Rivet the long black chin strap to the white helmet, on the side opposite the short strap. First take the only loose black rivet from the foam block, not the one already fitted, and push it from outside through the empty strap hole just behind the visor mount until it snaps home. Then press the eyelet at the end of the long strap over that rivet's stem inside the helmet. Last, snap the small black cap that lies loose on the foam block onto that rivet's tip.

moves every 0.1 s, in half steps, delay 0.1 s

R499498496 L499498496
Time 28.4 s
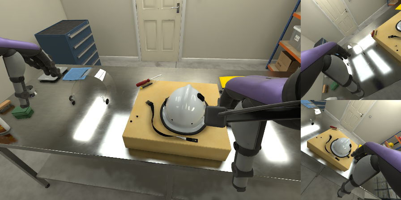C542 R549590304501600500516500599168t526481716i537682718m507683719r478684713l451681680e634566204 L387591377499600500485500401168t526519716i537318718m507317719r478316713l451319680e290578288

Ri499500500m500497500
Ri496500500m500466497r500482502l500496502
R499498498i493500499m501424474r501428488l503461511
Ri492500499m503409433r503399448l510407492
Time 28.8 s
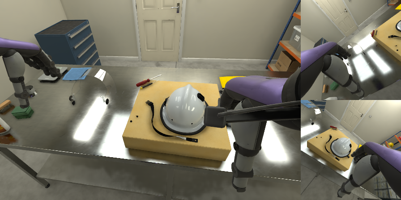C542 R549590304500600500516500599152t526482716i532682718m507638712r478649713l452666686e634566204 L387591377500600500484500401168t526519716i537318718m507317719r478316713l451319680e290578288

Ri494501499m503438428r504420408l513398442
Rm503477452r504466429l508441421
Ri499500500m501495482r501495469l501487443
Rm500499490l500501481
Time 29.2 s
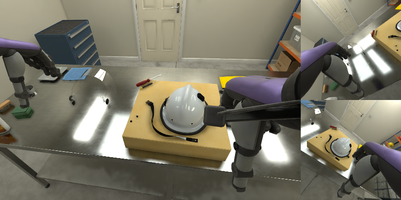C542 R549590304501600500516500599122t526481716i526683717m511576637r482569623l462567613e634566204 L387591377500600500484500401168t526519716i537318718m507317719r478316713l451319680e290578288

Rm500500493r500500496l501500496
Rl501500497
Rr500500496
Rr500500497l501501498
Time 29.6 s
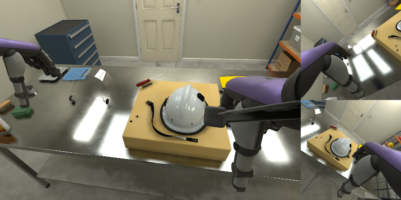C542 R549590304500600500516500599122t526481716i526683717m511576630r483569619l463567607e634566204 L387591377500600500484500401168t526519716i537318718m507317719r478316713l451319680e290578288

R494500502t500508501i500485502r500501497l500502498
R483504514t500512501i500481502
R469510529t500513501i500485501
R454516542500502500500t500513500i500488500
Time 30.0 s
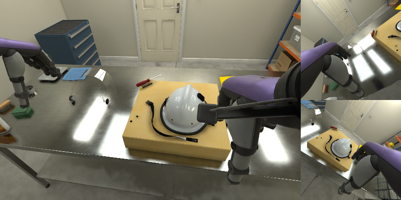C542 R546591308500600500516500599100t526494717i526664719m511576630r483570616l462569605e632566208 L387591377500600500484500401168t526519716i537318718m507317719r478316713l451319680e290578288

R448518550t500513500i500488500
R447518550502502499500t500512500i500488500
R448516550t500512500i500488500
R448518548504502499500t500512500i500488500e451508565
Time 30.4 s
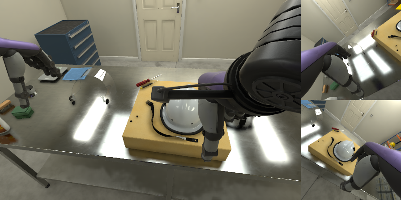C542 R535595319500600498518502598076t526510718i527648719m511576630r483570616l462569605e623567223 L387591377500600500485500401168t526519716i537318718m507317719r478316713l451319680e290578288

R447518550t500511500i500488500e454510560
R447518550504502501500t500511500i500488500e451514559
R447518550t500510500i500488493e450514555
R448520550504502501500t500510500i501488486
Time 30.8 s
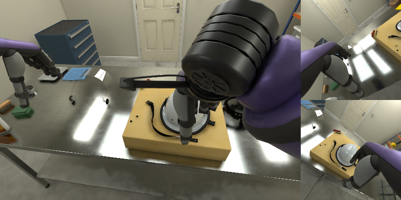C542 R523600331501600498519502598052t526525718i527630717m511576630r483570616l462569605e613567235 L387591377500600500484500401168t526519716i537318718m507317719r478316713l451319680e290578288

R448518550506502500500t500510497i502488480
R448518550506502500500t500510491i502490487
R448518548t501509486i502490494
R448518550504502501500i501491499
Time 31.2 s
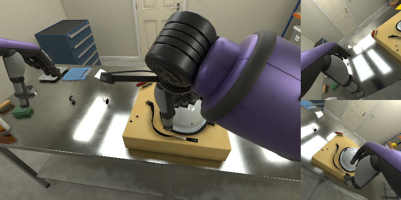C542 R512604343501600498520502598031t528539708i529615698m511576630r483570616l462569605e602568245 L387591377499600500484500401168t526519716i537318718m507317719r478316713l451319680e290578288

R447518550505504503500t501505492i501494500e443514545
R447518550t501511492i500495500e445512540
R448516550506502500500t502511494i500495500
R448514550t501508496
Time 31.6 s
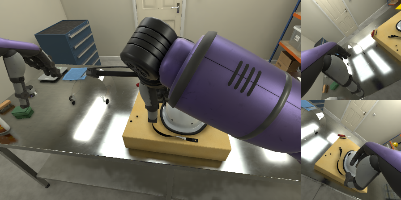C542 R501608355500600497522503598016t529550697i530608698m511576630r483570616l462569605e589568254 L387591377500600500485500401168t526519716i537318718m507317719r478316713l451319680e290578288

R448520550506502500500t501505499
R448520550t500504500
R450520547507502502500t500503499i500498499r500500499
R453520544t501509497i502491496m500500496r500501496l501500497e444518528
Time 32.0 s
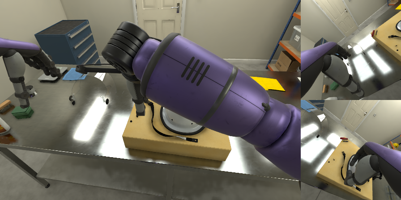C542 R489613366501600497523503597009t529556696i530606698m511576630r483570616l462569605e576569262 L387592377499600500485500401168t526519716i537318718m507317719r478316713l451319680e290578288

R459526538507502502500t500501499i501498499m499500500r500500499l501500500e447520525
R466532532t501506498i502493497m499500498r500500498l501500498e456524520
R470538524509502501500t499499502i499504502m499501502r500500502l500500501
R478548515i499504502
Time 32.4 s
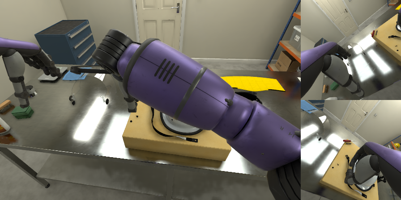C542 R481621374501600498524502597001t530561694i532601696m510576628r483570614l463569603e567571266 L387591377500600500484500401168t526519716i537318718m507317719r478316713l451319680e290578288

R479548515
R483548514m500500501
R483548512t500499500i500501500
R481550512m499500500e473532508
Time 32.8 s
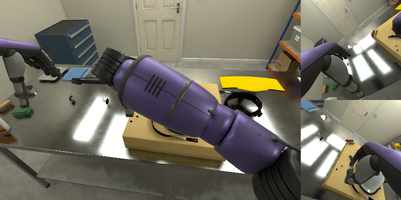C542 R477632378500600499524501597006t529559696i531605698m510577630r483570615l462569604e563578267 L387591377499600500484500401168t526519716i537318718m507317719r478316713l451319680e290578288

R481550512
R481548512
R484542509
R487532506i501500500m499500500
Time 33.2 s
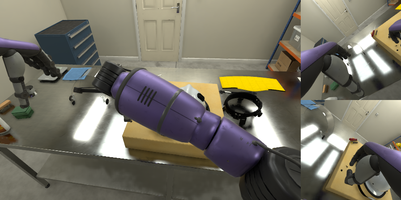C542 R473642382500600499524501597006t529559696i532605698m509577630r483570615l462569604e559582269 L387591377500600500484500401168t526519716i537318718m507317719r478316713l451319680e290578288

R492520502
Ri501500500
R501498497i501500500
hold
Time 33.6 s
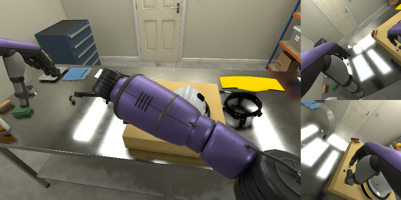C542 R472645382500600500524500597007t529558696i533605698m508577630r483570615l462569604e558584269 L387591377500600500484500401168t526519716i537318718m507317719r478316713l451319680e290578288

R501498497500500500500
R499502498
R497510497504500499500i499500500
R494520495508500498500m501500500
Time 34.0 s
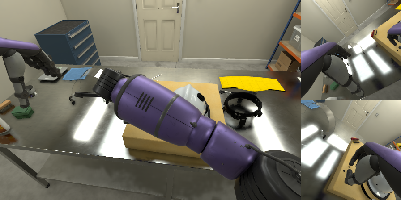C542 R472646383500600501524499597007t529558696i534605698m508577630r483570615l462569604e559585269 L387591377500600500484500401168t526519716i537318718m507317719r478316713l451319680e290578288

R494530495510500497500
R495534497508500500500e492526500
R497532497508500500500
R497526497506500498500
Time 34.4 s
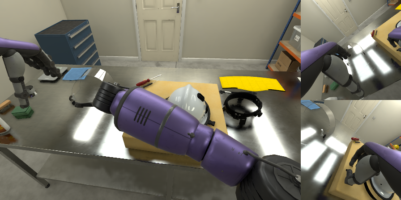C542 R471654383502600508524492597007t529558696i533605698m509577630r483570615l462569604e560589268 L387591377500600500484500401168t526519716i537318718m507317719r478316713l451319680e290578288

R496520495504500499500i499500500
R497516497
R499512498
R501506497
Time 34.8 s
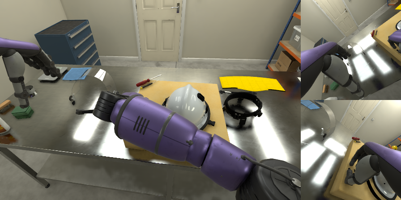C542 R471658383503599510524490596006t529559695i532606698m509577630r483570615l462569604e560592268 L387591377500600500484500401168t526519716i537318718m507317719r478316713l451319680e290578288

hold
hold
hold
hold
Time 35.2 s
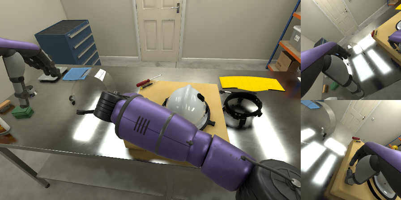C542 R471658383502600510524490596006t529559695i532606698m509577630r483570615l462569604e560592267 L387591377500600500484500401168t526519716i537318718m507317719r478316713l451319680e290578288

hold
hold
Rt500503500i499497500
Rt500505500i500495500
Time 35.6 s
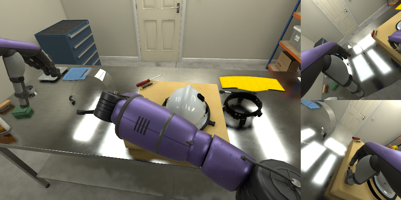C542 R471658383502600510524490596005t529559696i532605698m509576630r483570615l462569604e560592267 L387591377500600500484500401168t526519716i537318718m507317719r478316713l451319680e290578288

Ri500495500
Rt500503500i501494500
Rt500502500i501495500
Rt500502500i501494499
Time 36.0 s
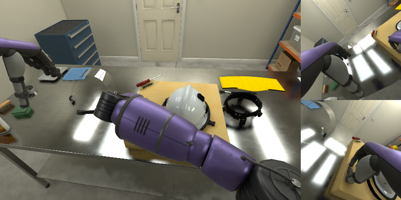C542 R471658383502600510524490596000t529564696i533599699m510576629r483570615l462569604e560592267 L387591377500600500484500401168t526519716i537318718m507317719r478316713l451319680e290578288

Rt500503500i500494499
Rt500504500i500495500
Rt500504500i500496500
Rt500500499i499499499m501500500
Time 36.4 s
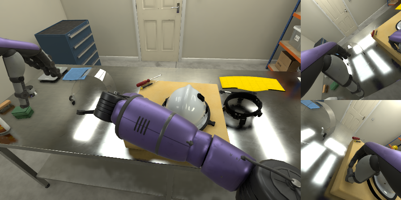C542 R471658383502599510524490596000t529567696i533594699m510576629r483570615l462569604e560592267 L387591377500600500484500401168t526519716i537318718m507317719r478316713l451319680e290578288

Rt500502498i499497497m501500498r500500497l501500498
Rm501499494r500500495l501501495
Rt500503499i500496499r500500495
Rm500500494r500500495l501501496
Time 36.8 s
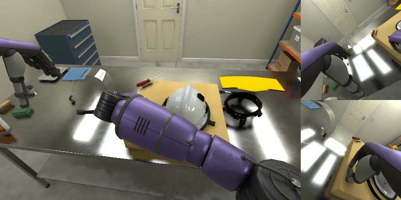C542 R471658383502599510524490596000t529566695i532594698m511576624r483570611l463570600e560592267 L387591377500600500484500401168t526519716i537318718m507317719r478316713l451319680e290578288

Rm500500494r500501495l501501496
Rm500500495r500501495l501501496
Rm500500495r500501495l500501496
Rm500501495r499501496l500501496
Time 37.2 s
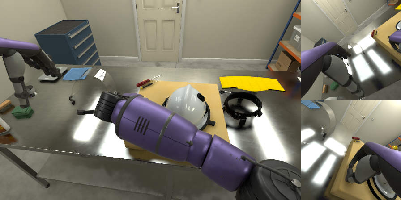C542 R471658383502599510524490596000t529566696i532594698m511576617r483571604l463571594e560592267 L387591377500600500484500401168t526519716i537318718m507317719r478316713l451319680e290578288

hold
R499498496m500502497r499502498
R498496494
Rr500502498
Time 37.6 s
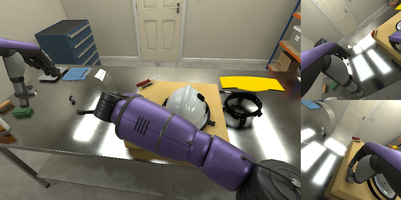C542 R471658383502599510524490596000t529566696i532594698m511578613r482573601l462572592e560592267 L387591377500600500484500401168t526519716i537318718m507317719r478316713l451319680e290578288

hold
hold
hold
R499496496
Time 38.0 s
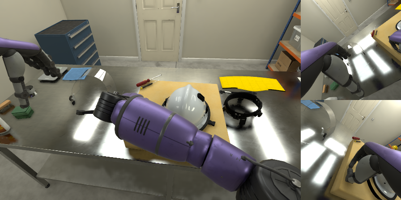C542 R471658383502599510524490596000t529566696i532594698m511578613r483574601l462572592e560592267 L387591377500600500484500401168t526519716i537318718m507317719r478316713l451319680e290578288

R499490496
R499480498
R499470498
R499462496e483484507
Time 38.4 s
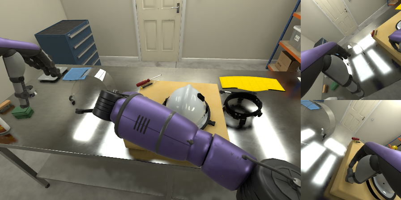C542 R471654383502599510524490596000t529566696i532594698m511578613r483574601l462572592e560590268 L387591377500600500484500401168t526519716i537318718m507317719r478316713l451319680e290578288

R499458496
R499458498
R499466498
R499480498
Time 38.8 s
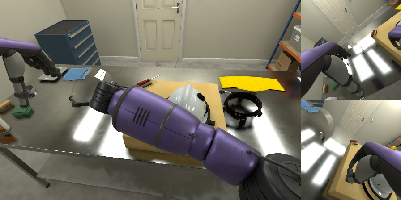C542 R471646383502599510524490596000t529566696i532594698m511578613r483574601l462572592e560586268 L387591377500600500484500401168t526519716i537318718m507317719r478316713l451319680e290578288

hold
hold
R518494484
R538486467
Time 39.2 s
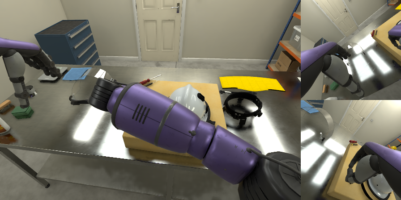C542 R472645382503599510524490596000t529566696i532594698m511578613r483574601l462572592e562585268 L387591377500600500484500401168t526519716i537318718m507317719r478316713l451319680e290578288

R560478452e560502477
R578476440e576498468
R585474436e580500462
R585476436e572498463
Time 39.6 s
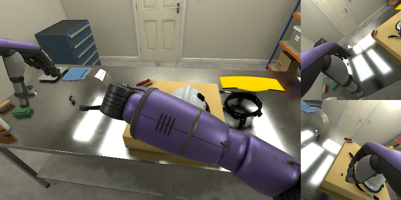C542 R487640370502599513524487596000t529566696i532594698m511578613r483574601l462572592e581584260 L387591377500600500484500401168t526519716i537318718m507317719r478316713l451319680e290578288

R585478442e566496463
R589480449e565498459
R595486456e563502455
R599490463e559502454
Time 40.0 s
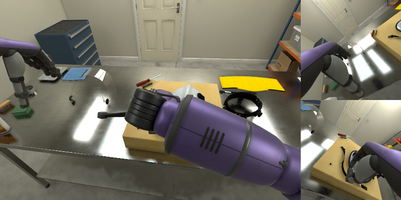C542 R507636359502599513524487596000t529566696i532594698m511578613r483574601l462572592e599583248 L387591377500600500484500401168t526519716i537318718m507317719r478316713l451319680e290578288

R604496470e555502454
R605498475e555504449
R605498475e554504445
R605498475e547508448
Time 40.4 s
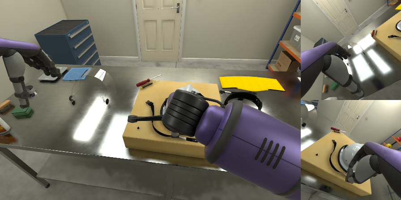C542 R529636353502599511524489596000t529566696i532594698m511578613r483574601l462572592e615583233 L387591377500600500484500401168t526519716i537318718m507317719r478316713l451319680e290578288

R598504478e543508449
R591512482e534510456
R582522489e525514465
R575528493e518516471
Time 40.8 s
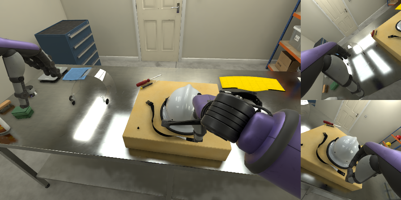C542 R550639349502599510524490597000t529566696i532594698m511578613r483574601l462572592e626584219 L387591377500600500484500401168t526519716i537318718m507317719r478316713l451319680e290578288

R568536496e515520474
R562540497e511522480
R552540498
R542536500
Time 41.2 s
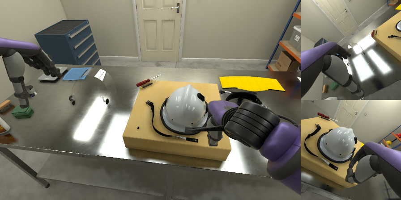C542 R564648349502600509524491597000t529566696i532594698m511578613r483574601l462572592e631587210 L387591377500600500484500401168t526519716i537318718m507317719r478316713l451319680e290578288

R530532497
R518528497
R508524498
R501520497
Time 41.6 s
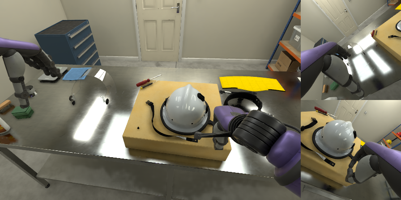C542 R569655349502600509524491597000t529566696i532594698m511578613r483574601l462572592e632590207 L387591377500600500484500401168t526519716i537318718m507317719r478316713l451319680e290578288

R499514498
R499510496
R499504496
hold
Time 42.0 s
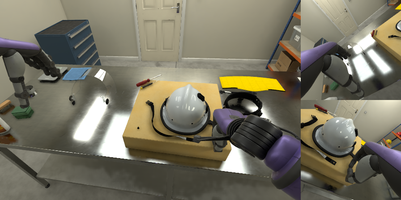C542 R569657349502599510524490596000t529566696i532594698m511578613r483574601l462572592e632591207 L387591377500600500484500401168t526519716i537318718m507317719r478316713l451319680e290578288

hold
Rt499502500i500498499
Rt500501500i500499500l500500501
Rt500498500i500502500l500500501
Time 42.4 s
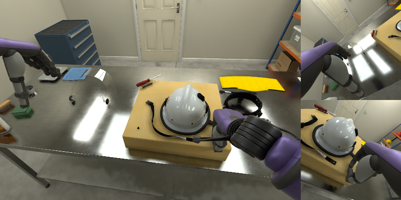C542 R569657349503599510524490596000t528566696i532593699m511578613r483574601l462572592e632591207 L387591377500600500484500401168t526519716i537318718m507317719r478316713l451319680e290578288

Rt501497500i500503500l501500500
Rt500495500i499505500l501500500
Rt500496500i499508500m500497506r500499503l500499503
Rt500498500m500500507l500499503
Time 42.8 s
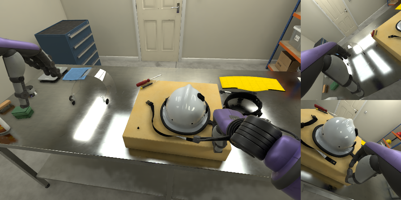C542 R569657349503599510524490596001t529561696i531599698m511577614r483573601l462571593e632591207 L387591377500600500484500401168t526519716i537318718m507317719r478316713l451319680e290578288

Rm499501508r500497510l502495506
Rm499501507l502496506
Rm500500504r500500506l501498505
Rm500500504r500500504l501500503
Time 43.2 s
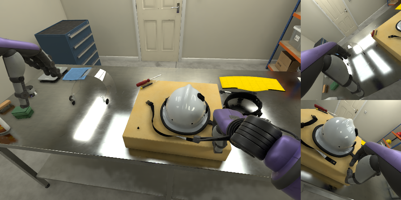C542 R569657349502600510524490596004t529561696i531604699m511577624r483571611l463567600e632591207 L387591377500600500484500401168t526519716i537318718m507317719r478316713l451319680e290578288

Ri500499499m500500504r500500504l501501502
Rm500500504l500501502
Rm500500503r500500502l500501502
Rm500499503l500501502
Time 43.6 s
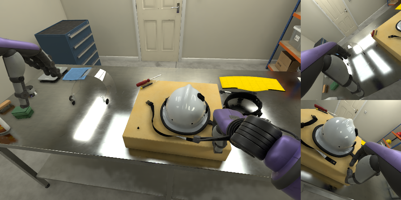C542 R569657349502600510524490596003t529561696i531603698m511577628r483571615l463568603e632591207 L387591377500600500484500401168t526519716i537318718m507317719r478316713l451319680e290578288

hold
hold
hold
R499490498t501491500i499508500
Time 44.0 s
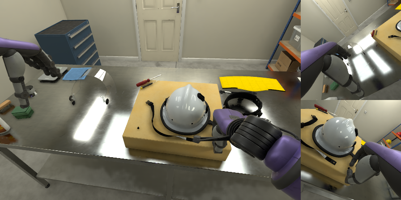C542 R569657349502600510524490596003t529561696i531603698m511576630r483571616l463568604e632591207 L387591377500600500484500401168t526519716i537318718m507317719r478316713l451319680e290578288

R499478498t499482501i497517501
R498460494t499483509i496523516e491486519
R499444490t497476521i497517519
R498430488t498474518i499522514
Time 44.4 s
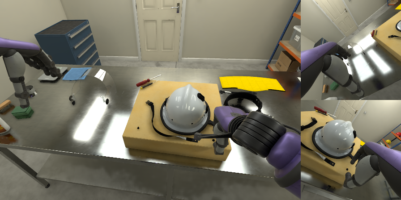C542 R569650349503599510524489596038t527538709i527629714m511576630r483571616l463568604e633587207 L387591377499600500484500401168t526519716i537318718m507317719r478316713l451319680e290578288

R498424486t499472509i500524506
R497414484t500474501i500528502
R496408480t500475499i500526500e490470522
R493404479t502477499i500523499e489466524
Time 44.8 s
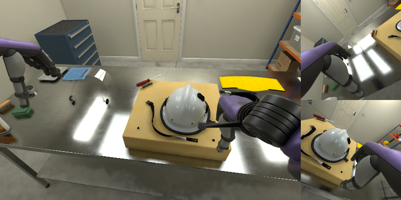C542 R568632345502599511525489596092t526501718i526663720m511576630r483571616l463568604e634581206 L387591377499600500484500401168t526519716i537318718m507317719r478316713l451319680e290578288

R496406480t500481499i500518498e486468528
R497426484t499488498i500510498e486476528
R497448490t499495499i500504499
R498474492
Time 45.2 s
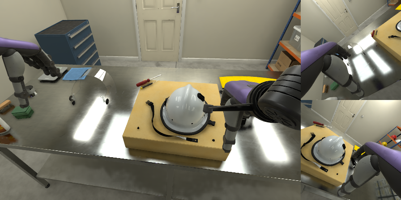C542 R567616342503599510524489596122t526481716i526682717m511576630r483571616l463568604e634575206 L387591377500600500484500401168t526519716i537318718m507317719r478316713l451319680e290578288

R499488498
hold
hold
hold
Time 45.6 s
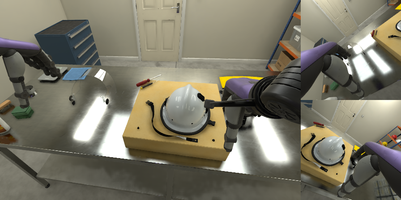C542 R567615342502600510524490596122t526481716i526682717m511576630r483571616l463568604e633574207 L387591377500600500484500401168t526519716i537318718m507317719r478316713l451319680e290578288

Rt500497499i502504499m499501508r499500502
Rt500489495i505513494m498516538r499502524l501497509
Rt501482491i507519490m496566570r495534569l500506547
Rt498480488i506515488m498610559r494597580l493558578
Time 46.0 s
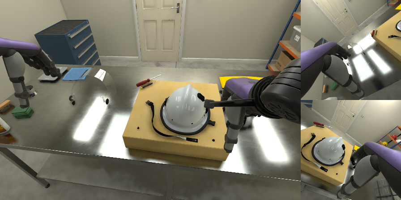C542 R567615342502600510524490596150t527470711i533695713m509598678r481576653l465565624e633574207 L387591377500600500484500401168t526519716i537318718m507317719r478316713l451319680e290578288

Rt498485490i504512490m500605525r494627545l485622551
Rt499493494i503508492m499558499r501582508l486616506
Rm499523495l496562480
Rr502515495l503518487
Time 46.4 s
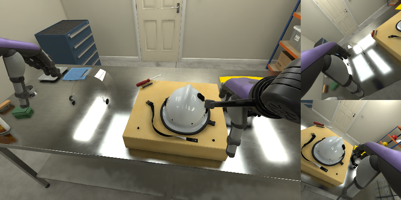C542 R567615342502599510524490597168t526455701i537706701m507703703r478694700l448694671e633574207 L387591377500600500484500401168t526519716i537318718m507317719r478316713l451319680e290578288

R497498499l503510491 L505498494502500499500t500496501i500504501m500504500r500504500l500503502
R492498509501494496500t500499499m500501500l501507495 L521504487508502498500t500489501i500512501m500512500r500512500l500509505
R485496519500484494500t500501500 L542510479515504495500t500488501i500514501m500512500r500512500
R474494531501476489500t500501500l500501500 L564518470525506492500t500487500i500511500m500512500r500512500l501508504
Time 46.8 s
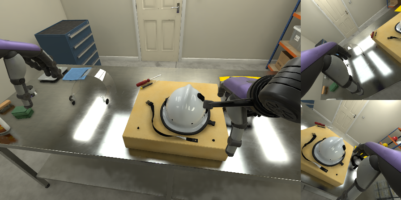C542 R566615345504599510518490598168t526456701i537706701m507707702r478708696l451704662e632574209 L392592375502600506483506402152t527508718i537330720m507328719r478327713l451327684e289581288

R471492541502470485500 L582524460531506490500t500488500i500511500m500512500r500512500l501509504
R466494546503468484500 L591528455532508488500t500488500i500510500m500512500r500512500l500509504
R466494546504468486500 L591530457530510489500t500487500i500510500m500512500r500512500l500510504e513556500
R466494544506468486500 L592532459530510489500t500488500i500510500m500512500r500512500l500511503e517556501
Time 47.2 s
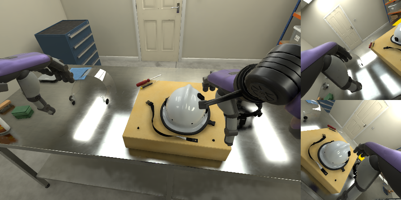C542 R559614355513599510492491599168t525457701i537706701m507707702r478708696l451702664e627573218 L412598369510594532480533408121t527491718i537344720m507343719r478343713l452339689e289591287

R468492546506468486500 L594530458530510489500t500489500i500510500m500512500r500512500l500511502
R468494544506468486500e466502546 L593532456527510487500t500490500i500511500m500512500r500512500l500512500
R468494544507468487500e466500544 L593534456529510487500t500490500i500511500m500512500r500512500l500511500
R468494544507468487500 L592536459530512489500t500491500i500511500m500512500r500512500l500511500
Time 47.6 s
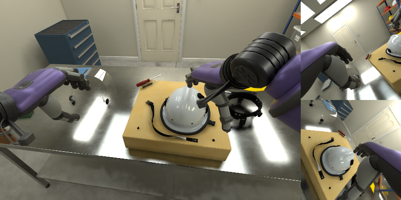C542 R553613366521597515465494593168t525457701i537706701m507707702r478708696l451702664e621571226 L432604361520582553479557420092t527477718i536359720m507360719r478359713l452356691e295605287

R468492544508468487500 L594534458530512489500t500491500i500512500m500512500r500512500l500512500
R468498544507470487500 L594536460530510489500t500491500i500512500m500512500r500512500l500511500e551584495
R468498546507470487500 L594536460532510488500t500491500i500513500m500512500r500512500l500511500e550582491
R471504542507472487500 L592536461532510488500t500490500i500513500m500512500r500512500l500511500e552582484
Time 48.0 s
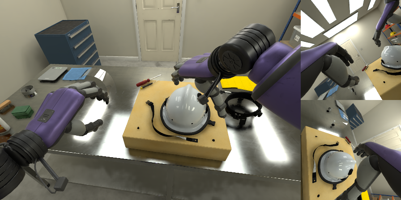C542 R546613377527594522441498581168t525457701i537706701m507707702r478708696l451702664e613570235 L453609354530564570480576439064t527466718i536375720m507376719r478376713l452371691e307622286

R476510537505476490500 L592536461532510488500t500490500i500513500m500511500r500511500l500511500e552580479
R480522531506484494500 L594536460534512487500t500490500i500507500m500505500r500505500l500505500e554576477
R486538529505490496500 L595540462534512489500t500490500i500504500m500504500r500503500l500504500e555572476
R493554525 L596540464532512490500t500491498i500507498m500504499e559566475
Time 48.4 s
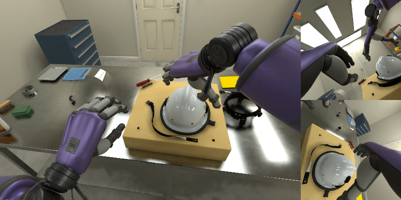C542 R542617385529592527430501571168t525457701i537706701m507707702r478708696l451702664e607572241 L474615347539541582484591462040t527453718i536387720m507386719r478385713l452381691e320639282

R495558523 L592536465530512489500t499498500i500501500m500501500e560554479
R497556518504500501500 L575530470524510490500t500494498i500503499m500502499e552536486
R498556513 L554522477517508493500t501482496i500508498m500504499e537520492
R497552511 L528510489510506497500t500500501i500498500m500499500e518506498
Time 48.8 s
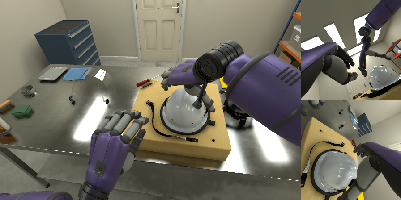C542 R541630391529592527430501571168t525457701i537706701m507707702r478708696l451702664e604577244 L491620341545521587490598482024t527442715i536393718m507390718r478386713l452382691e332649278

R499550509
R500546506
R499540504 L499498498
R501532504
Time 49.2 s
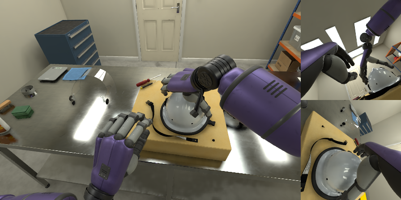C542 R541641393529592527430501571168t525457701i537706701m507707702r478708696l451702664e603583244 L492621341547520586490598483034t526448718i536388719m507387719r478386713l452382691e332649278

R501522502 Lt500501500
R499510498e478510517
hold
hold
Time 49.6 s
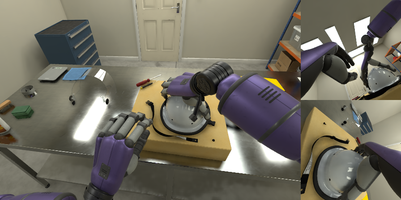C542 R541644394529592528430500571168t525457701i537706701m507707702r478708696l451702664e603584244 L492621341547520586490598483035t526449718i536388719m507387719r478386713l452382691e332649278

hold
hold
hold
L499496496
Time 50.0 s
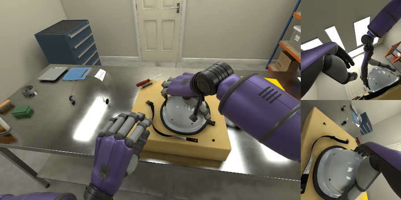C542 R541644394529592528430500571168t525457701i537706701m507707702r478708696l451702664e603584244 L492621341547520586490598483035t526449718i536388719m507387719r478386713l452382691e332649278

L500496494
hold
hold
hold
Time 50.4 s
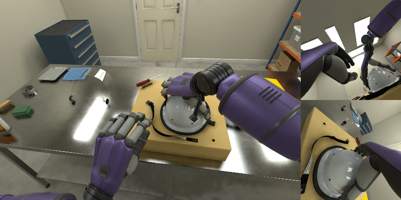C542 R541644394529592528430500571168t525457701i537706701m507707702r478708696l451702664e603584244 L492621340547520586490598483035t526449718i536388719m507387719r478386713l452382691e332649278

Rt501507504i500492507m500491507r500492507l500488510
Rt501512508i500488510m500488510r500488510l500485512
Ri500488510m500487510r500487510l500485511
Ri500499500m500492505r500487508l500488508
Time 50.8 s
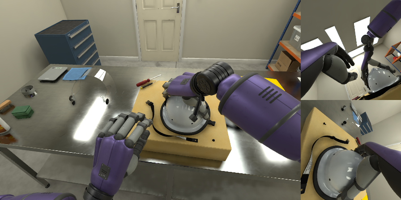C542 R541644394529592528430500571168t526465708i536698710m507697712r478696706l451687676e603584244 L492621340547520586490598483035t526449718i536388719m507387719r478386713l452382691e332649278

Rt501500499i500497500m500499499r500496502l500502499
Rt501502498i500494501m500498498
Rt501510501i500490504m500496499r500501499
Rt500512504i500490504m500495501r500498501
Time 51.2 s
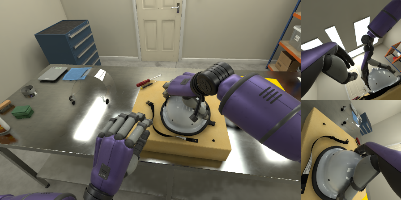C542 R541644394528592528430500571168t526467706i536695709m507696711r478692708l452687676e604584244 L492621340547520586490598483035t526449718i536388719m507387719r478386713l452382691e332649278

Rt500516505i501487506m500490504l499500500
Ri501485507l499498501
Rr500497501 L499498498
Rt498513503
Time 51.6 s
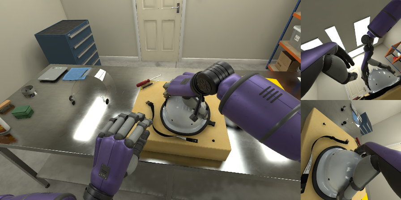C542 R541644394528592528430500571168t527470709i536697711m508697712r478691708l452681680e604584244 L492621340547520586490598483035t526449718i536388719m507387719r478386713l452382691e332649278

hold
R499496498 L504500499
R500488500497500499500 L515504502
R501480502492500502500 L529508506
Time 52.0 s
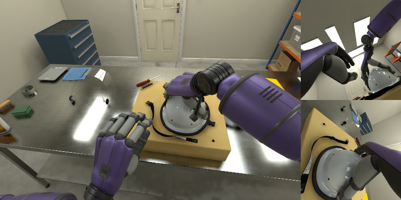C542 R541644394528592527430501571168t528471709i536697711m508697712r478691709l452680680e603584245 L494621341547520586490598483035t526449718i536388719m507387719r478386713l452382691e333649278

R501474504489500504500 L541510510
R503470503486500502500t496512502r500497501 L545512511e548500506
R501468504484502503500 L547514508e550498505
R499468504483502505500 L547514510e549498503
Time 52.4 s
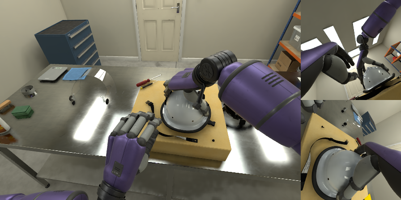C542 R542639395525595517429506570168t528471709i536696711m508697712r478691709l452680680e597580250 L504625344547520586490598483035t526449718i536388719m507387719r478386713l452382691e343650278

R499468504485502505500 L547512510e549498502
R502470506485502505500t495512502i501485505r501496501 L547514510e549498502
R502470508485502505500 L547514508e548496500
R500472508486502502500 L547514510e548496500
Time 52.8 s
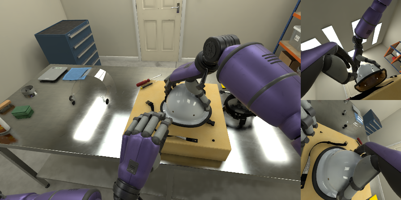C542 R542634396519598503428512569168t527471709i537696711m508697712r478691708l452680680e585575257 L514628347546520586490598483035t526449718i536388719m507387719r478386713l452382691e354651278

R499476504488502502500 L547512510e550494499
R499484498494502500500 L540512508e544494499
R499488496499502498500 L531506505
L521502500
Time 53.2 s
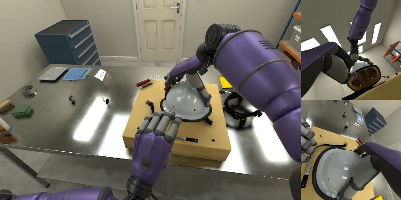C542 R542632396517598496428516568168t527471709i537696711m508697712r479691708l452680680e577571262 L524631350547520586490598483035t526449718i536388719m507387719r478386713l452382691e363650277

hold
L499498496
hold
hold
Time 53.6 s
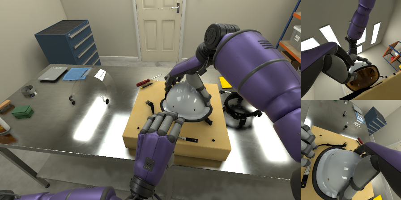C542 R542632397518598496429516568168t527471709i537696711m508697712r479691708l452680680e577571261 L524632350547520586490598483035t526449718i536388719m507387719r478386713l452382691e364650277

hold
Rt496512502i501486505m498488503
R498492494
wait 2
R497492497 L504498505499500498500
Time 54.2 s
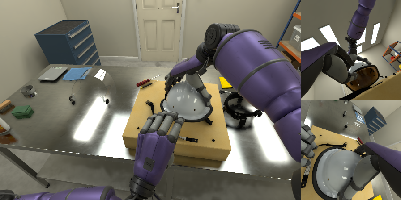C542 R542631397518598496429516568168t527471709i537696711m507697713r478691708l452680680e578571261 L525632350547520586490598483035t526449718i536388719m507387719r478386713l452382691e364650277

Ri501487505m499488502r501495502 L509498514497500497500
L513500523496498495500
R500494494 L517498528496498495500
Rt495511502r501493502 L520500531496498495500e538488501
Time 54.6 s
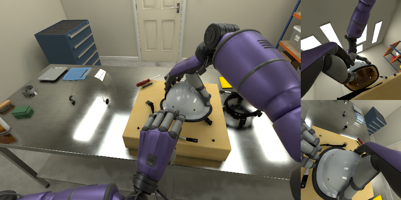C542 R542631397518598496429516568168t527471709i537696711m507697713r479691709l452680680e577571261 L527632356547521586493598480035t526449718i536388719m507387719r478386713l452382691e368650276

L520498529496498495500e539486503
L515498522496498495500e532490501
L509498516e525494499
L504498505497500499500e516494497
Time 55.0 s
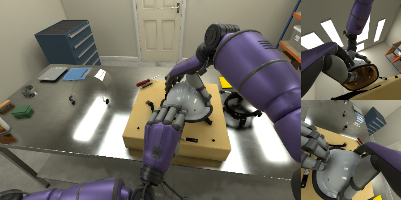C542 R542632397518598496429516568168t526471709i537696711m507697713r479691709l452680680e578571261 L531632362547521586497597478035t526449718i536388719m507387719r478386713l452382691e374648276

Le510496499
Lm500500501
hold
Rt497511502i501488504m499489502
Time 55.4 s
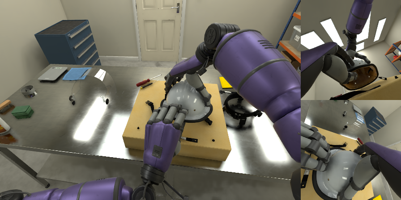C542 R542631397518598496429516568168t526471709i537696711m507697713r479691709l452680680e577571261 L531633362547522586497597477035t526449718i536388719m507388719r478386713l452382691e374648276

L499496498
Lt500495500i500503500m500504500r500504500l500505500
Li500504500m500505500r500505500
Lt500495500i500504500m500505500r500505500l500506500
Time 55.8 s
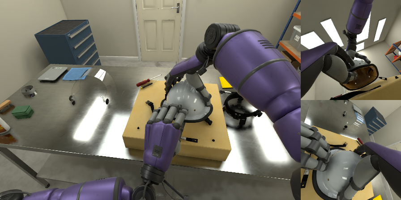C542 R542631397518598497429516568168t526471709i537696711m507697713r479691709l452680680e577571261 L531632362546522586497597477028t526445718i536391719m507391719r478390713l452387691e374648276

Lt500495500i500504500m500505500r500505500l500506500
Lt500500499i500504500m500505500r500505500l500506500
Lt500501500i500504500m500505500r500505500l500506500
Li500504500m500505500r500505500l500506500
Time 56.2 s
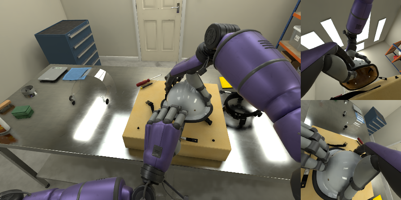C542 R542631397518598496429516568168t526471709i537696711m507697713r479691709l452680680e577571261 L531632362546522586497597477022t527445718i536396719m507397719r478396713l452394691e374648276

Rt498511502i500489504r501492503 Li500504500m500505500r500505500l500506500
Li500504500m500505500r500505500l500506500
Li500505500m500505500r500505500l500506500
Rr501491503 Li500505500m500505500r500505500
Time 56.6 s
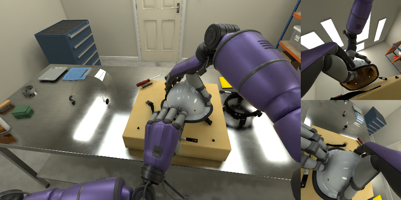C542 R542632397518598497429516568168t526471709i537696711m507697713r478691710l452680680e578571261 L531632362546522586497597477018t526446718i536401719m507402719r478403713l451402691e374648276

Li500505500m500505500r500505500
Li500505500m500505500
Rt499511502r501490503 Lt500494499i501500500m500501500r500503500l500502500
Lt501477494i500507497m500504498
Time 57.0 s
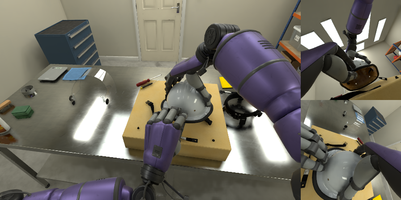C542 R542632397518598497429516568168t526471709i537695711m506697713r478691710l452680680e577571261 L531632362546521586497597477015t526447719i537406719m507406720r478408713l452405691e374648276

Lt503461487i499514493m500508495r500502500
Lt505452481i498520491m501514492
Lt505457483m501519491
hold
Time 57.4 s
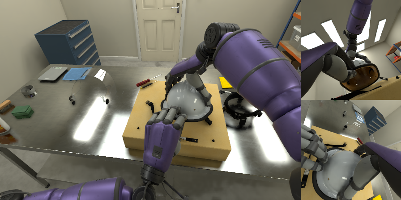C542 R542631397518598496429516568168t526471709i536695711m506696713r478690710l452680680e577570262 L531632362546520586497598478000t526436716i536412716m507410716r478410713l452406691e374648276

Lt505462485i499518492m501507498
hold
R498500494t505509502i501492502m500493501r501494502l499504498
Rt497503501i500497501m500498500r500498501l500501499 Lt505462484i498519491r501506497
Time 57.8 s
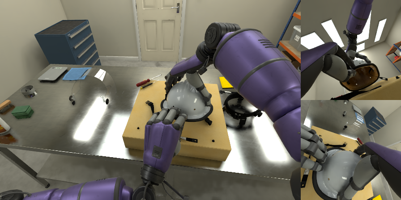C542 R542631397518598497429515568168t527471709i536695711m506696713r478690710l452680680e577571262 L531632362546521586498598478000t526436716i537412717m508410716r478410713l452406691e374648276

Rt499499500i500501500m500501500r500501499
Rt499498498i500502499m500502499r500502498l500501499
Rt503497497i500503497m500503497r500503498l499506497
Rt510495497i500504497m500504497r500504497l499509495 Lm500506499
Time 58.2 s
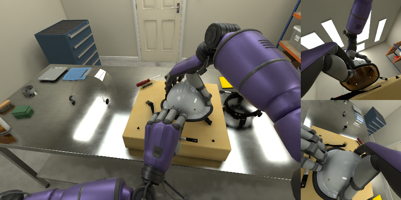C542 R542631397518598497429515568168t527468707i536697710m506699711r478692709l453677682e577571261 L531632362546520586497598478000t527436716i537412716m508411716r478411712l452406691e375648276

R498498494t500489494i501509491m500510491r500518486l499519488
Rt500491496i501510491m501508492r501516487l499522484
Rt494494497i501506495r501509492
Ri500501499m501501498l499510491
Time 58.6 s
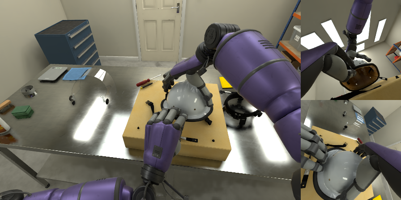C542 R542631397518598497429516568168t529457702i537708700m507708702r478709695l452700666e578571261 L531632362546520586497598478000t526436716i537412716m508411716r478411712l452406691e375648276

Rl499505496 Lm500505499
Rm500499500
hold
hold
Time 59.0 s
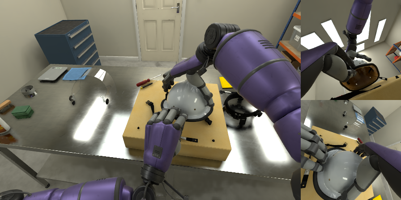C542 R542631397518598496429516568168t526456702i536707701m507707702r478708695l451704662e577571261 L531632362546520586497598478000t526436716i537412716m507411716r478411712l452406691e375648276

R498484494502500499500
R498470494506500498500 Li497520491m500504500r501505497
R498452494508500500500
R498442492510500499500
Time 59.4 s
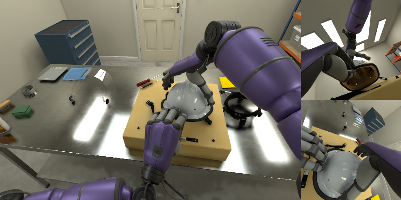C542 R542626397519598500429514569168t526456702i536707701m507707702r478708695l451704662e580569260 L531632362546520586497598478000t526436716i535412717m507411716r479411712l452406691e374648276

R495436491510500499500e489478505
R492432488510500499500e490474501
R490424487512500498500
R484420484512498498500
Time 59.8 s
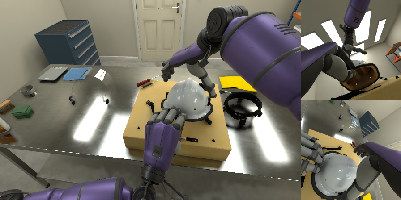C542 R540611395521597509430508570168t526456702i536707701m507707702r478708695l451704662e587563255 L531632362546520586497598479000t525436716i534412717m507411716r479411712l452406691e375647276

R484420482512498498500
R482418483513498500500 Lt507461484m500503500
R484432484508500500500e483478505
R490450487506500500500
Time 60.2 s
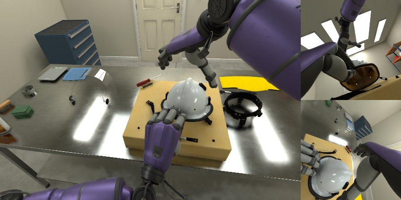C542 R537594393522595519429502571168t526456702i536707701m507707702r478708695l451704662e592558251 L531632362546520586497598479000t525436716i534412717m507411716r479411712l452406691e374647276

R494474494
R499492496 Li500521490m501502500
hold
hold
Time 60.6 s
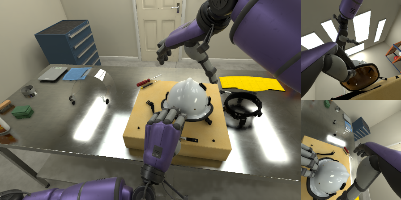C542 R536591392522595520429501571168t526456702i536707701m507707702r478708695l451704662e593557251 L531632362546520586497598478000t526436716i534412717m508410716r479411712l452406691e374647276

hold
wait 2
Lm500502501
Rt501501500i500499501m500498501
Rt500505504i497494507m499480504r499484505l500497502
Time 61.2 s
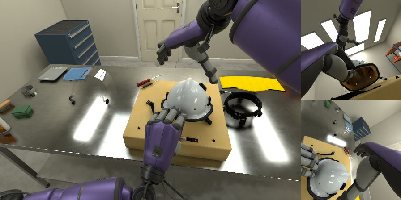C542 R536591392522595520429501571168t526456702i536706701m507707702r478708695l451704662e593557251 L531632362546520586497598478000t525436716i534412717m508410716r479411712l452406691e374647276

Rt500514510i493481514m500409488r499431505l501468519
Rt496521512i492485511m502385453r502378463l508400514
Rt503519510i494482509m504413432r504393423l512375464
Rt504511505i497490504r504448430l510414423 Li500522489m500501501
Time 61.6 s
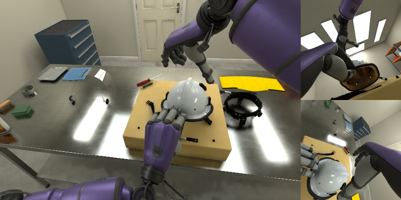C542 R536591392522595520429502571134t525477714i528689715m509586656r480581656l459595670e593556251 L531632362546520586497598478000t525436716i534412717m508410716r479411712l452406691e374647276

Rt502504502l504472439
Rm501497489l500501476
Rr500500496l501501493
Rr500500496 Lm500500502
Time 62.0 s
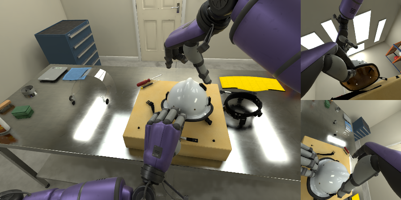C542 R536591392522595520429501571120t527481716i527677719m511577631r482571623l462569608e593557251 L531632362546520586497598478000t525436716i533412716m507411716r479411712l452406691e374647276

Rr500500496l501500497
Rr500500496
R497498497500502500500t500511502i500494500r500500496
R490498495501508502500t500516502i500488500 L503498497
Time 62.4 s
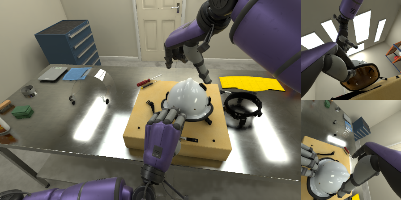C542 R536591392522595520430501571117t527483716i527676719m511576630r482571617l463569605e593557251 L531632362546520586497598478000t525436716i533412716m507411716r479411712l452406691e375647276

R483500493502518506500 L505498496496498501500
R476502491504526507500i500489499 L506498494e520492504
R474502489504532507500t500502500i500488500 L508498493497498499500e521484508
R471502488505532509500i500487500 L509498495496498499500i501523489m500499503e524480509
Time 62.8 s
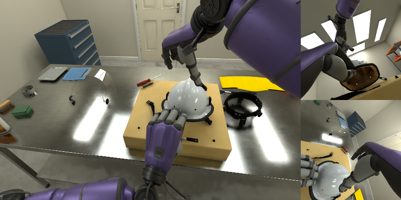C542 R532593391521596518445497584092t527499720i527657719m511576630r482570616l463569605e594557250 L532633362545520587498598479000t525436716i533412716m507411716r479411712l452406691e377646277

R469500489503532510500t500486498i500486501 L509494495496498501500e523482505
R469504489503532510500i500487500 L509496495496498501500e521490500
R469504489502532508500t500492499i500488500 L509498495494498502500i504524488e522496495
R469506489502530508500i500488500 L507498496494498500500e522498495
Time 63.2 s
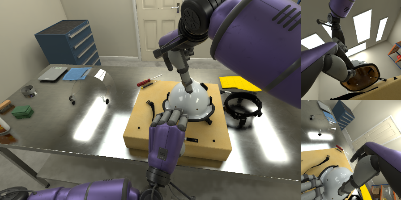C542 R525594389518597515470490595097t527485717i527640719m511576630r482570616l463569605e594556250 L534632362542520588498598479000t526437717i534413716m508411717r479411712l452406691e381644277

R469502489502530508500i500488494e463496524 L507498496496498499500i500523489m499498502
R471502488502532508500i500488486 L508498493496498501500i494517492
R471502488502532508500i502488480 L510498493496498501500
R469504489500530508500i502490486 L508496493496498499500t503462484i496521489
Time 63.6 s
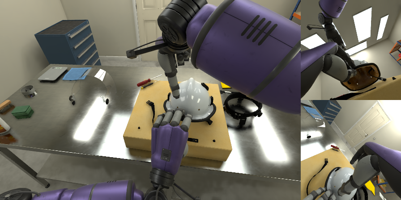C542 R519594387514598515496486599087t526485717i528621704m511576630r482570616l463569605e591554252 L536632361539520590499598479000t528436717i536412717m507410717r479410712l452406691e385644275

R469506489500532508500i502490494 L508498493
R469506489500532506500i501490499 L507498496496498499500i500523488m500499502
R469506487500532506500t500506501i500498499r500500499 L506498494i502524488
R471504488500532506500t500521503i501492496m500500497r500500496l500500497e439498534 L508498493496498501500
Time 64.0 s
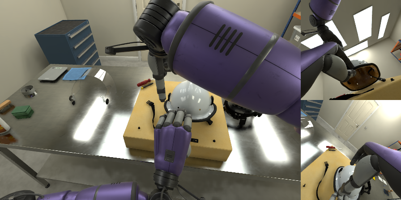C542 R512596385510599514523484596080t527487717i530611698m511576630r482570616l463569605e584554256 L538632361537520591500598478000t526436716i534413716m507410717r479410712l452406691e388645274

R469506489500532506500t500507500i501495500m500500501r500500499l501500500 L509498495
R471504488500532506500t500508499i500497501m500500501r500500501l500500501 L508496493497500499500t502461484i494517492m500498503
R469506487500532508500t500505499i500499502 Li493515493
R469506489500532508500t500510499 L503498495496502499500t501461484i494518491
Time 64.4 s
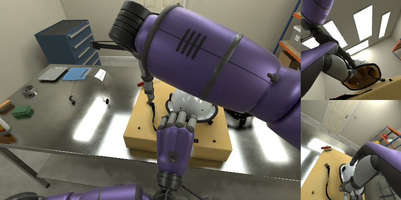C542 R506597383505599514548485586063t527502718i530607698m511576629r482570616l462569604e575553260 L539632360535520592500598479000t529437717i538412717m507410718r479410712l452406691e391645272

R471506488500532506500t500512500l501500500 L501496497i496521489
R469506487500532506500t500515500e426506531
R469506487500532506500t500520500e424504530
R469504489500532506500t500521496e423508528 Li500523489
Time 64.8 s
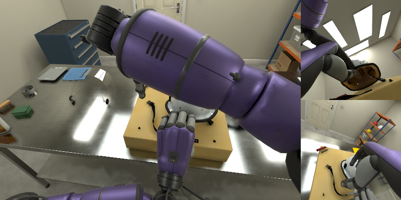C542 R499599381502599515570488570044t527521718i531606698m511576629r482570616l463569604e565553265 L539632360535520592500598478000t527436716i534413716m507410718r479410712l452406691e391644272

R469506487500532506500t501520490e422508526
R469506487500532508500t502515484e425494521
R469506487500532508500t502513483e424482518
R471504486500532508500t501509489e423480516
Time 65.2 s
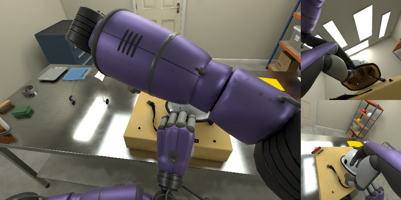C542 R493600379499598517586492550019t529546701i531606698m511576629r482570616l463569604e553550268 L539632360535520591500598479000t527437717i535413716m507410718r479410712l452406691e391645273

R471504486500532508500t501507495e423482514
R471506486500532508500t500505499e422484512
R472508486500528506500t500505500e427486508
R477516486500522506500t500505500e438494509 Lt503462485r501507496
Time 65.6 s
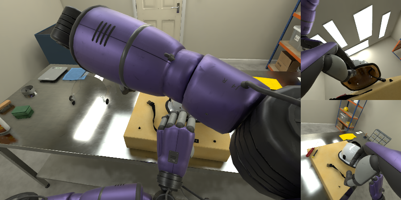C542 R486602377497598520596497526011t529554696i531606698m511576629r482570616l463569604e542543268 L539632360535520591500598479000t527437717i535413716m507410718r479410712l452406691e391644273

R481528485499518504500t501509497i501493497m500500499r500500498l500500499e448504508
R486540483499512503500t501516494i502484493m500500495r500500495l500500496e464506505
R490550482499506503500t500498500i499500500m500500501r500500501l501500500e477514507
R492558482t499495503i498507503r500500502l501500502e488532510
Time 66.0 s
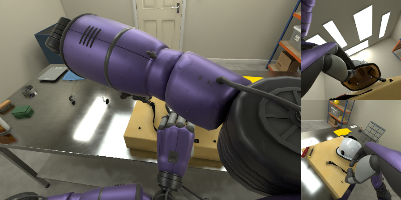C542 R483611375497598521599500516000t530565692i532597694m511576627r483570613l463569602e538542268 L539632360535520591500598478000t527437717i535413716m507410718r478410712l452406691e391644273

R496562480e492544513
R497564482t500499501e492546513
R495562483i500501500 L499498498
R494562481m499500500
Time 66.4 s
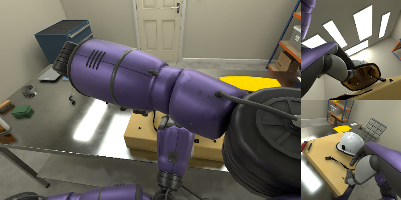C542 R482625371497598521599500516006t529558696i530605698m511576630r483570616l463569604e541548270 L539632360535520591500598478000t527437717i535413716m507410718r478410712l452406691e391645273

R494564481
R495562483
R495558483i501500500m499500500e488540508
R498544486
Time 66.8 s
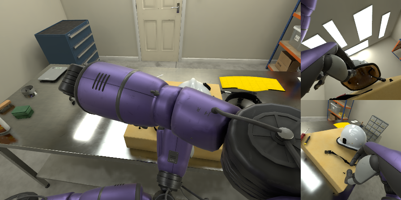C542 R481640368496598521599500516006t529558696i531605698m510576630r483570616l463569604e542555271 L539632360535520591500598478000t527437717i535413716m507410718r478410712l452406691e391645273

R498528488
Lt502462485m500497503r501506497
R499500496
hold
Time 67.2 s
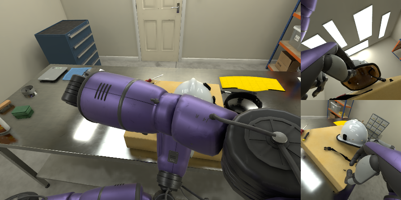C542 R481644367496598521599500516006t529558696i532605698m510576630r483570616l463569604e542557271 L539632360535520591500598478000t527437717i535413716m507410718r478410712l452406691e391645273

hold
hold
hold
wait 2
R501508497500502500500
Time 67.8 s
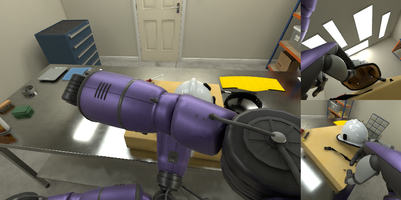C542 R481644367496598520599500516006t529558696i532605698m510576630r483570616l463569604e542557271 L539632360535520591500598478000t527437717i535413716m507410718r478410712l452406691e391645273

R502520499500504500500
R501532504500508500500
R502536506502508499500m499500500
R501536504502508499500
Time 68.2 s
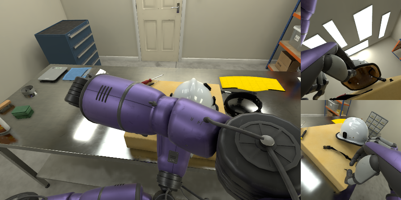C542 R481650368497598520599500511006t529558696i532605698m510576630r483570616l463569604e540562272 L539632360535520591500598478000t527437717i535413716m507410718r478410712l452406691e391645273

R503532501502506499500
R503526501502504499500m499500500e473526506
R500522500i501500500
R499512498500502500500m499500500
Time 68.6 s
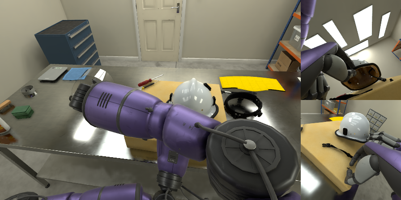C542 R482657369499598521600500507006t529558696i532605698m509576630r483570616l463569604e538565273 L539632360536520591500598478000t527437717i535413716m508410718r478410712l452406691e391644273

R499508496m499500500
hold
R499500496
hold
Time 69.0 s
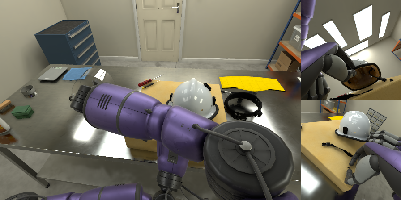C542 R482658369499598521600500507006t529559696i533605698m508576630r483570616l463569604e537566273 L539632360536520591500598478000t527437717i535413716m508410718r478410712l452406691e391645273

Rm499500500
hold
Lt501463485
hold
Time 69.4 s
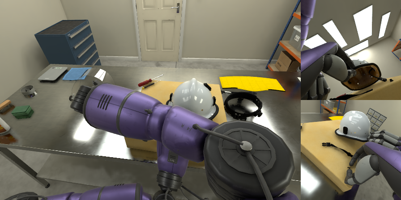C542 R482658369499598521600500507006t529559696i533605698m507576630r483570616l463569604e537566273 L539632360536520591500598478000t527437717i535413716m508410718r478410712l452406691e391645273

Rt500503500i501497500
Rt500505500i501496500
Rt500505500i501496500
Ri501496500
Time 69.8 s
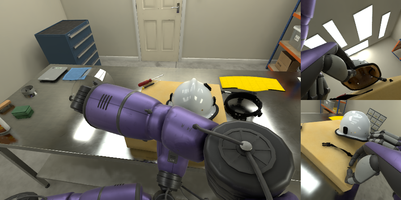C542 R482658369499598521600500507000t530563696i535602698m507576630r483570616l463569604e537566273 L539632360536520591500598478000t527437717i535413716m508410718r478410712l452406691e391645273

Rt500502500i500496500m501500500
Rt500503500i499496500
Rt500503500i499495500m502500500
Rt500504500i499495500
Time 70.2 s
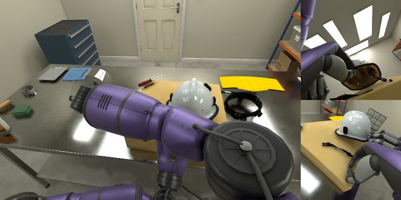C542 R482658369499598521600500507000t530566696i534597698m508576630r483570616l463569604e537566273 L539632360536520591500598478000t527437717i535413716m508410718r478410712l452406691e391645273

Rt500499500i499499500 Lm499496503
Rt500501499i499499499m501501499r500500499l500500499
Rt500503498i499497498m501500495r500500495l501500496
Rm501499494l501501495
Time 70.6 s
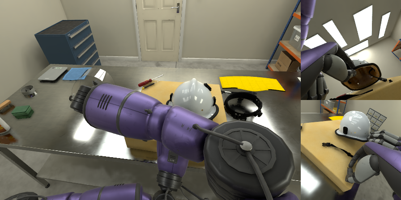C542 R482658369499598521600500507000t530567695i533595698m510576628r483570614l463569603e537566273 L539632360536520591500598478000t526437717i535413716m507409718r478410712l452406691e391645273

Rt500503499m500500494r500500495l501501496
Rm501500494r500501495l501501496
Rt500502499i499499499m501500495r500501495l500501496
Rm500501496l500501497
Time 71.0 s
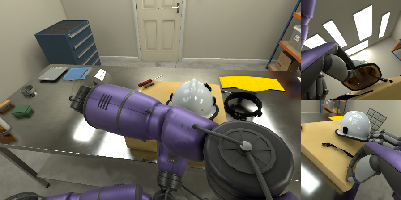C542 R482658369499598521600500507000t529567696i532595698m511576620r483571607l463570596e537566273 L539632360536520591500598478000t526437717i535413716m507409718r478409712l452406691e391645273

Rm500501499r499502498
Ri500499500
R499496496
R499490496
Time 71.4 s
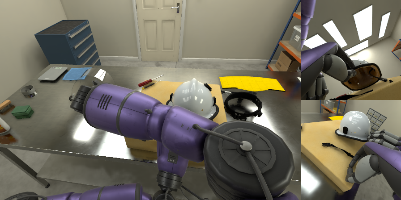C542 R482658369499598521600500507000t529567695i532595698m512577618r482572605l462571595e537566273 L539632360536520591500598478000t526437717i535413716m507409718r478409712l452406691e391645273

R499480496
R499472498
R501464497
R501460497
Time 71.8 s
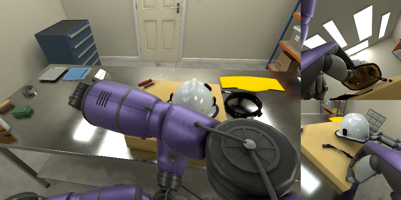C542 R482653369499598521600500507000t529567695i532595698m512577618r482572605l462571595e538564273 L539632360536520591500598478000t526437717i535413716m507408718r478409712l452406691e391645273

R499460498
R499466496e478494503
R499480496e480500502
Re478510505
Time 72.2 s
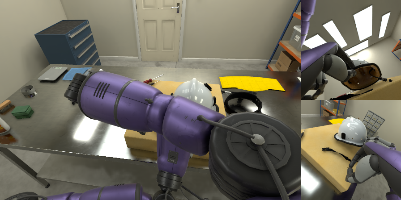C542 R482646369499598521600500507000t529567695i532595698m512577618r482572605l462571595e538560272 L539632360536520591500598478000t526437717i535413716m507408718r478409712l452406691e391645273

R499498498
hold
hold
hold
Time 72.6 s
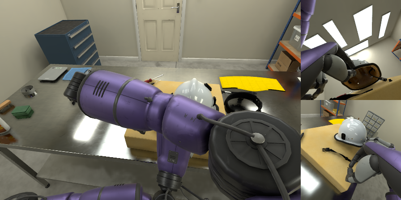C542 R482646369499598520600500507000t529567695i532595698m512577618r482572605l462571595e538560272 L539632360536520591500598478000t526437717i535413716m507408718r478409712l452406691e391644273

hold
R499476498500496500500
R496450501500490500500
R494422502500486500500
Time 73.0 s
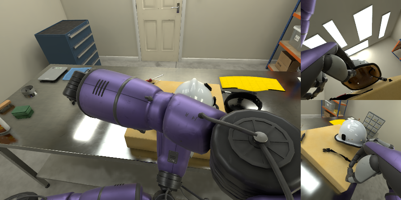C542 R482641370498598521599500510000t529567695i532595698m512577618r482572605l462571595e539557272 L539632360536520591500598478000t526437717i535413716m507408718r478409712l452406691e391644273

R492406502500482500500e496458493
R493398504500480500500i501497499e497452490
R494398506500480500500t500502499m500500499r500501499e497460490 L499496496
R500402508502480499500t499503499m500501498r500501498l501500498e503466491 L495486497499502504500
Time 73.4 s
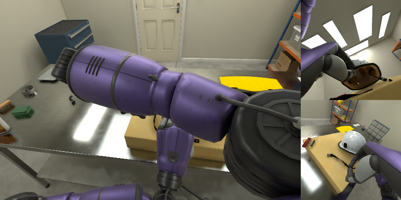C542 R480619371495598520597499525000t529567695i532595698m512577618r482572605l462571595e542544269 L539632360536520591500598478000t526437717i535413716m507408718r478409712l452406691e391645273

R509408510504478499500m500501496r500501497e517466486 L489474499500504508500
R520412511506474498500t500504499i500497499r500501497l500501497 L484460501502508512500
R526414511508470498500m500500497 L478454503505512517500
R537416511510470497500r499501498 L476450503508514520500e435458547
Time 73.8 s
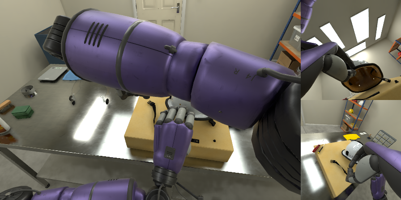C542 R484599375494597521589496544000t528567696i532594698m512578614r483573602l462572592e550534263 L536625361539520590490598482000t526436716i535413716m507406720r479410712l452406691e382641279

R542420514510468497500 L475456506508514520500t500466487i499521490m501512493r500504498e435454546
R545422515510468497500 L476462505510516520500e435454541
R547424515510468497500 L476468503510518520500e433450540
R547422515511468496500 L475472506511518522500i499523489m501503498r501505498
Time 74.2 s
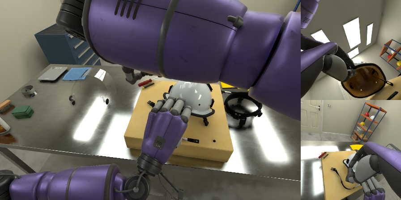C542 R493582379492596525575489565000t528567696i532594698m512578613r482574601l462572592e566527256 L532618362546521586473596491000t527435716i535412716m507412717r478410711l452406691e366630289

R547424515511468496500e557498474 L475474508512518524500
R552432513510472497500 L475478508512520524500t499467487i500524488
R561446508510476497500 L476480505512520524500i501526487m500503498
R571466505508482500500 L477482507512520524500
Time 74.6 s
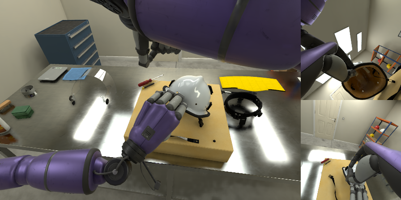C542 R505567382490595528557482580000t528567696i532594698m512578613r482574601l462572592e580525247 L527615364554523581455589504000t526435716i534412716m508412717r478412711l452406691e350617295

R580482502507488502500e557530480 L480480510512520524500i500524488e452434519
R589500497505494503500e556532478 L480480510510520524500i498522489e457432518
R594514492e554538479 L480480508510520524500e462440514
R596522491e549542483 L481484506512518526500e471452509
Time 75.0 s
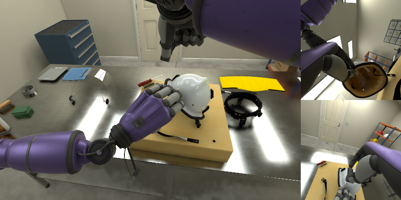C542 R524567383488595530552480583000t528567696i532594698m512578613r482574601l462572592e595529239 L524612366561527574441579519000t528435716i539413716m508412717r478411711l452406691e339602300

R598522492e545540482 L485486505514516525500i496519491e483464505
R600522492e541538483 L488488502515516522500e489474504
R596520491e535536485 L489492497517514522500e494492502
R577514491e522530491 L490494495518512524500e497508499
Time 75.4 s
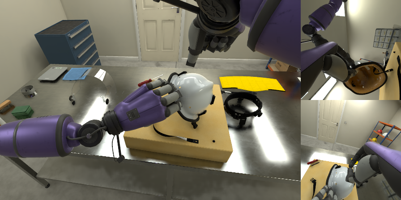C542 R546572382488594531552480583000t528567696i532594698m512578613r482574601l462572592e608535230 L522611366565530570433564536000t528435716i539413716m508412717r478412711l452406691e333593300

R552510492e509524501 L493496490520512523500e501526496
R524504495 L494500487519510519500
R503498497 L496506489518506517500e514590485
L491510499518502517500e522622476
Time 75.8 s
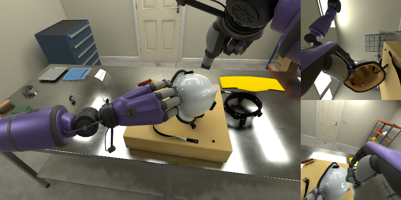C542 R553574381487594531552480583000t528567696i532594698m512578613r482574601l462572592e612537227 L522612365568530567428547551000t528436716i540413717m508412717r478412711l452406691e332597300

R497498499i500499499l501500500 L488516502521502519500i495521490
Rt501503499i500499500m500500502r500500502l501499502 L489522499523504520500
Rm499499504r500499503l501499503 L494520494525506519500
Rm499499504r500499503 L495522497525504519500i498524488
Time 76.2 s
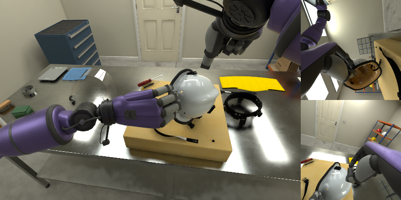C542 R553574381488594531553480583000t528568696i532595698m511577615r482573603l462571593e612537227 L520616365567528568426527562000t527437717i536412717m508413716r479414710l452406691e333611297

Ri501497499m500500503r500499502l501499502 L496524499526504521500
Rm500500502 L494526500524504522500i499526487m500502499
Ri500497499m500500502r500500501 L494520500518502517500
L494514502510500513500
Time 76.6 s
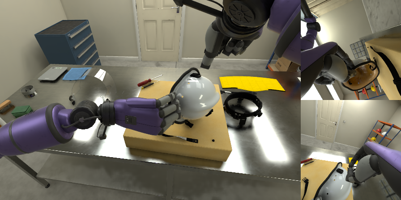C542 R553574381488594531553480583000t528568696i532595699m511576618r482572605l462570595e612537227 L519620364568525569428507569000t526437717i533411717m507413716r479414710l452406691e333610297

L497506503505498509500i501527486
hold
hold
Li499525488m500502500r500501499
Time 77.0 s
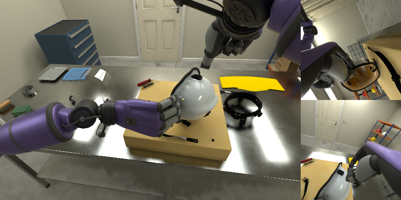C542 R553574381488594531553480583000t528568696i532595699m511576618r482572605l462570595e612537227 L519621365568525569428503570000t526436716i536413716m507412716r479413711l452406691e334609297

hold
L497500499
hold
Lt501465487i500526487
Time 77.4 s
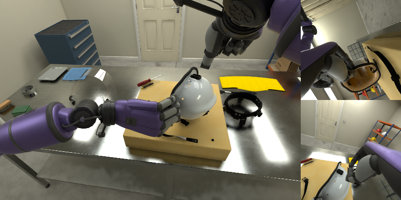C542 R553574381488594531553480583000t528568696i532595699m511576618r482572605l462570595e612537227 L519621365568525569428503569000t525436716i534412716m507412716r478412710l452406691e333608297

hold
Li499525488
Li497521489r501502499
hold
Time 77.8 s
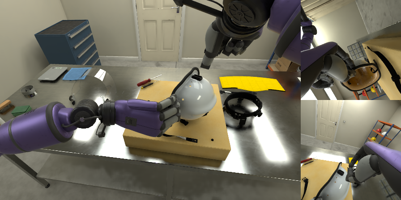C542 R553574381488594531553480583000t528568696i532595699m511576618r482572605l462570595e612537227 L519621365568526569428503569000t525436717i537413716m507412716r478411711l452406691e334608297

Lt502465486i497523488
Li495519490
Li493517491
hold
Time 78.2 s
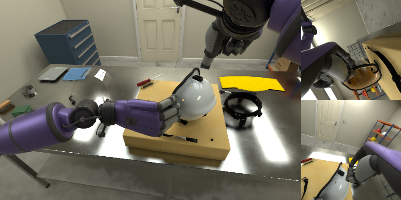C542 R553574381488594531553480583000t528568696i532595699m511576618r482572605l462570595e612537227 L519621365568525569428503569000t525436716i538413716m507411716r479410711l452406691e334608297

Li496522489
Lt503466487i498525487
hold
hold
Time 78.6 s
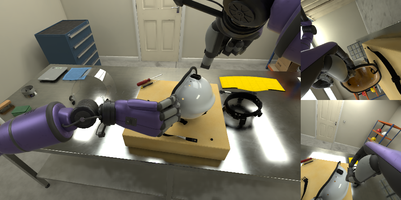C542 R553574381488594531553480583000t528568696i532595699m511576618r482572605l462570595e612537227 L519621365567526569428503569000t525436716i538413716m507411716r479410711l452406691e334608297

Lt504466487i496522489
hold
hold
Lt504464486i498526487m500505499l500501500
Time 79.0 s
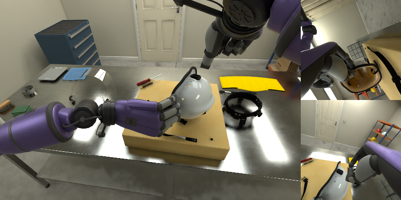C542 R553574381488594531553480583000t528568696i532595699m511576618r482572605l462570595e612537227 L519621365567526569428502569000t524435716i536413716m507411716r479410711l452406691e334608297

Li498527487l500502500
hold
hold
hold
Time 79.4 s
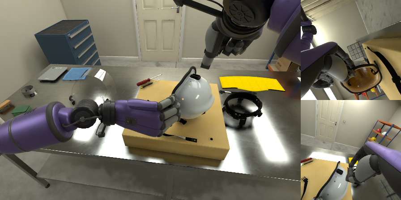C542 R553574381488594531553480583000t528568696i532595699m511576618r482572605l462570595e612537227 L519621365567526569428502569000t524436716i536414716m507412717r479410711l452408691e334608298

Lt506463486i498526487
R499498496501498497500
R497500497505492494500 L499498498501500502500
R495502497507486489500 L497498499501504502500
R494504495510480484500 L498498501500508500500
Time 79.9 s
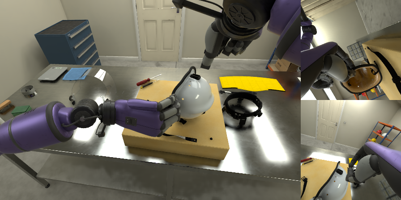C542 R553574381490594532548477584000t528568696i532595699m511576618r482572605l462570595e613538226 L519621365568526568429502570000t524436716i535414716m507412717r479410711l452408691e334609297

R492504496513476481500t500502499i501496498 L496498501500510500500
R492504494513472481500t500503499m500501499r500500499 L498498501498510501500
R494504494513472481500i501495498m500501498r500501498l501501498 L500496500497510499500
R494504494516474483500m500501497r500501497l501501497e513524494 L501496497499508498500t508464486m501504499
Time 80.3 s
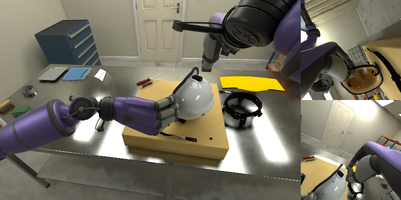C542 R552575381498592539527463589000t528568696i532595699m511577618r483572605l462570595e619542221 L518622365574526561436501577000t524436716i535414716m507411717r478408712l452408691e338616295

R494506494516474483500m500501497r500501497l501501497e514524491
R492504494514472483500m500501497r499501497e513526494
R496504495513472481500 L501496496498498501500
R496506495513472481500
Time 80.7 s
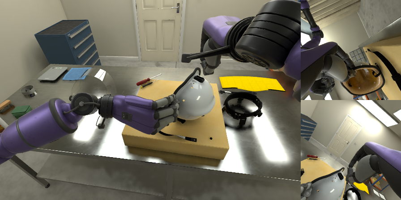C542 R551576382503587549501451587000t528568696i532594699m511578614r482574601l462572592e624545216 L518621365576526559438501579000t524436716i535414716m508411718r478407712l452408691e339617295

R496506493514474483500
R494506494514472483500
R496504495514472483500 Lt509464487m500505498
R496504495514472483500e504512499
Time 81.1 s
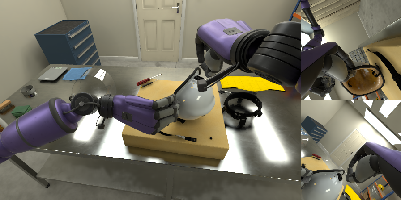C542 R550578382506581558474445579000t528568696i532594699m511578613r482574601l462572592e628549211 L518621365576526559438501579000t524436716i535414716m508411718r478407712l452408691e338617295

R496506495514474483500
R496506495514474483500
R498508494514472483500
R499506496514472483500 Lt510464486
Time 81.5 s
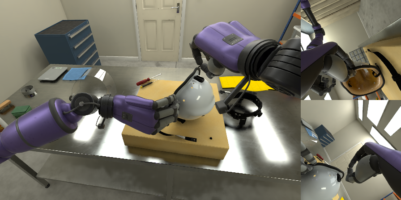C542 R549579382505574567450443566000t528568696i532594699m511578613r482574601l462572592e631550206 L518621365576526559438501579000t524435717i535414716m507411718r478407712l452408691e338617295

R499504496512476484500
R496502495507484489500
R496500495503490495500
R496504495499494498500e476458522
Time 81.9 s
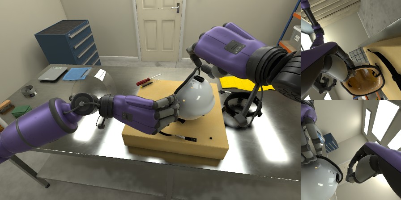C542 R548580382502567574434445551000t528568696i532594699m511578613r482574601l462572592e631546203 L518621365576526559438501579000t524435717i535414716m507411718r478407712l452408691e338617295

R494504495501494497500e472454525
R492504494501494496500e472456525 Lt511464486
R489504491501494496500e473462527
R489504491501492496500e475468527
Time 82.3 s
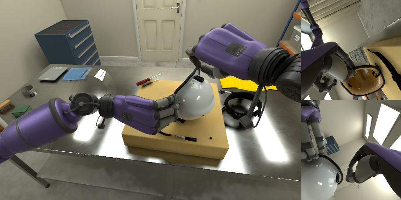C542 R548580382500566575430446547000t528568696i532594699m511578613r482574601l462572592e629539202 L518621365576526559438501579000t524435717i535414716m507411718r478407712l452408691e338617295

R492500496503494495500e480490531
R493498498504494492500
R492500494502494493500
R500502494502494493500 L499498498
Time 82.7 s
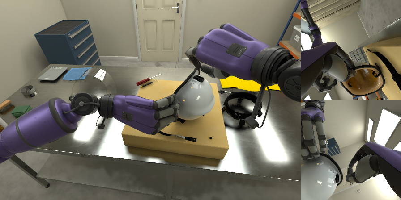C542 R547580382498564576425449541000t528568696i532594699m511578613r482574601l462572592e630541203 L518621365576526559438501579000t524435717i535414716m507411718r478407712l452408691e338617295

R500500494505492494500 Lt512464486r500506497
R498502492505492496500
R496502495507492496500
R497502497508490493500
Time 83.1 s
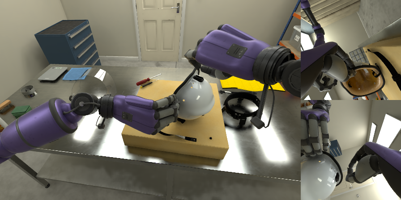C542 R548581382497563578420452536000t528568696i532594699m511578613r482574601l462572592e632553204 L518621365576526559438501579000t524435716i535414716m507411717r477408712l452408691e338617295

R497502497507484489500
R497504497508482487500
R497506497512478486500
R497506497514474483500
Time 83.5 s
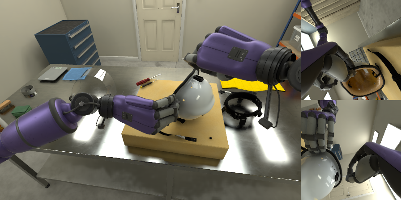C542 R547582382493558581412458522000t528568696i532594699m511578613r482574601l462572592e633567207 L518621365576526559438501579000t524435717i535414716m507411717r477408712l452408691e338617295

R497506499513472481500e475566548
R498506501513474481500 Lt513464487r501505498
R498506501513474481500
R496510499511474480500
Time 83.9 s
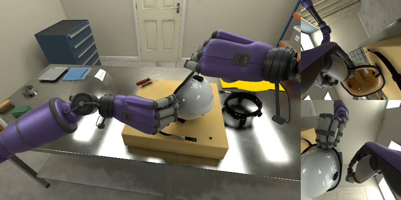C542 R547582382484550585404471498000t528568696i532594699m511578613r482574601l462572592e630577212 L518621365576526559438501579000t525435717i535414716m507411717r478408712l452408691e338616295

R498508501511474480500e463520557
R498506501511476480500e462508560
R496508501511476480500
R495506504511478482500
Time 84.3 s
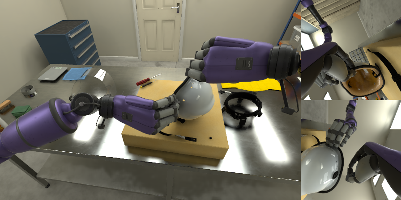C542 R546584382473544586404488476000t528568696i532594699m511578613r482574601l462572592e626580218 L518622365576526559438501579000t525435717i535414716m507411718r478408712l452408691e338617295

R493516504505482484500
R490520507504488486500
R488524508503494491500
R485528507500498494500e469506541
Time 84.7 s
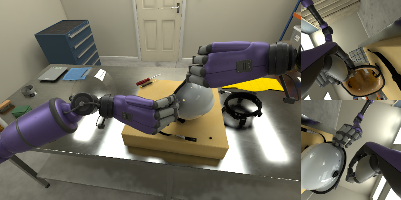C542 R544588384466542584407500462000t528568696i532594699m511578613r482574601l462572592e622581224 L518621365576526559438501579000t525435717i535414716m507411718r478408712l452408691e338617295

R487528506499500496500e471508536
R491526505e473516534
R494522502t501502499i500497498m500499501r500500501l501500501e475514533
R498512501m500499503r500499502l501500502e476510531
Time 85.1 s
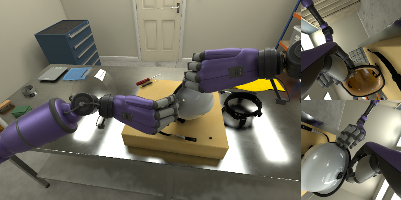C542 R542595385466543584408502461000t528568696i532594699m511578613r482574601l462572592e621583225 L518621365576526559438501579000t525435717i535414717m507412717r478408712l452408691e338617295

R497506499m500499504r500499503l501499503e477508528
Rt500503499m500500504r500499503e477506528
Lt513464486
hold
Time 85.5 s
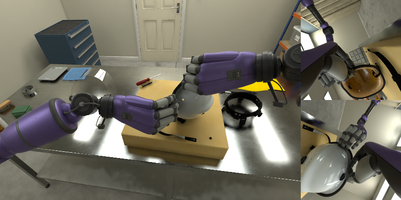C542 R541596386466543584408502461000t528567696i532594698m512577618r482572605l462571595e621583225 L518622365576526559438502578000t525435717i535413717m507412717r478409711l452408691e338617295

hold
hold
R499498498t501504498r500500499
R501498497i501497498m500500499r500501498l501501499
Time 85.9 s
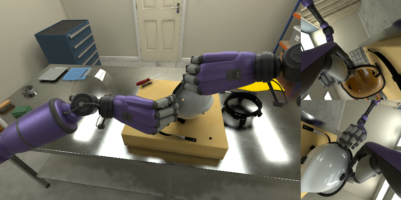C542 R541596386466543584408502461000t528567696i532594698m512577618r482572605l462570595e621583226 L518622365576526559438502578000t525435717i535413717m507412717r478409711l452408691e338617295

R503500497m500500498l501501498
R503502497i500497499
R503504497i500497499l501500500
Rt500503499
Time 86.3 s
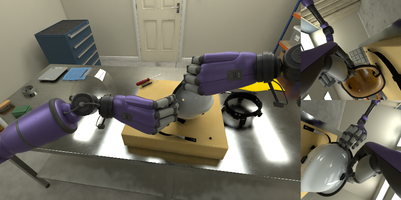C542 R542597386466543584408502461000t529567696i532594698m512577616r483573603l462571593e622583225 L518621365576526559438502579000t525435717i535414717m507412717r478409711l452408691e338617295

R501500496m500500501r500500501l501499501
R499500496i500498499m499500502l501499502
R499500498r500499502
Rm500500502
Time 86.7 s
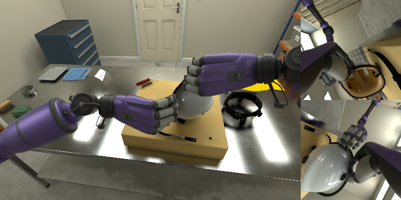C542 R542597385466543584408502461000t528567696i532594698m511577617r483573604l463570595e622584225 L518622365576526559438502579000t525435717i535414717m507412717r478409711l452408691e338617295

hold
hold
R501498496
R503500495
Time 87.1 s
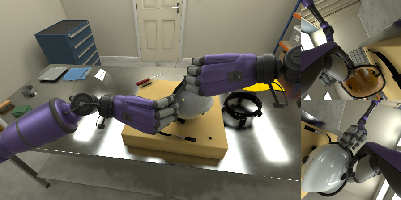C542 R542597385466543584408502461000t528568696i532594698m512576618r483572605l463570595e622584225 L518622365576526559438502579000t525435717i535414717m507412717r478409711l452408691e338617295

R503502497
R501504497
R501504497
R499504498
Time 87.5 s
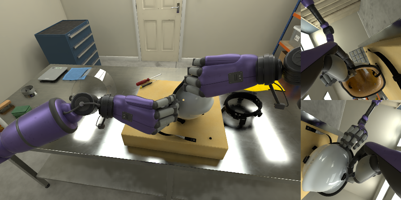C542 R543598385466543584408502461000t528568696i532594698m512577618r483572605l463570595e622584225 L518622365576526559438502579000t525435717i535414717m507412717r478409712l452408691e338617295

hold
R499498496
hold
hold
L499496498499500498500
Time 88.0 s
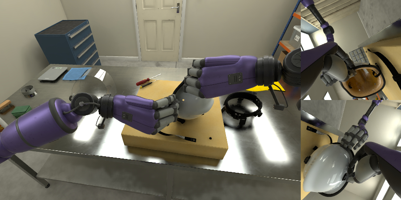C542 R543599385466543584408502462000t528568696i532594698m512577618r483572605l463570595e622585224 L518622365576526559438501579000t525435717i535414717m507412717r478409712l452408691e338617295

R499498498
Rt500502499
Rt500501500i500499500
R501498496502500499500t500499500i500501500l500500501 Lt514464486m500503499r501504499
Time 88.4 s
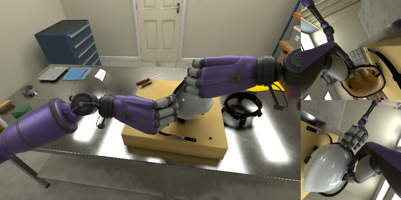C542 R543599385466543584408502462000t528568696i532594698m512577618r483572605l463570595e622585224 L518621365576526559438502579000t525435717i535414717m507412718r478408712l452408691e338617295

Rt500497500i500502500l500500501
Rt500496500i499504500l501500500
Rt500495500i499505500l501500499
Rt501497500i499507500m500500504r500499503l500500503
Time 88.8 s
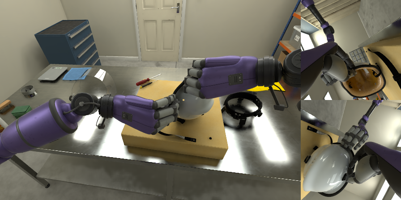C542 R543599385466542584408502461000t528564696i531597698m512577619r483572606l462570596e622585224 L518621365576526559438502579000t526435717i535414717m507411718r478408712l452408691e338617295

Rt501499500i499506500m500498506l500499503
Ri499505501m499498506r499501505l500500503
Rm499500504r500500504l501500503
Ri500501501m499501504r500500504l501500503
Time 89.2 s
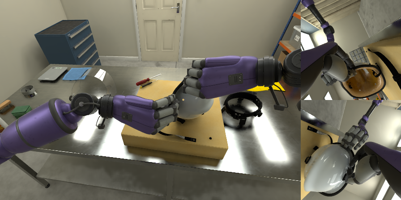C542 R543599385466542584408502461000t529562696i531603698m511575625r482572610l462570599e622585224 L518621365576526559438502579000t526435717i535414717m507411718r478409712l452408691e338617295

Rm500501504r500500503l501500503
R499496498500500500500i500499500r500499503l501499502
R501494497l501499502
R501492497i500499500m499501501
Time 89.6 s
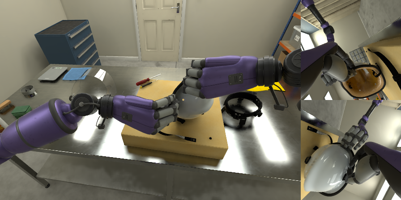C542 R543599385466542584408502461001t529562696i531603699m511576629r483571615l463569603e622585224 L518621365576525559438502579000t526435717i535414717m507411718r478409712l452408691e338617295

R503488495
R504484492
R504482492499502503500i501499499
R506482492e484496517
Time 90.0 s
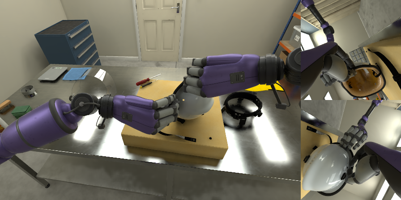C542 R544597384466542584408502461001t529562696i531603699m510576630r483571615l463568604e623584224 L518621365576526559438501579000t526435717i535414717m507411718r478408712l452408691e338617295

R506484492497506505500 L501498496501500502500
R505484490495512510500i500499500m499500500 L504500492502500506500
R505490488492516515500 L507502489504502507500
R505494488491520519500 L509502489507502508500
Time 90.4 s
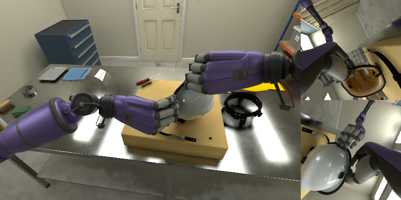C542 R546594383469544585405495468000t529562696i532602698m510576630r483571615l463568604e626583219 L519622364576526559439498579000t526435717i535414717m507411718r478408712l452408691e339615296

R503498489490522522500 L509502489507502508500
R503498489491524524500 L509502489505502509500i499525488m500504498r500505497
R503498489491524524500e507510487 L507502487505502511500
R505500490491524524500m499500500 L508500487505502511500
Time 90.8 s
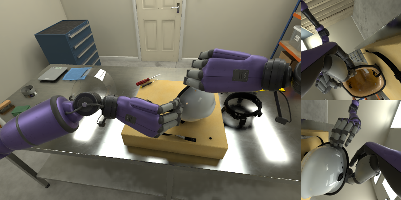C542 R547594382478547585403477488000t529563696i532602698m509576630r483571615l463568604e631584211 L521623363575528560441489580000t526435717i535414717m507411718r478408712l452408691e340609298

R503496491491524524500i501500500 L508500487505502509500
R503498489488522523500 L507502489507502508500
R503498491490522522500i501500500m499500500 L507502489507502508500
R501496491490524522500 L507502489507502508500r501504499
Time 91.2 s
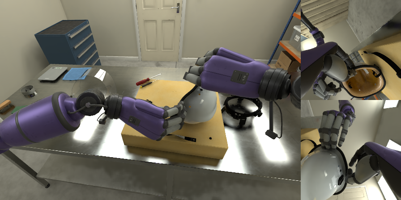C542 R549594380486552584409459510000t529562696i533602698m509576630r483571615l463568604e635580204 L523624361574530561443479580000t526435717i536414717m507411718r477408712l452408691e342603299

R501498491491522519500 L507502489502502508500
R500494492492518515500t501501499 L503500491501502504500
R498496492492514513500t501502499 L502498493501502502500
R496494493495512510500
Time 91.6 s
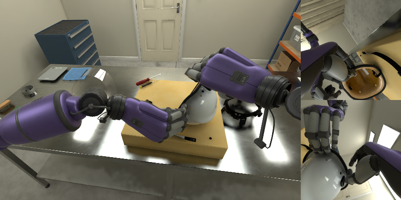C542 R550595379491557582419447528001t529561696i534602698m508576630r483571615l463568604e636570200 L524625359573531561445474579000t527435717i536413717m507412718r478409712l452408691e344600300

R496496495496510508500
R494496494495508506500t501502499
R494496494495508506500
R496496495495508506500t501501500
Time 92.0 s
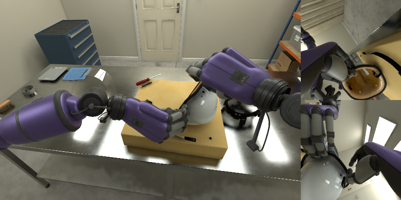C542 R550595378493559581426442535000t529563695i534602698m508576630r483571615l463568604e636557199 L525625359573531561445473579000t526435717i536413717m507412718r478409712l452408691e344600300

R498496494495506504500
Rt501500501
hold
R499498496t500499501
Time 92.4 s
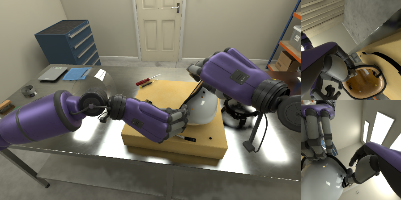C542 R550595378493560580430441539000t530564695i534602698m508576630r483571615l463568604e634550199 L525625359573531561446473579000t526435717i536413717m507412718r478408712l452408691e344600300

hold
Rt500498501
hold
R492496494498504501500t500498500
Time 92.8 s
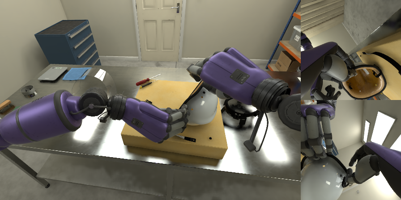C542 R551595378494561579429441539000t530563696i534602698m508576630r483571615l463568604e634550199 L525625359573531561446473579000t526435717i536413717m507412718r478408712l452408691e344600300

R494498495497508505500e476462531
R496496495495512510500e472456532
R501498496493514511500
R505498494490516509500e466448532
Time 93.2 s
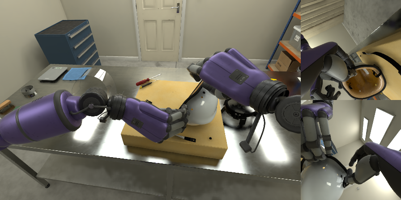C542 R550595378495562578436438545000t529562695i534602698m508576630r483571615l463568604e630538199 L525625359573531561446473580000t526435717i536413717m507411718r478408712l452408691e344600300

R502496493490520514500t500500501
R502496493487524519500t500501500
R504496492485526519500t500501500
R506498494485526519500
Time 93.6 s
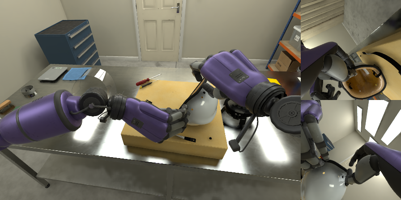C542 R552595377497567574453434558000t530563696i534602698m508576630r483571615l463568604e624523200 L525625359573531561446473580000t526435717i536413717m507411718r478408712l452408691e344600300

R507498496490520514500
hold
hold
Lt512464486r501505498
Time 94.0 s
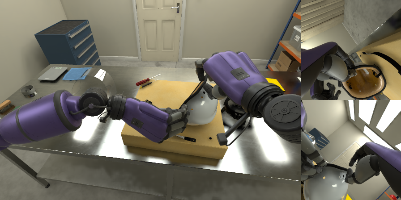C542 R553596376498571570466433567000t530563696i534602698m508576630r483571615l463568604e619517201 L525625359573531561446473580000t526435717i536413717m507411718r478408712l452408691e344600300

R497498497
hold
hold
hold
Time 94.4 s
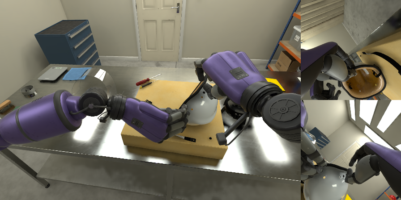C542 R553596376499572570466434567000t530563696i534602698m508576630r483571615l463568604e619516201 L525625359573531561446473580000t526435717i536413717m507412718r478408712l452408691e344600300

R497496497501500502500
R495492497499498504500
R491490497497498505500
R484488497496496508500e492516530
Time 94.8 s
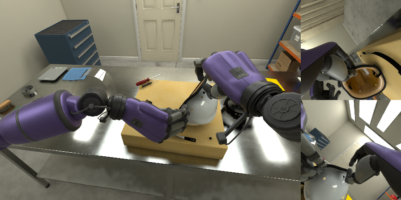C542 R552595376496572569467434567000t530563696i534602698m508576630r483571615l463568604e619516201 L525625359573531561446473580000t526435717i536413717m507412718r478408712l452408691e344600300

R478484496497494509500e495520531
R478482496495492512500e498522528
R477480495494492514500e498524528
R475480493493492517500e499526530
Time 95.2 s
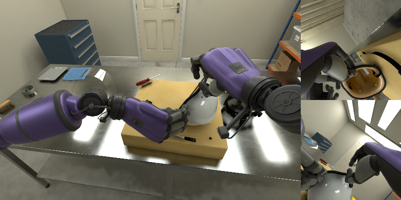C542 R546592376486574565469434569000t530563696i534602698m508576630r483571615l463568604e619516201 L525625359573531561446473580000t526435717i536413717m507412718r478409712l452408691e344600300

R472478492493492517500e503528529
R474474491491492518500e505532528
R477474488487494519500e504532526
R481476487485494519500e506536525
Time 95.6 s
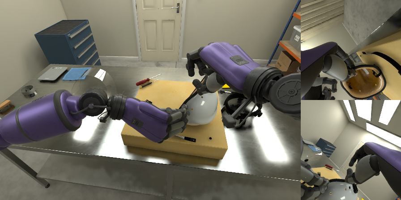C542 R539588374472577557474437573000t530563696i534602698m508576630r483571615l463568604e620517201 L525625359573531561446473580000t526435717i536413717m507412718r478409712l452408691e344600300

R485476486485494519500e506536527
R490478487483496520500
R496478487481500519500
R501480483478502517500e504534526 Lt511465486i499525487
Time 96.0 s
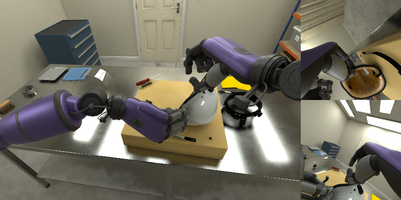C542 R537584371459580545480445581000t530563696i534602698m508576630r483571615l463568604e622520200 L525625359573531561446473580000t527435717i536413717m507412718r478409712l452408691e344600300

R508480485478504515500e506538525
R517482486478506515500e506538527
R523484487475508514500e505534528 Li501526487
R527484487477512513500e503534529
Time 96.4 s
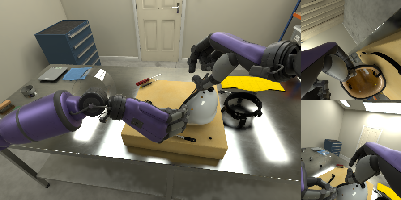C542 R540581367451582531490460591000t530563696i534602698m508576630r483571615l463568604e624523199 L525625359573531561446473579000t526435717i534414717m507412718r478409712l452408691e344600300

R532486490476516512500e500530527
R539488492476516510500e499528530 Li498524488
R544486495478518509500e499526530
R546486494480520508500e496522528 Lt509465487i497522489
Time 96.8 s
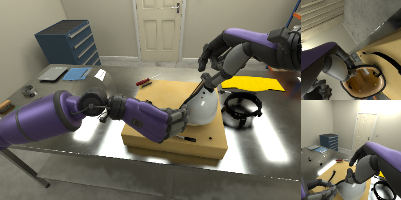C542 R548579366447582522506478597000t530563696i534602698m508576630r483571615l463568604e626526198 L525625359573531561446473579000t529435717i539414717m507411718r478408712l452408691e344600300

R548488493482522508500e494518529
R546490494483522507500e494516529 Li494520490
R547490496483520505500e491514532 Li493519490
R547490496485520505500e490512535 Lt507465487i495522489
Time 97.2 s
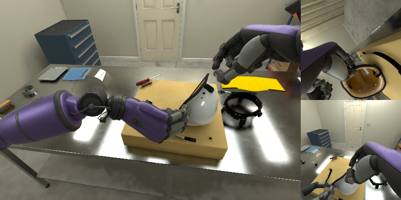C542 R559577365444581520524493597000t530563696i534602698m508576630r483571615l463568604e628528196 L525625359573531561446473580000t529434717i536412717m507411718r478408712l452408691e344601300

R543490497487518504500e489512533 Lt507467487i498526487
R539490496490518503500e489510533
R534492496490516503500e487508533
R528492495492512502500e487506533 Li495522489
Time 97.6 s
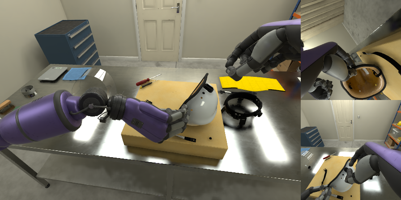C542 R569575365444580521538503592000t530563696i534602698m508576630r483571615l463568604e629530196 L525625359573531561446473579000t531434717i541413717m507411718r478408712l452408691e344600300

R522494497494510500500e486504536
R514496498496506499500 Lt503466487i493520490
R505498496498502501500 Lt502466487i491518491
Li492520490
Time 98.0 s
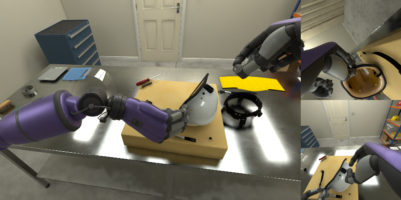C542 R573575365444580521543507590000t530563696i534602698m508576630r483571615l463568604e629530196 L525625359574530561446473580000t531434717i540412717m507411718r478408712l452408691e344601300

R499496496501500497500 Li494524488
hold
Lt502467487i492521490
Lt500465486i488514493m501505498r501507497
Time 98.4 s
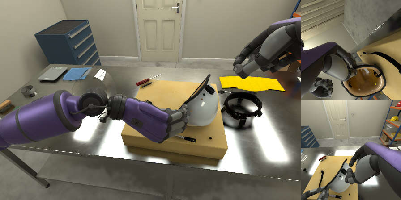C542 R573574365445580522543506590000t530563696i534602698m508576630r483571615l463568604e629530195 L525625359574530560446473580000t533435717i545414717m507411718r478408713l452408691e344601300

R499500498 Lt500466487i490518491
Lt502465487i494527487m501507498r501506497
Li496529486
hold
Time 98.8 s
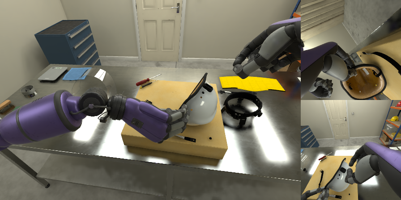C542 R573575365445580522543506590000t530563696i534602698m508576630r483571615l463568604e629530196 L525625359573531560446473580000t529435717i538413717m507411718r478409712l452408691e344600300

hold
R492508496499508496500t500502500i500499500 Li495526487
R484518497500514492500t500505500i500495500
R474530498502520487500
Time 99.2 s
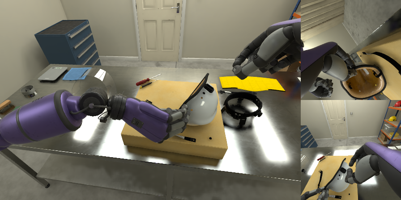C542 R572577365448582524548505587000t530565696i534600698m508576630r483571615l463568604e628528195 L525625359573531560446473580000t529436718i539415717m507412718r478409712l452408691e344600300

R468540497503526484500t499504500i500495500e468472539
R465546496503528482500t500503500i501495500e464482553 Lt503463485i495525487
R464544499500526481500t500503500i501495500e463494568
R467544502499524484500t500500499i500499499e461502577
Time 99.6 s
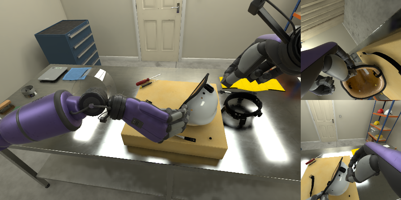C542 R566586366465586536566495575000t529570696i535594699m508576629r483571615l463568604e624524199 L525625359573531560446473580000t529435717i537414717m507412718r478409712l452408691e344601300

R466544506498518488500t501507497i501493496m500500498r500500498l500500498e457500578
R471546509499512490500t502517493i502483491m501500495r500500495l501501496 Lt503463486i497526487
R476544512498508492500t503526487i504475485m501499494r500500495l501501495
R480534508t502521490i501480488m501500494r500500495l502501496 Lt503463486i497527486
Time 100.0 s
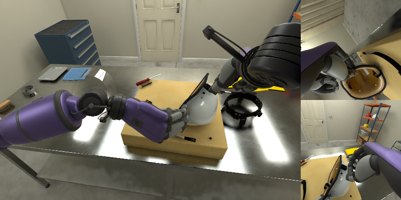C542 R561596369476588540574490567000t529573694i536591697m509576625r483571611l463569600e618523209 L525625359573531560446473580000t527435717i535414717m507412718r478409712l452408691e344601300

R487522506500500500500t503516492i503485491m501500494r500501495l501501496
R494508502t504511495i505489494m500500495r500501495l501501496
Rt502506497i501494496m500500495r500501495l500501496
Rt500501499i493502500m500500495r499501495l500501496
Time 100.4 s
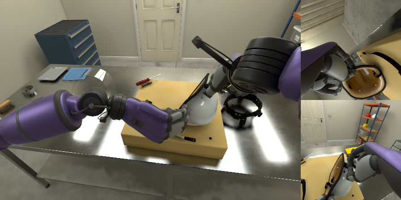C542 R559600370476588540574489567000t529573694i540591697m510576617r483571605l463571594e617524211 L525625359573531560446473580000t528436718i538415717m507412718r478409712l452408691e344601300

Rt500496501i496504501m501501495r499501495l500501496
R499500496t500496501m501501495r500501496l499501496
R495504497i499502500m501502499r500503499l500501500
R492510500t502509496i501491495m500501504r500501503l500499503
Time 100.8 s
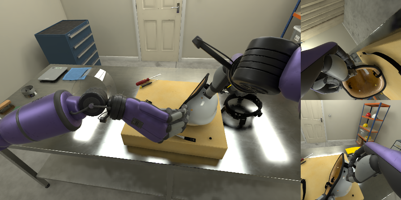C542 R559600370476588540574490567000t528569695i536595697m511577611r483573600l462572590e618524211 L525625359573531560446473580000t528436718i538415717m507412718r478409712l452408691e344601300

R490514503t503521490i501479488
R489518504t504526487i504476485m500500501r500501500l501500500e476506539
R488518502t504520490i505481488m500501495r500501496l500501496
R490514501t504515493i506486492r500501496l500501496
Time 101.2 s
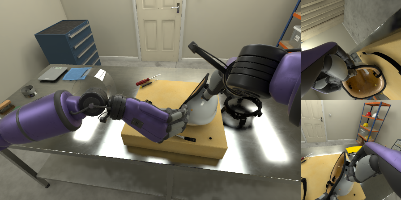C542 R557604371476588540573490567000t527573693i532591695m511578613r483574601l462572591e616524214 L525625359573531560446473580000t528436718i538415717m507412718r478409712l452408691e344601300

R492512500t504510495i505491494m500501495r500501496l499501496
R494510502t502505497i502495497m500501495r500501496l499502497
R496508501t499500499i494502500m500501495r500501496l499502497
R497506499t499495501i496505502m500501496r500501496l500502497
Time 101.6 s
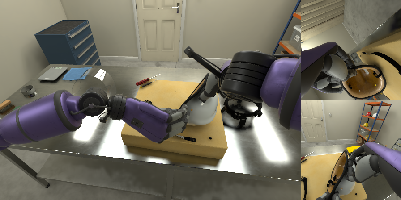C542 R555607372476588540574490567000t528572692i537592695m511579606r483575595l460574586e615525216 L525625359573531561446473580000t528436718i538415717m507412718r478409712l452408691e344600300

R497506499t500492503i498508504m500497516r500496514l502495512
R497506499t500494503i499506503m500496525r500495522l502494519
R497504499t500498502i499502501
R499502498t500501500r500500507
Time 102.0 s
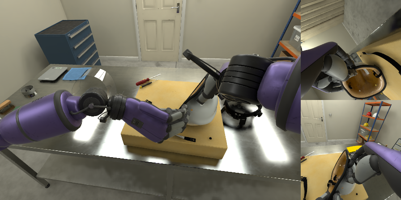C542 R555609373476588540574489567000t528565695i535598698m511575628r483570615l462569603e615526216 L525625359573531561446473580000t528436718i538415717m507412718r478408712l452408691e344600300

R499502498t500503500i498499500m500501502l501500501
Rt501503500i499498500 Lt502463485m500507497
Rt501502498i499498498m500500499r499500499
Rt503513494i502487493m500500495r499501496l501500496
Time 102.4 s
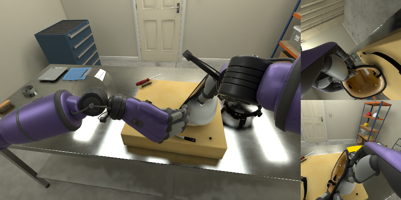C542 R555609373476588540574490567000t529568695i533596697m511576630r483570615l462569604e615526216 L525625359573531561446473580000t528436718i538415717m507412718r478408712l452408691e344600300

Rt503523489i503478487m500499494r499500495l501501495
Rt504524489i504478487m500500494r500500495 L499496496500500500500
Rt503521490i503480488m500500494r500500495l501501496
Rt504521490i505479488m500500494r500501495l501501496
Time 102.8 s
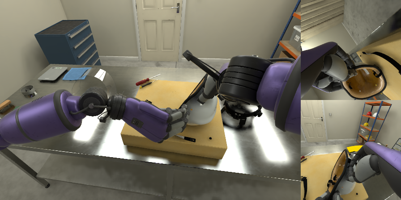C542 R555609373476588540574490567000t529572694i532594696m511576622r483570609l463570598e615526216 L525625359573531561446473579000t528436717i538415717m507412718r478409712l452408691e344600300

Rt504522489m500500495r500501495l501501496
Rt504523489i505478487m500500495r500501495l501501496
R499502498t505524488i505476486m500500495r500501495l500501496
R497504499t505525488m500501495r499501496l500501496
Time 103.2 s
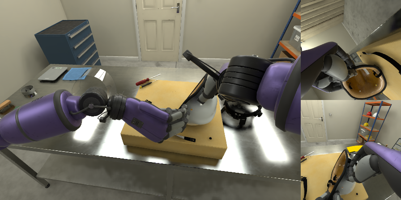C542 R555609373476588540574490567000t529571694i532593696m511576614r483571602l463571592e615526216 L525625359573531561445473579000t528436717i538415717m507412718r478409712l452408691e344600300

R497508499t505526488i505475485r499502497l500501497
R498510501t505526487m500502497r499502498l500501498
R498508501
Rt504526487i505475485r500502498
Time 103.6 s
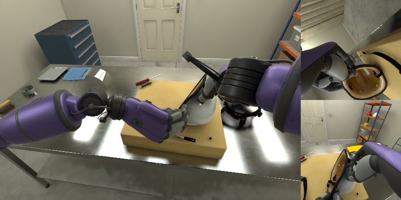C542 R555610373476588540574490567000t530573694i533592696m511578610r482573599l462573590e615527217 L524625359573531561445473579000t528436717i538415717m507412718r478409712l452408691e344600300

Rr500503498
hold
Lt501463486i496527486m501506497r501505498
hold
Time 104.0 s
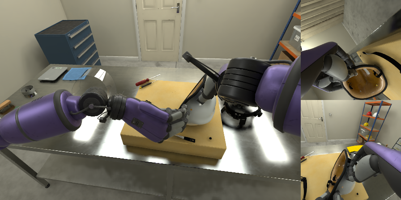C542 R555610373476588540574490567000t529573694i532592696m512579610r483576598l462573589e615527217 L524625359573532561445473579000t528436717i537415717m507412718r478409712l452408691e344600300

R497506499
R496510499
R496512499
R496514499
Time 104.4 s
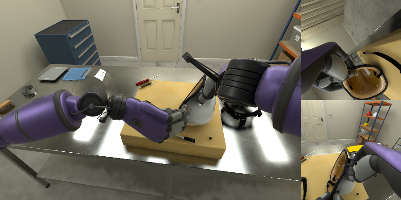C542 R555611373476588541574489567000t529573694i532592696m512579610r483576598l462573589e615527217 L524625359573532561445473579000t527436717i536415717m507412718r478408712l452408691e344600300

R496512499
R496510499
Re477502532
hold
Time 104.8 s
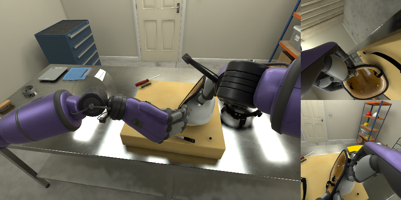C542 R555611374476588541574490567000t529573694i532592696m512579610r483576598l462573589e615527217 L524626359572532561445473579000t527436717i536415717m507412719r478408713l452408691e344599300

hold
L503494495
hold
R496512499
R494514500
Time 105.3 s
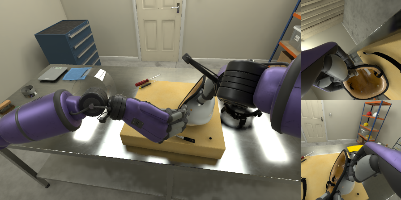C542 R555611374476588541574489567000t529573694i532592696m512579610r483576598l462573589e615527218 L524626359572532561445473579000t527436717i536415717m507412719r478408713l452408691e344599300

R494518500 Lt500463486
R494520500497500499500
Rt504525488
hold
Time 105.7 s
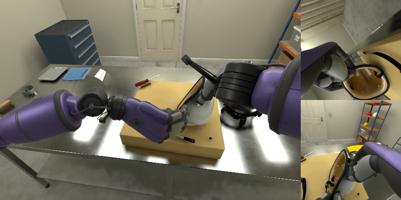C542 R555613374476588541574489566000t529574693i532592696m512579610r483576598l462573589e614527218 L524626359572532561445473579000t527436718i536415717m507412719r478408713l452408691e344599300

hold
hold
R494516500
R492520500
R492522500
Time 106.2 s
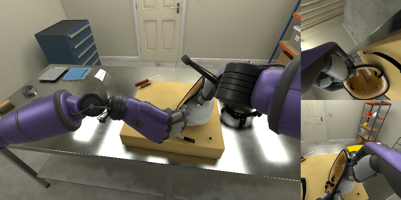C542 R555613374476588541574489566000t529574693i532592696m512579610r483576598l462573589e614527219 L524626359572532561445473579000t527436718i536415717m507412719r478408713l452408691e344599300

R492524500
hold
Rt504524488i505476486
Rt504522490i505478488r499500500
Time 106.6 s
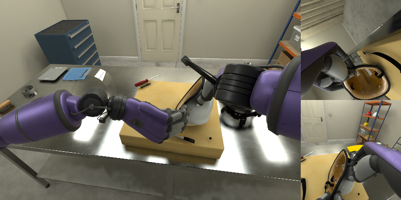C542 R554613374476588541574489566000t529573693i532592696m512579610r482575598l462573589e614528219 L524626359572532561445473579000t527436718i536415717m507412719r478407713l452408691e344599300

Rt503519492i504481490m500500501r499500501l501500501
Rt503516494i503483492m500500502r500499501
R493516498t503513495i503486494m500499503r500499502l501499502
R493512498t502511496i502489495m500499504r500499503l501499503
R495504497t502508498i502491497m500499504r500499503l501499503
R496496495t501509497m500500504r500499503l501499503
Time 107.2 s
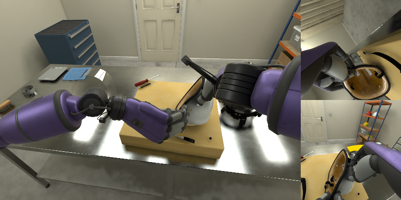C542 R555613374476588540574490567000t529573694i532593696m512577614r482574602l462572593e615528218 L524626359572532561445473579000t527436718i536415717m507412719r478407713l452408691e344599300

R498488494i502490495r500499502
R500482494t502510495i502488494m500500502r500499502
R503482495t502511495
R501486496t502512495i502487494
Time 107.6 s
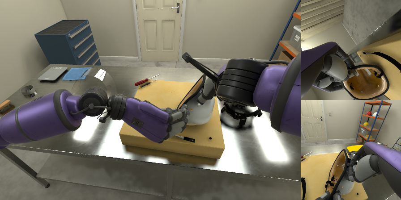C542 R555610373476589540574490567000t529573694i533593697m512577617r483573605l462571595e615527217 L524625359573531561445473579000t527436718i536415717m507412718r478408712l452408691e344599300

Ri502487493e482502524
Rt502513495i501486493r500500499
Rt502514494i501486492m500500499
Ri503485492 L498498494500500500500
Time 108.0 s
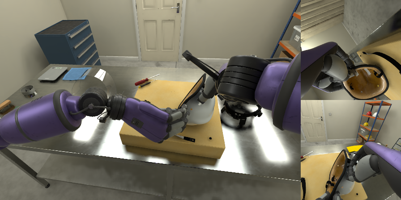C542 R555610373476589540574490567000t529573694i532593697m512577617r483573604l462571594e615526217 L524625359573531561445473579000t527436718i536415717m507412718r478408712l452408691e344600300

Rt503515493r500501499l501500499
Ri503484491
Rt503516493i502483491m500500499
Rr499500499
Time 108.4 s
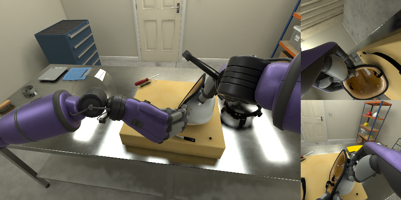C542 R555610373476589540574490567000t529573694i533593697m512577616r483573603l462571594e615526217 L524625359572531562445473579000t527436718i536415717m507412718r478409712l452408691e343599300

R501498497t503516492i503483490m500501498r499501498l500501499
Rt502514494i501485492m500501496r499501496l500501497
Rt502511496i500488494m500501495r500501496l500501496
R499498496r500502496l500501497
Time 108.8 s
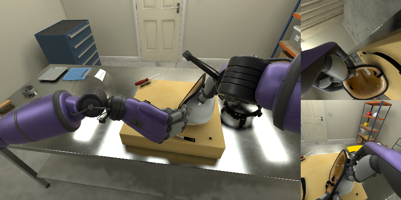C542 R555610373476589540574490567000t529573695i532592697m512578612r482574600l461572591e615526217 L524625359573531562445473579000t527436718i536415717m507412718r478408712l452408691e343599300

hold
Rt502512495
Rm500501499
hold
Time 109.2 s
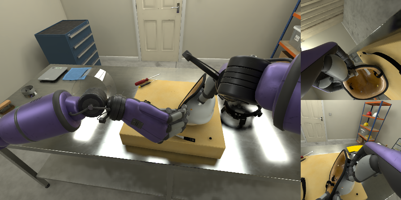C542 R555610373476589540574490567000t528573695i532593698m512579610r482575598l461573589e615526217 L524625359573531562445473579000t527436718i536415717m507412718r478408712l452408691e343599300

R503492495t502507497i501493496m499499503r500499503l501499503
R506484492t501497499i500502498m499499508r500499507l501498506
R508478491t501491500i499508500m500495514r500496514l502495510
R508476491t501491501i499508501m500499515r500498507l502497511 L499496498497500499500
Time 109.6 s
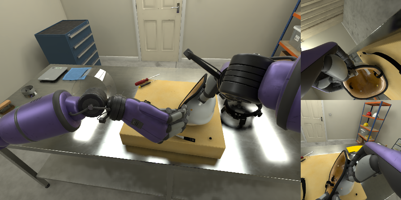C542 R556607372476588540574490567000t529569694i532597697m511576619r483573607l462570596e616525215 L524625359573531561445472579000t526436718i536415717m507412718r478408712l452408691e343599300

R499476498496498499500m500500510r500500503l501499507 L498496501494500495500
R490478507491496497500m500500504r500500504l501500503 L494496502494500494500
R478480515487496493500m500501503r500500504l501500502e445480557 L489496504490498488500
R468478518484496490500 L485494507489498485500
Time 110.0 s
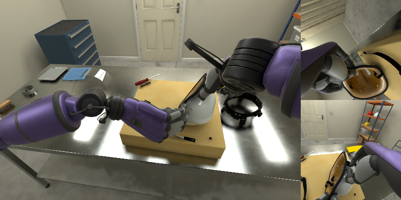C542 R555603374477591534572493569000t529563696i531602698m511575629r483572613l463568604e612522218 L523624360573530561443478579000t526436718i536415717m507412718r478407713l452408691e342603299

R466476517486494488500r500499502 L483494507488498483500
R466474517485494486500 L485494505486498483500
R468478518486496488500r500499502 L487494506486498483500
R467480521488496489500 L488492508486496483500
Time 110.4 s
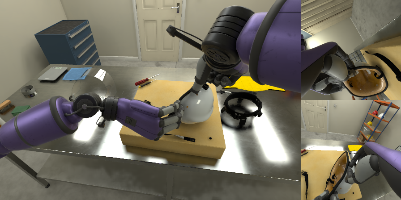C542 R548598377484597520568496573000t529563696i531602698m511576630r483571615l463568604e599516228 L520623361576526559441492580000t525437718i536417716m507412719r478406713l452408691e339613297

R464482520488494489500e422498566 L485494507488496483500
R466482517486494488500 L487496506488496483500t502461485i498524487m500507496
R464480520488496487500 L487494506486496483500
R464484520488496489500 L487494506486496483500
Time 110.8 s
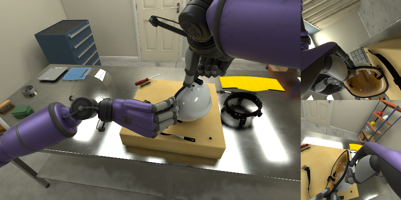C542 R541595382491599507565500576000t529563696i531602698m511576630r483571616l463568604e584513238 L517622363577522559438505579000t526437718i537417716m507412718r478405713l452408691e337622293

R471488513489496493500 L490496503490498487500i497523488
R479490507494498495500 L492496502493498490500
R490494501499500496500 L498494501494498494500
R497496497502500499500
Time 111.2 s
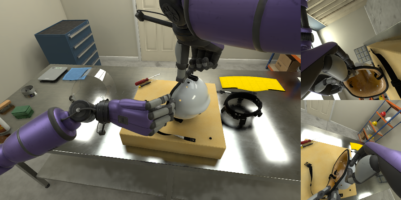C542 R536593384496600500564503577000t529563696i531602698m511576630r483571616l463568604e575513244 L516622365578520559438513577000t525437718i535417716m507411718r478405713l452408691e336628290

R501498496m499500500
hold
hold
Ri501499500m499500500
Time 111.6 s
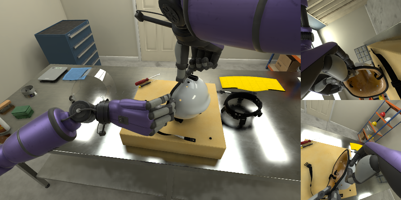C542 R536593384495600501564503577000t529563696i531602698m511576630r483571616l463568604e576513243 L516621365578520560437513577000t525437718i535417716m507411718r478405713l452408691e336628291

hold
hold
R503502495503498501500
R503508491505498503500
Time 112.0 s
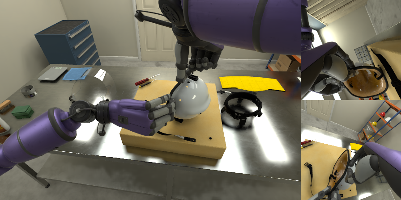C542 R536594384495600501563502578000t529563696i532601698m510576630r483571616l463568604e577513243 L516621365578520560438513577000t525437718i535417716m507411718r478405713l452408691e336628291

R508514487509496503500
R510516484510496505500
R506518486508496506500e518522503
R503516491506498505500
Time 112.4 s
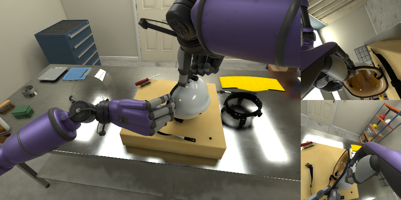C542 R538598382492599508561498579000t529563696i532601698m510576630r483571616l463568604e585514238 L516621365578520560438513577000t525437718i535417716m507411718r478405713l452408691e336628291

R500512494503500503500
R501510496501500502500m499500500
R501508497
R499506498500500500500i501500500
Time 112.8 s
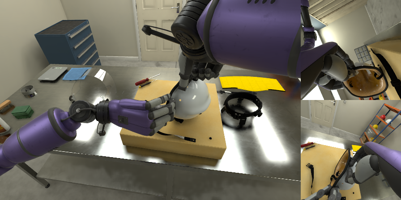C542 R538601382490599510561498580000t529563696i532601698m509576630r483571616l463568604e587515237 L516621365578520560438514577000t525437718i535417716m507411718r478405713l452408691e336628291

R499502496m499500500 Lt504462485m501507497r502509496
hold
Ri499501500m499500500
hold
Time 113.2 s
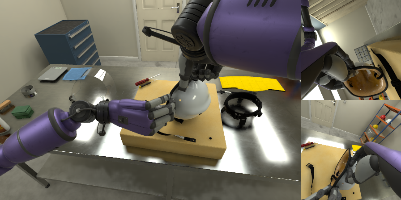C542 R538601381491599510561497579000t529563696i533601698m508576630r483571616l463568604e587515237 L516621365578520560438514577000t525437718i535417716m507411719r479405713l452408691e336628291

hold
R499502498m499500500
R499504498
R499508498m499500500
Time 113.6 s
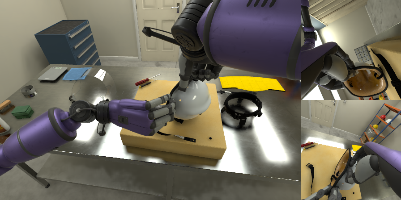C542 R538601382491599510561497579000t529563696i533601697m508576630r483571616l463568604e587515237 L516622365578520559438514577000t525437718i535417716m507411719r479405713l452408691e336628291

R499512498i500502501m498500500
R499514498i500502502
R497516499m498500500
R497518497i499503503
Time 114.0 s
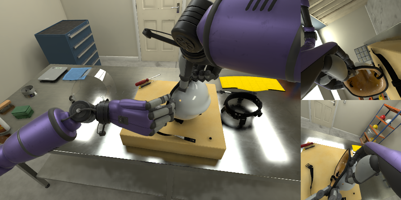C542 R538602382491599511561497579000t529563696i534600696m507576630r483571616l463568604e587516237 L516622365578520560438514577000t526437718i535417716m507412719r479406713l452408691e336628290

Ri499504503m498500500
R496514495
Ri499504503m498500500
Rm497500500
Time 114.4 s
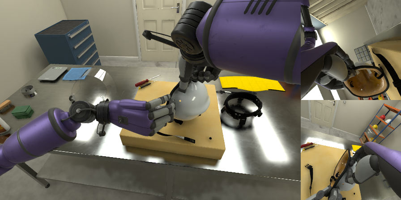C542 R538603382491599511561497579000t529563696i534601697m505576630r483571616l463568604e587516238 L516622365578521560437514577000t526437718i535417716m507411719r479405713l452408691e336628291

Ri498504503
Ri498504503m497500501
hold
Ri497503503
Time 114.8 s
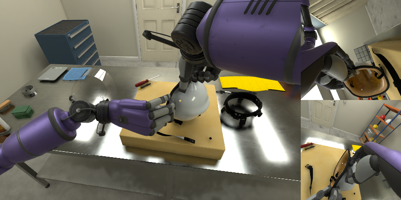C542 R538603382491599511561497579000t529563696i535602698m504575630r483571616l463568604e587516238 L516622365578521560437514577000t526437718i535416716m507411719r479405713l452408691e336627291

hold
hold
R499512496m498501501
Ri497502503
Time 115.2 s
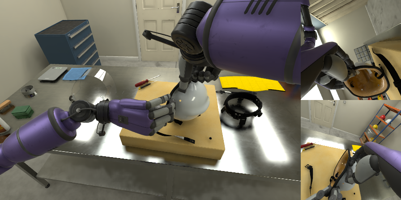C542 R538603382491599511561497579000t529563696i534602698m504575629r483571616l463568604e588516238 L516622365577521560437514577000t526437718i535416716m507411719r479405713l452408691e336627291

hold
hold
hold
Ri497503502
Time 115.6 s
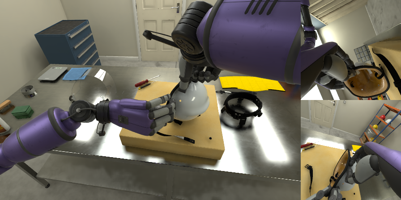C542 R538603382491599511561497579000t529563696i534602699m503575629r483571616l463568604e588516238 L516622365577521560437514577000t526437718i535417716m507411719r479405713l452408691e336627291

hold
hold
R496514495 Lt504462485m500508495
R497516497
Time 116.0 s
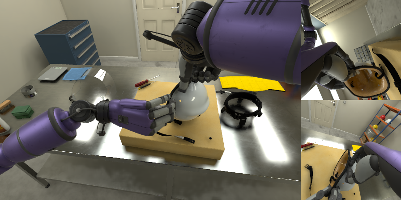C542 R538603382491599511561497579000t529563696i534602699m504575629r483571616l463568604e588516238 L516622365577521560437514577000t526437718i535417716m507412719r479405713l452408691e336627291

R497520497
R497524497 Lm501507496
R497526497
R497530497
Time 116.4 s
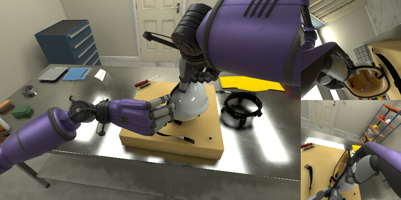C542 R538604383491599512561496579000t529563696i534601697m503575629r483571616l463568604e588517238 L516622365577521560437514577000t526437718i535417716m506412718r479405713l452408691e336627291

R497530497
R497530497
Ri497505505
Ri496506505
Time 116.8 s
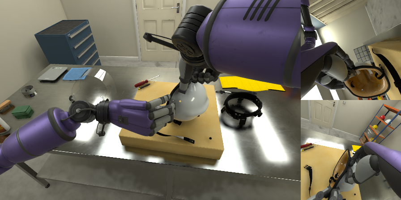C542 R538605383491599512561496579000t529563696i535600696m503574629r483571616l463568604e588517238 L516622365577521560437514577000t526437718i535417716m506412718r479405713l452408691e336627291

Ri496507506
hold
hold
R496524495i496508507e476522531
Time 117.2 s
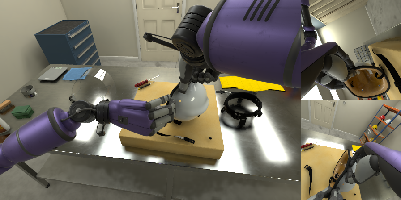C542 R538605383491599513561496579000t529563696i534600696m503574628r483571616l463568604e588517238 L516622365577521560437514577000t526437718i535417716m506412718r479405713l452408691e336627291

R496520493
R494512494i495509507
R496506495 Li499522489
R498498494
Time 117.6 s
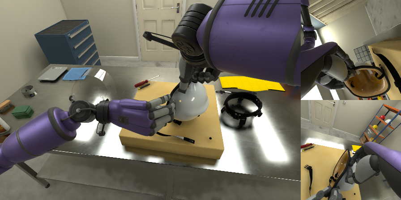C542 R538603382491599512561496579000t529563696i534603700m503574629r483571616l463568604e588516237 L516622365577521560437514577000t526437718i535417716m506411718r479405713l452408691e336627291

R498492492
R501484491i496504502 Li500524488r501510495
R506476492i497502500
R508466491i498499498e484506516
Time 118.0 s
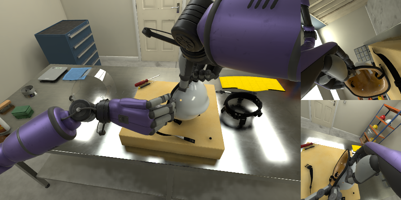C542 R538600381491599511561497579003t529563696i533610704m503574628r483571616l463568604e588515236 L516621365578521560437514577000t526437718i536417716m506412718r478406713l452408691e336627291

R509462489i505493496e483502514 Lt505462485i498521489m501507497r501509496
R507464489i506492495
R506474492i505493496 L499502498
R505490494r499499499 Li497520490r501508496
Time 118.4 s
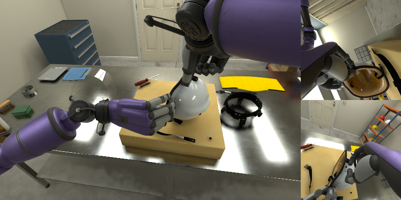C542 R540593380490599511561497580000t529563696i539603699m502576630r483571616l463568604e588512234 L516621364578520560438514577000t526437718i538417716m506412718r478406713l452408691e336628291

Rm501500500
Ri498499500m501500500 Li499523488
Ri497499500 Li503527486r501507497
R499494496t500495500i496504500 L499496498497500497500i501525487
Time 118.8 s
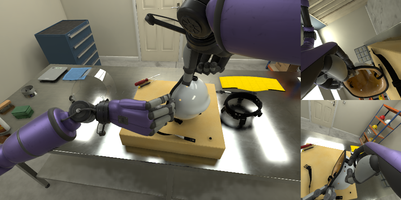C542 R540593379491599510561498580000t530563696i538602698m503576630r482570616l463568604e589512234 L516621365578520560438514577000t525437718i536416716m506412718r478406712l452408691e336628291

R505478490 L500492500492500494500i498521489m501507496
R513462481t500497500 L499486503485498492500
R527450466 L497476505475496487500i499523488
R538450453m499501500e518498484 L497468505467494483500i502526487
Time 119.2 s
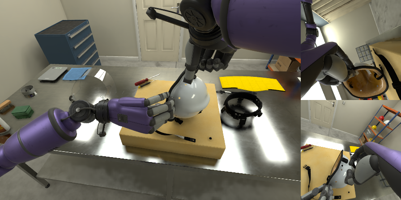C542 R543586376491599511561497579006t529559696i536606699m503576630r482570616l463568604e592510230 L515619366578522559437525574000t524437717i534416716m507412718r478405712l452408691e337630290

R548462445i500499499e526500477 L495470506466494484500i500524488
R550474440e532508475 L496472508465494482500t507461485i497520490
R554488437m499500501e538514474 L495476510465494482500
R555498435496498499500e540518473 L494478508467494481500
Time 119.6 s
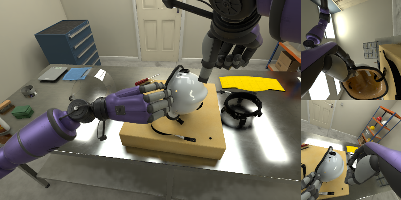C542 R554580364491599512561496579006t529559696i537606698m503576629r482570616l463568604e603508217 L514614369577527557438550561000t526437718i540417717m507412718r478405712l452408691e337632289

R549508436496496499500e537522476 L496478508466494479500i495517491
R542516441495492497500e532526482 L497482505466494479500
R534522448496490495500e529528487 L497486505466494479500
R527528452496486495500e526528490 L499488504466494479500t507461485i494520490r501507497
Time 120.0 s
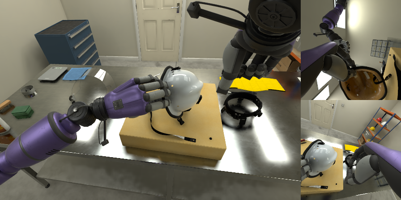C542 R564583352492599512556494583006t529559696i537606698m503576630r482570616l463568604e614512204 L513610372578530555443571542000t526437718i540415717m507411717r478406712l452408691e337637286

R517536455496482493500i500500501 L499492503466494479500
R514538458498482492500 L501494502466494479500i496523488
R513540460498482492500 L500498500466494479500i499526486
R512540458498480492500i500500499 L500502500466496479500
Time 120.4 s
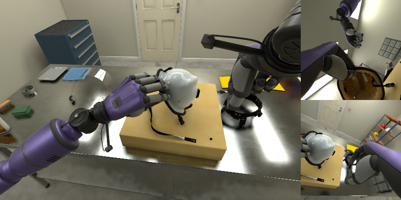C542 R567591343497599511543491590006t529559696i537606699m503576630r482570616l463568604e623518196 L513609373579530554453586521000t523437718i537414717m507411717r478408711l452408691e339644282

R512540458498480492500e519530494 L504504501466496479500t511461485i497525487r500503499
R511540461498480494500e519530494 L506504500466494479500
R508538466499484496500e520542502 L504504501466494479500
R504536472499488496500e517548514 L504504499466496479500i496523488
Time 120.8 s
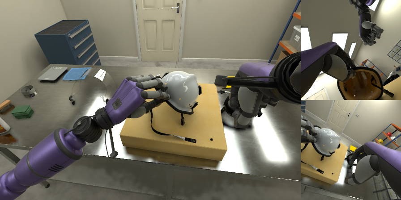C542 R570600335501599511529489595006t529559696i537606698m502576630r482570616l463568604e630526189 L512610375580529552467594498000t524437718i538415717m507411717r478410711l452408691e344653276

R499536484499490496500 L504504499466498477500
R493534492497492499500 L503498501466496477500
R489530497 L501494502468496479500t510461485i498526487
R484526503 L499492503470496478500
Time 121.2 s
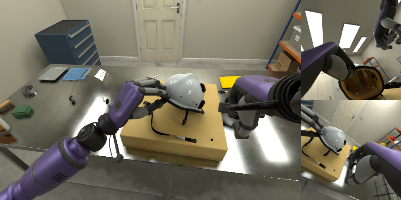C542 R569608333503599511523489597006t529559696i537606698m502576630r482570616l463568604e632532189 L513610376583528549484595473000t525437718i536415717m507412717r478410711l452408691e350660270

R483526505 L502494499470496478500
R485528505 L502496499470494478500
R485528505 L502494499469496476500
R483528505 L504496499469496476500t511459484i497523488
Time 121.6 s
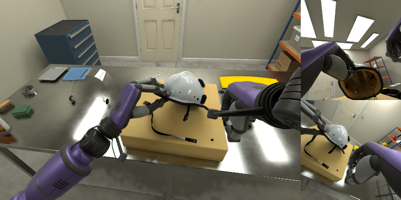C542 R565615335503599510523489597006t529559696i537606698m502576630r482570616l463568604e631533193 L512610377585525547500588452000t525438718i536417716m507411717r478409711l452408691e357667263

R483528505e482500543 L504498501469496476500e556518472
R485526505 L501500502468496477500i497521489
R485526505 L503498501468498477500
R485528505i499499500 L503496503468498477500
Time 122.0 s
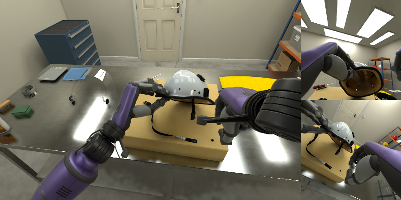C542 R562621337503599510523489597006t529559696i537606698m502576630r482570616l463568604e629533198 L512610378586521546516574434000t525438718i535417716m507411717r478408712l452408691e366671256

R485528505 L504498505466500479500t511459484i499523488r501504498e519486513
R485528505502500499500 L500502506465502482500
R483528505 L499504509465504482500e499474530
R483526507 L499506511464506484500
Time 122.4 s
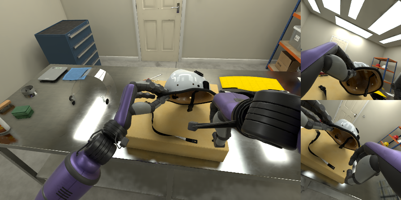C542 R558628339503599511523489597006t529559696i537606698m502576630r482570616l463568604e628535202 L512610381589519542527553420000t524438718i535418716m507410717r478407712l452408691e369671256

R484526509 L500508515462506487500
R487528510e478508544 L497512518462508487500
R485524511e476506545 L497516518462510487500
R485522513e476508545 L495520518463510489500
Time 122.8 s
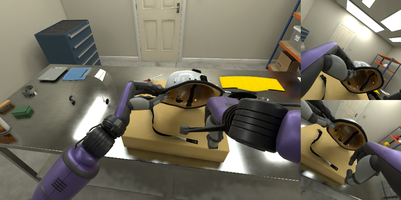C542 R555635342503599510523489597006t529559696i537606698m502576630r482570616l463568604e625536208 L511612385592517534529527408000t524438718i535418716m507411717r478407712l452408691e369667260

R486520517 L496522520462510491500
R487522519 L496526520462510491500t513459484m500507498
R485522519 L496528520463510490500
R486522517 L495534518464510492500e480458544
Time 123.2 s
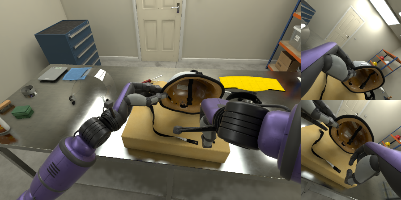C542 R552640346503599510523490597006t529559696i537606698m502576630r482570616l463568604e622537214 L509618390596514525526498403000t525438718i535417716m506412717r478408712l452408691e367663265

R487518519 L497538518464510492500m501505499
R486520517i500499500 L497536518467510494500
R490516514 L496528514474508496500t508460484i499526486
R492510509 L497516509480506498500
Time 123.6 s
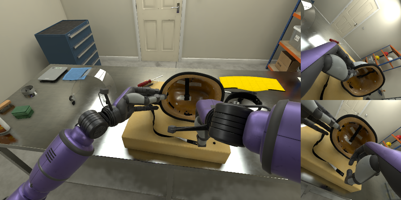C542 R549645351503599510523489597006t529559696i537606699m502576630r482570616l463568604e619539219 L509625394598510516519472406000t527437718i535416716m507415717r479412710l452408691e364659269

R496504501 L498508501
L499500498499502504500
L501498496
Li498525487r500501500
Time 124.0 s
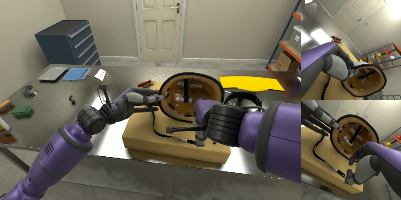C542 R549646352503599511523489597006t529559696i537606699m502576630r482570616l463568604e619539220 L509627395598511514517468407000t527437718i536416716m507414718r479411710l452408691e364658271

hold
hold
hold
hold
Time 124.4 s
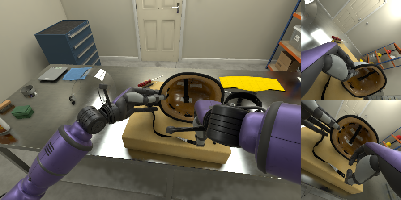C542 R549646352503599511523489597006t529559696i537606699m502576630r482570616l463568604e619539220 L509627395598511514517468407000t527437718i536416716m507414718r479411710l452408691e364658271

Lt506460484r500502499
hold
hold
hold
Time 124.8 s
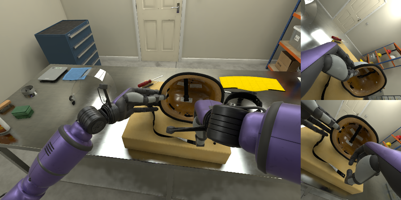C542 R549646352503599511523489597006t529559696i537606699m502576630r482570616l463568604e619539220 L509627395598511514517468407000t527437718i536416716m507414718r478412710l452408691e364658271

hold
hold
hold
hold
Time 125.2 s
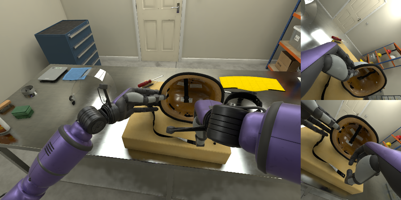C542 R549646352503599511523489597006t529559696i537606699m502576630r482570616l463568604e619539220 L509627395598511514517468407000t527437718i536416716m507414718r478412710l452408691e364658271

hold
hold
hold
hold
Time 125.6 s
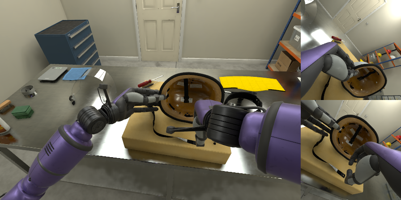C542 R549646352503599511523489597006t529559696i537606699m502576630r482570616l463568604e619539220 L509627395598511514517468407000t527437718i536416716m507414718r478412710l452408691e364658271

Lt505461485m500502499r501502499
hold
Ri499500500
hold
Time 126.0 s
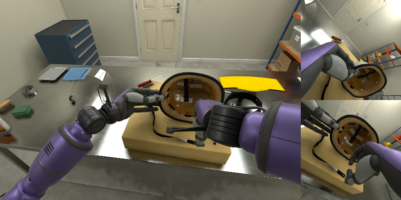C542 R549646352503599511523489597006t529559696i537606699m502576630r482570616l463568604e619539220 L509627395598511514517468407000t527437718i536416716m507414718r479412710l452408691e364658271

R498504494
R499512490500502500500
R500524485498504501500e485512526
R498534482498506501500e486516528
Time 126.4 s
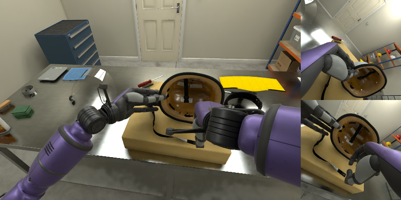C542 R549649350503599510525489596006t529559696i537606699m502576630r482570616l463568604e619540220 L509627395598511514517468407000t527437718i536416716m507414718r479412710l452408691e364658271

R499536484e487522527
R500532485498504501500
R500528487
R500522492
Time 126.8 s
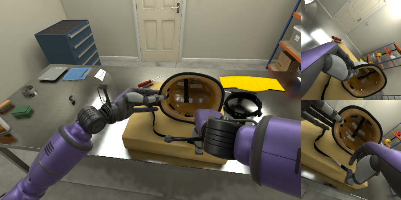C542 R549656347502600509528490596006t529559696i537607699m502576630r482570616l463568604e619543221 L509627395598511514517468407000t527437718i536416716m507414718r479412710l452408691e364658271

R498516494
R499510496
hold
hold
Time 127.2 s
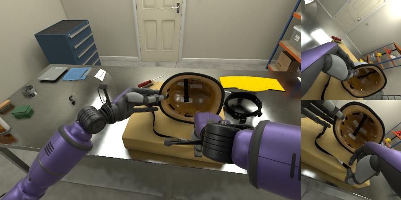C542 R549659347502600509528491596006t529559695i537607699m502576630r482570616l463568604e619545222 L509627395598511514517468407000t527437718i536416716m507414718r479412710l452408691e364658271

hold
hold
Ri500499499
hold
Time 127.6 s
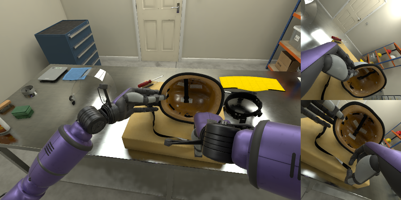C542 R549659347502600509528491596006t529559695i537606698m502576630r482570616l463568604e619545222 L509627395598512514517468407000t527437718i536416716m507414718r479412710l452408691e364658271

R499500496t500505500i500495499m500501500
Ri499496500
Ri499496500
Rt500502501i500495500 Lt504461485i498524488r500502499
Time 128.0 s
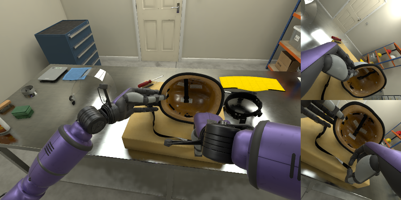C542 R549659347502600509528491596000t530563695i537604699m503576629r482570616l463568604e619545222 L509627395598512514517468407000t527437718i536416716m507414718r479412710l452408691e364657271

Rt500502500
Rt500503500i500494499
Rt500503500i500495499
Rt500499500i498499499m502500501
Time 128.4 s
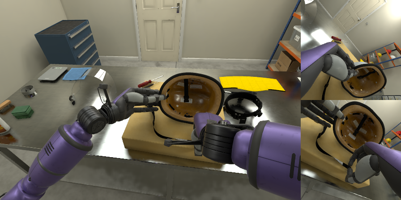C542 R549659347502600509528491596000t529565696i538600699m503576629r482570616l463568604e619545222 L509627395598512514517468407000t527437718i536416717m507414718r479412710l452408691e364657271

Rt500501499i497498498m503500499r500500499l500500499
Rt501503498i498495497m504500495r501500495l501501496
Rt501505498i499494497m503499494l502501495
Ri499494497m503500494r500500495l502501496
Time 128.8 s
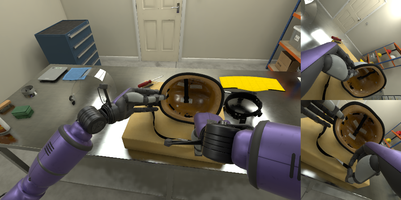C542 R549659347502600509528491596000t529564696i535601698m507575625r483570612l463569600e619545222 L509627395598512514517468407000t527437718i536416717m507414718r479412710l452408691e364657271

Rm502500494r500501495l501501496
Ri499493497m502500495r500501495l501501496
Rm501500495r500501495l500501496
Rt501506497m501500495r500501495l500501496
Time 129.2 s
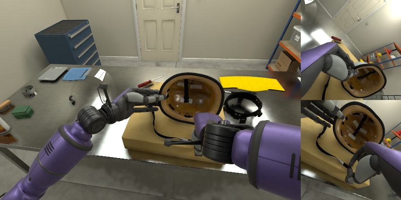C542 R549659347502600509528491596000t529564696i533601699m510575617r483571606l463570595e619545222 L509627395598512514517468407000t527437718i536416717m507414718r479412710l452408691e364657271

Ri500493497m501501495r499501495l500501496 Lt502461485m500501500r501503499
Rm501501496r499501495l500501496
Rt500506498m500502497r499502497l500501497
Ri500493497m501502497r500502498l500502498
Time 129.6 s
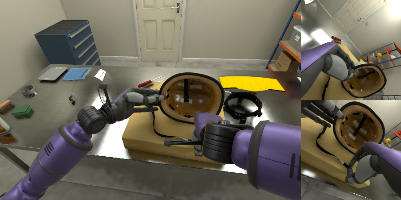C542 R549659347502600509528491596000t528564696i532601699m511577612r482572599l462572590e619545222 L509627395598512514517468407000t527437718i536415717m507414718r480412710l452408691e364657271

Rr500503498
hold
hold
hold
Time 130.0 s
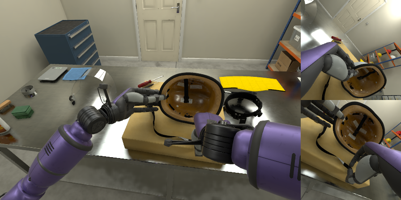C542 R549659347502600509528491596000t528563696i531601699m512578610r483575598l461574589e619545222 L509627395598512514517468407000t527437718i536415717m507414718r480412710l452408691e364657271

hold
hold
hold
hold
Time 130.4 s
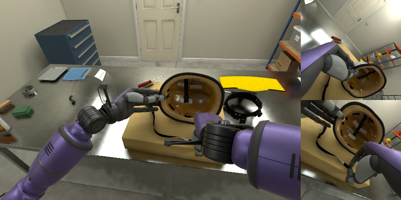C542 R549659347502600509528491596000t528563696i531601699m512578610r483575598l461574589e619545222 L509627395598512514517468407000t527437718i536415717m507414718r480413710l452408691e364657271

hold
R501496497
R499492498
R499486498
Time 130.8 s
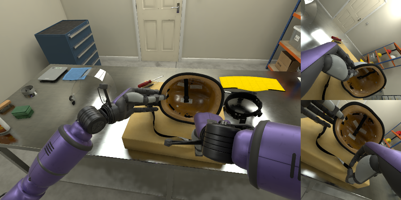C542 R549658347502600509528491596000t528563696i531601699m512578610r483575598l461574589e619545222 L509627395598512514517468407000t527437718i536415717m507414718r480413710l452408691e364657271

R497480499
R496476499e481490521
R494472502
R491466505
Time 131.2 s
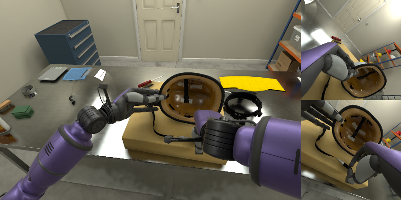C542 R548654348502600509528490596000t528563696i531601699m512578610r483575598l461574589e619542221 L509627395598512514517468407000t527437718i536415717m507414718r480413710l452408691e364657271

R491464505
R491466505
R493474504
R494486502
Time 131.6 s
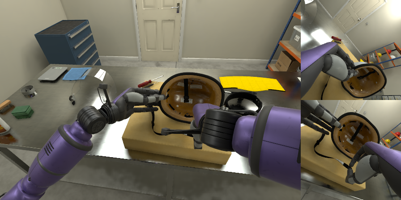C542 R546647349503600509528491596000t528563696i531601699m512578610r483575598l461574589e617539222 L509627395598511514517468407000t527437718i536415717m507414718r480413710l452408691e364657271

hold
hold
hold
hold
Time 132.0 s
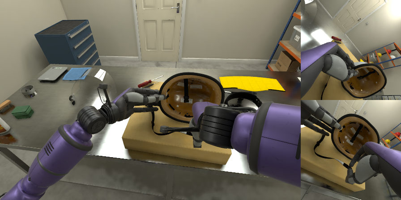C542 R546647349503600509528491596000t528563696i531601699m512578610r483575598l461574589e617539222 L509627395598511514517468407000t527437718i536415717m507414718r480413710l452408691e364657271

hold
R497494509499496504500
R491490524499492511500e488512521 Lt501461485r500503498
R487488540497488518500e489516520
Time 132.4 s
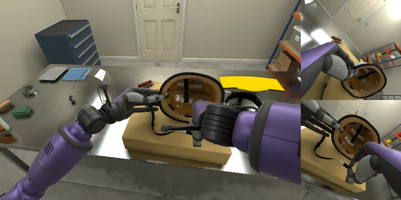C542 R545646352499600508525492597000t528563696i531601699m512578610r483575598l461574589e617539222 L509627395598511514517468407000t527437718i536415717m507414718r479413710l452408691e364657271

R484486551497484524500e493530523
R484484555500484525500e492536528
R486486555503486524500e487534531
R489490552504488520500e484542536
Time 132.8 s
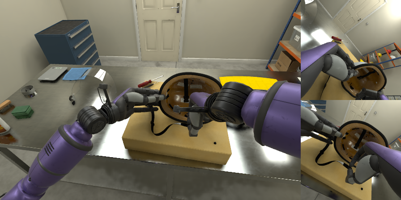C542 R540644364481598502513500599000t528563696i531601699m512578610r483575598l461574589e616543225 L509627395598511514517468407000t527437718i536415717m507414718r479413709l452408691e364658271

R492496549505492517500e481548541
R495502545506496513500e478544543
R500506540507498508500e475538541
R501510537506500505500
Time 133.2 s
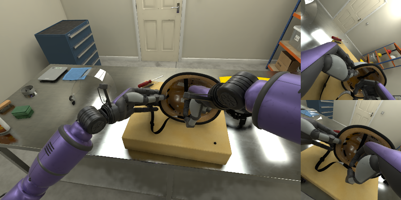C542 R538644374472596500506502600000t528563696i531601699m512578610r483575598l461574589e614549230 L509627395598511514517468407000t527437718i536415717m507414718r479413709l452408691e364658271

R504512532
R503510522
R502504512
R501500504
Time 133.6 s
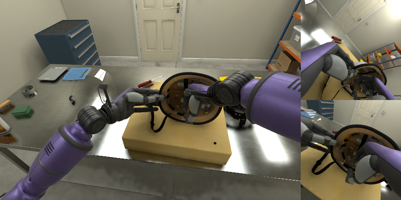C542 R539647380471596501507501600000t528563696i531601699m512578610r483575598l461574589e611552234 L509627395598511514517468407000t527437718i536415717m507414718r479413709l452408691e364658271

hold
hold
hold
hold
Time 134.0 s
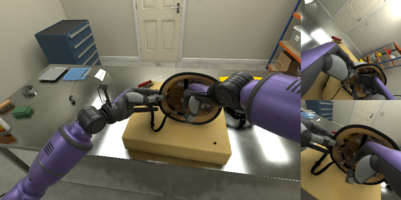C542 R539647380472596502507500600000t528563696i531601699m512578610r483575598l461574589e611552234 L509627395598511514517468407000t527437718i536415717m507414718r479413709l452408691e364658271

Lt500461485i498524488
hold
R497498499
R496498501 Li500526487r500502499
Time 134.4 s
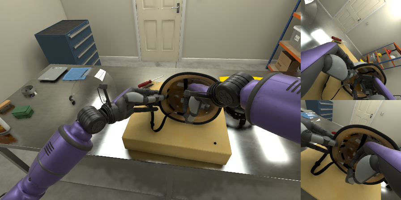C542 R539647380472596502507500600000t528563696i531601699m512578610r483575598l461574589e611552234 L509627395598511514517468407000t526436718i533415717m507414718r479413709l452408691e364658271

R494500506
R492500513498500501500
R489502518496500499500 Li498524488
R487502519
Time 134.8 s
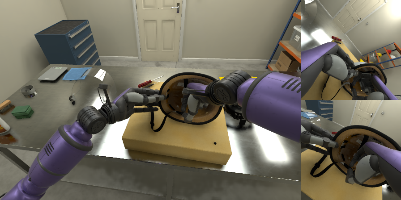C542 R537648384471596500507502600000t527563696i531601699m512578610r483575598l461574589e608553237 L509627395598512514517468407000t527437718i536415717m507414718r479413709l452408691e364658271

R488502516498500501500t502507498m500501500r499501499
R489502512
R492502509500500500500 Li499526487
R494500506e466516534
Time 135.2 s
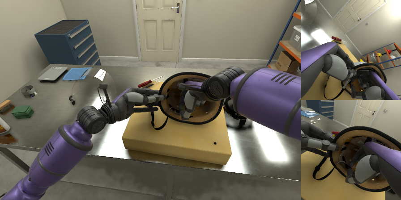C542 R535649387471596498506505600000t528563697i531600699m512579610r482575598l461574589e604555241 L509627395598512514517468407000t527436718i535415717m507414718r479413709l452408691e364658271

R495500504e468516533
R497498499501500497500 Li498525488
hold
hold
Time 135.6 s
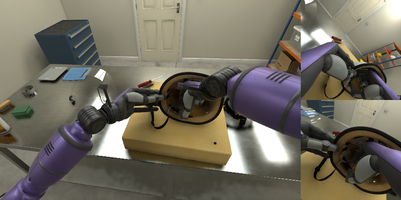C542 R535649388472596498506504600000t528563697i531600699m512579610r482575598l461574589e603554242 L509627395598511514517468407000t527436718i537415717m507414718r479413709l452408691e364657271

R501498497500500500500 Li497524488m500502499
hold
hold
R499496496
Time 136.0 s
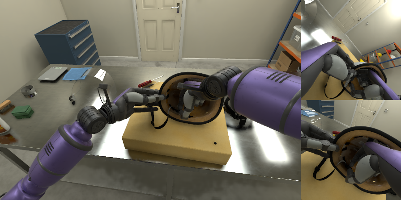C542 R535649388471596497506505600000t528563697i531600699m512579610r482575598l461574589e603554242 L509627395598512514517468407000t527436718i536415717m507414718r479413709l452408691e364657271

hold
hold
hold
hold
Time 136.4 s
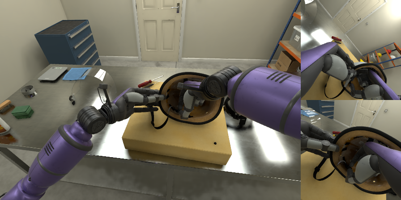C542 R535649388471596497506505600000t528563697i531600699m512579610r482575598l461574589e603554242 L509627395598511514517468407000t527436718i536415717m507414718r479413709l452408691e364657271

R500496494
R500498494
R498500494
hold
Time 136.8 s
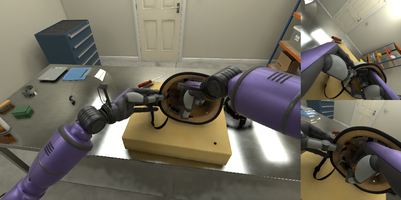C542 R535649387471596498506504600000t528563697i531600699m512579610r482575598l461574589e603554242 L509627395598511514517468407000t527436718i536415717m507414718r479413709l452408691e364657271

R497502497
R499502496
R498500494 Lt499462485
hold
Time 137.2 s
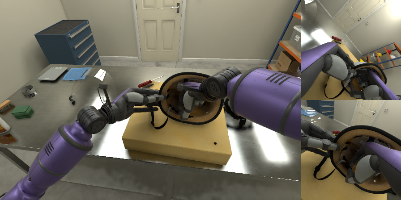C542 R534650387471596497506505600000t528563697i531600699m512579610r482575598l461574589e603554242 L509627395598511514517468407000t527436718i536415717m507414718r479413709l452408691e364657271

R499498496
hold
hold
hold
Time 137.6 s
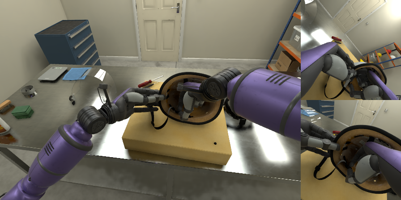C542 R534650387471596497506504600000t528563697i531600699m512579610r482575598l461574589e603554242 L509627395598511514517468407000t527436718i536415717m507414718r479413709l452408691e364657271

R499496496498500501500
R499498496496498501500
R499500498496498499500
R499500498496500499500
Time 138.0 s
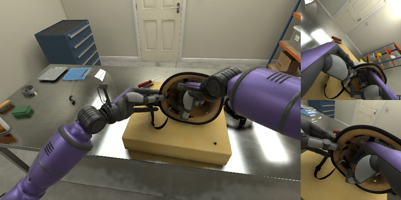C542 R534651387471596495505507600000t528563697i531600699m512579610r482575598l461574589e603555243 L509627395598512514517468407000t527436718i536415717m507414718r479413709l452408691e364657271

R497498497496500499500
hold
R499498498498498501500
hold
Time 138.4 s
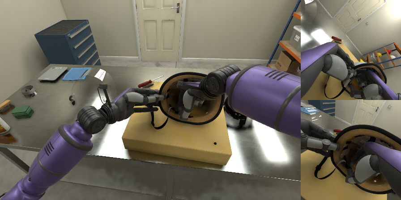C542 R534651387471595492504510599000t528563697i531600699m512579610r482575598l461574589e601556244 L509627395598511514517468407000t527436718i536415717m507414718r479413709l452408691e364657271

hold
hold
R499496496502502499500
hold
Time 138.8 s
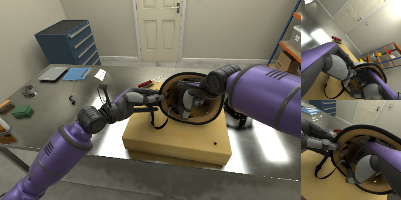C542 R534651387471595492504510599000t528563697i531600699m512579610r482575598l461574589e601556244 L509627395598511514517468407000t527436718i536415717m507414718r479413709l452408691e364657271

hold
hold
hold
hold
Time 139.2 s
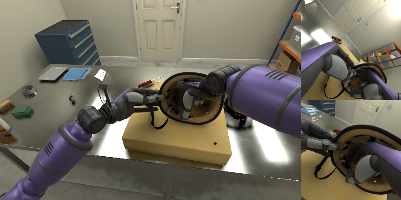C542 R534651387471595492505509599000t528563697i531600699m512579610r482575598l461574589e601556244 L509627395598512514517468407000t527436718i536415717m507414718r479413709l452408691e364657271

hold
Rt502506497i501494497m500499502r500500501l501499501
Rt502501498i500499498m499498508r501496505l502497504
Rt501496499i499504499m499499510r500497509l501498508 Lt498462485i498525487r500501500
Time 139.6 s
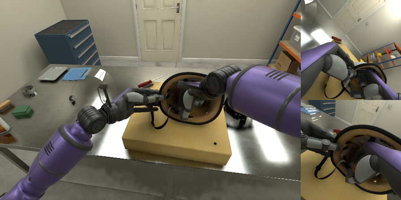C542 R534651387471595492505509599000t529563696i531601698m511578613r483573600l462572591e601556244 L509627395598512514517468407000t527436718i536415717m507414718r479413709l452408691e364657271

Rt501495500i499506500m500498509r500497514l501497508
Rt500495500m500496509r500499511
Rm500497507r500499507l500499503 Li500527486r501502499
Rt500499500m500500504r500500503l500500503
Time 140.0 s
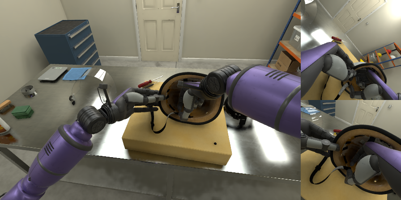C542 R534651387471595492505509599006t529558695i530607698m511573625r483570614l462569599e601556244 L509627395598511514517468407000t526436718i534414717m507414718r479413710l452408691e364657271

Rm500501503l501500503
Rm500502503l501500503
Rl501500503
Rm499502502l501499502
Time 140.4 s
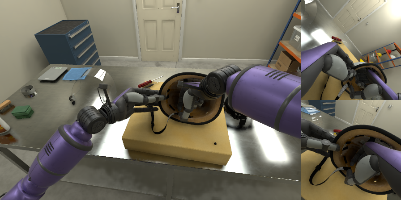C542 R534651387471595492505509599008t529558696i530607698m511575629r483570616l463569603e601556244 L509627395598511514517468407000t526436718i535415717m507414718r479413710l452408691e364657271

hold
R501496497m500501501
hold
R499496496
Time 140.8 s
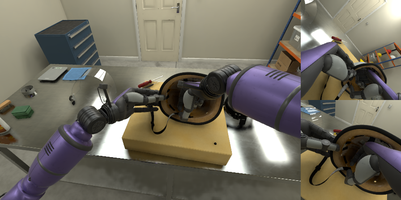C542 R534651387471595492505509599008t529558696i530607699m511576629r483570616l463568604e601556244 L509627395598511514517468407000t526436718i535415717m507414718r479413710l452408691e364657271

hold
hold
hold
hold
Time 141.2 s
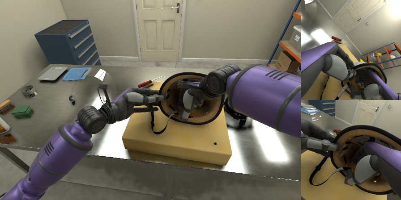C542 R534651387471595492505509599008t529558696i530607699m511576629r483570616l463568604e601556244 L509627395598511514517468407000t526436718i535415717m507414718r479413710l452408691e364657271

R503498495 Lt500462485i499526487r500501499
R506498494
R508496491
R510494491 Li497524488
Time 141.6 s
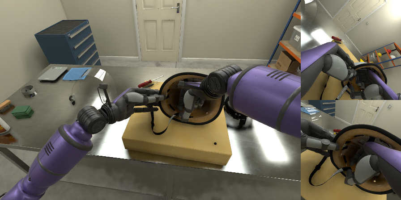C542 R535651386471595492505509599008t529558696i530607699m511576629r483570616l463568604e602556243 L509627395598511514517468407000t527436718i537415717m507414718r479412709l452408691e364657271

R510492493
R509490495
R506490498
R504490499
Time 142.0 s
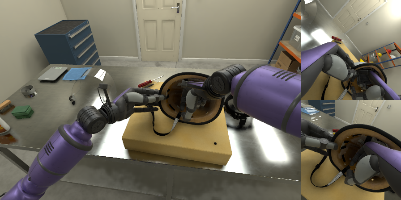C542 R537649386471595493505509599008t529558696i530607699m511576629r483570616l463568604e604556242 L509627395598512514517468407000t527436718i537414717m507414718r479412709l452408691e364657271

hold
hold
hold
R501494496
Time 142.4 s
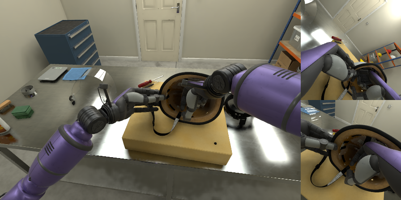C542 R537649386471595492505510599008t529558696i530607699m511576629r483570616l463568604e604556242 L509627395598512514517468407000t527436718i537414717m507414718r479412709l452408691e364657271

R498494492
R495496491
R495500491
R494504494
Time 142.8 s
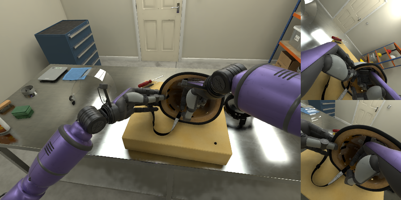C542 R537649385471595493505509599008t529558696i530607699m511576629r483570616l463568604e604555242 L509627395598511514517468407000t527436718i537415717m507414718r479412709l452408691e364657271

R496504495
R496504495
R496504495
R496504495
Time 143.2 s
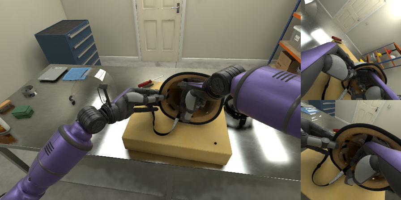C542 R536650385471595492505509599008t529558696i530607699m511576629r483570616l463568604e604556242 L509627395598511514517468407000t527436718i537415717m507414718r479412709l452408691e364657271

R498502494
R498502494
R499502496
R499502496e475520527 Lr500501500
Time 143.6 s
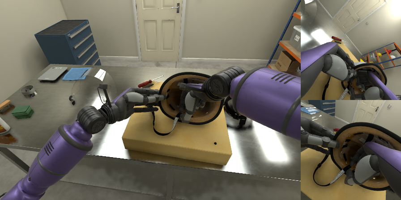C542 R536651384471595493505509599008t529558696i530607698m511576629r483570616l463568604e604556242 L509627394598511514517468407000t527436718i537414717m507414718r479412709l452408691e364657271

R499502496i500499499e474514525
Re475520527
Ri500499500
hold
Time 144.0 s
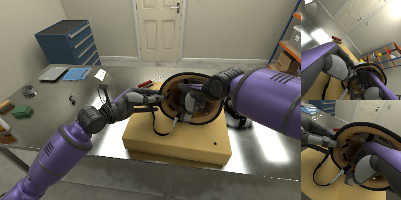C542 R536652384471595492505509599008t529558696i530607697m511576630r483570616l463568604e604556242 L509627395598512514517468407000t527436718i537414717m507414718r479412710l452408691e364657271

R499498496
hold
hold
R499500496
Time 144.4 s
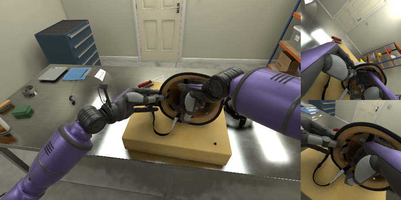C542 R536652384471595492505509599008t529558696i530607698m511576630r483570616l463568604e604556242 L509627395598512514517468407000t527436718i537414717m507414718r479413710l452408691e364657271

R498500494
R498500494
R496502495
R496502495
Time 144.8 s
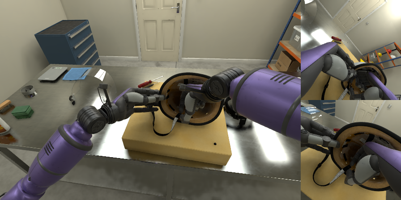C542 R535652384471595493505509599008t529558696i530606698m511576630r483570616l463568604e604556242 L509627394598512514517468407000t527436718i537414717m507414718r479413710l452408691e364657271

Ri499499501
R498502494
hold
hold
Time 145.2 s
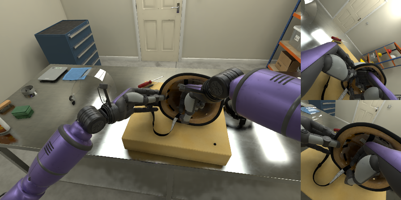C542 R535652384471595493505509599007t529558696i530606698m511576630r483570616l463568604e604556241 L509627394598512514517468407000t527436718i537414717m507414718r479413710l452408691e364657271

hold
hold
hold
R499498496
R501494496
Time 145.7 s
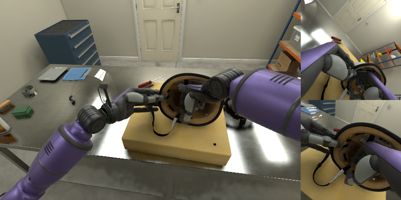C542 R535652384471595493505509599007t529558696i530606698m511576630r483570616l463568604e604556241 L509627394598512514517468407000t527436718i537414717m507414718r479413710l452408691e364657271

R501492497502500499500
R501488497504500499500i500500499
R503486497506502498500
R503488497506502500500
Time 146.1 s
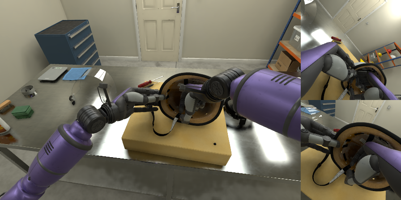C542 R536651384471596494505507600008t529558696i530606698m511576630r483570616l463568604e605555240 L509626395598512514517468407000t527436718i537414717m507414718r479413710l452408691e363657271

R503492497504502501500
hold
hold
hold
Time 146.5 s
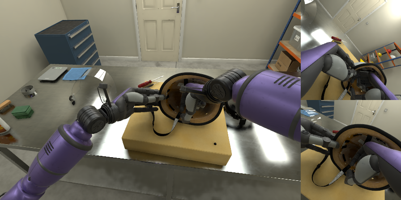C542 R536650384471596497506505600008t529558696i530606698m511576630r483570616l463568604e606554239 L509627395598512514517468407000t527436718i537414717m507414718r479412710l452408691e364657271

hold
R496496501497498499500
R491498505496498499500
R489498504494498500500
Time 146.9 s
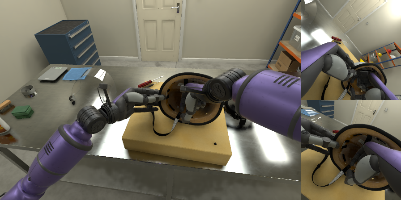C542 R536650384471596496505506600008t529558696i530606698m511576630r483570616l463568604e605555241 L509627394598512514517468407000t527436718i537414717m507414718r479412710l452408691e364657271

R493500498494498500500
R496502495
R498504494
R496504495
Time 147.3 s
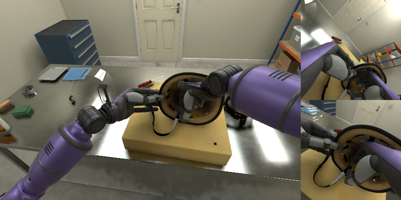C542 R534650385471595492504510599008t529558696i530606698m511576630r483570616l463568604e603556243 L509627394598512514517468407000t527436718i537414717m507414718r479412710l452408691e364657271

R496504495 Lt498462485i497526487
R496506493
R495508491e477516522
R495508491
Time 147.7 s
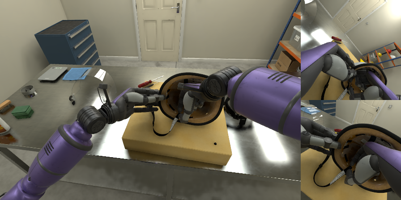C542 R534651384471595492504509599007t529558695i530607697m511576630r483570616l463568604e603555242 L509627394598512514517468407000t527436718i537415717m507414718r479412710l452408691e363657271

R495510491i500500501
R495510489
R495510489
R495510491t500499501
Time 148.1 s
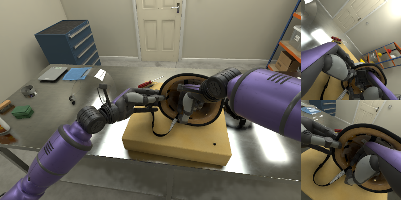C542 R533652383471595493505509599007t529558695i530607698m511576630r483570616l463568604e604555242 L508627394598512514517468407000t527436718i537414717m507414718r479412710l452408691e363657271

hold
hold
hold
hold
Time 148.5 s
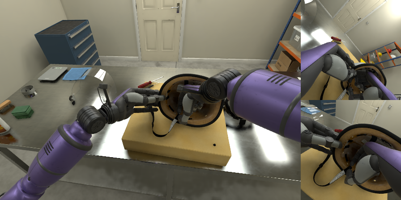C542 R533652383471595493505509599007t530558695i531606697m511576630r483570616l463568604e604555242 L509627394598512513517468407000t527436718i537414717m507414718r479412710l452408691e363657271

R499504496i499500502
R501500497
R502498499t500499501
R504496501
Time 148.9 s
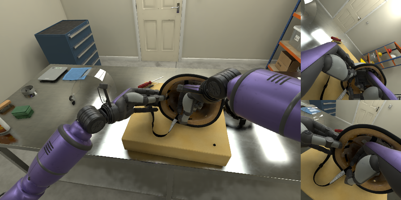C542 R533652383471595492504509599007t530558696i530606699m511576630r483570616l463568604e603555242 L509627394598512513517468407000t527436718i537414717m507414718r479412710l452408691e363657271

R504492501502502499500t499499501
R504490499504502499500i500500499
R504490499504502499500t499499500
R501492497504500499500
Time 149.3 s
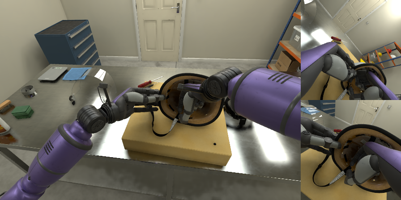C542 R534651384471596494505508600008t529557696i530607699m511576630r483570616l463568604e604554241 L509627394598512514517468407000t527436718i537414717m507414718r479412710l452408691e363657271

R499494498
Rt500501500
hold
hold
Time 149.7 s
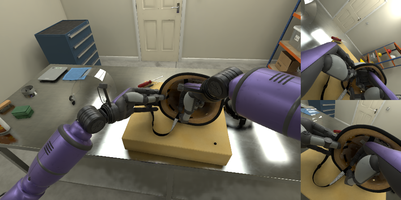C542 R535650384471596495505507600008t529557696i530607699m511576630r483570616l463568604e604554241 L509627395598512514517468407000t527436718i538414717m507414718r479412710l452408691e363657271

R499498496
hold
hold
hold
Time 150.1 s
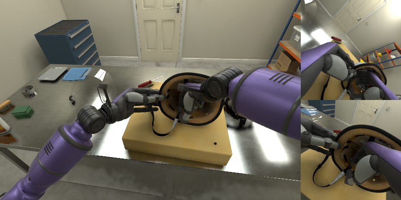C542 R534650384471596495505507600008t529558696i530607699m511576630r483570616l463568604e604554241 L509627394598512514517468407000t527436718i538414717m507414718r479412710l452408691e364657271

hold
hold
R500496500t500504500i501495500
R503494501498500501500t500505500i501494500
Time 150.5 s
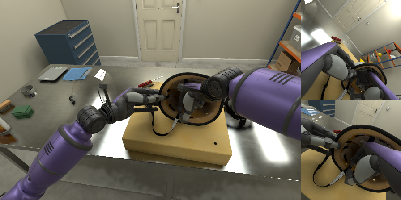C542 R534650384471596495505507600008t529558696i530607699m511576630r483570616l463568604e604554241 L509627394598512514517468407000t527436718i538414717m507414718r479412710l452408691e364657271

R503494503i500494499
R501496504498500501500t500503499i500495499
R501498504497500499500
R503498503497498499500t500502500
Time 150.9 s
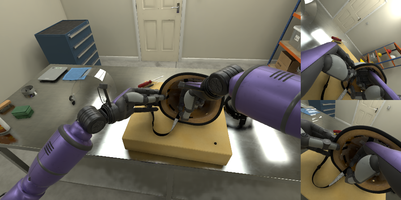C542 R535649386471595493505509599000t529563696i531600698m511576630r483570616l463568604e603555243 L509627395598512514517468407000t527436718i538414717m507414718r479412710l452408691e364657271

R500498500498498501500t500503500i500498500
R502498499t500499500
R499498498500502500500t501502499i501495499m500500497r500501497l500500498
Rt500501500i500499499m499500500r500500499l500500501
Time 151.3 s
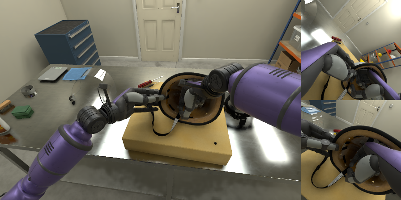C542 R536650387471595491504510599000t529565696i531599698m511576629r483570616l463568604e602556244 L509627395598512514517468407000t527436718i538414717m507414718r479412710l452408691e364657271

Rt500503499i500497498m500500499r500500498l500500499
Rt500501500i500501500m500500502r500500502l500500501
Ri500501501
hold
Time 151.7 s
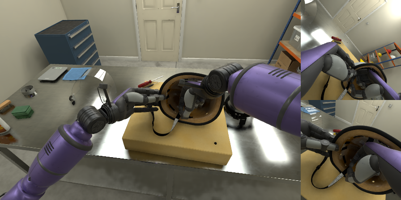C542 R535650387471595491505510599000t530567695i532597697m511576629r483570615l463568604e602556244 L509627395598512514517468407000t527436718i538414717m507414718r479412710l452408691e364657271

hold
hold
R499498498
R499500498
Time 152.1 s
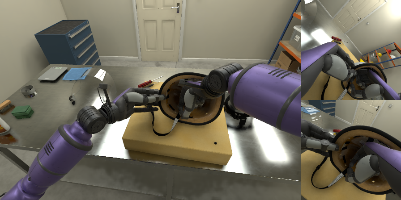C542 R535650387471595491505510599000t530567695i532598698m511576629r483570616l462568604e602556244 L509627395598512514517468407000t527436718i538414717m507414718r479412710l452408691e364657271

R499504498
R497504497
R496504495 Li496527486m501501499r500502499
R496502495
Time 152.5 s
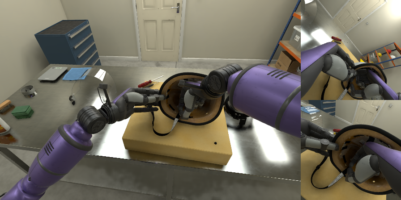C542 R535651387471595491504511599000t530567695i532598698m511576629r483570616l462568604e602557244 L509627395598512514517468407000t527436718i538414717m507414718r479412710l452408691e364657271

R498504494
R498506492t500500501
R498508492
R496510493t499499501i499499500
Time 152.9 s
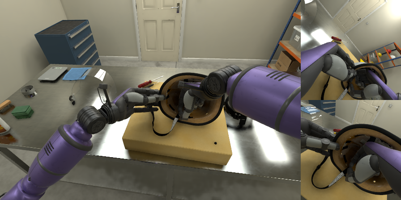C542 R535651386471595492505510599000t530568695i532598698m511576629r483570616l462568604e602557244 L509627394598512514517468407000t527436718i537414717m507413718r479412710l452408691e363657271

R495510491
R495510491e474518525
R498510492t499498502
Rt499497502
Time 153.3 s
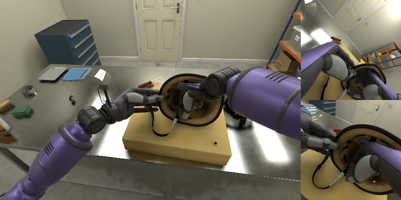C542 R534652386470595492505510599000t529568695i531598698m511576629r483570616l462568604e602556244 L509627394598512514517468407000t527436718i537414717m507413718r479412710l452408691e363657271

hold
Ri500499500
hold
Rt499496502
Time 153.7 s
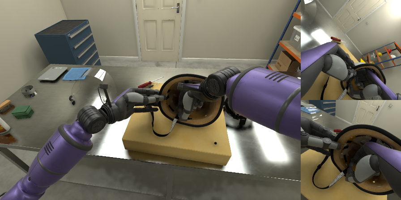C542 R534652386471595492504510599000t530568695i531598698m511576629r483570616l462568604e602556244 L509627394598512514517468407000t527436718i537414717m507413718r479413710l452408691e363657271

hold
hold
hold
R501504496t499496503
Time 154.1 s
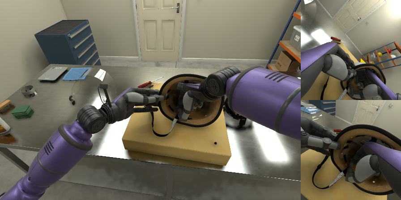C542 R534652386471595492504510599000t530568695i531598698m511576629r483570616l462568604e602556244 L509627394598512514517468407000t527436718i537414717m507413718r479413710l452408691e363657271

R503500497
R504496499t498496503
R504494499t498496502
R504492499
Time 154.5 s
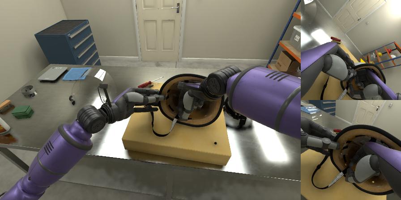C542 R535652386471595491504510599000t529565697i531598698m511576629r483570616l462568604e602556244 L509627394598512514517468407000t527436718i537414717m507413718r479413709l452408691e363657272

R502490499t499499500
Rt501502499
Rt501503498
hold
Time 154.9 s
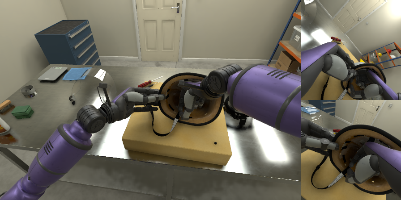C542 R535650387471595491504511599000t528564697i531598698m511576629r483570616l462568604e601556244 L508626395598512514517468407000t527436718i537414717m508413718r479412710l452408691e363657271

hold
hold
R501496496
hold
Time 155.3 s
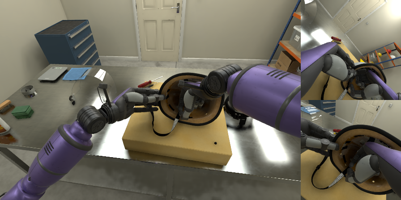C542 R535651387471595491504510599000t529566696i531598698m511576629r483570616l462568604e602556244 L509627395598512514517468407000t527436718i537414717m508413718r479412710l452408691e364657271

hold
hold
Lt499463485i496528485m500501500r501503499
hold
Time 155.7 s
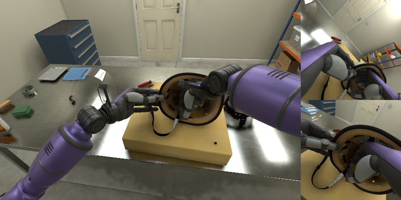C542 R535651386471595491505510599000t529566696i531598698m511576629r483570616l462568604e602556244 L509627395598512514517468407000t527436718i537414717m507413718r479412710l452408691e364657271

R499500496
R497504497
R496506495
R496508493
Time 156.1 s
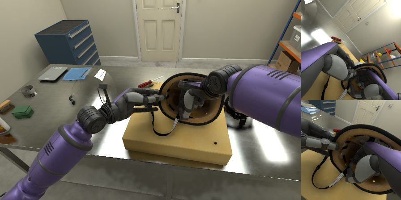C542 R535651386471595491504510599000t529566696i531598698m511576629r483570616l462568604e602556244 L509627395598512514517468407000t527436718i537415717m507413718r479413710l452408691e364657271

R493510492
R493514490
R493516490t501500501
R493518490
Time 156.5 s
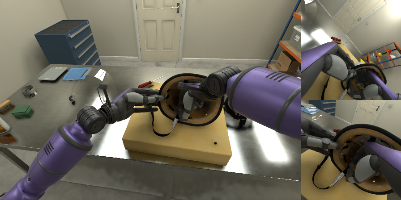C542 R534652386471595492505510599000t529567695i531598698m511576629r483570616l462568604e602557243 L508627394598512514517468407000t527436718i537414717m507413718r479413710l452408691e363658271

R493520490
R492522488
L504492499
Rt501498502
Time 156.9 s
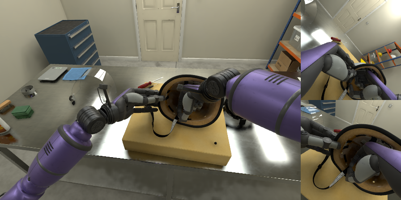C542 R533653385470595492505510599000t529568695i531598698m511576629r483570616l462568604e603557243 L508628394598513513517468407000t527436718i537414717m507413718r479413710l452408691e363657271

Rt500497502
hold
R495518491t500497503
hold
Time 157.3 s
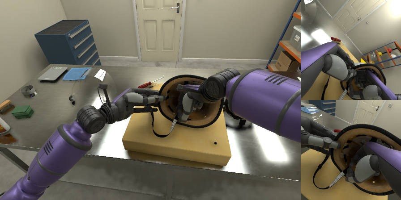C542 R533653385470595492505510599000t530568695i531598698m511576629r483570616l462568604e603557243 L508628394598513513517468407000t527436718i537414717m507413718r479413710l452408691e363657272

R493522490
R493526490t500496503 Lt500462485
R492528488
R492528488
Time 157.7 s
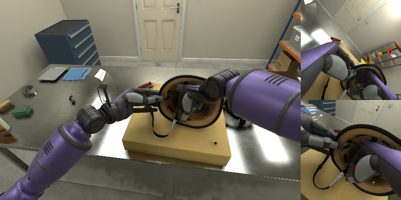C542 R533653385470595492505510599000t530568695i531598698m511576629r483570616l462568604e603557243 L508628394598513513517468407000t526436718i537414717m507413718r479412710l452408691e363657272

R492530488t500497502
R493528490t500501500i500498499m499501498r500500498l501500498
R495520491t500503499i501496498m500500494r500500495l501501495e471520528
R498512494t500504500i501495499r500500495
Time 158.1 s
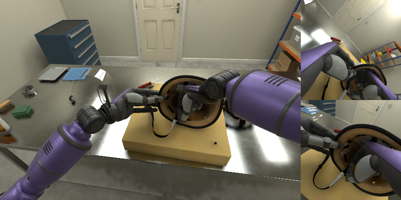C542 R533654385470595492505510599000t530569694i532597697m511576628r483570614l463568603e602557243 L508628394598513513517468407000t526436718i537414717m507413718r479412710l452408691e362657272

R501504497m500500494r500500495l501501496
R506496498m500500494r500500495l501501496
R506490500t500501500m500500495r500501495l501501496
R507486502t500499501i499500500m500500495r499501495l500501496
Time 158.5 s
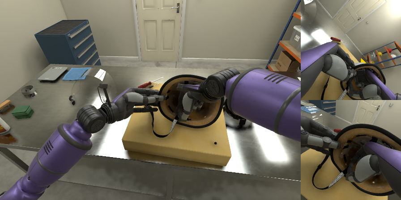C542 R534653385471595491504511599000t530571694i532594697m511576619r483570607l463570597e602557244 L509627394598513513517468407000t527436718i537414717m507413718r479413710l452408691e363657272

R505484503t499497501i499502501m500501496r499501496l500501497
R504488501m500500502r499501501l500500502
Rt500497501i500502501m499501509r500500508l500499507
hold
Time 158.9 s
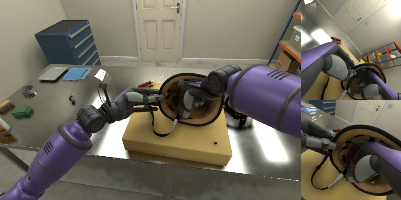C542 R535651386471595491505511599000t529569695i531597698m512576618r483571606l462571595e602556244 L509627395598512514517468407000t527436718i537414717m507413718r479413710l452408691e363657271

R499496498m499501507r500501506l500500504
Rm500500504r500500504l500500503
Rm500500504
Rm500500503r500499502l501499502 Lt501463485i496529485r500503498
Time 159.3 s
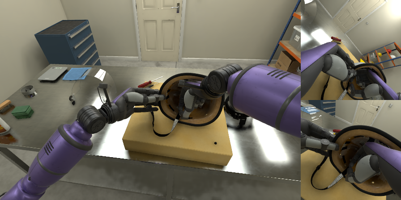C542 R535650387471595491504511599000t530567695i532598698m511577626r483571614l462570602e602556244 L509627395598512514517468407000t527436718i537414717m507413718r479413710l452408691e364657271

Rm500500503
R498498494l501499501
R498500494l501499501
R496500495
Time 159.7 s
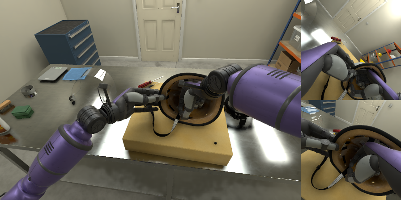C542 R535651386471595491504510599000t530567695i532598698m511576629r483570615l463569604e602556244 L509627395598512514517468407000t527436718i537414717m507413718r479413709l452408691e364657271

R496502495
R498502494
R499502496
R499502496
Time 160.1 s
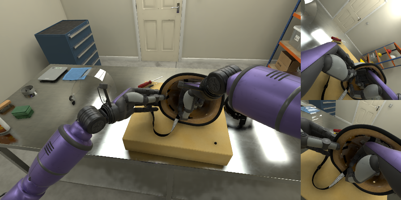C542 R535651386471595491504510599000t530567695i532598698m511576629r483570616l463568604e602556244 L509627395598512514517468407000t527436718i537414717m507413718r479413709l452408691e364657271

hold
R499504496t499499501i499500500
hold
R498502494
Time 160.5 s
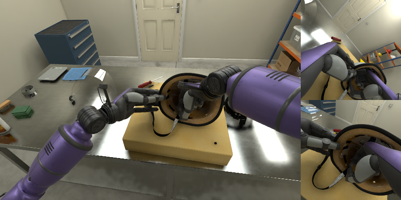C542 R534652386471595491504510599000t530567695i531598698m511576629r483570616l463568604e602557244 L509627395598512514517468407000t527436718i537414717m507413718r479413709l452408691e364657271

hold
Ri500499500
Rt500498501
hold
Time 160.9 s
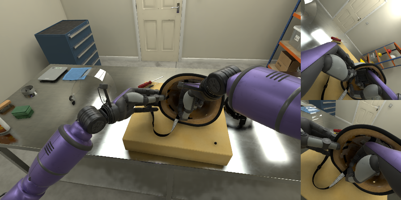C542 R534652386471595491505510599000t529568695i531598698m511576629r483570616l463568604e602557244 L509627395598512514517468407000t527436718i537414717m507413718r479413709l452408691e364657271

hold
Rt499497501
Rt499497502
R499502496497504499500
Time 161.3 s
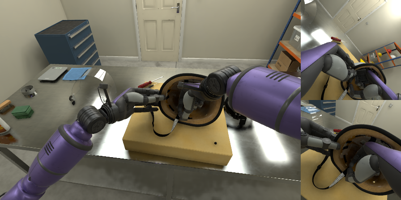C542 R534652386471595491504510599000t529567695i531598698m511576629r483570616l463568604e602557244 L509627395598512514517468407000t527436718i537414717m507413718r479413709l452408691e364657271

R499500498493508498500
R499500498491510497500e453506538
R499502496490510495500
R499500496492510494500
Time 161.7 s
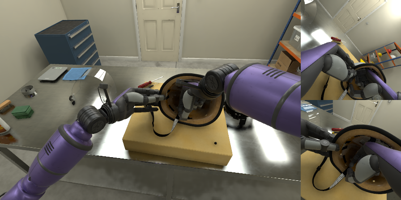C542 R534652386471595488511516598000t529566696i531598698m511576629r483570616l463568604e598554246 L509627395598512514517468407000t527436718i537414717m507413718r479413709l452408691e364657271

R497500497492510496500
R497500497494510495500
R499500496496510495500
R499500496499508496500 Lm500500501
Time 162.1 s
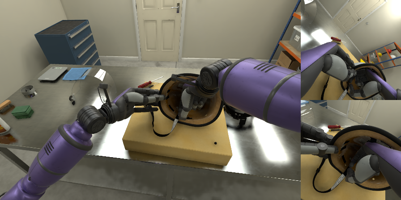C542 R534652386472595485519521596000t529566696i531598698m511576629r483570616l463568604e594551248 L509627395598512514517468407000t527436718i537414717m507413718r479413709l452408691e363657271

R497500497499504496500t500499500
hold
hold
hold
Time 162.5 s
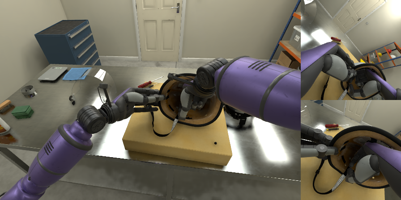C542 R534652386473595485522521595000t528566696i531598698m511576629r483570616l463568604e593551249 L508627395598512514517468407000t527436718i537414717m507413718r479413709l452408691e363657271

Rt501500501
hold
hold
Rt501500500
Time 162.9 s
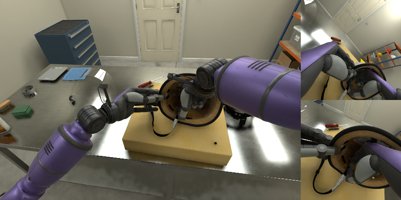C542 R534652386473595485522521595000t529566696i531598698m511576629r483570616l463568604e593551249 L509627395598512514517468407000t527436718i537414717m507413718r479413709l452408691e363657271

hold
Rt502500500
hold
hold
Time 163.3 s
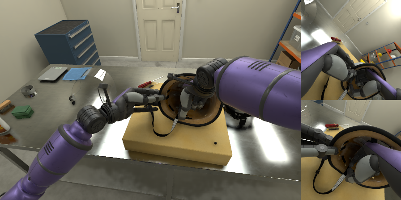C542 R534652386473595485522521595000t530567695i531598698m511576629r483570616l463568604e593551249 L509627395598512514517468407000t527436718i537414717m507413718r479413709l452408691e363657271

R501496497
R501494497i500499499
R499492498
R499490498t499500500
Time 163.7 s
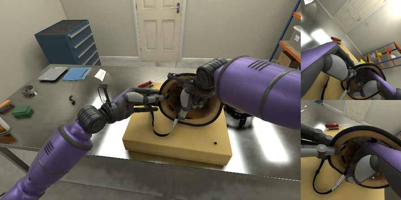C542 R534651386473595485522521595000t530567696i531598698m511576629r483570616l463568604e593551249 L509627395598512514517468407000t527436718i537414717m507413718r479413709l452408691e364657271

R499490498i500500501
hold
hold
Ri500499499
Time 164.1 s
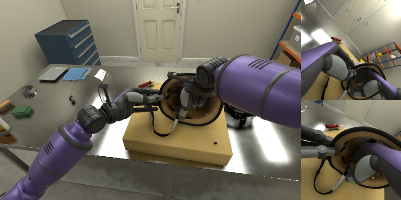C542 R534651386473595485522521595000t530567696i531598699m511576630r483570616l463568604e593550249 L509627395598512514517468407000t527436718i537414717m507413718r479413709l452408691e364657271

hold
R501494497
hold
hold
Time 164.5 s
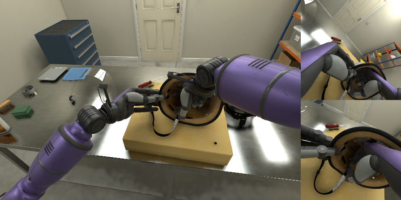C542 R534650386473595485522521595000t530567696i532598698m511576630r483570616l463568604e593550249 L509627395598512514517468407000t527436718i537414717m507413718r479413709l452408691e364657271

R499496498
hold
hold
hold
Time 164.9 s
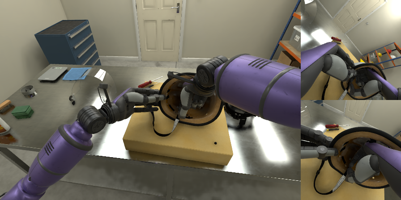C542 R534650386473595485522521595000t530567696i532598698m511576630r483570616l463568604e593550249 L509627395598512514517468407000t527436718i537414717m507413718r479413709l452408691e364657271

R501498496
hold
R499500496
R496500495
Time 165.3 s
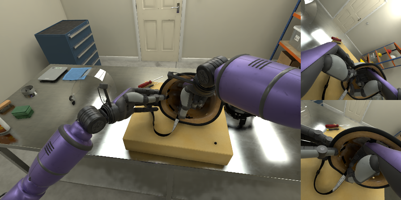C542 R534650386473595485522521595000t530567696i532598698m511576630r483570616l463568604e593550249 L509627395598512514517468407000t527436718i537414717m507413718r479413709l452408691e364657271

hold
R496496495
R496496495
R496498495
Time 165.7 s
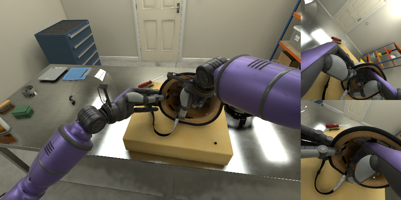C542 R534651386473595485522521595000t530567696i532598698m511576630r483570616l463568604e593550249 L509627395598512514517468407000t527436718i537414717m507413719r479413709l452408691e364657271

R497498497
hold
hold
hold
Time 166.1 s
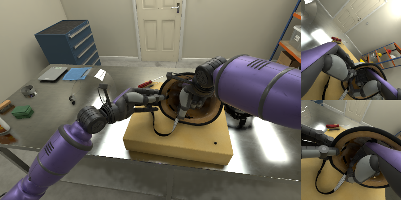C542 R533651386473595485522521595000t530567695i532598698m511576630r483570616l463568604e593550249 L509627395598512514517468407000t527436718i537414717m507413719r479413709l452408691e364657271

hold
hold
R499500496
hold
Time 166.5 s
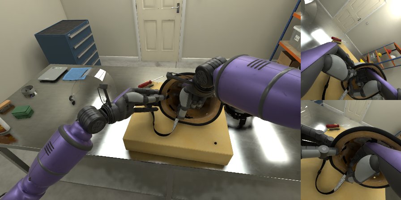C542 R533651386473595485522521595000t530567695i532598698m511576630r483570616l463568604e593550249 L509627395598512514517468407000t527436718i537414717m507413719r479413709l452408691e364657271

hold
hold
R499498496t500494501i499505500
R501496496502500499500t499487502i497512500
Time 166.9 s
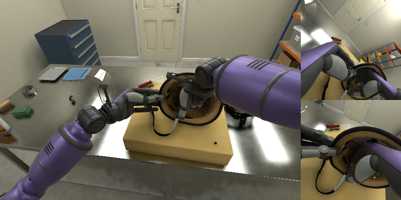C542 R533651386473595485522521595000t530567695i532598698m511576630r483570616l463568604e593550249 L509627395598512514517468407000t527436718i537414717m507413719r479413709l452408691e364657271

R501492497504500499500t499486502i497512500
R503490497506498500500t500490500i499505500
R504492499506492500500t500499499e489522512
R504494499507488502500t500503499i500498500e492528513
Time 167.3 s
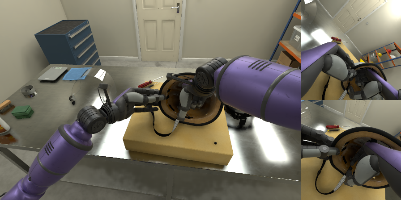C542 R534650386474596488521518596015t529552696i530609698m511577630r483570616l463568604e595550247 L509627395598512514517468407000t527436718i537414717m507413719r479413709l452408691e364657271

R504494499508484504500t500504499
R506496498509480503500
R508496500509480503500
R506498500510478505500 Lm500501499r501502499
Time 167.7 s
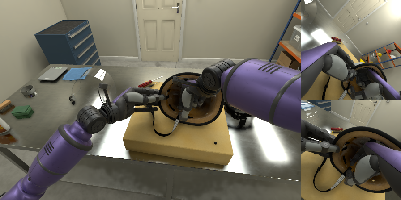C542 R535650386474596489507513599010t529556695i530608698m511576630r483570616l463568604e600554245 L509627395598512514517468407000t527436718i537414717m507413719r479413709l452408691e364657271

R506498498511478507500
R506498498510480505500
R504496499510484505500
R501496497508488504500
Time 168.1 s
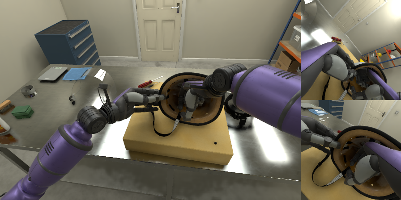C542 R536650387473596492489506599010t529556695i530608698m511576630r483570616l463568604e604562243 L509627395598512514517468407000t527436718i537414717m507413718r480413709l452408691e364657271

R503498497
hold
hold
hold
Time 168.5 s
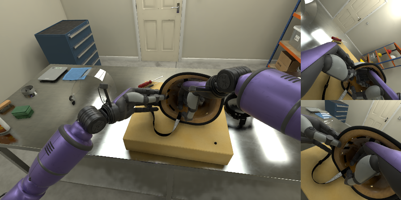C542 R536650387472596493485503599010t529556695i530608698m511576630r483570616l463568604e605563242 L509627395598512514517467407000t527436718i537414717m507413718r480413709l452408691e364657271

hold
R501498497
R503500497
R503504495498498501500i500499500m499500500
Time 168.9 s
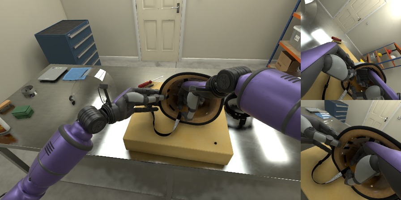C542 R537650387472596493486503599010t529556695i530608698m511576630r483570616l463568604e605563242 L509627395598512514517468407000t527436718i537414717m507413718r480413709l452408691e364657271

R501506496496498501500
R498508494
R496506495496500499500m500500501e466518532 Le505490509
R494502495e465516530
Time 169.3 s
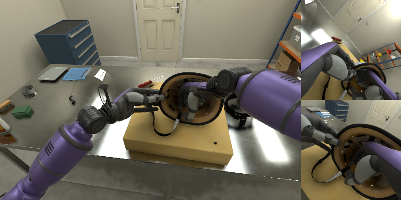C542 R537652387471595491485505599010t529556695i530608698m510576630r483570616l463568604e604564243 L509627395598512514517468407000t527436718i537414717m507413718r480413709l452408691e364657271

R492496496e470520526
R494496495e472520525
R494496495e470518526
R492494496e472518525
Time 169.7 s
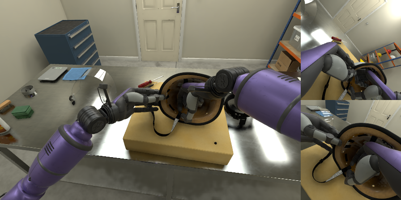C542 R536652386472595490485506599009t529557695i530608698m511576630r483570616l463568604e603564244 L509627395598511514517468407000t527436718i537414717m507413718r480413709l452408691e364657271

R492496496e472516523 Lt502463485m500501500r500501499
R493492498t501500501
R494496495
hold
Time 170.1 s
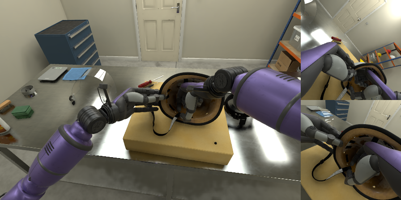C542 R534652386472595490485506599009t529557695i530608698m511576630r483570616l463568604e603563244 L509627395598512514517468407000t527436717i537414717m507413718r479412709l452408691e364657271

hold
hold
hold
hold
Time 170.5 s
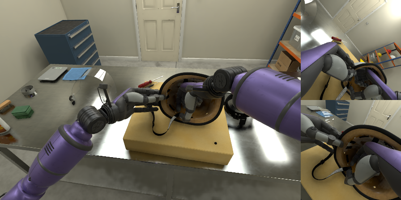C542 R534651386472595490485506599009t529557696i530608698m511576630r483570616l463568604e603563244 L509627395598512514517468407000t527436717i537414717m507413718r479412709l452408691e364657271

hold
hold
Rt500505500i501495500
hold
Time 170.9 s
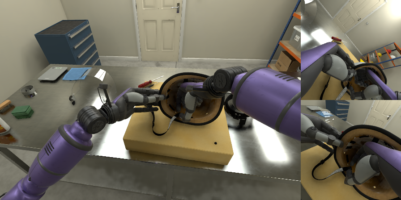C542 R534651386472595490485506599009t530557696i530608698m511576630r483570616l463568604e603563244 L509627395598512514517468407000t527436717i537414717m507413718r479412709l452408691e364657271

Ri501494500
Rt500502500i500494500
Rt500502500i500494500
R499498496t500503500i500494500
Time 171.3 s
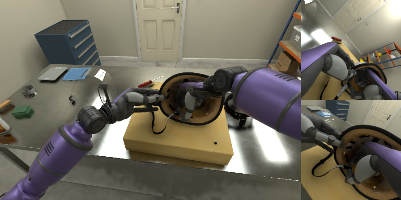C542 R534651386472595490485506599000t530562696i531601699m511576630r483570616l463568604e603563244 L509627395598512514517468407000t527436718i537414717m507413718r479412709l452408691e364657271

Rt500498500i500499499
Rt500501499i500496498m500500499r500500499l500500499
Rt500504498i501493497m500500495r500501495l500501496
Rt500506498i501492497m500499494r500500495l501501495
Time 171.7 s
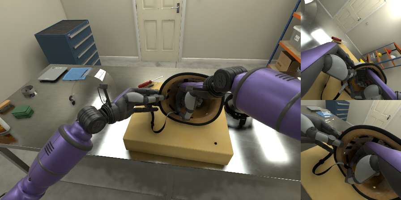C542 R534651386472595490485506599000t530562696i531600699m511576629r483570615l463569604e603563244 L509627395598512514517468407000t527436718i537414717m507413718r479413709l452408691e364657271

Rm500500494r500500495l501501496
Rm500500494r500500495l501501496
R499496496m500500494r500501495l501501496
R497496497m500500495r500501495l501501496 Lr500501500
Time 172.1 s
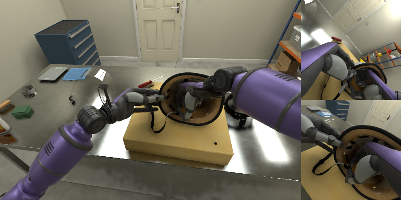C542 R534651386472595490485506599000t529562696i531599699m511576621r483571608l463570597e603563244 L509627395598512514517468407000t527436718i537414717m507413718r479413709l452408691e364657271

Rm500500495r499501495l500501496
Rm500500495r499501495l500501496
Rm500501495r499501496l500501496
Rr500502497l500501497
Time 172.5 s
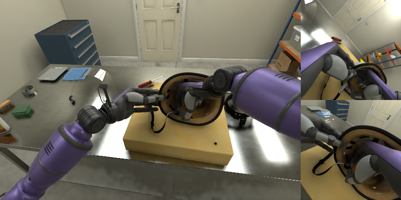C542 R534651386472595490485506599000t529562696i531599699m511576614r483572601l462572592e603563244 L509627395598512514517468407000t527436717i537414717m507413718r479413710l452408691e364657271

Rm500502497r500502498l500501498
hold
Rm500502499r499503498
hold
R501494497
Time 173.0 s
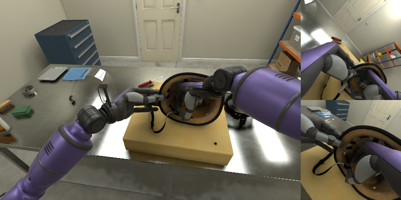C542 R534651386472595490485506599001t529562696i531599699m511579610r482575598l461573589e603563244 L509627395598512514517468407000t527436717i537414717m507413718r479413710l452408691e364657271

R501492497
R501490497
R501490497502500499500
R502488499504500501500
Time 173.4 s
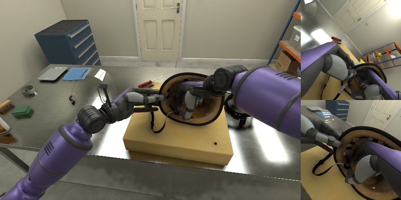C542 R534650386472595490485506599001t529562696i531599699m511579610r482575598l461573589e603562244 L509627395598512514517468407000t527436717i537414717m507413718r479413710l452408691e364657271

R503488497506502500500
R506484492509502501500
R507482489511502501500
R507482487509504501500
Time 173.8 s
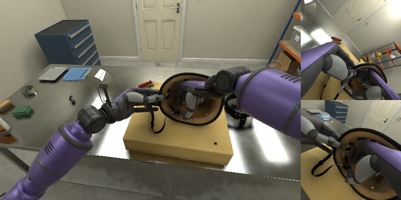C542 R535648386471596496486500599001t529562696i531599699m511579610r482575598l461573589e607561240 L509627395598512514517468407000t527436718i537414717m507413718r479412710l452408691e364657271

R503484491507502502500
hold
R500498500498500501500
R497506505491498499500
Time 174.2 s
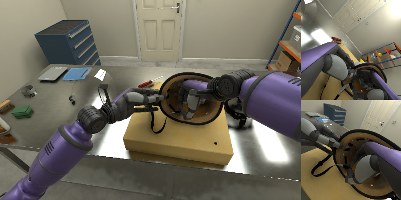C542 R535647386470595499487497599001t529562696i531599699m511579610r482575598l461573589e609561238 L509627395598512514517468407000t527436718i537414717m507413718r479413710l452408691e364657271

R494510506489496499500
R493510504489496499500 Lt503462485m500502499r499498501
R494508500491498499500
R497502499495500497500
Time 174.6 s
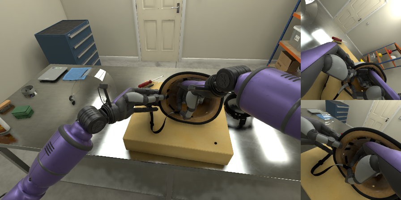C542 R534649387471595491484505599001t529562696i531599699m511579610r482575598l461573589e604563243 L509627395598512515518467407000t527436718i537414717m507413718r479411710l452408691e364657271

R497498497
hold
hold
R501498497
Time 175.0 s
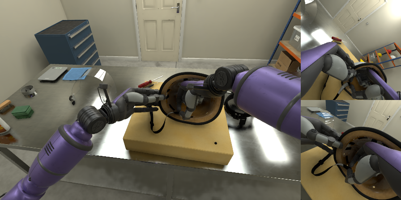C542 R534649387471595490485505599001t529562696i531599699m511579610r482575598l461573589e603563244 L509627395598512514517468407000t527436718i537414717m507413718r478411710l452408691e364657271

hold
hold
hold
hold
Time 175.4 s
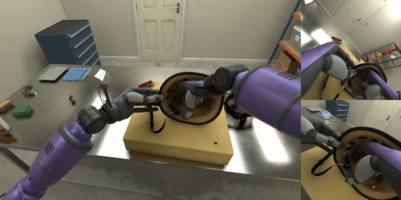C542 R534649387471595490484505599001t529562696i531599699m511579610r482575598l461573589e603563244 L509627395598512514517468407000t527436718i537414717m507413718r478411710l452408691e364657271

hold
R499496498
R500496500
R500498500
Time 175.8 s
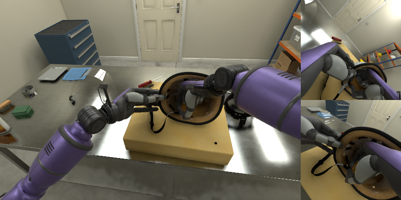C542 R534649387471595490485505599001t529562696i531599699m511579610r482575598l461573589e603563244 L509627395598512514517468407000t527436718i537414717m507413718r478411710l452408691e364657271

R499500498
R499502496
R499502496
R499502496
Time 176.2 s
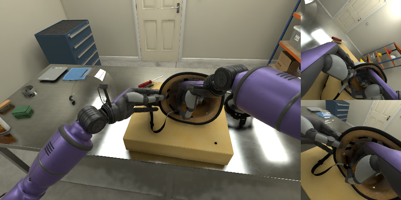C542 R534650387472595490484505599001t529562696i531599699m511579610r482575598l461573589e603564244 L509627395598512514517468407000t527436718i537414717m507413718r478411710l452408691e364657271

R496504495e470516526 Le505488511
R496504495498500501500
R497500497
R496502495497498499500
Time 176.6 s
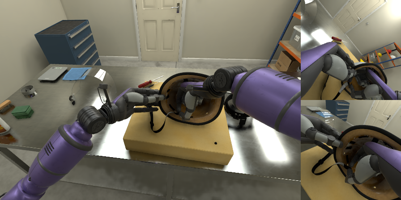C542 R534651387471595489484506599001t529562696i531599699m511579610r482575598l461573589e602563245 L509627395598512514517468407000t527436718i537414717m507413718r478411710l452408691e364657271

hold
R496502495
hold
R499502496
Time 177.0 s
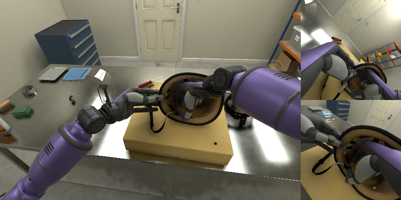C542 R533651387472595489484507598001t529562696i531599699m511579610r482575598l461573589e602563245 L509627395598512514517468407000t527436718i537414717m507413718r478411710l452408691e364657271

hold
hold
hold
hold
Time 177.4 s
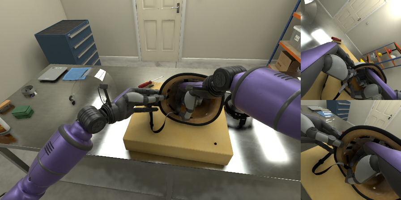C542 R533652387472595488484507598001t529562696i531599699m511579610r482575598l461573589e602563245 L509627395598512514517468407000t527436718i537414717m507413718r478411710l452408691e364657271

hold
hold
hold
hold
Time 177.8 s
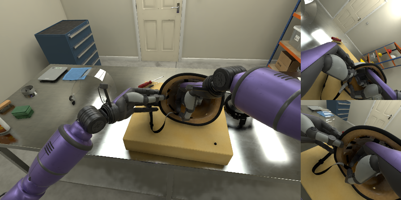C542 R533652387472595488484507598001t529562696i531599699m511579610r482575598l461573589e602563245 L509627395598512514517468407000t527436718i537414717m507413718r478411710l452408691e364657271

hold
L499496496504500499500
hold
hold
hold
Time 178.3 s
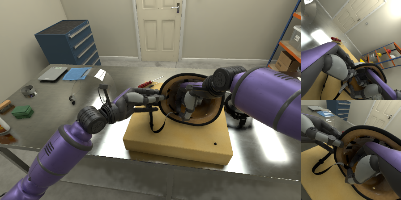C542 R533652387472595488484507598001t529562696i531599699m511579610r482575598l461573589e602563245 L509627394598512514517469407000t527436718i537414717m507413718r478411710l452408691e363657271

hold
hold
L501498497
hold
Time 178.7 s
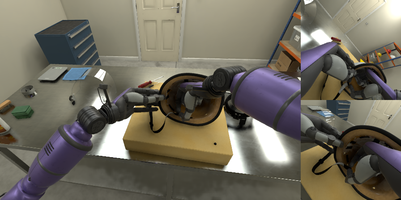C542 R533652387472595488484507598001t529562696i531599699m511579610r482575598l461573589e602563245 L509627395598512514517469407000t527436718i537414717m507413718r478411710l452408691e363657271

hold
hold
hold
hold
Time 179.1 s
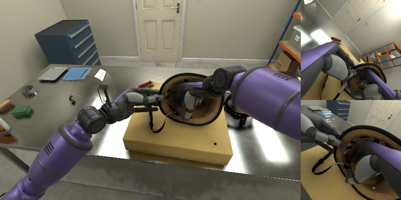C542 R533652387472595488484507598001t529562696i531599699m511579610r482575598l461573589e602563245 L509627395598512514517469407000t527436718i537414717m507413718r478411710l452408691e363657271

R501494497
R503490497502502499500
R505484496506502500500
R508482491509502501500
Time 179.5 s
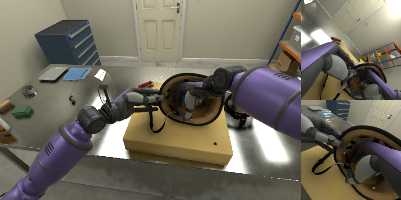C542 R534651387472595490484506599001t529562696i531599699m511579610r482575598l461573589e603563244 L509627395598512514517468407000t527436718i537414717m507413718r478411710l452408691e363657271

R512484484511504501500
R515486474509504501500
R518488469507502502500
R520490469
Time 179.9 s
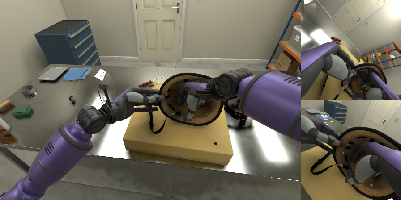C542 R537648384471596498487498599001t529562696i531599699m511579610r482575598l461573589e611561236 L509627395598511514517468407000t527436718i537414717m507413718r478411710l452408691e363657271

R517492474
R515492481498500501500
R509494489e486516517
Re482518522
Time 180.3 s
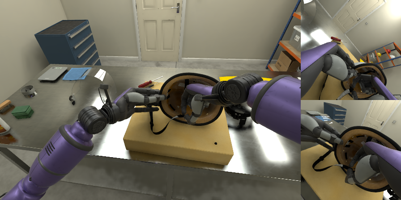C542 R539647379471596499487497599001t529562696i531599699m511579610r482575598l461573589e614560232 L509627395598511514517468407000t527436718i537414717m507413718r478411710l452408691e364657271

hold
hold
hold
L495498497
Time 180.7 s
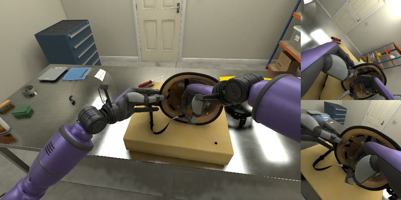C542 R539647379472596498486498599001t529562696i531599699m511579610r482575598l461573589e614560233 L509627395598511514517468407000t527436718i537414717m507413718r478411710l452408691e364657271

hold
hold
hold
R507494489
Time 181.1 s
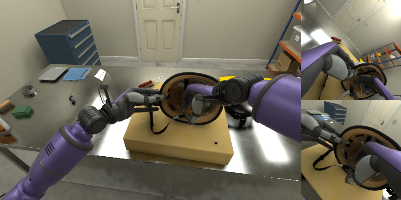C542 R539647379472596498486498599001t529562696i531599699m511579610r482575598l461573589e614560233 L509627394598511514517468407000t527436718i537414717m507413718r478411710l452408691e364657271

R511490480
R513486469501504502500 Lt502462485r500501500
R515482462502506499500e507494489
R507486454503508495500e503480491 L499490504501500504500
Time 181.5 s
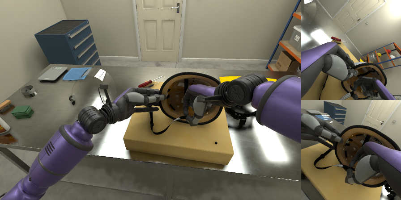C542 R541646374472596500488497599001t529562696i531599699m511579610r482575598l461573589e618557227 L509627395598511514517468407000t527436718i537414717m507413718r478411710l452408691e364657271

R503490451503510489500 L500482515499498509500t501463485r501502499
R499496450503514482500 L502474527499498511500
R495500445502518479500 L501474535499498511500e516434545
R493506445501518477500 L497480545500498508500e516436543
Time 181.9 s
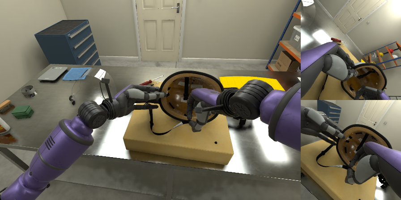C542 R543644364481598507498492600001t529562696i531599699m511579610r482575598l461573589e622547220 L510624399598517514519467407000t527436717i537414717m507413718r479413710l452408691e366649277

R495510451500516475500 L492484549504498507500
R501520456498514480500e471490534 L492488549506498505500
R503522463497510484500e476494531 L495488550507496502500t502462485m500501500r500499501
R508528472496506489500e480504529 L493492550509496501500
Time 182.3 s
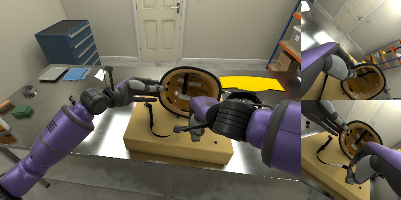C542 R543646355497599514511487598001t529562696i531599699m511579610r482575598l461573589e621544219 L509622410597521512519469407000t527436717i537414718m507414718r479413710l452408691e367639284

R512534477496502493500 L491496551510496499500
R514536483494500495500 L488502554512496498500
R511530488 L489504552513496496500
R508524491 L490502541513494496500
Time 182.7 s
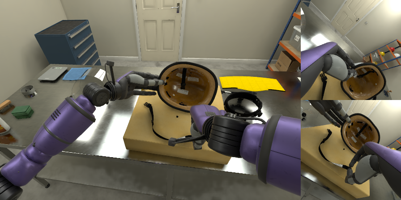C542 R546653351502599513512487598001t529562696i531599699m511579610r482575598l461573589e622547219 L509622422597520511516474405000t527435717i537413718m507414718r479412711l452408691e369632287

R504520492 L490502528510492497500
R503514495498500501500 L493500513
R501510497 L497498503504494501500
hold
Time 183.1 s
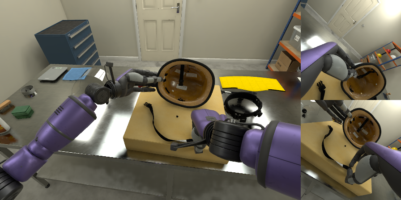C542 R547658350501599512512488598001t529562696i531599699m511579610r482575598l461573589e622549219 L507622428598517513516477404000t527435717i537413718m507414718r479412711l452408691e370631288

hold
hold
hold
hold
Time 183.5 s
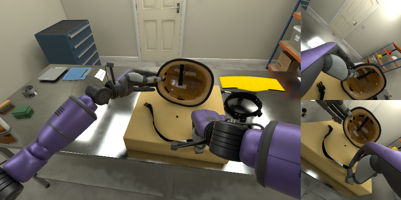C542 R547658350501599512512488599001t529562696i531599699m511579610r482575598l461573589e622549219 L507622428597518514518478404000t527435717i537414718m507413718r479412711l452408691e370631287

hold
hold
hold
hold
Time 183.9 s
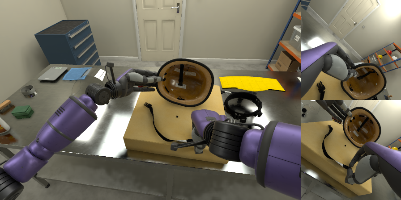C542 R547658350501599512512488599001t529562696i531599699m511579610r482575598l461573589e622549219 L507622429597518514518478404000t527435717i537414718m507413718r479412711l452408691e370631287

hold
hold
hold
hold
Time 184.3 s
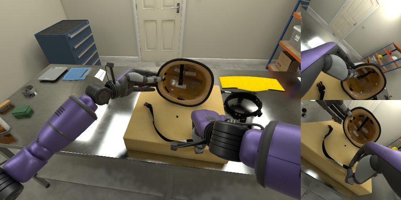C542 R547658350501599512512488599001t529562696i531599699m511579610r482575598l461573589e622549219 L507622429597518514518478404000t527435717i537414718m507413718r479412711l452408691e370631287

hold
hold
hold
hold
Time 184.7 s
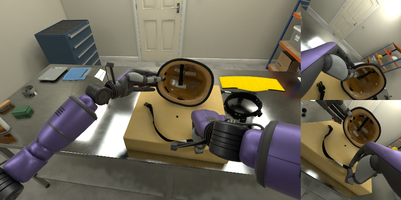C542 R547658350501599512512488599001t529562696i531599699m511579610r482575598l461573589e622549219 L507622429597518514518478404000t527435717i537414718m507413718r479412711l452408691e370631287

hold
hold
hold
hold
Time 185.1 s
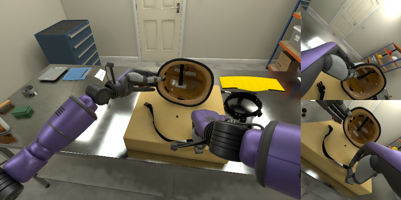C542 R547658350501599512512488599001t529562696i531599699m511579610r482575598l461573589e622549219 L507622429597518515518478404000t527435717i537414718m507413718r479412711l452408691e370631287

hold
hold
hold
hold
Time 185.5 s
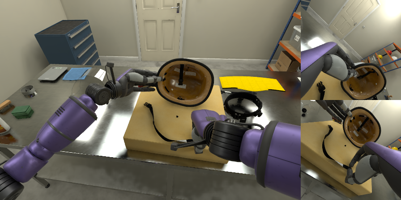C542 R547658350501599512512488599001t529562696i531599699m511579610r482575598l461573589e622549219 L507622429597518515518478404000t527435717i537414718m507413718r479412711l452408691e370631287

hold
hold
hold
hold
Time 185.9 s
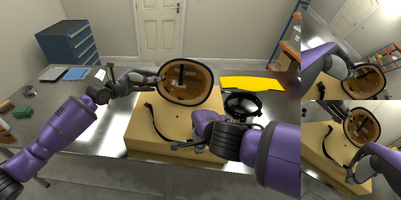C542 R547658350501599512512488599001t529562696i531599699m511579610r482575598l461573589e622549219 L507622429597518515518478404000t527435717i537414718m507413718r479412711l452408691e370631287

hold
hold
hold
hold
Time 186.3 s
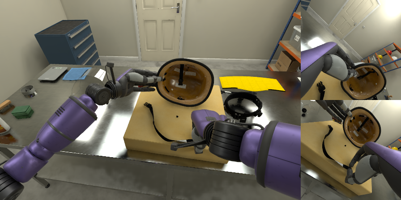C542 R547658350501599512512488599001t529562696i531599699m511579610r482575598l461573589e622549219 L507622429597518515518478404000t527435717i537414718m507413718r479412711l452408691e370631287

hold
hold
hold
hold
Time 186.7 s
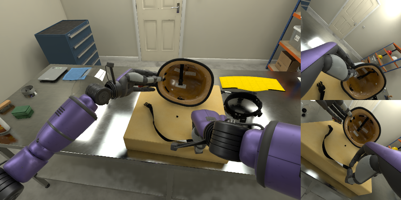C542 R547658350501599512512488599001t529562696i531599699m511579610r482575598l461573589e622549219 L507622429597518515518478404000t527435717i537414718m507413718r479412711l452408691e370631287

hold
hold
hold
hold
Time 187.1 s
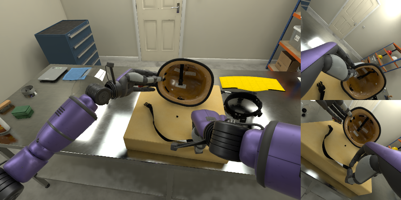C542 R547658350501599512512488599001t529562696i531599699m511579610r482575598l461573589e622549219 L507622429597518515518478404000t527435717i537414718m507413718r479412711l452408691e370631287

hold
hold
hold
hold
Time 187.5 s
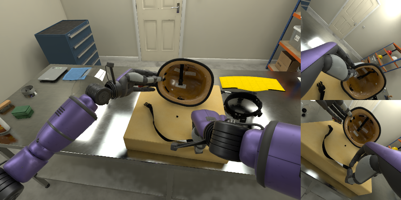C542 R547658350501599512512488599001t529562696i531599699m511579610r482575598l461573589e622549219 L507622429597518515518478404000t527435717i537414718m507413718r479412711l452408691e370631287

hold
hold
hold
hold
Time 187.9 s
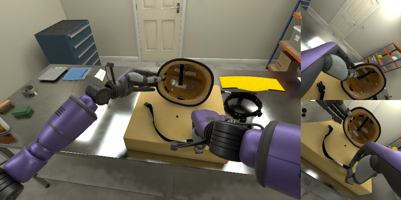C542 R547658350501599512512488599001t529562696i531599699m511579610r482575598l461573589e622549219 L507622429597518515518478404000t527435717i537414718m507413718r479412711l452408691e370631287

hold
hold
hold
hold
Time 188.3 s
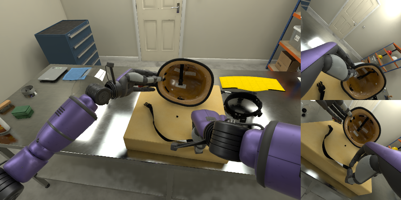C542 R547658350501599512512488599001t529562696i531599699m511579610r482575598l461573589e622549219 L507622429597518515518478404000t527435717i537414718m507413718r479412711l452408691e370631287

hold
hold
hold
hold
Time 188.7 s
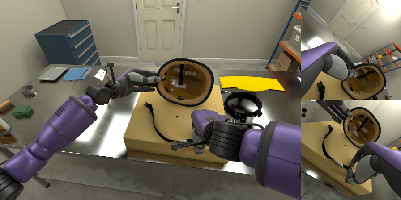C542 R547658350501599512512488599001t529562696i531599699m511579610r482575598l461573589e622549219 L507622429597518515518478404000t527435717i537414718m507413718r479412711l452408691e370631287

hold
hold
hold
hold
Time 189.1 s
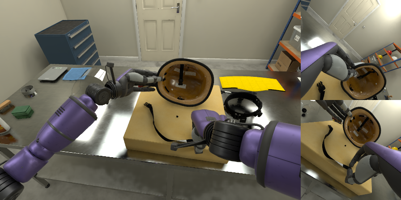C542 R547658350501599512512488599001t529562696i531599699m511579610r482575598l461573589e622549219 L507622429597518515518478404000t527435717i537414718m507413718r479412711l452408691e370631287

hold
hold
hold
hold
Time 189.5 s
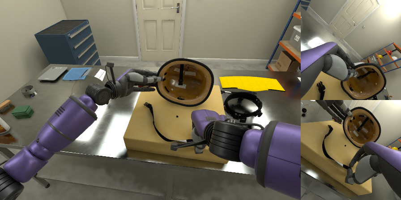C542 R547658350501599512512488599001t529562696i531599699m511579610r482575598l461573589e622549219 L507622429597518515518478404000t527435717i537414718m507413718r479412711l452408691e370631287

hold
hold
hold
hold
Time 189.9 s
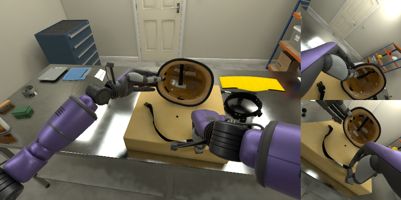C542 R547658350501599512512488599001t529562696i531599699m511579610r482575598l461573589e622549219 L507622429597518515518478404000t527435717i537414718m507413718r479412711l452408691e370631287

hold
hold
hold
hold
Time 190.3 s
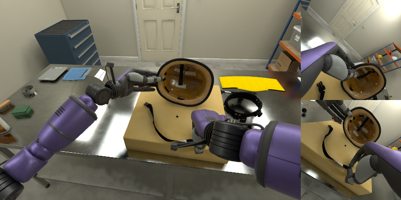C542 R547658350501599512512488599001t529562696i531599699m511579610r482575598l461573589e622549219 L507622429597518515518478404000t527435717i537414718m507413718r479412711l452408691e370631287

hold
hold
hold
hold
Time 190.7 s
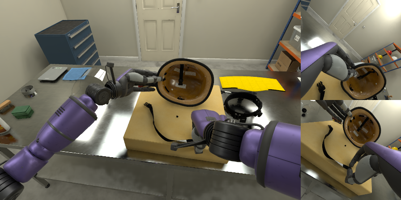C542 R547658350501599512512488599001t529562696i531599699m511579610r482575598l461573589e622549219 L507622429597518515518478404000t527435717i537414718m507413718r479412711l452408691e370631287

hold
hold
hold
hold
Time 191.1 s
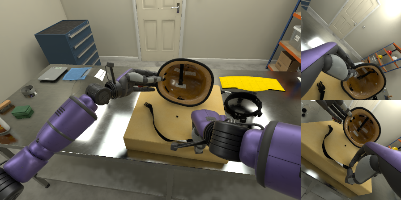C542 R547658350501599512512488599001t529562696i531599699m511579610r482575598l461573589e622549219 L507622429597518515518478404000t527435717i537414718m507413718r479412711l452408691e370631287

Ri502492496
hold
hold
hold
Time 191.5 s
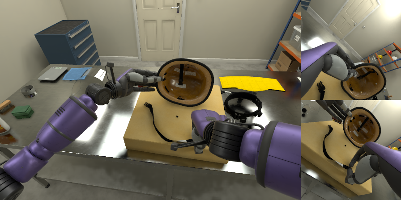C542 R547658350501599512512488599001t529562696i532599699m511579610r482575598l461573589e622549219 L507622429597518515518478404000t527435717i537414718m507413718r479412711l452408691e370631287

hold
hold
hold
hold
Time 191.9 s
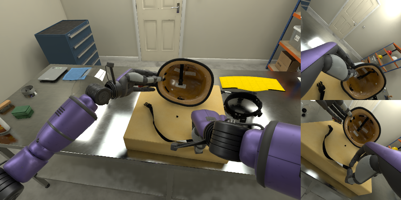C542 R547658350501599512512488599001t529562696i532599699m511579610r482575598l461573589e622549219 L507622429597518515518478404000t527435717i537414718m507413718r479412711l452408691e370631287

hold
hold
hold
hold
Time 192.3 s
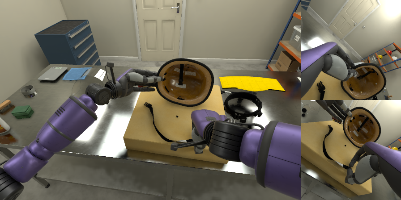C542 R547658350501599512512488599001t529562696i532599699m511579610r482575598l461573589e622549219 L507622429597518515518478404000t527435717i537414718m507413718r479412711l452408691e370631287

hold
hold
hold
hold
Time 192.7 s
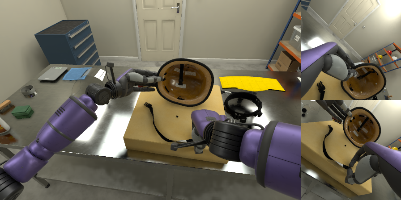C542 R547658350501599512512488599001t529562696i532599699m511579610r482575598l461573589e622549219 L507622429597518515518478404000t527435717i537414718m507413718r479412711l452408691e370631287

hold
hold
hold
hold
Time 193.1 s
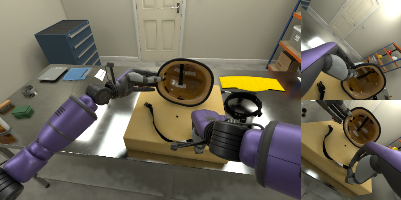C542 R547658350501599512512488599001t529562696i532599699m511579610r482575598l461573589e622549219 L507622429597518515518478404000t527435717i537414718m507413718r479412711l452408691e370631287

hold
hold
hold
Lt501462485m500501500r500501500
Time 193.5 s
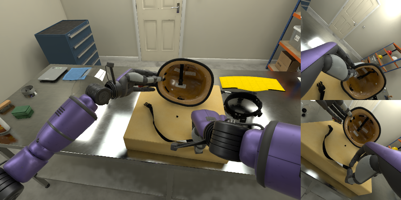C542 R547658350501599512512488599001t529562696i532599699m511579610r482575598l461573589e622549219 L507622429597518515518478404000t527435717i537414718m507413718r479412711l452408691e370631287

hold
hold
hold
Lt501463485i496530484r500502499
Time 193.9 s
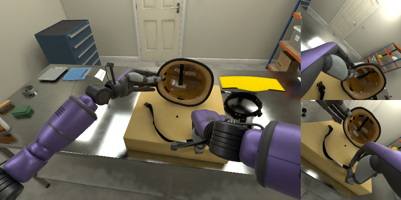C542 R547658350501599512512488599001t529562696i532599699m511579610r482575598l461573589e622549219 L507622429597518515518478404000t527435717i537414718m507413718r479412711l452408691e370631287

hold
hold
hold
hold
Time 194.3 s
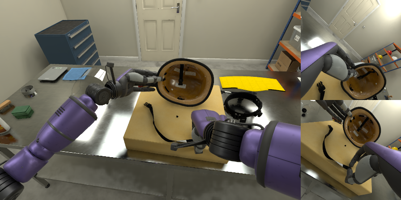C542 R547658350501599512512488599001t529562696i532599699m511579610r482575598l461573589e622549219 L507622429597518515518478404000t527436717i537414717m507413718r479413711l452408691e370631287

hold
hold
hold
hold
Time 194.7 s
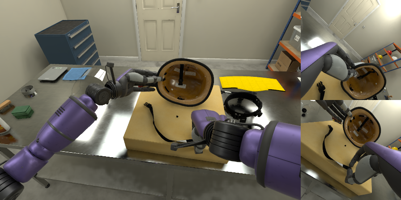C542 R547658350501599512512488599001t529562696i532599699m511579610r482575598l461573589e622549219 L507622429597518515518478404000t527436717i537414717m507413718r479413711l452408691e370631287

hold
hold
hold
hold
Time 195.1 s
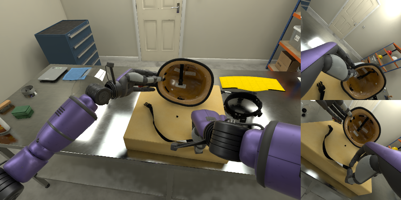C542 R547658350501599512512488599001t529562696i532599699m511579610r482575598l461573589e622549219 L507622429597518515518478404000t527436717i537414717m507413718r479413711l452408691e370631287

hold
hold
hold
hold
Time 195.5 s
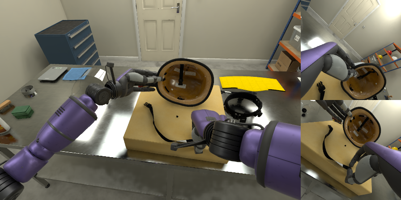C542 R547658350501599512512488599001t529562696i532599699m511579610r482575598l461573589e622549219 L507622429597518515518478404000t527436717i537414717m507413718r479413711l452408691e370631287

hold
hold
hold
hold
Rt501504499i500496498
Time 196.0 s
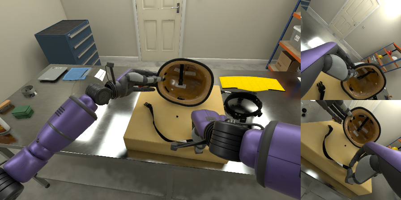C542 R547658350501599512512488599001t529562696i532599699m511579610r482575598l461573589e622549219 L507622429597518515518478404000t527436717i537414717m507413718r479413711l452408691e370631287

Rt500501500i500499500l500500501
Rt500498500i500501500l500500501
Rt500497500i500503500l501500500
Rt500495500i500505500l501500500
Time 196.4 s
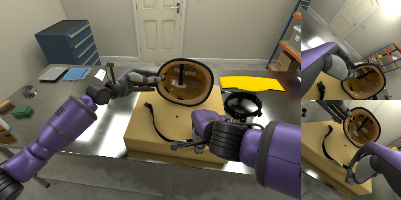C542 R547658350501599512512488599003t529560696i531600699m511579610r482576598l461573589e622549219 L507622429597518515518478404000t527436717i537414717m507413718r479413710l452408691e370631287

Rt500495500i499507500m500499504r500499503l501499502
Ri499504500m500497511r501496506l501497505
Ri499502499m500497513r501494508l502497510
Ri500500499m500499512r500498510l501499506
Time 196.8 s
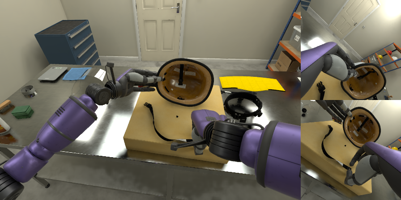C542 R547658350501599512512488599009t529556696i530606699m511576621r483571604l462570595e622549219 L507623429597518515518478404000t527436717i537414717m507413718r479413710l452408691e370631287

Rm500500508r500499507l501500503
Ri500499500r499501506l500500503
Rt501500500m499500503r500500504
Rr500500504l500500503
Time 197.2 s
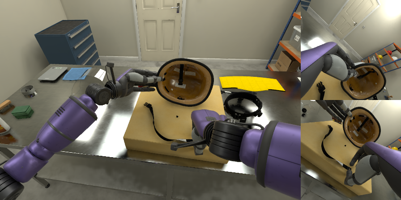C542 R547658350501599512512488599009t529556696i530606698m511576629r483571613l462570601e622549219 L507623429597518515519478404000t527436717i537414717m507413718r479413710l452408691e370631287

R499494496l501500502
R499488496l501499502e485496519
R501482497t500502500
R503478497t500503500l501499501
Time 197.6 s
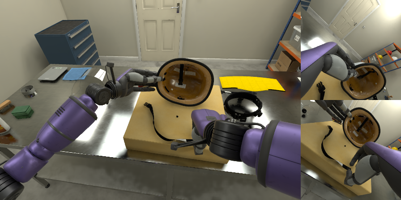C542 R547656350501599512512488598009t530556696i530606698m511576629r483570616l462569603e622547219 L507622429597518515519478404000t527436717i537414717m507413718r479413710l452408691e370631287

R509474495l501499501
R513470494
R519468494
R525472494500502500500e495492504
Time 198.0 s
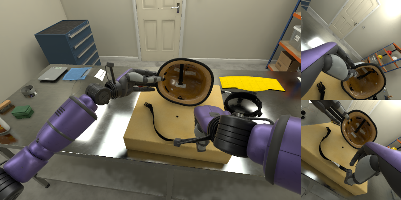C542 R550650350501599512512488598007t530558696i530606698m511576629r483570616l463568604e624546215 L507622429597518515518478404000t527436717i538414717m507413718r479413710l452408691e370631287

R535476491498506501500
R541478489498506501500i501499500m499501501 L502498493502500499500
R546484488498506501500
R553490488497510499500e502502499
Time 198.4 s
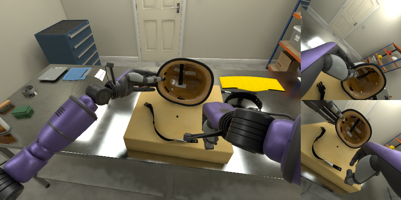C542 R559646348501599512517488598006t530559696i531606699m510576630r483570616l463568604e627545209 L507622429597517515518478404000t527436717i538414717m507413718r479413710l452408691e370632287

R555492487497510499500e499500503
R550494486497510499500e501504502
R540498487497508499500e497506509
R525500492e493506517
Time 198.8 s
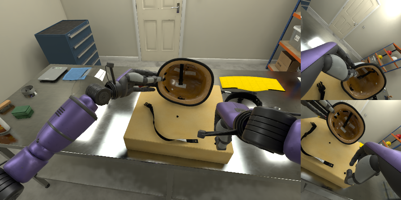C542 R570645346502599510523490597006t530559696i532606699m510576630r483570616l463568604e630545204 L507622429597517515518478404000t527436717i538414717m507413718r479413710l452408691e370631287

R510498497499502498500e487500525
hold
hold
hold
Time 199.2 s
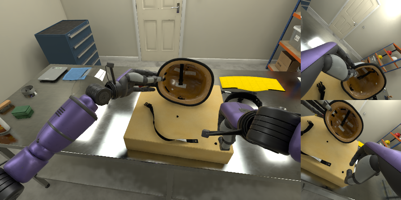C542 R571645346502599510524490597006t530559696i532606699m510576630r483570616l463568604e630545204 L507622429597517515518478404000t527436717i538414717m507413718r479413710l452408691e371631287

hold
hold
Rm499500500
Lt500462485i496531484m500500501r500502499
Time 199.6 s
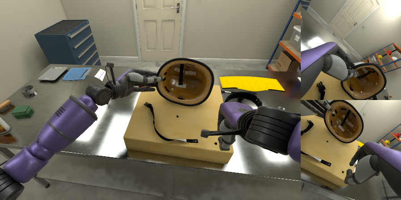C542 R571645346503599510524490597006t530559696i532606699m510576630r483570616l463568604e630544204 L507622429597517515518478404000t527436717i538414717m507413718r479413710l452408691e371631287

hold
Ri501500500m499500500
hold
Rm499500500
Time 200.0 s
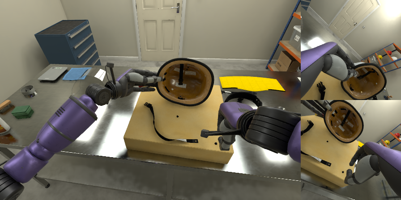C542 R571645346503599510524490597006t530559696i533606699m508576630r483570616l463568604e630544204 L507622429597517515518478404000t527435717i536414718m507413719r479413710l452408691e370631287

Ri500500499
R499504496
R497514497
R494524495
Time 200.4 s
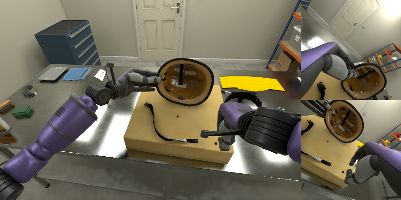C542 R571646346503599510524490597006t530559696i533605698m508576630r483570616l463568604e630545204 L507622429597517515519478404000t527435717i536414718m507413719r479413710l452408691e371631287

R492534496
R492536496
R492532496
R494526495e484512534
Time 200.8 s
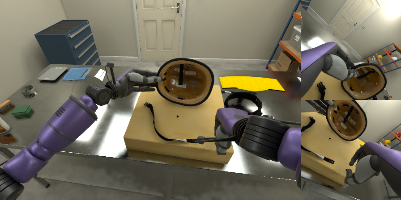C542 R569654345503599510524490597006t530559696i533606698m508576630r483570616l463568604e630549207 L507622429597517515519478404000t527435717i536414718m507413719r479413710l452408691e371631287

R496522495e482508535
R497516497
R499512498i501500500
hold
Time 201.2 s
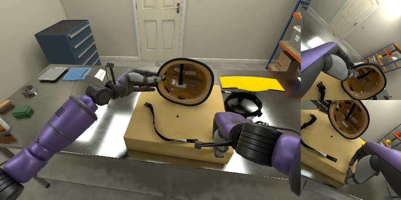C542 R569658345503599510524490597006t530559696i533606698m508576630r483570616l463568604e630549208 L507623429597517515519478404000t527436717i536414718m507413719r479413710l452408691e371632287

Rt499500500
hold
Ri499500500
hold
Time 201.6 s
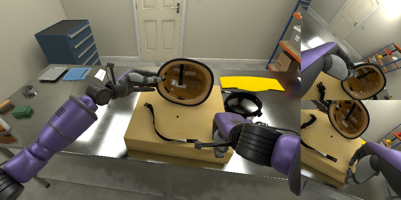C542 R569658345503599510524490597006t529559695i534606698m508576630r483570616l463568604e630550208 L507623429597518515519478404000t527436717i536414718m507413719r479413710l452408691e371631287

L500496492
hold
hold
Rt500504500i500496500
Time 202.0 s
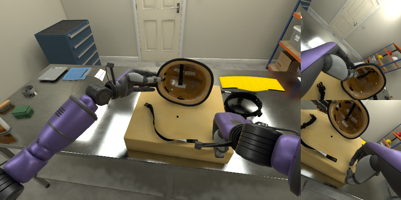C542 R569658345503599510524490597006t529559695i533606698m508576630r483570616l463568604e630550208 L507623429597518515519478404000t527436717i536414718m507413719r479413710l452408691e370632287

hold
Rt500504500i500496500
Rt500503500i500495500
Ri501495500
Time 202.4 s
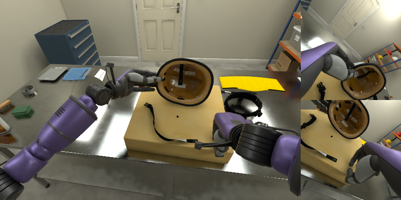C542 R569658345503599510524490597000t529564696i533601698m508576630r483570616l463568604e630550208 L507623429597518515519478404000t527436717i536414718m507413719r479413710l452408691e370632287

Rt500503500i501495500
Rt500503500i501495500
Rt500503500i500495500
Rt500504500i500495500
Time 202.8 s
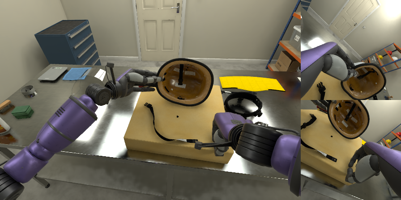C542 R569658345503599510524490597000t529567696i535595699m508576630r483570616l463568604e630550208 L507623429597518515519478404000t527436717i536414718m507413719r479413710l452408691e370632287

Rt500499500i499499499m501500500
Rt500502499i499498498m501500498r500500498l500501499
Rt501503498i500496497m501499494r500500495l501501495
Ri500497498r500500495
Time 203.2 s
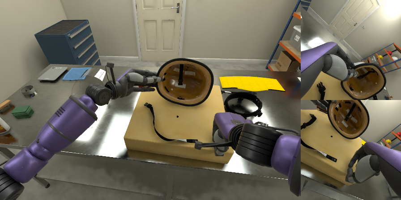C542 R569658345503599510524490596000t529567696i534595698m509576627r483570613l463569602e630550208 L507623429597518515519478404000t527436717i536414718m507413719r479413710l452408691e370632287

Rt501504498i500496498m501500494r500500495l501501496
Ri499496498m501500494r500500495l501501496
Rm501500495r500501495l501501496
Rt500503499i499497499m501501495r499501495l500501496
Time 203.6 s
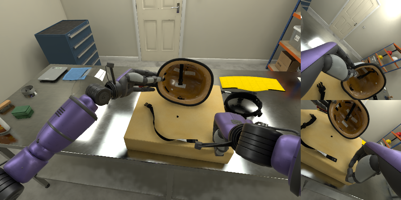C542 R569658345503599510524490596000t529566696i532595698m510575619r483570607l463570596e630550208 L507623429597518515519478404000t527436717i536414718m507413719r479413710l452408691e370632287

R499498496t500502499m501502497r499502497
R499494496m500501500r499502499l500500499
R501486496m500500502r500502501l501499501
R501476496t500503499l501499502
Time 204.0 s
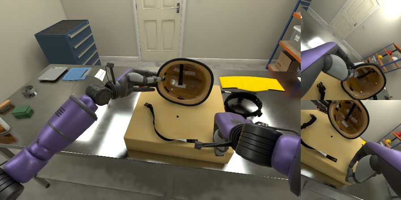C542 R569657345503599510524489596000t529566696i532595699m511576617r483572604l462571594e630549207 L507623429597518515519478404000t527436717i536414718m507413719r479413710l452408691e370632287

R499468498
R499462498
R499458498
R499460498e484484522
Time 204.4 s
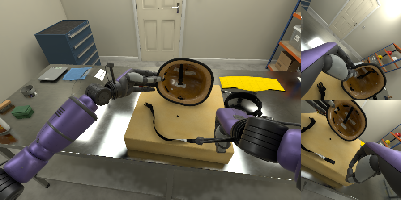C542 R569650345503599510524489596000t529566696i532595699m511576618r483573605l463570596e630547205 L507622429597517515519478404000t527436717i536414718m507413719r479413710l452408691e370632287

R501470497e484484522 Lt500463485m500501499
hold
hold
R499500498
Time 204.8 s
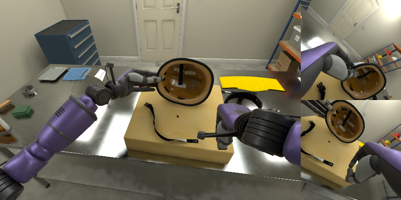C542 R569646345503599510524490596000t529566696i532595699m511576618r483573605l463570596e630545205 L507622429597517515519478404000t526435717i536414718m507413718r479413710l452408691e370632287

hold
hold
hold
hold
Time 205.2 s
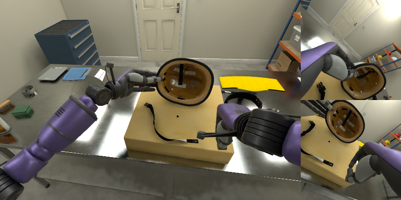C542 R569646345503599510524490596000t529566696i532595699m511576618r483573605l463570596e630545205 L507622429597517515518478404000t526435717i536414718m507413718r479413710l452408691e370632287

hold
hold
hold
hold
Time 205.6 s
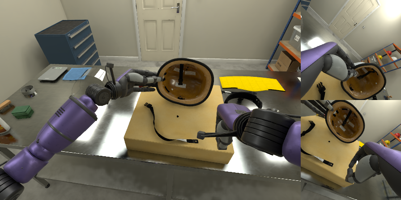C542 R569646345503599510524490596000t529566696i532595699m511576618r483573605l463570596e630545205 L507622429597517515518478404000t526435717i536414718m507413718r479413710l452408691e370632287

R500498500500502500500
R507500517500506500500
R514500538500510500500
R522504564500516500500l500501499
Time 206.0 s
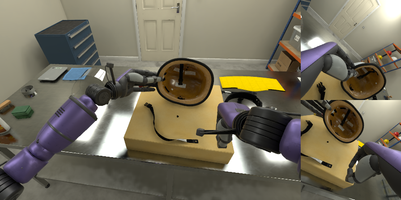C542 R571646350503599510528490595000t529566696i532595699m511576618r483573605l463570596e628545209 L507622428597517515519478404000t526435717i536414718m507413718r479413710l452408691e370632287

R528504583501520497500t499504499i501496498m500501499r499500498e441504594
R531504591501522497500m500501498r499501498l501501498e432504599
R531502591504524499500i501495497m500501497r500501497e430512597
R532502589506524498500i501495498r500501497l501501498e429520594
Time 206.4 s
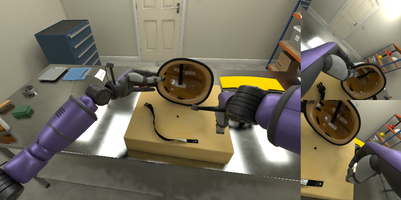C542 R577648369503600506544493590000t528566696i532595698m511577615r482573603l462571594e616544225 L507623429597517515519478404000t526435717i536414718m507413718r479413710l452408691e370632287

R532502589507522496500t501504498m500500498e426528592
R527504580509520495500l500500499e428534585
R521506567509518495500e433534573
R516512545509514495500
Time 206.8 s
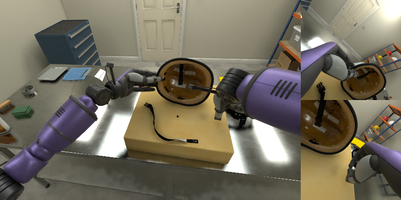C542 R583650387504600505557494582000t528566696i532594699m511577614r483574601l462572592e604547240 L507623429597517515519478404000t526435717i536414718m507413718r479413710l452408691e370632287

R514512531509508495500
R509518514507504496500
R503518503507502496500
R501520496
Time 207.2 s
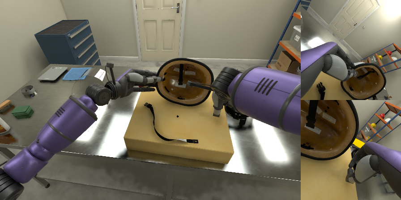C542 R585654393506600506560491579000t528566696i532594699m511577614r483574601l462572592e600551244 L507623429597517515519478404000t526435717i536414718m507413718r479413710l452408691e370632287

R501520496
R501516496t501503499i500497498l501500500
R499510496m500500502r500500502l501499502
R499504496m500500504r500499503
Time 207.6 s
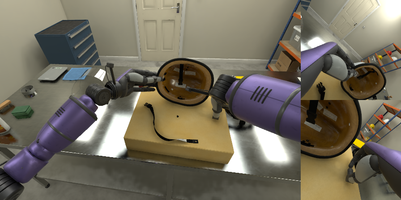C542 R586658392507599508560489579000t528566696i532595699m511577614r483573602l462571592e601553244 L507623429597517515519478404000t526435717i536414718m507413718r479413710l452408691e370632287

Rl501499503
Rm500500503r500500502
hold
hold
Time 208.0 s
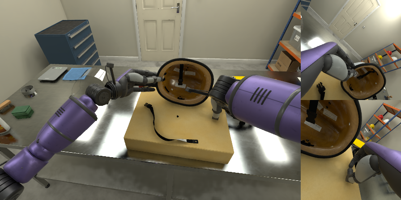C542 R586658392507599508560489579000t528566696i532595699m512577618r483573605l462570595e601553244 L507623429597517515519478404000t526435717i536414718m507413718r479413710l452408691e370632287

hold
Rt500502499i500498499
Rt500501500i500499500
Rt500499500i500501500
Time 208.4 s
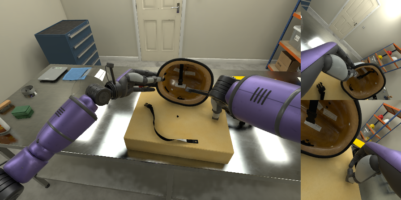C542 R586658392507599508560489579000t528566696i532595699m512577618r483573605l462570595e601553244 L507623429597517515519478404000t526435717i536414718m507413718r479413710l452408691e370632287

Rt500497500i500502500
Rt500496500i500504500
Rt500495500i499505500
Rt501491501i499509500m500500504r500499503l500499503
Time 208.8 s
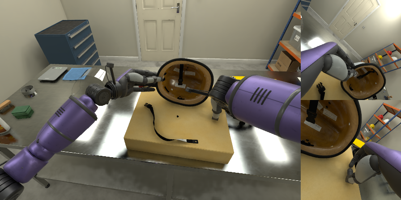C542 R586658392507599508560489579000t528563696i531599699m512577618r483573605l462570595e601553244 L507623429597517515519478404000t526435717i536414718m507413718r479413710l452408691e370632287

Rt501491500m500498506
Rt501493500m499498507r500499503l500500503
Rt501496499i499501499m499499506r500500504l501500503
Rt501499500l501500503
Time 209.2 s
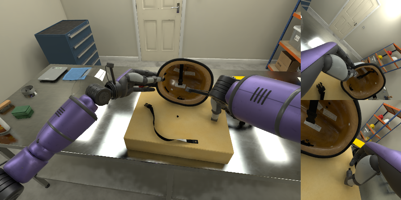C542 R586658392507599508560489579011t529554695i531606698m511575627r483572610l462570600e601553244 L507623429597517515519478404000t526435717i536414718m507413718r479413710l452408691e370632287

Rt501501500m500501503r500500504l501500503
Rt500503500i500499500r499499503l501500503
R499492498t500503500m500501502r500499503l501499502
R499486496r500499502l501499502
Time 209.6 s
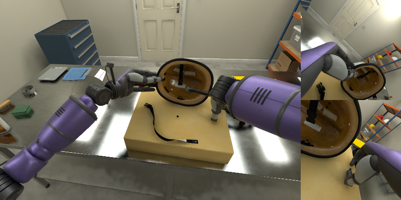C542 R586658393507599508560489579009t530556695i530607698m511576629r483571614l463569603e601553244 L507623429597517515519478404000t526435717i536414718m507413718r479413710l452408691e370632287

R494476495t500503501e473502521
R490470495t500502500
R481460493
R474460491i501499500m499501501
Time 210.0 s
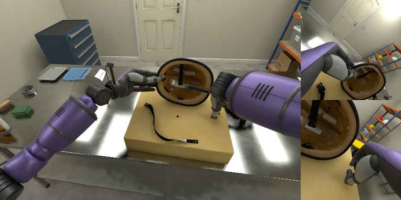C542 R583652392507599509560489579006t530559696i530606698m511576630r483570616l463568605e600549243 L507622429597517515519478404000t526435717i536414718m507413718r479413710l452408691e370632287

R463462490500504500500
R453466490501508502500
R448472487499514503500e451500536
R444480488499518504500e441502546
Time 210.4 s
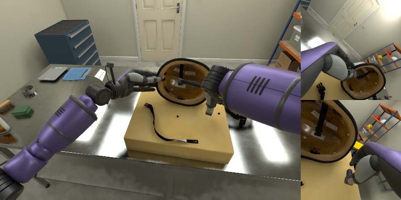C542 R574645390506599510565489575007t530559695i531606698m510576630r483570616l463568605e597545244 L507622429597517515518478404000t526435717i536414718m507413718r479413710l452408691e370632287

R440488489502524506500e434510552
R440496487502530506500e431518553
R437500486502532508500e429522554
R438502488502532508500e423522555
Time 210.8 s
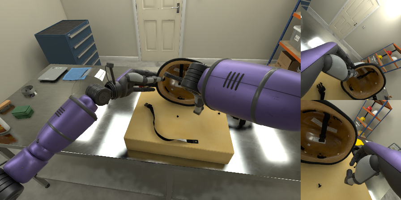C542 R560644388502599513580490559007t530559695i531606698m510576630r483570616l463568605e589543250 L507622429597517515519478404000t526435717i536414718m507413718r479413710l452408691e370632287

R438500490502532508500e421524554
R438500488502530508500e421528554
R438502488500530506500e419532550
R438502488500532508500e419534548
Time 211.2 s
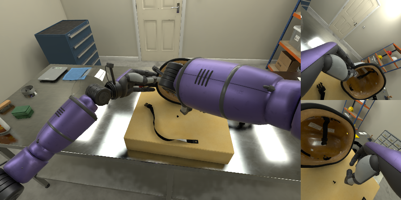C542 R547644386500599517593494537007t530559695i531606698m510576630r483570616l463568605e577543257 L507622429597517515518478404000t526435717i536414718m507413718r479413710l452408691e370632287

R438502488502532508500e416534547
R440502487502530506500e416536545
R448502489502524506500e428534537
R464500492501518504500
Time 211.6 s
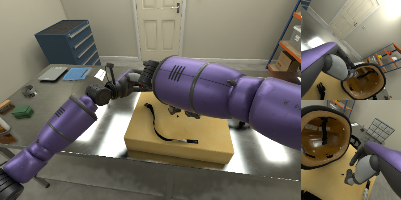C542 R534644385498598520599499514007t530559695i531606698m510576630r483570616l463568605e566545262 L507622429597517515518478404000t526435717i536414718m507413718r479413710l452408691e370632287

R483502493499508503500
hold
hold
R499498496m499500500
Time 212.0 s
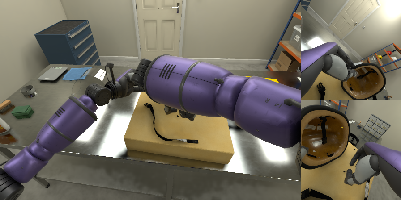C542 R532645384498598520599500510007t530559695i531606698m510576630r483570616l463568605e563546263 L507622429597517515518478404000t526435717i536414718m507413718r479413710l452408691e370632287

hold
hold
hold
hold
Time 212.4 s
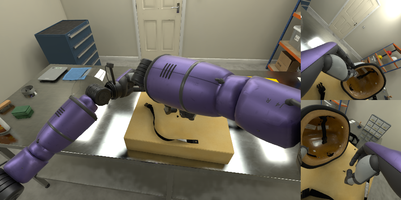C542 R532645384498598520599500511006t530559695i531606698m510576630r483570616l463568605e563546263 L507622429597517515518478404000t526435717i536414718m507413718r479413710l452408691e370632287

Ri501500499m499500500
hold
Ri501500500m499500500
Rm499500500
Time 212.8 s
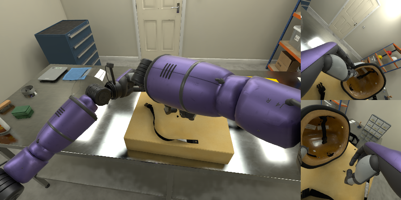C542 R532645384498598520599500511006t530559695i533606698m509576630r483570616l463568605e563546263 L507622429597517515518478404000t526435717i536414718m507413718r479413710l452408691e370632287

R499502498
R500510500
R498520501
R499530503503498501500
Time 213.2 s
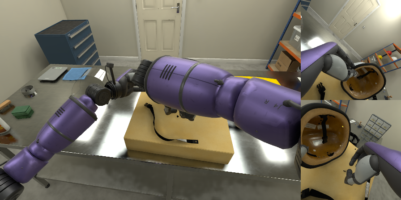C542 R532647385498598519599500511006t530559695i533606698m508576630r483570616l463568605e563548264 L507622429597517515519478404000t526435717i536414718m507413718r479413710l452408691e370632287

R499534504
R501532502502498499500m499500500
R498528501502498499500
R498524501e475532514
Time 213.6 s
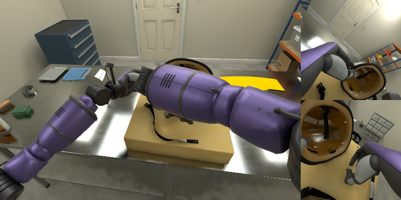C542 R532655386497598520599500513006t530559695i533606698m507576630r483570616l463568605e563552265 L507623429597517515519478404000t526435717i536414718m507413718r479413710l452408691e370632287

R499518498
R499510498
R499506496i501500500m499500500
R499500496500498500500
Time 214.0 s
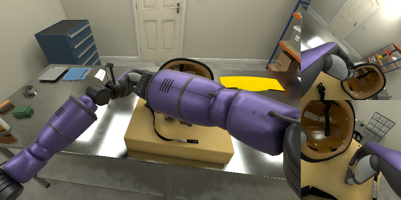C542 R532658387497598521599500513006t530559695i534606698m507576630r483570616l463568605e562553266 L507622429597517515519478404000t526435717i536414718m507413718r479413710l452408691e370632287

Lt500462485i497530484m500500501r501501500
R501496497
hold
L502496493
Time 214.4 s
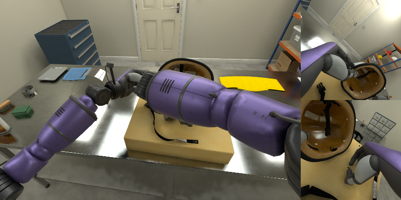C542 R532658387497598521599500513006t530559695i534606698m507576630r483570616l463568605e563553265 L507623429597517515519478404000t527435717i537414718m507413719r480413711l452408691e370632287

hold
R499498496
Rt499505500i500495500
hold
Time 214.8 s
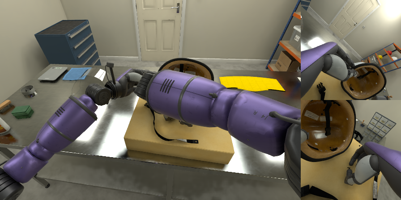C542 R532658387497598521599500513005t530560695i534605698m507576630r483570616l463568605e563553265 L507622429597517515519478404000t527435717i537414718m507413719r480413711l452408691e370631287

Rt500504500i501495500
Rt500502500i501495500
Rt500502500i500495500
Rt500503500i500495500
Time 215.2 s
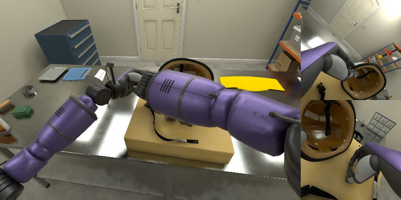C542 R532658387497598521599500513000t529564695i535598698m506576630r483570616l463568605e563553265 L507622429597517515519478404000t527435717i537414718m507413719r480413711l452408691e370631287

Rt500503500i500495500
Rt500504500i500495500
Rt500499500i499499499m501500500
Rt501502499i499498498m502500498r500500498l500500498
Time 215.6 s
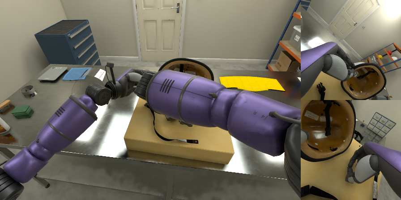C542 R532658387497598521599500513000t529566696i535595699m507576630r483570616l463568605e563553265 L507623429597517515519478404000t527435717i537414718m507413719r480413711l452408691e370631287

Rt501503498i499497497m502499494r500500495l501500495
Rm502499494r500500495
Rt500502499i499498499m501500494r500500495l501501496
Ri499499500m501500494r500501495l501501496
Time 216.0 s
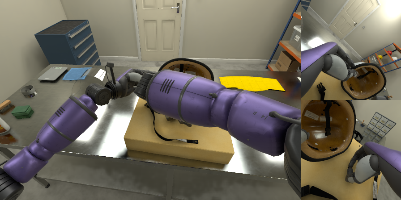C542 R532658387497598521599500513000t529567695i534594697m509575623r483570610l463569599e563553265 L507622429597517515519478404000t527435717i537414718m507413719r480413711l452408691e370631287

Rm501501496l500501496
Ri499499500r499502497l500501498
R499494496
R499486496
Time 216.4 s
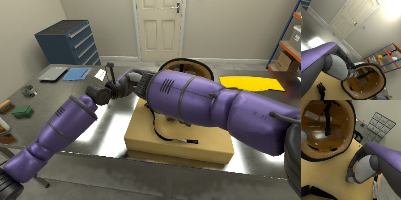C542 R532658386497598521599500513000t529567695i532594698m511576619r483572606l463570596e563553265 L507623429597517515519478404000t527435717i537414718m507413719r480413711l452408691e370631287

R499476498
R501468497
R501462496
R499458496
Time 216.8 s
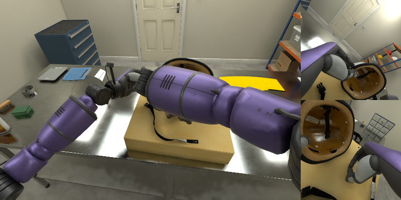C542 R532652386497598521599500513000t529567695i532594698m511576619r482572605l462570596e564550264 L507622429597517515519478404000t527435717i537414718m507413719r480413711l452408691e370631287

R499460498e475502508
R499470498t499501500e472506511
R499484496
R499494498
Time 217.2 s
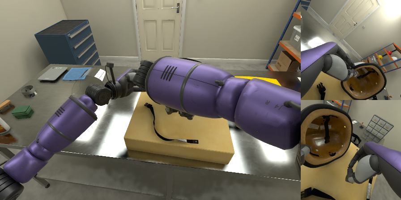C542 R532646386497598521599500513000t528567696i532594698m511576619r482572605l462570596e563547264 L507622429597517515519478404000t527435717i537414718m507413719r480413711l452408691e370632287

Rt500502499
hold
hold
R504500492500494500500
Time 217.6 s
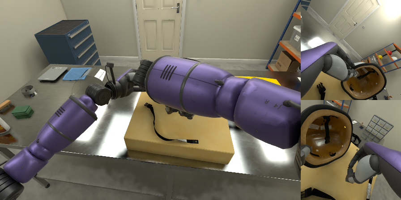C542 R532646387497598521599500513000t528567695i532594698m511576619r482572605l462570596e563547264 L507622429597517515518478404000t527435717i537414718m507413719r480413711l452408691e370632287

R508502491500484500500
R513502490501474502500
R517504486501468502500
R516506484501464502500i500498499e550512480
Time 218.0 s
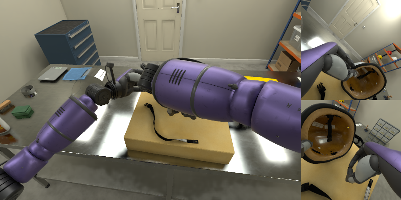C542 R534647385494598520595500531000t528567695i532594698m511576619r482572605l462570596e573546259 L507622429597517515518478404000t527435717i537414718m507413719r480413711l452408691e370631287

R516506484501464502500t500502499m501501499r500501499l501500499e550512478
R517504486501464502500t500503499i500497499m501501498r500501498e548516479
R517502486501464502500m500501497r500501497l500501498e546518479
R514504485499466503500m500501497r499501497l500501497
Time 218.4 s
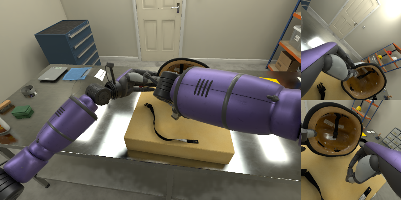C542 R537649382489598517582499557000t528567696i532593697m511577616r483573604l462571594e587544251 L507622429597517515518478404000t527435717i537414718m507413719r480413711l452408691e370632287

R514504485501466502500m500501497r499501497 Lt501462485m500501500
R516508484501464502500t500504498r500501498
R517506486501464504500
R517504486501466504500e536530480
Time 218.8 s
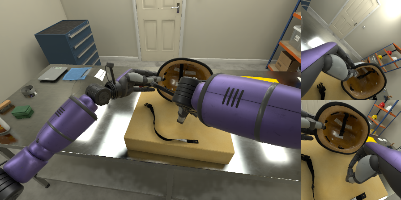C542 R540650380485598513563500577000t528567696i532593697m512578614r483574601l462572592e599547243 L507622429597517515518478404000t527435717i537414718m507413719r480413711l452408691e370631287

R517504486501466504500e530526482
R515506487501466504500e527530485
R517506486501466502500e524534488
R515506487501468502500e518534492
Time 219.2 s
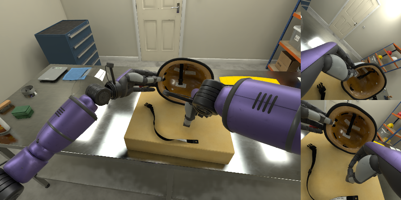C542 R543652377482598507540501592000t528567696i532593697m512578614r483574601l462572592e608549236 L507622429597517515519478404000t527436717i537414718m507413719r480413711l452408691e370632287

R512506490501472504500e513534496
R510508491503478503500e507532502
R508512491503484501500e500526506
R506516494501490502500
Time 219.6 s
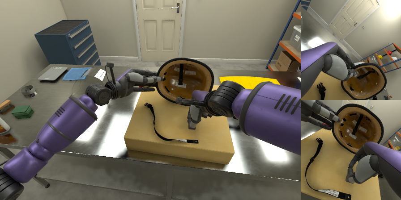C542 R545654375480598504522500598000t528567696i532593697m512578614r483574601l462572592e613552232 L507622429597517515519478404000t527436717i537414718m507413719r480413711l452408691e370632287

R503516495501494502500
R501514497
R499508496
R499502496t501503499
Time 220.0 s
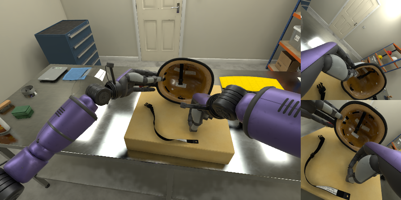C542 R546658375479598503519501598000t528567695i532593697m512578614r483574601l462572592e614555232 L507622429597517515519478404000t527436717i537414718m507413719r480413711l452408691e370632287

Rt501502499i500498500m500499501r500500501l501500501
Rm500499503r500499502l501499502
Rm500499504r500499503l501499503
hold
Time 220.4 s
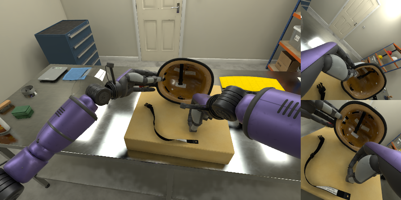C542 R546658375479598504519500598000t528566696i532593698m512577616r483573603l462571594e614555232 L507623429597517515519478404000t527436717i537414718m507413719r480413711l452408691e370632287

hold
hold
Ri500499499m500500501r500500501l501500501
Rt500501500i500499500
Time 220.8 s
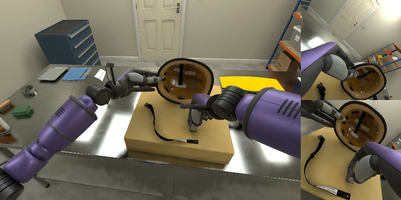C542 R546658375479598504519500598000t528567696i532593698m512577617r483573605l462570595e614555232 L507623429597518515519478404000t527436717i537414718m507413719r480413711l452408691e370632287

Rt500499500i500501500m500500499r500500499l500500499
Rt500498500i500502500m500500499r500500499l500500499
Rt500496500i499503500
Rt500495500i499505500m500500501r500500501l500500501
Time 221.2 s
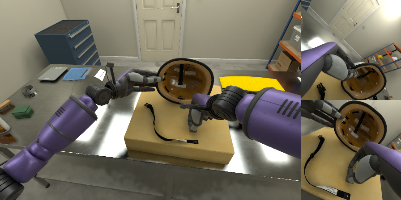C542 R546658375479598504519500598000t528564696i532595698m512577617r483572604l462570595e614555232 L507622429597518515519478404000t527436717i537414718m507413719r480413711l452408691e370632287

Rt501493500i499510500m500499505r500499503l500499503
Rt501496500m499497507r500498508l500500505
Rm499498506r500498508l500501505
Rm499500504l501500503
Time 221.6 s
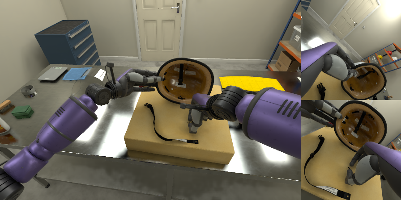C542 R546658375479598504519500598005t529558696i531605698m511574624r483570612l462570600e614555232 L507622429597517515519478404000t527436717i537414718m507413719r480413711l452408691e370632287

Rm500501504r499500503l501500502
Rl501499502
Rm500501503
R499494496m500502503r500500501l501499502
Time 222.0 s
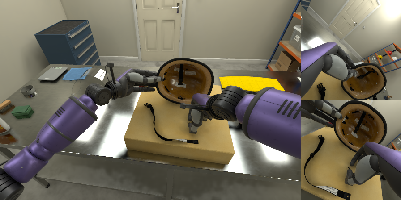C542 R546658375479598504519500598006t529558696i531606698m511575628r482570615l462570602e614555232 L507622429597517515519478404000t527436717i537414718m507413719r480413711l452408691e370632287

R499488496
R501482496500504500500l501499501
R501478496500506500500
R501476496500510500500
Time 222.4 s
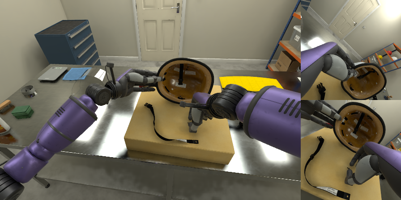C542 R546655375479598504522500598007t529558696i531606698m511576630r483570616l463568604e614554231 L507622429597517515519478404000t527436717i537414718m507413719r480413711l452408691e370632287

R500476494500516500500
R501478491499522498500
R501482491497528499500e468490531
R501482491497530499500e463484535
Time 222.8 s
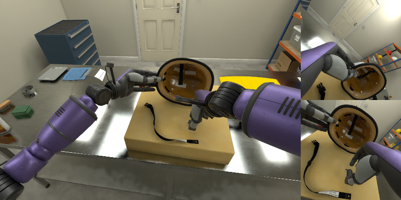C542 R547650375480598509538500592007t529558696i531606698m511576630r483570616l463568604e613550231 L507622429597517515518478404000t527436717i537414718m507413719r480413711l452408691e370632287

R500482492497530499500
R500484494497526499500
R502488493497520499500
R501494496497510499500
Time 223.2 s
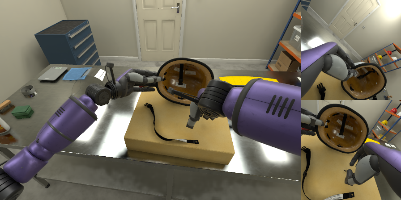C542 R547647374482597513557500582007t529558696i531606698m511576630r483570616l463568604e610546233 L507622429597517515519478404000t527436717i537414718m507413719r480413711l452408691e370632287

hold
R499500496497500499500
R499498496
hold
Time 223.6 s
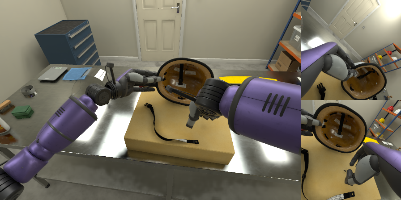C542 R547647374482598512558500582007t529558696i531606698m511576630r483570616l463568604e609546234 L507622429597517515519478404000t527436717i537414718m507413719r480413711l452408691e370632287

hold
hold
hold
hold
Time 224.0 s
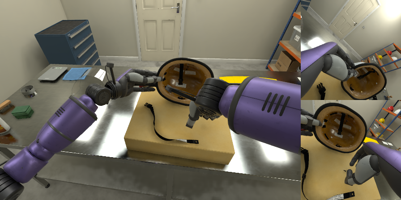C542 R547647374482598512558501582007t529558696i531606698m511576630r483570616l463568604e609546234 L507622429597517515519478404000t527436717i537414718m507413719r480413711l452408691e370632287

hold
R497506499500504500500
R495516497499508498500
R493526498499510498500
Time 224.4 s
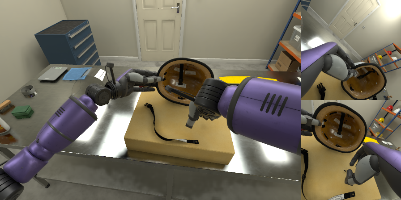C542 R547649374483598512560501580007t529558696i531606698m511576630r483570616l463568604e608546236 L507622429597517515519478404000t527436717i537414718m507413719r480413711l452408691e370632287

R491528499499512498500e463520541
R493526498500512500500e463520541
R496522499501510497500e467520535
R497520499501506497500e470520532
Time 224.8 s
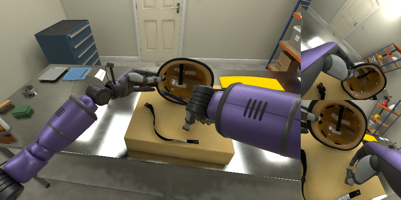C542 R546655374485598514567500574007t529558696i531606698m511576630r483570616l463568604e604548239 L507622429597517515519478404000t527436717i537414718m507413719r480413711l452408691e370632287

R495518497500504500500
R497512497
R501506496
hold
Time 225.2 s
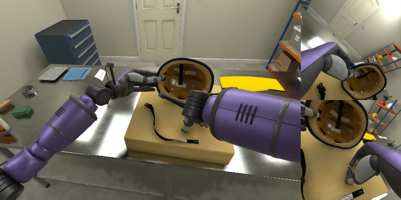C542 R545658374485598514568500573006t529558696i531606698m511576630r483570616l463568604e603549241 L507623429597517515519478404000t527436717i537414718m507413719r480413711l452408691e370632287

R499500498
hold
Ri499500500
hold
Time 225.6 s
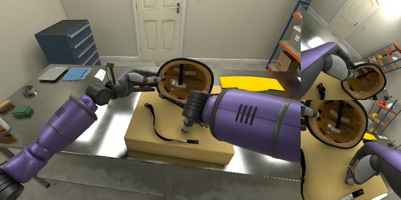C542 R545658374485598514568500573006t529558696i530606698m511576630r483570616l463568604e603549241 L507623429597518515519478404000t527436717i537414718m507413719r480413711l452408691e370632287

hold
hold
Rt500503500i500497500
Rt501505500i501495500
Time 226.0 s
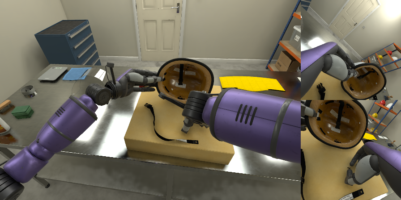C542 R545658374485598514568500573006t529559696i530605698m511576630r483570616l463568604e603549241 L507623429597518515519478404000t527436717i537414718m507413719r480413711l452408691e370632287

hold
Rt500503500i501495500m499500500
Rt500502500i501495500
Rt500502500i501495500
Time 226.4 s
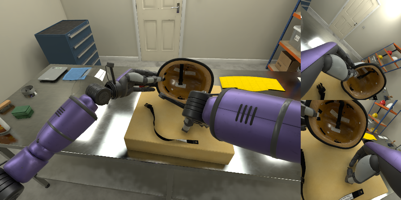C542 R545658374485598514568500573000t529564696i532599698m511576629r483570616l463568604e603549241 L507623429597518515519478404000t527436717i537414718m507413719r480413711l452408691e370631287

Rt500503500i501495500 Li496531483m500502499r500502499
Rt500504500i500495500
Rt500504500i500495500
Rt500501499i499498499r500500499
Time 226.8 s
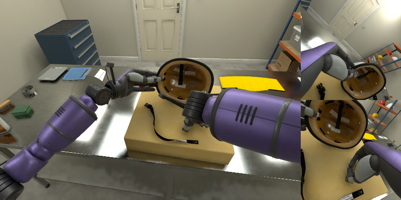C542 R545658374485598514568500573000t529567696i532595699m510576629r483570616l463568604e603549241 L507622429597518515519478404000t527436717i537414717m507413718r479413711l452408691e370631287

Rt500502498i500497497m501500495r500500495l500501496
Rm501499494l501501495
Rt500504499i500496499m500500494r500500495l501501496
Rm500500494r500501495l501501496
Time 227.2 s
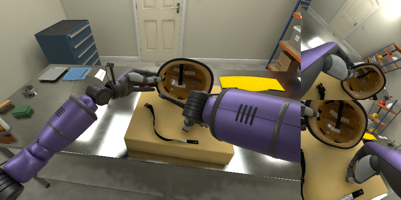C542 R545658374485598514568500573000t529566696i532593697m511576623r483570611l463570599e603549241 L507623429597518515519478404000t527436717i537414717m507413718r479413711l452408691e370632287

Rm500500494r500501495l501501496
Rt501505498m500500495r500501495l500501496
R501498496m500500495r500501495l500501496
R501494496m500501496l500501496
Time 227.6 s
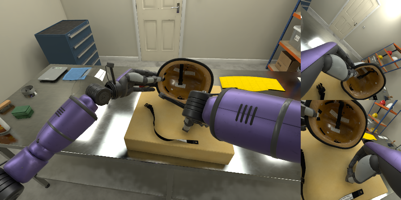C542 R545658374485598514568500573000t529566696i532593698m512576616r483571604l462571594e603549241 L507623429597518515519478404000t527436717i537414717m507413718r479414711l452408691e370632287

R499490498m500502497r499502497
R499482498
R499472496r499503498
R499462496
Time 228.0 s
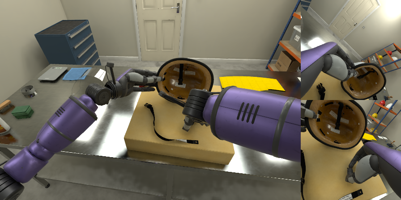C542 R545655374485598514568500573000t529566696i532593698m512578613r482573601l462572591e604548240 L507622429597517515519478404000t527436717i537414717m507413718r479414711l452408691e370632287

R499458498
R499462498e478494517
R499466496
R499476496
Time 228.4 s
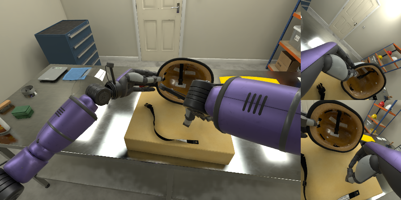C542 R545647374485598514568500573000t529566696i532593698m512578613r482574600l462572591e604544239 L507622429597517515519478404000t527436717i537414717m507413718r479413711l452408691e370632287

hold
hold
hold
R503484495 L503490482509500501500
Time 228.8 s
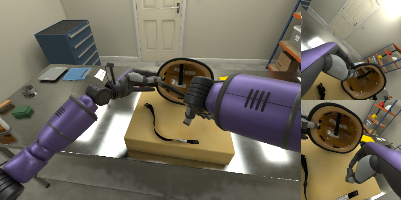C542 R545646374485598514568500573000t529566696i532593698m512578613r482574600l462572591e604543238 L507622429597517515519478404000t527436717i537414717m507413718r479413711l452408691e370632287

R508468491 L504480472518498505500
R511448488 L505472461528496508500
R512438486e492486502 L506466452535496510500
R512434486e490482503 L509468449537496510500
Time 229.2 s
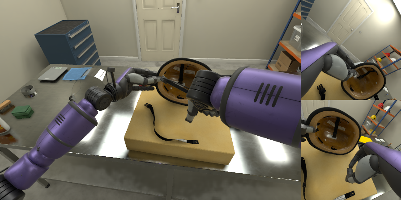C542 R548636373485598514568500573000t529566696i532593698m512578613r482574600l462572591e606539235 L507618423595521522523497403000t527436717i537413718m507414718r480414710l452408691e370640282

R515434487e490486503 L511470448536496508500t503462485i497531484r499500500
R515436487497500499500e490488503 L513474448536496508500e513532475
R515436487e491490505 L510480451538496509500e502526480
R513434488e490488503 L508482451538498509500e501524483
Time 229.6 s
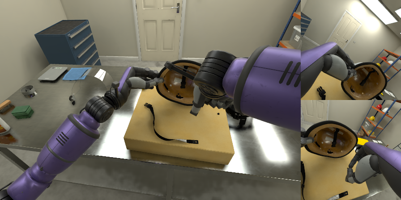C542 R551622370485598514568500573000t529566696i532593698m512578613r482574600l462572591e608534230 L508612413592522532527524407000t527435717i536413718m507414718r479414710l452408691e371651275

R515436487e490490503 L507488454537498510500e502524480
R513438488500500500500e491492505 L507490456537498510500e505520482
R512442490502498499500e492492507 L506492460537498511500t502464486i498531484m501508495e511522480
R510450491501496497500 L503494463537500511500e516522478
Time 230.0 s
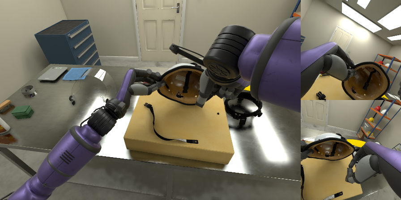C542 R554609368485598515568499573000t529566696i532593698m512578613r482574600l462572591e610529225 L510610404589521540526549417000t528436718i536413718m507415717r479414710l452408691e369658270

R508454493503496497500 L502496466535500512500e515518481
R508456498506496498500 L501496470534500515500t500463486m501505497e512514484
R505458496504496499500 L501496470534502516500e513512488
R505458496506496498500 L500496475535504518500e506506494
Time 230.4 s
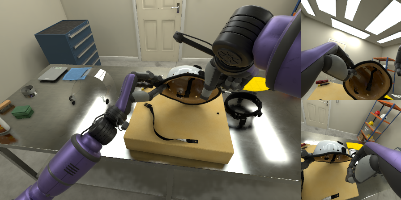C542 R556600368486598517565496576000t529566696i532593698m512578613r482574600l462572591e611526222 L511610397587521544518570431000t528436718i535413718m508416717r479414710l452408691e367662266

R506458498506494498500 L497496478533504519500e502500499
R505460496506494498500 L495494478532504521500e497494505
R505460496506496498500 L497494478532504521500e497490509
R505460496506496498500 L499494477532506521500e495488512
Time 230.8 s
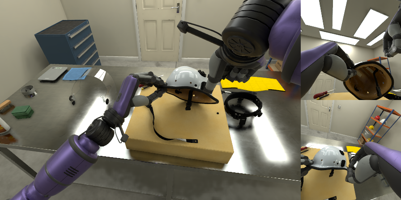C542 R558591368487597521562492578000t529566696i532593698m512578613r482574600l462572591e613524218 L511610392585524546503586449000t527436718i535415717m508414717r478413711l452408691e361661268

R505460496506494498500 L499496477530506522500e499488511
R505460496506494498500 L499494475529506520500e501490510
R507460496506494498500 L497494478529506520500t500462485r501504499e502490508
R505458496506496498500 L497492471536508522500e499486511
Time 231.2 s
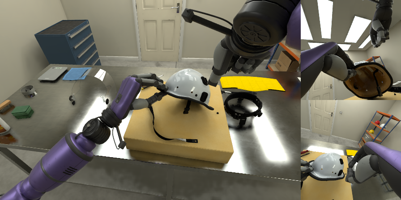C542 R559582368488596524558487580000t529566696i532593698m512578613r482574600l462572591e614523215 L512612388584528547488594467000t527436718i535415717m508414718r478412711l452408691e356659271

R505458496506496498500 L497490471539506524500e493480517
R505460494506496498500 L499494475532506521500e494478521
R505460496506494498500 L503492476529508520500e498476521
R504464499506494498500 L504492478529508520500e498472521
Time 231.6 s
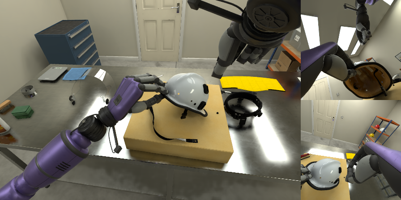C542 R560574368488595527555483582000t529566696i532593698m512578613r482574600l462572591e616522212 L512611382582529550471595493000t527436718i535415717m508414718r479413711l452408691e350655275

R498470501506496498500 L501492477529508520500t499462485r501504498e500472521
R492480502504498499500i500498499 L499490477529508520500e502472520
R489490505 L500492479530508522500e501470523
R487498510502500499500 L502492479530508522500e505470522
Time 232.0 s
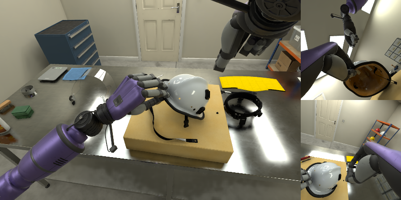C542 R559569370489595530553481583000t529566696i532593698m512578613r482574600l462572591e615521212 L513610377580529552457589516000t527437718i535415717m508415717r479415711l452408691e345649279

R483506512 L502496479529508520500e507470521
R480506510 L500496479531508520500e510472518
R480508510 L500500481531508520500e512476517
R481506512 L500502481531506520500e513478515
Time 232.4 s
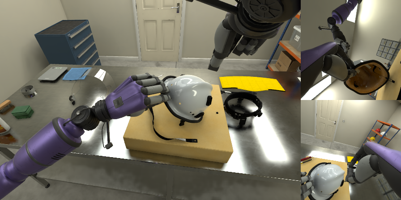C542 R556571373489595530553480583000t529566696i532593698m512578613r482574600l462572591e612520216 L514611373580528553447576539000t527437718i535415717m508416717r479417710l452408691e343643283

R481508512 L501508483531506520500m500504498r500499501e512480513
R481506512 L500514485533506519500e514480512
R481508512 L500520485534504521500i499528486e512482513
R485506511 L500524487534504521500e512482511
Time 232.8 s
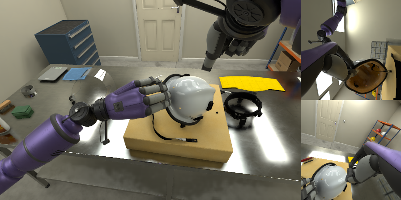C542 R552573377489595530553480583000t529566696i532593698m512578613r482574600l462572591e609520219 L514613369580524555442557558000t529437718i535414717m508417716r479416711l452408691e342641284

R489506505 L501526489534504521500e510480513
L500528492534502521500e509480514
L500530492532502521500t496461484i499528485m500501499r500501500e509478514
L498532492532504521500
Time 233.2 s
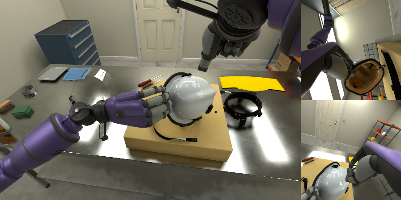C542 R550574378489595530553480583000t529566696i532593698m512578613r482574600l462572591e608520221 L515618366580518557440534573000t529437718i535413718m508418716r479416711l452408691e341640285

L498532492532504521500
L497528497525500519500
L497522499517498516500t495462485i498530485
R499498498
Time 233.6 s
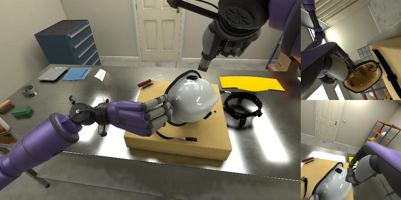C542 R550574378489595530553480583000t529566696i532593698m512578613r482574600l462572591e608520221 L514623365581513557441513580000t529437718i536413717m508416715r479417711l452408691e340639285

hold
L499504503
L498504501500498506500t494461485r500501499
hold
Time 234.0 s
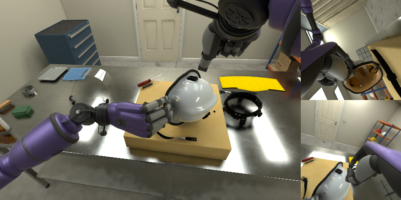C542 R550574378489595530553480583000t529566696i532593698m512578613r482574600l462572591e608520221 L515623365581514557441512580000t529437718i536414717m508416715r479416711l452408691e340638286

Lm500501501
hold
hold
hold
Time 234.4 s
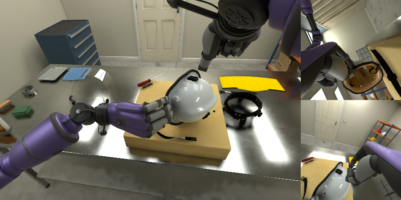C542 R550574378489595530553480583000t529566696i532593698m512578613r482574600l462572591e608520221 L515623365581514557442511580000t529437718i536414717m508416716r479416711l452408691e340638286

R495500497505494496500 L496502501497498505500
R493502498509488489500 L496500501497502505500
R491506497512484484500 L496500501499506504500
R489508497517480480500 L497500503499508504500t494462484i497528485
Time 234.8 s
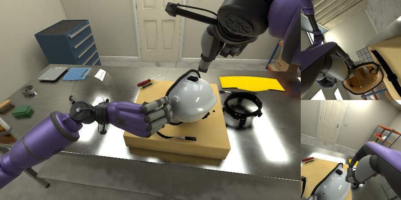C542 R549574378494594535544471585000t529566696i532593698m512578613r482574600l462572591e610521219 L514623364583514554445511583000t528437718i536414717m508415716r479415711l452408691e342638286

R486510496519478479500 L498502501497508505500
R488510495519478479500 L498500501497508505500
R491512497517478480500 L499500498499506504500
R489514497517476480500e509526508 L499500498499502504500
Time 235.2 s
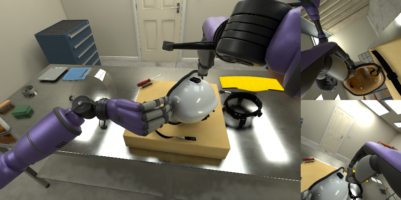C542 R547576379503588547523453585000t529566696i532593698m512578613r482574600l462572591e616526216 L514623364588514546452511587000t527437718i537416717m508415717r479413711l452408691e346636287

R489514497514476479500 L499500498497500505500i497526486m500502500r501505498
R488510495514476479500
R491512497514476479500
R491512499514476479500
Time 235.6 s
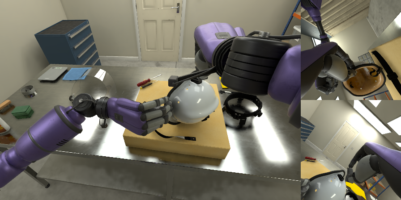C542 R546579380509581558498442581000t529566696i532593698m512578613r482574600l462572591e620530212 L514623364588515545453510588000t526437718i536415717m507414717r479413712l452408691e346635287

R491512497512476477500
R491512497512478477500 L497498499
R491510499512476477500e504526511
R493512498512476477500e503522510
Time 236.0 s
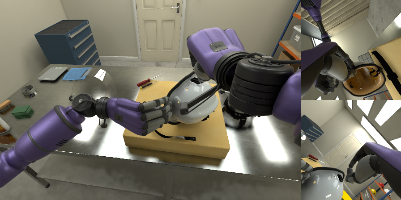C542 R544581380513573567472438573000t529566696i532593698m512578613r482574600l462572591e623534210 L514623364588515545453510588000t526437718i535415717m507414717r479413712l452408691e346635288

R495510497512476477500 Lt497462485i498527486m500502500r501506497
R493510498510476478500
R494510500509476476500
R494510500509476476500
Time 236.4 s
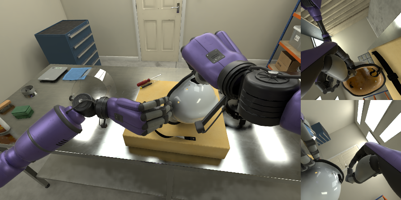C542 R542583381514564575447441561000t529566696i532593698m512578613r482574600l462572591e626537208 L514623364588515545453510588000t526437718i537416717m507414717r479413712l452408691e346635288

R495508497507476477500
R495508497507476477500
R494508500507476475500
R494510502507476475500
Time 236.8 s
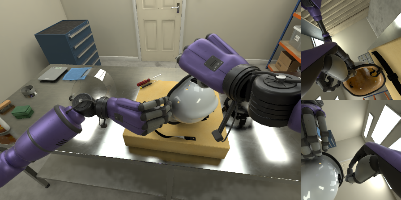C542 R540585382512557582426451545000t529566696i532593698m512578613r482574600l462572591e627537206 L514623364588515545453510588000t525437718i537416717m507414717r479413712l452408691e346635288

R494508500505476475500
R496506499505478475500
R496506499503478476500
R496508501501476477500 Lt498462485i497526487m500501501r501507496
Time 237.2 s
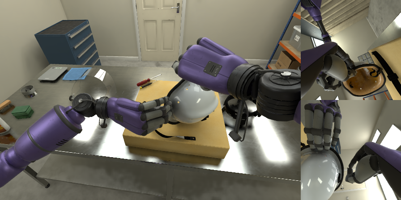C542 R539587382507551586410466528000t529566696i532593698m512578613r482574600l462572591e625534207 L514623364588515545453510588000t525437718i537416717m507414717r479413712l452408691e346635288

R496506501501476477500
R496508501502478474500
R494508502502478474500
R494508502501480477500
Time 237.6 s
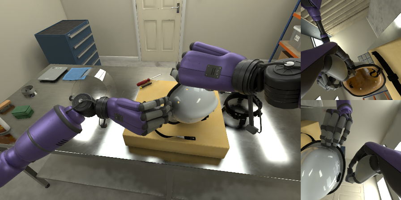C542 R537589383500547588402484509000t529566696i532593698m512578613r482574600l462572591e622529209 L514623364588515546453510588000t525437718i536416717m507415717r479413711l452408691e346635288

R495510504500484479500
R497516503499488484500
R493520504499492490500
R495522504500494494500
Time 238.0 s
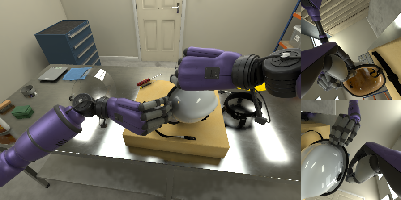C542 R536593384496547588400497497000t529566696i532593698m512578613r482574600l462572591e618527213 L514623364588516546453510587000t525437718i536416717m507415717r479413711l452408691e345635288

R499520503
R502518499
R499508498
hold
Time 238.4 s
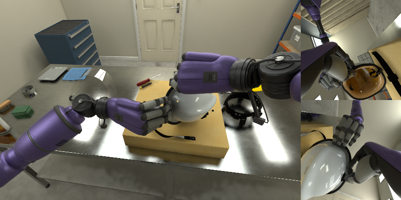C542 R536596385495547588400498496000t529566696i532593698m512578613r482574600l462572591e618529214 L514624364587516546452511587000t526437718i536415717m507415718r479415710l452408691e345635288

hold
hold
hold
hold
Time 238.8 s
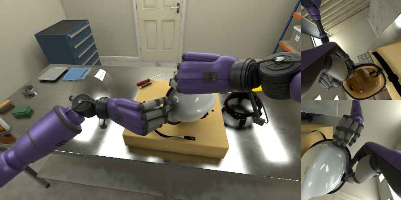C542 R536596385495547588400498496000t529566696i532593698m512578613r482574600l462572591e618529214 L514624364587516546452511587000t526437718i536415717m507415718r479415710l452408691e345635287

R499502498 Lt499461485i497527485
R501504497
R503506495
R503508495
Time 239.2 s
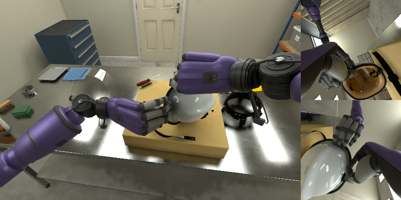C542 R536596385495547588400498496000t529566696i532593698m512578613r482574600l462572591e619529214 L514624364587516546452511587000t526437718i537415717m507415718r479415710l452408691e345635288

R503510495
R501512497
R501512497
R501512497
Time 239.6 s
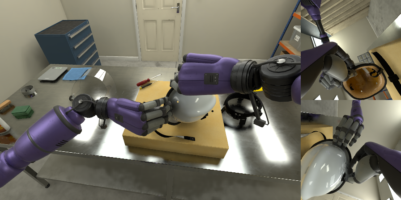C542 R536597384495547588400497496000t529566696i532593698m512578613r482574600l462572591e619531214 L514624364587516546452511587000t526437718i537415717m507414718r479414710l452408691e345635287

R501514497
hold
R499504498
R499504498
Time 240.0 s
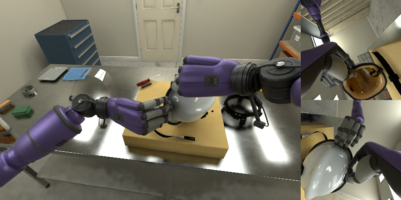C542 R537599384495547588400497495000t529566696i532593698m512578613r482574600l462572591e620531214 L514624365587516546452512587000t526437718i537415717m507415718r479415710l452408691e345635288

hold
R498504501499502498500
hold
hold
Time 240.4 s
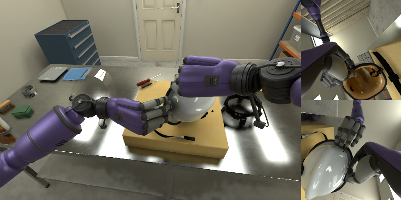C542 R537599384495547588400498496000t529566696i532593698m512578613r482574600l462572591e619531214 L514624365587516547451512587000t526437718i537415717m507415718r479415710l452408691e345635288

R500502500
R502502499499500498500
R501500502500496500500
R501500504499494503500 L501498496
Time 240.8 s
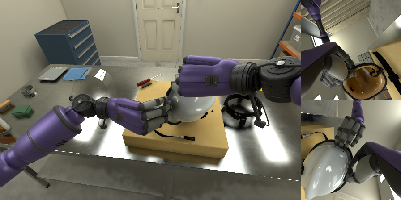C542 R537599384493548588400498494000t529566696i532593698m512578613r482574600l462572591e619532214 L514623364587516547451512587000t526437718i537415717m507415718r479415710l452408691e345635288

R503500503499492504500
R503500503500492506500
R501500504498492507500
R502500506498490507500
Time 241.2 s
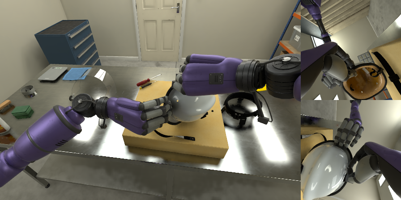C542 R537598385485549586401493486000t528567696i532593698m512578613r482574600l462572591e620537216 L514623364587516546452511587000t526437718i537415717m507415718r479415710l452408691e345635288

R502500506499492504500
R501502504501496504500
hold
R500500500
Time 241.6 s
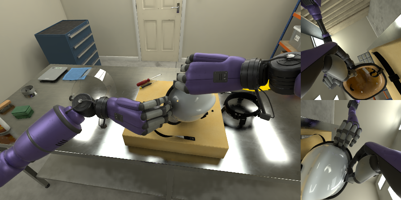C542 R536599386478548585402490481000t528567696i532593698m512578613r482574600l462572591e620541218 L514623364587516546452511587000t526437718i537415717m507414718r479415710l452408691e345635288

R500500500500502500500
Lt500462485m500501499r501504498
hold
hold
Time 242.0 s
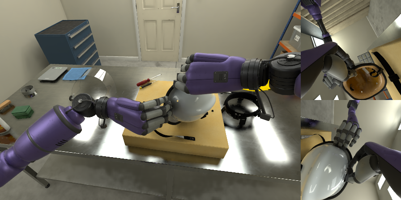C542 R536598386478548585402490481000t528567696i532593698m512578613r482574600l462572591e620541218 L514623364587516546452511587000t526437718i537415717m507414718r480415710l452408691e345635288

hold
R500498500
R498498501
hold
R496500501
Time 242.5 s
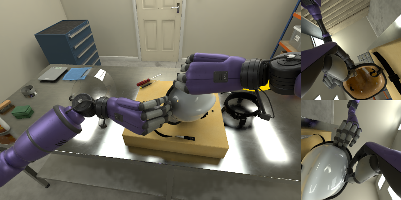C542 R536598386478548585402490481000t528567696i532593698m512578613r482574600l462572591e620541218 L514623364587516546452511587000t526437718i537415717m507414718r480415710l452408691e345635288

R496500501
R496502501
R498502501
hold
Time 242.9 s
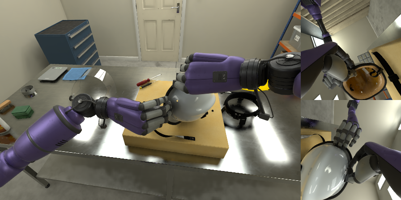C542 R536598386478548585402490481000t528567696i532593698m512578613r482574600l462572591e620541219 L514623365587516546452511587000t526437718i537415717m507414718r480415710l452408691e345635288

hold
hold
R499500498500498500500
R499500498500492500500
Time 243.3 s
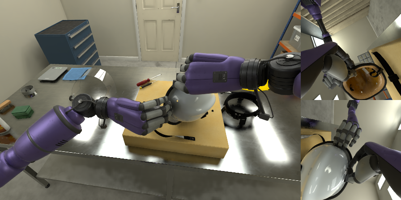C542 R536599386477548585403490480000t528567696i532593698m512578613r482574600l462572591e620541219 L514624364587516546452512587000t526437718i537415717m507414718r480415710l452408691e345635288

R500500500500490500500
R498500501498492501500
R497498499
hold
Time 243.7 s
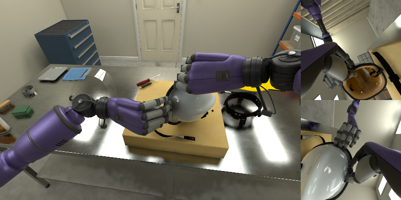C542 R536599386472549582404489474000t528567696i532593698m512578613r482574600l462572591e619542221 L514623364587516547452511587000t526436718i537415717m507414718r480415710l452408691e345635288

hold
hold
hold
R500500500
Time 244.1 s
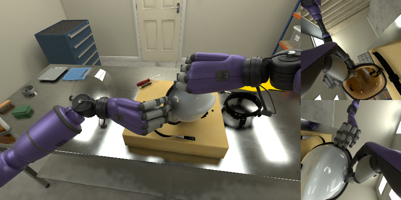C542 R536599386472549583404490474000t529568695i532593698m512578613r482574600l462572591e619542221 L514623364587516546452511587000t526437718i537415717m507414718r480415710l452408691e345635288

R501500497500502500500
R501500496502504499500
R501500496502504499500
R503500497500506500500
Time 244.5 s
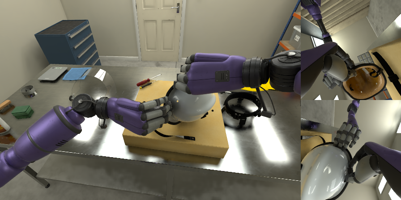C542 R536599385474549584403490476000t529568696i532594698m512578613r482574600l462572591e620542220 L514624364587516546452511587000t526437718i537415717m507414718r480415710l452408691e345635288

R501500497
R499500498500504500500
hold
hold
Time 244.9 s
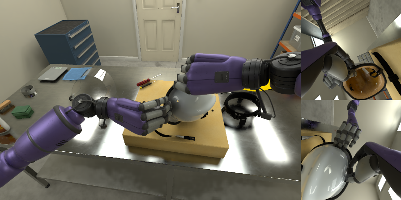C542 R536599385476549584403490479000t529568696i532594698m512578613r482574600l462572591e620541219 L514624364587516546452511587000t526437718i537415717m507414718r480415710l452408691e345635288

R501500497
hold
R501500497
R501498497
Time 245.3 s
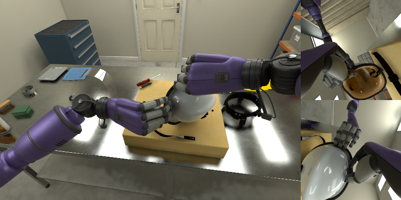C542 R537599385476549584403489479000t529568696i532594698m512578613r482574600l462572591e621541218 L514624364587516546452511587000t526437718i537415717m507414718r479414710l452408691e345635288

R503498495
hold
R503498495 Lt501462485m500502499r500504498
hold
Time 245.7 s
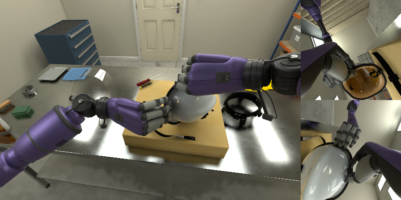C542 R537599384476549584403490479000t529568696i532594698m512578613r482574600l462572591e621541218 L514624364587516546452511587000t526437718i537415717m507414718r479414711l452408691e345635288

hold
hold
R499500498l501500501
R501500497t500503499i500498499m499499502r500499502l501499502
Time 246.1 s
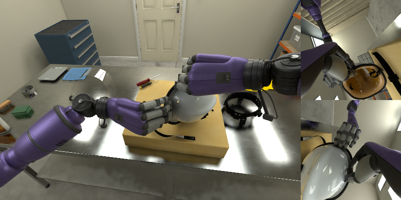C542 R537599384476549584403490479000t529568696i532594698m512578613r482574600l462572591e621541217 L514624364587516546452511587000t526437718i537415717m507414718r479414711l452408691e345635288

Rm499499504r500499503l501499503
R503498495t500502499m500499505r500499504l501499504
Ri500498499m500500505r500499504l501499504
R501498496m500500505r500499504l501499504
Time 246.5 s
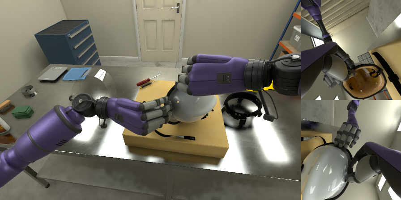C542 R538599383477549584403490479000t529569695i532594698m511576618r482573606l462570596e622541217 L514624364587516546452511587000t526437718i537415717m507413718r479413711l452408691e345635288

R501498496t501500500m500500504r500499503
Rm500500504r500499503l501500502
Rl501500502
hold
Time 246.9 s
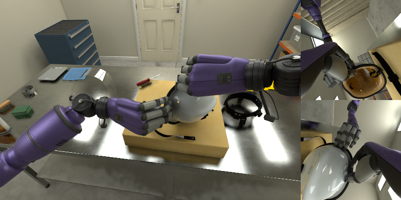C542 R538599383477549584403490479000t530569695i532593698m512576623r483571610l463570599e622541217 L514623364587516546452510587000t526437718i537416717m507413718r479413711l452408691e345635288

Rm499500502r500500501
hold
R501498497i500499500r500500501l500500501
R503492495t500498500i500501500m500501502r500499502l500499502 Lt502462485r501506497
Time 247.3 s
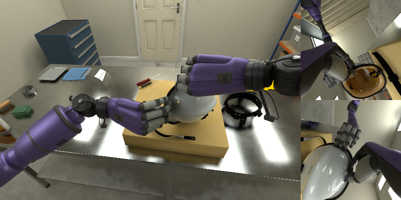C542 R538599383477549584403490479000t530569695i532593698m511575624r483571611l463569600e622541217 L514623364587516546452510587000t526437718i537416717m507413718r479413711l452408691e345635288

R503486495t500496501i500505500m500500504r500499503l500499503
R502480493501502502500t500495501i499507500m500500504r500500504l501500503
R501480491499506504500i499506500m500500504r500500503l501500502
R501482489498510507500
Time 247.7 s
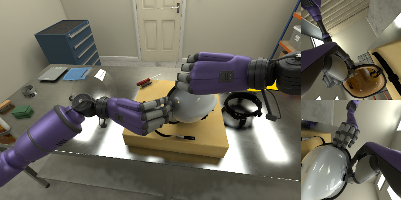C542 R539596382478549585402488481000t530564696i531600698m511576629r483571615l463569604e623540215 L514624364588516546452510587000t526437718i537416717m507413718r479412711l452408691e345635288

R499484490497514509500
R498488492497520516500
R496492493495524518500
R496496493496526520500
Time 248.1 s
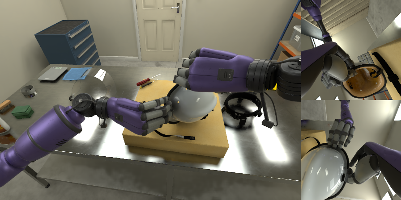C542 R539594382486550585403477497000t530563696i531601698m511576630r483570615l463568604e626540210 L514623364588516546453510587000t526437718i537416717m507413718r479412711l452408691e345635288

R494494494496526522500
R496496493496526522500
R494494494496526522500
R494492494496528520500
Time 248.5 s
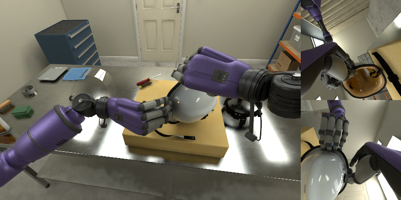C542 R538593381496553585410461520000t530563696i531601698m511576630r483570615l463568604e629544207 L514623364588516546453510587000t526437718i537416717m507413718r479412711l452408691e345635288

R494494494494526521500
R492494496494526521500
R495494497494526521500
R495496497492526521500m499500500
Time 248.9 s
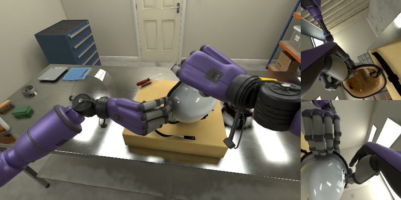C542 R538593380505558581424450541000t530563696i531601698m511576630r483570615l463568604e630547207 L514623364588516546452510587000t526437718i537416717m507413718r479412711l452408691e345635288

R494494495492526521500
R495496497492526521500 Li497527485r502508496
R496494499492526521500i501500500e478510543
R493496498491524519500
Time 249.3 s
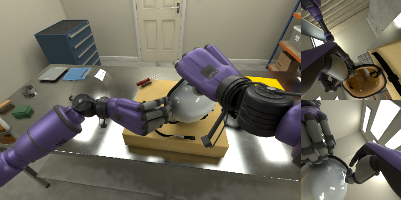C542 R538593380511566574445442560000t530563696i532601698m511576630r483570615l463568604e628549210 L514624364588516546452510587000t525437718i535416716m507413718r479412711l452408691e345635288

R493494498491526519500m499500500 Lr501507496
R496496499489528518500
R496496499489526518500
R494494500488526516500e460484552
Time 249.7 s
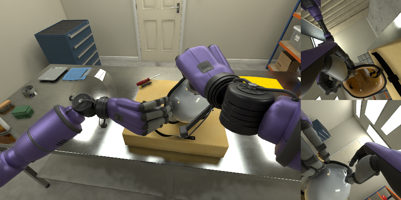C542 R538593380514574566468440574000t530563696i532601698m510576630r483570615l463568604e625548216 L514624364588516546452510587000t525437718i535416716m507413718r479412711l452408691e345635288

R496494499486528517500
R496494499484528516500
R494496500484528516500
R496494501486528515500e448480556
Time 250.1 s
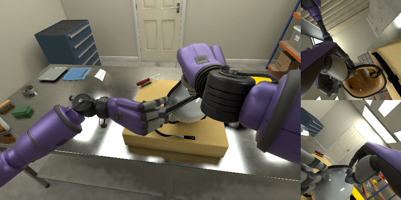C542 R537593379515583554494446584000t530563696i532601698m510576630r483570615l463568604e618543223 L514623364588516546453510587000t525437718i535416716m507413718r479412711l452408691e346635288

R496494501486528515500 Lt504462486r501507497
R496494501483528514500
R496496501483528514500
R496494501483528512500e438478555
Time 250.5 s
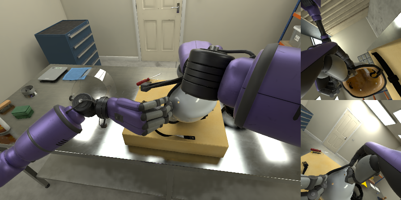C542 R537593379513591540519458589000t530563696i532601698m510576630r483570615l463568604e610539230 L514624364588516546452510587000t525437718i535416716m507413718r479411711l452408691e345635288

R498496501482530510500
R499496503482530510500
R497500503482528508500
R497500505481528506500i501500500
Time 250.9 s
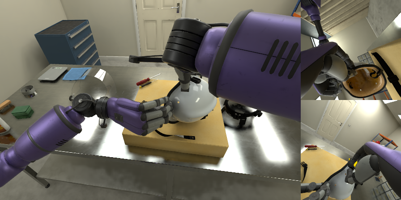C542 R537594378511596524543474587000t530563696i532601698m510576630r483570615l463568604e599534238 L514623364588516546452510587000t525437718i535416716m507413718r479411711l452408691e345635288

R497500503481528506500
R498502501483526505500
R501506502485522505500i499500500e431504549
R501510502489518504500
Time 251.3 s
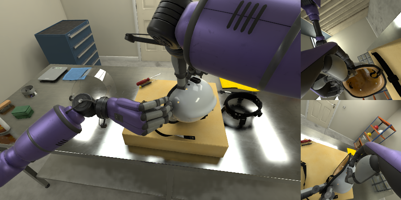C542 R536595378508599507561489579000t530563696i533601698m510576630r483570615l463568604e587532246 L514624364588516546452510587000t525437718i535416716m507413718r479411711l452408691e345635288

R500510500492514502500
R497512499
R500510500
R499506498
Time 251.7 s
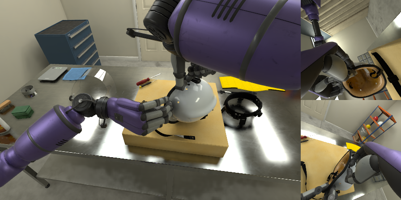C542 R536598379507600503566493575000t530563696i532601698m510576630r483570615l463568604e583532249 L514624364588516546452510587000t525437718i535416716m507413718r479411711l452408691e345635288

hold
R499498496500500500500
hold
hold
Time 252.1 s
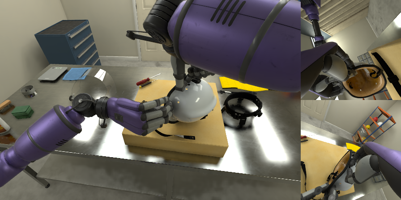C542 R537599378507600503566493575000t530563696i532601698m510576630r483570615l463568604e584533249 L514624364587516546452510587000t525437718i535416716m507413718r479411711l452408691e345635288

R499498496503500501500
R500500492505500503500
R501504489508498504500
R503506489509498503500 Lt505462485i499526486r501508496
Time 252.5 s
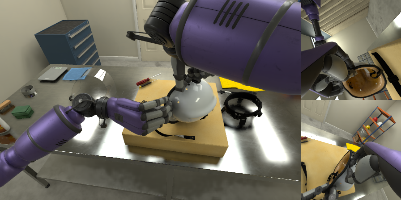C542 R536599378506600507565491575000t530563696i532601698m510576630r483570615l463568604e587533247 L514624364588516546452510587000t525437718i535416716m507413718r479411711l452408691e345635288

R503506491508500504500i501500500
R500506492504500505500
R501508496
R501508497
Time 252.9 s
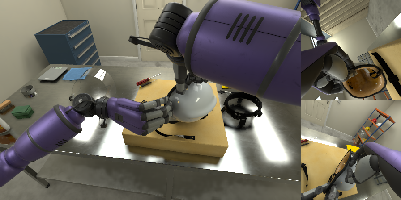C542 R537601377503599511565489575000t530563696i533601698m510576630r483570615l463568604e591535245 L514624364587516546452510587000t525437718i535416716m507413718r479412711l452408691e345635288

R499510498500500500500i499500500
R499512498
R499516498i499501501
R499520498i498502501
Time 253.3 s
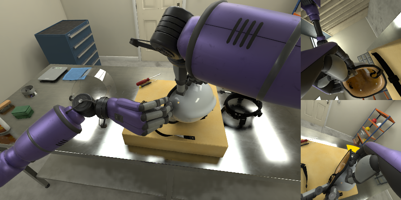C542 R537602377504599512565489575000t530563696i533600697m510576630r483570615l463568604e592536245 L514624364587516546452510587000t525437718i535416716m507413718r479411711l452408691e345635288

R497522499i498502502 L499494498496498499500
R497524499i498502503
R499526498i498502503e481520521
R499530498i498503503e481520521
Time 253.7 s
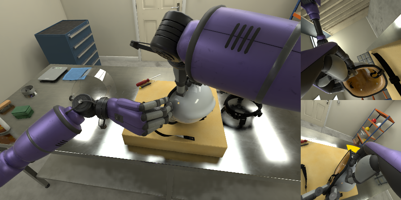C542 R537604378504599513566488575000t530563696i532600696m510575630r483570615l463568604e592536245 L514624364587517546451511587000t525437718i535416716m507413718r479410711l452408691e345635288

R497530497m499501500
R497530497i499504504m498501500
Ri499504505
Rm498500501
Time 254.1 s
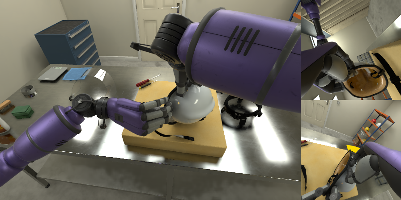C542 R537604378504599514566487574000t530563696i532600696m509576629r483570615l463568604e592537245 L514624364587517547451511587000t526437718i535416716m507413718r479410711l452408691e345635288

Ri499504506m497500501
Ri499505506
Ri499505506
R496524495i500506506m498500500
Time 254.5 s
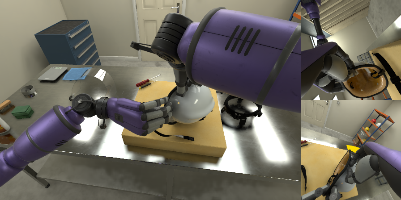C542 R537604378504599514566487574000t530563696i533600697m507576630r483570615l463568604e592536245 L514624364587517547451511587000t526437718i535416716m507413718r479410711l452408691e345635288

R496518495m497500500
R496508493
R498496492m498500500
R500486492m498501500 Lt505462486i499525487r501510495
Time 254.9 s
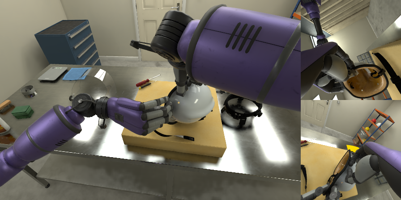C542 R537603378503599513565488575000t530563696i534603701m505576630r483570615l463568604e592536245 L514624364587517547451511587000t525437718i535416716m507413718r479410712l452408691e345634288

R501478491
R508472491i498502500
R514464491i500499498e489496505
R520460490i504497497e490492503
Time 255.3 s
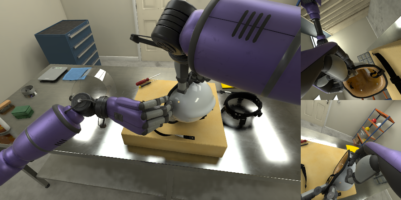C542 R539597376503599511565489575001t530563696i534605701m504576629r483570615l463568604e592533244 L514623364587517547451511587000t525437718i535416716m507413718r479411711l452408691e345634288

R524458488i505497497 L500506500
R522466489
R517476493
R509488495i499500500
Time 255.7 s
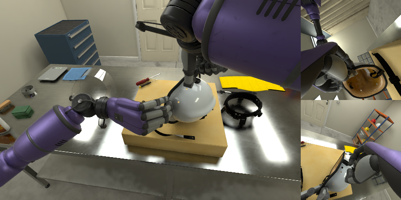C542 R543590374503599511565489575000t530563696i539602698m503576630r483571616l463568604e595531240 L514623364587516546452511587000t525437718i535416716m507413718r479411711l452408691e345635288

Ri498500500
Ri497500500
hold
R499498498
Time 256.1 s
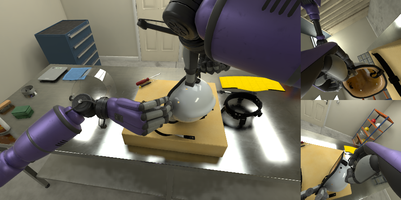C542 R544590374503599511565489575000t530563696i537602698m503576629r483571615l463568604e595531240 L514623364587516546452511587000t525437718i535416716m507413718r479411711l452408691e345635288

hold
hold
R513494488t500496500i499503500
R529488478 Lt506462485r502510495
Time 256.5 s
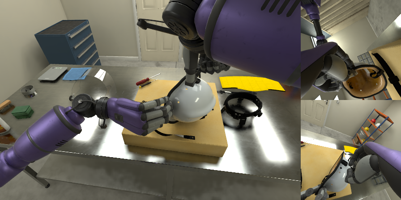C542 R545589374504599511565489575001t530562696i536603699m504576630r483571615l463568604e596531240 L514624364587516546452511587000t525437718i535416716m507413718r479411711l452408691e345635288

R549482468 L499492498491498499500
R559480461e532508475 L501484497482496495500
R564478457i500501499e533506473 L499478496472492492500
R563476455e532508473 L498474494467490489500
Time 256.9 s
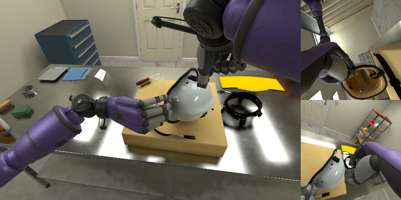C542 R557585367504599512565488575006t530559696i536605698m504576630r483571615l463568604e606530230 L514621365586518548449522583000t525437718i535416716m507413718r479411711l452408691e345636287

R560478456498498501500e528512477 L496470495465490488500
R558486459496496501500e527518479 L497472497463490489500
R556492464496492499500e525518480 L497474499462490487500
R548498466496488499500e524516478 L497474499464490486500
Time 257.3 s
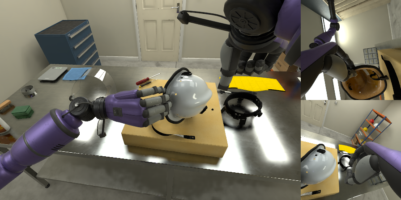C542 R570582358503599512562489578006t530559696i537606698m504576630r483571615l463568604e616532219 L514616365583524550445547569000t525437718i535416716m507413717r479411710l452408691e342639286

R540504467497486499500e525524480 L497476499466490485500
R534510466497482499500e527530479 L497478499466492484500
R534516468497478499500e527534479 L498482501464492484500
R533516471498478501500e524530478 L499484503466492484500
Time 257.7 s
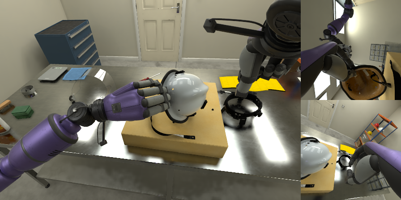C542 R578585351503599511550489586006t530559696i537606698m504576630r483571615l463568604e625537209 L513612367581528551445568549000t525437718i535416716m507413717r479412710l452408691e339641284

R531516471498478501500 L499488503467492483500t507461485m500502500r501508496
R530514470498478501500 L499492503467492481500
R530514470500478500500 L501494502466492479500
R531514471500478500500 L501496502467494481500
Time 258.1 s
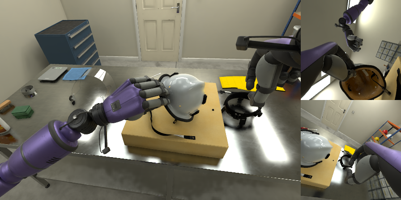C542 R585589346502599510533490594006t530559696i537606698m504576630r483571615l463568604e633544198 L513610369581530551452584526000t525437718i535416717m506413717r479412710l452408691e339646281

R532518469498478501500 L503500501467494481500
R533518471498478501500 L501500504468492479500
R531516471498478501500 L502500506470492478500
R527516473498480501500i500499500 L503500503468492479500
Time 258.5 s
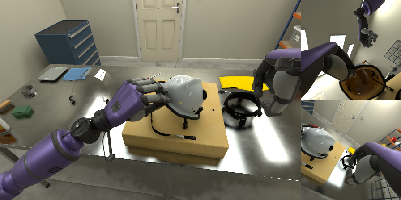C542 R592593340502600509515491598006t530559696i537606698m504576630r483571615l463568604e638550188 L513611370581530550465594501000t525437718i535415717m507414717r480413709l452408691e341653276

R516520478498484501500 L502498506468492479500
R503526484498488501500 L498494507470492478500
R489528491500492500500e495506518 L498494507472494477500
R478532496500494500500e492502528 L498492507472494477500
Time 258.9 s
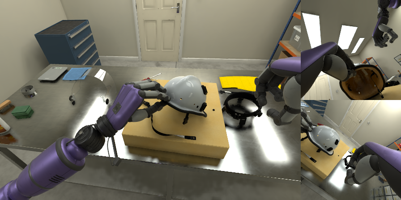C542 R593599337501600508504492600006t530559696i537606698m503576630r483571615l463568604e640554184 L512611373582529549481595477000t525437718i535416716m507414717r480414709l452408691e347660270

R469534501e490502535 L499492504470494478500
R462534506 L496490508469494476500
R458536507 L496494508469494476500
R458538507 L496494508469494476500t508461485r500505497e554524471
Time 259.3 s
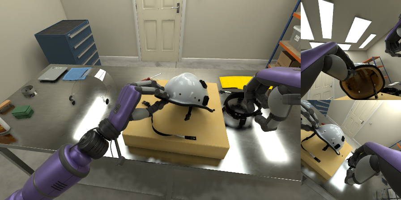C542 R585607338501600508503492600006t530559696i537606698m503576630r483571615l463568604e640554187 L512610375584526547498589455000t525437718i535416716m507413717r480413709l452408691e354666264

R462538506 L499496504469494476500
R461536504 L499496504469496474500
R459534504 L500498506468498477500
R460534506 L497498511468498477500
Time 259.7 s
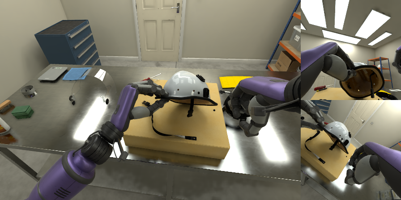C542 R577616340501600508503492600006t530559696i537606698m503576630r483571615l463568604e638556192 L511610377586522546514576437000t525438718i535417716m507412717r479412710l452408691e362670258

R461538508 L497500511466498477500e531496499
R460538506 L497504511466500479500e521490508
R461536508 L497506516466504479500
R461536510e479504548 L496506520465508482500
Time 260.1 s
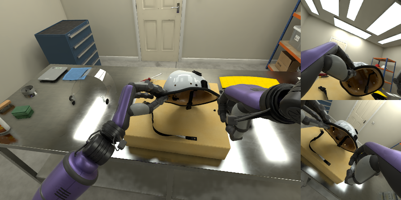C542 R568625342501600508504492600006t530559696i537606698m503576630r483571615l463568604e636557198 L510611381589518542526556421000t525438718i535417716m507412717r479412710l452408691e367671256

R462536514 L495510523463510482500
R466534517 L491512526464510484500
R466534519 L491518526464510486500
R467536521 L492520528464512486500
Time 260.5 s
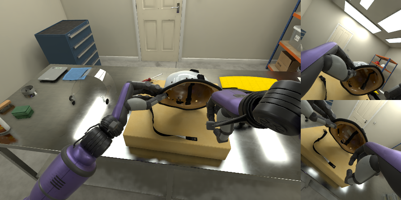C542 R560633347501600507503492600006t530559696i537606698m503576630r483571615l463568604e633558205 L508613387593515532527530409000t525438718i535417716m507412717r479412710l452408691e364667262

R465534523 L492526528464514486500
R465534523 L490528528464514486500
R465534521e469514556 L492530528465512488500e467448554
R469534520e470514551 L493530525467512489500
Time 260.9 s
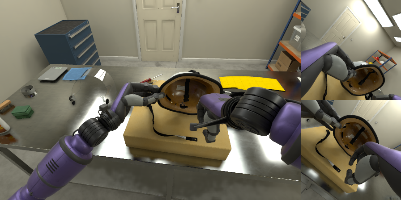C542 R553641353501600507503493600006t530559696i537606698m503576630r483571615l463568604e628560214 L507619393597509521521503402000t525438718i535417716m507412717r479412710l452408691e359661268

R474526517e473518546 L495526518472510492500
R482516510e478512536 L493518513480508496500
R490504503i499500500e482510529 L497508503490504501500
Lr501502499
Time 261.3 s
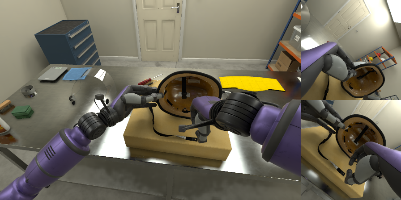C542 R548646356501600508503492600006t530559696i537606698m503576630r483571615l463568604e625561219 L506624397599505515515486402000t526437718i535416716m507414717r479415708l452408691e354657273

R501498496
hold
hold
hold
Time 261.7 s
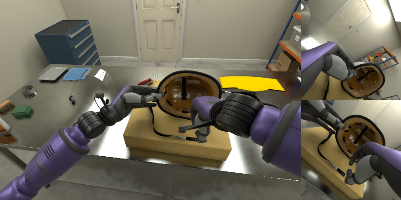C542 R549646356501600508503492600006t530559696i536606698m503576630r483571615l463568604e626562218 L506624397599506515516486402000t526437718i535416716m507414717r480415708l452408691e355656273

hold
Ri500499500 Lr500501500
hold
L501498496
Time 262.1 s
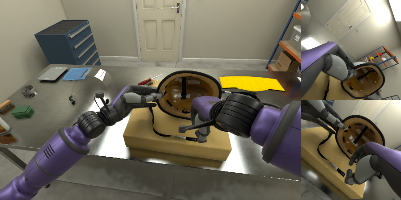C542 R549646356501600508503492600006t530559696i537606698m503576630r483571615l463568604e626562218 L506624397599506515516486402000t526437718i535416716m507414717r480415709l452408691e354656273

hold
hold
hold
hold
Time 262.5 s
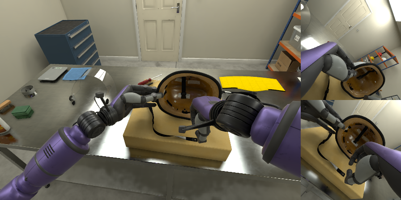C542 R549646356501600508503492600006t530559696i537606698m503576629r483571615l463568604e626562218 L506624397599507515516486402000t526437718i535416716m507414717r480415708l452408691e354656273

hold
hold
hold
hold
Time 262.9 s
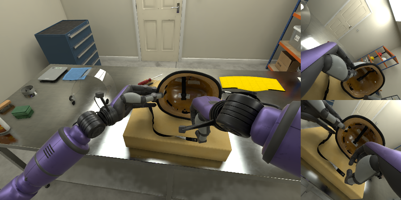C542 R549646356501600508503492600006t530559696i537606698m503576629r483571615l463568604e626562218 L506624397599507515516486402000t526437718i535415717m507414717r480415708l452408691e354656273

hold
hold
R498506492500504500500
R496516489503508501500 Lt507460485r500499500
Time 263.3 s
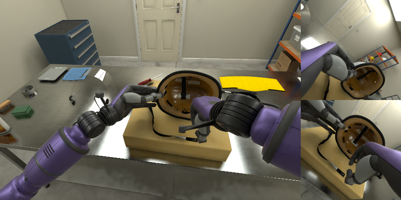C542 R549646355501600508505492600006t530559696i537606698m503576629r483571615l463568604e626562218 L506624397599507515516486402000t526437718i535415717m507414717r480415708l452408691e354656273

R495528485503512501500
R497534482502514499500
R497534484500512500500 Lt507460484m500502499r499497502
R496530487500510500500
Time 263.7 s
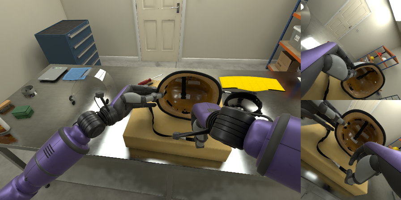C542 R548653353501599510514490598006t530559696i537606698m503576629r483571615l463568604e626566219 L506624397599507515516486402000t526437718i535415717m507414717r479414709l452408691e354656274

R496526489499508498500e482514529
R497520490499504498500e484508524
R498514494
R501512496t500499500
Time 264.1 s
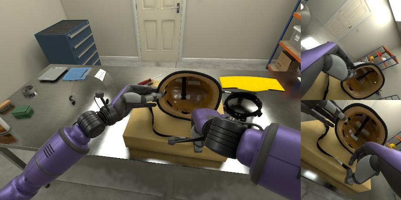C542 R548658351501599511518489598004t530561695i537606698m503576629r483571615l463568604e625567220 L506624397599507515516486402000t526437718i535415717m506414717r479412710l452408691e354656274

R501506497498500501500
R499504498t499497501
hold
Rt499497502
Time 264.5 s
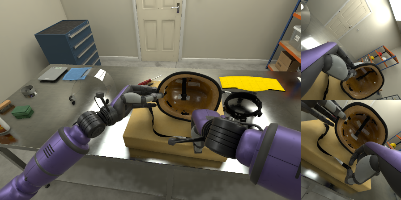C542 R548659351501600510519490598006t529559695i537606698m503576629r483571615l463568604e625567220 L506624397599507515516486402000t526437718i535415717m506415717r479412710l452408691e354656274

hold
L501496496503502497500
hold
Rt500506500i499495500
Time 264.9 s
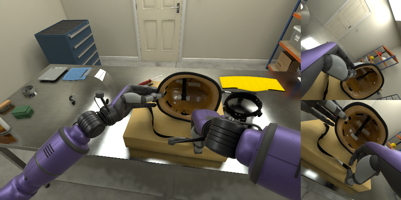C542 R548659351501600510518490598007t529558696i537606698m503576629r483571615l463568604e625567220 L506624397599507514515486402000t526437718i535415717m506414717r479412710l452408691e354656274

hold
Ri499495499
Rt500503500i500494499
hold
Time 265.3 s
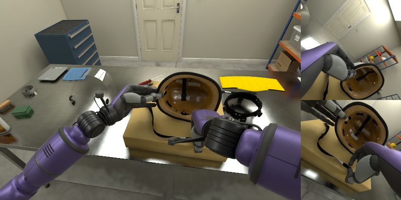C542 R548659351501600510518490598000t529564696i536603699m503576629r483570615l463568604e625567220 L506624397599507514515486402000t526437718i535415717m506414717r479412710l452408691e354656274

Rt500503499i500494499 Lt506460484i499526487m501501500r500501500
Rt500499499i498499499m501500501
Rt501501499i498497498m502500499r500500499l500500499
Rt501503498i498495497m503500495r500500495l501501496
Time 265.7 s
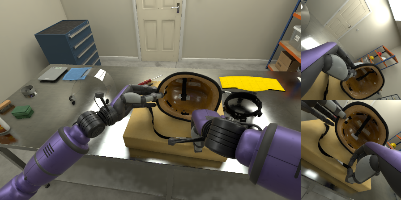C542 R548659351501600510518490598000t529565695i535601699m505575629r483570615l463568604e625567220 L506624397599507514515486402000t527437718i536415717m507414717r479413710l452408691e354656274

Rt501505498i499494497m503499494r500500495l501501495 L501498496i498525487m500502499
Ri499494497m503500494r500500495l501501496
Rm502500494r500501495l501501496
Ri499493497m502500495r500501495l501501496 Li499527486m500502500
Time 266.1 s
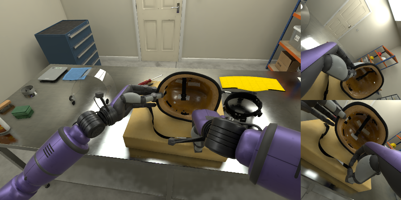C542 R548659351501600510518490598000t529564695i534601698m509575620r483571608l463570598e625567220 L506624397599507515515486402000t526436718i534414717m507414717r479413710l452408691e354656274

Rm501500495r500501495l500501496
Rm501500495r499501495l500501496 Li499526487
Rm501501495r499501495l500501496 Li497525487
Ri501493497m500501497
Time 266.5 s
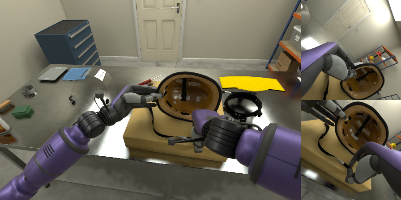C542 R548659351501600510518490598000t529564696i532601699m510576613r483572602l462572592e625567220 L506624397599507514515486402000t527436718i536414717m507414717r479413710l452408691e354656274

Ri500493497m501502497r500502497l500501497
hold
R499496496t500506498m501502498r499502498 Lt504461484i497524488
R499492496r499503498
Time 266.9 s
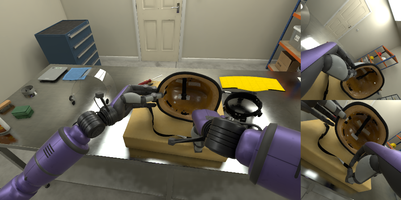C542 R548659351501600510518490598000t528564696i531601699m511578610r483573599l462573589e625567220 L506624397599507515515486402000t527436718i536414717m507414717r479413710l452408691e354656274

R499484498 Li498526487
R499476498 Lt506461485i500527486m500501500
R499470496
R499468496 Li498525487
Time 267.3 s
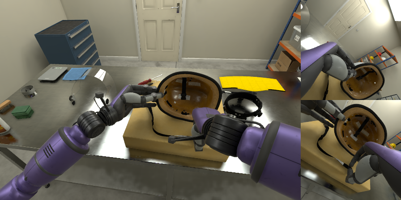C542 R548655351501600510518490598000t528564696i531601699m511579610r482575598l461573589e625566219 L506624397599506514515486402000t528436718i538414717m507414717r479413710l452408691e354656274

R499468498 Li496524488
R499472498e485486519
R501482497e484492522 Li498526487
hold
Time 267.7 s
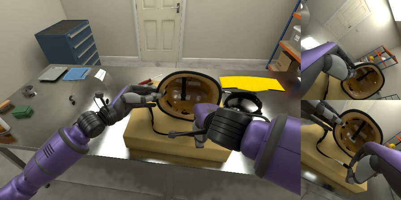C542 R548649351501600510518490598000t528564696i531601699m511579610r482575598l461573589e625563219 L506624397599506514515486402000t528436718i537414717m507414717r479413710l452408691e354655274

hold
hold
hold
R499496496
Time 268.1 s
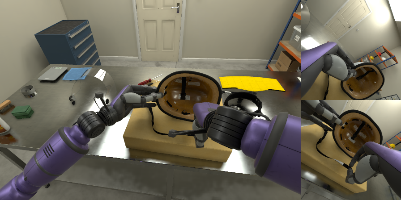C542 R548649351501600510518490598000t528564696i531601699m511579610r482575598l461573589e625563219 L506624397599506515515486402000t527436718i535414717m507414717r479413710l452408691e354656273

hold
hold
hold
hold
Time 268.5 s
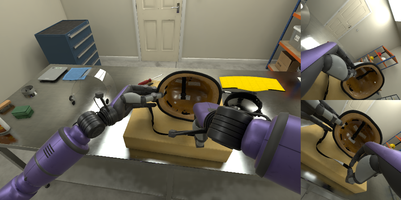C542 R548649351501600510518490598000t528564696i531601699m511579610r482575598l461573589e625563219 L506624397599506515515486402000t527436718i535414717m507414717r479413710l452408691e354656273

Lt503461485
hold
hold
hold
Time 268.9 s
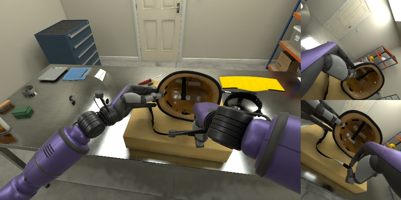C542 R548649351501600510518490598000t528564696i531601699m511579610r482575598l461573589e625563219 L506624397599506515515486402000t527436718i535414717m507414717r479413710l452408691e354656273

hold
hold
hold
hold
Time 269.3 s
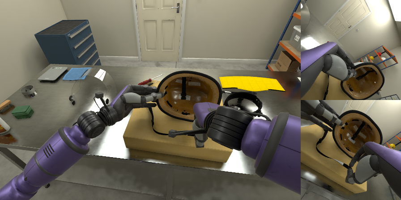C542 R548649351501600510518490598000t528564696i531601699m511579610r482575598l461573589e625563219 L506624397599506514515486402000t527436718i535414717m507414717r479413710l452408691e354655273

hold
hold
hold
hold
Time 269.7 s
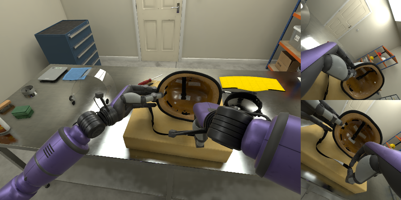C542 R548649351501600510518490598000t528564696i531601699m511579610r482575598l461573589e625563219 L506624397599506514515486402000t527436718i535414717m507414717r479413710l452408691e354655273

R501498496 L502498493
R510500491 L510498484
R520502483503500501500 L521498474
R530502474 L536500460504502499500
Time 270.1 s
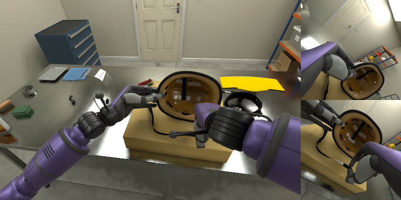C542 R550649350501599510518490598000t528564696i531601699m511579610r482575598l461573589e627564216 L508624395599506514515486402000t527436718i535414717m507414717r479413710l452408691e355657272

R534500466503500503500 L545502450
R534498466506500505500 L547502448501504497500
R532498469506500506500 L547502448e532506494
R532498473504498507500e516510470 L547500448
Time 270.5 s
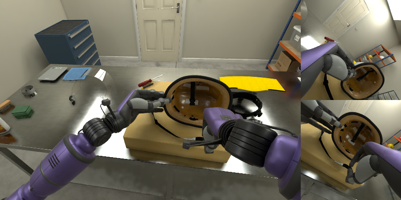C542 R557649344498599515519486597000t528564696i531601699m511579610r482575598l461573589e634567205 L517624385599505513514486402000t527436718i535414717m507414717r479413710l452408691e362662267

R530498476504498507500 L547502448502504499500
R527496479506500506500 L547500448
R527496479507500508500 L547500448503504497500
R527498479507500508500 L546502446e524494495
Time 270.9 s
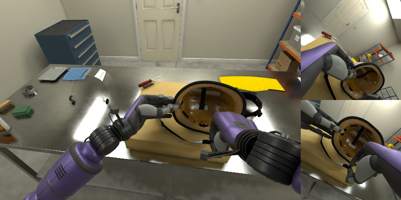C542 R563649340493598520519481596000t528564696i531601699m511579610r482575598l461573589e639569193 L526625374599505512513486402000t527436718i535414717m507414717r479413710l452408691e370666262

R528498481509500508500 L546502446501504497500t502462485e507480515
R526496482509498508500 L547500448502506499500e500472527
R527498479506498506500 L545504448502506499500e503478524
R526498482506500506500 L541502451504506499500e505482517
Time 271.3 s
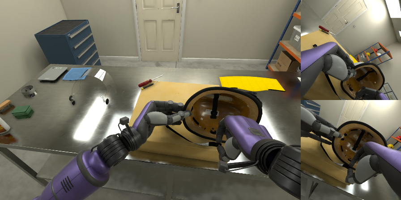C542 R569649336488596526519476595000t528564696i531601699m511579610r482575598l461573589e643572182 L536625364599503511512486402000t527436718i535414717m507414717r479413710l452408691e372665262

R522498483507500508500 L537504451506506498500e503482518
R516498484506500506500 L530504455508506498500e496482520
R515498487506500505500 L523506459508506498500e495488516
R513500488506500505500 L520508462510508497500e498496507
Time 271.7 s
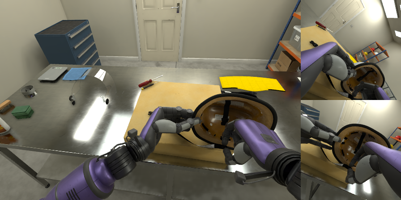C542 R573648334483594531520472594000t528564696i531601699m511579610r482575598l461573589e645574173 L543626354600501509509490401000t527436718i535414717m507414717r479413710l452408691e372665262

R510502486504500505500 L516508464511508496500e497498503
R512500484503500503500 L514508464513506494500e497498503
R511500480 L511508467513504494500e501502496
R512502477 L511510469511504496500
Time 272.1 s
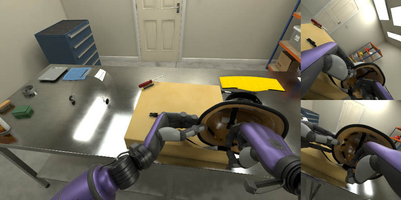C542 R575649331481592533520470593000t528564696i531601699m511579610r482575598l461573589e646575167 L546627347600496506506498400000t526436718i535414717m507414717r479413710l452408691e371668259

R514502479 L514510472510504497500e506498500
R517504482 L516512476508504498500e508494506
R519508486 L516512483508502500500t501462485m500501500r501502499e515498500
R517508488 L516512484506502500500e515496502
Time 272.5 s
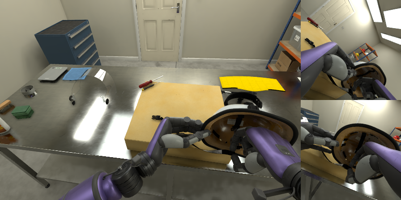C542 R579650327481592534520470593000t528564696i531601699m511579610r482575598l461573589e647576162 L549629342600492504504504400000t526436718i535414717m507413718r479413711l452408691e373670256

R514508491 L517512486505502503500e516494503
R515508493 L514512491505500503500e514490506
R515508493 L512512492t505454480i499520492m501511495r499500500e512486511
R513506494 L515512493e509484516
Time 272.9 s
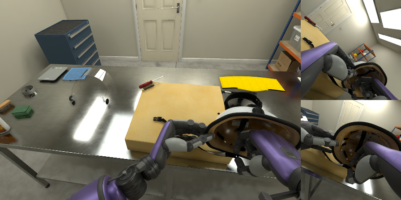C542 R582652326481592533520471593000t528564696i531601699m511579610r482575598l461573589e647576159 L552630340600491503504507400000t527435718i535414717m506414718r479413710l452408691e375671254

R511506495 L515510495502500506500e508480520
R509504495 L510506497e505478524
R505500496 L504496499t505454480i499523490r500501500e503480522
R501498496 L499496498e505486515
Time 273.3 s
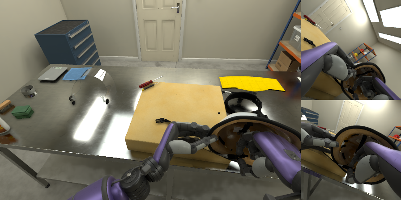C542 R584653325480592533520471594000t528564696i531601699m511579610r482575598l461573589e647577158 L555632340600494504504508400000t527435718i538412719m506415717r478413710l452408691e376668258

Le508494504
Le510498499
Le511498496
L497496499502500499500e513500496
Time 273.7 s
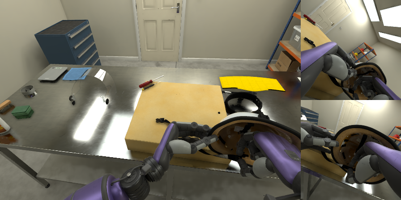C542 R584653325481592533520471593000t528564696i531601699m511579610r482575598l461573589e647577158 L555633340600494503503507400000t530435718i541412719m506415717r478413710l452408691e375667259

Le513502494
L499496496501500497500
hold
hold
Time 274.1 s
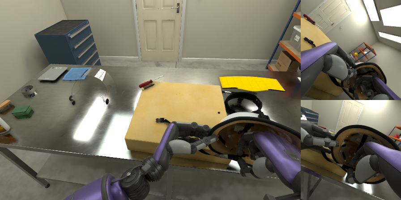C542 R584653325481592533520471593000t528564696i531601699m511579610r482575598l461573589e647577158 L555633339600494503503507400000t530435718i541412719m506415717r478413710l452408691e375667259

L497496499
hold
hold
hold
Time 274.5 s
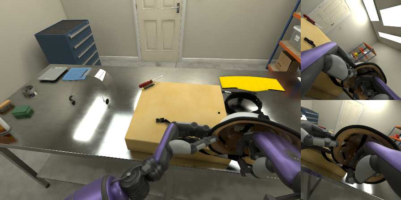C542 R584653325481592533520471593000t528564696i531601699m511579610r482575598l461573589e647577158 L555633339600494503503507400000t530435718i541412719m506415717r478413710l452408691e375667259

hold
hold
hold
hold
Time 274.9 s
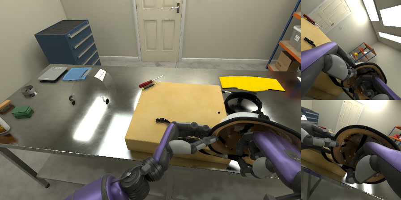C542 R584653325481592533520471593000t528564696i531601699m511579610r482575598l461573589e647577158 L555633339600494503503507400000t530435718i541412719m506415717r478413710l452408691e375667259

hold
R504500499 L504496499499500498500e509482514
R508502500 L508496500498500501500e508474525
R508502500 L511496501498500501500e512476519
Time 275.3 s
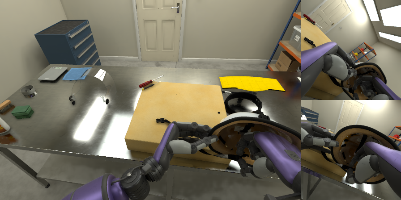C542 R585654326481592533520471593000t528564696i531601699m511579610r482575598l461573589e647576158 L556633340600495503503506400000t530435718i541412719m506415717r478413710l452408691e374664262

R508504498 L508498500498500501500e513482515
R506500498 L504496499e513490507
Le511496501
hold
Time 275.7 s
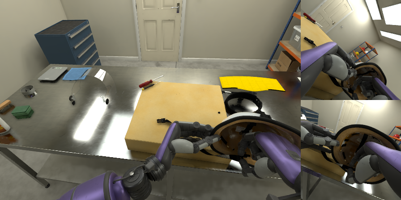C542 R586655326481592533520471594000t528564696i531601699m511579610r482575598l461573589e647577158 L557633340600496503503505400000t530435718i541412719m506415717r478413710l452408691e374662265

hold
hold
hold
hold
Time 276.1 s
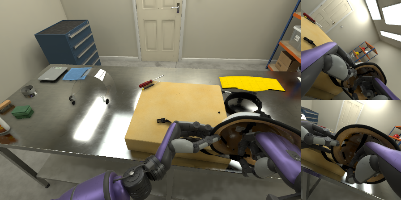C542 R586654326481592533520471593000t528564696i531601699m511579610r482575598l461573589e647577158 L557633340600496503503505400000t530435718i541412719m506415717r478413710l452408691e374661265

hold
hold
hold
hold
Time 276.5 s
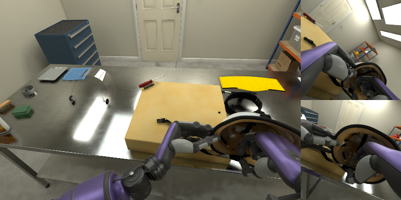C542 R586654326481592533520471593000t528564696i531601699m511579610r482575598l461573589e647577158 L557633340600496503503505400000t530435718i541412719m506415717r478413710l452408691e374661265

hold
hold
hold
hold
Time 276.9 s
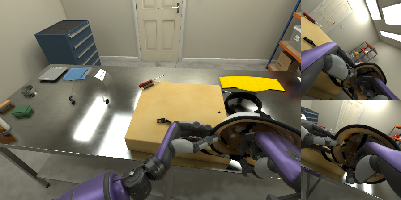C542 R586654326481592533520471593000t528564696i531601699m511579610r482575598l461573589e647577158 L557633340600496503503505400000t530435718i541412719m506415717r478413710l452408691e374661265

hold
R499496503500502500500 L502496499497500499500
R497496509498504501500 L504498501496500499500e509480516
R493496517496506499500 L503498501e509482516
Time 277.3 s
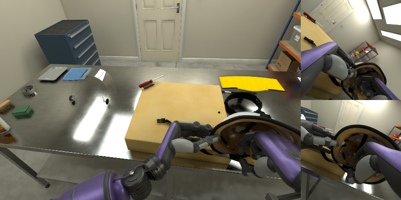C542 R586654327481592533521471593000t528564696i531601699m511579610r482575598l461573589e647576159 L558633340600496503503503400000t530435718i541413719m506415717r478413710l452408691e374659267

R492494521494508500500 Le511494503
R494494521494506500500 Le512500498
R495496518496504499500 Le511500496
R498498515496504499500 Le511502496
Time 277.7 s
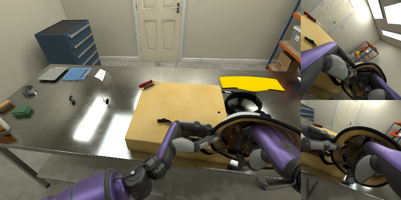C542 R585654332482594529526476594000t527564696i531601699m511579610r482575598l461573589e646575167 L558633341600496503503503400000t530435718i541413719m506415717r478413710l452408691e374658268

R498496515496502501500t503506498 L499496498e513502494
R500496513498500501500 Le513502494
R500498513498500501500 Le513502494
R500500508 Le513504494
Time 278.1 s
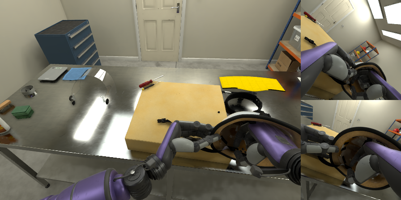C542 R585654335481595526527479594000t529563696i531600699m511579610r482575598l461573589e645574172 L558633341600497503503502400000t530435718i541412719m506415717r478413710l452408691e374658268

R500498506 Le513504494
Le513502494
Le513502494
Le513502494
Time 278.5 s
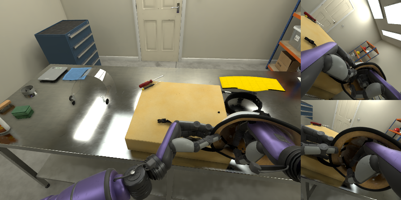C542 R585654336481595527527479594000t529563696i531600699m511579610r482575598l461573589e645574173 L558633341600497503503502400000t530435718i541412719m506415717r478413710l452408691e374658268

Le513502494
Le513502494
Le513502496
R499498496500500500500
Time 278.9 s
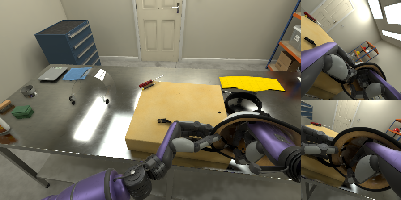C542 R585654336481594527527479594000t529563696i531600699m511579610r482575598l461573589e645574173 L558633341600497503503503400000t530435718i541413719m506415717r478413710l452408691e374658268

hold
hold
R499496498
hold
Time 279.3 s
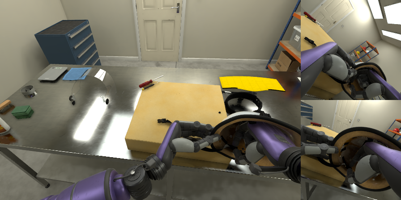C542 R585654336481594527527478594000t529563696i531600699m511579610r482575598l461573589e645574172 L558633341600497503503503400000t530435718i541413719m506415717r478413710l452408691e374658268

hold
hold
hold
hold
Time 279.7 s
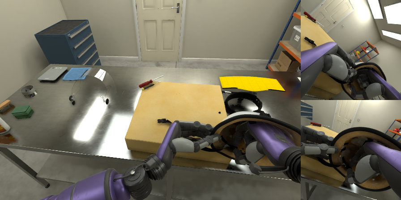C542 R585654336481594527527478594000t529563696i531600699m511579610r482575598l461573589e645574172 L558633341600497503503503400000t530435718i541413719m506415717r478413710l452408691e374658268

hold
hold
hold
hold
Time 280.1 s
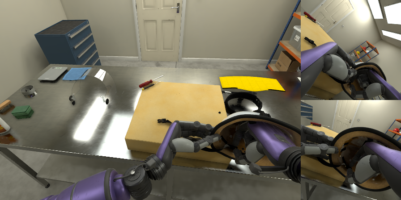C542 R585654336481594527527478594000t529563696i531600699m511579610r482575598l461573589e645574172 L558633341600497503503503400000t530435718i541413719m506415717r478413710l452408691e374658268

hold
hold
hold
hold
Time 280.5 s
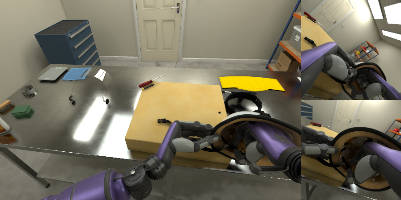C542 R585654336481594527527478594000t529563696i531600699m511579610r482575598l461573589e645574172 L558633341600497503503503400000t530435718i541413719m506415717r478413710l452408691e374658268

hold
hold
hold
hold
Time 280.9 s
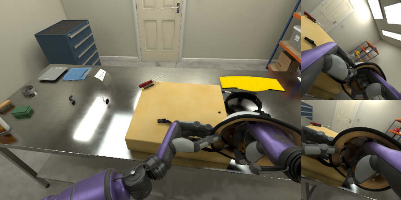C542 R585654336481594527527478594000t529563696i531600699m511579610r482575598l461573589e645574172 L558633341600497503503503400000t530435718i541413719m506415717r478413710l452408691e374658268

hold
hold
hold
hold
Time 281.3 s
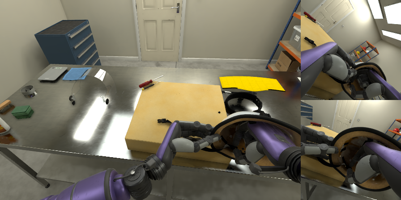C542 R585654336481594527527478594000t529563696i531600699m511579610r482575598l461573589e645574172 L558633341600497503503503400000t530435718i541413719m506415717r478413710l452408691e374658268

hold
hold
hold
hold
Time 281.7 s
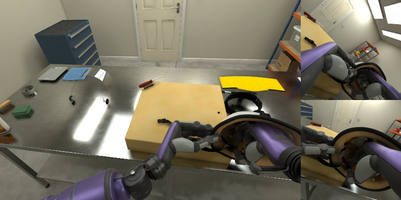C542 R585654336481594527527478594000t529563696i531600699m511579610r482575598l461573589e645574172 L558633341600497503503503400000t530435718i541413719m506415717r478413710l452408691e374658268

hold
hold
hold
hold
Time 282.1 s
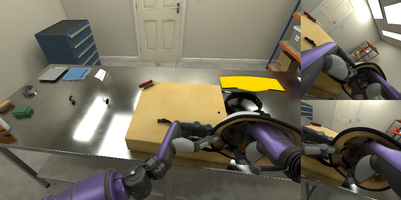C542 R585654336481594527527478594000t529563696i531600699m511579610r482575598l461573589e645574172 L558633341600497503503503400000t530435718i541413719m506415717r478413710l452408691e374658268

hold
hold
hold
hold
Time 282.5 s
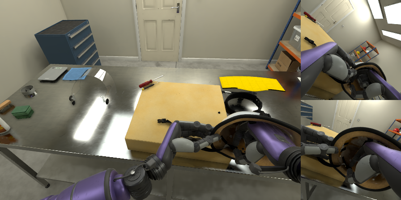C542 R585654336481594527527478594000t529563696i531600699m511579610r482575598l461573589e645574172 L558633341600497503503503400000t530435718i541413719m506415717r478413710l452408691e374658268

hold
hold
hold
hold
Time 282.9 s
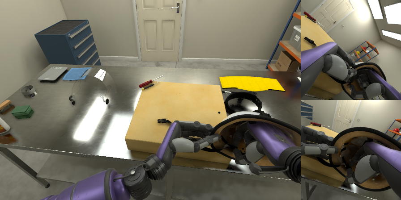C542 R585654336481594527527478594000t529563696i531600699m511579610r482575598l461573589e645574172 L558633341600497503503503400000t530435718i541413719m506415717r478413710l452408691e374658268

hold
hold
hold
hold
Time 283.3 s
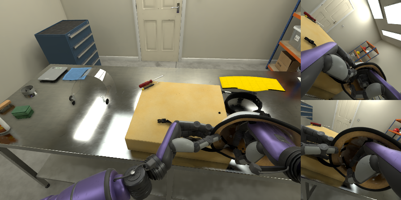C542 R585654336481594527527478594000t529563696i531600699m511579610r482575598l461573589e645574172 L558633341600497503503503400000t530435718i541413719m506415717r478413710l452408691e374658268

hold
hold
hold
hold
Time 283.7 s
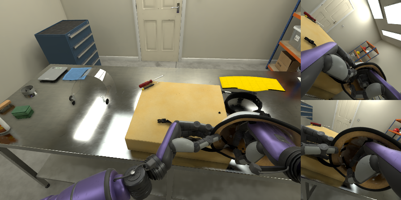C542 R585654336481594527527478594000t529563696i531600699m511579610r482575598l461573589e645574172 L558633341600497503503503400000t530435718i541413719m506415717r478413710l452408691e374658268

hold
hold
hold
hold
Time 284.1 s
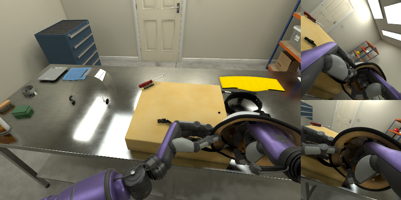C542 R585654336481594527527478594000t529563696i531600699m511579610r482575598l461573589e645574172 L558633341600497503503503400000t530435718i541413719m506415717r478413710l452408691e374658268

hold
hold
hold
hold
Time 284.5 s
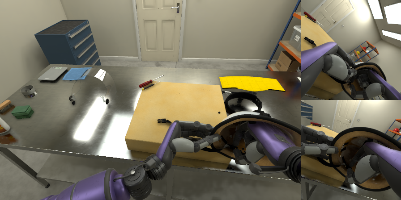C542 R585654336481594527527478594000t529563696i531600699m511579610r482575598l461573589e645574172 L558633341600497503503503400000t530435718i541413719m506415717r478413710l452408691e374658268

hold
hold
hold
hold
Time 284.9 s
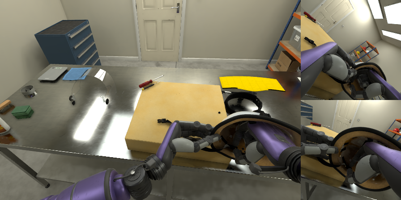C542 R585654336481594527527478594000t529563696i531600699m511579610r482575598l461573589e645574172 L558633341600497503503503400000t530435718i541413719m506415717r478413710l452408691e374658268

hold
hold
hold
hold
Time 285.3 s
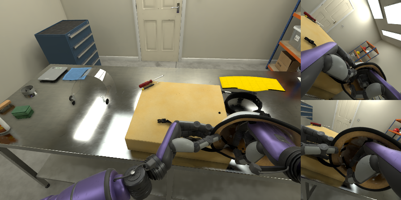C542 R585654336481594527527478594000t529563696i531600699m511579610r482575598l461573589e645574172 L558633341600497503503503400000t530435718i541413719m506415717r478413710l452408691e374658268

hold
hold
hold
hold
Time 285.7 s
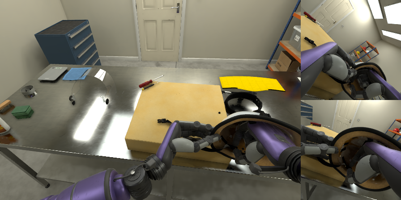C542 R585654336481594527527478594000t529563696i531600699m511579610r482575598l461573589e645574172 L558633341600497503503503400000t530435718i541413719m506415717r478413710l452408691e374658268

hold
hold
hold
hold
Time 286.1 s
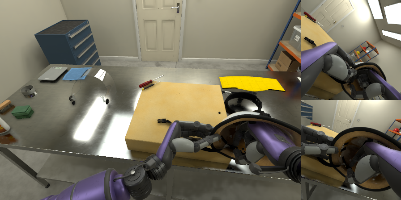C542 R585654336481594527527478594000t529563696i531600699m511579610r482575598l461573589e645574172 L558633341600497503503503400000t530435718i541413719m506415717r478413710l452408691e374658268

hold
hold
hold
hold
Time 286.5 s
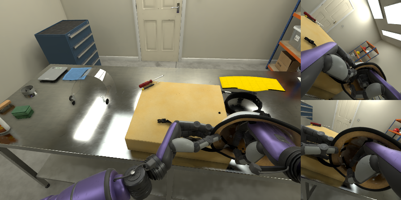C542 R585654336481594527527478594000t529563696i531600699m511579610r482575598l461573589e645574172 L558633341600497503503503400000t530435718i541413719m506415717r478413710l452408691e374658268

hold
hold
hold
hold
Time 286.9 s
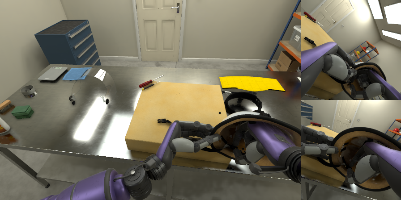C542 R585654336481594527527478594000t529563696i531600699m511579610r482575598l461573589e645574172 L558633341600497503503503400000t530435718i541413719m506415717r478413710l452408691e374658268

hold
hold
hold
hold
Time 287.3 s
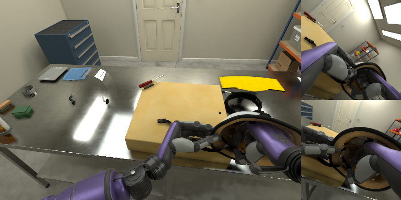C542 R585654336481594527527478594000t529563696i531600699m511579610r482575598l461573589e645574172 L558633341600497503503503400000t530435718i541413719m506415717r478413710l452408691e374658268

hold
hold
hold
hold
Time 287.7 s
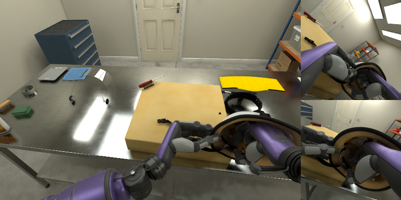C542 R585654336481594527527478594000t529563696i531600699m511579610r482575598l461573589e645574172 L558633341600497503503503400000t530435718i541413719m506415717r478413710l452408691e374658268

hold
hold
hold
hold
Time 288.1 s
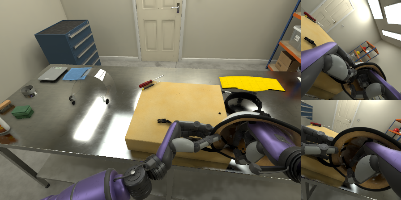C542 R585654336481594527527478594000t529563696i531600699m511579610r482575598l461573589e645574172 L558633341600497503503503400000t530435718i541413719m506415717r478413710l452408691e374658268

hold
hold
hold
hold
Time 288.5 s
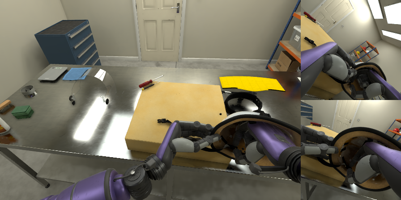C542 R585654336481594527527478594000t529563696i531600699m511579610r482575598l461573589e645574172 L558633341600497503503503400000t530435718i541413719m506415717r478413710l452408691e374658268

hold
R497498499497500499500
R498498501495500497500
R499500503495498497500
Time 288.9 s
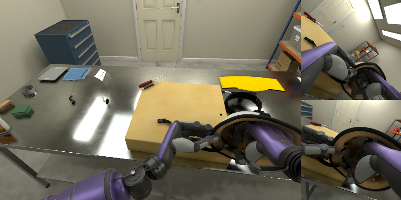C542 R585654336482595526527479594000t529563696i531600699m511579610r482575598l461573589e645574173 L558633341600497503503503400000t530435718i541412719m506415717r478413710l452408691e374658268

R498500501495498497500
R497500499495500497500 L499496496
R497500499495500497500
R498500501495500497500
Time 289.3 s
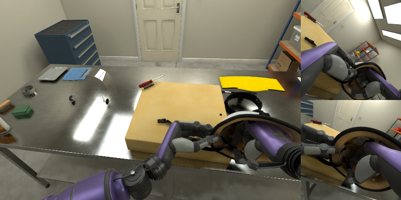C542 R585655337483596523526482595000t529563696i531600699m511579610r482575598l461573589e645573176 L558633341600497503503503400000t530435718i541413719m506415717r478413710l452408691e374658268

R498500501495500497500
hold
R499498498497500499500
R499498498
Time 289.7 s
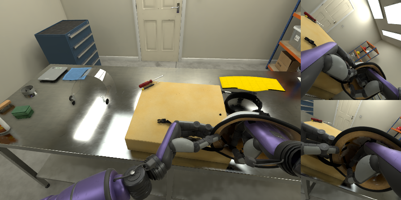C542 R585655337483596521526484595000t529563696i531600699m511579610r482575598l461573589e644573177 L558633341600497503503503400000t530435718i541412719m506415717r478413710l452408691e374658268

hold
hold
hold
hold
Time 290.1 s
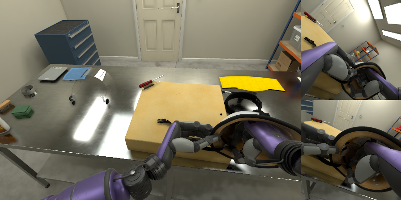C542 R585655337483596521526484595000t529563696i531600699m511579610r482575598l461573589e644573177 L558633341600497503503503400000t530435718i541412719m506415717r478413710l452408691e374658268

hold
hold
hold
hold
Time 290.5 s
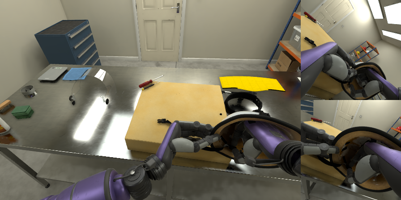C542 R585655337483596521526484595000t529563696i531600699m511579610r482575598l461573589e644573177 L558633341600497503503502400000t530435718i541412719m506415717r478413710l452408691e374658268

hold
hold
hold
hold
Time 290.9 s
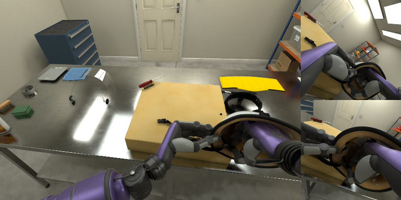C542 R585655337483596521526484595000t529563696i531600699m511579610r482575598l461573589e644573177 L558633341600497503503502400000t530435718i541412719m506415717r478413710l452408691e374658268

hold
hold
hold
hold
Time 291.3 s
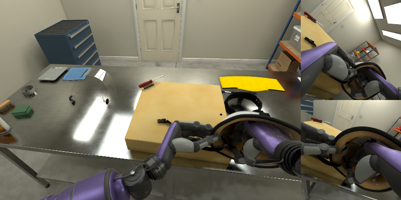C542 R585655337483596521526484595000t529563696i531600699m511579610r482575598l461573589e644573177 L558633341600497503503503400000t530435718i541412719m506415717r478413710l452408691e374658268

hold
hold
hold
hold
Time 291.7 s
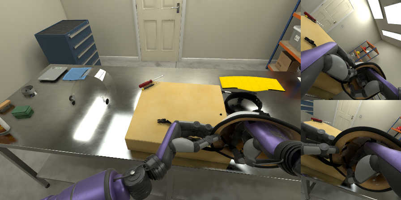C542 R585655337483596521526484595000t529563696i531600699m511579610r482575598l461573589e644573177 L558633341600497503503503400000t530435718i541412719m506415717r478413710l452408691e374658268

hold
hold
hold
hold
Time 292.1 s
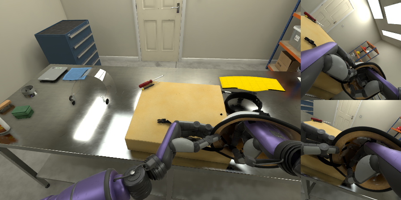C542 R585655337483596521526484595000t529563696i531600699m511579610r482575598l461573589e644573177 L558633341600497503504502400000t530435718i541412719m506415717r478413710l452408691e374658268

hold
hold
hold
hold
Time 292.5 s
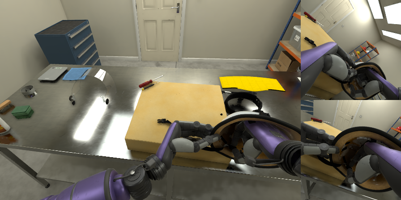C542 R585655337483596521526484595000t529563696i531600699m511579610r482575598l461573589e644573177 L558633341600497503503502400000t530435718i541412719m506415717r478413710l452408691e374658268

hold
hold
hold
hold
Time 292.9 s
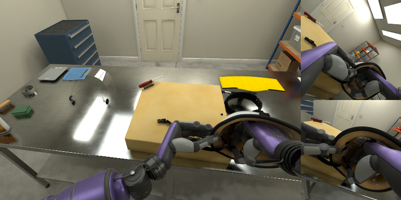C542 R585655337483596521526484595000t529563696i531600699m511579610r482575598l461573589e644573177 L558633341600497503504503400000t530435718i541412719m506415717r478413710l452408691e374658268

hold
hold
hold
hold
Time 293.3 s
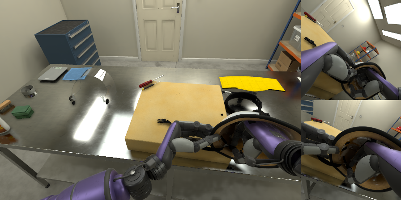C542 R585655337483596521526484595000t529563696i531600699m511579610r482575598l461573589e644573177 L558633341600497503504502400000t530435718i541412719m506415717r478413710l452408691e374658268

hold
hold
hold
hold
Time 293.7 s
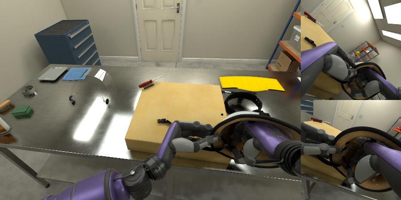C542 R585655337483596521526484595000t529563696i531600699m511579610r482575598l461573589e644573177 L558633341600497503504502400000t530435718i541412719m506415717r478413710l452408691e374658268

hold
hold
hold
hold
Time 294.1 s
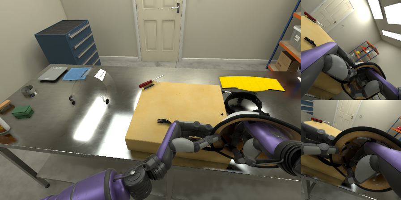C542 R585655337483596521526484595000t529563696i531600699m511579610r482575598l461573589e644573177 L558633341600497503504503400000t530435718i541412719m506415717r478413710l452408691e374658268

hold
hold
hold
hold
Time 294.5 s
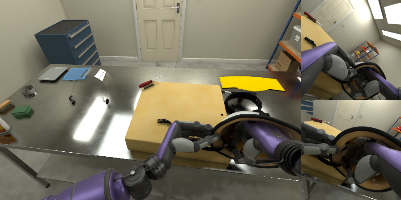C542 R585655337483596521526484595000t529563696i531600699m511579610r482575598l461573589e644573177 L558633341600497503504502400000t530435718i541412719m506415717r478413710l452408691e374658268

hold
hold
hold
R497498499497498499500
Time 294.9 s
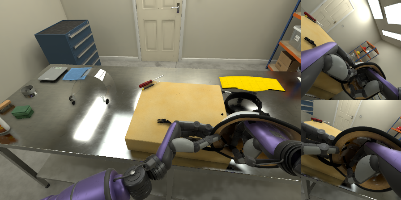C542 R585655337483596521526484595000t529563696i531600699m511579610r482575598l461573589e644573177 L558633341600497503504502400000t530435718i541412719m506415717r478413710l452408691e374658268

R497498499496498499500
R497498497496500501500
R499498496496500501500
R499500498
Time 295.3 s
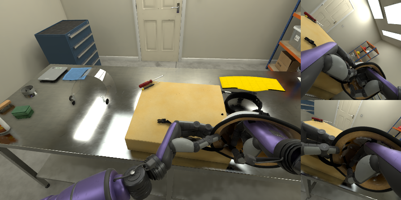C542 R584656337482597519525486596000t529563696i531600699m511579610r482575598l461573589e644573178 L558633341600497503504502400000t530435718i541412719m506415717r478413710l452408691e374658268

R497500499496500499500
R497500499
R499498498
R499498498498498501500
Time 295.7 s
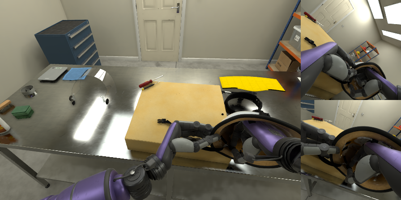C542 R584656337483597517525487596000t529563696i531600699m511579610r482575598l461573589e644572179 L558633341600497503503503400000t530435718i541412719m506415717r478413710l452408691e374658268

hold
R499498498
hold
hold
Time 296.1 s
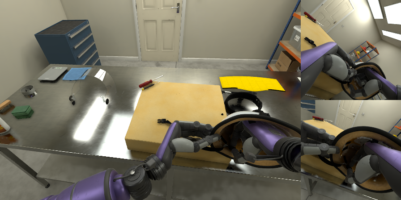C542 R584656337482597517524488596000t529563696i531600699m511579610r482575598l461573589e644572179 L558633341600497503504503400000t530435718i541412719m506415717r478413710l452408691e374658268

hold
hold
hold
hold
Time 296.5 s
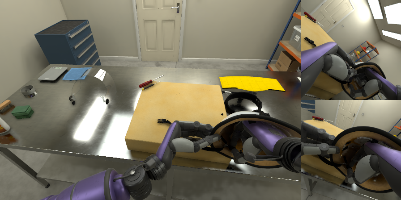C542 R584656337482597517524488596000t529563696i531600699m511579610r482575598l461573589e644572179 L558633341600497503503503400000t530435718i541412719m506415717r478413710l452408691e374658268

hold
hold
hold
hold
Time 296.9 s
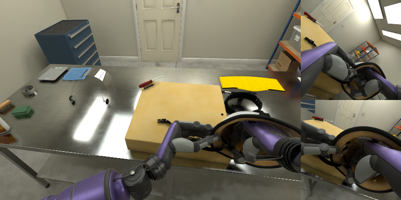C542 R584656337482597517524488596000t529563696i531600699m511579610r482575598l461573589e644572179 L558633341600497503503502400000t530435718i541412719m506415717r478413710l452408691e374658268

hold
hold
hold
hold
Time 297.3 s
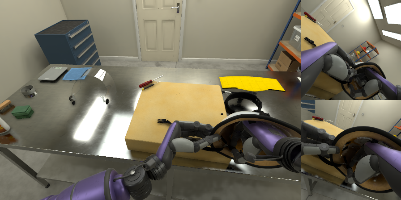C542 R584656337482597517524488596000t529563696i531600699m511579610r482575598l461573589e644572179 L558633341600497503503502400000t530435718i541412719m506415717r478413710l452408691e374658268

hold
hold
hold
hold
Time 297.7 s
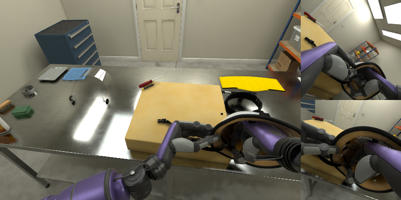C542 R584656337482597517524488596000t529563696i531600699m511579610r482575598l461573589e644572179 L558633341600497503503502400000t530435718i541412719m506415717r478413710l452408691e374658268

hold
hold
hold
hold
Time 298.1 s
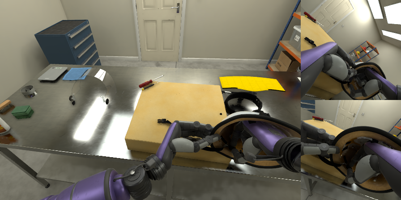C542 R584656337482597517524488596000t529563696i531600699m511579610r482575598l461573589e644572179 L558633341600497503503502400000t530435718i541412719m506415717r478413710l452408691e374658268

hold
hold
hold
hold
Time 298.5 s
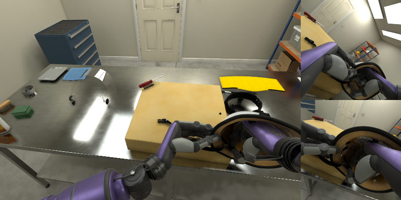C542 R584656337482597517524488596000t529563696i531600699m511579610r482575598l461573589e644572179 L558633341600497503503502400000t530435718i541412719m506415717r478413710l452408691e374658268

hold
hold
hold
hold
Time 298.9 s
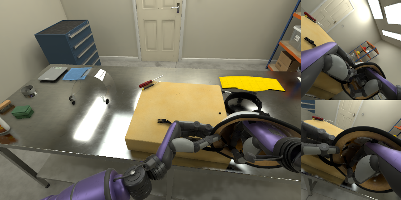C542 R584656337482597517524488596000t529563696i531600699m511579610r482575598l461573589e644572179 L558633341600497503503502400000t530435718i541412719m506415717r478413710l452408691e374658268

hold
hold
hold
hold
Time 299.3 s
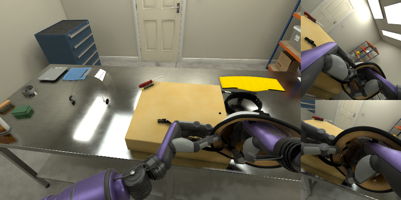C542 R584656337482597517524488596000t529563696i531600699m511579610r482575598l461573589e644572179 L558633341600497503503502400000t530435718i541412719m506415717r478413710l452408691e374658268

hold
hold
hold
hold
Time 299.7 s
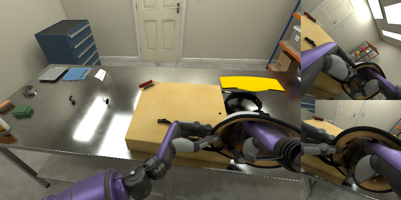C542 R584656337482597517524488596000t529563696i531600699m511579610r482575598l461573589e644572179 L558633341600497503503502400000t530435718i541412719m506415717r478413710l452408691e374658268

hold
hold
hold
hold
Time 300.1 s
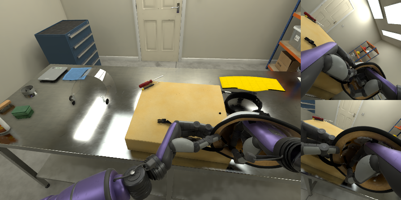C542 R584656337482597517524488596000t529563696i531600699m511579610r482575598l461573589e644572179 L558633341600497503503502400000t530435718i541412719m506415717r478413710l452408691e374658268

hold
hold
hold
hold
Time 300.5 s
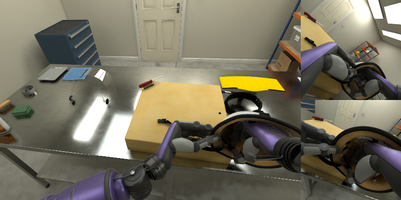C542 R584656337482597517524488596000t529563696i531600699m511579610r482575598l461573589e644572179 L558633341600497503503502400000t530435718i541412719m506415717r478413710l452408691e374658268

hold
hold
hold
hold
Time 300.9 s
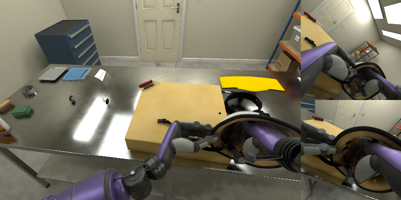C542 R584656337482597517524488596000t529563696i531600699m511579610r482575598l461573589e644572179 L558633341600497503503502400000t530435718i541412719m506415717r478413710l452408691e374658268

hold
R499500498
R499500498497500499500
R499500498496500499500
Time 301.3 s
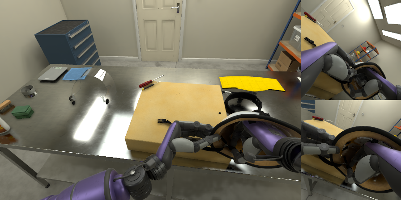C542 R584656337482597516524488596000t529563696i531600699m511579610r482575598l461573589e644572180 L558633341600497503503503400000t530435718i541413719m506415717r478413710l452408691e374658268

R497500499
hold
R499500496
hold
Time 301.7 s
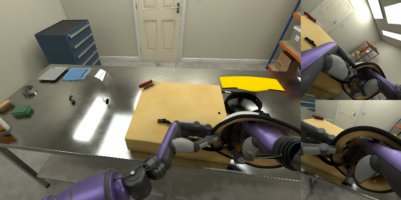C542 R584657337482597515524489596000t529563696i531600699m511579610r482575598l461573589e643572180 L558633341600497503503503400000t530435718i541412719m506415717r478413710l452408691e373658268

hold
hold
hold
hold
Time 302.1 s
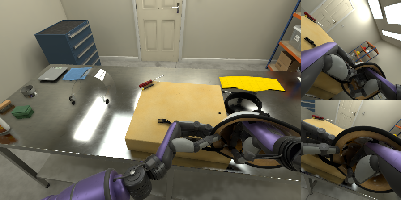C542 R584656337482597515524489596000t529563696i531600699m511579610r482575598l461573589e644572180 L558633341600497503503503400000t530435718i541412719m506415717r478413710l452408691e373658268

hold
hold
hold
hold
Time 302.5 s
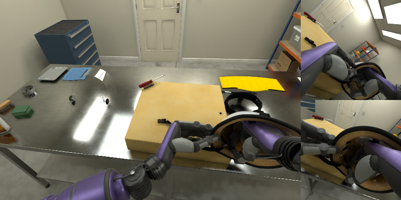C542 R584657337482597515524489596000t529563696i531600698m511579610r482575598l461573589e644572180 L558633341600497503503503400000t530435718i541412719m506415717r478413710l452408691e373658268

hold
hold
hold
hold
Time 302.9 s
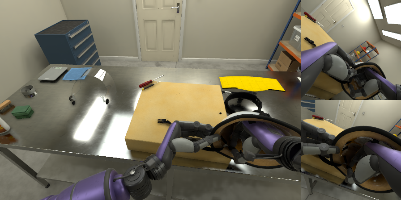C542 R584657337482597515524489596000t529563696i531600698m511579610r482575598l461573589e644572180 L558633341600497503503503400000t530435718i541412719m506415717r478413710l452408691e373658268

hold
hold
R499500498500500500500m500500501r500500501l500500501
Rt500504498i500497498m500498507r500499503l502498504
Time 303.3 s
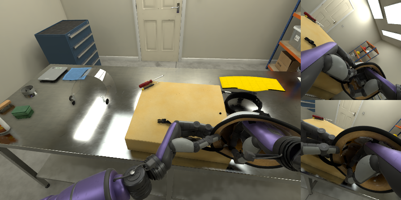C542 R584657337482597515524489596000t529563696i531600698m511579610r482575598l461573589e644572180 L558633341600497503503503400000t530435718i541412719m506415717r478413710l452408691e373658268

Rt500500499i499501499m500496513r500496510l502497510
R499498498t500498500i499503500m500499511r500496514l501497508
R499498498m500500506r500497511l500499505
Rm500500504r500499507l500500503
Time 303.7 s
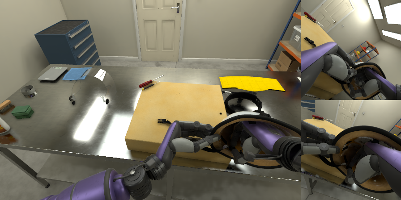C542 R584657337482597515524489596001t529562696i531603698m511576623r483570612l462569599e644572180 L558633341600497503503503400000t530435718i541413719m506415717r478413710l452408691e373658268

Ri500501500m499500504l501500503
Rm499500504l501500503
Rm500500504l501500503
Rm500501504
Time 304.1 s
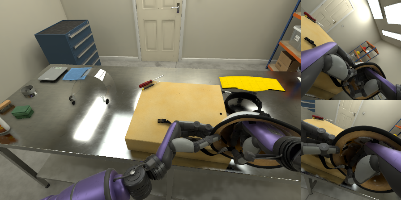C542 R584657337482597515524489596002t529561696i531604698m511575627r483570616l462569603e644572180 L558633341600497503503503400000t530435718i541413719m506415717r478413710l452408691e373658268

Ri500499500l501499502
hold
hold
hold
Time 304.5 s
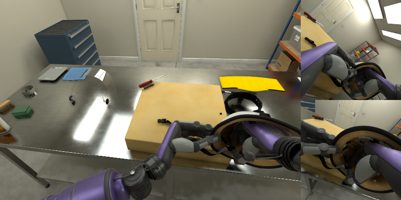C542 R584657337482597515524489596003t529561696i531604698m511576630r483570616l463568604e644572180 L558633341600497503503503400000t530435718i541413719m506415717r478413710l452408691e373658268

Ri499498500
hold
hold
hold
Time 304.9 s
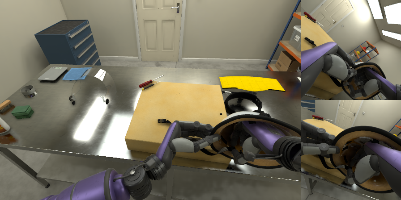C542 R584657337482597516524489596002t529561696i530603698m511576630r483570616l463568604e644572180 L558633341600497503503503400000t530435718i541412719m506415717r478413710l452408691e373658268

hold
hold
hold
hold
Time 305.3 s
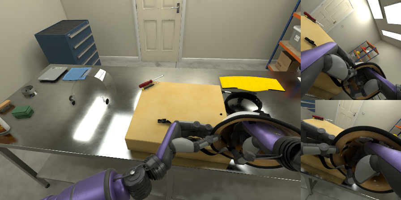C542 R584657337482597516524489596002t529561696i530603698m511576630r483570616l463568604e644572180 L558633341600497503503503400000t530435718i541412719m506415717r478413710l452408691e373658268

Ri500498499
hold
hold
Ri500499500
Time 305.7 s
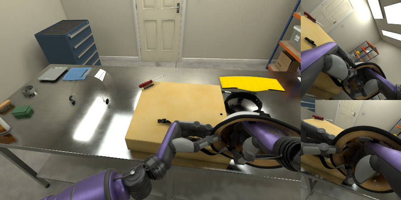C542 R584657337482597515524489596002t529561696i531603698m511576630r483570616l463568604e644572180 L558633341600497503503503400000t530435718i541412719m506415717r478413710l452408691e373658268

hold
hold
hold
hold
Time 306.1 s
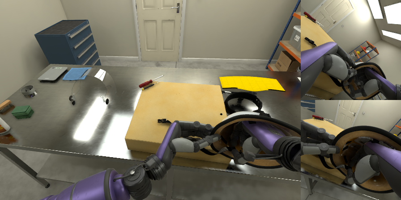C542 R584657337482597515524489596002t529561696i531603698m511576630r483570616l463568604e644572180 L558633341600497503503503400000t530435718i541412719m506415717r478413710l452408691e373658268

hold
hold
hold
hold
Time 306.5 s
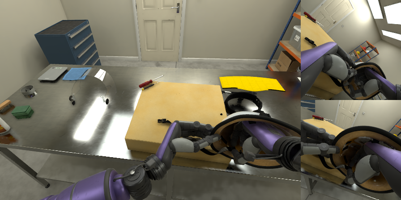C542 R584657337482597515524489596002t529561696i531603698m511576630r483570616l463568604e644572180 L558633341600497503503503400000t530435718i541412719m506415717r478413710l452408691e373658268

hold
Ri499500500
hold
hold
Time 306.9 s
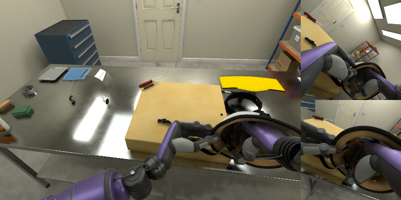C542 R584657337482597515524489596002t529561696i531603698m511576630r483570616l463568604e644572180 L558633341600497503503503400000t530435718i541412719m506415717r478413710l452408691e373658268

hold
hold
hold
hold
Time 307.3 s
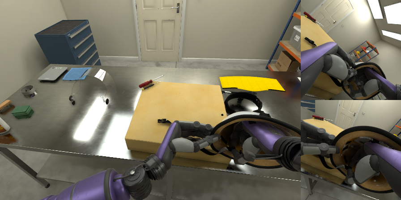C542 R584657337482597515524489596002t529561696i530603698m511576630r483570616l463568604e644572180 L558633341600497503503503400000t530435718i541412719m506415717r478413710l452408691e373658268

hold
hold
hold
hold
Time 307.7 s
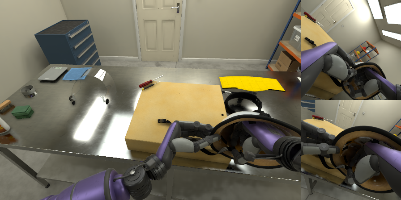C542 R584657337482597515524489596002t529561696i530603698m511576630r483570616l463568604e644572180 L558633341600497503503503400000t530435718i541412719m506415717r478413710l452408691e373658268

hold
hold
hold
Ri500499499
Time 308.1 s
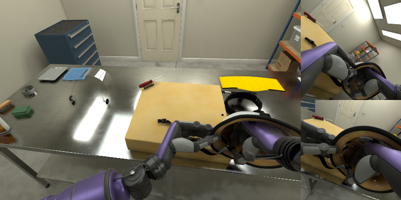C542 R584657337482597516524489596002t529561696i530603698m511576630r483570616l463568604e644572180 L558633341600497503503503400000t530435718i541412719m506415717r478413710l452408691e373658268

hold
hold
hold
Ri500500501
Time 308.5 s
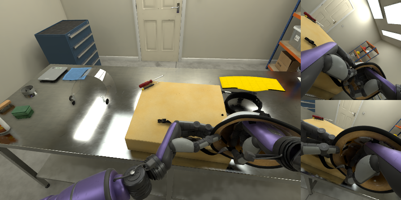C542 R584657337482597515524489596002t529561696i531603697m511576630r483570616l463568604e644572180 L558633341600497503503503400000t530435718i541412719m506415717r478413710l452408691e373658268

hold
Rt501500499
hold
hold
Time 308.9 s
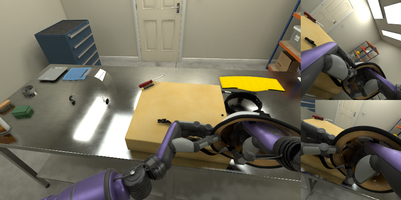C542 R584657337482597516524489596002t529561695i531603698m511576630r483570616l463568604e644572180 L558633341600497503503503400000t530435718i541412719m506415717r478413710l452408691e373658268

R499496496
R499496496503500501500t500500501
R499494496
R501492496504502501500
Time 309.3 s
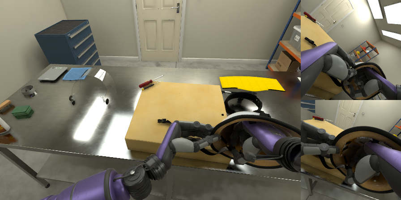C542 R584656337482597517524488596003t530561696i531603699m511576630r483570616l463568604e644573179 L558633340600497503503503400000t530435718i541413719m506415717r478413710l452408691e373658268

R501490496507502502500
R500492494505500503500
R502494493504500501500
R501494496504500501500
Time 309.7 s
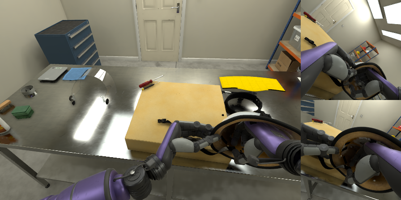C542 R584655336481596521525484595003t530561696i531603699m511576630r483570616l463568604e644573176 L558633341600497503503503400000t530435718i541413719m506415717r478413711l452408691e373658268

R501494496504500501500
R503494495504502501500
R503494495
R503496495502500499500
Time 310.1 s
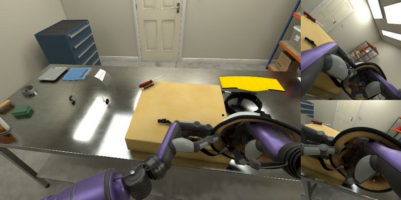C542 R585654336481595524526482595003t530561696i531603699m511576630r483570616l463568604e645574174 L558633340600497503503503400000t529435718i541413719m506415717r478413711l452408691e373658268

hold
R499496498
hold
hold
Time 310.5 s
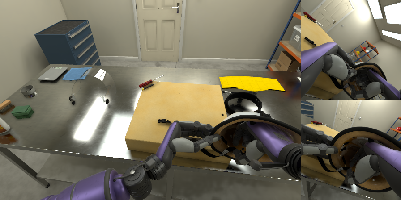C542 R585654336481595524526481595003t530561696i531603699m511576630r483570616l463568604e645574174 L558633341600497503503503400000t529435718i541413719m506415717r478413711l452408691e373658268

hold
hold
hold
Rt500505500i501494500
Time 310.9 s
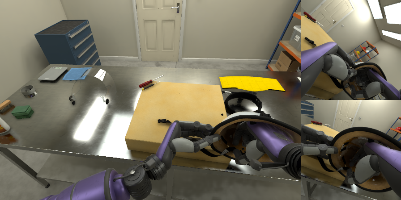C542 R585654336481595524526481595003t530561696i531603699m511576630r483570616l463568604e645574174 L558633341600497503503503400000t529435718i541413719m506415717r478413711l452408691e373658268

hold
Rt500500499i501494499
Ri500494499
Ri500494500
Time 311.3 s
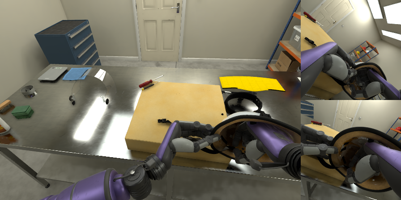C542 R585654336481595524526481595000t529563695i532596698m511576630r483570616l463568604e645574174 L558633341600497503503503400000t529435718i541413719m506415717r478413711l452408691e373658268

Rt500499500i500495500
Ri501495499
Rt500502500i500498499
Rt500504499i500497498m500500498r500501498l500500498
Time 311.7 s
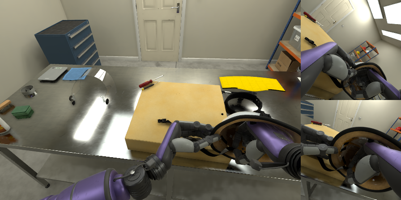C542 R585654336481595524526481595000t529562695i532591698m511576630r483570616l463568604e645574174 L558633341600497503503503400000t529435718i541413719m506415717r478413711l452408691e373658268

Rt500507499i500496498m500499494r500500495l501501495
Rt501506498i501495498r500500495
Rt501505499m500500494r500500495l501501496
Rt501505498i501496498m500500494r500501495l501501496
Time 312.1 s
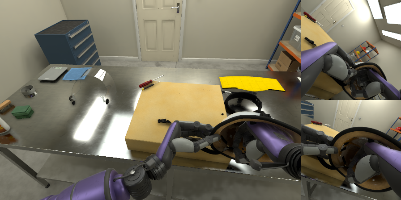C542 R585654336481595524526481595000t530566695i533588697m511576623r483570610l463569599e645574174 L558633341600497503503503400000t529435718i541413719m506415717r478413711l452408691e373658268

Rm500500494r500501495l501501496
Rm500500495r500501495l501501496
Rm500500495r499501495l500501496
Rm500500495r499501495l500501496
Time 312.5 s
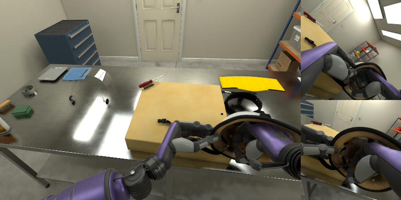C542 R585654336481595524526481595000t530566695i533588697m511576616r483571603l463571593e645574174 L558633341600497503503503400000t529435718i541413719m506415717r478413711l452408691e373658268

Rm500501495r499501496l500501496
Rm500502497r500502497l500501497
Rm500502498r500502498l500501498
Rm500502498r500503498
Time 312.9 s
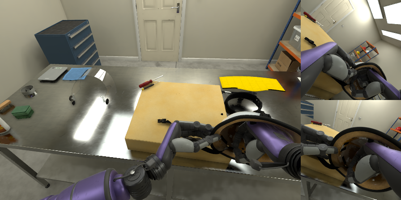C542 R585654336481595524526481595000t530566695i533588697m512578611r483573599l462573589e645574174 L558633341600497503503503400000t529435718i541413719m506415717r478413711l452408691e373658268

hold
Rr499502499
hold
hold
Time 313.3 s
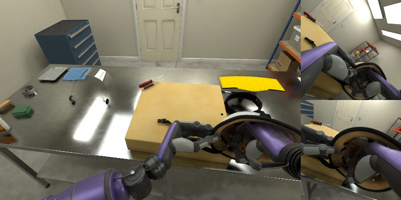C542 R585654336481595524526481595000t530566695i533588697m512579609r482575598l461573589e645574174 L558633341600497503503503400000t529435718i541413719m506415717r478413711l452408691e373658268

hold
hold
hold
hold
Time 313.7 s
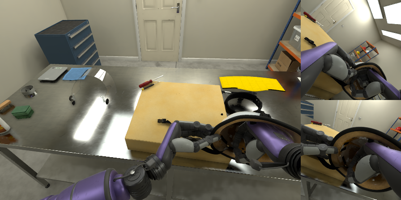C542 R585654336481595524526481595000t530566695i533588697m512579609r482575598l461573589e645574174 L558633341600497503503503400000t529435718i541413719m506415717r478413711l452408691e373658268

hold
hold
hold
hold
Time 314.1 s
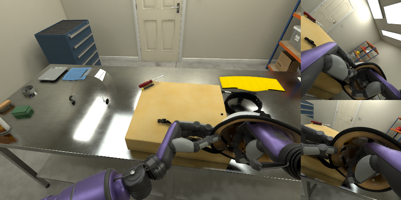C542 R585654336481595524526481595000t530566695i533588697m512579609r482575598l461573589e645574174 L558633341600497503503503400000t529435718i541413719m506415717r478413711l452408691e373658268

hold
hold
hold
hold
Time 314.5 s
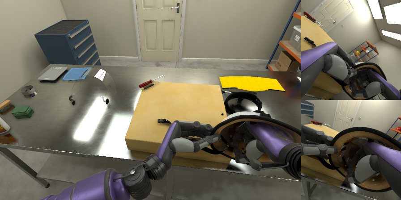C542 R585654336481595524526481595000t530567695i533588697m512579609r482575598l461573589e645574174 L558633341600497503503503400000t529435718i541413719m506415717r478413711l452408691e373658268

hold
hold
hold
hold
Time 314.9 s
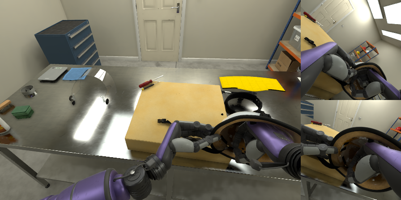C542 R585654336481595524526481595000t530567695i533588697m512579609r482575598l461573589e645574174 L558633341600497503503503400000t529435718i541413719m506415717r478413711l452408691e373658268

hold
hold
hold
hold
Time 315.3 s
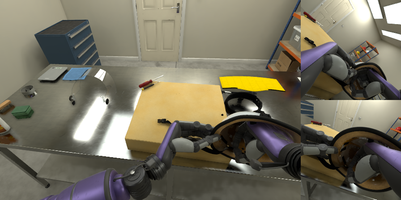C542 R585654336481595524526481595000t530567695i533588697m512579609r482575598l461573589e645574174 L558633341600497503503503400000t529435718i541413719m506415717r478413711l452408691e373658268

hold
hold
hold
hold
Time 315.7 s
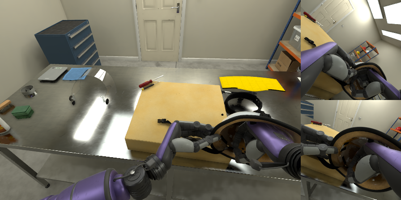C542 R585654336481595524526481595000t530567695i533588697m512579609r482575598l461573589e645574174 L558633341600497503503503400000t529435718i541413719m506415717r478413711l452408691e373658268

hold
hold
hold
hold
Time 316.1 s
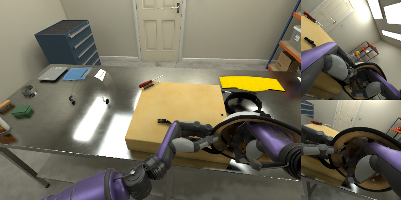C542 R585654336481595524526481595000t530567695i533588697m512579609r482575598l461573589e645574174 L558633341600497503503503400000t529435718i541413719m506415717r478413711l452408691e373658268

hold
hold
hold
R499500498
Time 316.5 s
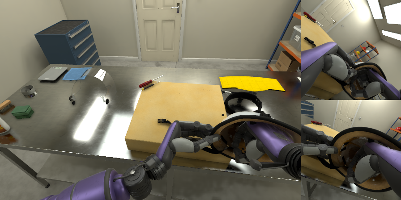C542 R585654336481595524526481595000t530567695i533588697m512579609r482575598l461573589e645574174 L558633341600497503503503400000t529435718i541413719m506415717r478413711l452408691e373658268

R497500499498500501500
hold
R499498498
hold
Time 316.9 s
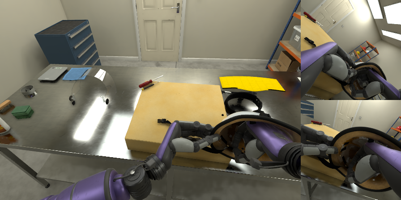C542 R585655336480595523526482595000t530566695i533588697m512579609r482575598l461573589e645574174 L558633341600497503503503400000t529435718i541413719m506415717r478413711l452408691e373658268

hold
hold
hold
hold
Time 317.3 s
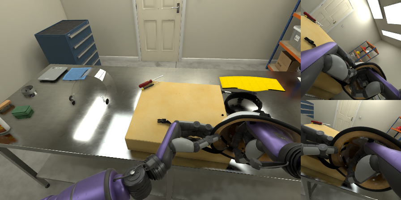C542 R585655336480595523526482595000t530566695i533588697m512579609r482575598l461573589e645574174 L558633341600497503503503400000t529435718i541413719m506415717r478413711l452408691e373658268

hold
hold
hold
hold
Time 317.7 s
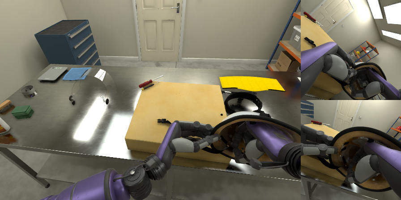C542 R585655336480595523526482595000t530566695i533588697m512579609r482575598l461573589e645574174 L558633341600497503503503400000t529435718i541413719m506415717r478413711l452408691e374658268

hold
hold
hold
hold
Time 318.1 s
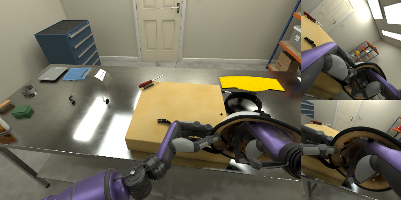C542 R585655336480595523526482595000t530566695i533588697m512579609r482575598l461573589e645574174 L558633341600497503503503400000t529435718i541413719m506415717r478413711l452408691e374658268

hold
Rt500503499i500500499m500499503r500499503l501499503
R499500498498500501500t500499500i499507501m500499508r501495506l501499506
Rt500496501i498512502m500495514r500497514l502495510
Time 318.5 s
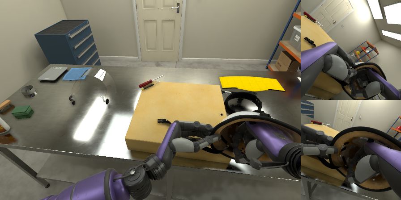C542 R585655336480595523526483595000t529567695i533591697m512578613r483573601l462572592e645574175 L558633341600497503503503400000t529435718i541413719m506415717r478413711l452408691e374658268

R497500499497498499500t500495501i498511501m499498515r500498508l501497511
R497502499496498499500r500500504
R499502498494500502500t500499500m499502506r500500504l501500503
R499502498494500502500m500501503l501500502
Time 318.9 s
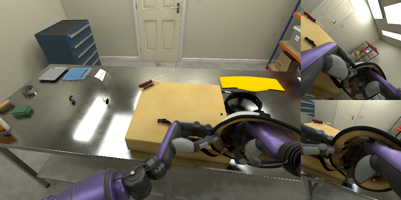C542 R585656337479596520525486596001t529562696i531603698m511576628r483571611l462569603e644574176 L558633341600497503503503400000t529435718i541413719m506415717r478413711l452408691e374658268

R499502498r500500504
R497502499497498499500
hold
R499498498498500501500
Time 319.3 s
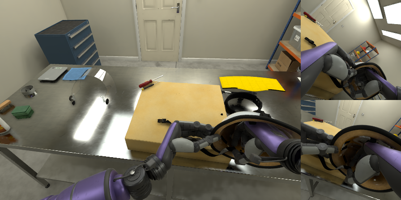C542 R585656337479596517524488596002t529562696i531603698m511576629r483571615l463569604e644573177 L558633341600497503503503400000t529435718i541413719m506415717r478413711l452408691e374658268

hold
hold
hold
hold
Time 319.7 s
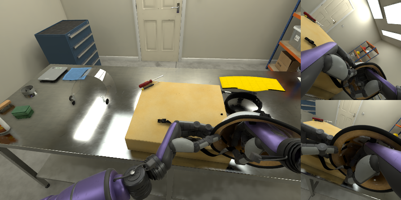C542 R585656337479596517525489596002t529562696i531603698m511576629r483571615l463569604e644573178 L558633341600497503503503400000t529435718i541413719m506415717r478413711l452408691e373658268

hold
hold
hold
hold
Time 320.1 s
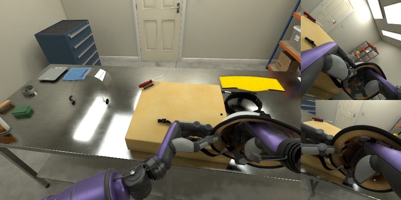C542 R585656337479596517525489596002t529562696i531603698m511576629r483571615l463569604e644573178 L558633341600497503503503400000t529435718i541413719m506415717r478413711l452408691e373658268

hold
hold
hold
hold
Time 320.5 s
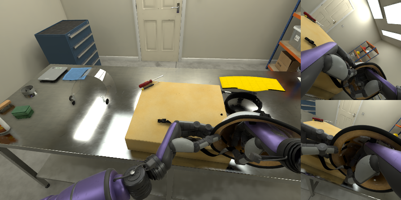C542 R585656337479596517525489596002t529562696i531603698m511576629r483571615l463569604e644573178 L558633341600497503503503400000t529435718i541413719m506415717r478413711l452408691e373658268

hold
hold
hold
hold
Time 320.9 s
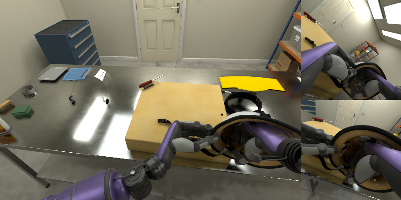C542 R585656337479596517525489596002t529562696i531603698m511576629r483571615l463569604e644573178 L558633341600497503503503400000t529435718i541413719m506415717r478413711l452408691e373658268

hold
hold
hold
hold
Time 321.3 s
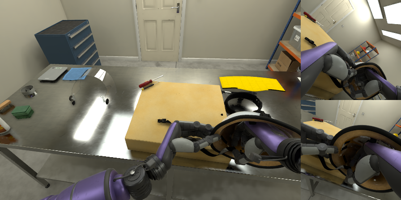C542 R585656337479596517525489596002t529562696i531603698m511576629r483571615l463569604e644573178 L558633341600497503503503400000t529435718i541413719m506415717r478413711l452408691e373658268

hold
hold
hold
hold
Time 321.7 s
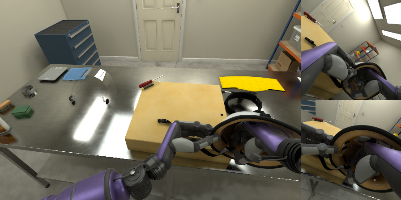C542 R585656337479596517525489596002t529562696i531603698m511576629r483571615l463569604e644573178 L558633341600497503503503400000t529435718i541413719m506415717r478413711l452408691e373658268

hold
hold
hold
hold
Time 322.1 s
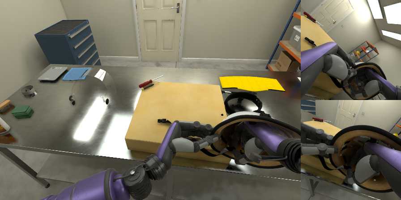C542 R585656337479596517525489596002t529562696i531603698m511576629r483571615l463569604e644573178 L558633341600497503503503400000t529435718i541413719m506415717r478413711l452408691e373658268

hold
hold
hold
hold
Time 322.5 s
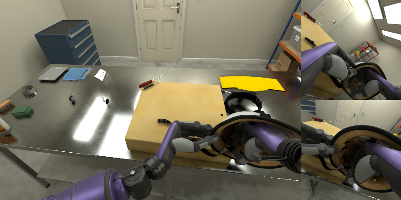C542 R585656337479596517525489596002t529562696i531603698m511576629r483571615l463569604e644573178 L558633341600497503503503400000t529435718i541413719m506415717r478413711l452408691e373658268

hold
hold
hold
hold
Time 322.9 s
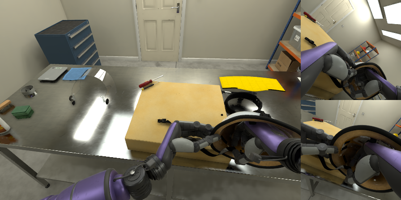C542 R585656337479596517525489596002t529562696i531603698m511576629r483571615l463569604e644573178 L558633341600497503503503400000t529435718i541413719m506415717r478413711l452408691e373658268

hold
hold
hold
hold
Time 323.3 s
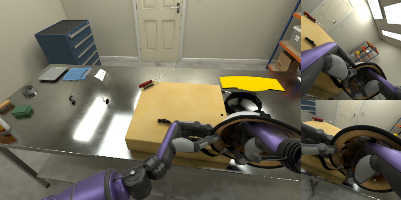C542 R585656337479596517525489596002t529562696i531603698m511576629r483571615l463569604e644573178 L558633341600497503503503400000t529435718i541413719m506415717r478413711l452408691e373658268

hold
Rt500497500i500502500
R501498496t500495500i499504500
R503498495502500499500t500496500e494496527
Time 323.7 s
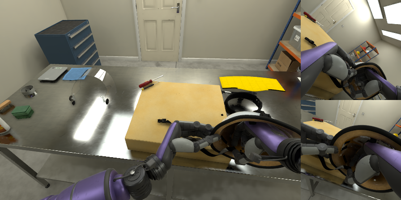C542 R585656336479596517525489596005t529559696i531605698m511576630r483571615l463569604e644573177 L558633341600497503503503400000t529435718i541413719m506415717r478413711l452408691e373658268

R503500495
R503498497
R505500496
hold
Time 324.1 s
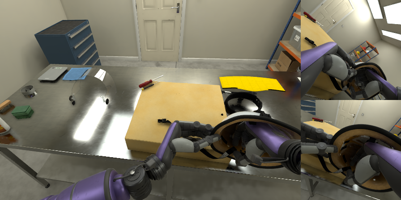C542 R586657336479596518524488596008t529557696i530607698m511576630r483571615l463569604e644573177 L558633341600497503503503400000t529435718i541413719m506415717r478413711l452408691e373658268

R503500495502502499500
R501498496
hold
hold
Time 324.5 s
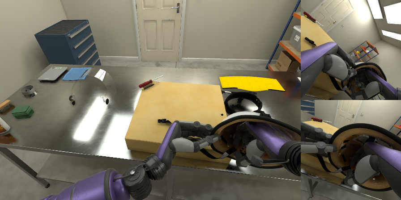C542 R586657336480596519525487596008t529557696i530607698m511576630r483571615l463569604e645573176 L558633341600497503503503400000t529435718i541413719m506415717r478413711l452408691e373658268

hold
hold
hold
hold
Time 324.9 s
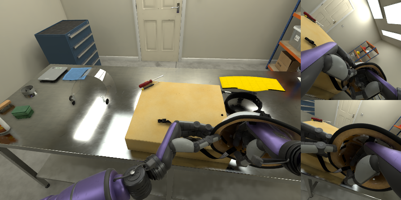C542 R586657336480596519525487596008t529557696i530607698m511576630r483571615l463569604e645573176 L558633341600497503503503400000t529435718i541413719m506415717r478413711l452408691e373658268

hold
hold
hold
hold
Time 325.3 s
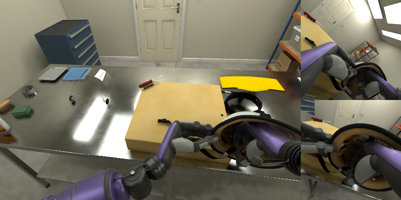C542 R586657336480596519525487596008t529557696i530607698m511576630r483571615l463569604e645573176 L558633341600497503503503400000t529435718i541413719m506415717r478413711l452408691e373658268

hold
hold
hold
hold
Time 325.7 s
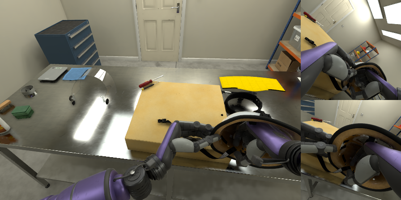C542 R586657336480596519525487596008t529557696i530607698m511576630r483571615l463569604e645573176 L558633341600497503503503400000t529435718i541413719m506415717r478413711l452408691e373658268

hold
hold
hold
hold
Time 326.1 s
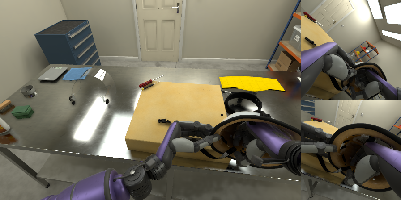C542 R586657336480596519525487596008t529557696i530607698m511576630r483571615l463569604e645573176 L558633341600497503503503400000t529435718i541413719m506415717r478413711l452408691e373658268

hold
hold
hold
hold
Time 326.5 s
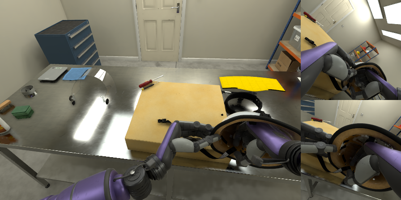C542 R586657336480596519525487596008t529557696i530607698m511576630r483571615l463569604e645573176 L558633341600497503503503400000t529435718i541413719m506415717r478413711l452408691e373658268

hold
hold
hold
hold
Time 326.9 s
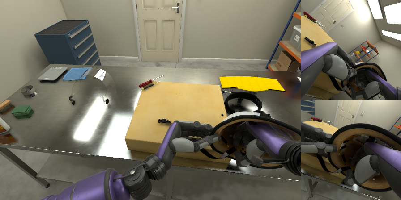C542 R586657336480596519525487596008t529557696i530607698m511576630r483571615l463569604e645573176 L558633341600497503503503400000t529435718i541413719m506415717r478413711l452408691e373658268

hold
hold
hold
hold
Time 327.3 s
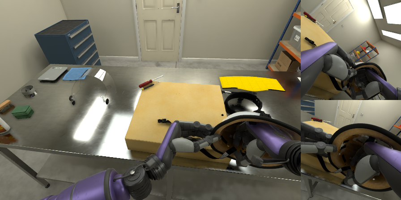C542 R586657336480596519525487596008t529557696i530607698m511576630r483571615l463569604e645573176 L558633341600497503503503400000t529435718i541413719m506415717r478413711l452408691e373658268

hold
hold
hold
hold
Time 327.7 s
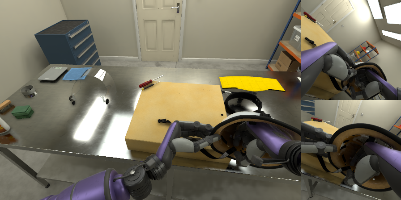C542 R586657336480596519525487596008t529557696i530607698m511576630r483571615l463569604e645573176 L558633341600497503503503400000t529435718i541413719m506415717r478413711l452408691e373658268

hold
hold
hold
hold
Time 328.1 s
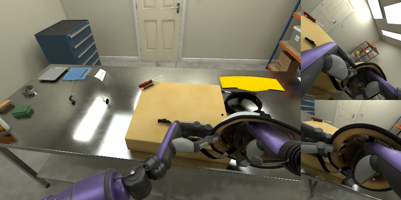C542 R586657336480596519525487596008t529557696i530607698m511576630r483571615l463569604e645573176 L558633341600497503503503400000t529435718i541413719m506415717r478413711l452408691e373658268

hold
hold
hold
hold
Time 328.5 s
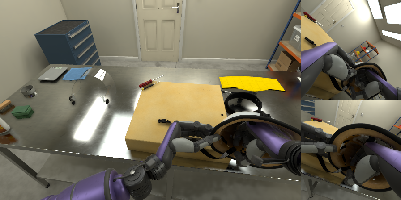C542 R586657336480596519525487596008t529557696i530607698m511576630r483571615l463569604e645573176 L558633341600497503503503400000t529435718i541413719m506415717r478413711l452408691e373658268

R501496496
R501496496502500499500
R501494496504500499500
R501494496504500501500
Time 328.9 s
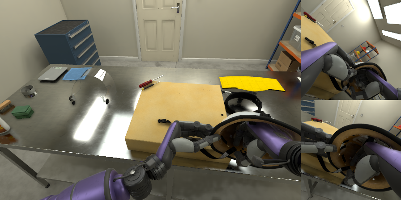C542 R586656336480596520525485596008t529557696i530607698m511576630r483571615l463569604e645573175 L558633341600497503503503400000t529435718i541413719m506415717r478413711l452408691e373658268

R499492496504502501500
R497494497504502499500
R496494499
R494496502
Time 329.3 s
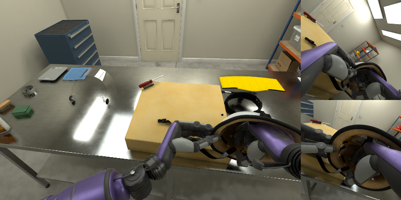C542 R586655336481595523526483595008t529557696i530607698m511576630r483571615l463569604e645574174 L558633341600497503503503400000t529435718i541413719m506415717r478413711l452408691e373658268

R494498502
R496498499
hold
hold
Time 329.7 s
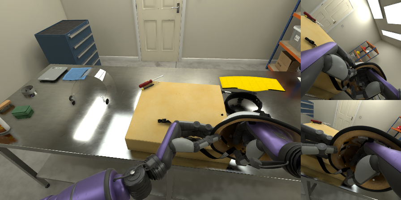C542 R586655337481595523526483595008t529557696i530607698m511576630r483571615l463569604e645574175 L558633341600497503503503400000t529435718i541413719m506415717r478413711l452408691e373658268

hold
hold
hold
hold
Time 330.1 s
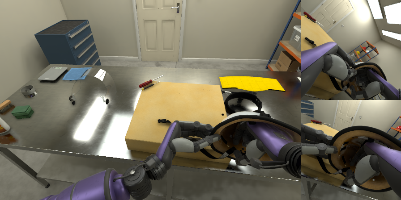C542 R586655337480595523526483595008t529557696i530607698m511576630r483571615l463569604e645574175 L558633341600497503503503400000t529435718i541413719m506415717r478413711l452408691e373658268

hold
hold
hold
hold
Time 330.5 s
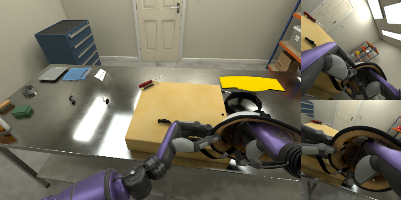C542 R586655337481595523526483595008t529557696i530607698m511576630r483571615l463569604e645574175 L558633341600497503503503400000t529435718i541413719m506415717r478413711l452408691e373658268

hold
hold
hold
hold
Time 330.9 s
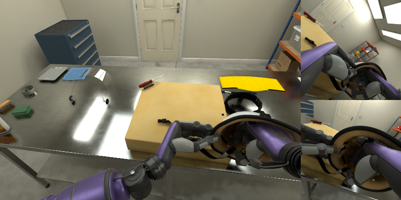C542 R586655337481595523526483595008t529557696i530607698m511576630r483571615l463569604e645574175 L558633341600497503503503400000t529435718i541413719m506415717r478413711l452408691e373658268

hold
hold
hold
Rt500507500i501495500
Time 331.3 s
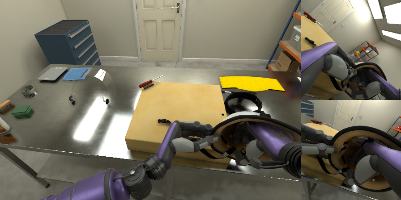C542 R586655337480595523526483595008t529557696i530607698m511576630r483571615l463569604e645574175 L558633341600497503503503400000t529435718i541413719m506415717r478413711l452408691e373658268

hold
Ri500495500
Ri500495500
Rt500501500i500495500
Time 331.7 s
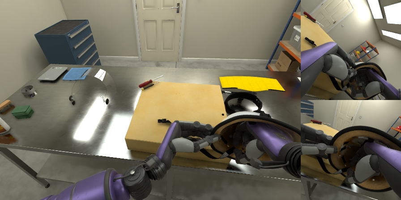C542 R586655337481595523526483595000t529564696i531601699m511576629r483571615l463569604e645574175 L558633341600497503503503400000t529435718i541413719m506415717r478413711l452408691e373658268

Rt500502500
Rt501503498i501495497m500500499r500500499l500500499
Rt500501500i500499499m500500501r500500501l500499500
Rt500502499i500495498m500501500r500500499l500500499
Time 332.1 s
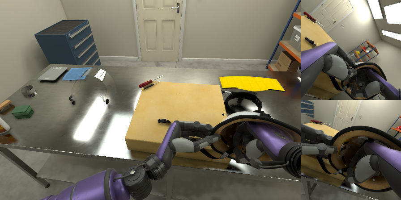C542 R586655337480595523526483595000t530567695i532597697m511576629r483570615l462568604e645574175 L558633341600497503503503400000t529435718i541413719m506415717r478413711l452408691e373658268

Rt501508497i502491496m500500495r500501495l501501496
Rt500500501i500501501m499501501r500500501l501500501
hold
hold
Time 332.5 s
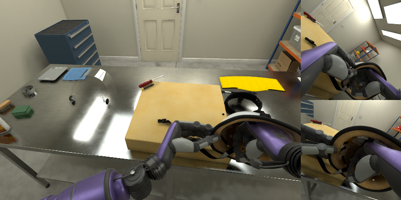C542 R586655337481595523526483595000t530568695i532597698m511576629r483570615l463568604e645574175 L558633341600497503503503400000t529435718i541413719m506415717r478413711l452408691e373658268

Rm500500501
hold
hold
hold
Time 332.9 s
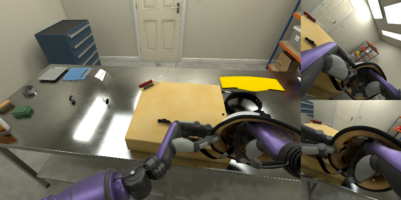C542 R586655337481595523526483595000t530567696i532598698m511576630r483570616l463568605e645574175 L558633341600497503503503400000t529435718i541413719m506415717r478413711l452408691e373658268

hold
hold
hold
hold
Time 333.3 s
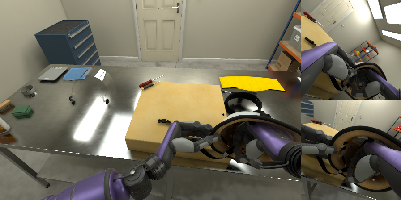C542 R586655337480595523526483595000t530567696i532598698m511576630r483570616l463568605e645574175 L558633341600497503503503400000t529435718i541413719m506415717r478413711l452408691e373658268

hold
hold
hold
hold
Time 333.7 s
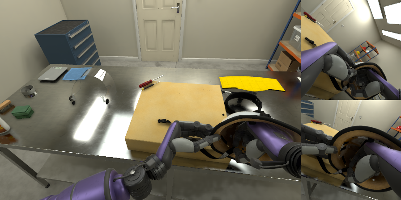C542 R586655337480595523526483595000t530567696i532598698m511576630r483570616l463568605e645574175 L558633341600497503503503400000t529435718i541413719m506415717r478413711l452408691e373658268

hold
hold
hold
hold
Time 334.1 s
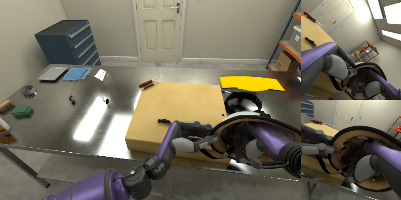C542 R586655337481595523526483595000t530567696i532598698m511576630r483570616l463568605e645574175 L558633341600497503503503400000t529435718i541413719m506415717r478413711l452408691e373658268

hold
hold
hold
hold
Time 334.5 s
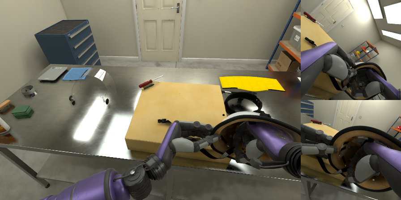C542 R586655337480595523526483595000t530567696i532598698m511576630r483570616l463568605e645574175 L558633341600497503503503400000t529435718i541413719m506415717r478413711l452408691e373658268

hold
hold
hold
hold
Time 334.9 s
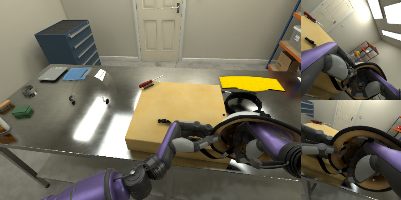C542 R586655337480595523526483595000t530567696i532598698m511576630r483570616l463568605e645574175 L558633341600497503503503400000t529435718i541413719m506415717r478413711l452408691e373658268

hold
hold
hold
hold
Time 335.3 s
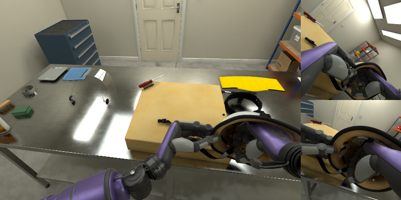C542 R586655337481595523526483595000t530567696i532598698m511576630r483570616l463568605e645574175 L558633341600497503503503400000t529435718i541413719m506415717r478413711l452408691e373658268

hold
hold
hold
hold
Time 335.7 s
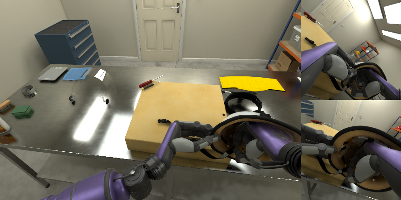C542 R586655337480595523526483595000t530567696i532598698m511576630r483570616l463568605e645574175 L558633341600497503503503400000t529435718i541413719m506415717r478413711l452408691e373658268

hold
hold
hold
hold
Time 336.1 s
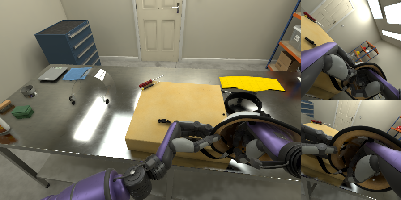C542 R586655337481595523526483595000t530567696i532598698m511576630r483570616l463568605e645574175 L558633341600497503503503400000t529435718i541413719m506415717r478413711l452408691e373658268

R497500499498498501500
R497502499496498501500
R500502500494500502500
R500502500494500502500
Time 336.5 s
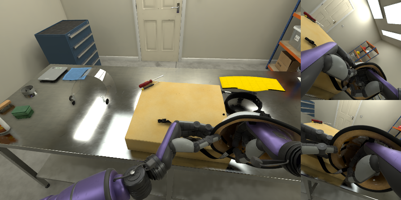C542 R585656337479596520525486596000t530567696i532598698m511576630r483570616l463568605e645573176 L558633341600497503503503400000t529435718i541413719m506415717r478413711l452408691e373658268

R500502500496498499500
R497504499497498499500
R497504499498500501500
R497506497
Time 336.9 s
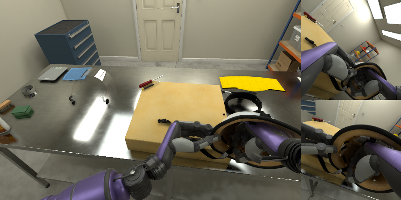C542 R585657337479596517525488596000t530567696i532598698m511576630r483570616l463568605e644573178 L558633341600497503503503400000t529435718i541413719m506415717r478413711l452408691e373658268

R497506499
R497508497t499499500 L501496497
L501498497
R499508496i499499500 Le509492503
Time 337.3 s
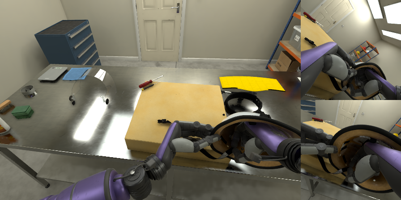C542 R585657337479596517525488596000t529567695i532598698m511576630r483570616l463568605e644573178 L558633341600497503503503400000t530435718i541412719m506415717r478413711l452408691e373658268

R499512498498500501500 L499498498
R497514499t500499501
R497518497t500499501
R499516496499500498500
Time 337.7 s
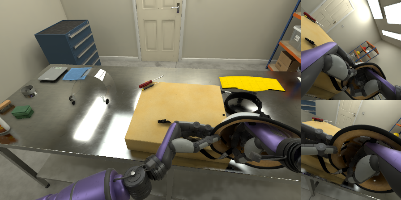C542 R585658337478596516525489596000t529567695i531597698m511576630r483570616l463568605e644573178 L558634341600497503503503400000t530435718i541412719m506415717r478413711l452408691e373657269

hold
Ri499500501
hold
Rt500499502 L499492498
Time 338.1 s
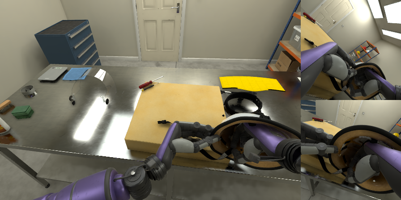C542 R585658337478596517524489596000t529567695i531597698m511576630r483570616l463568605e644573179 L558634341600498503503503400000t530435718i541412719m506415717r478413711l452408691e373656270

Ri499501501
hold
hold
hold
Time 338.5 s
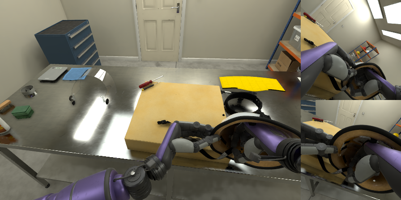C542 R585658337478596517525489596000t530567695i531597698m511576630r483570616l463568605e644573178 L558634341600497503503503400000t530435718i541412719m506415717r478413711l452408691e373657269

hold
hold
Rt500498502
hold
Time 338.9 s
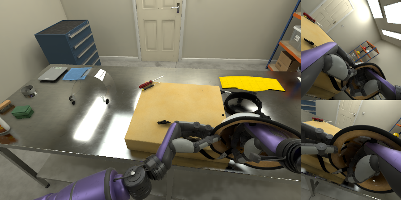C542 R585658337478596517525489596000t530567696i531597698m511576630r483570616l463568605e644573178 L558634341600498503503503400000t529435718i541412719m506415717r478413711l452408691e373656270

Rt499497502
Rt499497501
hold
hold
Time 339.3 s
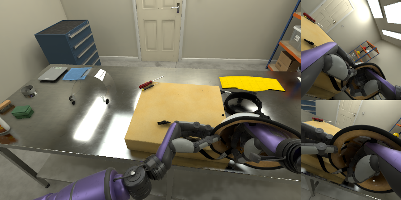C542 R585658337478596517525489596000t530567696i531597698m511576630r483570616l463568605e644573178 L558634341600498503503503400000t529435718i541412719m506415717r478413711l452408691e373656270

hold
hold
Ri499501501
Rt498497502
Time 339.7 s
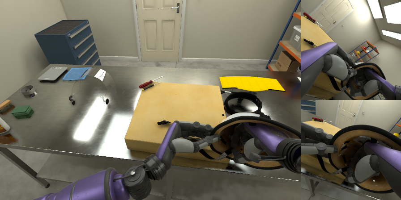C542 R585658337478596517525489596000t530567695i531597698m511576630r483570616l463568605e644573178 L558634341600497503503503400000t529435718i541412719m506415717r478413711l452408691e373656270

hold
hold
hold
hold
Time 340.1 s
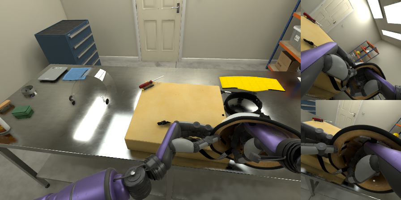C542 R585658337478596517525489596000t529567695i531597698m511576630r483570616l463568605e644573179 L558634341600497503503503400000t529435718i541412719m506415717r478413711l452408691e373656270

hold
hold
L501496497
Rt499497502
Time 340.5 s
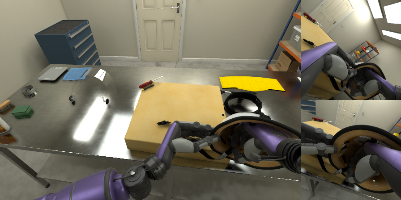C542 R585658337478596517525489596000t529567695i531597698m511576630r483570616l463568605e644573178 L558634341600497503503503400000t529435718i541412719m506415717r478413711l452408691e373656270

hold
hold
Ri499502501
hold
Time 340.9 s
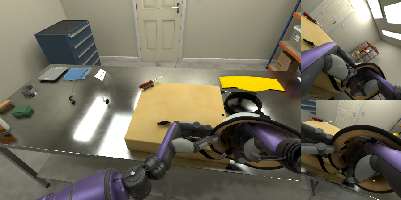C542 R585658337478596517525489596000t529567696i531598698m511576630r483570616l463568605e644573178 L558634341600497503503503400000t529435718i541412719m506415717r478413711l452408691e373657269

hold
hold
hold
hold
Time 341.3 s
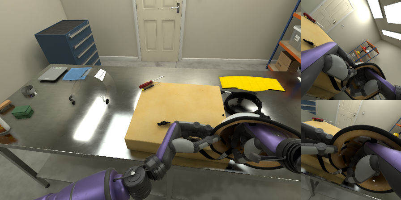C542 R585658337478596517525489596000t529567695i531598698m511576630r483570616l463568605e644573178 L558634341600497503503503400000t529435718i541412719m506415717r478413711l452408691e373656270

hold
Ri499501501
Rt500497503
hold
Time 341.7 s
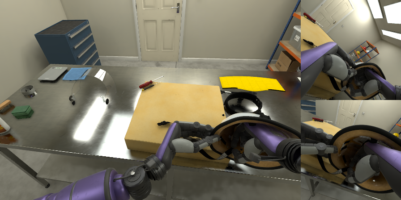C542 R585658337478596517525489596000t529567696i531598698m511576630r483570616l463568605e644573178 L558634341600497503503503400000t529435718i541412719m506415717r478413711l452408691e373656270

hold
hold
hold
R499510496
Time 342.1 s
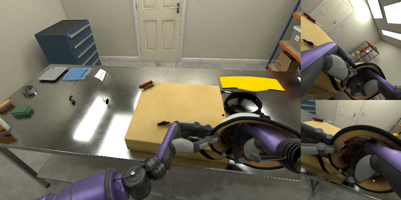C542 R585658337478596517525489596000t529567696i531598698m511576630r483570616l463568605e644573178 L558634341600497503503503400000t529435718i541412719m506415717r478413711l452408691e373656270

R499506496t499496502 L501494497
R501502496
R500500494 L501494497
R500498494502500499500i499500500 L501494497
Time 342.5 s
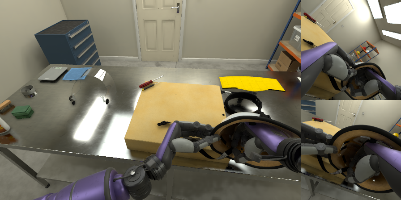C542 R585657337478596516525489596000t529567696i531598699m511576630r483570616l463568605e644573178 L558633340600497503503503400000t529435718i541412719m506415717r478413711l452408691e373656270

R499496496
R498498494503502497500t500497501
R500496494505502496500i500499500 L500498500
R500494494508502498500
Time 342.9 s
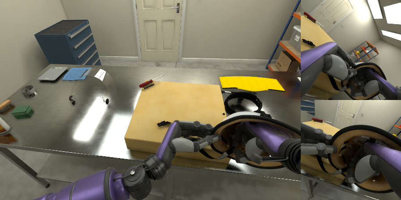C542 R585656337480596520525486596000t529565697i531598699m511576630r483570616l463568605e644573176 L558633341600496503503503400000t529435718i541412719m506415717r478413711l452408691e373656270

R502494493508502500500t500499500
R500494494506500500500t500502499i500500499
R499494496504500499500t501503499
R499496498502500499500
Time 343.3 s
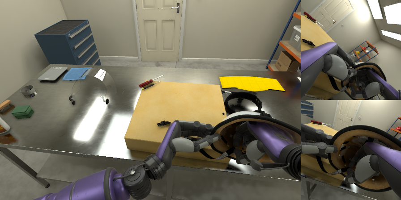C542 R586654336481595525526481595000t529565696i531598698m511576630r483570616l463568605e645574173 L558633340600496503503503400000t529435718i541412719m506415717r478413711l452408691e373656270

hold
hold
hold
hold
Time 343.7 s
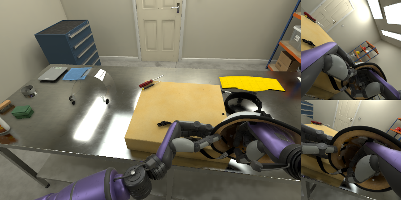C542 R586655336481595525526481595000t530566696i531598698m511576630r483570616l463568605e645574173 L558633341600496503503503400000t529435718i541412719m506415717r478413711l452408691e373657269

hold
hold
hold
hold
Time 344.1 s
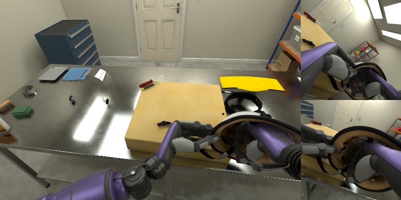C542 R586655336481595525526481595000t530566696i531598698m511576630r483570616l463568605e645574173 L558633341600496503503503400000t529435718i541412719m506415717r478413711l452408691e373656269

hold
hold
hold
hold
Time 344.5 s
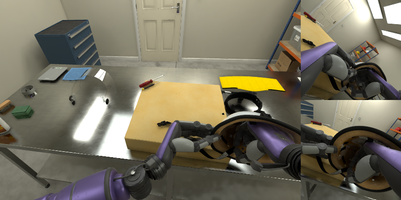C542 R586655336481595525526481595000t530566696i531598698m511576630r483570616l463568605e645574173 L558633341600496503503503400000t529435718i541412719m506415717r478413711l452408691e373656269

hold
hold
hold
hold
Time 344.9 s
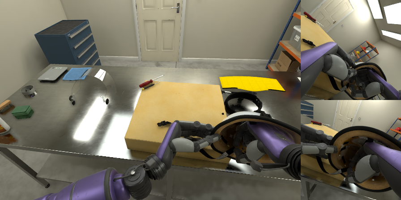C542 R586655336481595525526481595000t530566696i531598698m511576630r483570616l463568605e645574173 L558633341600496503503503400000t529435718i541412719m506415717r478413711l452408691e373657269

hold
hold
hold
hold
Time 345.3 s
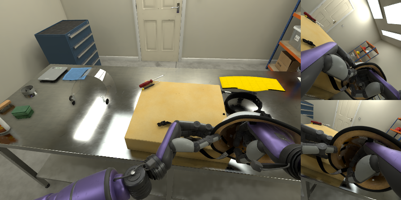C542 R586655336481595525526481595000t530566696i531598698m511576630r483570616l463568605e645574173 L558633341600496503503503400000t529435718i541412719m506415717r478413711l452408691e373657269

hold
hold
hold
hold
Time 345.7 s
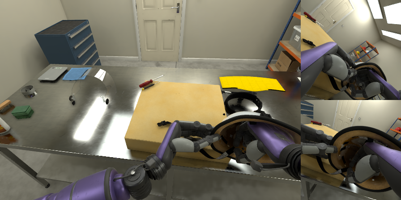C542 R586655336481595525526481595000t530566696i531598698m511576630r483570616l463568605e645574173 L558633341600496503503503400000t529435718i541412719m506415717r478413711l452408691e373657269

hold
hold
hold
hold
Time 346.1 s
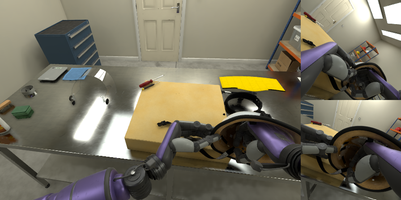C542 R586655336481595525526481595000t530566696i531598698m511576630r483570616l463568605e645574173 L558633341600496503503503400000t529435718i541412719m506415717r478413711l452408691e373657269

hold
hold
hold
hold
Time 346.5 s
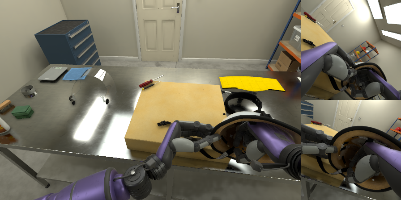C542 R586655336481595525526481595000t530566696i531598698m511576630r483570616l463568605e645574173 L558633341600496503503503400000t529435718i541412719m506415717r478413711l452408691e373657269

hold
hold
hold
hold
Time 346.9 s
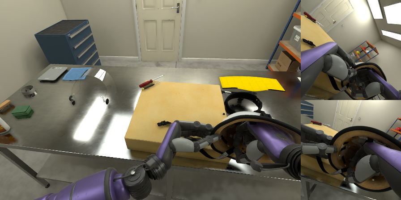C542 R586655336481595525526481595000t530566696i531598698m511576630r483570616l463568605e645574173 L558633341600496503503503400000t529435718i541412719m506415717r478413711l452408691e373657269

hold
hold
hold
hold
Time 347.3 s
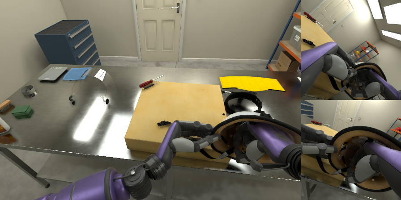C542 R586655336481595525526481595000t530566696i531598698m511576630r483570616l463568605e645574173 L558633341600496503503503400000t529435718i541412719m506415717r478413711l452408691e373657269

hold
hold
hold
hold
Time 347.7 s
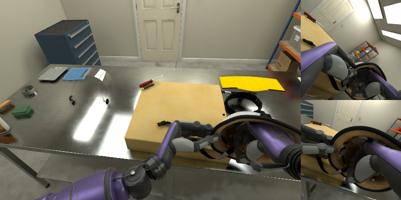C542 R586655336481595525526481595000t530566696i531598698m511576630r483570616l463568605e645574173 L558633341600496503503503400000t529435718i541412719m506415717r478413711l452408691e373657269

hold
hold
hold
hold
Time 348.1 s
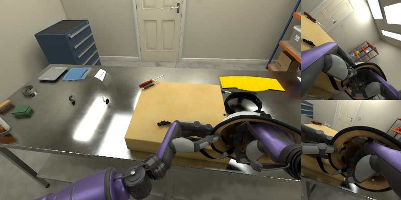C542 R586655336481595525526481595000t530566696i531598698m511576630r483570616l463568605e645574173 L558633341600496503503503400000t529435718i541412719m506415717r478413711l452408691e373657269

hold
hold
hold
hold
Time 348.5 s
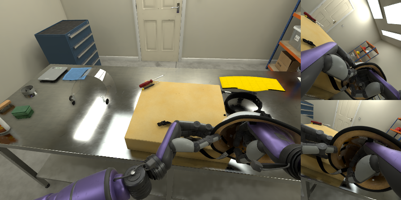C542 R586655336481595525526481595000t530566696i531598698m511576630r483570616l463568605e645574173 L558633341600496503503503400000t529435718i541412719m506415717r478413711l452408691e373657269

hold
hold
hold
hold
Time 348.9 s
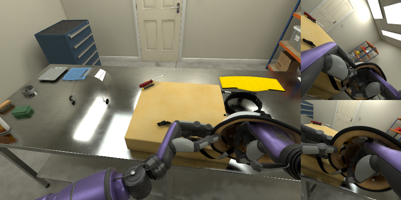C542 R586655336481595525526481595000t530566696i531598698m511576630r483570616l463568605e645574173 L558633341600496503503503400000t529435718i541412719m506415717r478413711l452408691e373657269

hold
hold
hold
hold
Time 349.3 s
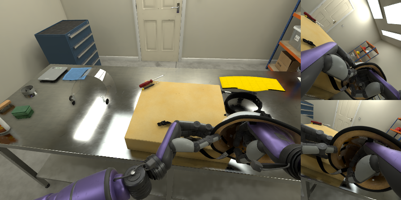C542 R586655336481595525526481595000t530566696i531598698m511576630r483570616l463568605e645574173 L558633341600496503503503400000t529435718i541412719m506415717r478413711l452408691e373657269

hold
hold
hold
hold
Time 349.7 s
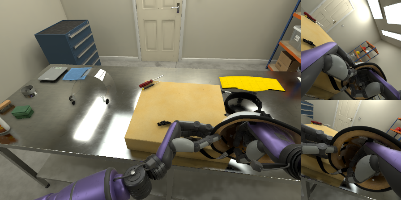C542 R586655336481595525526481595000t530566696i531598698m511576630r483570616l463568605e645574173 L558633341600496503503503400000t529435718i541412719m506415717r478413711l452408691e373657269

hold
hold
hold
hold
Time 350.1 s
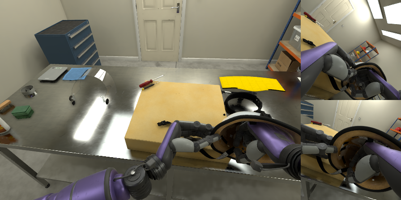C542 R586655336481595525526481595000t530566696i531598698m511576630r483570616l463568605e645574173 L558633341600496503503503400000t529435718i541412719m506415717r478413711l452408691e373657269

R499496490502502499500t500496499i499504500
R499496484504502499500t500492499i499508500
R497494471506500498500t500493500
R499494463508502498500
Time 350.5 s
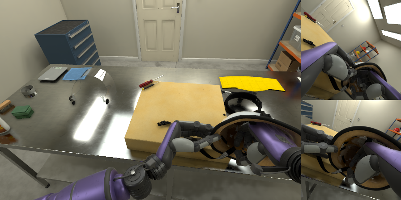C542 R586654334482594527527478594005t529560695i531604698m511576630r483570616l463568605e646575170 L558633341600496503503503400000t529435718i541412719m506415717r478413711l452408691e373657269

R498492453506502500500
R497488444504500501500
R496480434
R495472424500500500500
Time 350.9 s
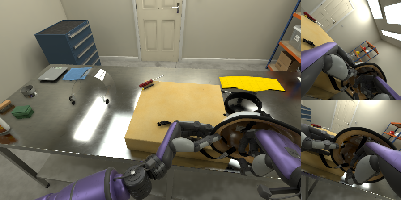C542 R585651322483593533528473592006t529559696i531605698m511576630r483570616l463568605e647577156 L558633341600496503503503400000t529435718i541412719m506415717r478413711l452408691e373657269

R495456424499502498500
R496444428499502496500
R498428440498506492500
R500416452497508490500
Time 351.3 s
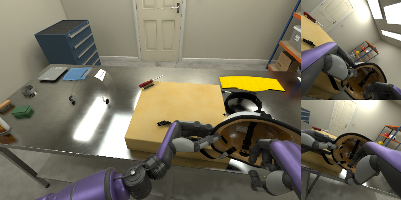C542 R585638307488592537531468590006t529559696i531605698m511576630r483570616l463568605e647576141 L558633341600496503503503400000t529435718i541412719m506415717r478413711l452408691e373657269

R502406466495510489500m499500500r499500500
R504402480495510489500 L499498498
R505400496495508489500
R505400509495506491500i501500500e502468579 Le513502496
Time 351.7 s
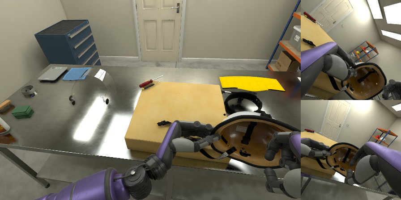C542 R587617303499593537536466587006t529559696i531605698m510576630r482570616l463568605e647574143 L558633341600496503503503400000t529435718i541412719m506415717r478413711l452408691e373657269

R504402526496504493500e500458586
R504396541498504494500m499500500e497456597
R503400556499504496500e492452607
R502422566497504499500
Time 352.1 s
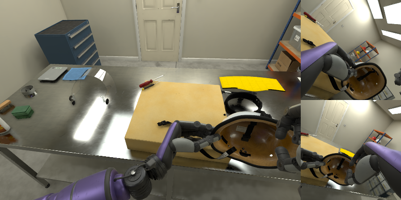C542 R588597311503593536538466586006t529559696i532605698m509576630r482570616l463568605e647566156 L558633340600497503503503400000t529435718i541412719m506415717r478413711l452408691e373657270

R505444578497508499500
R505462584497512499500
R502484594497514499500
R504500601497518497500m499500500e460468634
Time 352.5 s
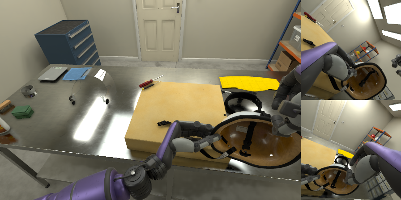C542 R590588329504595530545471585006t529559696i532605698m509576630r482570616l463568605e642557179 L558633341600497503503503400000t529435718i541412719m506415717r478413711l452408691e373657270

R507514603497520497500e452472634
R504524601497520497500i501500500e446480630
R505536597497522499500m499500500e441492627
R506544594496522499500i501500500e436502625
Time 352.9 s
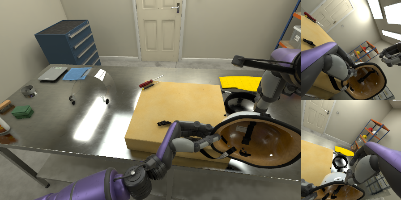C542 R591594352507597521558479579006t529559696i533605698m508576630r482570616l463568605e632551204 L558633341600497503503503400000t529435718i541412719m506415717r478413711l452408691e373656269

R507556590494522500500e431506620
R506562586494522500500e426514618
R506564580496520499500e425522609
R506564572497518499500e427526596
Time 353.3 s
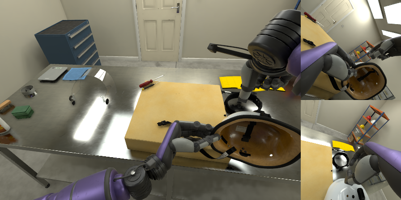C542 R593607371507599509570489571006t529559696i534605698m508576630r482570616l463568605e618551226 L558633341600497503503503400000t529435718i541412719m506415717r478413711l452408691e373656269

R505566557499514498500e435532581
R504566545501510497500e445534565
R505566530502506499500
R503564518504502501500
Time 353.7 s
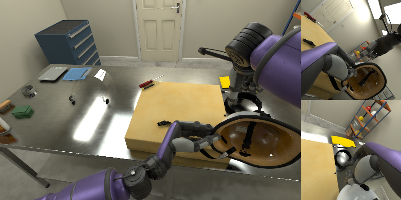C542 R594621382505600503576494565006t529559696i534605698m508576630r482570616l463568605e608556238 L558633341600497503503503400000t529435718i541412719m506415717r478413711l452408691e373656270

R504566511504500501500
R505568509503500501500
R504568511e474540529 Le512504492
R502566512501500502500e470536530
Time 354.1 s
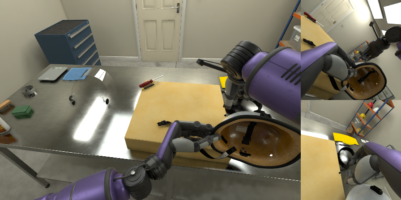C542 R595636385504600503576495565006t529559696i534605698m508576630r482570616l463568605e607563240 L558633341600497503503503400000t529435718i541412719m506415717r478413711l452408691e373656270

R500550506
R501536504503500501500
R502518499
hold
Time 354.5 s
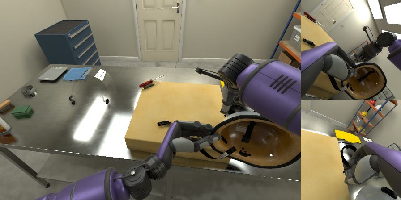C542 R595645387503600502576497565006t529559696i534605698m508576630r482570616l463568605e606566242 L558633341600497503503503400000t529435718i541412719m506415717r478413711l452408691e373657269

hold
hold
hold
hold
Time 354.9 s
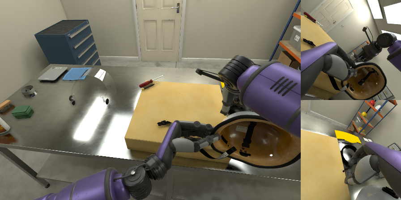C542 R595645387503600503576496565006t529559696i534605698m508576630r482570616l463568605e607566241 L558633341600497503503503400000t529435718i541412719m506415717r478413711l452408691e373657269

hold
hold
hold
hold
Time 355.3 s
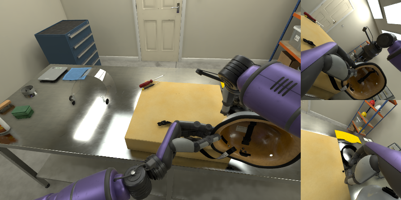C542 R595645387503600503576496565006t529559696i534605698m508576630r482570616l463568605e607567241 L558633341600497503503503400000t529435718i541412719m506415717r478413711l452408691e373657269

hold
hold
hold
Ri499500500
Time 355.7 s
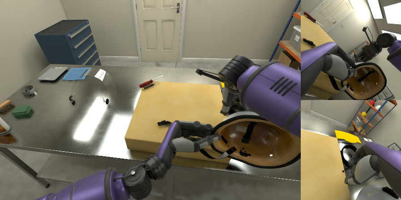C542 R595645387503600503576496565006t529559696i534605698m508576630r482570616l463568605e607567241 L558633341600497503503503400000t529435718i541412719m506415717r478413711l452408691e373657269

hold
hold
hold
hold
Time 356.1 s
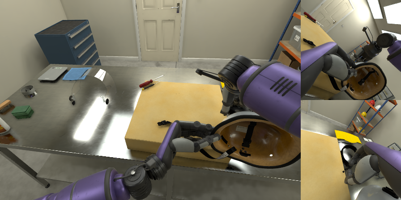C542 R595645387503600503576496565006t529559696i533605698m508576630r482570616l463568605e607567241 L558633341600497503503503400000t529435718i541412719m506415717r478413711l452408691e373657269

Ri501500500
hold
hold
hold
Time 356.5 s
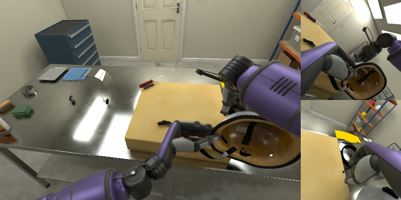C542 R595645387503600503576496565006t529559696i534605698m508576630r482570616l463568605e607567241 L558633341600497503503503400000t529435718i541412719m506415717r478413711l452408691e373657269

Ri499500500
hold
hold
hold
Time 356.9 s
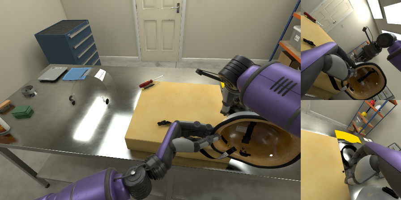C542 R595645387503600503576496565006t529559696i533605698m508576630r482570616l463568605e607567241 L558633341600497503503503400000t529435718i541412719m506415717r478413711l452408691e373657269

hold
hold
hold
hold
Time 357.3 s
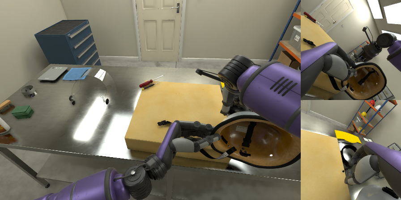C542 R595645387503600503576496565006t529559696i533605698m508576630r482570616l463568605e607567241 L558633341600497503503503400000t529435718i541412719m506415717r478413711l452408691e373657269

hold
hold
hold
Ri501500500
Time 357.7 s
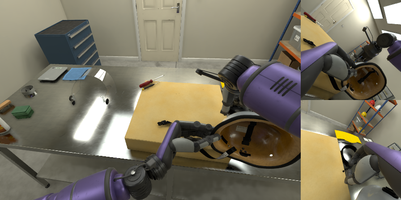C542 R595645387503600503576496565006t529559696i533605698m508576630r482570616l463568605e607567241 L558633341600497503503503400000t529435718i541412719m506415717r478413711l452408691e373657269

hold
hold
hold
Ri499500500
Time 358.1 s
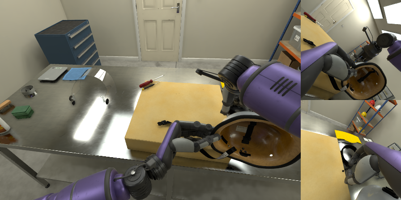C542 R595645387503600503576496565006t529559696i534605698m508576630r482570616l463568605e607567241 L558633341600497503503503400000t529435718i541412719m506415717r478413711l452408691e373657269

hold
hold
hold
hold
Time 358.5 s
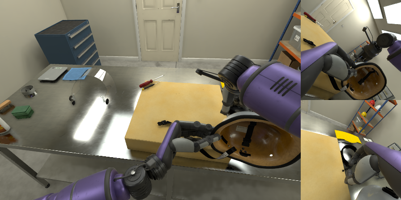C542 R595645387503600503576496565006t529559696i533606698m508576630r482570616l463568605e607567241 L558633341600497503503503400000t529435718i541412719m506415717r478413711l452408691e373657269

hold
hold
hold
hold
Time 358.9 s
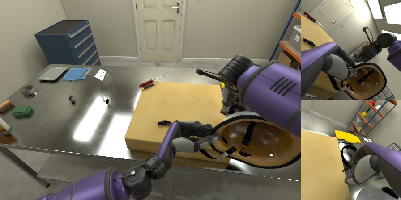C542 R595645387503600503576496565006t529559696i533606698m508576630r482570616l463568605e607567241 L558633341600497503503503400000t529435718i541412719m506415717r478413711l452408691e373657269

hold
hold
hold
hold
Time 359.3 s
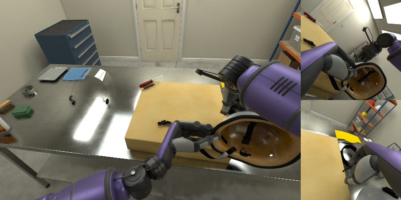C542 R595645387503600503576496565006t529559696i533606698m508576630r482570616l463568605e607567241 L558633341600497503503503400000t529435718i541412719m506415717r478413711l452408691e373657269

hold
hold
hold
hold
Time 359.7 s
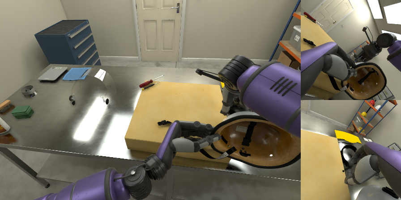C542 R595645387503600503576496565006t529559696i533606698m508576630r482570616l463568605e607567241 L558633341600497503503503400000t529435718i541412719m506415717r478413711l452408691e373657269

hold
hold
hold
hold
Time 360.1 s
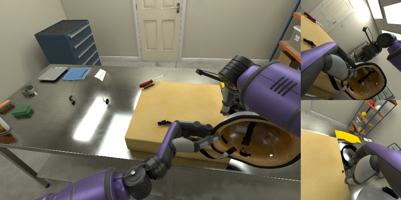C542 R595645387503600503576496565006t529559696i533606698m508576630r482570616l463568605e607567241 L558633341600497503503503400000t529435718i541412719m506415717r478413711l452408691e373657269

hold
hold
hold
hold
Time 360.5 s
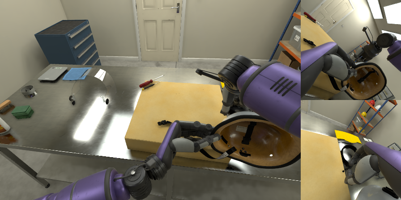C542 R595645387503600503576496565006t529559696i533606698m508576630r482570616l463568605e607567241 L558633341600497503503503400000t529435718i541412719m506415717r478413711l452408691e373657269

hold
hold
hold
hold
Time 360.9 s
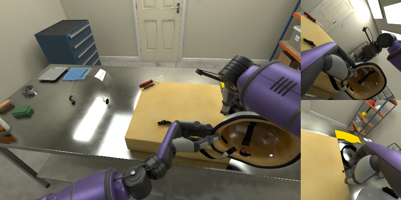C542 R595645387503600503576496565006t529559696i533606698m508576630r482570616l463568605e607567241 L558633341600497503503503400000t529435718i541412719m506415717r478413711l452408691e373657269

hold
hold
hold
hold
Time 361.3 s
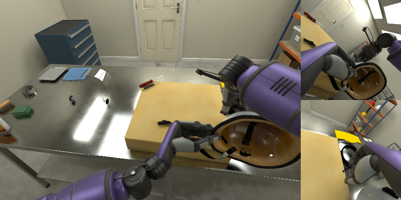C542 R595645387503600503576496565006t529559696i533606698m508576630r482570616l463568605e607567241 L558633341600497503503503400000t529435718i541412719m506415717r478413711l452408691e373657269

hold
hold
hold
hold
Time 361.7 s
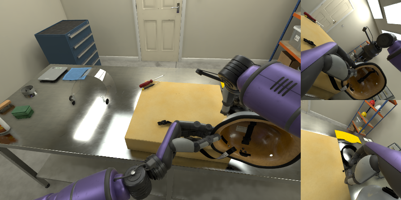C542 R595645387503600503576496565006t529559696i533606698m508576630r482570616l463568605e607567241 L558633341600497503503503400000t529435718i541412719m506415717r478413711l452408691e373657269

hold
hold
hold
hold
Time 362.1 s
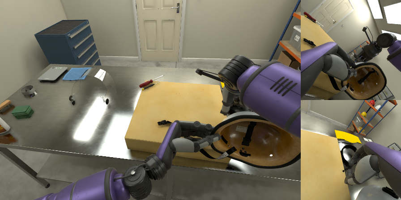C542 R595645387503600503576496565006t529559696i533606698m508576630r482570616l463568605e607567241 L558633341600497503503503400000t529435718i541412719m506415717r478413711l452408691e373657269

hold
hold
hold
hold
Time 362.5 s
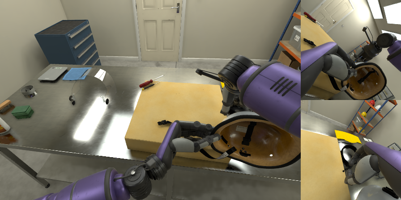C542 R595645387503600503576496565006t529559696i533606698m508576630r482570616l463568605e607567241 L558633341600497503503503400000t529435718i541412719m506415717r478413711l452408691e373657269

hold
hold
hold
hold
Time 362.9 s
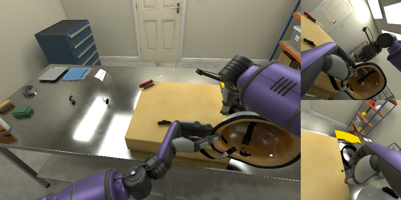C542 R595645387503600503576496565006t529559696i533606698m508576630r482570616l463568605e607567241 L558633341600497503503503400000t529435718i541412719m506415717r478413711l452408691e373657269

hold
hold
hold
hold
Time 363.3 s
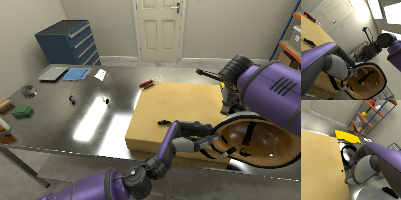C542 R595645387503600503576496565006t529559696i533606698m508576630r482570616l463568605e607567241 L558633341600497503503503400000t529435718i541412719m506415717r478413711l452408691e373657269

hold
hold
hold
hold
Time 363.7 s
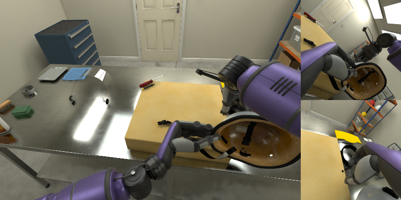C542 R595645387503600503576496565006t529559696i533606698m508576630r482570616l463568605e607567241 L558633341600497503503503400000t529435718i541412719m506415717r478413711l452408691e373657269

hold
hold
hold
hold
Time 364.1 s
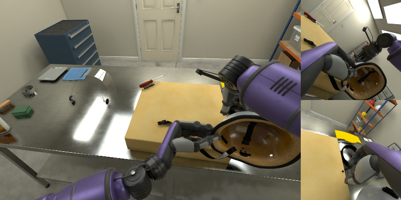C542 R595645387503600503576496565006t529559696i533606698m508576630r482570616l463568605e607567241 L558633341600497503503503400000t529435718i541412719m506415717r478413711l452408691e373657269

hold
hold
hold
hold
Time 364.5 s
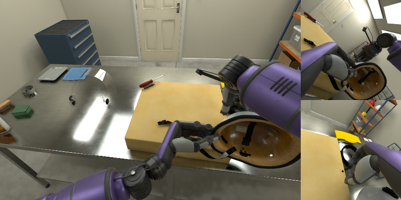C542 R595645387503600503576496565006t529559696i533606698m508576630r482570616l463568605e607567241 L558633341600497503503503400000t529435718i541412719m506415717r478413711l452408691e373657269

hold
hold
hold
hold
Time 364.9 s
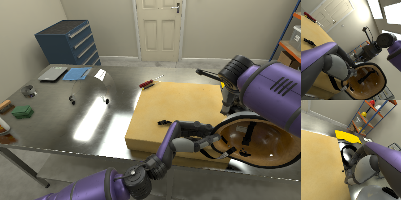C542 R595645387503600503576496565006t529559696i533606698m508576630r482570616l463568605e607567241 L558633341600497503503503400000t529435718i541412719m506415717r478413711l452408691e373657269

hold
hold
hold
hold
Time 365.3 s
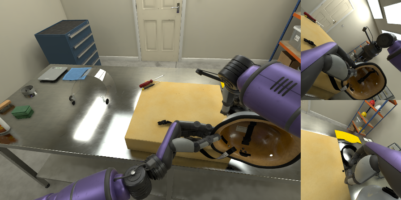C542 R595645387503600503576496565006t529559696i533606698m508576630r482570616l463568605e607567241 L558633341600497503503503400000t529435718i541412719m506415717r478413711l452408691e373657269

hold
hold
hold
hold
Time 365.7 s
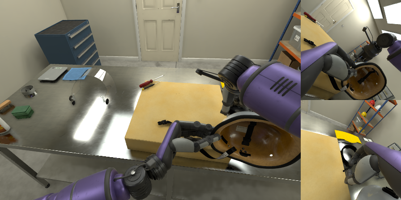C542 R595645387503600503576496565006t529559696i533606698m508576630r482570616l463568605e607567241 L558633341600497503503503400000t529435718i541412719m506415717r478413711l452408691e373657269

hold
hold
hold
hold
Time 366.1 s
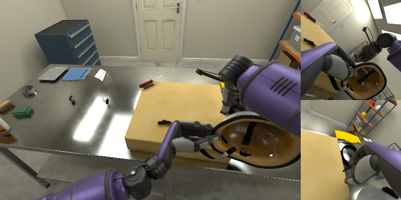C542 R595645387503600503576496565006t529559696i533606698m508576630r482570616l463568605e607567241 L558633341600497503503503400000t529435718i541412719m506415717r478413711l452408691e373657269

hold
hold
hold
hold
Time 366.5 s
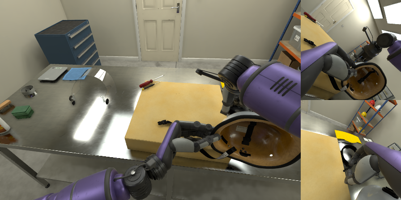C542 R595645387503600503576496565006t529559696i533606698m508576630r482570616l463568605e607567241 L558633341600497503503503400000t529435718i541412719m506415717r478413711l452408691e373657269

hold
hold
hold
hold
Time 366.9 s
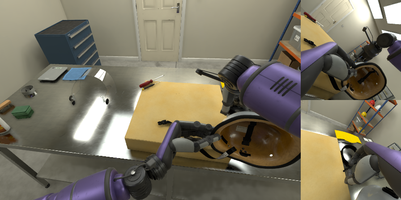C542 R595645387503600503576496565006t529559696i533606698m508576630r482570616l463568605e607567241 L558633341600497503503503400000t529435718i541412719m506415717r478413711l452408691e373657269

hold
hold
hold
hold
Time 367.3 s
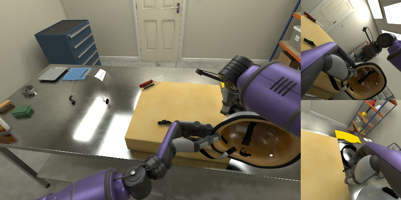C542 R595645387503600503576496565006t529559696i533606698m508576630r482570616l463568605e607567241 L558633341600497503503503400000t529435718i541412719m506415717r478413711l452408691e373657269

hold
hold
hold
hold
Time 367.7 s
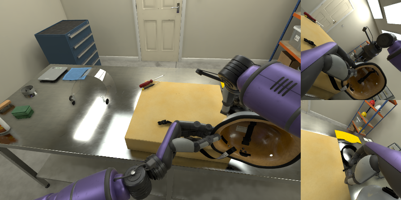C542 R595645387503600503576496565006t529559696i533606698m508576630r482570616l463568605e607567241 L558633341600497503503503400000t529435718i541412719m506415717r478413711l452408691e373657269

hold
hold
hold
hold
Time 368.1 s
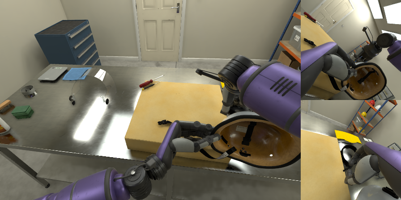C542 R595645387503600503576496565006t529559696i533606698m508576630r482570616l463568605e607567241 L558633341600497503503503400000t529435718i541412719m506415717r478413711l452408691e373657269

hold
hold
hold
hold
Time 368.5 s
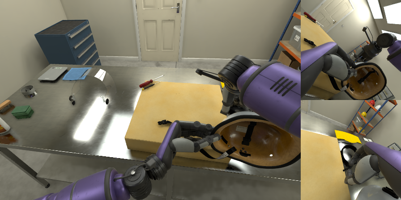C542 R595645387503600503576496565006t529559696i533606698m508576630r482570616l463568605e607567241 L558633341600497503503503400000t529435718i541412719m506415717r478413711l452408691e373657269

hold
hold
hold
hold
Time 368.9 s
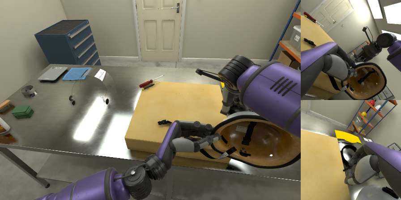C542 R595645387503600503576496565006t529559696i533606698m508576630r482570616l463568605e607567241 L558633341600497503503503400000t529435718i541412719m506415717r478413711l452408691e373657269

hold
hold
hold
hold
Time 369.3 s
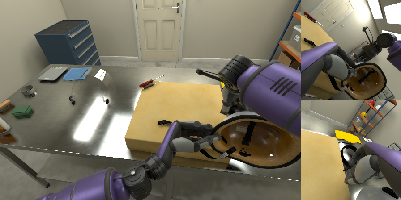C542 R595645387503600503576496565006t529559696i533606698m508576630r482570616l463568605e607567241 L558633341600497503503503400000t529435718i541412719m506415717r478413711l452408691e373657269

hold
hold
hold
hold
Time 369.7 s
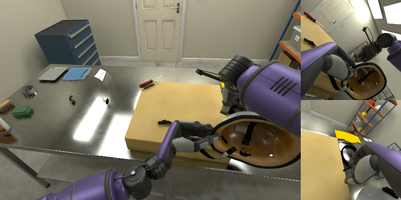C542 R595645387503600503576496565006t529559696i533606698m508576630r482570616l463568605e607567241 L558633341600497503503503400000t529435718i541412719m506415717r478413711l452408691e373657269

hold
hold
hold
hold
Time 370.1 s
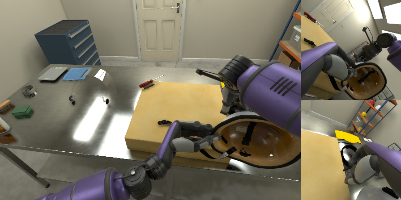C542 R595645387503600503576496565006t529559696i533606698m508576630r482570616l463568605e607567241 L558633341600497503503503400000t529435718i541412719m506415717r478413711l452408691e373657269

hold
R497506499500506500500t500496500i500505500
R498514501501512497500
R497526503503518495500i500503500
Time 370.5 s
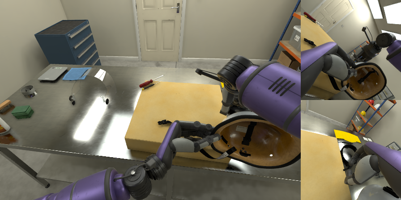C542 R595646387503600503579495562011t529556696i534610698m508576630r482570616l463568605e605567243 L558633341600497503503503400000t529435718i541412719m506415717r478413711l452408691e373656269

R499532504503522495500
R499532504501522496500t500499500
R499530503501518496500i499500500
R496528501501514496500
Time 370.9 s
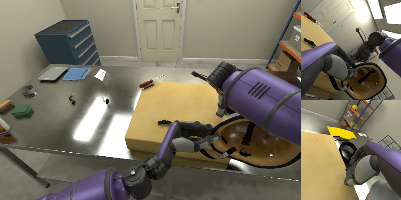C542 R595654389506600504587493548013t529554696i533610698m508576630r482570616l463568605e598571248 L558633341600497503503503400000t529435718i541412719m506415717r478413711l452408691e373657269

R498524501503512495500
R497516499e459520530
R499510496e464514526
R501502496m501500500
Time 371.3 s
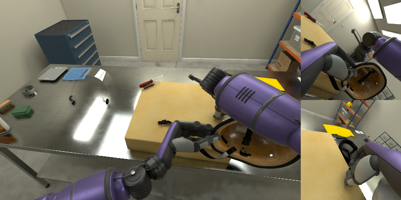C542 R595658389508600504590490543013t529554695i533610698m508576630r482570616l463568605e595573251 L558633341600497503503503400000t529435718i541412719m506415717r478413711l452408691e373657269

hold
R499502496
Ri499500500
hold
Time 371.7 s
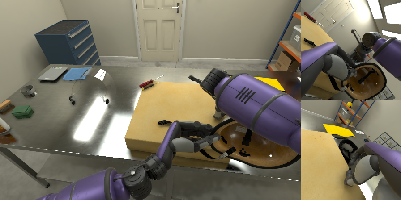C542 R595658389508600504590491543013t529554695i532610698m509576630r482570616l463568605e595573251 L558633341600497503503503400000t529435718i541412719m506415717r478413711l452408691e373656269

hold
Ri499500500
hold
hold
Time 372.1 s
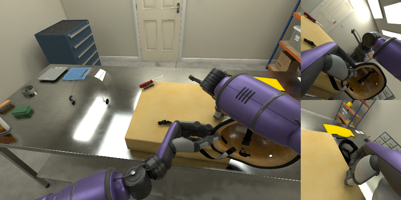C542 R595658389508600505590491543013t529554696i531610698m509576630r482570616l463568605e595573251 L558633341600497503503503400000t529435718i541412719m506415717r478413711l452408691e373656269

hold
hold
hold
Rt500505500i500495500m501500500
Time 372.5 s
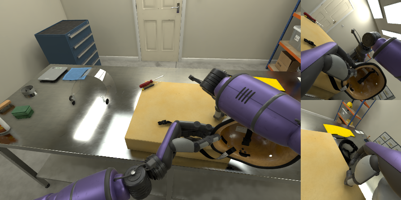C542 R595658389508600505590491543013t529554696i531610698m509576630r482570616l463568605e595573251 L558633341600497503503503400000t529435718i541412719m506415717r478413711l452408691e373656269

R499498496
Ri500494499
Rt500502500i500494499
Ri500495500
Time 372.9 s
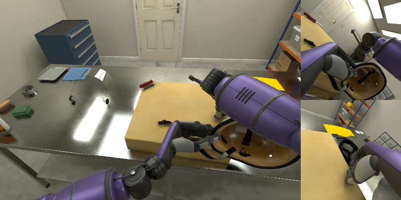C542 R595659389508600505590490543004t529560695i531604698m510576630r482570616l463568605e596573251 L558633341600497503503503400000t529435718i541412719m506415717r478413711l452408691e373656269

Rt500502500i500495500
Rt500503500i501495500
Rt500503500i501495500
Rt500504500i501495500
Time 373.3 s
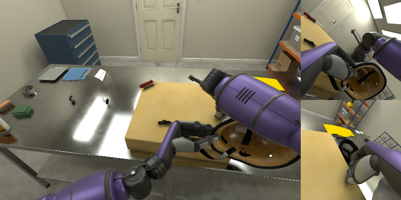C542 R595659389508600505590491543000t529563695i532598698m510576630r482570616l463568605e596573251 L558633341600497503503503400000t529435718i541412719m506415717r478413711l452408691e373656269

Rt500504500i501495500
Rt500504500i500495500
Rt500504500
Rt500501499i500498498r500500499l500500499
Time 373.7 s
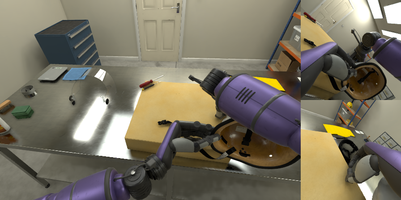C542 R595658389508600505590490543000t530566696i533594699m510576630r482570616l463568605e596573251 L558633341600497503503503400000t529435718i541412719m506415717r478413711l452408691e373656269

Rt500503498i500496497m500500496r500501496l500501496
Rt500505497i500494496m501499494r500500495l501501495
Rm501499494r500500495l502501495
Rt501506498m500500494r500501495l502501496
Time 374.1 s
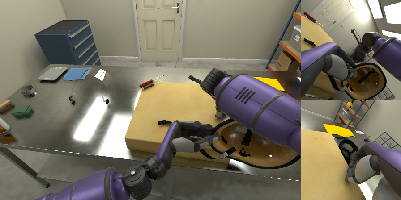C542 R595658389508600505590490543000t529566696i532594698m511575624r482570611l463569600e596573251 L558633341600497503503503400000t529435718i541412719m506415717r478413711l452408691e373656269

Rm500500494r500501495l501501496
Rm500500495r500501495l500501496
Rm500500495r500501495l500501496
Rm500500495r500501495l500501496
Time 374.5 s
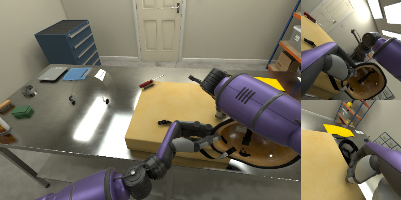C542 R595658389508600505590490543000t529566696i532594698m511576617r483571604l462571594e596573251 L558633341600497503503503400000t529435718i541412719m506415717r478413711l452408691e373656269

Rm500500495r500501495l500501496
Rm500501496r499502496l500501497
hold
Rm500502498r499502498l500501499
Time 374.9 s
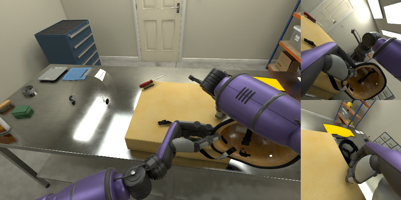C542 R595659389508600505590490543000t529566696i532594698m511577611r482573599l462572590e596573251 L558633341600497503503503400000t529435718i541412719m506415717r478413711l452408691e373656269

hold
hold
hold
hold
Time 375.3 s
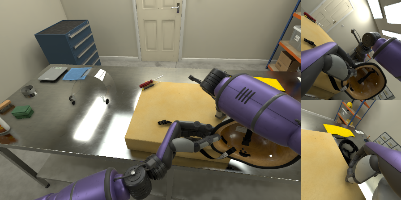C542 R595659389508600505590490543000t529566696i532594698m512578610r482574598l461573589e596573251 L558633341600497503503503400000t529435718i541412719m506415717r478413711l452408691e373656269

hold
hold
hold
R497496497
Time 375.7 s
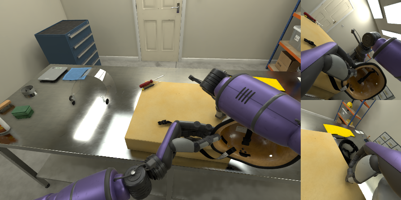C542 R595659389508600505590490543000t529566696i532594698m512578610r482574598l461573589e596573251 L558633341600497503503503400000t529435718i541412719m506415717r478413711l452408691e373656269

R493492498
R488486502500492500500
R486480502500484500500
R486478502500478500500
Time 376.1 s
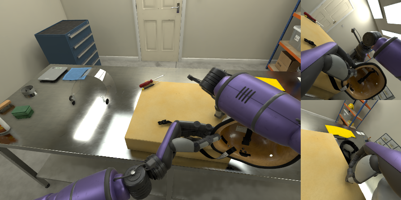C542 R593656390508600505587490549000t529566696i532594698m512578610r482574598l461573589e597572250 L558633341600497503503503400000t529435718i541412719m506415717r478413711l452408691e373656269

R488478502501474502500
R490478501501470502500
R494478502501466502500t500506497i501494498m500501499r500502499
R498478501501466504500e513500490
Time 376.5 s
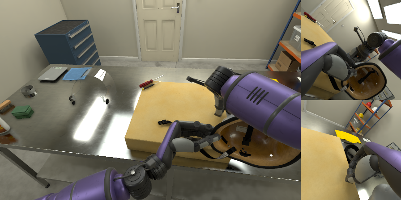C542 R591652391508600506573491568000t529566696i532594698m512578610r482574598l461573589e603570245 L558633341600497503503503400000t529435718i541412719m506415717r478413711l452408691e373656269

R499480498501466504500e512502492
R499480498501466504500
R500478500501468504500
R499482498501474504500
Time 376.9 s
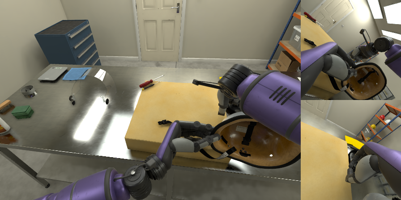C542 R590649392505600506553492584000t528566695i532594699m512579609r482575598l461573589e610569239 L558633341600497503503503400000t529435718i541412719m506415717r478413711l452408691e373656269

R499488498501482504500
hold
R501496497503498501500
hold
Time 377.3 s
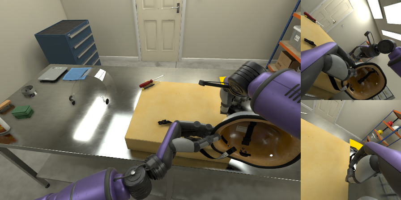C542 R590647392503600506545493589000t528566695i532594699m512579609r482575598l461573589e612569236 L558633341600497503503503400000t529435718i541412719m506415717r478413711l452408691e373657269

hold
hold
hold
hold
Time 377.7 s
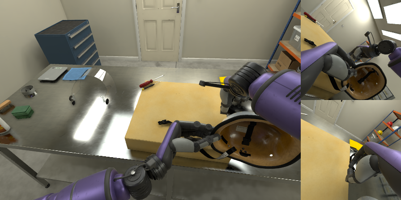C542 R590647392503600507546493589000t528566695i532594699m512579609r482575598l461573589e612569236 L558633341600497503503503400000t529435718i541412719m506415717r478413711l452408691e373657269

hold
hold
hold
R499476490
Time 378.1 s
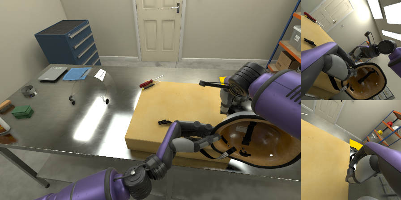C542 R590647392503600507546493589000t528566695i532594699m512579609r482575598l461573589e612569236 L558633341600497503503503400000t529435718i541412719m506415717r478413711l452408691e373657269

R501452483502500499500
R503420476e493476504 Le512504492
R503404468502500499500e495468504
R503398463502500499500e499466496
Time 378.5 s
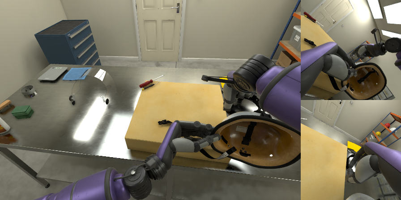C542 R591632388504599510546489588000t528566695i532594699m512579609r482575598l461573589e616563231 L558633341600497503503503400000t529435718i541412719m506415717r478413711l452408691e373656269

R503404457502500499500e500468494
R502412447502502499500
R500414439504504499500
R499420429506506500500
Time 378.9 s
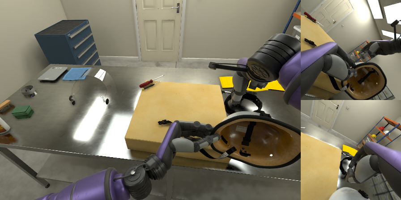C542 R591613377506599516547483586000t528566695i532594699m512579609r482575598l461573589e623556221 L558633341600497503503503400000t529435718i541412719m506415717r478413711l452408691e373657270

R496428421506506500500e518482469
R495434418506506500500
R496436413504506501500
R497446409504502499500
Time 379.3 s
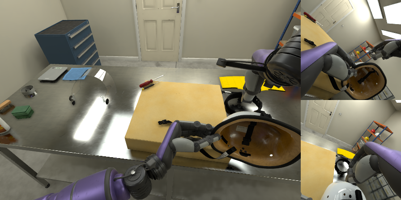C542 R591597360508596526552474581000t528566695i532594699m512579609r482575598l461573589e632554206 L558633341600497503503503400000t529435718i541412719m506415717r478413711l452408691e373657269

R494454408502498499500e520496458 L497496499
R495466403501494502500e522498449 L496496499
R494474399501490502500e525510440 Le510504493
R493486395501486502500e527520431 L494496500e510506493
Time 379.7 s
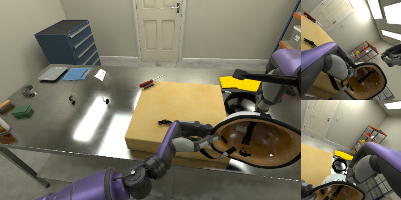C542 R589589340508594533548467581000t528566695i532594699m512579609r482575598l461573589e640555187 L558633341600496503503503400000t529435718i541412719m506415717r478413711l452408691e373657269

R494494395499484503500e525522425 L494496502e510504493
R494510399497484503500 L494496502e511504495
R493524410497488503500 Le511504495
R494544420497492503500 L494496502e512508490
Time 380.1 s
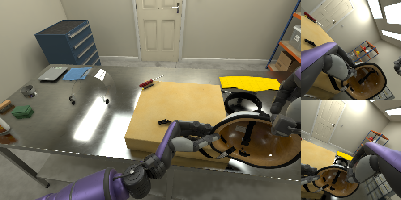C542 R588591318505593537540464584000t528566695i532594699m512579609r482575598l461573589e646563165 L557633341600497503503503400000t529435718i541412719m506415717r478413711l452408691e372657269

R494560428497494503500 Le514512485
R494576439495494504500 Le514510485
R495588449 Le515508489
R496592466495496506500 L497496499e514506491
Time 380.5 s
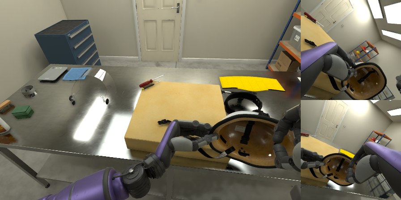C542 R586607305503593538537464586000t528566695i532594699m512579609r482575598l461573589e647570150 L557633342600497503503503400000t529435718i541412719m506415717r478413711l452408691e373658268

R495596478494492508500 Le514506491
R496594495493488513500 Le514504491
R494594508496488514500 Le514504491
R496590520498488513500 Le514504491
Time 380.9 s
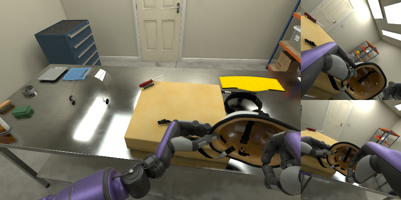C542 R585628304494594534533470590000t528566695i532594699m512579609r482575598l461573589e647574143 L557633342600497503503503400000t529435718i541412719m506415717r478413711l452408691e373658268

R498582526500490513500 Le514506491
R499568532501492510500 Le515506493
R501556535500494508500 Le515504493
R502540541 Le515502493
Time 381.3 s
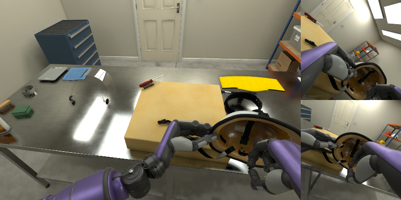C542 R584645311484594531528474592000t528566695i532594699m512579609r482575598l461573589e647576147 L557633342600497503503503400000t529435718i541412719m506415717r478413711l452408691e373658268

R503528543503500501500 Le515504493
R504522545503500501500 Le515504493
R504520545 Le514504491
R504514539502502499500 Le514504491
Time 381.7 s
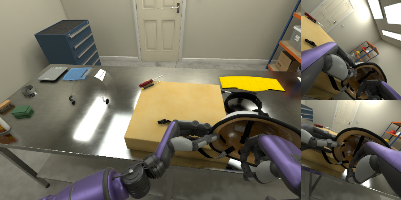C542 R584651321482594530527475593000t528566695i532594699m512579609r482575598l461573589e647576157 L557633342600497503503503400000t530435718i541412719m506415717r478413711l452408691e373658268

R504508526 Le513504494
R502500512 Le513504494
R501498502 Le515504493
Le515502493
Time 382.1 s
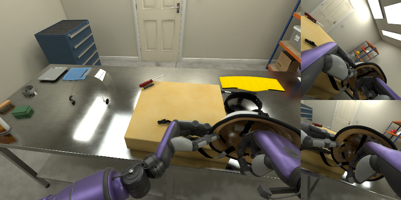C542 R585653325482594531527475593000t528566695i532594699m512579609r482575598l461573589e647576161 L557633342600497503503503400000t529435718i541412719m506415717r478413711l452408691e373658268

Le515502493
Le515504493
Rt500505498i502493496 Le513504494
Le513504494
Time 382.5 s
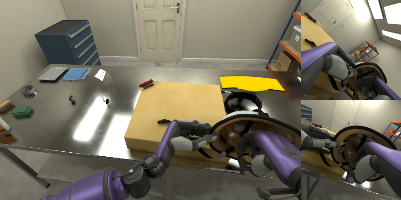C542 R585653325483593531528474593000t528566696i532594699m512579609r482575598l461573589e647576161 L557633342600497503503503400000t529435718i541412719m506415717r478413711l452408691e373658268

Le515504493
hold
hold
hold
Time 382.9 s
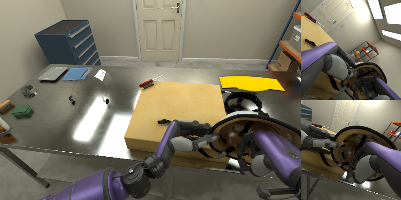C542 R585653325483593531528474593000t528565696i533593698m512579609r482575598l461573589e647576161 L557633342600497503503503400000t529435718i541412719m506415717r478413711l452408691e373658268

R499498504
R499500511
R498502520499500498500
R498502526
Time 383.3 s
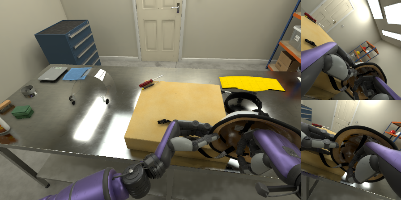C542 R585653328483594531528474593000t528565696i533593698m512579609r482575598l461573589e647576164 L557633342600497503503503400000t529435718i541412719m506415717r478413711l452408691e373658268

R498500528
R499498523500500500500
R500498519500500500500
R502498518500500500500t501506498i500494497
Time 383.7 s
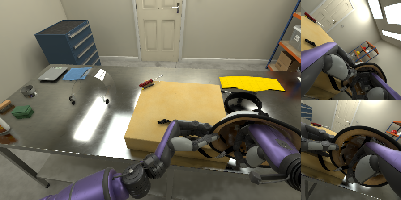C542 R585654334483594530527476593000t528565696i533593698m512579609r482575598l461573589e646575170 L557633342600497503503503400000t529435718i541412719m506415717r478413711l452408691e373658268

R499498517497500499500
R500498515497500499500
R501498510498500501500
R501498504 L499496496
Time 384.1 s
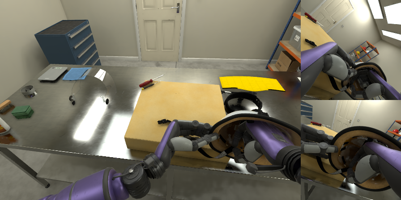C542 R585654338482595527527478594000t528565696i532593698m512579609r482575598l461573589e645575174 L557633342600497503503503400000t529435718i541412719m506415717r478413711l452408691e373658268

R501496502500500500500
R497496499
hold
hold
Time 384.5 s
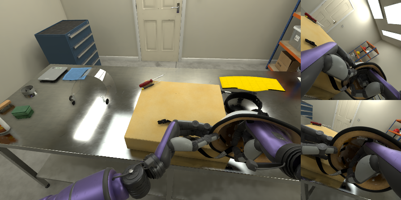C542 R585654338482595527527478594000t528565696i532593698m512579609r482575598l461573589e645575175 L557633342600497503503503400000t529435718i541412719m506415717r478413711l452408691e373659268

hold
hold
hold
hold
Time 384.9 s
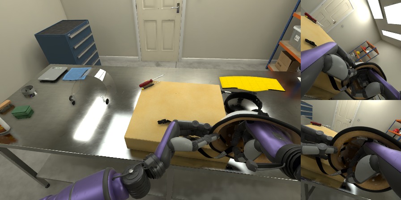C542 R585654338482595527527478594000t528565696i532593698m512579609r482575598l461573589e645575175 L557633342600497503503503400000t529435718i541412719m506415717r478413711l452408691e373658268

R499498498
R499498498497500499500
R497498499496498499500
R497500499
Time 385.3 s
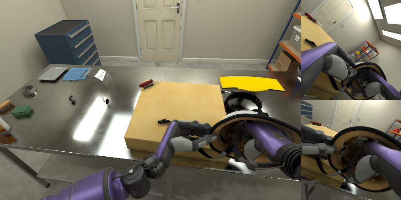C542 R584654338482595526526480594000t528565696i532593698m512579609r482575598l461573589e645575175 L557633342600497503503503400000t529435718i541412719m506415717r478413711l452408691e373658268

R499500498496500501500
R499500498496500501500
R500498500496500499500
hold
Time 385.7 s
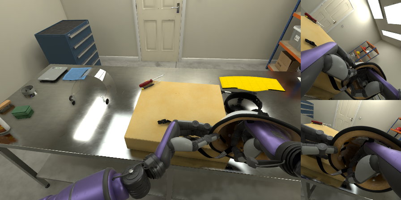C542 R584655338481595523526482595000t528565696i532593698m512579609r482575598l461573589e644574177 L557633342600497503503503400000t529435718i541412719m506415717r478413711l452408691e373658268

R499498498498500501500
R499500496
hold
hold
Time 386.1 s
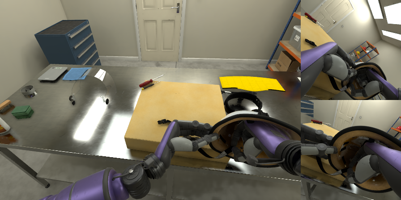C542 R584655338481596522526483595000t528566696i532593698m512579609r482575598l461573589e644574177 L557633342600497503503503400000t529435718i541412719m506415717r478413711l452408691e373658268

hold
hold
hold
hold
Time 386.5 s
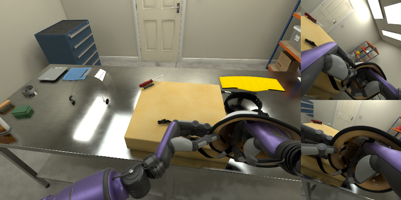C542 R584655338481596522526483595000t528566696i532593698m512579609r482575598l461573589e644574177 L557633342600497503503503400000t529435718i541412719m506415717r478413711l452408691e373658268

R499500498497498499500
Re492490536
R497502499496500501500t501505498i501495498m500500501
hold
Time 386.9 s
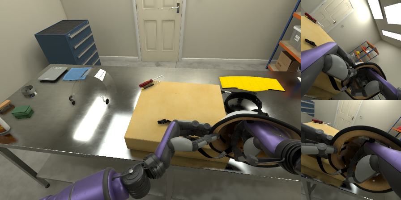C542 R584655338481596521525484595000t529567695i532592697m512579609r482575598l461573589e644573178 L556633342600497503503503400000t530435718i541412719m506415717r478413711l452408691e373659268

hold
hold
hold
hold
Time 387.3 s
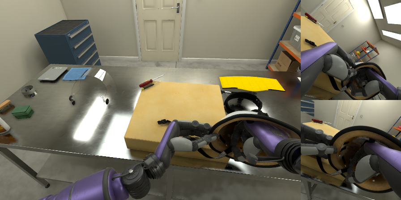C542 R584656338481596521525485595000t529567695i532592698m512579610r482575598l461573589e644573178 L556633342600497503503503400000t530435718i541412719m506415717r478413711l452408691e373659268

hold
hold
hold
hold
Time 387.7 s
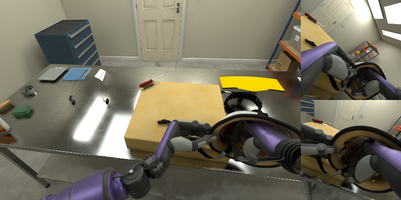C542 R584656338481596521525485595000t529567695i532592698m512579610r482575598l461573589e644573178 L556633342600497503503503400000t530435718i541412719m506415717r478413711l452408691e373658268

hold
hold
hold
hold
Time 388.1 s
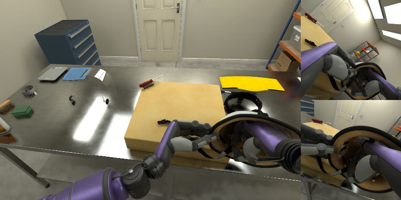C542 R584656338481596521525485595000t529567695i532592698m512579610r482575598l461573589e644573178 L556633342600497503503503400000t530435718i541412719m506415717r478413711l452408691e373658268

hold
hold
hold
hold
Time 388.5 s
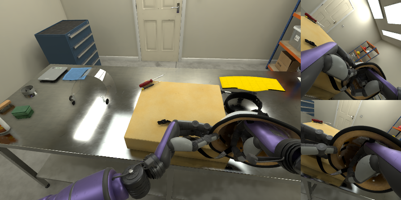C542 R584656338481596521526485595000t529567695i532592698m512579610r482575598l461573589e644573178 L556633342600497503503503400000t530435718i541412719m506415717r478413711l452408691e373658268

hold
hold
hold
hold
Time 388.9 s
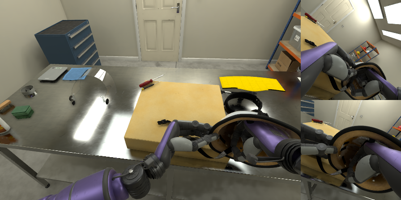C542 R584656338481596521525485595000t529567695i532592698m512579610r482575598l461573589e644573178 L556633342600497503503503400000t530435718i541412719m506415717r478413711l452408691e373658268

hold
hold
hold
hold
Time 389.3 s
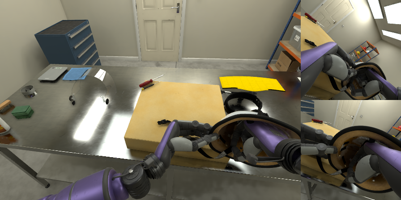C542 R584656338481596521526485595000t529567695i532592698m512579610r482575598l461573589e644573178 L556633342600497503503503400000t530435718i541412719m506415717r478413711l452408691e373658268

hold
hold
hold
hold
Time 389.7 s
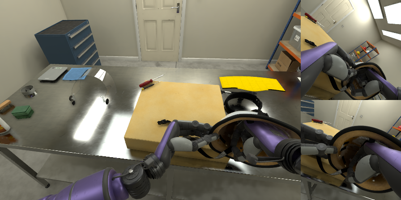C542 R584655338481596521526485595000t529567695i532592698m512579610r482575598l461573589e644573178 L556633342600497503503503400000t530435718i541412719m506415717r478413711l452408691e373658268

hold
hold
hold
hold
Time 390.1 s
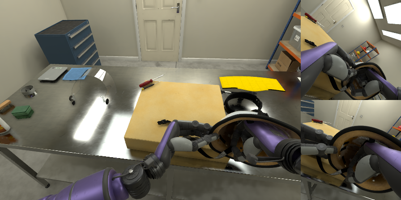C542 R584656338481596521526485595000t529567695i532592698m512579610r482575598l461573589e644573178 L556633342600497503503503400000t530435718i541412719m506415717r478413711l452408691e373658268

hold
hold
hold
hold
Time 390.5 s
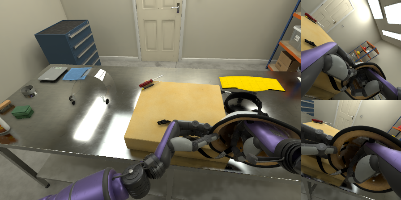C542 R584656338481596521526485595000t529567695i532592698m512579610r482575598l461573589e644573178 L556633342600497503503503400000t530435718i541412719m506415717r478413711l452408691e373658268

hold
hold
hold
hold
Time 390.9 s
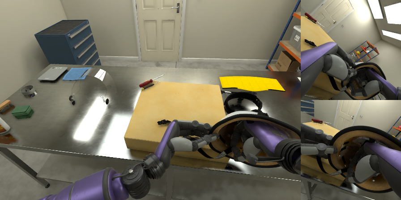C542 R584656338481596521525485595000t529567695i532592698m512579610r482575598l461573589e644573178 L556633342600497503503503400000t530435718i541412719m506415717r478413711l452408691e373658268

hold
hold
hold
hold
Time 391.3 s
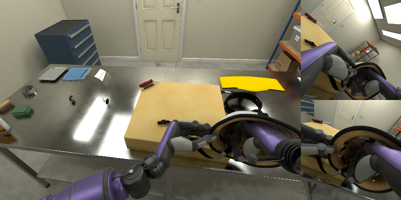C542 R584656338481596521526485595000t529567695i532592698m512579610r482575598l461573589e644573178 L556633342600497503503503400000t530435718i541412719m506415717r478413711l452408691e373658268

hold
hold
hold
R497504499
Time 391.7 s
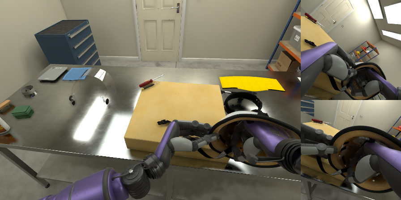C542 R584656338481596521525485595000t529567695i532592698m512579610r482575598l461573589e644573178 L556633342600497503503503400000t530435718i541412719m506415717r478413711l452408691e373659268

R497508499t502512495i502489494m500499503r500499502l502499502 L499498498
R497510499t503521490i504480488m500499504r500499503
R497514499t505528486i506473483m500500502r500500501 L501498497
R497516497m500501499l500500499 L501498497
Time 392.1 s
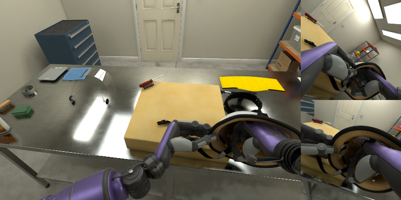C542 R584656339480596521525485595000t529568695i532592697m512578613r483574600l462572591e644573178 L556634342600497503503503400000t530435718i541412719m506415717r478413711l452408691e373659268

R497516497m500501498r499501498
R497518499m500500498 L501496497
R497518499l501501499 L501496497
hold
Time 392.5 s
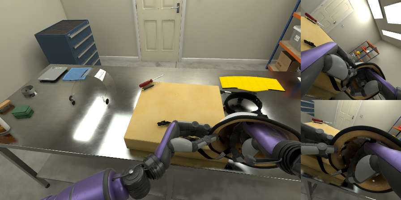C542 R584658339480596521526485595000t529568695i532592698m512579610r482575599l461573590e644574179 L556634342600498503503503400000t529435718i541412719m506415717r478413711l452408691e373659268

R499512496
L499492498
hold
hold
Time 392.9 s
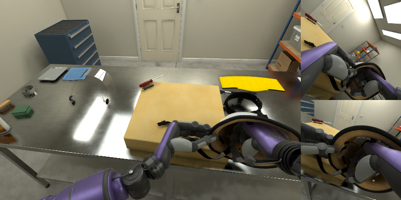C542 R584658339480596521526484595000t529568695i532592698m512578610r482575598l461573589e644574179 L556634341600498503504503400000t529435718i541412719m506415717r478413711l452408691e372659268

hold
hold
hold
hold
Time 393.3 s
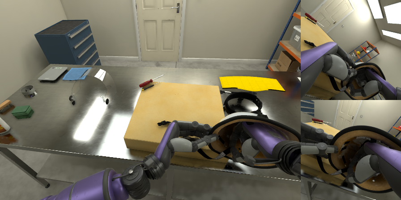C542 R584658339480596521526484595000t529568695i532592698m512578610r482575598l461573589e644574179 L556634341600498503504503400000t529435718i541412719m506415717r478413711l452408691e373659268

hold
hold
hold
hold
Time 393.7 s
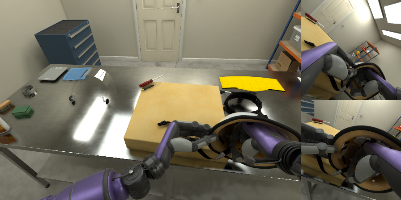C542 R584658339480596521526484595000t529568695i532592698m512578610r482575598l461573589e644574179 L556634342600498503504503400000t529435718i541412719m506415717r478413711l452408691e372659268

hold
hold
hold
hold
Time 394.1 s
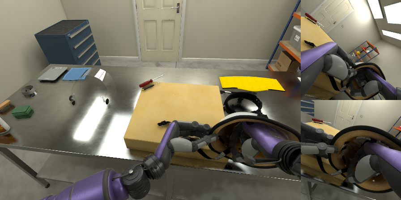C542 R584658339480596521526484595000t529568695i532592698m512578610r482575598l461573589e644574179 L556634341600497503503503400000t529435718i541412719m506415717r478413711l452408691e373659268

hold
hold
hold
hold
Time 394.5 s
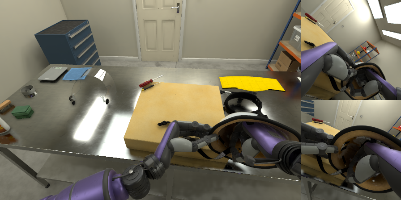C542 R584658339480596521526484595000t529568695i532592698m512578610r482575598l461573589e644574179 L556634342600498503504503400000t529435718i541412719m506415717r478413711l452408691e372659268

hold
hold
hold
hold
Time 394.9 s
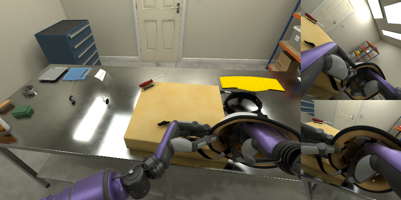C542 R584658339480596521526484595000t529568695i532592698m512578610r482575598l461573589e644574179 L556634342600497503504503400000t529435718i541412719m506415717r478413711l452408691e372659268

hold
hold
hold
hold
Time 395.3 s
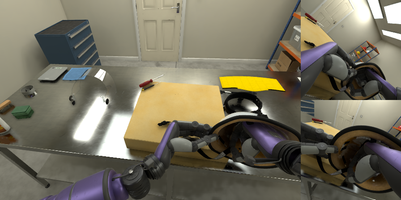C542 R584658339480596521526484595000t529568695i532592698m512578610r482575598l461573589e644574179 L556634342600497503504503400000t529435718i541412719m506415717r478413711l452408691e373659268

hold
hold
hold
hold
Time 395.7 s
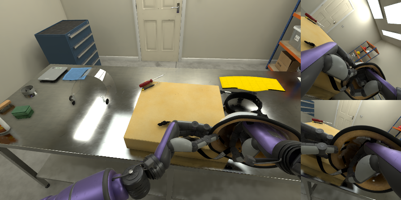C542 R584657339480596521526484595000t529568695i532592698m512578610r482575598l461573589e644573179 L556634341600497503504503400000t529435718i541412719m506415717r478413711l452408691e373659268

hold
hold
hold
hold
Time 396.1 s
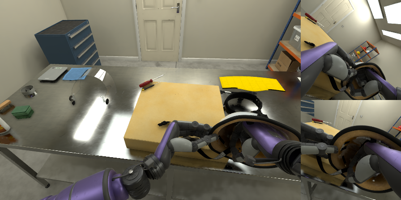C542 R584657339480596521525484595000t529568695i532592698m512578610r482575598l461573589e644573179 L556634341600497503503503400000t529435718i541412719m506415717r478413711l452408691e373659268

hold
hold
hold
hold
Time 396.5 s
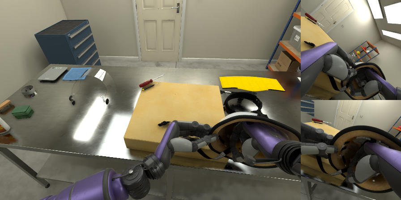C542 R584657339481596521526484595000t529568695i532592698m512578610r482575598l461573589e644573179 L556634341600497503503503400000t529435718i541412719m506415717r478413711l452408691e373659268

hold
hold
hold
hold
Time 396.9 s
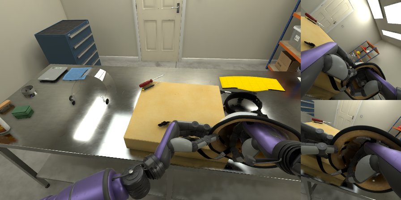C542 R584657339481596521526484595000t529568695i532592698m512578610r482575598l461573589e644573179 L556634341600497503503503400000t529435718i541412719m506415717r478413711l452408691e373659268

hold
hold
hold
hold
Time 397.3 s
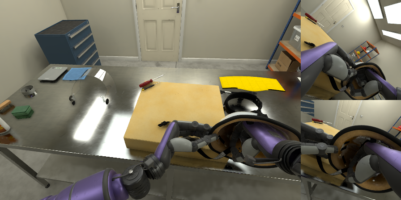C542 R584657339480596521525484595000t529568695i532592698m512578610r482575598l461573589e644573179 L556634341600497503503503400000t529435718i541412719m506414717r478413711l452408691e373659268

hold
hold
hold
hold
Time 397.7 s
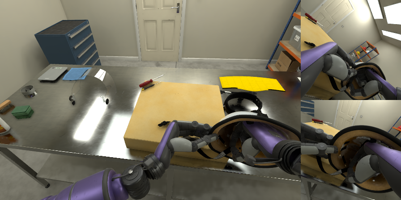C542 R584657339481596521525484595000t529568695i532592698m512578610r482575598l461573589e644573179 L556634341600497503504503400000t529435718i541412719m506415717r478413711l452408691e373659268

L504500499499500498500
hold
hold
hold
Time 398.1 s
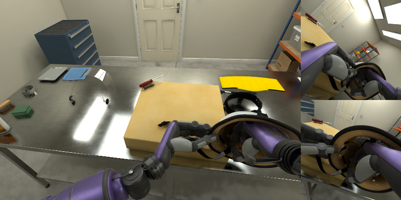C542 R584657339480596521525484595000t529568695i532592698m512578610r482575598l461573589e644573179 L556634341600497504504503400000t529435718i541412719m506415717r478413711l452408691e373659268

hold
hold
hold
hold
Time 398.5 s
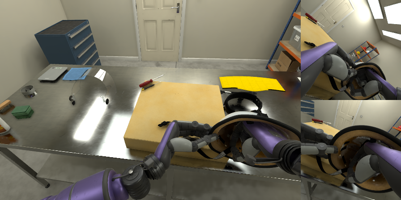C542 R584657339480596521525484595000t529568695i532592698m512578610r482575598l461573589e644573179 L556634341600497504504503400000t529435718i541412719m506415717r478413711l452408691e373659268

hold
hold
hold
hold
hold
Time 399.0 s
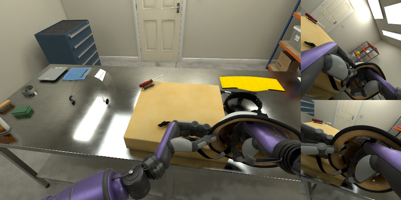C542 R584657339481596521525484595000t529568695i532592698m512578610r482575598l461573589e644573179 L556634341600497504504503400000t529435718i541412719m506415717r478413711l452408691e373659268

hold
hold
hold
hold
hold
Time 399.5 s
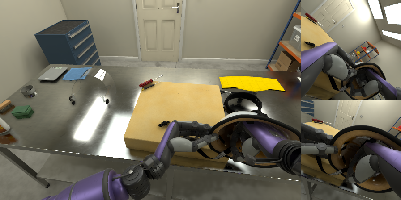C542 R584657339481596521525484595000t528568695i532592698m512578610r482575598l461573589e644573179 L556634341600497504504503400000t529435718i541412719m506415717r478413711l452408691e373659268

hold
hold
hold
hold
hold
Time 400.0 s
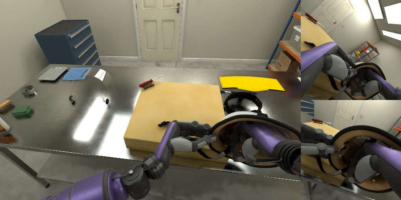C542 R584657339481596521525484595000t528568695i532592698m512578610r482575598l461573589e644573179 L556634341600497504504503400000t529435718i541412719m506415717r478413711l452408691e373659268

hold
hold
hold
hold
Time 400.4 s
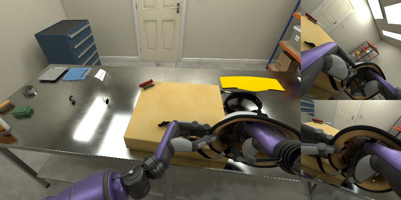C542 R584657339481596521525484595000t528568695i532592698m512578610r482575598l461573589e644573179 L556634341600497504504503400000t529435718i541412719m506415717r478413711l452408691e373659268

hold
hold
hold
hold
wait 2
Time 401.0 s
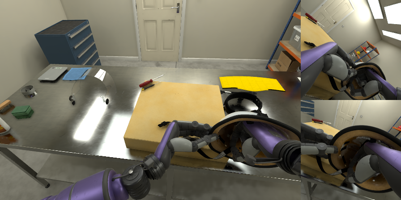C542 R584657339481596521525484595000t528568695i532592698m512578610r482575598l461573589e644573179 L556634341600497504504503400000t529435718i541412719m506415717r478413711l452408691e373659268

hold
hold
hold
hold
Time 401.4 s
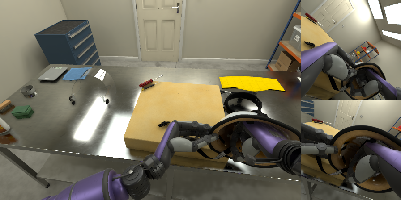C542 R584657339480596521525484595000t528568695i532592698m512578610r482575598l461573589e644573179 L556634341600497504504503400000t529435718i541412719m506415717r478413711l452408691e373659268

hold
hold
hold
hold
hold
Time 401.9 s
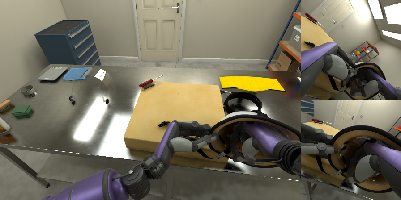C542 R584657339480596521525484595000t528568695i532592698m512578610r482575598l461573589e644573179 L556634341600497504504503400000t529435718i541412719m506415717r478413711l452408691e373659268

hold
hold
hold
hold
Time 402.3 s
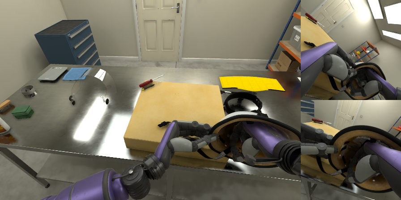C542 R584657339480596521526484595000t528568695i532592698m512578610r482575598l461573589e644573179 L556634341600497504504503400000t529435718i541412719m506415717r478413711l452408691e373659268

hold
hold
hold
hold
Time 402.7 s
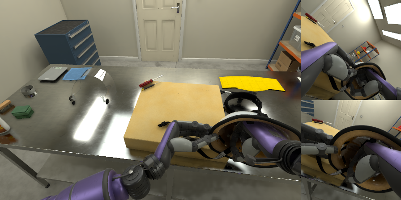C542 R584657339480596521525484595000t528568695i532592698m512578610r482575598l461573589e644573179 L556634341600497504504503400000t529435718i541412719m506415717r478413711l452408691e373659268

hold
hold
hold
hold
hold
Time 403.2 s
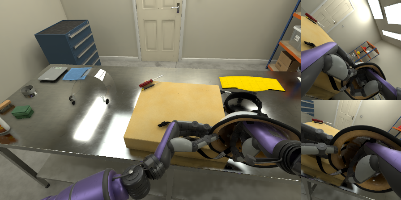C542 R584657339480596521526484595000t528568695i532592698m512578610r482575598l461573589e644573179 L556634341600497504504503400000t529435718i541412719m506415717r478413711l452408691e373659268

hold
hold
hold
hold
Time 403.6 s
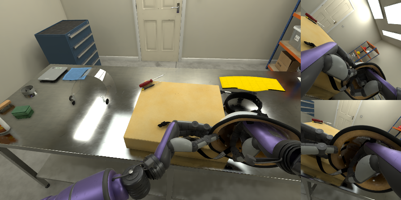C542 R584657339480596521525484595000t528568695i532592698m512578610r482575598l461573589e644573179 L556634341600497504504503400000t529435718i541412719m506415717r478413711l452408691e373659268

hold
hold
hold
hold
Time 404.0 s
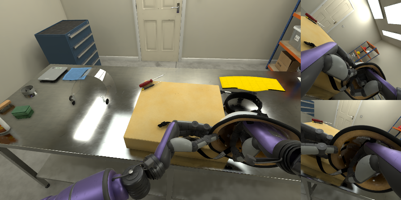C542 R584657339480596521525484595000t528568695i532592698m512578610r482575598l461573589e644573179 L556634341600497504504503400000t529435718i541412719m506415717r478413711l452408691e373659268

hold
hold
hold
R497526497
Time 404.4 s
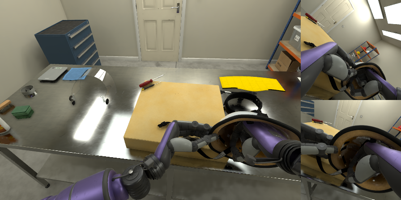C542 R584657339480596521525484595000t528568695i532592698m512578610r482575598l461573589e644573179 L556634341600497504504503400000t529435718i541412719m506415717r478413711l452408691e373659268

R497530497 L502502499
R497532497
R497530497 L502500499
R497528497 L501496497
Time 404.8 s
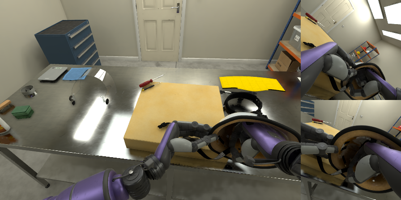C542 R583659339480596521526484595000t529568695i532592698m512578610r482575598l461573589e644574179 L556635342600497504504503400000t529435718i541412719m506415717r478413711l452408691e373660267

R497528497 L501496497
R499528498
R499530496 L501496497
R499532496
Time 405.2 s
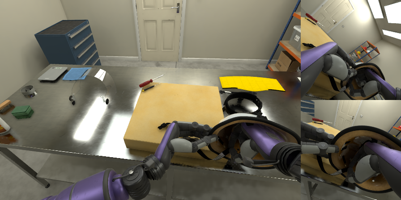C542 R583660339480596521525484595000t529568694i532592697m512578610r482575598l461573589e644574179 L556635342600498504504503400000t529435718i541412719m506415717r478413711l452408691e373659268

hold
hold
hold
hold
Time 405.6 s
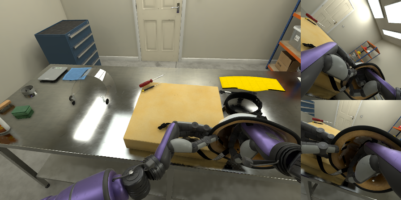C542 R583660339480596522525484595000t529567694i532592697m512578610r482575598l461573589e644574179 L556635342600498504504503400000t529435718i541412719m506414717r478413711l452408691e373659268

L504498499
hold
hold
hold
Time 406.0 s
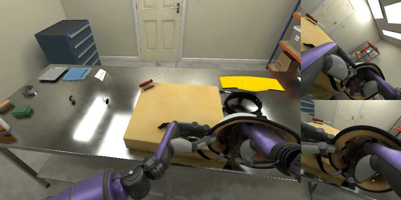C542 R583660339480596521525484595000t529567694i532592697m512578610r482575598l461573589e644574179 L556635342600498504504503400000t529435718i541412719m506414717r478413711l452408691e373659268

hold
hold
hold
R501532496
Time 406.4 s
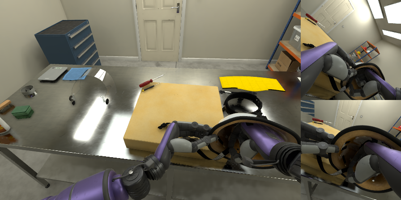C542 R583660339480596521525484595000t529568694i532592697m512578610r482575598l461573589e644574179 L556635342600498504504503400000t529435718i541412719m506414717r478413711l452408691e373659268

hold
hold
hold
hold
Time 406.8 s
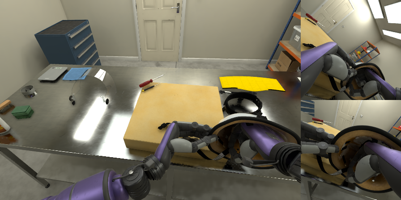C542 R583660339480596521525484595000t529568694i532592697m512578610r482575598l461573589e644574179 L556635342600498504504503400000t529435718i541412719m506414717r478413711l452408691e373659268

hold
hold
hold
hold
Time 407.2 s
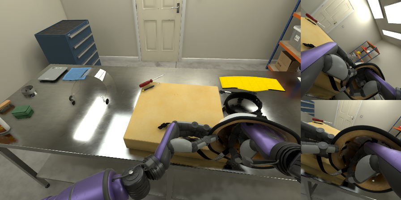C542 R583659339480596521525484595000t529567694i532592697m512578610r482575598l461573589e644574179 L556635342600498504504503400000t529435718i541412719m506414717r478413711l452408691e373659268

R501528496 L504498499
R503522495 L504496499
R503516495 L504494499
R503512495
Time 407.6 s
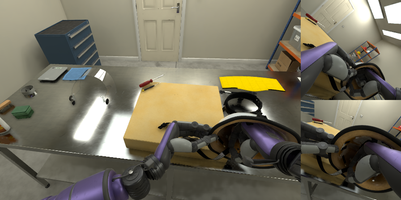C542 R583659339480596521525484595000t529568694i532592697m512578610r482575598l461573589e644574179 L556634342600498504504503400000t529435718i541412719m506414717r478413711l452408691e373659268

R503508495 L503494497
R503504495 L503494497
R503506495 L504498499
R503504495 L504500499
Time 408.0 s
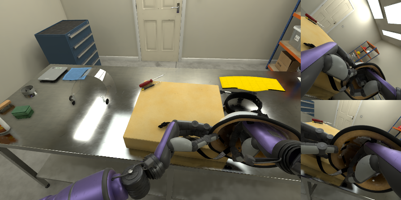C542 R584656339481596521525484595000t529568695i532592698m512578610r482575598l461573589e644574179 L556633342600497504504503400000t529435718i541412719m506414717r478413711l452408691e373658268

R505502494 L504500499
R505498494
hold
L501502497
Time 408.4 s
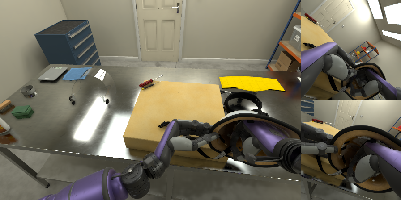C542 R584655338481596520526485595000t529568695i532592698m512578610r482575598l461573589e644573178 L556632342600497503503503400000t530435718i542412719m506415717r478413711l452408691e373658268

hold
hold
hold
hold
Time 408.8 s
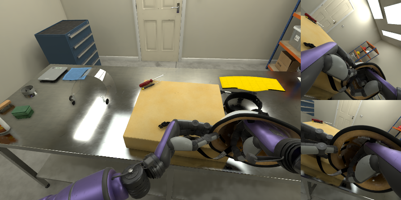C542 R584655338481596520526485595000t529568695i532592698m512578610r482575598l461573589e644573178 L556632341600497503503503400000t529435718i541412719m506415717r478413711l452408691e373659268

R501500497t504527487i505474483m500501499r500501499l500500499
R501498496t504523490i505478487r500501498
R501494496t503519492i504481489m500501498
R503492497t502514494i503485492
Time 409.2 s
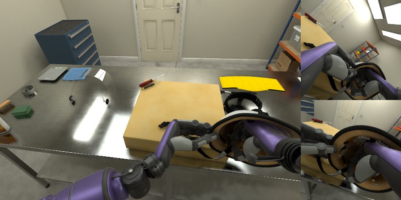C542 R584655338481596520526485596000t529569696i532592698m512579609r482576597l461573588e644573178 L556632341600497503503503400000t529435718i541412719m506415717r478413711l452408691e373659268

Rt502512495i503486493
Rt502511495i502488494m500499501
Ri502489494
Rt502510495
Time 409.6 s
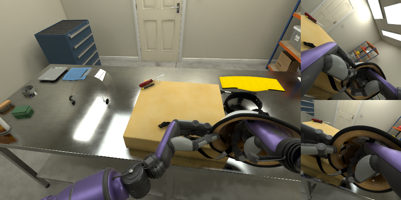C542 R585655338481596520525485596000t529568696i532591699m512579609r482576597l461573588e644573178 L557632341600496503503502400000t530435718i541412719m506415717r478413711l452408691e373659268

Rt502510496i502490495r500500501l501500501
Rt501506497i500495496m499499505r500499503l501499502
R497496497t501500499i499503498m499495509r500496510l502496509
Rt501495499i499509499m499498519r500496515l501497509
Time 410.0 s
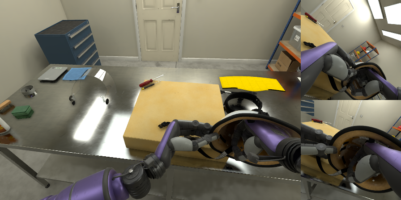C542 R585655338481596520525485596000t529568696i532592698m511577612r483575600l461572590e644573178 L557632342600496503503502400000t530435718i541412719m506415717r478413711l452408691e373659268

Ri499509500r500497512l501498506
R499498496502500499500t500495501m500503508r500499508l501500503
R500496494506500498500m500501503l501500503
R501496489510502497500l501500503
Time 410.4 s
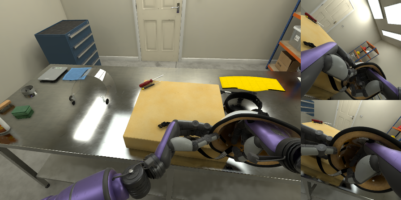C542 R585654338481596521525484595000t529563696i531602698m511576628r483570615l462569599e644574177 L557633342600496503503502400000t529435718i541412719m506415717r478413711l452408691e373659267

R500494485510504499500l500500503
R498496480510502499500l500500503
R497496476508502498500l501499502e499500504
R497498471506502498500
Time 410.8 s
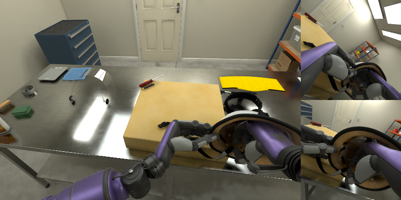C542 R585653336483594529527476593000t529562696i531602698m511576629r483570616l462569603e646575171 L557633342600496503503502400000t529435718i541412719m506415717r478413711l452408691e373659267

R498498467504500499500l501499501
R499498456502500499500
R502494451502500499500
R497488444
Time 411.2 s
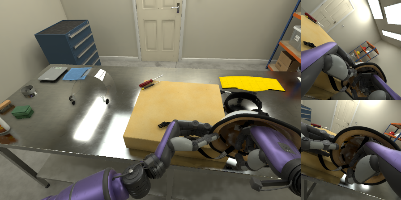C542 R585652328484593533528472592000t529562696i531602698m511576629r483570616l463568604e647576162 L557633342600496503503502400000t529435718i541412719m506415717r478413711l452408691e373659267

R495482439500500500500
R494474433500500500500
R493470431m499501501
R495474443498498501500
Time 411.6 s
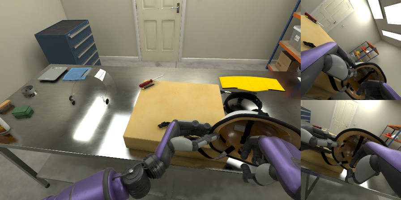C542 R584647315486592536528469591000t529562696i531602698m511576629r483570616l463568604e647577147 L557633342600496503503503400000t529435718i541412719m506415717r478413711l452408691e373659267

R496482461i501499500
R498492480
Rm499500500
hold
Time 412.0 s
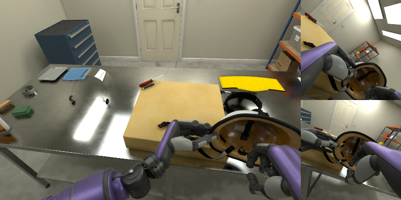C542 R583644308485592536528469591001t529562696i532602698m510576630r483570616l463568604e647577142 L557633342600496503503503400000t529435718i541412719m506415717r478413711l452408691e373659267

L499498498
hold
hold
Ri501500500m499500500
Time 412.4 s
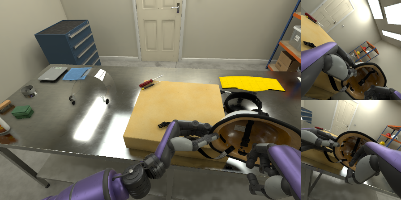C542 R583644308485592535528470591000t529562696i532601698m510576630r483570616l463568604e647577142 L557633342600496503503503400000t529435718i541412719m506415717r478413711l452408691e373659267

hold
hold
hold
hold
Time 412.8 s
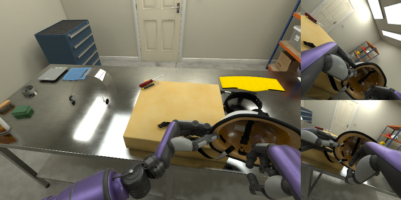C542 R583644308485593535528470591000t529562696i533602698m509576630r483570616l463568604e647577142 L557633342600496503504503400000t529435718i541412719m506415717r478413711l452408691e373659267

hold
hold
hold
hold
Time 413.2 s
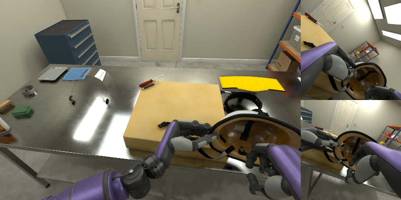C542 R583644308485593535528470591000t529562696i533602698m509576630r483570616l463568604e647577142 L557633342600496503504502400000t529435718i541412719m506415717r478413711l452408691e373659267

hold
hold
hold
hold
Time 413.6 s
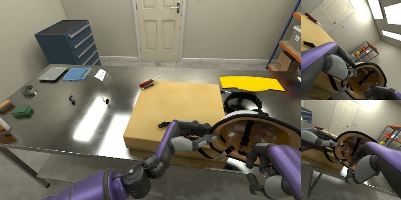C542 R583644308485593535528470591000t529562696i533602698m509576630r483570616l463568604e647577142 L557633342600496503504502400000t529435718i541412719m506415717r478413711l452408691e373659267

Ri499500500
hold
hold
Ri501500500
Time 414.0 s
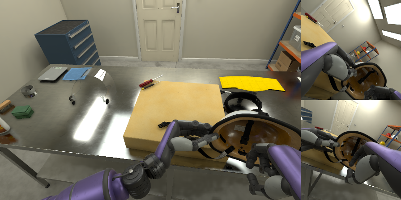C542 R583644308485593535528470591000t529562696i533602698m509576630r483570616l463568604e647577142 L557633342600496503504502400000t529435718i541412719m506415717r478413711l452408691e373659267

hold
hold
hold
hold
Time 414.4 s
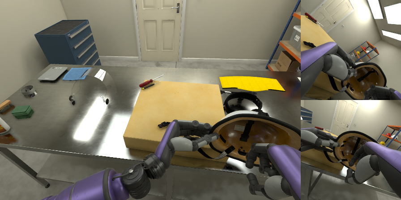C542 R583644308485593535528470591000t529562696i534602698m509576630r483570616l463568604e647577142 L557633342600496503504502400000t529435718i541412719m506415717r478413711l452408691e373659267

hold
hold
hold
Ri499500500m501500500
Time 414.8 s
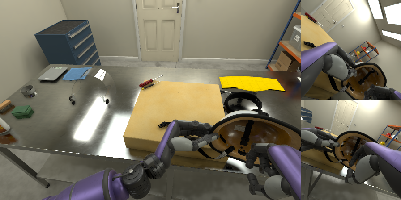C542 R583644308485593535528470591000t529562696i534602698m509576630r483570616l463568604e647577142 L557633342600496503504502400000t529435718i541412719m506415717r478413711l452408691e373659267

hold
Rm500501500
hold
hold
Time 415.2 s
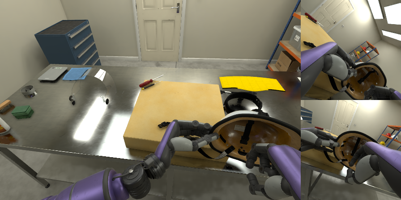C542 R583644308485593535528470591001t529562696i533602698m509576630r483570616l463568604e647577142 L557633342600496503504502400000t529435718i541412719m506415717r478413711l452408691e373659267

Rm500500501
hold
hold
hold
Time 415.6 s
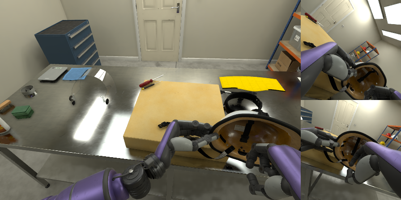C542 R583644308485593535528470591001t529562696i533602698m509576630r483570616l463568604e647577142 L557633342600496503504502400000t529435718i541412719m506415717r478413711l452408691e373659267

hold
hold
hold
hold
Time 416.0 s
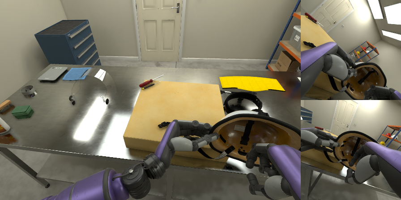C542 R583644308485593535528470591001t529562696i533602698m509576630r483570616l463568604e647577142 L557633342600496503504502400000t529435718i541412719m506415717r478413711l452408691e373659267

hold
hold
hold
hold
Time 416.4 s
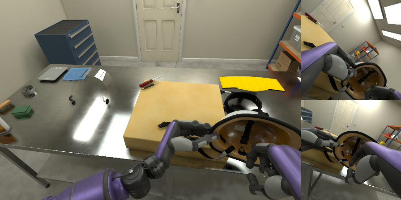C542 R583644308485593535528470591001t529562696i533602698m509576630r483570616l463568604e647577142 L557633342600496503504502400000t529435718i541412719m506415717r478413711l452408691e373659267

hold
hold
hold
hold
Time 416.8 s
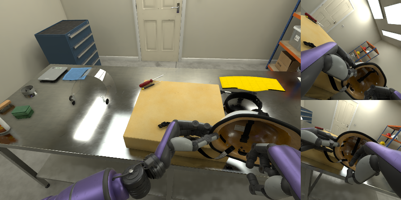C542 R583644308485593535528470591001t529562696i533602698m509576630r483570616l463568604e647577142 L557633342600496503504502400000t529435718i541412719m506415717r478413711l452408691e373659267

hold
hold
hold
hold
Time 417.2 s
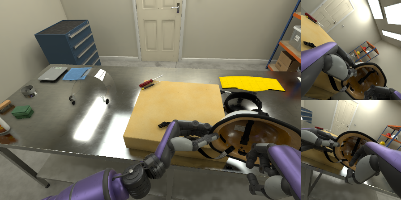C542 R583644308485593535528470591001t529562696i533602698m509576630r483570616l463568604e647577142 L557633342600497503504502400000t529435718i541412719m506415717r478413711l452408691e373659267

hold
hold
hold
hold
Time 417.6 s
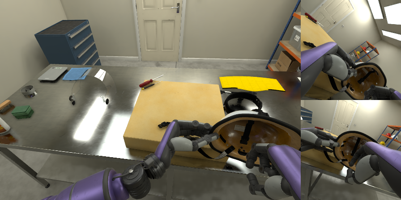C542 R583644308485593535528470591001t529562696i533602698m509576630r483570616l463568604e647577142 L557633342600496503504502400000t529435718i541412719m506415717r478413711l452408691e373659267

hold
hold
hold
hold
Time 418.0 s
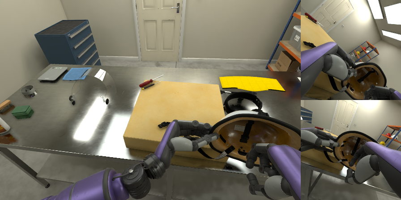C542 R583644308485593535528470591001t529562696i533602698m509576630r483570616l463568604e647577142 L557633342600497503504502400000t529435718i541412719m506415717r478413711l452408691e373659267

hold
hold
hold
hold
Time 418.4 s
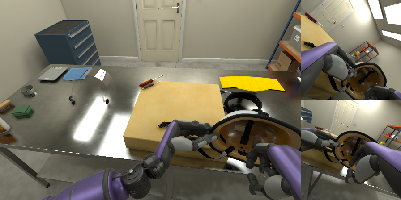C542 R583644308485593535528470591001t529562696i533602698m509576630r483570616l463568604e647577142 L557633342600497503504502400000t529435718i541412719m506415717r478413711l452408691e373659267

hold
Ri499500500
hold
hold
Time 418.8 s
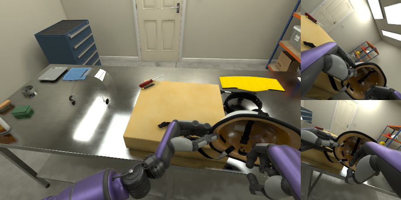C542 R583644308485593535528470591001t529562696i532602698m509576630r483570616l463568604e647577142 L557633342600497503504502400000t529435718i541412719m506415717r478413711l452408691e373659267

hold
hold
hold
hold
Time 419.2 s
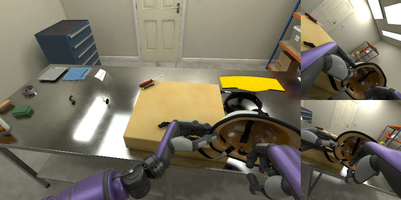C542 R583644308485593535528470591001t529562696i532602698m509576630r483570616l463568604e647577142 L557633342600497503503502400000t529435718i541412719m506415717r478413711l452408691e373659267

hold
Ri501499500
Rm499500500
hold
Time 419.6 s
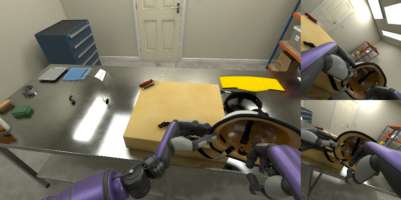C542 R583644308485593535528470591001t529562696i533602699m509576630r483570616l463568604e647577142 L557633342600497503504502400000t529435718i541412719m506415717r478413711l452408691e373659267

hold
Ri499500500
hold
hold
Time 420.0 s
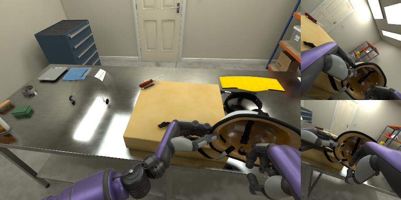C542 R583644308485593535528470591000t529562696i533601698m509576630r483570616l463568604e647577142 L557633342600497503504502400000t529435718i541412719m506415717r478413711l452408691e373659267

Ri501500500
hold
hold
hold
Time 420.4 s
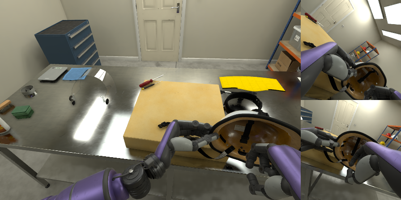C542 R583644308485593535528470591000t529562696i534601699m508576630r483570616l463568604e647577142 L557633342600497503504502400000t529435718i541412719m506415717r478413711l452408691e373659267

hold
hold
hold
hold
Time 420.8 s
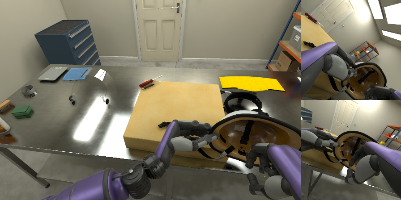C542 R583644308485593535528470591000t529562696i534601699m508576630r483570616l463568604e647577142 L557633342600497503504502400000t529435718i541412719m506415717r478413711l452408691e373659267

hold
Rm501500500
hold
Ri499500500
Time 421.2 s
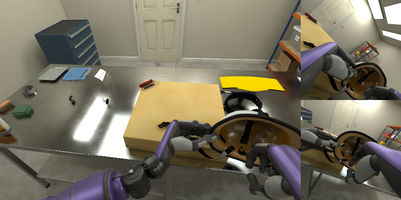C542 R583644308485593535528470591000t529562696i534601699m509576630r483570616l463568604e647577142 L557633342600497503504502400000t529435718i541412719m506415717r478413711l452408691e373659267

hold
hold
hold
hold
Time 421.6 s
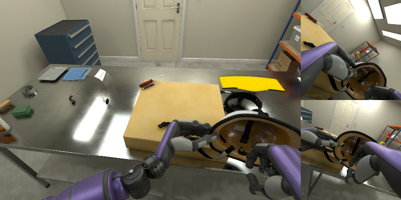C542 R583644308485593535528470591000t529562696i533602699m510576630r483570616l463568604e647577142 L557633342600497503504502400000t529435718i541412719m506415717r478413711l452408691e373659267

Ri499500500
hold
hold
hold
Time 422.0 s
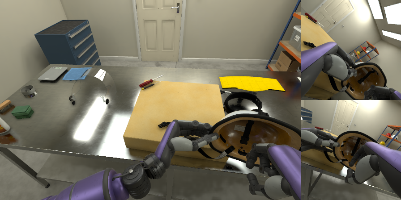C542 R583644308485593535528470591000t529562696i532602699m510576630r483570616l463568604e647577142 L557633342600497503504502400000t529435718i541412719m506415717r478413711l452408691e373659267

hold
hold
hold
hold
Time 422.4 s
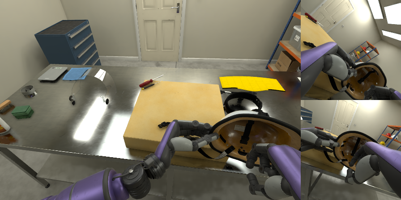C542 R583644308485593535528470591000t529562696i532602699m510576630r483570616l463568604e647577142 L557633342600497503504502400000t529435718i541412719m506415717r478413711l452408691e373659267

hold
hold
hold
hold
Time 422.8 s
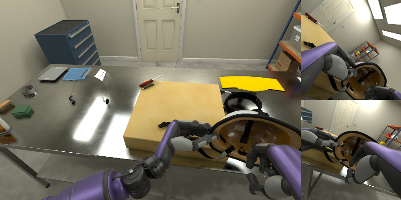C542 R583644308485593535528470591000t529562696i532602699m510576630r483570616l463568604e647577142 L557633342600497503504502400000t529435718i541412719m506415717r478413711l452408691e373659267

hold
Ri501500500m499500500
hold
hold
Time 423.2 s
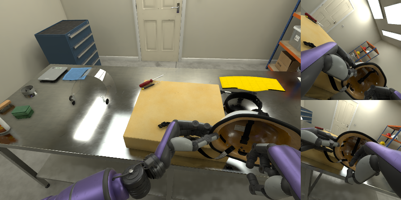C542 R583644308485593535528470591000t529562696i533602699m509576630r483570616l463568604e647577142 L557633342600497503504502400000t529435718i541412719m506415717r478413711l452408691e373659267

Rm499500500
hold
hold
hold
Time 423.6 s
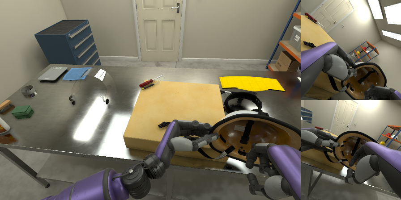C542 R583644308485593535528470591000t529562696i533602699m508576630r483570616l463568604e647577142 L557633342600497503504502400000t529435718i541412719m506415717r478413711l452408691e373659267

hold
hold
hold
hold
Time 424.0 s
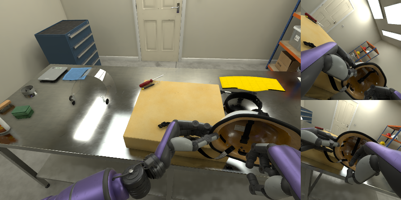C542 R583644308485593535528470591000t529562696i533602699m508576630r483570616l463568604e647577142 L557633342600497503504502400000t529435718i541412719m506415717r478413711l452408691e373659267

hold
Rm499500500
hold
hold
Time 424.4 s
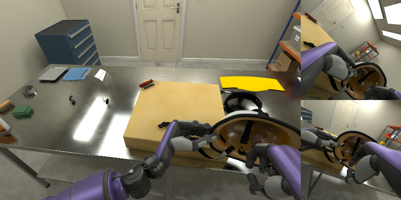C542 R583644308485593535528470591000t529562696i533602699m508576630r483570616l463568604e647577142 L557633342600497503504502400000t529435718i541412719m506415717r478413711l452408691e373659267

hold
Ri501500500m499500500 L496492499498500494500
L492488502496500493500e506500498
L488484502495500491500e506500498
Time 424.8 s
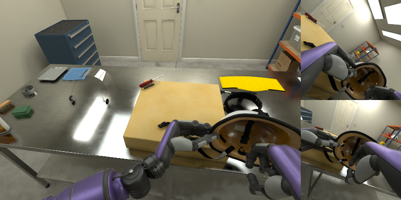C542 R583645308485593535528470591000t529562696i534602699m507576630r483570616l463568604e647577142 L556633342600495503503501400000t529435718i542412719m506415717r478413711l452408691e372659268

L488482502495498489500e512512486
L490480501494500487500e516520478
L492480500495500485500e519520475
Rm499500500 Le520516477
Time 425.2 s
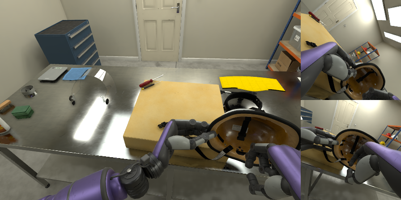C542 R583645308485593535528470591000t529562696i535602699m507576630r483570616l463568604e647577142 L554630343600491504504496400000t529435718i542412719m506415717r478413711l452408691e371660267

Le521514479
L499490496e520514483
Le520512483
Ri501500500 Le520512483
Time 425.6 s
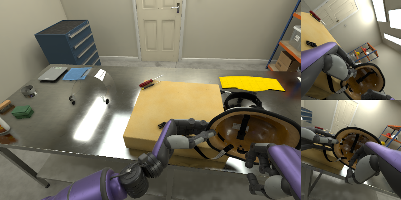C542 R583645308485593535528470591000t529562696i535602699m506576630r483570616l463568604e647577142 L554630343599490505504496400000t529435718i542412719m506415717r478413711l452408691e372660267

Le520512483
Rm499500500 Le518512484
Le520512483
L499490498500500492500e520512483
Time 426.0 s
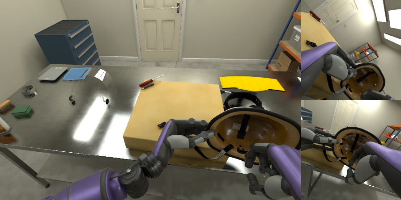C542 R583645308485593535528470591000t529562696i536602699m505576630r483570616l463568604e647577142 L554630343599490505504496400000t529435718i542412719m506415717r478413711l452408691e372660267

Le518512484
Le517512482
Le517512482
Le519512481
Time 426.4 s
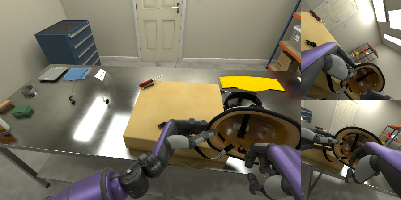C542 R583644308485593535528470591000t529562696i536602699m505576630r483570616l463568604e647577142 L554630343599489505504495400000t529435718i542412719m506415717r478413711l452408691e372660267

Le519512481
Le519512481
Le517514482
Le517514482
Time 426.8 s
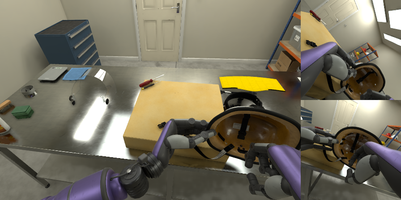C542 R583645308485593535528470591000t529562696i536602699m505576630r483570616l463568604e647577142 L554630343599489505504495400000t529435718i542412719m506415717r478413711l452408691e372660267

Le517512482
Le519512481
Le519514481
Le519514481
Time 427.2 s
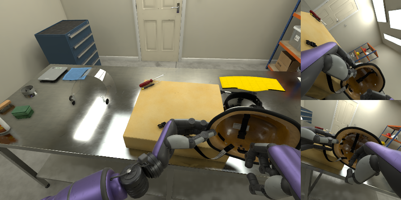C542 R583645308485593535528470591000t529562696i536602699m505576630r483570616l463568604e647577142 L554630343599489505504495400000t529435718i542412719m506415717r478413711l452408691e372660267

Le519514481
Le519514481
Le519514481
Le519512481
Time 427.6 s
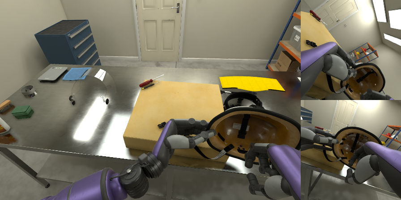C542 R583645308485593535528470591000t529562696i536602699m505576630r483570616l463568604e647577142 L554630343599489505504495400000t529435718i542412719m506415717r478413711l452408691e372660267

Le519512481
Le519514481
Le517514482
Le518512484
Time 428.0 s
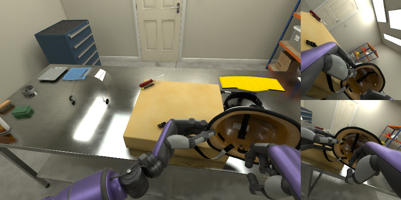C542 R583645308485593535528470591000t529562696i536602699m505576630r483570616l463568604e647577142 L554630343599489505504495400000t529435718i542412719m506415717r478413711l452408691e372660267

Le517512482
Le519514481
Le519514481
Le519512481
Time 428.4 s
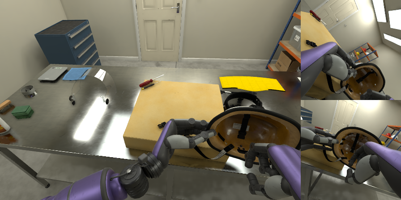C542 R583645308485593535528470591000t529562696i536602699m505576630r483570616l463568604e647577142 L554630343599489505504495400000t529435718i542412719m506415717r478413711l452408691e372660267

Le519512481
Le519514481
Le519514481
Le519512481
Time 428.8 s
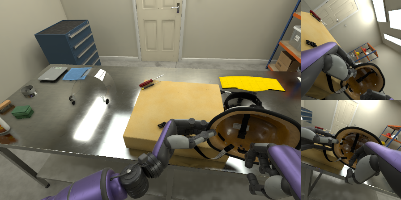C542 R583645308485593535528470591000t529562696i536602699m505576630r483570616l463568604e647577142 L554630343599489505504495400000t529435718i542412719m506415717r478413711l452408691e372660267

Le519512481
Rm499500500 Le519514481
Le519514481
Le517514482
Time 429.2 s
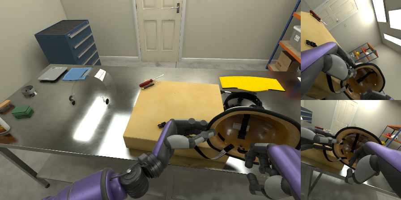C542 R583645308485593535528470591000t529562696i536602699m505576630r483570616l463568604e647577142 L554630343599489505504495400000t529435718i542412719m506415717r478413711l452408691e372660267

Le517512482
Ri501500500 Le519514481
Le519514481
Le519514481
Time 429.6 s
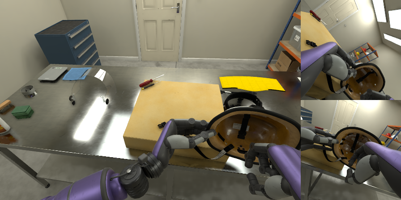C542 R583645308485593535528470591000t529562696i537602699m504576630r483570616l463568604e647577142 L554630343599489505504495400000t529435718i542412719m506415717r478413711l452408691e372660267

Ri500500499 Le519512481
Le519512481
Le519514481
Ri499500500 Le519514481
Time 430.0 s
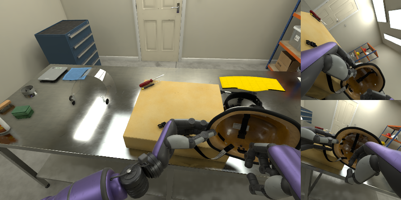C542 R583644308485593535528470591000t529562696i537601698m504576630r483570616l463568604e647577142 L554630343599489505504495400000t529435718i542412719m506415717r478413711l452408691e372660267

Le517512482
Le517512482
Le519514481
Le519514481
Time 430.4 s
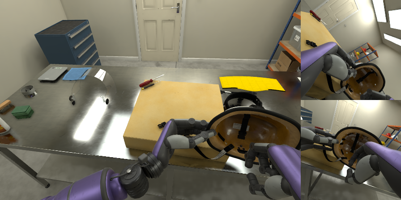C542 R583645308485593535528470591000t529562696i536601698m504576630r483570616l463568604e647577142 L554630343599489505504495400000t529435718i542412719m506415717r478413711l452408691e372660267

Le519512481
Le519512481
R501494496 L496490499e517514482
R503482495501504497500 L492486500e516516483
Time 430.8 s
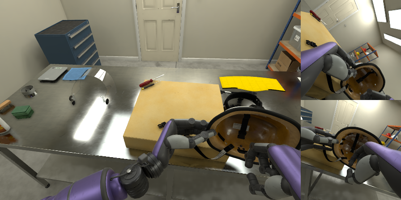C542 R583644308485593535528470591000t529562696i536601698m504576630r483570616l463568604e647577142 L554630343599489505504495400000t529435718i542412719m506415717r478413711l452408691e372660267

R508464493501506496500 L485478507e513516481
R512448492500508492500i501500500 L474474517502498493500e508518479
R516438491499510490500 L463474524e504522478
R518434492499510490500 L457480530503496495500e499524477
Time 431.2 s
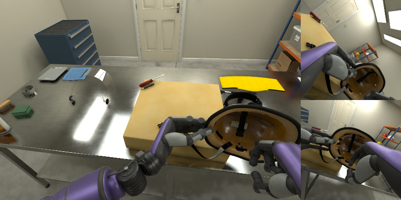C542 R586636307490593536531468589000t529562696i537601698m504576630r483570616l463568604e647576142 L550627346599489505505496400000t529435718i542412719m506415717r478413711l452408691e369661266

R519436494499510490500 L454480533505496494500e497518484
R517438495496506489500i499500500 L453480538506494494500e493512490
R515446500496500489500 L452480540509492495500e495510491
R514452506495494489500 L452480540510492497500e495510491
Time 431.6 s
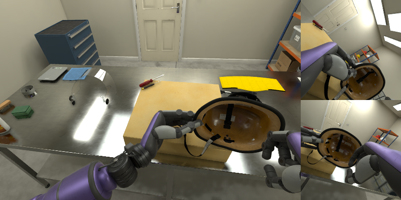C542 R591623306499593536534466588000t529562696i537601698m504576630r483570616l463568604e647574144 L540624355599490509509499400000t529435718i542412719m506415717r478413711l452408691e362661268

R516460510493488490500 L453478538511490501500e498508492
R517468514493482490500 L456474535513488502500e502506493
R514474517493478492500 L458472534518486505500e503504495
R512478517493476492500 L460470533519484509500e504500499
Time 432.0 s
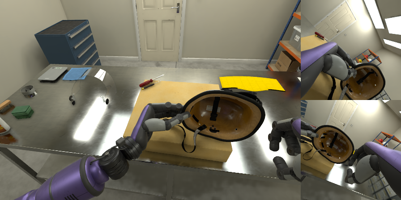C542 R594616309503595530521470593000t529562696i536602698m504576630r483570616l463568604e647572147 L529622364599495516516509402000t529435718i542412719m506415717r478413711l452408691e356659270

R512478519493476492500 L463466530519484509500e507496502
R512476519495476491500 L469464529522484510500e508494506
R514478519495476491500 L472468525523486512500e510494505
R514480519495476491500 L476472522523486512500e511496503
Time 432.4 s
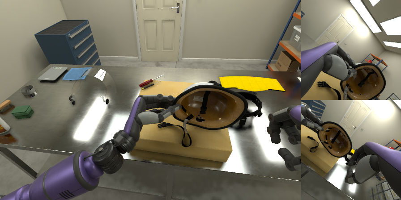C542 R597612313505597524500476597000t529562696i536602698m504576630r483570616l463568604e647570152 L521617372596504527525526407000t529435718i542411719m506415717r478413711l452408691e353655274

R512478519495476491500 L479474521525486513500e510492505
R510478518493476492500 L482480516525488513500e504486511
R512478519493478492500e492476563 L483482514527490513500e503488510
R512480519493478492500 L487486510528492514500e506492505
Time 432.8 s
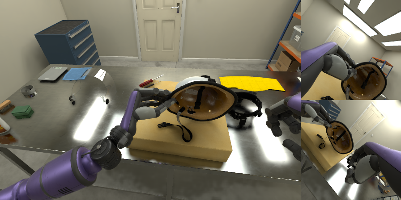C542 R600608318507598518479484596000t529562696i536602698m504576630r483570616l463568604e647566160 L517613377592510537529545415000t530435718i542411720m506416717r478413711l452408691e350651277

R512478519493478490500 L492490507526492515500e507496502
R512478519493476490500 L493490504523492512500e511496501
R512480519493476490500 L495494504515494508500e511498501
R510480520493478492500 L496496501508496504500e512500498
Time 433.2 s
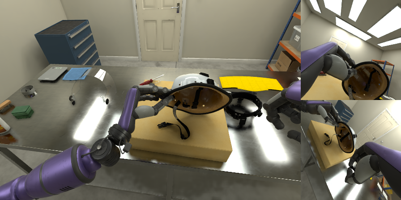C542 R603604322511599513459493591000t529562696i536602698m504576630r483570616l463568604e645562170 L515612379589514543527561426000t531434718i542411720m506416718r478413711l452408691e349649279

R510480518493478492500 L497498499e512502498
R510478518493476490500 Le514502498
R510480518493476490500 Le514502498
R510480520493478490500 Le514502498
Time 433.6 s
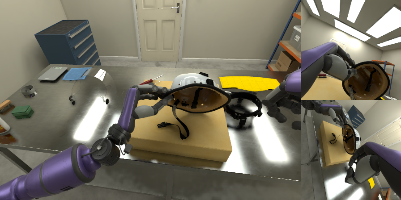C542 R606600326515598509441501581000t529562696i536602698m504576630r483570616l463568604e642558181 L515612379589514544526562426000t531434718i542411720m506416718r478413711l452408691e349650278

R510482518493478490500m499500500 Le514500498
R506486513493482492500 Lt500455480m502509495r501501500e515500500
R502490508496490493500 Le513500500
R501494502 Le513500500
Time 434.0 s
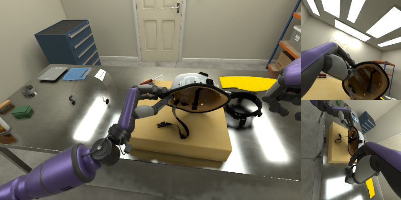C542 R608597330519598506429509570000t529562696i537601698m504576630r483570616l463568604e638554191 L515612379589514544527562426000t531434718i542411720m507416718r479414711l452408691e349650278

Ri501500500 Le514500498
R501498496 Le514500498
Le513500500
R499498498500500500500 Le513500500
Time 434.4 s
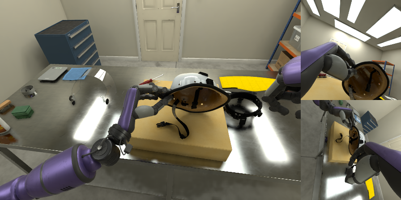C542 R609596331521598506429511570000t529562696i538601698m504576630r483570616l463568604e638554191 L515612379589514544527562426000t531434718i542411720m508416718r479414711l452408691e349650278

Ri499500500 Le512500498
Le512500498
L499496496500500494500
hold
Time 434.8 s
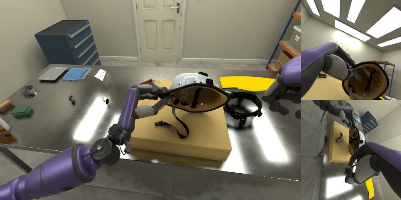C542 R608596331521598506429511570000t529562696i537602698m504576630r483570616l463568604e638554191 L515612379589513544527562426000t531434718i542411720m508416718r479414711l452408691e350650278

hold
hold
L499496496503498501500
R499498496m499500500 L499496496503498503500
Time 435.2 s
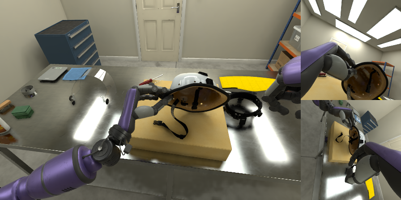C542 R609596331521598506429511570000t529562696i537602698m504576630r483570616l463568604e638554191 L515612379589512543528561426000t531434718i542411720m508415718r479414711l452408691e350651277

hold
Lt499455481i493524490m500511494
Ri501500500
hold
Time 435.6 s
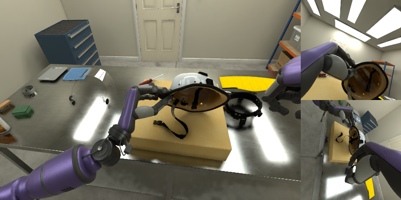C542 R608596331521598506429511570000t529562696i537601698m503576630r483570616l463568604e638554191 L515612379589513544527562426000t530434718i541411720m506416717r479414711l452408691e349650278

L497496499
hold
hold
Ri499500500
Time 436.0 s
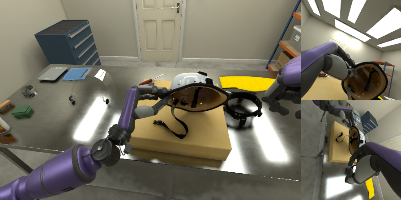C542 R609596331521598506429511570000t529562696i538601698m503576630r483570616l463568604e638554191 L515612379589513543527562426000t530434718i541411720m506416717r479414711l452408691e349651278

hold
hold
hold
hold
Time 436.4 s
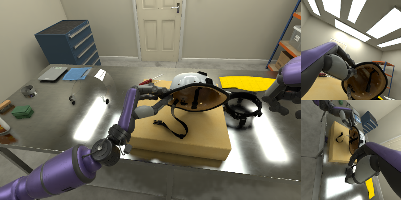C542 R609596331521598506429511570000t529562696i537602698m503576630r483570616l463568604e638554191 L515612379589513543527562426000t530434718i541411720m506416717r479414711l452408691e349651278

Rr499500500
hold
hold
hold
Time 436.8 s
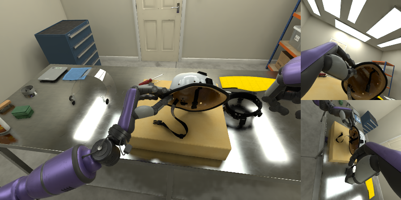C542 R609596331521598506429511570000t529562696i537602698m503576630r482570616l463568605e638554191 L515612379589513543527562426000t530434718i541411720m506416717r479414711l452408691e349651278

hold
hold
Ri501500500
Rm499500500
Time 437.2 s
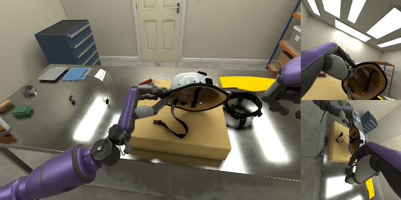C542 R609596331521598506429511570000t529562696i537602698m503576630r482570616l463568605e638554191 L515612379589513544527562426000t530434718i541411720m506416717r479414711l452408691e349651278

hold
hold
Ri499500500
hold
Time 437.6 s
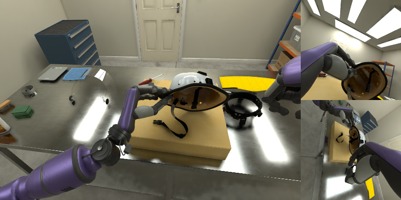C542 R608596331521598506429511570000t529562696i538601698m502576630r482570616l463568605e638554191 L515612379589513544527562426000t530434718i541411720m506416717r479414711l452408691e349651278

hold
Lt499456481
hold
hold
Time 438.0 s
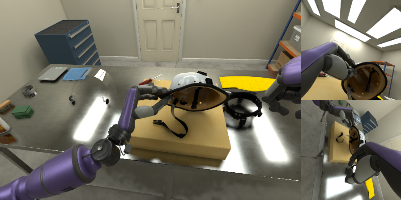C542 R608596331521598506429511570000t529562696i538602698m502576630r482570616l463568605e638554191 L515612379589513544527562426000t530434718i541411720m506416717r479414711l452408691e349651278

Rm500500501
hold
hold
hold
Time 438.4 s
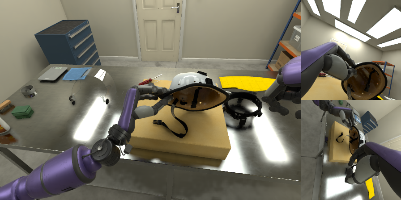C542 R608596331521598506429511570000t529562696i538602698m502576630r482570616l463568605e638554191 L515612379589513544527562426000t530434718i541411720m506416717r479414711l452408691e349651278

hold
hold
L506492492504494505500
L514490485507490510500
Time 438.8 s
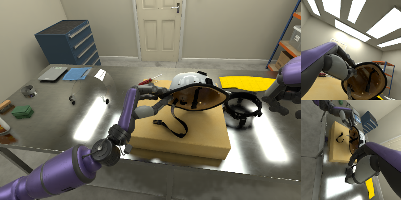C542 R608596331521598506429511570000t529562696i538602698m502576630r482570616l463568605e638554191 L515612379589513544527562427000t530434718i541411720m506416717r479414711l452408691e350650278

L522488476512486513500e533482511
L527488473515482514500e542486508
Ri501500500 L532490473515480514500e554494500
L534496475517480514500e559498494
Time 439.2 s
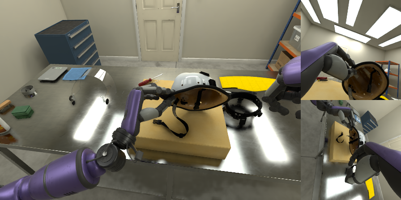C542 R608596331521598506429511570000t529562696i538602698m502576630r482570616l463568605e638554191 L519610375582517554529570435000t530434718i541411720m506416718r479414711l452408691e357648279

L536500474517482514500e560500492
Ri499500500r499500499 L536504474517482514500t497456481m503511493e562500491
L534506475517480514500e563498489
L536508474515480514500
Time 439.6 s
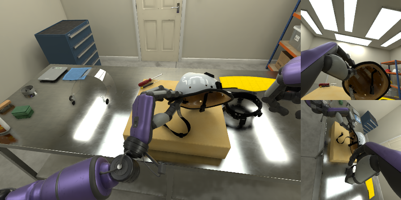C542 R608596331521598506429511570000t529562696i538602698m502576630r481570616l463568605e638554191 L526610370573517567530580447000t530434718i541411720m508415718r479414711l452408691e368649277

L536508474515480514500e563480499
L538512474515480514500e559464509
L537514476516480516500e562456510
L538516475516480516500e563454508
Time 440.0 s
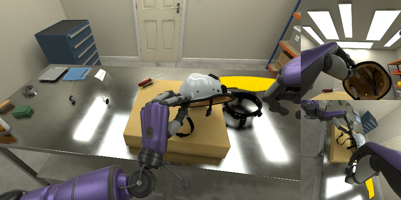C542 R608596331521598506429511570000t529562696i538602698m502576630r481570616l462568605e638554191 L533613365561515578529587461000t530434718i541411720m509415718r479414711l452408691e380644277

L537518476514480517500e568456504
L537520478513480515500e568460496
L530514482510484513500m500513493e560474490
L521510487505488511500
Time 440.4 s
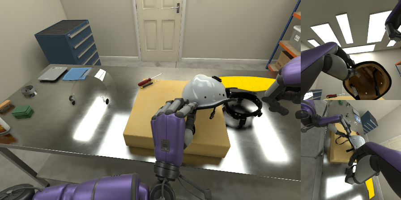C542 R609596331521598506429511570000t529562696i538602698m502576630r481570616l462568605e638554191 L541617361549510587526593475000t530434718i541411720m509415718r479414711l452408691e394637276

L508504493500492506500
hold
hold
Li494522490m500514491r500502499
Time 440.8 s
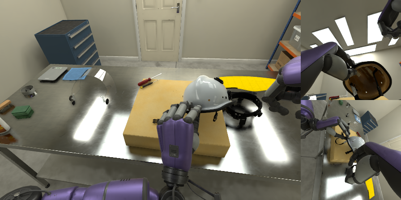C542 R609596331521598506429511570000t529562696i538602698m502576630r481570616l462568605e638554191 L542618360545511589524594476000t530434718i541412720m508414718r479413711l452408691e396637275

hold
hold
hold
hold
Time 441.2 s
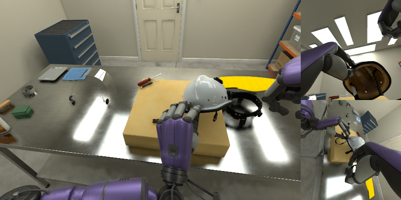C542 R609596331521598506429511570000t529562696i538602698m502576630r481570616l462568605e638554191 L542618360546511588523594476000t529434718i540412719m507415718r479413711l452408691e396637275

hold
hold
hold
hold
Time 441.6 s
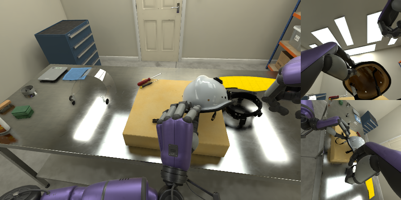C542 R609596331521598506429511570000t529562696i538602698m502576630r481570616l462568605e638554191 L542618360545511588523594476000t529434718i540412719m507415718r479413711l452408691e396637275

hold
hold
hold
hold
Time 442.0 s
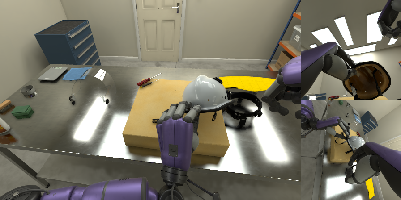C542 R609596331521598506429511570000t529562696i538602698m502576630r481570616l462568605e638554191 L542618360545511588523594476000t529434718i540412719m507415718r479413711l452408691e396637275

hold
hold
hold
hold
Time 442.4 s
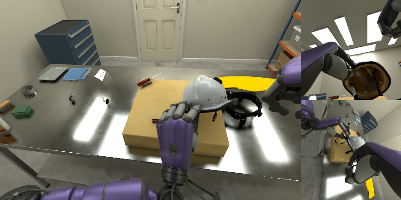C542 R609596331521598506429511570000t529562696i538602698m502576630r481570616l462568605e638554191 L542618360545511588523594476000t529434718i540412719m507415718r479413711l452408691e396637275

hold
Lt497457482i495521491m502515491
hold
hold
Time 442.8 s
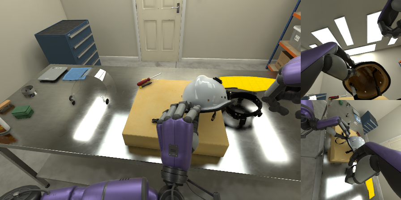C542 R609596331521598506429511570000t529562696i538602698m502576630r481570616l462568605e638554191 L542618360545511589523594476000t529434718i540412720m507415718r479413711l452408691e396637275

hold
hold
hold
hold
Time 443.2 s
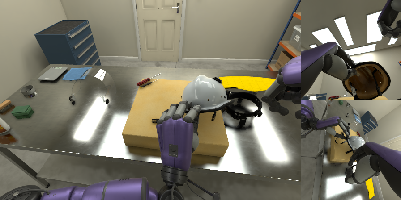C542 R609596331521598506429511570000t529562696i538602698m502576630r481570616l462568605e638554191 L542618360545511589523594476000t529434718i540412720m508415718r479413711l452408691e396637275

hold
hold
hold
L501500497503500503500
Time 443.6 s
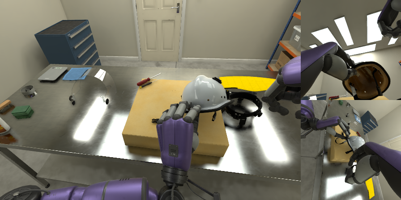C542 R609596331521598506429511570000t529562696i538602698m502576630r481570616l462568605e638554191 L542618360545511589523594476000t529434718i540412720m508415718r479413711l452408691e396637275

L506502498507498508500
L509506501509498514500
L511510503509498516500
L509512503510498518500
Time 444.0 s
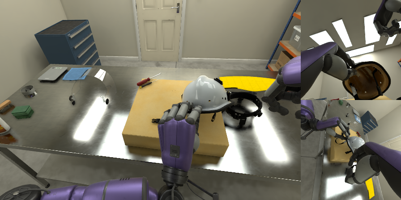C542 R609596331521598506429511570000t529562696i538602698m502576630r481570616l462568605e638554191 L544620360543511589515597481000t529434718i540412720m508415718r479413711l452408691e396636276

L507512502510498518500
L501510504508496518500
L494508508507496515500t497458482i495520491m501516490
L484508509504496511500e488486510
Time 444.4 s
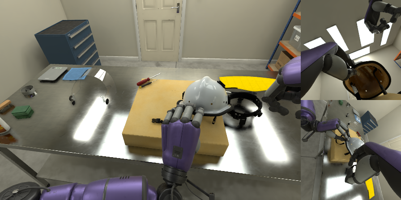C542 R609596331521598506429511570000t529562696i538602698m502576630r481570616l462568605e638554191 L545623361541510591502599488000t529434718i540412720m508414718r479413711l452408691e395634277

L476510512504496511500e483490512
L475510514503496510500i496522491
L475516514500496508500
L474520517500494508500
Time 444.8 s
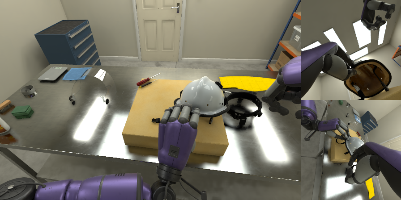C542 R608596331521598506429511570000t529562696i538602698m502576630r481570616l462568605e638554191 L541625363540510591496599491000t528433717i538411720m507415718r479414711l452408691e389634280

L472524517500494508500
L474524517498494507500
L479524515
L485526511492492502500
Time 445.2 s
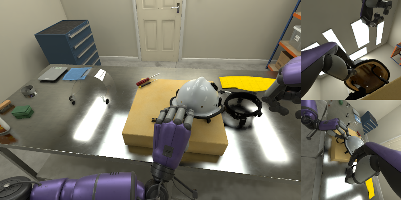C542 R608596331521598506429511570000t529562696i538602698m502576630r481570616l462568605e638554191 L536630366539510591492599492000t528434718i538411720m507415718r479415710l452408691e385635281

L490530507488492502500
L494524506488492502500
L494518506489492504500
L495510504489492504500
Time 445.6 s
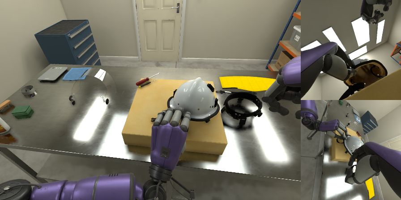C542 R608596331521598506429511570000t529562696i538602698m502576630r481570616l462568605e638554191 L535635367539512592494599490000t528435718i538411720m507414718r479414711l452408691e385638279

Le510494499
hold
hold
hold
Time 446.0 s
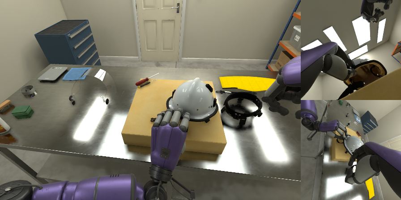C542 R609596331521598506429511570000t529562696i538602698m502576630r481570616l462568605e638554191 L534636368538512592495599489000t528436718i538411720m507414718r479414711l452408691e386638279

hold
Lt499456482i497521491r500500501
hold
hold
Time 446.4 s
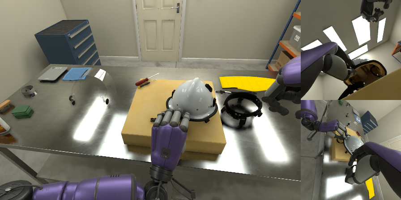C542 R608596331521598506429511570000t529562696i538602698m502576630r481570616l462568605e638554191 L534636368537513592494599489000t528436718i538411720m507414718r479414711l452408691e386638279

Lt500456482r500502499
hold
L499500496
L497500490
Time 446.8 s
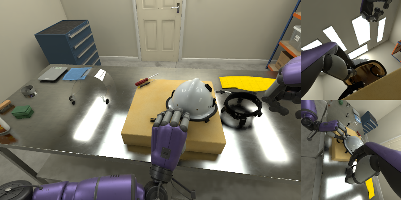C542 R608596331521598506429511570000t529562696i538602698m502576630r481570616l462568605e638554191 L534636368537513592494599488000t528436718i538411720m507414718r479414711l452408691e386638279

L497500482
L494498473
L495496470496498501500
L496494474501498497500
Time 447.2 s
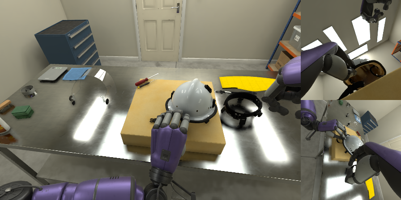C542 R609596331521598506429511570000t529562696i538602698m502576630r481570616l462568605e638554191 L533636364536513592494599489000t528436718i537411720m507414718r479414711l452408691e385639279

L500490481508498493500
L502484485513500490500
L500482487517500488500e528514475
L496484487517498488500e530518470
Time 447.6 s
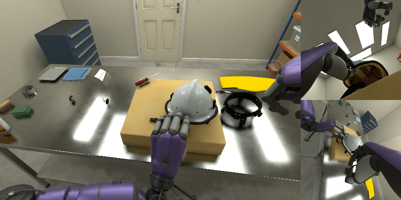C542 R609596331521598506429511570000t529562696i538602698m502576630r481570616l462568605e638554191 L533634361536500593501600500000t528434718i537412720m507415717r479414711l452408691e389642275

L487488485512494490500e526512475
L477490486506490492500e515510481
L474492491503490495500
L476496497501490497500
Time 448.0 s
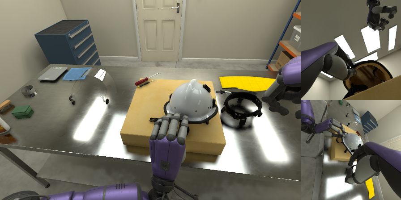C542 R609596331521598506429511570000t529562696i538602698m502576630r481570616l462568605e638554191 L530632359532492594506600507000t528434718i537411720m507414718r479414711l452408691e390645273

L487500506503496501500
L501504516503506503500
L507506521504508505500
L505504517501508504500
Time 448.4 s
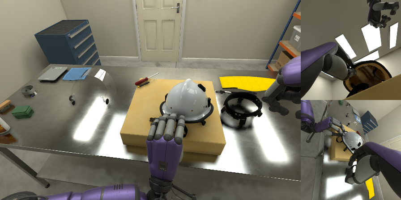C542 R609596331521598506429511570000t529562696i538602698m502576630r481570616l462568605e638554191 L528633361532493594504600506000t528434718i537411720m507414718r479414711l452408691e388644274

L506500506501506502500
hold
hold
hold
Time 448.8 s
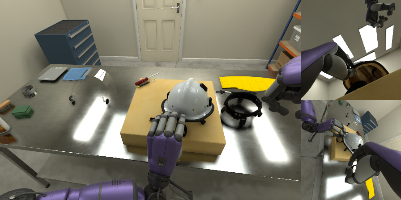C542 R609596331521598506429511570000t529562696i538602698m502576630r481570616l462568605e638554191 L529633363535493594502600507000t528434718i537411720m507414718r479414711l452408691e387643275

hold
L499496496502502499500
hold
Ri501500500
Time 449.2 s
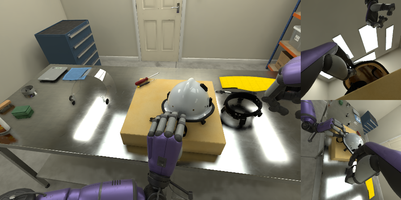C542 R609596331521598506429511570000t529562696i538602698m502576630r481570616l462568605e638554191 L529633363535493593501600507000t528434718i537411720m507414718r479414711l452408691e387643275

hold
hold
Ri501501501
Rt499487508i498519508m499502509r500500503
Rt496454517i500551513m500519541r499501527l502495512
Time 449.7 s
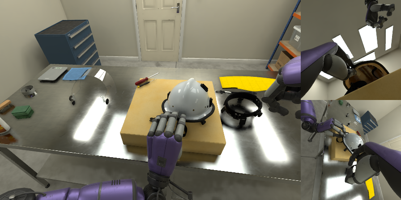C542 R609596331521598506429511570002t529562696i539603699m502576631r481570616l462568605e638554191 L529633363535493593501600507000t528434718i537411720m507414718r479414711l452408691e387643275

Rt495423512i503570508m499562568r496547576l498513555
Rt497418497i504574495m492612558r495612577l492573578
Rt500443488i501544491m492594526r492627539l486633539
Ri499525491m502548501r499582499l488610497
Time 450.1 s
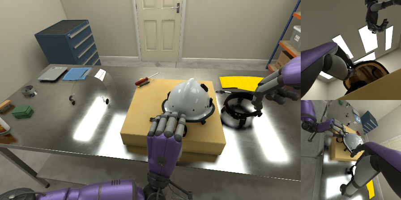C542 R609596331521598506429511570168t525472708i542692707m499669708r476653705l456616684e638554191 L529633363536493593501600507000t528434718i537411720m507414718r479414711l452408691e387643275

Rt501492496i498510496m504524494r502531492l498555475
Ri498505498m503514496r503509497l501513489
Ri498501500l502507494
R494496502m502502499r501501499l500504496 L499496498502500499500
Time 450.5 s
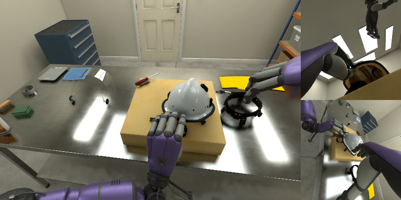C542 R609596331521598506429511570168t526457702i539706701m502706703r477707696l451701665e638554191 L529633363536493593501600507000t528434718i537411720m507414718r479414711l452408691e387643275

R479494515m503501500 L503496497
R463492530i499500500 L506500498503500501500
R444492549497502499500m502500500 L511502501503500503500t500459483m502515491r500501500
R430490564496502499500e446478601 L513504502503500503500
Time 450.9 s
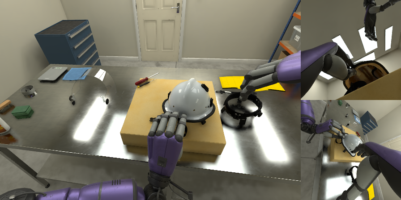C542 R603595336520598506429510570168t526457702i538706701m505707702r478708696l451704662e635552199 L530634363536493593500600507000t528434718i537411720m507414718r479414711l452408691e388643275

R425488568497502499500m501500500e438474610 L515504502503500503500
R427488567500502500500e437478599 L514504498m500517490
R428492564502502499500m501500500 L510502497501500502500
R430498566504502499500i499500500m501500500 L508500498m502515492r500502499
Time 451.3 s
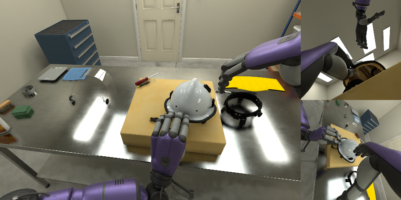C542 R587594351519598501431513571168t526457702i538706701m506707702r478708695l451704662e623546217 L534635364535492593497600509000t528434718i537411720m505415717r478414711l452408691e392642274

R429504568 Lm504510495
R431510568 Lt501459483m503513493
R435514568e424504586 Lm501516490
R436518570 L499496496502502499500
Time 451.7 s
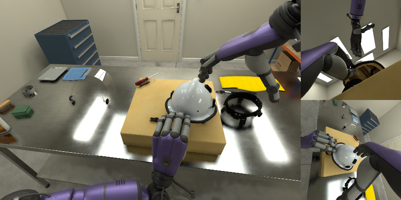C542 R573596367519598500431514571168t526457702i537706701m507707702r478708695l451704662e610544233 L534636364535493593496600509000t528434718i537411720m508414718r478414711l452408691e392642274

R436522570
R437526568506500498500
R442526562 Lm500517490
R446528555
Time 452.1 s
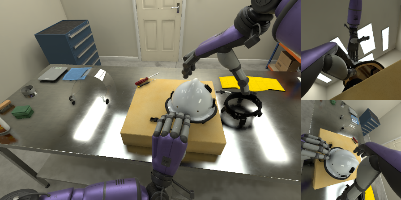C542 R559601383519598499431514571168t526457702i537706701m507707702r478708695l451704662e594546247 L534636364536492593496599509000t528434718i537411720m509414717r478414711l452408691e392642274

R454534546e422524558 Lm498519489
R461540537 Lm496521487
R471546528 Lt501459483m497520488
R478546517 Lm500516491
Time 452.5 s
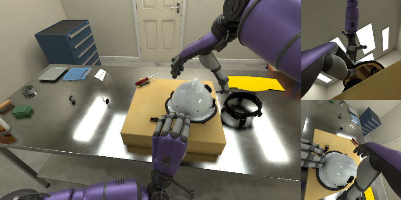C542 R549609394520598499431514571168t526457702i537706701m507707702r478708695l451704662e583550255 L534636364536493593496599509000t527434718i537411720m507415717r478414711l452408691e392642274

R486538509 Lm502512493
R491524505504500501500
R496510499 Lm501514493
Lm500515492
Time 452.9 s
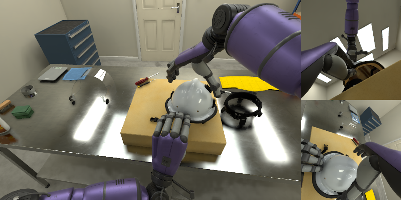C542 R547617397520598501431514571168t526457702i537706701m507707702r478708695l451704662e583553256 L534636364536493593496599509000t528434718i537411720m508414717r478414711l452408691e391642274

hold
Lm502512493
Lm503511494
R501500496
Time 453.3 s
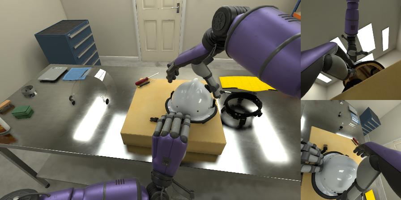C542 R547617397520598502431513571168t526457702i537706701m507707702r478708695l451704662e584553256 L534636364536492593497599509000t528434718i537411720m506414718r478414711l452408691e391642274

R503510497499502498500 Lm501514492
R504522499499506498500
R504532501499506496500
R504538501499506496500 Lm503511494
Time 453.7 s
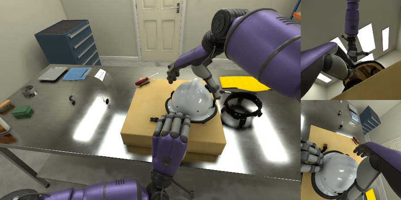C542 R548621397521598500433514573168t526457702i537706701m507707702r478708695l451704662e583555256 L534636364536493593497600509000t527434718i537411720m505415717r478414711l452408691e391642274

R504538499499504498500e456528528
R503534497501502497500
R501528497501502497500 Lm501514492r501503499
R499526496
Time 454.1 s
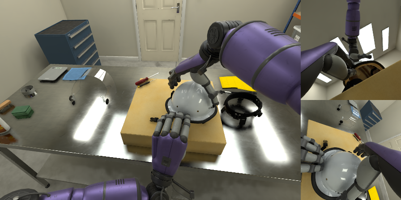C542 R549630398523597498436516575168t526457702i537706701m507707702r478708695l451704662e583558257 L534636364536492593496599509000t528434718i537411720m507414718r478414711l452408691e392642274

R499522496
R501514496
hold
Lt502459483m502513493
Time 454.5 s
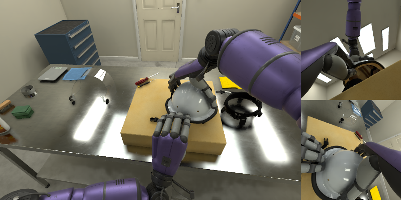C542 R549635398523597498436517575168t526457702i537706701m507707702r478708695l451704662e584560257 L534636364536493593497600509000t528434718i537411720m506414718r479414712l452408691e392642274

hold
hold
Lm501514492
Rt500506502i500494505m500494505r501495505l500494506
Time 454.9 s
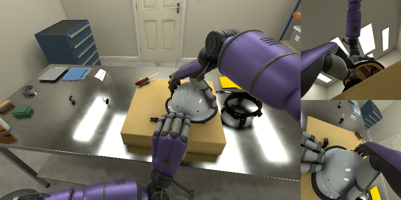C542 R549635398523597499436516575168t526457702i537706701m507707702r478708695l451704662e584560257 L534636364536492593496599509000t528434718i537411720m508414718r479414712l452408691e392642274

Rt500512507i500488510m500488510r501488510l500488510
Rt500512507i500488509m500488509r500488509l500488510
Rt500506505i500487509m500487509r500488509l500486510
Rt501494497i500498501m500499500r500494504l499498502
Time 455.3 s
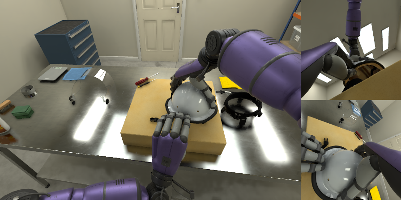C542 R549634398523597499436516575168t525465707i536696711m507695713r478694707l451687676e583560257 L534636364536493593497600509000t528434718i537411720m508414718r479414711l452408691e392642274

Rt501500498i500495500m500499498
Rt501511502i501493501m500499498
Rt500515505i501490503m500495501
hold
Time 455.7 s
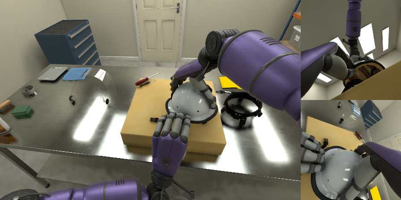C542 R549635398523597498436516575168t526468707i536695710m507695712r478691709l450688676e584560257 L534636364536493593497600509000t528434718i537411720m508414718r479414711l452408691e392642274

Rt500514504i500484507m500489504r500496502l501496502
Rt500513503i500483507
Rm500488503r500497501
Rr500497501
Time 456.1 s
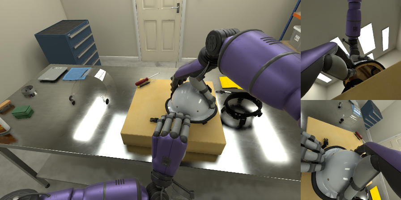C542 R549634398523597498436516575168t527469708i536695712m507695713r478690710l451684678e583560257 L534636364536493593497600509000t528434718i537411720m508414718r479414711l452408691e391642274

hold
hold
hold
L501496497501500502500t501473490i498514494m500509495
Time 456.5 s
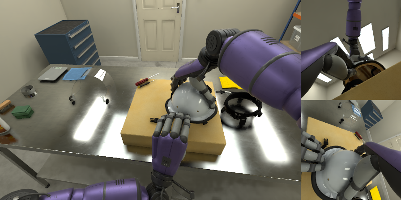C542 R549635398523597498436516575168t527469708i536695712m507695713r478690710l451684678e583560257 L534636364536493593497600509000t528434718i537411720m508414718r479414711l452408691e391642274

Lt500494498i500503499m500502499r500501500
L499496498502500499500t500501500i500499500m500499500r500499500l500499500
Lt500502500i500498500m501497500r500497500l500497500
Lt500502500i500496500m500496500r500495500l500496500
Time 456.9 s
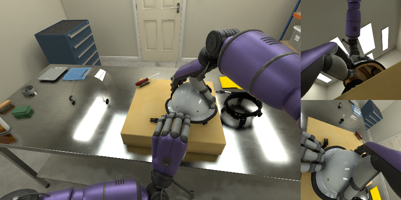C542 R549635398523597498436516575168t527469708i536695712m507695713r478690710l451684678e583560257 L534636364536493593496599509000t528438718i537410720m508413718r479413711l452407691e391642274

Lt500503499i500493500m500493500r500492500l500493500
Rt498511502i500482506 Lt499510499i500479502m500483501r500482501l500488500
Lt499516499i500479501m500481501r500485500l500482500
Lt499515499i500488499m499484501r500485501l499484500
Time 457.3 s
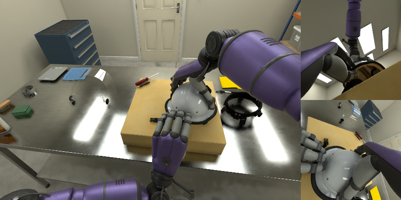C542 R549635398523597499436516575168t528469708i536694712m507695713r478689710l451684678e584560257 L534635364536492593496599510030t527449717i537390721m508396718r479396712l452392691e392642274

Lt499503500m499492501r500491501l500491500
Rt496512502r501497501 Lt499497500
Lt500496501i499500500
Lt500497500
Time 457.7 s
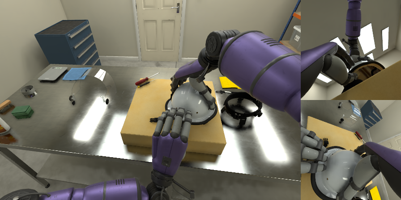C542 R549635398523597499436516575168t528469708i536694712m507695713r478689710l451684678e584560257 L534636364536493593496599509037t526451717i537388719m507388719r479387713l452384691e392642274

Lt500498500
Lt500499500
Rt495511502
Lt500499500
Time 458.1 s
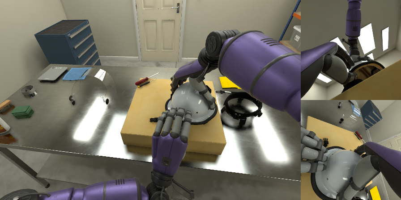C542 R549635398523597499436516575168t528468708i536694712m507695713r478689710l451684678e584560257 L534636364536492593496599510035t526449717i536388719m507388719r479387713l452384691e392642274

hold
hold
hold
L496496489
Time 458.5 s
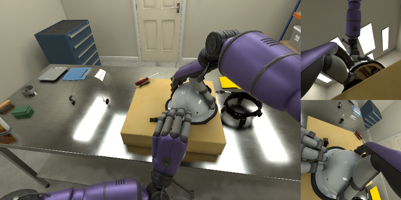C542 R549635398523597499436516575168t527468707i536694712m507695713r478689710l451684678e584560257 L534636364536492593496599510034t526448717i536388719m507388719r479387713l452384691e392642274

L493498477
L487498466
L484498461
L482494457e487522492
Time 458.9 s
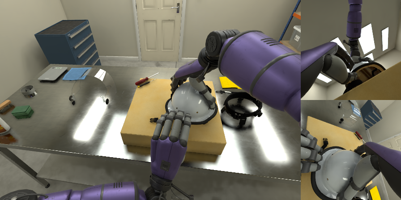C542 R549635398523597499436516575168t527468707i536694712m507695713r478689710l451684678e584560257 L532636358536493593496600509035t526449718i536388719m507388719r479387713l452384691e387644274

L483490453e483532484
L479486448
L474480445
R498498494502500499500 L465474448
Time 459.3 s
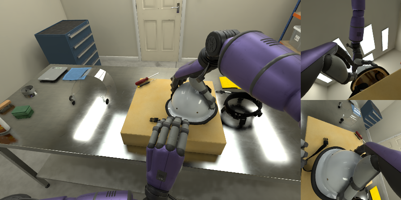C542 R549635398523597499436516575168t527468707i536694712m507695713r478689710l451684678e584560257 L527633347536494593495600508035t526449718i536388719m507388719r479387713l452384691e379650273

R498500492504500501500 L454466454
R499504490509498501500 L440460462
R498506488511496503500 L431456467e436496518
R496506487511494503500 L421452474e429490520
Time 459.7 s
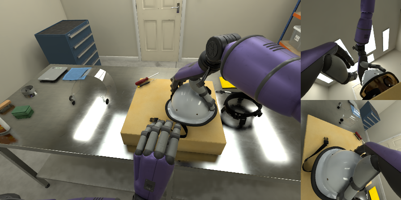C542 R548637397523597506435511575168t527468707i536694712m507695713r478689710l451684678e591561253 L515625338536495593495600508035t526449718i536388719m507388719r479387713l452384691e365651276

R494504487509494503500 L414450479e424488518
R490506488509494501500 L411448482e423488514
R488508489509494501500 L412448481e424486511
R489508491508494500500 L412448481e425486509
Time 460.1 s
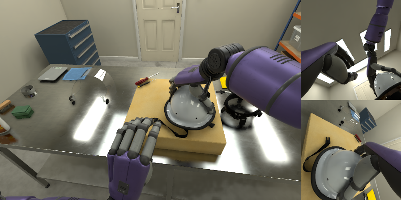C542 R546640396522596515432504573168t527468707i536694712m507695713r478689710l451684678e598564248 L496615334537495593495600508035t526449718i536388719m507388719r479387713l452384691e345649279

R489506491508494498500 L414452481e428486506
R486506490508494498500e487516512 L430462484e444488503
R489506491510496497500 L450470488e463490501
R493506492509496495500t496511502r502497501 L477484493
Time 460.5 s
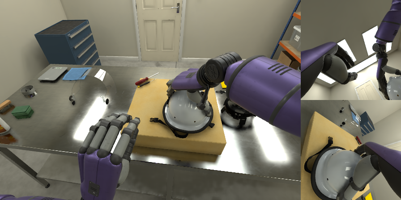C542 R544642395524594523430501571168t527468707i536694712m507694713r478689710l451684678e602563245 L480606331537494593495600508034t526449718i536388719m507388719r479387713l452384691e330645280

R497510490507498496500 L493494498
R497508490506498498500
R498506492504498499500
R498504492
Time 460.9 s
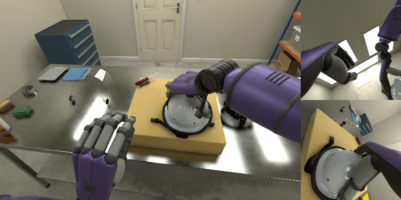C542 R544644395526593528429499570168t525468707i536694712m507694713r479689710l451684678e604564243 L479605331536493593496599509034t526449717i536388719m507388719r479387713l452384691e330646280

hold
R499502496
hold
Rt499511502
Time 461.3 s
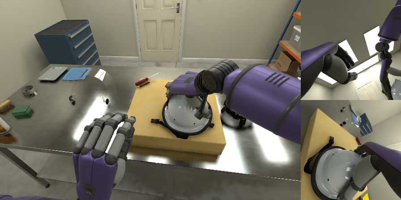C542 R544644394526593527429499570168t525468707i536694712m507694713r479689710l451684678e604564243 L479606331536492593496599510034t526449717i536388719m507388719r479387713l452384691e330646280

hold
hold
L499500498
R499498496
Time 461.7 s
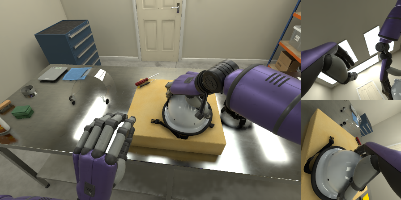C542 R544644394526593527429499570168t525468707i536694712m507694713r479689710l451684678e604564243 L479606331536492593496599510034t526449717i536388719m507388719r479387713l452384691e330646280

hold
Rt500511502r500497501
L501498496
Rt502506503i500491503m500495501r500498500
Rt499500500i500499500m501500500r501500500
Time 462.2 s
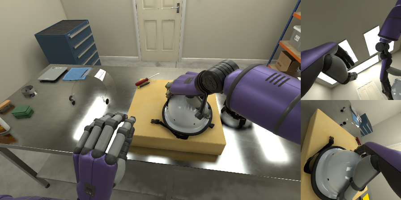C542 R544644394526593527428499570168t526468706i536694712m507694713r479689710l451684678e604564243 L479606331536492593496599510034t526449717i536388719m507388719r479387713l452384691e330646280

Rt500499499i500502499m500502499r500502499l500502499
Rt506497498i500503498m500503498r500503498l500503498
Rt503496498i500504497m500504497r500504497l500504497
Rt499493497i500512491m500509492r500511492l500511492
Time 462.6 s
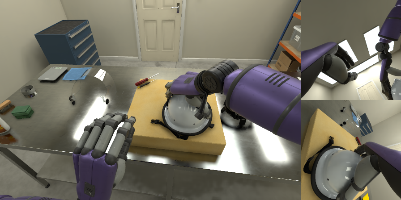C542 R544644394526593527429499570168t530464705i536696710m508697712r479691709l451686676e604564243 L479606331536492593496599510034t526449717i536388719m507388719r479387713l452384691e330646280

Rt493494497i500511491m499510491r500511491l500516488
Rt497496498i500506494r499510492l500514489
Rr499508494
Rt501499499
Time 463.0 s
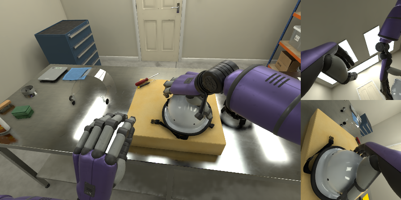C542 R544644394526593528429499570168t525457702i536707701m507707702r479704698l451703663e604564243 L479606331536492593496599510034t526449717i536388719m507388719r479387713l452384691e330646280

hold
Rm500499500
hold
hold
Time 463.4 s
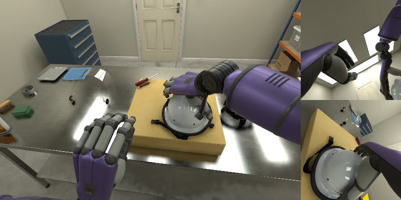C542 R544644394526593527429499570168t526457701i536707701m507707702r478708696l451704662e604564243 L479606331536492593496599510034t526449717i536388719m507388719r479387713l452384691e330646280

hold
hold
hold
R499486496
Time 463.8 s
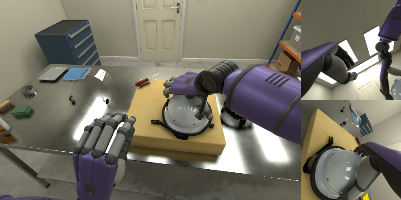C542 R544644394526593527429499570168t526457701i536707701m507707702r478708696l451704662e604564243 L479606331536492593496599510034t526449717i536388719m507388719r479387713l452384691e330646280

R498472494
R500454492
R500444492
R501434489e479484515
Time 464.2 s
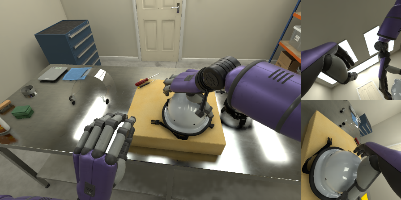C542 R544638394526592528429499570168t526457701i536707701m507707702r478708696l451704662e605561242 L479606331536492593496599510034t526449717i536388719m507388719r479387713l452384691e330646280

R505430484e483480512
R512422477e489482505
R516418472e492480502
R525422461498502501500e500476494
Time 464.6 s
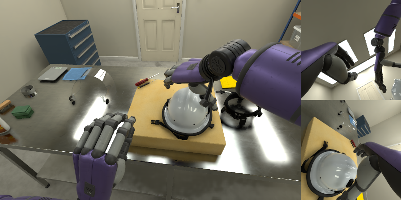C542 R545622390526592529428499570168t526457701i536707701m507707702r478708696l451704662e608554238 L479606331536492593496599510034t526449717i536388719m507388719r479387713l452384691e330646280

R538428453498504501500
R552438444498506501500
R563450439496506501500
R570462434496508499500
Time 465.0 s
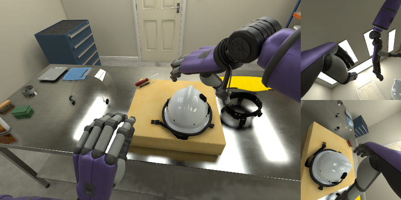C542 R554607380527592529431498572168t526457701i536707701m507707702r478708696l451704662e617549226 L479606331536492593496599510034t526449717i536388719m507388719r479387713l452384691e330646280

R575468432496508499500e527496464
R577470430496508499500e526496463
R579470429494510500500e524502463
R579470429494510500500e521502466
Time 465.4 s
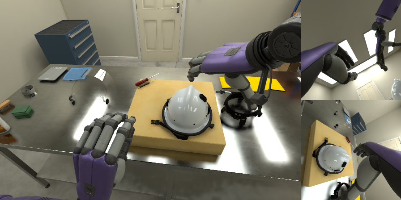C542 R570600365528592528435497576168t526457701i536707701m507707702r478708696l451704662e628548210 L479606331536492593496599510034t526449717i536388719m507388719r479387713l452384691e330646280

R577472430494508500500e519502467
R577470430494508500500e517502467
R573472433494510500500
R560476444494508500500
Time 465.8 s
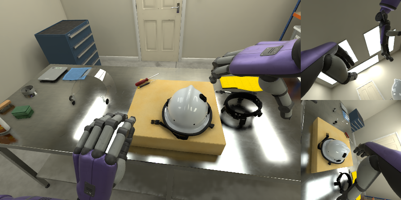C542 R587594350529592526439497579168t526457701i536707701m507707702r478708696l451704662e636550193 L479606331536492593496599510034t526449717i536388719m507388719r479387713l452384691e330646280

R544484459494506500500
R523492480
R506496494495502497500
hold
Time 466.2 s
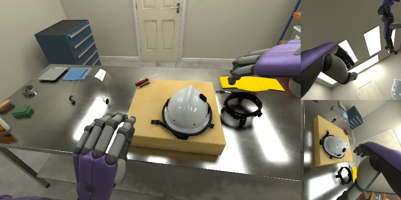C542 R595591343529593524442497581168t526457701i536707701m507707702r478708696l451704662e638551189 L480606331536492593496599510034t526449717i536388719m507388719r479387713l452384691e330646280

hold
R499498496
hold
hold
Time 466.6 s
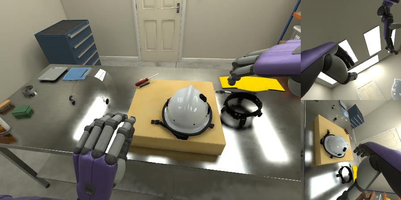C542 R595591343530593523442499582168t526457701i536707701m507707702r478708696l451704662e638550190 L479606331536492593496599510034t526449717i536388719m507388719r479387713l452384691e330646279

hold
hold
hold
hold
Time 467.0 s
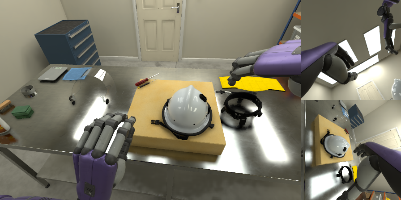C542 R595591343530593523442499582168t526457701i536707701m507707702r478708696l451704662e638550190 L479606331536492593496599510034t526449717i536388719m507388719r479387713l452384691e330646279

hold
hold
hold
hold
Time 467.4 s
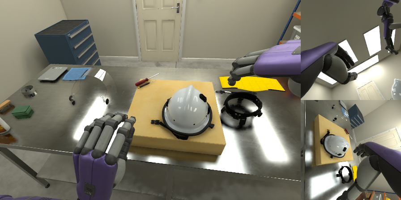C542 R595591343530593523442499582168t526457701i536707701m507707702r478708696l451704662e638550190 L479606331536492593496599510034t526449717i536388719m507388719r479387713l452384691e330646279

done
